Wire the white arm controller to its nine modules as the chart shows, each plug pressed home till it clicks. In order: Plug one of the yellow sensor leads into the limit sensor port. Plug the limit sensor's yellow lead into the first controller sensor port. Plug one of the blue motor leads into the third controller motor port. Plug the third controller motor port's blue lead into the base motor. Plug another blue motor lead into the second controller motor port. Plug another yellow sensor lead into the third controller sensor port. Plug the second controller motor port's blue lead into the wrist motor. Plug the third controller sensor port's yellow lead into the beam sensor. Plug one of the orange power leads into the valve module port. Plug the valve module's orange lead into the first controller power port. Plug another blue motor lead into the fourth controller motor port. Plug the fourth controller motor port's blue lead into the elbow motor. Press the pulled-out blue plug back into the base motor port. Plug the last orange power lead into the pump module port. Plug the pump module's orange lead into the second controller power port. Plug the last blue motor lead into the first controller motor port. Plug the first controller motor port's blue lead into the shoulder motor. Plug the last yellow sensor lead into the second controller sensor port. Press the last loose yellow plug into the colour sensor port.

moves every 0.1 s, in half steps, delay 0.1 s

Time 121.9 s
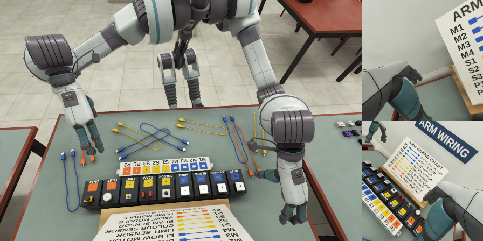C556 R433625326500600500534500406119t521486652i530630654m506630655e365640418 L576644278500600500466500594119t521514652i530370654m506370654e612653389

hold
Li499500500m500502500
Li497500500m500524498
Li494500500m500554482
Li493500499m502565454
Lm503546449
Lm502519465
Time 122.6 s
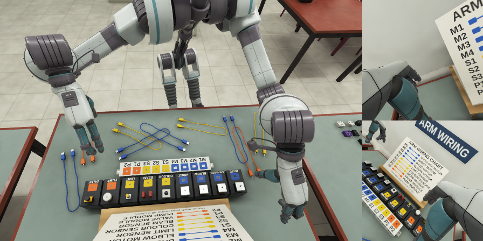C556 R433625326500600500534500406119t521486652i530630654m506630655e365640418 L576644278500600500466500594094t521514652i524372654m506427633e612653389

hold
Lm500502492
Lm500500494
Ri499500500m500498500
Ri497500500m500476498
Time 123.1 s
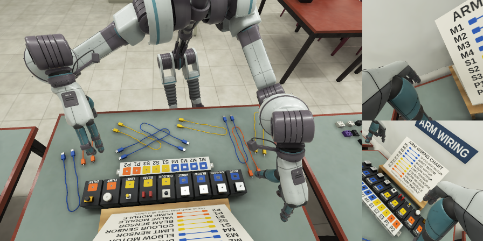C556 R433625326500600500534500406119t521486652i530630654m506630655e365640418 L576644278500600500466500594083t521514652i522374654m508446594e612653389

Ri494500500m501446482
Ri493500499m502435454
Rm502454449
Rm502481465
hold
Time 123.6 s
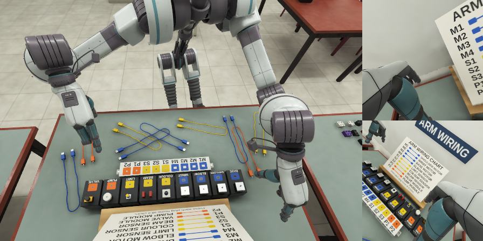C556 R433625326500600500534500406086t521486652i522626654m507559611e365640418 L576644278500600500466500594083t521514652i522374654m508445593e612653389

Rm500498492
Rm500500494
Rm500500496 B497498498
B490493492
B479486484
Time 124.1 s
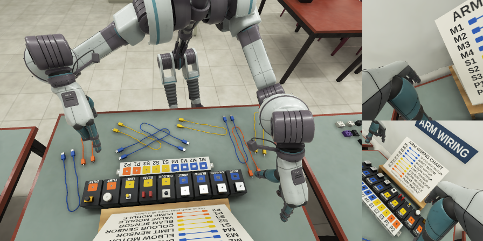C556 R433625326500600500534500406083t521486652i522626654m508555593e364640418 L576645278500600500466500594083t521514652i522374654m508445593e612653389

B468479475
B460474469
B453470464
B450467462
B449467461
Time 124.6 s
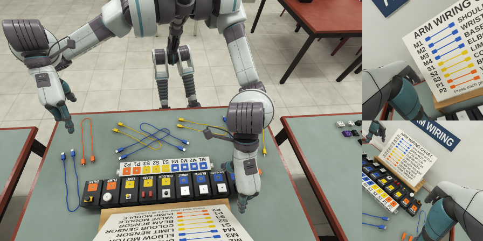C556 R403625346500600500525500403083t521486652i522626654m508554593e344640444 L541644286500600500475500597083t521514652i522374654m508445593e588652392

B450468462
B453470464
B460474468
B468479475
B478485483
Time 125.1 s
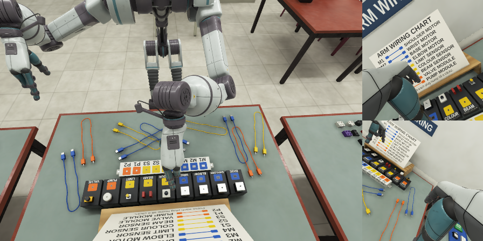C556 R363625382500600499512499401083t521486652i522626654m508554593e318641486 L492644304501600499488501599083t521514652i522374654m508445593e552652402

B489492491
hold
hold
hold
hold
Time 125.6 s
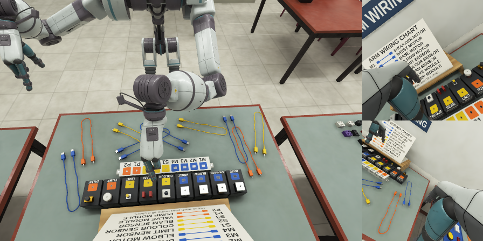C556 R355625390500600500509500400083t521486652i522625654m508554593e312641497 L481644308500600500491500600083t521514652i522374654m508445593e544652405

hold
hold
hold
hold
hold
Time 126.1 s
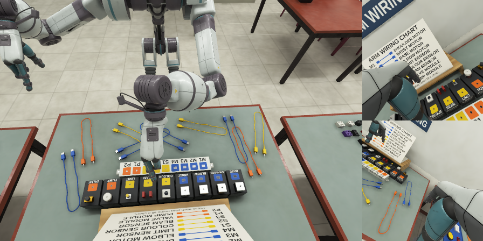C556 R355625391500600500509500400083t521486652i522625654m508554593e312640497 L481644308500600500491500600083t521514652i522374654m508445593e544653405

hold
hold
Le526482493
Le547462488
Le557452485
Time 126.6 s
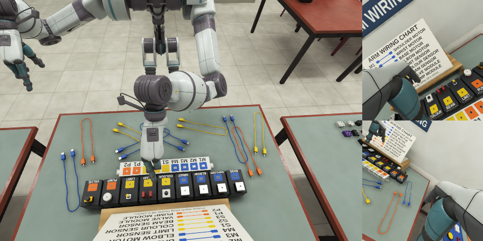C556 R355625390500600500509500400083t521486652i522625654m508554593e312640497 L480645308500600500492500600083t521514652i522374654m508445593e546651405

Le553450485
Le544460490
hold
hold
hold
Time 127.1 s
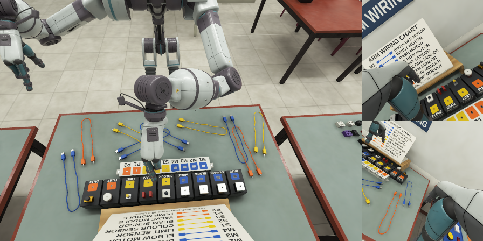C556 R355625390500600500509500400083t521486652i522625654m508554593e312640497 L481644308501600499491501600083t521514652i522374654m508445593e557641402

L500500500
hold
R500500498500498500500t500502501i499497501 L502502502t500498501i500503501
R502504492500494498500t500505501i500494500 L509506510500500506500t500495501i500506500
R505510486500486496500t500509501i500491500 L515512521501502512500t500491501i500509500
R511516475502478494500t500511501i500491500 L526520535501502518500t500489501i500509500
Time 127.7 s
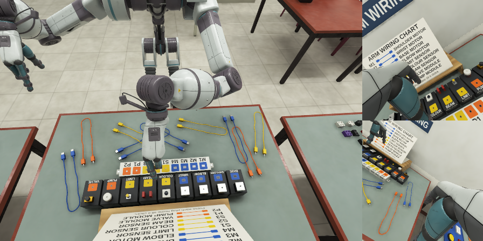C556 R355626389501600500512500401078t521489652i522619655m508554593e312640497 L482645309498600500491500600078t522511652i522380655m508445593e558642403

R514522465502472492500t500511501i500491500 L535526548499504524500t500489501i500509500e559552553
R516528455501468490500i500490500 L545532564499504526500i500510500
R519534447503468490500t500504499i500490500 L552538577501504526500t500496499i500511500
R521536441503468490500t500506499i500490500 L555540587501504528500t500494499i500511500
R521540439503468490500t500509500i500489500 L557542591501504528500t500491500i500511500
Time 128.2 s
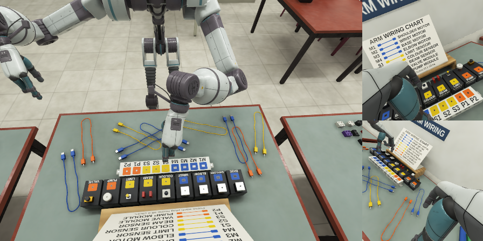C556 R360632379508600504538501407056t522503654i522604655m508554593e311637492 L491653325477597499495500600055t522497654i522397655m508445593e573656418

R523542437503468490500t500510500i500489500 L559544591503502528500t500490500i500510500
R523542439504468492500t500510500i501489500 L559544591503502528500t499490500i500510500e576546622
R522546451504468492500t500510500i501489500 L559546591503504528500t500490500i501511500
R520550465504470492500t500510500i501489500 L559548589503504526500t500490500i501511500
R517550483504476494500t500510500i501494500 L557552589503504526500t500490500i500506500
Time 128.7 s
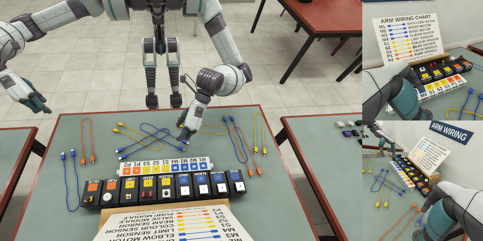C556 R366644365513598512563501423032t522518654i523586655m508554593e307624480 L505663349454589500498498600032t521482654i523413655m508445593e593671449

R514540495502486496500t500511500i501494500 L555554587503504528500t500489500i500505500
R508530504500494498500t500511500 L552562585503504528500t500489500i500504500
R504518506t500511500 L550568580501502528500t500489500
R502508504t500507498i500492498m500500499 L542576570501502528500t500493498i501509498m500500499
Rt500500499i499500500m500500501 L531578556503502526500t500500499i500501500m500500501
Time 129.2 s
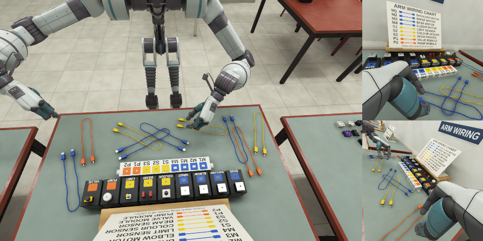C556 R368652364515598514570499429011t522535654i524579655m508554593e308627477 L517678371435576503501497600011t521465654i523421655m508445593e607675487

Rt500501500m500500501 L516574537503502520500t500499500i500498500m500500501
Rt500508498i501494498m500500499 L503564522503502512500t501490498i501507498m500500499
Rt502521494i504480493m500499496 L495548510t502478494i503520493m500501496
Rt500500501i500503501m500500499 L494530504500500502500t499501501i499497501m500501500
Ri498511503m500500501 L496514502t499509503m500500502
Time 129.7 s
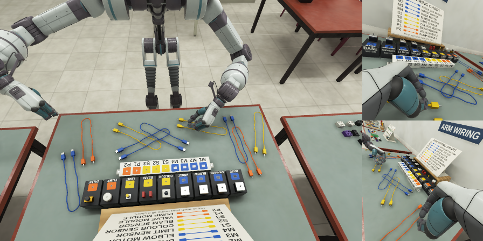C556 R368652364515598514570500429000t523548650i526565651m508554591e308627477 L519694378426567505503496600000t523452650i526435651m508446591e607676505

R500500500t499490503 Lt499510503
Rm500500501 L500500500
hold
L496500500t500501500i500499500
L486502501t500503500i500496500
L474508501
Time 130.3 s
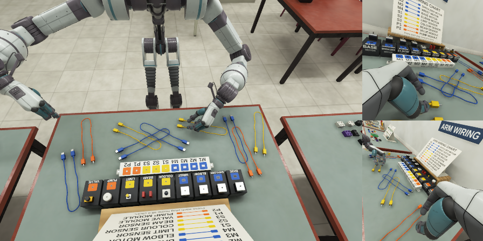C556 R368652364515598514570500429009t522537653i523579655m509554593e308627477 L519695379426567505503496600008t521462653i523422655m508446593e607677506

L460514504
L452522504t500501500
L458526504502502500500
L472528503
L486524501
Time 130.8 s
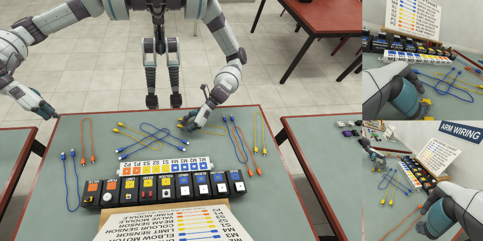C556 R368652364515598514570500429009t522537653i523579655m509554593e308627477 L509699380426567506504496600013t521465653i523418655m508446593e601682505

L494518500
hold
L500508502i499499500
hold
Lt499501500
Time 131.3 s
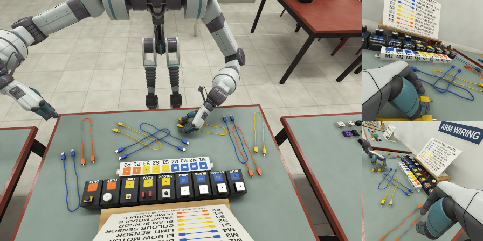C556 R368652364515598514570500429009t522537653i523579655m509554593e308627477 L507702379426567506504496600013t522465653i524419655m508446593e599683505

Lt499498500i499502500
L500506502t500495500i500504500
L500504502
Lt499495500i500506500
Lt499495500i500505500
Lt499495500i500505500
Lt499495500i500506500
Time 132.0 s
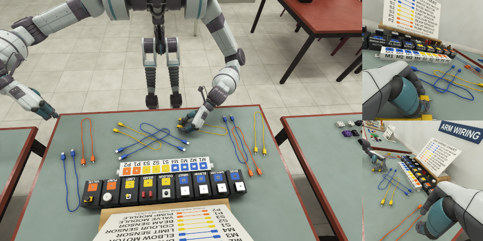C556 R368652364515598514570500429009t522537653i523579655m509554593e308627477 L507702380426567506504496600005t522460654i524424655m508446593e599683505

Lt500495498i501506498m500500499
Lt500487495i502513495m500500496
L500502502t501480492i503520492
L500492500t501478493i503520493m500500496
L498480498500500498500t501480493i503519493m500500496
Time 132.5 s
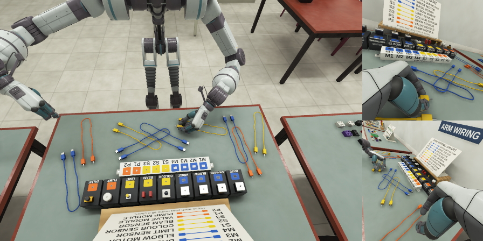C556 R368652364515598514570500429009t522537653i523579655m509554593e308627477 L507702380426567506504495600001t522458653i524427655m508445590e599683505

L496462496498504492500t501487496i502513496m500500496
L492446492497510486500t500492498i501508498m500500496
L485430485495516476500t501490497i502510497m500500496
L477420475492520470500t501487496i502513495m500500496
L470416463490522468500t501485496i502515495m500500496
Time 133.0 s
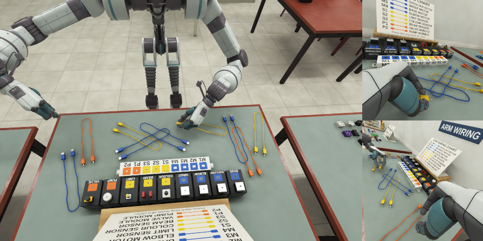C556 R368652364515598514570500429009t522537653i523579655m509554593e308627477 L506691378433574509510497599001t522458653i524426655m508445584e602680496

L462420458490522468500t502483494i503516494m500500497
L453428450488522467500t502481493i503518493m500499497
L447436445488522469500t502480493i503520493
L443446439486522469500
L439456435484520471500
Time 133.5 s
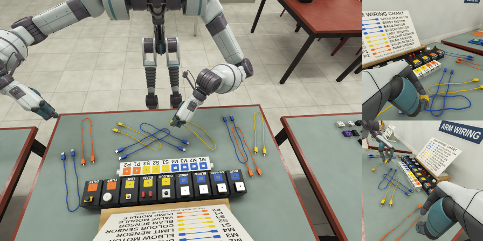C556 R368652364514598514570500429009t522537653i523579655m509554593e308627477 L496673367459591511528501596001t522457653i524427655m509444579e598673461

L436466433482520471500
L436474431482520471500
R500500500 L434480431480520471500
L434486431479518473500
L434490433477518475500
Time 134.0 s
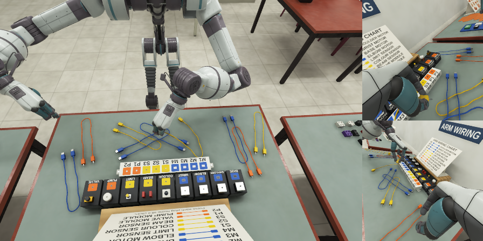C556 R368652364514598514570500429009t522537653i523579655m509554593e308627477 L481665349487599503546504589001t522457653i524427655m509444578e582664432

L434494433477518475500
L434498431475518475500
L434500431475518477500
L434504433475518479500
L434506433473518479500
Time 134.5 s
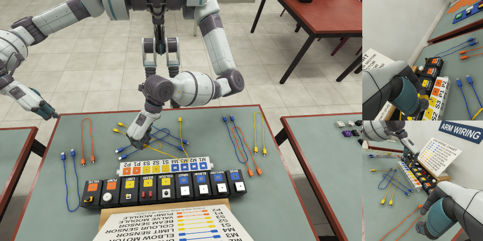C556 R368652364514598514570500429009t522537653i523579655m509554593e308627477 L465663330509598484561507579001t522457653i524427655m509444578e566656414

L438512431471518479500
L442518431471518481500
L454528432471518483500
L467538438469518484500
L483548449467518486500
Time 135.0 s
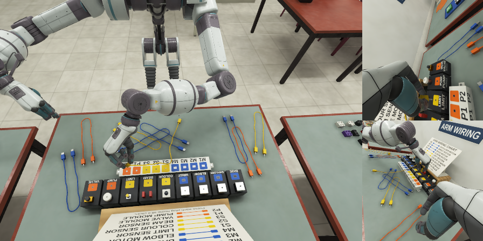C556 R368652364515598514570500429009t522537653i523579655m509554593e308627477 L451666311523588459575511565001t522457653i524427655m509444578e552650406

L492552464469516488500e509516512
L501550480478512491500
L501542490486508495500
L502534496492506498500t503481494i503519493
L500522500t502487496i502513495
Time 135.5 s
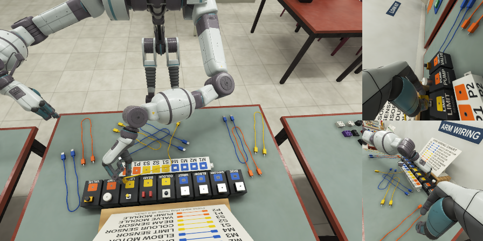C556 R368652364515598514570500429009t522537653i523579655m509554593e308627477 L449677301526575439583514554001t522457653i524427655m509444578e552653407

L500510500t502492498i502509497
hold
hold
L504502500500500498500i501509497
L508504500500500496500
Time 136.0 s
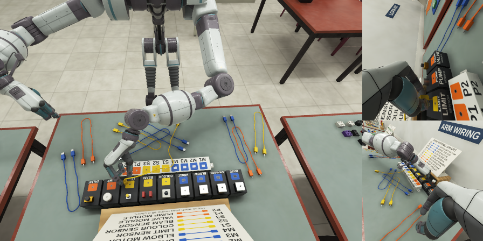C556 R368652364515598514570500429009t522537653i523579655m509554593e308627477 L449680301526574437584515552002t523458653i525426655m509444578e552654408

L512504499502500494500
L510506499502500494500
L506508500
L502514500500500498500
L502512500
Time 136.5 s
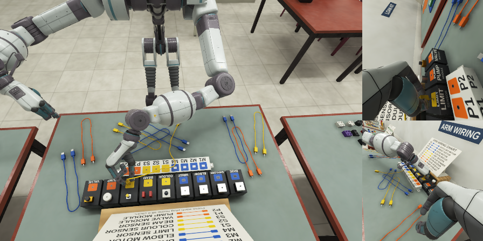C556 R368652364515598514570500429009t522537653i523579655m509554593e308627477 L451681301528573438585512552002t523458653i524427654m509444578e553654408

L502512500
L504512500
L504514500t501488497i502511497
Lt501486496i502513496
Lt501485495i502515495
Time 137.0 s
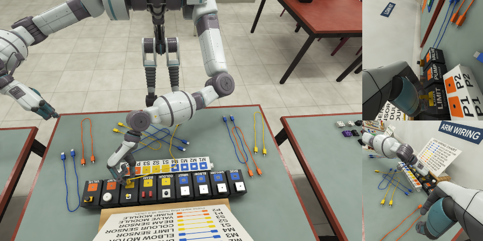C556 R368652364515598514570500429009t522537653i523579655m509554593e308627477 L451683301529572437585511552002t522458653i524426655m509444578e553655409

Lt502483495i503518494
Lt502482494i503520493
L502506500t503477492i504524491
L504512500t503473489i505528488
L506516500t504472489
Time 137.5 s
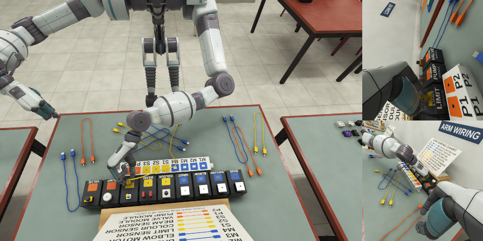C556 R368652364515598514570500429009t522537653i523579655m509554593e308627477 L451684301529572437585511552001t522457653i524426655m509444578e553655409

L510520499i505529487
L512524501i501530487
L514528499
L514528497t507474490i506529488
L514528497t505473489
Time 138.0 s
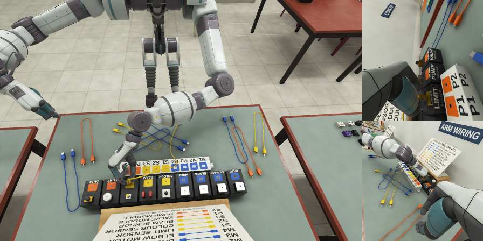C556 R368652364515598514570500429009t522537653i523579655m509554593e308627477 L451685301528572437585512551000t520455652i524426655m509444578e554656410

hold
hold
hold
hold
hold
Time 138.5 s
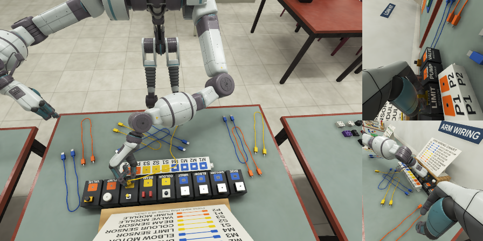C556 R368652364515598514570500429009t522537653i523579655m509554593e308627477 L452687302528572437585512551000t517453651i523424655m509444578e554657411

R512502497502498498500 L504506496t505481493i504524491
R524506497506498496500 L496498498t502494498i502508498
R540510498508496494500 L496496498t500500499i500499500
R552514499510494493500 L498494500t500500499
R572516500510494491500 L498488504i499499500
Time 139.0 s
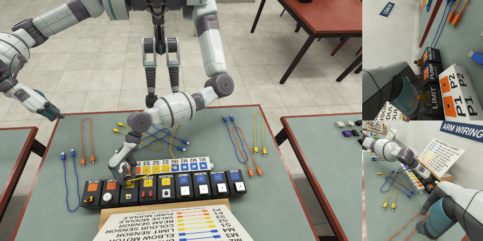C556 R374654364518597518572500430009t522537653i523579655m509554593e309628474 L451686301529573438585511552001t518455651i524423655m509444578e553657410

R586518502510494491500 L495478510t499500500
R598520501510494491500 L491464520t500502500i500498499e506488494
R602520501509494490500 L492450530t500503500i499497499e508484492
R604520501511494489500 L496436540504496502500t502504501i500498500m500500502e510482491
R604520503512494491500 L505428550508494504500t503504501m500501509e514482491
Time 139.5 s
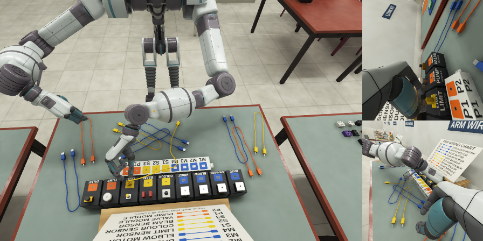C556 R398658365523593529576501435009t522537653i523579655m509554593e316638463 L450677306529573438585511552005t517458651i523420655m509444578e554654409

R606520501510496491500 L529426557512490505500t503503501i500501500m500501506
R606520501510496491500 L557440557518486509500t502503501m500503506
R606520501512494491500 L581456552521484511500m500502505
R606520501512494491500 L597472547521484511500i500501500
R606522501512494491500 L602482543521484511500m500500503e578496532
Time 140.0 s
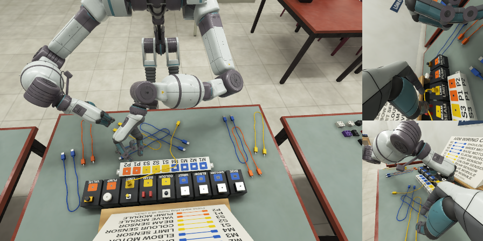C556 R426663366528587540579502439009t522537653i523579655m509554593e329651450 L462662321529582450578510562008t521462653i523420655m509448589e563652410

R604522503510494491500 L604484541521484513500m500499502e580492536
R604524503510494491500 L604484541519484513500m500499502
R604526503512496493500 L606486541519484513500m500499502
R604526501512496493500 L606486541519484513500m500499502
R604528501510496493500 L606486539519484515500
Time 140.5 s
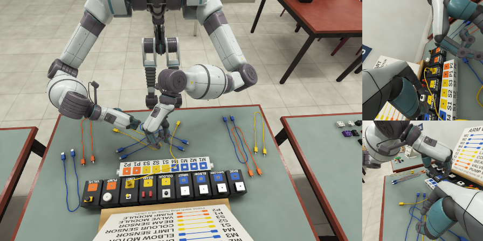C556 R453669367531581550582503443009t522537653i523579655m509554593e346662438 L489658333524592467568509573008t521463653i523421655m509447592e583651421

R602534501510496493500 L606488541519484515500
R600536503512494491500 L606486541519482515500e579484560
R598542503512494491500 L606486541517482517500
R596548503510496493500 L608486541517484517500
R588556505510496493500 L608488543515484517500
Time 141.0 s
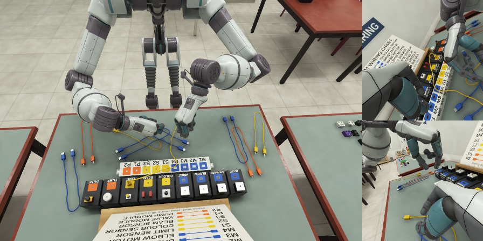C556 R480678368533573560585504448009t522537653i523579655m509554593e366671429 L515655344513598484555506583009t521463653i523421655m509446593e604648437

R577558508510496493500 L608486541515484517500
R555558509510496495500 L606488543515482519500
R537552510506498498500 L606486541513482519500
R518542509 L606488543513484519500
R510528509 L606488543513484519500
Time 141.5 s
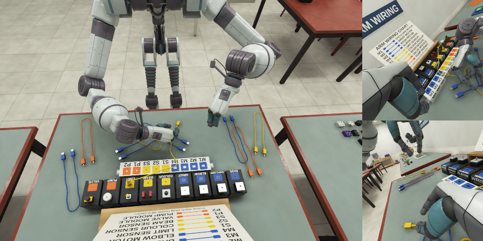C556 R495692370534566567587504451009t522537653i523579655m509554593e380678428 L542651356498600496541505591009t521463653i523421655m509446593e622642459

R502514506 L606488543511484519500e563438601
L606488543511484519500
L608488543511482519500
L602488541509482520500
L580492534507488516500
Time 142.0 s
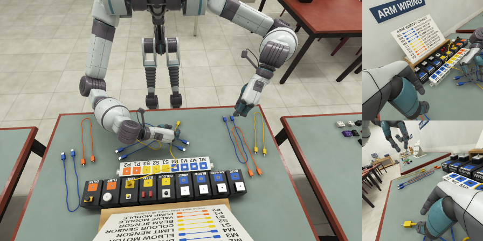C556 R496694371534567566587504451009t522537653i523579655m509554593e381680430 L569648368480598504527502596009t521463653i523421655m509446593e638626486

L555494523505492512500
R500502498 L543498518504492508500
L541498516502492508500
L541498518502494508500e514378535
L535498518502496508500e509338526
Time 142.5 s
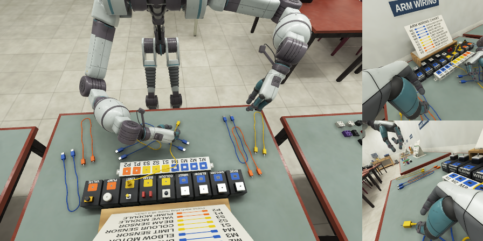C556 R496695371534567566587504451009t522537653i523579655m509554593e381680430 L582646374470595505519501598009t521463653i523421655m509446593e644605503

L533498514502494508500
L535502512502492508500
L535502512502492508500
L535500514502494508500
L535504516502494508500
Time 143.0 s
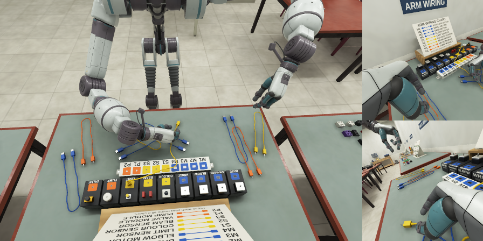C556 R496695371534567566587504451009t522537653i523579655m509554593e381680430 L591646378463593505514500599009t521463653i523421655m509446593e645572507

L537516520500494508500
L537528522500494508500
L523530517
L506526508502498502500
L498516502
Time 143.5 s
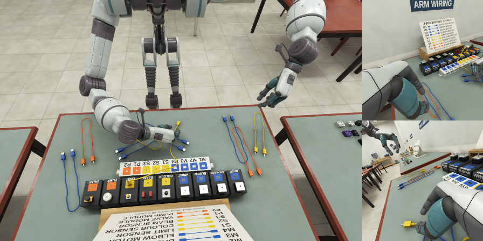C556 R496695371534567566587504451009t522537653i523579655m509554593e381680430 L598651382458591504509500600009t521463653i523421655m509446593e643566512

hold
hold
hold
hold
Re485488489
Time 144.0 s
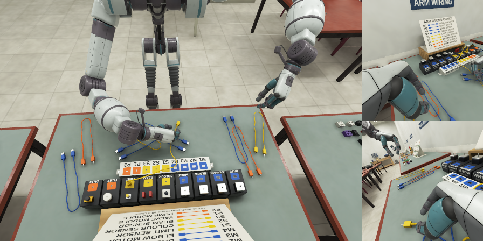C556 R496695371534567566587504451009t522537653i523579655m509554593e381680430 L598652382458590504509500600009t521463653i523421655m509446593e644567512

Re469470478
R500498498e461460472 L500500500
Re465460474
hold
R498500500
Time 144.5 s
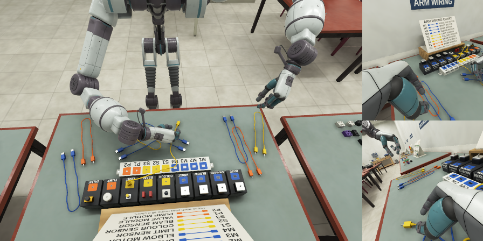C556 R496695371534567566587504451009t522537653i523579655m509554593e374673425 L598652382458591504509500600009t521463653i523421655m509446593e644567512

hold
hold
R504500508t500499500i500501500
R509502518t500497500i500503500
R514506529
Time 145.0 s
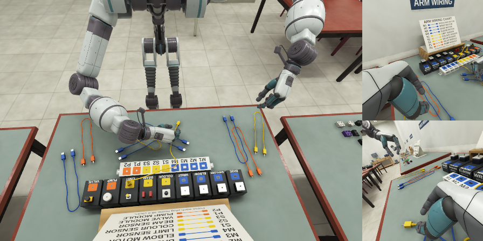C556 R497695372534567566587504451009t522537653i523579655m509554593e373672425 L598652382458590504509500600009t521463653i523421655m509446593e644567512

R516508537e493506512
R518514541
R516518539
R512524531
R507524522
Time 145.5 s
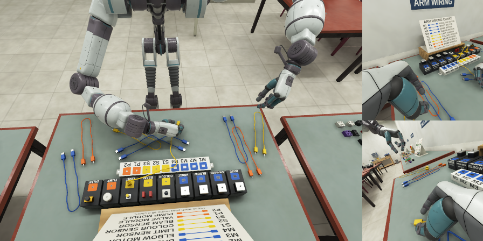C556 R501698382534567566587504451013t521534653i523582655m509554593e372675428 L598652382458590504509500600009t521463653i523421655m509446593e644567512

R505520510
R502514504500498498500
R500508500
R500506500500500500500i499501500
hold
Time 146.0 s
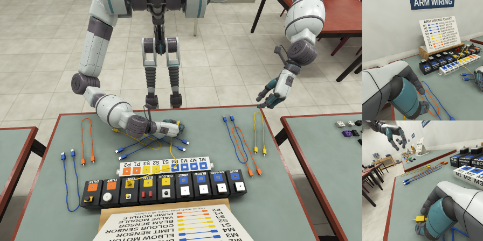C556 R502701383534566567588503452013t522534653i524581655m509554593e373677431 L598652382458591504509500600009t521463653i523421655m509446593e644567512

Rt499500500
Rt499502500i499500500
Rt499505500i500496500
hold
Rt499505500i500496500
Rt499505500i500495500
Rt499505500i500495500
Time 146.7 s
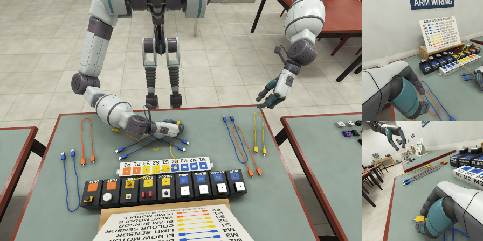C556 R502701383534566566587503452008t522538654i524578655m509554593e373677431 L598652383458590504509500600009t521463653i523421655m509446593e644567512

Rt499506500i501495500
Rt499503500i501494500
Rt499508497i501492497m500500499
Rt500515494i502485494m500500496
Rt500523492i503480492
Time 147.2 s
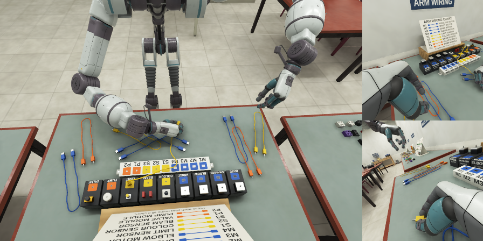C556 R502701383534566566587503452002t523541654i524574656m509554592e373677431 L598652383458590504509500600009t521463653i523421655m509446593e644567512

Rm500500496
Rm500500496
Rt500521493m500500496
Rm500500496
R500502500
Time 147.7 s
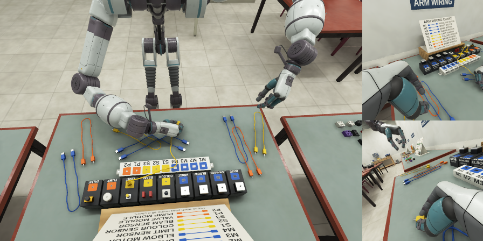C556 R501702383534566566587504452001t523543653i524573654m509554586e373677431 L598652383458591504509500600009t521463653i523421655m509446593e644567512

R500496500m500500496
R500486500
R500470498494498502500t501518494i503484494m500500497
R500456498486494505500t501511497i502490497m500501497
R502440494478490509500t500509497i501492497
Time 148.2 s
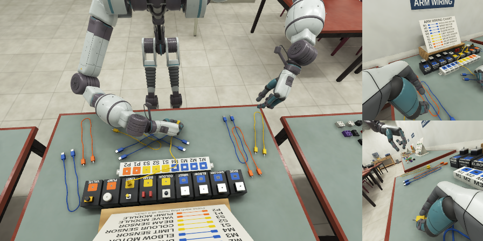C556 R501699383533568566588504452001t522543653i524573655m509554581e372676430 L598652382458590504509500600009t521463653i523421655m509446593e644567512

R499430490471488512500t501510497i501491497m500501499
R499422484467486512500t501512496i501488496
R497420480465486512500t501514496i502486496
R495422472464488510500t502516495i503484495
R490428464464488510500t501514495i502486495
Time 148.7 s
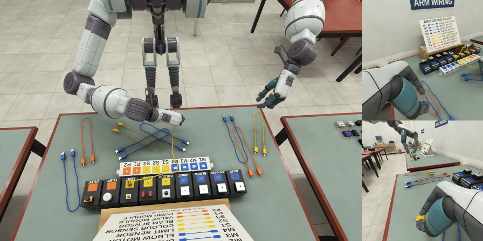C556 R501682380520585548592500461002t522543653i524574655m509556579e371665419 L598652382458590504509500600009t521463653i523421655m509446593e644567512

R488436455466486508500t501512496i502488496
R485444447466486508500t501509498i501492498
R485458441464488508500e496454466
R483468437464490508500
R481478433464490506500
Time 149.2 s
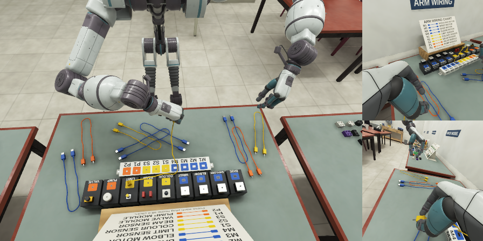C556 R497667366510597520596496472002t522543653i524574655m509556579e371653408 L598652382458590504509500600009t521463653i523421655m509446593e644567512

R478486431462490504500
R478494429462490502500i502489497
R478502431464490502500t502512496i502487496
R478510431464490502500t502514495i502485495
R478518431462490502500t502516494i502484494
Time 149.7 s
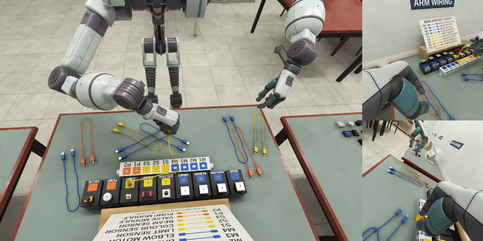C556 R492664347506599489598492483002t522543653i524574655m509556579e369648406 L598652382458590504509500600009t521463653i523421655m509446593e644567512

R481530435462490500500t502518494i503482493
R483540439462492500500t502520493i503480492
R487550445462492498500i503481493
R494552452462492498500
R498556464464492496500
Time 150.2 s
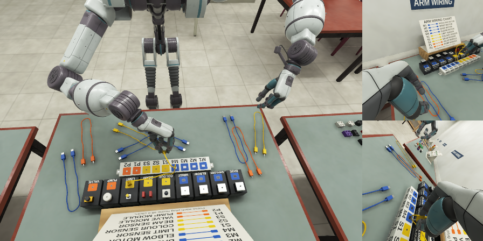C556 R487671328508590457599488494001t522543653i524573654m509556579e365651410 L598652382458590504509500600009t521463653i523421655m509446593e644567512

R501552474464492496500
R499546486472494495500
R500538494480496497500
R500528498488498499500t502518494i503484494
R500520500t502515495i502486495
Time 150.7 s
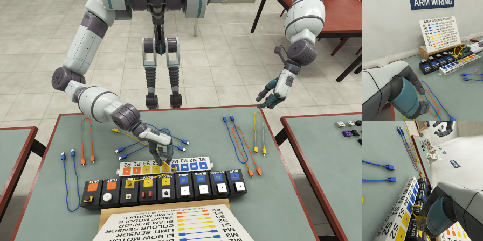C556 R487682321514575436599485504001t522543653i524573654m509556579e363658417 L598652382458590504509500600009t521463653i523421655m509446593e644567512

R500510500t501509498i501492498m500500499
hold
hold
hold
R504504504500500502500
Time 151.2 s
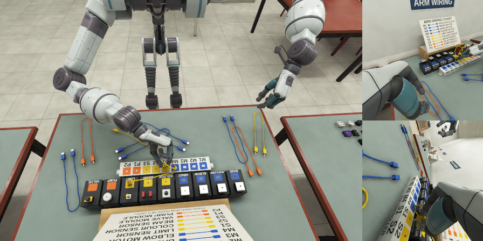C556 R487685321514574434599485505002t522543653i524574655m509556578e363660419 L598652382458590504509500600009t521463653i523421655m509446593e644567512

R506508504500500506500
R506512504
R502512500
R500514500
R498512500
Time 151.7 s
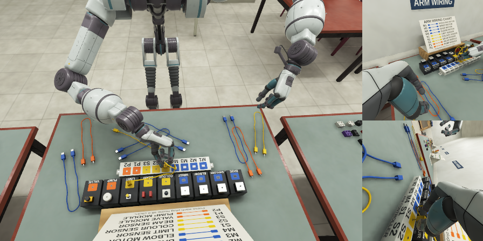C556 R488688321512574434599488505002t522543653i524574655m509556578e364660418 L598652382458590504509500600009t521463653i523421655m509446593e644567512

R496512500
R496512498t503511497i502489497m500500501
R498512498t503513496i502486495
R500508498t504515495i503484494
Rt503517495i503483494
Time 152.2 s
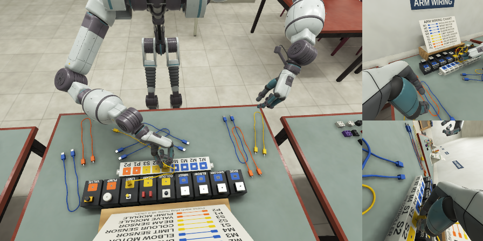C556 R488690321512574434599488505001t522543653i524574655m509556578e364661419 L598652383458590504509500600009t521463653i523421655m509446593e644567512

Rt503519494i503481493
Rt504519493i503480493
hold
Rt504523492i504476491
R498508496t505527489i505472488
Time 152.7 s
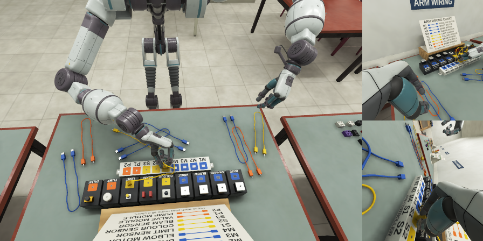C556 R488690321512574434599488505001t522544653i524574655m509556579e364661419 L598652383458590504509500600009t521463653i523421655m509446593e644567512

R498512496i505471488
R496518496t505527489i504471487
R492524494502500502500i500470487
R490526493
R490528491
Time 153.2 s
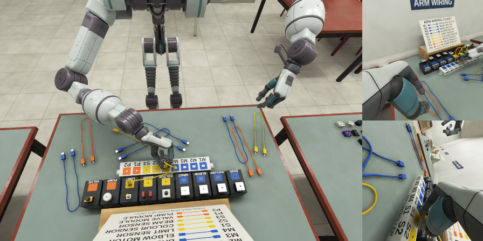C556 R487691321513574434599487505000t521545652i525574655m509556579e364661419 L598652383458590504509500600009t521463653i523421655m509446593e644567512

Rt507526490i503471487
Rt504526489i504470487
hold
hold
R500506496t505519493i504477491
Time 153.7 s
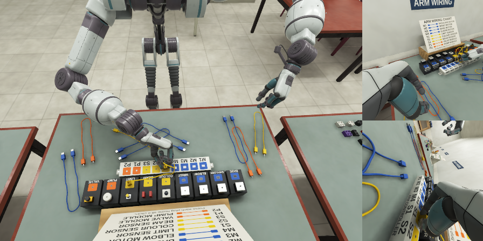C556 R487692321513574434599487505000t518547651i524575655m509556579e364661420 L598652383458590504509500600009t521463653i523421655m509446593e644567512

R506498500t502506498i502492498
R506494500t501500500i501500500
R504494500t501500500i501501500
R502492502i500501500
R502490504t501501500i500501500
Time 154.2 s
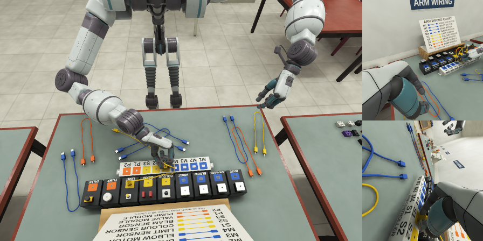C556 R488691321512575435599488505003t519543652i525576655m509556579e364661419 L598652382458591504509500600009t521463653i523421655m509446593e644567511

R500488506t501499499i500503500
R500486508500502500500
R499482510504506500500t500500499
R499478512508510502500
R501474512514518501500t500498501m500499504
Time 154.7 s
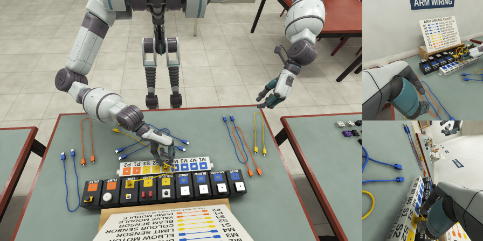C556 R488688324510576436599488502006t520542652i525579655m509556579e364661420 L598652382458590504509500600009t521463653i523421655m509446593e644567512

R501472512520526501500t501497501i499500500m500500507
R501472512524530499500t501497501m500500507
R499472510524532499500t501498501m500500508
R501472512522530499500m500500503
R501472512522530497500m500500503
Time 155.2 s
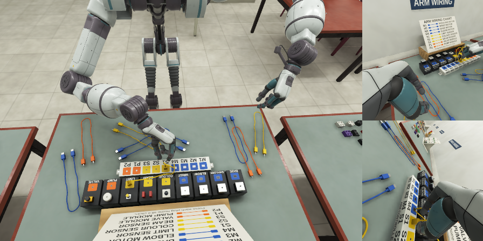C556 R487681327497587450597489476009t520538653i524579655m509555589e370663418 L598652382458590504509500600009t521463653i523421655m509446593e644567512

R499472512522530495500t501499500m500500503
R499474512522530495500e523498485
R499474512522530493500m500500502
R499474514522530491500m500500502
R499476516520530491500
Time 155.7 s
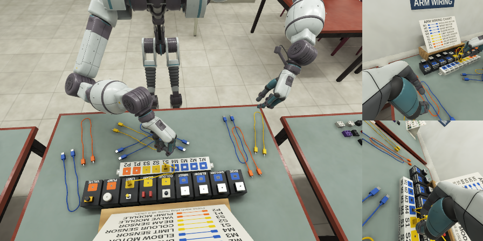C556 R486674331492595470586492450010t521537653i524579655m509555592e376664414 L598652382458591504509500600009t521463653i523421655m509446593e644567512

R497476516520530491500
R499480518519532489500
R499484520519532487500
R501490524517530485500
R503494524515530485500
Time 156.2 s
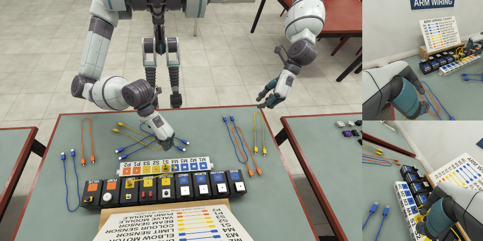C556 R486669337497599489568494427010t521537653i524579655m509555593e382667414 L598652382458590504509500600009t521463653i523421655m509446593e644567512

R503500526515530485500
R503502528515530483500
R503506528513532483500
R501508528511532483500
R501512526511532481500
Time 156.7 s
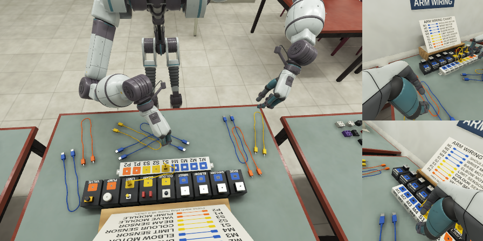C556 R488669345511599501544496410010t521537653i524579655m509555593e386674420 L598652382458590504509500600009t521463653i523421655m509446593e644567512

R501514526511530479500
R501520524509530480500
R499524520507532480500
R499528518505532480500
R499530518505532480500
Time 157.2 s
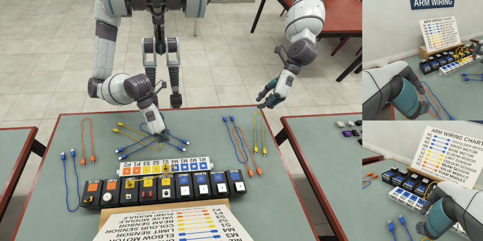C556 R488674351531595504516499401010t521537653i524579655m509555593e389684432 L598652382458590504509500600009t521463653i523421655m509446593e644567512

R499530516503532480500
R499532512501532478500e513538565
R501532512501532478500
R501532510499532478500
R502532508497532478500
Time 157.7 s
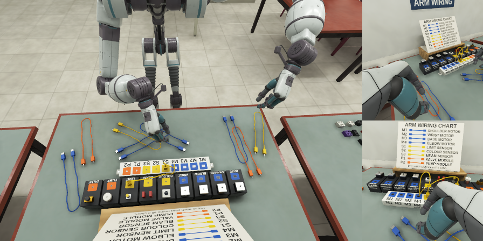C556 R489681354550587495487501401010t521537653i524579655m509555593e393695449 L598652382458590504509500600009t521463653i523421655m509446593e644567512

R502534508497532478500
R502536508495534478500
R504534506493534480500e520522571
R506534506491534480500e505514556
R506530502491532480500e500510546
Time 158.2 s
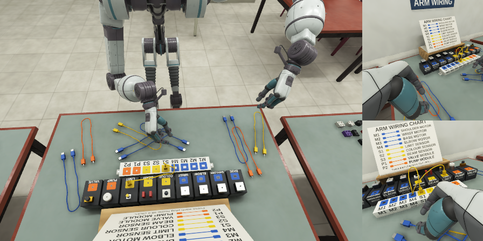C556 R490689354561575475459503409010t521537653i524579655m509555593e401703469 L598652383458590504509500600009t521463653i523421655m509446593e644567512

R506528502493524484500e504508538
R506518500493518490500e501504524
R504516500
R502512500
R500504500500500498500
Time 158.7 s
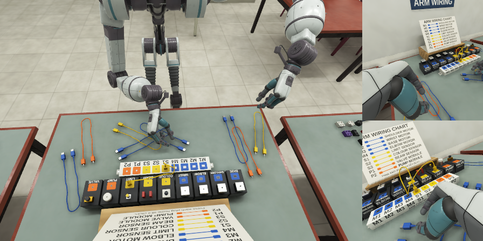C556 R491694354563567462445504416010t521537653i524579655m509555593e401705477 L598652383458590504509500600009t521463653i523421655m509446593e644567512

hold
hold
hold
Re496498494
Re469490474
R500500498e442480453
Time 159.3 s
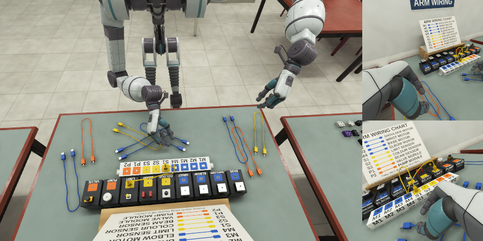C556 R491694354564566462445504416010t521537653i524579655m509555593e401705477 L598652382458590504509500600009t521463653i523421655m509446593e644567512

R500498498e429470440
Re431466437
Re433462437
Re437460437
R500498498e441456435
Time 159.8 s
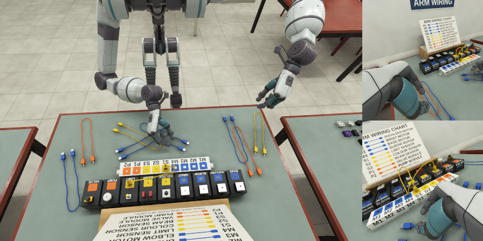C556 R492694354564566461445504417010t521537653i524579655m509555593e385698463 L598652382458591504509500600009t521463653i523421655m509446593e644567511

Re445452437
Re449450437
Re453448438
R500500500e457448438
Re463446440
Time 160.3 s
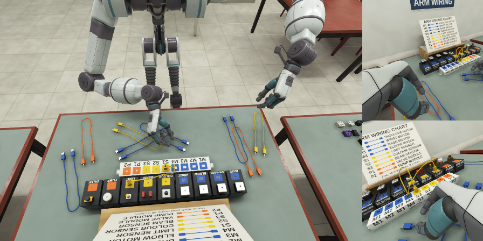C556 R491694354564566461445504417010t521537653i524579655m509555593e371686447 L598652382458591504509499600009t521463653i523421655m509446593e644567511

R500498500e467444440
R500498498500500500500e473450449
Re484470471
R500500500
hold
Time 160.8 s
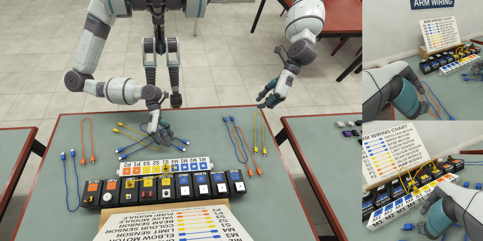C556 R491694354564566461445504417010t521537653i524579655m509555593e364674434 L598652382458591504509500600009t521463653i523421655m509446593e644567512

hold
hold
R508502498t500498500i499502500
R518504493t500497500
R531506488500498500500
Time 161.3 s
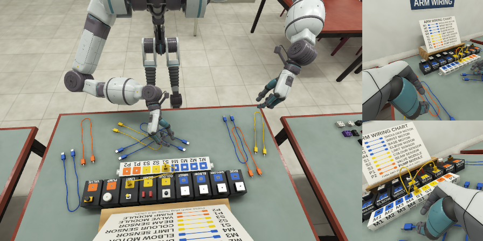C556 R492694354564567461445505417011t521536653i523580655m509555593e364674434 L598652382458591504509500600009t521463653i523421655m509446593e644567512

R539510484i500501500
R541516482e539510482
R539520484500500502500e537508482
R529522488e530508490
R520524491e520508499
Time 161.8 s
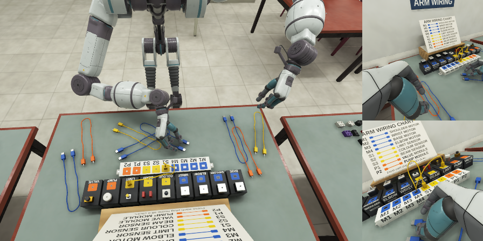C556 R502698350564567462446504416014t521534653i523581655m509555593e374677430 L598652382458591504509500600009t521463653i523421655m509446593e644567512

R510522495500498500500e508506502
R504514500e502504502
R500508500
hold
hold
Ri499501500
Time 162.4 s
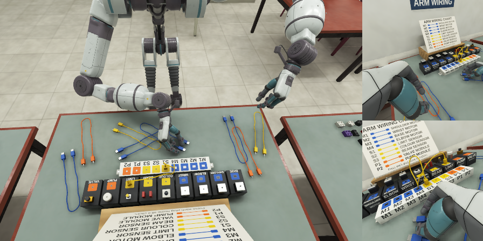C556 R504701349564567462447504416013t522534653i523581655m509555593e376678430 L598652383458591504509500600009t521463653i523421655m509446593e644567512

Rt500501500i500498500
Rt500505500i500495500
hold
R500506500500500500500t500504500i501494500
Rt499504500i500494500
Rt499504500i500494500
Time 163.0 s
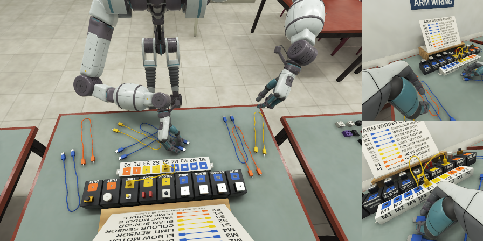C556 R504701349564567462446503416006t522539653i524576655m509555593e376678430 L598652383458590504509500600009t521463653i523421655m509446593e644567512

Rt499504500i501493500
Rt499503499i501494498
Rt500511496i502488495m500499497
Rt501519493i503481492m500499496
Rt501522493i504480492m500499496
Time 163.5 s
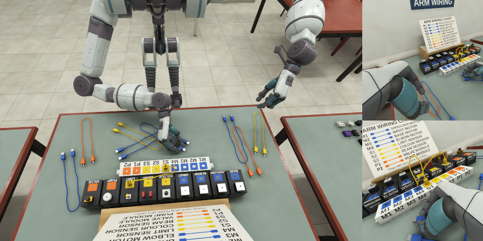C556 R504702349564567462447504416002t523540653i524571655m509554592e376678430 L598652383458590504509500600009t521463653i523421655m509446593e644567512

R500504500m500500496
Rt500520494m500500496
Rt500520493m500500496
Ri501480492m500500496
R500502500t501524491i502477490m500500496
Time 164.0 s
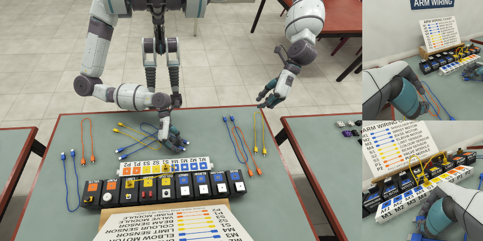C556 R504702349564567462447504416001t523541653i526571655m509554585e376678430 L598652383458591504509500600009t521463653i523421655m509446593e644567512

R500496500t502528489i504473488m500500496
R498486500t502529489i505472488m500500497
R498470500502496504500t502526490i505474489m500501497
R496456500504488508500t501519494i503481493e484468469
R494440500505478514500t501514496i502486495m500501498e474448453
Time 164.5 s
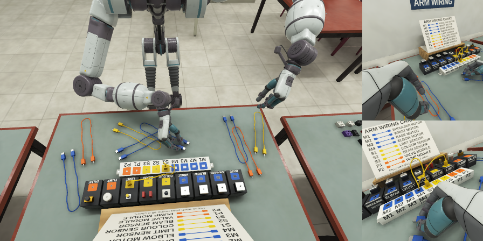C556 R504698349564568464448504415001t522542653i524571655m509555579e376677429 L598652382458590504509500600009t521463653i523421655m509446593e644567512

R490432503507472520500m500501499e467434448
R488424507507468522500t502517495i503482494e465426446
R485420511507466522500t503521493i504480492e463422448
R481422515507466524500t503524492i504477491e463422452
R481422517505466524500t503526490i504474489e468420456
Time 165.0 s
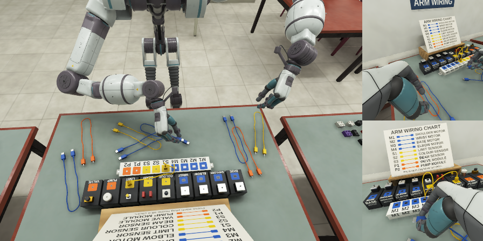C556 R501680352557580483471501404002t522541653i525571655m509556578e368661417 L598652382458590504509500600009t521463653i523421655m509446593e644567512

R479422519503466524500t504529488i505472487e470420459
R477424521503466524500i501471487e472422463
R475424523501468524500t507527490e474424467
R475426523499468524500t510528489i503472487e476424471
R475426523497466522500e475426477
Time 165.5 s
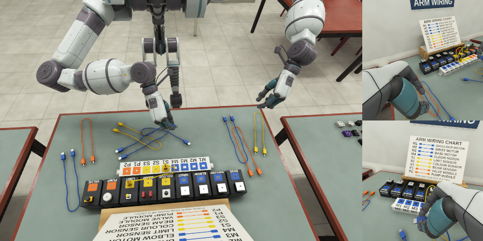C556 R494661358541591498499498400001t519542652i525571655m509556578e361642407 L598652382458590504509500600009t521463653i523421655m509446593e644567512

R475426523497466522500e479428479
R475428525495468522500e483430481
R477428525495468522500
R477426525493468522500
R475426525491468522500
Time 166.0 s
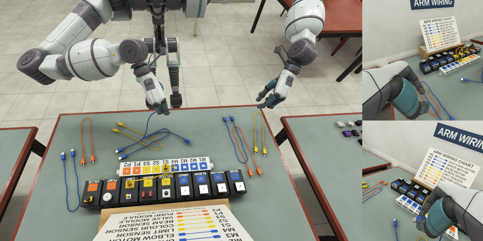C556 R487643364522597502529495404001t522542653i525571655m509556578e356624402 L598652382458590504509500600009t521463653i523421655m509446593e644567512

R477426525491468520500
R479426525489470521500e488434491
R481424521487470519500
R481424521487470519500
R483424521487470519500
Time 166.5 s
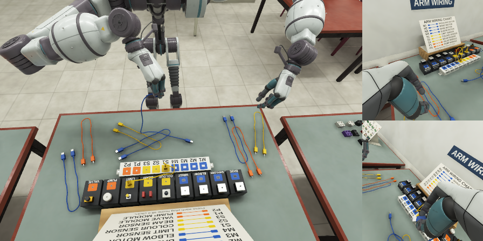C556 R480624370505600494555493417001t523542653i525571655m509556578e353607399 L598652382458590504509500600009t521463653i523421655m509446593e644567512

R485422519485470517500
R487422519485470515500
R487424517485470515500e492446500
R489422515483470513500e492446502
R489422515481470511500e492450506
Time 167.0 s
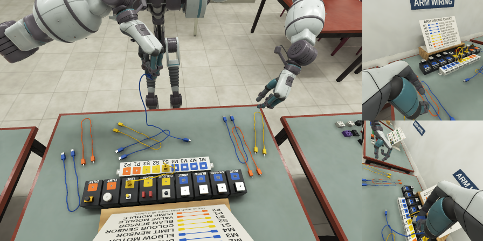C556 R476604374494598479576491436001t523542653i525571655m509556578e351594398 L598652382458590504509500600009t521463653i523421655m509446593e644567512

R491422514481470511500t506526490i504475489
R491422512480470509500t505520494i502482493
R493424510480472509500t504514496i502487496m500500499
R492422508478472507500
R494422506478472505500t501513496i502488496
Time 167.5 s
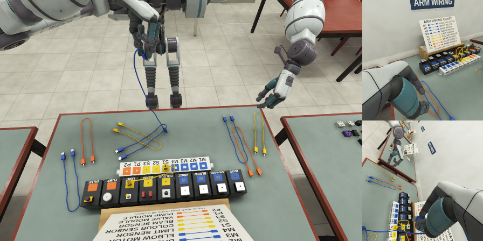C556 R474583377494591459591489460002t525541653i524572655m509556578e349583400 L598652382458590504509500600009t521463653i523421655m509446593e644567512

R494424506478472505500t501514496i502486495m500500501
R494426506478472503500t501517494i503483493
R494430504478470501500t501520493i503480492e483484515
R494442502478470501500t501523492i504477491
R494454502478474499500t502526490i505474489
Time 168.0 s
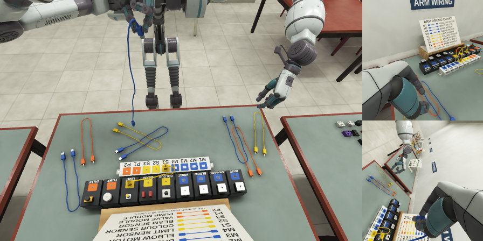C556 R473563378504581441598486489002t525542653i524572655m509556578e346577402 L598652382458590504509500600009t521463653i523421655m509446593e644567512

R496468502484480499500t502528489i506472488
R498480500488486499500
R500490500494492498500t501522492i504477491
Rt500515495i503484494m500500499
Rt499512497i502487496
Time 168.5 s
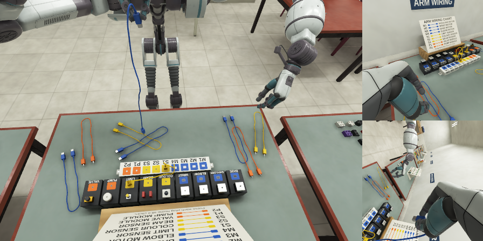C556 R472556378514573433599485504002t525542653i524572655m509556578e343578405 L598652382458590504509500600009t521463653i523421655m509446593e644567512

hold
hold
hold
hold
hold
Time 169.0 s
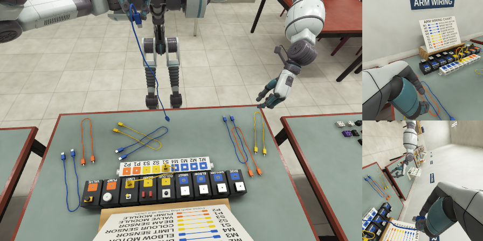C556 R472557378514573433599485504002t524541653i524572655m509556577e343578405 L598652382458590504509500600009t521463653i523421655m509446593e644567512

hold
hold
hold
hold
hold
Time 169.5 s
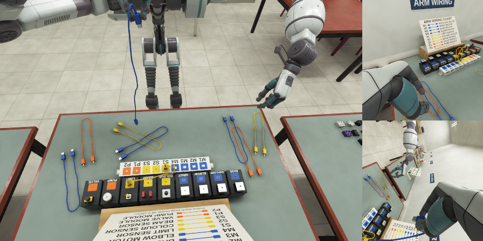C556 R472557378514573433599485504002t524541653i524572655m509556577e343578405 L598652382458590504509500600009t521463653i523421655m509446593e644567512

hold
hold
hold
hold
hold
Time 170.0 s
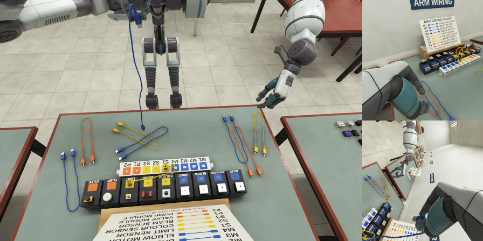C556 R472557378514573433599485504002t524541653i524572655m509556577e343578405 L598652382458590504509500600009t521463653i523421655m509446593e644567512

hold
Rt499513496m500500501
hold
hold
hold
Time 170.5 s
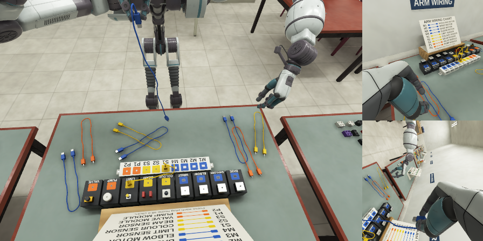C556 R472557378514573433599485504002t523541653i524572655m509556578e343578405 L598652382458590504509500600009t521463653i523421655m509446593e644567512

hold
hold
hold
hold
hold
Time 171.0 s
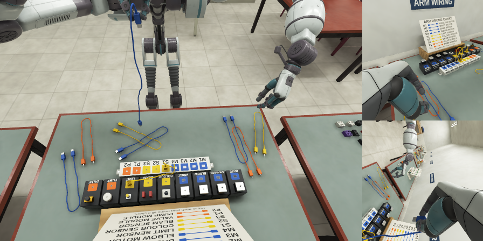C556 R472557378514573433599485504002t523541653i524572655m509556578e343578405 L598652382458590504509500600009t521463653i523421655m509446593e644567512

hold
hold
hold
hold
hold
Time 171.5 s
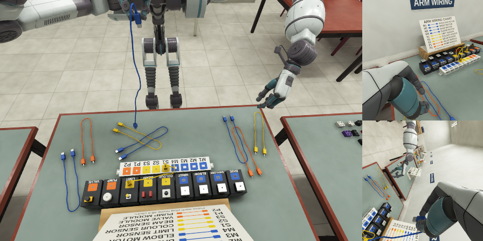C556 R472557378514573433599485504002t523541653i524572655m509556578e343578405 L598652382458590504509500600009t521463653i523421655m509446593e644567512

hold
hold
hold
hold
hold
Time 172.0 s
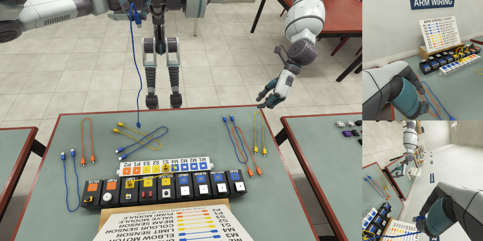C556 R472557378514573433599485504002t523541653i524572655m509556578e343578405 L598652382458590504509500600009t521463653i523421655m509446593e644567512

hold
hold
hold
hold
hold
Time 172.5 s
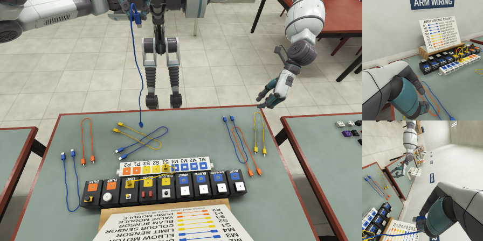C556 R472557378514573433599485504002t523541653i524572655m509556578e343578405 L598652382458590504509500600009t521463653i523421655m509446593e644567512

hold
hold
hold
hold
hold
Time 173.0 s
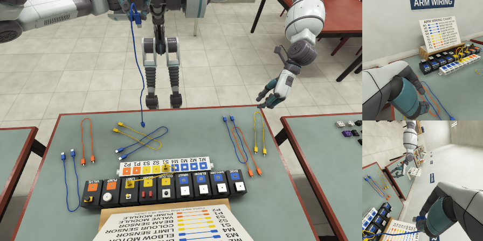C556 R472557378514573433599485504002t523541653i524572655m509556578e343578405 L598652382458590504509500600009t521463653i523421655m509446593e644567512

hold
hold
hold
hold
hold
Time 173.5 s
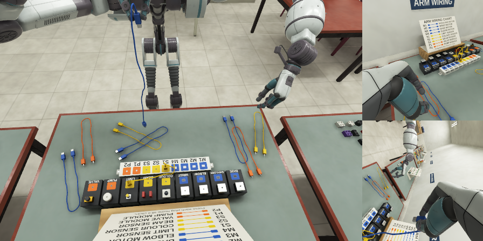C556 R472557378514573433599485504002t523541653i524572655m509556578e343578405 L598652382458590504509500600009t521463653i523421655m509446593e644567512

hold
hold
hold
hold
hold
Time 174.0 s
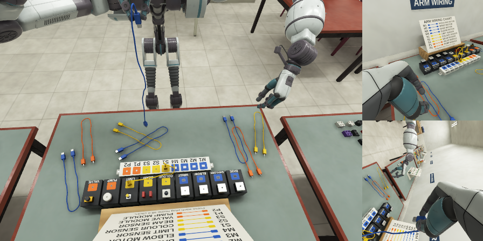C556 R472557378514573433599485504002t523541653i524572655m509556578e343578405 L598652382458590504509500600009t521463653i523421655m509446593e644567512

hold
hold
hold
hold
hold
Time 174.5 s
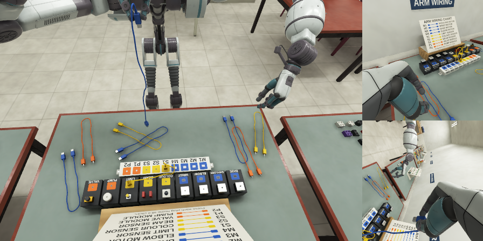C556 R472557378514573433599485504002t523541653i524572655m509556578e343578405 L598652382458590504509500600009t521463653i523421655m509446593e644567512

hold
hold
hold
hold
hold
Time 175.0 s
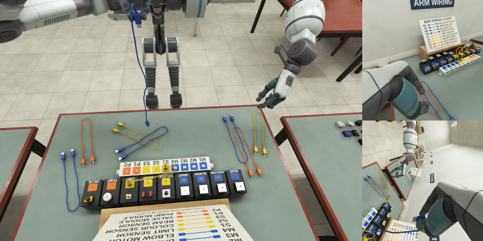C556 R472557378514573433599485504002t522541653i524572655m509556578e343578405 L598652382458590504509500600009t521463653i523421655m509446593e644567512

R506500500
R512500499
R522500499
R530500498
R540500498
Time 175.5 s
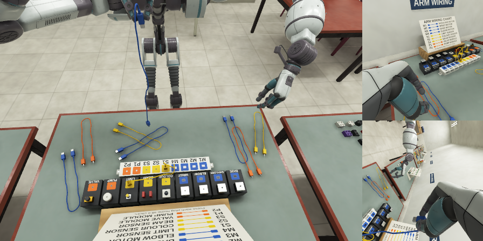C556 R475557378514573434599485504002t522541653i524572655m509556578e345578403 L598652382458591504509500600009t521463653i523421655m509446593e644567512

R548500496
R560500497
R568498495
R578500496e568476462
R586502496
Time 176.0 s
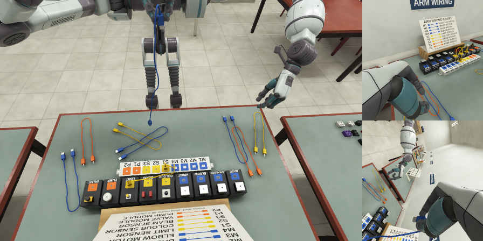C556 R490557377514574434599485504002t522541653i524572655m509556578e358574395 L598652382458591504509499600009t521463653i523421655m509446593e644567512

R594500495t501516495i503483494
R600498495t502519494i504480493
R598500493t502522492i504478491
R592500493t502525491i504475490
R582500496t503527489i504473488e571482480
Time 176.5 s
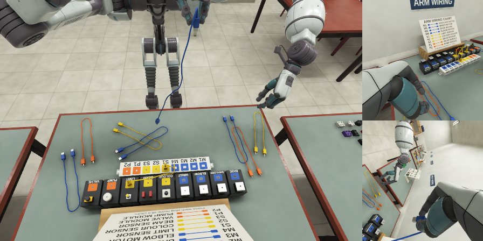C556 R515557375513574434599485503002t522542653i525572655m509556578e380569385 L598652382458591504509499600009t521463653i523421655m509446593e644567511

R572498496t503528489i504471487
R560498497
R552500497
R542500498
R534498498t504522492i502477490
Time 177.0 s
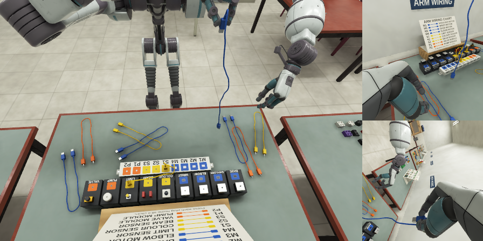C556 R532557374513574434599485504001t522542653i527572655m509556578e397565381 L598652383458591504509499600009t521463653i523421655m509446593e644567511

R524500499t503515495i500484494m500500499
R516502499t503512496i500487495
R506510500
R502522500
R500540498
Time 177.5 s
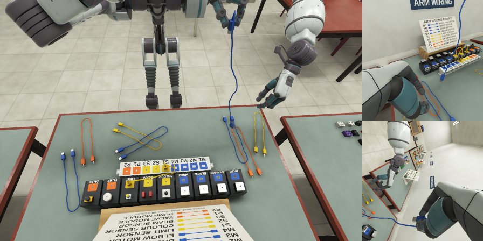C556 R536558374514573433599485504002t523541653i524572655m509556577e403565380 L598652383458591504509500600009t521463653i523421655m509446593e644567512

R498556496
R498576496e486542497
R498590496
R496602496
R494608494
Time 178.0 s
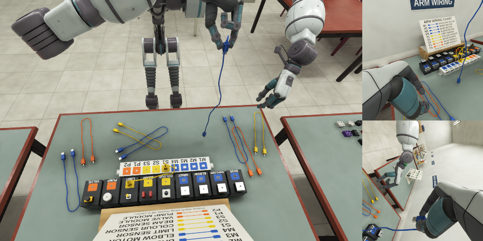C556 R536576373514573433599485504002t523541653i524572655m509556577e400574379 L598652382458590504509500600009t521463653i523421655m509446593e644567512

R491606490
R491606488i502487496m500500501e472570503
R487606483t502514496i502486495e468566508
R483606479t502513497i502487496
R478602471
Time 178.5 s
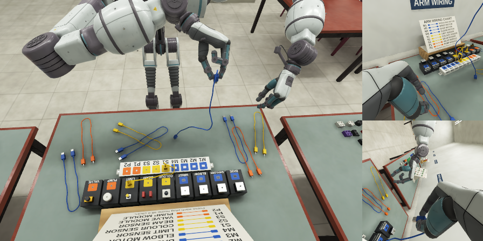C556 R533604370514573433599485504002t523541653i524572655m509556578e393593380 L598652382458591504509500600009t521463653i523421655m509446593e644567512

R476602465t502513496
R472596459500500502500
R468594456e455550524
R467590452e453544526
R465590448e455544526
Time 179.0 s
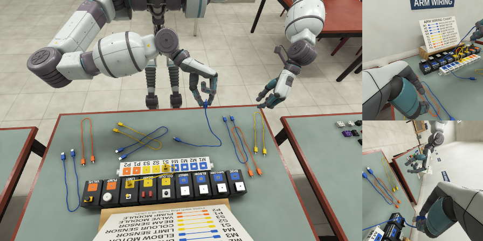C556 R526630360513574434599485504002t523542653i524572655m509556578e383610385 L598652382458590504509500600009t521463653i523421655m509446593e644567512

R465588446
R465586444
R465582440
R467586440
R467584438
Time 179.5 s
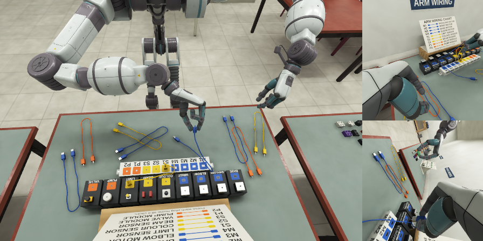C556 R518652345513574434599485504002t523542653i524572655m509556578e373621391 L598652382458591504509500600009t521463653i523421655m509446593e644567512

R469582438e483518515
R471578437e489512511
R477574437t502515495i503483494e496514508
R485568445t502518494i503480493e506516504
R490562456t503521493i504478491e510518501
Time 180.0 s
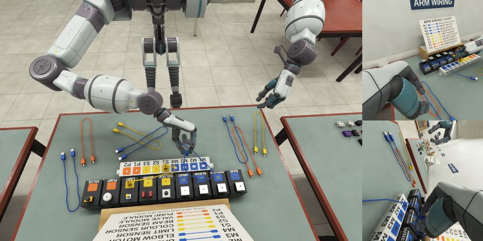C556 R511673328514574434599485504002t523542653i525572655m509556578e369627395 L598652382458591504509500600009t521463653i523421655m509446593e644567512

R494552470500500500500t503524491i504475489e510518501
R497544482t503523492i504476490e510518503
R500532492t502516495i503484494m500500499e508516504
R502522498t501513496i502488496e504514504
R502512500e502510502
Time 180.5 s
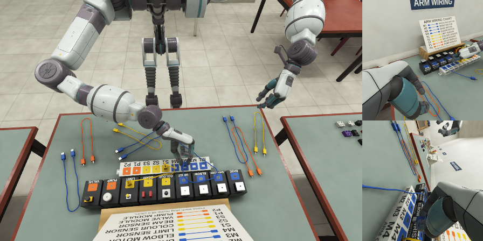C556 R510685323514574434599485504002t523541653i524572655m509556578e371631396 L598652382458591504509500600009t521463653i523421655m509446593e644567512

R500502500i502487496e500502500
hold
hold
R500504502498496504500
R500506502496492506500
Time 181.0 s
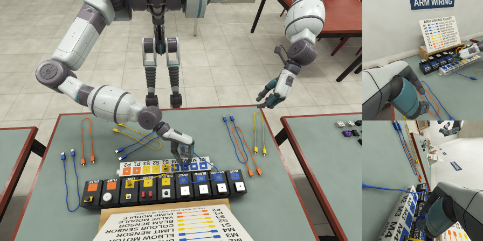C556 R510685323514574434599485504002t523542653i524572655m509556577e372632396 L598652382458591504509500600009t521463653i523421655m509446593e644567512

R500508504494490508500
R498510504494490508500
R500510502
R500512500
R500514500
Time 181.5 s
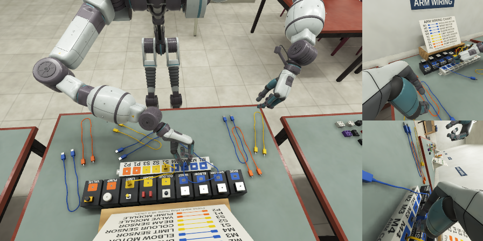C556 R510688323514572432599491511002t523542653i524572655m509556577e372628394 L598652382458591504509500600009t521463653i523421655m509446593e644567512

R498512500
R498512500
R498512498t502515496i503483494m500500501
R498512496t503518494i504480492
R498510496t503521493i504477491
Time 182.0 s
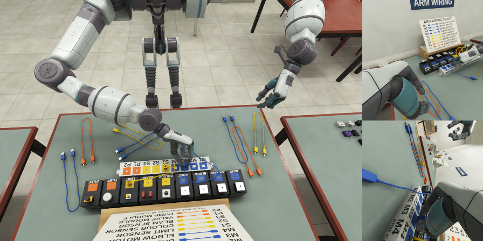C556 R510690323514572432599491511002t522542653i524572655m509556578e372630395 L598652383458591504509500600009t521463653i523421655m509446593e644567512

Rt503524492i504475490
Rt504526490i505472488
Rt504528489i505471487
R498510496
R496516494
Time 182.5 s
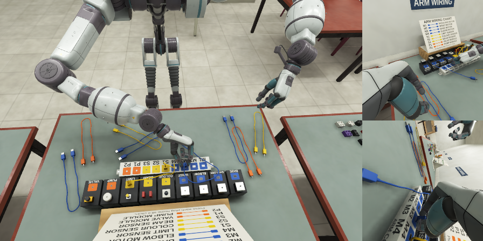C556 R510690323514572432599491511001t523543652i526572655m509556578e372630395 L598652383458590504509500600009t521463653i523421655m509446593e644567512

R494522494
R492526494
R490530493t504525490i502469486
R490532493t503525490
R492532492
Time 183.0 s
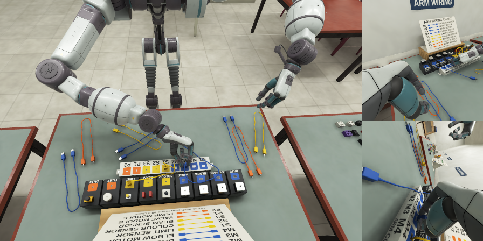C556 R510691323515571431599490512000t521545652i527574655m509556578e372631395 L598652383458591504509500600009t521463653i523421655m509446593e644567512

hold
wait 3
R491526490
R490526491502500502500
R489526489
R489526489502500502500
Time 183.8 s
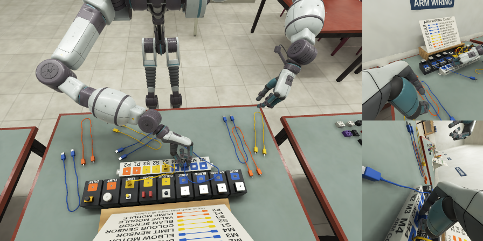C556 R509692323516571431599490512000t520546651i526574656m509556578e372631395 L598652383458590504509500600009t521463653i523421655m509446593e644567512

hold
hold
hold
R489528489
hold
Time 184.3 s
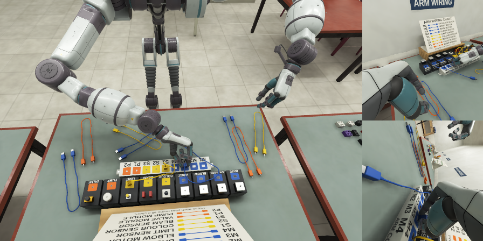C556 R509692323516571432599489512000t520546651i526575656m509556578e371631395 L598652383458590504509500600009t521463653i523421655m509446593e644567512

R487528487
hold
R489528487
hold
hold
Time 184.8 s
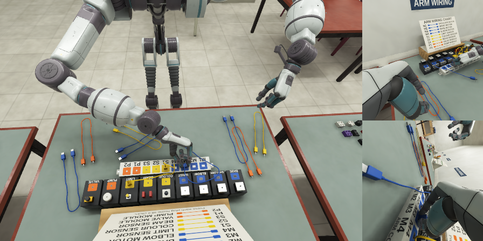C556 R509692323517571432599489512000t520546651i526575656m509556578e371631396 L598652383458590504509500600009t521463653i523421655m509446593e644567512

hold
L498502494
L490502491500504500500
L479504487500506502500
L471504485500508502500
L463502482500510502500
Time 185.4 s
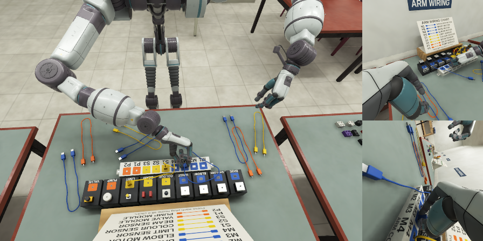C556 R509692323517571432599488512000t520546651i526575656m509556578e371631395 L595652382457590505512500599009t521463653i523421655m509446593e644570511

L459502482500512502500e507554482
Re502508502 L457502480500512502500e505562480
L461498480500512502500e505572484
L463500484500512502500e503586486
L475492483498508500500e500582494
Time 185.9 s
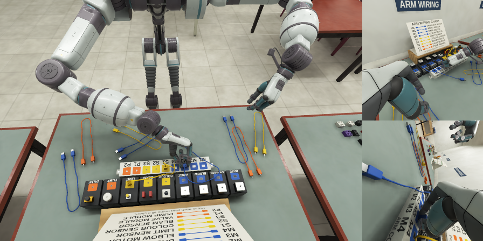C556 R509692323517571432599488512000t520546651i526575656m509556578e371632396 L585652379457590509522500597009t521463653i523421655m509446593e646585506

L485498489498504500500e496586500
L496502494e492592506
L510496495498498500500e486594507
L520500499500494498500e485590517
L530504504502492498500e483582519
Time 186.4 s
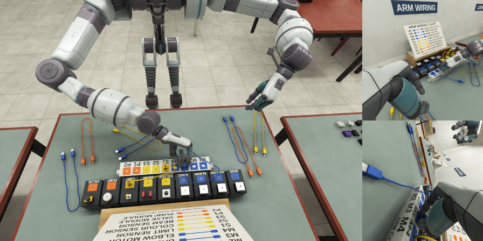C556 R509692323517571432599488512000t520546651i526575656m509556578e371632396 L584650377457590508524503597009t521463653i523421655m509446593e644607506

L536504506502490498500e481576521
L541506510502488498500e479568523
L539510512502488498500e481556525
L537508512502490498500e483544521
L531508510504492498500e487532517
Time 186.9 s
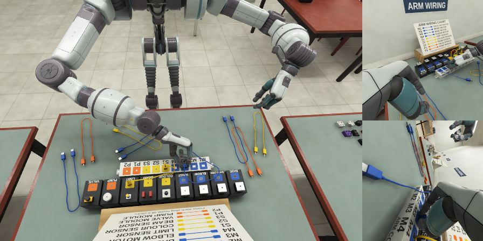C556 R509692323517571432599488512000t520546651i526575656m509556578e371632396 L594651381457590504514502599009t521463653i523421655m509446593e639627513

L524506507504494498500e491522512
L514506501502496498500e496510508
L504504498
L500502496
hold
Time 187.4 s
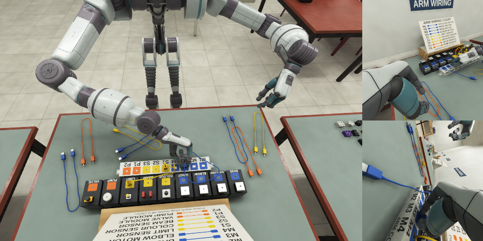C556 R509692323517571432599488512000t520546651i526575656m509556578e371632396 L598652383458591504510501600009t521463653i523421655m509446593e637633516

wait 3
L500504492
hold
L500504492
hold
hold
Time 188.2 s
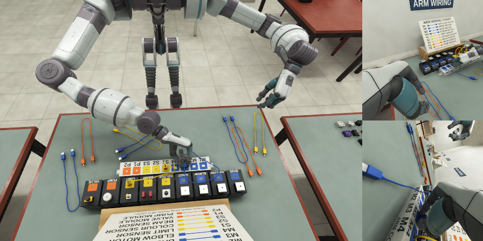C556 R509692323517571432599488512000t520546651i526575656m509556578e371632396 L598652382458591504510500600009t521463653i523421655m509446593e637632515

hold
R496510496t502512496i501483494 L492506492502502502500
R502500502t500499500i500499500 L479510487502504504500
R504496502i501500500 L465514480502508506500
R502492500i501501500 L451518476503512510500
R498486504t500501500 L434520471503514512500
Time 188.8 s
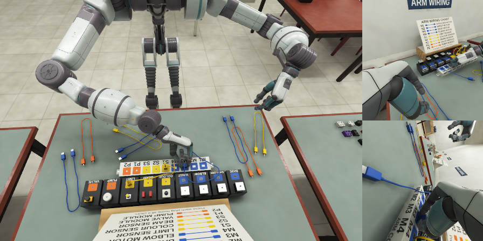C556 R509692323515572432599490512002t520544651i526576656m509556578e372632396 L594654380456589506513499599009t521463653i523421655m509446593e637631512

R497478512t500500499i500501500 L420524466503514512500
R495466522t500497499i499503499 L410526461503514510500
R490454531 L404528459503514510500
R480438539504504500500t500497501m500499505 L402526457503512512500
R470426546508506500500t501497502i499500500m500498509e460462508 L402526457503512512500
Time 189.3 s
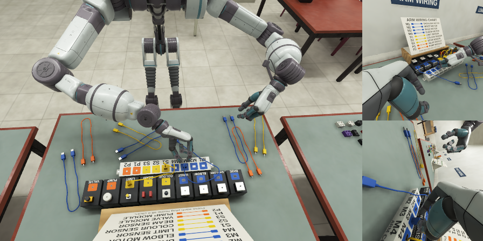C556 R508685327515572432599490512006t520542651i525580655m509556578e368629396 L573660371449585515526498597009t521463653i523421655m509446593e635638496

R452426547514510501500i498499500m500498509e450450511 L402528459505514510500
R432436544518514503500t501498502m500500507e443448517 L402528459505514510500
R412454535522518503500m499501505e433452527 L404532459505512510500
R399466525522518503500m500500503 L404532459505512510500
R395472519522518501500m500500503 L406536459505514510500
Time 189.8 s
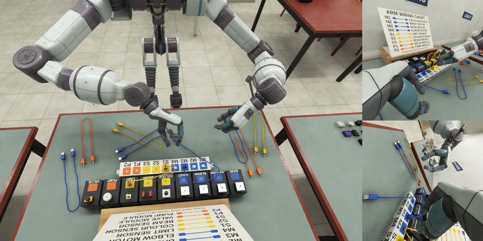C556 R493668339507579440600491500009t521538653i523579655m509554590e354618401 L548667361443578526538497593009t521463653i523421655m509446593e622654475

R393476518524518501500 L406540459505514510500
R391478516524518501500 L410548461505512510500
R391480516522518499500e431458558 L414554464505512510500
R393480518522518499500e431458562 L422562470506512508500
R391478516524520499500e437462563 L431566478506512508500
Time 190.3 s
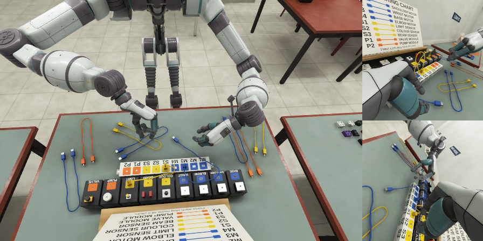C556 R465662344499589455598493483009t521538654i523579655m509554593e335608414 L524678350440571537549496587009t521463653i523421655m509446593e604665457

R391478516524520497500e441468567 L449566487504510506500
R391480516522518497500e440470573 L466558496502506504500
R389480516522518495500e448470573 L482542501
R389480516522518495500 L490528505
R389478516522520495500 L496512502
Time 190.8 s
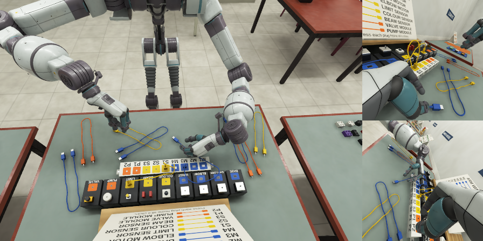C556 R437657349496596474594495466009t521538654i523579655m509554593e319600432 L511693348440567544556495583009t521463653i523421655m509446593e593672451

R389480516522520493500 L498506502500500500500
R389480516522520493500
R389482516522518493500
R389480516522518491500
R387480516522520491500
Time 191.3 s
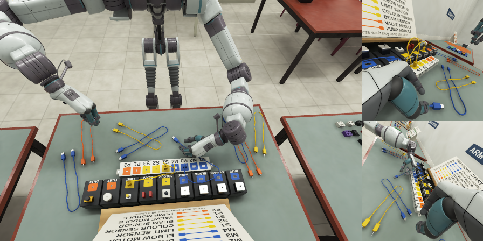C556 R409651354499600492586497450009t521538654i523579655m509554593e309595452 L511695348440567544556495583009t521463653i523421655m509446593e592673452

R387480516520520491500
R389484518519520489500
R393488518519520489500
R399496519517518489500
R421510518514514491500
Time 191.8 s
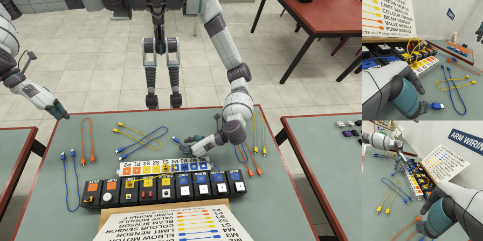C556 R380647360509599509576499435009t521538654i523579655m509554593e303591470 L511695348440567544556495583009t521463653i523421655m509446593e592673452

R445524519510510493500
R475530515
R492526508
R502516504
hold
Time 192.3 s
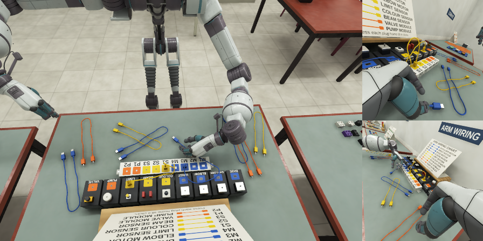C556 R368652364515598515571500429009t521538654i523579655m509554593e302589477 L511695348440567544556495583009t521463653i523421655m509446593e592673452

R500500500
hold
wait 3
L500498504
hold
hold
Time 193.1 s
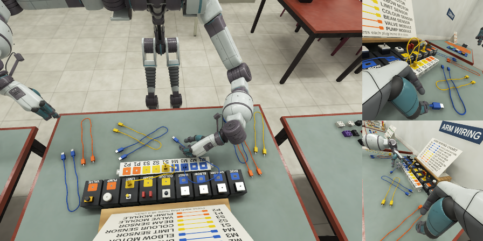C556 R368652364515598515571500429009t521538654i523579655m509554593e302589477 L511695348440567544556495583009t521463653i523421655m509446593e592673452

hold
L494502504t501503500i500497500
L487504511
L477508521
L471510528500502500500
L469514528
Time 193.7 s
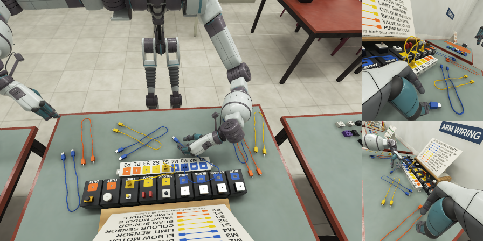C556 R368652364515598515571500429009t521538654i523579655m509554593e302589477 L508696351440567544556495583013t522465653i523419655m509446593e592674454

L471520526
L477524521500500502500
L485524513
L492520506
L496516502500502500500
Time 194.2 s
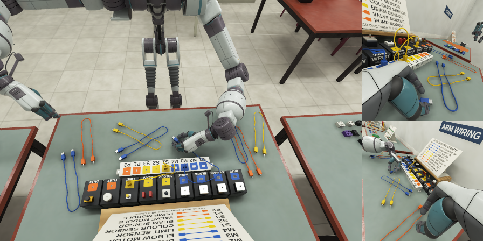C556 R368652364515598515571500429009t521538654i523579655m509554593e302589477 L502701356440567544557496582013t522466653i523418655m509446593e591677458

hold
L500506502i499499500
L500506502t499500500
hold
Lt499499500i499501500
Lt499496500i500504500
hold
Lt499496500i500505500
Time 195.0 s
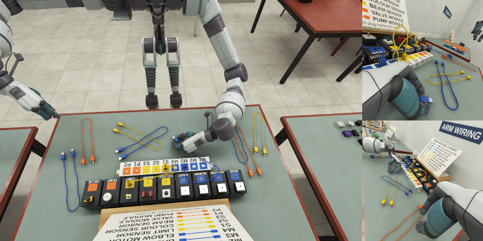C556 R368652364515598515571500429009t521538654i523579655m509554593e302589477 L502702357440567545557497582012t522465653i523419655m509446593e590678458

Lt499496500i500505500
Lt499496500i500505500
Lt499496500i500506500
Lt499495500i501506500
Lt499498500i501507500
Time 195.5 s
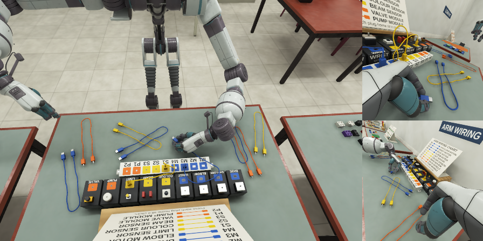C556 R368652364515598515571500429009t521538654i523579655m509554593e302589477 L502702357440567545557496582004t522460653i524425656m509446593e590678458

Lt499493498i501509497m500500499
Lt500485495i502516494m500500496
Lt501478492i504521491
Li504520492m500500496
Lt500478493i503521492m500500496
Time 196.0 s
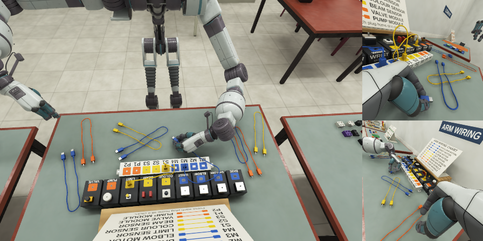C556 R368652364515598515571500429009t521538654i523579655m509554593e302589477 L502702357441567545557496582001t523459653i525428655m509446590e590678458

Lm500500496
Lm500500496
hold
L500504500m500500496
L500498500
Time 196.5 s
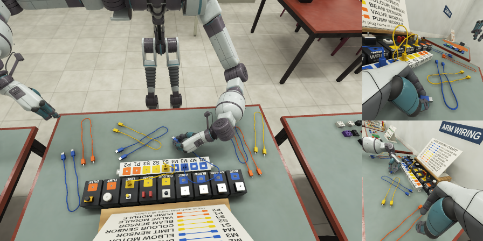C556 R368652364515598515571500429009t521538654i523579655m509554593e302589477 L502702357441567545557496582001t523459653i524428655m509446584e590677458

L500488500m500500497
L500470498496502496500t501481494i503519493m500499497
R500500500 L502454496490506491500t501487496i502513496
L506438494483512485500t501490497i502510497
L512428491479518479500t501489497i502511497
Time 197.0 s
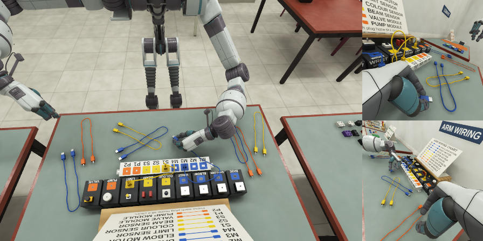C556 R368652364515598515571500429009t521538654i523579655m509554593e302589477 L502697356444570544559497581002t522458653i524428655m509445579e592675456

L519422487477520477500i502512496
L523424485475520479500t501486496i502514495
L533428478475518479500t502484495i503516494
L539432474473518479500t501486496i502513496
L547440472473518481500t501489497i501510497
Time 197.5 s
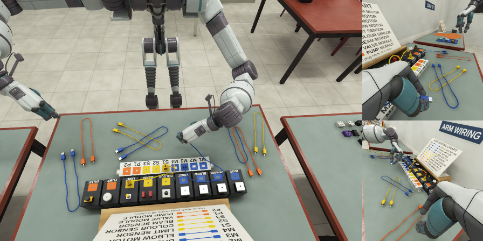C556 R368652364515598515571500429009t521538654i523579655m509554593e302589477 L508678353465587534571500571002t522459653i524428655m509445579e598664446

L552448469473518481500
L558458465471518481500
L560468461471518483500
L564478461471516485500
L566482461469516486500
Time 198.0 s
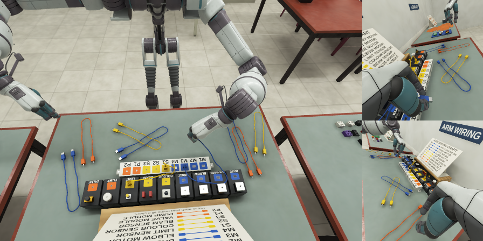C556 R368652364515598515571500429009t521538654i523579655m509554593e302589477 L523666343485598514582504558002t522459653i524427655m509445578e603654441

L566490461469516486500t502488497i502512497
L568494460469516488500t502489497i502511497
L568498460467514490500
L568502460467514490500
L568504460467514490500t501488497i502512496
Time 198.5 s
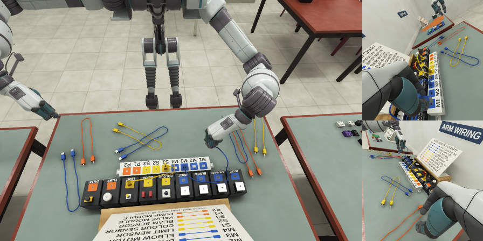C556 R368652364515598515571500429009t521538654i523579655m509554593e302589477 L541663332497599488590508544002t523459653i524427656m509445578e608649443

L568508460468514492500t501489497i501511496
L566516459466514492500
L564522457466514494500
L550532453466514494500t501488497
L536540452466514496500t501486496i502513496
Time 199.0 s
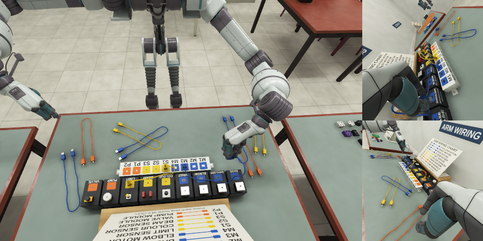C556 R368652364515598515571500429009t521538654i523579655m509554593e302589477 L559666320500591460595512528002t523459653i524428655m509445578e612650449

L520546459466514498500t502484495i503516495
L511550471468512498500t502482494i503518494
L505546484474508497500t502480493i503520492
L502538492482504499500t502478492i503522491
L500528498490502501500t502484495i503516494
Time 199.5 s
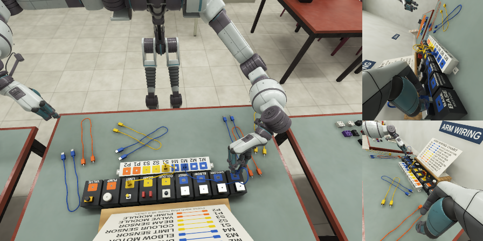C556 R368652364515598515571500429009t521538654i523579655m509554593e302589477 L564677310497577436598515513001t523458653i524428655m509445578e608658452

L498520500t501490497i502510497
hold
L500502498
hold
hold
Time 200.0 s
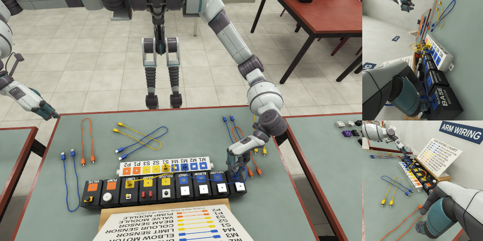C556 R368652364515598515571500429009t521538654i523579655m509554593e302589477 L564681309496574433598516511002t523459653i524427655m509445578e606661454

L504498504502502498500
L508498508502504496500e512486499
L508502506502502498500
L504510502
L500514500
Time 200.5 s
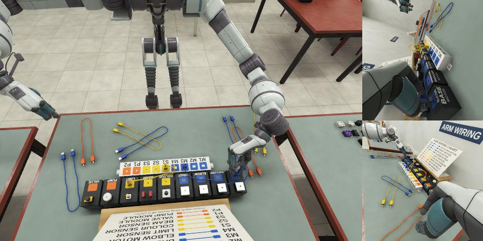C556 R368652364515598515571500429009t521538654i523579655m509554593e302589477 L566681310496575434598514510002t523459653i524427655m509445578e608659454

L500510498
L502510500
L502512500t502488497i502512496
L502512500t502486496i502514495
Lt502484496i502516495
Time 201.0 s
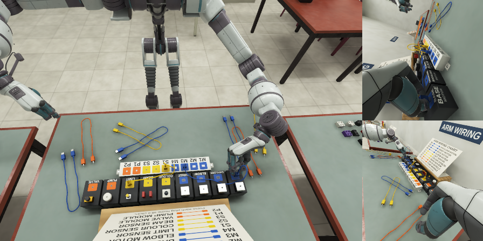C556 R368652364515598515571500429009t521538654i523579655m509554593e302589477 L566683310496575434598514510002t522458653i525427655m509445578e607660455

Lt503483495i503518494
Lt503481494i503520493
Lt503479493i504523492
Lt503476491i504526489
L502510496t504471489i505530487
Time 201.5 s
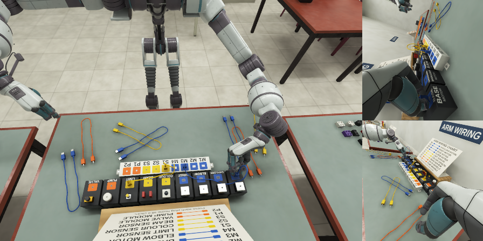C556 R368652364515598515571500429009t521538654i523579655m509554593e302589477 L566684310496575434598514510001t522457653i524427655m509445578e607660455

L502514496t504471488i506531486
L504518496
L506522496
L506526496
L508528494
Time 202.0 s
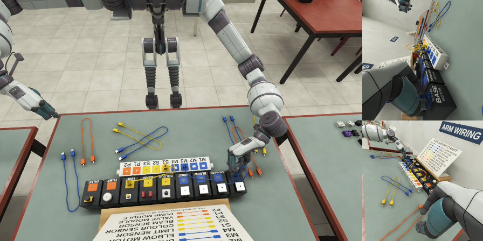C556 R368652364515598515571500429009t521538654i523579655m509554593e302589477 L566684310496574433598515510000t522456652i524427655m509445578e607661455

L506528494t503472489
hold
hold
L502508498t503479493i505525491
L498498500t501493498i501509498
L498496500t500500499i499500500
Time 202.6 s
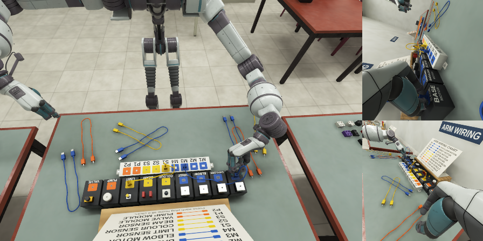C556 R368652364515598515571500429009t521538654i523579655m509554593e302589477 L566685310496575433598515510000t521456652i525426656m509445578e606661455

L498496502t499500500i498499500
L500490504t500500499
L500484506i500500499
L501476512t500502500i499498499
L501470518t500505501i499495499m500501503
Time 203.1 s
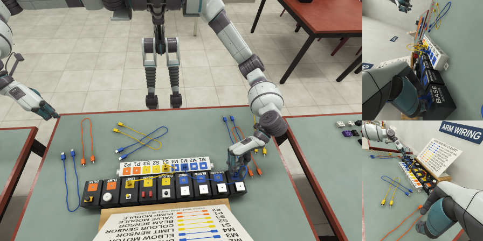C556 R368652364515598515571500429009t521538654i523579655m509554593e302589477 L566683311496575434598514510003t521458652i524424656m509445578e607660455

L499460524504496500500t500506501i499496499m500500505
L497454528508490500500t500503501i500498500m500503507
L494446532514482501500i500501500m500501508
L488446535520476501500m500499506
L474452533522474503500m500499505
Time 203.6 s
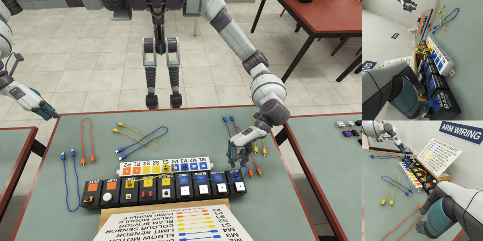C556 R368652364515598515571500429009t521538654i523579655m509554593e302589477 L566673317501578438597514518009t521463653i523420655m509447586e613656459

L459462530520472505500
L447478525520472505500m500500503
L439490519522472507500
L433498513520472507500
L432500511520470509500
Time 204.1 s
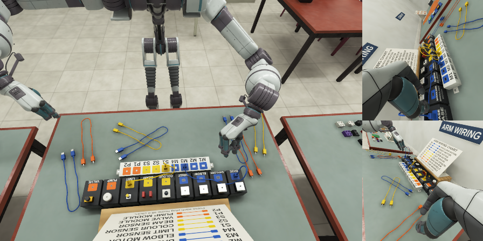C556 R368652364515598515571500429009t521538654i523579655m509554593e302589477 L555665325511589456589511544009t521463654i523421655m509446592e614653456

L432504511520470509500
L434502509519472511500
L434502509517472511500
L436502509517470513500
L434502509517470513500
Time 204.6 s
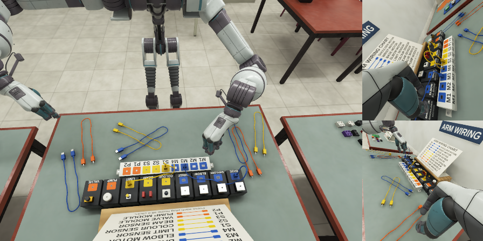C556 R368652364515598515571500429009t521538654i523579655m509554593e302589477 L538666329512596475573509568009t521463654i523421655m509446592e605657448

L434504509517470513500
L434504511515472515500
L436504511513472515500
L438502511513470517500
L436502511511470517500
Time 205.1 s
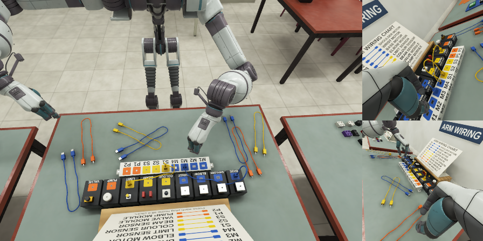C556 R368652364515598515571500429009t521538654i523579655m509554593e302589477 L521667332503600491551507586009t521463654i523421655m509446592e593664441

L436504511511470517500
L437508513509470518500
L439506513509470520500
L439506513507470520500
L439508513507470520500
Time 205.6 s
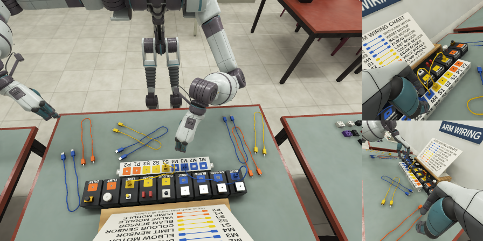C556 R368652364515598515571500429009t521538654i523579655m509554593e302589477 L504668335487599499524505597009t521463654i523421655m509446592e580672439

L437510513505470520500
L437510513503470520500
L439512515503470520500
L439512515501470520500
L439514515499468520500
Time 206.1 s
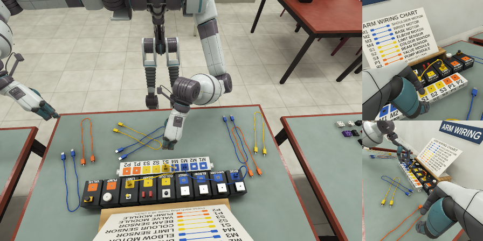C556 R368652364515598515571500429009t521538654i523579655m509554593e302589477 L487670338469595497496502600009t521463654i523421655m509446592e564683442

L439518517499468520500
L439520517497468520500e455530530
L439522515495470520500e485516521
L443526515495470520500e497510516
L443532515495468520500e485516523
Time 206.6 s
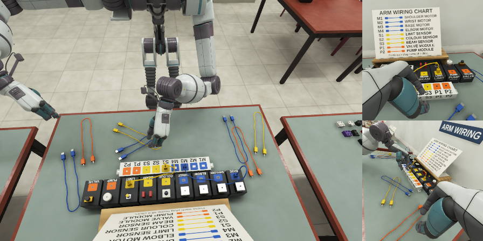C556 R368652364515598515571500429009t521538654i523579655m509554593e302589477 L470674342454587484468500595009t521463654i523421655m509446592e551691449

L443534515493468520500e485514521
L443540515491468520500e493510516
L449544513491468520500e497506510
L454548510491468518500e487512517
L462548506489470517500e466522532
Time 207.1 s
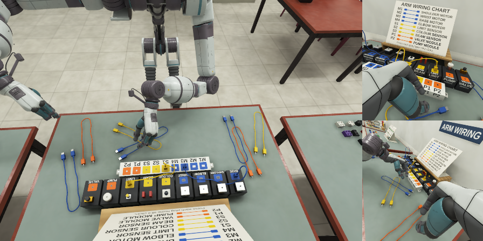C556 R368652364515598515571500429009t521538654i523579655m509554593e302589477 L455683345446576464443498582009t521463654i523421655m509446592e548694453

L472546503491476514500e460524538
L478538501493484510500
L488528497496492504500
L494520496
L498510498500498500500
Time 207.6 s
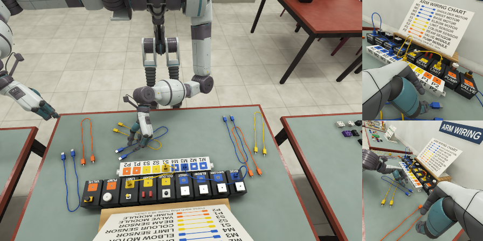C556 R368652364515598515571500429009t521538654i523579655m509554593e302589477 L448693345446567449429496570009t521463654i523421655m509446592e541698460

hold
L500500500
hold
Le508496494
L500500500e527486475
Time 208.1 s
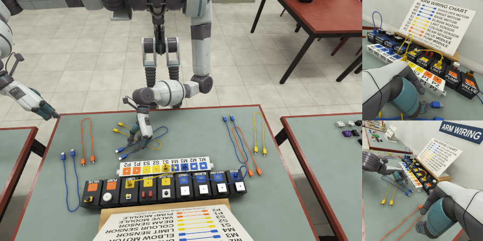C556 R368652364515598515571500429009t521538654i523579655m509554593e302589477 L448695344447567449428496570009t521463654i523421655m509446592e540699461

Le544474456
Le551466445
Le551460443
Le549458441
Le545454442
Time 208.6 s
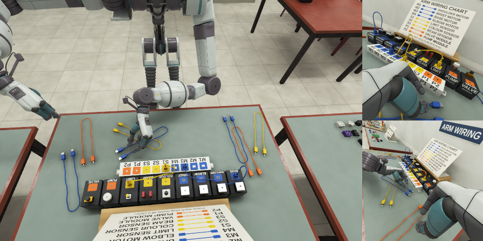C556 R368652364515598515571500429009t521538654i523579655m509554593e302589477 L448695344447567448428497569009t521463654i523421655m509446592e550692450

Le543452444
L500498500e539450444
Le535448444
Le529450450
hold
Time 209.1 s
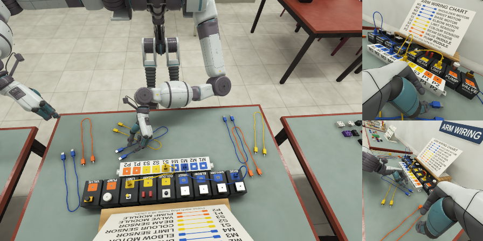C556 R368652364515598515571500429009t521538654i523579655m509554593e302589477 L448695344447567448428497569009t521463654i523421655m509446592e560680436

L500502500
hold
hold
L494500494i500499500e497496490
L487502489500502500500t500503500i499497500
L477504479
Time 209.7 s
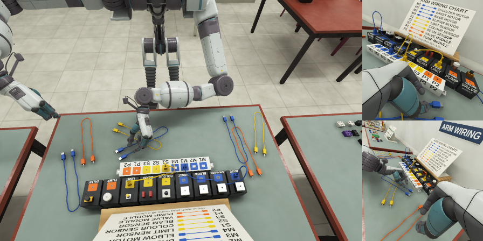C556 R368652364515598515571500429009t521538654i523579655m509554593e302589477 L448695344446567448428496570009t521463654i523421655m509446592e562676432

L471508473500502500500i500498500
L467512472500502500500
L471518475500502500500e473496487
L477522481e482496491
L487524487500502500500
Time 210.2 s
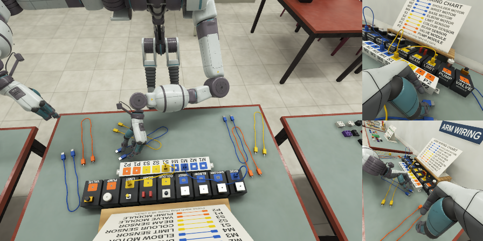C556 R368652364515598515571500429009t521538654i523579655m509554593e302589477 L440697338446567450430496571013t521466654i523418655m509446593e555676428

L494522494
L496514498500502500500
hold
L500504502
hold
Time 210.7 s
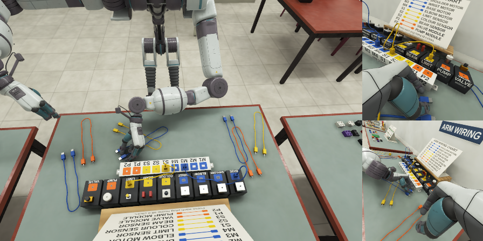C556 R368652364515598515571500429009t521538654i523579655m509554593e302589477 L438702336445567450431496572013t521466654i523418655m509446593e553676428

hold
Lt500495500i500504500
Lt500494500i500505500
Lt500494500i500506500
Lt499494500i500506500
Lt499494500i500506500
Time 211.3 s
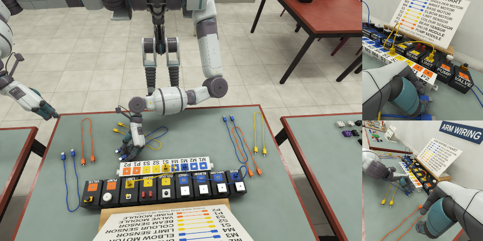C556 R368652364515598515571500429009t521538654i523579655m509554593e302589477 L438702336445567450431496572005t522460654i524423655m509446593e553676428

Lt499494500i501506500
Lt499495498i501506498
Lt500487495i502513495m500500497
Lt501480492i503520492m500501496
Lt501478492i504520492m500500496
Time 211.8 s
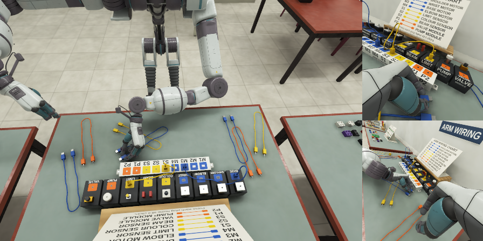C556 R368652364515598515571500429009t521538654i523579655m509554593e302589477 L438702336445567450431496572001t523458654i524427655m509446591e553676428

Lt501478492m500500496
Li503520493m500500496
Lm500500496
Lt501479493m500500496
hold
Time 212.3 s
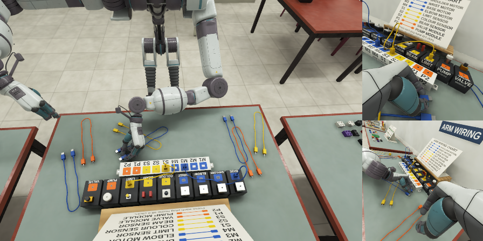C556 R368652364515598515571500429009t521538654i523579655m509554593e302589477 L438702336445567450431496572000t523457653i524427655m509446584e553676428

L500500498m500500496
L500494498
L502484498502504500500
L502472500504508496500t501485495i503515495m500499498
L504462498506516492500t501487496i502513496e523468473
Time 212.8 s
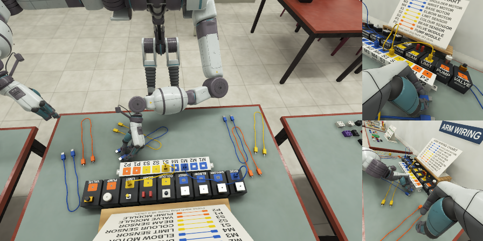C556 R368652364515598515571500429009t521538654i523579655m509554593e302589477 L439700336444568452432496573000t522457653i524427655m509446580e554675428

L506454496509524486500t501491497i502509497m500499499e532452460
L514446493511530481500t501489497i502511497e540440456
L516442493511532479500t501487496i502513496e542434456
L520442493509532480500t501485495i502515495e542430458
L524444493509532480500t501483495i502517494e542430462
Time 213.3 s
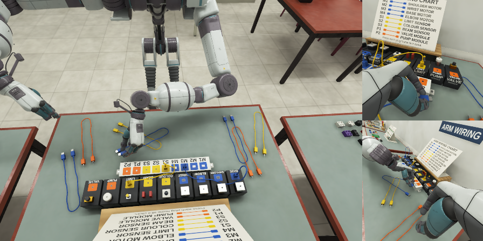C556 R368652364515598515571500429009t521538654i523579655m509554593e302589477 L441687335446579470450499586001t522457653i524426655m509445578e561663419

L528448495507532480500t502481494i503519493e544430468
L532450494507532480500t502479493i503521492e545430472
L536452494505532480500e543430476
L540454494505532478500
L544460494503532478500t503479493
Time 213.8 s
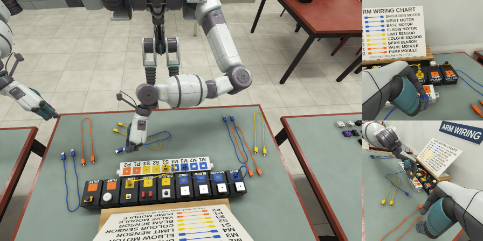C556 R368652364515598515571500429009t521538654i523579655m509554593e302589477 L449675335456589488476501597001t522457653i524427655m509444578e572646410

L546464494501532478500
L548470494501532478500
L548472494499530480500
L552478493497530480500e540446500
L552482495497530478500t502482494i503518494e540446502
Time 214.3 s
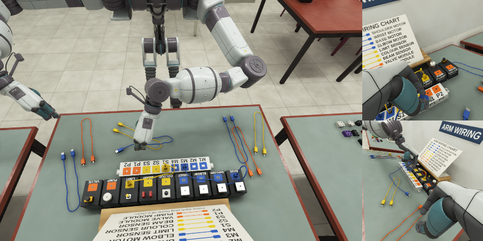C556 R368652364515598515571500429009t521538654i523579655m509554593e302589477 L462667334473596498504504600001t522457653i524427655m509444578e582631408

L552484495495530478500t502484495i503515495e538452506
L552488495495530480500t502482494i503517494
L554492497493530480500t502484495i502516495
L556492497491530480500t502486496i502514495
R500500500 L556494497491530480500t501491497i501509497
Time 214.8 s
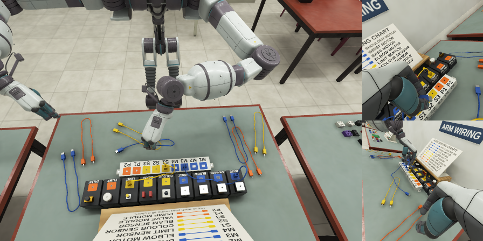C556 R368652364515598515571500429009t521538654i523579655m509554593e302589477 L477664333492600496531506595001t522457653i524426655m509444578e592620410

L554498497491530482500
L554500497489528483500e539472522
L554502499487528483500t502489497i502511497e541472526
L556502499487528485500t501490497i501510497
L556504499485528485500
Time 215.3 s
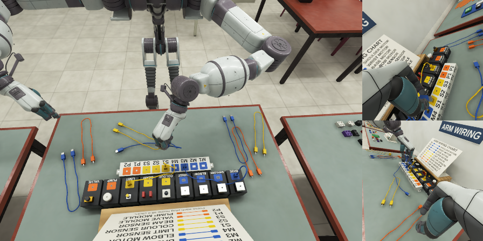C556 R368652364515598515571500429009t521538654i523579655m509554593e302589477 L491664332507599486556508582002t522457653i524426655m509444578e602613416

L556508499485528487500
L554510499483530487500t502488497i502512497
L556512499483530489500t501489497i501511497
L556518499483528489500t501487497i502513496e542488542
L554522497481528489500t501485496i502515495e538490540
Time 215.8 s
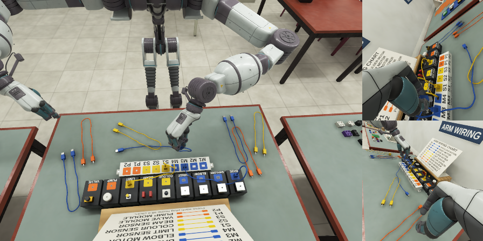C556 R368652364515598515571500429009t521538654i523579655m509554593e302589477 L506666331513594469577510563001t523457653i524426655m509444578e613610426

L550526495482528491500t501486496i502513495e534494540
L546534490482528493500t502485495i503515495e528498537
L539540482480528493500t502483494i503517494e519502527
L529546476480528495500t502481493i503519493e511504515
L519544473480528495500t501483495i502517494e504502506
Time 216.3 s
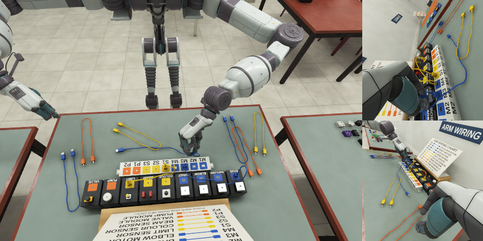C556 R368652364515598515571500429009t521538654i523579655m509554593e302589477 L518674328510586450591513539001t523457653i524426655m509444578e621608435

L513542475480526497500t502481494i503519493e500494498
L507542484480528497500t502484495i503517494e500490496
L505536490480524499500t501485495i502515495e500486496
L504530494486518501500t501487496i502513496e498482492
L504524498492510500500t500490497i502510497e495484490
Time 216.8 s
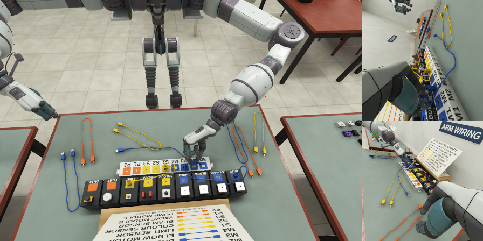C556 R368652364515598515571500429009t521538654i523579655m509554593e302589477 L520684322499575434598515515001t523457653i524426655m509444578e622607435

L500516500
L500508500
Lt500490497
L500500500
hold
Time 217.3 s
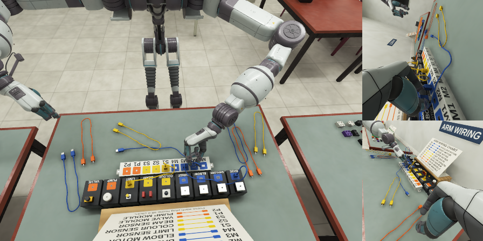C556 R368652364515598515571500429009t521538654i523579655m509554593e302589477 L520686322497574433598515512001t522457653i524426655m509444578e621605434

hold
Le500508502
Le503524510
Le503536514
L500500500e503540516
L500500500498500500500e503542518
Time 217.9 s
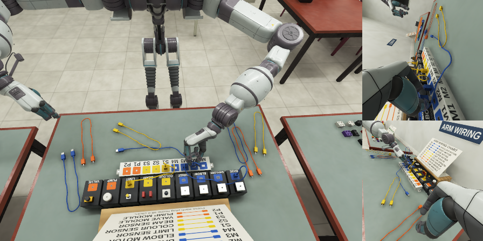C556 R368652364515598515571500429009t521538654i523579655m509554593e302589477 L520686322497574433598515512001t522457653i524426655m509444578e621609436

Le501544520
Le499546520
Le497548518
Le497550518
Le495548518
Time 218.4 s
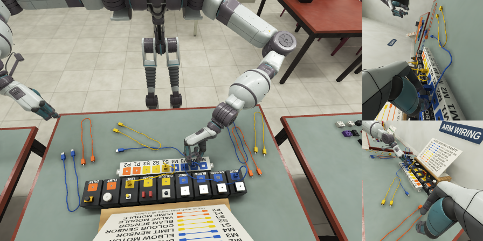C556 R368652364515598515571500429009t521538654i523579655m509554593e302589477 L520687322497574433598515512001t522457653i524426655m509444578e621621440

Le493548518
Le489550519
Le487552519
Le487546517
hold
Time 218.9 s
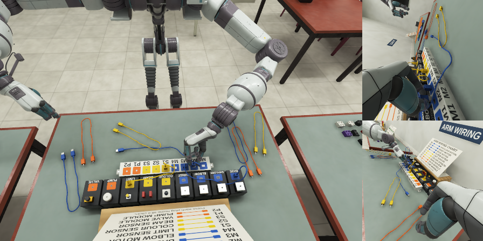C556 R368652364515598515571500429009t521538654i523579655m509554593e302589477 L520686322497574433598515512001t522457653i524426655m509444578e619633445

hold
hold
hold
L502500502496502498500
L506502506492504498500
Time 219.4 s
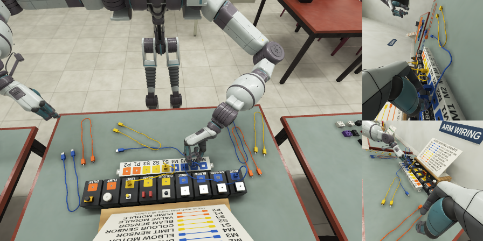C556 R368652364515598515571500429009t521538654i523579655m509554593e302589477 L520687322497573432598515512001t522457653i524426655m509444578e618637446

L508504508490504499500
L508504506490504499500
L504508504492502498500
L500512502
L498514500
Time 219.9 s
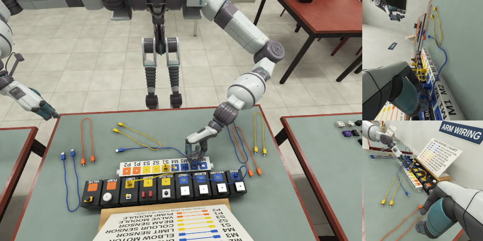C556 R368652364515598515571500429009t521538654i523579655m509554593e302589477 L522688323496568427599514508001t522457653i524426655m509444578e620637449

L500512498
L502512498
L502512498t501488497i501513496
L502512498t502486496i502515495
L502510498t502484495i503517494
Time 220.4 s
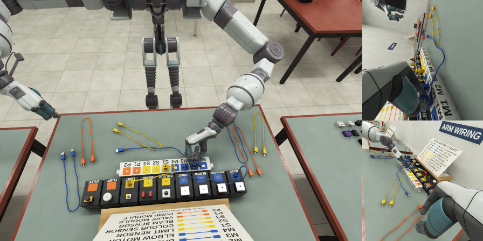C556 R368652364515598515571500429009t521538654i523579655m509554593e302589477 L522690323496568427599514508001t521457653i524426655m509444578e620638450

Lt502482494i503519493
Lt503480493i504521492
Lt503476491i504525490
L502510496t504471489i505529488
L504516496t504471488i506530487
L506520496
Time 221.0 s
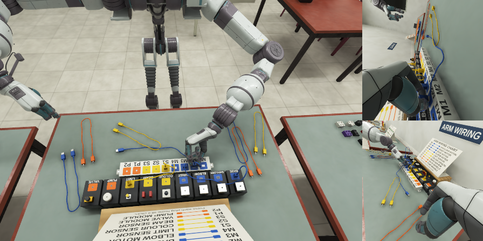C556 R368652364515598515571500429009t521538654i523579655m509554593e302589477 L522690323496568427599514508000t521456653i524426655m509444578e620638450

L508524496
L508526494
L510528493
hold
L508520494
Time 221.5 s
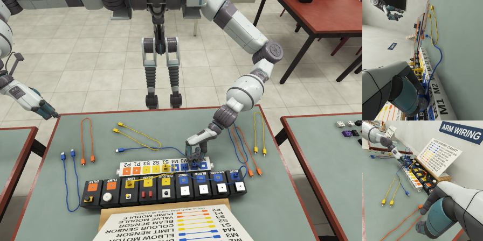C556 R368652364515598515571500429009t521538654i523579655m509554593e302589477 L522692323495567426599515508000t519454652i524425655m509444578e619638450

hold
hold
L500508498t505477491i505529488m500500501
L494498500t504489496i503517494m500499504
L494496500t502504500i500502498m500501510
L496496502t500508501i497496500m499499509
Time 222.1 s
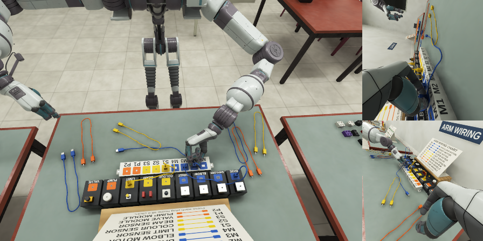C556 R368652364515598515571500429009t521538654i523579655m509554593e302589477 L522692323496568426599515508000t521455652i526425655m509444580e619639450

L498490506t501508501i499495500m499500508
L501484510t501507501i499496500m500500503
L501478514t501503500i500499500m500500502
L501470520502500500500t500500501m500501502
L499458528506498500500t500499500
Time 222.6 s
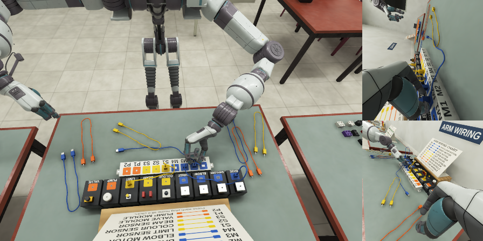C556 R368652364515598515571500429009t521538654i523579655m509554593e302589477 L522689325496568427599514508011t522464653i523421655m509445591e620638451

L500450534512494499500
L494442538520488501500t500499500m500500501
L486442541526484501500
L474446537530480502500
L460456534532480502500
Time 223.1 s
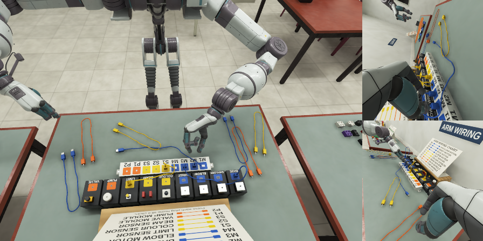C556 R368652364515598515571500429009t521538654i523579655m509554593e302589477 L521676334501577436598513517009t522463654i524421655m508446593e623634453

L443470529532480504500
L435482523530480504500
L431490520530480506500
L429492518530480508500
L429494518531480510500
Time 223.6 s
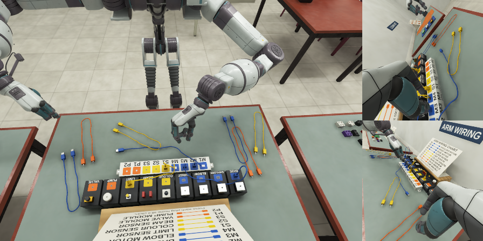C556 R368652364515598515571500429009t521538654i523579655m509554593e302589477 L507669343507591460592510538009t522463654i524421655m508445593e615636442

L431496518529480511500
L431500520529480511500e454514456
L431500518527480513500
L433500517527480515500
L433502517527478517500
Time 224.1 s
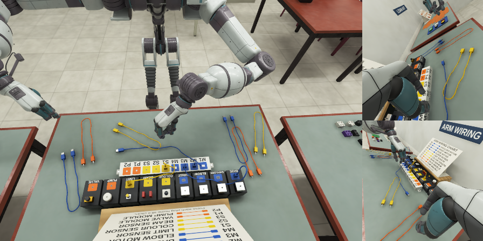C556 R368652364515598515571500429009t521538654i523579655m509554593e302589477 L488669348501599486582507556009t522463654i524421655m508445593e602641429

L433504519525478517500
L435506519525478517500
L435508517523478519500
L435508517523478521500
L435512519521478521500
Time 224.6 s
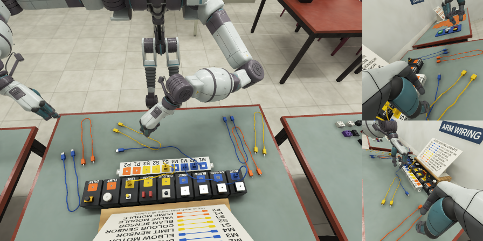C556 R368652364515598515571500429009t521538654i523579655m509554593e302589477 L470670354486599508569504573009t522463654i524421655m508445593e590649424

L437516521521478521500
L437520521519478523500e467544512
L439524519519478523500
L441530519517478525500
L443536519517476525500
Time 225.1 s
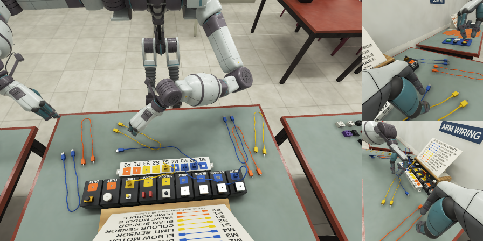C556 R368652364515598515571500429009t521538654i523579655m509554593e302589477 L452674360464591522552500585009t522463654i524421655m508445593e580660426

L449544521515476525500
L453550518513476527500
L459554516513476527500
L467556514513476527500
L475550511509480522500
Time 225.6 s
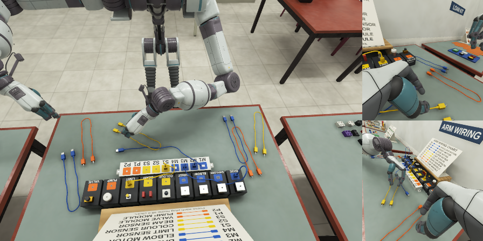C556 R368652364515598515571500429009t521538654i523579655m509554593e302589477 L438685364439576524534497594009t522463654i524421655m508445593e571677439

L482544509505486516500
L488530505
L492522502
L496510500
hold
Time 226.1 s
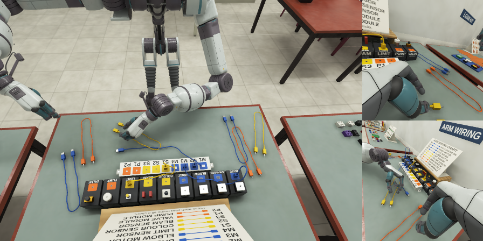C556 R368652364515598515571500429009t521538654i523579655m509554593e302589477 L433694366429567521524496597009t522463654i524421655m508445593e567686449

hold
hold
L500500500e511488489
Le529472474
Le538458462
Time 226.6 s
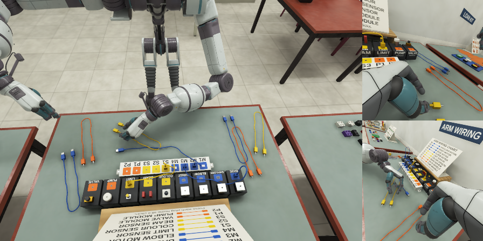C556 R368652364515598515571500429009t521538654i523579655m509554593e302589477 L433695366429567521524496597009t522463654i524421655m508445593e568686449

Le540454460
Le536452460
L500500500e534452460
Le530454462
Le519468475
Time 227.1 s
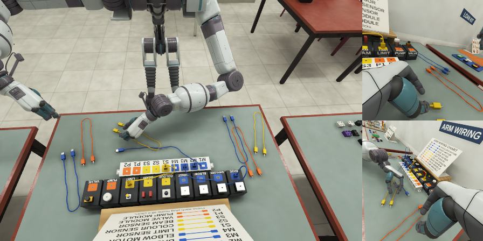C556 R368652364515598515571500429009t521538654i523579655m509554593e302589477 L433695366429567520524497597009t522463654i524421655m508445593e577674439

hold
hold
hold
L492500502t500503500i500497500
L482502507
L471506512
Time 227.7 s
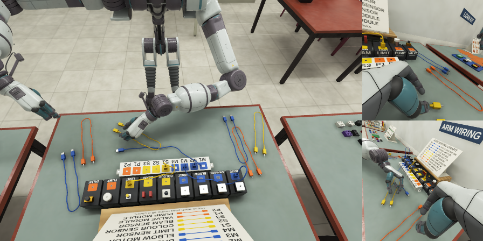C556 R368652364515598515571500429009t521538654i523579655m509554593e302589477 L432695366429567520524496597010t522463654i524420655m508445593e579670436

L463510514i499499500
L459514516
L461518516e468520502
L470522510e476514501
L480524507
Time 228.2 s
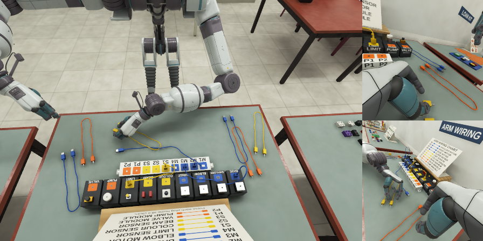C556 R368652364515598515571500429009t521538654i523579655m509554593e302589477 L423698370429567521525496597013t522466654i523418655m508445593e571675436

L490522505
L496516502
L500508500
hold
hold
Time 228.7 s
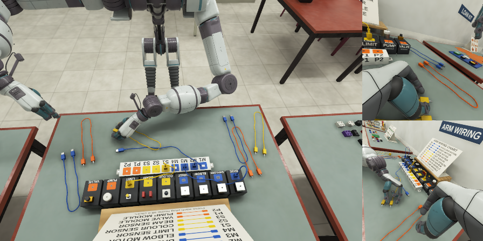C556 R368652364515598515571500429009t521538654i523579655m509554593e302589477 L420702370429567521525496597013t522466654i523418655m508445593e568677437

L500504500502500500500t499495499i500503500
Lt500494499i501504500
Lt500495500
Lt500497500i500505500
Lt499497500i500504500
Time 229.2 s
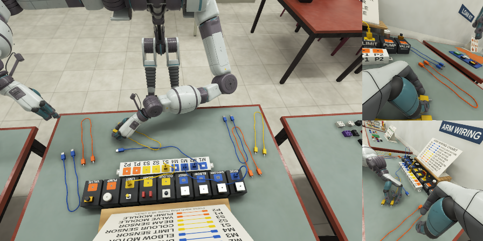C556 R368652364515598515571500429009t521538654i523579655m509554593e302589477 L421702370428567521525496597006t522461653i524422655m508445593e568677437

L500502500t499496500i500504500
Lt499496500i500505500
Lt499497499i500503499
Lt500490496i502511496m500500497
Lt501482493i503518493m500501496
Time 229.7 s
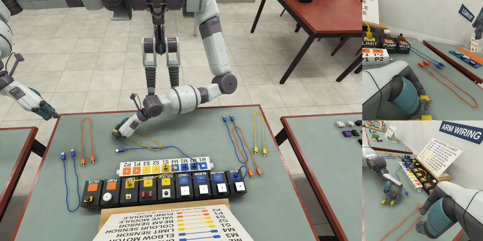C556 R368652364515598515571500429009t521538654i523579655m509554593e302589477 L420702370428567521525496597003t522459653i524426655m508445593e568677437

Lt501479493i503519493m500501496
Lt500486496i502512496m500500496
Lt500492498i501507498m500500496
Lm500500496
Lt500491498i501508498m500500496
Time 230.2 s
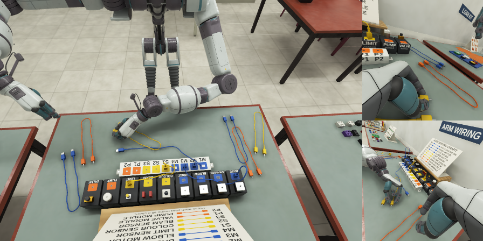C556 R368652364515598515571500429009t521538654i523579655m509554593e302589477 L421702370428567521524496597001t522458653i524427654m509446586e568677437

Lt500489497i502510497m500500496
L500498500t500485495i502514495m500500496
L500490500t501484494i503516494m500500496
L500478500498502498500t500490497i501510497m500499497
L500464498496504492500t500492498i501507498
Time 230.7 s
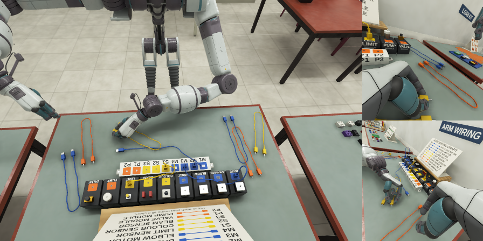C556 R368652364515598515571500429009t521538654i523579655m509554593e302589477 L421701370429567521525496597001t522458653i524427654m509446580e568677437

L502448496493508484500t501492498m500499499
L502434492489514477500t501491497i501508497e500438430
L505428488486518471500t502488497i502510497
L511424483484518469500t501486496i502513496
L517426479484518469500t501485495i502515495
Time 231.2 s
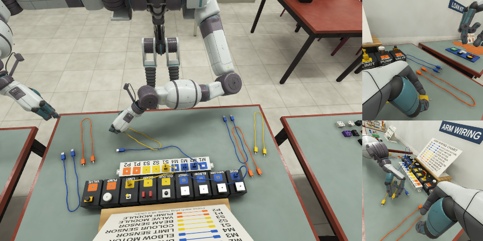C556 R368652364515598515571500429009t521538654i523579655m509554593e302589477 L422686369444580521534499594002t522458653i524426654m509444578e569666424

L521426473484518469500t502483495i503517494
L526432469482518471500t502481494i503519493e501408438
L532440462480516471500
L540450458480516471500
L542460454481516473500
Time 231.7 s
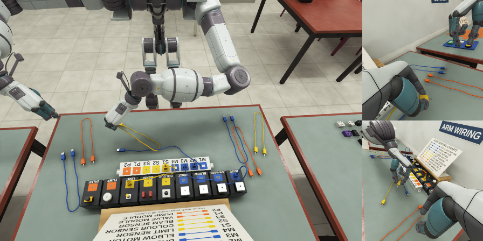C556 R368652364515598515571500429009t521538654i523579655m509554593e302589477 L430670360470595513547503588001t522457653i524427654m509444578e569644408

L546470452479516473500t502485495i503516494
L547478449479516473500t501487496i502514495
L549484447479514475500t501493498i501508498
L549492447477514475500i501507498e519452489
L549500449475514477500e522458493
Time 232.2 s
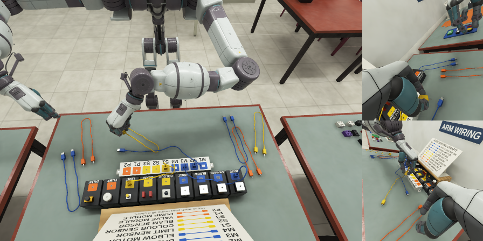C556 R368652364515598515571500429009t521538654i523579655m509554593e302589477 L444663347494600496560506580002t522458653i524426655m509444578e572629402

L549504449475514477500
L549510449475514477500t501492497i502509497
L549516449473514479500t501493498i501508498
L548528451473512479500t501491497i501509497
L540540454473512481500t501489497i501511497
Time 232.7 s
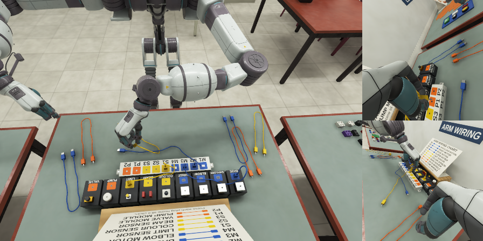C556 R368652364515598515571500429009t521538654i523579655m509554593e302589477 L457666332512596473572510569002t522458653i524426655m509444578e578621402

L532546452471512481500t501491498i502509498
L522552455471512481500e504516508
L512552461469512484500t501489497i502511496e498520508
L504552470469512486500t501487496i501513495
L503548482473510487500t502485495i502515495
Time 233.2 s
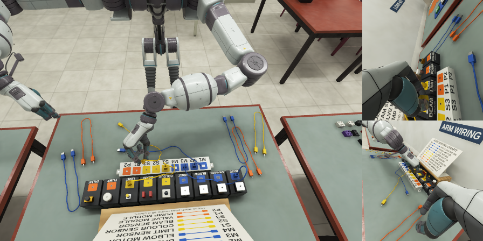C556 R368652364515598515571500429009t521538654i523579655m509554593e302589477 L464678320523582448580514558002t522458653i525427655m509444578e580624404

L500542492480508491500t502482494i503516494
L500530496488506495500t502481493i503518493
L500522498494502498500t501487496i502513496
L500512498t501493498i501507498
hold
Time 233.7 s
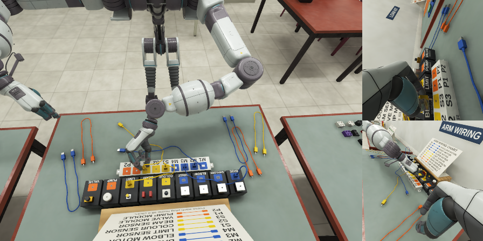C556 R368652364515598515571500429009t521538654i523579655m509554593e302589477 L465686317525574437584516552001t522457653i524427655m509444578e579632407

L500502500
hold
hold
hold
L502502508496500496500
L505504512494500494500
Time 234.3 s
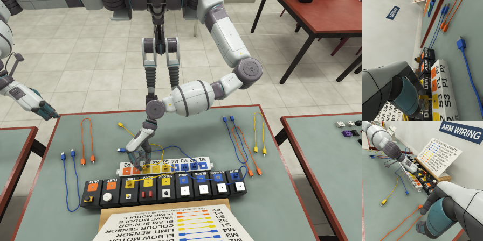C556 R368652364515598515571500429009t521538654i523579655m509554593e302589477 L465686317525574437584516552002t522458653i524426655m509444578e579632407

L503510510
L502512502498500498500
L502514500
L502512500
L504512500e502498500
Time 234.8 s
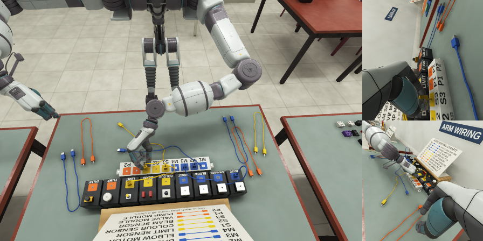C556 R368652364515598515571500429009t521538654i523579655m509554593e302589477 L466688319527571435584515551002t522458653i524426655m509444578e579635408

L504512502t501491498i501509497e502498500
Lt501489497i501511496
Lt502488496i502513495
Lt503486496i502515495
Lt504484495i503517494
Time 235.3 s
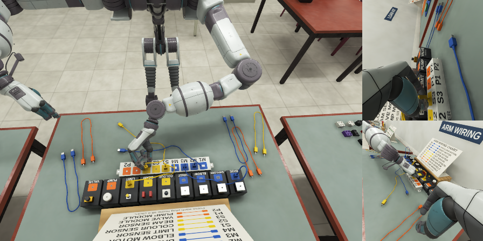C556 R368652364515598515571500429009t521538654i523579655m509554593e302589477 L466690319527571434584515551001t521457652i524426654m509444578e579635408

L502506498t504479493i504522492
L504510498t505474490i505527489
L504516498502500498500t505474490
L506520498t505474490i504528488
L508520498
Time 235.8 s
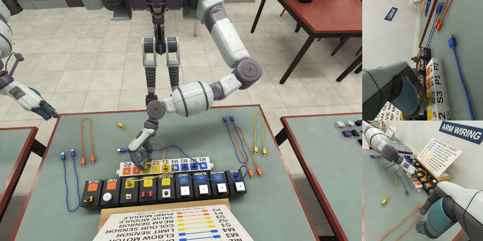C556 R368652364515598515571500429009t521538654i523579655m509554593e302589477 L466691319527571434585515551000t521456652i526426654m509444578e579635408

L512526499
L512528499t508476491i499529487
Lt506477491i498528488
hold
hold
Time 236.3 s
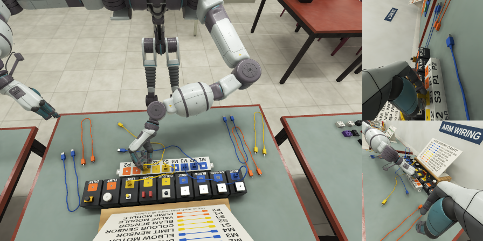C556 R368652365515598515571500429009t521538654i523579655m509554593e302589477 L466692319526570434585516551000t516453651i529426655m509444578e579636409

hold
hold
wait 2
L508516496
L506510496
L504504496
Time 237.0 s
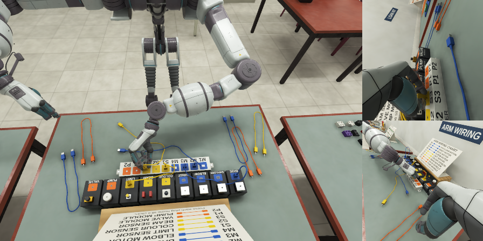C556 R368652364515598515571500429009t521538654i523579655m509554593e302589477 L466691319526571434585516551000t516453651i530426655m509444578e579636409

L502498496
L502498496
L502500496
L504506498
L506510498
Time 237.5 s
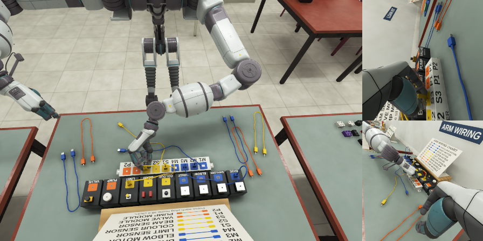C556 R368652364515598515571500429009t521538654i523579655m509554593e302589477 L466691319527571435585515551000t517454651i530427655m509444578e579635408

L508516498t508475490
L510520497
L512524495
L514528495
L514528495
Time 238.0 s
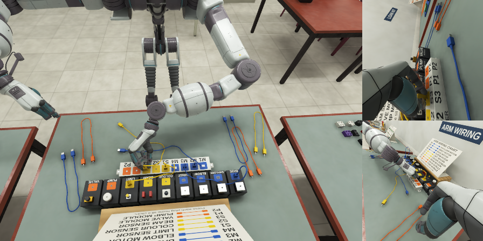C556 R368652364515598515571500429009t521538654i523579655m509554593e302589477 L466691319526571434585516551000t515453651i530427655m509444578e579636409

hold
hold
L514528493
L514528491
L513528489
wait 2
L511520489e498492494
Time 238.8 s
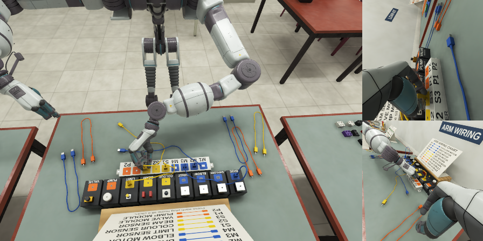C556 R368652365515598515571500429009t521538654i523579655m509554593e302589477 L466692319526570434585516550000t515453651i530427655m509444578e579637409

L507512488
L503502488
L501496490
L501496490
hold
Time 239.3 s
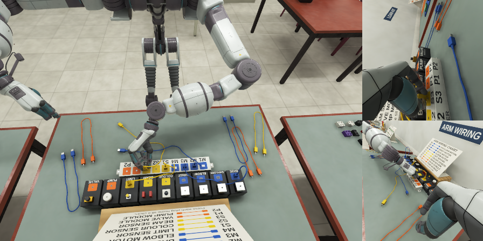C556 R368652364515598515571500429009t521538654i523579655m509554593e302589477 L466691319527571435585515551000t516454651i530428654m509444578e579635408

L506504492
L508510492
L510516491
L512520491
L516526491
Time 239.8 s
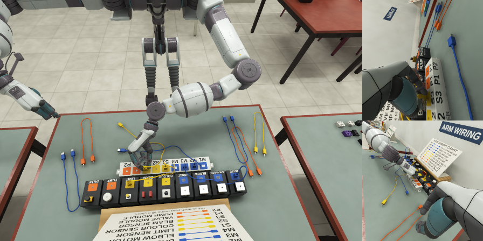C556 R368652364515598515571500429009t521538654i523579655m509554593e302589477 L466691318527571435585515551000t516455651i530428654m509444578e578635408

L515530489
L515530489
hold
hold
hold
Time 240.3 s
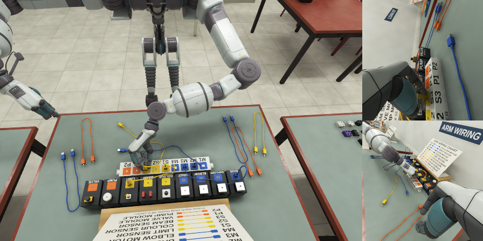C556 R368652365515598515571500429009t521538654i523579655m509554593e302589477 L466691319526571434585516550000t515454651i530428654m509444578e579636409

L515530489
hold
L515532487
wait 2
L508514496t505488496i499514494e498494496
L500498502t500501500i500501500e496488492
L498494500i500501500e496488492
L498494498502500496500i501500500
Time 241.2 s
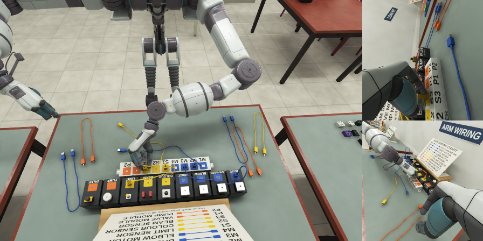C556 R368652364515598515571500429009t521538654i523579655m509554593e302589477 L466691319527571435585515551000t515455651i529427654m509444578e579636408

L496490496507500486500t500499500
L492488492513500475500t500500499i500499500
L492492492511500479500t500504500i499496500m500500501
Lt504506501i497493500m500501507
L498500500502500498500t506507501i496495500m500502509
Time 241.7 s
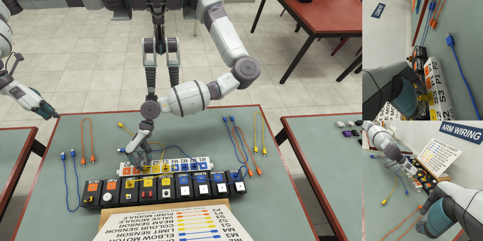C556 R368652364515598515571500429009t521538654i523579655m509554593e302589477 L465689318536571439586501552004t514459651i530425655m509444579e574629403

Lt507505501i496498500m500502509
Lt503502501i496500500m500500507
L500502500500502500500t501499501m500499505
L502502498500512500500
L506500498500526500500t500499500
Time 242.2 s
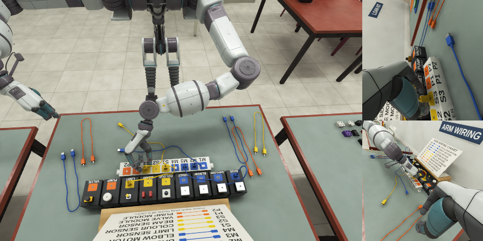C556 R368652364515598515571500429009t521538654i523579655m509554593e302589477 L465689318536571439586500551012t521465653i524420655m509446591e573628402

L510498497498532500500m500500501e540468508
L510498497498532502500
L506498498500520502500
hold
hold
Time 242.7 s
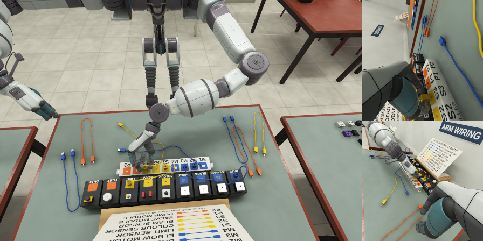C556 R369652364515598515571500429009t521538654i523579655m509554593e302589477 L466689317521570432595501531011t521464653i523420655m509446593e581622404

hold
Lt500498500i500502500
Lt500495500i500505500
Lt500495500i500505500
Lt500495500i501505500
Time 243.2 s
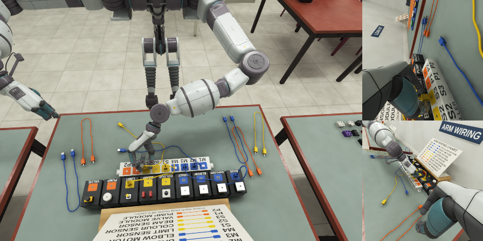C556 R368652364515598515571500429009t521538654i523579655m509554593e302589477 L466689317521570432595501530008t521462653i523422655m509446593e581622404

Lt500495500i501505500
Lt500499500i500501500
Lt501493497i501508497m500500499
Lt502485495i503515495m500501496
Lt502479492i503520492
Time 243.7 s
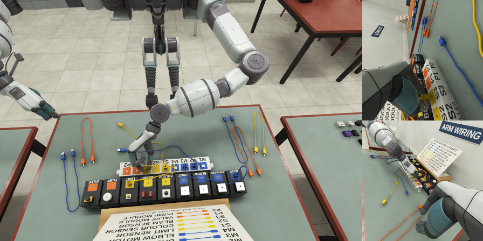C556 R368652364515598515571500429009t521538654i523579655m509554593e302589477 L466689317521570432595501530002t521459653i524426655m509446593e581622404

Lt502480493m500500496
Li503520493m500500496
Lm500500496
Lm500500496
Lt503477492i504523491m500500496
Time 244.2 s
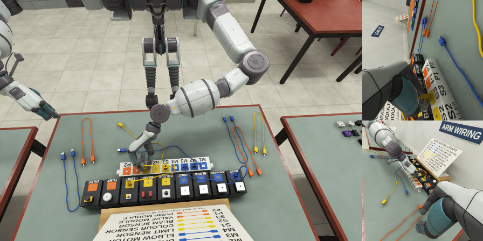C556 R368652364515598515571500429009t521538654i523579655m509554593e302589477 L466689317521570432595501530000t521457653i524427655m509446586e581622404

L502506500t503473489i505527488m500500496
L504510502t503472489i505528488m500500496
L506516502t504471489m500499497
L508520502t504472489i503529487
L510526501502500498500
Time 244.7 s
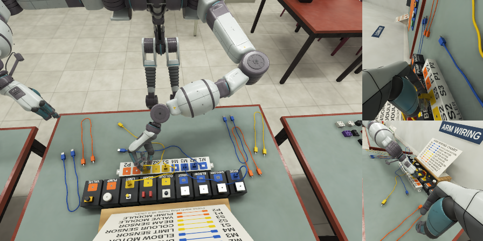C556 R368652364515598515571500429009t521538654i523579655m509554593e302589477 L466689317521570432595501530000t521456652i527427655m509446580e581623404

L510526501
L512530501t508473490m500499499
L514534501t507473490
hold
hold
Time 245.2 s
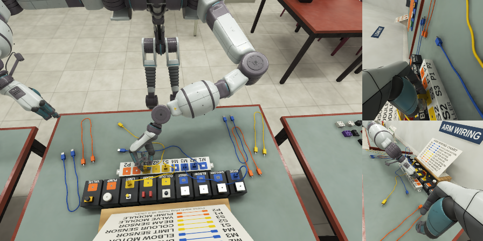C556 R368652364515598515571500429009t521538654i523579655m509554593e302589477 L466691318520570431596502530000t517455652i526426655m509444578e582625405

hold
L510516495
L508510496
L506504496
L504500496
L504500496
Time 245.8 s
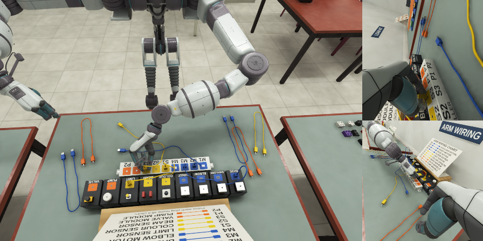C556 R368652364515598515571500429009t521538654i523579655m509554593e302589477 L466691318520570432595501530000t517455652i527426655m509444578e582624405

L504502496
L506506496
L510512495
L510518495
L512522495
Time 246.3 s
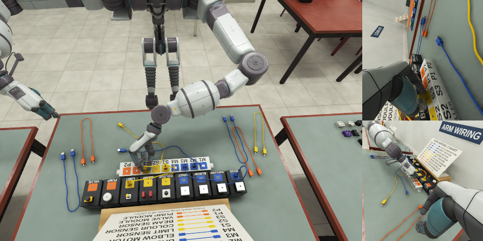C556 R368652364515598515571500429009t521538654i523579655m509554593e302589477 L466691317520570432595501530000t518455652i527426655m509444578e581624405

L514526493
L516530493
L516530493
hold
hold
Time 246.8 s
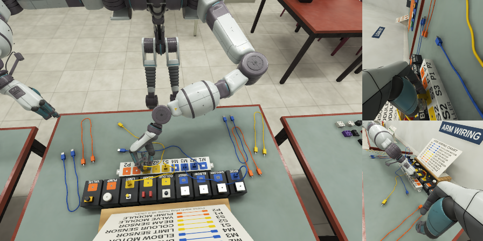C556 R368652365515598515571500429009t521538654i523579655m509554593e302589477 L466692317519570431596502529000t516455652i526426655m509444578e582625406

L512522491
L510514491e496488494
L505506490
L503500490
L504498492
L505500490
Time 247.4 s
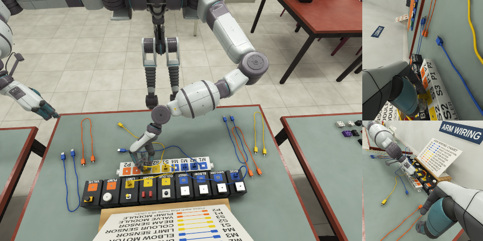C556 R368652364515598515571500429009t521538654i523579655m509554593e302589477 L466691317520571432595501530000t518455652i527427655m509444578e581623405

L508506492
L510512491
L510518491
L512522491
L514528491
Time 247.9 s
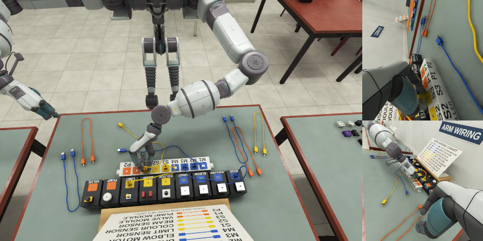C556 R368652364515598515571500429009t521538654i523579655m509554593e302589477 L466691317520570432596501530000t518455652i527427655m509444578e581624405

L516530491
L516532491
L515530489
L515530489
hold
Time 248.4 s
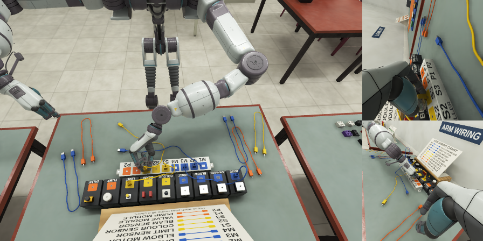C556 R368652365515598515571500429009t521538654i523579655m509554593e302589477 L466692317519570431596502529000t516455652i526426655m509444578e582625406

hold
hold
L515530487
L515530485
hold
L515530485
hold
hold
hold
L515530483
hold
L515530481
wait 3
L508512494t504486496i501515495
L500498502t500499500i500501500
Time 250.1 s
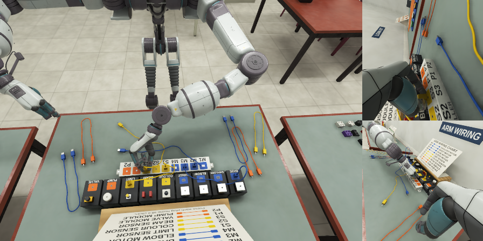C556 R368652365515598514571500429009t521538654i523579655m509554593e302589477 L466692317519570431596502529000t517455652i527427655m509444578e581625405

L498494502t500501500i500500499
L498494502i500500499
L496490504t500500499i500500499
L494488506t500500499i500499500
Lt500504499i500496500m500500501
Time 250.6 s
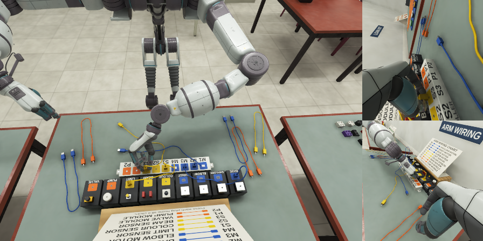C556 R369652364515598515571500429009t521538654i523579655m509554593e302589477 L466690318521570432595501530003t517458652i526424655m509444578e581624405

Lt502506500i498495500m500501506
Lt504506501i498497500m500500507
Lt504503501i498499500m500500507
L500502500500502500500m500500507e502490496
L504504496500514500500i499500500m500501506
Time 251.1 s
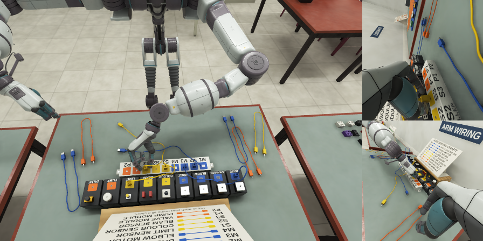C556 R368652364515598515571500429009t521538654i523579655m509554593e302589477 L465689318521570432595500530012t520465653i524420654m509445585e581623405

L508504492500522500500m500501505
L508502492502518500500m500500502
Lm500500501
Lm500500501
hold
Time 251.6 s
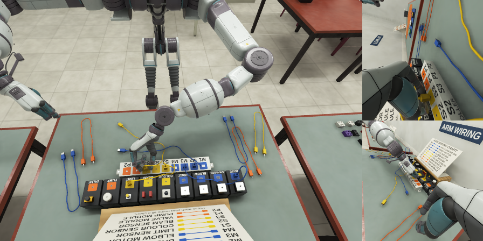C556 R368652364515598515571500429009t521538654i523579655m509554593e302589477 L466689317513571430598500519012t521465653i523420654m509446592e583618404

hold
Lt500496500i500503500
hold
Li500504500
Lt500497500i500504500
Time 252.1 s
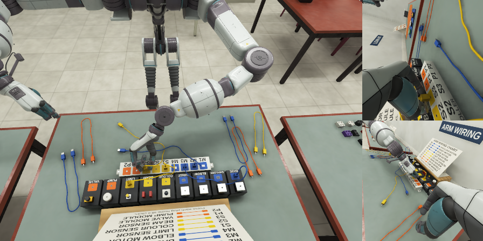C556 R368652364515598515571500429009t521538654i523579655m509554593e302589477 L466690317513571431598500519008t521462653i523422655m509446593e583618404

Li500504500
Lt500500501i500504500
Lt500502500i500504500
Lt501496499i501503499
Lt502487496i502509496m500500497
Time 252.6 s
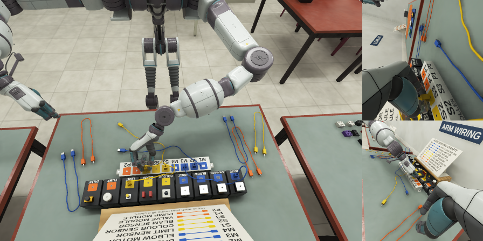C556 R368652364515598515571500429009t521538654i523579655m509554593e302589477 L466690317513571431598500519005t521462653i524427655m509446593e583618404

Lt502480494i503516494m500501496
Lt502480493i503518493m500501496
Lt502481494m500500496
Lm500500496
Lm500500496
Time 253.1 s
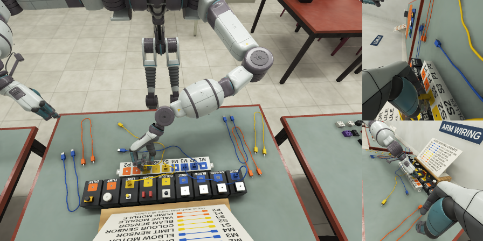C556 R368652364515598515571500429009t521538654i523579655m509554593e302589477 L466690317513571431598500519001t521458652i525428654m509446588e583618404

Lm500500496
hold
Lt503478492i503522491m500500496
L502504500t503474490i504526489
L504510500t504473490m500499497
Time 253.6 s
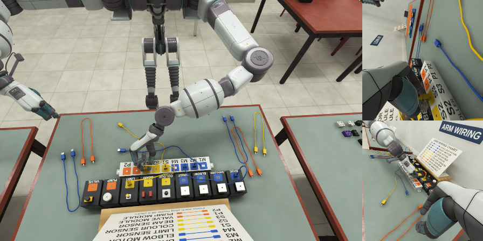C556 R368652364515598515571500429009t521538654i523579655m509554593e302589477 L466690317513571431598500519001t521458652i524428654m509446582e583618404

L506514502i503527488
L508518502t506474490i495527487m500498499
L510520499t509474490i498527488m500499499
L510520497t512474490i502526488
L512524497
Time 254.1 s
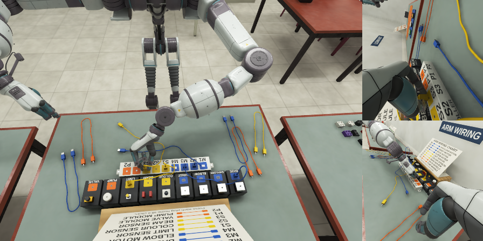C556 R368652364515598515571500429009t521538654i523579655m509554593e302589477 L466691317512571430598501518000t516456652i527428654m509444579e584619405

L512524495
L512526495t508475491i503528488
hold
L512524495502498498500
hold
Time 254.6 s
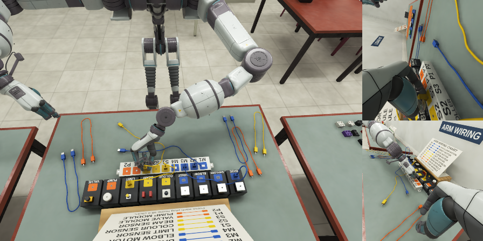C556 R368652364515598515571500429009t521538654i523579655m509554593e302589477 L466691318512570430598501518000t515456651i527427654m509444578e584620405

hold
L508518496
L506510496
L504504494
L502498494
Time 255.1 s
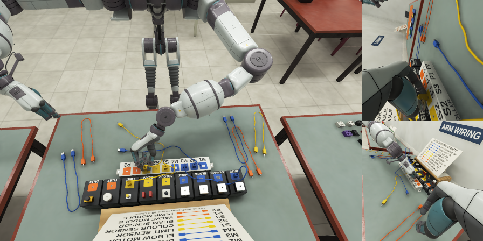C556 R368652364515598515571500429009t521538654i523579655m509554593e302589477 L466691317512571430598501519000t516456651i527427654m509444578e584620405

L502498496
L504500496
L506504496
L508510496
L510516495
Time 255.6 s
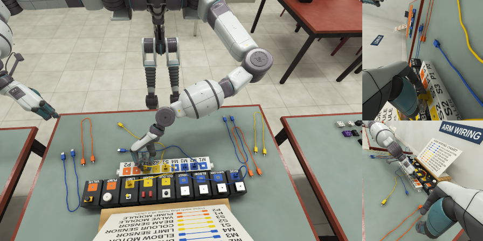C556 R368652364515598515571500429009t521538654i523579655m509554593e302589477 L466691317513571431598501519000t517456652i528428654m509444578e584619405

L512520495
L512524495
L514528493
L514528493
hold
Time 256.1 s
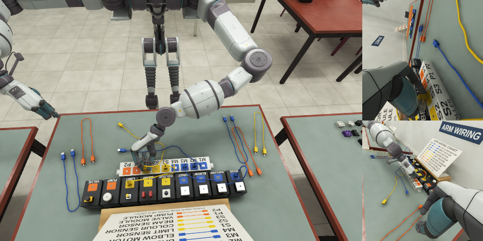C556 R368652365515598515571500429009t521538654i523579655m509554593e302589477 L466691317512570430598502518000t515456651i527427654m509444578e584621405

hold
L510520491
L508512492
L506504492
L504498492
L504498492
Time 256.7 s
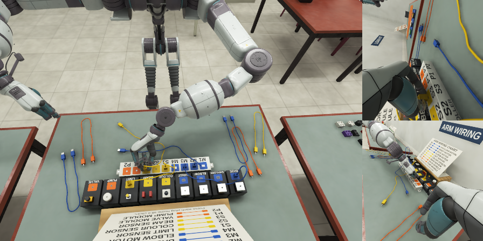C556 R368652364515598515571500429009t521538654i523579655m509554593e302589477 L466691317512571431598501519000t516456652i527428654m509444578e584620405

hold
L506504494
L510510493e500498500
L512516493e502500502
L514520491
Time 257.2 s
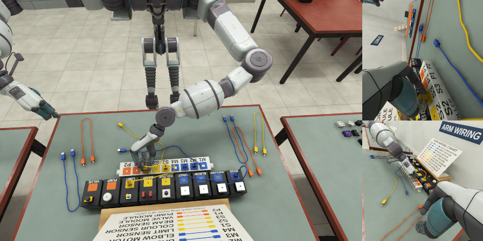C556 R368652364515598515571500429009t521538654i523579655m509554593e302589477 L466691317512571431598501519000t517456652i528428654m509444578e584619405

L514524491
L516528491
L516528491
L516528491
hold
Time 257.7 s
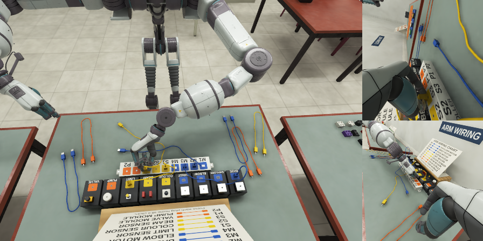C556 R368652365515598515571500429009t521538654i523579655m509554593e302589477 L466691317512571430598502518000t516456651i527427654m509444578e584620405

hold
L515528489
hold
L515530487
hold
L517530487
hold
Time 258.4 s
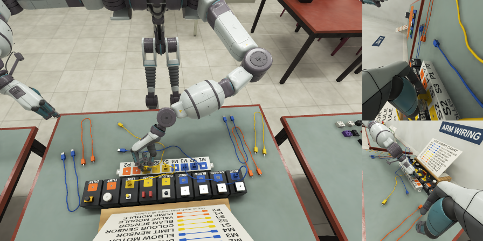C556 R368652365515598515571500429009t521538654i523579655m509554593e302589477 L466692317511571430598503518000t516456652i527427654m509444578e584620405

hold
L515530485
hold
L515532483502498494500
hold
L515532483
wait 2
L508514494t504487496i500514495
L500500502t500499500i500501500
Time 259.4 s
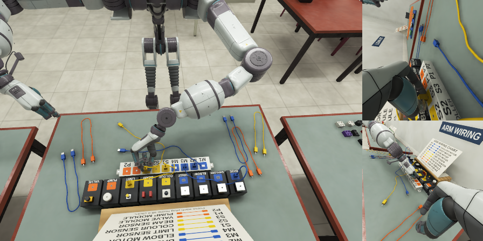C556 R368652365515598514571500429009t521538654i523579655m509554593e302589477 L466692317511571430598502518000t516456652i527428654m509444578e584620405

L498496502t500501500i501500500
L500494500i501500500
L498490504t500500499
L496488506t500501499i500500499
Lt500504500i500497499
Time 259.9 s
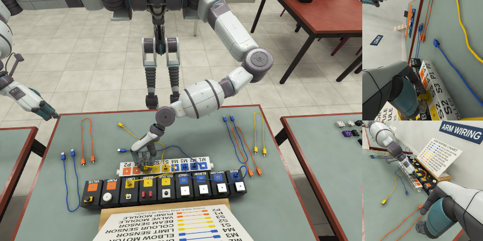C556 R368652364515598515571500429009t521538654i523579655m509554593e302589477 L466690317513571431598500519004t516459652i527425655m509444578e584619405

L498500502
Li500498500
Lt502502501i498499501m500501506
L500502500500502502500t504502501i498498501m500502509
L502504496500512502500t504501501i497498500m500502509
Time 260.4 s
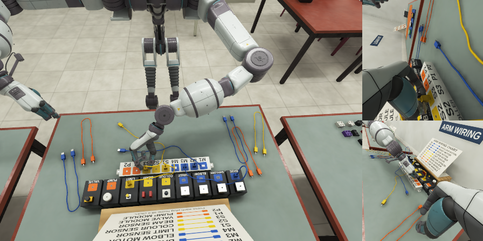C556 R368652364515598515571500429009t521538654i523579655m509554593e302589477 L466689318513571431598500519009t516463652i526422654m509445580e584618404

L506504492498522502500m500500507
Lm500499505
L504502496500506500500t501500500m500500503
Lm500500502
hold
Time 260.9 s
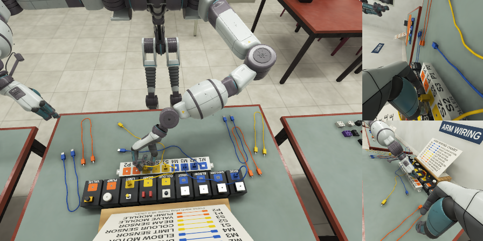C556 R368652364515598515571500429009t521538654i523579655m509554593e302589477 L466690317505570429600501508010t520464653i523420655m509446592e585615404

hold
hold
Lt501497500i500502500
Lt500496500i500504500
Lt500496500
Lt500497500i500504500
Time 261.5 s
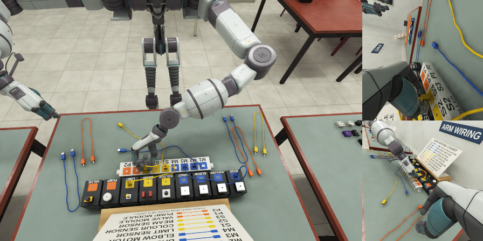C556 R368652364515598515571500429009t521538654i523579655m509554593e302589477 L466690317505570429600501508006t521461653i523423655m509446592e585614404

Lt500501500i500504500
Li500504500
Li500504500
Lt501495499i501503499
L500502500t502487497i502510496m500500497
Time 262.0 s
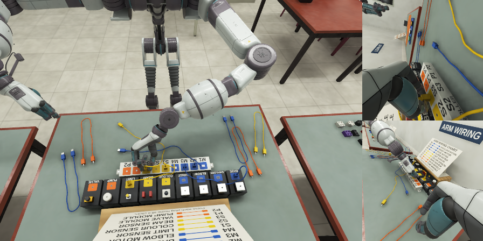C556 R368652364515598515571500429009t521538654i523579655m509554593e302589477 L466690317505570429600501508005t521462653i524427655m509446592e585614404

Lt502480494i503517493m500501496
Lt502480494i503519493m500500496
Lm500500496
Lm500500496
Lm500500496
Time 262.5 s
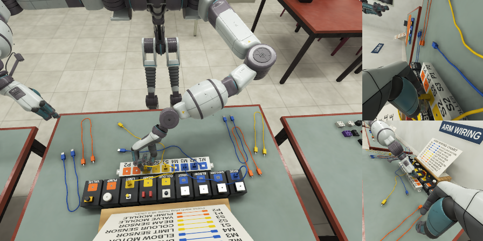C556 R368652364515598515571500429009t521538654i523579655m509554593e302589477 L466690317505570429600501508001t521458653i524428654m509446587e585615404

Lm500500496
L500502500t504474490i505525489m500500496
L502506500t504473490i505526489m500500496
L504512502t503472490i502528488m500499497
L506516504t504472490
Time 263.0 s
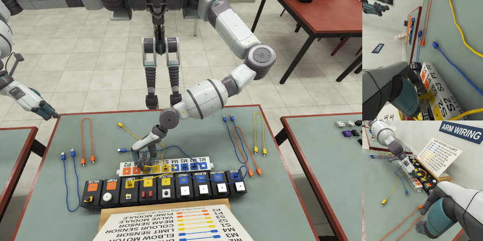C556 R368652364515598515571500429009t521538654i523579655m509554593e302589477 L466690317505570429600501508000t520458652i526428654m509446580e585615404

L508516500
L508520498
L510522497
L510524497t508474490i505528488m500499499
L510526497
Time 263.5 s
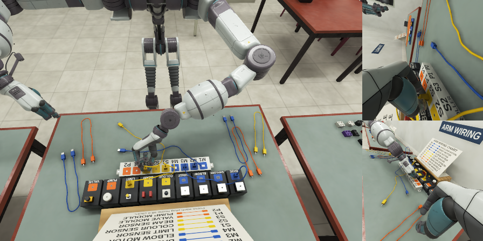C556 R368652364515598515571500429009t521538654i523579655m509554593e302589477 L466691317504570429600502508000t518456652i524427655m509445579e586616405

Lt507473489
hold
hold
L502510500t504487496i501516495e496486494
L498498500t500501500i500501500e493478490
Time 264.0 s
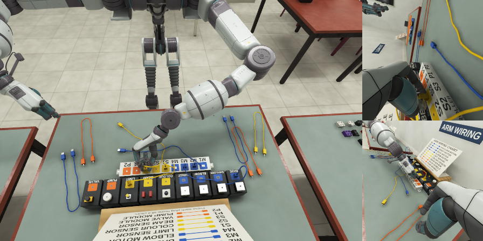C556 R368652364515598515571500429009t521538654i523579655m509554593e302589477 L467691317504570428600502508000t517455652i526426655m509444578e586617405

L498496500i500500499e496482492
L498496500i500499500e498490496
L500492502t501500500e500492498
L500490504i500499500e502494500
L498490506t500503500i500497500e504494500
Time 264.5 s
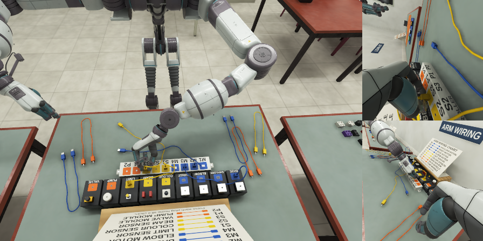C556 R368652364515598515571500429009t521538654i523579655m509554593e302589477 L466690317505570429600501508004t518459652i526424655m509444578e586614404

L498486508502500500500e504492500
L499480510506496500500t500502499e502484498
L499474512510490501500t501501500m500501502e500478496
L497472514516484501500t502501501i499500500m500501507
L497474516522478503500t502501501i498500499m500500507
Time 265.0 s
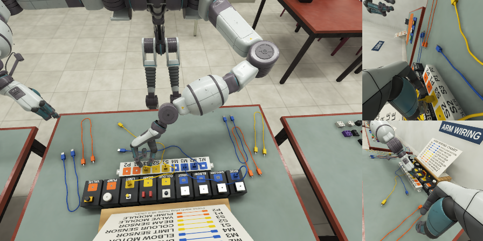C556 R368652364515598515571500429009t521538654i523579655m509554593e302589477 L466685320508574433599501513008t518462652i526421655m509445580e586611404

L495470514526474505500t502501501m500500508
L495470514528474505500m499500507
L497470514526474507500t501500500i499500500m499501506
L497470514526474507500t501500500m500500503
L499472514524474509500m500500502
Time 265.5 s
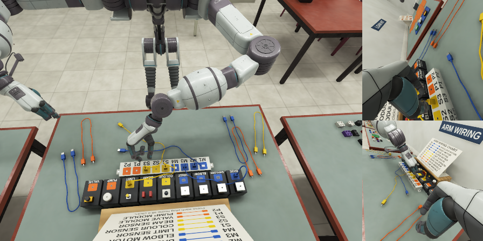C556 R368652364515598515571500429009t521538654i523579655m509554593e302589477 L466678325516587454594501535009t521463653i524421655m508446592e583605401

L497470512524474509500e494482494
L499474514525472511500e494484494
L497470514525472513500
L495476516523474513500
L491478516521474515500
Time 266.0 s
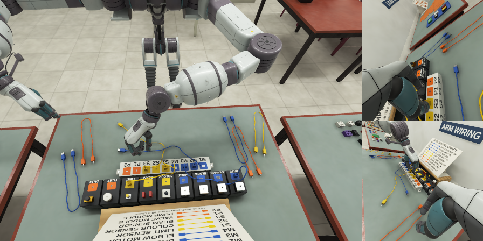C556 R368652364515598515571500429009t521538654i523579655m509554593e302589477 L465671330515597479582500557009t521463653i523421655m508446593e582601400

L485486517521474515500
L481492517521474517500
L479498515521474517500
L479504515519474519500
L479508517517474519500e500522504
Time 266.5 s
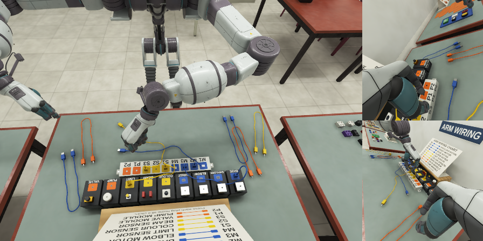C556 R368652364515598515571500429009t521538654i523579655m509554593e302589477 L460669335503600500567498574009t521463653i523421655m508446593e581604400

L481512517517474519500
L483516515515474521500
L485524513515472523500
L489528511513472523500
L492530508513474523500
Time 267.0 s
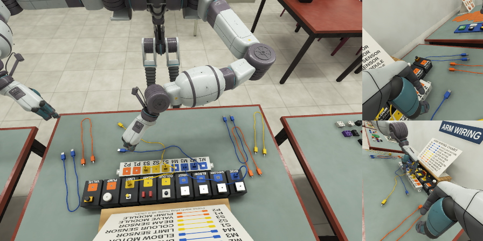C556 R368652364515598515571500429009t521538654i523579655m509554593e302589477 L454673339482598512547498588009t521463653i523421655m508446593e582613402

L496532508511474523500
L496532506509474524500
L496534506507472526500e516554529
L496534506507472526500
L496536506507474526500
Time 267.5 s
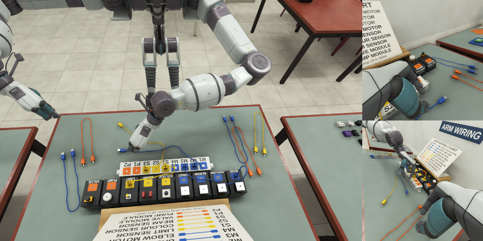C556 R368652364515598515571500429009t521538654i523579655m509554593e302589477 L452681341458590514525497597009t521463653i523421655m508446593e586626408

L496536506505474526500
L496534504503472526500
L496536504501472526500
L494536504501472528500
L494534504499474526500
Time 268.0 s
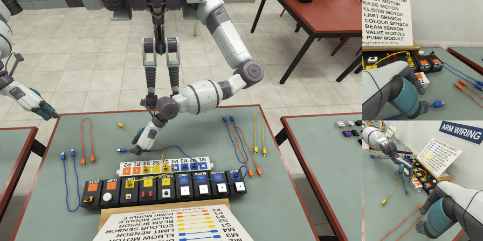C556 R368652364515598515571500429009t521538654i523579655m509554593e302589477 L450689342436577504502496600009t521463653i523421655m508446593e588645419

L494528504499478520500e490566547
L494522502499484514500
L496514500498492508500
L496512500
L498504498
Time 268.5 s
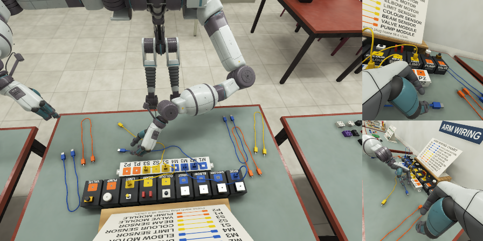C556 R368652364515598515571500429009t521538654i523579655m509554593e302589477 L449695342426567495489496599009t521463653i523421655m508446593e586659429

hold
hold
hold
L492500500t500503500i499497500
L482502501
L468504502
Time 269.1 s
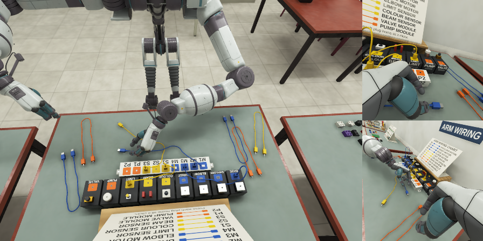C556 R368652364515598515571500429009t521538654i523579655m509554593e302589477 L447695342426567494489496599011t521464653i523420655m508446593e585660429

L460508502i500499500
L456512502e465514488
L462518502
L470520502
L480524503500502500500
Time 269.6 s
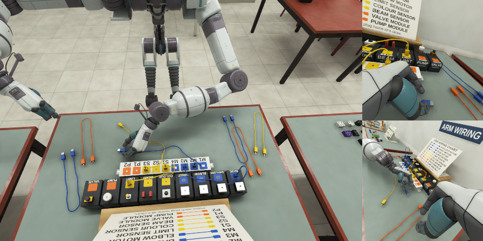C556 R368652364515598515571500429009t521538654i523579655m509554593e302589477 L437698342426567495489496599013t521465653i523419655m508446593e577664427

L490520501
L498516500
L500508500
hold
hold
Lt500497500i500502500
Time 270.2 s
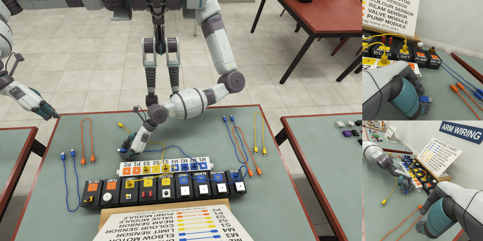C556 R368652364515598515571500429009t521538654i523579655m509554593e302589477 L436702342426567495490496599013t521465653i523419655m508446593e574666428

Lt500495500i500504500
hold
Lt500496500i500504500
Lt499496500i500504500
Lt499496500i500504500
Lt499495500i500505500
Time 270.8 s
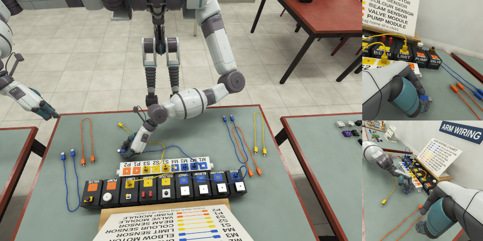C556 R368652364515598515571500429009t521538654i523579655m509554593e302589477 L436702342426567495490496599005t522460653i524424655m508446593e574666428

Lt499497499i500503499
Lt500489496i502510496m500500497
Lt501482493i503517493m500501496
Lt501479493i503519493m500500496
Lt501483495i503516495m500500496
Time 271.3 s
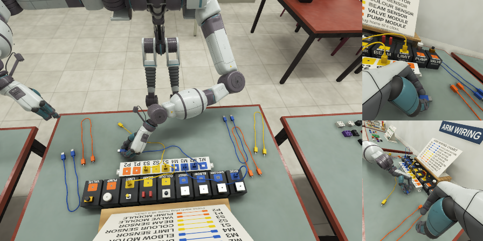C556 R368652364515598515571500429009t521538654i523579655m509554593e302589477 L436702343426567495490496599001t522458653i524427654m508446590e574666428

Lt500486496i502513496m500500496
Lt500488496i502512496m500500496
Lt500490497i501510497m500500496
L500498500t500487496i502513496m500500496
L500492500t500484495i502515495m500500496
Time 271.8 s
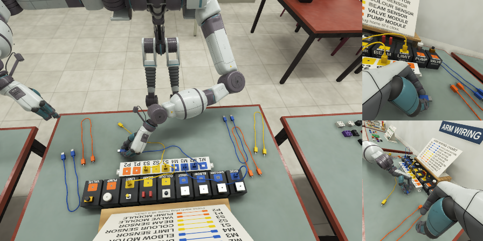C556 R368652364515598515571500429009t521538654i523579655m509554593e302589477 L436702343426567495490496599001t523458653i524426654m508446584e574666428

L500480500500502498500t500486496i502513496m500500496
L500468498500506494500t501492498i501508498m500499497
L504454496499514486500e514438453
L506444492497522478500t501491497i501509497e519410435
L511434489497526474500e518394431
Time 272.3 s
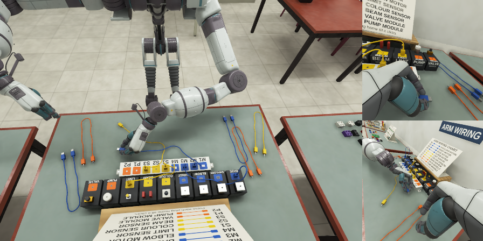C556 R368652364515598515571500429009t521538654i523579655m509554593e302589477 L436696343429570498494496600002t522458653i524426655m509445579e576660423

L515434489497528472500t501489496i502511496e517392437
L523430487495530472500t502486496i502513496e517390445
L529436484495530472500t502484495i503515495e516394453
L533438482493528474500t502482494i503517494e516400461
L537442480491528474500t502481494i503519493
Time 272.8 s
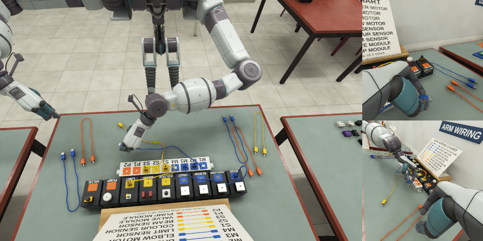C556 R368652364515598515571500429009t521538654i523579655m509554593e302589477 L442680340449585509518500598001t522457653i524426654m509444579e580634408

L543450480491528474500
L547456478489528475500
L551462477487528475500
L555468475487526477500
L557476475485526479500e520446501
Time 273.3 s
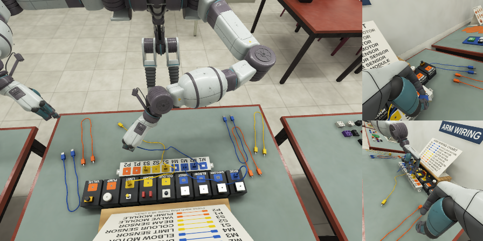C556 R368652364515598515571500429009t521538654i523579655m509554593e302589477 L454668335472596509542503591001t522457653i524427654m509445579e584614403

L559482475485526479500t503484495i503516494
L559484477483526479500t502490497i502510497
L559490477481526479500t501493498i501507498
L561492477481526481500
L561494477481524483500
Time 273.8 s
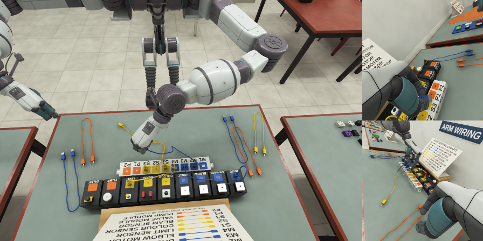C556 R368652364515598515571500429009t521538654i523579655m509554593e302589477 L470664328492600498562506578002t522457653i524426655m509445579e591603405

L561498477479524483500e531478518
L563500477477524485500e531482520
L563502477477524485500e535486524
L563504477477524487500t501491497i501509497e535492526
L563508477477524489500t501492498i501508498e538496530
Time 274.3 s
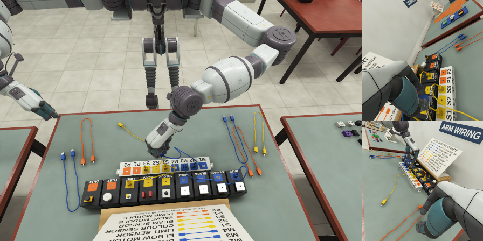C556 R368652364515598515571500429009t521538654i523579655m509554593e302589477 L487663321505598479579509560002t522458653i524426655m509445579e599599411

L563508477475524489500e538498532
L561516475475524489500t501491497i501509497e534504530
L557522471474524491500t501492498i501508498e529506527
L544532466474524493500t501490497i502510497
L532540462474524495500t501487496i502512496
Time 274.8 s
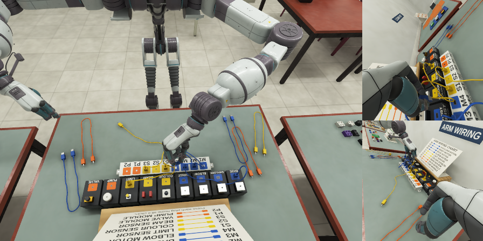C556 R368652364515598515571500429009t521538654i523579655m509554593e302589477 L503666314507590457591512539002t522458653i524426655m509445579e608599418

L520542465474522497500t501489497i502510496
L511544473474522497500t501488496i501512496
L505540484476520499500t501485496i502514496
L504538492482516499500t500491498i501508498
L502528498488510501500t500492498e498502500
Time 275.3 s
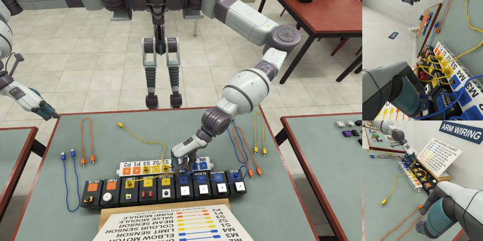C556 R368652364515598515571500429009t521538654i523579655m509554593e302589477 L507676305499577437597515517001t523457653i524426654m509445579e609603420

L500518498t500491497
L500510498i501509497
hold
hold
hold
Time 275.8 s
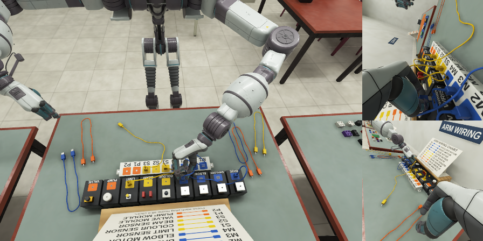C556 R368652364515598515571500429009t521538654i523579655m509554593e302589477 L508680305496574433598516512002t522458653i524426655m509445579e608604419

hold
Le502512504
Le505532510
Le505548516
Le503552518
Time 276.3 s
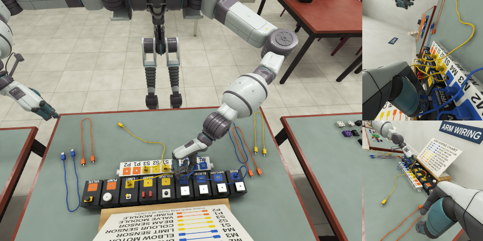C556 R368652364515598515571500429009t521538654i523579655m509554593e302589477 L508680305496574433598516512002t522458653i524426655m509445579e609607420

Lt500490497i501510497e501552518
Lt500491498i501509498e499554516
Le499554516
L498500500e495554516
Lt501490497i502510497e493554516
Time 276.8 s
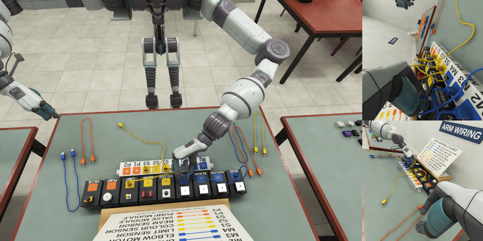C556 R368652364515598515571500429009t521538654i523579655m509554593e302589477 L508680305496574433598516512002t522458653i524426655m509445579e609621425

L500498500e491552516
Lt501489497i502511497e489554517
Lt500490498i501510497e489546515
Lt500489497i501511496
Lt500490497i501510497
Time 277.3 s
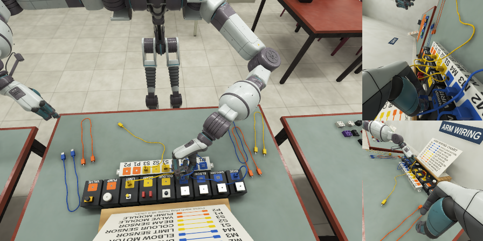C556 R368652364515598515571500429009t521538654i523579655m509554593e302589477 L508680305496574433598516512002t522457653i524426655m509445579e606634429

hold
hold
L504504504498500494500t501490497
L508508508497500490500
L506510508
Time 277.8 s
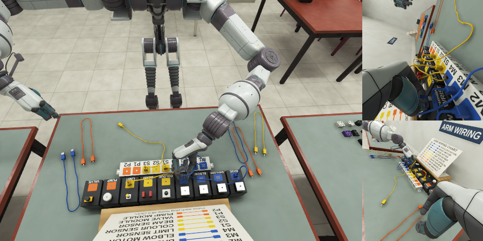C556 R368652364515598515571500429009t521538654i523579655m509554593e302589477 L508681305498573432598513511001t522457653i524426655m509445579e606635429

L504512504
L502514500
L500512498
L502512500
L502512500t501488497i502513496
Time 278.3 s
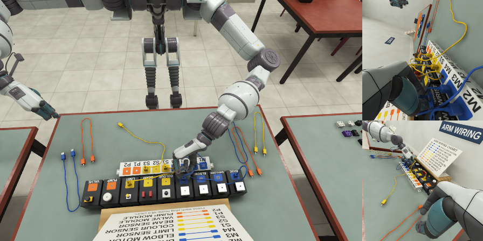C556 R368652364515598515571500429009t521538654i523579655m509554593e302589477 L509683306499573432599512511001t521457653i524426655m509445579e607635430

L502512498t502486496i503515495
Lt502484495i503517494
Lt503482494i503519493
Lt503480493i503521492
Lt504476491i505525490
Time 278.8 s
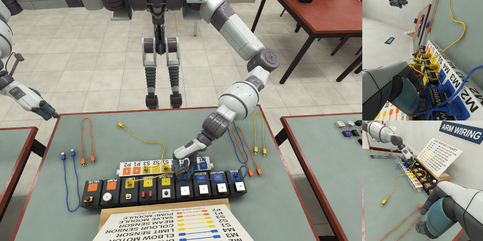C556 R368652364515598515571500429009t521538654i523579655m509554593e302589477 L509684306499573432599512512000t520456653i524426655m509445579e606636430

L506510498t504472489i505529488
L508514496t504471489i504530487
L510520497
L510526497
L510530495
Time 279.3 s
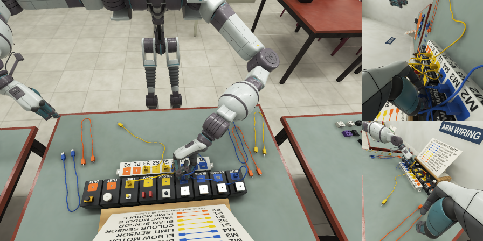C556 R368652364515598515571500429009t521538654i523579655m509554593e302589477 L509684306499573431599513512000t521453652i528425656m509445579e606636430

L512532495
L510530493
hold
L510526491502500496500
hold
hold
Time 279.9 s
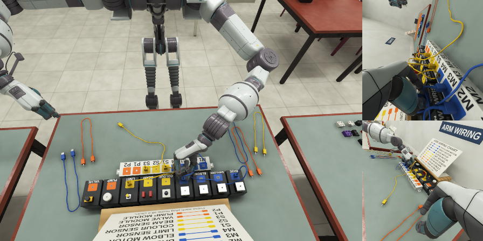C556 R368652365515598515571500429009t521538654i523579655m509554593e302589477 L510685306498573431599513511000t517452651i528424656m509445579e606637431

L508518494
L506512494
L502504494
L502498496
L504498496500500502500
L506500496498500506500
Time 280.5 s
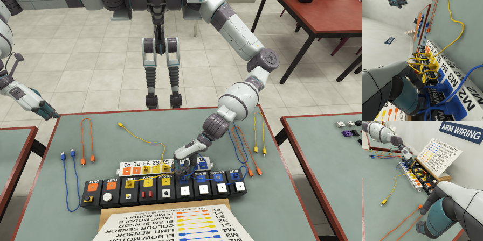C556 R368652364515598515571500429009t521538654i523579655m509554593e302589477 L510685306499573432599512511000t518452652i529425656m509445579e607636430

L508506496
L508512496
L510516493
L512520493
L514526491
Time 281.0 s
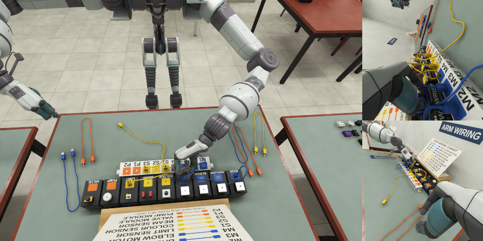C556 R368652364515598515571500429009t521538654i523579655m509554593e302589477 L510685306496573431598515511000t518452652i529425656m509445579e607637431

L514528491i501533486
L514528491
L513526489
L513522487502498498500
hold
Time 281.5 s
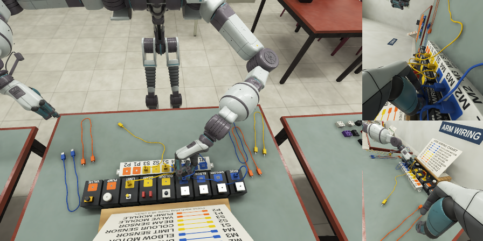C556 R368652365515598515571500429009t521538654i523579655m509554593e302589477 L510686306496572431598516510000t515451651i523423656m509445579e607638432

hold
L513524487
L513528487
L513530487
L513530485
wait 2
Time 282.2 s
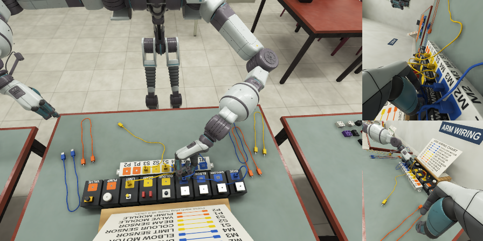C556 R368652365515598515571500429009t521538654i523579655m509554593e302589477 L510687306495572431598516510000t515451651i523423656m509445579e607638432

L511522487t509477491i506532487
L507514488502498494500t508479492i505531488
L505506490t508480493i505529489
L502508496504498494500t505481493
L500510502i494526490
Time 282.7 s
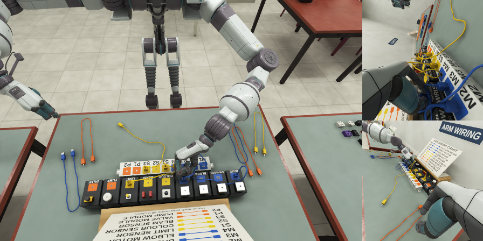C556 R368652364515598515571500429009t521538654i523579655m509554593e302589477 L510685306496572431598516511000t519452652i529424656m509445579e607637431

L498490494502500494500t507481493
L498482494500500494500t508481493i505525491
L496478496i504525491
L496474498t506479493
L498472500
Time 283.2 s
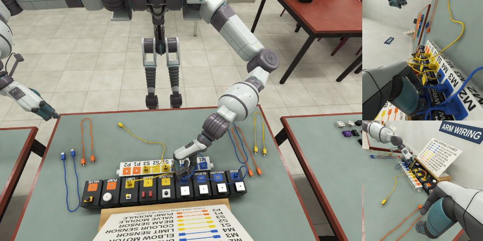C556 R368652364515598515571500429009t521538654i523579655m509554593e302589477 L509685306499574432599511511000t519456653i525426655m509445579e606636430

L500470500
L500484502
Lt505483495i503517494
L500500498t504489497i502511496
Li502511497
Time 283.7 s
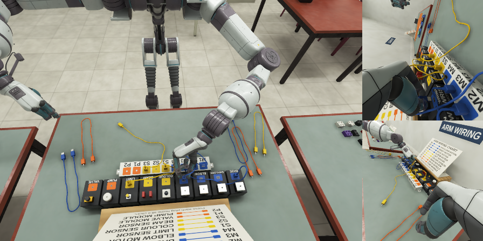C556 R368652364515598515571500429009t521538654i523579655m509554593e302589477 L509680306499573432599512511001t519457653i524427655m509445579e607635430

hold
L500500502
L500506504496506496500
L500512506492510494500
L502514504492508496500
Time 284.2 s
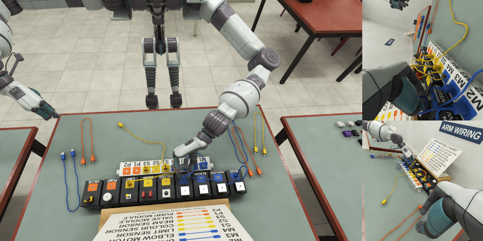C556 R368652364515598515571500429009t521538654i523579655m509554593e302589477 L509681306499572430599510509001t520457653i524426656m509445579e607635430

L500514504e502498502
L500514500
L500512500
L500512500
L502514500t503487496i502514495
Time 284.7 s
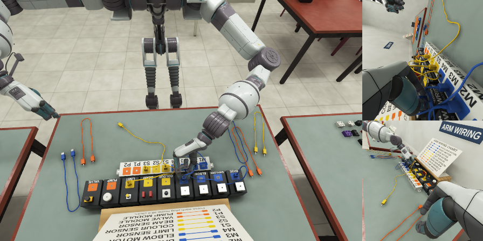C556 R368652364515598515571500429009t521538654i523579655m509554593e302589477 L509683307497570428599510506001t519456653i524426656m509445579e608635431

Lt504485496i502517495
Lt504483495i503518494
Lt505481494i504520493
Lt505479493i504523491
Lt505478493i503524491
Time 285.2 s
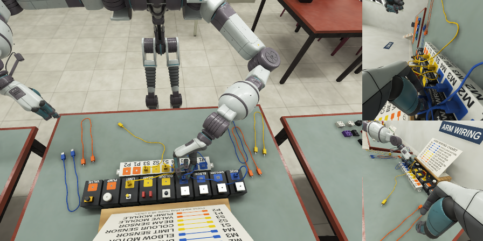C556 R368652364515598515571500429009t521538654i523579655m509554593e302589477 L509684307497570428599510506000t519456653i526426656m509445579e607635431

L504506498
Lt506474491i504527489
L506508496t506470488i505531486
L508512494t506470488i503532486
L508512492
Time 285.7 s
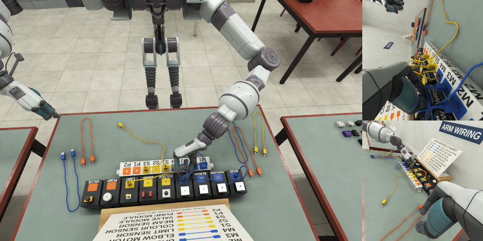C556 R368652364515598515571500429009t521538654i523579655m509554593e302589477 L509685307497570429599510505000t516451652i528432654m509445579e607635431

L507510490
hold
hold
L502504496t511477491i505525489m500500501
L500500502t509491497i502511495m500501506
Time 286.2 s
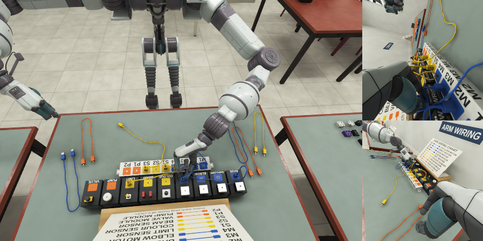C556 R368652364515598515571500429009t521538654i523579655m509554593e302589477 L509685307496570429599510505000t514450651i525431655m509445579e607636431

L498498502t508508501i500495499m500501512
L498496500500498498500t506514502i499489500m500500508
L494492492499500488500t502518502i498487501m500500503
L489490485499500480500t500511501i498492501m500500503
L491492486t500503500m500501504
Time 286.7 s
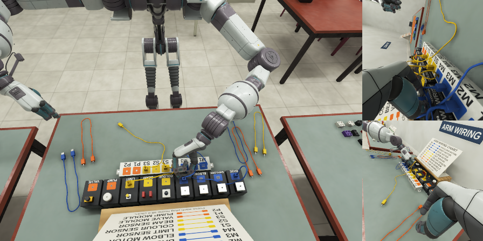C556 R368652364515598515571500429009t521538654i523579655m509554593e302589477 L509684306501570428600505505011t522464653i523420654m509446589e607635430

L498498494502498494500m500500503
Li500501500m500500502
hold
hold
hold
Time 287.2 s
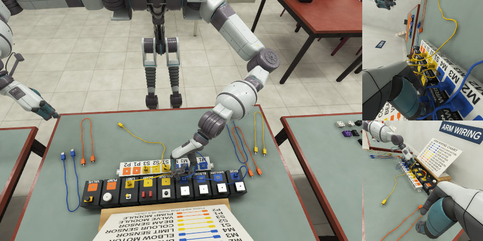C556 R368652364515598515571500429009t521538654i523579655m509554593e302589477 L508683305505570429600500506011t522465653i523420655m509446593e605634428

L500498496
L502496492498502500500
hold
L502500498
hold
hold
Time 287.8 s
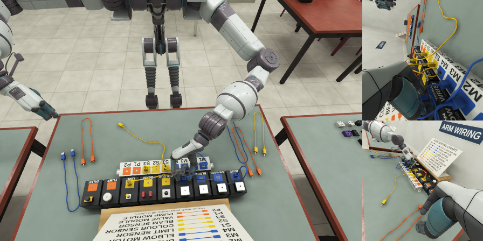C556 R368652364515598515571500429009t521538654i523579655m509554593e302589477 L508683304504569428600500505011t522465653i523420655m509446593e605634427

Li500501500
Lt500496500i501504500
hold
Li500504500
Lt499497500i500504500
Lt499497500i500504500
Lt500497500i501504500
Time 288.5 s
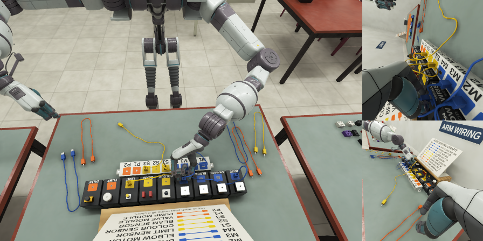C556 R368652364515598515571500429009t521538654i523579655m509554593e302589477 L508683304504569428600500506005t522461653i524425655m509446593e605634427

Li500504499
Lt501489497i502512496m500500497
Lt502481494i503519493m500501496
Lt502479493i504521492m500501496
Lm500500496
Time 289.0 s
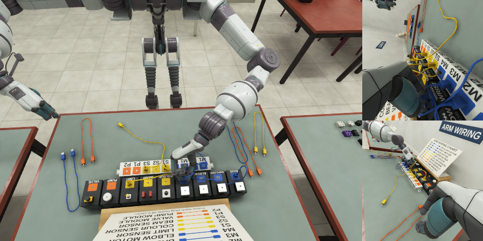C556 R368652364515598515571500429009t521538654i523579655m509554593e302589477 L508683304504569428600500506001t522459653i524428655m509446590e605634427

Lm500500496
Lm500500496
Lm500500496
Lt502477492i503524490m500500496
L502506500t503472490i504528488m500500496
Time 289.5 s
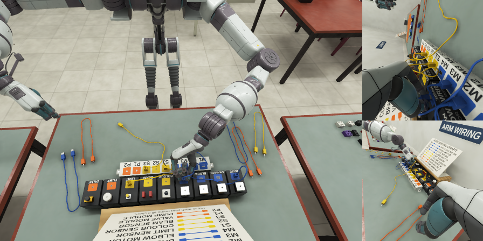C556 R368652364515598515571500429009t521538654i523579655m509554593e302589477 L508683304504569428600500506000t522458653i525428655m509447584e605634427

L504510500t503472489m500499497
L506514500t504472489i506529487
L506518500502500500500t504472489m500498498
L508522498
L508526498
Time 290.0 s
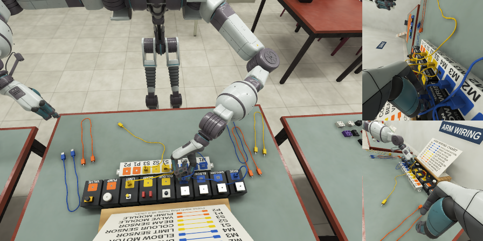C556 R368652364515598515571500429009t521538654i523579655m509554593e302589477 L509684304504569428600500505000t520457652i524427655m509445580e605634428

L510530497
L512532497
hold
hold
hold
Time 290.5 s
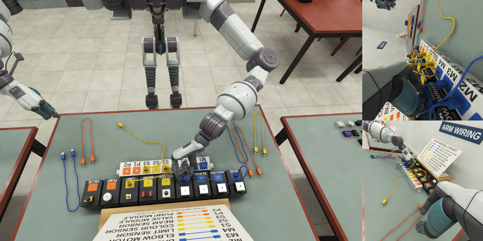C556 R368652365515598515571500429009t521538654i523579655m509554593e302589477 L509685304503569428600501505000t518455651i524426655m509444579e605635428

L508528496
hold
hold
L508528496
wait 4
L506528496
hold
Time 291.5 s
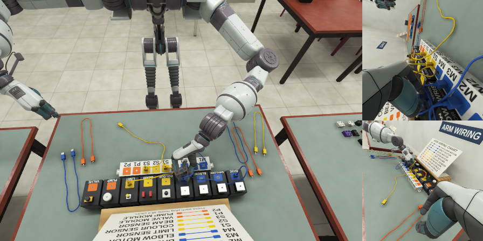C556 R368652365515598515571500429009t521538654i523579655m509554593e302589477 L509685304503569427600501506000t518455651i524426655m509444579e605635428

hold
hold
L506528498
L508530498
hold
hold
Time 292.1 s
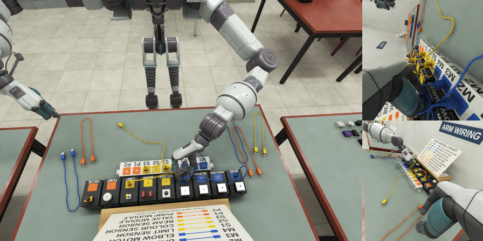C556 R368652364515598515571500429009t521538654i523579655m509554593e302589477 L509686305503569428600501506000t518455651i524426655m509444579e605636428

hold
L502510500t506477492i505528489m500500501
L500498502t505489497i503516495m500500502
L498494500t503502501i500501499m500500507
L500494502t502507501i498495499m500500510
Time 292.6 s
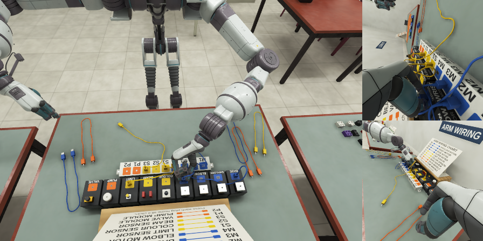C556 R368652364515598515571500429009t521538654i523579655m509554593e302589477 L509685305504570428600501506001t520456652i525426655m509444580e605635428

L500490506t502507501m500501511
L499486510t501506501i499495500m500502506
L499478516t500502500i500498500m500501504
L499468522i500500501
L497456528506496500500i500501500e518478505
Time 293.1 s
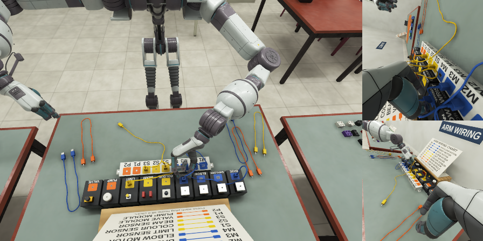C556 R368652364515598515571500429009t521538654i523579655m509554593e302589477 L509681307504570428600500505010t522463653i523420655m509446593e606634429

L496448536512492501500i500501500e516474501
L488442543520488503500
L484446545528484503500
L470458546534480502500
L458472546534480504500
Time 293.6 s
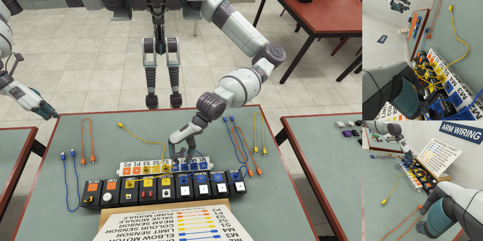C556 R368652364515598515571500429009t521538654i523579655m509554593e302589477 L506668318509580441599500516009t521463653i523421655m509446593e610628429

L446488547534480506500
L442498543534480506500
L438502541532480506500
L438504539532480508500
L438504539531480510500e463506472
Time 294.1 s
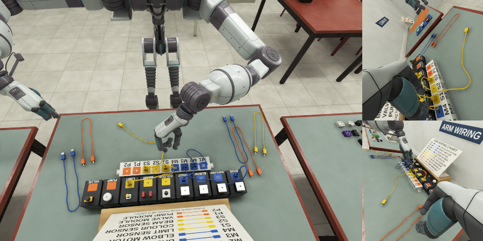C556 R368652364515598515571500429009t521538654i523579655m509554593e302589477 L492666331512594469594499533009t521463653i523421655m509446593e602627421

L440504539531480512500e465506476
L442504539531480512500
L440506539531480514500
L442506539529480515500
L442508539529480517500
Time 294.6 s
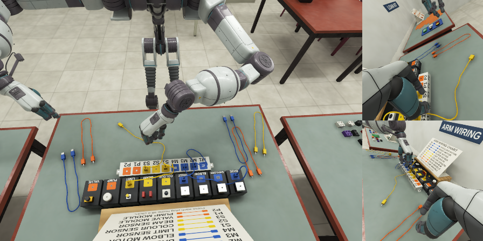C556 R368652364515598515571500429009t521538654i523579655m509554593e302589477 L476668342503600498587498550009t521463653i523421655m509446593e592630415

L444508539527480517500
L444510539527480519500
L444514541527480519500
L444518541525480521500e482538509
L444522541525480521500e485542515
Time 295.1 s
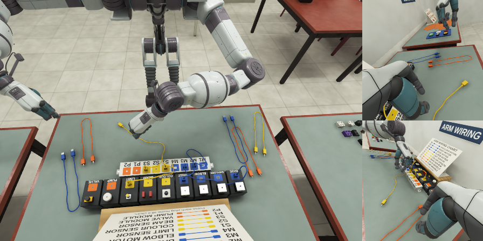C556 R368652364515598515571500429009t521538654i523579655m509554593e302589477 L460670354486597521577497564009t521463653i523421655m509446593e585639414

L446524539523480523500e485548521
L448530539523480523500
L452538537523480525500
L456546536521478525500
L460552534521478525500
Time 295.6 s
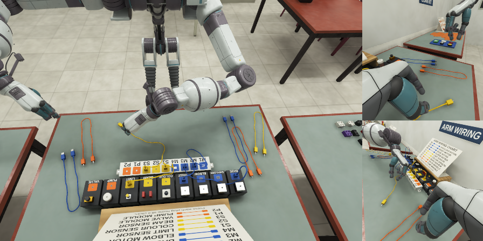C556 R368652364515598515571500429009t521538654i523579655m509554593e302589477 L445678364462585536564497577009t521463653i523421655m509446593e581652420

L465556530519478527500
L469558524517480527500
L477554519513484521500
L485544513509488514500
L490532507504494508500
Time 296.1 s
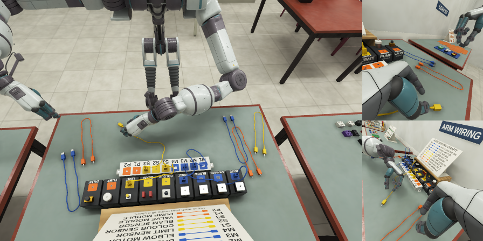C556 R368652364515598515571500429009t521538654i523579655m509554593e302589477 L436691371439569540551496586009t521463653i523421655m509446593e578669433

L494522504
L496510502
hold
L500500500
hold
L500502502t500502500i500497500
L494502506t500503500
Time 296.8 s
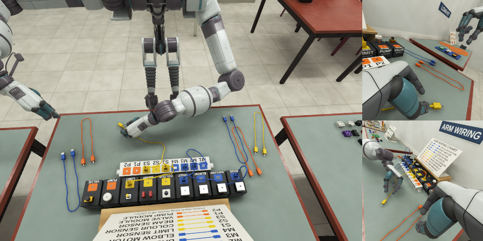C556 R368652364515598515571500429009t521538654i523579655m509554593e302589477 L435695371437567540550496586009t521463653i523421655m509446593e577672437

L487504511e496502498
L475506519500498500500e490508499
L467510526e482514505
L465516530
L469518526500498500500
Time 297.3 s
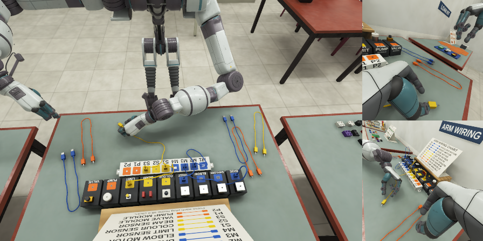C556 R368652364515598515571500429009t521538654i523579655m509554593e302589477 L431696375437567539549496587014t521466653i523418655m509446593e575674437

L477526519
L483526513
L490520507
L496516504500498500500
hold
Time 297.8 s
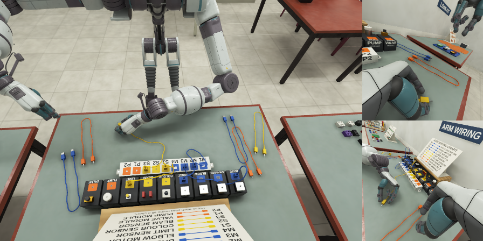C556 R368652364515598515571500429009t521538654i523579655m509554593e302589477 L425702380436567539549496587014t521466653i523418655m509446593e571678440

L500506502
Li499500500
hold
Lt499499500i499501500
Lt500496500i500504500
hold
Lt499496500i500505500
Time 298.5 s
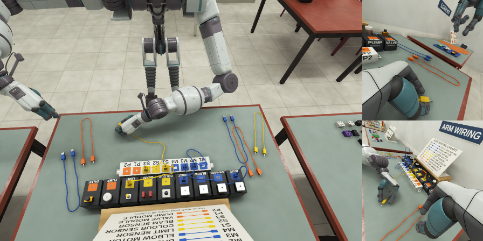C556 R368652364515598515571500429009t521538654i523579655m509554593e302589477 L425702379436567538548497588012t522465653i523419655m509446593e571678440

Lt499497500i500505500
Lt499497500i500505500
Lt499496500i500506500
Lt499496500i500506500
Lt499496500i501507500
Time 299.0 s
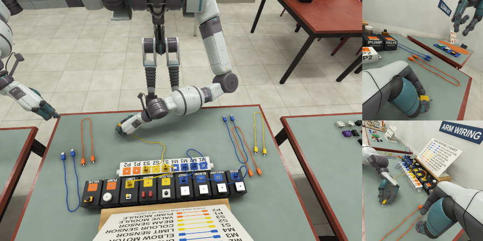C556 R368652364515598515571500429009t521538654i523579655m509554593e302589477 L425702379436567538548497588005t522461653i524425655m509446593e571678440

Lt500496499i501506498m500500499
Lt500488496i502513495m500500497
Lt501480493i503520492m500501496
Lt501479493i504521492m500500496
Lt501478493m500500496
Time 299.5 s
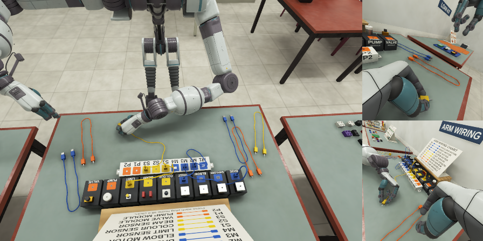C556 R368652364515598515571500429009t521538654i523579655m509554593e302589477 L425702380436567538548496588001t523459653i524428655m509446591e571678440

Lt500479493m500500496
Li502521492m500500496
hold
Lm500500496
L500496500
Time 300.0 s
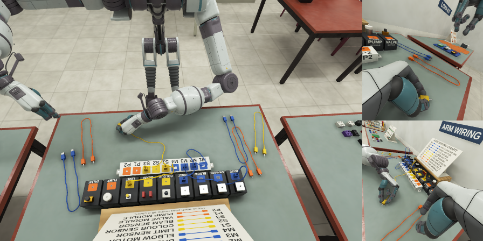C556 R368652364515598515571500429009t521538654i523579655m509554593e302589477 L425702380436567538548496588001t523458653i525428655m509446584e571678440

L500484500498500498500t501479493m500500496
L500464498496502494500t501482494i503519493m500499497
L502448494491506488500t502489497i502512496
L505430488485510481500t502490497i502511496m500498498
L509418480481512475500t502488497i502513496m500499499e498438426
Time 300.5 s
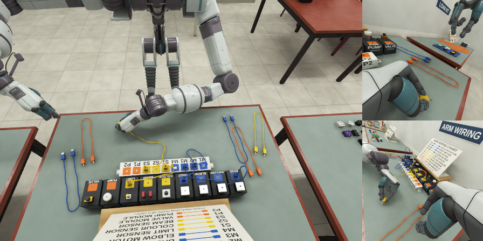C556 R368652364515598515571500429009t521538654i523579655m509554593e302589477 L425696379439570537549497587001t522459653i524428655m509445579e571676437

L514412469477512473500t501485496i502515495e500424418
L522416459476514471500t502483495i503517494e498420422
L529422448476514471500t502481494i503519493e498418428
L533432442474512471500t502479493i503522492e501418436
L537446436475512473500t502482494i503519493
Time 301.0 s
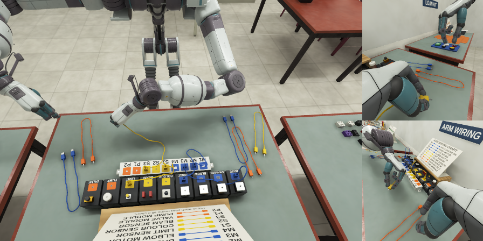C556 R368652364515598515571500429009t521538654i523579655m509554593e302589477 L431675370462589526558501581002t522458653i525428655m509444578e571658418

L540454430475512473500t502484495i503516494
L542466426475512475500t501486496i502514495
L544474424473510475500t501488497i502512496
L546484424471510475500t501490497i502511497
L548488423471510477500t501487496i502513496e513452481
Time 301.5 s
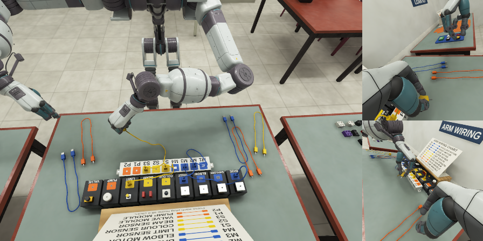C556 R368652364515598515571500429009t521538654i523579655m509554593e302589477 L442665351486599507567504574002t522459653i524428655m509444578e572640407

L548494423471510477500t501489497i501511497e515458487
L548498421469508478500t502487496i502513495e514464491
L546502424469508480500t502485495i503516494
L546506424469508480500t502483495i503518494
L546512424469508480500t502481494i503519493
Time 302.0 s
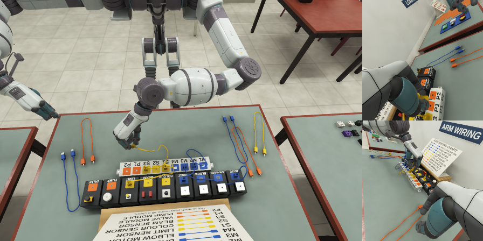C556 R368652364515598515571500429009t521538654i523579655m509554593e302589477 L456663329505598481574509567002t522459653i524428655m509444578e575630404

L546514424469508482500t502479493i503521492
L538524426467508484500e510500503
L528536430467508484500e502510504
L517546443465508484500e494524508
L508550458467506484500
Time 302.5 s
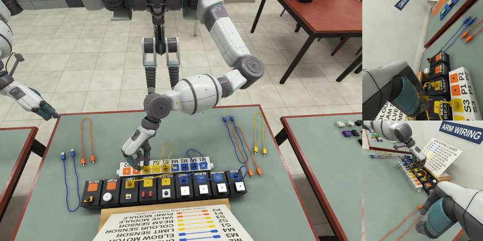C556 R368652364515598515571500429009t521538654i523579655m509554593e302589477 L467668309519587454580513558002t522458653i524428655m509444578e577629404

L501550478473506487500
L499546490482504493500
L500532496488502497500t501479493i504522492
L500524498t501485495i503516494
Lt500490498i502511497
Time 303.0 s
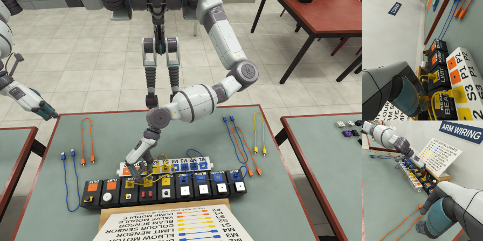C556 R368652364515598515571500429009t521538654i523579655m509554593e302589477 L469679301525574437584516552002t522459653i524428655m509444578e575637407

hold
Lt500490497
Lt500489497
L500502502
L500504504500500496500
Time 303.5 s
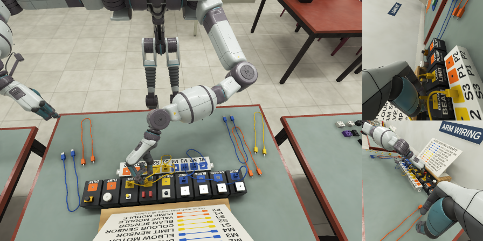C556 R368652364515598515571500429009t521538654i523579655m509554593e302589477 L469680301525573437584516552003t522459653i524428656m509444578e575638408

L502506506500500494500
L502508504500500494500
L502512502
L500512502
L502512502
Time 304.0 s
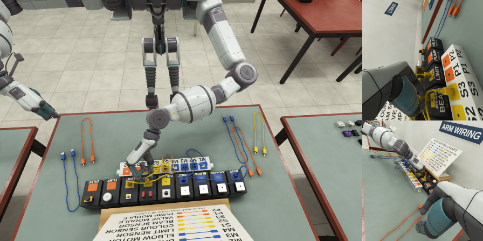C556 R368652364515598515571500429009t521538654i523579655m509554593e302589477 L469682302528572437585513552003t522459653i524428656m509444578e575639408

L504512500
L504514500t501487496i502514495
Lt502484496i503517495
Lt502483495i503519494
Lt502481494i503521492
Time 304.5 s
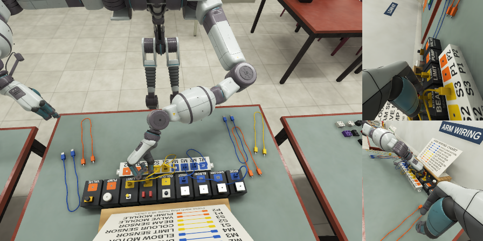C556 R368652364515598515571500429009t521538654i523579655m509554593e302589477 L470684303527572436585513551002t521458653i524428656m509444578e575640409

Lt503478493i504524491
L504506498t503474491i505528489
L506510498t504469488i505532486
L510516499t504469488i504533485
L512522499e506500502
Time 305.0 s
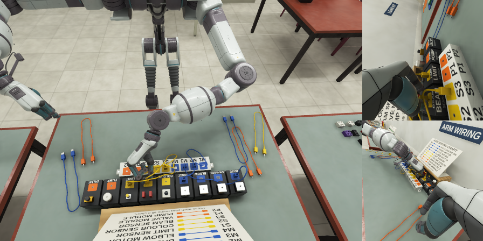C556 R368652364515598515571500429009t521538654i523579655m509554593e302589477 L469684302527572436585514551001t520457653i526428656m509444578e575640409

L514526497
L514526497
L516530497
hold
hold
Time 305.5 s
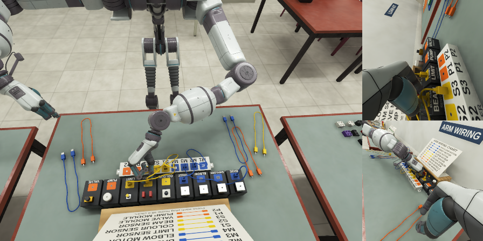C556 R368652364515598515571500429009t521538654i523579655m509554593e302589477 L470685303526572435585514551000t517456653i524427656m509444578e576641409

L514518495
hold
R502500498500502500500 L512516495
R504502496502506500500 L506508498t506480493i505526490m500500502
R506506494504514498500 L500500500t505495498i502508496m500502509
R508510494506524494500 L498500502t504506500i499496498m500501510
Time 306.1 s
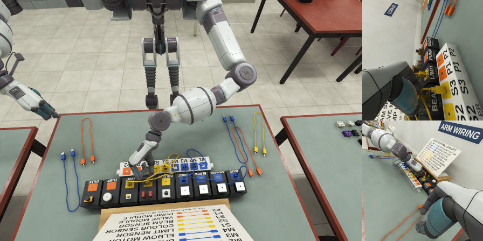C556 R368652364515598515569500428009t521538654i523579655m509554593e302589478 L470686303527572436585514551000t518455653i525426656m509444579e575641409

R508512494506532492500 L498498504t502507501i497495499m500499509
R512514493506536492500 L496488508t503507501i498495499m500500507
R514518491506538492500 L497478512t503506501m500500503
R517522489504538492500 L493466518t502504500i500499500m500500502
R519522489504538492500 L491454526t500501500m500500501
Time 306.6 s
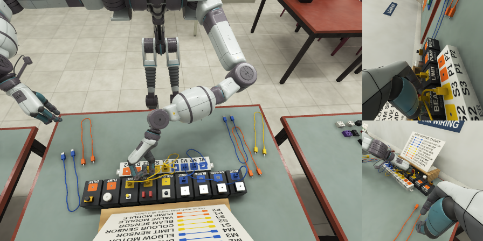C556 R372656362526595515547501412009t521538654i523579655m509554593e301589480 L470684304527572436585513552010t522464653i523420654m509445592e575640409

R521522489503538490500 L494436538504498502500t499499500i500501501e514472493
R519520489501538490500 L503426550508494504500t499498500i500501500e520464493
R519520489499538490500 L523428557514490507500
R522522491499538490500 L549438560520486509500
R524522491499538490500 L575454554523484511500
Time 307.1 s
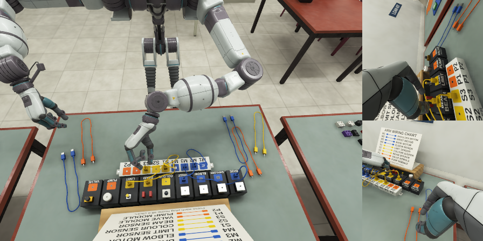C556 R377661358538592507514502401009t521538654i523579655m509554593e301589481 L470668315527576441582513555010t522463653i523421655m509445593e581634408

R521522489499538490500 L591468547523482511500e572476536
R521524489499538490500 L598480543523482513500e576478544
R520524491499538490500 L598482543521484513500e577478550
R520526491497538490500 L598486543521484515500e577480558
R520524493495538490500 L600484543521482515500e575478562
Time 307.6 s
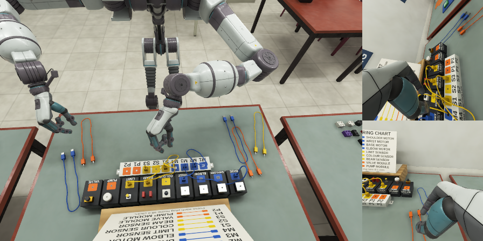C556 R383667355547588493481502402009t521538654i523579655m509554593e302590479 L492660329525588460572511568009t522463653i523421655m509445593e599628419

R520526493495538490500 L602484541521482515500e575478566
R520528493495538490500 L600486543519482515500e574476570
R518530493495538490500 L600486543519482517500e572474576
R518528493495538490500e508518464 L602484541519482517500e570468581
R516530495494540492500 L602486543519482519500
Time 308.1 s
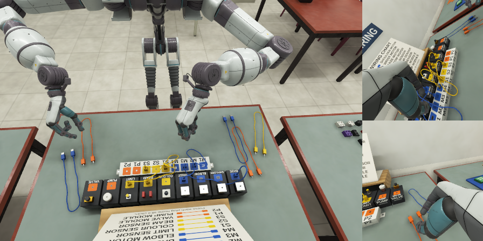C556 R388673353550583474449503414009t521538654i523579655m509554593e303594474 L517656341516596477560508580009t522463653i523421655m509445593e618622437

R516528493492540492500 L602486543517482519500
R514534497494538492500 L602488543515484519500
R514534495494538492500 L600486543515484519500
R514536495492538494500 L600486545515482519500
R512534495492540494500 L602486543515482521500
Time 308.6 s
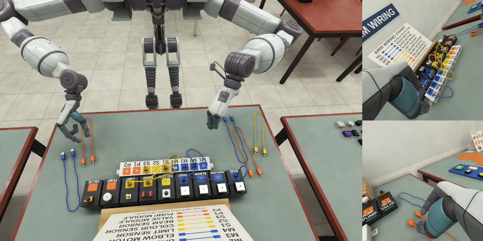C556 R391681351544577453423504436009t521538654i523579655m509554593e306602463 L542652354502600493546506589009t522463653i523421655m509445593e634614461

R510534495492540494500e529544438 L602488543513482521500
R510536495492540496500 L602486543511482521500
R510534495490538497500 L602486545511482521500
R510534495492538496500e539566450 L602486545511482521500
R508528494494530498500e534564466 L603488547511482523500
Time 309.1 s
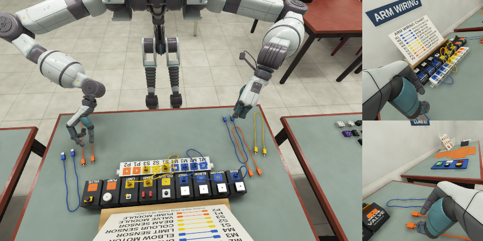C556 R393689349528570434407504465009t521538654i523579655m509554593e313613449 L568649366483599502530503595009t522463653i523421655m509445593e644601488

R504524496496522500500e527558483 L601490547509482524500
R500518498e518542495 L598494545507482524500
R500512500e508526502 L590502543507482522500
L570516536505486518500
R500502500 L547530528505490512500
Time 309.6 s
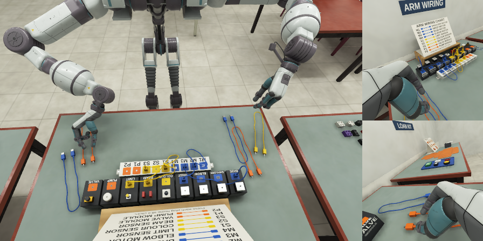C556 R394694347518567428402505480009t521538654i523579655m509554593e318625445 L593646378463593504514501599009t522463653i523421655m509445593e645585511

L521532517
R500502498 L504526508
R500502498500502500500 L496516502500500500500
hold
hold
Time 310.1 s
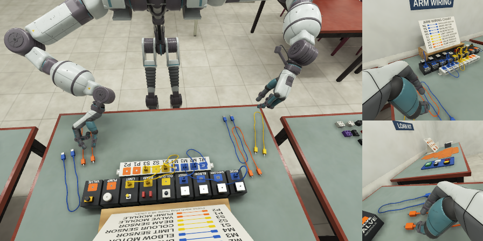C556 R394694347517567428402504480009t521538654i523579655m509554593e319626445 L598652382458590504510500600009t522463653i523421655m509445593e645581515

hold
R502502494t500497500i500502500
R505504484i500503500e508516498
R511508471t500497500e516532495
R514514465e522542493
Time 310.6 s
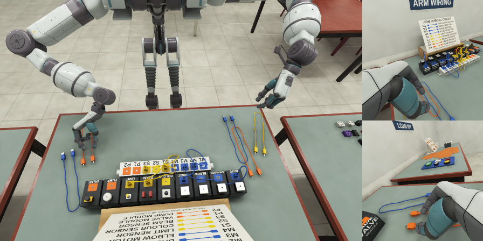C556 R395694345517567428402504481012t521535654i523581655m509554593e319627444 L598652383458591504510500600009t522463653i523421655m509445593e645581515

R516518463e524546493
R512522465e526548497
R509524474e522546503
R507524484e520544507
R504520492e515536511
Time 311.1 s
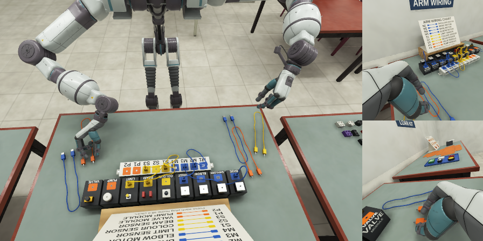C556 R398700336517567428402504481013t521534654i523582655m509554593e325639443 L598653382458591504510500600009t522463653i523421655m509445593e645581515

R502514498e510526509
R498508500
R500504500500500502500i499500500
R500504500
hold
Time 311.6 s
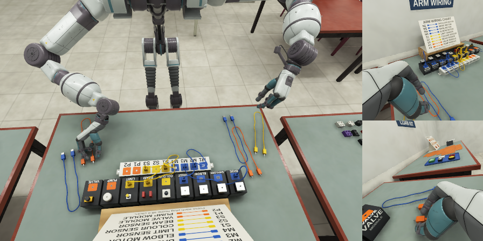C556 R398702336517567428402504481014t522534654i523582655m509554593e327644445 L598652383458591504510500600009t522463653i523421655m509445593e645581515

Rt499503500i500498500
Rt499507500i500495500
Ri500494500
Rt499507500i501494500
Rt499507499i501494500
Rt499507499i501494500
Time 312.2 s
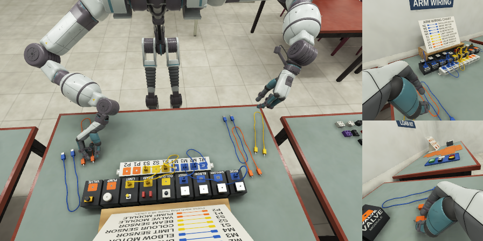C556 R398702336517567427402503481005t523540654i524576655m509554593e327644445 L598653383458591504510500600009t522463653i523421655m509445593e645581515

Rt499506498i501495498
Rt500513496i502488496m500500497
Rt500521493i503481493m500499496
Rt500523492i503479492m500499496
Rm500500496
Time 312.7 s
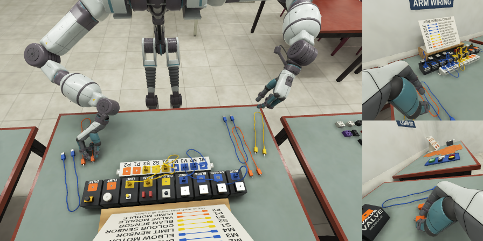C556 R399702336517567428402504481001t523542654i524573655m509554591e327644445 L598653383458590504510500600009t522463653i523421655m509445593e645581515

Rm500500496
Rm500500496
Rm500500496
hold
Rm500500496
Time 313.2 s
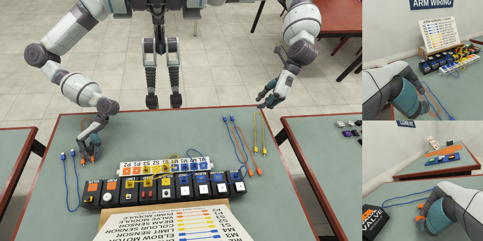C556 R398702336517567428402504481000t523543654i524573655m509554584e327644445 L598653383458590504510500600009t522463653i523421655m509445593e645581515

R498500500
R498496500e502508508
R498488500504496500500m500501498e497504512
R500480498506488502500t501516495i503485495e489492513
R498472496512478505500t501514496i502487496m500502498
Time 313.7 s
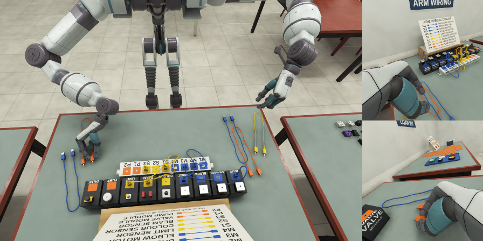C556 R398701336517568429402504480000t522543653i524573655m509554580e327645447 L598653382458591504510500600009t522463653i523421655m509445593e645581515

R498466494516470507500t501511497i502490497
R498460494518466509500t501512497
R498462494518464509500t501514496i502487496
R500460492519464511500t501516495i502485495
R502460492517466511500t502518494i503482494
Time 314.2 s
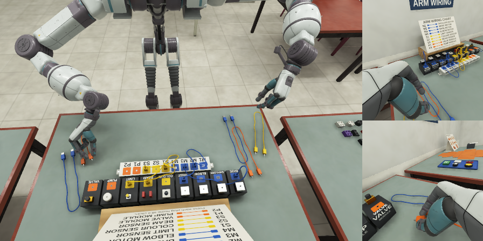C556 R398693335528578444410501456002t522543654i524574655m509556578e320634449 L598652382458590504510500600009t522463653i523421655m509445593e645581515

R502460492517466513500t502520493i503481493
R501462490515466513500t502522492i503479492
R501462488515466515500e488458493
R503464488515466515500e491460490
R505462488513466515500
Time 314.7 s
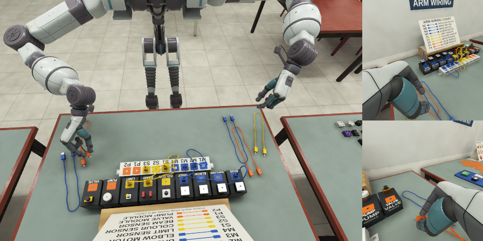C556 R399684334531588466427499431001t522543653i524574655m509556578e316624448 L598653383458591504510500600009t522463653i523421655m509445593e645581515

R505462488511466515500
R507466488511466517500t502518494i503481493
R507464486509466520500t502516495i503483494
R509466484507466520500t502514496i503485495
R509466482507468520500t501510497i501490497
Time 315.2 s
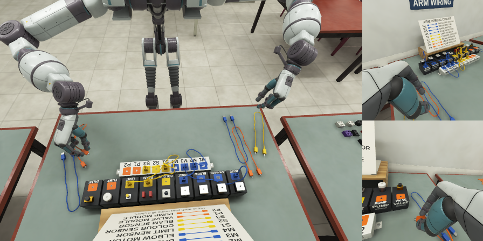C556 R400675331524596484452497412001t522543653i524573655m509556578e316617444 L598653383458591504510500600009t522463653i523421655m509445593e645581515

R511468479505468520500i501490497
R515470479503468518500
R517474477503468518500
R517476473501468520500
R517482471499466520500e516488467
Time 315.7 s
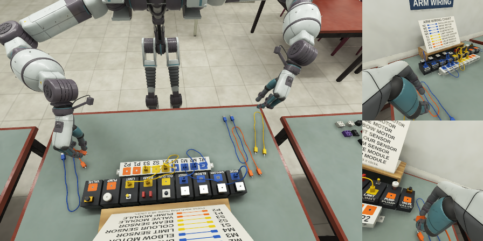C556 R403667326510599493481495402002t523542654i524574655m509556578e319615437 L598653382458591504510500600009t522463653i523421655m509445593e645581515

R519486471499468520500t501512497i502489497
R519488471497468520500t501514496i502487496
R519492471497468520500t502516495i503484495
R521498471495468520500t501514496i502486496
R518500469493468520500t502516495i503484495
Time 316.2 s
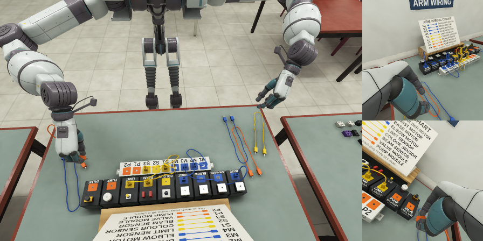C556 R407663319493599492512493401002t523543654i524574655m509556578e324613429 L598652382458591504510500600009t522463653i523421655m509445593e645581515

R521504471493468518500t502518494i503482493
R519506471491468518500t502520493i503480492
R517510473489468517500t503522492i503479491
R515514473489470517500i503479492
R511518475489470517500e506498492
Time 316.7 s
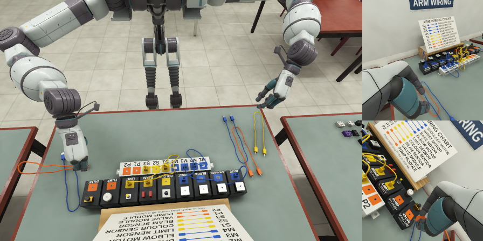C556 R412664310480596480541490409001t523543653i524573655m509556578e328614424 L598653382458591504510500600009t522463653i523421655m509445593e645581515

R511522475487468515500
R507524476485468515500
R505524478485468513500
R503526480485468513500
R501528482483470513500
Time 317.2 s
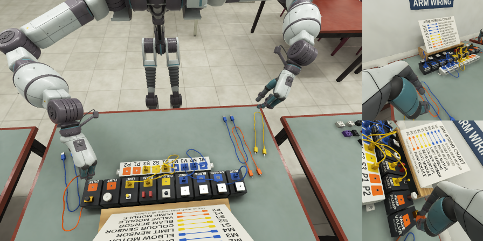C556 R414669303474589463566488426001t523543653i524573655m509556578e329615423 L598653382458591504510500600009t522463653i523421655m509445593e645581515

R501532486483470511500
R499532490482468509500
R498530492480468509500
R496526496480470507500
R498524500486476505500
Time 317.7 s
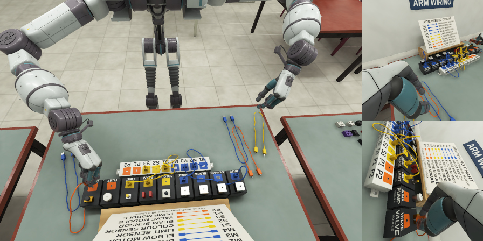C556 R414676298479579443585486450001t523543653i524573655m509556578e328617425 L598653382458590504510500600009t522463653i523421655m509445593e645581515

R498518500490484503500
R500512500t502518494i503481493
R500508500t501512496i502488496
Rt501510497i502490497
hold
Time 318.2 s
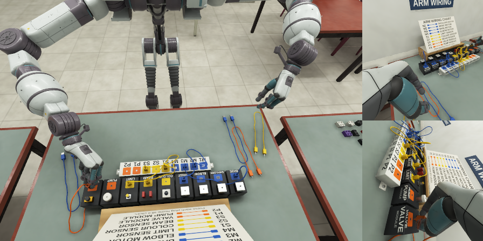C556 R414681298485574434591485462002t523543653i524573655m509556578e327617427 L598653382458591504510500600009t522463653i523421655m509445593e645581515

hold
Ri501490497
hold
hold
hold
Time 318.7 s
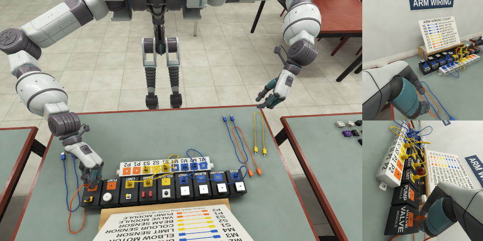C556 R414681298485574434591485462002t523542653i524574655m509556578e327617427 L598653382458591504510500600009t522463653i523421655m509445593e645581515

R502504502502498504500
R504508504504498508500
R504512502502500508500
R504514500
R500512500
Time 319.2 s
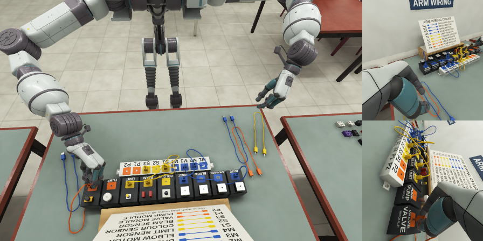C556 R415683299482574435592489462002t523542653i524574655m509556578e328617425 L598653382458591504510500600009t522463653i523421655m509445593e645581515

R496510500t502511497i502488496
R494512500t502514496i502486495
R494514500t503516496i503484495
Rt503518495i503482494
Rt503519494i503480493
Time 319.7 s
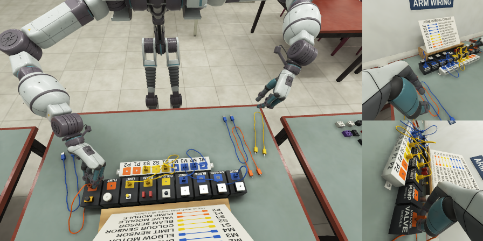C556 R415684299482574435592489462001t522543653i524574655m509556578e328618426 L598653383458590504509500600009t522463653i523421655m509445593e645581515

Rt504521493i504478492
hold
R496512498t504524491i504474490m500500501
R492516498t505528489i505470487
R490520499i506469487
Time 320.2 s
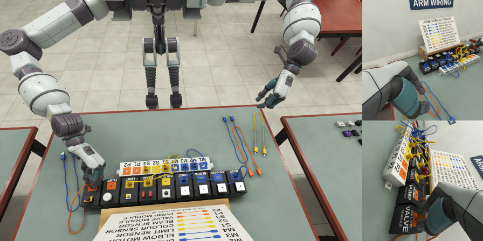C556 R414684299482574435592489462000t522544653i524574655m509556578e328618426 L598653383458590504510500600009t522463653i523421655m509445593e645581515

R488524499t505528489e500498500
R488528499
R486532497
R484534497t503529488i506469487
R486526497
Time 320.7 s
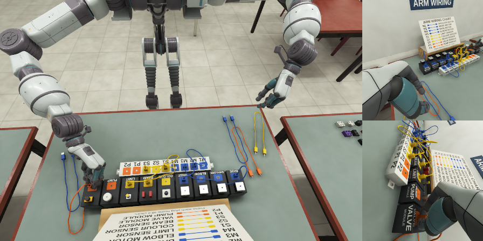C556 R414686299483574435592488463000t521546653i524575655m509556579e328618426 L598653383458590504509500600009t522463653i523421655m509445593e645581515

hold
R486524495
hold
R488520495t503520493i504475491
R496510496t501507498i501491498
R504498498t500499500i500499500
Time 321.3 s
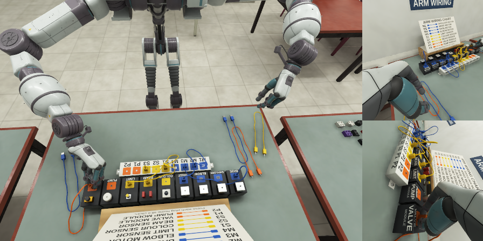C556 R414686299483574434592488463000t520547652i523576656m509556579e328618426 L598653383458590504509500600009t522463653i523421655m509445593e645581515

R506496498i500500499
R504494498t501500500i500500499
R502488502t500500499i500501500
R502482508t500499499i500503500
R505474516t499497499i499504500
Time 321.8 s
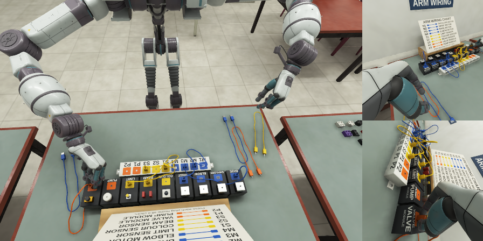C556 R414685299482574435592489462003t521543653i523578655m509556579e328617426 L598652382458591504510500600009t522463653i523421655m509445593e645581515

R507466522t500497500
R505454526504496500500i500501500m500500502
R506444532510490499500t501497501i500498500m500498508
R506438536516484499500m500499505
R502440538520478499500m500497506
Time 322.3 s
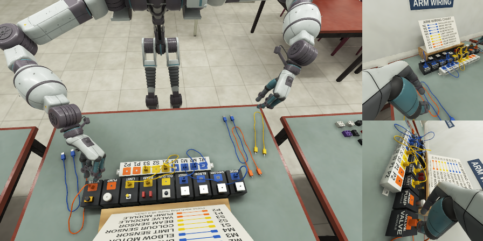C556 R416675305484576437593490464008t520540652i523581655m509555582e324611428 L598652382458590504510500600009t522463653i523421655m509445593e645581515

R477462529522476501500m500498505e486454509
R453490516524476501500e489484513
R438518505526476501500t500499500m500500503
R436532499526476501500m500501502
R446548495524476503500m500501502
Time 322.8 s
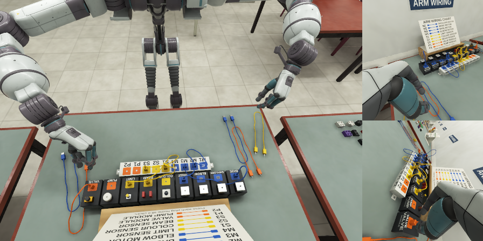C556 R409668312494586450598496482008t521538653i523580655m509552590e321603431 L598653383458590504510500600009t522463653i523421655m509445593e645581515

R460564494524474505500
R474570491524474507500m499501502
R483572489524476507500
R491564486518482507500e545520450
R495554486514488505500
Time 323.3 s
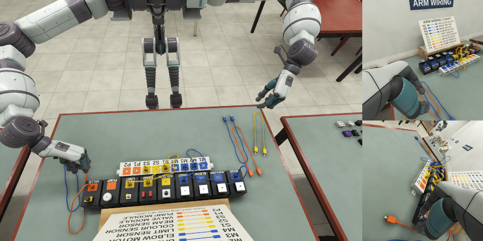C556 R400684311500595468600501505009t521537653i523579655m508554593e328610423 L598652383458591504510500600009t522463653i523421655m509445593e645581515

R497536488508494504500
R498528494
R498514496500500502500
hold
hold
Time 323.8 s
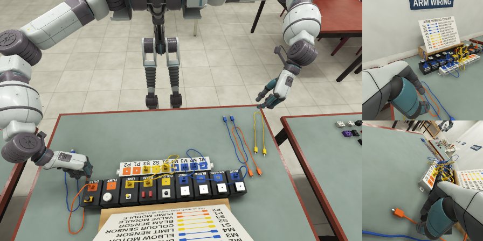C556 R399693309500597474599503511009t521537653i523579655m508554593e334613417 L598653382458591504510500600009t522463653i523421655m509445593e645581515

hold
R498502508t501498500i500502499
R495502518t501497500
R489506529500498500500
R486508537
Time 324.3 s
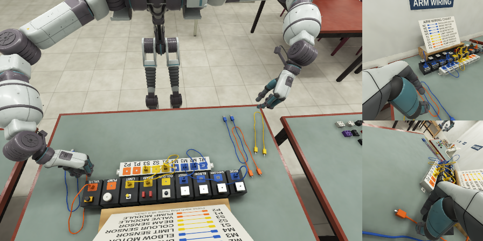C556 R398693311499597474599504511012t522535653i523581654m508554593e333613418 L598653382458590504510500600009t522463653i523421655m509445593e645581515

R488516541t500499500
R488518537e477494525
R491522528500498500500
R493524518
R499522510
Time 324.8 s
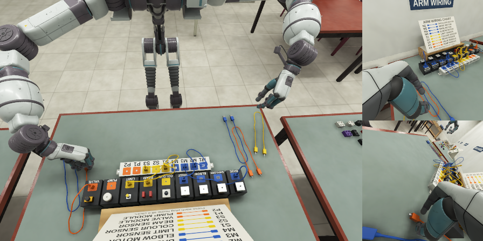C556 R395698320499596474599504512013t522534653i523581654m508554593e327612425 L598653383458590504510500600009t522463653i523421655m509445593e645581515

R500516504
hold
R500502500
hold
Ri500501501
Rt500501501
Rt500504500i500497500
Rt500505500i500495500
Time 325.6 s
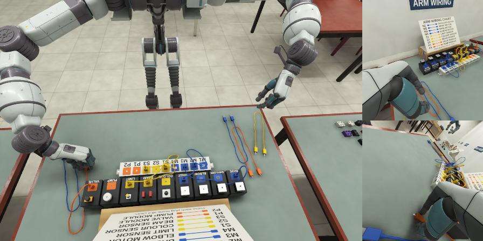C556 R395700321500597474599504513013t522534653i523581655m508554593e327614425 L598653383458591504510500600009t522463653i523421655m509445593e645581515

Rt500505500
Rt500504500i501495500
Rt500504500i501494500
Rt500504500i501494500
Rt499500500i500498500
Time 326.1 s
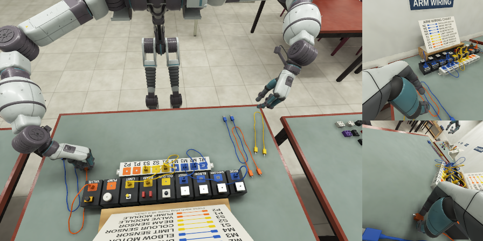C556 R395700321500597474599504513003t522541653i524575656m508554593e327614425 L598653383458590504510500600009t522463653i523421655m509445593e645581515

Rt500508498i501491497m500500498
Rt501515495i502484494m501499496
Rt503521493i504479492
Rt502520493m500500496
Rt502521493m500500496
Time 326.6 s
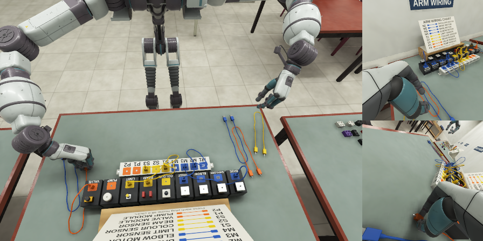C556 R395700321500597474599504513000t522542653i524573655m509553589e327614425 L598653383458591504510500600009t522463653i523421655m509445593e645581515

Ri503479492m500500496
Rm500500496
hold
R500494500500506502500t503521493m500500496
R500488502500514502500
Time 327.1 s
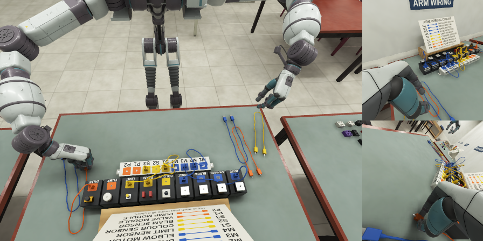C556 R395700321499597474599504512000t521543653i524573655m509554583e327614425 L598653383458591504510500600009t522463653i523421655m509445593e645581515

R499478510500524500500t503518494i503482494m500501497
R497476520498532500500t502512496i502488496m500501498
R497478528498536500500t502510497i502490497m500501498
R498486534500538500500t502512496i502487496m500501498
R498494534500538500500t502515496i502485495m500501499e472474537
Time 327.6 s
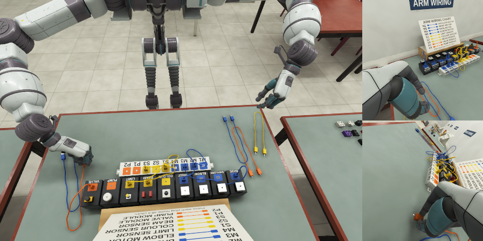C556 R394696326492596475599505486002t522542653i524573655m509555579e321609432 L598652383458590504510500600009t522463653i523421655m509445593e645581515

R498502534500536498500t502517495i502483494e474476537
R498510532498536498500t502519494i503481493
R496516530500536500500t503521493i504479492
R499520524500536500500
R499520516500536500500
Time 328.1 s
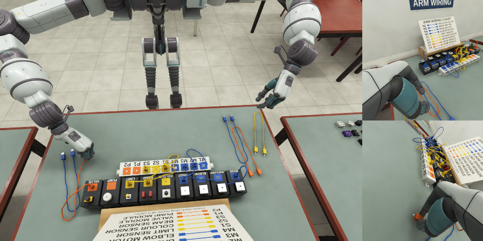C556 R393697334484596479589505455001t522543653i524573655m509556578e315605440 L598652383458590504510500600009t522463653i523421655m509445593e645581515

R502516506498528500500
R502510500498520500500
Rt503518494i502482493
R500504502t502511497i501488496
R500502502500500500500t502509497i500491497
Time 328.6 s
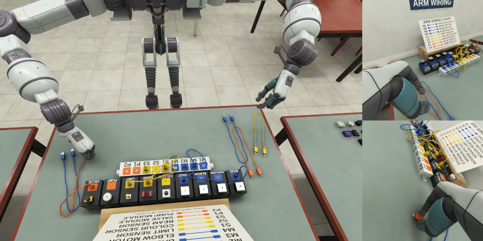C556 R393700336480596482579504439001t521543653i525573655m509556578e315606442 L598653382458591504510500600009t522463653i523421655m509445593e645581515

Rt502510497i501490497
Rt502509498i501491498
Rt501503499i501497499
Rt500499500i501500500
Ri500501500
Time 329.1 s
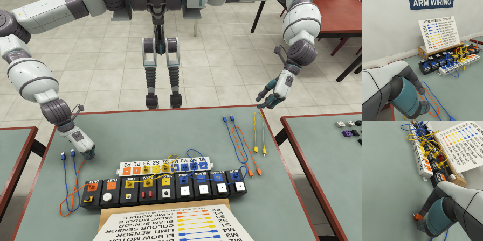C556 R393700336480596482579504439003t521542653i524574655m509556578e315606442 L598653383458591504510500600009t522463653i523421655m509445593e645581515

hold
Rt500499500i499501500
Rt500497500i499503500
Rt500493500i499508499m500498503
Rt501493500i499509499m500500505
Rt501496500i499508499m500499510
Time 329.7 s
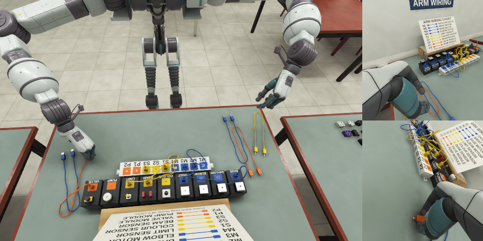C556 R393701336480596482579504439010t521536653i523579655m509555580e315606442 L598653383458591504510500600009t522463653i523421655m509445593e645581515

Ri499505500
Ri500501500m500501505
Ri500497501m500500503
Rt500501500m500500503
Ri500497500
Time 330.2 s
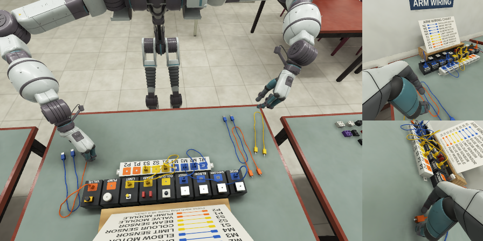C556 R393700336481596482579504439015t521534653i523584655m509555590e315606442 L598653383458591504510500600009t522463653i523421655m509445593e645581515

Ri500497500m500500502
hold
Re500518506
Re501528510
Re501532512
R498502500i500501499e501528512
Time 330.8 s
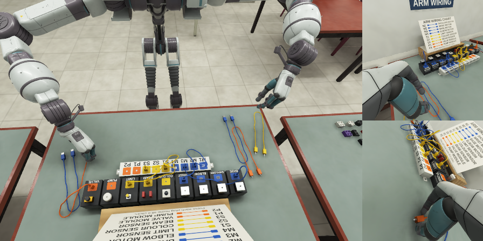C556 R393700336481596482579504439013t522534653i523581655m509554592e315609443 L598653382458590504510500600009t522463653i523421655m509445593e645581515

Re501530512
Ri500501500e503530510
Re503530510
Re503530512
Re505532512
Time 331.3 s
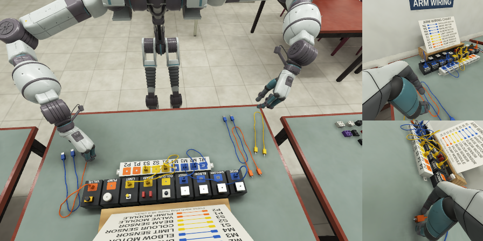C556 R393700336481596482579504439013t521534653i523582655m509554593e315617446 L598653382458591504510500600009t522463653i523421655m509445593e645581515

R500502500e505532512
Re505532512
Re507534512
Re509536512
Re509536512
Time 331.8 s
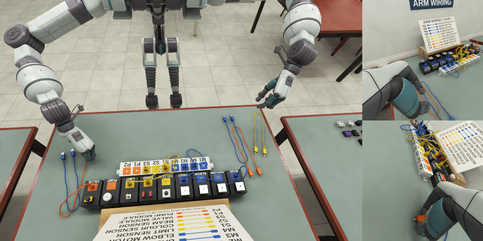C556 R393700336481596482579504439013t521534653i523582655m509554593e316625450 L598652383458590504510500600009t522463653i523421655m509445593e645581515

Re509538512
Re511540511
Re513542513
Re515540511
R498502500
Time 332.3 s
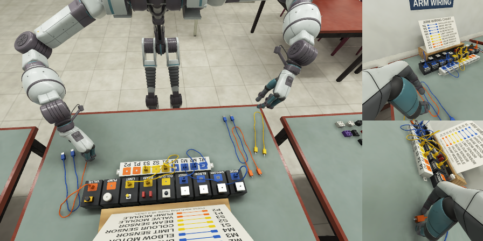C556 R393700336481596482579504439013t521534653i523582655m509554593e319635453 L598652382458591504510500600009t522463653i523421655m509445593e645581515

hold
hold
hold
R502498500
R502494502502500500500
R502484500
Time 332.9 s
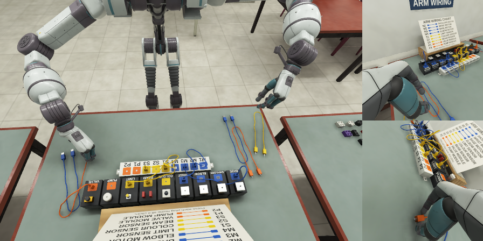C556 R393700336481596482579504439013t521534653i523582655m509554593e319637454 L598653382458591504510500600009t522463653i523421655m509445593e645581515

R500472500
R500462498506502496500
R498456494512502491500
R493452490519502485500
R491450486527502479500
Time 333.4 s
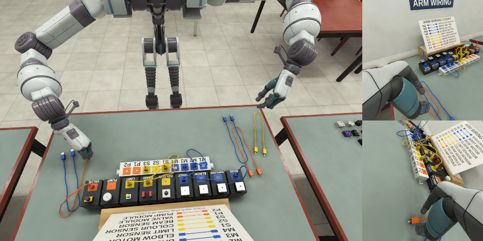C556 R393692336484598488579505439013t521534653i523582655m509554593e319635452 L598652383458591504510500600009t522463653i523421655m509445593e645581515

R491448484531502476500
R489450483531502474500
R485454477531502474500
R480460471533502476500
R476476463533500476500
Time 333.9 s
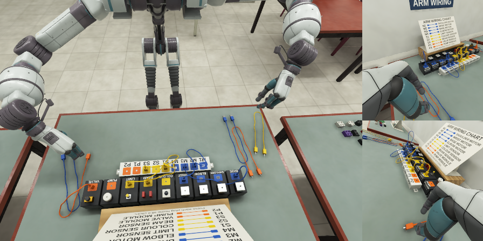C556 R391679332506599514579504438013t521534653i523582655m509554593e323634443 L598652383458591504510500600009t522463653i523421655m509445593e645581515

R474492455531502476500
R476514457531502476500
R478530463531502476500
R485546475531502476500
R489552483531502478500
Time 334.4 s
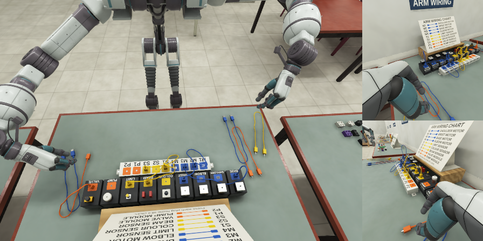C556 R385680323527587540579504439013t521534653i523582655m509554593e336638427 L598653382458591504510500600009t522463653i523421655m509445593e645581515

R496554492531502478500
R498552498529500478500
R502546502523500483500
R504536504515500489500
R502524506
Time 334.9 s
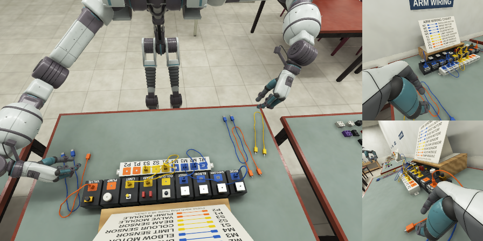C556 R385691322543568559579503439013t521534653i523582655m509554593e352642414 L598653382458591504510500600009t522463653i523421655m509445593e645581515

R502514506
R500506504500500502500
R500504500
hold
hold
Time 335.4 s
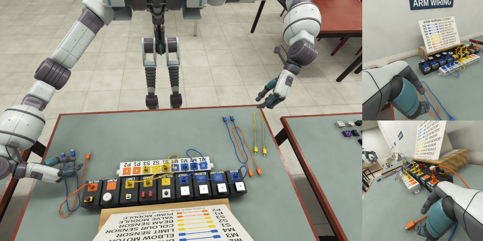C556 R385694323543567561579504439013t521534653i523582655m509554593e354643413 L598652383458591504510500600009t522463653i523421655m509445593e645581515

R506500506498494500500
R513500513496486502500
R521504521494476504500
R527508525494470504500
R529512527492466504500
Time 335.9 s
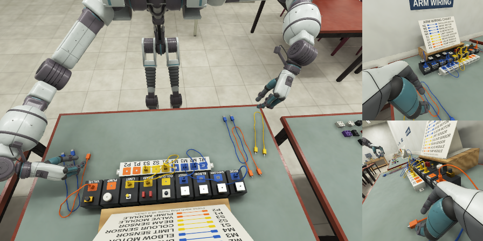C556 R388695327535570563586504449013t521534653i523582655m509554593e354643413 L598652383458591504510500600009t522463653i523421655m509445593e645581515

R526518529490464505500
R517520523490464503500e517494483
R511522515492466502500e523490477
R504516506494472502500
R504514504496480502500
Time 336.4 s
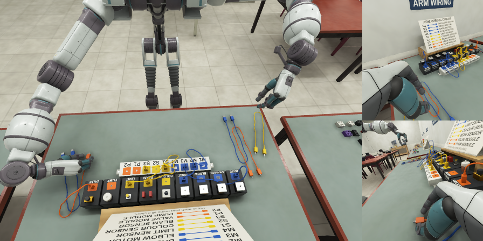C556 R392700332512576564597504477013t521534653i523582655m509554593e359643409 L598652383458591504510500600009t522463653i523421655m509445593e645581515

hold
hold
R500502500500500500500
hold
R500502500t500501500i500498500
Rt500504500i500495500
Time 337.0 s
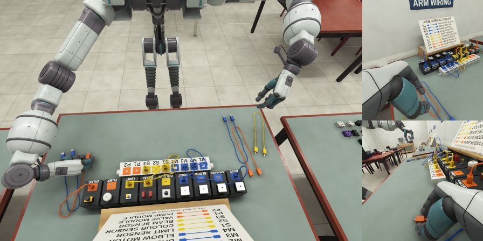C556 R392701332508577564598504483013t521534653i523582655m509554593e361642407 L598653383458591504510500600009t522463653i523421655m509445593e645581515

Rt500504500
Rt500504500i501495500
Rt500504500i501495500
Rt500504500i501495500
Rt499504500i500495500
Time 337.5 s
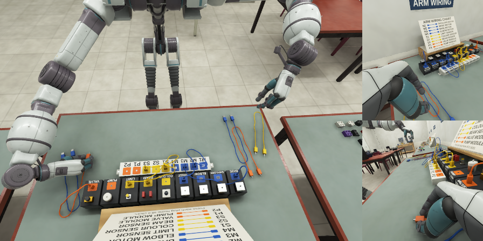C556 R392701332508576564598504483004t522540653i524575655m509554593e361642407 L598653383458591504510500600009t522463653i523421655m509445593e645581515

Rt500503499i500496499
Rt500510497i501489496m500500497
Rt501518494i503482493m500499496
Rt501515495i502487495m500500496
Rt500509498i501493498m500500496
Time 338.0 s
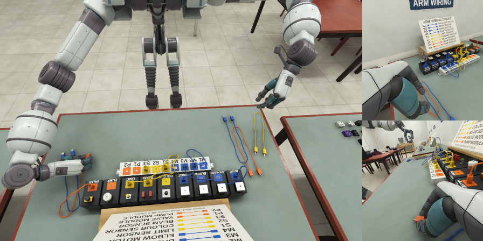C556 R392701332508576564598504483001t522541653i524572655m509554589e361642407 L598653382458591504510500600009t522463653i523421655m509445593e645581515

Rt500508498m500500496
Rm500500496
Rm500500496
hold
Ri501491497m500500496
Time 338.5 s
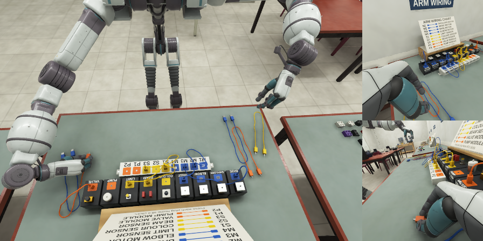C556 R392701332508577564598504483002t522541653i524573655m509554583e361642407 L598653383458591504510500600009t522463653i523421655m509445593e645581515

hold
hold
R500494500m500501498
R500484500
R502468502494498500500
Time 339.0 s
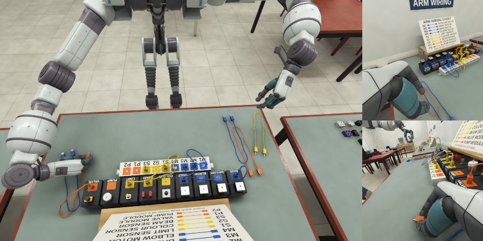C556 R392700332508576564598504483002t522541653i524573655m509555579e361642407 L598653382458590504510500600009t522463653i523421655m509445593e645581515

R504454502486498501500
R508440502476496501500
R514428503468496500500t501511497i502489497
R524420503464494500500t501513496i502487496
R530422502464494500500t502515495i503485495e448484537
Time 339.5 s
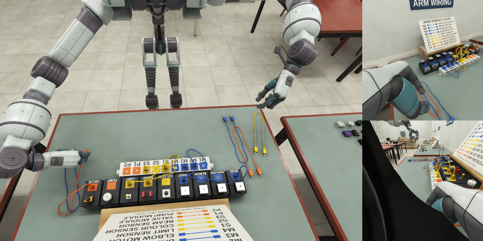C556 R395686332505588548599502486002t522541653i524573655m509555578e351641414 L598653382458590504510500600009t522463653i523421655m509445593e645581515

R542424500464496498500t501514496i502487495
R548432502464496498500t501515495i502485494
R558440501464496498500t502517494i503483493
R564450499464496498500t502519494i503481493
R572462498464496496500t502520493i503480493
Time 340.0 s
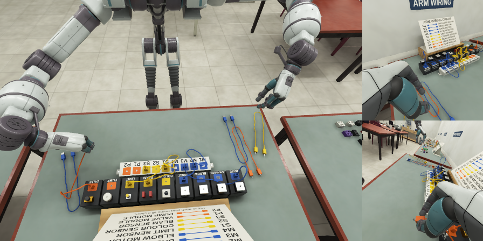C556 R407669332503598517600498490001t522542653i525572654m509555578e341638422 L598652383458590504510500600009t522463653i523421655m509445593e645581515

R578472496464498496500
R580484498464498496500
R582490498464498496500
R582498498464496496500e505520510
R582504496464498496500e509524510
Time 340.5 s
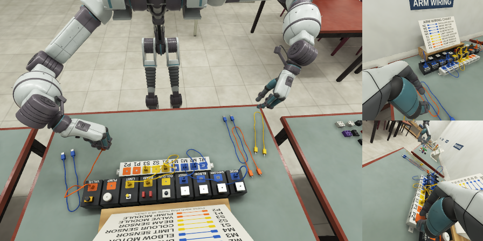C556 R428663330505599485600494494001t521542653i524572655m509555578e340642425 L598653382458590504510500600009t522463653i523421655m509445593e645581515

R582512496462498496500
R580522498462498496500
R576532494462498496500
R568544489464498496500
R551556479464500496500
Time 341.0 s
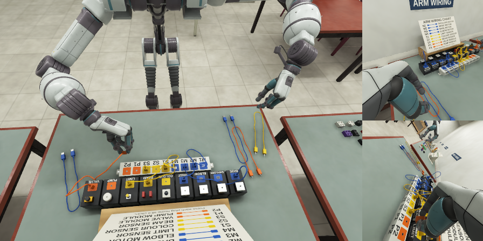C556 R448668327509588454599490499001t521542653i524572655m509555578e344650428 L598653383458591504510500600009t522463653i523421655m509445593e645581515

R535562470462500494500
R518562469462500494500
R507558476464500494500
R501550484470500496500
R500544492480500497500
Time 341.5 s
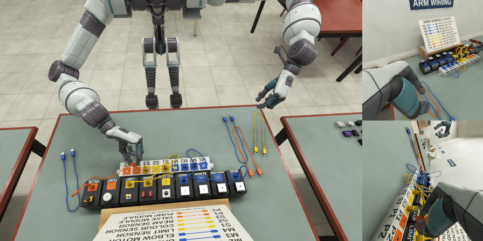C556 R455681320513569429599485503001t521542653i524572655m509555578e348663436 L598653382458591504510500600009t522463653i523421655m509445593e645581515

R500532496488500499500t502517494i503483493
R500524498496500500500t502510497i502489496m500501500
R498512498t501508498i501492497
hold
Rt501508498
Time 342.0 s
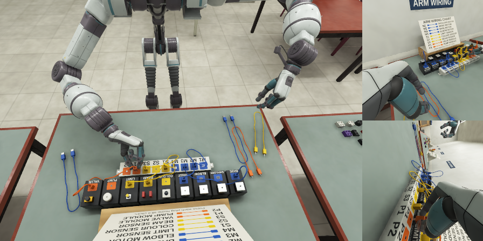C556 R455686319513564424599484504003t522541653i524573654m509556578e348666440 L598653382458591504510500600009t522463653i523421655m509445593e645581515

hold
hold
R502504502496500502500
R504506502492500504500
R504512502
R500512500
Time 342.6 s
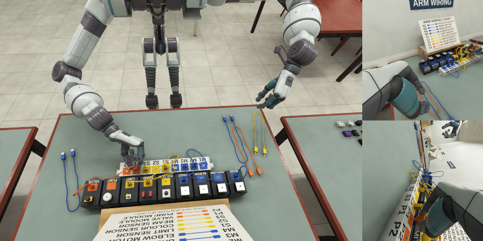C556 R456687319513562423599486505003t522541653i524573654m509556578e349667441 L598653382458591504510500600009t522463653i523421655m509445593e645581515

R498512500
R496510498
R496512498t502511497i502490497
R496512498t502513496i502487496
R498510498t503515495i502485495
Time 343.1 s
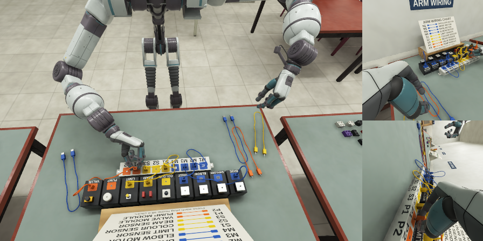C556 R455689319512562422599486505002t521542653i524573654m509556578e348667442 L598652383458591504510500600009t522463653i523421655m509445593e645581515

Rt504517495i503483494
Rt504518494i503480493
Rt505519494i504479492
hold
hold
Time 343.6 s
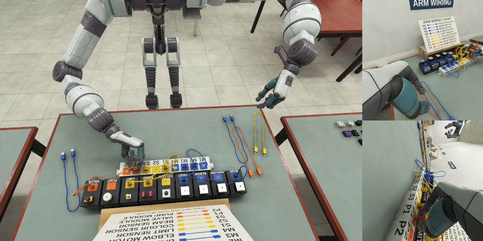C556 R455690319512561422599486505001t520543652i524573655m509556578e348667442 L598653383458591504510500600009t522463653i523421655m509445593e645581515

hold
hold
R496512496t506522492i503476490
R494516494t507525490i504473488
R492520494t507526490i505472488
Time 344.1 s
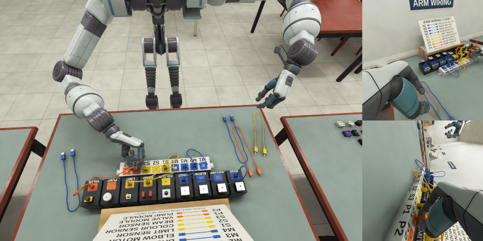C556 R455690319513561422599486505001t520543652i524573654m509556578e348667442 L598652383458590504510500600009t522463653i523421655m509445593e645581515

R492524492
R490528493
R488530491t505525490
R490526491
hold
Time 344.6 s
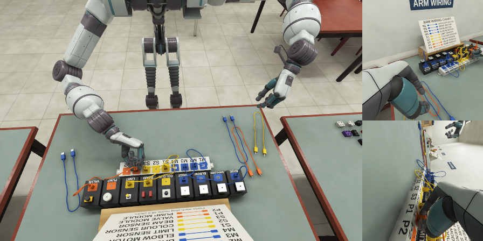C556 R455692319513561422599485505000t520545651i525574655m509556578e348667442 L598652383458590504509500600009t522463653i523421655m509445593e645581515

hold
hold
R498508496t503512497i502484495
R504498500t500499500i500499500
R504496500i500501500
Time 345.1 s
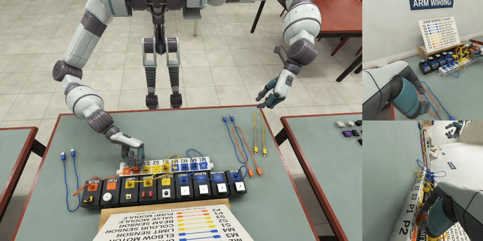C556 R455692319513561422599486505000t519545651i525575655m509556578e348667442 L598653383458590504510500600009t522463653i523421655m509445593e645581515

R502494502
R500488506t500500499i500501500
R499480514
R495468524t501499500i500502500
R492456532
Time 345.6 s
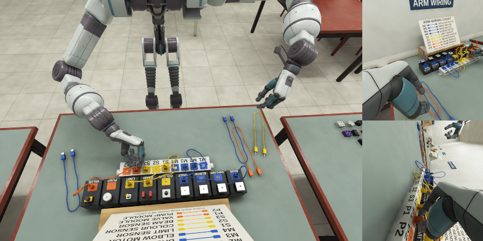C556 R455689321512562422599486505003t519543651i525577655m509556578e347667443 L598652382458590504510500600009t522463653i523421655m509445593e645581515

R488442545504498502500t501497501i499501499m500499506
R479432551508496504500t501496502m500499507
R454430542514494503500t501496502i499500500m500500507
R429440530520492505500t501497501m500500504
R408460509524490507500m500500503e442424499
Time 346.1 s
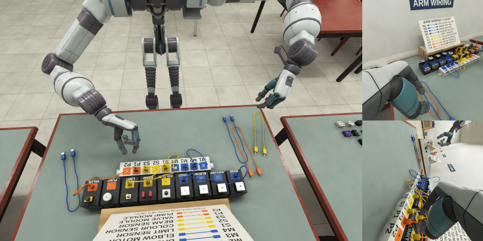C556 R447673332513567427599488507008t520539653i524579655m509555586e338659445 L598652383458590504510500600009t522463653i523421655m509445593e645581515

R398478493524490507500t501499500m499500503
R393490485524490507500
R391494484524490509500m500500503
R391496484524492509500
R391500484524492509500m500500502
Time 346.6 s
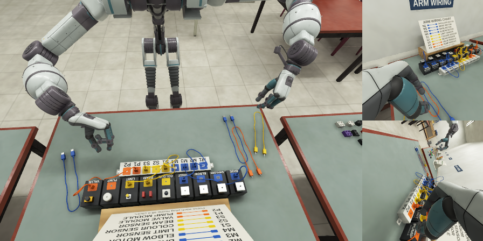C556 R421669331513581443599494513009t521538653i524579655m509555590e326642446 L598652382458590504509500600009t522463653i523421655m509445593e645581515

R391504484524492509500m500500502
R391508484524492509500m500499502
R393514483523492511500
R395520483523494511500
R399530483525494511500
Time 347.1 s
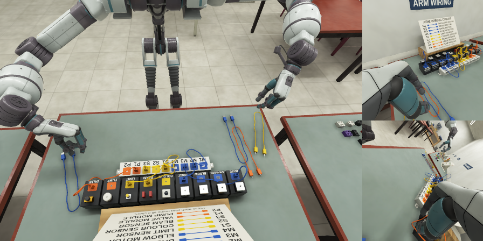C556 R393671328510592461598498520009t521538653i524579655m509554593e324636443 L598652382458591504509500600009t522463653i523421655m509445593e645581515

R405540485525494513500e516486463
R417556484523494513500e522492459
R431564482521494513500e530500456
R455568482519496511500e534510456
R473558483512498509500e530510464
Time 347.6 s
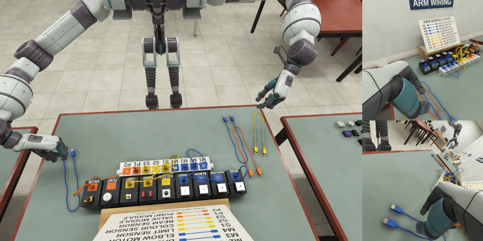C556 R371684325503598480597502526008t521538653i524579655m509554593e328634434 L598653383458591504510500600009t522463653i523421655m509445593e645581515

R487544487e521510477
R495528490e513508485
R500516496500500502500e506504494
hold
hold
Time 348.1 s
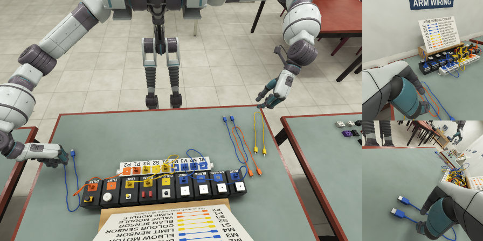C556 R369693322500599484596504527008t521538653i524579655m509554593e333636429 L598653382458591504510500600009t522463653i523421655m509445593e645581515

R500502500
hold
hold
R498500500490500497500
R498498502480498493500
R496498504484498495500
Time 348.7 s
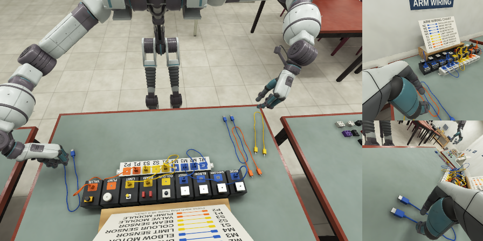C556 R369693322501598481596504526008t521538653i524579655m509554593e333636430 L598653382458590504509500600009t522463653i523421655m509445593e645581515

hold
hold
hold
hold
hold
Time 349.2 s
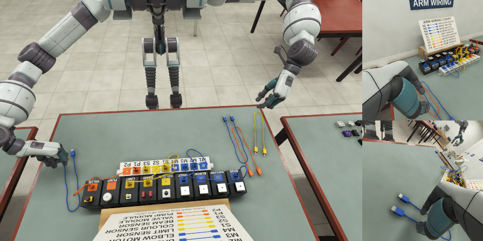C556 R369693322503597474596504527008t521538653i524579655m509554593e330637434 L598653382458590504509500600009t522463653i523421655m509445593e645581515

R496500508t500497500i499503500
R493504516
R487508529498502500500
R484510537
R482514539
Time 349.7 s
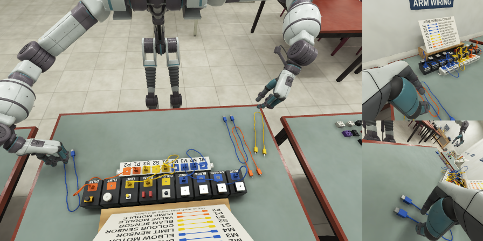C556 R367694325503597474596504526012t521535653i523581655m509554593e328637437 L598653382458590504510500600009t522463653i523421655m509445593e645581515

R484520537
R487524529
R491524518
R496522508
R498516504
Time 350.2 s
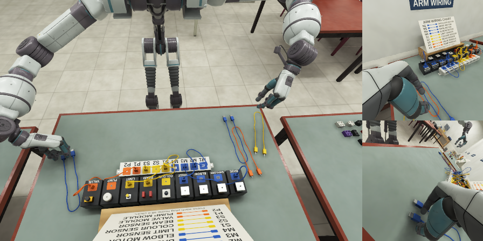C556 R364698333503596473596504526013t521535653i523581655m509554593e323637446 L598653383458590504509500600009t522463653i523421655m509445593e645581515

R500508502
hold
hold
Rt500504500i500496500
Rt500505500i501494500
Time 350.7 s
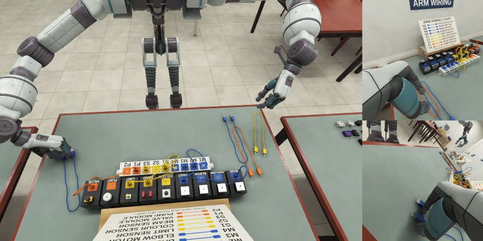C556 R363700334503596474597504526013t521535653i523581655m509554593e323637446 L598653383458591504510500600009t522463653i523421655m509445593e645581515

Rt500505500i501494500
Rt500504500i501493499
Rt500504500i501493500
Rt500504500i501494500
Rt501503499i501496498m500500499
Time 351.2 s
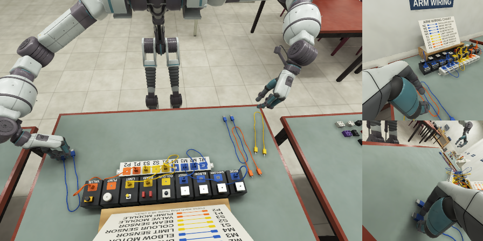C556 R364700334503596474596504526003t521541653i524574656m509554593e323637446 L598653383458590504510500600009t522463653i523421655m509445593e645581515

Rt501511496i502488495m500500497
Rt502518494i503481493m500499496
Rt502519494i503480493m500500496
Rt502519494m500500496
Rm500500496
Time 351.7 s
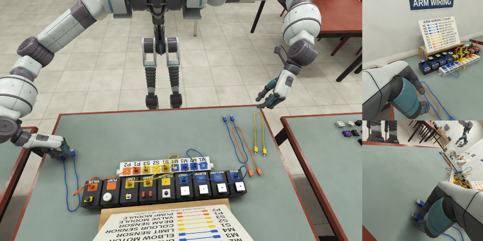C556 R364700334503596474596504526001t521542653i524573655m509554588e323637446 L598653383458590504510500600009t522463653i523421655m509445593e645581515

Rt502520493m500500496
Rm500500496
hold
R500502498500504500500m500500496
R500500498500510500500
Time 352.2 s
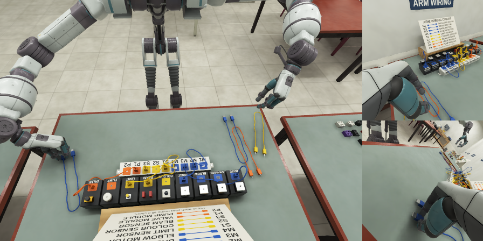C556 R363700334503596474597504526001t521543653i524573655m509554583e323637446 L598653383458591504510500600009t522463653i523421655m509445593e645581515

R500496500500520500500
R500492500500530500500t502513496i503486495m500501498e479482527
R500488500500538500500t502511497i502488496
R502488500498540500500t502513496i503486495m500501499
R502490502498540500500t502515495i502484494
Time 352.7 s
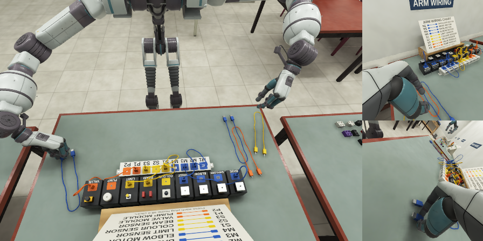C556 R363699334496597474600504502002t522542653i524573655m509555579e320635451 L598652382458590504510500600009t522463653i523421655m509445593e645581515

R502488500498540500500t502518494i503482493
R500488498498540498500t502520494i503480493
R500488498498540498500
R500490500500540500500
R498492500500538500500
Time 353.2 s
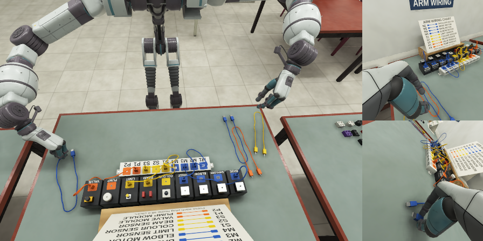C556 R363696334487596477594504466001t521543653i525573655m509555579e314630458 L598653382458590504510500600009t522463653i523421655m509445593e645581515

R498498500498538500500
R498504500498540500500
R498508498498540500500
R500510498498540500500
R500512500498540500500
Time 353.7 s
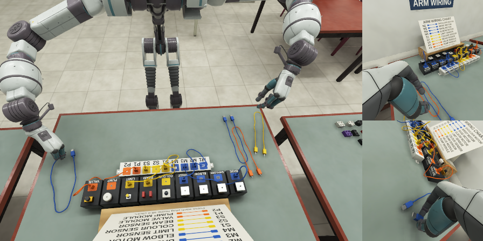C556 R362696334480596483576504435001t521543653i525573655m509555579e312626462 L598653383458590504510500600009t522463653i523421655m509445593e645581515

R502510500498540500500
R502510498500540500500
R502512498500540500500
R500510498500540502500e508518496
R500508498498540502500
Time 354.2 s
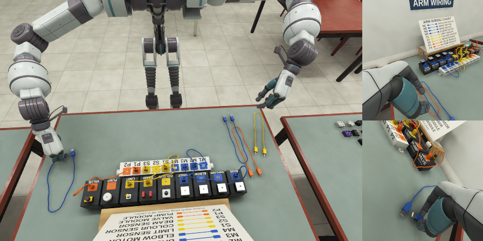C556 R362699334476597491548504412001t521543653i525573655m509555579e313630463 L598653382458591504510500600009t522463653i523421655m509445593e645581515

R500504498498534502500
R502506500500524500500
R500502500500516500500t504519493
R500502500t503513496i502486495
Rt503511497i501488496
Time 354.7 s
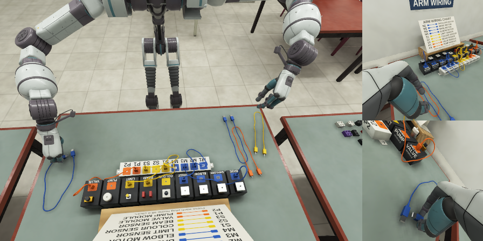C556 R362700334474597497526503403001t522543653i525573655m509555579e315634461 L598653382458591504510500600009t522463653i523421655m509445593e645581515

Rt502508498i501492497
hold
hold
hold
Rt501504499i500495499
Rt500499500i500499500
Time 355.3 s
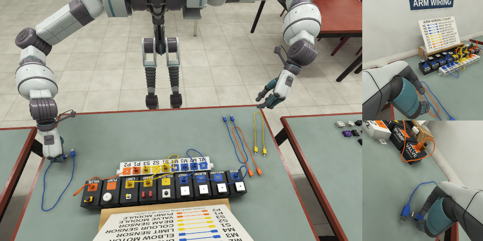C556 R362700334474597497526504403002t522542653i524573655m509555579e315635461 L598653383458591504510500600009t522463653i523421655m509445593e645581515

Ri500501500
hold
Rt500499500i500501500
Ri500501500
Rt500495500i499506500m500500501
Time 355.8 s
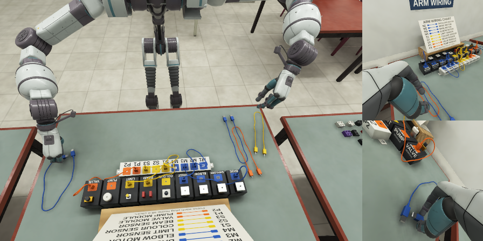C556 R362700334474597497526504403005t521540653i524575655m509555579e315635461 L598653383458591504510500600009t522463653i523421655m509445593e645581515

Rt501493500i499509500m500500502
Rt500495500i498509500m500499509
Rt500498500i499507500m500500507
Ri499504500m500501506
Rm500501504
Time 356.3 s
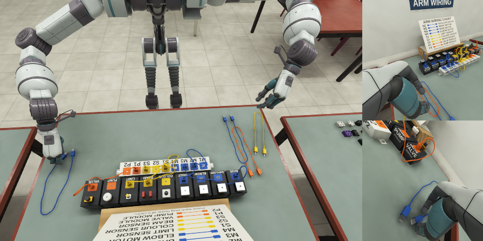C556 R362700334474597497526504403016t522534653i523585655m509555586e315635461 L598653382458591504510500600009t522463653i523421655m509445593e645581515

hold
Ri500499500m500500503
hold
R500498500i500498500m499500502
R500492500i500497500m499499502
R500484500
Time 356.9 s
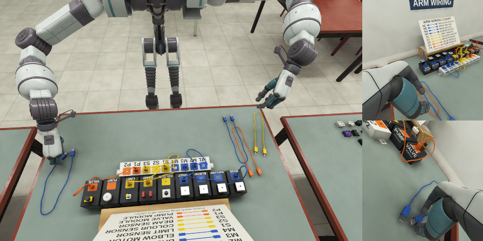C556 R362700334474597497526504403016t522534653i523584655m508555591e315635461 L598653382458591504510500600009t522463653i523421655m509445593e645581515

R500474500i500498500
R498464498502500498500
R496456498504500492500
R492450496505500482500
R488446497507500472500
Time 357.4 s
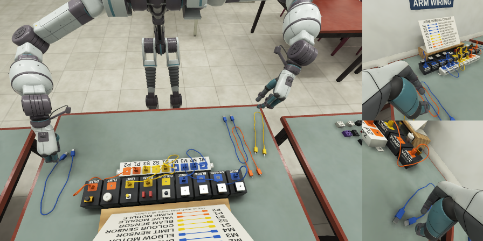C556 R362692334478597498526504404014t522534653i523582655m508554593e314631461 L598653382458590504510500600009t522463653i523421655m509445593e645581515

R482442493510502463500
R478444491510502461500
R469450488510502461500
R461460484510502459500
R453478482510502459500
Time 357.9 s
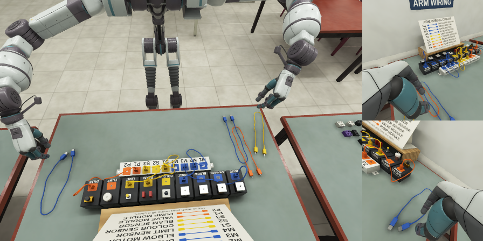C556 R357678332509599507526504404014t522534653i523582655m508554593e311624462 L598653383458590504510500600009t522463653i523421655m509445593e645581515

R449504481510500461500
R453528482510500461500
R463546486510502461500
R478556491512502463500
R492558496512502463500
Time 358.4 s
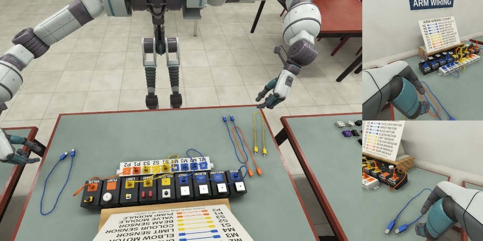C556 R348682328543589515527503404014t522534653i523582655m508554593e315632458 L598653382458591504509500600009t522463653i523421655m509445593e645581515

R500552500508502470500
R504544502507502478500
R504530502503500488500
R504520502502500494500
R502512502
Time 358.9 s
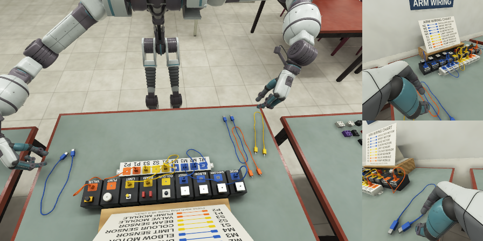C556 R349692328561577520527504404014t522534653i523582655m508554593e323643452 L598652382458591504510500600009t522463653i523421655m509445593e645581515

hold
hold
hold
R508502502500494500500
R516504501500486500500
R526506503500476500500
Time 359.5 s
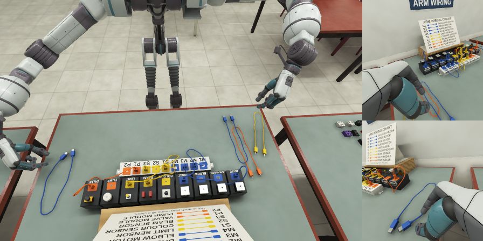C556 R349693328561577521528504404014t522534653i523582655m508554593e324644452 L598653383458591504510500600009t522463653i523421655m509445593e645581515

R532508504500468502500
R536510506500462502500
R536512508502462500500
R534514508502462500500e533496442
R530518508500462500500
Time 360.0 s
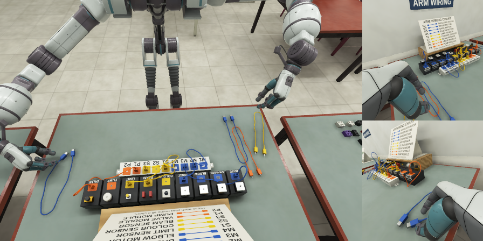C556 R357696330552577536553504415014t522534653i523582655m508554593e331646441 L598653382458591504510500600009t522463653i523421655m509445593e645581515

R522520507500462500500
R514522505502464500500
R508518502502470500500
R506512500500480502500
R502506500500490502500
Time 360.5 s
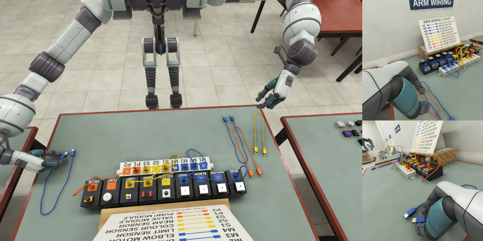C556 R362701333539577551577503436014t522534653i523582655m508554593e341645427 L598653382458591504510500600009t522463653i523421655m509445593e645581515

hold
hold
hold
Rt500501500
Rt500505500i500496500
hold
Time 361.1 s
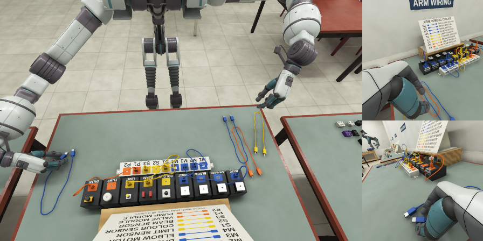C556 R362701332536577552580504440013t522534653i523581655m508554593e343644424 L598653383458590504510500600009t522463653i523421655m509445593e645581515

Rt500505500
Rt500504500i501495500
Rt499504500
Rt499504500i500495500
Rt499502500i499500500
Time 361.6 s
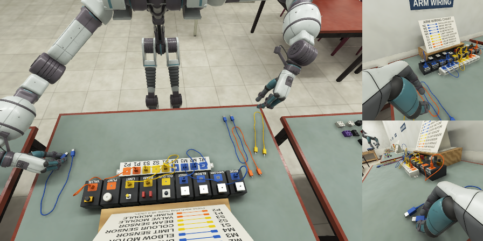C556 R362701333536577553580504440004t522541653i524576655m508554593e343644424 L598653383458590504510500600009t522463653i523421655m509445593e645581515

Rt500507498i501493498m500500499
Rt501515495i503486495m501499496
R500504500500500500500t501521492i503480492
Ri503481493m500500496
Rt501520493i503481493m500500496
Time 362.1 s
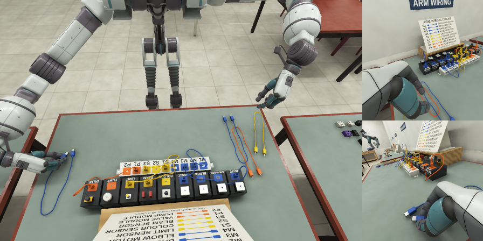C556 R362701333536577553580504440000t523543653i524573654m509554589e343644424 L598653383458591504510500600009t522463653i523421655m509445593e645581515

Rm500500496
Rm500500496
hold
R500492502m500500496
R500480504
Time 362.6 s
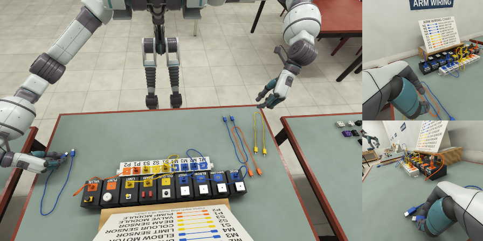C556 R362701333536577553580504440000t522543653i524573654m509554583e343644424 L598653383458591504510500600009t522463653i523421655m509445593e645581515

R505460510496498502500t501517495i503484495m500500497
R513444517492496504500t500511497i501490497m500501497
R528430533484492509500t500508498i501492498
R545426548479490511500t501510497i502489497m500501499e434484577
R561430559477488511500t501513496i502487496m500501500
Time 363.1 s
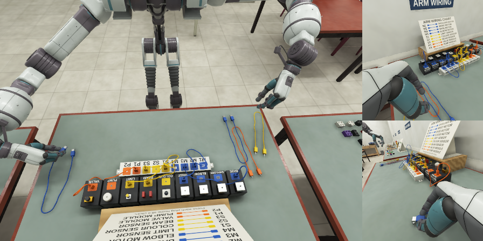C556 R366689338529583548582504443002t522543653i524574655m509555579e335643432 L598653382458590504510500600009t522463653i523421655m509445593e645581515

R575438562476488509500t501515495i502485495
R589450560476488507500t502517494i503483494
R597458555474488507500t502519494i503481493
R603466549474488507500t502519493i503480492
R606472543474488507500i503480493e487494523
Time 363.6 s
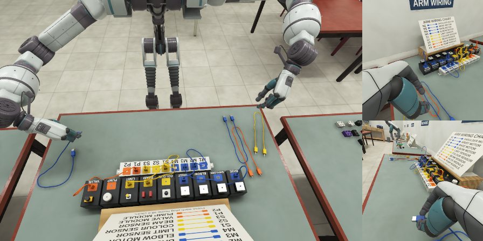C556 R387676352515594530588501452001t522543653i524574655m509556579e322638450 L598653382458590504510500600009t522463653i523421655m509445593e645581515

R610478536474488507500e496500508
R614484532474488505500e506510500
R615486526474490505500
R615488522474490505500
R615492520474490505500
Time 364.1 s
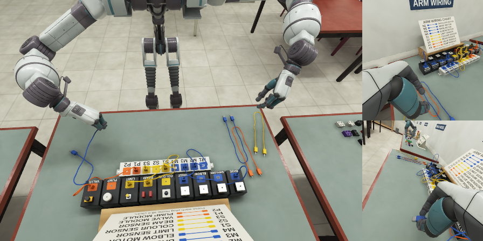C556 R415671361506599509592498462001t522543653i524573655m509556579e321639452 L598652382458591504510500600009t522463653i523421655m509445593e645581515

R615494518472488503500
R615494516472488503500
R615496512472490503500
R617498510472490503500
R616498506472490503500
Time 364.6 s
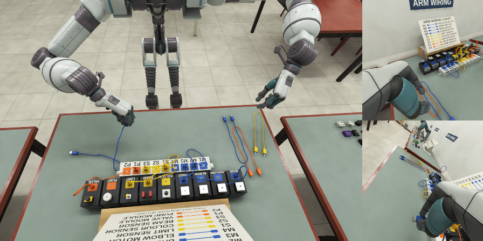C556 R445669364502599485596494472001t522543653i524574655m509556579e332649443 L598653383458591504510500600009t522463653i523421655m509445593e645581515

R614500502472490501500
R614502498472490501500
R612504492472490501500
R611504486472490501500
R607506472472490499500
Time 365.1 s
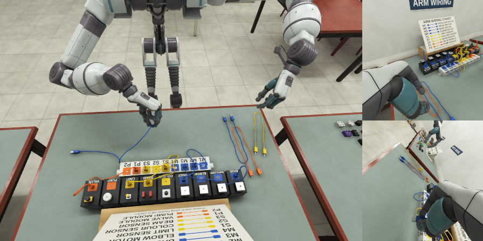C556 R475669362502592461598491483001t522543653i524574655m509556579e351662432 L598653382458591504510500600009t522463653i523421655m509445593e645581515

R602508459472490499500
R585512438472492499500
R568514420472492499500
R545522410472490497500
R525528407472490497500
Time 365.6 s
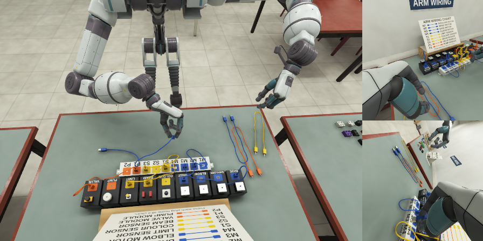C556 R498671347506580441599488493001t522543653i524574655m509556579e371669422 L598653382458591504510500600009t522463653i523421655m509445593e645581515

R510538417472492495500
R503544434472492495500
R500552458478494497500
R497548474484496497500
R497540488
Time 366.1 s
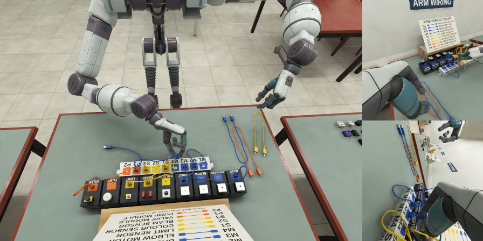C556 R502681330512566426599485503001t522543653i524574655m509556579e374670423 L598653382458591504510500600009t522463653i523421655m509445593e645581515

R496528494496498500500
R498514498t502513496i502486495
Rt501507498i501491497
hold
hold
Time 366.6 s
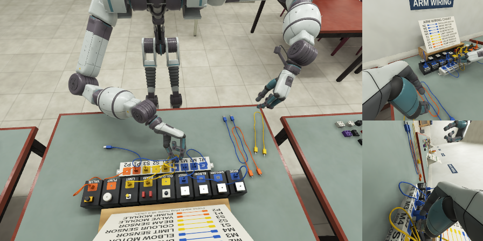C556 R501685329513564424599485504002t522542653i524574655m509556579e373672425 L598653382458591504510500600009t522463653i523421655m509445593e645581515

hold
R498502496
R495504490
R493506486498498498500
R493504482498496498500
R491504480498494500500
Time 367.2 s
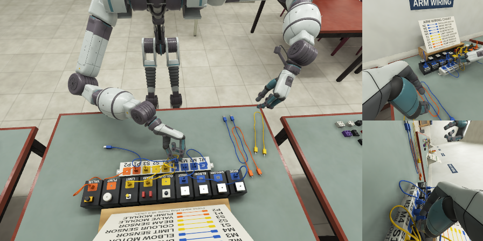C556 R501686327514563424599484505002t522542653i524574655m509556579e373671425 L598653382458591504510500600009t522463653i523421655m509445593e645581515

R493502480
R493502486500496500500
R497500490
R498500494
hold
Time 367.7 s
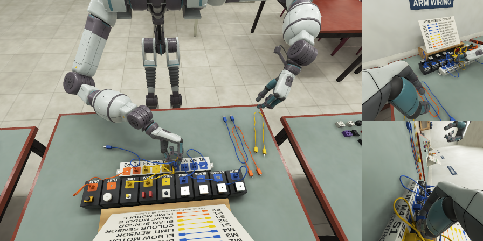C556 R499686323517562424598484508002t522542653i524574655m509556579e370667422 L598653382458591504510500600009t522463653i523421655m509445593e645581515

hold
hold
hold
R500500498502500502500
R500502498504502504500
R500502498
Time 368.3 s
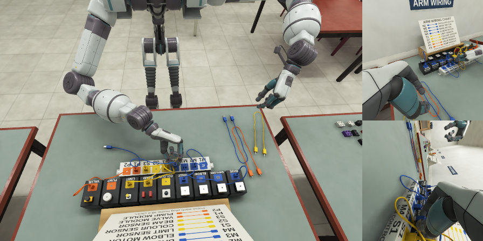C556 R499687323516563424598485508002t522542653i524574655m509556579e370667421 L598653383458591504510500600009t522463653i523421655m509445593e645581515

R498504498
R492502494
R490502493
R498502498t500511497i502489497
R508500504t500513496i502487496
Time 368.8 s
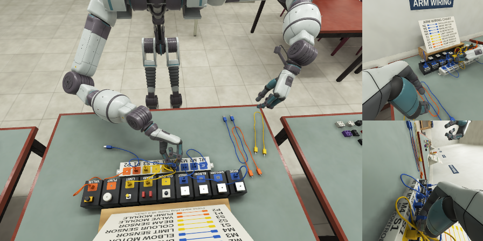C556 R498687322515564425599485507002t522542653i524574655m509556579e370667421 L598652383458591504510500600009t522463653i523421655m509445593e645581515

Rt501515495i502485495
R504500502t501513496i502487496
Rt501509498i501492498
hold
hold
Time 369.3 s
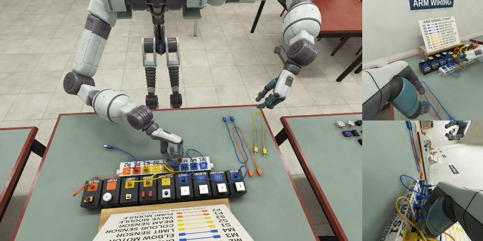C556 R499687323515564425599486507002t521543653i524574655m509556579e371667421 L598653382458591504510500600009t522463653i523421655m509445593e645581515

R502500500500498498500i502490497
R502502500500498494500
R500506500
R498510500t501511497i501489497
R500512500t501510497i501490497
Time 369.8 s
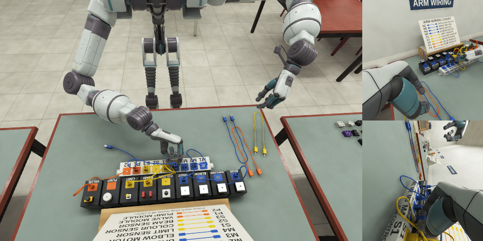C556 R499687323517564425598483508002t521543653i524574655m509556579e370667421 L598653383458591504510500600009t522463653i523421655m509445593e645581515

R500514498
R500514498t502512497i502488496
R498514498t503514496i503486495
R498514498t504516495i503484494
Rt504517495i503481494
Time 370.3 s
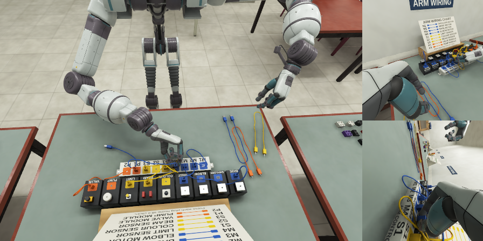C556 R499689323517563424598483508001t519544653i524574655m509556579e371668422 L598652383458591504510500600009t522463653i523421655m509445593e645581515

Rt504519494i503479493
hold
Rt505519494i504478492
R498512496
R500514494
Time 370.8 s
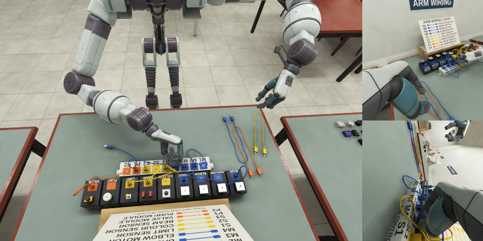C556 R499689323518563424598483508000t518545652i524575655m509556579e370668422 L598652383458591504510500600009t522463653i523421655m509445593e645581515

R500516494
hold
R498514496
hold
R498514494502500500500t506522492i503474490
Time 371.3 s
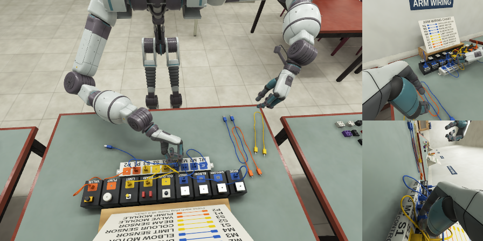C556 R499690323518563424598483508000t518546652i525575655m509556579e371668422 L598652383458591504510500600009t522463653i523421655m509445593e645581515

R494516494502500494500t507526490i505470487
R492518492501500490500t507527489i506469487
R492518492
R494518492502500498500
R494518492
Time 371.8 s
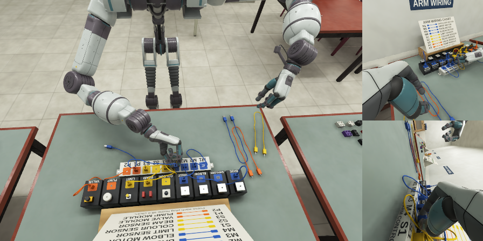C556 R498691323521562425597477508000t517547652i524575655m509556579e369669424 L598652383458591504509500600009t522463653i523421655m509445593e645581515

hold
R496518492
hold
R496516492
R496512494
R498508494
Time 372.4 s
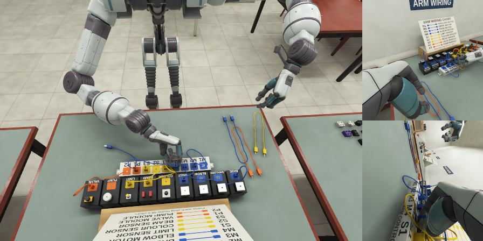C556 R498691323521562425597477508000t517547652i524575655m509556579e369668424 L598652383458591504510500600009t522463653i523421655m509445593e645581515

R500504494
R500500496
R500500496500500500500
R498502496500500498500
R496506496
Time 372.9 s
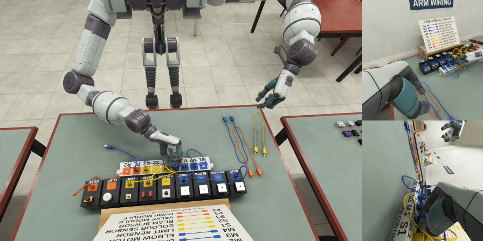C556 R499690323521563425597477508000t518546652i524575655m509556579e369668423 L598652382458591504510500600009t522463653i523421655m509445593e645581515

R494512496
R494516494
R492520494
R492524492
R490526493
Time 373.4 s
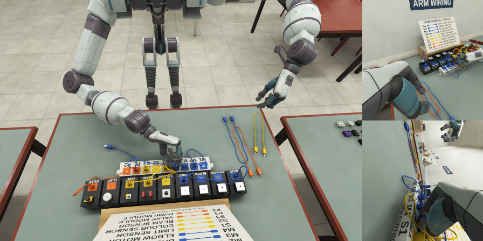C556 R498691323522562425597476508000t517547652i524575655m509556579e369668424 L598652383458591504509500600009t522463653i523421655m509445593e645581515

R491526490
R491524490
hold
hold
R493524490
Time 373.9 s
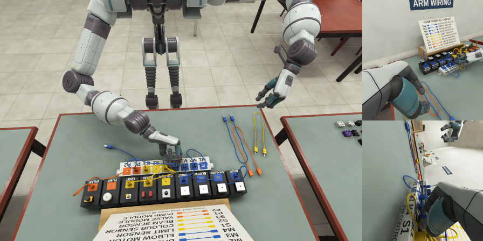C556 R498691323523562425597475509000t516548651i523576655m509556579e368668424 L598652383458590504509500600009t522463653i523421655m509445593e645581515

hold
R493526490
R493526488
hold
hold
hold
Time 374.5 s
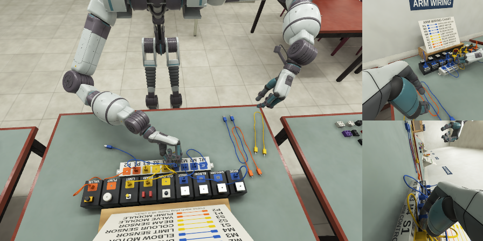C556 R498692323523562425597475509000t516549651i523577656m509556579e368668424 L598652383458591504510500600009t522463653i523421655m509445593e645581515

hold
R493526488
hold
R493528488
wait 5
R495520490
R497512490
R500504492
R500500494
R500500494
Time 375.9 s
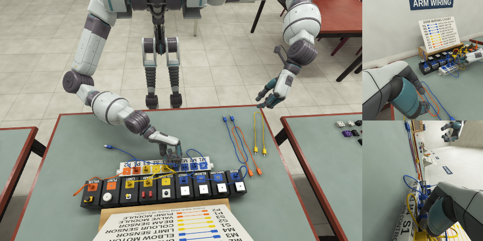C556 R498692323522562425597476508000t516548651i523577656m509556579e368668424 L598652383458591504510500600009t522463653i523421655m509445593e645581515

hold
R498506494
R496512494
R494516492
R492522492
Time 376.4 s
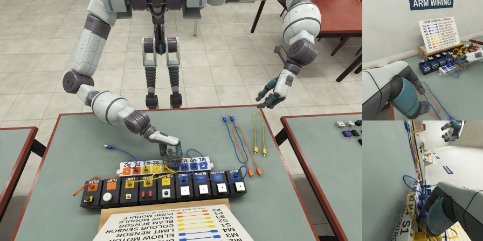C556 R498691323522563425597476508000t516548651i523576656m509556579e369668424 L598652383458591504510500600009t522463653i523421655m509445593e645581515

R490526493
R490530491
hold
hold
hold
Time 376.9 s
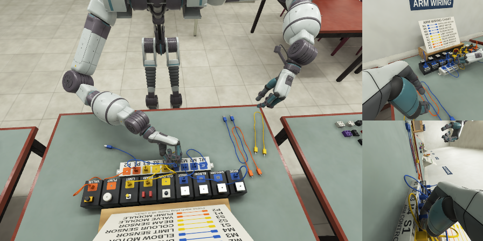C556 R498692323523562425597476509000t515549650i523577656m509556579e368668424 L598652383458591504509500600009t522463653i523421655m509445593e645581515

R491522490
R493520490t509523491 L498502496
R500510496t508515495i505474491m500500502 L490504493
R508500500t507500500i502489496m500499506 L478506491502500502500
R508496500t506490502i500501499m500497510 L461510488502498506500
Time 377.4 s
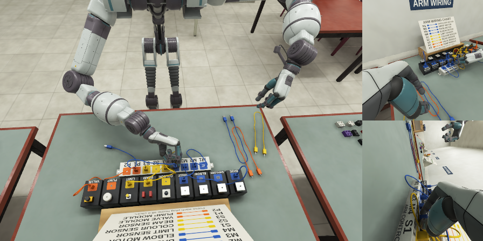C556 R498693323522562425597476509000t516549651i524577656m509556579e368668424 L598653383458591504510500600009t522463653i523421655m509445593e645581515

R504496502t505490502i498503499m500499510 L445512485500498506500
R500490506t505490502i498504500m500498505 L425512484500498506500
R497484514t505492502i499502500m500500503 L411514481500500506500
R491470524t504493501m500501502 L399516477502500508500
R486456533t502496501 L395516475502498508500
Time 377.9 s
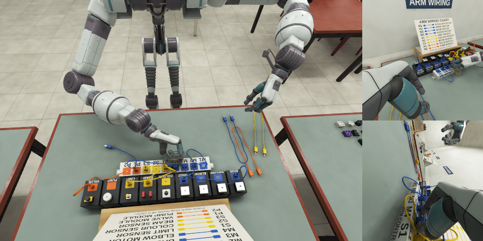C556 R499690324521563425597477508009t522537653i523579655m509553591e369669425 L581655379453588505508499600009t522463653i523421655m509445593e646587508

R478438543504502500500t500498500m500501502 L391516476500498506500
R467430552510506501500t498503500e471496518 L393516475500498506500e493548436
R449432553516510503500 L393514475500498508500
R430440546522514505500 L393514475500500508500
R410450533524514505500 L393518477500500506500
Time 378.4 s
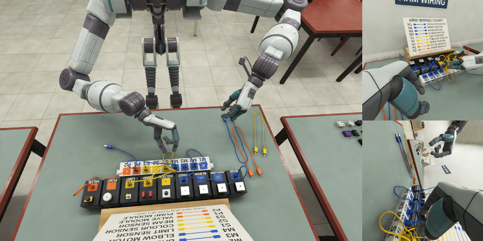C556 R491675336518567428597477503011t522536654i523579655m509554593e361668429 L553659372447585505507498600009t522463653i523421655m509445593e644601492

R399462523526514505500 L393516475500498506500
R395470519526516503500 L391514476500498506500
R393472518528516503500 L393516475500498506500
R393474518528516503500 L393518475500498508500e462558422
R393474516528516501500 L393518477500498508500
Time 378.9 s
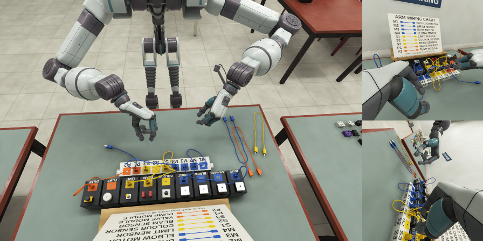C556 R465666344507582443597482486010t522537654i523579655m509554593e344656433 L525663365442581506507498600009t522463653i523421655m509445593e637617472

R393474518526518501500 L393516475500498506500
R391472516526518499500 L393516475500498506500
R391474516528518497500 L393518475500498506500
R389476516528518497500 L393520477500498506500e434560433
R389474516528516497500 L393522477500498506500e431558435
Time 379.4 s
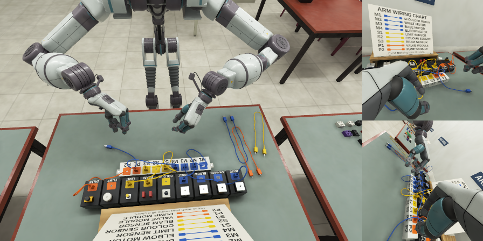C556 R437659349500593463594487467010t522537654i523579655m509554593e326641443 L497667359437577506506497600009t522463653i523421655m509445593e624633452

R389474516526518495500 L395522477500498508500e427558442
R391476516526518495500 L395526477500498508500e421560446
R391474516526518493500 L395526477500498506500e417558450
R391474516526518493500 L395530477500498506500e414558454
R389476516526520491500 L395532477500496508500e412556460
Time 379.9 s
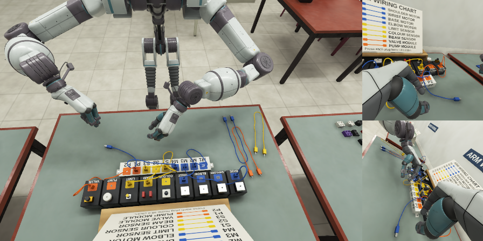C556 R409653354501599485587492451010t522537654i523579655m509554593e313623457 L469673352432573506505496600009t522463653i523421655m509445593e604648437

R389478518526520491500 L397538479500496508500e412554466
R391476518523518489500 L401542479498498506500e412552472
R395482517523518489500 L407548481498498506500e415552482
R401490519523518489500 L417552482498498506500e421548492
R421508520518516491500 L435554489500498506500e438542501
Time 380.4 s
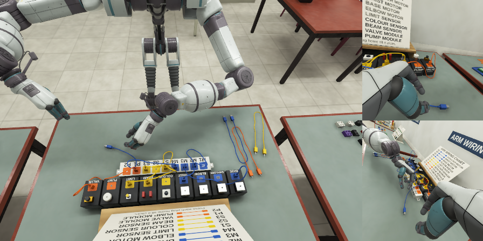C556 R380647359509599506576497435010t522537654i523579655m509554593e304603471 L442683346428569506504496600009t522463653i523421655m509445593e581661428

R445522519512512493500 L456550492e454534506
R475530515 L474542497500498502500e472526507
R495526510 L486528499e484518507
R502516504 L496516498e494510506
Le498504504
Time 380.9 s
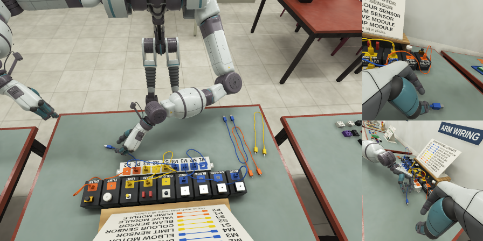C556 R368652364515598514570500429010t522537654i523579655m509554593e302590478 L431694344426567506503495600009t522463653i523421655m509445593e570669428

R500500500
hold
L498500502t500502500i500498500
L492502502t500503500i500497500
L482504503
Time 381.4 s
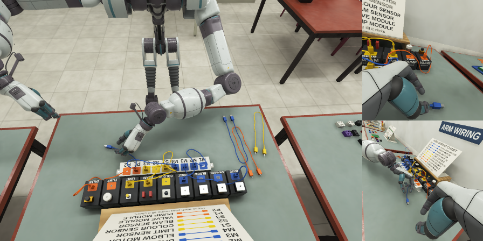C556 R368652364515598514570500429010t522537654i523579655m509554593e302590478 L430695344426567505503495600011t522464653i523420655m509445593e570669428

L470506506
L460510508498500500500e470512496
L458516508
L460518508
R500500500 L468522508500502500500
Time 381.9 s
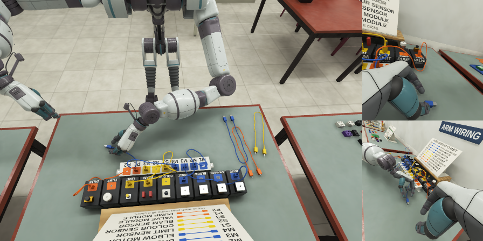C556 R368652364515598514570500429010t522537654i523579655m509554593e302590478 L422698346426567505503496600014t521466653i523418655m509445593e563672427

L478524505
L490522503
L496516502
L500508500
Li499499500
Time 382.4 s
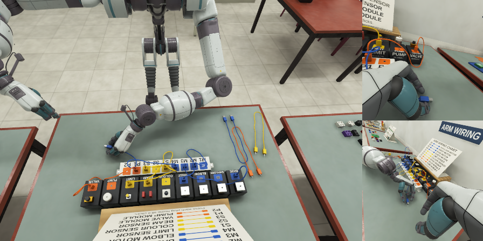C556 R368652364515598514570500429010t522537654i523579655m509554593e302590478 L418702347426567505504496600014t522466653i524419655m509445593e559675428

Lt499500500
hold
Lt499498500i499500501
Lt499495500i500503501
Li500504500
Lt500495500i501506500
Lt500495500i501507500
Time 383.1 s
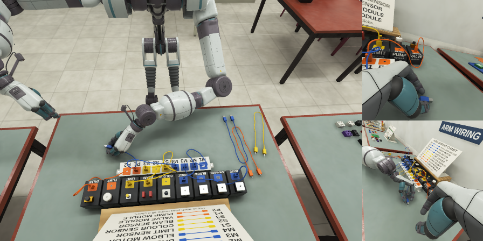C556 R368652364515598514570500429010t522537654i523579655m509554593e302590478 L418702347426567505504497600009t522462653i523421655m509445593e559675429

Lt499495500i500506500
Lt499495500i501507500
Lt499494500i501507500
Lt499495498i501506498
Lt499487495i501512495m500500497
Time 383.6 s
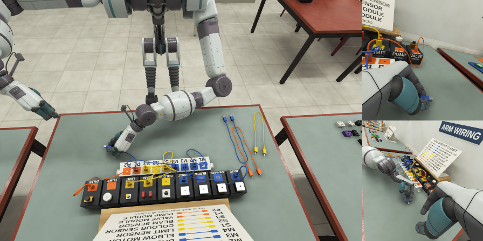C556 R368652364515598514570500429010t522537654i523579655m509554593e302590478 L418702347426567505504496600001t523459654i525428656m509445593e559675428

Lt500479492i503520491m500501496
Lt500477492i503521492m500501496
Li504521492m500500496
Lm500500496
Lm500500496
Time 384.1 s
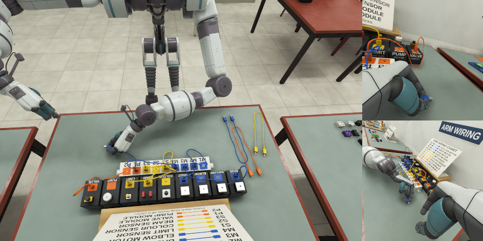C556 R368652364515598514570500429010t522537654i523579655m509554593e302590478 L418702347426567505504496600000t523457653i525429655m509446587e559675428

hold
Lm500500496
L500504500
L500494498m500500496
L502482498
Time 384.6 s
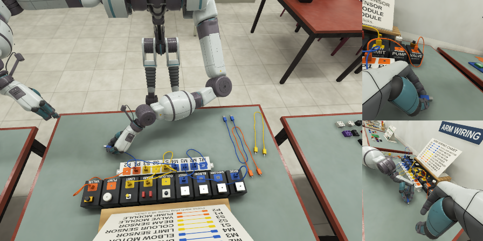C556 R368652364515598514570500429010t522537654i523579655m509554593e302590478 L418702347426567505504496600000t523457653i526429655m509446582e559675428

L506460498498500494500t502482494i502518493m500499498e507478482
L512444497497500488500t502488497i500512496m500498498e510466469
L522424493497500478500t502490497i500511496e512450455
L534418490496498470500t502487496i501513495e513438445
L549410481494498466500t502484495i502515495e519424441
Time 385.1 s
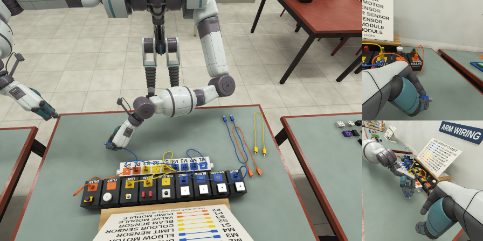C556 R368652364515598514570500429010t522537654i523579655m509554593e302590478 L421689346433575503503498600001t522458653i524429655m509444578e560669423

L563418479494498464500t503482494i503517494e525418445
L575426474496498464500t503480493i503519493e529418450
L583438472496498464500t503479493i504521492e532420458
L588450467496498464500e534426468
L590458467496496464500e535430474
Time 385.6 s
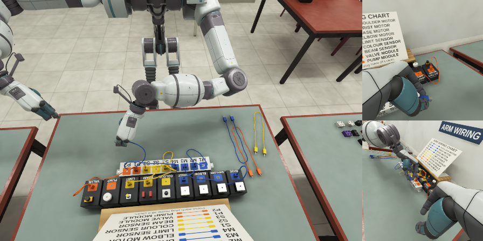C556 R368652364515598514570500429010t522537654i523579655m509554593e302590478 L441671340459591498500502600000t522457653i525429655m509444578e567649410

L596470467498496464500e535434480
L596478467498496464500e535440486
L598482465498496464500e534444490
L598488465498496464500e530450492
L598492465496494464500e530452494
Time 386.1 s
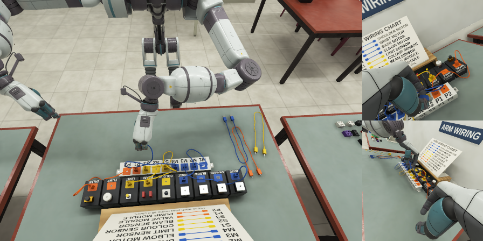C556 R368652364515598514570500429010t522537654i523579655m509554593e302590478 L467664331488599494497506600000t522457653i526429655m509444578e577634406

L596494465496494466500e528456497
L598496465498494466500e526460499
L598500465498494464500e524464501
L598504465498494464500e520466501
L596506467498494466500e518470501
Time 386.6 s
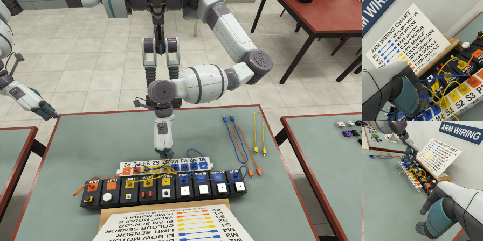C556 R368652364515598514570500429010t522537654i523579655m509554593e302590478 L494664322519598492494509599000t522457653i526429655m509444578e584623406

L596508465498494466500t501479493i502522492e516474501
L594514463498492466500e512480501
L586522458496492466500e500484496
L574534452498492464500
L547546449498494464500
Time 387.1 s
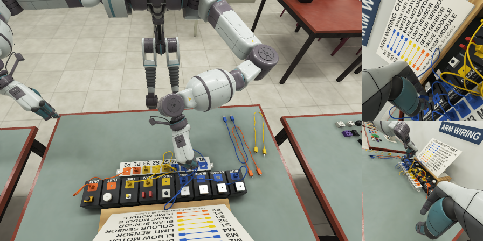C556 R368652364515598514570500429010t522537654i523579655m509554593e302590478 L520667312548588493491513599000t521457653i524429655m509444578e588617406

L522552453498494466500
L506552468497494474500
L499546480497496482500
L498536492e475510489
L498526498t502481494i503520493
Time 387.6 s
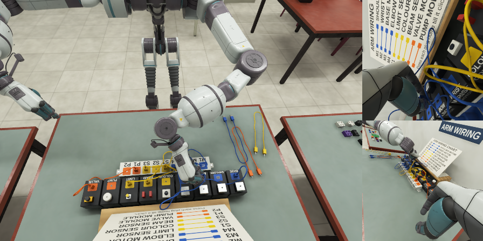C556 R368652364515598514570500429010t522537654i523579655m509554593e302590478 L526679303567574496489516598000t521457653i524429655m509444578e577620401

L500512500t503479493i504521492
L500504500500500500500t502485495i503516494
Lt501489497i502511496
hold
L498500502
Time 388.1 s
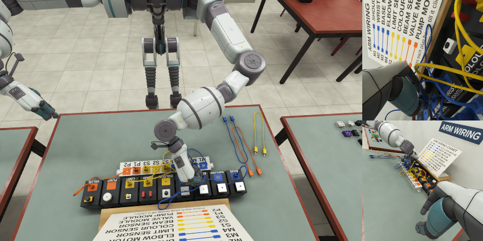C556 R368652364515598514570500429010t522537654i523579655m509554593e302590478 L526681303567574496489516598001t521458653i524429655m509444578e575620401

L497498510496494500500
L495496518494488500500
L495502514496490500500t502487497i502513496
L496508502t502488497i502512496
L500508492
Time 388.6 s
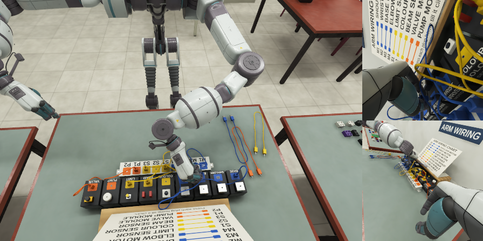C556 R368652364515598514570500429010t522537654i523579655m509554593e302590478 L525681306567574497483519597001t521457653i524429655m509444578e575622401

L501504484t501488497
L501500482
L501500484
L500500496t503486496i502514496
L499500510500500500500t503488496i502512496
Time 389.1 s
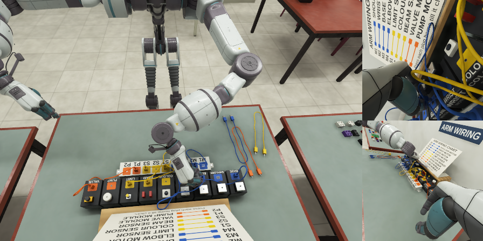C556 R368652364515598514570500429010t522537654i523579655m509554593e302590478 L525681302567574498483519597001t520457654i525429655m509444578e572622400

L501500512
hold
Lt503485496i502515495
Lt502488497i501512496
L500500500500498500500
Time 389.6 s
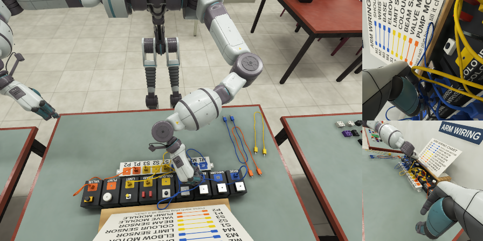C556 R368652364515598514570500429010t522537654i523579655m509554593e302590478 L525681304567574498483519597001t520457653i525429655m509444578e573622400

L500496508496494500500
L503494514492490502500
L503500510492492502500
L502508502
L500510494
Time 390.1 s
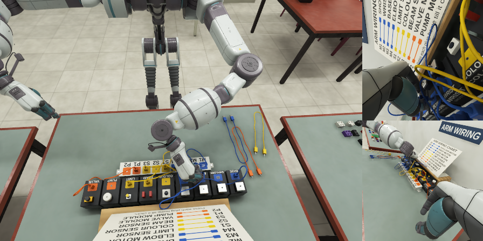C556 R368652364515598514570500429010t522537654i523579655m509554593e302590478 L525681306567575498478523595001t520458653i524429655m509444578e573623401

L499504488e492494494
L499500484
L501498484
L501502486t503486496i502513496
L503502488t503488497i502512496
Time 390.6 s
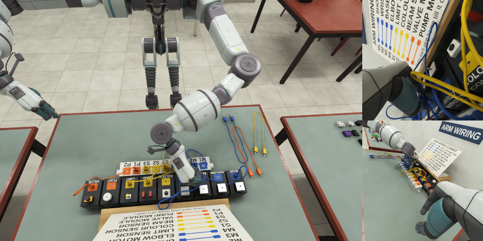C556 R368652364515598514570500429010t522537654i523579655m509554593e302590478 L525682303567574498478523595001t519457653i524429655m509444578e571623400

L502500500
L499498512t503486496i502513496
L499500512t503487496i502512496
hold
hold
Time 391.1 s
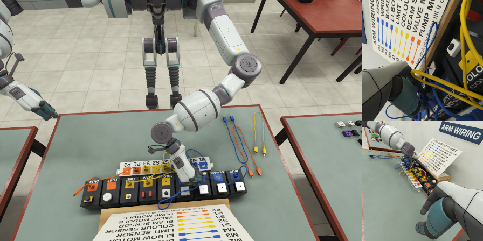C556 R368652364515598514570500429010t522537654i523579655m509554593e302590478 L525682304567574498478523595001t519458653i524429655m509444578e572623400

hold
hold
hold
hold
hold
hold
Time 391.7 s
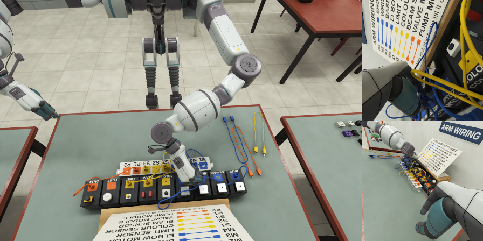C556 R368652364515598514570500429010t522537654i523579655m509554593e302590478 L525682304567574498478523595001t520458653i524429655m509444578e572623400

hold
hold
hold
hold
hold
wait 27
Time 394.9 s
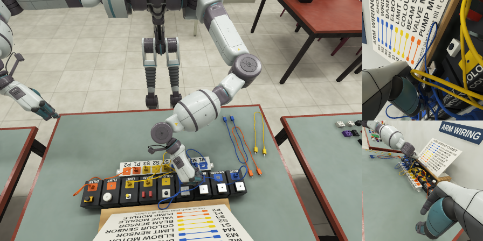C556 R368652364515598514570500429010t522537654i523579655m509554593e302590478 L525682304567574498478523595001t520458653i524429655m509444578e572623400

hold
hold
hold
hold
hold
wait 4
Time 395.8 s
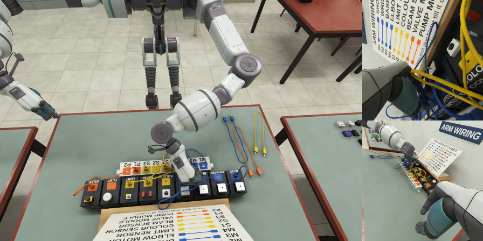C556 R368652364515598514570500429010t522537654i523579655m509554593e302590478 L525682304567574498478523595001t520458653i524429655m509444578e572623400

hold
hold
hold
hold
hold
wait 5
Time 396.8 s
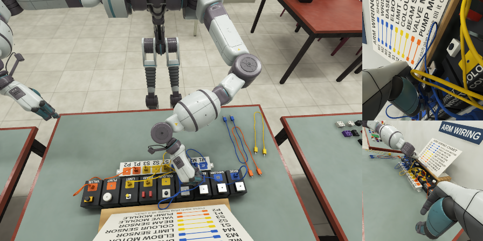C556 R368652364515598514570500429010t522537654i523579655m509554593e302590478 L525682304567574498478523595001t520458653i524429655m509444578e572623400

hold
hold
hold
hold
hold
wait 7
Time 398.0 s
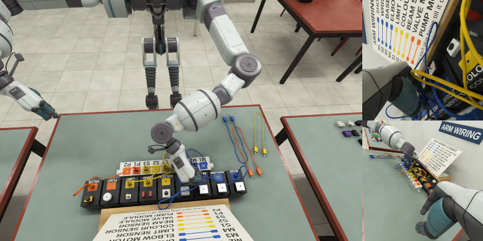C556 R368652364515598514570500429010t522537654i523579655m509554593e302590478 L525682304567574498478523595001t520458653i524429655m509444578e572623400

hold
hold
hold
hold
hold
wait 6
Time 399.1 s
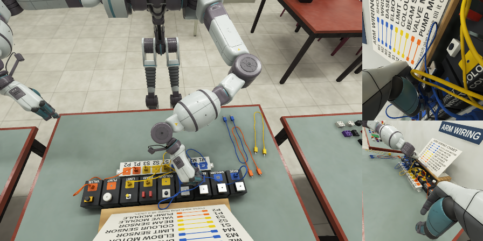C556 R368652364515598514570500429010t522537654i523579655m509554593e302590478 L525682304567574498478523595001t520458653i524429655m509444578e572623400

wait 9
L500500500502502502500
L502500502504504504500
L502500506
L501500512
L499502514
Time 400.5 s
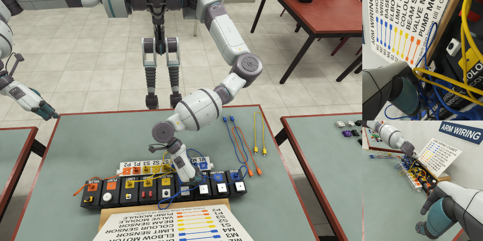C556 R368652364515598514570500429010t522537654i523579655m509554593e302590478 L526682304565576498479520596001t520458653i524429655m509444578e573623401

L499500512
L498500502
L500498492
L501498486502500500500
L501498486e494490494
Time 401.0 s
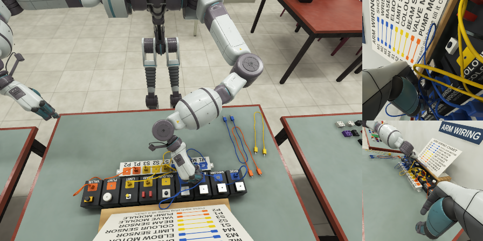C556 R368652364515598514570500429010t522537654i523579655m509554593e302590478 L525682306565576498479521596001t520458653i524429655m509444578e574624401

hold
hold
hold
hold
hold
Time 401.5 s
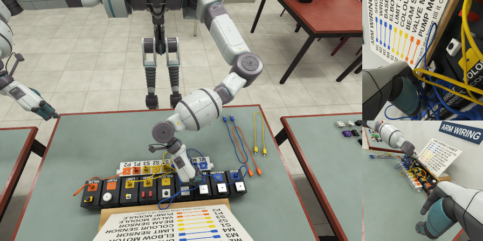C556 R368652364515598514570500429010t522537654i523579655m509554593e302590478 L526682304565576499479520596001t520458653i524429655m509444578e573622400

hold
hold
hold
hold
hold
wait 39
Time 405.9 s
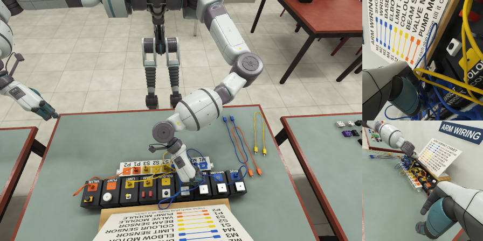C556 R368652364515598514570500429010t522537654i523579655m509554593e302590478 L526681304565576499479520596001t520458653i524429655m509444578e573622400

hold
hold
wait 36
L498500500
L498500500498502500500
L498504500
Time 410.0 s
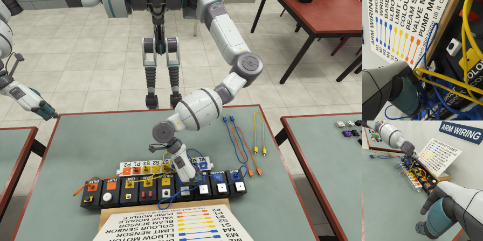C556 R368652364515598514570500429010t522537654i523579655m509554593e302590478 L526681304565576499479520596001t519458653i524429655m509444578e573622400

L500508500
L500510500
L500512500
L500512502
L500514502t503485496i502514495
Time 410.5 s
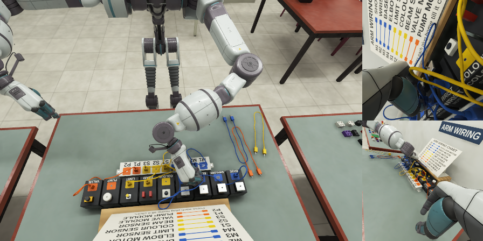C556 R368652364515598514570500429010t522537654i523579655m509554593e302590478 L525683304565576497480521596001t519457653i524429655m509444578e573623401

Lt504483495i503517494
Lt504481494i503519493
Lt505479493i504521492
Lt505477492i504523491
L502506500t505473490i505528488m500500501
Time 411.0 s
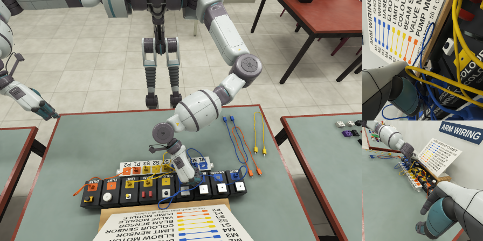C556 R368652364515598514570500429010t522537654i523579655m509554593e302590478 L525684304565576497480521596000t519457653i524429655m509444578e573624401

L504508500t505470488i505531486
L504512500t506469488
L504514500i505532486
L504516502
hold
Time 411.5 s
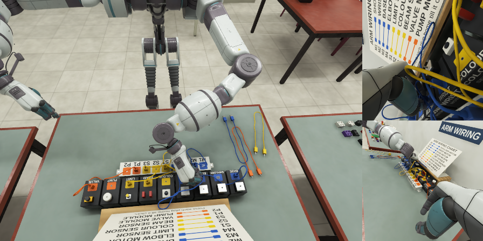C556 R368652364515598514570500429010t522537654i523579655m509554593e302590478 L525684304566575497480521596000t518455653i525429655m509444579e573624401

hold
hold
L506518502
L506520504
L506522504
L508522504
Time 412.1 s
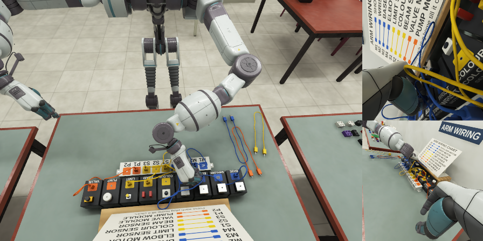C556 R368652364515598514570500429010t522537654i523579655m509554593e302590478 L525685304566575497480522596000t518454652i525428656m509444579e573625401

hold
hold
L508522504
hold
L508524504
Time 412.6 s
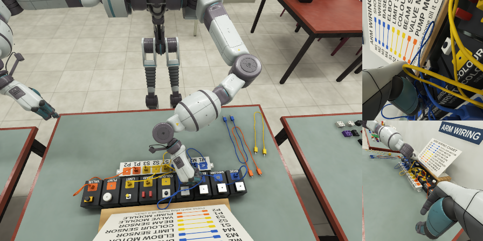C556 R368652364515598514570499429010t522537654i523579655m509554593e302590478 L525685304566575496480522596000t517454652i525428656m509444579e573625401

hold
L510524503
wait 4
L510524503
hold
hold
hold
L510524501
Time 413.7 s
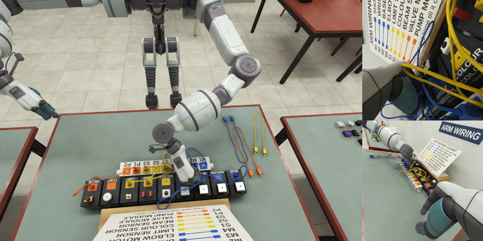C556 R368652364515598514570499429010t522537654i523579655m509554593e302590478 L525685305566575496480522595000t516453652i525427656m509444579e573625401

L510526501
hold
hold
L504508500
L500498498t507481493i503525489m500501503
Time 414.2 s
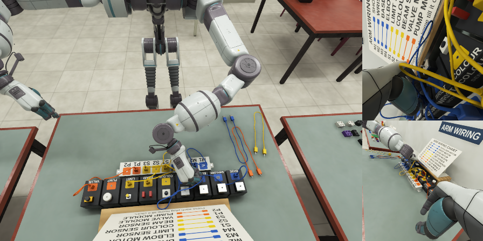C556 R368652364515598514570499429010t522537654i523579655m509554593e302590478 L525686305566575497480522596000t516453652i525427656m509444579e573626401

L498494498t506497499i500507496m500502509e500490496
L498492498t505508501i498495499m499500510
L496484500t505508501i498492499m499500508
L490474499t506508501i498491500m500499509
L480460497t504506501i498491500m500500507
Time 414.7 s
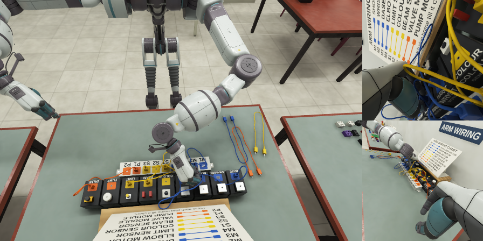C556 R368652364515598514570500429010t522537654i523579655m509554593e302590478 L524684305566575497481521596005t520461653i524425654m508446590e573624401

L472450499t501501500i499496500m500500505
L466430502500500506500i500501500e495468488
L472420505501502514500t499499500e512462493
L519434511501504524500t499499500e557472519
L571462516502504532500m500500499e603490551
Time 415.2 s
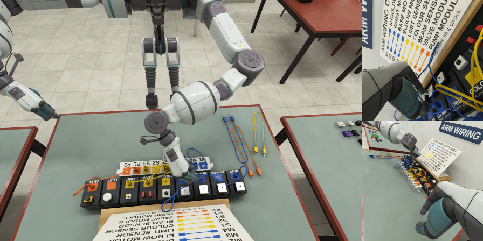C556 R368652364515598514570500429010t522537654i523579655m509554593e302590478 L517668305560580496480520596010t522463653i523420655m508446596e572618398

L609488516500504538500m500500498e628502574
L621502514500506540500m500500497e629506586
L623508514500506538500e623506594
L619508516500504538500e611502596
L617510516500502538500e601500599
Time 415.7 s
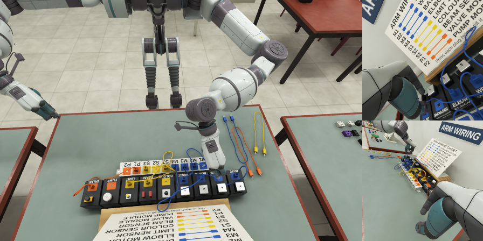C556 R369652364515598514570499429010t522537654i523579655m509554593e302589478 L544666309532595494480513597009t521463653i523421655m508446593e601617416

L619512514500504540500e591498599
L621516514500504540500e581496598
L623520514500502540500e571494594
L619526514500502540500e559496589
L617532514500500540500e548498582
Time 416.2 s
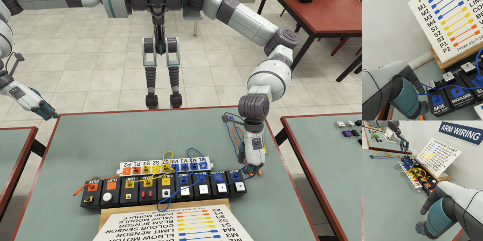C556 R368652364515598514570499429010t522537654i523579655m509554593e302589478 L572670313499600494479506598009t521463653i523421655m508446593e623616440

L607546513498500538500e535504566
L593556511498500538500
L564562507498500530500
L542558502499498520500
L522548501499496510500
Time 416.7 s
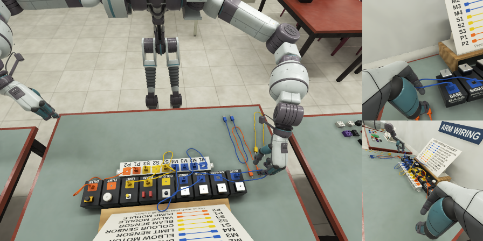C556 R368652364515598514570499429010t522537654i523579655m509554593e302590478 L591682315469595493480501598009t521463653i524422655m508446593e631618455

L514536501
hold
L514512503i498498501
L514506503
Li498497501
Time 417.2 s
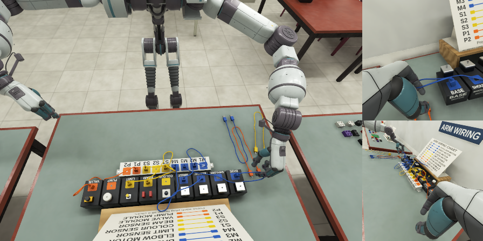C556 R368652364515598514570500429010t522537654i523579655m509554593e302590478 L591687315467594492480501598008t521463653i524422655m508446593e630621455

hold
L512506501502498502500
L506512500
L498522498i498498500
L488538497
L484550495i499498499
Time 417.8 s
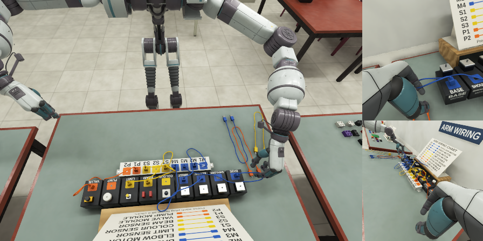C556 R368652364515598514570500429010t522537654i523579655m509554593e302590478 L590689314466594493479500598009t521463653i523421655m508446593e629622455

L488552497e490516491
L494548500
L500536502
L504530502502498500500
L512518501
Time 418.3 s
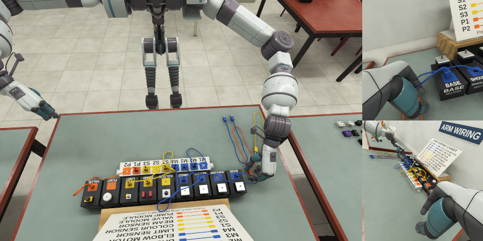C556 R368652364515598514570500429010t522537654i523579655m509554593e302590478 L587699313466594493479500598009t521463653i523421654m508446593e627626453

L520514503i498497501
L532510506
L538510508
L544510508
L546512506
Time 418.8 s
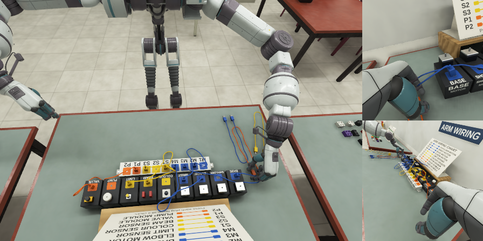C556 R368652364515598514570499429010t522537654i523579655m509554593e302590478 L590700314467594493480500598008t521463653i523422655m508446593e627626453

L544514506502496502500
L538516506i498495501
L532516506
Li498494501
hold
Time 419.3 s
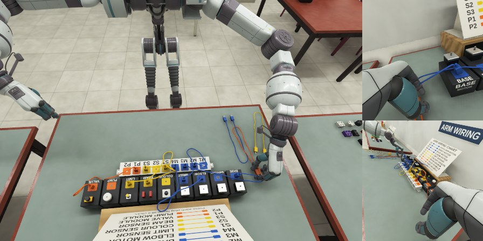C556 R368652364515598514570499429010t522537654i523579655m509554593e302590478 L595699315467594492480501598008t521463653i524422655m508446593e628626455

Li497494500
hold
hold
hold
hold
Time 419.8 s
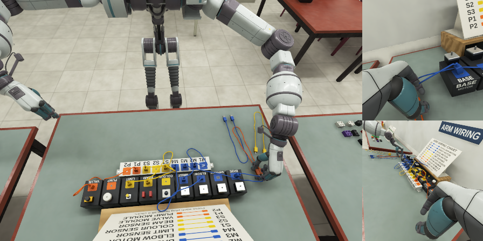C556 R368652364515598514570499429010t522537654i523579655m509554593e302590478 L595699315467594492480501598009t521463653i524421655m508446593e628626455

hold
L520510503t500502500i496493500
L520506503t500503500i496491500
L520500503
L518496505i496492501
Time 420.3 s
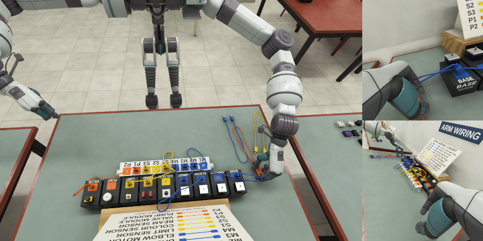C556 R368652364515598514570499429010t522537654i523579655m509554593e302590478 L595699315467594492480501598012t521465653i523418655m508446593e628626455

L518488505502490504500
L518482505502482506500i497495500e511484511
L516478505503472510500i497497500e513484515
L516474507501462512500i497498500e515486521
L517476511499458512500
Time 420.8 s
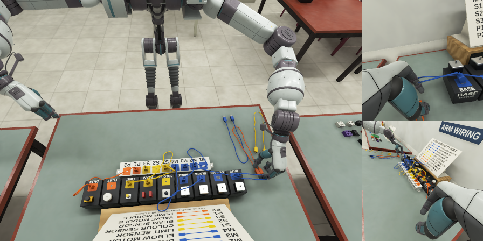C556 R368652364515598514570500429010t522537654i523579655m509554593e302590478 L595693315464593488468500595014t521466653i523416655m508446593e630623457

L517472511499458512500i497498500
L517474513499458512500
L517472513497458510500i497496500
L517474517497458510500
L515472519495456510500i497494500
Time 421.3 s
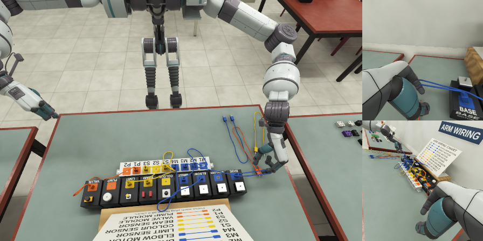C556 R368652364515598514570499429010t522537654i523579655m509554593e302590478 L595685317463589473438499579012t521466653i523420655m508446593e633622462

L517474523495456510500i497493500
L517476527492456508500i496492500
L520480533492458508500i496490500e509496522
L510486538492458508500
L504498536492458506500i496491501
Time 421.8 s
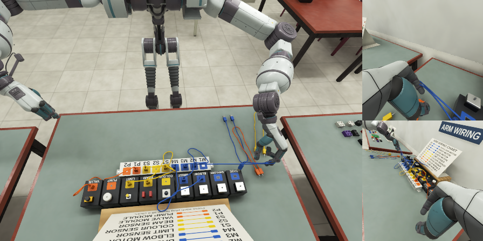C556 R369652364515598514571500429010t522537654i523579655m509554593e302590477 L596678323469584455415497553012t521466653i523420654m508446593e634623468

L502508536492458506500
L502516532490460507500
L504522530490460505500
L503530526492460502500
L503532520492458502500e479536481
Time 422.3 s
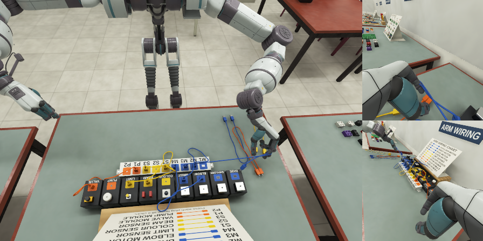C556 R368652364515598514570500429010t522537654i523579655m509554593e302590478 L595680330483578439402496522014t521466653i523417655m508446593e633628469

L503536514490458503500e475540475
L503536510490460501500e469544474
L502540506490460501500e462552470
L504538502490458501500i497494500e458552464
L504540500490458499500e450560465
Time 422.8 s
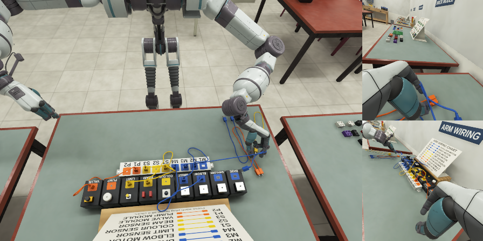C556 R368652364515598514570500429010t522537654i523579655m509554593e302590478 L595688333504571430401494488013t521466653i523418655m508446593e626639463

L504534496490460497500e440572471
L506530496492468498500e445568481
L506528498496478498500e457552488
L508518498498488498500i496492501e474534497
L510514499e484524503
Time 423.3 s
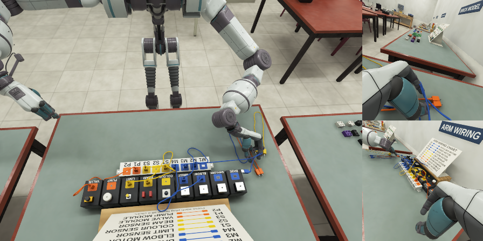C556 R368652364515598514570500429010t522537654i523579655m509554593e302590478 L595695331523566429407494463013t521466653i523419654m508446593e614654457

hold
hold
hold
Li497493501
hold
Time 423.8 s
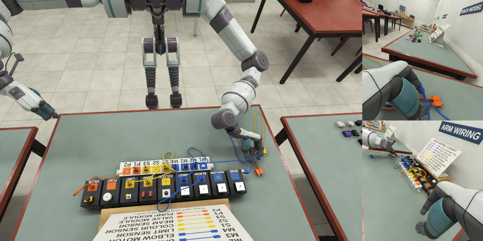C556 R368652364515598514570500429010t522537654i523579655m509554593e302590478 L595696331524566429407494463014t521466653i523418655m508446593e611657457

Lt501499500
hold
hold
Li497494500
hold
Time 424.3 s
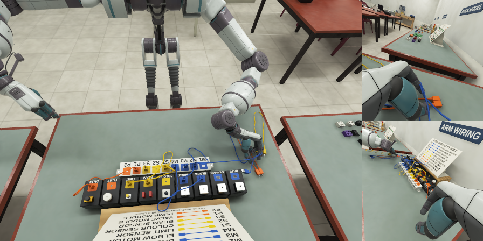C556 R368652364515598514570500429010t522537654i523579655m509554593e302590478 L595696331524566429407494463014t521466653i523418656m508446593e611657457

Lt502499501
Li497493500
Lt502498500
Li497493500
hold
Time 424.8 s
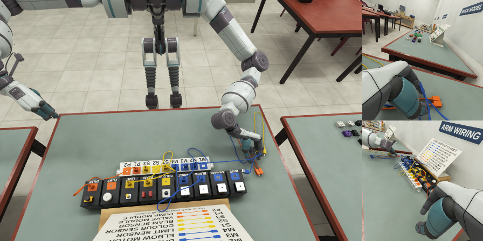C556 R368652364515598514570500429010t522537654i523579655m509554593e302590478 L595696331524566429407494463014t522466654i523418655m508446593e611657457

hold
hold
hold
Lt501499499
Lt500499499
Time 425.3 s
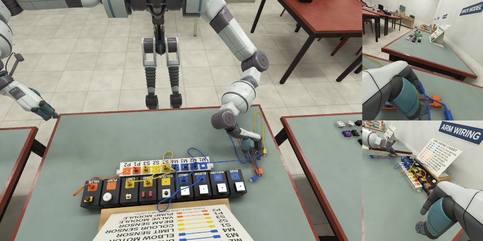C556 R368652364515598514570500429010t522537654i523579655m509554593e302590478 L595696331524566429407494462013t522466654i523419655m508446593e611657457

hold
Li497492500
hold
L506500502
L506486506t500497500i499501500m500500499e496510508
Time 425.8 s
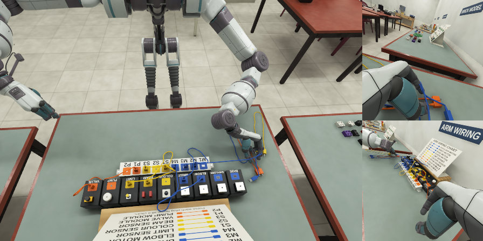C556 R368652364515598514570500429010t522537654i523579655m509554593e302590478 L595696331525566429408494462012t521465653i523419654m508446593e611657457

L505468510t501489498i501510498m500500496e493520514
L503440516t502482495i503518495e489524519
L497416522t502485496i502513496m500500496e499508512
L495402524t500496499i500502500m500500496e510488503
L493406522t499503501i499496502m500500496e516478495
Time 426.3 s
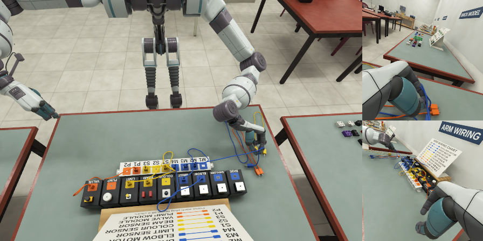C556 R369652364515598514570500429010t522537654i523579655m509554593e302590478 L595682335524566429408494462000t523451649i525434650m509446588e610660460

L495426516t500504502i499495502m500500496e514478493
L499452512t500504502i499494502m500500496e510484493
L502476508m500500496
L504490504t501503501i499493502m500500499
Li499493503m500500502
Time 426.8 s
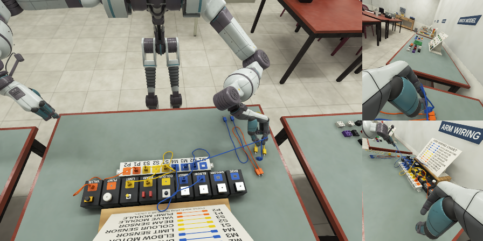C556 R368652364515598514570500429010t522537654i523579655m509554593e302590478 L593668338525566429408494462000t521455652i525433652m509445582e613656459

Lt501503501m500500504
Lm500500504
Lt501501501m500500504
hold
Lm500500502
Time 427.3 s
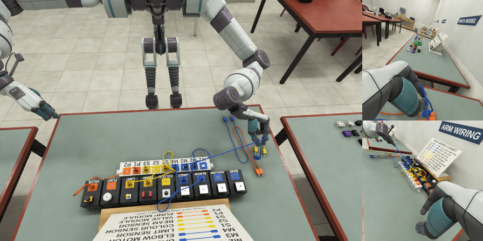C556 R368652364515598514570500429010t522537654i523579655m509554593e302590478 L593667338525566429408494462000t521456652i525432653m509446587e613656459

Lm500500502
hold
hold
Lm500500501
L500502502500500502500t501502501i499494502
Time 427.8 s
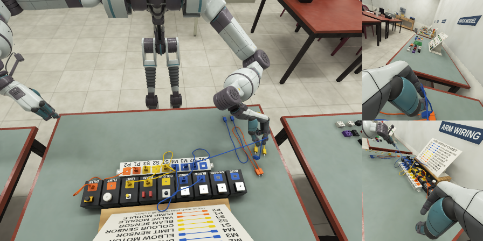C556 R368652364515598514570500429010t522537654i523579655m509554593e302590478 L593667338525566429408494462000t520456653i525432653m509446590e613656459

L494502502502504504500t501508501i498488502m500500502
L486502505506508504500t501515501i497481502m500500502
L474500505510514503500t501517500i497480500m500500502
L464500508514516503500t501515500i498482500
L458502510516518505500t501511500i498485500e504492496
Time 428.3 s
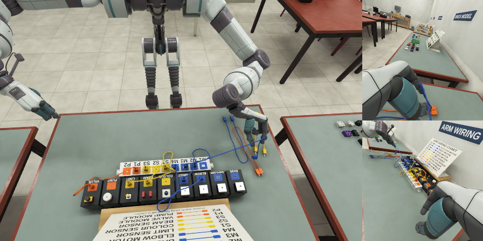C556 R368652364515598514570500429010t522537654i523579655m509554593e302590478 L589667339518570431405494469019t521470653i523416654m509446592e613656459

L455504512516520505500t500507500i498490500
L455504512516520503500t500501500
L455504512516518503500t500498500i499499500
L453502514516518501500t500497500i500504500
L455502514514520501500i501506500e500494492
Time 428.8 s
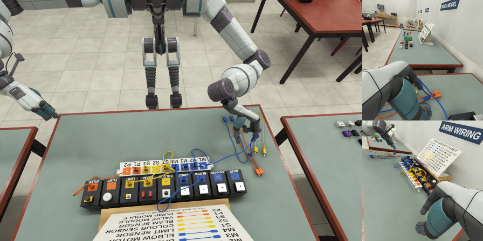C556 R368652364515598514570500429010t522537654i523579655m509554593e302590478 L577669343506580440401495484032t522477653i521403655m509446593e613655457

L455504514514520501500e500494492
L457504516516518501500t500499500e497496490
L455506518516518501500e493498488
L457504516516518499500
L461502516516518499500
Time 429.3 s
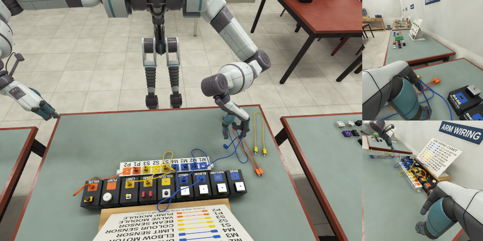C556 R368652364515598514570500429010t522537654i523579655m509554593e302590478 L564670347497587451400496500027t522475653i522408655m509446593e612654455

L467502514514516499500
L477502511510514499500
L484502507508508500500
L494500502504504500500
hold
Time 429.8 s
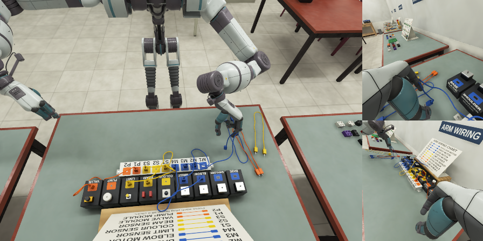C556 R368652364515598514570500429010t522537654i523579655m509554593e302590478 L557671351493592461401497510027t522475653i522408655m509446593e611654452

L500500500
hold
hold
hold
hold
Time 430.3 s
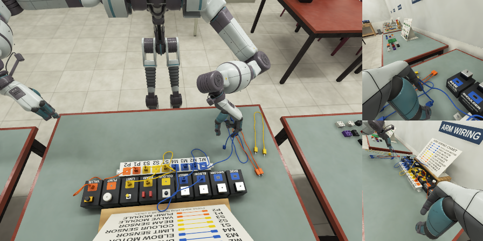C556 R368652364515598514570500429010t522537654i523579655m509554593e302590478 L557671351492592461401497511027t522475653i522408655m509446593e611654452

hold
hold
L500504500
L500510500
L500516500
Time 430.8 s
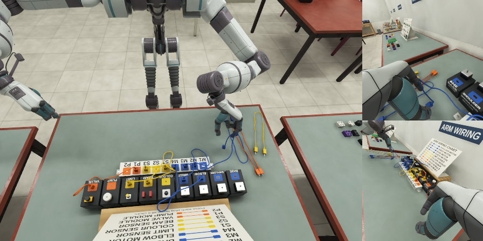C556 R368652364515598514570500429010t522537654i523579655m509554593e302590478 L557671351492592461401496511027t522475653i522408655m509446593e611654452

L500520500
L500522500
L500522500e502502506
L500518500e504500504
L500512500
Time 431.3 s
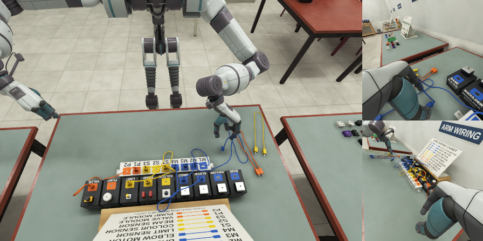C556 R368652364515598514570500429010t522537654i523579655m509554593e302590478 L557677351493592461401497511027t522475653i522408655m509446593e611656454

L500506500
hold
hold
Li505489500
Li505484501
Li506484501
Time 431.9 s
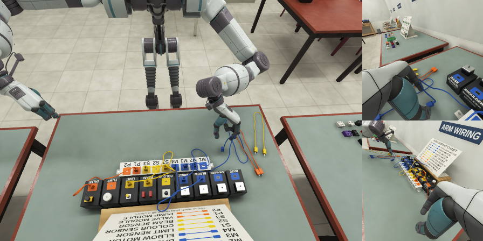C556 R368652364515598514570500429010t522537654i523579655m509554593e302590478 L557678351492592461401497511029t522475653i523406655m509446593e611656454

Li505484499
Li504484498
Li502484497
Li501484496
Li501486496
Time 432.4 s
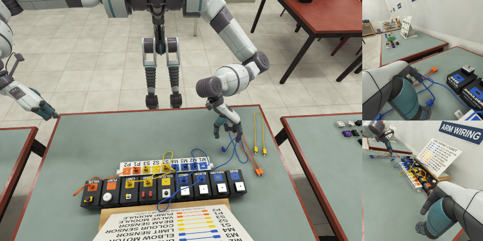C556 R368652364515598514570500429010t522537654i523579655m509554593e302590478 L557678351492592461401496511043t522475653i531378654m509446593e611656454

Li501490497
Li500493498
Li500495498
Li500495498
Li500496499
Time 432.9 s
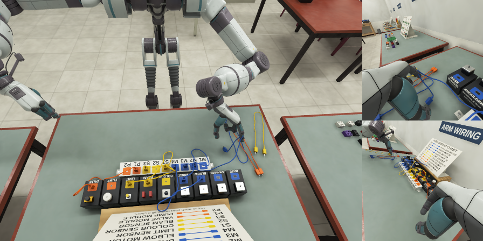C556 R368652364515598514570500429010t522537654i523579655m509554593e302590478 L557678351492592461401496511051t521475653i532361649m509446593e611656454

hold
Li500496498
Li500496498
hold
hold
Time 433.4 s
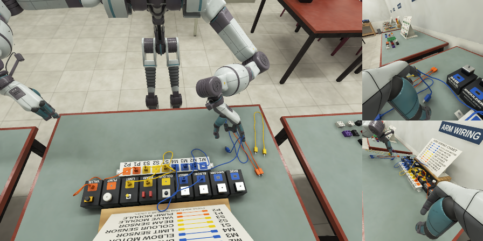C556 R368652364515598514570500429010t522537654i523579655m509554593e302590478 L557678351492592461401496511055t521475653i532354646m509446593e611656454

hold
hold
hold
hold
hold
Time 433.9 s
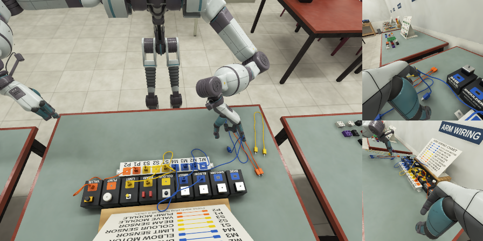C556 R368652364515598514570500429010t522537654i523579655m509554593e302590478 L557678351492592461401496511055t522475653i532352645m509446593e611656454

L500502500502506500500t500502500i491518507
L500502502504512500500t500501500i490523509
L500502504508522498500i492521507
L500502504510530495500i497514503
L498502502512536495500i499512501
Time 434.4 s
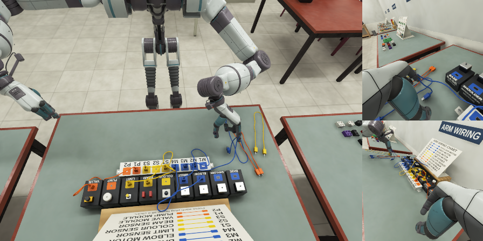C556 R368652364515598514570500429010t522537654i523579655m509554593e302590478 L557678351490593465402497519045t521476653i522374654m509446593e613654455

L498502502512536495500i500511500e531468514
L498502504510536495500t500505500i500510500
L498502504510536495500i500510500
L498502504510536495500i500510500
L498502504510536493500t500503500i500510500
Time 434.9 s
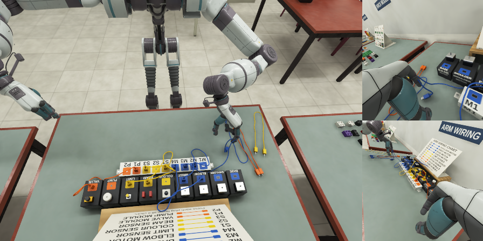C556 R368652364515598514570500429010t522537654i523579655m509554593e302590478 L556679352486597479413498549039t522479653i521393655m509446593e619647459

L496502504510536491500i500510500
L496502504508534492500i500501500
L496502504508534492500t500491499i501506499m500500499e518474509
L496504504508536492500t499500500i500503500m500500501
L496502504508536492500t500498500i501505500m500500501
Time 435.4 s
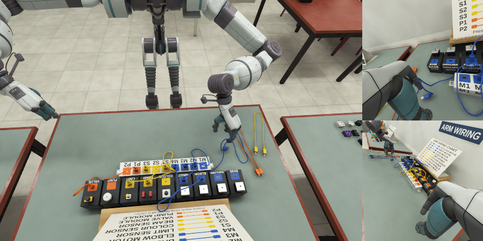C556 R368652364515598514570500429010t522537654i523579655m509554593e302590478 L556680354489599491433499574035t522480653i521403655m509446592e624641461

L496504504506534492500t500498500i500503500
L496502504503534490500t501485498i502514498m500500497
L496502504503534490500t500500501i500501500m500500499
L496502504504526492500t500499500i500502500
L496502504502518496500t500505501i499494501m500500502
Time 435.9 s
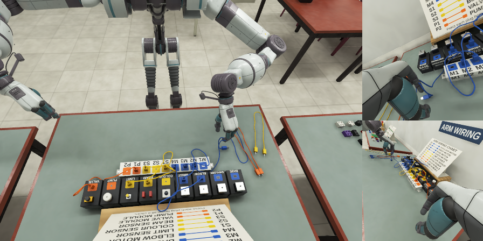C556 R368652364515598514570500429010t522537654i523579655m509554593e302590478 L555681355498600499459500591020t522471653i523414654m509446591e627636463

L498502502t500502500
L500500500500504500500
hold
hold
L504500500500506500500
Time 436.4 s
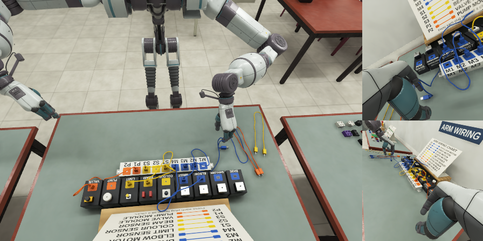C556 R368652364515598514570500429010t522537654i523579655m509554593e302590478 L555681356500600500467500595028t521475653i522409655m509446593e628635463

L506500502500514500500
L512500503500524500500e521472521
L514500503500532500500
L516498503500534502500
L514500503500536502500
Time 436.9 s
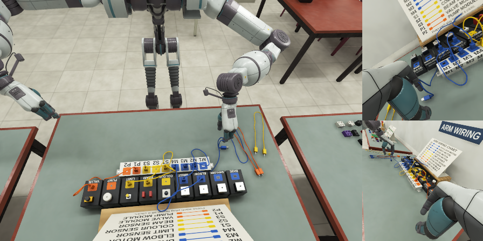C556 R368652364515598514570500429010t522537654i523579655m509554593e302590478 L557681356501600500483500598028t521476653i522409655m509446593e631631467

L516500501500536502500
L516502501500536502500
L516500501500536502500
L516500501500536502500
L516500499500536502500
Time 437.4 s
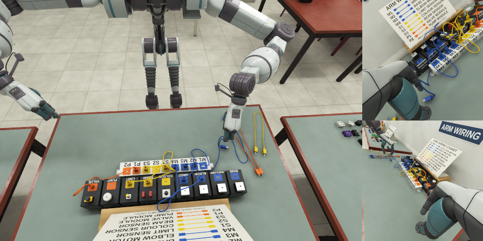C556 R368652364515598514570500429010t522537654i523579655m509554593e302590478 L561681357501600500515500599028t521476653i522409655m509446593e636624473

L516502497500536502500
L516500495500536502500
L514500495500536502500
L514500495500536502500e502486496
L514500495500536500500
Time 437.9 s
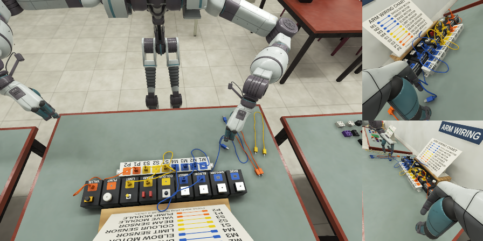C556 R368652364515598514570500429010t522537654i523579655m509554593e302590478 L564681356500600500546500589028t521476653i522409655m509446593e637620475

L514498493500536500500
L512502493500536502500
L512500491500536502500
L512500491500536500500
L512500491502536500500
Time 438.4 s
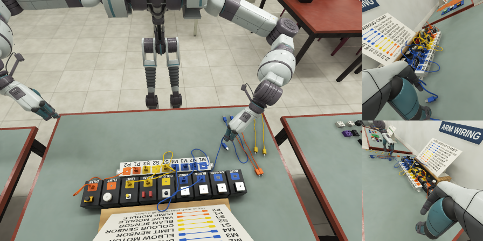C556 R368652364515598514570500429010t522537654i523579655m509554593e302590478 L568681354500600500572501569028t521476653i522409655m509446593e636620472

L510500491502536500500
L509500490500536500500
L509500490500536500500
L507500490502536500500
L507500490502536500500
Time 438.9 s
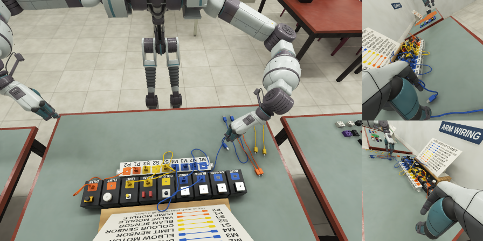C556 R368652364515598514570500429010t522537654i523579655m509554593e302590478 L570681352500600499591501542028t521476653i522409655m509446593e633624465

L507500490500536498500e482504459
L505500488500536498500
L505500490502534500500
L503500490502534500500
L505500488500536498500
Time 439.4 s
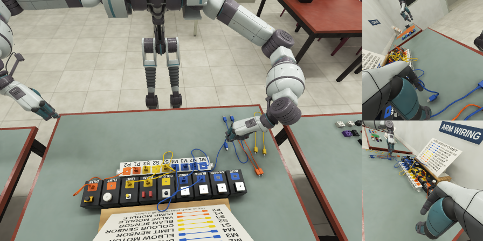C556 R368652364515598514570500429010t522537654i523579655m509554593e302590478 L572681350499600500599501510028t521476653i522409655m509446593e628626455

L501500488500536498500
L502500492502528498500
L502500494502520498500
L500500496
hold
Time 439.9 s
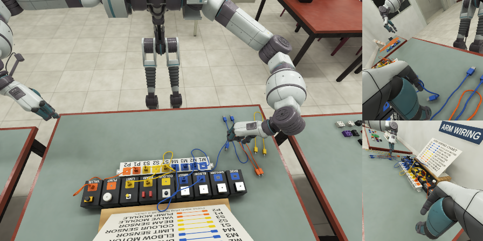C556 R368652364515598514570500429010t522537654i523579655m509554593e302590478 L573681347500600500599500483028t521476653i522409655m509446593e622628446

L500500500500500500500
hold
hold
L496500502500494500500
L492500506498486500500
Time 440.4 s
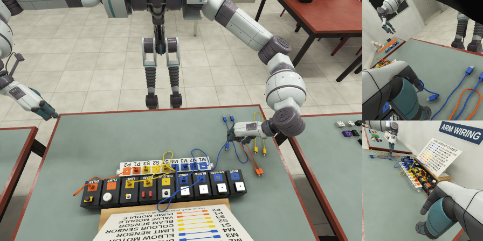C556 R368652364515598514570500429010t522537654i523579655m509554593e302590478 L573681347500600500598500482028t521476653i522409655m509446593e622628445

L489500511494474500500
L485500513492464500500e533492550
L481500515492460500500e535488554
L477500517492460500500
L477500517492462500500
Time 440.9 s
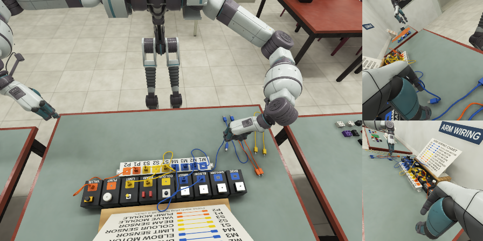C556 R368652364515598514570500429010t522537654i523579655m509554593e302590478 L569681350501600496600499509028t521476653i522409655m509446593e628626454

L477500517490462501500
L477502517490460499500
L477502519492460498500
L477502519492460498500
L479504519492460498500
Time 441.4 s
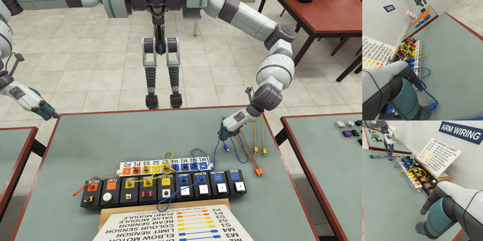C556 R368652364515598514570500429010t522537654i523579655m509554593e302590478 L563682354506599490590499543028t521476653i522409655m509446593e634624467

L477502517492462496500
L479502517492462494500
L477504519494462494500
L477504519494460494500
L477504519494460494500
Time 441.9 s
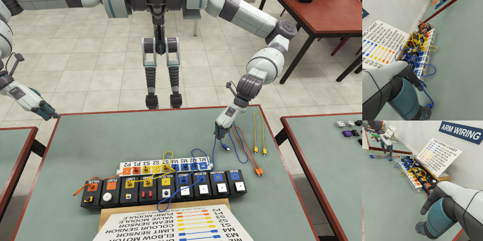C556 R368652364515598514570500429010t522537654i523579655m509554593e302590478 L558682358514598488569499572028t521476653i522409655m509446593e636622473

L479504519494462494500
L479502517496462492500e490520491
L479502517496460492500
L479502517496460492500
L479506519497462490500
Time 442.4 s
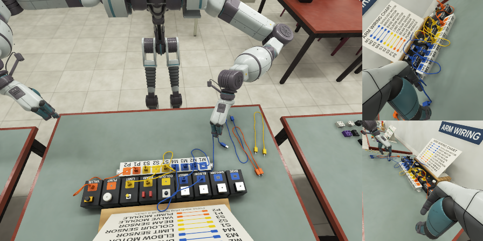C556 R368652364515598514570500429010t522537654i523579655m509554593e302590478 L553683363523597490540500592028t521476653i522408655m509446593e634627472

L479504517497462490500
L479504517499460490500
L479506517499460490500
L479506517501462490500
L479506519501462490500e453544448
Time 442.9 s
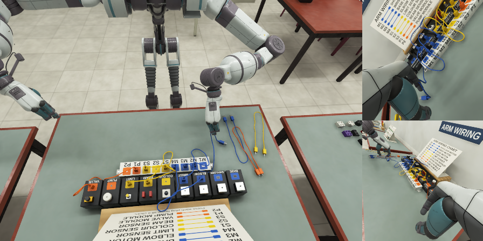C556 R368652364515598514570500429010t522537654i523579655m509554593e302590478 L548684368531595497505501600028t521476653i522408655m509446593e627639464

L481506519503460488500e449542445
L481504517503460488500
L481504515503462490500
L485506513504472492500
L488504509504482494500e472512467
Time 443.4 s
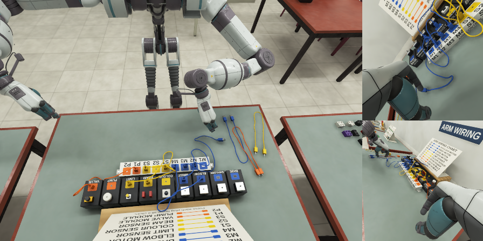C556 R368652364515598514570500429010t522537654i523579655m509554593e302590478 L543685373536593510471501596028t521476653i522408655m509446593e614650453

L490502507504486496500e494470458
L492502506504486496500e509434445
L494500504502486496500e515406435
L494502506504486498500e511398433
L494500506504484498500e503394432
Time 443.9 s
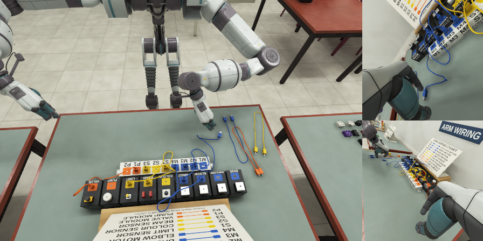C556 R368652364515598515570500429010t522537654i523579655m509554593e302590478 L541686375538591516459501591028t521476653i522408655m509446593e613640441

L494500508504482498500e493398434
L492500508504480498500e483408439
L490500509504476498500e473414437
L489502513506470496500e458410430
L485504515508464494500e448410427
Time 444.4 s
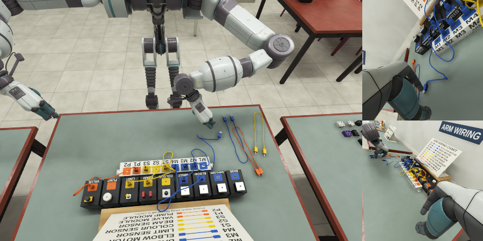C556 R368652364515598514570500429010t522537654i523579655m509554593e302590478 L539686378537590525443501582028t521476653i522408655m509446593e611615425

L483502515508460494500e445422435
L483504517508460496500e447442447
L485504517508460496500e454458458
L487502515508464496500e460472468
L490502509506472498500e469482478
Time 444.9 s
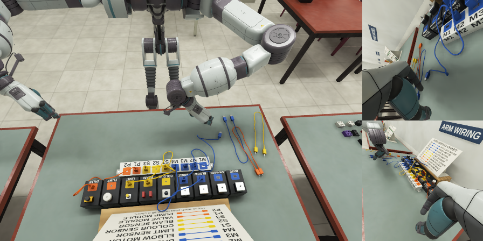C556 R368652364515598514570500429010t522537654i523579655m509554593e302590478 L536687383529586541418501558028t521476653i522408655m509446593e598598410

L492502506504482498500e483492487
L494502504504490500500e494498494
hold
hold
L500500500
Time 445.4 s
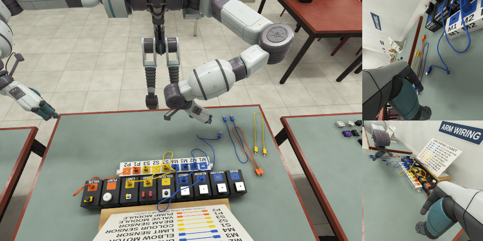C556 R368652364515598514570500429010t522537654i523579655m509554593e302590478 L534688384525585547412500547028t521476653i522408655m509446593e594595407

R504502500 L500498498498502500500t500497500i500504500
R512504497498496502500 L504494494496506502500t500493500i501507500e504480502
R526504495494492506500 L507486490492512504500t500490500i501510500
R544506490489488511500 L515476481484520509500t500490500i501506500e531460520
R563508487487484513500 L523470477481528515500t500496500i501506500e550458537
R581510484485484513500 L534460468479530517500t500497500e565454553
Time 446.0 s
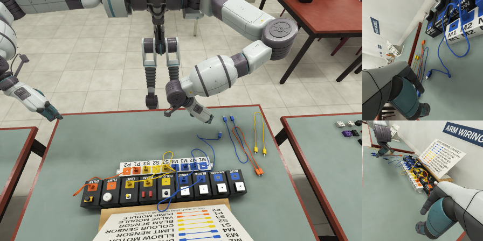C556 R373653363511599511574500433010t522537654i523579655m509554593e302596475 L536685381526588539416500555014t522466653i523418655m509446593e597590408

R595512481483484515500 L542452464481530517500t500496499i500506499m500500499
R603516477483482513500 L550450463481530517500t500501500i500501500m499500500
R607516474483482513500 L558448463481530519500t499500500
R607516476483482513500e544576428 L564450469483528521500
R609514478483484511500 L569452474483528523500t500499500e593482627
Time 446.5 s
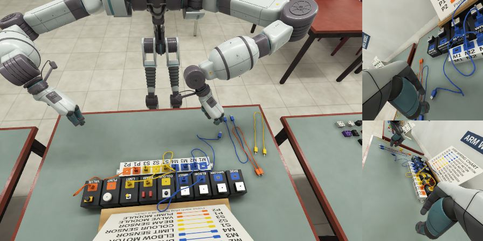C556 R397657357498600497584500445010t522537654i523579655m509554593e310619461 L546673371520596517435500576009t521464653i524422655m508446593e616580426

R609514476483484511500 L573454480485530523500m501500500
R609516476481482511500 L577454484485530523500
R607516476480482509500 L580458492487530525500
R607516476480482507500 L582460498487530527500
R607516476480484507500 L584464504489530527500
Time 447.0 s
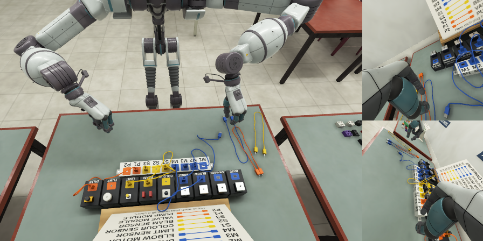C556 R425661350491597480591500459010t522537654i523579655m509554593e324636442 L564662366504600502457500590009t521463653i524421655m509446593e637579461

R607518478480484507500 L585464508491528526500
R605518477480482507500 L585466514491528526500
R603518477478482507500 L583466522493530528500
R603520477478482505500 L582468530495530528500
R605520479478482505500 L576468536495528528500
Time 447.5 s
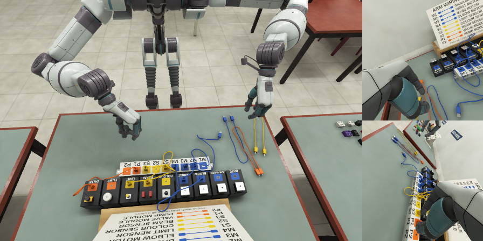C556 R452665343489592462596500473010t522537654i523579655m509554593e343648427 L584653369482598497483499598009t521463653i524421655m509446593e645587497

R605520477478482505500 L566478545497528528500
R603522477478484503500 L554490547499528526500
R603524477480484501500 L534508542501522522500e494518542
R601526477480482501500 L514522531501514514500e495518526
R601530475478482501500 L501526516500506508500
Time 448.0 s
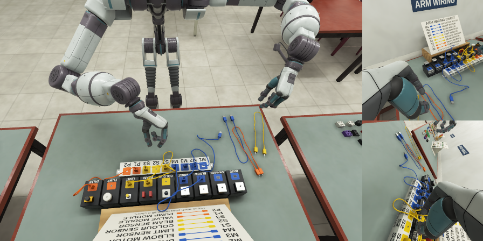C556 R480670336493583444599500488010t522537654i523579655m509554593e362657417 L599648380461592502507501600009t521463653i524421655m509446593e645592516

R597534475478482501500 L496520506
R589542475478482499500
R577544476480484499500
R557550479484486499500
R535548482488490499500
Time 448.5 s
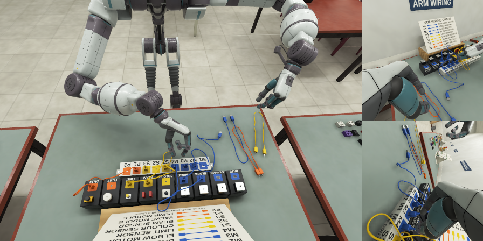C556 R505678329502571430600501504010t522537654i523579655m509554593e379663412 L598652382458591503509501600009t521463653i524421655m509446593e645594518

R513540485
R503528490
R500514496
hold
hold
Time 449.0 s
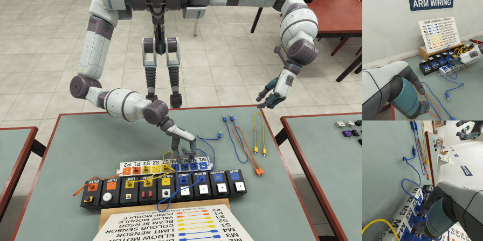C556 R510686326506567426600500508010t522537654i523579655m509554593e383666413 L598652382458591503509501600009t521463653i524421655m509446593e645594518

hold
R500504494
R499506488
R499508484
R499508486
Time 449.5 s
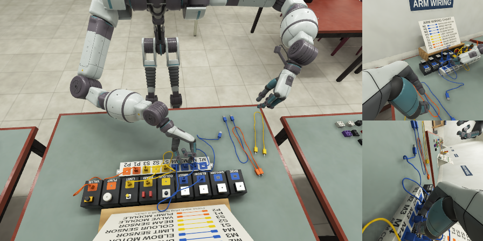C556 R510687324506567426600500508010t522537654i523579655m509554593e383666413 L598652382458591503509501600009t521463653i524421655m509446593e645594518

R501508486i500499500
R501506486
R500504492
hold
hold
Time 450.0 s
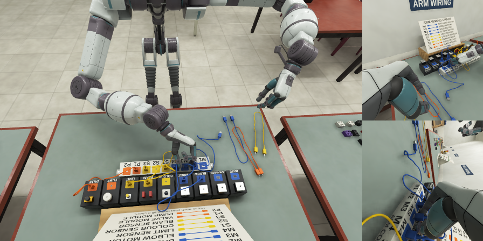C556 R510689322506567426600500508010t522537654i523579655m509554593e384665412 L598652382458591503509501600009t521463653i524421655m509446593e645594518

hold
Rt500505500i500501500
Rt500506500
Rt500506500
Rt500506499
Rt500506499
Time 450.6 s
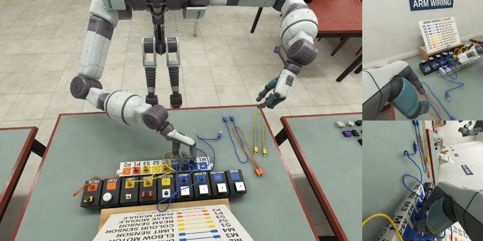C556 R510689322506567426600500508004t522543654i523580655m509554593e384665412 L598652382458591503509501600009t521463653i524421655m509446593e645594518

hold
Rt500502499i500497499
Rt501509497i502489497m500500497
Rt502517494i503481495m500499496
Rt502519493i503480494m500499496
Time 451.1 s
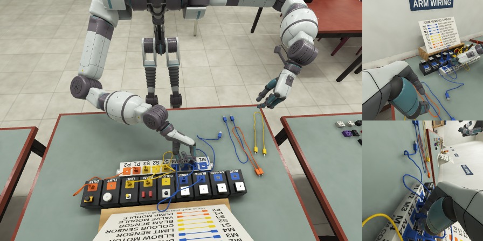C556 R510689322506567426600500508000t522546653i524578654m509554592e384665412 L598652382458591503509501600009t521463653i524421655m509446593e645594518

Rt501516494i502484495m500500496
Rt501510497i502490497m500500496
Rt500507498i501493498m500500496
Rm500500496
Rm500500496
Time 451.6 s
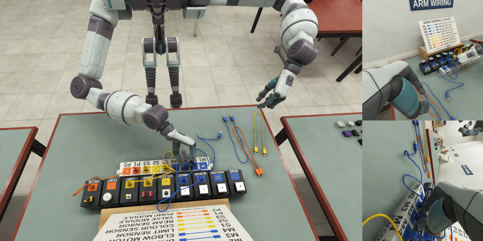C556 R510689322506567426600500508000t522546653i524578655m509554585e384665412 L598652382458591503509501600009t521463653i524421655m509446593e645594518

R500502498t501511497i502489497m500500496
R498506498t501512496i502488496m500500497
R496512500m500501497
R496516500t502515495i502484495
R496518498t503517494i503481494m500501499
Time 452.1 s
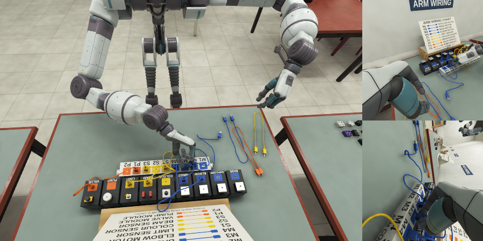C556 R510689322506567426600500508000t520547652i523578654m509555579e384665412 L598652382458591503509501600009t521463653i524421655m509446593e645593518

R494522498t505520493i504478493
R494524496t505522491i504475491 L500502498
R494528496t507524490i505472490
R494528496t507525490i505470489
Rt506525490i505471489
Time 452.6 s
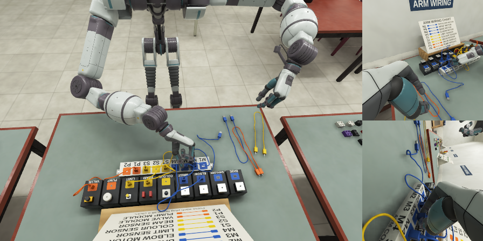C556 R510690322507566425600499508000t518550651i523579655m509555579e383666413 L598652383458591503509501600009t521463653i524421655m509446593e645593518

hold
hold
hold
R496514496
R498508496
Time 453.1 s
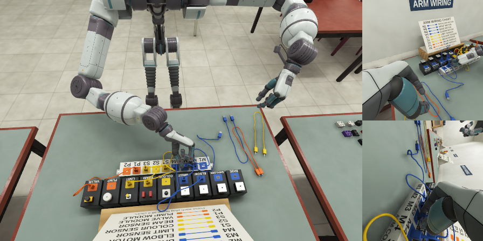C556 R509691322507566425600499508000t517550651i523579655m509555579e383666414 L598652383458591503509501600009t521463653i524421655m509446593e645594518

R500504496
R502500496
R500500496502500496500
R496500496501500490500
R494506496
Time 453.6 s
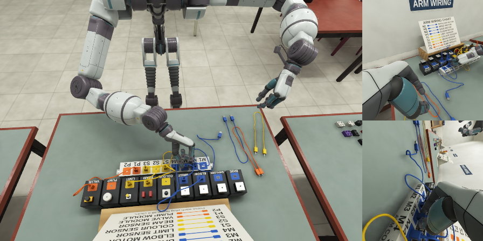C556 R509691322508567426600497508000t519549652i523578655m509555579e383666413 L598652382458591503509501600009t521463653i524421655m509446593e645594518

R494512498
R492516498
R492520496
R490526497
R488528497
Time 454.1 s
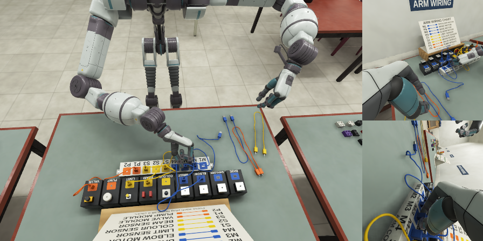C556 R509691322510567426599494508000t518550652i523579655m509555579e382667415 L598652383458591503509501600009t521463653i524421655m509446593e645593518

R490528495
R490528495502502502500
R492526494
hold
hold
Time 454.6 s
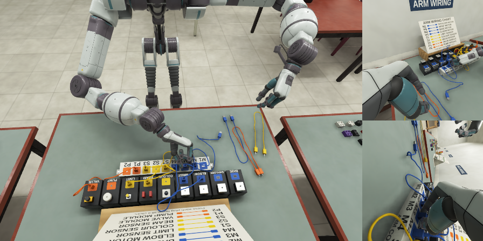C556 R508692322511566426599493508000t517551651i523580655m509555579e381668416 L598652383458591503509501600009t521463653i524421655m509446593e645593518

R492526492
R490526493
R490528493
R490528493
R490528493
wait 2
R490528493
R488530493
hold
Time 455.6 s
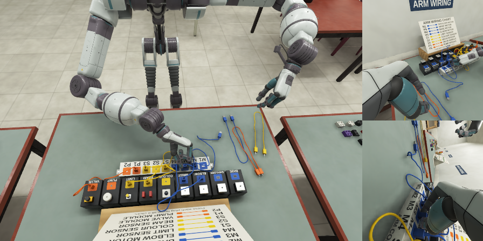C556 R508692322511566426599492508000t516551651i523580655m509555579e381668416 L598652383458591503509501600009t521463653i524421655m509446593e645594518

R488532491
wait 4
R488532491
hold
R488534491
hold
hold
hold
R500514496t505511496i503483496
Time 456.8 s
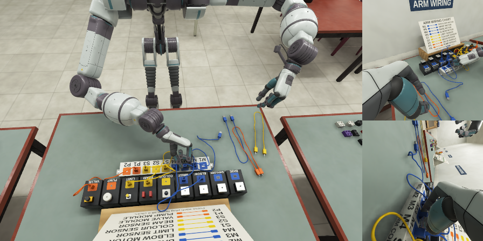C556 R508693322511566426599492508000t515553650i523582655m509555579e380668416 L598652383458591503509501600009t521463653i524421655m509446593e645594518

R510498499t501500500i500499500
R510494499t500499500i500501500
R506492500
R502488506t500501499i500502500
R503480514
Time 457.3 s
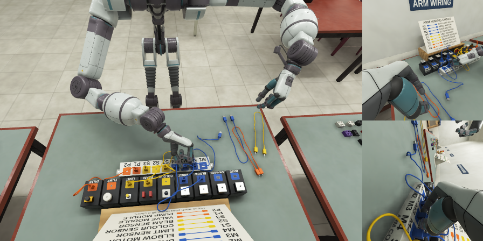C556 R509691322509567426600494507000t516549651i523583655m509555579e382668415 L598652382458591503510501600009t521463653i524421655m509446593e645594517

R499466524500500502500
R498454532i500499500
R496438542500500504500t501499500m500500502
R498428544t503491502i500497500m500499507
R515426521500500502500t504490502i500497500m500500507
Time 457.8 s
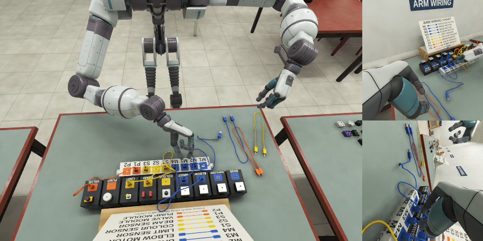C556 R508679330508567426600496508000t516549651i523583655m509555580e379666415 L598652382458591503509501600009t521463653i524421655m509446593e645594518

R536440490500500502500t504491502i501497500m499501506
R558466453i500498500m499501505
R566494429500500504500m500500503
R566514423m500500503
R556524429500500502500t501499500m500500502
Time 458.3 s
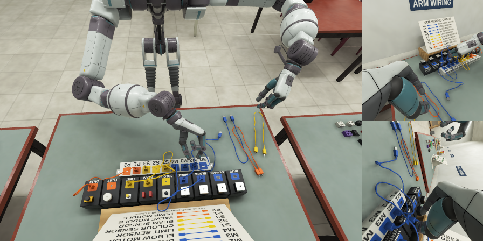C556 R520670321507567426600499508009t521538653i523579655m509555589e390661406 L598652382458591503509501600009t521463653i524421655m509446593e645594518

R537540448m500500502
R518548465m500500502
R505544480498500502500m500499502
R501530488
R502516496
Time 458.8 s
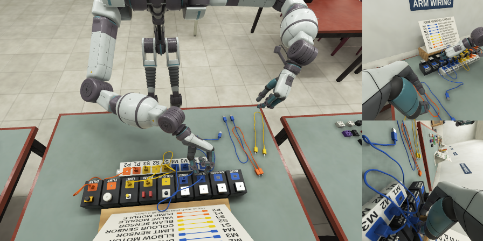C556 R527679311505567426600500507009t521537653i523579655m509555593e402659402 L598652382458591503509501600009t521463653i524421655m509446593e645594518

hold
hold
hold
R500506494
R499508490
R499510488
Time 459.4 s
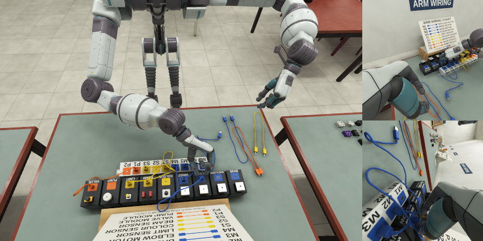C556 R527681310505567426600500507009t521537653i523579655m509554593e403660402 L598652382458591503509501600009t521463653i524421655m509446593e645594518

R501510488
R501510488500498500500
R499510488
hold
R500504496
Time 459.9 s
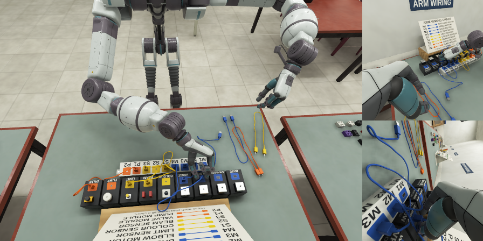C556 R527683307506567426600500508009t521538653i523579655m509554593e403659401 L598652382458591503509501600009t521463653i524421655m509446593e645594518

hold
R500500500
Rt500499501
Rt500501501i500497500
Rt500505500i501494500
Rt500507500i501493500
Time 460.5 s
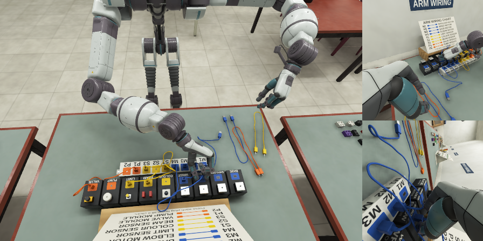C556 R527683307506567426600500508009t521537654i523579655m509554593e404659401 L598652382458591503509501600009t521463653i524421655m509446593e645594518

Rt500507500i501493500
Rt501505499i501494499
Rt501514495i502485495m500500497
Rt502523492i504476491m500499496
Rt502525492i504475491m500500496
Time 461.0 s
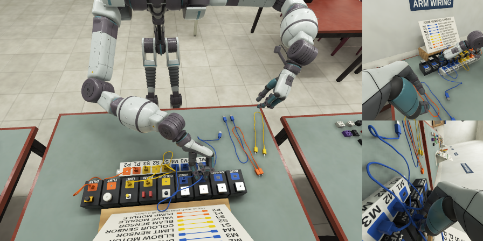C556 R527683307506567426600500508002t521542654i524573656m509554592e404659401 L598652382458591503509501600009t521463653i524421655m509446593e645594518

Rm500500496
Rm500500496
Rm500500496
hold
Rm500500496
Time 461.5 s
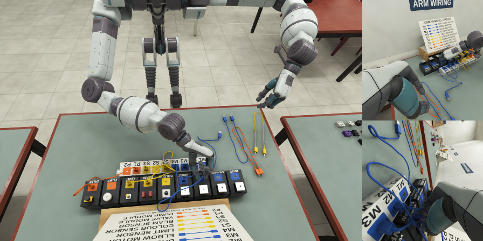C556 R527683307506567426600500508000t521543654i524573656m509554585e404659401 L598652382458591503509501600009t521463653i524421655m509446593e645594518

Rt503527490i505471488
R498506498t504531488i506467486m500500496
R496510498t504532487i506466485m500501497
R494516498
R494518498m500501499
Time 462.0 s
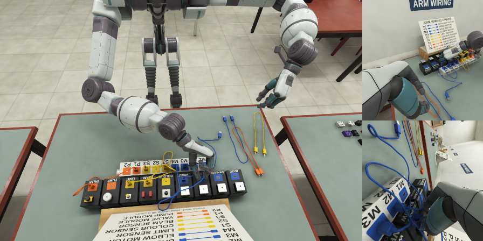C556 R528683307506567426600500508000t520544653i525574656m509555580e404659402 L598652383458591503509501600009t521463653i524421655m509446593e645593518

R492520498
R492524496
R490526497
R490530497
hold
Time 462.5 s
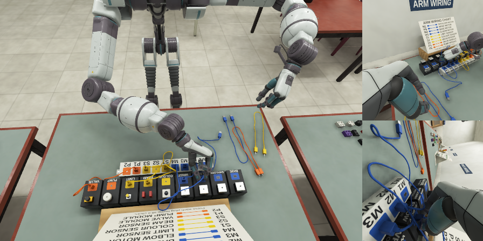C556 R527684307507566425600499509000t518545653i524574656m509556579e403660402 L598652383458591503509501600009t521463653i524421655m509446593e645593518

hold
hold
R498512498t507530488
R502500500t506521492i505474490m500500502
R504496500t505505498i502491496m500500506
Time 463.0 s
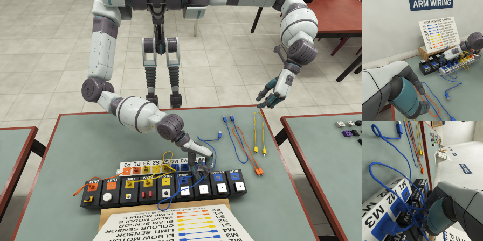C556 R527684307507566425600499508000t518545653i524574656m509556579e403660402 L598652383458591503509501600009t521463653i524421655m509446593e645594518

R502496502t503494500i500503499m500497510
R500494506t502493500i498505499m500499511
R498488508500500500500t502493500i498505499m500500508
R499482512m500500503
R499478516502500500500t501497500i500501500m500501501
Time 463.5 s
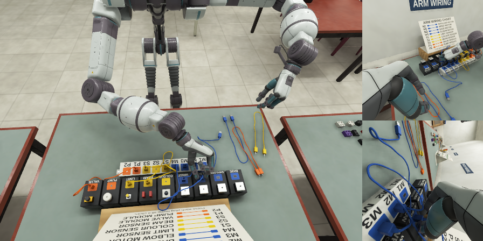C556 R527683308506567426600500508008t521538653i523578655m509554592e403660402 L598652382458591503509501600009t521463653i524421655m509446593e645594518

R499470520506502500500t500498500
R499462522512504501500
R501456526524508503500t499501500i500499500
R501454528532512502500
R504456530536514500500t500502500
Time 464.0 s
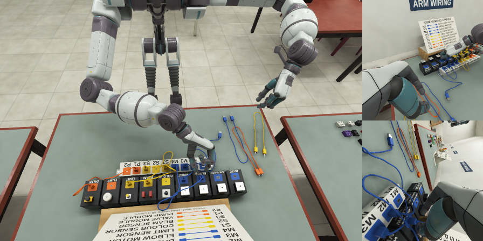C556 R527675313504573432600500505012t522535653i523579655m509555593e403657400 L598652382458591503509501600009t521463653i524421655m509446593e645594518

R504460532538514500500
R510466534538512500500e529470476
R518476537538512500500
R526488535538514498500
R534500534538514498500
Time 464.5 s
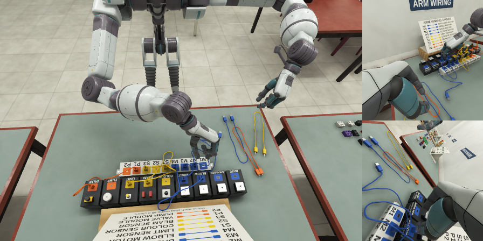C556 R528666323497591459600500494009t522537653i523579655m509555593e410650395 L598652382458591503509501600009t521463653i524421655m509446593e645594518

R536506532536514498500
R538506532536514496500
R536508532536514494500
R536510530536512494500
R536512530536512492500
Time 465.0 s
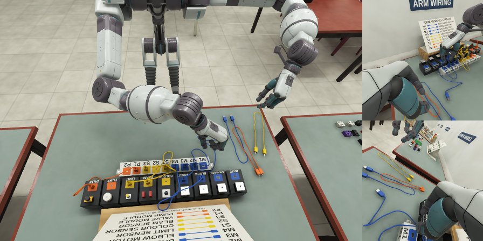C556 R537667333497600491598502482009t522537653i523579655m509555593e422651394 L598652382458591503509501600009t521463653i524421655m509446593e645594518

R534514530536514492500
R532520530534514492500
R531524528534514490500
R529530527534514490500
R525536525533514488500
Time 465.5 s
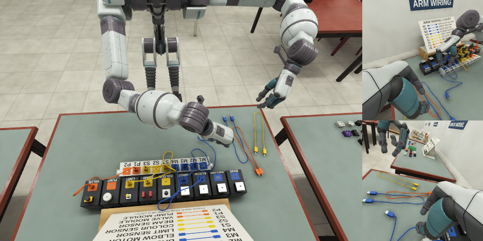C556 R546671343505597523596502471009t522537653i523579655m509555593e431655397 L598652382458591503509501600009t521463653i524421655m509446593e645594518

R521542521533514488500
R519548519533514488500
R517548517533514486500
R513552515533514484500e506536530
R509552512531514484500e491526520
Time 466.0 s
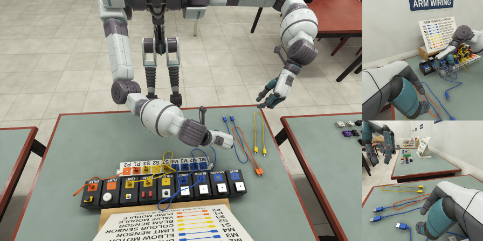C556 R553681349519585550592503460009t522537653i523579655m509555593e437663404 L598652382458591503509501600009t521463653i524421655m509446593e645594518

R507550512529514484500e487524517
R505542510523512489500
R503536510518508491500
R502520506
R502516504
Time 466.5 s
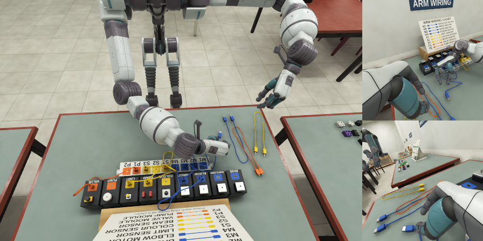C556 R555692353533568565587504451009t522537653i523579655m509555593e436669410 L598652382458591503509501600009t521463653i524421655m509446593e645594518

R502506502500500500500
hold
hold
hold
R503502510t500497500i500503500
R505504522500498500500
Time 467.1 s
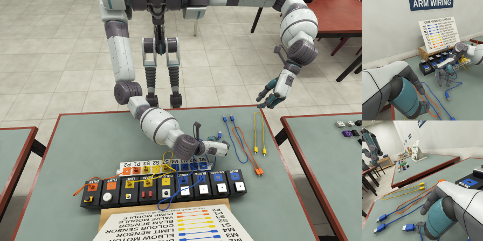C556 R555694353534567566587504451009t522537653i523579655m509555593e436670411 L598652382458591503509501600009t521463653i524421655m509446593e645594518

R510512536500496500500
R512518543500494500500
R512526541500492500500
R507526528500492500500
R505526514500494500500e502498500
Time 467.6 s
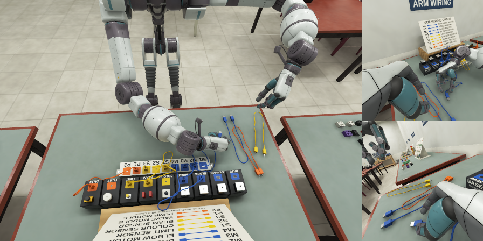C556 R558698362532567567589504455014t521534653i523582655m509555593e436674414 L598652382458591503509501600009t521463653i524421655m509446593e645594518

R502520506500496500500e498492492
Re496492492
hold
hold
Ri499500500
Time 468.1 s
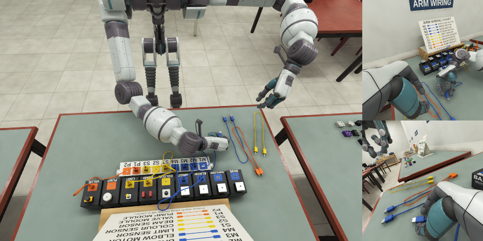C556 R558701364530567568590503457014t522534653i524582655m509555593e436673414 L598652382458591503509501600009t521463653i524421655m509446593e645593518

Rt499501500i499499500
Rt500505500i500496500
Rt500504500
Rt500504500i500495500
Rt499503500i500495500
Rt499503500i500495500
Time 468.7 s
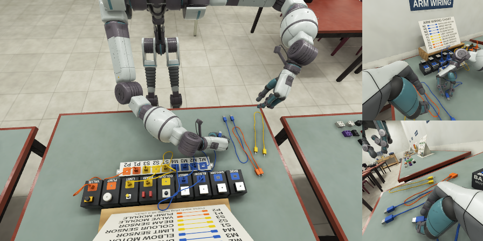C556 R558701364530567568590503457007t522538653i524578655m509555593e436673414 L598652382458591503509501600009t521463653i524421655m509446593e645593518

Rt500504500i501495500
Ri501495500
Ri501496499
Rt500510497i502489496m500499497
Rt501518494i503482493m500499496
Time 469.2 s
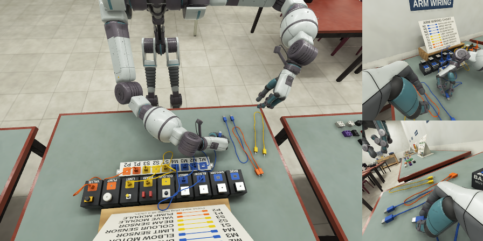C556 R558701364529567568590504457003t523540654i524573655m509555593e436673414 L598652382458591503509501600009t521463653i524421655m509446593e645593518

Rt501521492i503481492m500500496
R500502500500500500500t501521493i503481493m500500496
Rm500500496
Rm500500496
Rm500500496
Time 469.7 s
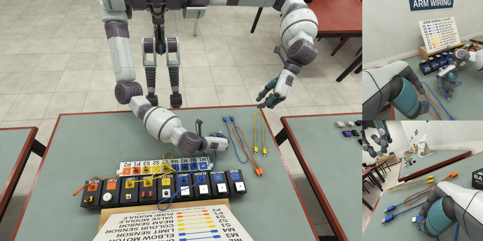C556 R558701364529567568590504458001t523542653i525572655m509554586e436673414 L598652382458591503509501600009t521463653i524421655m509446593e645593518

hold
Rm500500496
R500496500
R500488498
R502472498494498502500t501517495i501483494m500501498
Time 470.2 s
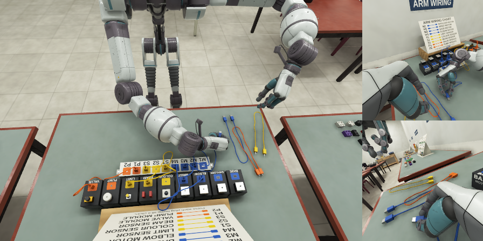C556 R558701364529567568590504458001t522542653i526572655m509554580e436673414 L598652382458591503509501600009t521463653i524421655m509446593e645593518

R502458498488496505500t501511497i500489497
R504444498476492507500t501508498i501491498m500501499
R504438496468488508500t501510497i501490497
R506428492464488510500t502512497i502488496
R505428488464488510500t502515496i503486495
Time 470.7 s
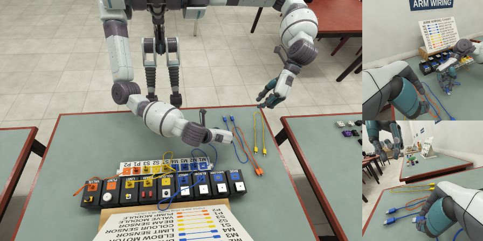C556 R558689363522580556593501463002t522541653i524573655m509556578e434669409 L598652382458591503509501600009t521463653i524421655m509446593e645593518

R505428482464488508500t502517495i503484494
R505430476466488508500t502519494i503482493
R506436470466488506500t501513496i501488496
R508440464464490506500t501509497i500492497
R510452455464490506500
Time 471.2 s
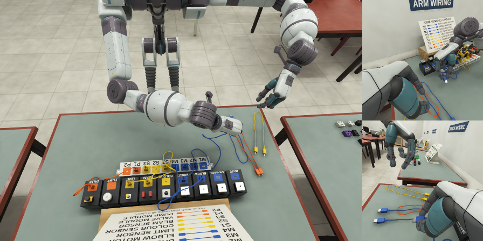C556 R559672356511595530596497473002t522541653i524572655m509556578e434657399 L598652382458591503509501600009t521463653i524421655m509446593e645593518

R509458449464490504500t502510497i502490497
R509470443464490504500t501509498i501491498
R509478439462492502500t502511497i502489497
R511488437462492502500t501510497i501490497
R509496435462492502500t502513497i502488496e499474486
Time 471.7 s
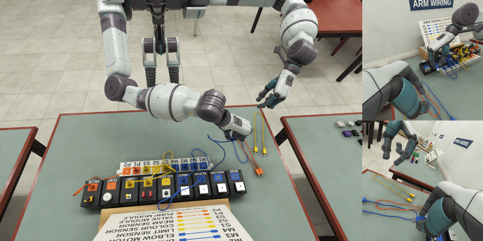C556 R562663340507600498598493483002t522541653i524573655m509556578e437646393 L598652382458591503509501600009t521463653i524421655m509446593e645593518

R509502435462492500500t501515496i502486495e497480488
R509506435462492500500t502517495i503484494
R507516438464492498500t502519493i503482493
R507522440462492498500t502521493i503480493
R503534446462494496500
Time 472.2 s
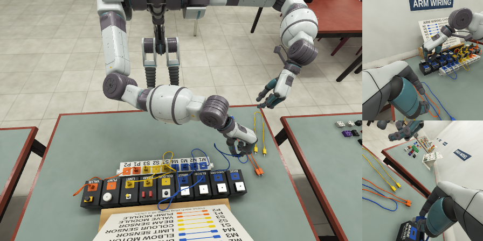C556 R564665322508594466599489493002t522542653i524572655m509556578e437641390 L598652382458591503509501600009t521463653i524421655m509446593e645593518

R504542454462494496500t502520493
R500548466464494496500i504480492
R501546478464494494500
R499544490472496493500
R498538496480498497500
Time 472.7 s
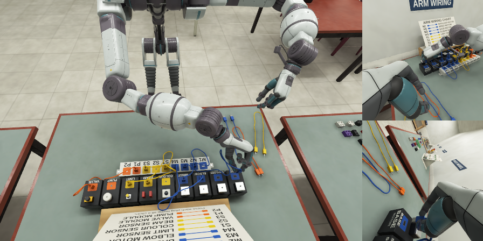C556 R566674311513578439599485503001t522542653i525572655m509556578e434648393 L598652382458591503509501600009t521463653i524421655m509446593e645593518

R500526498488498499500t502517494i501483493
R500518500t500511497i500488496
R500510500t500509498i501490497
hold
hold
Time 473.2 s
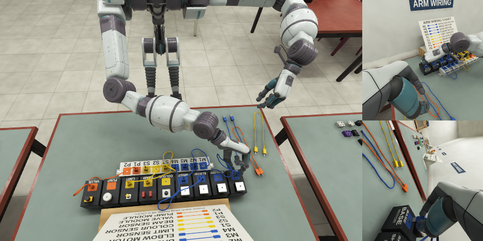C556 R565679310515573434599484505002t522541653i524573655m509556578e433653396 L598652382458591503509501600009t521463653i524421655m509446593e645593518

hold
R500504500502500502500
R500508500502502504500
R500510500502502504500
R500512502
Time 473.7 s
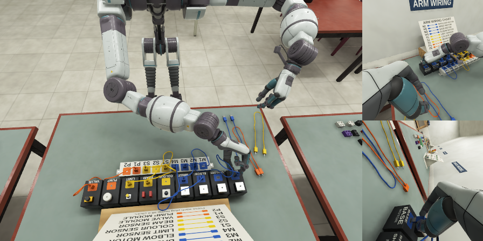C556 R565680310513574434599486504002t522541653i524573655m509556578e433652396 L598652382458591503509501600009t521463653i524421655m509446593e645593518

R500512500
R500512500
R498512498
R498516498t501512496i502487496
Rt502514496i503485496
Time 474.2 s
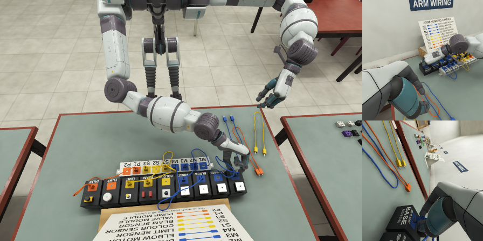C556 R565682311513575435599486504002t521541653i524573655m509556578e434653397 L598652383458591503509501600009t521463653i524421655m509446593e645593518

Rt502516495i503483494
R498506496t503518494i503481493
Rt503520494i503479492
Rt503525492i504475490
R496512494t504529489i505471487
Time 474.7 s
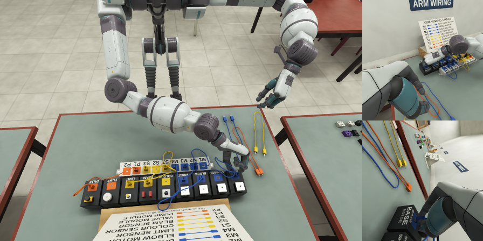C556 R565683311513575435599486504001t521542653i524572655m509556578e434653397 L598652382458591503509501600009t521463653i524421655m509446593e645593518

R494516492t504530489i506470487
R492520492t505530488
R490526493
R490530491
R490530491
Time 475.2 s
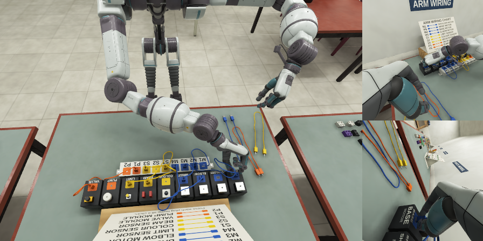C556 R565684311514574434599485504000t520544652i524573655m509556578e433654397 L598652383458591503509501600009t521463653i524421655m509446593e645593518

R491526490
hold
hold
R493520488
hold
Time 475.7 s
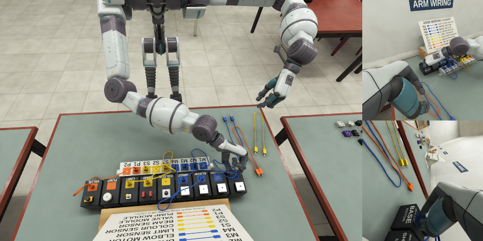C556 R565685311514574434599485504000t519545652i524574655m509556578e433655398 L598652383458591503509501600009t521463653i524421655m509446593e645593518

hold
hold
hold
R498508494t505527490 L500504492502494502500
R502498500t504517494i504479492m500499503 L499508488502486502500
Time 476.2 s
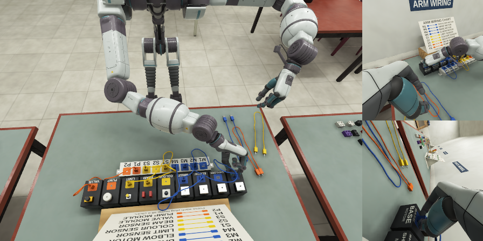C556 R565685311514574434599485504000t519545652i524574655m509556578e433655397 L598652383458591503509501600009t521463653i524421655m509446593e645593518

R502496500t503502499i501496497m500499509 L499512484500476504500
R500494500t502494501i500505500m500497510 L499512484500468506500
R498486506t501493501i499506500m500500510 L497514480500464506500
R497476512t501493501i499505500 L497516472500462506500
R495464520t500497500i499502500m500501503 L494520466498462506500
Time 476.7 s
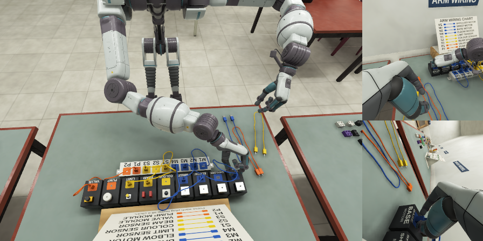C556 R565683311513575435599486504007t521538653i524578655m509553591e433654397 L598655377454588493484499599009t521463653i524421655m509446593e645593518

R491452526 L494520464498464506500
R484438537502502500500t500501500i500499500m500500501 L494520464498464506500
R470430544506504502500e463488490 L494520464496462506500
R448432547510506501500e451488488 L492520464496462504500
R426440542514510501500 L492520464496462504500
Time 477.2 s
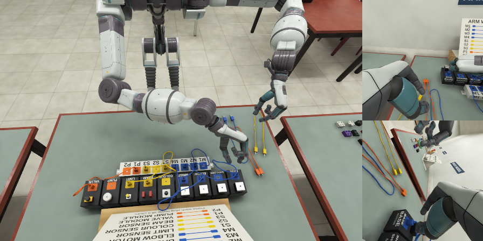C556 R560668321512576436599486502009t521537653i523579655m509554593e427653396 L597660367453585476453498588009t521463653i524421655m509446593e645592512

R410460535516512501500 L492518462496462504500
R401472527516512501500 L492520462496462504500
R395484521516512503500 L492522462496462504500
R393486520516512503500 L492522464496462504500
R393488520516512501500 L492520464494462502500e494488426
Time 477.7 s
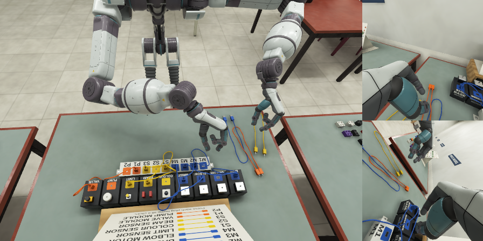C556 R535660329505584445599488490009t521537653i523579655m509554593e409653396 L595665357460582459426498568009t521463653i524421655m509446593e645590499

R393490520516512501500 L492522464494462502500
R393490518516512501500e417492516 L492522462494462502500
R393488518516512499500 L492526464496462502500
R391490518518512499500 L492526466494462502500e480512415
R391492518518512499500 L490530466494460502500e478522415
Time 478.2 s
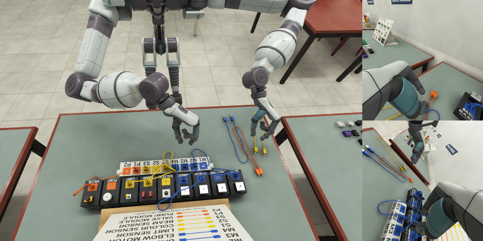C556 R507657335500590456597489479009t521537653i523579655m509554593e387653401 L594670347473578443408497540009t521463653i524421655m509446593e643588480

R393490518516512499500 L490532468494460500500
R393490520516510499500 L490532468494462500500
R391490520516512499500 L490534470494462500500e468538422
R393490518516512499500 L493534472494462500500e466550428
R403492517514510499500 L493534478496466500500e467550438
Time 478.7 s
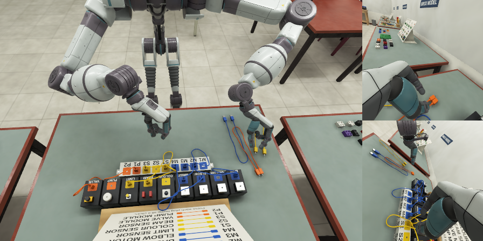C556 R479654340498595468594492467009t521537653i523579655m509554593e366651410 L593678339492574433400496507009t521463653i524421655m509446593e637594459

R415492514514510497500 L493530480496470498500e469560452
R421492512512510497500 L495528480496472498500e470580467
R423496512512508497500 L495532484496472498500e471598479
R423492512512508497500 L495530486494474498500e467604486
R417492514512510497500 L495532486494472498500e459610488
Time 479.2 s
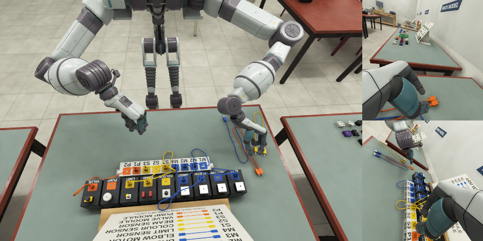C556 R457652344498598479591493459009t521537653i523579655m509554593e349646420 L592685334510571430402496481009t521463653i524421655m509446593e629612449

R405490517512510497500 L497534484492466498500e445620487
R395490519514512497500 L497536486494466498500e441614487
R391492520516512495500 L498536492496474496500e449588489
R391490518516512495500 L500526494496484496500e464558494
R391488518514512495500 L502516494e478536501
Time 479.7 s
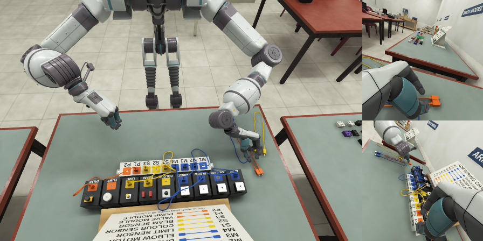C556 R431650349500600490586495450009t521537653i523579655m509554593e332639434 L592693331528568432409496458009t521463653i524421655m509446593e617639446

R393490520514512495500 L502510498e488522503
R393490520514512493500
R391490520514514493500
R391490520514514493500
R391492520514512493500
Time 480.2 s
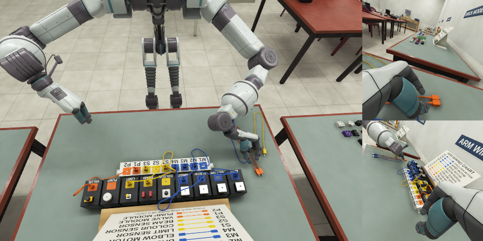C556 R403647355505600502579497439009t521537653i523579655m509554593e316627452 L593695330530567432410496456009t521463653i524421655m509446593e614644446

R391492520514512493500e456424570
R393496522514512493500e460416570
R397500521512512493500e465410568
R411510521512510493500e475408553
R431522520510508493500e482406541
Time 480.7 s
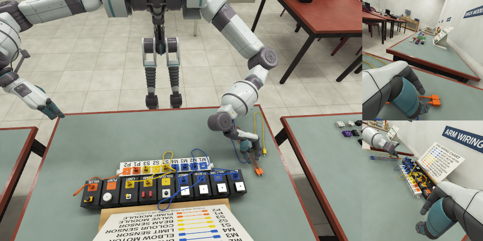C556 R376646360512599512572499431009t521537653i523579655m509554593e304607471 L593695330530567432410496456009t521463653i524421655m509446593e614644446

R457530516506506496500e489424529
R483530513e495454516
R496520508e498480508 Le498502500
L500502500
hold
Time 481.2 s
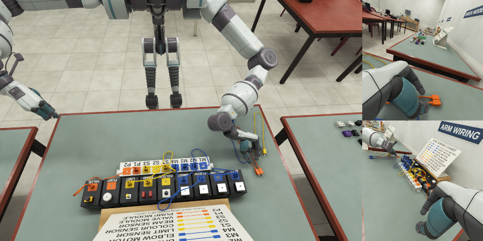C556 R369652364516598515570500429009t521537653i523579655m509554593e302591477 L593695330530567432410496456009t521463653i524421655m509446593e614645446

hold
hold
L503498488504500504500t500503500i499497500
L507496474510500507500e487506487
L512492457519500513500e479508477
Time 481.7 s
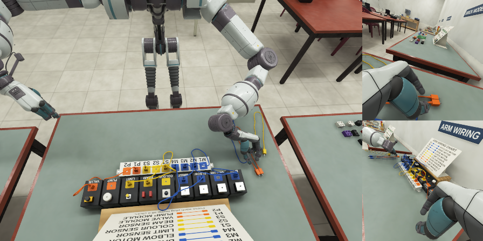C556 R369652364515598515570500429009t521537653i523579655m509554593e302591478 L593695329529569433410495456011t521464653i523420655m509446593e613644446

L515492445525502517500
L519490437527502519500
L517492437527502519500
L517496437527502519500
L517500439529504519500e459472436
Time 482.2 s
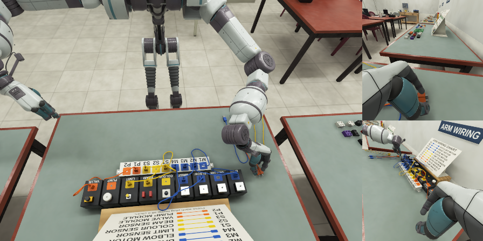C556 R369652364515598515570500429009t521537653i523579655m509554593e302591478 L597694315516585451411491456013t521466653i523419655m509446593e606643435

L515510445529504519500e461464436
L514518455525504517500e461466442
L509522474521502513500
L504518492512502509500
L501512510506502504500
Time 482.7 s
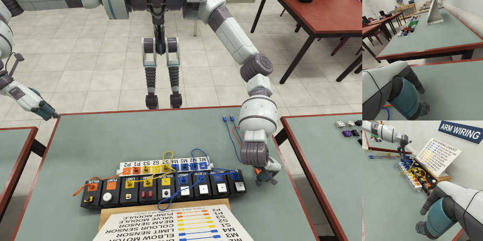C556 R369652364515598515570500429009t521537653i523579655m509554593e302591478 L600698304501596471411488455013t521466653i523419655m509446593e596636420

L501504522
L501500528500500500500
R500500500 L499500528
L497500526
L499500524
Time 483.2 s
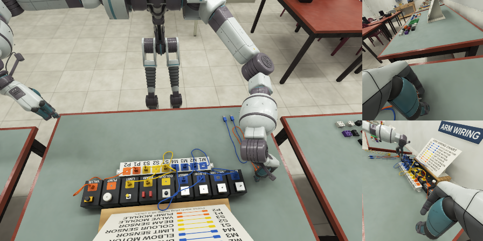C556 R369652364515598515570500429009t521537653i523579655m509554593e302591478 L599699310500596472411487456013t521466653i523419655m509446593e599638423

L499502522
L499500520
L501500518
L503500516
L507500514
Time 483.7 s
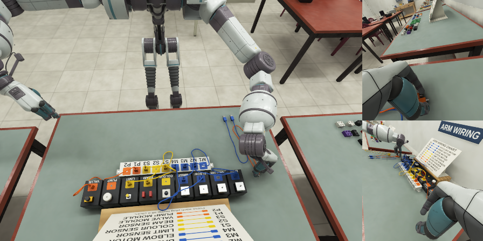C556 R369652364515598515570500429009t521537653i523579655m509554593e302591478 L599699316500596472411488456013t521466653i523419655m509446593e603639428

L515500511
L521502511
L520502509e514492509
L514500505
hold
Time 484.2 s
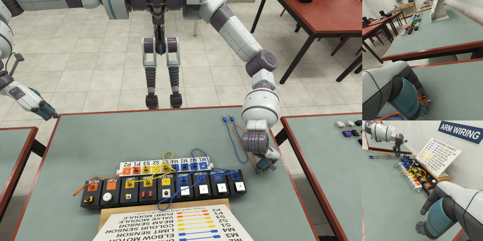C556 R369652364515598515570500429009t521537653i523579655m509554593e302591478 L603699319500596473411488456013t521466653i523419655m509446593e606639431

hold
hold
hold
hold
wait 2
L500490498
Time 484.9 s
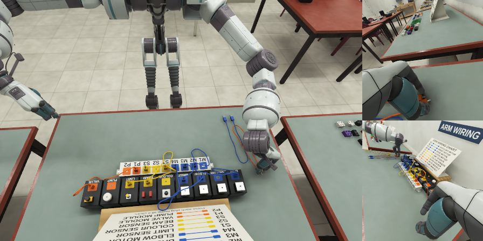C556 R369652364515598515570500429009t521537653i523579655m509554593e302591478 L604699319500596473411488456013t521466653i523418655m509446593e606638431

L500478494
L501462484
L500452470
L499442448496498498500
L498442428492498494500e465468448
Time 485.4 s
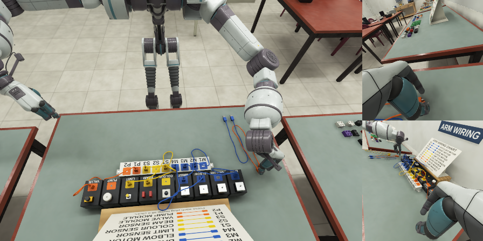C556 R369652364515598515570500429009t521537653i523579655m509554593e302591478 L604692315500596473411487456013t521466653i523418655m509446593e605635429

L496444414485498489500e457466444
L491446412479498485500e455472450
L479456443475498483500
L469470486475498483500
L468494544475496483500
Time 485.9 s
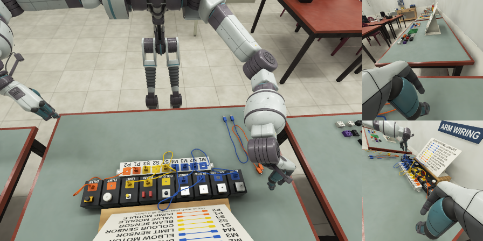C556 R368652364515598515570500429009t521537653i523579655m509554593e302591478 L602678296509591460411490456013t521466653i523418655m509446593e596629417

L474514587475496483500e564540577
L480534613475498483500e571542592
L482538615475498483500e563536591
L483544607477498485500e550532584
L487552597479498485500
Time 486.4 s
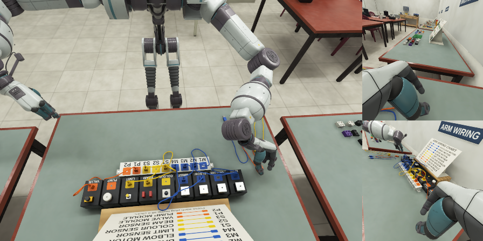C556 R369652364515598515570500429009t521537653i523579655m509554593e302590478 L596680315523578441411493456013t521466653i523418655m509446593e609637434

L492554575483500489500e517546563
L497552552490500493500e501558554
L501544526e490552535
L503534510498498498500e487536517
L502516500e490516507
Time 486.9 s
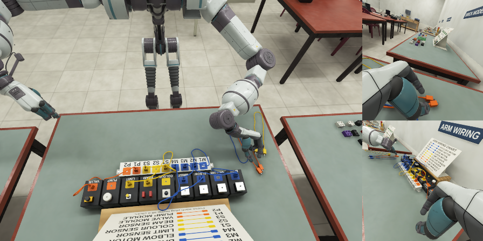C556 R369652364515598515570500428009t521537653i523579655m509554593e302591478 L594692331530568432410496456013t521466653i523418655m509446593e613649449

hold
L500500500
hold
hold
hold
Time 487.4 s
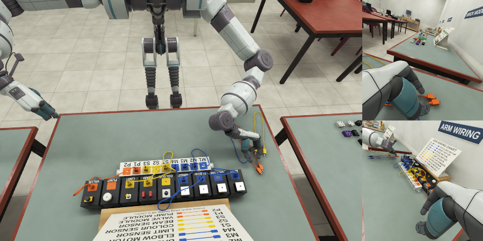C556 R369652364515598515570500429009t521537653i523579655m509554593e302591478 L594694331531567432411496456013t521466653i523418655m509446593e612651450

L510502495500502500500
L521504489500504500500e503510512
L537512480500506500500e495524520
L541520476500508500500e489534525
L537524476498508500500e487534523
L525530483498508500500e487534521
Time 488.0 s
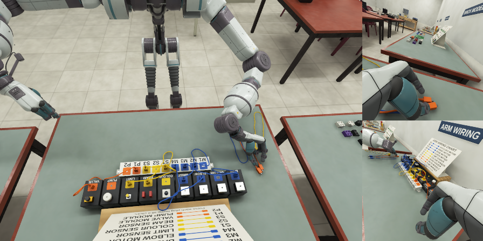C556 R369652364515598515570500429009t521537653i523579655m509554593e302591478 L601696328528567431409496459013t521466653i523418655m509446593e611655453

L511524489498508498500e491522514
L504518496
L502510498500502500500
hold
hold
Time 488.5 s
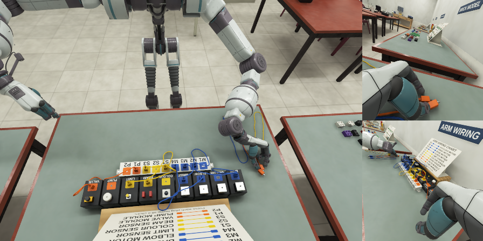C556 R368652364515598515570500429009t521537653i523579655m509554593e302591478 L604701325524567430407496464013t522466653i523419655m509446593e609659457

Lt499498500i500502500
Lt499495500i501506500
hold
L500508500t499495500i501506500
Lt499495500i501506500
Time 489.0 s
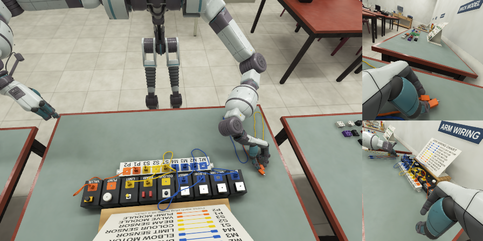C556 R368652364515598515570500428009t521537653i523579655m509554593e302591478 L604701325524567429407496464007t523463653i524424655m509446593e609660457

Li500506500
Lt498494500i500506500
Lt499494498i501506498
Lt500484495i503515495m500500497
Lt500476492i504523491m500501496
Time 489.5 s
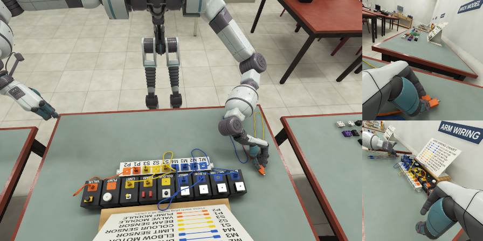C556 R368652364515598515570500429009t521537653i523579655m509554593e302591478 L604701325524567429407496464004t523461654i524429656m509446593e609660457

Lt500474492i504524491m500501496
Lm500500496
Lm500500496
Lm500500496
hold
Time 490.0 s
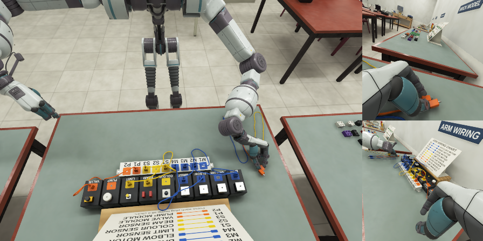C556 R368652364515598515570500429009t521537653i523579655m509554593e302591478 L604701325524567429407495464001t523460654i526429656m509446586e609660457

Lm500500496
hold
Lm500500496
L502504500t501472490i503527488m500499497
L502496500t502468488i504532486
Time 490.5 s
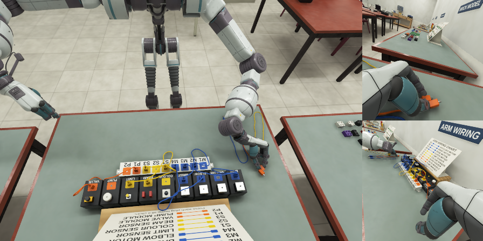C556 R368652364515598515570500429009t521537653i523579655m509554593e302591478 L604701325524567429407495464001t523459654i526429656m509446580e609660457

L502484500t502467487i505532485m500498499
L500464502504506500500
L498444506506512500500t503470489i505530487
L499422512510520501500t504475492i504526490m500500499e543454516
L497410518512526501500e553440521
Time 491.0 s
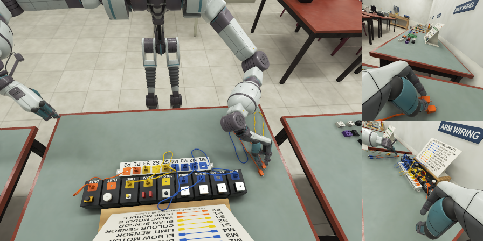C556 R369652364515598515570500429009t521537653i523579655m509554593e302591477 L604693326520569430405497469001t518458653i526429656m509444579e612657458

L495398524514530501500t507474491i504527489e557434527
L492398530516530501500t507471490i505528488e556434529
L492398534518530501500t507468488i506531486e552432529
L490398537516530501500i506532485e548432530
L488398541516532499500m500500501e544432530
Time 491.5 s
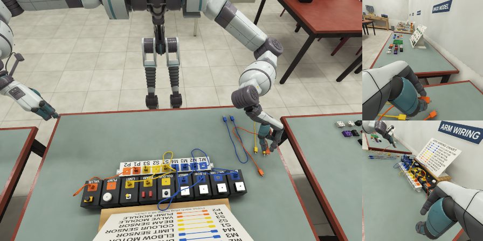C556 R369652364516598515570500429009t521537653i523579655m509554593e302591478 L601667334503578438400499494001t516458653i525430656m509444578e626641464

L486400541516532499500t509468488e539432528
L486398541516530497500e533432524
L486400541516530497500e529436523
L486398539518530497500e525440519
L486398537518530495500t513467488e523444515
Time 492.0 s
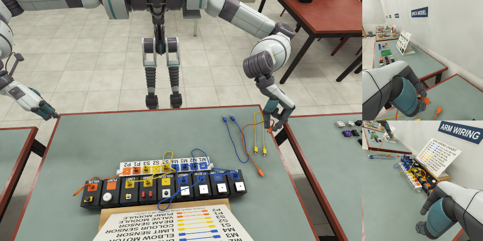C556 R369652364516598515570500429009t521537653i523579655m509554593e302591478 L597642345490586450402501521000t513458653i526432655m509444579e635624471

L488394533516530495500
L490396531516532493500
L489392527514532493500
L491394522514530493500
L493394518514528491500t515467487i505529486
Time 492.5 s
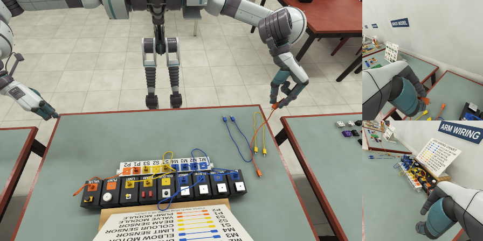C556 R369652364515598515570500429009t521537653i523579655m509554593e302591478 L593615354484592465411502546000t513458653i526432655m509444579e639611473

L493392514512530491500e496464470
L493390512511530489500t515470489i504526488e492462460
L495390510511530489500t507481494i503517493m500500499e488464453
L494392508511530489500t507479492i504519491e485464449
L496412504507524490500t504502502i498495502m500501514
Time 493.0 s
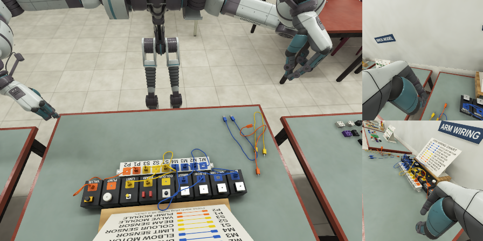C556 R369652364515598515570500429009t521537653i523579655m509554593e302591478 L591587358486597480427504568000t517450651i527440653m509444578e637603464

L498454502t505499502i499496502
hold
Lt505493498i501506498m500500502
L502500500500500500500t503493498i501507498m500501496
Lt502496499i500504499
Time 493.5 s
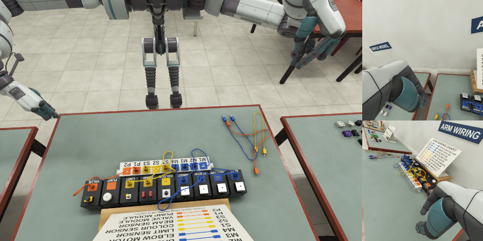C556 R369652364515598515570500429009t521537653i523579655m509554593e302591478 L591578359488598483433504574000t519451653i525436655m509446592e636598458

Lm500500496
Re500510500 L498500500t503497499i501502499m500500497
Li501502499m500499497
Re500530504
Re502544502
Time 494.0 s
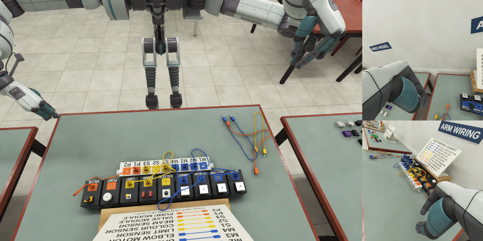C556 R369652364515598515570500429009t521537653i523579655m509554593e302592478 L591578359488598483433504574000t519451653i526436655m509446585e636598458

Re504560502 Lt502497499
Re506566504
Re510574499
Re514576497 Li500502500
R500502502e518580495
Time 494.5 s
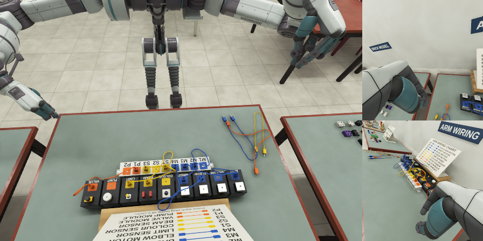C556 R369652364516598515570499429009t521537653i523579655m509554593e303607478 L591578359488598483433504574000t519451653i526436655m509445585e636598458

Re520578493
Re523576489
Re525574487
Re519550489
Lt502497499
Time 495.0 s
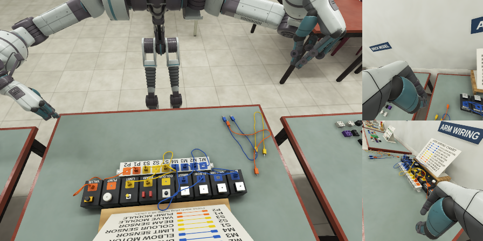C556 R369652364516598514570499429009t521537653i523579655m509554593e309628477 L591578359488598483433504574000t519451653i526436655m509445585e636598458

Li501501499
hold
hold
Li500501500
R504502500 L502504500500502500500t501499499i500501500m500500501
R514504499502498498500 L502512504498506502500t501505500i499495501m500500503e511496527
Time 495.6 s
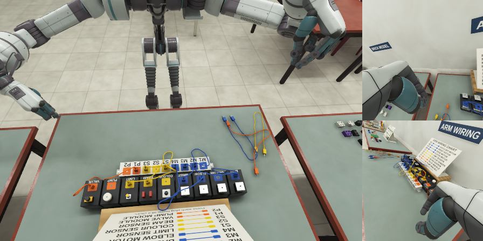C556 R369652364515598515570500429009t521537653i523579655m509554593e310630476 L591578359488598483433504574000t520451652i526435655m509445585e636598458

R530504498504494498500 L505526510498514504500t501511501i498487501m500500506e521498551
R546504500504492498500 L509542516498522506500t501513501i498485500m500500507e528502577
R566508501504490498500 L513558521496528508500t500509500
R584512500504488498500 L515572527497530510500t501503500i499496500
R598514499504488496500 L516584531497530510500i499499500
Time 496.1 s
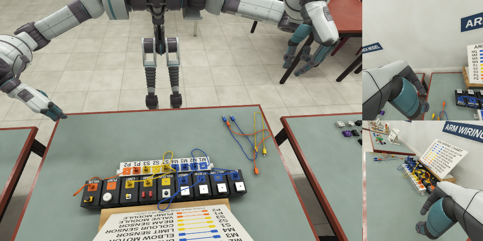C556 R378653364516597518574500432009t521537653i523579655m509554593e312632471 L592586362483597484444504583010t521464653i524421655m509445593e641598472

R606512499504488496500 L516592533497530510500
R610512498504488496500 L518594535497530510500
R610512498504488498500 L518594535497530512500i500501500
R610514500506488498500 L518596533497530512500t500499500
R612512500506488496500 L518598533499530512500e494430576
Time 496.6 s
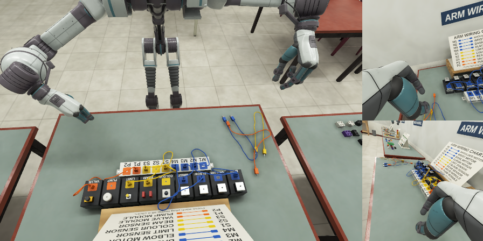C556 R405657364516596524581501441009t521537653i523579655m509554593e321643456 L596609370472595489468502595010t521464653i524420655m509445593e646587505

R612514498504490496500 L520598533499528512500e493452554
R612512498504490498500 L520596533499528512500
R612512498504488498500 L516594531499528510500
R612512500504488496500 L509594528501530510500
R612512498504488496500 L505588520502526508500
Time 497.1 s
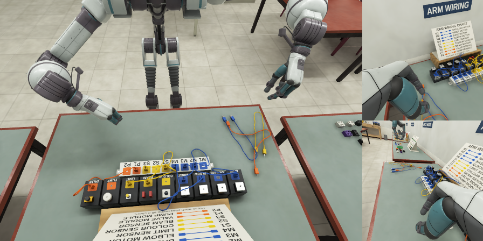C556 R434660365515594530587502450009t521537653i523579655m509554593e337653439 L599634379462593497494501600009t522463653i524421655m509445593e644575517

R610512498504490498500 L497572512502520506500
R612512500506490498500 L492554506500512504500
R610512500506488498500 L492538504
R610512500504488498500 L494522504
R610512500504488498500
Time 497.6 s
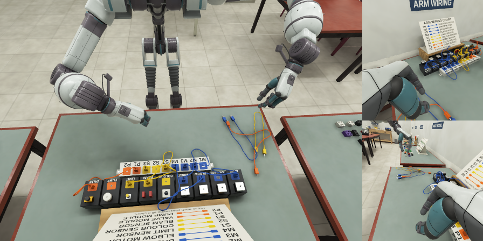C556 R463663365513592536592503460009t521537653i523579655m509554593e358660424 L599651382458591504510500600009t522463653i524421655m509445593e645579515

R612514500504490498500
R612512500504490498500
R612514500504490498500
R610514500504488498500
R610516500504488498500
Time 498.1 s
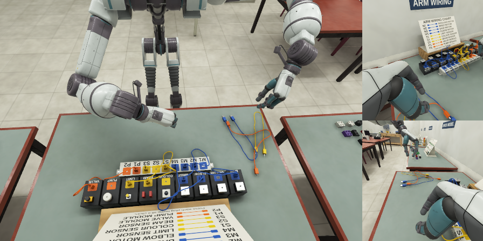C556 R492666365510590542595503470009t521537653i523579655m509554593e381664412 L598652382458591504509500600009t522463653i524421655m509445593e645579515

R610516500504490498500 L500500500
R612518500504490498500
R612518500504490498500
R610518500504490498500
R610520500504490500500
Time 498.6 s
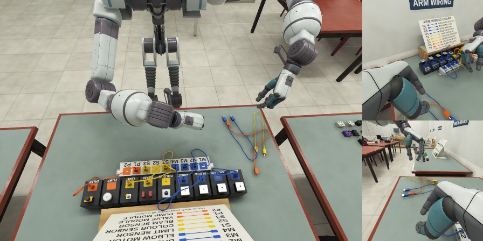C556 R521671366506588547598504480009t521537653i523579655m509554593e407663404 L598652382458591504509500600009t522463653i524421655m509445593e645579515

R610522502502488500500
R610524502502488498500
R608528502504490498500
R608532502504490498500e589460483
R604536503504490500500e577438470
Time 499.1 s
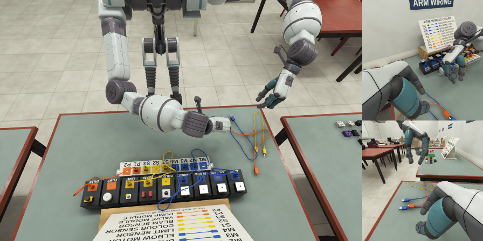C556 R550677366501586552600504491009t521537653i523579655m509554593e434659401 L598652382458591504509500600009t522463653i524421655m509445593e645579515

R596542503502490500500e570428468
R580548506502492498500e565438481
R558548507502494498500e552452489 L500500500
R534544506e532472494
R516536507e510490497
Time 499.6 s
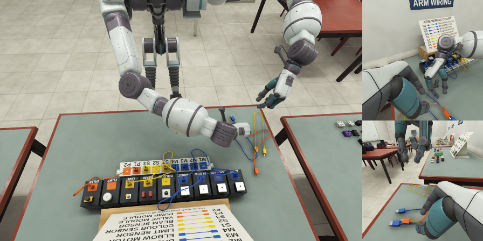C556 R573688368495583555600505501009t521537653i523579655m509554593e454643395 L598652382458591504509500600009t522463653i524421655m509445593e645579515

R504522504e498498498
R500510502e494502498
hold
hold
hold
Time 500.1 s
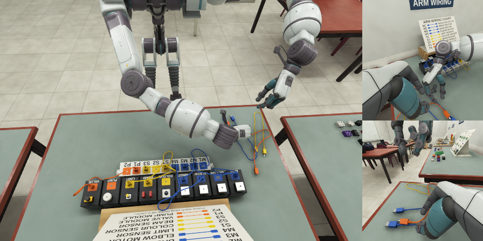C556 R575693370496584555600504501009t521537653i523579655m509554593e455641395 L598652382458591504509500600009t522463653i524421655m509445593e645579515

R498502508t500497500i500503500
R497504518e482500493
R496508530e471496487
R496508538e467492486
R496516544e467494490
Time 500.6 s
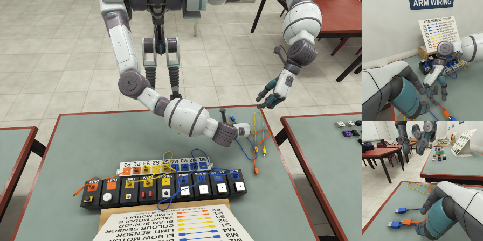C556 R574694373496584554600505501013t521534653i523582655m509554593e452641393 L598652382458591504509500600009t522463653i524421655m509445593e645579515

R496520542500500498500e471492489
R498524532e480492491
R497524520e490500497
R499522510
R500516506
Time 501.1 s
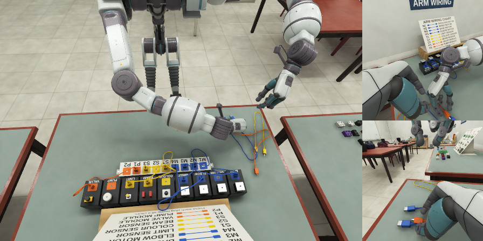C556 R573699382496584554600504501013t521534653i523582655m509554593e446639391 L598652382458591504509500600009t522463653i524421655m509445593e645579515

R500508502
hold
hold
Rt500505500i500497500
Rt500506500i500495500
Rt500506500i500495500
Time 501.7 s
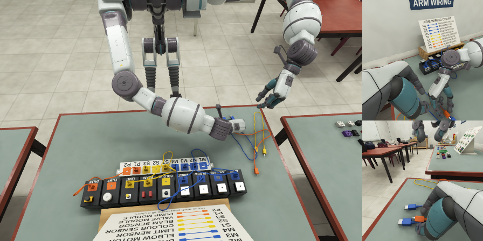C556 R573701383497584554600503501012t521535653i523581655m509554593e446641392 L598652382458591504509500600009t522463653i524421655m509445593e645579515

Rt500505500i500495500
Rt500505500i501495500
Rt500505500i501494500
R500502500t500504499i501495499
Rt501513496i502486496m500500497
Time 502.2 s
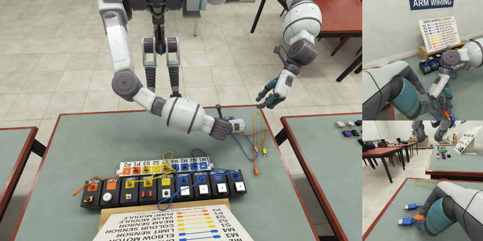C556 R573701383497584554600504501002t522542654i524575656m509554593e446641392 L598652382458591504509500600009t522463653i524421655m509445593e645579515

Rt501521493i503479493m500499496
Ri503480493m500499496
Rt501517494i503483494m500500496
Rt501520493i503481493m500500496
Rt502522493i504479492m500500496
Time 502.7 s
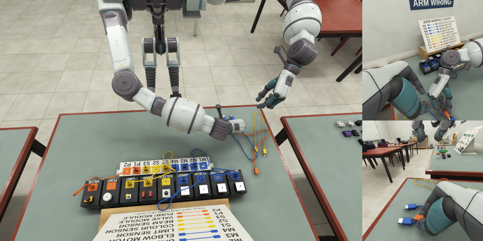C556 R573701383496584554600504501000t522544653i524572655m509554588e446641392 L598652382458591504509500600009t522463653i524421655m509445593e645579515

Rt501515495i503485495m500500496
Rt501513496i502487496m500500496
Rt500512496i501488496m500500496
Rt500511497i501489496
Rt501515496i502485495m500501498
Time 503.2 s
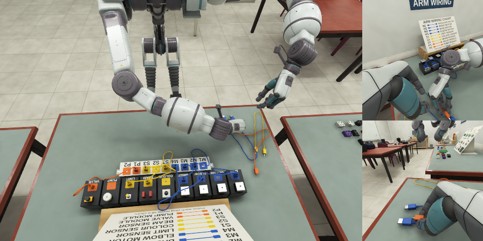C556 R573701383496584554600504501000t522544653i524573655m509554581e446641392 L598652382458591504509500600009t522463653i524421655m509445593e645579515

Rt501517495i503483494
Rt501515495i503485495m500502498
Rt501517494i503483494
Rt501519493i503480493
Rt501521493i503478492
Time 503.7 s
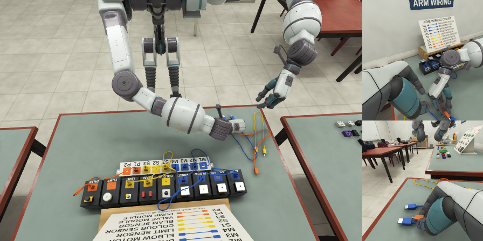C556 R573701383496584554600504501000t522544653i525573655m509556578e446641392 L598652382458591504509500600009t522463653i524421655m509445593e645579515

Rt502523492i504476491
hold
R500496500
R500488500t502521493i503479492
R500476500t502519494i503480493
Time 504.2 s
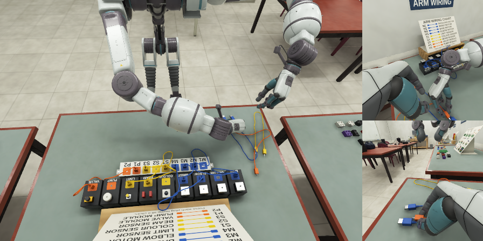C556 R573701383496584554600504501000t522545653i525573655m509556578e446641392 L598652382458591504509500600009t522463653i524421655m509445593e645579515

R500464500t501513496i502487495
R500460500t501511497i502488496
R500464500
R500476500
R500488498
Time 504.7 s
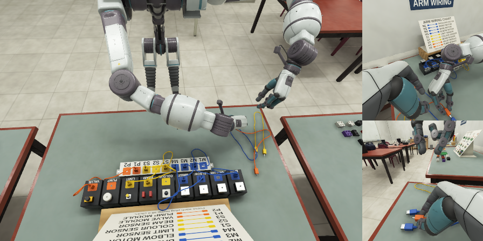C556 R573693383497584554600504501000t522544654i524573655m509556578e444637390 L598652382458591504509500600009t522463653i524421655m509445593e645579515

hold
R500500500
hold
R500496500498500500500t501514495i502485495e498490494 L510500501500502500500
R500488500496500500500t501515495 L526500505500504500500
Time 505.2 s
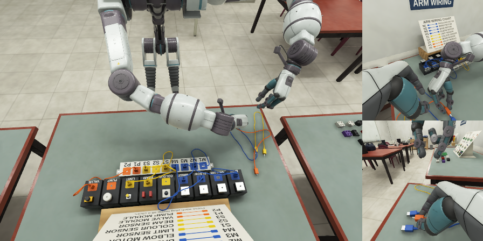C556 R573691383496584554600504501000t522544654i524573655m509556578e444637389 L598652382458591504509500600009t522463653i524421655m509445593e645579515

R502472500492500498500i502484495 L549500510500506500500
R504460500488500499500 L571500514500510500500
R506444498486498499500 L585500518500512502500
R510430493484498499500e493448480 L589500519500512502500
R513422489484500499500e499440478 L587500518500512500500
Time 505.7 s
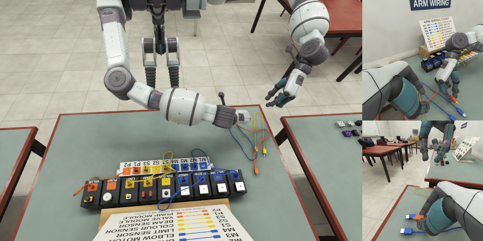C556 R574683382497588547600503501000t521545653i524573655m509556578e442631386 L612652385458591506516500599009t522463653i524421655m509445593e645578517

R517416487484500497500e505430478 L583500516502512500500
R521416485486498497500e509416480 L567502515502512500500
R523414481486498497500e515414483 L549500510
R525416481484500499500e517426489 L528500505500506498500
R525418481484500499500e520436493 L512500501
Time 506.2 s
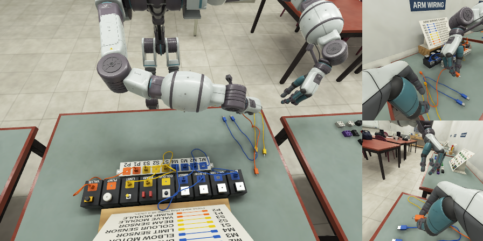C556 R579662378499594534600501502000t521545653i524573655m509556578e443611381 L631652390459590511525500597009t522463653i524421655m509445593e645579516

R525418479484500497500e522440495
R525418477484500497500e522442499
R527418477484500497500e524442501
R527420479484500499500e526442503
R525420481484500499500e524430503
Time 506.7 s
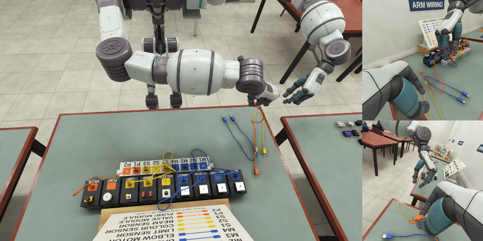C556 R586641372501598520600499502000t521545653i524573655m509556578e449595380 L633652390459591511527500596009t522463653i524421655m509445593e645580515

R525414481484500497500e518412507
R521414481484500497500e514414509
R517414485484500497500
R515418487484500497500
R517412487484500497500
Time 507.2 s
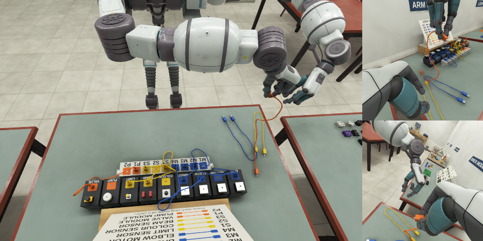C556 R591620367502600506600498502000t521545653i524573655m509556578e454576382 L633652390459591511527500596009t522463653i524421655m509445593e645580515

R513414489484500499500e515436515
R512414493484500499500e511430517 Le500506502
R510410495482500497500e505416522 Le500508504
R508418498484500497500e503422522
R506406496484500497500
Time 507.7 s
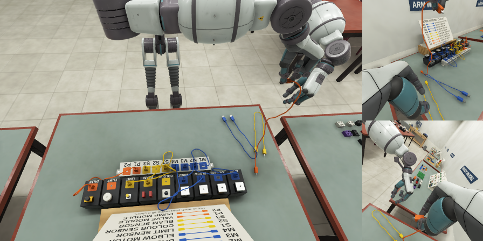C556 R595597363504600492600496503000t521545653i524573655m509556578e457560386 L633653390459591511527500596009t522463653i524421655m509445593e645581515

R504412498484500499500
R504414498484502499500
R504412498484502497500e505448522
R502414500484500497500e503444524
R502418502484500497500e503444526
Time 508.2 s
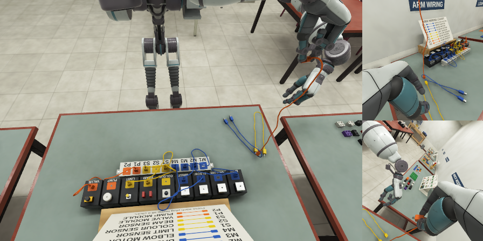C556 R597574362506597478600494502000t521545653i524573655m509556578e459544392 L633652390459591511527500596009t522463653i524421655m509445593e645581516

R500426504484500497500e500436530
R500440504484500497500e495442528
R500454502486502499500e497458522
R500470500490502499500e499474514
R500482498494500498500
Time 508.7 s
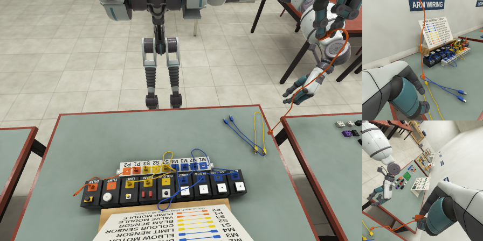C556 R597556362508593464600493503000t521545653i524573655m509556578e458530399 L633652390459591511527500596009t522463653i524421655m509445593e645581516

hold
L500500500
hold
hold
hold
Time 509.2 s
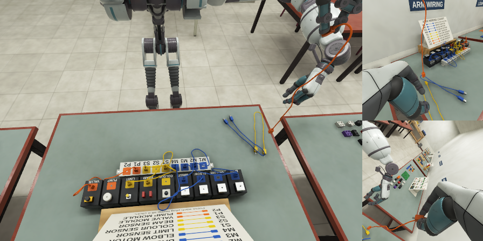C556 R597554362509592462600492503000t521545653i524573655m509556578e458528400 L633652390460591511527500596009t522463653i524421655m509445593e645581516

hold
R500500500
hold
hold
hold
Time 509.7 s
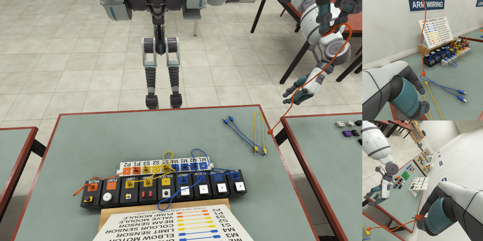C556 R597554362509592462600492503000t521545653i524573655m509556578e458528400 L633652390460591511527500596009t522463653i524421655m509445593e645581516

hold
hold
hold
hold
hold
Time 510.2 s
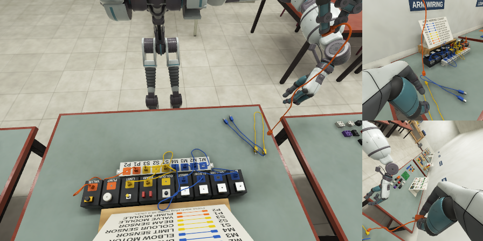C556 R597554362509592462600492503000t521545653i524573655m509556578e458528400 L633652390460591511527500596009t522463653i524421655m509445593e645581516

hold
hold
hold
hold
hold
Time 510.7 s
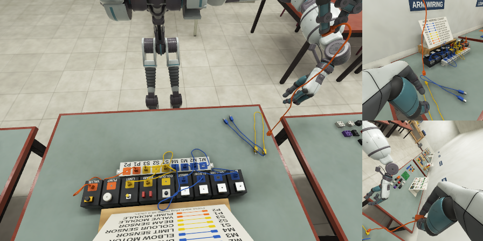C556 R597554362509592462600492503000t521545653i524573655m509556578e458528400 L633652390460591511527500596009t522463653i524421655m509445593e645581516

hold
hold
hold
hold
hold
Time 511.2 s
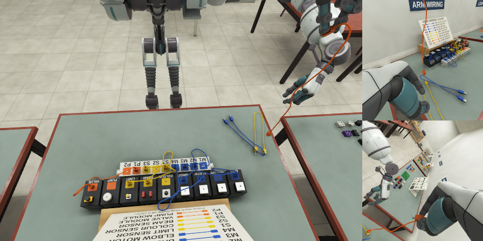C556 R597554362509592462600492503000t521545653i524573655m509556578e458528400 L633652390460591511527500596009t522463653i524421655m509445593e645581516

hold
hold
hold
hold
hold
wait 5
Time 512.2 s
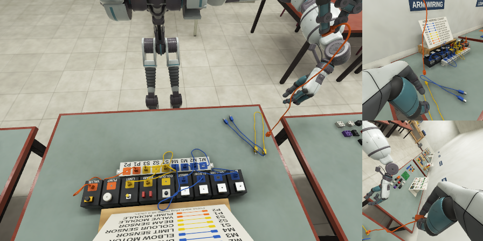C556 R597554362509592462600492503000t521545653i524573655m509556578e458528400 L633652390460591511527500596009t522463653i524421655m509445593e645581516

hold
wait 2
Re504514492
Re507538480
Re513558471
Re517568471
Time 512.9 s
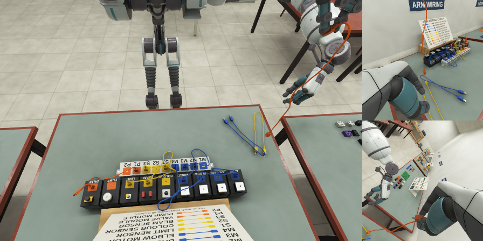C556 R597553362509592462600492503000t521545653i524573655m509556578e458532398 L633652390460591511527500596009t522463653i524421655m509445593e645581516

Rt500516495i503481493e521564477
R500502500t501519494i504478492e523562481
Rt502522492i505475490e527560485
Rt502525491i505473489e529562488
Rt503528489i504470487e536564492
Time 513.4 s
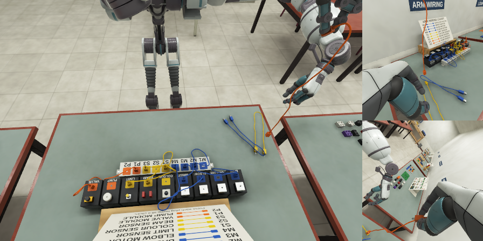C556 R597553362509592462600492504000t521545653i527572656m509556578e463549392 L633652390460591511527500596009t522463653i524421655m509445593e645581516

Rt505530488i502469485e540564496
R502500500e534550500
R500504500t508530488i506469486e520526499
Rt508528489i506471487e508506502
Rt507525491i505474489
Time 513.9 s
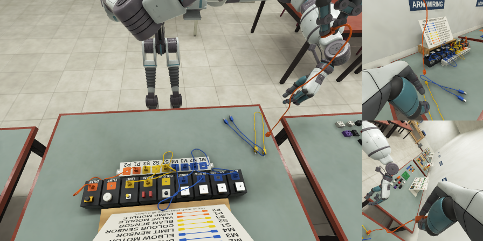C556 R597554362509592462600492504000t518545653i524572655m509556578e471563390 L633652390459591511527500596009t522463653i524421655m509445593e645581516

R498502500500502502500t506519494i504481493m500500499
Rt505514496i503485495
R502500500500500500500i502485495
Rm500500501
hold
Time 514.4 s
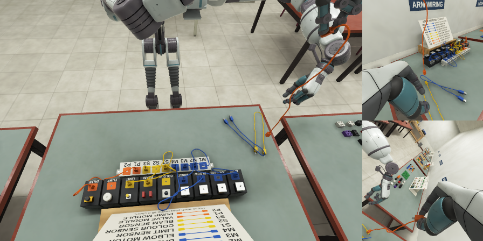C556 R597554362508592462600492503000t522544654i525573655m509556577e471562391 L633652390459591511527500596009t522463653i524421655m509445593e645581516

hold
R494498500
R488500501e482490493
R478500499e465480488
R468498500t502517495i503483494e453474486 Le500496498
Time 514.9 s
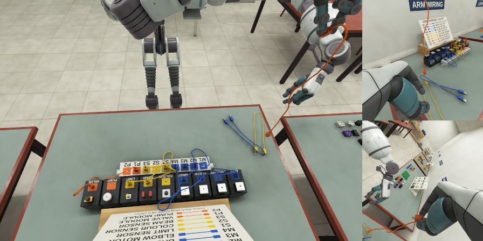C556 R596554362508592461600492503000t522544654i524573655m509556578e469562390 L633652390459591511527500596009t522463653i524421655m509445593e645581516

R458500500t502520493i503480492e445472485
R450500501t503523492i504477491e433476483
R442496503t503526491i504475490e421462486
R434494503t504528489i505472488e415458488
R420506500t505531487i506469486e419498480
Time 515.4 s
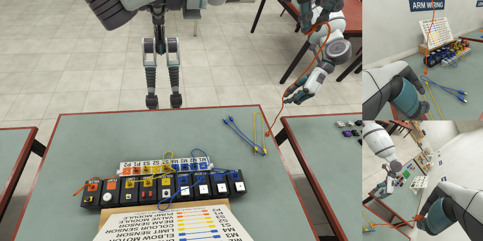C556 R583553362508592461600492503000t521545653i524572655m509556578e453553386 L633652390460591511527500596009t522463653i524421655m509445593e645580516

R414498502e421512480
R404500501
R394504499
R390496502
R386500504e398514493
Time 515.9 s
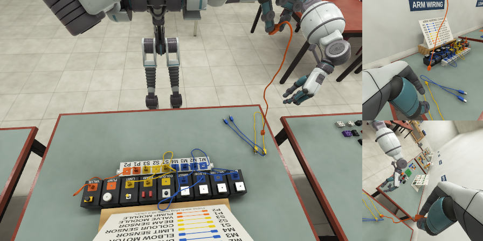C556 R559553363509592461600492503000t521545653i524572655m509556578e430555381 L633652390460591511527500596009t522463653i524421655m509445593e645581516

R386500504e400516497
R384500502e398520501
R386502502e402522505
R386502502e404522511
R386500502e405520515
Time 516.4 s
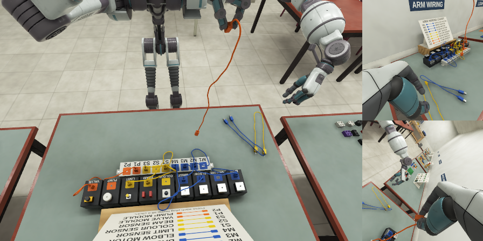C556 R529554364509592461600492503000t521545653i524572655m509556578e403560381 L633653390459591511527500596009t522463653i524421655m509445593e645580516

R386500502
R388500502
R390500502
R398500501
R408500501e423516530
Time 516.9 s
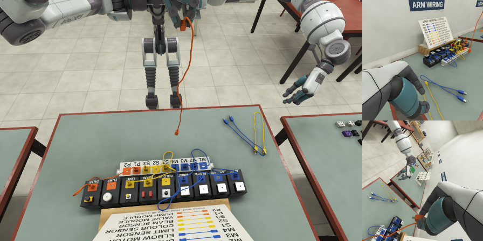C556 R500553364509592461600492503000t521545653i524572655m509556578e379567386 L633652390459591511527500596009t522463653i524421655m509445593e645580516

R418502502
R428500502
R438502501
R446500499
R456500500
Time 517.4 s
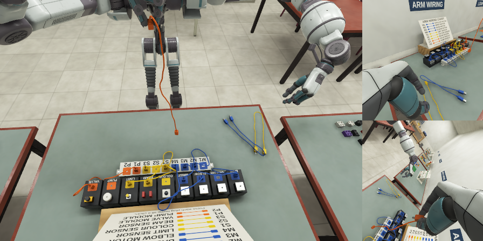C556 R481554365509592462600492503000t521545653i524572655m509556578e362572393 L633652390459591511527500596009t522463653i524421655m509445593e645580516

R466500500t504524491i504475490
R476500501t503517494i503481493m500500499
R484502501t503514496i503485495
R492510500
R498522498
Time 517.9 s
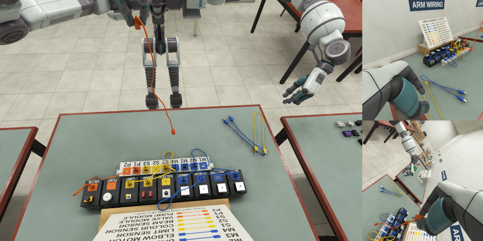C556 R473554365508592462600492503000t522544654i525572655m509556578e356574396 L633652390459591511527500596009t522463653i524421655m509445593e645580516

R500540498498500500500e482518509
R498556498496500500500
R496574500492502498500
R496590498488502499500
R494602496486500499500
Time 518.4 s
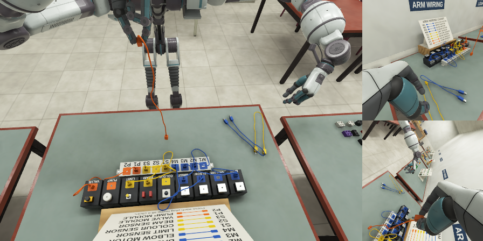C556 R473568365508590458600492502000t522544654i525573655m509556577e351580399 L633652390460591511527500596009t522463653i524421655m509445593e645580516

R494606494488500499500e456562532
R491608490488500497500
R487608489488500497500t502517494i502483494m500500501
R481606483488500499500t503520493i503480493
R479604477486502499500t502515495i501485495
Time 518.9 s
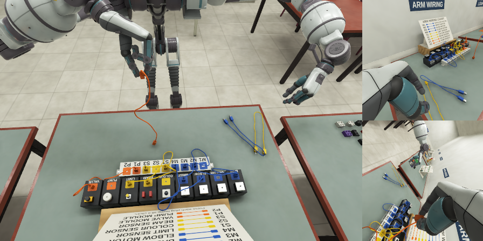C556 R471595362510585448599490503000t522544653i525573655m509556578e341597407 L633652390459591511527500596009t522463653i524421655m509445593e645580516

R474602471486502499500e459552550
R468598466488500499500t502516495i502483494e459546552
R462592456488500497500t503519494i504480493e461542554
R459590450488500497500t503518494i503481493e467540552
R457582444486502499500t503519494i503480493e468532548
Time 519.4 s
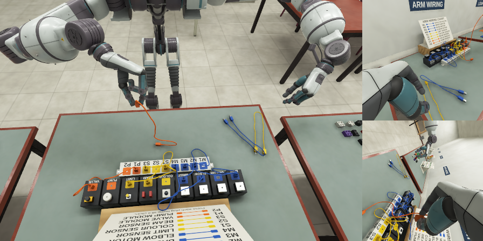C556 R463621352511578439599489504000t522544653i525573655m509556578e331610419 L633652390459591511527500596009t522463653i524421655m509445593e645580516

R455578440486502499500t503522492i503477491
R453576438486502499500t504525491i505474490
R453572434486502499500t504528489i505472488
R453572434486500499500t504531488i504469486
R452570432486500499500i500469485
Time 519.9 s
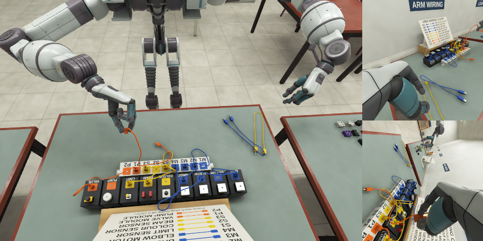C556 R451640336511570430599488504000t521545653i529572656m509556578e325618429 L633652390460591511527500596009t522463653i524421655m509445593e645580516

R452570430488502497500t507530488
R454568430488502497500
R456568428486502499500
R458568428486502499500
R462566428486502499500e512516491
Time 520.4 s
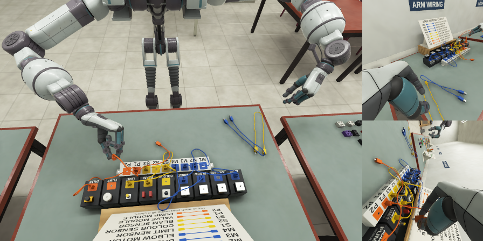C556 R439658317512562422599486504000t520545653i526572655m509556578e325623433 L633652390460591511527500596009t522463653i524421655m509445593e645580516

R468564430486502499500e515516485
R479560441486502499500
R488558453488502499500t508530487i504470486
R492550468490502499500
R497546482494502498500
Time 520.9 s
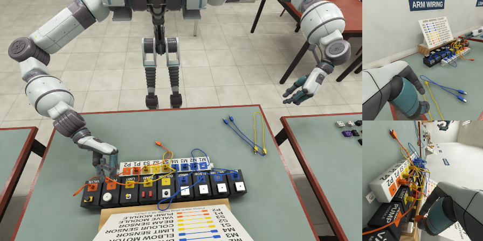C556 R433673301512552416599485504000t520545653i525572655m509556578e329629430 L633652390460591511527500596009t522463653i524421655m509445593e645580516

R500534492496500498500
R500522496t507524491i503476490
R502510498t506518495i502482494m500500499
Rt505515496i502486495
R500500500
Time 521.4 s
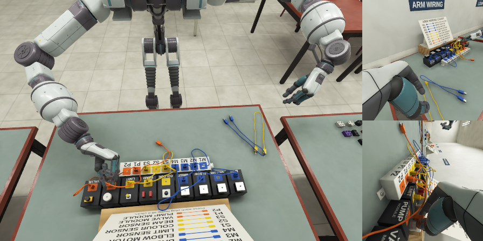C556 R433680299512550414599484505000t523544654i524573655m509556578e331634430 L633652390460591511527500596009t522463653i524421655m509445593e645580516

hold
hold
hold
hold
Rt501515495i502485495m500500501
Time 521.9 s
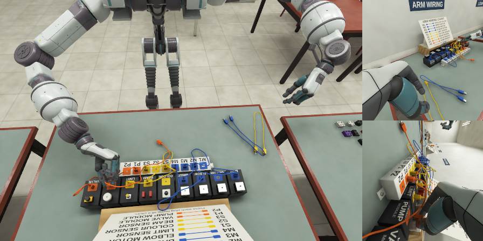C556 R433680299512550414599484504000t524544654i524573655m509556577e331634430 L633652390460591511527500596009t522463653i524421655m509445593e645580516

hold
hold
Re506518508
Re511538515
Ri503484494e515548517
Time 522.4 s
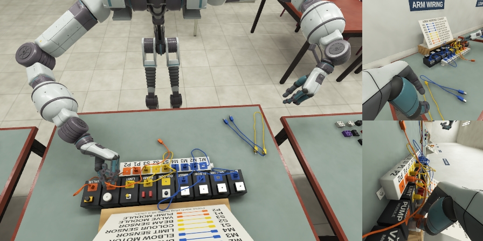C556 R433680299512550414599484505000t524544654i524573655m509556578e332635430 L633652390460591511527500596009t522463653i524421655m509445593e645580516

Rt501515495e515550517
R500500500i503484495e519550517
Re521550519
Rt501517494i502482494e525552519
Rt500515495i502484495e527554519
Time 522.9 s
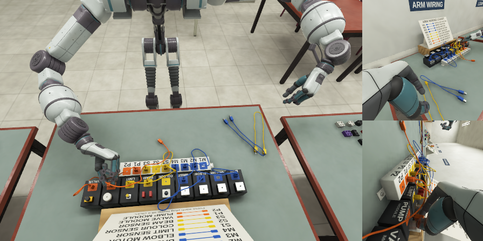C556 R433680299512550414599484505000t523544653i525573655m509556578e336648435 L633652390460591511527500596009t522463653i524421655m509445593e645580516

R500502500e529554517
Re523540513
hold
hold
hold
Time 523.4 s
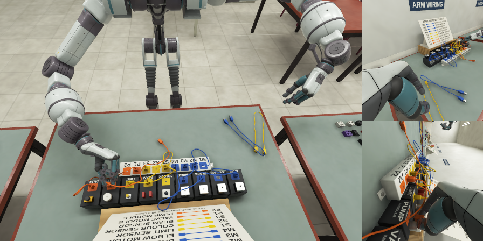C556 R433680299512550414599484505000t522545653i524573656m509556578e342658438 L633652390460591511527500596009t522463653i524421655m509445593e645580516

R500502502504502506500
R500502504509502512500
R500500504513500513500t501517495i503482494
R500504504513500511500t501515495i503484494
R500508502t501517495i503482494
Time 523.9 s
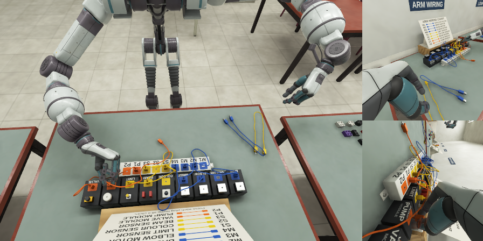C556 R433681300508556418600491503000t522545653i524573656m509556578e341656436 L633652390460591511527500596009t522463653i524421655m509445593e645580516

R500512500t501516495i502484494
R498510500t501515495
R496508498
R494512498502500502500t502517495i503482494
R496514498t503519494i504479493
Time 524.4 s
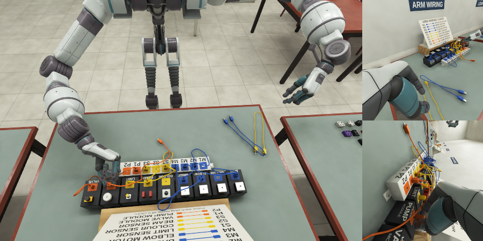C556 R432683300507557418600493503000t521545653i524574655m509556578e342656435 L633652390460591511527500596009t522463653i524421655m509445593e645580516

R496512498t503522492i504476491
Rt503524490i505472489
Rt504527489i506470487
Rt504529488i506467486
hold
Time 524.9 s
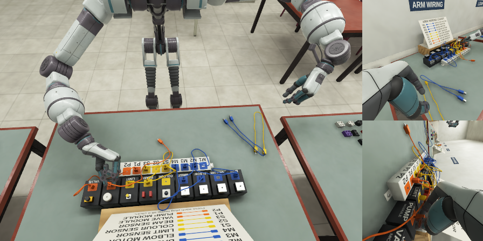C556 R432683300507558419600493503000t520547653i524574656m509556578e342656435 L633652390459591511527500596009t522463653i524421655m509445593e645580516

hold
R492514496
R490520495
R488524495
R488528495
R486530493
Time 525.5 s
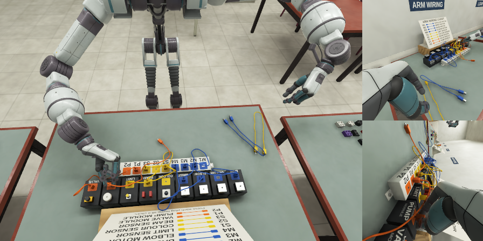C556 R432684300507558419600493503000t520547653i524575656m509556578e342656435 L633652390459591511527500596009t522463653i524421655m509445593e645580516

R486534493
hold
hold
hold
R488528495
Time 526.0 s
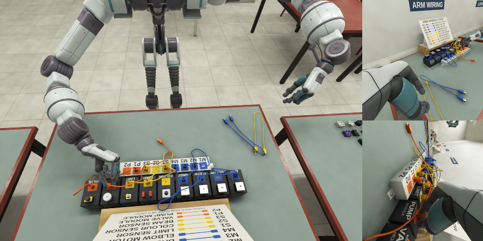C556 R431685300507557418600492503000t518549652i523577656m509556578e342656436 L633652391459591511527500596009t522463653i524421655m509445593e645580516

hold
hold
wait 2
R488528495
hold
R488528495
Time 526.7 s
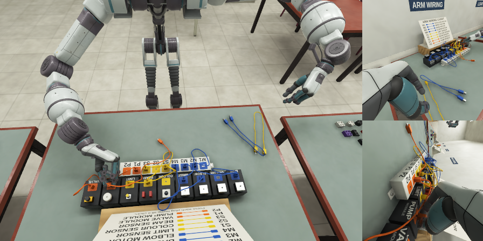C556 R431685300508557418600492504000t518550652i523577656m509556578e342656436 L633652391459591511527500596009t522463653i524421655m509445593e645580516

hold
hold
R498510496t506522491i506467487m500499501 L488502493502500502500
R508500500t505509496i504480493m500498504 L475506487502502504500
R508498500t503494500i501496497m500500508 L459510482502504504500
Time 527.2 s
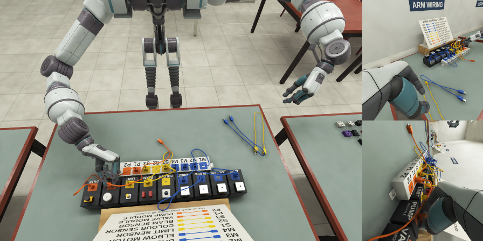C556 R432685300507558419600492503000t518549652i523577656m509556579e342656436 L632652390459590511527500596009t522463653i524421655m509445593e645581515

R504496500t502489501i499503499m500499508 L447512481502506506500
R500492506t502490501m499500508 L427514478504506508500
R499482514t501492501i499504500m500500503 L412516472504506508500
R497474522t501498500i500502500m500500503 L402518467502506508500
R496464530m500500503 L396518465502504508500
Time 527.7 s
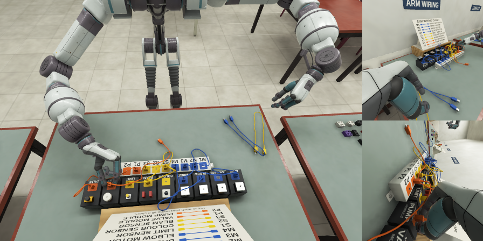C556 R432683301506558419600494503009t521537653i523579655m509554590e341656436 L616655385455588516532499595009t522463653i524421655m509445593e646587509

R494454540504504500500t500501500i500499500 L394518463502504508500
R490442549512508499500 L394516465502506508500
R485438555522514501500m500500501 L394518465504506508500
R477438557528518501500 L396518465504506506500e491548440
R461448556532520498500 L394518463502506506500e489546440
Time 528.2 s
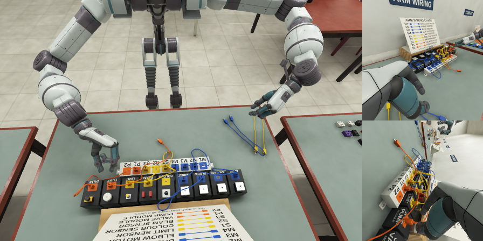C556 R430671313502564423600494497009t522537653i523579655m509554593e334650440 L589660375450584521536498593009t522463653i524421655m509445593e645599497

R447458553534520496500 L394518463502504508500e485548437
R434466549534522496500 L392520465504504508500e483550439
R428468546534522496500 L396518465502506508500e479550435
R428472546534522494500 L396520465502506506500e475550433
R428472546534522492500 L396522465504506506500e470548431
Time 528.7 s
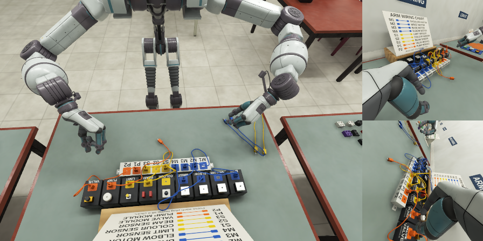C556 R416661327491583445597496477009t522537653i523578655m509554593e325639445 L561664366446580527541497591009t522463653i524421655m509445593e641612480

R428472546534522490500 L394522465504504508500e466548430
R426472546533522488500 L396524465504504508500e462548430
R426474546533522488500 L396526467502506506500e458548430
R424474546531522486500 L396524465502506506500e454544428
R424474546531522484500 L396530465504504506500e450544430
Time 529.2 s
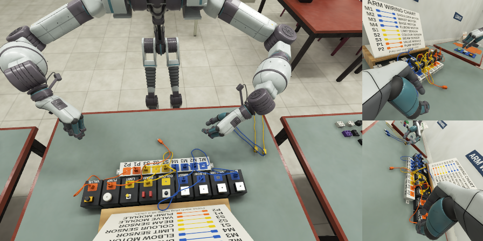C556 R397654340490596473590497457009t522537653i523578655m509554593e315626453 L534670357443575533546496588009t522463653i524421655m509445593e631624461

R422474546531522484500 L396534467504504508500e446544433
R424476546531522482500 L398538467502504508500
R424478546529522482500 L402544469504504506500
R426484548527524481500 L410550473504504506500
R434492547525522481500 L419556478502504506500
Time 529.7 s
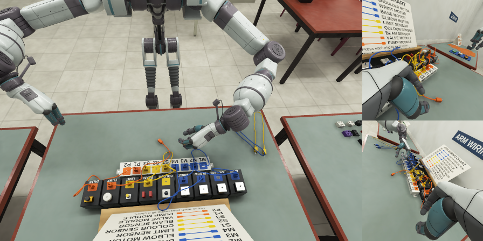C556 R378648354501600500580499439009t522537653i523578655m509554593e306609467 L507679348440570539551496586009t522463653i524421655m509445593e617636443

R454510538521518483500 L437558489502504504500e452538468
R475526529513512489500 L456552494502502504500e467528480
R491532518508506494500 L476540497500500502500e482520493
R501524510 L488528501
L496514502
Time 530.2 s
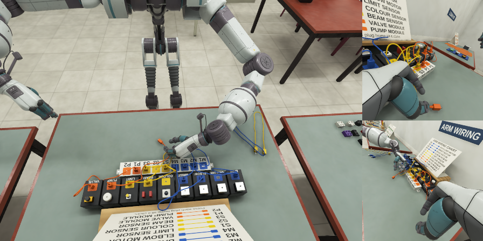C556 R368651363514598515570500429009t522537653i523578655m509554593e302591477 L492693345439566543554495584009t522463653i524421655m509445593e605646436

R500504502
hold
hold
L494502506t500502500i500499499
L485504513t500503500i499497499
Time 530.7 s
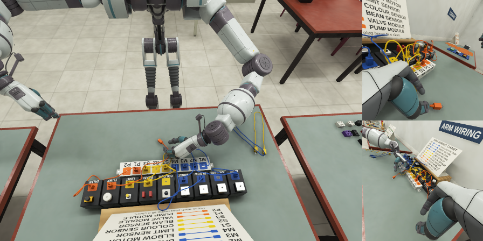C556 R368652364515598515570500429009t522537653i523578655m509554593e302590477 L491694345439567542554496584009t522463653i524421655m509445593e605647436

L475508521i499497500
L467510528
L466516532
L467520528
L475524521
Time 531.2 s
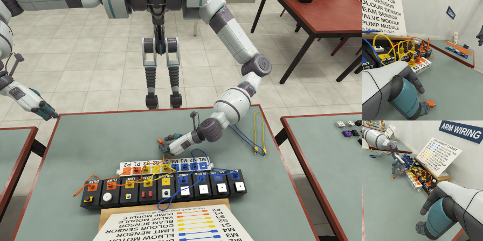C556 R368652364515598515570500429009t522537653i523578655m509554593e302590477 L485697351439567543554495584014t521466653i523418655m509445593e604649437

L483526515
L492522508
L496516504
hold
hold
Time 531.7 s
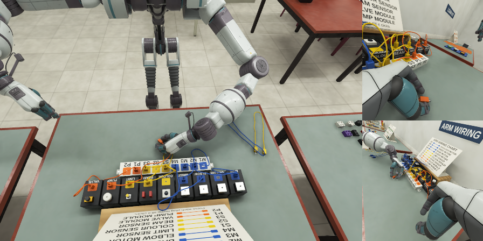C556 R368652364515598515570500429009t522537653i523578655m509554593e302590477 L481702354438567542554496584013t521466653i523419655m509445593e603652438

hold
Lt500498500i500501500
Lt500495500i500504500
hold
Lt499495500i500505500
Lt499496500i500505500
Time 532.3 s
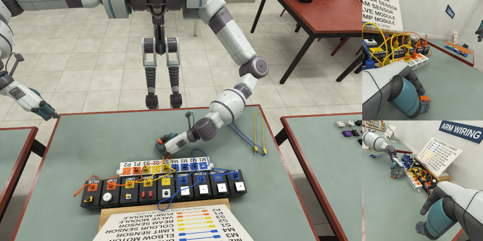C556 R368652364515598515570500429009t522537653i523578655m509554593e302590477 L481702354438567542553496584008t522462653i523421655m509445593e603652438

Lt499496500i500506500
Lt499495500i500506500
Lt499495500i501507500
Lt499499499i500503499
Lt500491497i502510497m500500498
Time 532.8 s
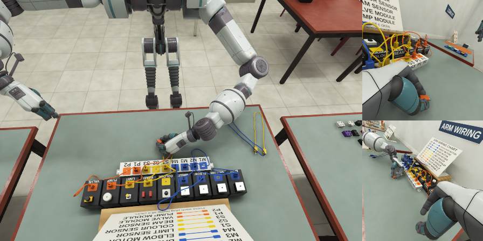C556 R368652364515598515570500429009t522537653i523578655m509554593e302590477 L481702354438566542553496584002t522458654i524427656m509445593e603652438

Lt501483494i503517493m500501496
Lt501478492i504521492
Lm500500496
Lm500500496
Lm500500496
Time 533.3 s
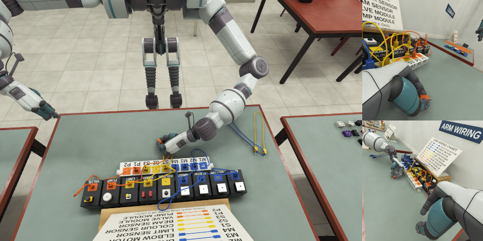C556 R368652364515598515570500429009t522537653i523578655m509554593e302590477 L481702355439566543554496584000t523457653i526429655m509446588e603652438

Lm500500496
hold
Lm500500496
L500498500e504490498
L500488498498500498500t501479493m500500497
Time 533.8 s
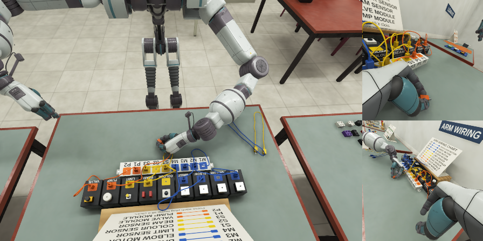C556 R368652364515598515570500429009t522537653i523578655m509554593e302590477 L481702355439566543554495584000t523457653i526429655m509446582e603652438

L500474498494502494500t501482494i501517493m500499498
L498460498491504490500t502488497i500511496m500499498
L494442498485508483500t502490497i500508497m500499498
L488432497479510477500t503489497i502510497m500499499
L484426493475512473500t503487496i502512496
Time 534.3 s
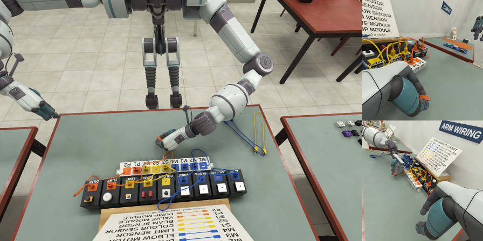C556 R368652364515598515570500429009t522537653i523578655m509554593e302590477 L480693354447575539556497582001t521457653i524428655m509445578e605645435

L479424489475512473500t502485495i502514495
L473426485475512473500t503483494i503516494e487438451
L469430484473510473500t503481494i503518494
L465434478473510475500t503479493i503520493
L459440474473510475500i503520492
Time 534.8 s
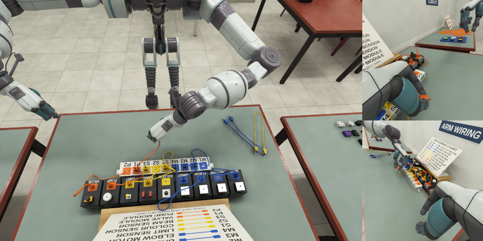C556 R368652364515598515570500429009t522537653i523578655m509554593e302590477 L475674350470593522564502577000t522457653i524428655m509444578e603630423

L450452467473510475500
L444462463471510475500t503481494i503518493
L442474459471510477500t504479493i504520493e439468445
L440482459469508478500e435472447
L438494459469508480500e434482453
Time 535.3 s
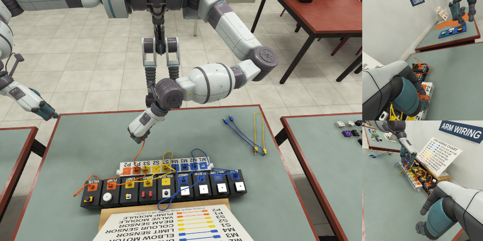C556 R368653364515598515570501429009t522537653i523578655m509554593e302591477 L462664339492600500571506570000t522457653i525429655m509444578e590620409

L438504459469508480500i502520492e430490458
L440514457469508480500e430496464
L442526461467506480500e432506471
L452540462467506482500e441516479
L462552464467508482500
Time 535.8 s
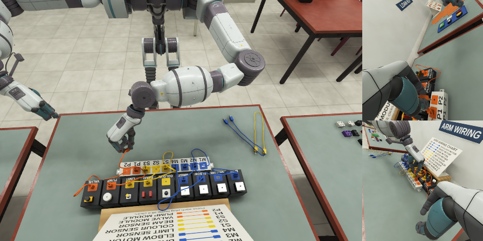C556 R368652364515598515570501429009t522537653i523578655m509554593e302591477 L448667327510596473577510563000t522457653i526429655m509444578e572617398

L476558461467508482500
L486556461465506484500
L494556468465506484500
L497554480467506486500e484538509
L499544490473504489500e490532509
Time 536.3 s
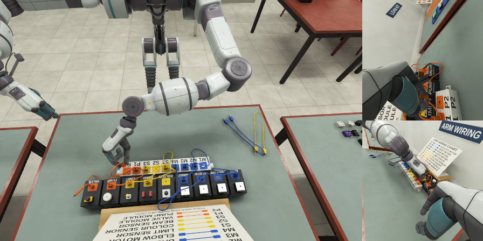C556 R368652364515598515570500429009t522537653i523578655m509554593e302590477 L443680317522581446583514555000t522457653i526429655m509444578e561625396

L502540496482502493500t505479493
L502530498490502497500t505481494i501517493
L500520500t505484495i501515495
L500508500t503490497i500508497
hold
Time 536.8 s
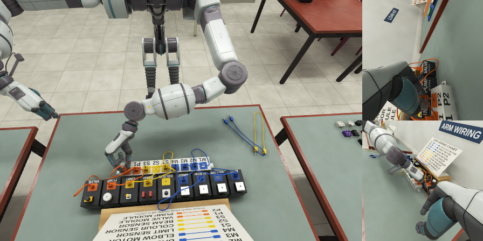C556 R368652364515598515570500429009t522537653i523578655m509554593e302590477 L443687315524574437584516552001t524457653i524428655m509444578e560631398

hold
hold
L500502502504500494500
L500502502505500488500
L498500502507500486500i502511497
L498502504507500488500t501491497i501510497
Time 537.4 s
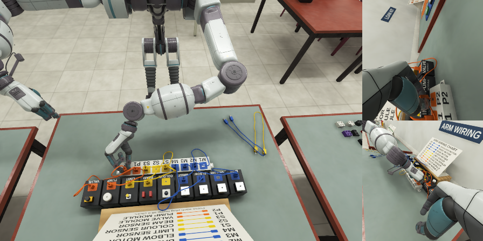C556 R368652364515598515570500429009t522537653i523578655m509554593e302590477 L444688315527574438585512552001t524457653i524428655m509444578e558630397

L500506502506500494500t501489497
L502510500t501490497
L502512500
L502510502
L504510502t501489497i502511497
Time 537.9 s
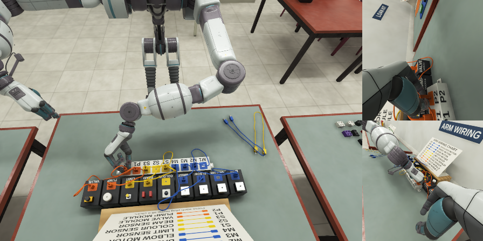C556 R368652364515598515570500429009t522537653i523578655m509554593e302590477 L444689316531574441585506552001t524457653i524428655m509444578e556628396

L506512502t501487497i502513496
Lt501485496i502515495
Lt502484495i503518494
Lt503483494i503520493
Lt504481493i504522491
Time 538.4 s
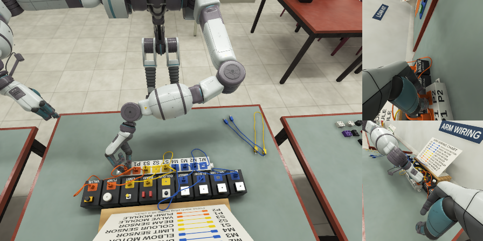C556 R368652364515598515570500429009t522537653i523578655m509554593e302590477 L444690316531574441585506552000t522456653i524427655m509444578e557629396

hold
Li504522492
hold
hold
hold
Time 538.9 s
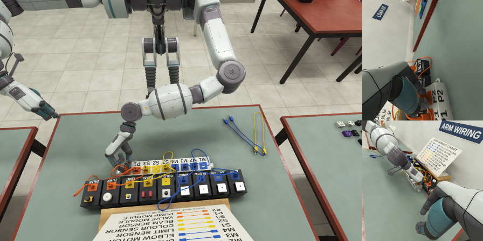C556 R368652364515598515570500429009t522537653i523578655m509554593e302590477 L444690316531574441585506552000t523455653i524427655m509444578e557629396

hold
hold
hold
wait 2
L504510498t504479492i504527489e498496498
L506516498t504474490i505531486
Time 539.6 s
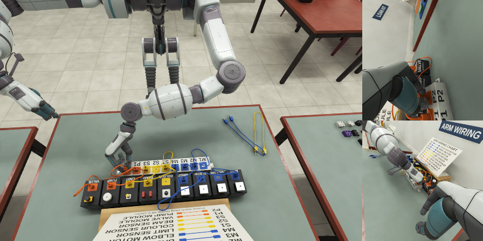C556 R368652364515598515570500429009t522537653i523578655m509554593e302590477 L444690316531574441585506552000t523455652i525427656m509444578e557629396

L508520500t505474490
L508522500
L512526499
L514530499
Lt504474489
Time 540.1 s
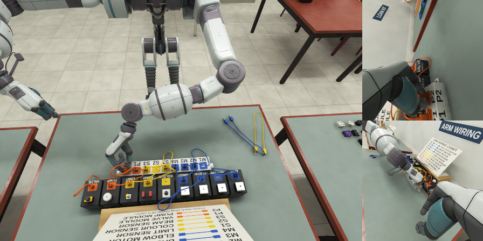C556 R368652364515598515570500429009t522537653i523578655m509554593e302590478 L444691317530574440585507552000t521454652i525427655m509444578e557629397

L512528497504498498500
hold
hold
L514524497
hold
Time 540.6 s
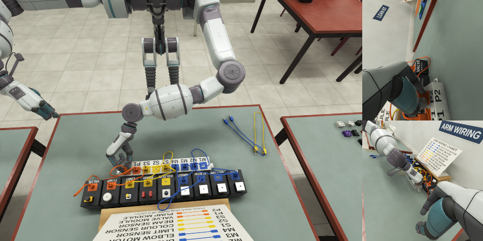C556 R368652364515598515570500429009t522537653i523578655m509554593e302590477 L444692317530574440585507552000t520453652i524425656m509444578e557630397

L516524497
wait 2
L516526497
L518528497
hold
L518530497
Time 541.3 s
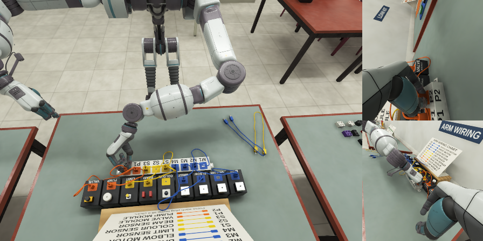C556 R368652364515598515570500429009t522537653i523578655m509554593e302590477 L444692317530574440586508551000t520452651i524425656m509444578e558630397

hold
hold
L504512496t504479492i505531488m500500501
L494498496t503492497i502517494m500502504
L492496496t502507501i500501498m500501509
L496494498t501511501i498494499m499501513
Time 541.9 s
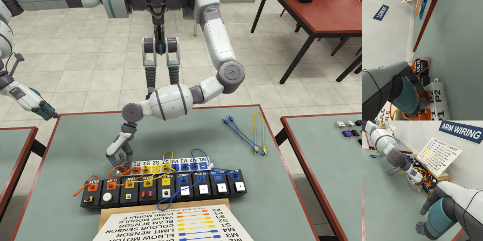C556 R368653364515598515570500429009t522537653i523578655m509554593e302590477 L444692317531574441585506552000t520453652i524425656m509445580e557630397

L496492498504500494500t501510501i499492500
L494490498505500490500m500501504e481474487
Lt500502500i500498500m500500501e483478489
hold
Lt500499500i500501500
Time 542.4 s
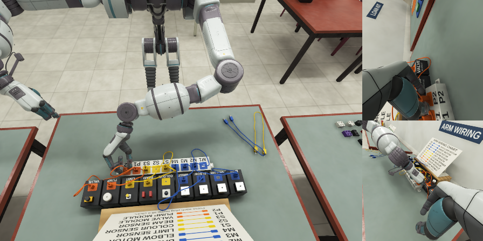C556 R368652364515598515570500429009t522537653i523578655m509554593e302590477 L443690316534574443585501552012t521465653i523419655m509446592e553626395

hold
L500500500500502500500
L504500496500508500500
L508500494500512500500
L508500494
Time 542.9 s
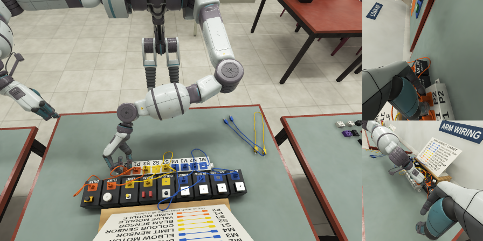C556 R368652364515598515570500429009t522537653i523578655m509554593e302590477 L443690316533574442586500550011t521464653i523419655m508446592e554626395

L504500498500504500500
hold
hold
hold
hold
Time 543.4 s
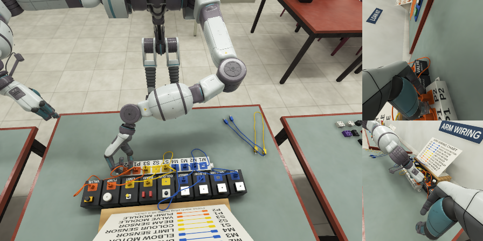C556 R368652364515598515570500429009t522537653i523578655m509554593e302590477 L444690315531574441588500547011t521464653i523419655m508446592e556625395

Lt500498500i500503500
Lt500496500i500504500
Li500505500
Lt500497500i501505500
Lt500497500i501505500
Lt500497500i501505500
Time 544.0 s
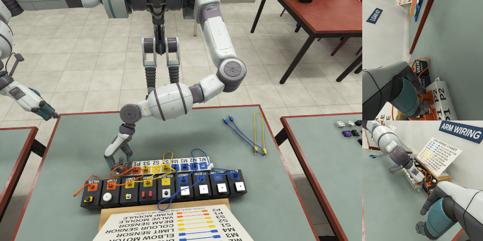C556 R368652364515598515570500429009t522537653i523578655m509554593e302590477 L444690315531574441588500547004t521460653i524425655m508446593e556625395

Lt500502500i500505500
Lt500497499i500504499
Lt501488497i502512496m500500497
Lt502479494i503519492m500501496
Lt502478493i504520492m500500496
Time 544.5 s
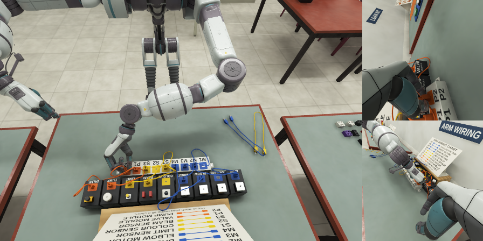C556 R368652364515598515570500429009t522537653i523578655m509554593e302590477 L444690315531574441588500547001t521459653i524429655m508446592e556625395

Lm500500496
Lm500500496
Li502521492m500500496
Lm500500496
L502502502t503474490i504527488m501500496
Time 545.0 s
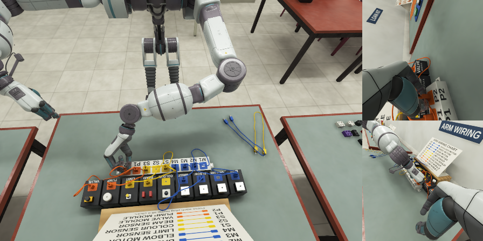C556 R368652364515598515570500429009t522537653i523578655m509554593e302590477 L444690315531574441588500547000t521457653i525429655m508446585e556625395

L504506502t505472490i506529487m501500496
L504510502t504472489m500499497
L506514502i505530486
L508518502
L508522504
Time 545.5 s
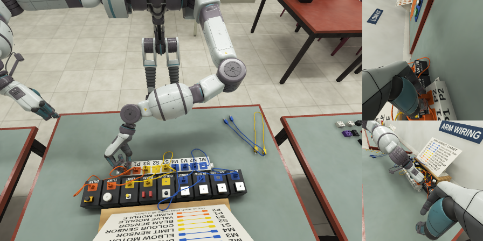C556 R368652364515598515570500429009t522537653i523578655m509554593e302590477 L444690315531574440589501547000t520456652i524429655m509445579e556625395

L510524503
L510526503t506474490i506530487m500499499
L510528503t505472489i506531486
hold
hold
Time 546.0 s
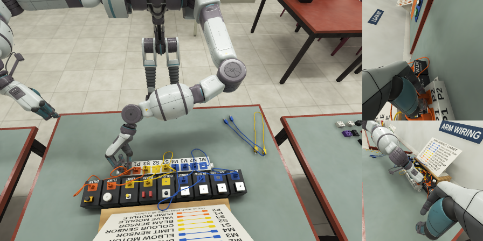C556 R368652364515598515570500429009t522537653i523578655m509554593e302590477 L444691315530574440589502546000t518455652i524428655m509444579e557627396

hold
L504510500t506477491i505529488m500500501
L500498498t506489497i503516494m500500502
L498496498t504503500i500500498m500501507
L498496502t502508501i498494499m500503511e498488496
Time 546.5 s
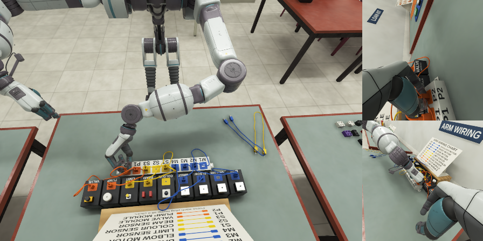C556 R368653364515598515570500429009t522537653i523578655m509554593e302590477 L444691315531574441588501547000t520456652i525427655m509444580e557626396

L498488506t502508501i498493500m500502509e500486496
L495478512i498494500m500502505e502486496
L491466518t500502500i499498500m500500503e504482496
L489452527t500499500m500499502e506476494
L494434536506498502500i500501500e512466493
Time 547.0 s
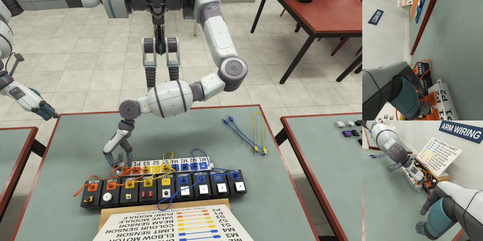C556 R368652364515598515570500429009t522537653i523578655m509554593e302590477 L443685318531574441588501547009t522464653i523420654m509447592e557623395

L502426546512498505500m500499501e524462497
L533428548518498509500e552458505
L565448551525496513500e579466518
L590468541529496515500e600476533
L602484533531496514500e604482543
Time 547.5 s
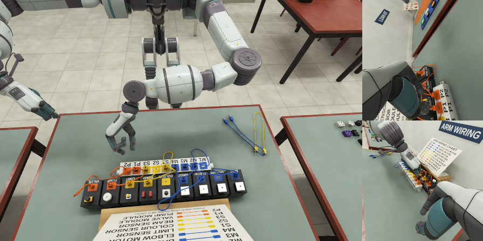C556 R368653364515598515570500429009t522537653i523578655m509554593e302590477 L450669331526584452588501548009t522463653i523421654m509446593e567614395

L608494529531496514500e605486551
L610500528529496515500e601486555
L610498528529496515500e599486561
L610500528531494514500e593486563
L609500526531494514500e590486567
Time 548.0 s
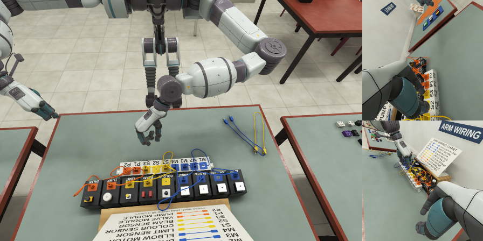C556 R368652364515598515570500429009t522537653i523578655m509554593e302590478 L477668340515596475586500551009t522463653i523421654m509446593e594611409

L609502526529496517500e582490570
L609502526529496517500e576494572
L609504526531496516500e570494573
L609504526529496517500e564496573
L609504526529496517500e558498571
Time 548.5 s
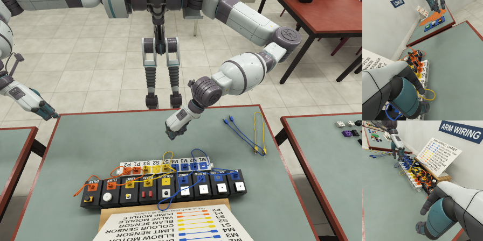C556 R368652364515598515570500429009t522537653i523578655m509554593e302590478 L504669349501600500584499554009t522463653i523421654m509446593e615608427

L611508526529494517500e552504571
L611508526529494517500e543504566
L611510526529496517500e537504562
L610514528529496517500e533506558
L609516526529496517500e527508553
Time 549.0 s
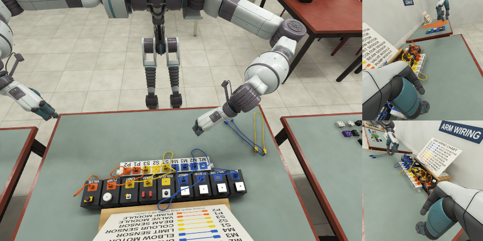C556 R368652364515598515570500429009t522537653i523578655m509554593e302590478 L532670357486596523583498556009t522463653i523421654m509446593e628608445

L610522528529496517500e522508547
L608522527527494517500e518508541
L608532529529494517500e514512535
L606536527527496519500e509514526
L602544527527496519500
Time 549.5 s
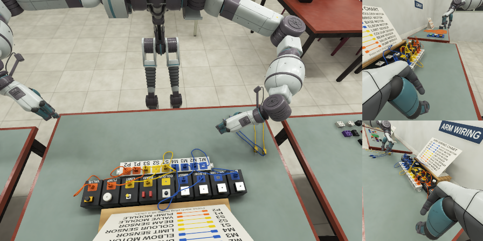C556 R368652364515598515570500429009t522537653i523578655m509554593e302590477 L559676366470585544580497560009t522463653i523421654m509446593e634611458

L592554527527496517500
L577560526527496517500
L553562523521498513500
L531558518514498507500
L513544513508500504500e492514494
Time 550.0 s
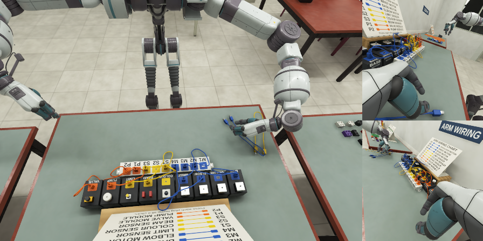C556 R368652364515598515570500429009t522537653i523578655m509554593e302590477 L578689373457569558579497562009t522463653i523421654m509446593e633618460

L505532510
L500516504
L500508502500500498500
hold
hold
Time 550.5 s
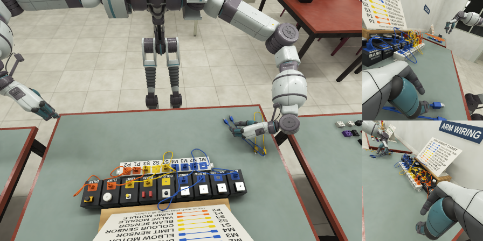C556 R368653364515598515570500429009t522537653i523578655m509554593e302590477 L579695375456567560579496562009t522463653i523421654m509446593e632620460

L494500508t500503500i500497500
L489502517
L481506527
L476510533
L476514537
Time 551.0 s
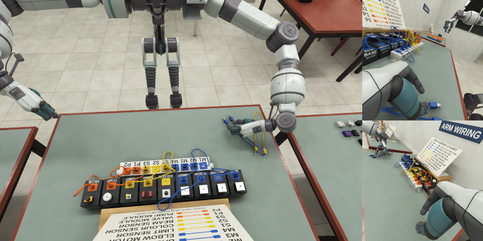C556 R368652364515598515570500429009t522537653i523578655m509554593e302590477 L576696379456567560579496562013t521465653i523418654m509446593e633620462

L478518533
L483524527
L489526519
L495520510
L496514504
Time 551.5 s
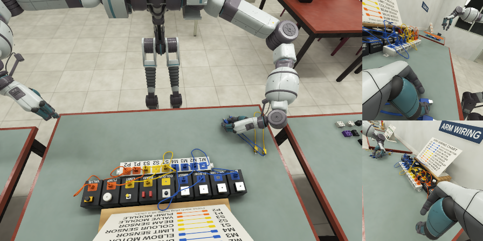C556 R368652364515598515570500429009t522537653i523578655m509554593e302590477 L571701386456567560579496562013t521465653i523418654m509446593e635620467

L500508500
hold
Lt499500500i499499501
hold
Lt499498500
Lt499495500i500502500
Li500505500
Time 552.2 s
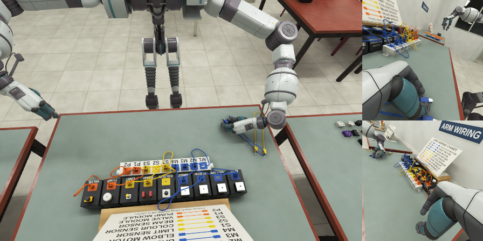C556 R368652364515598515570500429009t522537653i523578655m509554593e302590477 L571702386456567560579496562013t522466653i524419655m509446593e635621467

Lt499495500
Lt499495500i500506500
Lt499495500i500506500
Lt498495500i500507500
Lt499495499i501507499
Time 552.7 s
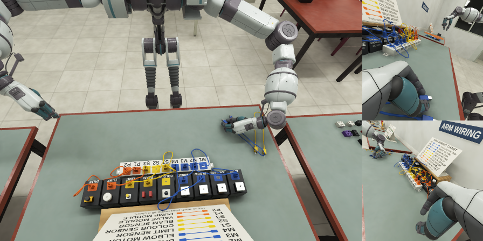C556 R368653364515598515570500429009t522537653i523578655m509554593e302590477 L571702386456567560579496562004t523459654i524424656m509446593e635621467

Lt498498499i500504499
Lt499491497i501510497m500500498
Lt500483495i503517494m500501496
Lt501478492i504523491
Lm500500496
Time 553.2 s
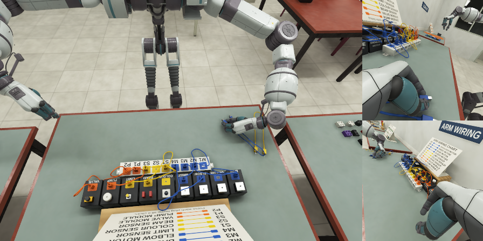C556 R368652364515598515570500429009t522537653i523578655m509554593e302590477 L571702386456567560579496562000t523457653i524428655m509446591e635621467

Lm500500496
Lt500479493m500500496
Lm500500496
hold
L500502500m500500496
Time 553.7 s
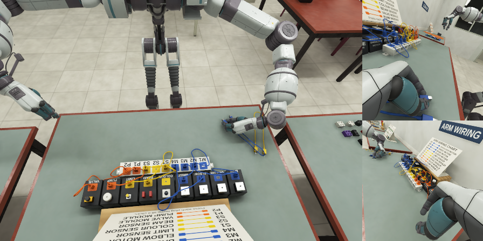C556 R368652364515598515570500429009t522537653i523578655m509554593e302590477 L571702386456567560579496562000t523457653i525428655m509446584e635621467

L500496500e502492498
L500488500e504486500
L498472500494498496500t501481494i502519493m500499498
R500500500 L496458498490494495500t502488497i502513496
L496442496483488489500t502489497i502511496m500498498
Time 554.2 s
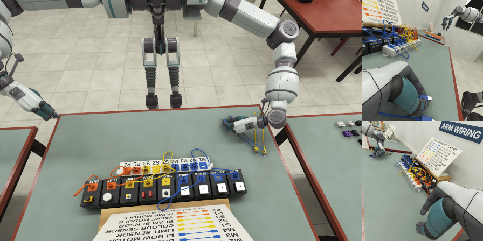C556 R368653364515598515570500429009t522537653i523578655m509554593e302590477 L571700386457568559578496562000t521457653i524428655m509446580e636619468

L494434494477482485500t502490497i502511497
L487426489475480481500t502489497i502512496
L481426483475480481500t502486496i502514495
L477428475475480481500t502484495i502516494
L474434471475480479500t502482494i502518493
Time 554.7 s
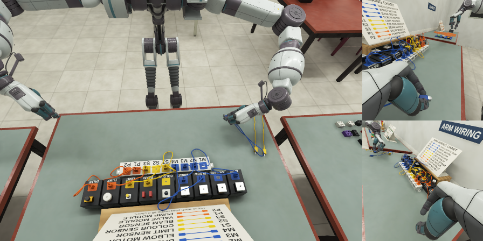C556 R368652364515598515570500429009t522537653i523578655m509554593e302591477 L568683383460583539568498573000t522457653i525428655m509444578e642607481

L468440464477480479500t503480493i503520493
L464448460479480477500t503478493i504522492
L460458454479478477500
L455464448479478475500e497490472
L453474444481478475500e492496454
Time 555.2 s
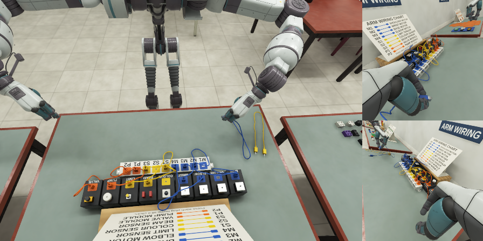C556 R368652364515598515570500429009t522537653i523578655m509554593e302591477 L561669372474595515554502584000t522456653i525428655m509444578e643601483

L451480442481480475500
L451488442481478473500
L451492440482478471500
L451498438484478471500
L451502436484476471500
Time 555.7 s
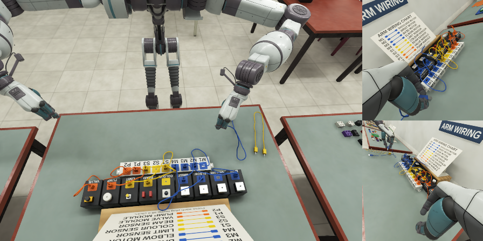C556 R368652364515598515570501429009t522537653i523578655m509554593e302591477 L549664356495600496537505593000t522456653i525428656m509444578e639603467

L449508439484476469500
L449512439486476467500t504479492
L449520439488476467500e426528386
L451528438490476466500
L457538440490476466500
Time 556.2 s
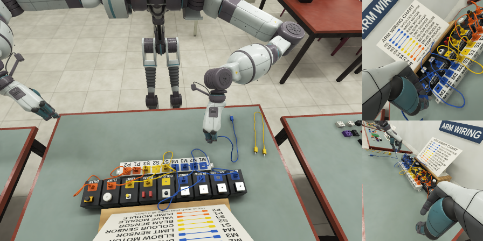C556 R368652364514598515570501429009t522537653i523578655m509554593e302591477 L537665340522597486519509598000t522456653i525428656m509444578e624611440

L463546444492476466500
L473552445494476466500
L481554449494476466500e406526423
L490556458496474466500e408524433
L492552468496476466500e413524442
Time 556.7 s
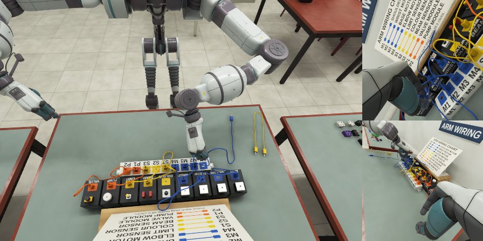C556 R368652364514598515570501429009t522537653i523578655m509554593e302591477 L530676325550586489501513599000t522456653i525428656m509444578e601619417

L495548482499480472500
L498540492499486480500t501479493i503523491
L502528498
L502520500t501481494i503521493
L502510500500500498500t501484495i503518494
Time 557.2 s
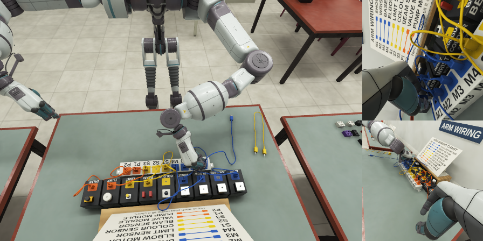C556 R368653364515598515570500429009t522537653i523578655m509554593e302591477 L530685320567574496488516598000t521456653i524428655m509444578e586624408

Lt501489497i502512496
hold
hold
hold
hold
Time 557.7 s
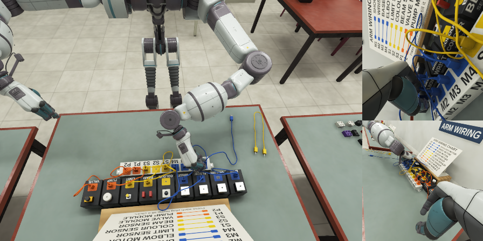C556 R368652364515598515570500429009t522537653i523578655m509554593e302591477 L530687320568574496488516598000t521457653i524428655m509444578e586625408

hold
L500504502506496500500
L500508504510492499500
L500510502
L500514500502496500500
L500514502
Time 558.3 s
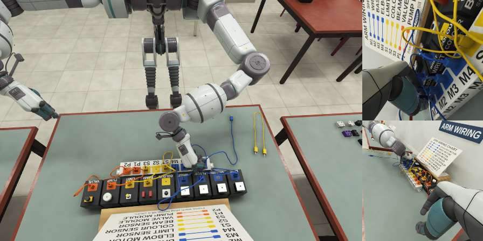C556 R368653364515598515570500429009t522537653i523578655m509554593e302591477 L530688321568574502485512598000t521457653i524428655m509444578e584625407

L500512502
L502512502t502486496i503515495
L502514502t502484495i503517494
L502514502t502482495i503519494
Lt502481494i503521493
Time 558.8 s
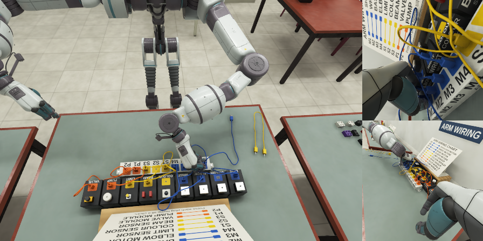C556 R368652364515598515570500429009t522537653i523578655m509554593e302591477 L530690321568574502484512598000t521456653i524428655m509444578e583627407

Lt503479493i504523492
Lt503478492i504525490
hold
hold
L502510504
L504512504e502498500
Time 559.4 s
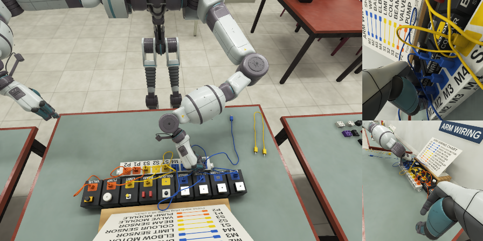C556 R368653364515598515570500429009t522537653i523578655m509554593e302591477 L530690321568574502484512598000t520456653i524428656m509444578e583627407

L504512502
L504512502
hold
hold
L504514504t505472489i506531487
L504518506t505470488i506533486
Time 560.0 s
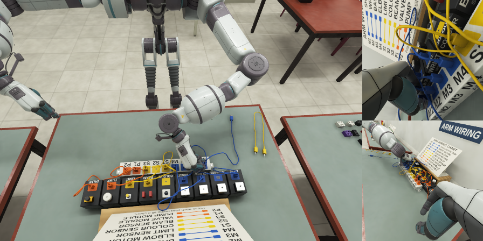C556 R368652364515598515570500429009t522537653i523578655m509554593e302591477 L530691321568574502484512598000t520455653i524428656m509444578e583627407

L506522506i506533485
L506524508
L506528508
L508530508
hold
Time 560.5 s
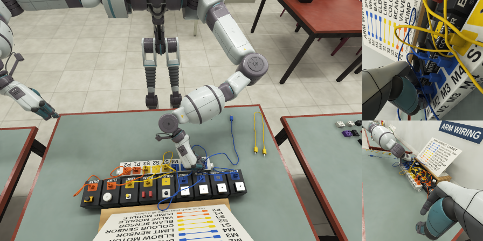C556 R368652364515598515570500429009t522537653i523578655m509554593e302591477 L530692322568574501484513598000t519453652i525427656m509444578e583627407

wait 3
L510526507
L512526507
L512526509
hold
L512526507
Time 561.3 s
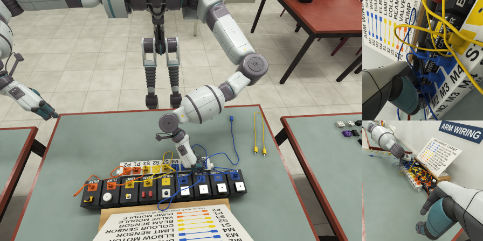C556 R368653364515598515570500429009t522537653i523578655m509554593e302591477 L530692322568574500484514598000t519453652i525426656m509444578e583628407

hold
hold
hold
L514526509
hold
L515526511
hold
L514526509
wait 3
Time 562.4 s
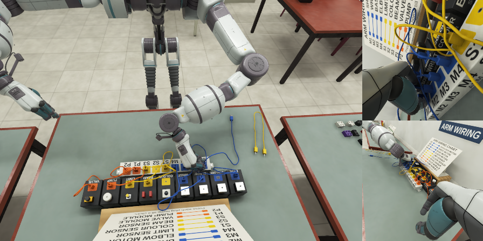C556 R368652364515598515570500429009t522537653i523578655m509554593e302591477 L530692322567574500485514598000t519452652i525425656m509444578e584628408

L517526511
hold
L517528511
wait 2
L514520507t505475490i505534486
L512512503t505477491i505532487
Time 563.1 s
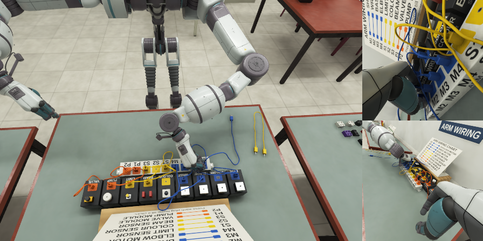C556 R368652364515598515570500429009t522537653i523578655m509554593e302591477 L530692322567574500485514598000t520452652i525425656m509444578e584628408

L510506499t504478492i504531488
L508498498t504479492i505529489
L504492496504500500500e498488494
L498492494i497527489
L492494496t499478492i492525490
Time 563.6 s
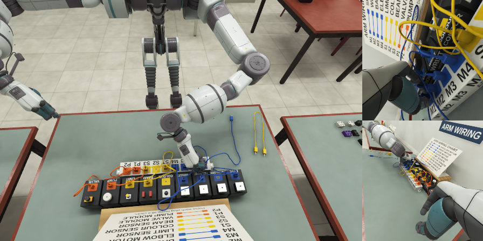C556 R369652364515598515570500429009t522537653i523578655m509554593e302591477 L532690321568574502484513598000t525455653i536428656m509444578e584626407

L494484496
L500476498
L500482502
Lt504483495i504520493
Lt503489497i502514496
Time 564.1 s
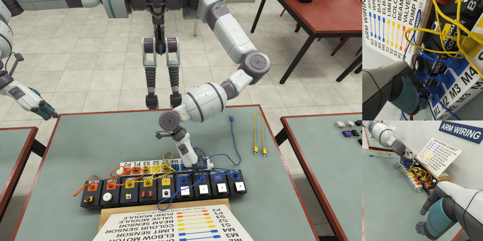C556 R368652364515598515570500429009t522537653i523578655m509554593e302590477 L530686321567574502485511598000t519456653i524428656m509444578e584625407

hold
hold
hold
hold
hold
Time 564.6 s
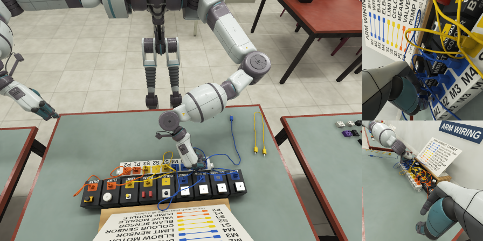C556 R368652364515598515570500429009t522537653i523578655m509554593e302591477 L530686321567574502485511598000t519457654i524428656m509444578e584625407

hold
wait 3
L500504500498498496500
L498508500496496494500
L498514500
L498514500
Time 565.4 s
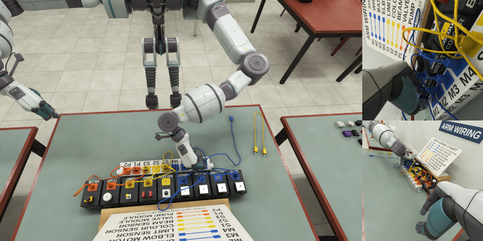C556 R368652364515598515570500429009t522537653i523578655m509554593e302591477 L530688321569572502483513598000t519457654i524428656m509444578e583625406

L502514502
L502512502
L502512502
L500514502t504485496i503516495
Lt504483495i503519494
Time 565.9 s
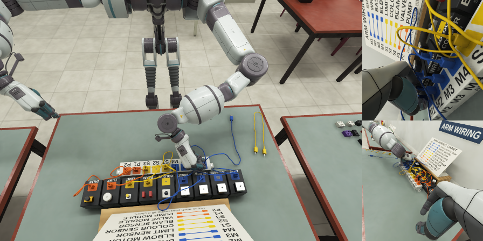C556 R368652364515598515570500429009t522537653i523578655m509554593e302591477 L530690321569572502483514598000t519456653i524428656m509444578e582627406

L502510502t504481494i504521492
Lt504479493i504523491
Lt505477492i504525490
Lt505476492i504526490
hold
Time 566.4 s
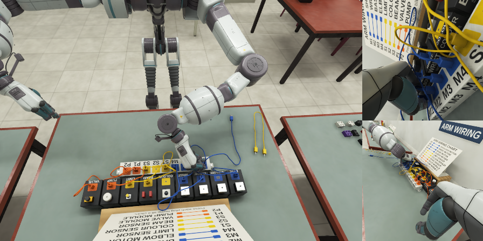C556 R368652364515598515570500429009t522537653i523578655m509554593e302591477 L530690321569572502483514598000t518456653i524428656m509444578e582627406

Lt506473490i506529488
L504512502t506469488i506534485
L504516504
L504520506t507468487e502502502
L506524508i506535484
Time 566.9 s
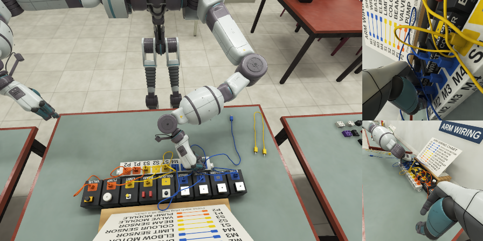C556 R368652364515598515570500429009t522537653i523578655m509554593e302591477 L530691321569572501483514598000t518454653i524428656m509444578e582628407

L506528508
L507530510
L507526510
L508526508
hold
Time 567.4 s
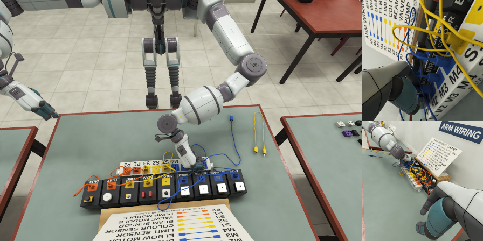C556 R368652364515598515570500429009t522537653i523578655m509554593e302591477 L530692322569572500483516597000t517453653i524426656m509444578e582628407

hold
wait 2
L504510502t507474490i506533486m500500501
L502498498t506488496i503518493m500501506
L502494498504500500500t504504500i500501498m500502507
L500492500t503508500i499494499m500501511
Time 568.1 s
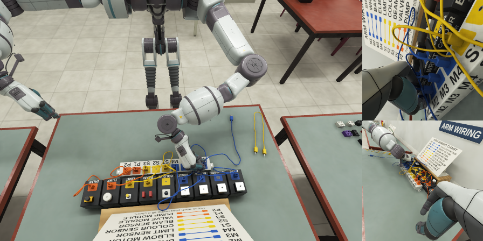C556 R368653364515598515570500429009t522537653i523578655m509554593e302591477 L530692321569572501483514598000t519455653i524427656m509445582e582628406

L494486500t503508500i499493499m500501509
L488480501i499494499m500500506
L478468499t501502500i500497500e489482489
L472454499e487476485
L464432504500502506500t500499500i500500501e493470486
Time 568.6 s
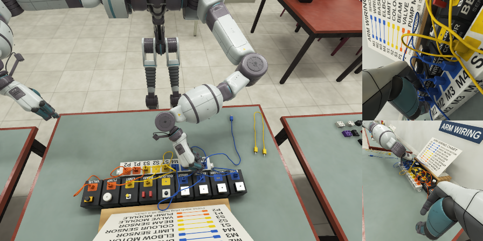C556 R368652364515598515570500429009t522537653i523578655m509554593e302591477 L527686321569572501483514598010t522463653i523420655m509446592e581626405

L467420512501504512500i500501500e510470495
L497416528499506520500t499500500e551470519
L532428546499510528500i500501500e593474547
L569446559502510534500e622480578
L587460562502510536500e631484599
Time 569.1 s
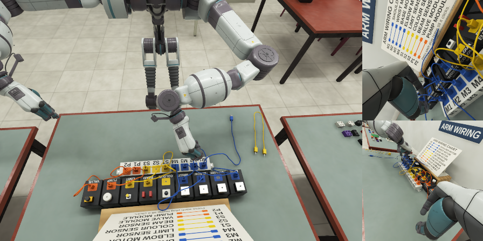C556 R368653364515598515570500429009t522537653i523578655m509554593e302590477 L525667328557582497488512598009t521463653i523421655m509446592e590618408

L593470561502510536500e630482613
L593474561502510534500e623480624
L593474561504510534500e615474634
L595474563504508536500e605466643
L595474563504508536500e596458649
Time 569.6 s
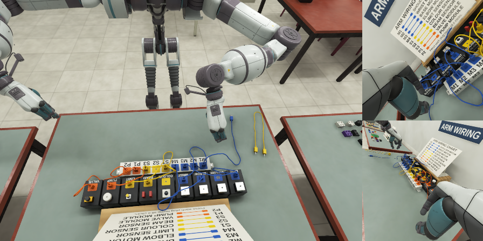C556 R368652364515598515570500429009t522537653i523578655m509554593e302590478 L547659344529595494494508599009t521463653i523421655m509446592e622613437

L595474561504508536500
L595476561504510536500
L595476561506510536500
L595476561506508536500
L595474559506508536500
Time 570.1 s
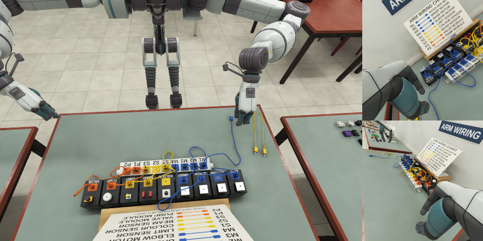C556 R368652364515598515570500429009t522537653i523578655m509554593e302590477 L570653360499600496501504600009t521463653i523421655m509446592e641601476

L595476559506508536500
L595478559506506538500
L593482557506506538500
L587488554506506534500
L566506543505504528500
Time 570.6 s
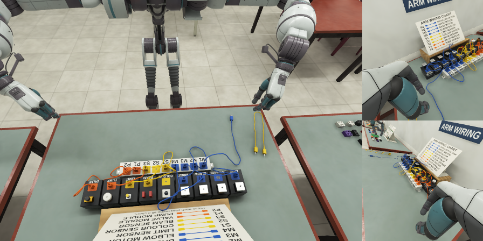C556 R368652364515598515570500429009t522537653i523578655m509554593e302590477 L592647376469595501507501600009t521463653i523421655m509446592e646588508

L542526532505504520500
L517532519
L502526508
L498516502
hold
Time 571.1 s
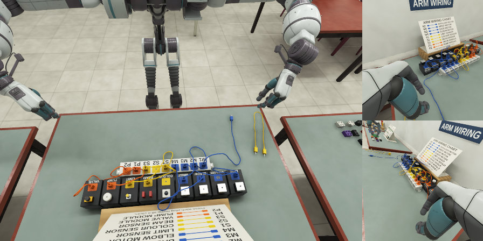C556 R368652364515598515570500429009t522537653i523578655m509554593e302591477 L598652382458591504510500600009t521463653i523421655m509446592e645584516

hold
hold
L494502496500504498500i500501500
L488506493500510492500t501494499i501507498m500500499
L477508485497520486500t500499500i500502500m500500501
L469510480495526480500t500496499i500504499m499500500
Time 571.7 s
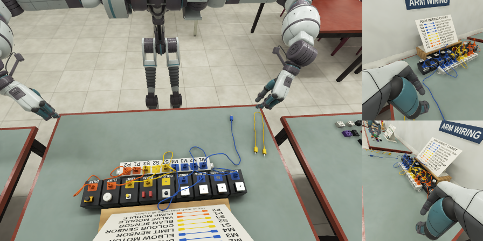C556 R368652364515598515570500429009t522537653i523578655m509554593e302591477 L597653382462592506514500599004t522460653i524425654m509446592e645585514

L457514474495530478500t501490497i502511497m500500497
L448516471493530478500t500501501i500498501m500499500
L444518467493530478500m500500501
L442518467491530478500
L440518465489530481500m500500501e495522436
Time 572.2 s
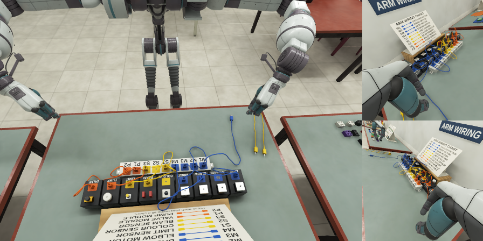C556 R368652364515598515570500429009t522537653i523578655m509554593e302591477 L585657374482598508540500592004t521460653i524424655m509446592e645592500

L440518467489530481500t500501500i500499500e491520432
L440516465487530481500
L440520469487530483500
L442520469485530483500
L442518467485530485500
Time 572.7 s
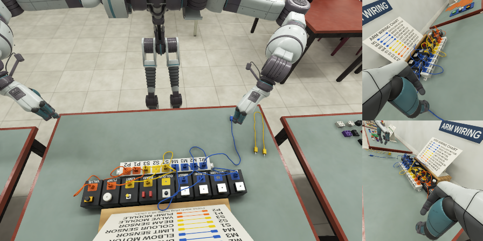C556 R368653364515598515570501429009t522537653i523578655m509554593e302591477 L571662365500600500563500577006t521461653i524423655m509446593e643599484

L442520467483530485500
L442522469483528485500
L442524471481528487500
L444524471481530489500e484518455
L446526471481530489500
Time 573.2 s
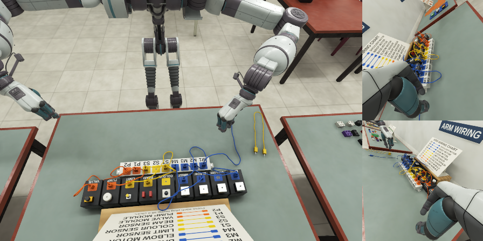C556 R368653364515598515570501429009t522537653i523578655m509554593e302591477 L556668356512598483582500558007t521461653i524423655m509446593e639606470

L446526471479530489500
L449530473480530491500
L451536473478530491500
L455540472478530493500
L459546476478530495500
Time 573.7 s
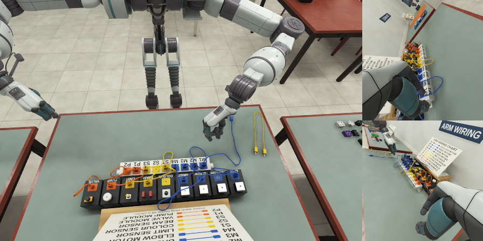C556 R368652364515598515570500429009t522537653i523578655m509554593e302591477 L543676347514592462594500533007t521461653i524423655m509446593e634612459

L469550478478530495500
L477552479478528497500
L487546483482522499500e492516492
L493538488488514499500
L498526492494508498500
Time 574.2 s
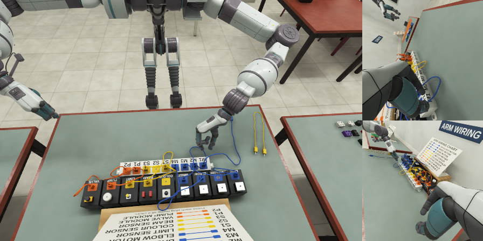C556 R368652364515598515570500429009t522537653i523578655m509554593e302591477 L536688341506583445599500510007t521461653i524422655m509446593e630619455

L498518494
L500508496
hold
hold
hold
L500508498
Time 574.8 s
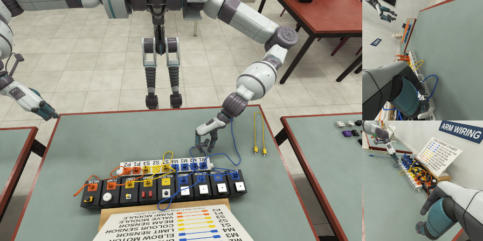C556 R368652364515598515570500429009t522537653i523578655m509554593e302591477 L536691339505582443600500508007t521461653i524422655m509446593e629621454

L498514498
L498516496500500502500
L498514496
L498516496
L496516498
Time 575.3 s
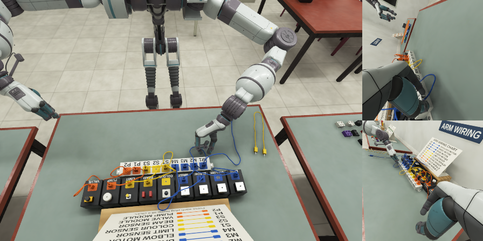C556 R368652364515598515570500429009t522537653i523578655m509554593e302591477 L535694339504582443600501508007t521461653i524422655m509446593e629622453

L498510498
hold
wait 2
Lt500496500i500505500
Lt500494500i500506500
Li501507500
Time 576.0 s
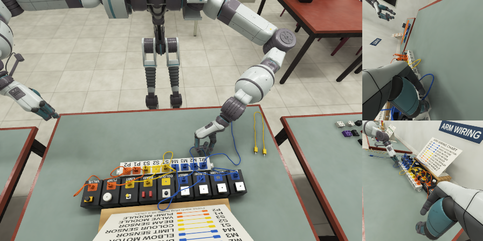C556 R368652364515598515570500429009t522537653i523578655m509554593e302591477 L535696338504582443600501508005t521460653i524423655m509446593e628623453

Lt500495500i501507500
Lt500495500i501507500
Lt500495500i501507499
Lt500494499i501507498
Lt500493499
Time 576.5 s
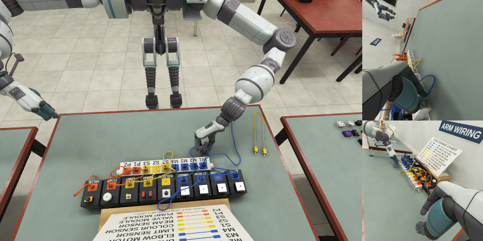C556 R368652364515598515570500429009t522537653i523578655m509554593e302591477 L535696338504582443600501508000t522454654i525433656m509446593e628623453

Lt500495498
Lt501490496i502511496m500500497
Lt501484494i503518494m500501496
Lt501482494i503519493m500501496
Lm500500496
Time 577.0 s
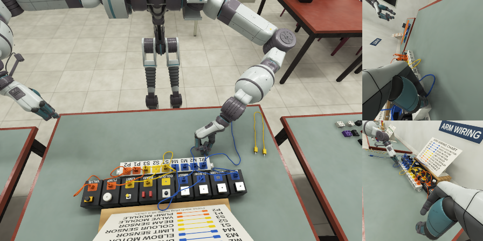C556 R368652364515598515570500429009t522537653i523578655m509554593e302591477 L535696338504582443600501508000t522452653i525435655m509446590e628623453

Lm500500496
Lm500500496
Lt501485495i502514495m500500498
Lt501494497i501504498m500500503
Lt500504499i499490501m500500507
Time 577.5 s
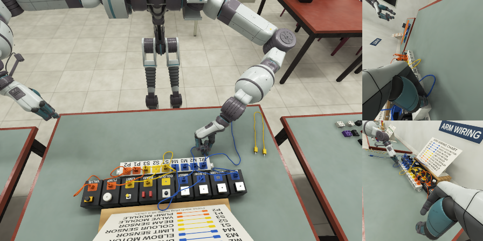C556 R368652364515598515570500429009t522537653i523578655m509554593e302591477 L535696338504582443600501508000t522451653i525437655m509446585e628623453

Lt500507500i499488501m500499508
Lt500505500i498484500
hold
Lt500501500i499496499
Li500501500
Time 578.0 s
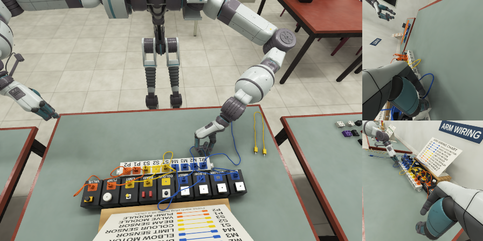C556 R368652364515598515570500429009t522537653i523578655m509554593e302591477 L535696338504582443600501508004t521459653i524424654m509445593e628623453

L500498500
L502496502
L502494502
L502494502
L500494500
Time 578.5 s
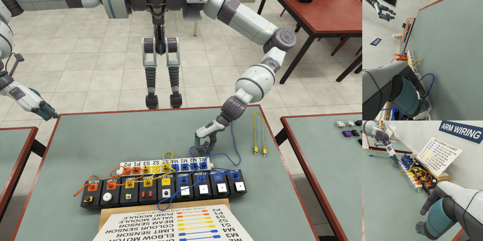C556 R368652364515598515570500429009t522537653i523578655m509554593e302591477 L535695339504582443600501508004t521459653i524425654m509445593e628623453

hold
L500500500
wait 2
Lt500496500i500502501
Lt500495500i500503501
Lt500495500i501505500
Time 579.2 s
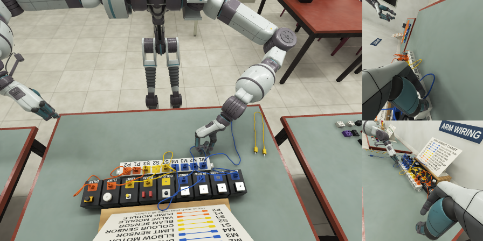C556 R368652364515598515570500429009t522537653i523578655m509554593e302591477 L536694339504582443600501508001t521457653i524425655m509445593e629623453

Lt500495500i501507500
Lt500496500i501506500
Lt500495500i501506500
Lt500495500i501507499
Lt500494499i501507498
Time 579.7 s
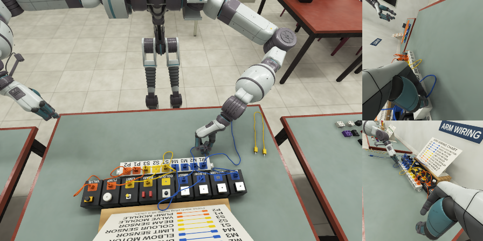C556 R368652364515598515570500429009t522537653i523578655m509554593e302591477 L536694339504582443600501508000t522452654i525433656m509445593e629623453

Lt500496499i500504499
Lt500491497i501511497m500501498
Lt501485494i503517494m500501496
Lt502480493i504520493
Lm500500496
Lm500500496
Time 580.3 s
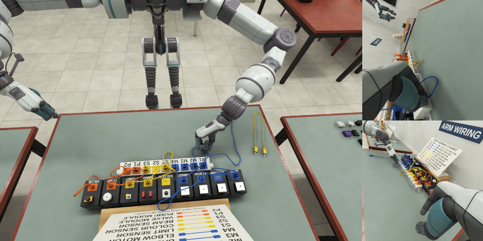C556 R368652364515598515570500429009t522537653i523578655m509554593e302591477 L536694339504582443600501508000t523452654i527435655m509446590e629623453

Li500519493m500500496
L500498500t499479492i500519492m500500496
L502490500498500498500t500479493m500500496
L506486498498502498500m500500496
L510484495500506500500m500500496
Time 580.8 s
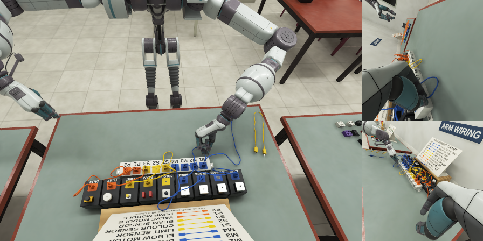C556 R368652364515598515570500429009t522537653i523578655m509554593e302591477 L536693339505582442600500508000t522450654i525434656m509446583e629622453

L522486491500514500500m500499497
L535490486500524500500
L547496478500532500500m500499499
L548500469502538500500m500499499e487508483
L544502462500536500500e478512467
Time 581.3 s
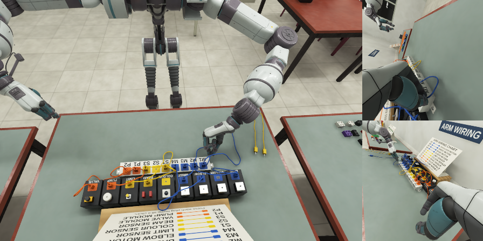C556 R368652364515598515570500429009t522537653i523578655m509554593e302591477 L544691335494582442599500489000t522450654i525433656m509445579e629621454

L534500456500532500500
L526504461502526500500
L516502467500518500500
L509504480500510500500
hold
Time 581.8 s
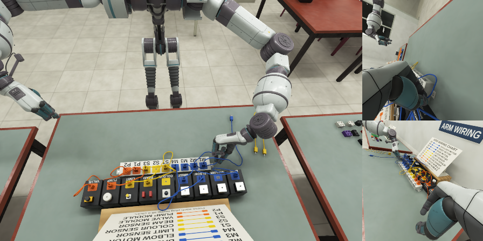C556 R368653364515598515570500429009t522537653i523578655m509554593e302591477 L550691326480581446594500466000t522450654i525433656m509444578e623625446

L500500498
hold
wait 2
L504500500
L508500500
L510500499502500498500
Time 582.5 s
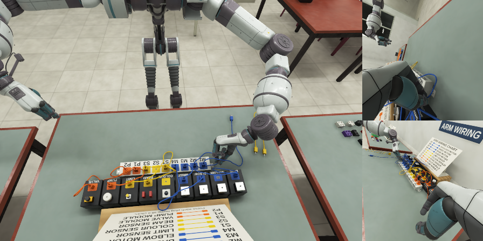C556 R368652364515598515570500429009t522537653i523578655m509554593e302591477 L551691326480582446594500465000t522450654i525433656m509444578e623625445

L510502501
L512500501
L514500501
L516500501
L516500503
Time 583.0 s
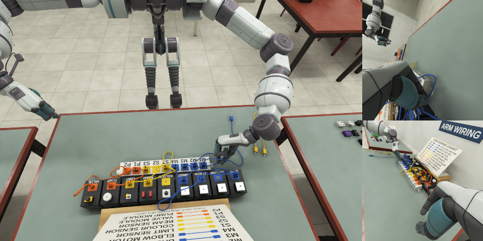C556 R368653364515598515570500429009t522537653i523578655m509554593e302591477 L553691326480582447594500465000t522449654i525432656m509444578e623625445

L514500503
hold
hold
hold
hold
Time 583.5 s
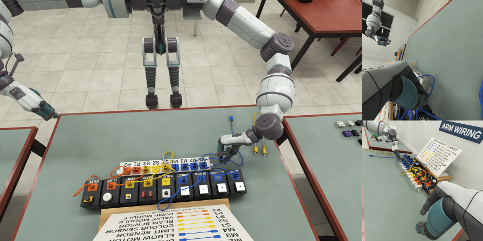C556 R368652364515598515570500429009t522537653i523578655m509554593e302591477 L556691326480582447594500465000t522449654i525433656m509444578e624625446

hold
L494498506500496500500
L487498515498490502500
L475498527498484500500e521486527
L468498536500478500500
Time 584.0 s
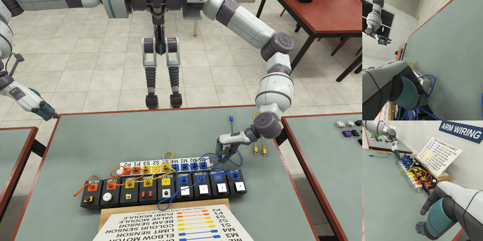C556 R368653364515598515570500429009t522537653i523578655m509554593e302591477 L554691327482582446595500468000t522449654i525433656m509444578e625625448

L462494536500474500500
L460498534500474500500
L465500526500478502500
L473500517500484502500
L486500509
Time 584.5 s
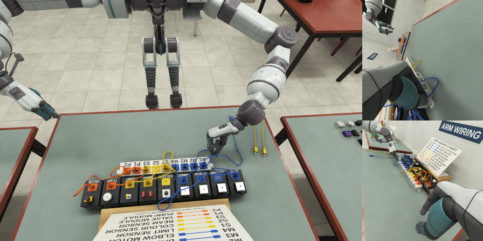C556 R368652364515598515570500429009t522537653i523578655m509554593e302591477 L545691336494582443599500489000t522449654i525433656m509444578e629621454

hold
hold
Lt501482493
Lt501489496i502514495m500501503
L500496502t500503498i499500498m500502509
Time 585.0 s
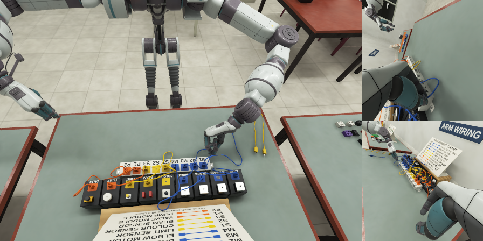C556 R368652364515598515570500429009t522537653i523578655m509554593e302591477 L544691337496582443600500492000t522449654i525433656m509444579e630620455

L500490506t500512499i498489499m500501508
L503480510t500514500i498488499m500501509
L501474512i499489500m500500503
L501472510t500504500i500496500m500500503
L501476510m500500503e508482508
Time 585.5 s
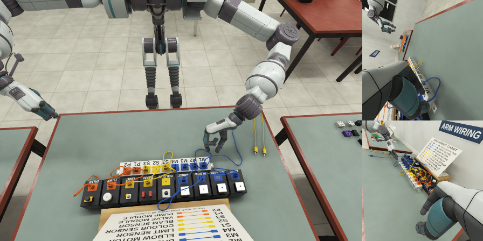C556 R368652364515598515570500429009t522537653i523578655m509554593e302591477 L544686339496582443600500492009t522463653i523421655m509446590e631618456

L500486506i500501500m500500503
hold
hold
hold
L500490500496498500500
L496478498492494502500
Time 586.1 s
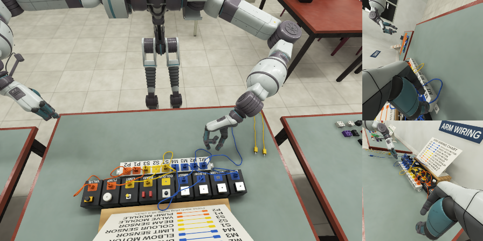C556 R368653364515598515570500429009t522537653i523578655m509554593e302591477 L544684340495582443600500492009t522463653i524421655m509446593e632616457

L492460496490492503500
L484450491486490501500
L469448476484488499500
L454464464484488499500
L450506461484490501500
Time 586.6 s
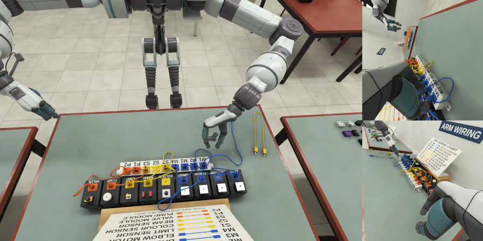C556 R368652364515598515570500429009t522537653i523578655m509554593e302591477 L541674337500576435600500500009t522463653i524421655m509446593e633614458

L458550464484490501500
L474570471486492499500e477544479
L489562481488494499500e483536489
L497546488e488526495
L502534494
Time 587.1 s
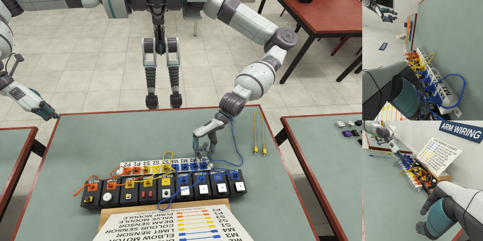C556 R368653364515598515570500429009t522537653i523578655m509554593e302591477 L532682328505567426600500508009t522463653i524421655m509446593e628622451

L500514494
hold
Lt500499500
hold
Lt499499501
L500506494
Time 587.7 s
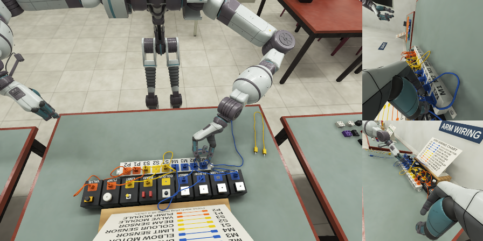C556 R368652364515598515570500429009t522537653i523578655m509554593e302591477 L532686327506567426600500508008t522463653i524421655m509446593e626624450

L499510488
L499512486
L499512486
L499512486t501500499
L499510488502498500500
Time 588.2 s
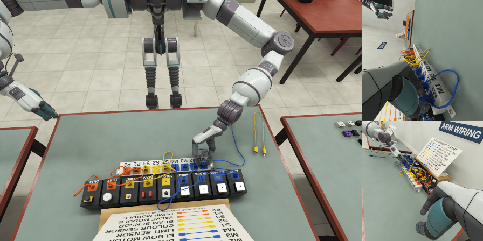C556 R368653364515598515570500429009t522537653i523578655m509554593e302591477 L532689324506567426600500508008t521462654i524421655m509446593e625625449

L500506492
L500504496500500500500t500501500
Li499498501
hold
Lt500499500i500499500
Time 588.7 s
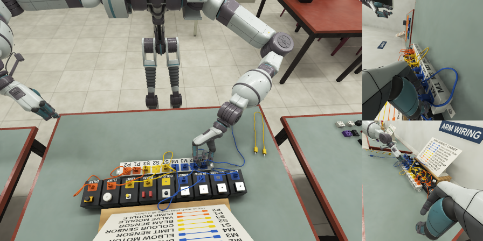C556 R368652364515598515570500429009t522537653i523578655m509554593e302591477 L532690323506567426600500508008t521463653i523422655m509446593e624625447

Lt500496500i500503500
Li500504500
L500502498t500496500
Lt500501500i501505500
Lt500496499i500504499
Lt501488497i502512496m500500497
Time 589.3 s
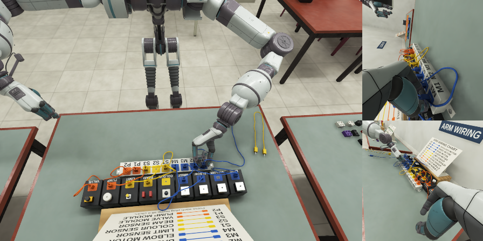C556 R368652364515598515570500429009t522537653i523578655m509554593e302591477 L532690322506567426600500508003t521460653i524426655m509446593e624625447

Lt502479494i503519493m500501496
Lt502478493i504520492m500500496
Lm500500496
Lm500500496
Li503520492m500500496
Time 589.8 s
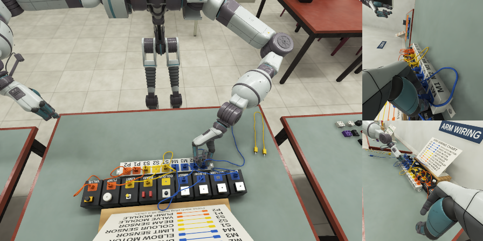C556 R368652364515598515570500429009t522537653i523578655m509554593e302591477 L532690322506567426600500508000t522458653i525428655m509446588e624626447

Lm500500496
Lt503476491i503524490m500500496
L502506500t503472489i503528488m500500496
L504510502t503471489m500499497
L504514502i503529487
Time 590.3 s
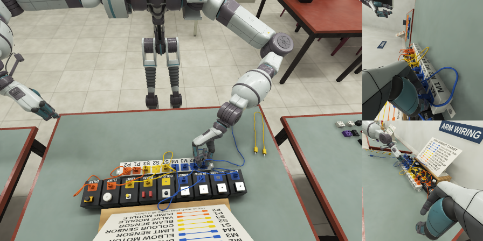C556 R368652364515598515570500429009t522537653i523578655m509554593e302591477 L532690322506567426600500508000t522457653i527428655m509446581e624626447

L506518502t503472489m500498499
L506520500
L508520498
L508524498
L510526497
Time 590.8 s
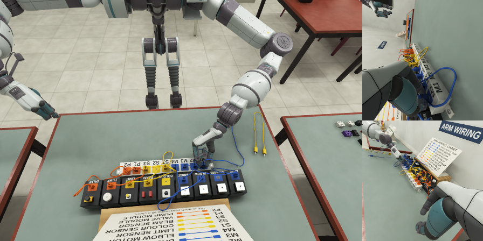C556 R368652364515598515570500429009t522537653i523578655m509554593e302591477 L532691322506566425600501508000t518456652i524427655m509444579e624626447

L510526497
hold
L508524498
hold
hold
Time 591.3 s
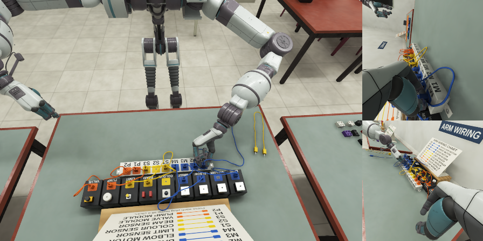C556 R368652364515598515570500429009t522537653i523578655m509554593e302591477 L532692323505566425600501508000t517455652i524426655m509444579e624626448

L508524498
L508526498
hold
L508528498
hold
hold
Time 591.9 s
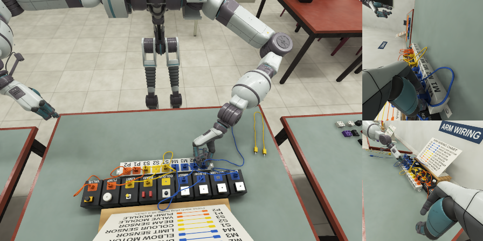C556 R368652364515598515570500429009t522537653i523578655m509554593e302591477 L532692323505566425600501508000t516455652i524426655m509444579e624626448

hold
hold
L508528500
hold
hold
L508528500
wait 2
R512502495 L502512500t508476491i505528488
R526504497502498498500 L498500500t507489497i503516495m500499504
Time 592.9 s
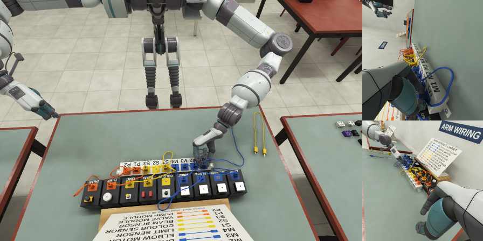C556 R368652364515598515570500429009t522537653i523578655m509554593e302591477 L533692323505566425600502508000t515455652i524426655m509444579e624627448

R544508498506494496500 L496498500t505503501i499501499m500501508
R558510501508492496500 L498502504t502507501i495495500m500503511
R576512502508492496500e516578461 L498494506t503507501i497495500m500502509
R592512503508492494500e522580455 L498486508t502506501i498495500m500500506
R606514505508492494500 L499478514t500502500i499498499
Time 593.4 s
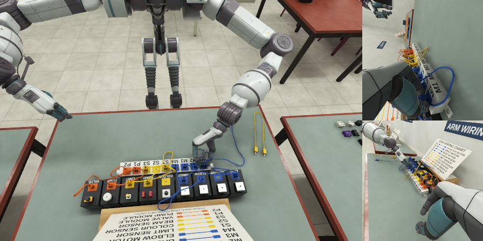C556 R383654365517596521574501433009t522537653i523578655m509554593e304604472 L532691323506567426600500508008t521462653i523422655m509446591e624626448

R612516506508492494500 L499470520
R612514504508494494500 L499460528504496500500t500499500i500501500
R612512504506494494500 L500452534510490501500
R612514504506492496500 L500446538516482503500
R612514506508492496500 L504444538522476503500
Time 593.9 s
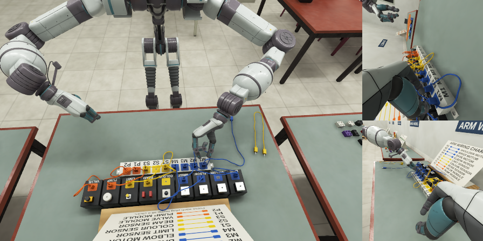C556 R412657366521594528578501438009t522537653i523578655m509554593e313625457 L532681330509570429599500513009t522463653i523421655m509445593e627624452

R612514504508492494500 L512448539526472505500
R610514504508494494500e555550439 L520452539526472507500e514470509
R612514504508494494500e559546439 L532460538524472507500
R612512504508492494500 L544464536524472509500
R612514504508492496500 L552472533525472511500
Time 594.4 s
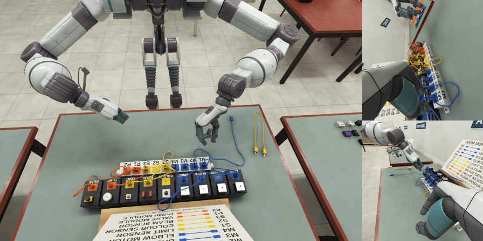C556 R441661368523590537583502444009t522537653i523578655m509554593e328640440 L538669342520584450593500537009t522463653i523421655m509445593e631618455

R612514504508494496500 L554476531525472511500
R612512504506494496500 L556478529523474511500
R612514506506492496500 L558476529523472513500
R612514506508492496500 L558476531523472515500
R612514504508494494500 L558476531521472515500
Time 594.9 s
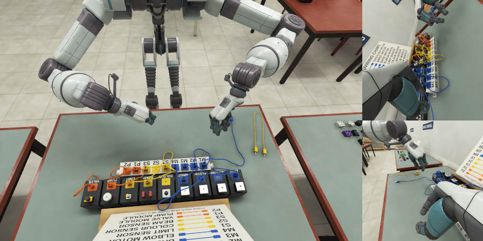C556 R471664370523587545587503450009t522537653i523578655m509554593e348652425 L552663351519594473580500559009t522463653i523421655m509445593e636611464

R612514504508494494500 L558478531519472517500
R612516506508494496500 L558478531519472517500
R612516504508494496500e588518457 L560478531519474517500
R612516504506494496500 L560478531517474519500
R610518506506492496500 L560480533517472521500
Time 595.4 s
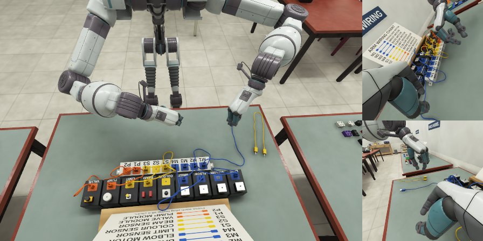C556 R500668371523582553590504456009t522537653i523578655m509554593e371659413 L567657360508599493564500577009t522463653i523421655m509445593e641604476

R610516506508492496500 L562478533515472521500
R612518506508494496500 L562480533513472521500
R612520506508494496500 L562478533513472521500
R610522504508494498500 L560480535513472523500
R610524504508494498500 L560480535511472523500
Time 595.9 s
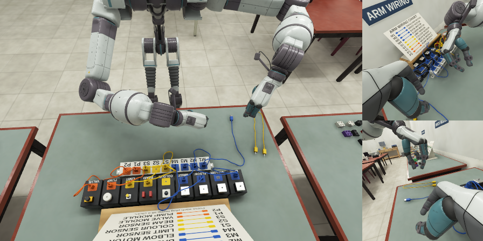C556 R529672373521577561593504463009t522537653i523578655m509554593e397663405 L582651370489599505542500591009t522463653i523421655m509445593e645597492

R610526506506494496500 L562482535509472524500
R610528506506494496500 L562482535507472524500
R608532506508494498500e600494495 L558490537505472524500
R606536507508494498500e600492497 L552502537505474524500
R599542509506494498500e594490503 L533518528505480520500
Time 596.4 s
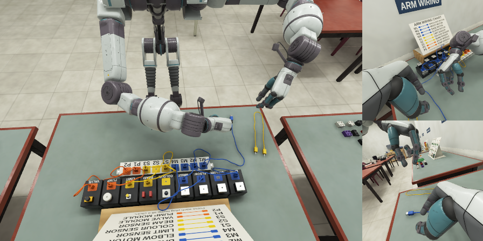C556 R558679375518571568595505470009t522537653i523578655m509554593e425663403 L596647379466594506518500598009t522463653i523421655m509445593e646586509

R591548511506494498500e580478496 L515528515503486514500
R569550508506496498500e551466485 L500528506500492506500
R546550508e529470484 L496522502
R524540507500502498500e509482490
R510526507e500492496
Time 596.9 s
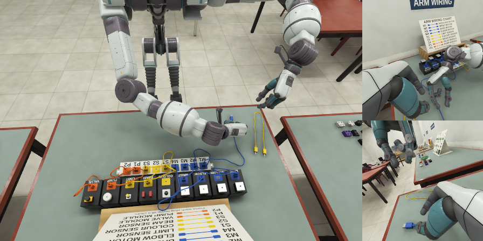C556 R577691378516567573597505475009t522537653i523578655m509554593e444657401 L598653382458591504509500600009t522463653i523421655m509445593e645583516

R500516502e494500498
hold
R500502500
hold
Rt500498500i500503500
R500502508t500497500e496498496
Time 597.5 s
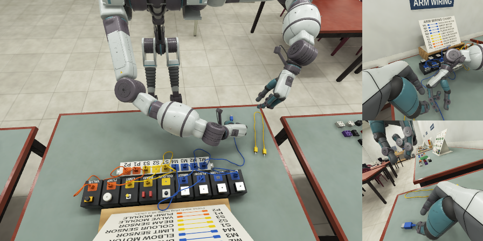C556 R577694379517567572596504474009t522537653i523578655m509554593e444656400 L598652382458591504509500600009t522463653i523421655m509445593e645583516

R503504518e492496494
R506508532e488494493
R508510540500498500500e486490491
R508516544e486492491
R506522540e490502499
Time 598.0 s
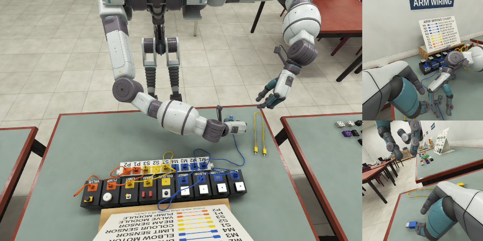C556 R578695385516567572597504474013t521534653i523581655m509554593e441654399 L598652382458591504509500600009t522463653i523421655m509445593e645583516

R506526532502500498500e494512506
R503524522
R501522512
R500516506500498500500e502496498
hold
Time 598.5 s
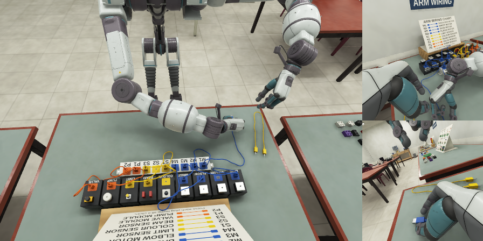C556 R579701392516567573597504475013t521534653i523581655m509554593e440656400 L598652382458591504509500600009t522463653i523421655m509445593e645583516

R500504500
Ri499501500 L500502500
hold
Rt499502500i499500500
Rt500505500i500497500
hold
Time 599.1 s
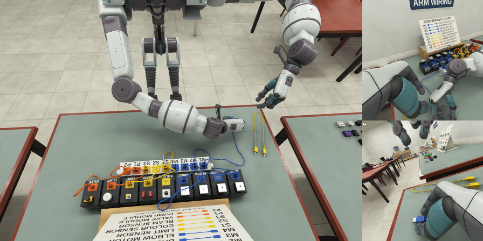C556 R579702393516567573597504476012t522535653i523581654m509554593e440655399 L598653382458591504509500600009t522463653i523421655m509445593e645583516

Rt499504500i500496500
Rt499504500i500496500
Rt499504500i500496500
Rt499505500i500495500
Rt499505500i501495500
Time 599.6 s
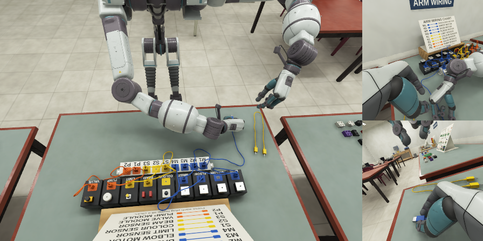C556 R579702393516567573597504476004t522541653i524576655m509554593e440655399 L598653382458591504509500600009t522463653i523421655m509445593e645583516

Rt499501499i500499499
Rt499508497i501492497m500500498
Rt500516494i502484494m500499496
Rt501521493i503480493
Rm500500496
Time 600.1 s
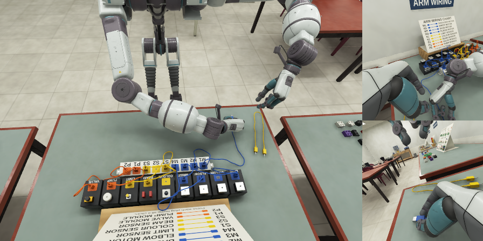C556 R579702393516567573597504476001t523543653i524574654m509554590e440655399 L598653382458591504509500600009t522463653i523421655m509445593e645583516

Rm500500496
Rm500500496
Rm500500496
hold
Rm500500496
R500492500
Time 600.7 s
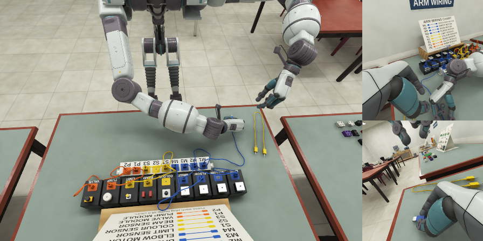C556 R579702393516567573597504476000t523543653i524573654m509554584e440655399 L598653382458591504509500600009t522463653i523421655m509445593e645583516

R500480498m500501497
R500462496494500500500t501517494i503484494m500501498
R498446494486498501500t500511497i501490497m500501498
R495424486476494503500t500508498i501493498m500501498e482438461
R491412478468492504500t501510497i502490497m500501499e482420453
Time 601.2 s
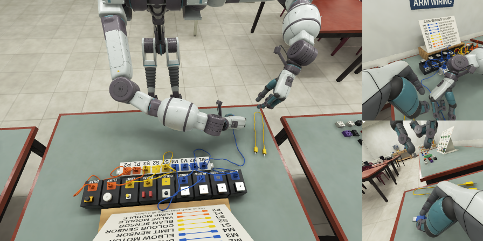C556 R579695392515570570597503476001t522543653i524574654m509555579e438651396 L598653382458591504509500600009t522463653i523421655m509445593e645583516

R486406467464492504500t501513496i502488496e482412453
R482410459464494504500t501515495i502486495e480416459
R477416447464494504500t501517494i502484494e480418463
R473426439464492502500t502519494i503482494e478424469
R468438430464492502500t502520493i503481493
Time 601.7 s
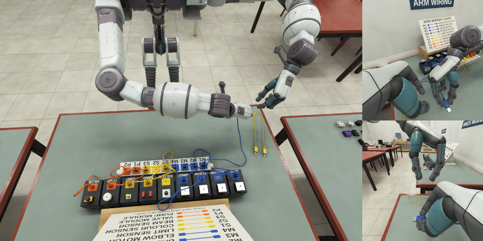C556 R575673382509588546598499481001t522543653i524574654m509556578e433630385 L598653382458591504509500600009t522463653i523421655m509445593e645583516

R466450422464494502500t501514496i502487496
R464462420464494502500t501508498i501492498
R462470416464494502500
R460478414464496500500e467460490
R462484414462496500500
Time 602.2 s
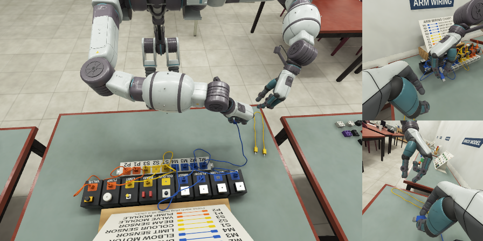C556 R566661360506599515599496488002t522543653i524574655m509556578e427616380 L598653382458591504509500600009t522463653i523421655m509445593e645583516

R460490414462496500500
R460494414464496498500t501509497i501491497
R457498410464496498500e464488498
R459500412462496498500t501508498e464488498
R459500412462496498500i501492498e466492500
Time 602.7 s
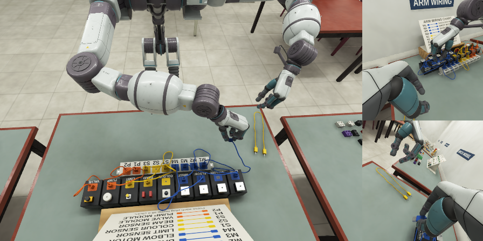C556 R556659336508598483599491494002t522543653i524574655m509556578e418611379 L598653382458591504509500600009t522463653i523421655m509445593e645583516

R462504414464498498500t502511497i502490497e468502502
R468510414462498496500t501509498i501492498e474510503
R476530421462498496500t502510497i502490497e482524507
R487550441464498496500t502512496i502487496
R496566464466498496500t502514495i502485495
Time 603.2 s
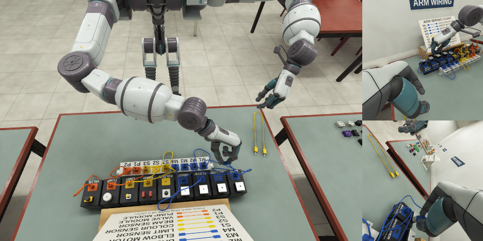C556 R547660312511587452599487500002t522543653i524574655m509556578e411612379 L598652382458591504509500600009t522463653i523421655m509445593e645583516

R499570488472500495500t502516495i502483494
R500560500478500495500t502518494i503481493
R500550508t502519494
R500540508t502516495i503484494
R502528508498500500500t502510497i502490497
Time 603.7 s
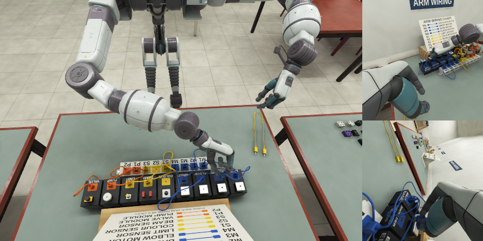C556 R546675307515574435599484504001t522543653i524574655m509556578e409626383 L598653382458591504509500600009t522463653i523421655m509445593e645583516

R500520506t501508498i501492498
Rt500508498
hold
Rt500509497i501490497
hold
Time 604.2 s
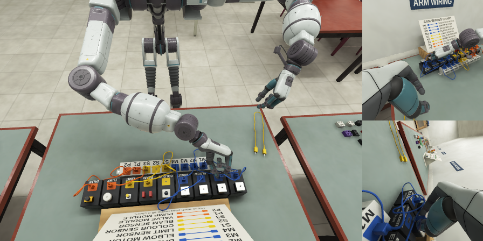C556 R547679308515574434599484504002t522543653i524574655m509556578e409629384 L598653382458591504509500600009t522463653i523421655m509445593e645583516

R500502502
R498508506496498504500
R494512508492498506500
R496514506494498504500
R498514502
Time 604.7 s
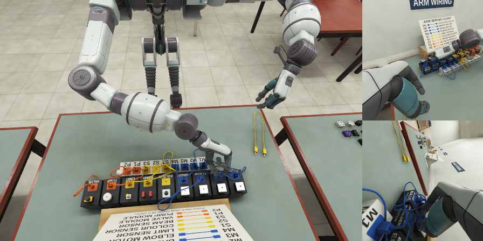C556 R546681309514572432599487506002t522543653i524574655m509556578e409630385 L598653382458591504509500600009t522463653i523421655m509445593e645583516

R500514500
R498514500
R498512500e500500498
R498514498t502511497i502488496
Rt502513497i502486496
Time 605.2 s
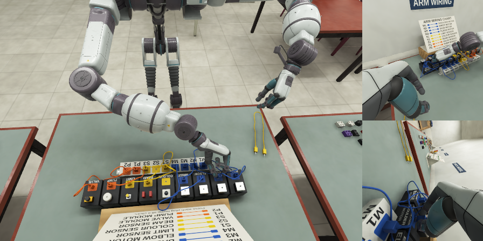C556 R546683310514572432599487506001t521543652i524574655m509556578e408632385 L598653383458591504509500600009t522463653i523421655m509445593e645583516

R498510496t502515496i502484495 L500500498
Rt502517495i503482494
Rt503519494i504480493
Rt504523491i505475490
R498512496t504527489i505471488
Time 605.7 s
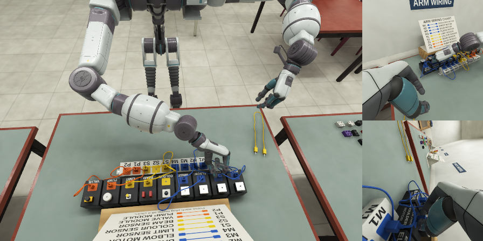C556 R546684309514572432599487506000t520544653i524575655m509556578e408632385 L598652383458591504509500600009t522463653i523421655m509445593e645583516

R496516494t504528489i504470487
R494522494
R492524492500500502500
R492528492
R491530490
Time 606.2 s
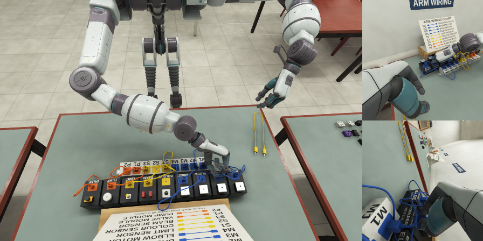C556 R545685309514571431599487507000t519546652i524575655m509556578e408632385 L598652383458591504509500600009t522463653i523421655m509445593e645583516

R491530490
hold
hold
R493520490
R493518490
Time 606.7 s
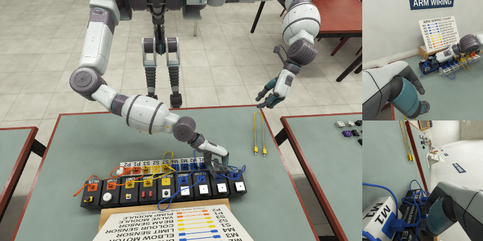C556 R545686309514571431599487507000t519547652i524576655m509556578e408633386 L598652383458591504509500600009t522463653i523421655m509445593e645583516

R500510496t505518493i504477491m500500502
R506500500t503503499i501491497m500498508
R506498502t503492501i500502500m500499512
R502496502t502492501i499504500m500499510
R500490506t502493501i499505500m500500506
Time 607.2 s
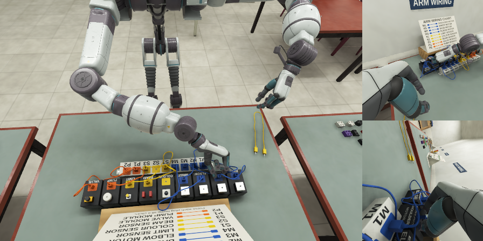C556 R545686309513572432599487506002t520543653i524575655m509554586e408633386 L598653382458591504509500600009t522463653i523421655m509445593e645583515

R499478512
R495464522t500499500m500500502
R490452531
R480438539502502500500t500501500i500499500
R468428548506504502500
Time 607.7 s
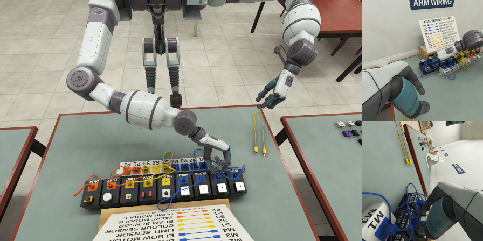C556 R545679314513572432599488506010t522537653i523580655m509554593e405631385 L598652382458591504509500600009t522463653i523421655m509445593e645583516

R448428549512508501500e444462499
R426440546516512503500e430462504
R408460537518514503500e420468510
R397474529518514501500e415474516
R393480524518514501500
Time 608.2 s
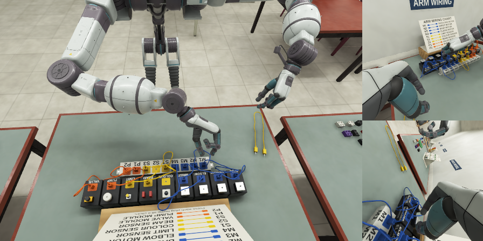C556 R529663326507578438599489498009t522537653i523579655m509554593e389624386 L598653383458591504509500600009t522463653i523421655m509445593e645583516

R391484524518514501500
R391486522520514501500
R391486522520514501500
R391488522520514501500e414470538
R389488522518514499500e414468542
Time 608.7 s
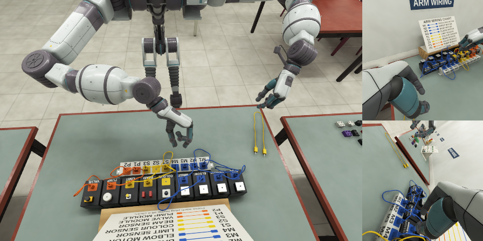C556 R501659333500587450598490484009t522537653i523579655m509554593e366619394 L598652382458591504509500600009t522463653i523421655m509445593e645583516

R389486520518514499500
R389488520520514499500
R389486520520514499500
R389488520520514497500
R389486522518514497500e423470566
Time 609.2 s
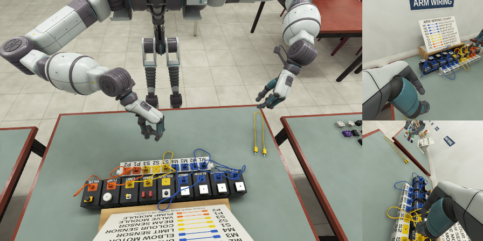C556 R472656339496593464595493471009t522537653i523579655m509554593e344613407 L598652382458591504509500600009t522463653i523421655m509445593e645583516

R387488520518514497500e427466568
R389486520518514497500
R389488522520514495500
R387488522518514495500
R387488520518516495500
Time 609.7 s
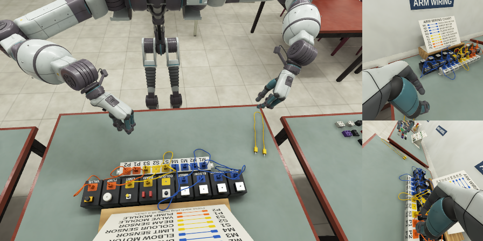C556 R444652345497598479591494459009t522537653i523579655m509554593e325606425 L598653382458591504509500600009t522463653i523421655m509445593e645583516

R387488520518516495500e448470579
R387488520518514493500e452470581
R387488522518514493500e458470578
R389488522518514493500
R389488522516514493500
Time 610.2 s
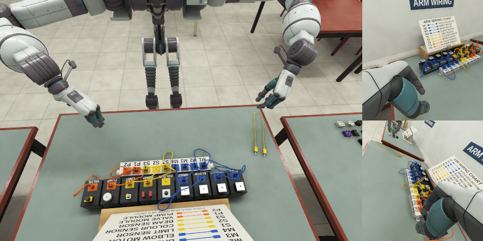C556 R415649351501600494584496446009t522537653i523579655m509554593e312599446 L598653382458591504509500600009t522463653i523421655m509445593e645583516

R387488520516516493500
R387490522516516491500
R389492524516514491500
R393496524516514491500
R401504523516514491500
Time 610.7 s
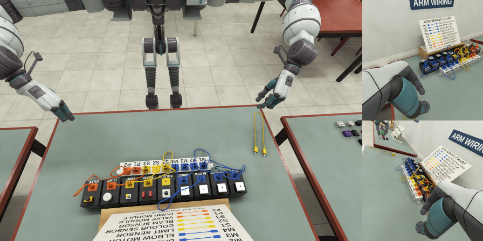C556 R386646358508599507576498435009t522537653i523579655m509554593e304593466 L598652382458591504509500600009t522463653i523421655m509445593e645583516

R421516522512512493500
R445526521508508496500
R473530515
R490526509
R502516504
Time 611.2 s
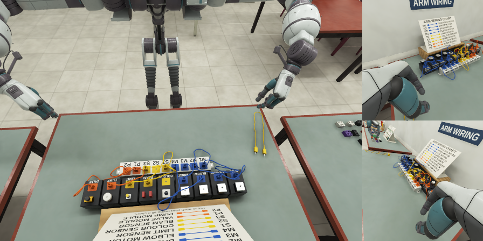C556 R368650363515598514570500429009t522537653i523579655m509554593e302589477 L598652382458591504509500600009t522463653i523421655m509445593e645583516

R502506502
hold
hold
L500504498500494502500
L502508496500486504500
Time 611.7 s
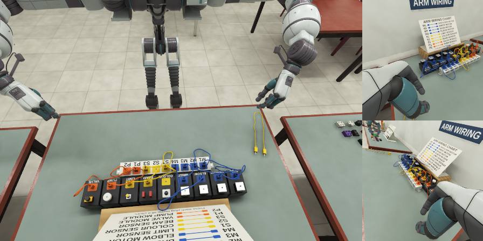C556 R368653364515598515570500429009t522537653i523579655m509554593e302589477 L598653382458591504509500600009t522463653i523421655m509445593e645583516

L506514494502476506500
L508518492500468508500
L509522488500464508500e501500512
L511526483498462508500
L511526477498462508500
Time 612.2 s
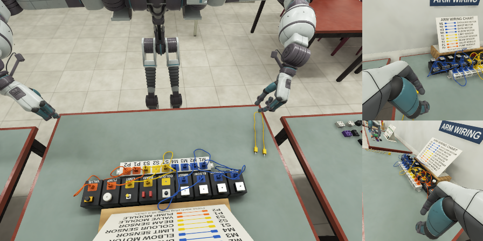C556 R368652364515598514570500429009t522537653i523579655m509554593e302589477 L600657379452588493484499599009t522463653i523421655m509445593e645582517

L511534479498462508500
L511532477496462508500
L511532479496462508500
L511532479496462508500
L509532480494462508500
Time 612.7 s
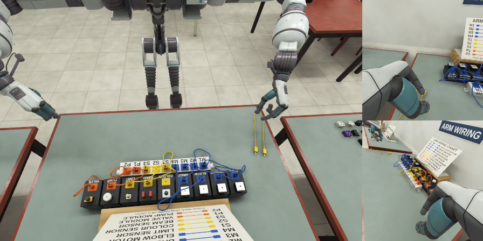C556 R368653364515598515570500429009t522537653i523579655m509554593e302589477 L603665373450583475452497588009t522463653i523421655m509445593e645584516

L507534480494462506500
L507534482494462506500
L507536484494462506500
L505538486494462504500
L503540486492462504500
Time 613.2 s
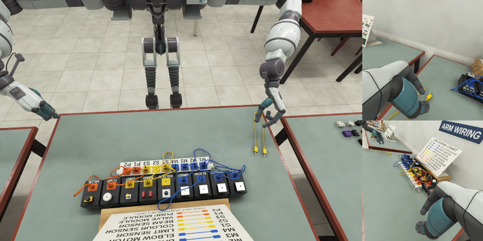C556 R368653364514598515570500429009t522537653i523579655m509554593e302589477 L605673368456578456426497567009t522463653i523421655m509445593e645588511

L501540488492462504500
L501540490492462504500
L501540490492462504500
L499544490492460502500
L497542490492460502500
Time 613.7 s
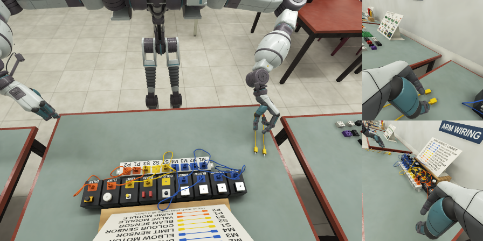C556 R368653364514598515570500429009t522537653i523579655m509554593e302589477 L606683364470572438408496540009t522463653i523421655m509445593e645596502

L495542490492462502500
L495538490492462500500
L496534492494470500500
L496526494496480500500
R500500500 L498518494498488500500
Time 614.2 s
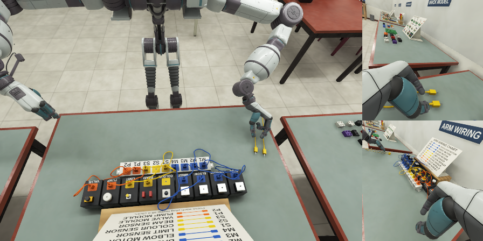C556 R368653364514598515570500429009t522537653i523579655m509554593e302589477 L606692361489567427401495511009t522463653i523421655m509445593e643609490

L498512496
hold
L502502500
hold
hold
L500500492t500501500i500499500
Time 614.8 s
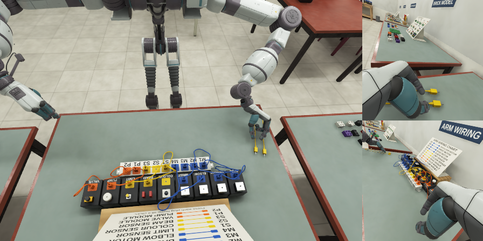C556 R368653364515598515570500429009t522537653i523579655m509554593e302589477 L606695361491567426400496507009t522463653i523421655m509445593e642612487

L497502482t500503500i500497500
L496506468
L494508458e492514466
L496512456500502498500
L494516460
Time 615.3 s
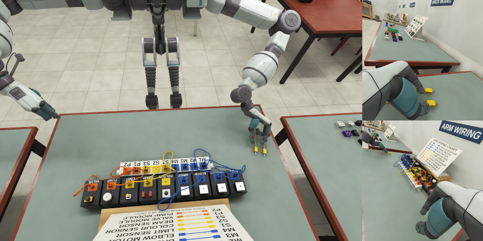C556 R368653364514598515570500429009t522537653i523579655m509554593e302589477 L605696354491567426400496508013t521466653i523418655m509445593e640615482

L496522470
L497524480
L499520490
L500514496
hold
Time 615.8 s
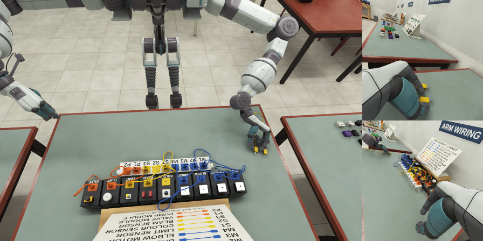C556 R368653364514598515570500429009t522537653i523579655m509554593e302589477 L605701348491567426400497508013t522466654i523419655m509445593e638619476

L498506500
Li499499500
Lt499500500
Lt499497500i499501500
Lt499494500i500504500
hold
Lt499494500i500505500
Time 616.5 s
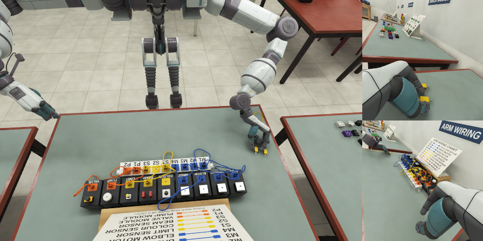C556 R368653364515598515570500429009t522537653i523579655m509554593e302589477 L605701348492567426400497508009t522462654i523420655m509445593e638620476

Lt499494500i500505500
Lt499494499i501505500
Lt499493499i501506500
Lt499495498i501505498
Lt500487496i502512496m500500497
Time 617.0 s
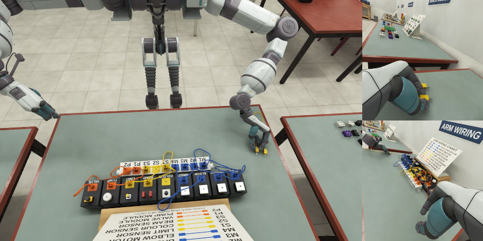C556 R368653364515598515570500429009t522537653i523579655m509554593e302589477 L605701348492567426400497508002t523458654i524425656m509445593e638620476

Lt501480493i503519493m500501496
Lt500478492i503520492m500501496
Lm500500496
Li503520493m500500496
Lm500500496
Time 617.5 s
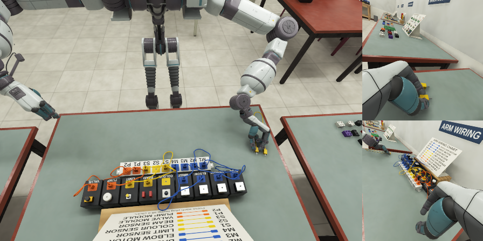C556 R368653364515598515570500429009t522537653i523579655m509554593e302589477 L605701348491567426400496509000t523456653i524426654m509446587e638620476

Lm500500496
hold
L500496502m500500496
L500486502502502500500
L496468504504506500500t501482494i503518494m500499497
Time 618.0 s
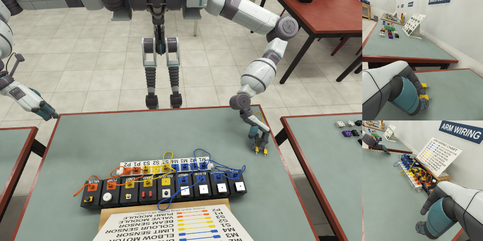C556 R368653364515598515570500429009t522537653i523579655m509554593e302589477 L605701348491567426400496508000t522456653i524426655m509446581e638620476

L492452508506512498500t501489497i502512497m500499498
L483436517512522495500t501491497i501509497m500499498
L471430524516532495500m500499499
L457432530518536495500t502490497i502511496
L446438533520536493500t502487496i502513496
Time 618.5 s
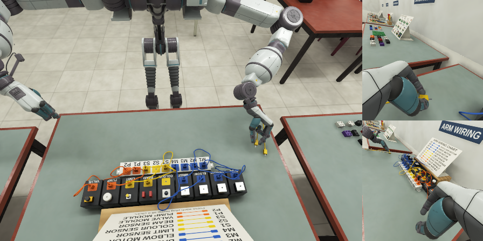C556 R368653364515598515570500429009t522537653i523579655m509554593e302589477 L600687352481574435403498526001t522456653i524425655m509444578e641611483

L434446533520536491500t502489497i502511497e509462520
L425454530517536489500t501487496i502512496e506470508
L421464526515536489500t501485495i502515495
L415472522515536489500t502483495i503517495
L413474516515536487500t502481494i503518494
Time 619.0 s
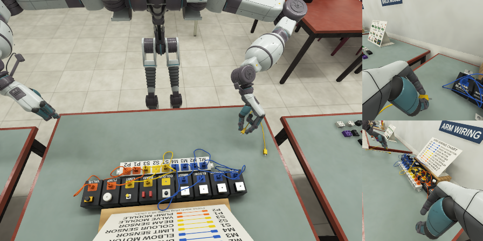C556 R368653364515598515570500429009t522537653i523579655m509554593e302589477 L581675361472585455416501554001t522456653i524426655m509444578e643603487

L411478513515534487500t503483494i503517494
L406484511513534485500t502485496i502515495
L404486509513536485500t502487496i502513496e485510443
L404490507511536483500t501491497i501509497e481510435
L406490503509534484500t501489497i501510497
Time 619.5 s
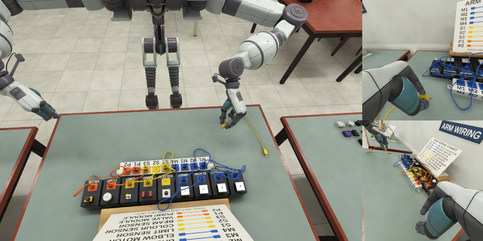C556 R368653364514598515570500429009t522537653i523579655m509554593e302589477 L557671365473593475437502578001t522456653i524426655m509444578e641606476

L404492503509534484500t501490497i501509497
L404494501509534484500
L404496501507534482500t502490497e462514414
L404496499505534482500e457510412
L404498499503534482500e449510412
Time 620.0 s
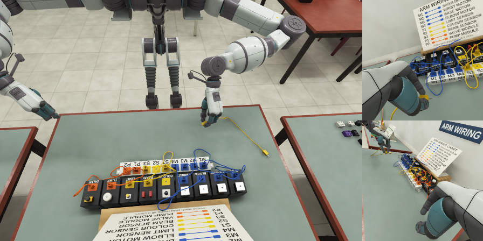C556 R368653364514598515570500429009t522537653i523579655m509554593e302589477 L532669366483598489464504593001t523456653i524425655m509444579e633610456

L404498499503534482500e443510413
L404498499501534480500e437508411
L402498499501534480500e437506413
L402500499499532482500e432504415
L402500499497532482500e428502420
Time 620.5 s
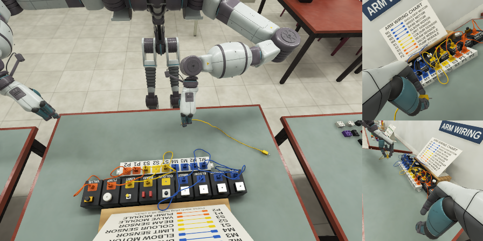C556 R368653364514598515570500429009t522537653i523579655m509554593e302589477 L507669365499600494495506600001t523456653i524425655m509444579e619612433

L402500499495534482500e426498424
L404498497495534482500e422498428
L404500497495532482500i502511497e420496430
L404500495493532482500i501510497e417492434
L403500491491534482500e417490440
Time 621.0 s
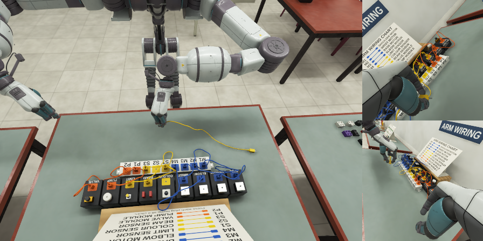C556 R368653364514598515570500429009t522537653i523579655m509554593e302589477 L482669364513598488525508596001t523456653i524425655m509444579e599612413

L407500487489534485500i502511497e419490448
L413498474489532485500t501487496i502513496e425484452
L424494460487532485500t501485495i502515495e436480461
L459492440487532487500t502483495i503517495e469472480
L496492424487532489500t502481494i503519494e508468500
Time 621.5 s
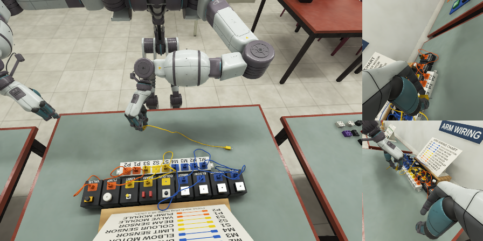C556 R368653364514598515570500429009t522537653i523579655m509554593e302589477 L460668356523593473554511583001t523456653i524425655m509444578e578608399

L530494418485532489500t502479493i503521492e539470514
L550494423484534491500e553474525
L560498427484534491500e562476531
L560500427484532493500e560480533
L554514429484532493500e552492531
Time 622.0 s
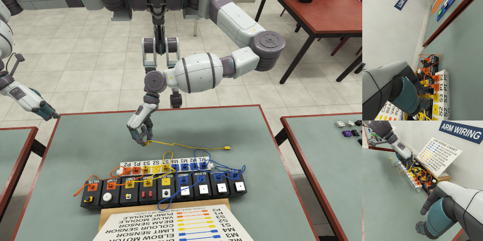C556 R368652364515598514570500429009t522537653i523579655m509554593e302589477 L469667336523586454577513563001t523456653i524426655m509444578e586600402

L545530436482532493500e539504526
L530548452482532495500
L517562471482530497500
L509562484486524499500
L504556492490518499500
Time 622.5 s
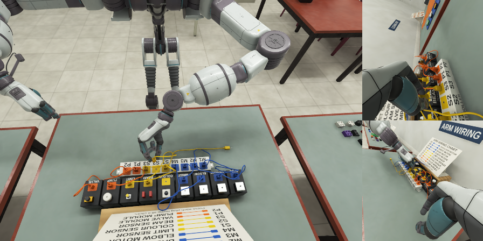C556 R368653364515598515570500429009t522537653i523579655m509554593e302589477 L477677322513576437592515537001t523456653i524426655m509444578e594602407

L502544492t502482494i503518494
L500534492t501489496i502511496
L500524492t501491497i501509497
L498516496e494508498
Le496502498
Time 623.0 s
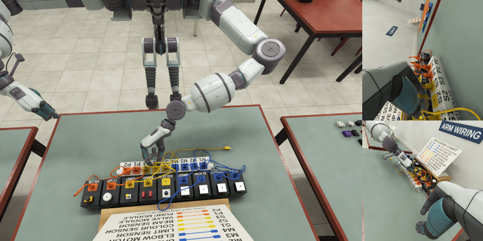C556 R368653364515598515570500429009t522537653i523579655m509554593e302589477 L477686320510574434594516531001t523457653i524425655m509444579e594611409

hold
hold
hold
L500500498500500494500
L502500498497500488500
L502500498497500486500t501489497i502511497
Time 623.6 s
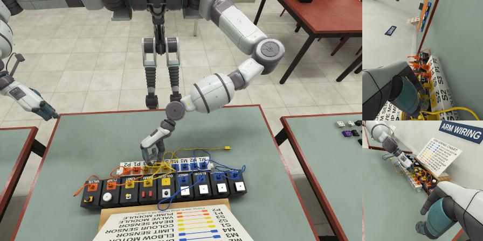C556 R368653364514598515570500429009t522537653i523579655m509554593e302589477 L477687320512574433594513531001t523457653i524425655m509444579e593610408

L504502500499500488500t501491497i501510497
L502504500500500492500
L500510500
L500512500t499490497
L502512500
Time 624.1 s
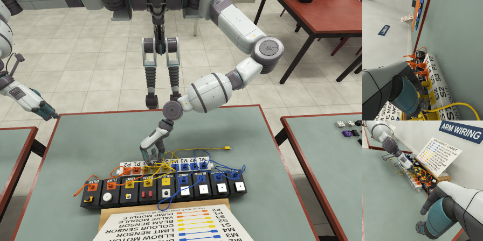C556 R368653364515598515570500429009t522537653i523579655m509554593e302589477 L477688320517572432595507531002t523457653i524425655m509444579e591608406

L504512500
L504512500t500488497i502512497
L504508500t501486496i502514496
Lt502484496i502516495
Lt503483495i503518494
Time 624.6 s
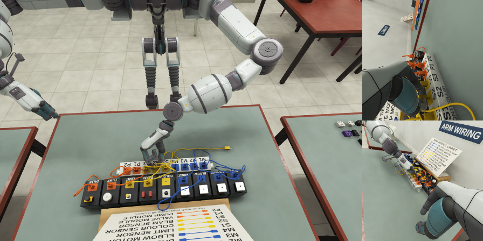C556 R368652364515598514570500429009t522537653i523579655m509554593e302589477 L478689320517572432595507531001t520455653i524425655m509444578e591610406

Lt503481494i504521493
L502506498t504477491i505525490
L504510498t504472489i505529488
L506516498i504530487
L508518498t504473489
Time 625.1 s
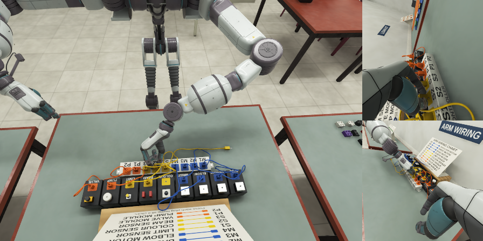C556 R368653364515598515570500429009t522537653i523579655m509554593e302589477 L477690320517572432595507531000t520454653i527425655m509444579e591610406

L512522497t505473489e500502500
L514524497e500502500
L514526495e502506502
L514526495e500508502
Le500504500
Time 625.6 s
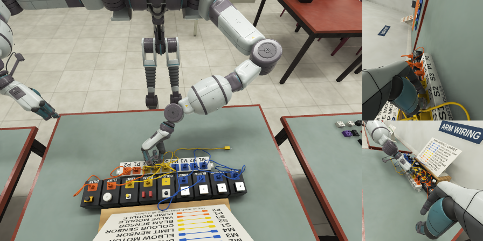C556 R368653364515598514570500429009t522537653i523579655m509554593e302589477 L478692320516571432595508530000t519453652i525424655m509444579e591611407

L512518495
hold
L510516495
L504508496t504482493i503523491m500501503
L496498496t503497498i500509497m500502509
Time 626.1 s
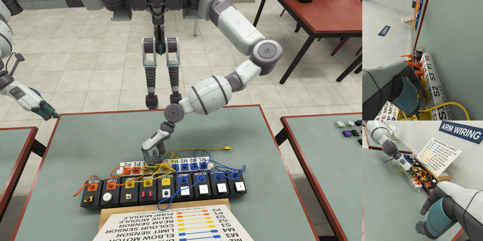C556 R368652364515598514570500429009t522537653i523579655m509554593e302589477 L478692320516571432595508530000t519453652i525424655m509444579e591611407

L496496498t502508501i499499500m500501508
L498494498t502509501i499496500
L498486504t502508501m500500503
L497476510t501504500i499496500
L495464520t500501500m499500503
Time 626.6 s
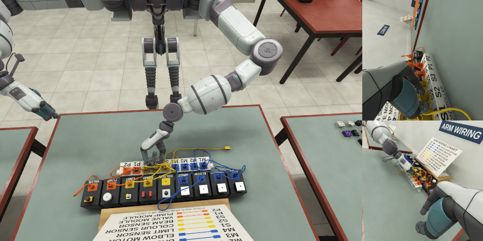C556 R369652364515598515570500429009t522537653i523579655m509554593e302590477 L477690320517572432595507531009t522464653i523422655m509446588e590610406

L495454528502500500500t500499500i500499500m499500503
L498438540506496502500i500501500
L506426548510492501500m500500503e518442505
L527428553516484503500m500500502e531436514
L549434552520480507500e541438526
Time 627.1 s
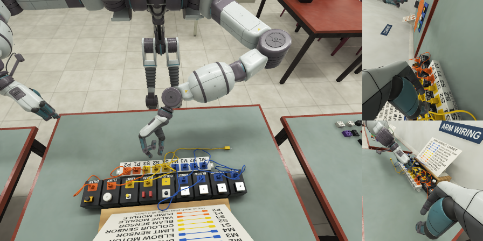C556 R368652364515598515570500429009t522537653i523579655m509554593e302589477 L477675330519575436594506535009t522463653i523421655m508446592e594601407

L573450548524476509500e558448541
L588462542527476511500e563456551
L596472535525476511500e569464561
L600476533525476513500e570472569
L602478533525474513500e568474573
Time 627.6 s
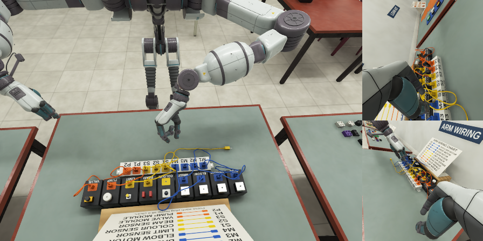C556 R368653364515598515570500429009t522537653i523579655m509554593e302589477 L498665342522588457584506554009t522463653i523421655m508446593e609588419

L602478531523474513500e566476577
L602480533523476515500e566482585
L602478531523476517500e563484589
L602478533521474517500e559490593
L602478533519474517500e553492593
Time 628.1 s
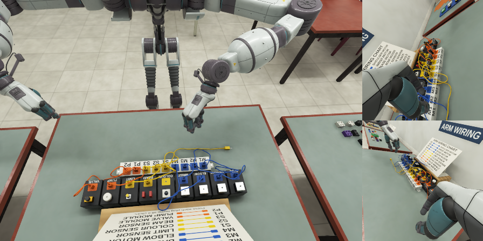C556 R368652364515598514570500429009t522537653i523579655m509554593e302589477 L523659352516597479570504572009t522463653i523421655m508446593e626583440

L604482533519476519500e551496600
L604482533519476519500
L604476533517474521500
L604480535517474521500
L604480535515476521500
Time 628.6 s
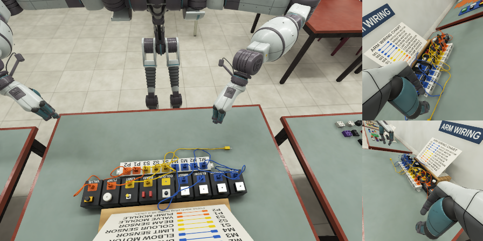C556 R368653364515598514570500429009t522537653i523579655m509554593e302589477 L549654362500600496551503586009t522463653i523421655m508446593e639584466

L602482535513476521500
L604482535513476521500
L604482535513476523500
L604480535511476523500
L602484537509476524500
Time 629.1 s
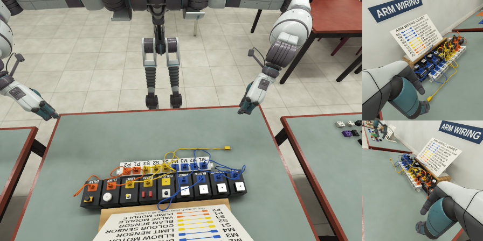C556 R368653364515598514570500429009t522537653i523579655m509554593e302589477 L576649372480598505531502595009t522463653i523421655m508446593e645587493

L598488537507474524500
L592496535507476524500
L572510528505482520500
L547526522503488514500e496512540
L521532513502494506500
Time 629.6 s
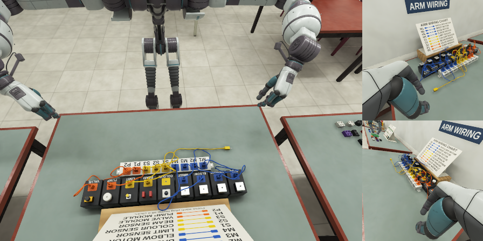C556 R368652364515598514570500429009t522537653i523579655m509554593e302589477 L597648381459591504511501599009t522463653i523421655m508446593e645590514

L504526506
L496512500
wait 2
L500500500
R502500500
R510502499502502498500
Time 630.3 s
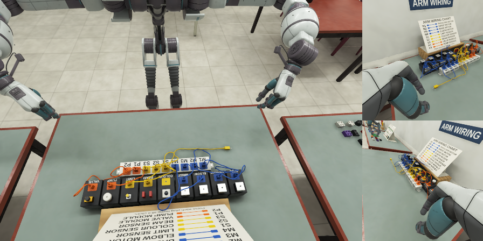C556 R368653364515598515570500429009t522537653i523579655m509554593e302590477 L598652382458591504510500600009t522463653i523421655m508446593e645591517

R522504497504506496500
R540508494506510496500
R556510493506514494500e503502480
R574512492506516494500 Le498500500
R588512489506516494500
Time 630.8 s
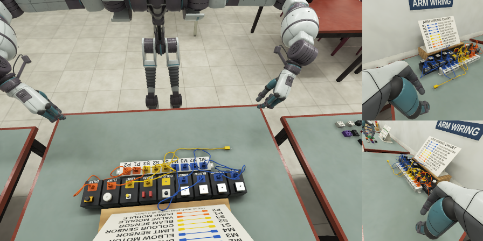C556 R376654363519597517565501424009t522537653i523579655m509554593e302591474 L598652382458591504510500600009t522463653i523421655m508446593e645591517

R602518491508514492500e510518455
R606512489506514492500 Le498500502
R608514488504516492500
R608518490506516492500
R608512488503516490500
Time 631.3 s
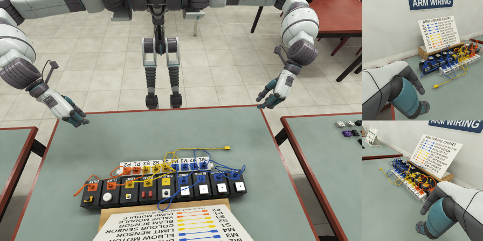C556 R402658361528594520554502416009t522537653i523579655m509554593e305596462 L598653382458591504510500600009t522463653i523421655m508446593e645591517

R608514490503516490500e525524441
R610514490503516490500e527522439
R608512488503516490500e533526434
R608518490504514492500e537532432
R608514490504516492500e541534432
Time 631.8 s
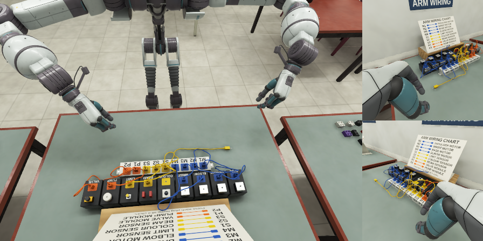C556 R431661358538590520542502409009t522537653i523579655m509554593e312603446 L598652382458591504510500600009t522463653i523421655m508446593e645591517

R608514490503516490500e545538434
R608516490501516490500e551544433
R608516490501516490500e553546435
R608518490501516490500e561550435
R608518490501516490500
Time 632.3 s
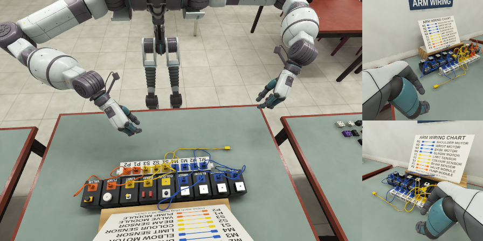C556 R459664355548586517530503405009t522537653i523579655m509554593e325613428 L598652382458591504510500600009t522463653i523421655m508446593e645591517

R608518490501516490500
R608518490501516490500
R608518490501516490500e581562448
R608522490501516490500e586562454
R606524491499518490500e590566459
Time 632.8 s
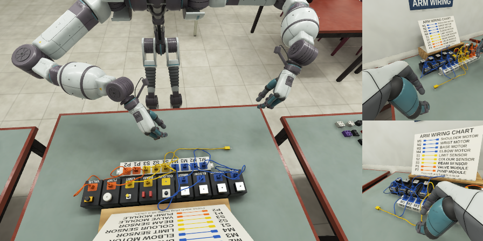C556 R488668353558581513517503401009t522537653i523579655m509554593e344629413 L598652382458591504510500600009t522463653i523421655m508446593e645591517

R606524493499518490500e594570467
R606526493499516490500e599572473
R606528491499516490500e601570479
R606536491499518490500e603570485
R604538491499518490500e606568493
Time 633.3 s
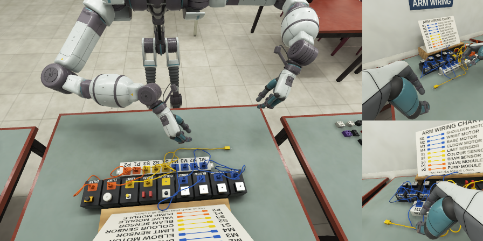C556 R516674351566575505503504400009t522537653i523579655m509554593e368645405 L598652382458591504510500600009t522463653i523421655m508446593e645591517

R600544493499516490500e604568503
R594548493499516490500e601566511
R584554494498516492500e593564519
R566554495498514494500e575554522
R546552498498510496500e553542521
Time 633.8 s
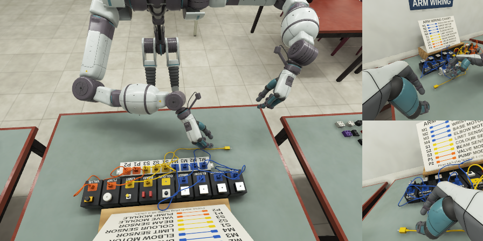C556 R542684348573568496490505401009t522537653i523579655m509554593e394661405 L598652382458591504510500600009t522463653i523421655m508446593e645591517

R526542497e533528516
R514530497e519518511
R506516498500502498500e506508506
Re502504504
hold
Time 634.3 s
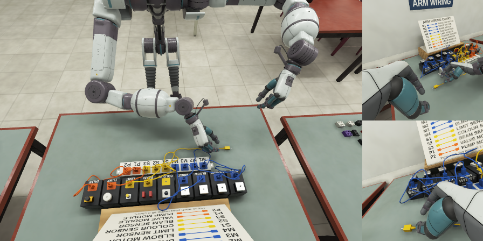C556 R550693347574567492485504401009t522537653i523579655m509554593e402668408 L598652382458591504510500600009t522463653i523421655m508446593e645591517

hold
R508502502t500498500i500502500
R518504501t500497500i500503500
R532508502500498502500
R540512504
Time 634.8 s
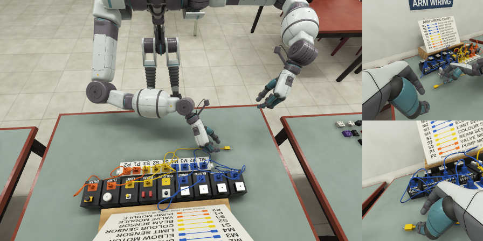C556 R552694348574566492485505401011t522536653i523581655m509554593e404668409 L598652382458591504510500600009t522463653i523421655m508446593e645591517

R544516504e540504496
R542520504498498500500e538504498
R532522500
R520526501500498500500
R510522501
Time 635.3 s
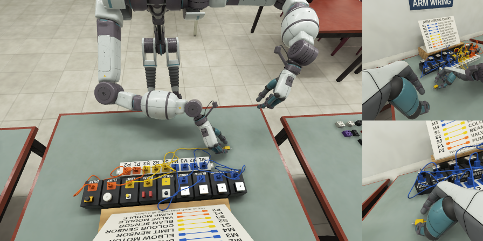C556 R562698348574567493487504401013t522534653i523582655m509554593e414670408 L598652382458591504510500600009t522463653i523421655m508446593e645591517

R504514500
R502506500
R500504500
Ri499500500
hold
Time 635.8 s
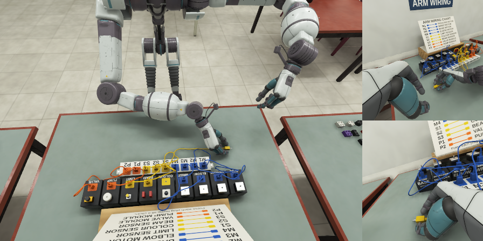C556 R563701349574567493488504401013t522534653i523582655m509554593e415671410 L598652382458591504510500600009t522463653i523421655m508446593e645591517

Rt499503500i499499500
Rt499505500i500496500
Rt500505500
Rt500505500i501495500
Rt499505500i500495500
Rt499505500i500495500
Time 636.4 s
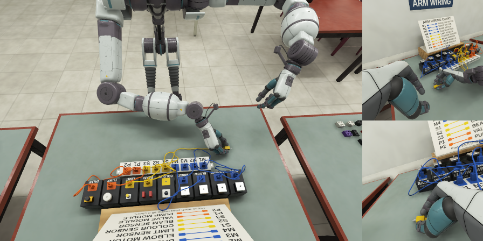C556 R563701349574567493488504401005t522540654i524577655m509554593e415671410 L598652382458591504510500600009t522463653i523421655m508446593e645591517

Rt499506499i501495500
Ri500496499
Rt500512496i502489496m500500497
Rt501520493i503482493m500499496
Rt501521492i504480492m500499496
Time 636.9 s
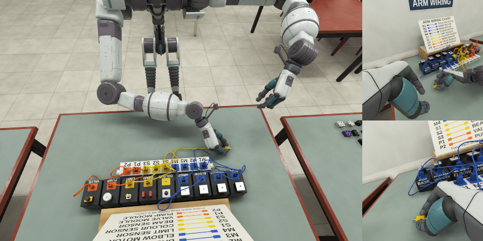C556 R563702349574567493488504401001t523543654i524574655m509554591e415671410 L598652382458591504510500600009t522463653i523421655m508446593e645591517

Rt501521493m500500496
Ri503480493m500500496
Rm500500496
Rm500500496
hold
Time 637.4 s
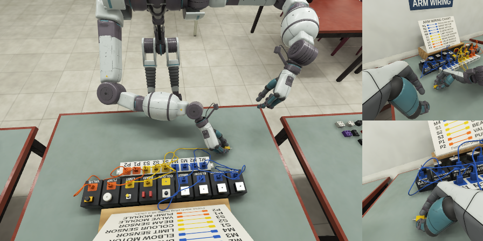C556 R563702349574567494488504401000t523543653i524573655m509554585e415671410 L598652382458591504510500600009t522463653i523421655m508446593e645591517

R500494498m500500496
R498484498500498502500
R498468498500494506500t501518494i503483494m500501497e495472476
R496454496499490510500t501512496i502489496m500501498e492454460
R494438492499484518500t500510497i501490497m500502498e491432444
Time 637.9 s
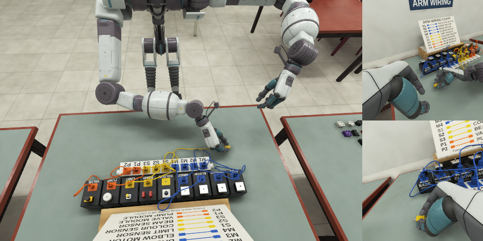C556 R563697348572569495490504401001t522543653i524574655m509554580e415669408 L598652382458591504510500600009t522463653i523421655m508446593e645591517

R487428489499478526500t501513496i502488496e491414434
R481416485498476530500t501511497i502490497e489400432
R473418481496474530500t501513496i502488496e487398437
R467422480496474530500t501515495i502486495e481398445
R461426476496474530500t501517495i502484495e480402453
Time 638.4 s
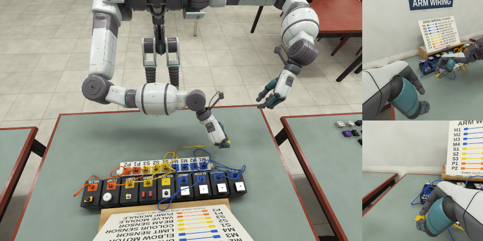C556 R557679345555584504509500400002t522543653i524574655m509556578e412648393 L598652382458591504510500600009t522463653i523421655m508446593e645591517

R455430472493474528500t502519494i503482494e476406461
R446440471491476528500t502521493i504480493e472412467
R440450469491476528500e469418476
R438456467489476529500e467426482
R434462463487476527500e463434486
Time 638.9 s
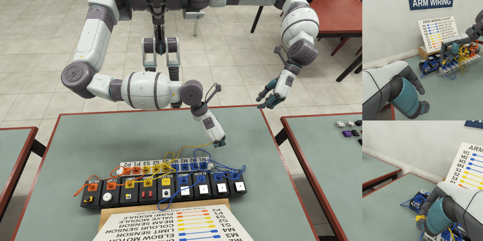C556 R543664338530595507530497405001t522544653i526574655m509556578e405625383 L598652382458591504510500600009t522463653i523421655m508446593e645591517

R432470465487476527500t502517494i501482493e463442490
R430476464487478527500t502515495i501484495e462448496
R430478464485478525500t502517494i502483494e460452500
R428486466483478523500t502516495i503485495e456458502
R428488466483478523500t501509497i501491497
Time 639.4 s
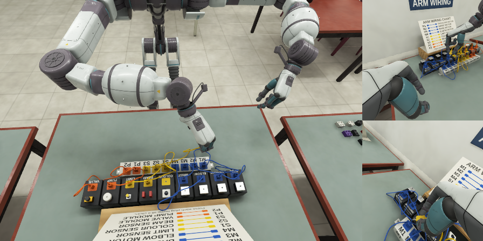C556 R524657328507600497551494414001t522543653i524574655m509556578e395610381 L598652382458591504510500600009t522463653i523421655m508446593e645591517

R428488466481478523500 L500500500
R428488466481478521500
R428490468479478521500e449470513
R428488466479478519500e449470515
R428488466479480519500e447474517
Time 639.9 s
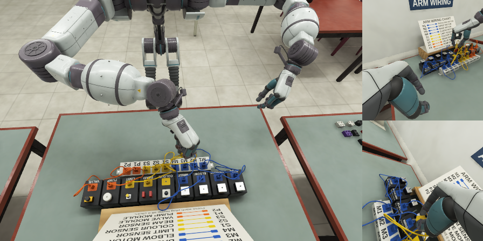C556 R505655319490597478568491427002t523543653i524574655m509556578e383602383 L598652382458591504510500600009t522463653i523421655m508446593e645591517

R430488464477480517500e447480519
R444504457477480515500e459492516
R461522452477480515500e477504511
R480552461475480513500t501511497i501490497e490526507
R495570476473480513500t502513496i502488496e496542506
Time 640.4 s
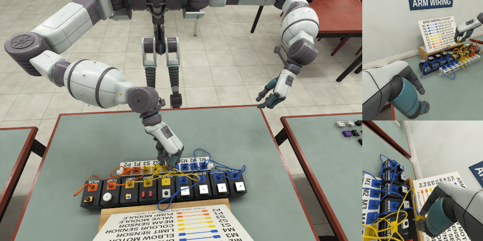C556 R490656307483588456582488444002t522543653i524574655m509556578e372598387 L598652382458591504510500600009t522463653i523421655m508446593e645591517

R500578492473480511500t502515496i502486496e493552510
R502566498472480509500t502517495i503484495e491550512
R498562504478484507500t502519494i503482494
R498554504486490505500t502517495i503483494
R500540502t501515496i502485495
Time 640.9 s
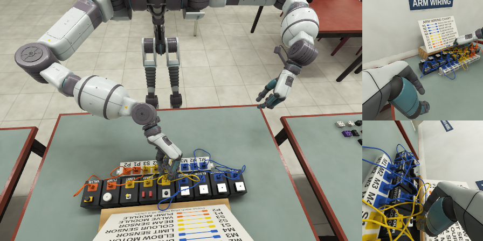C556 R490673304484575436591485461001t523543653i524574655m509556578e370610389 L598652382458591504510500600009t522463653i523421655m508446593e645591517

R500532500496498500500t499510497i501491497
R500524500i501490497
R500516500
R500506502
hold
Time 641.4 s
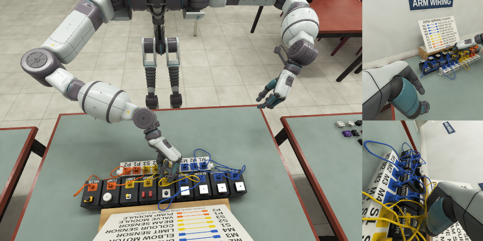C556 R490679304485573434591484462002t522543653i524575655m509556578e370616391 L598652382458591504510500600009t522463653i523421655m508446593e645591517

hold
hold
R500508502
R500514504
R498518504t501511497i502488497
R498516502t501513496i502486496e502502500
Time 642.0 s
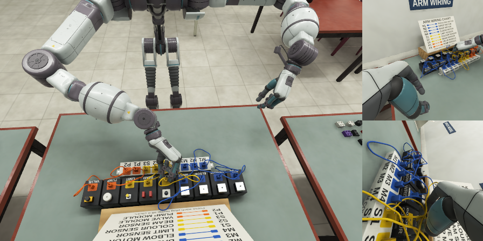C556 R490681305485573434591484462002t521543653i524575655m509556578e370617391 L598652382458591504510500600009t522463653i523421655m508446593e645591517

R498514502t502515495i503484495e502500500
R498512500t502518495i503482494e500504502
R496514500t503519494i504480493e498508502
R494514500t503521493i504478492e498508502
Re498508502
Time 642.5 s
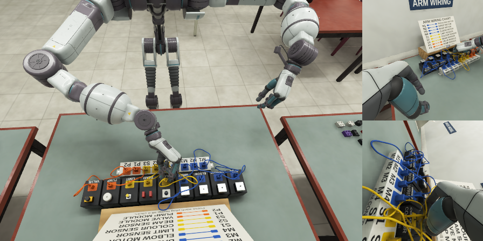C556 R490683305485573434591484462000t520545653i525575655m509556578e370618391 L598653382458591504510500600009t522463653i523421655m508446593e645591517

R496508498
hold
hold
hold
R492512498t504528489i504471488
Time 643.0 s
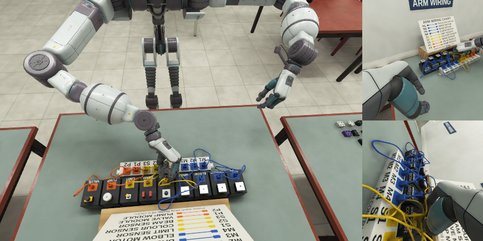C556 R490684305486573434591484462000t520545653i525575655m509556578e370619392 L598652382458591504510500600009t522463653i523421655m508446593e645591517

R488518499t504529488i504469487
R488522499i506469487
R486526497t505529488
R486530497
R486528495
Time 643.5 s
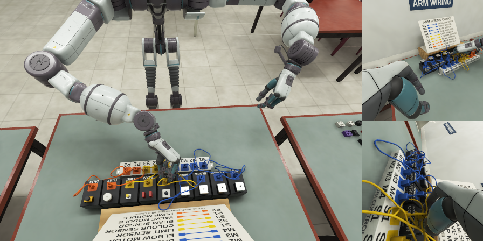C556 R489685305486573433591484463000t518547652i524576656m509556578e370620392 L599652383458591504510500600009t522463653i523421655m508446593e645591517

R486524495
R486518495502502502500
hold
hold
R498508494t507525490
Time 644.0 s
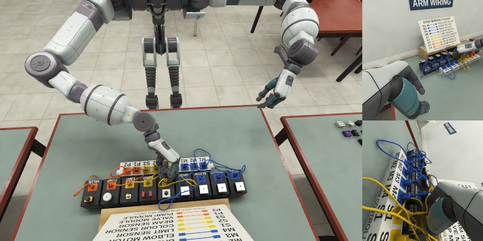C556 R489687306486573433591483463000t518549652i524577656m509556578e369621393 L599652383458591504510500600009t522463653i523421655m508446593e645591517

R508500496t506517493i504474490m500499503
R508498498t504502499i501490496m500498509
R504496498t503491501i499501499
R502488504t503491501i499504500
R503478512t503491501i499504500m500500503
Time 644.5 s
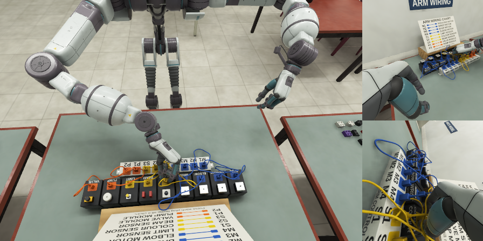C556 R490686305485574434591485462003t520542652i524576655m509554587e371621392 L598652382458591504510500600009t522463653i523421655m508446593e645591516

R503464522m499500503
R504450530t502496501e486468499
R500432542504500500500m500500503
R493422550508502498500t500501500i500499500m500500503
R467426554514504497500t499503500
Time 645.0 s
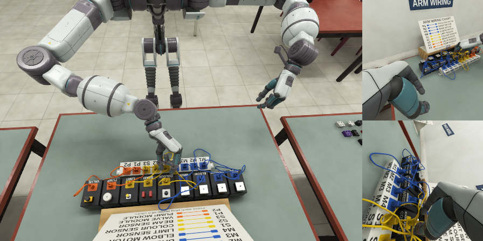C556 R490673313485575435591485462012t523534654i523580655m509554591e368614392 L598652382458591504510500600009t522463653i523421655m508446593e645591517

R437436553520506495500e433444527
R412452547522506495500e420442540
R398470539524508495500e414452550
R394480535524508493500e415460558
R394482533524508493500e411460567
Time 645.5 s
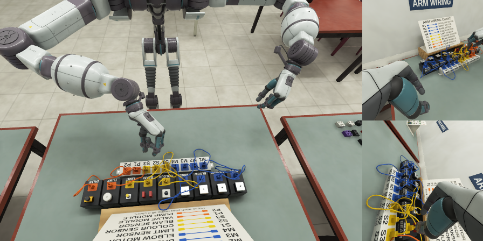C556 R471660326486585449588488455009t522537654i523579655m508554592e350601400 L598652382458591504510500600009t522463653i523421655m508446593e645591517

R392480534524506493500
R389480532524508493500
R391482532522508491500
R391484532522508491500e428474584
R390484534524508491500e434474585
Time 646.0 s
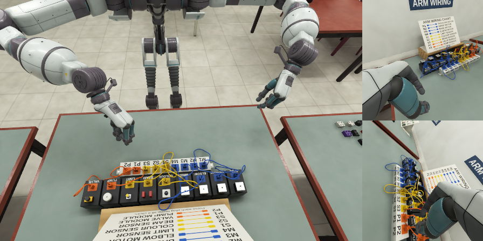C556 R443656335490594466584490447009t522537654i523579655m508554592e329594419 L598652382458591504510500600009t522463653i523421655m508446593e645591517

R390480534524508491500e442480585
R390482534522508491500e444486589
R389482532522508491500e452490587
R390484534522508491500e458494584 Le500504500
R389482532521508489500e462496584
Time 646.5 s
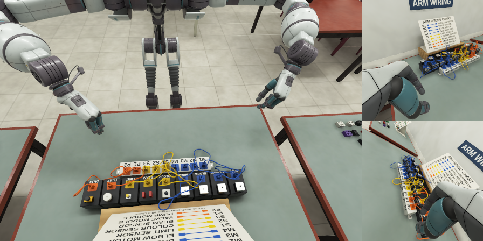C556 R416651345496599484580494440009t522537654i523579655m508554592e314589442 L598652382458591504510500600009t522463653i523421655m508446593e645591517

R390488534523510489500e466500582
R389480532521510489500e472494578
R388486534521508489500
R390486534521508489500
R394490533519510487500
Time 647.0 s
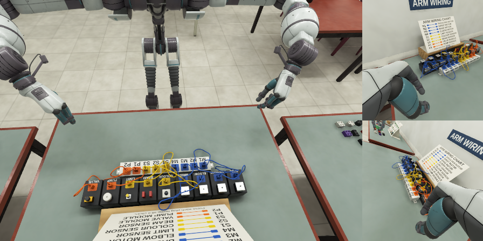C556 R388647355506600502575497434009t522537654i523579655m508554592e305588463 L598652382458591504510500600009t522463653i523421655m508446593e645591517

R402498533519510487500
R421514530516508491500
R447528525512504495500
R475532517506502498500
R493528510
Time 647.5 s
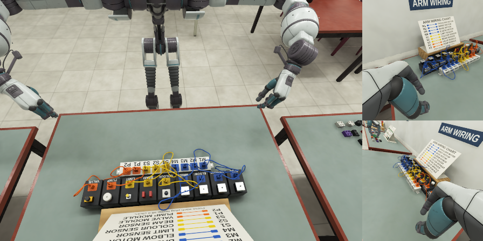C556 R368650363515598514570500429009t522537654i523579655m508554592e302589476 L598652382458591504510500600009t522463653i523421655m508446593e645591517

hold
R500506502
hold
hold
hold
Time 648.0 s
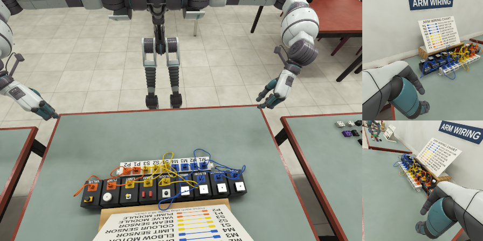C556 R368652364515598514570500429009t522537654i523579655m508554592e302589478 L598652382458591504510500600009t522463653i523421655m508446593e645591517

hold
hold
hold
hold
hold
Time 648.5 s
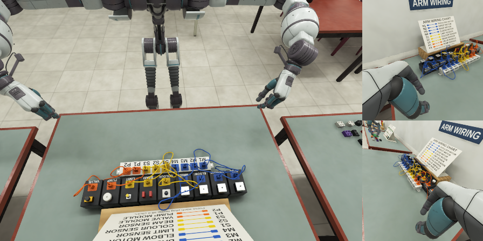C556 R368652364515598514570500429009t522537654i523579655m508554592e302589477 L598652382458591504510500600009t522463653i523421655m508446593e645591517

done
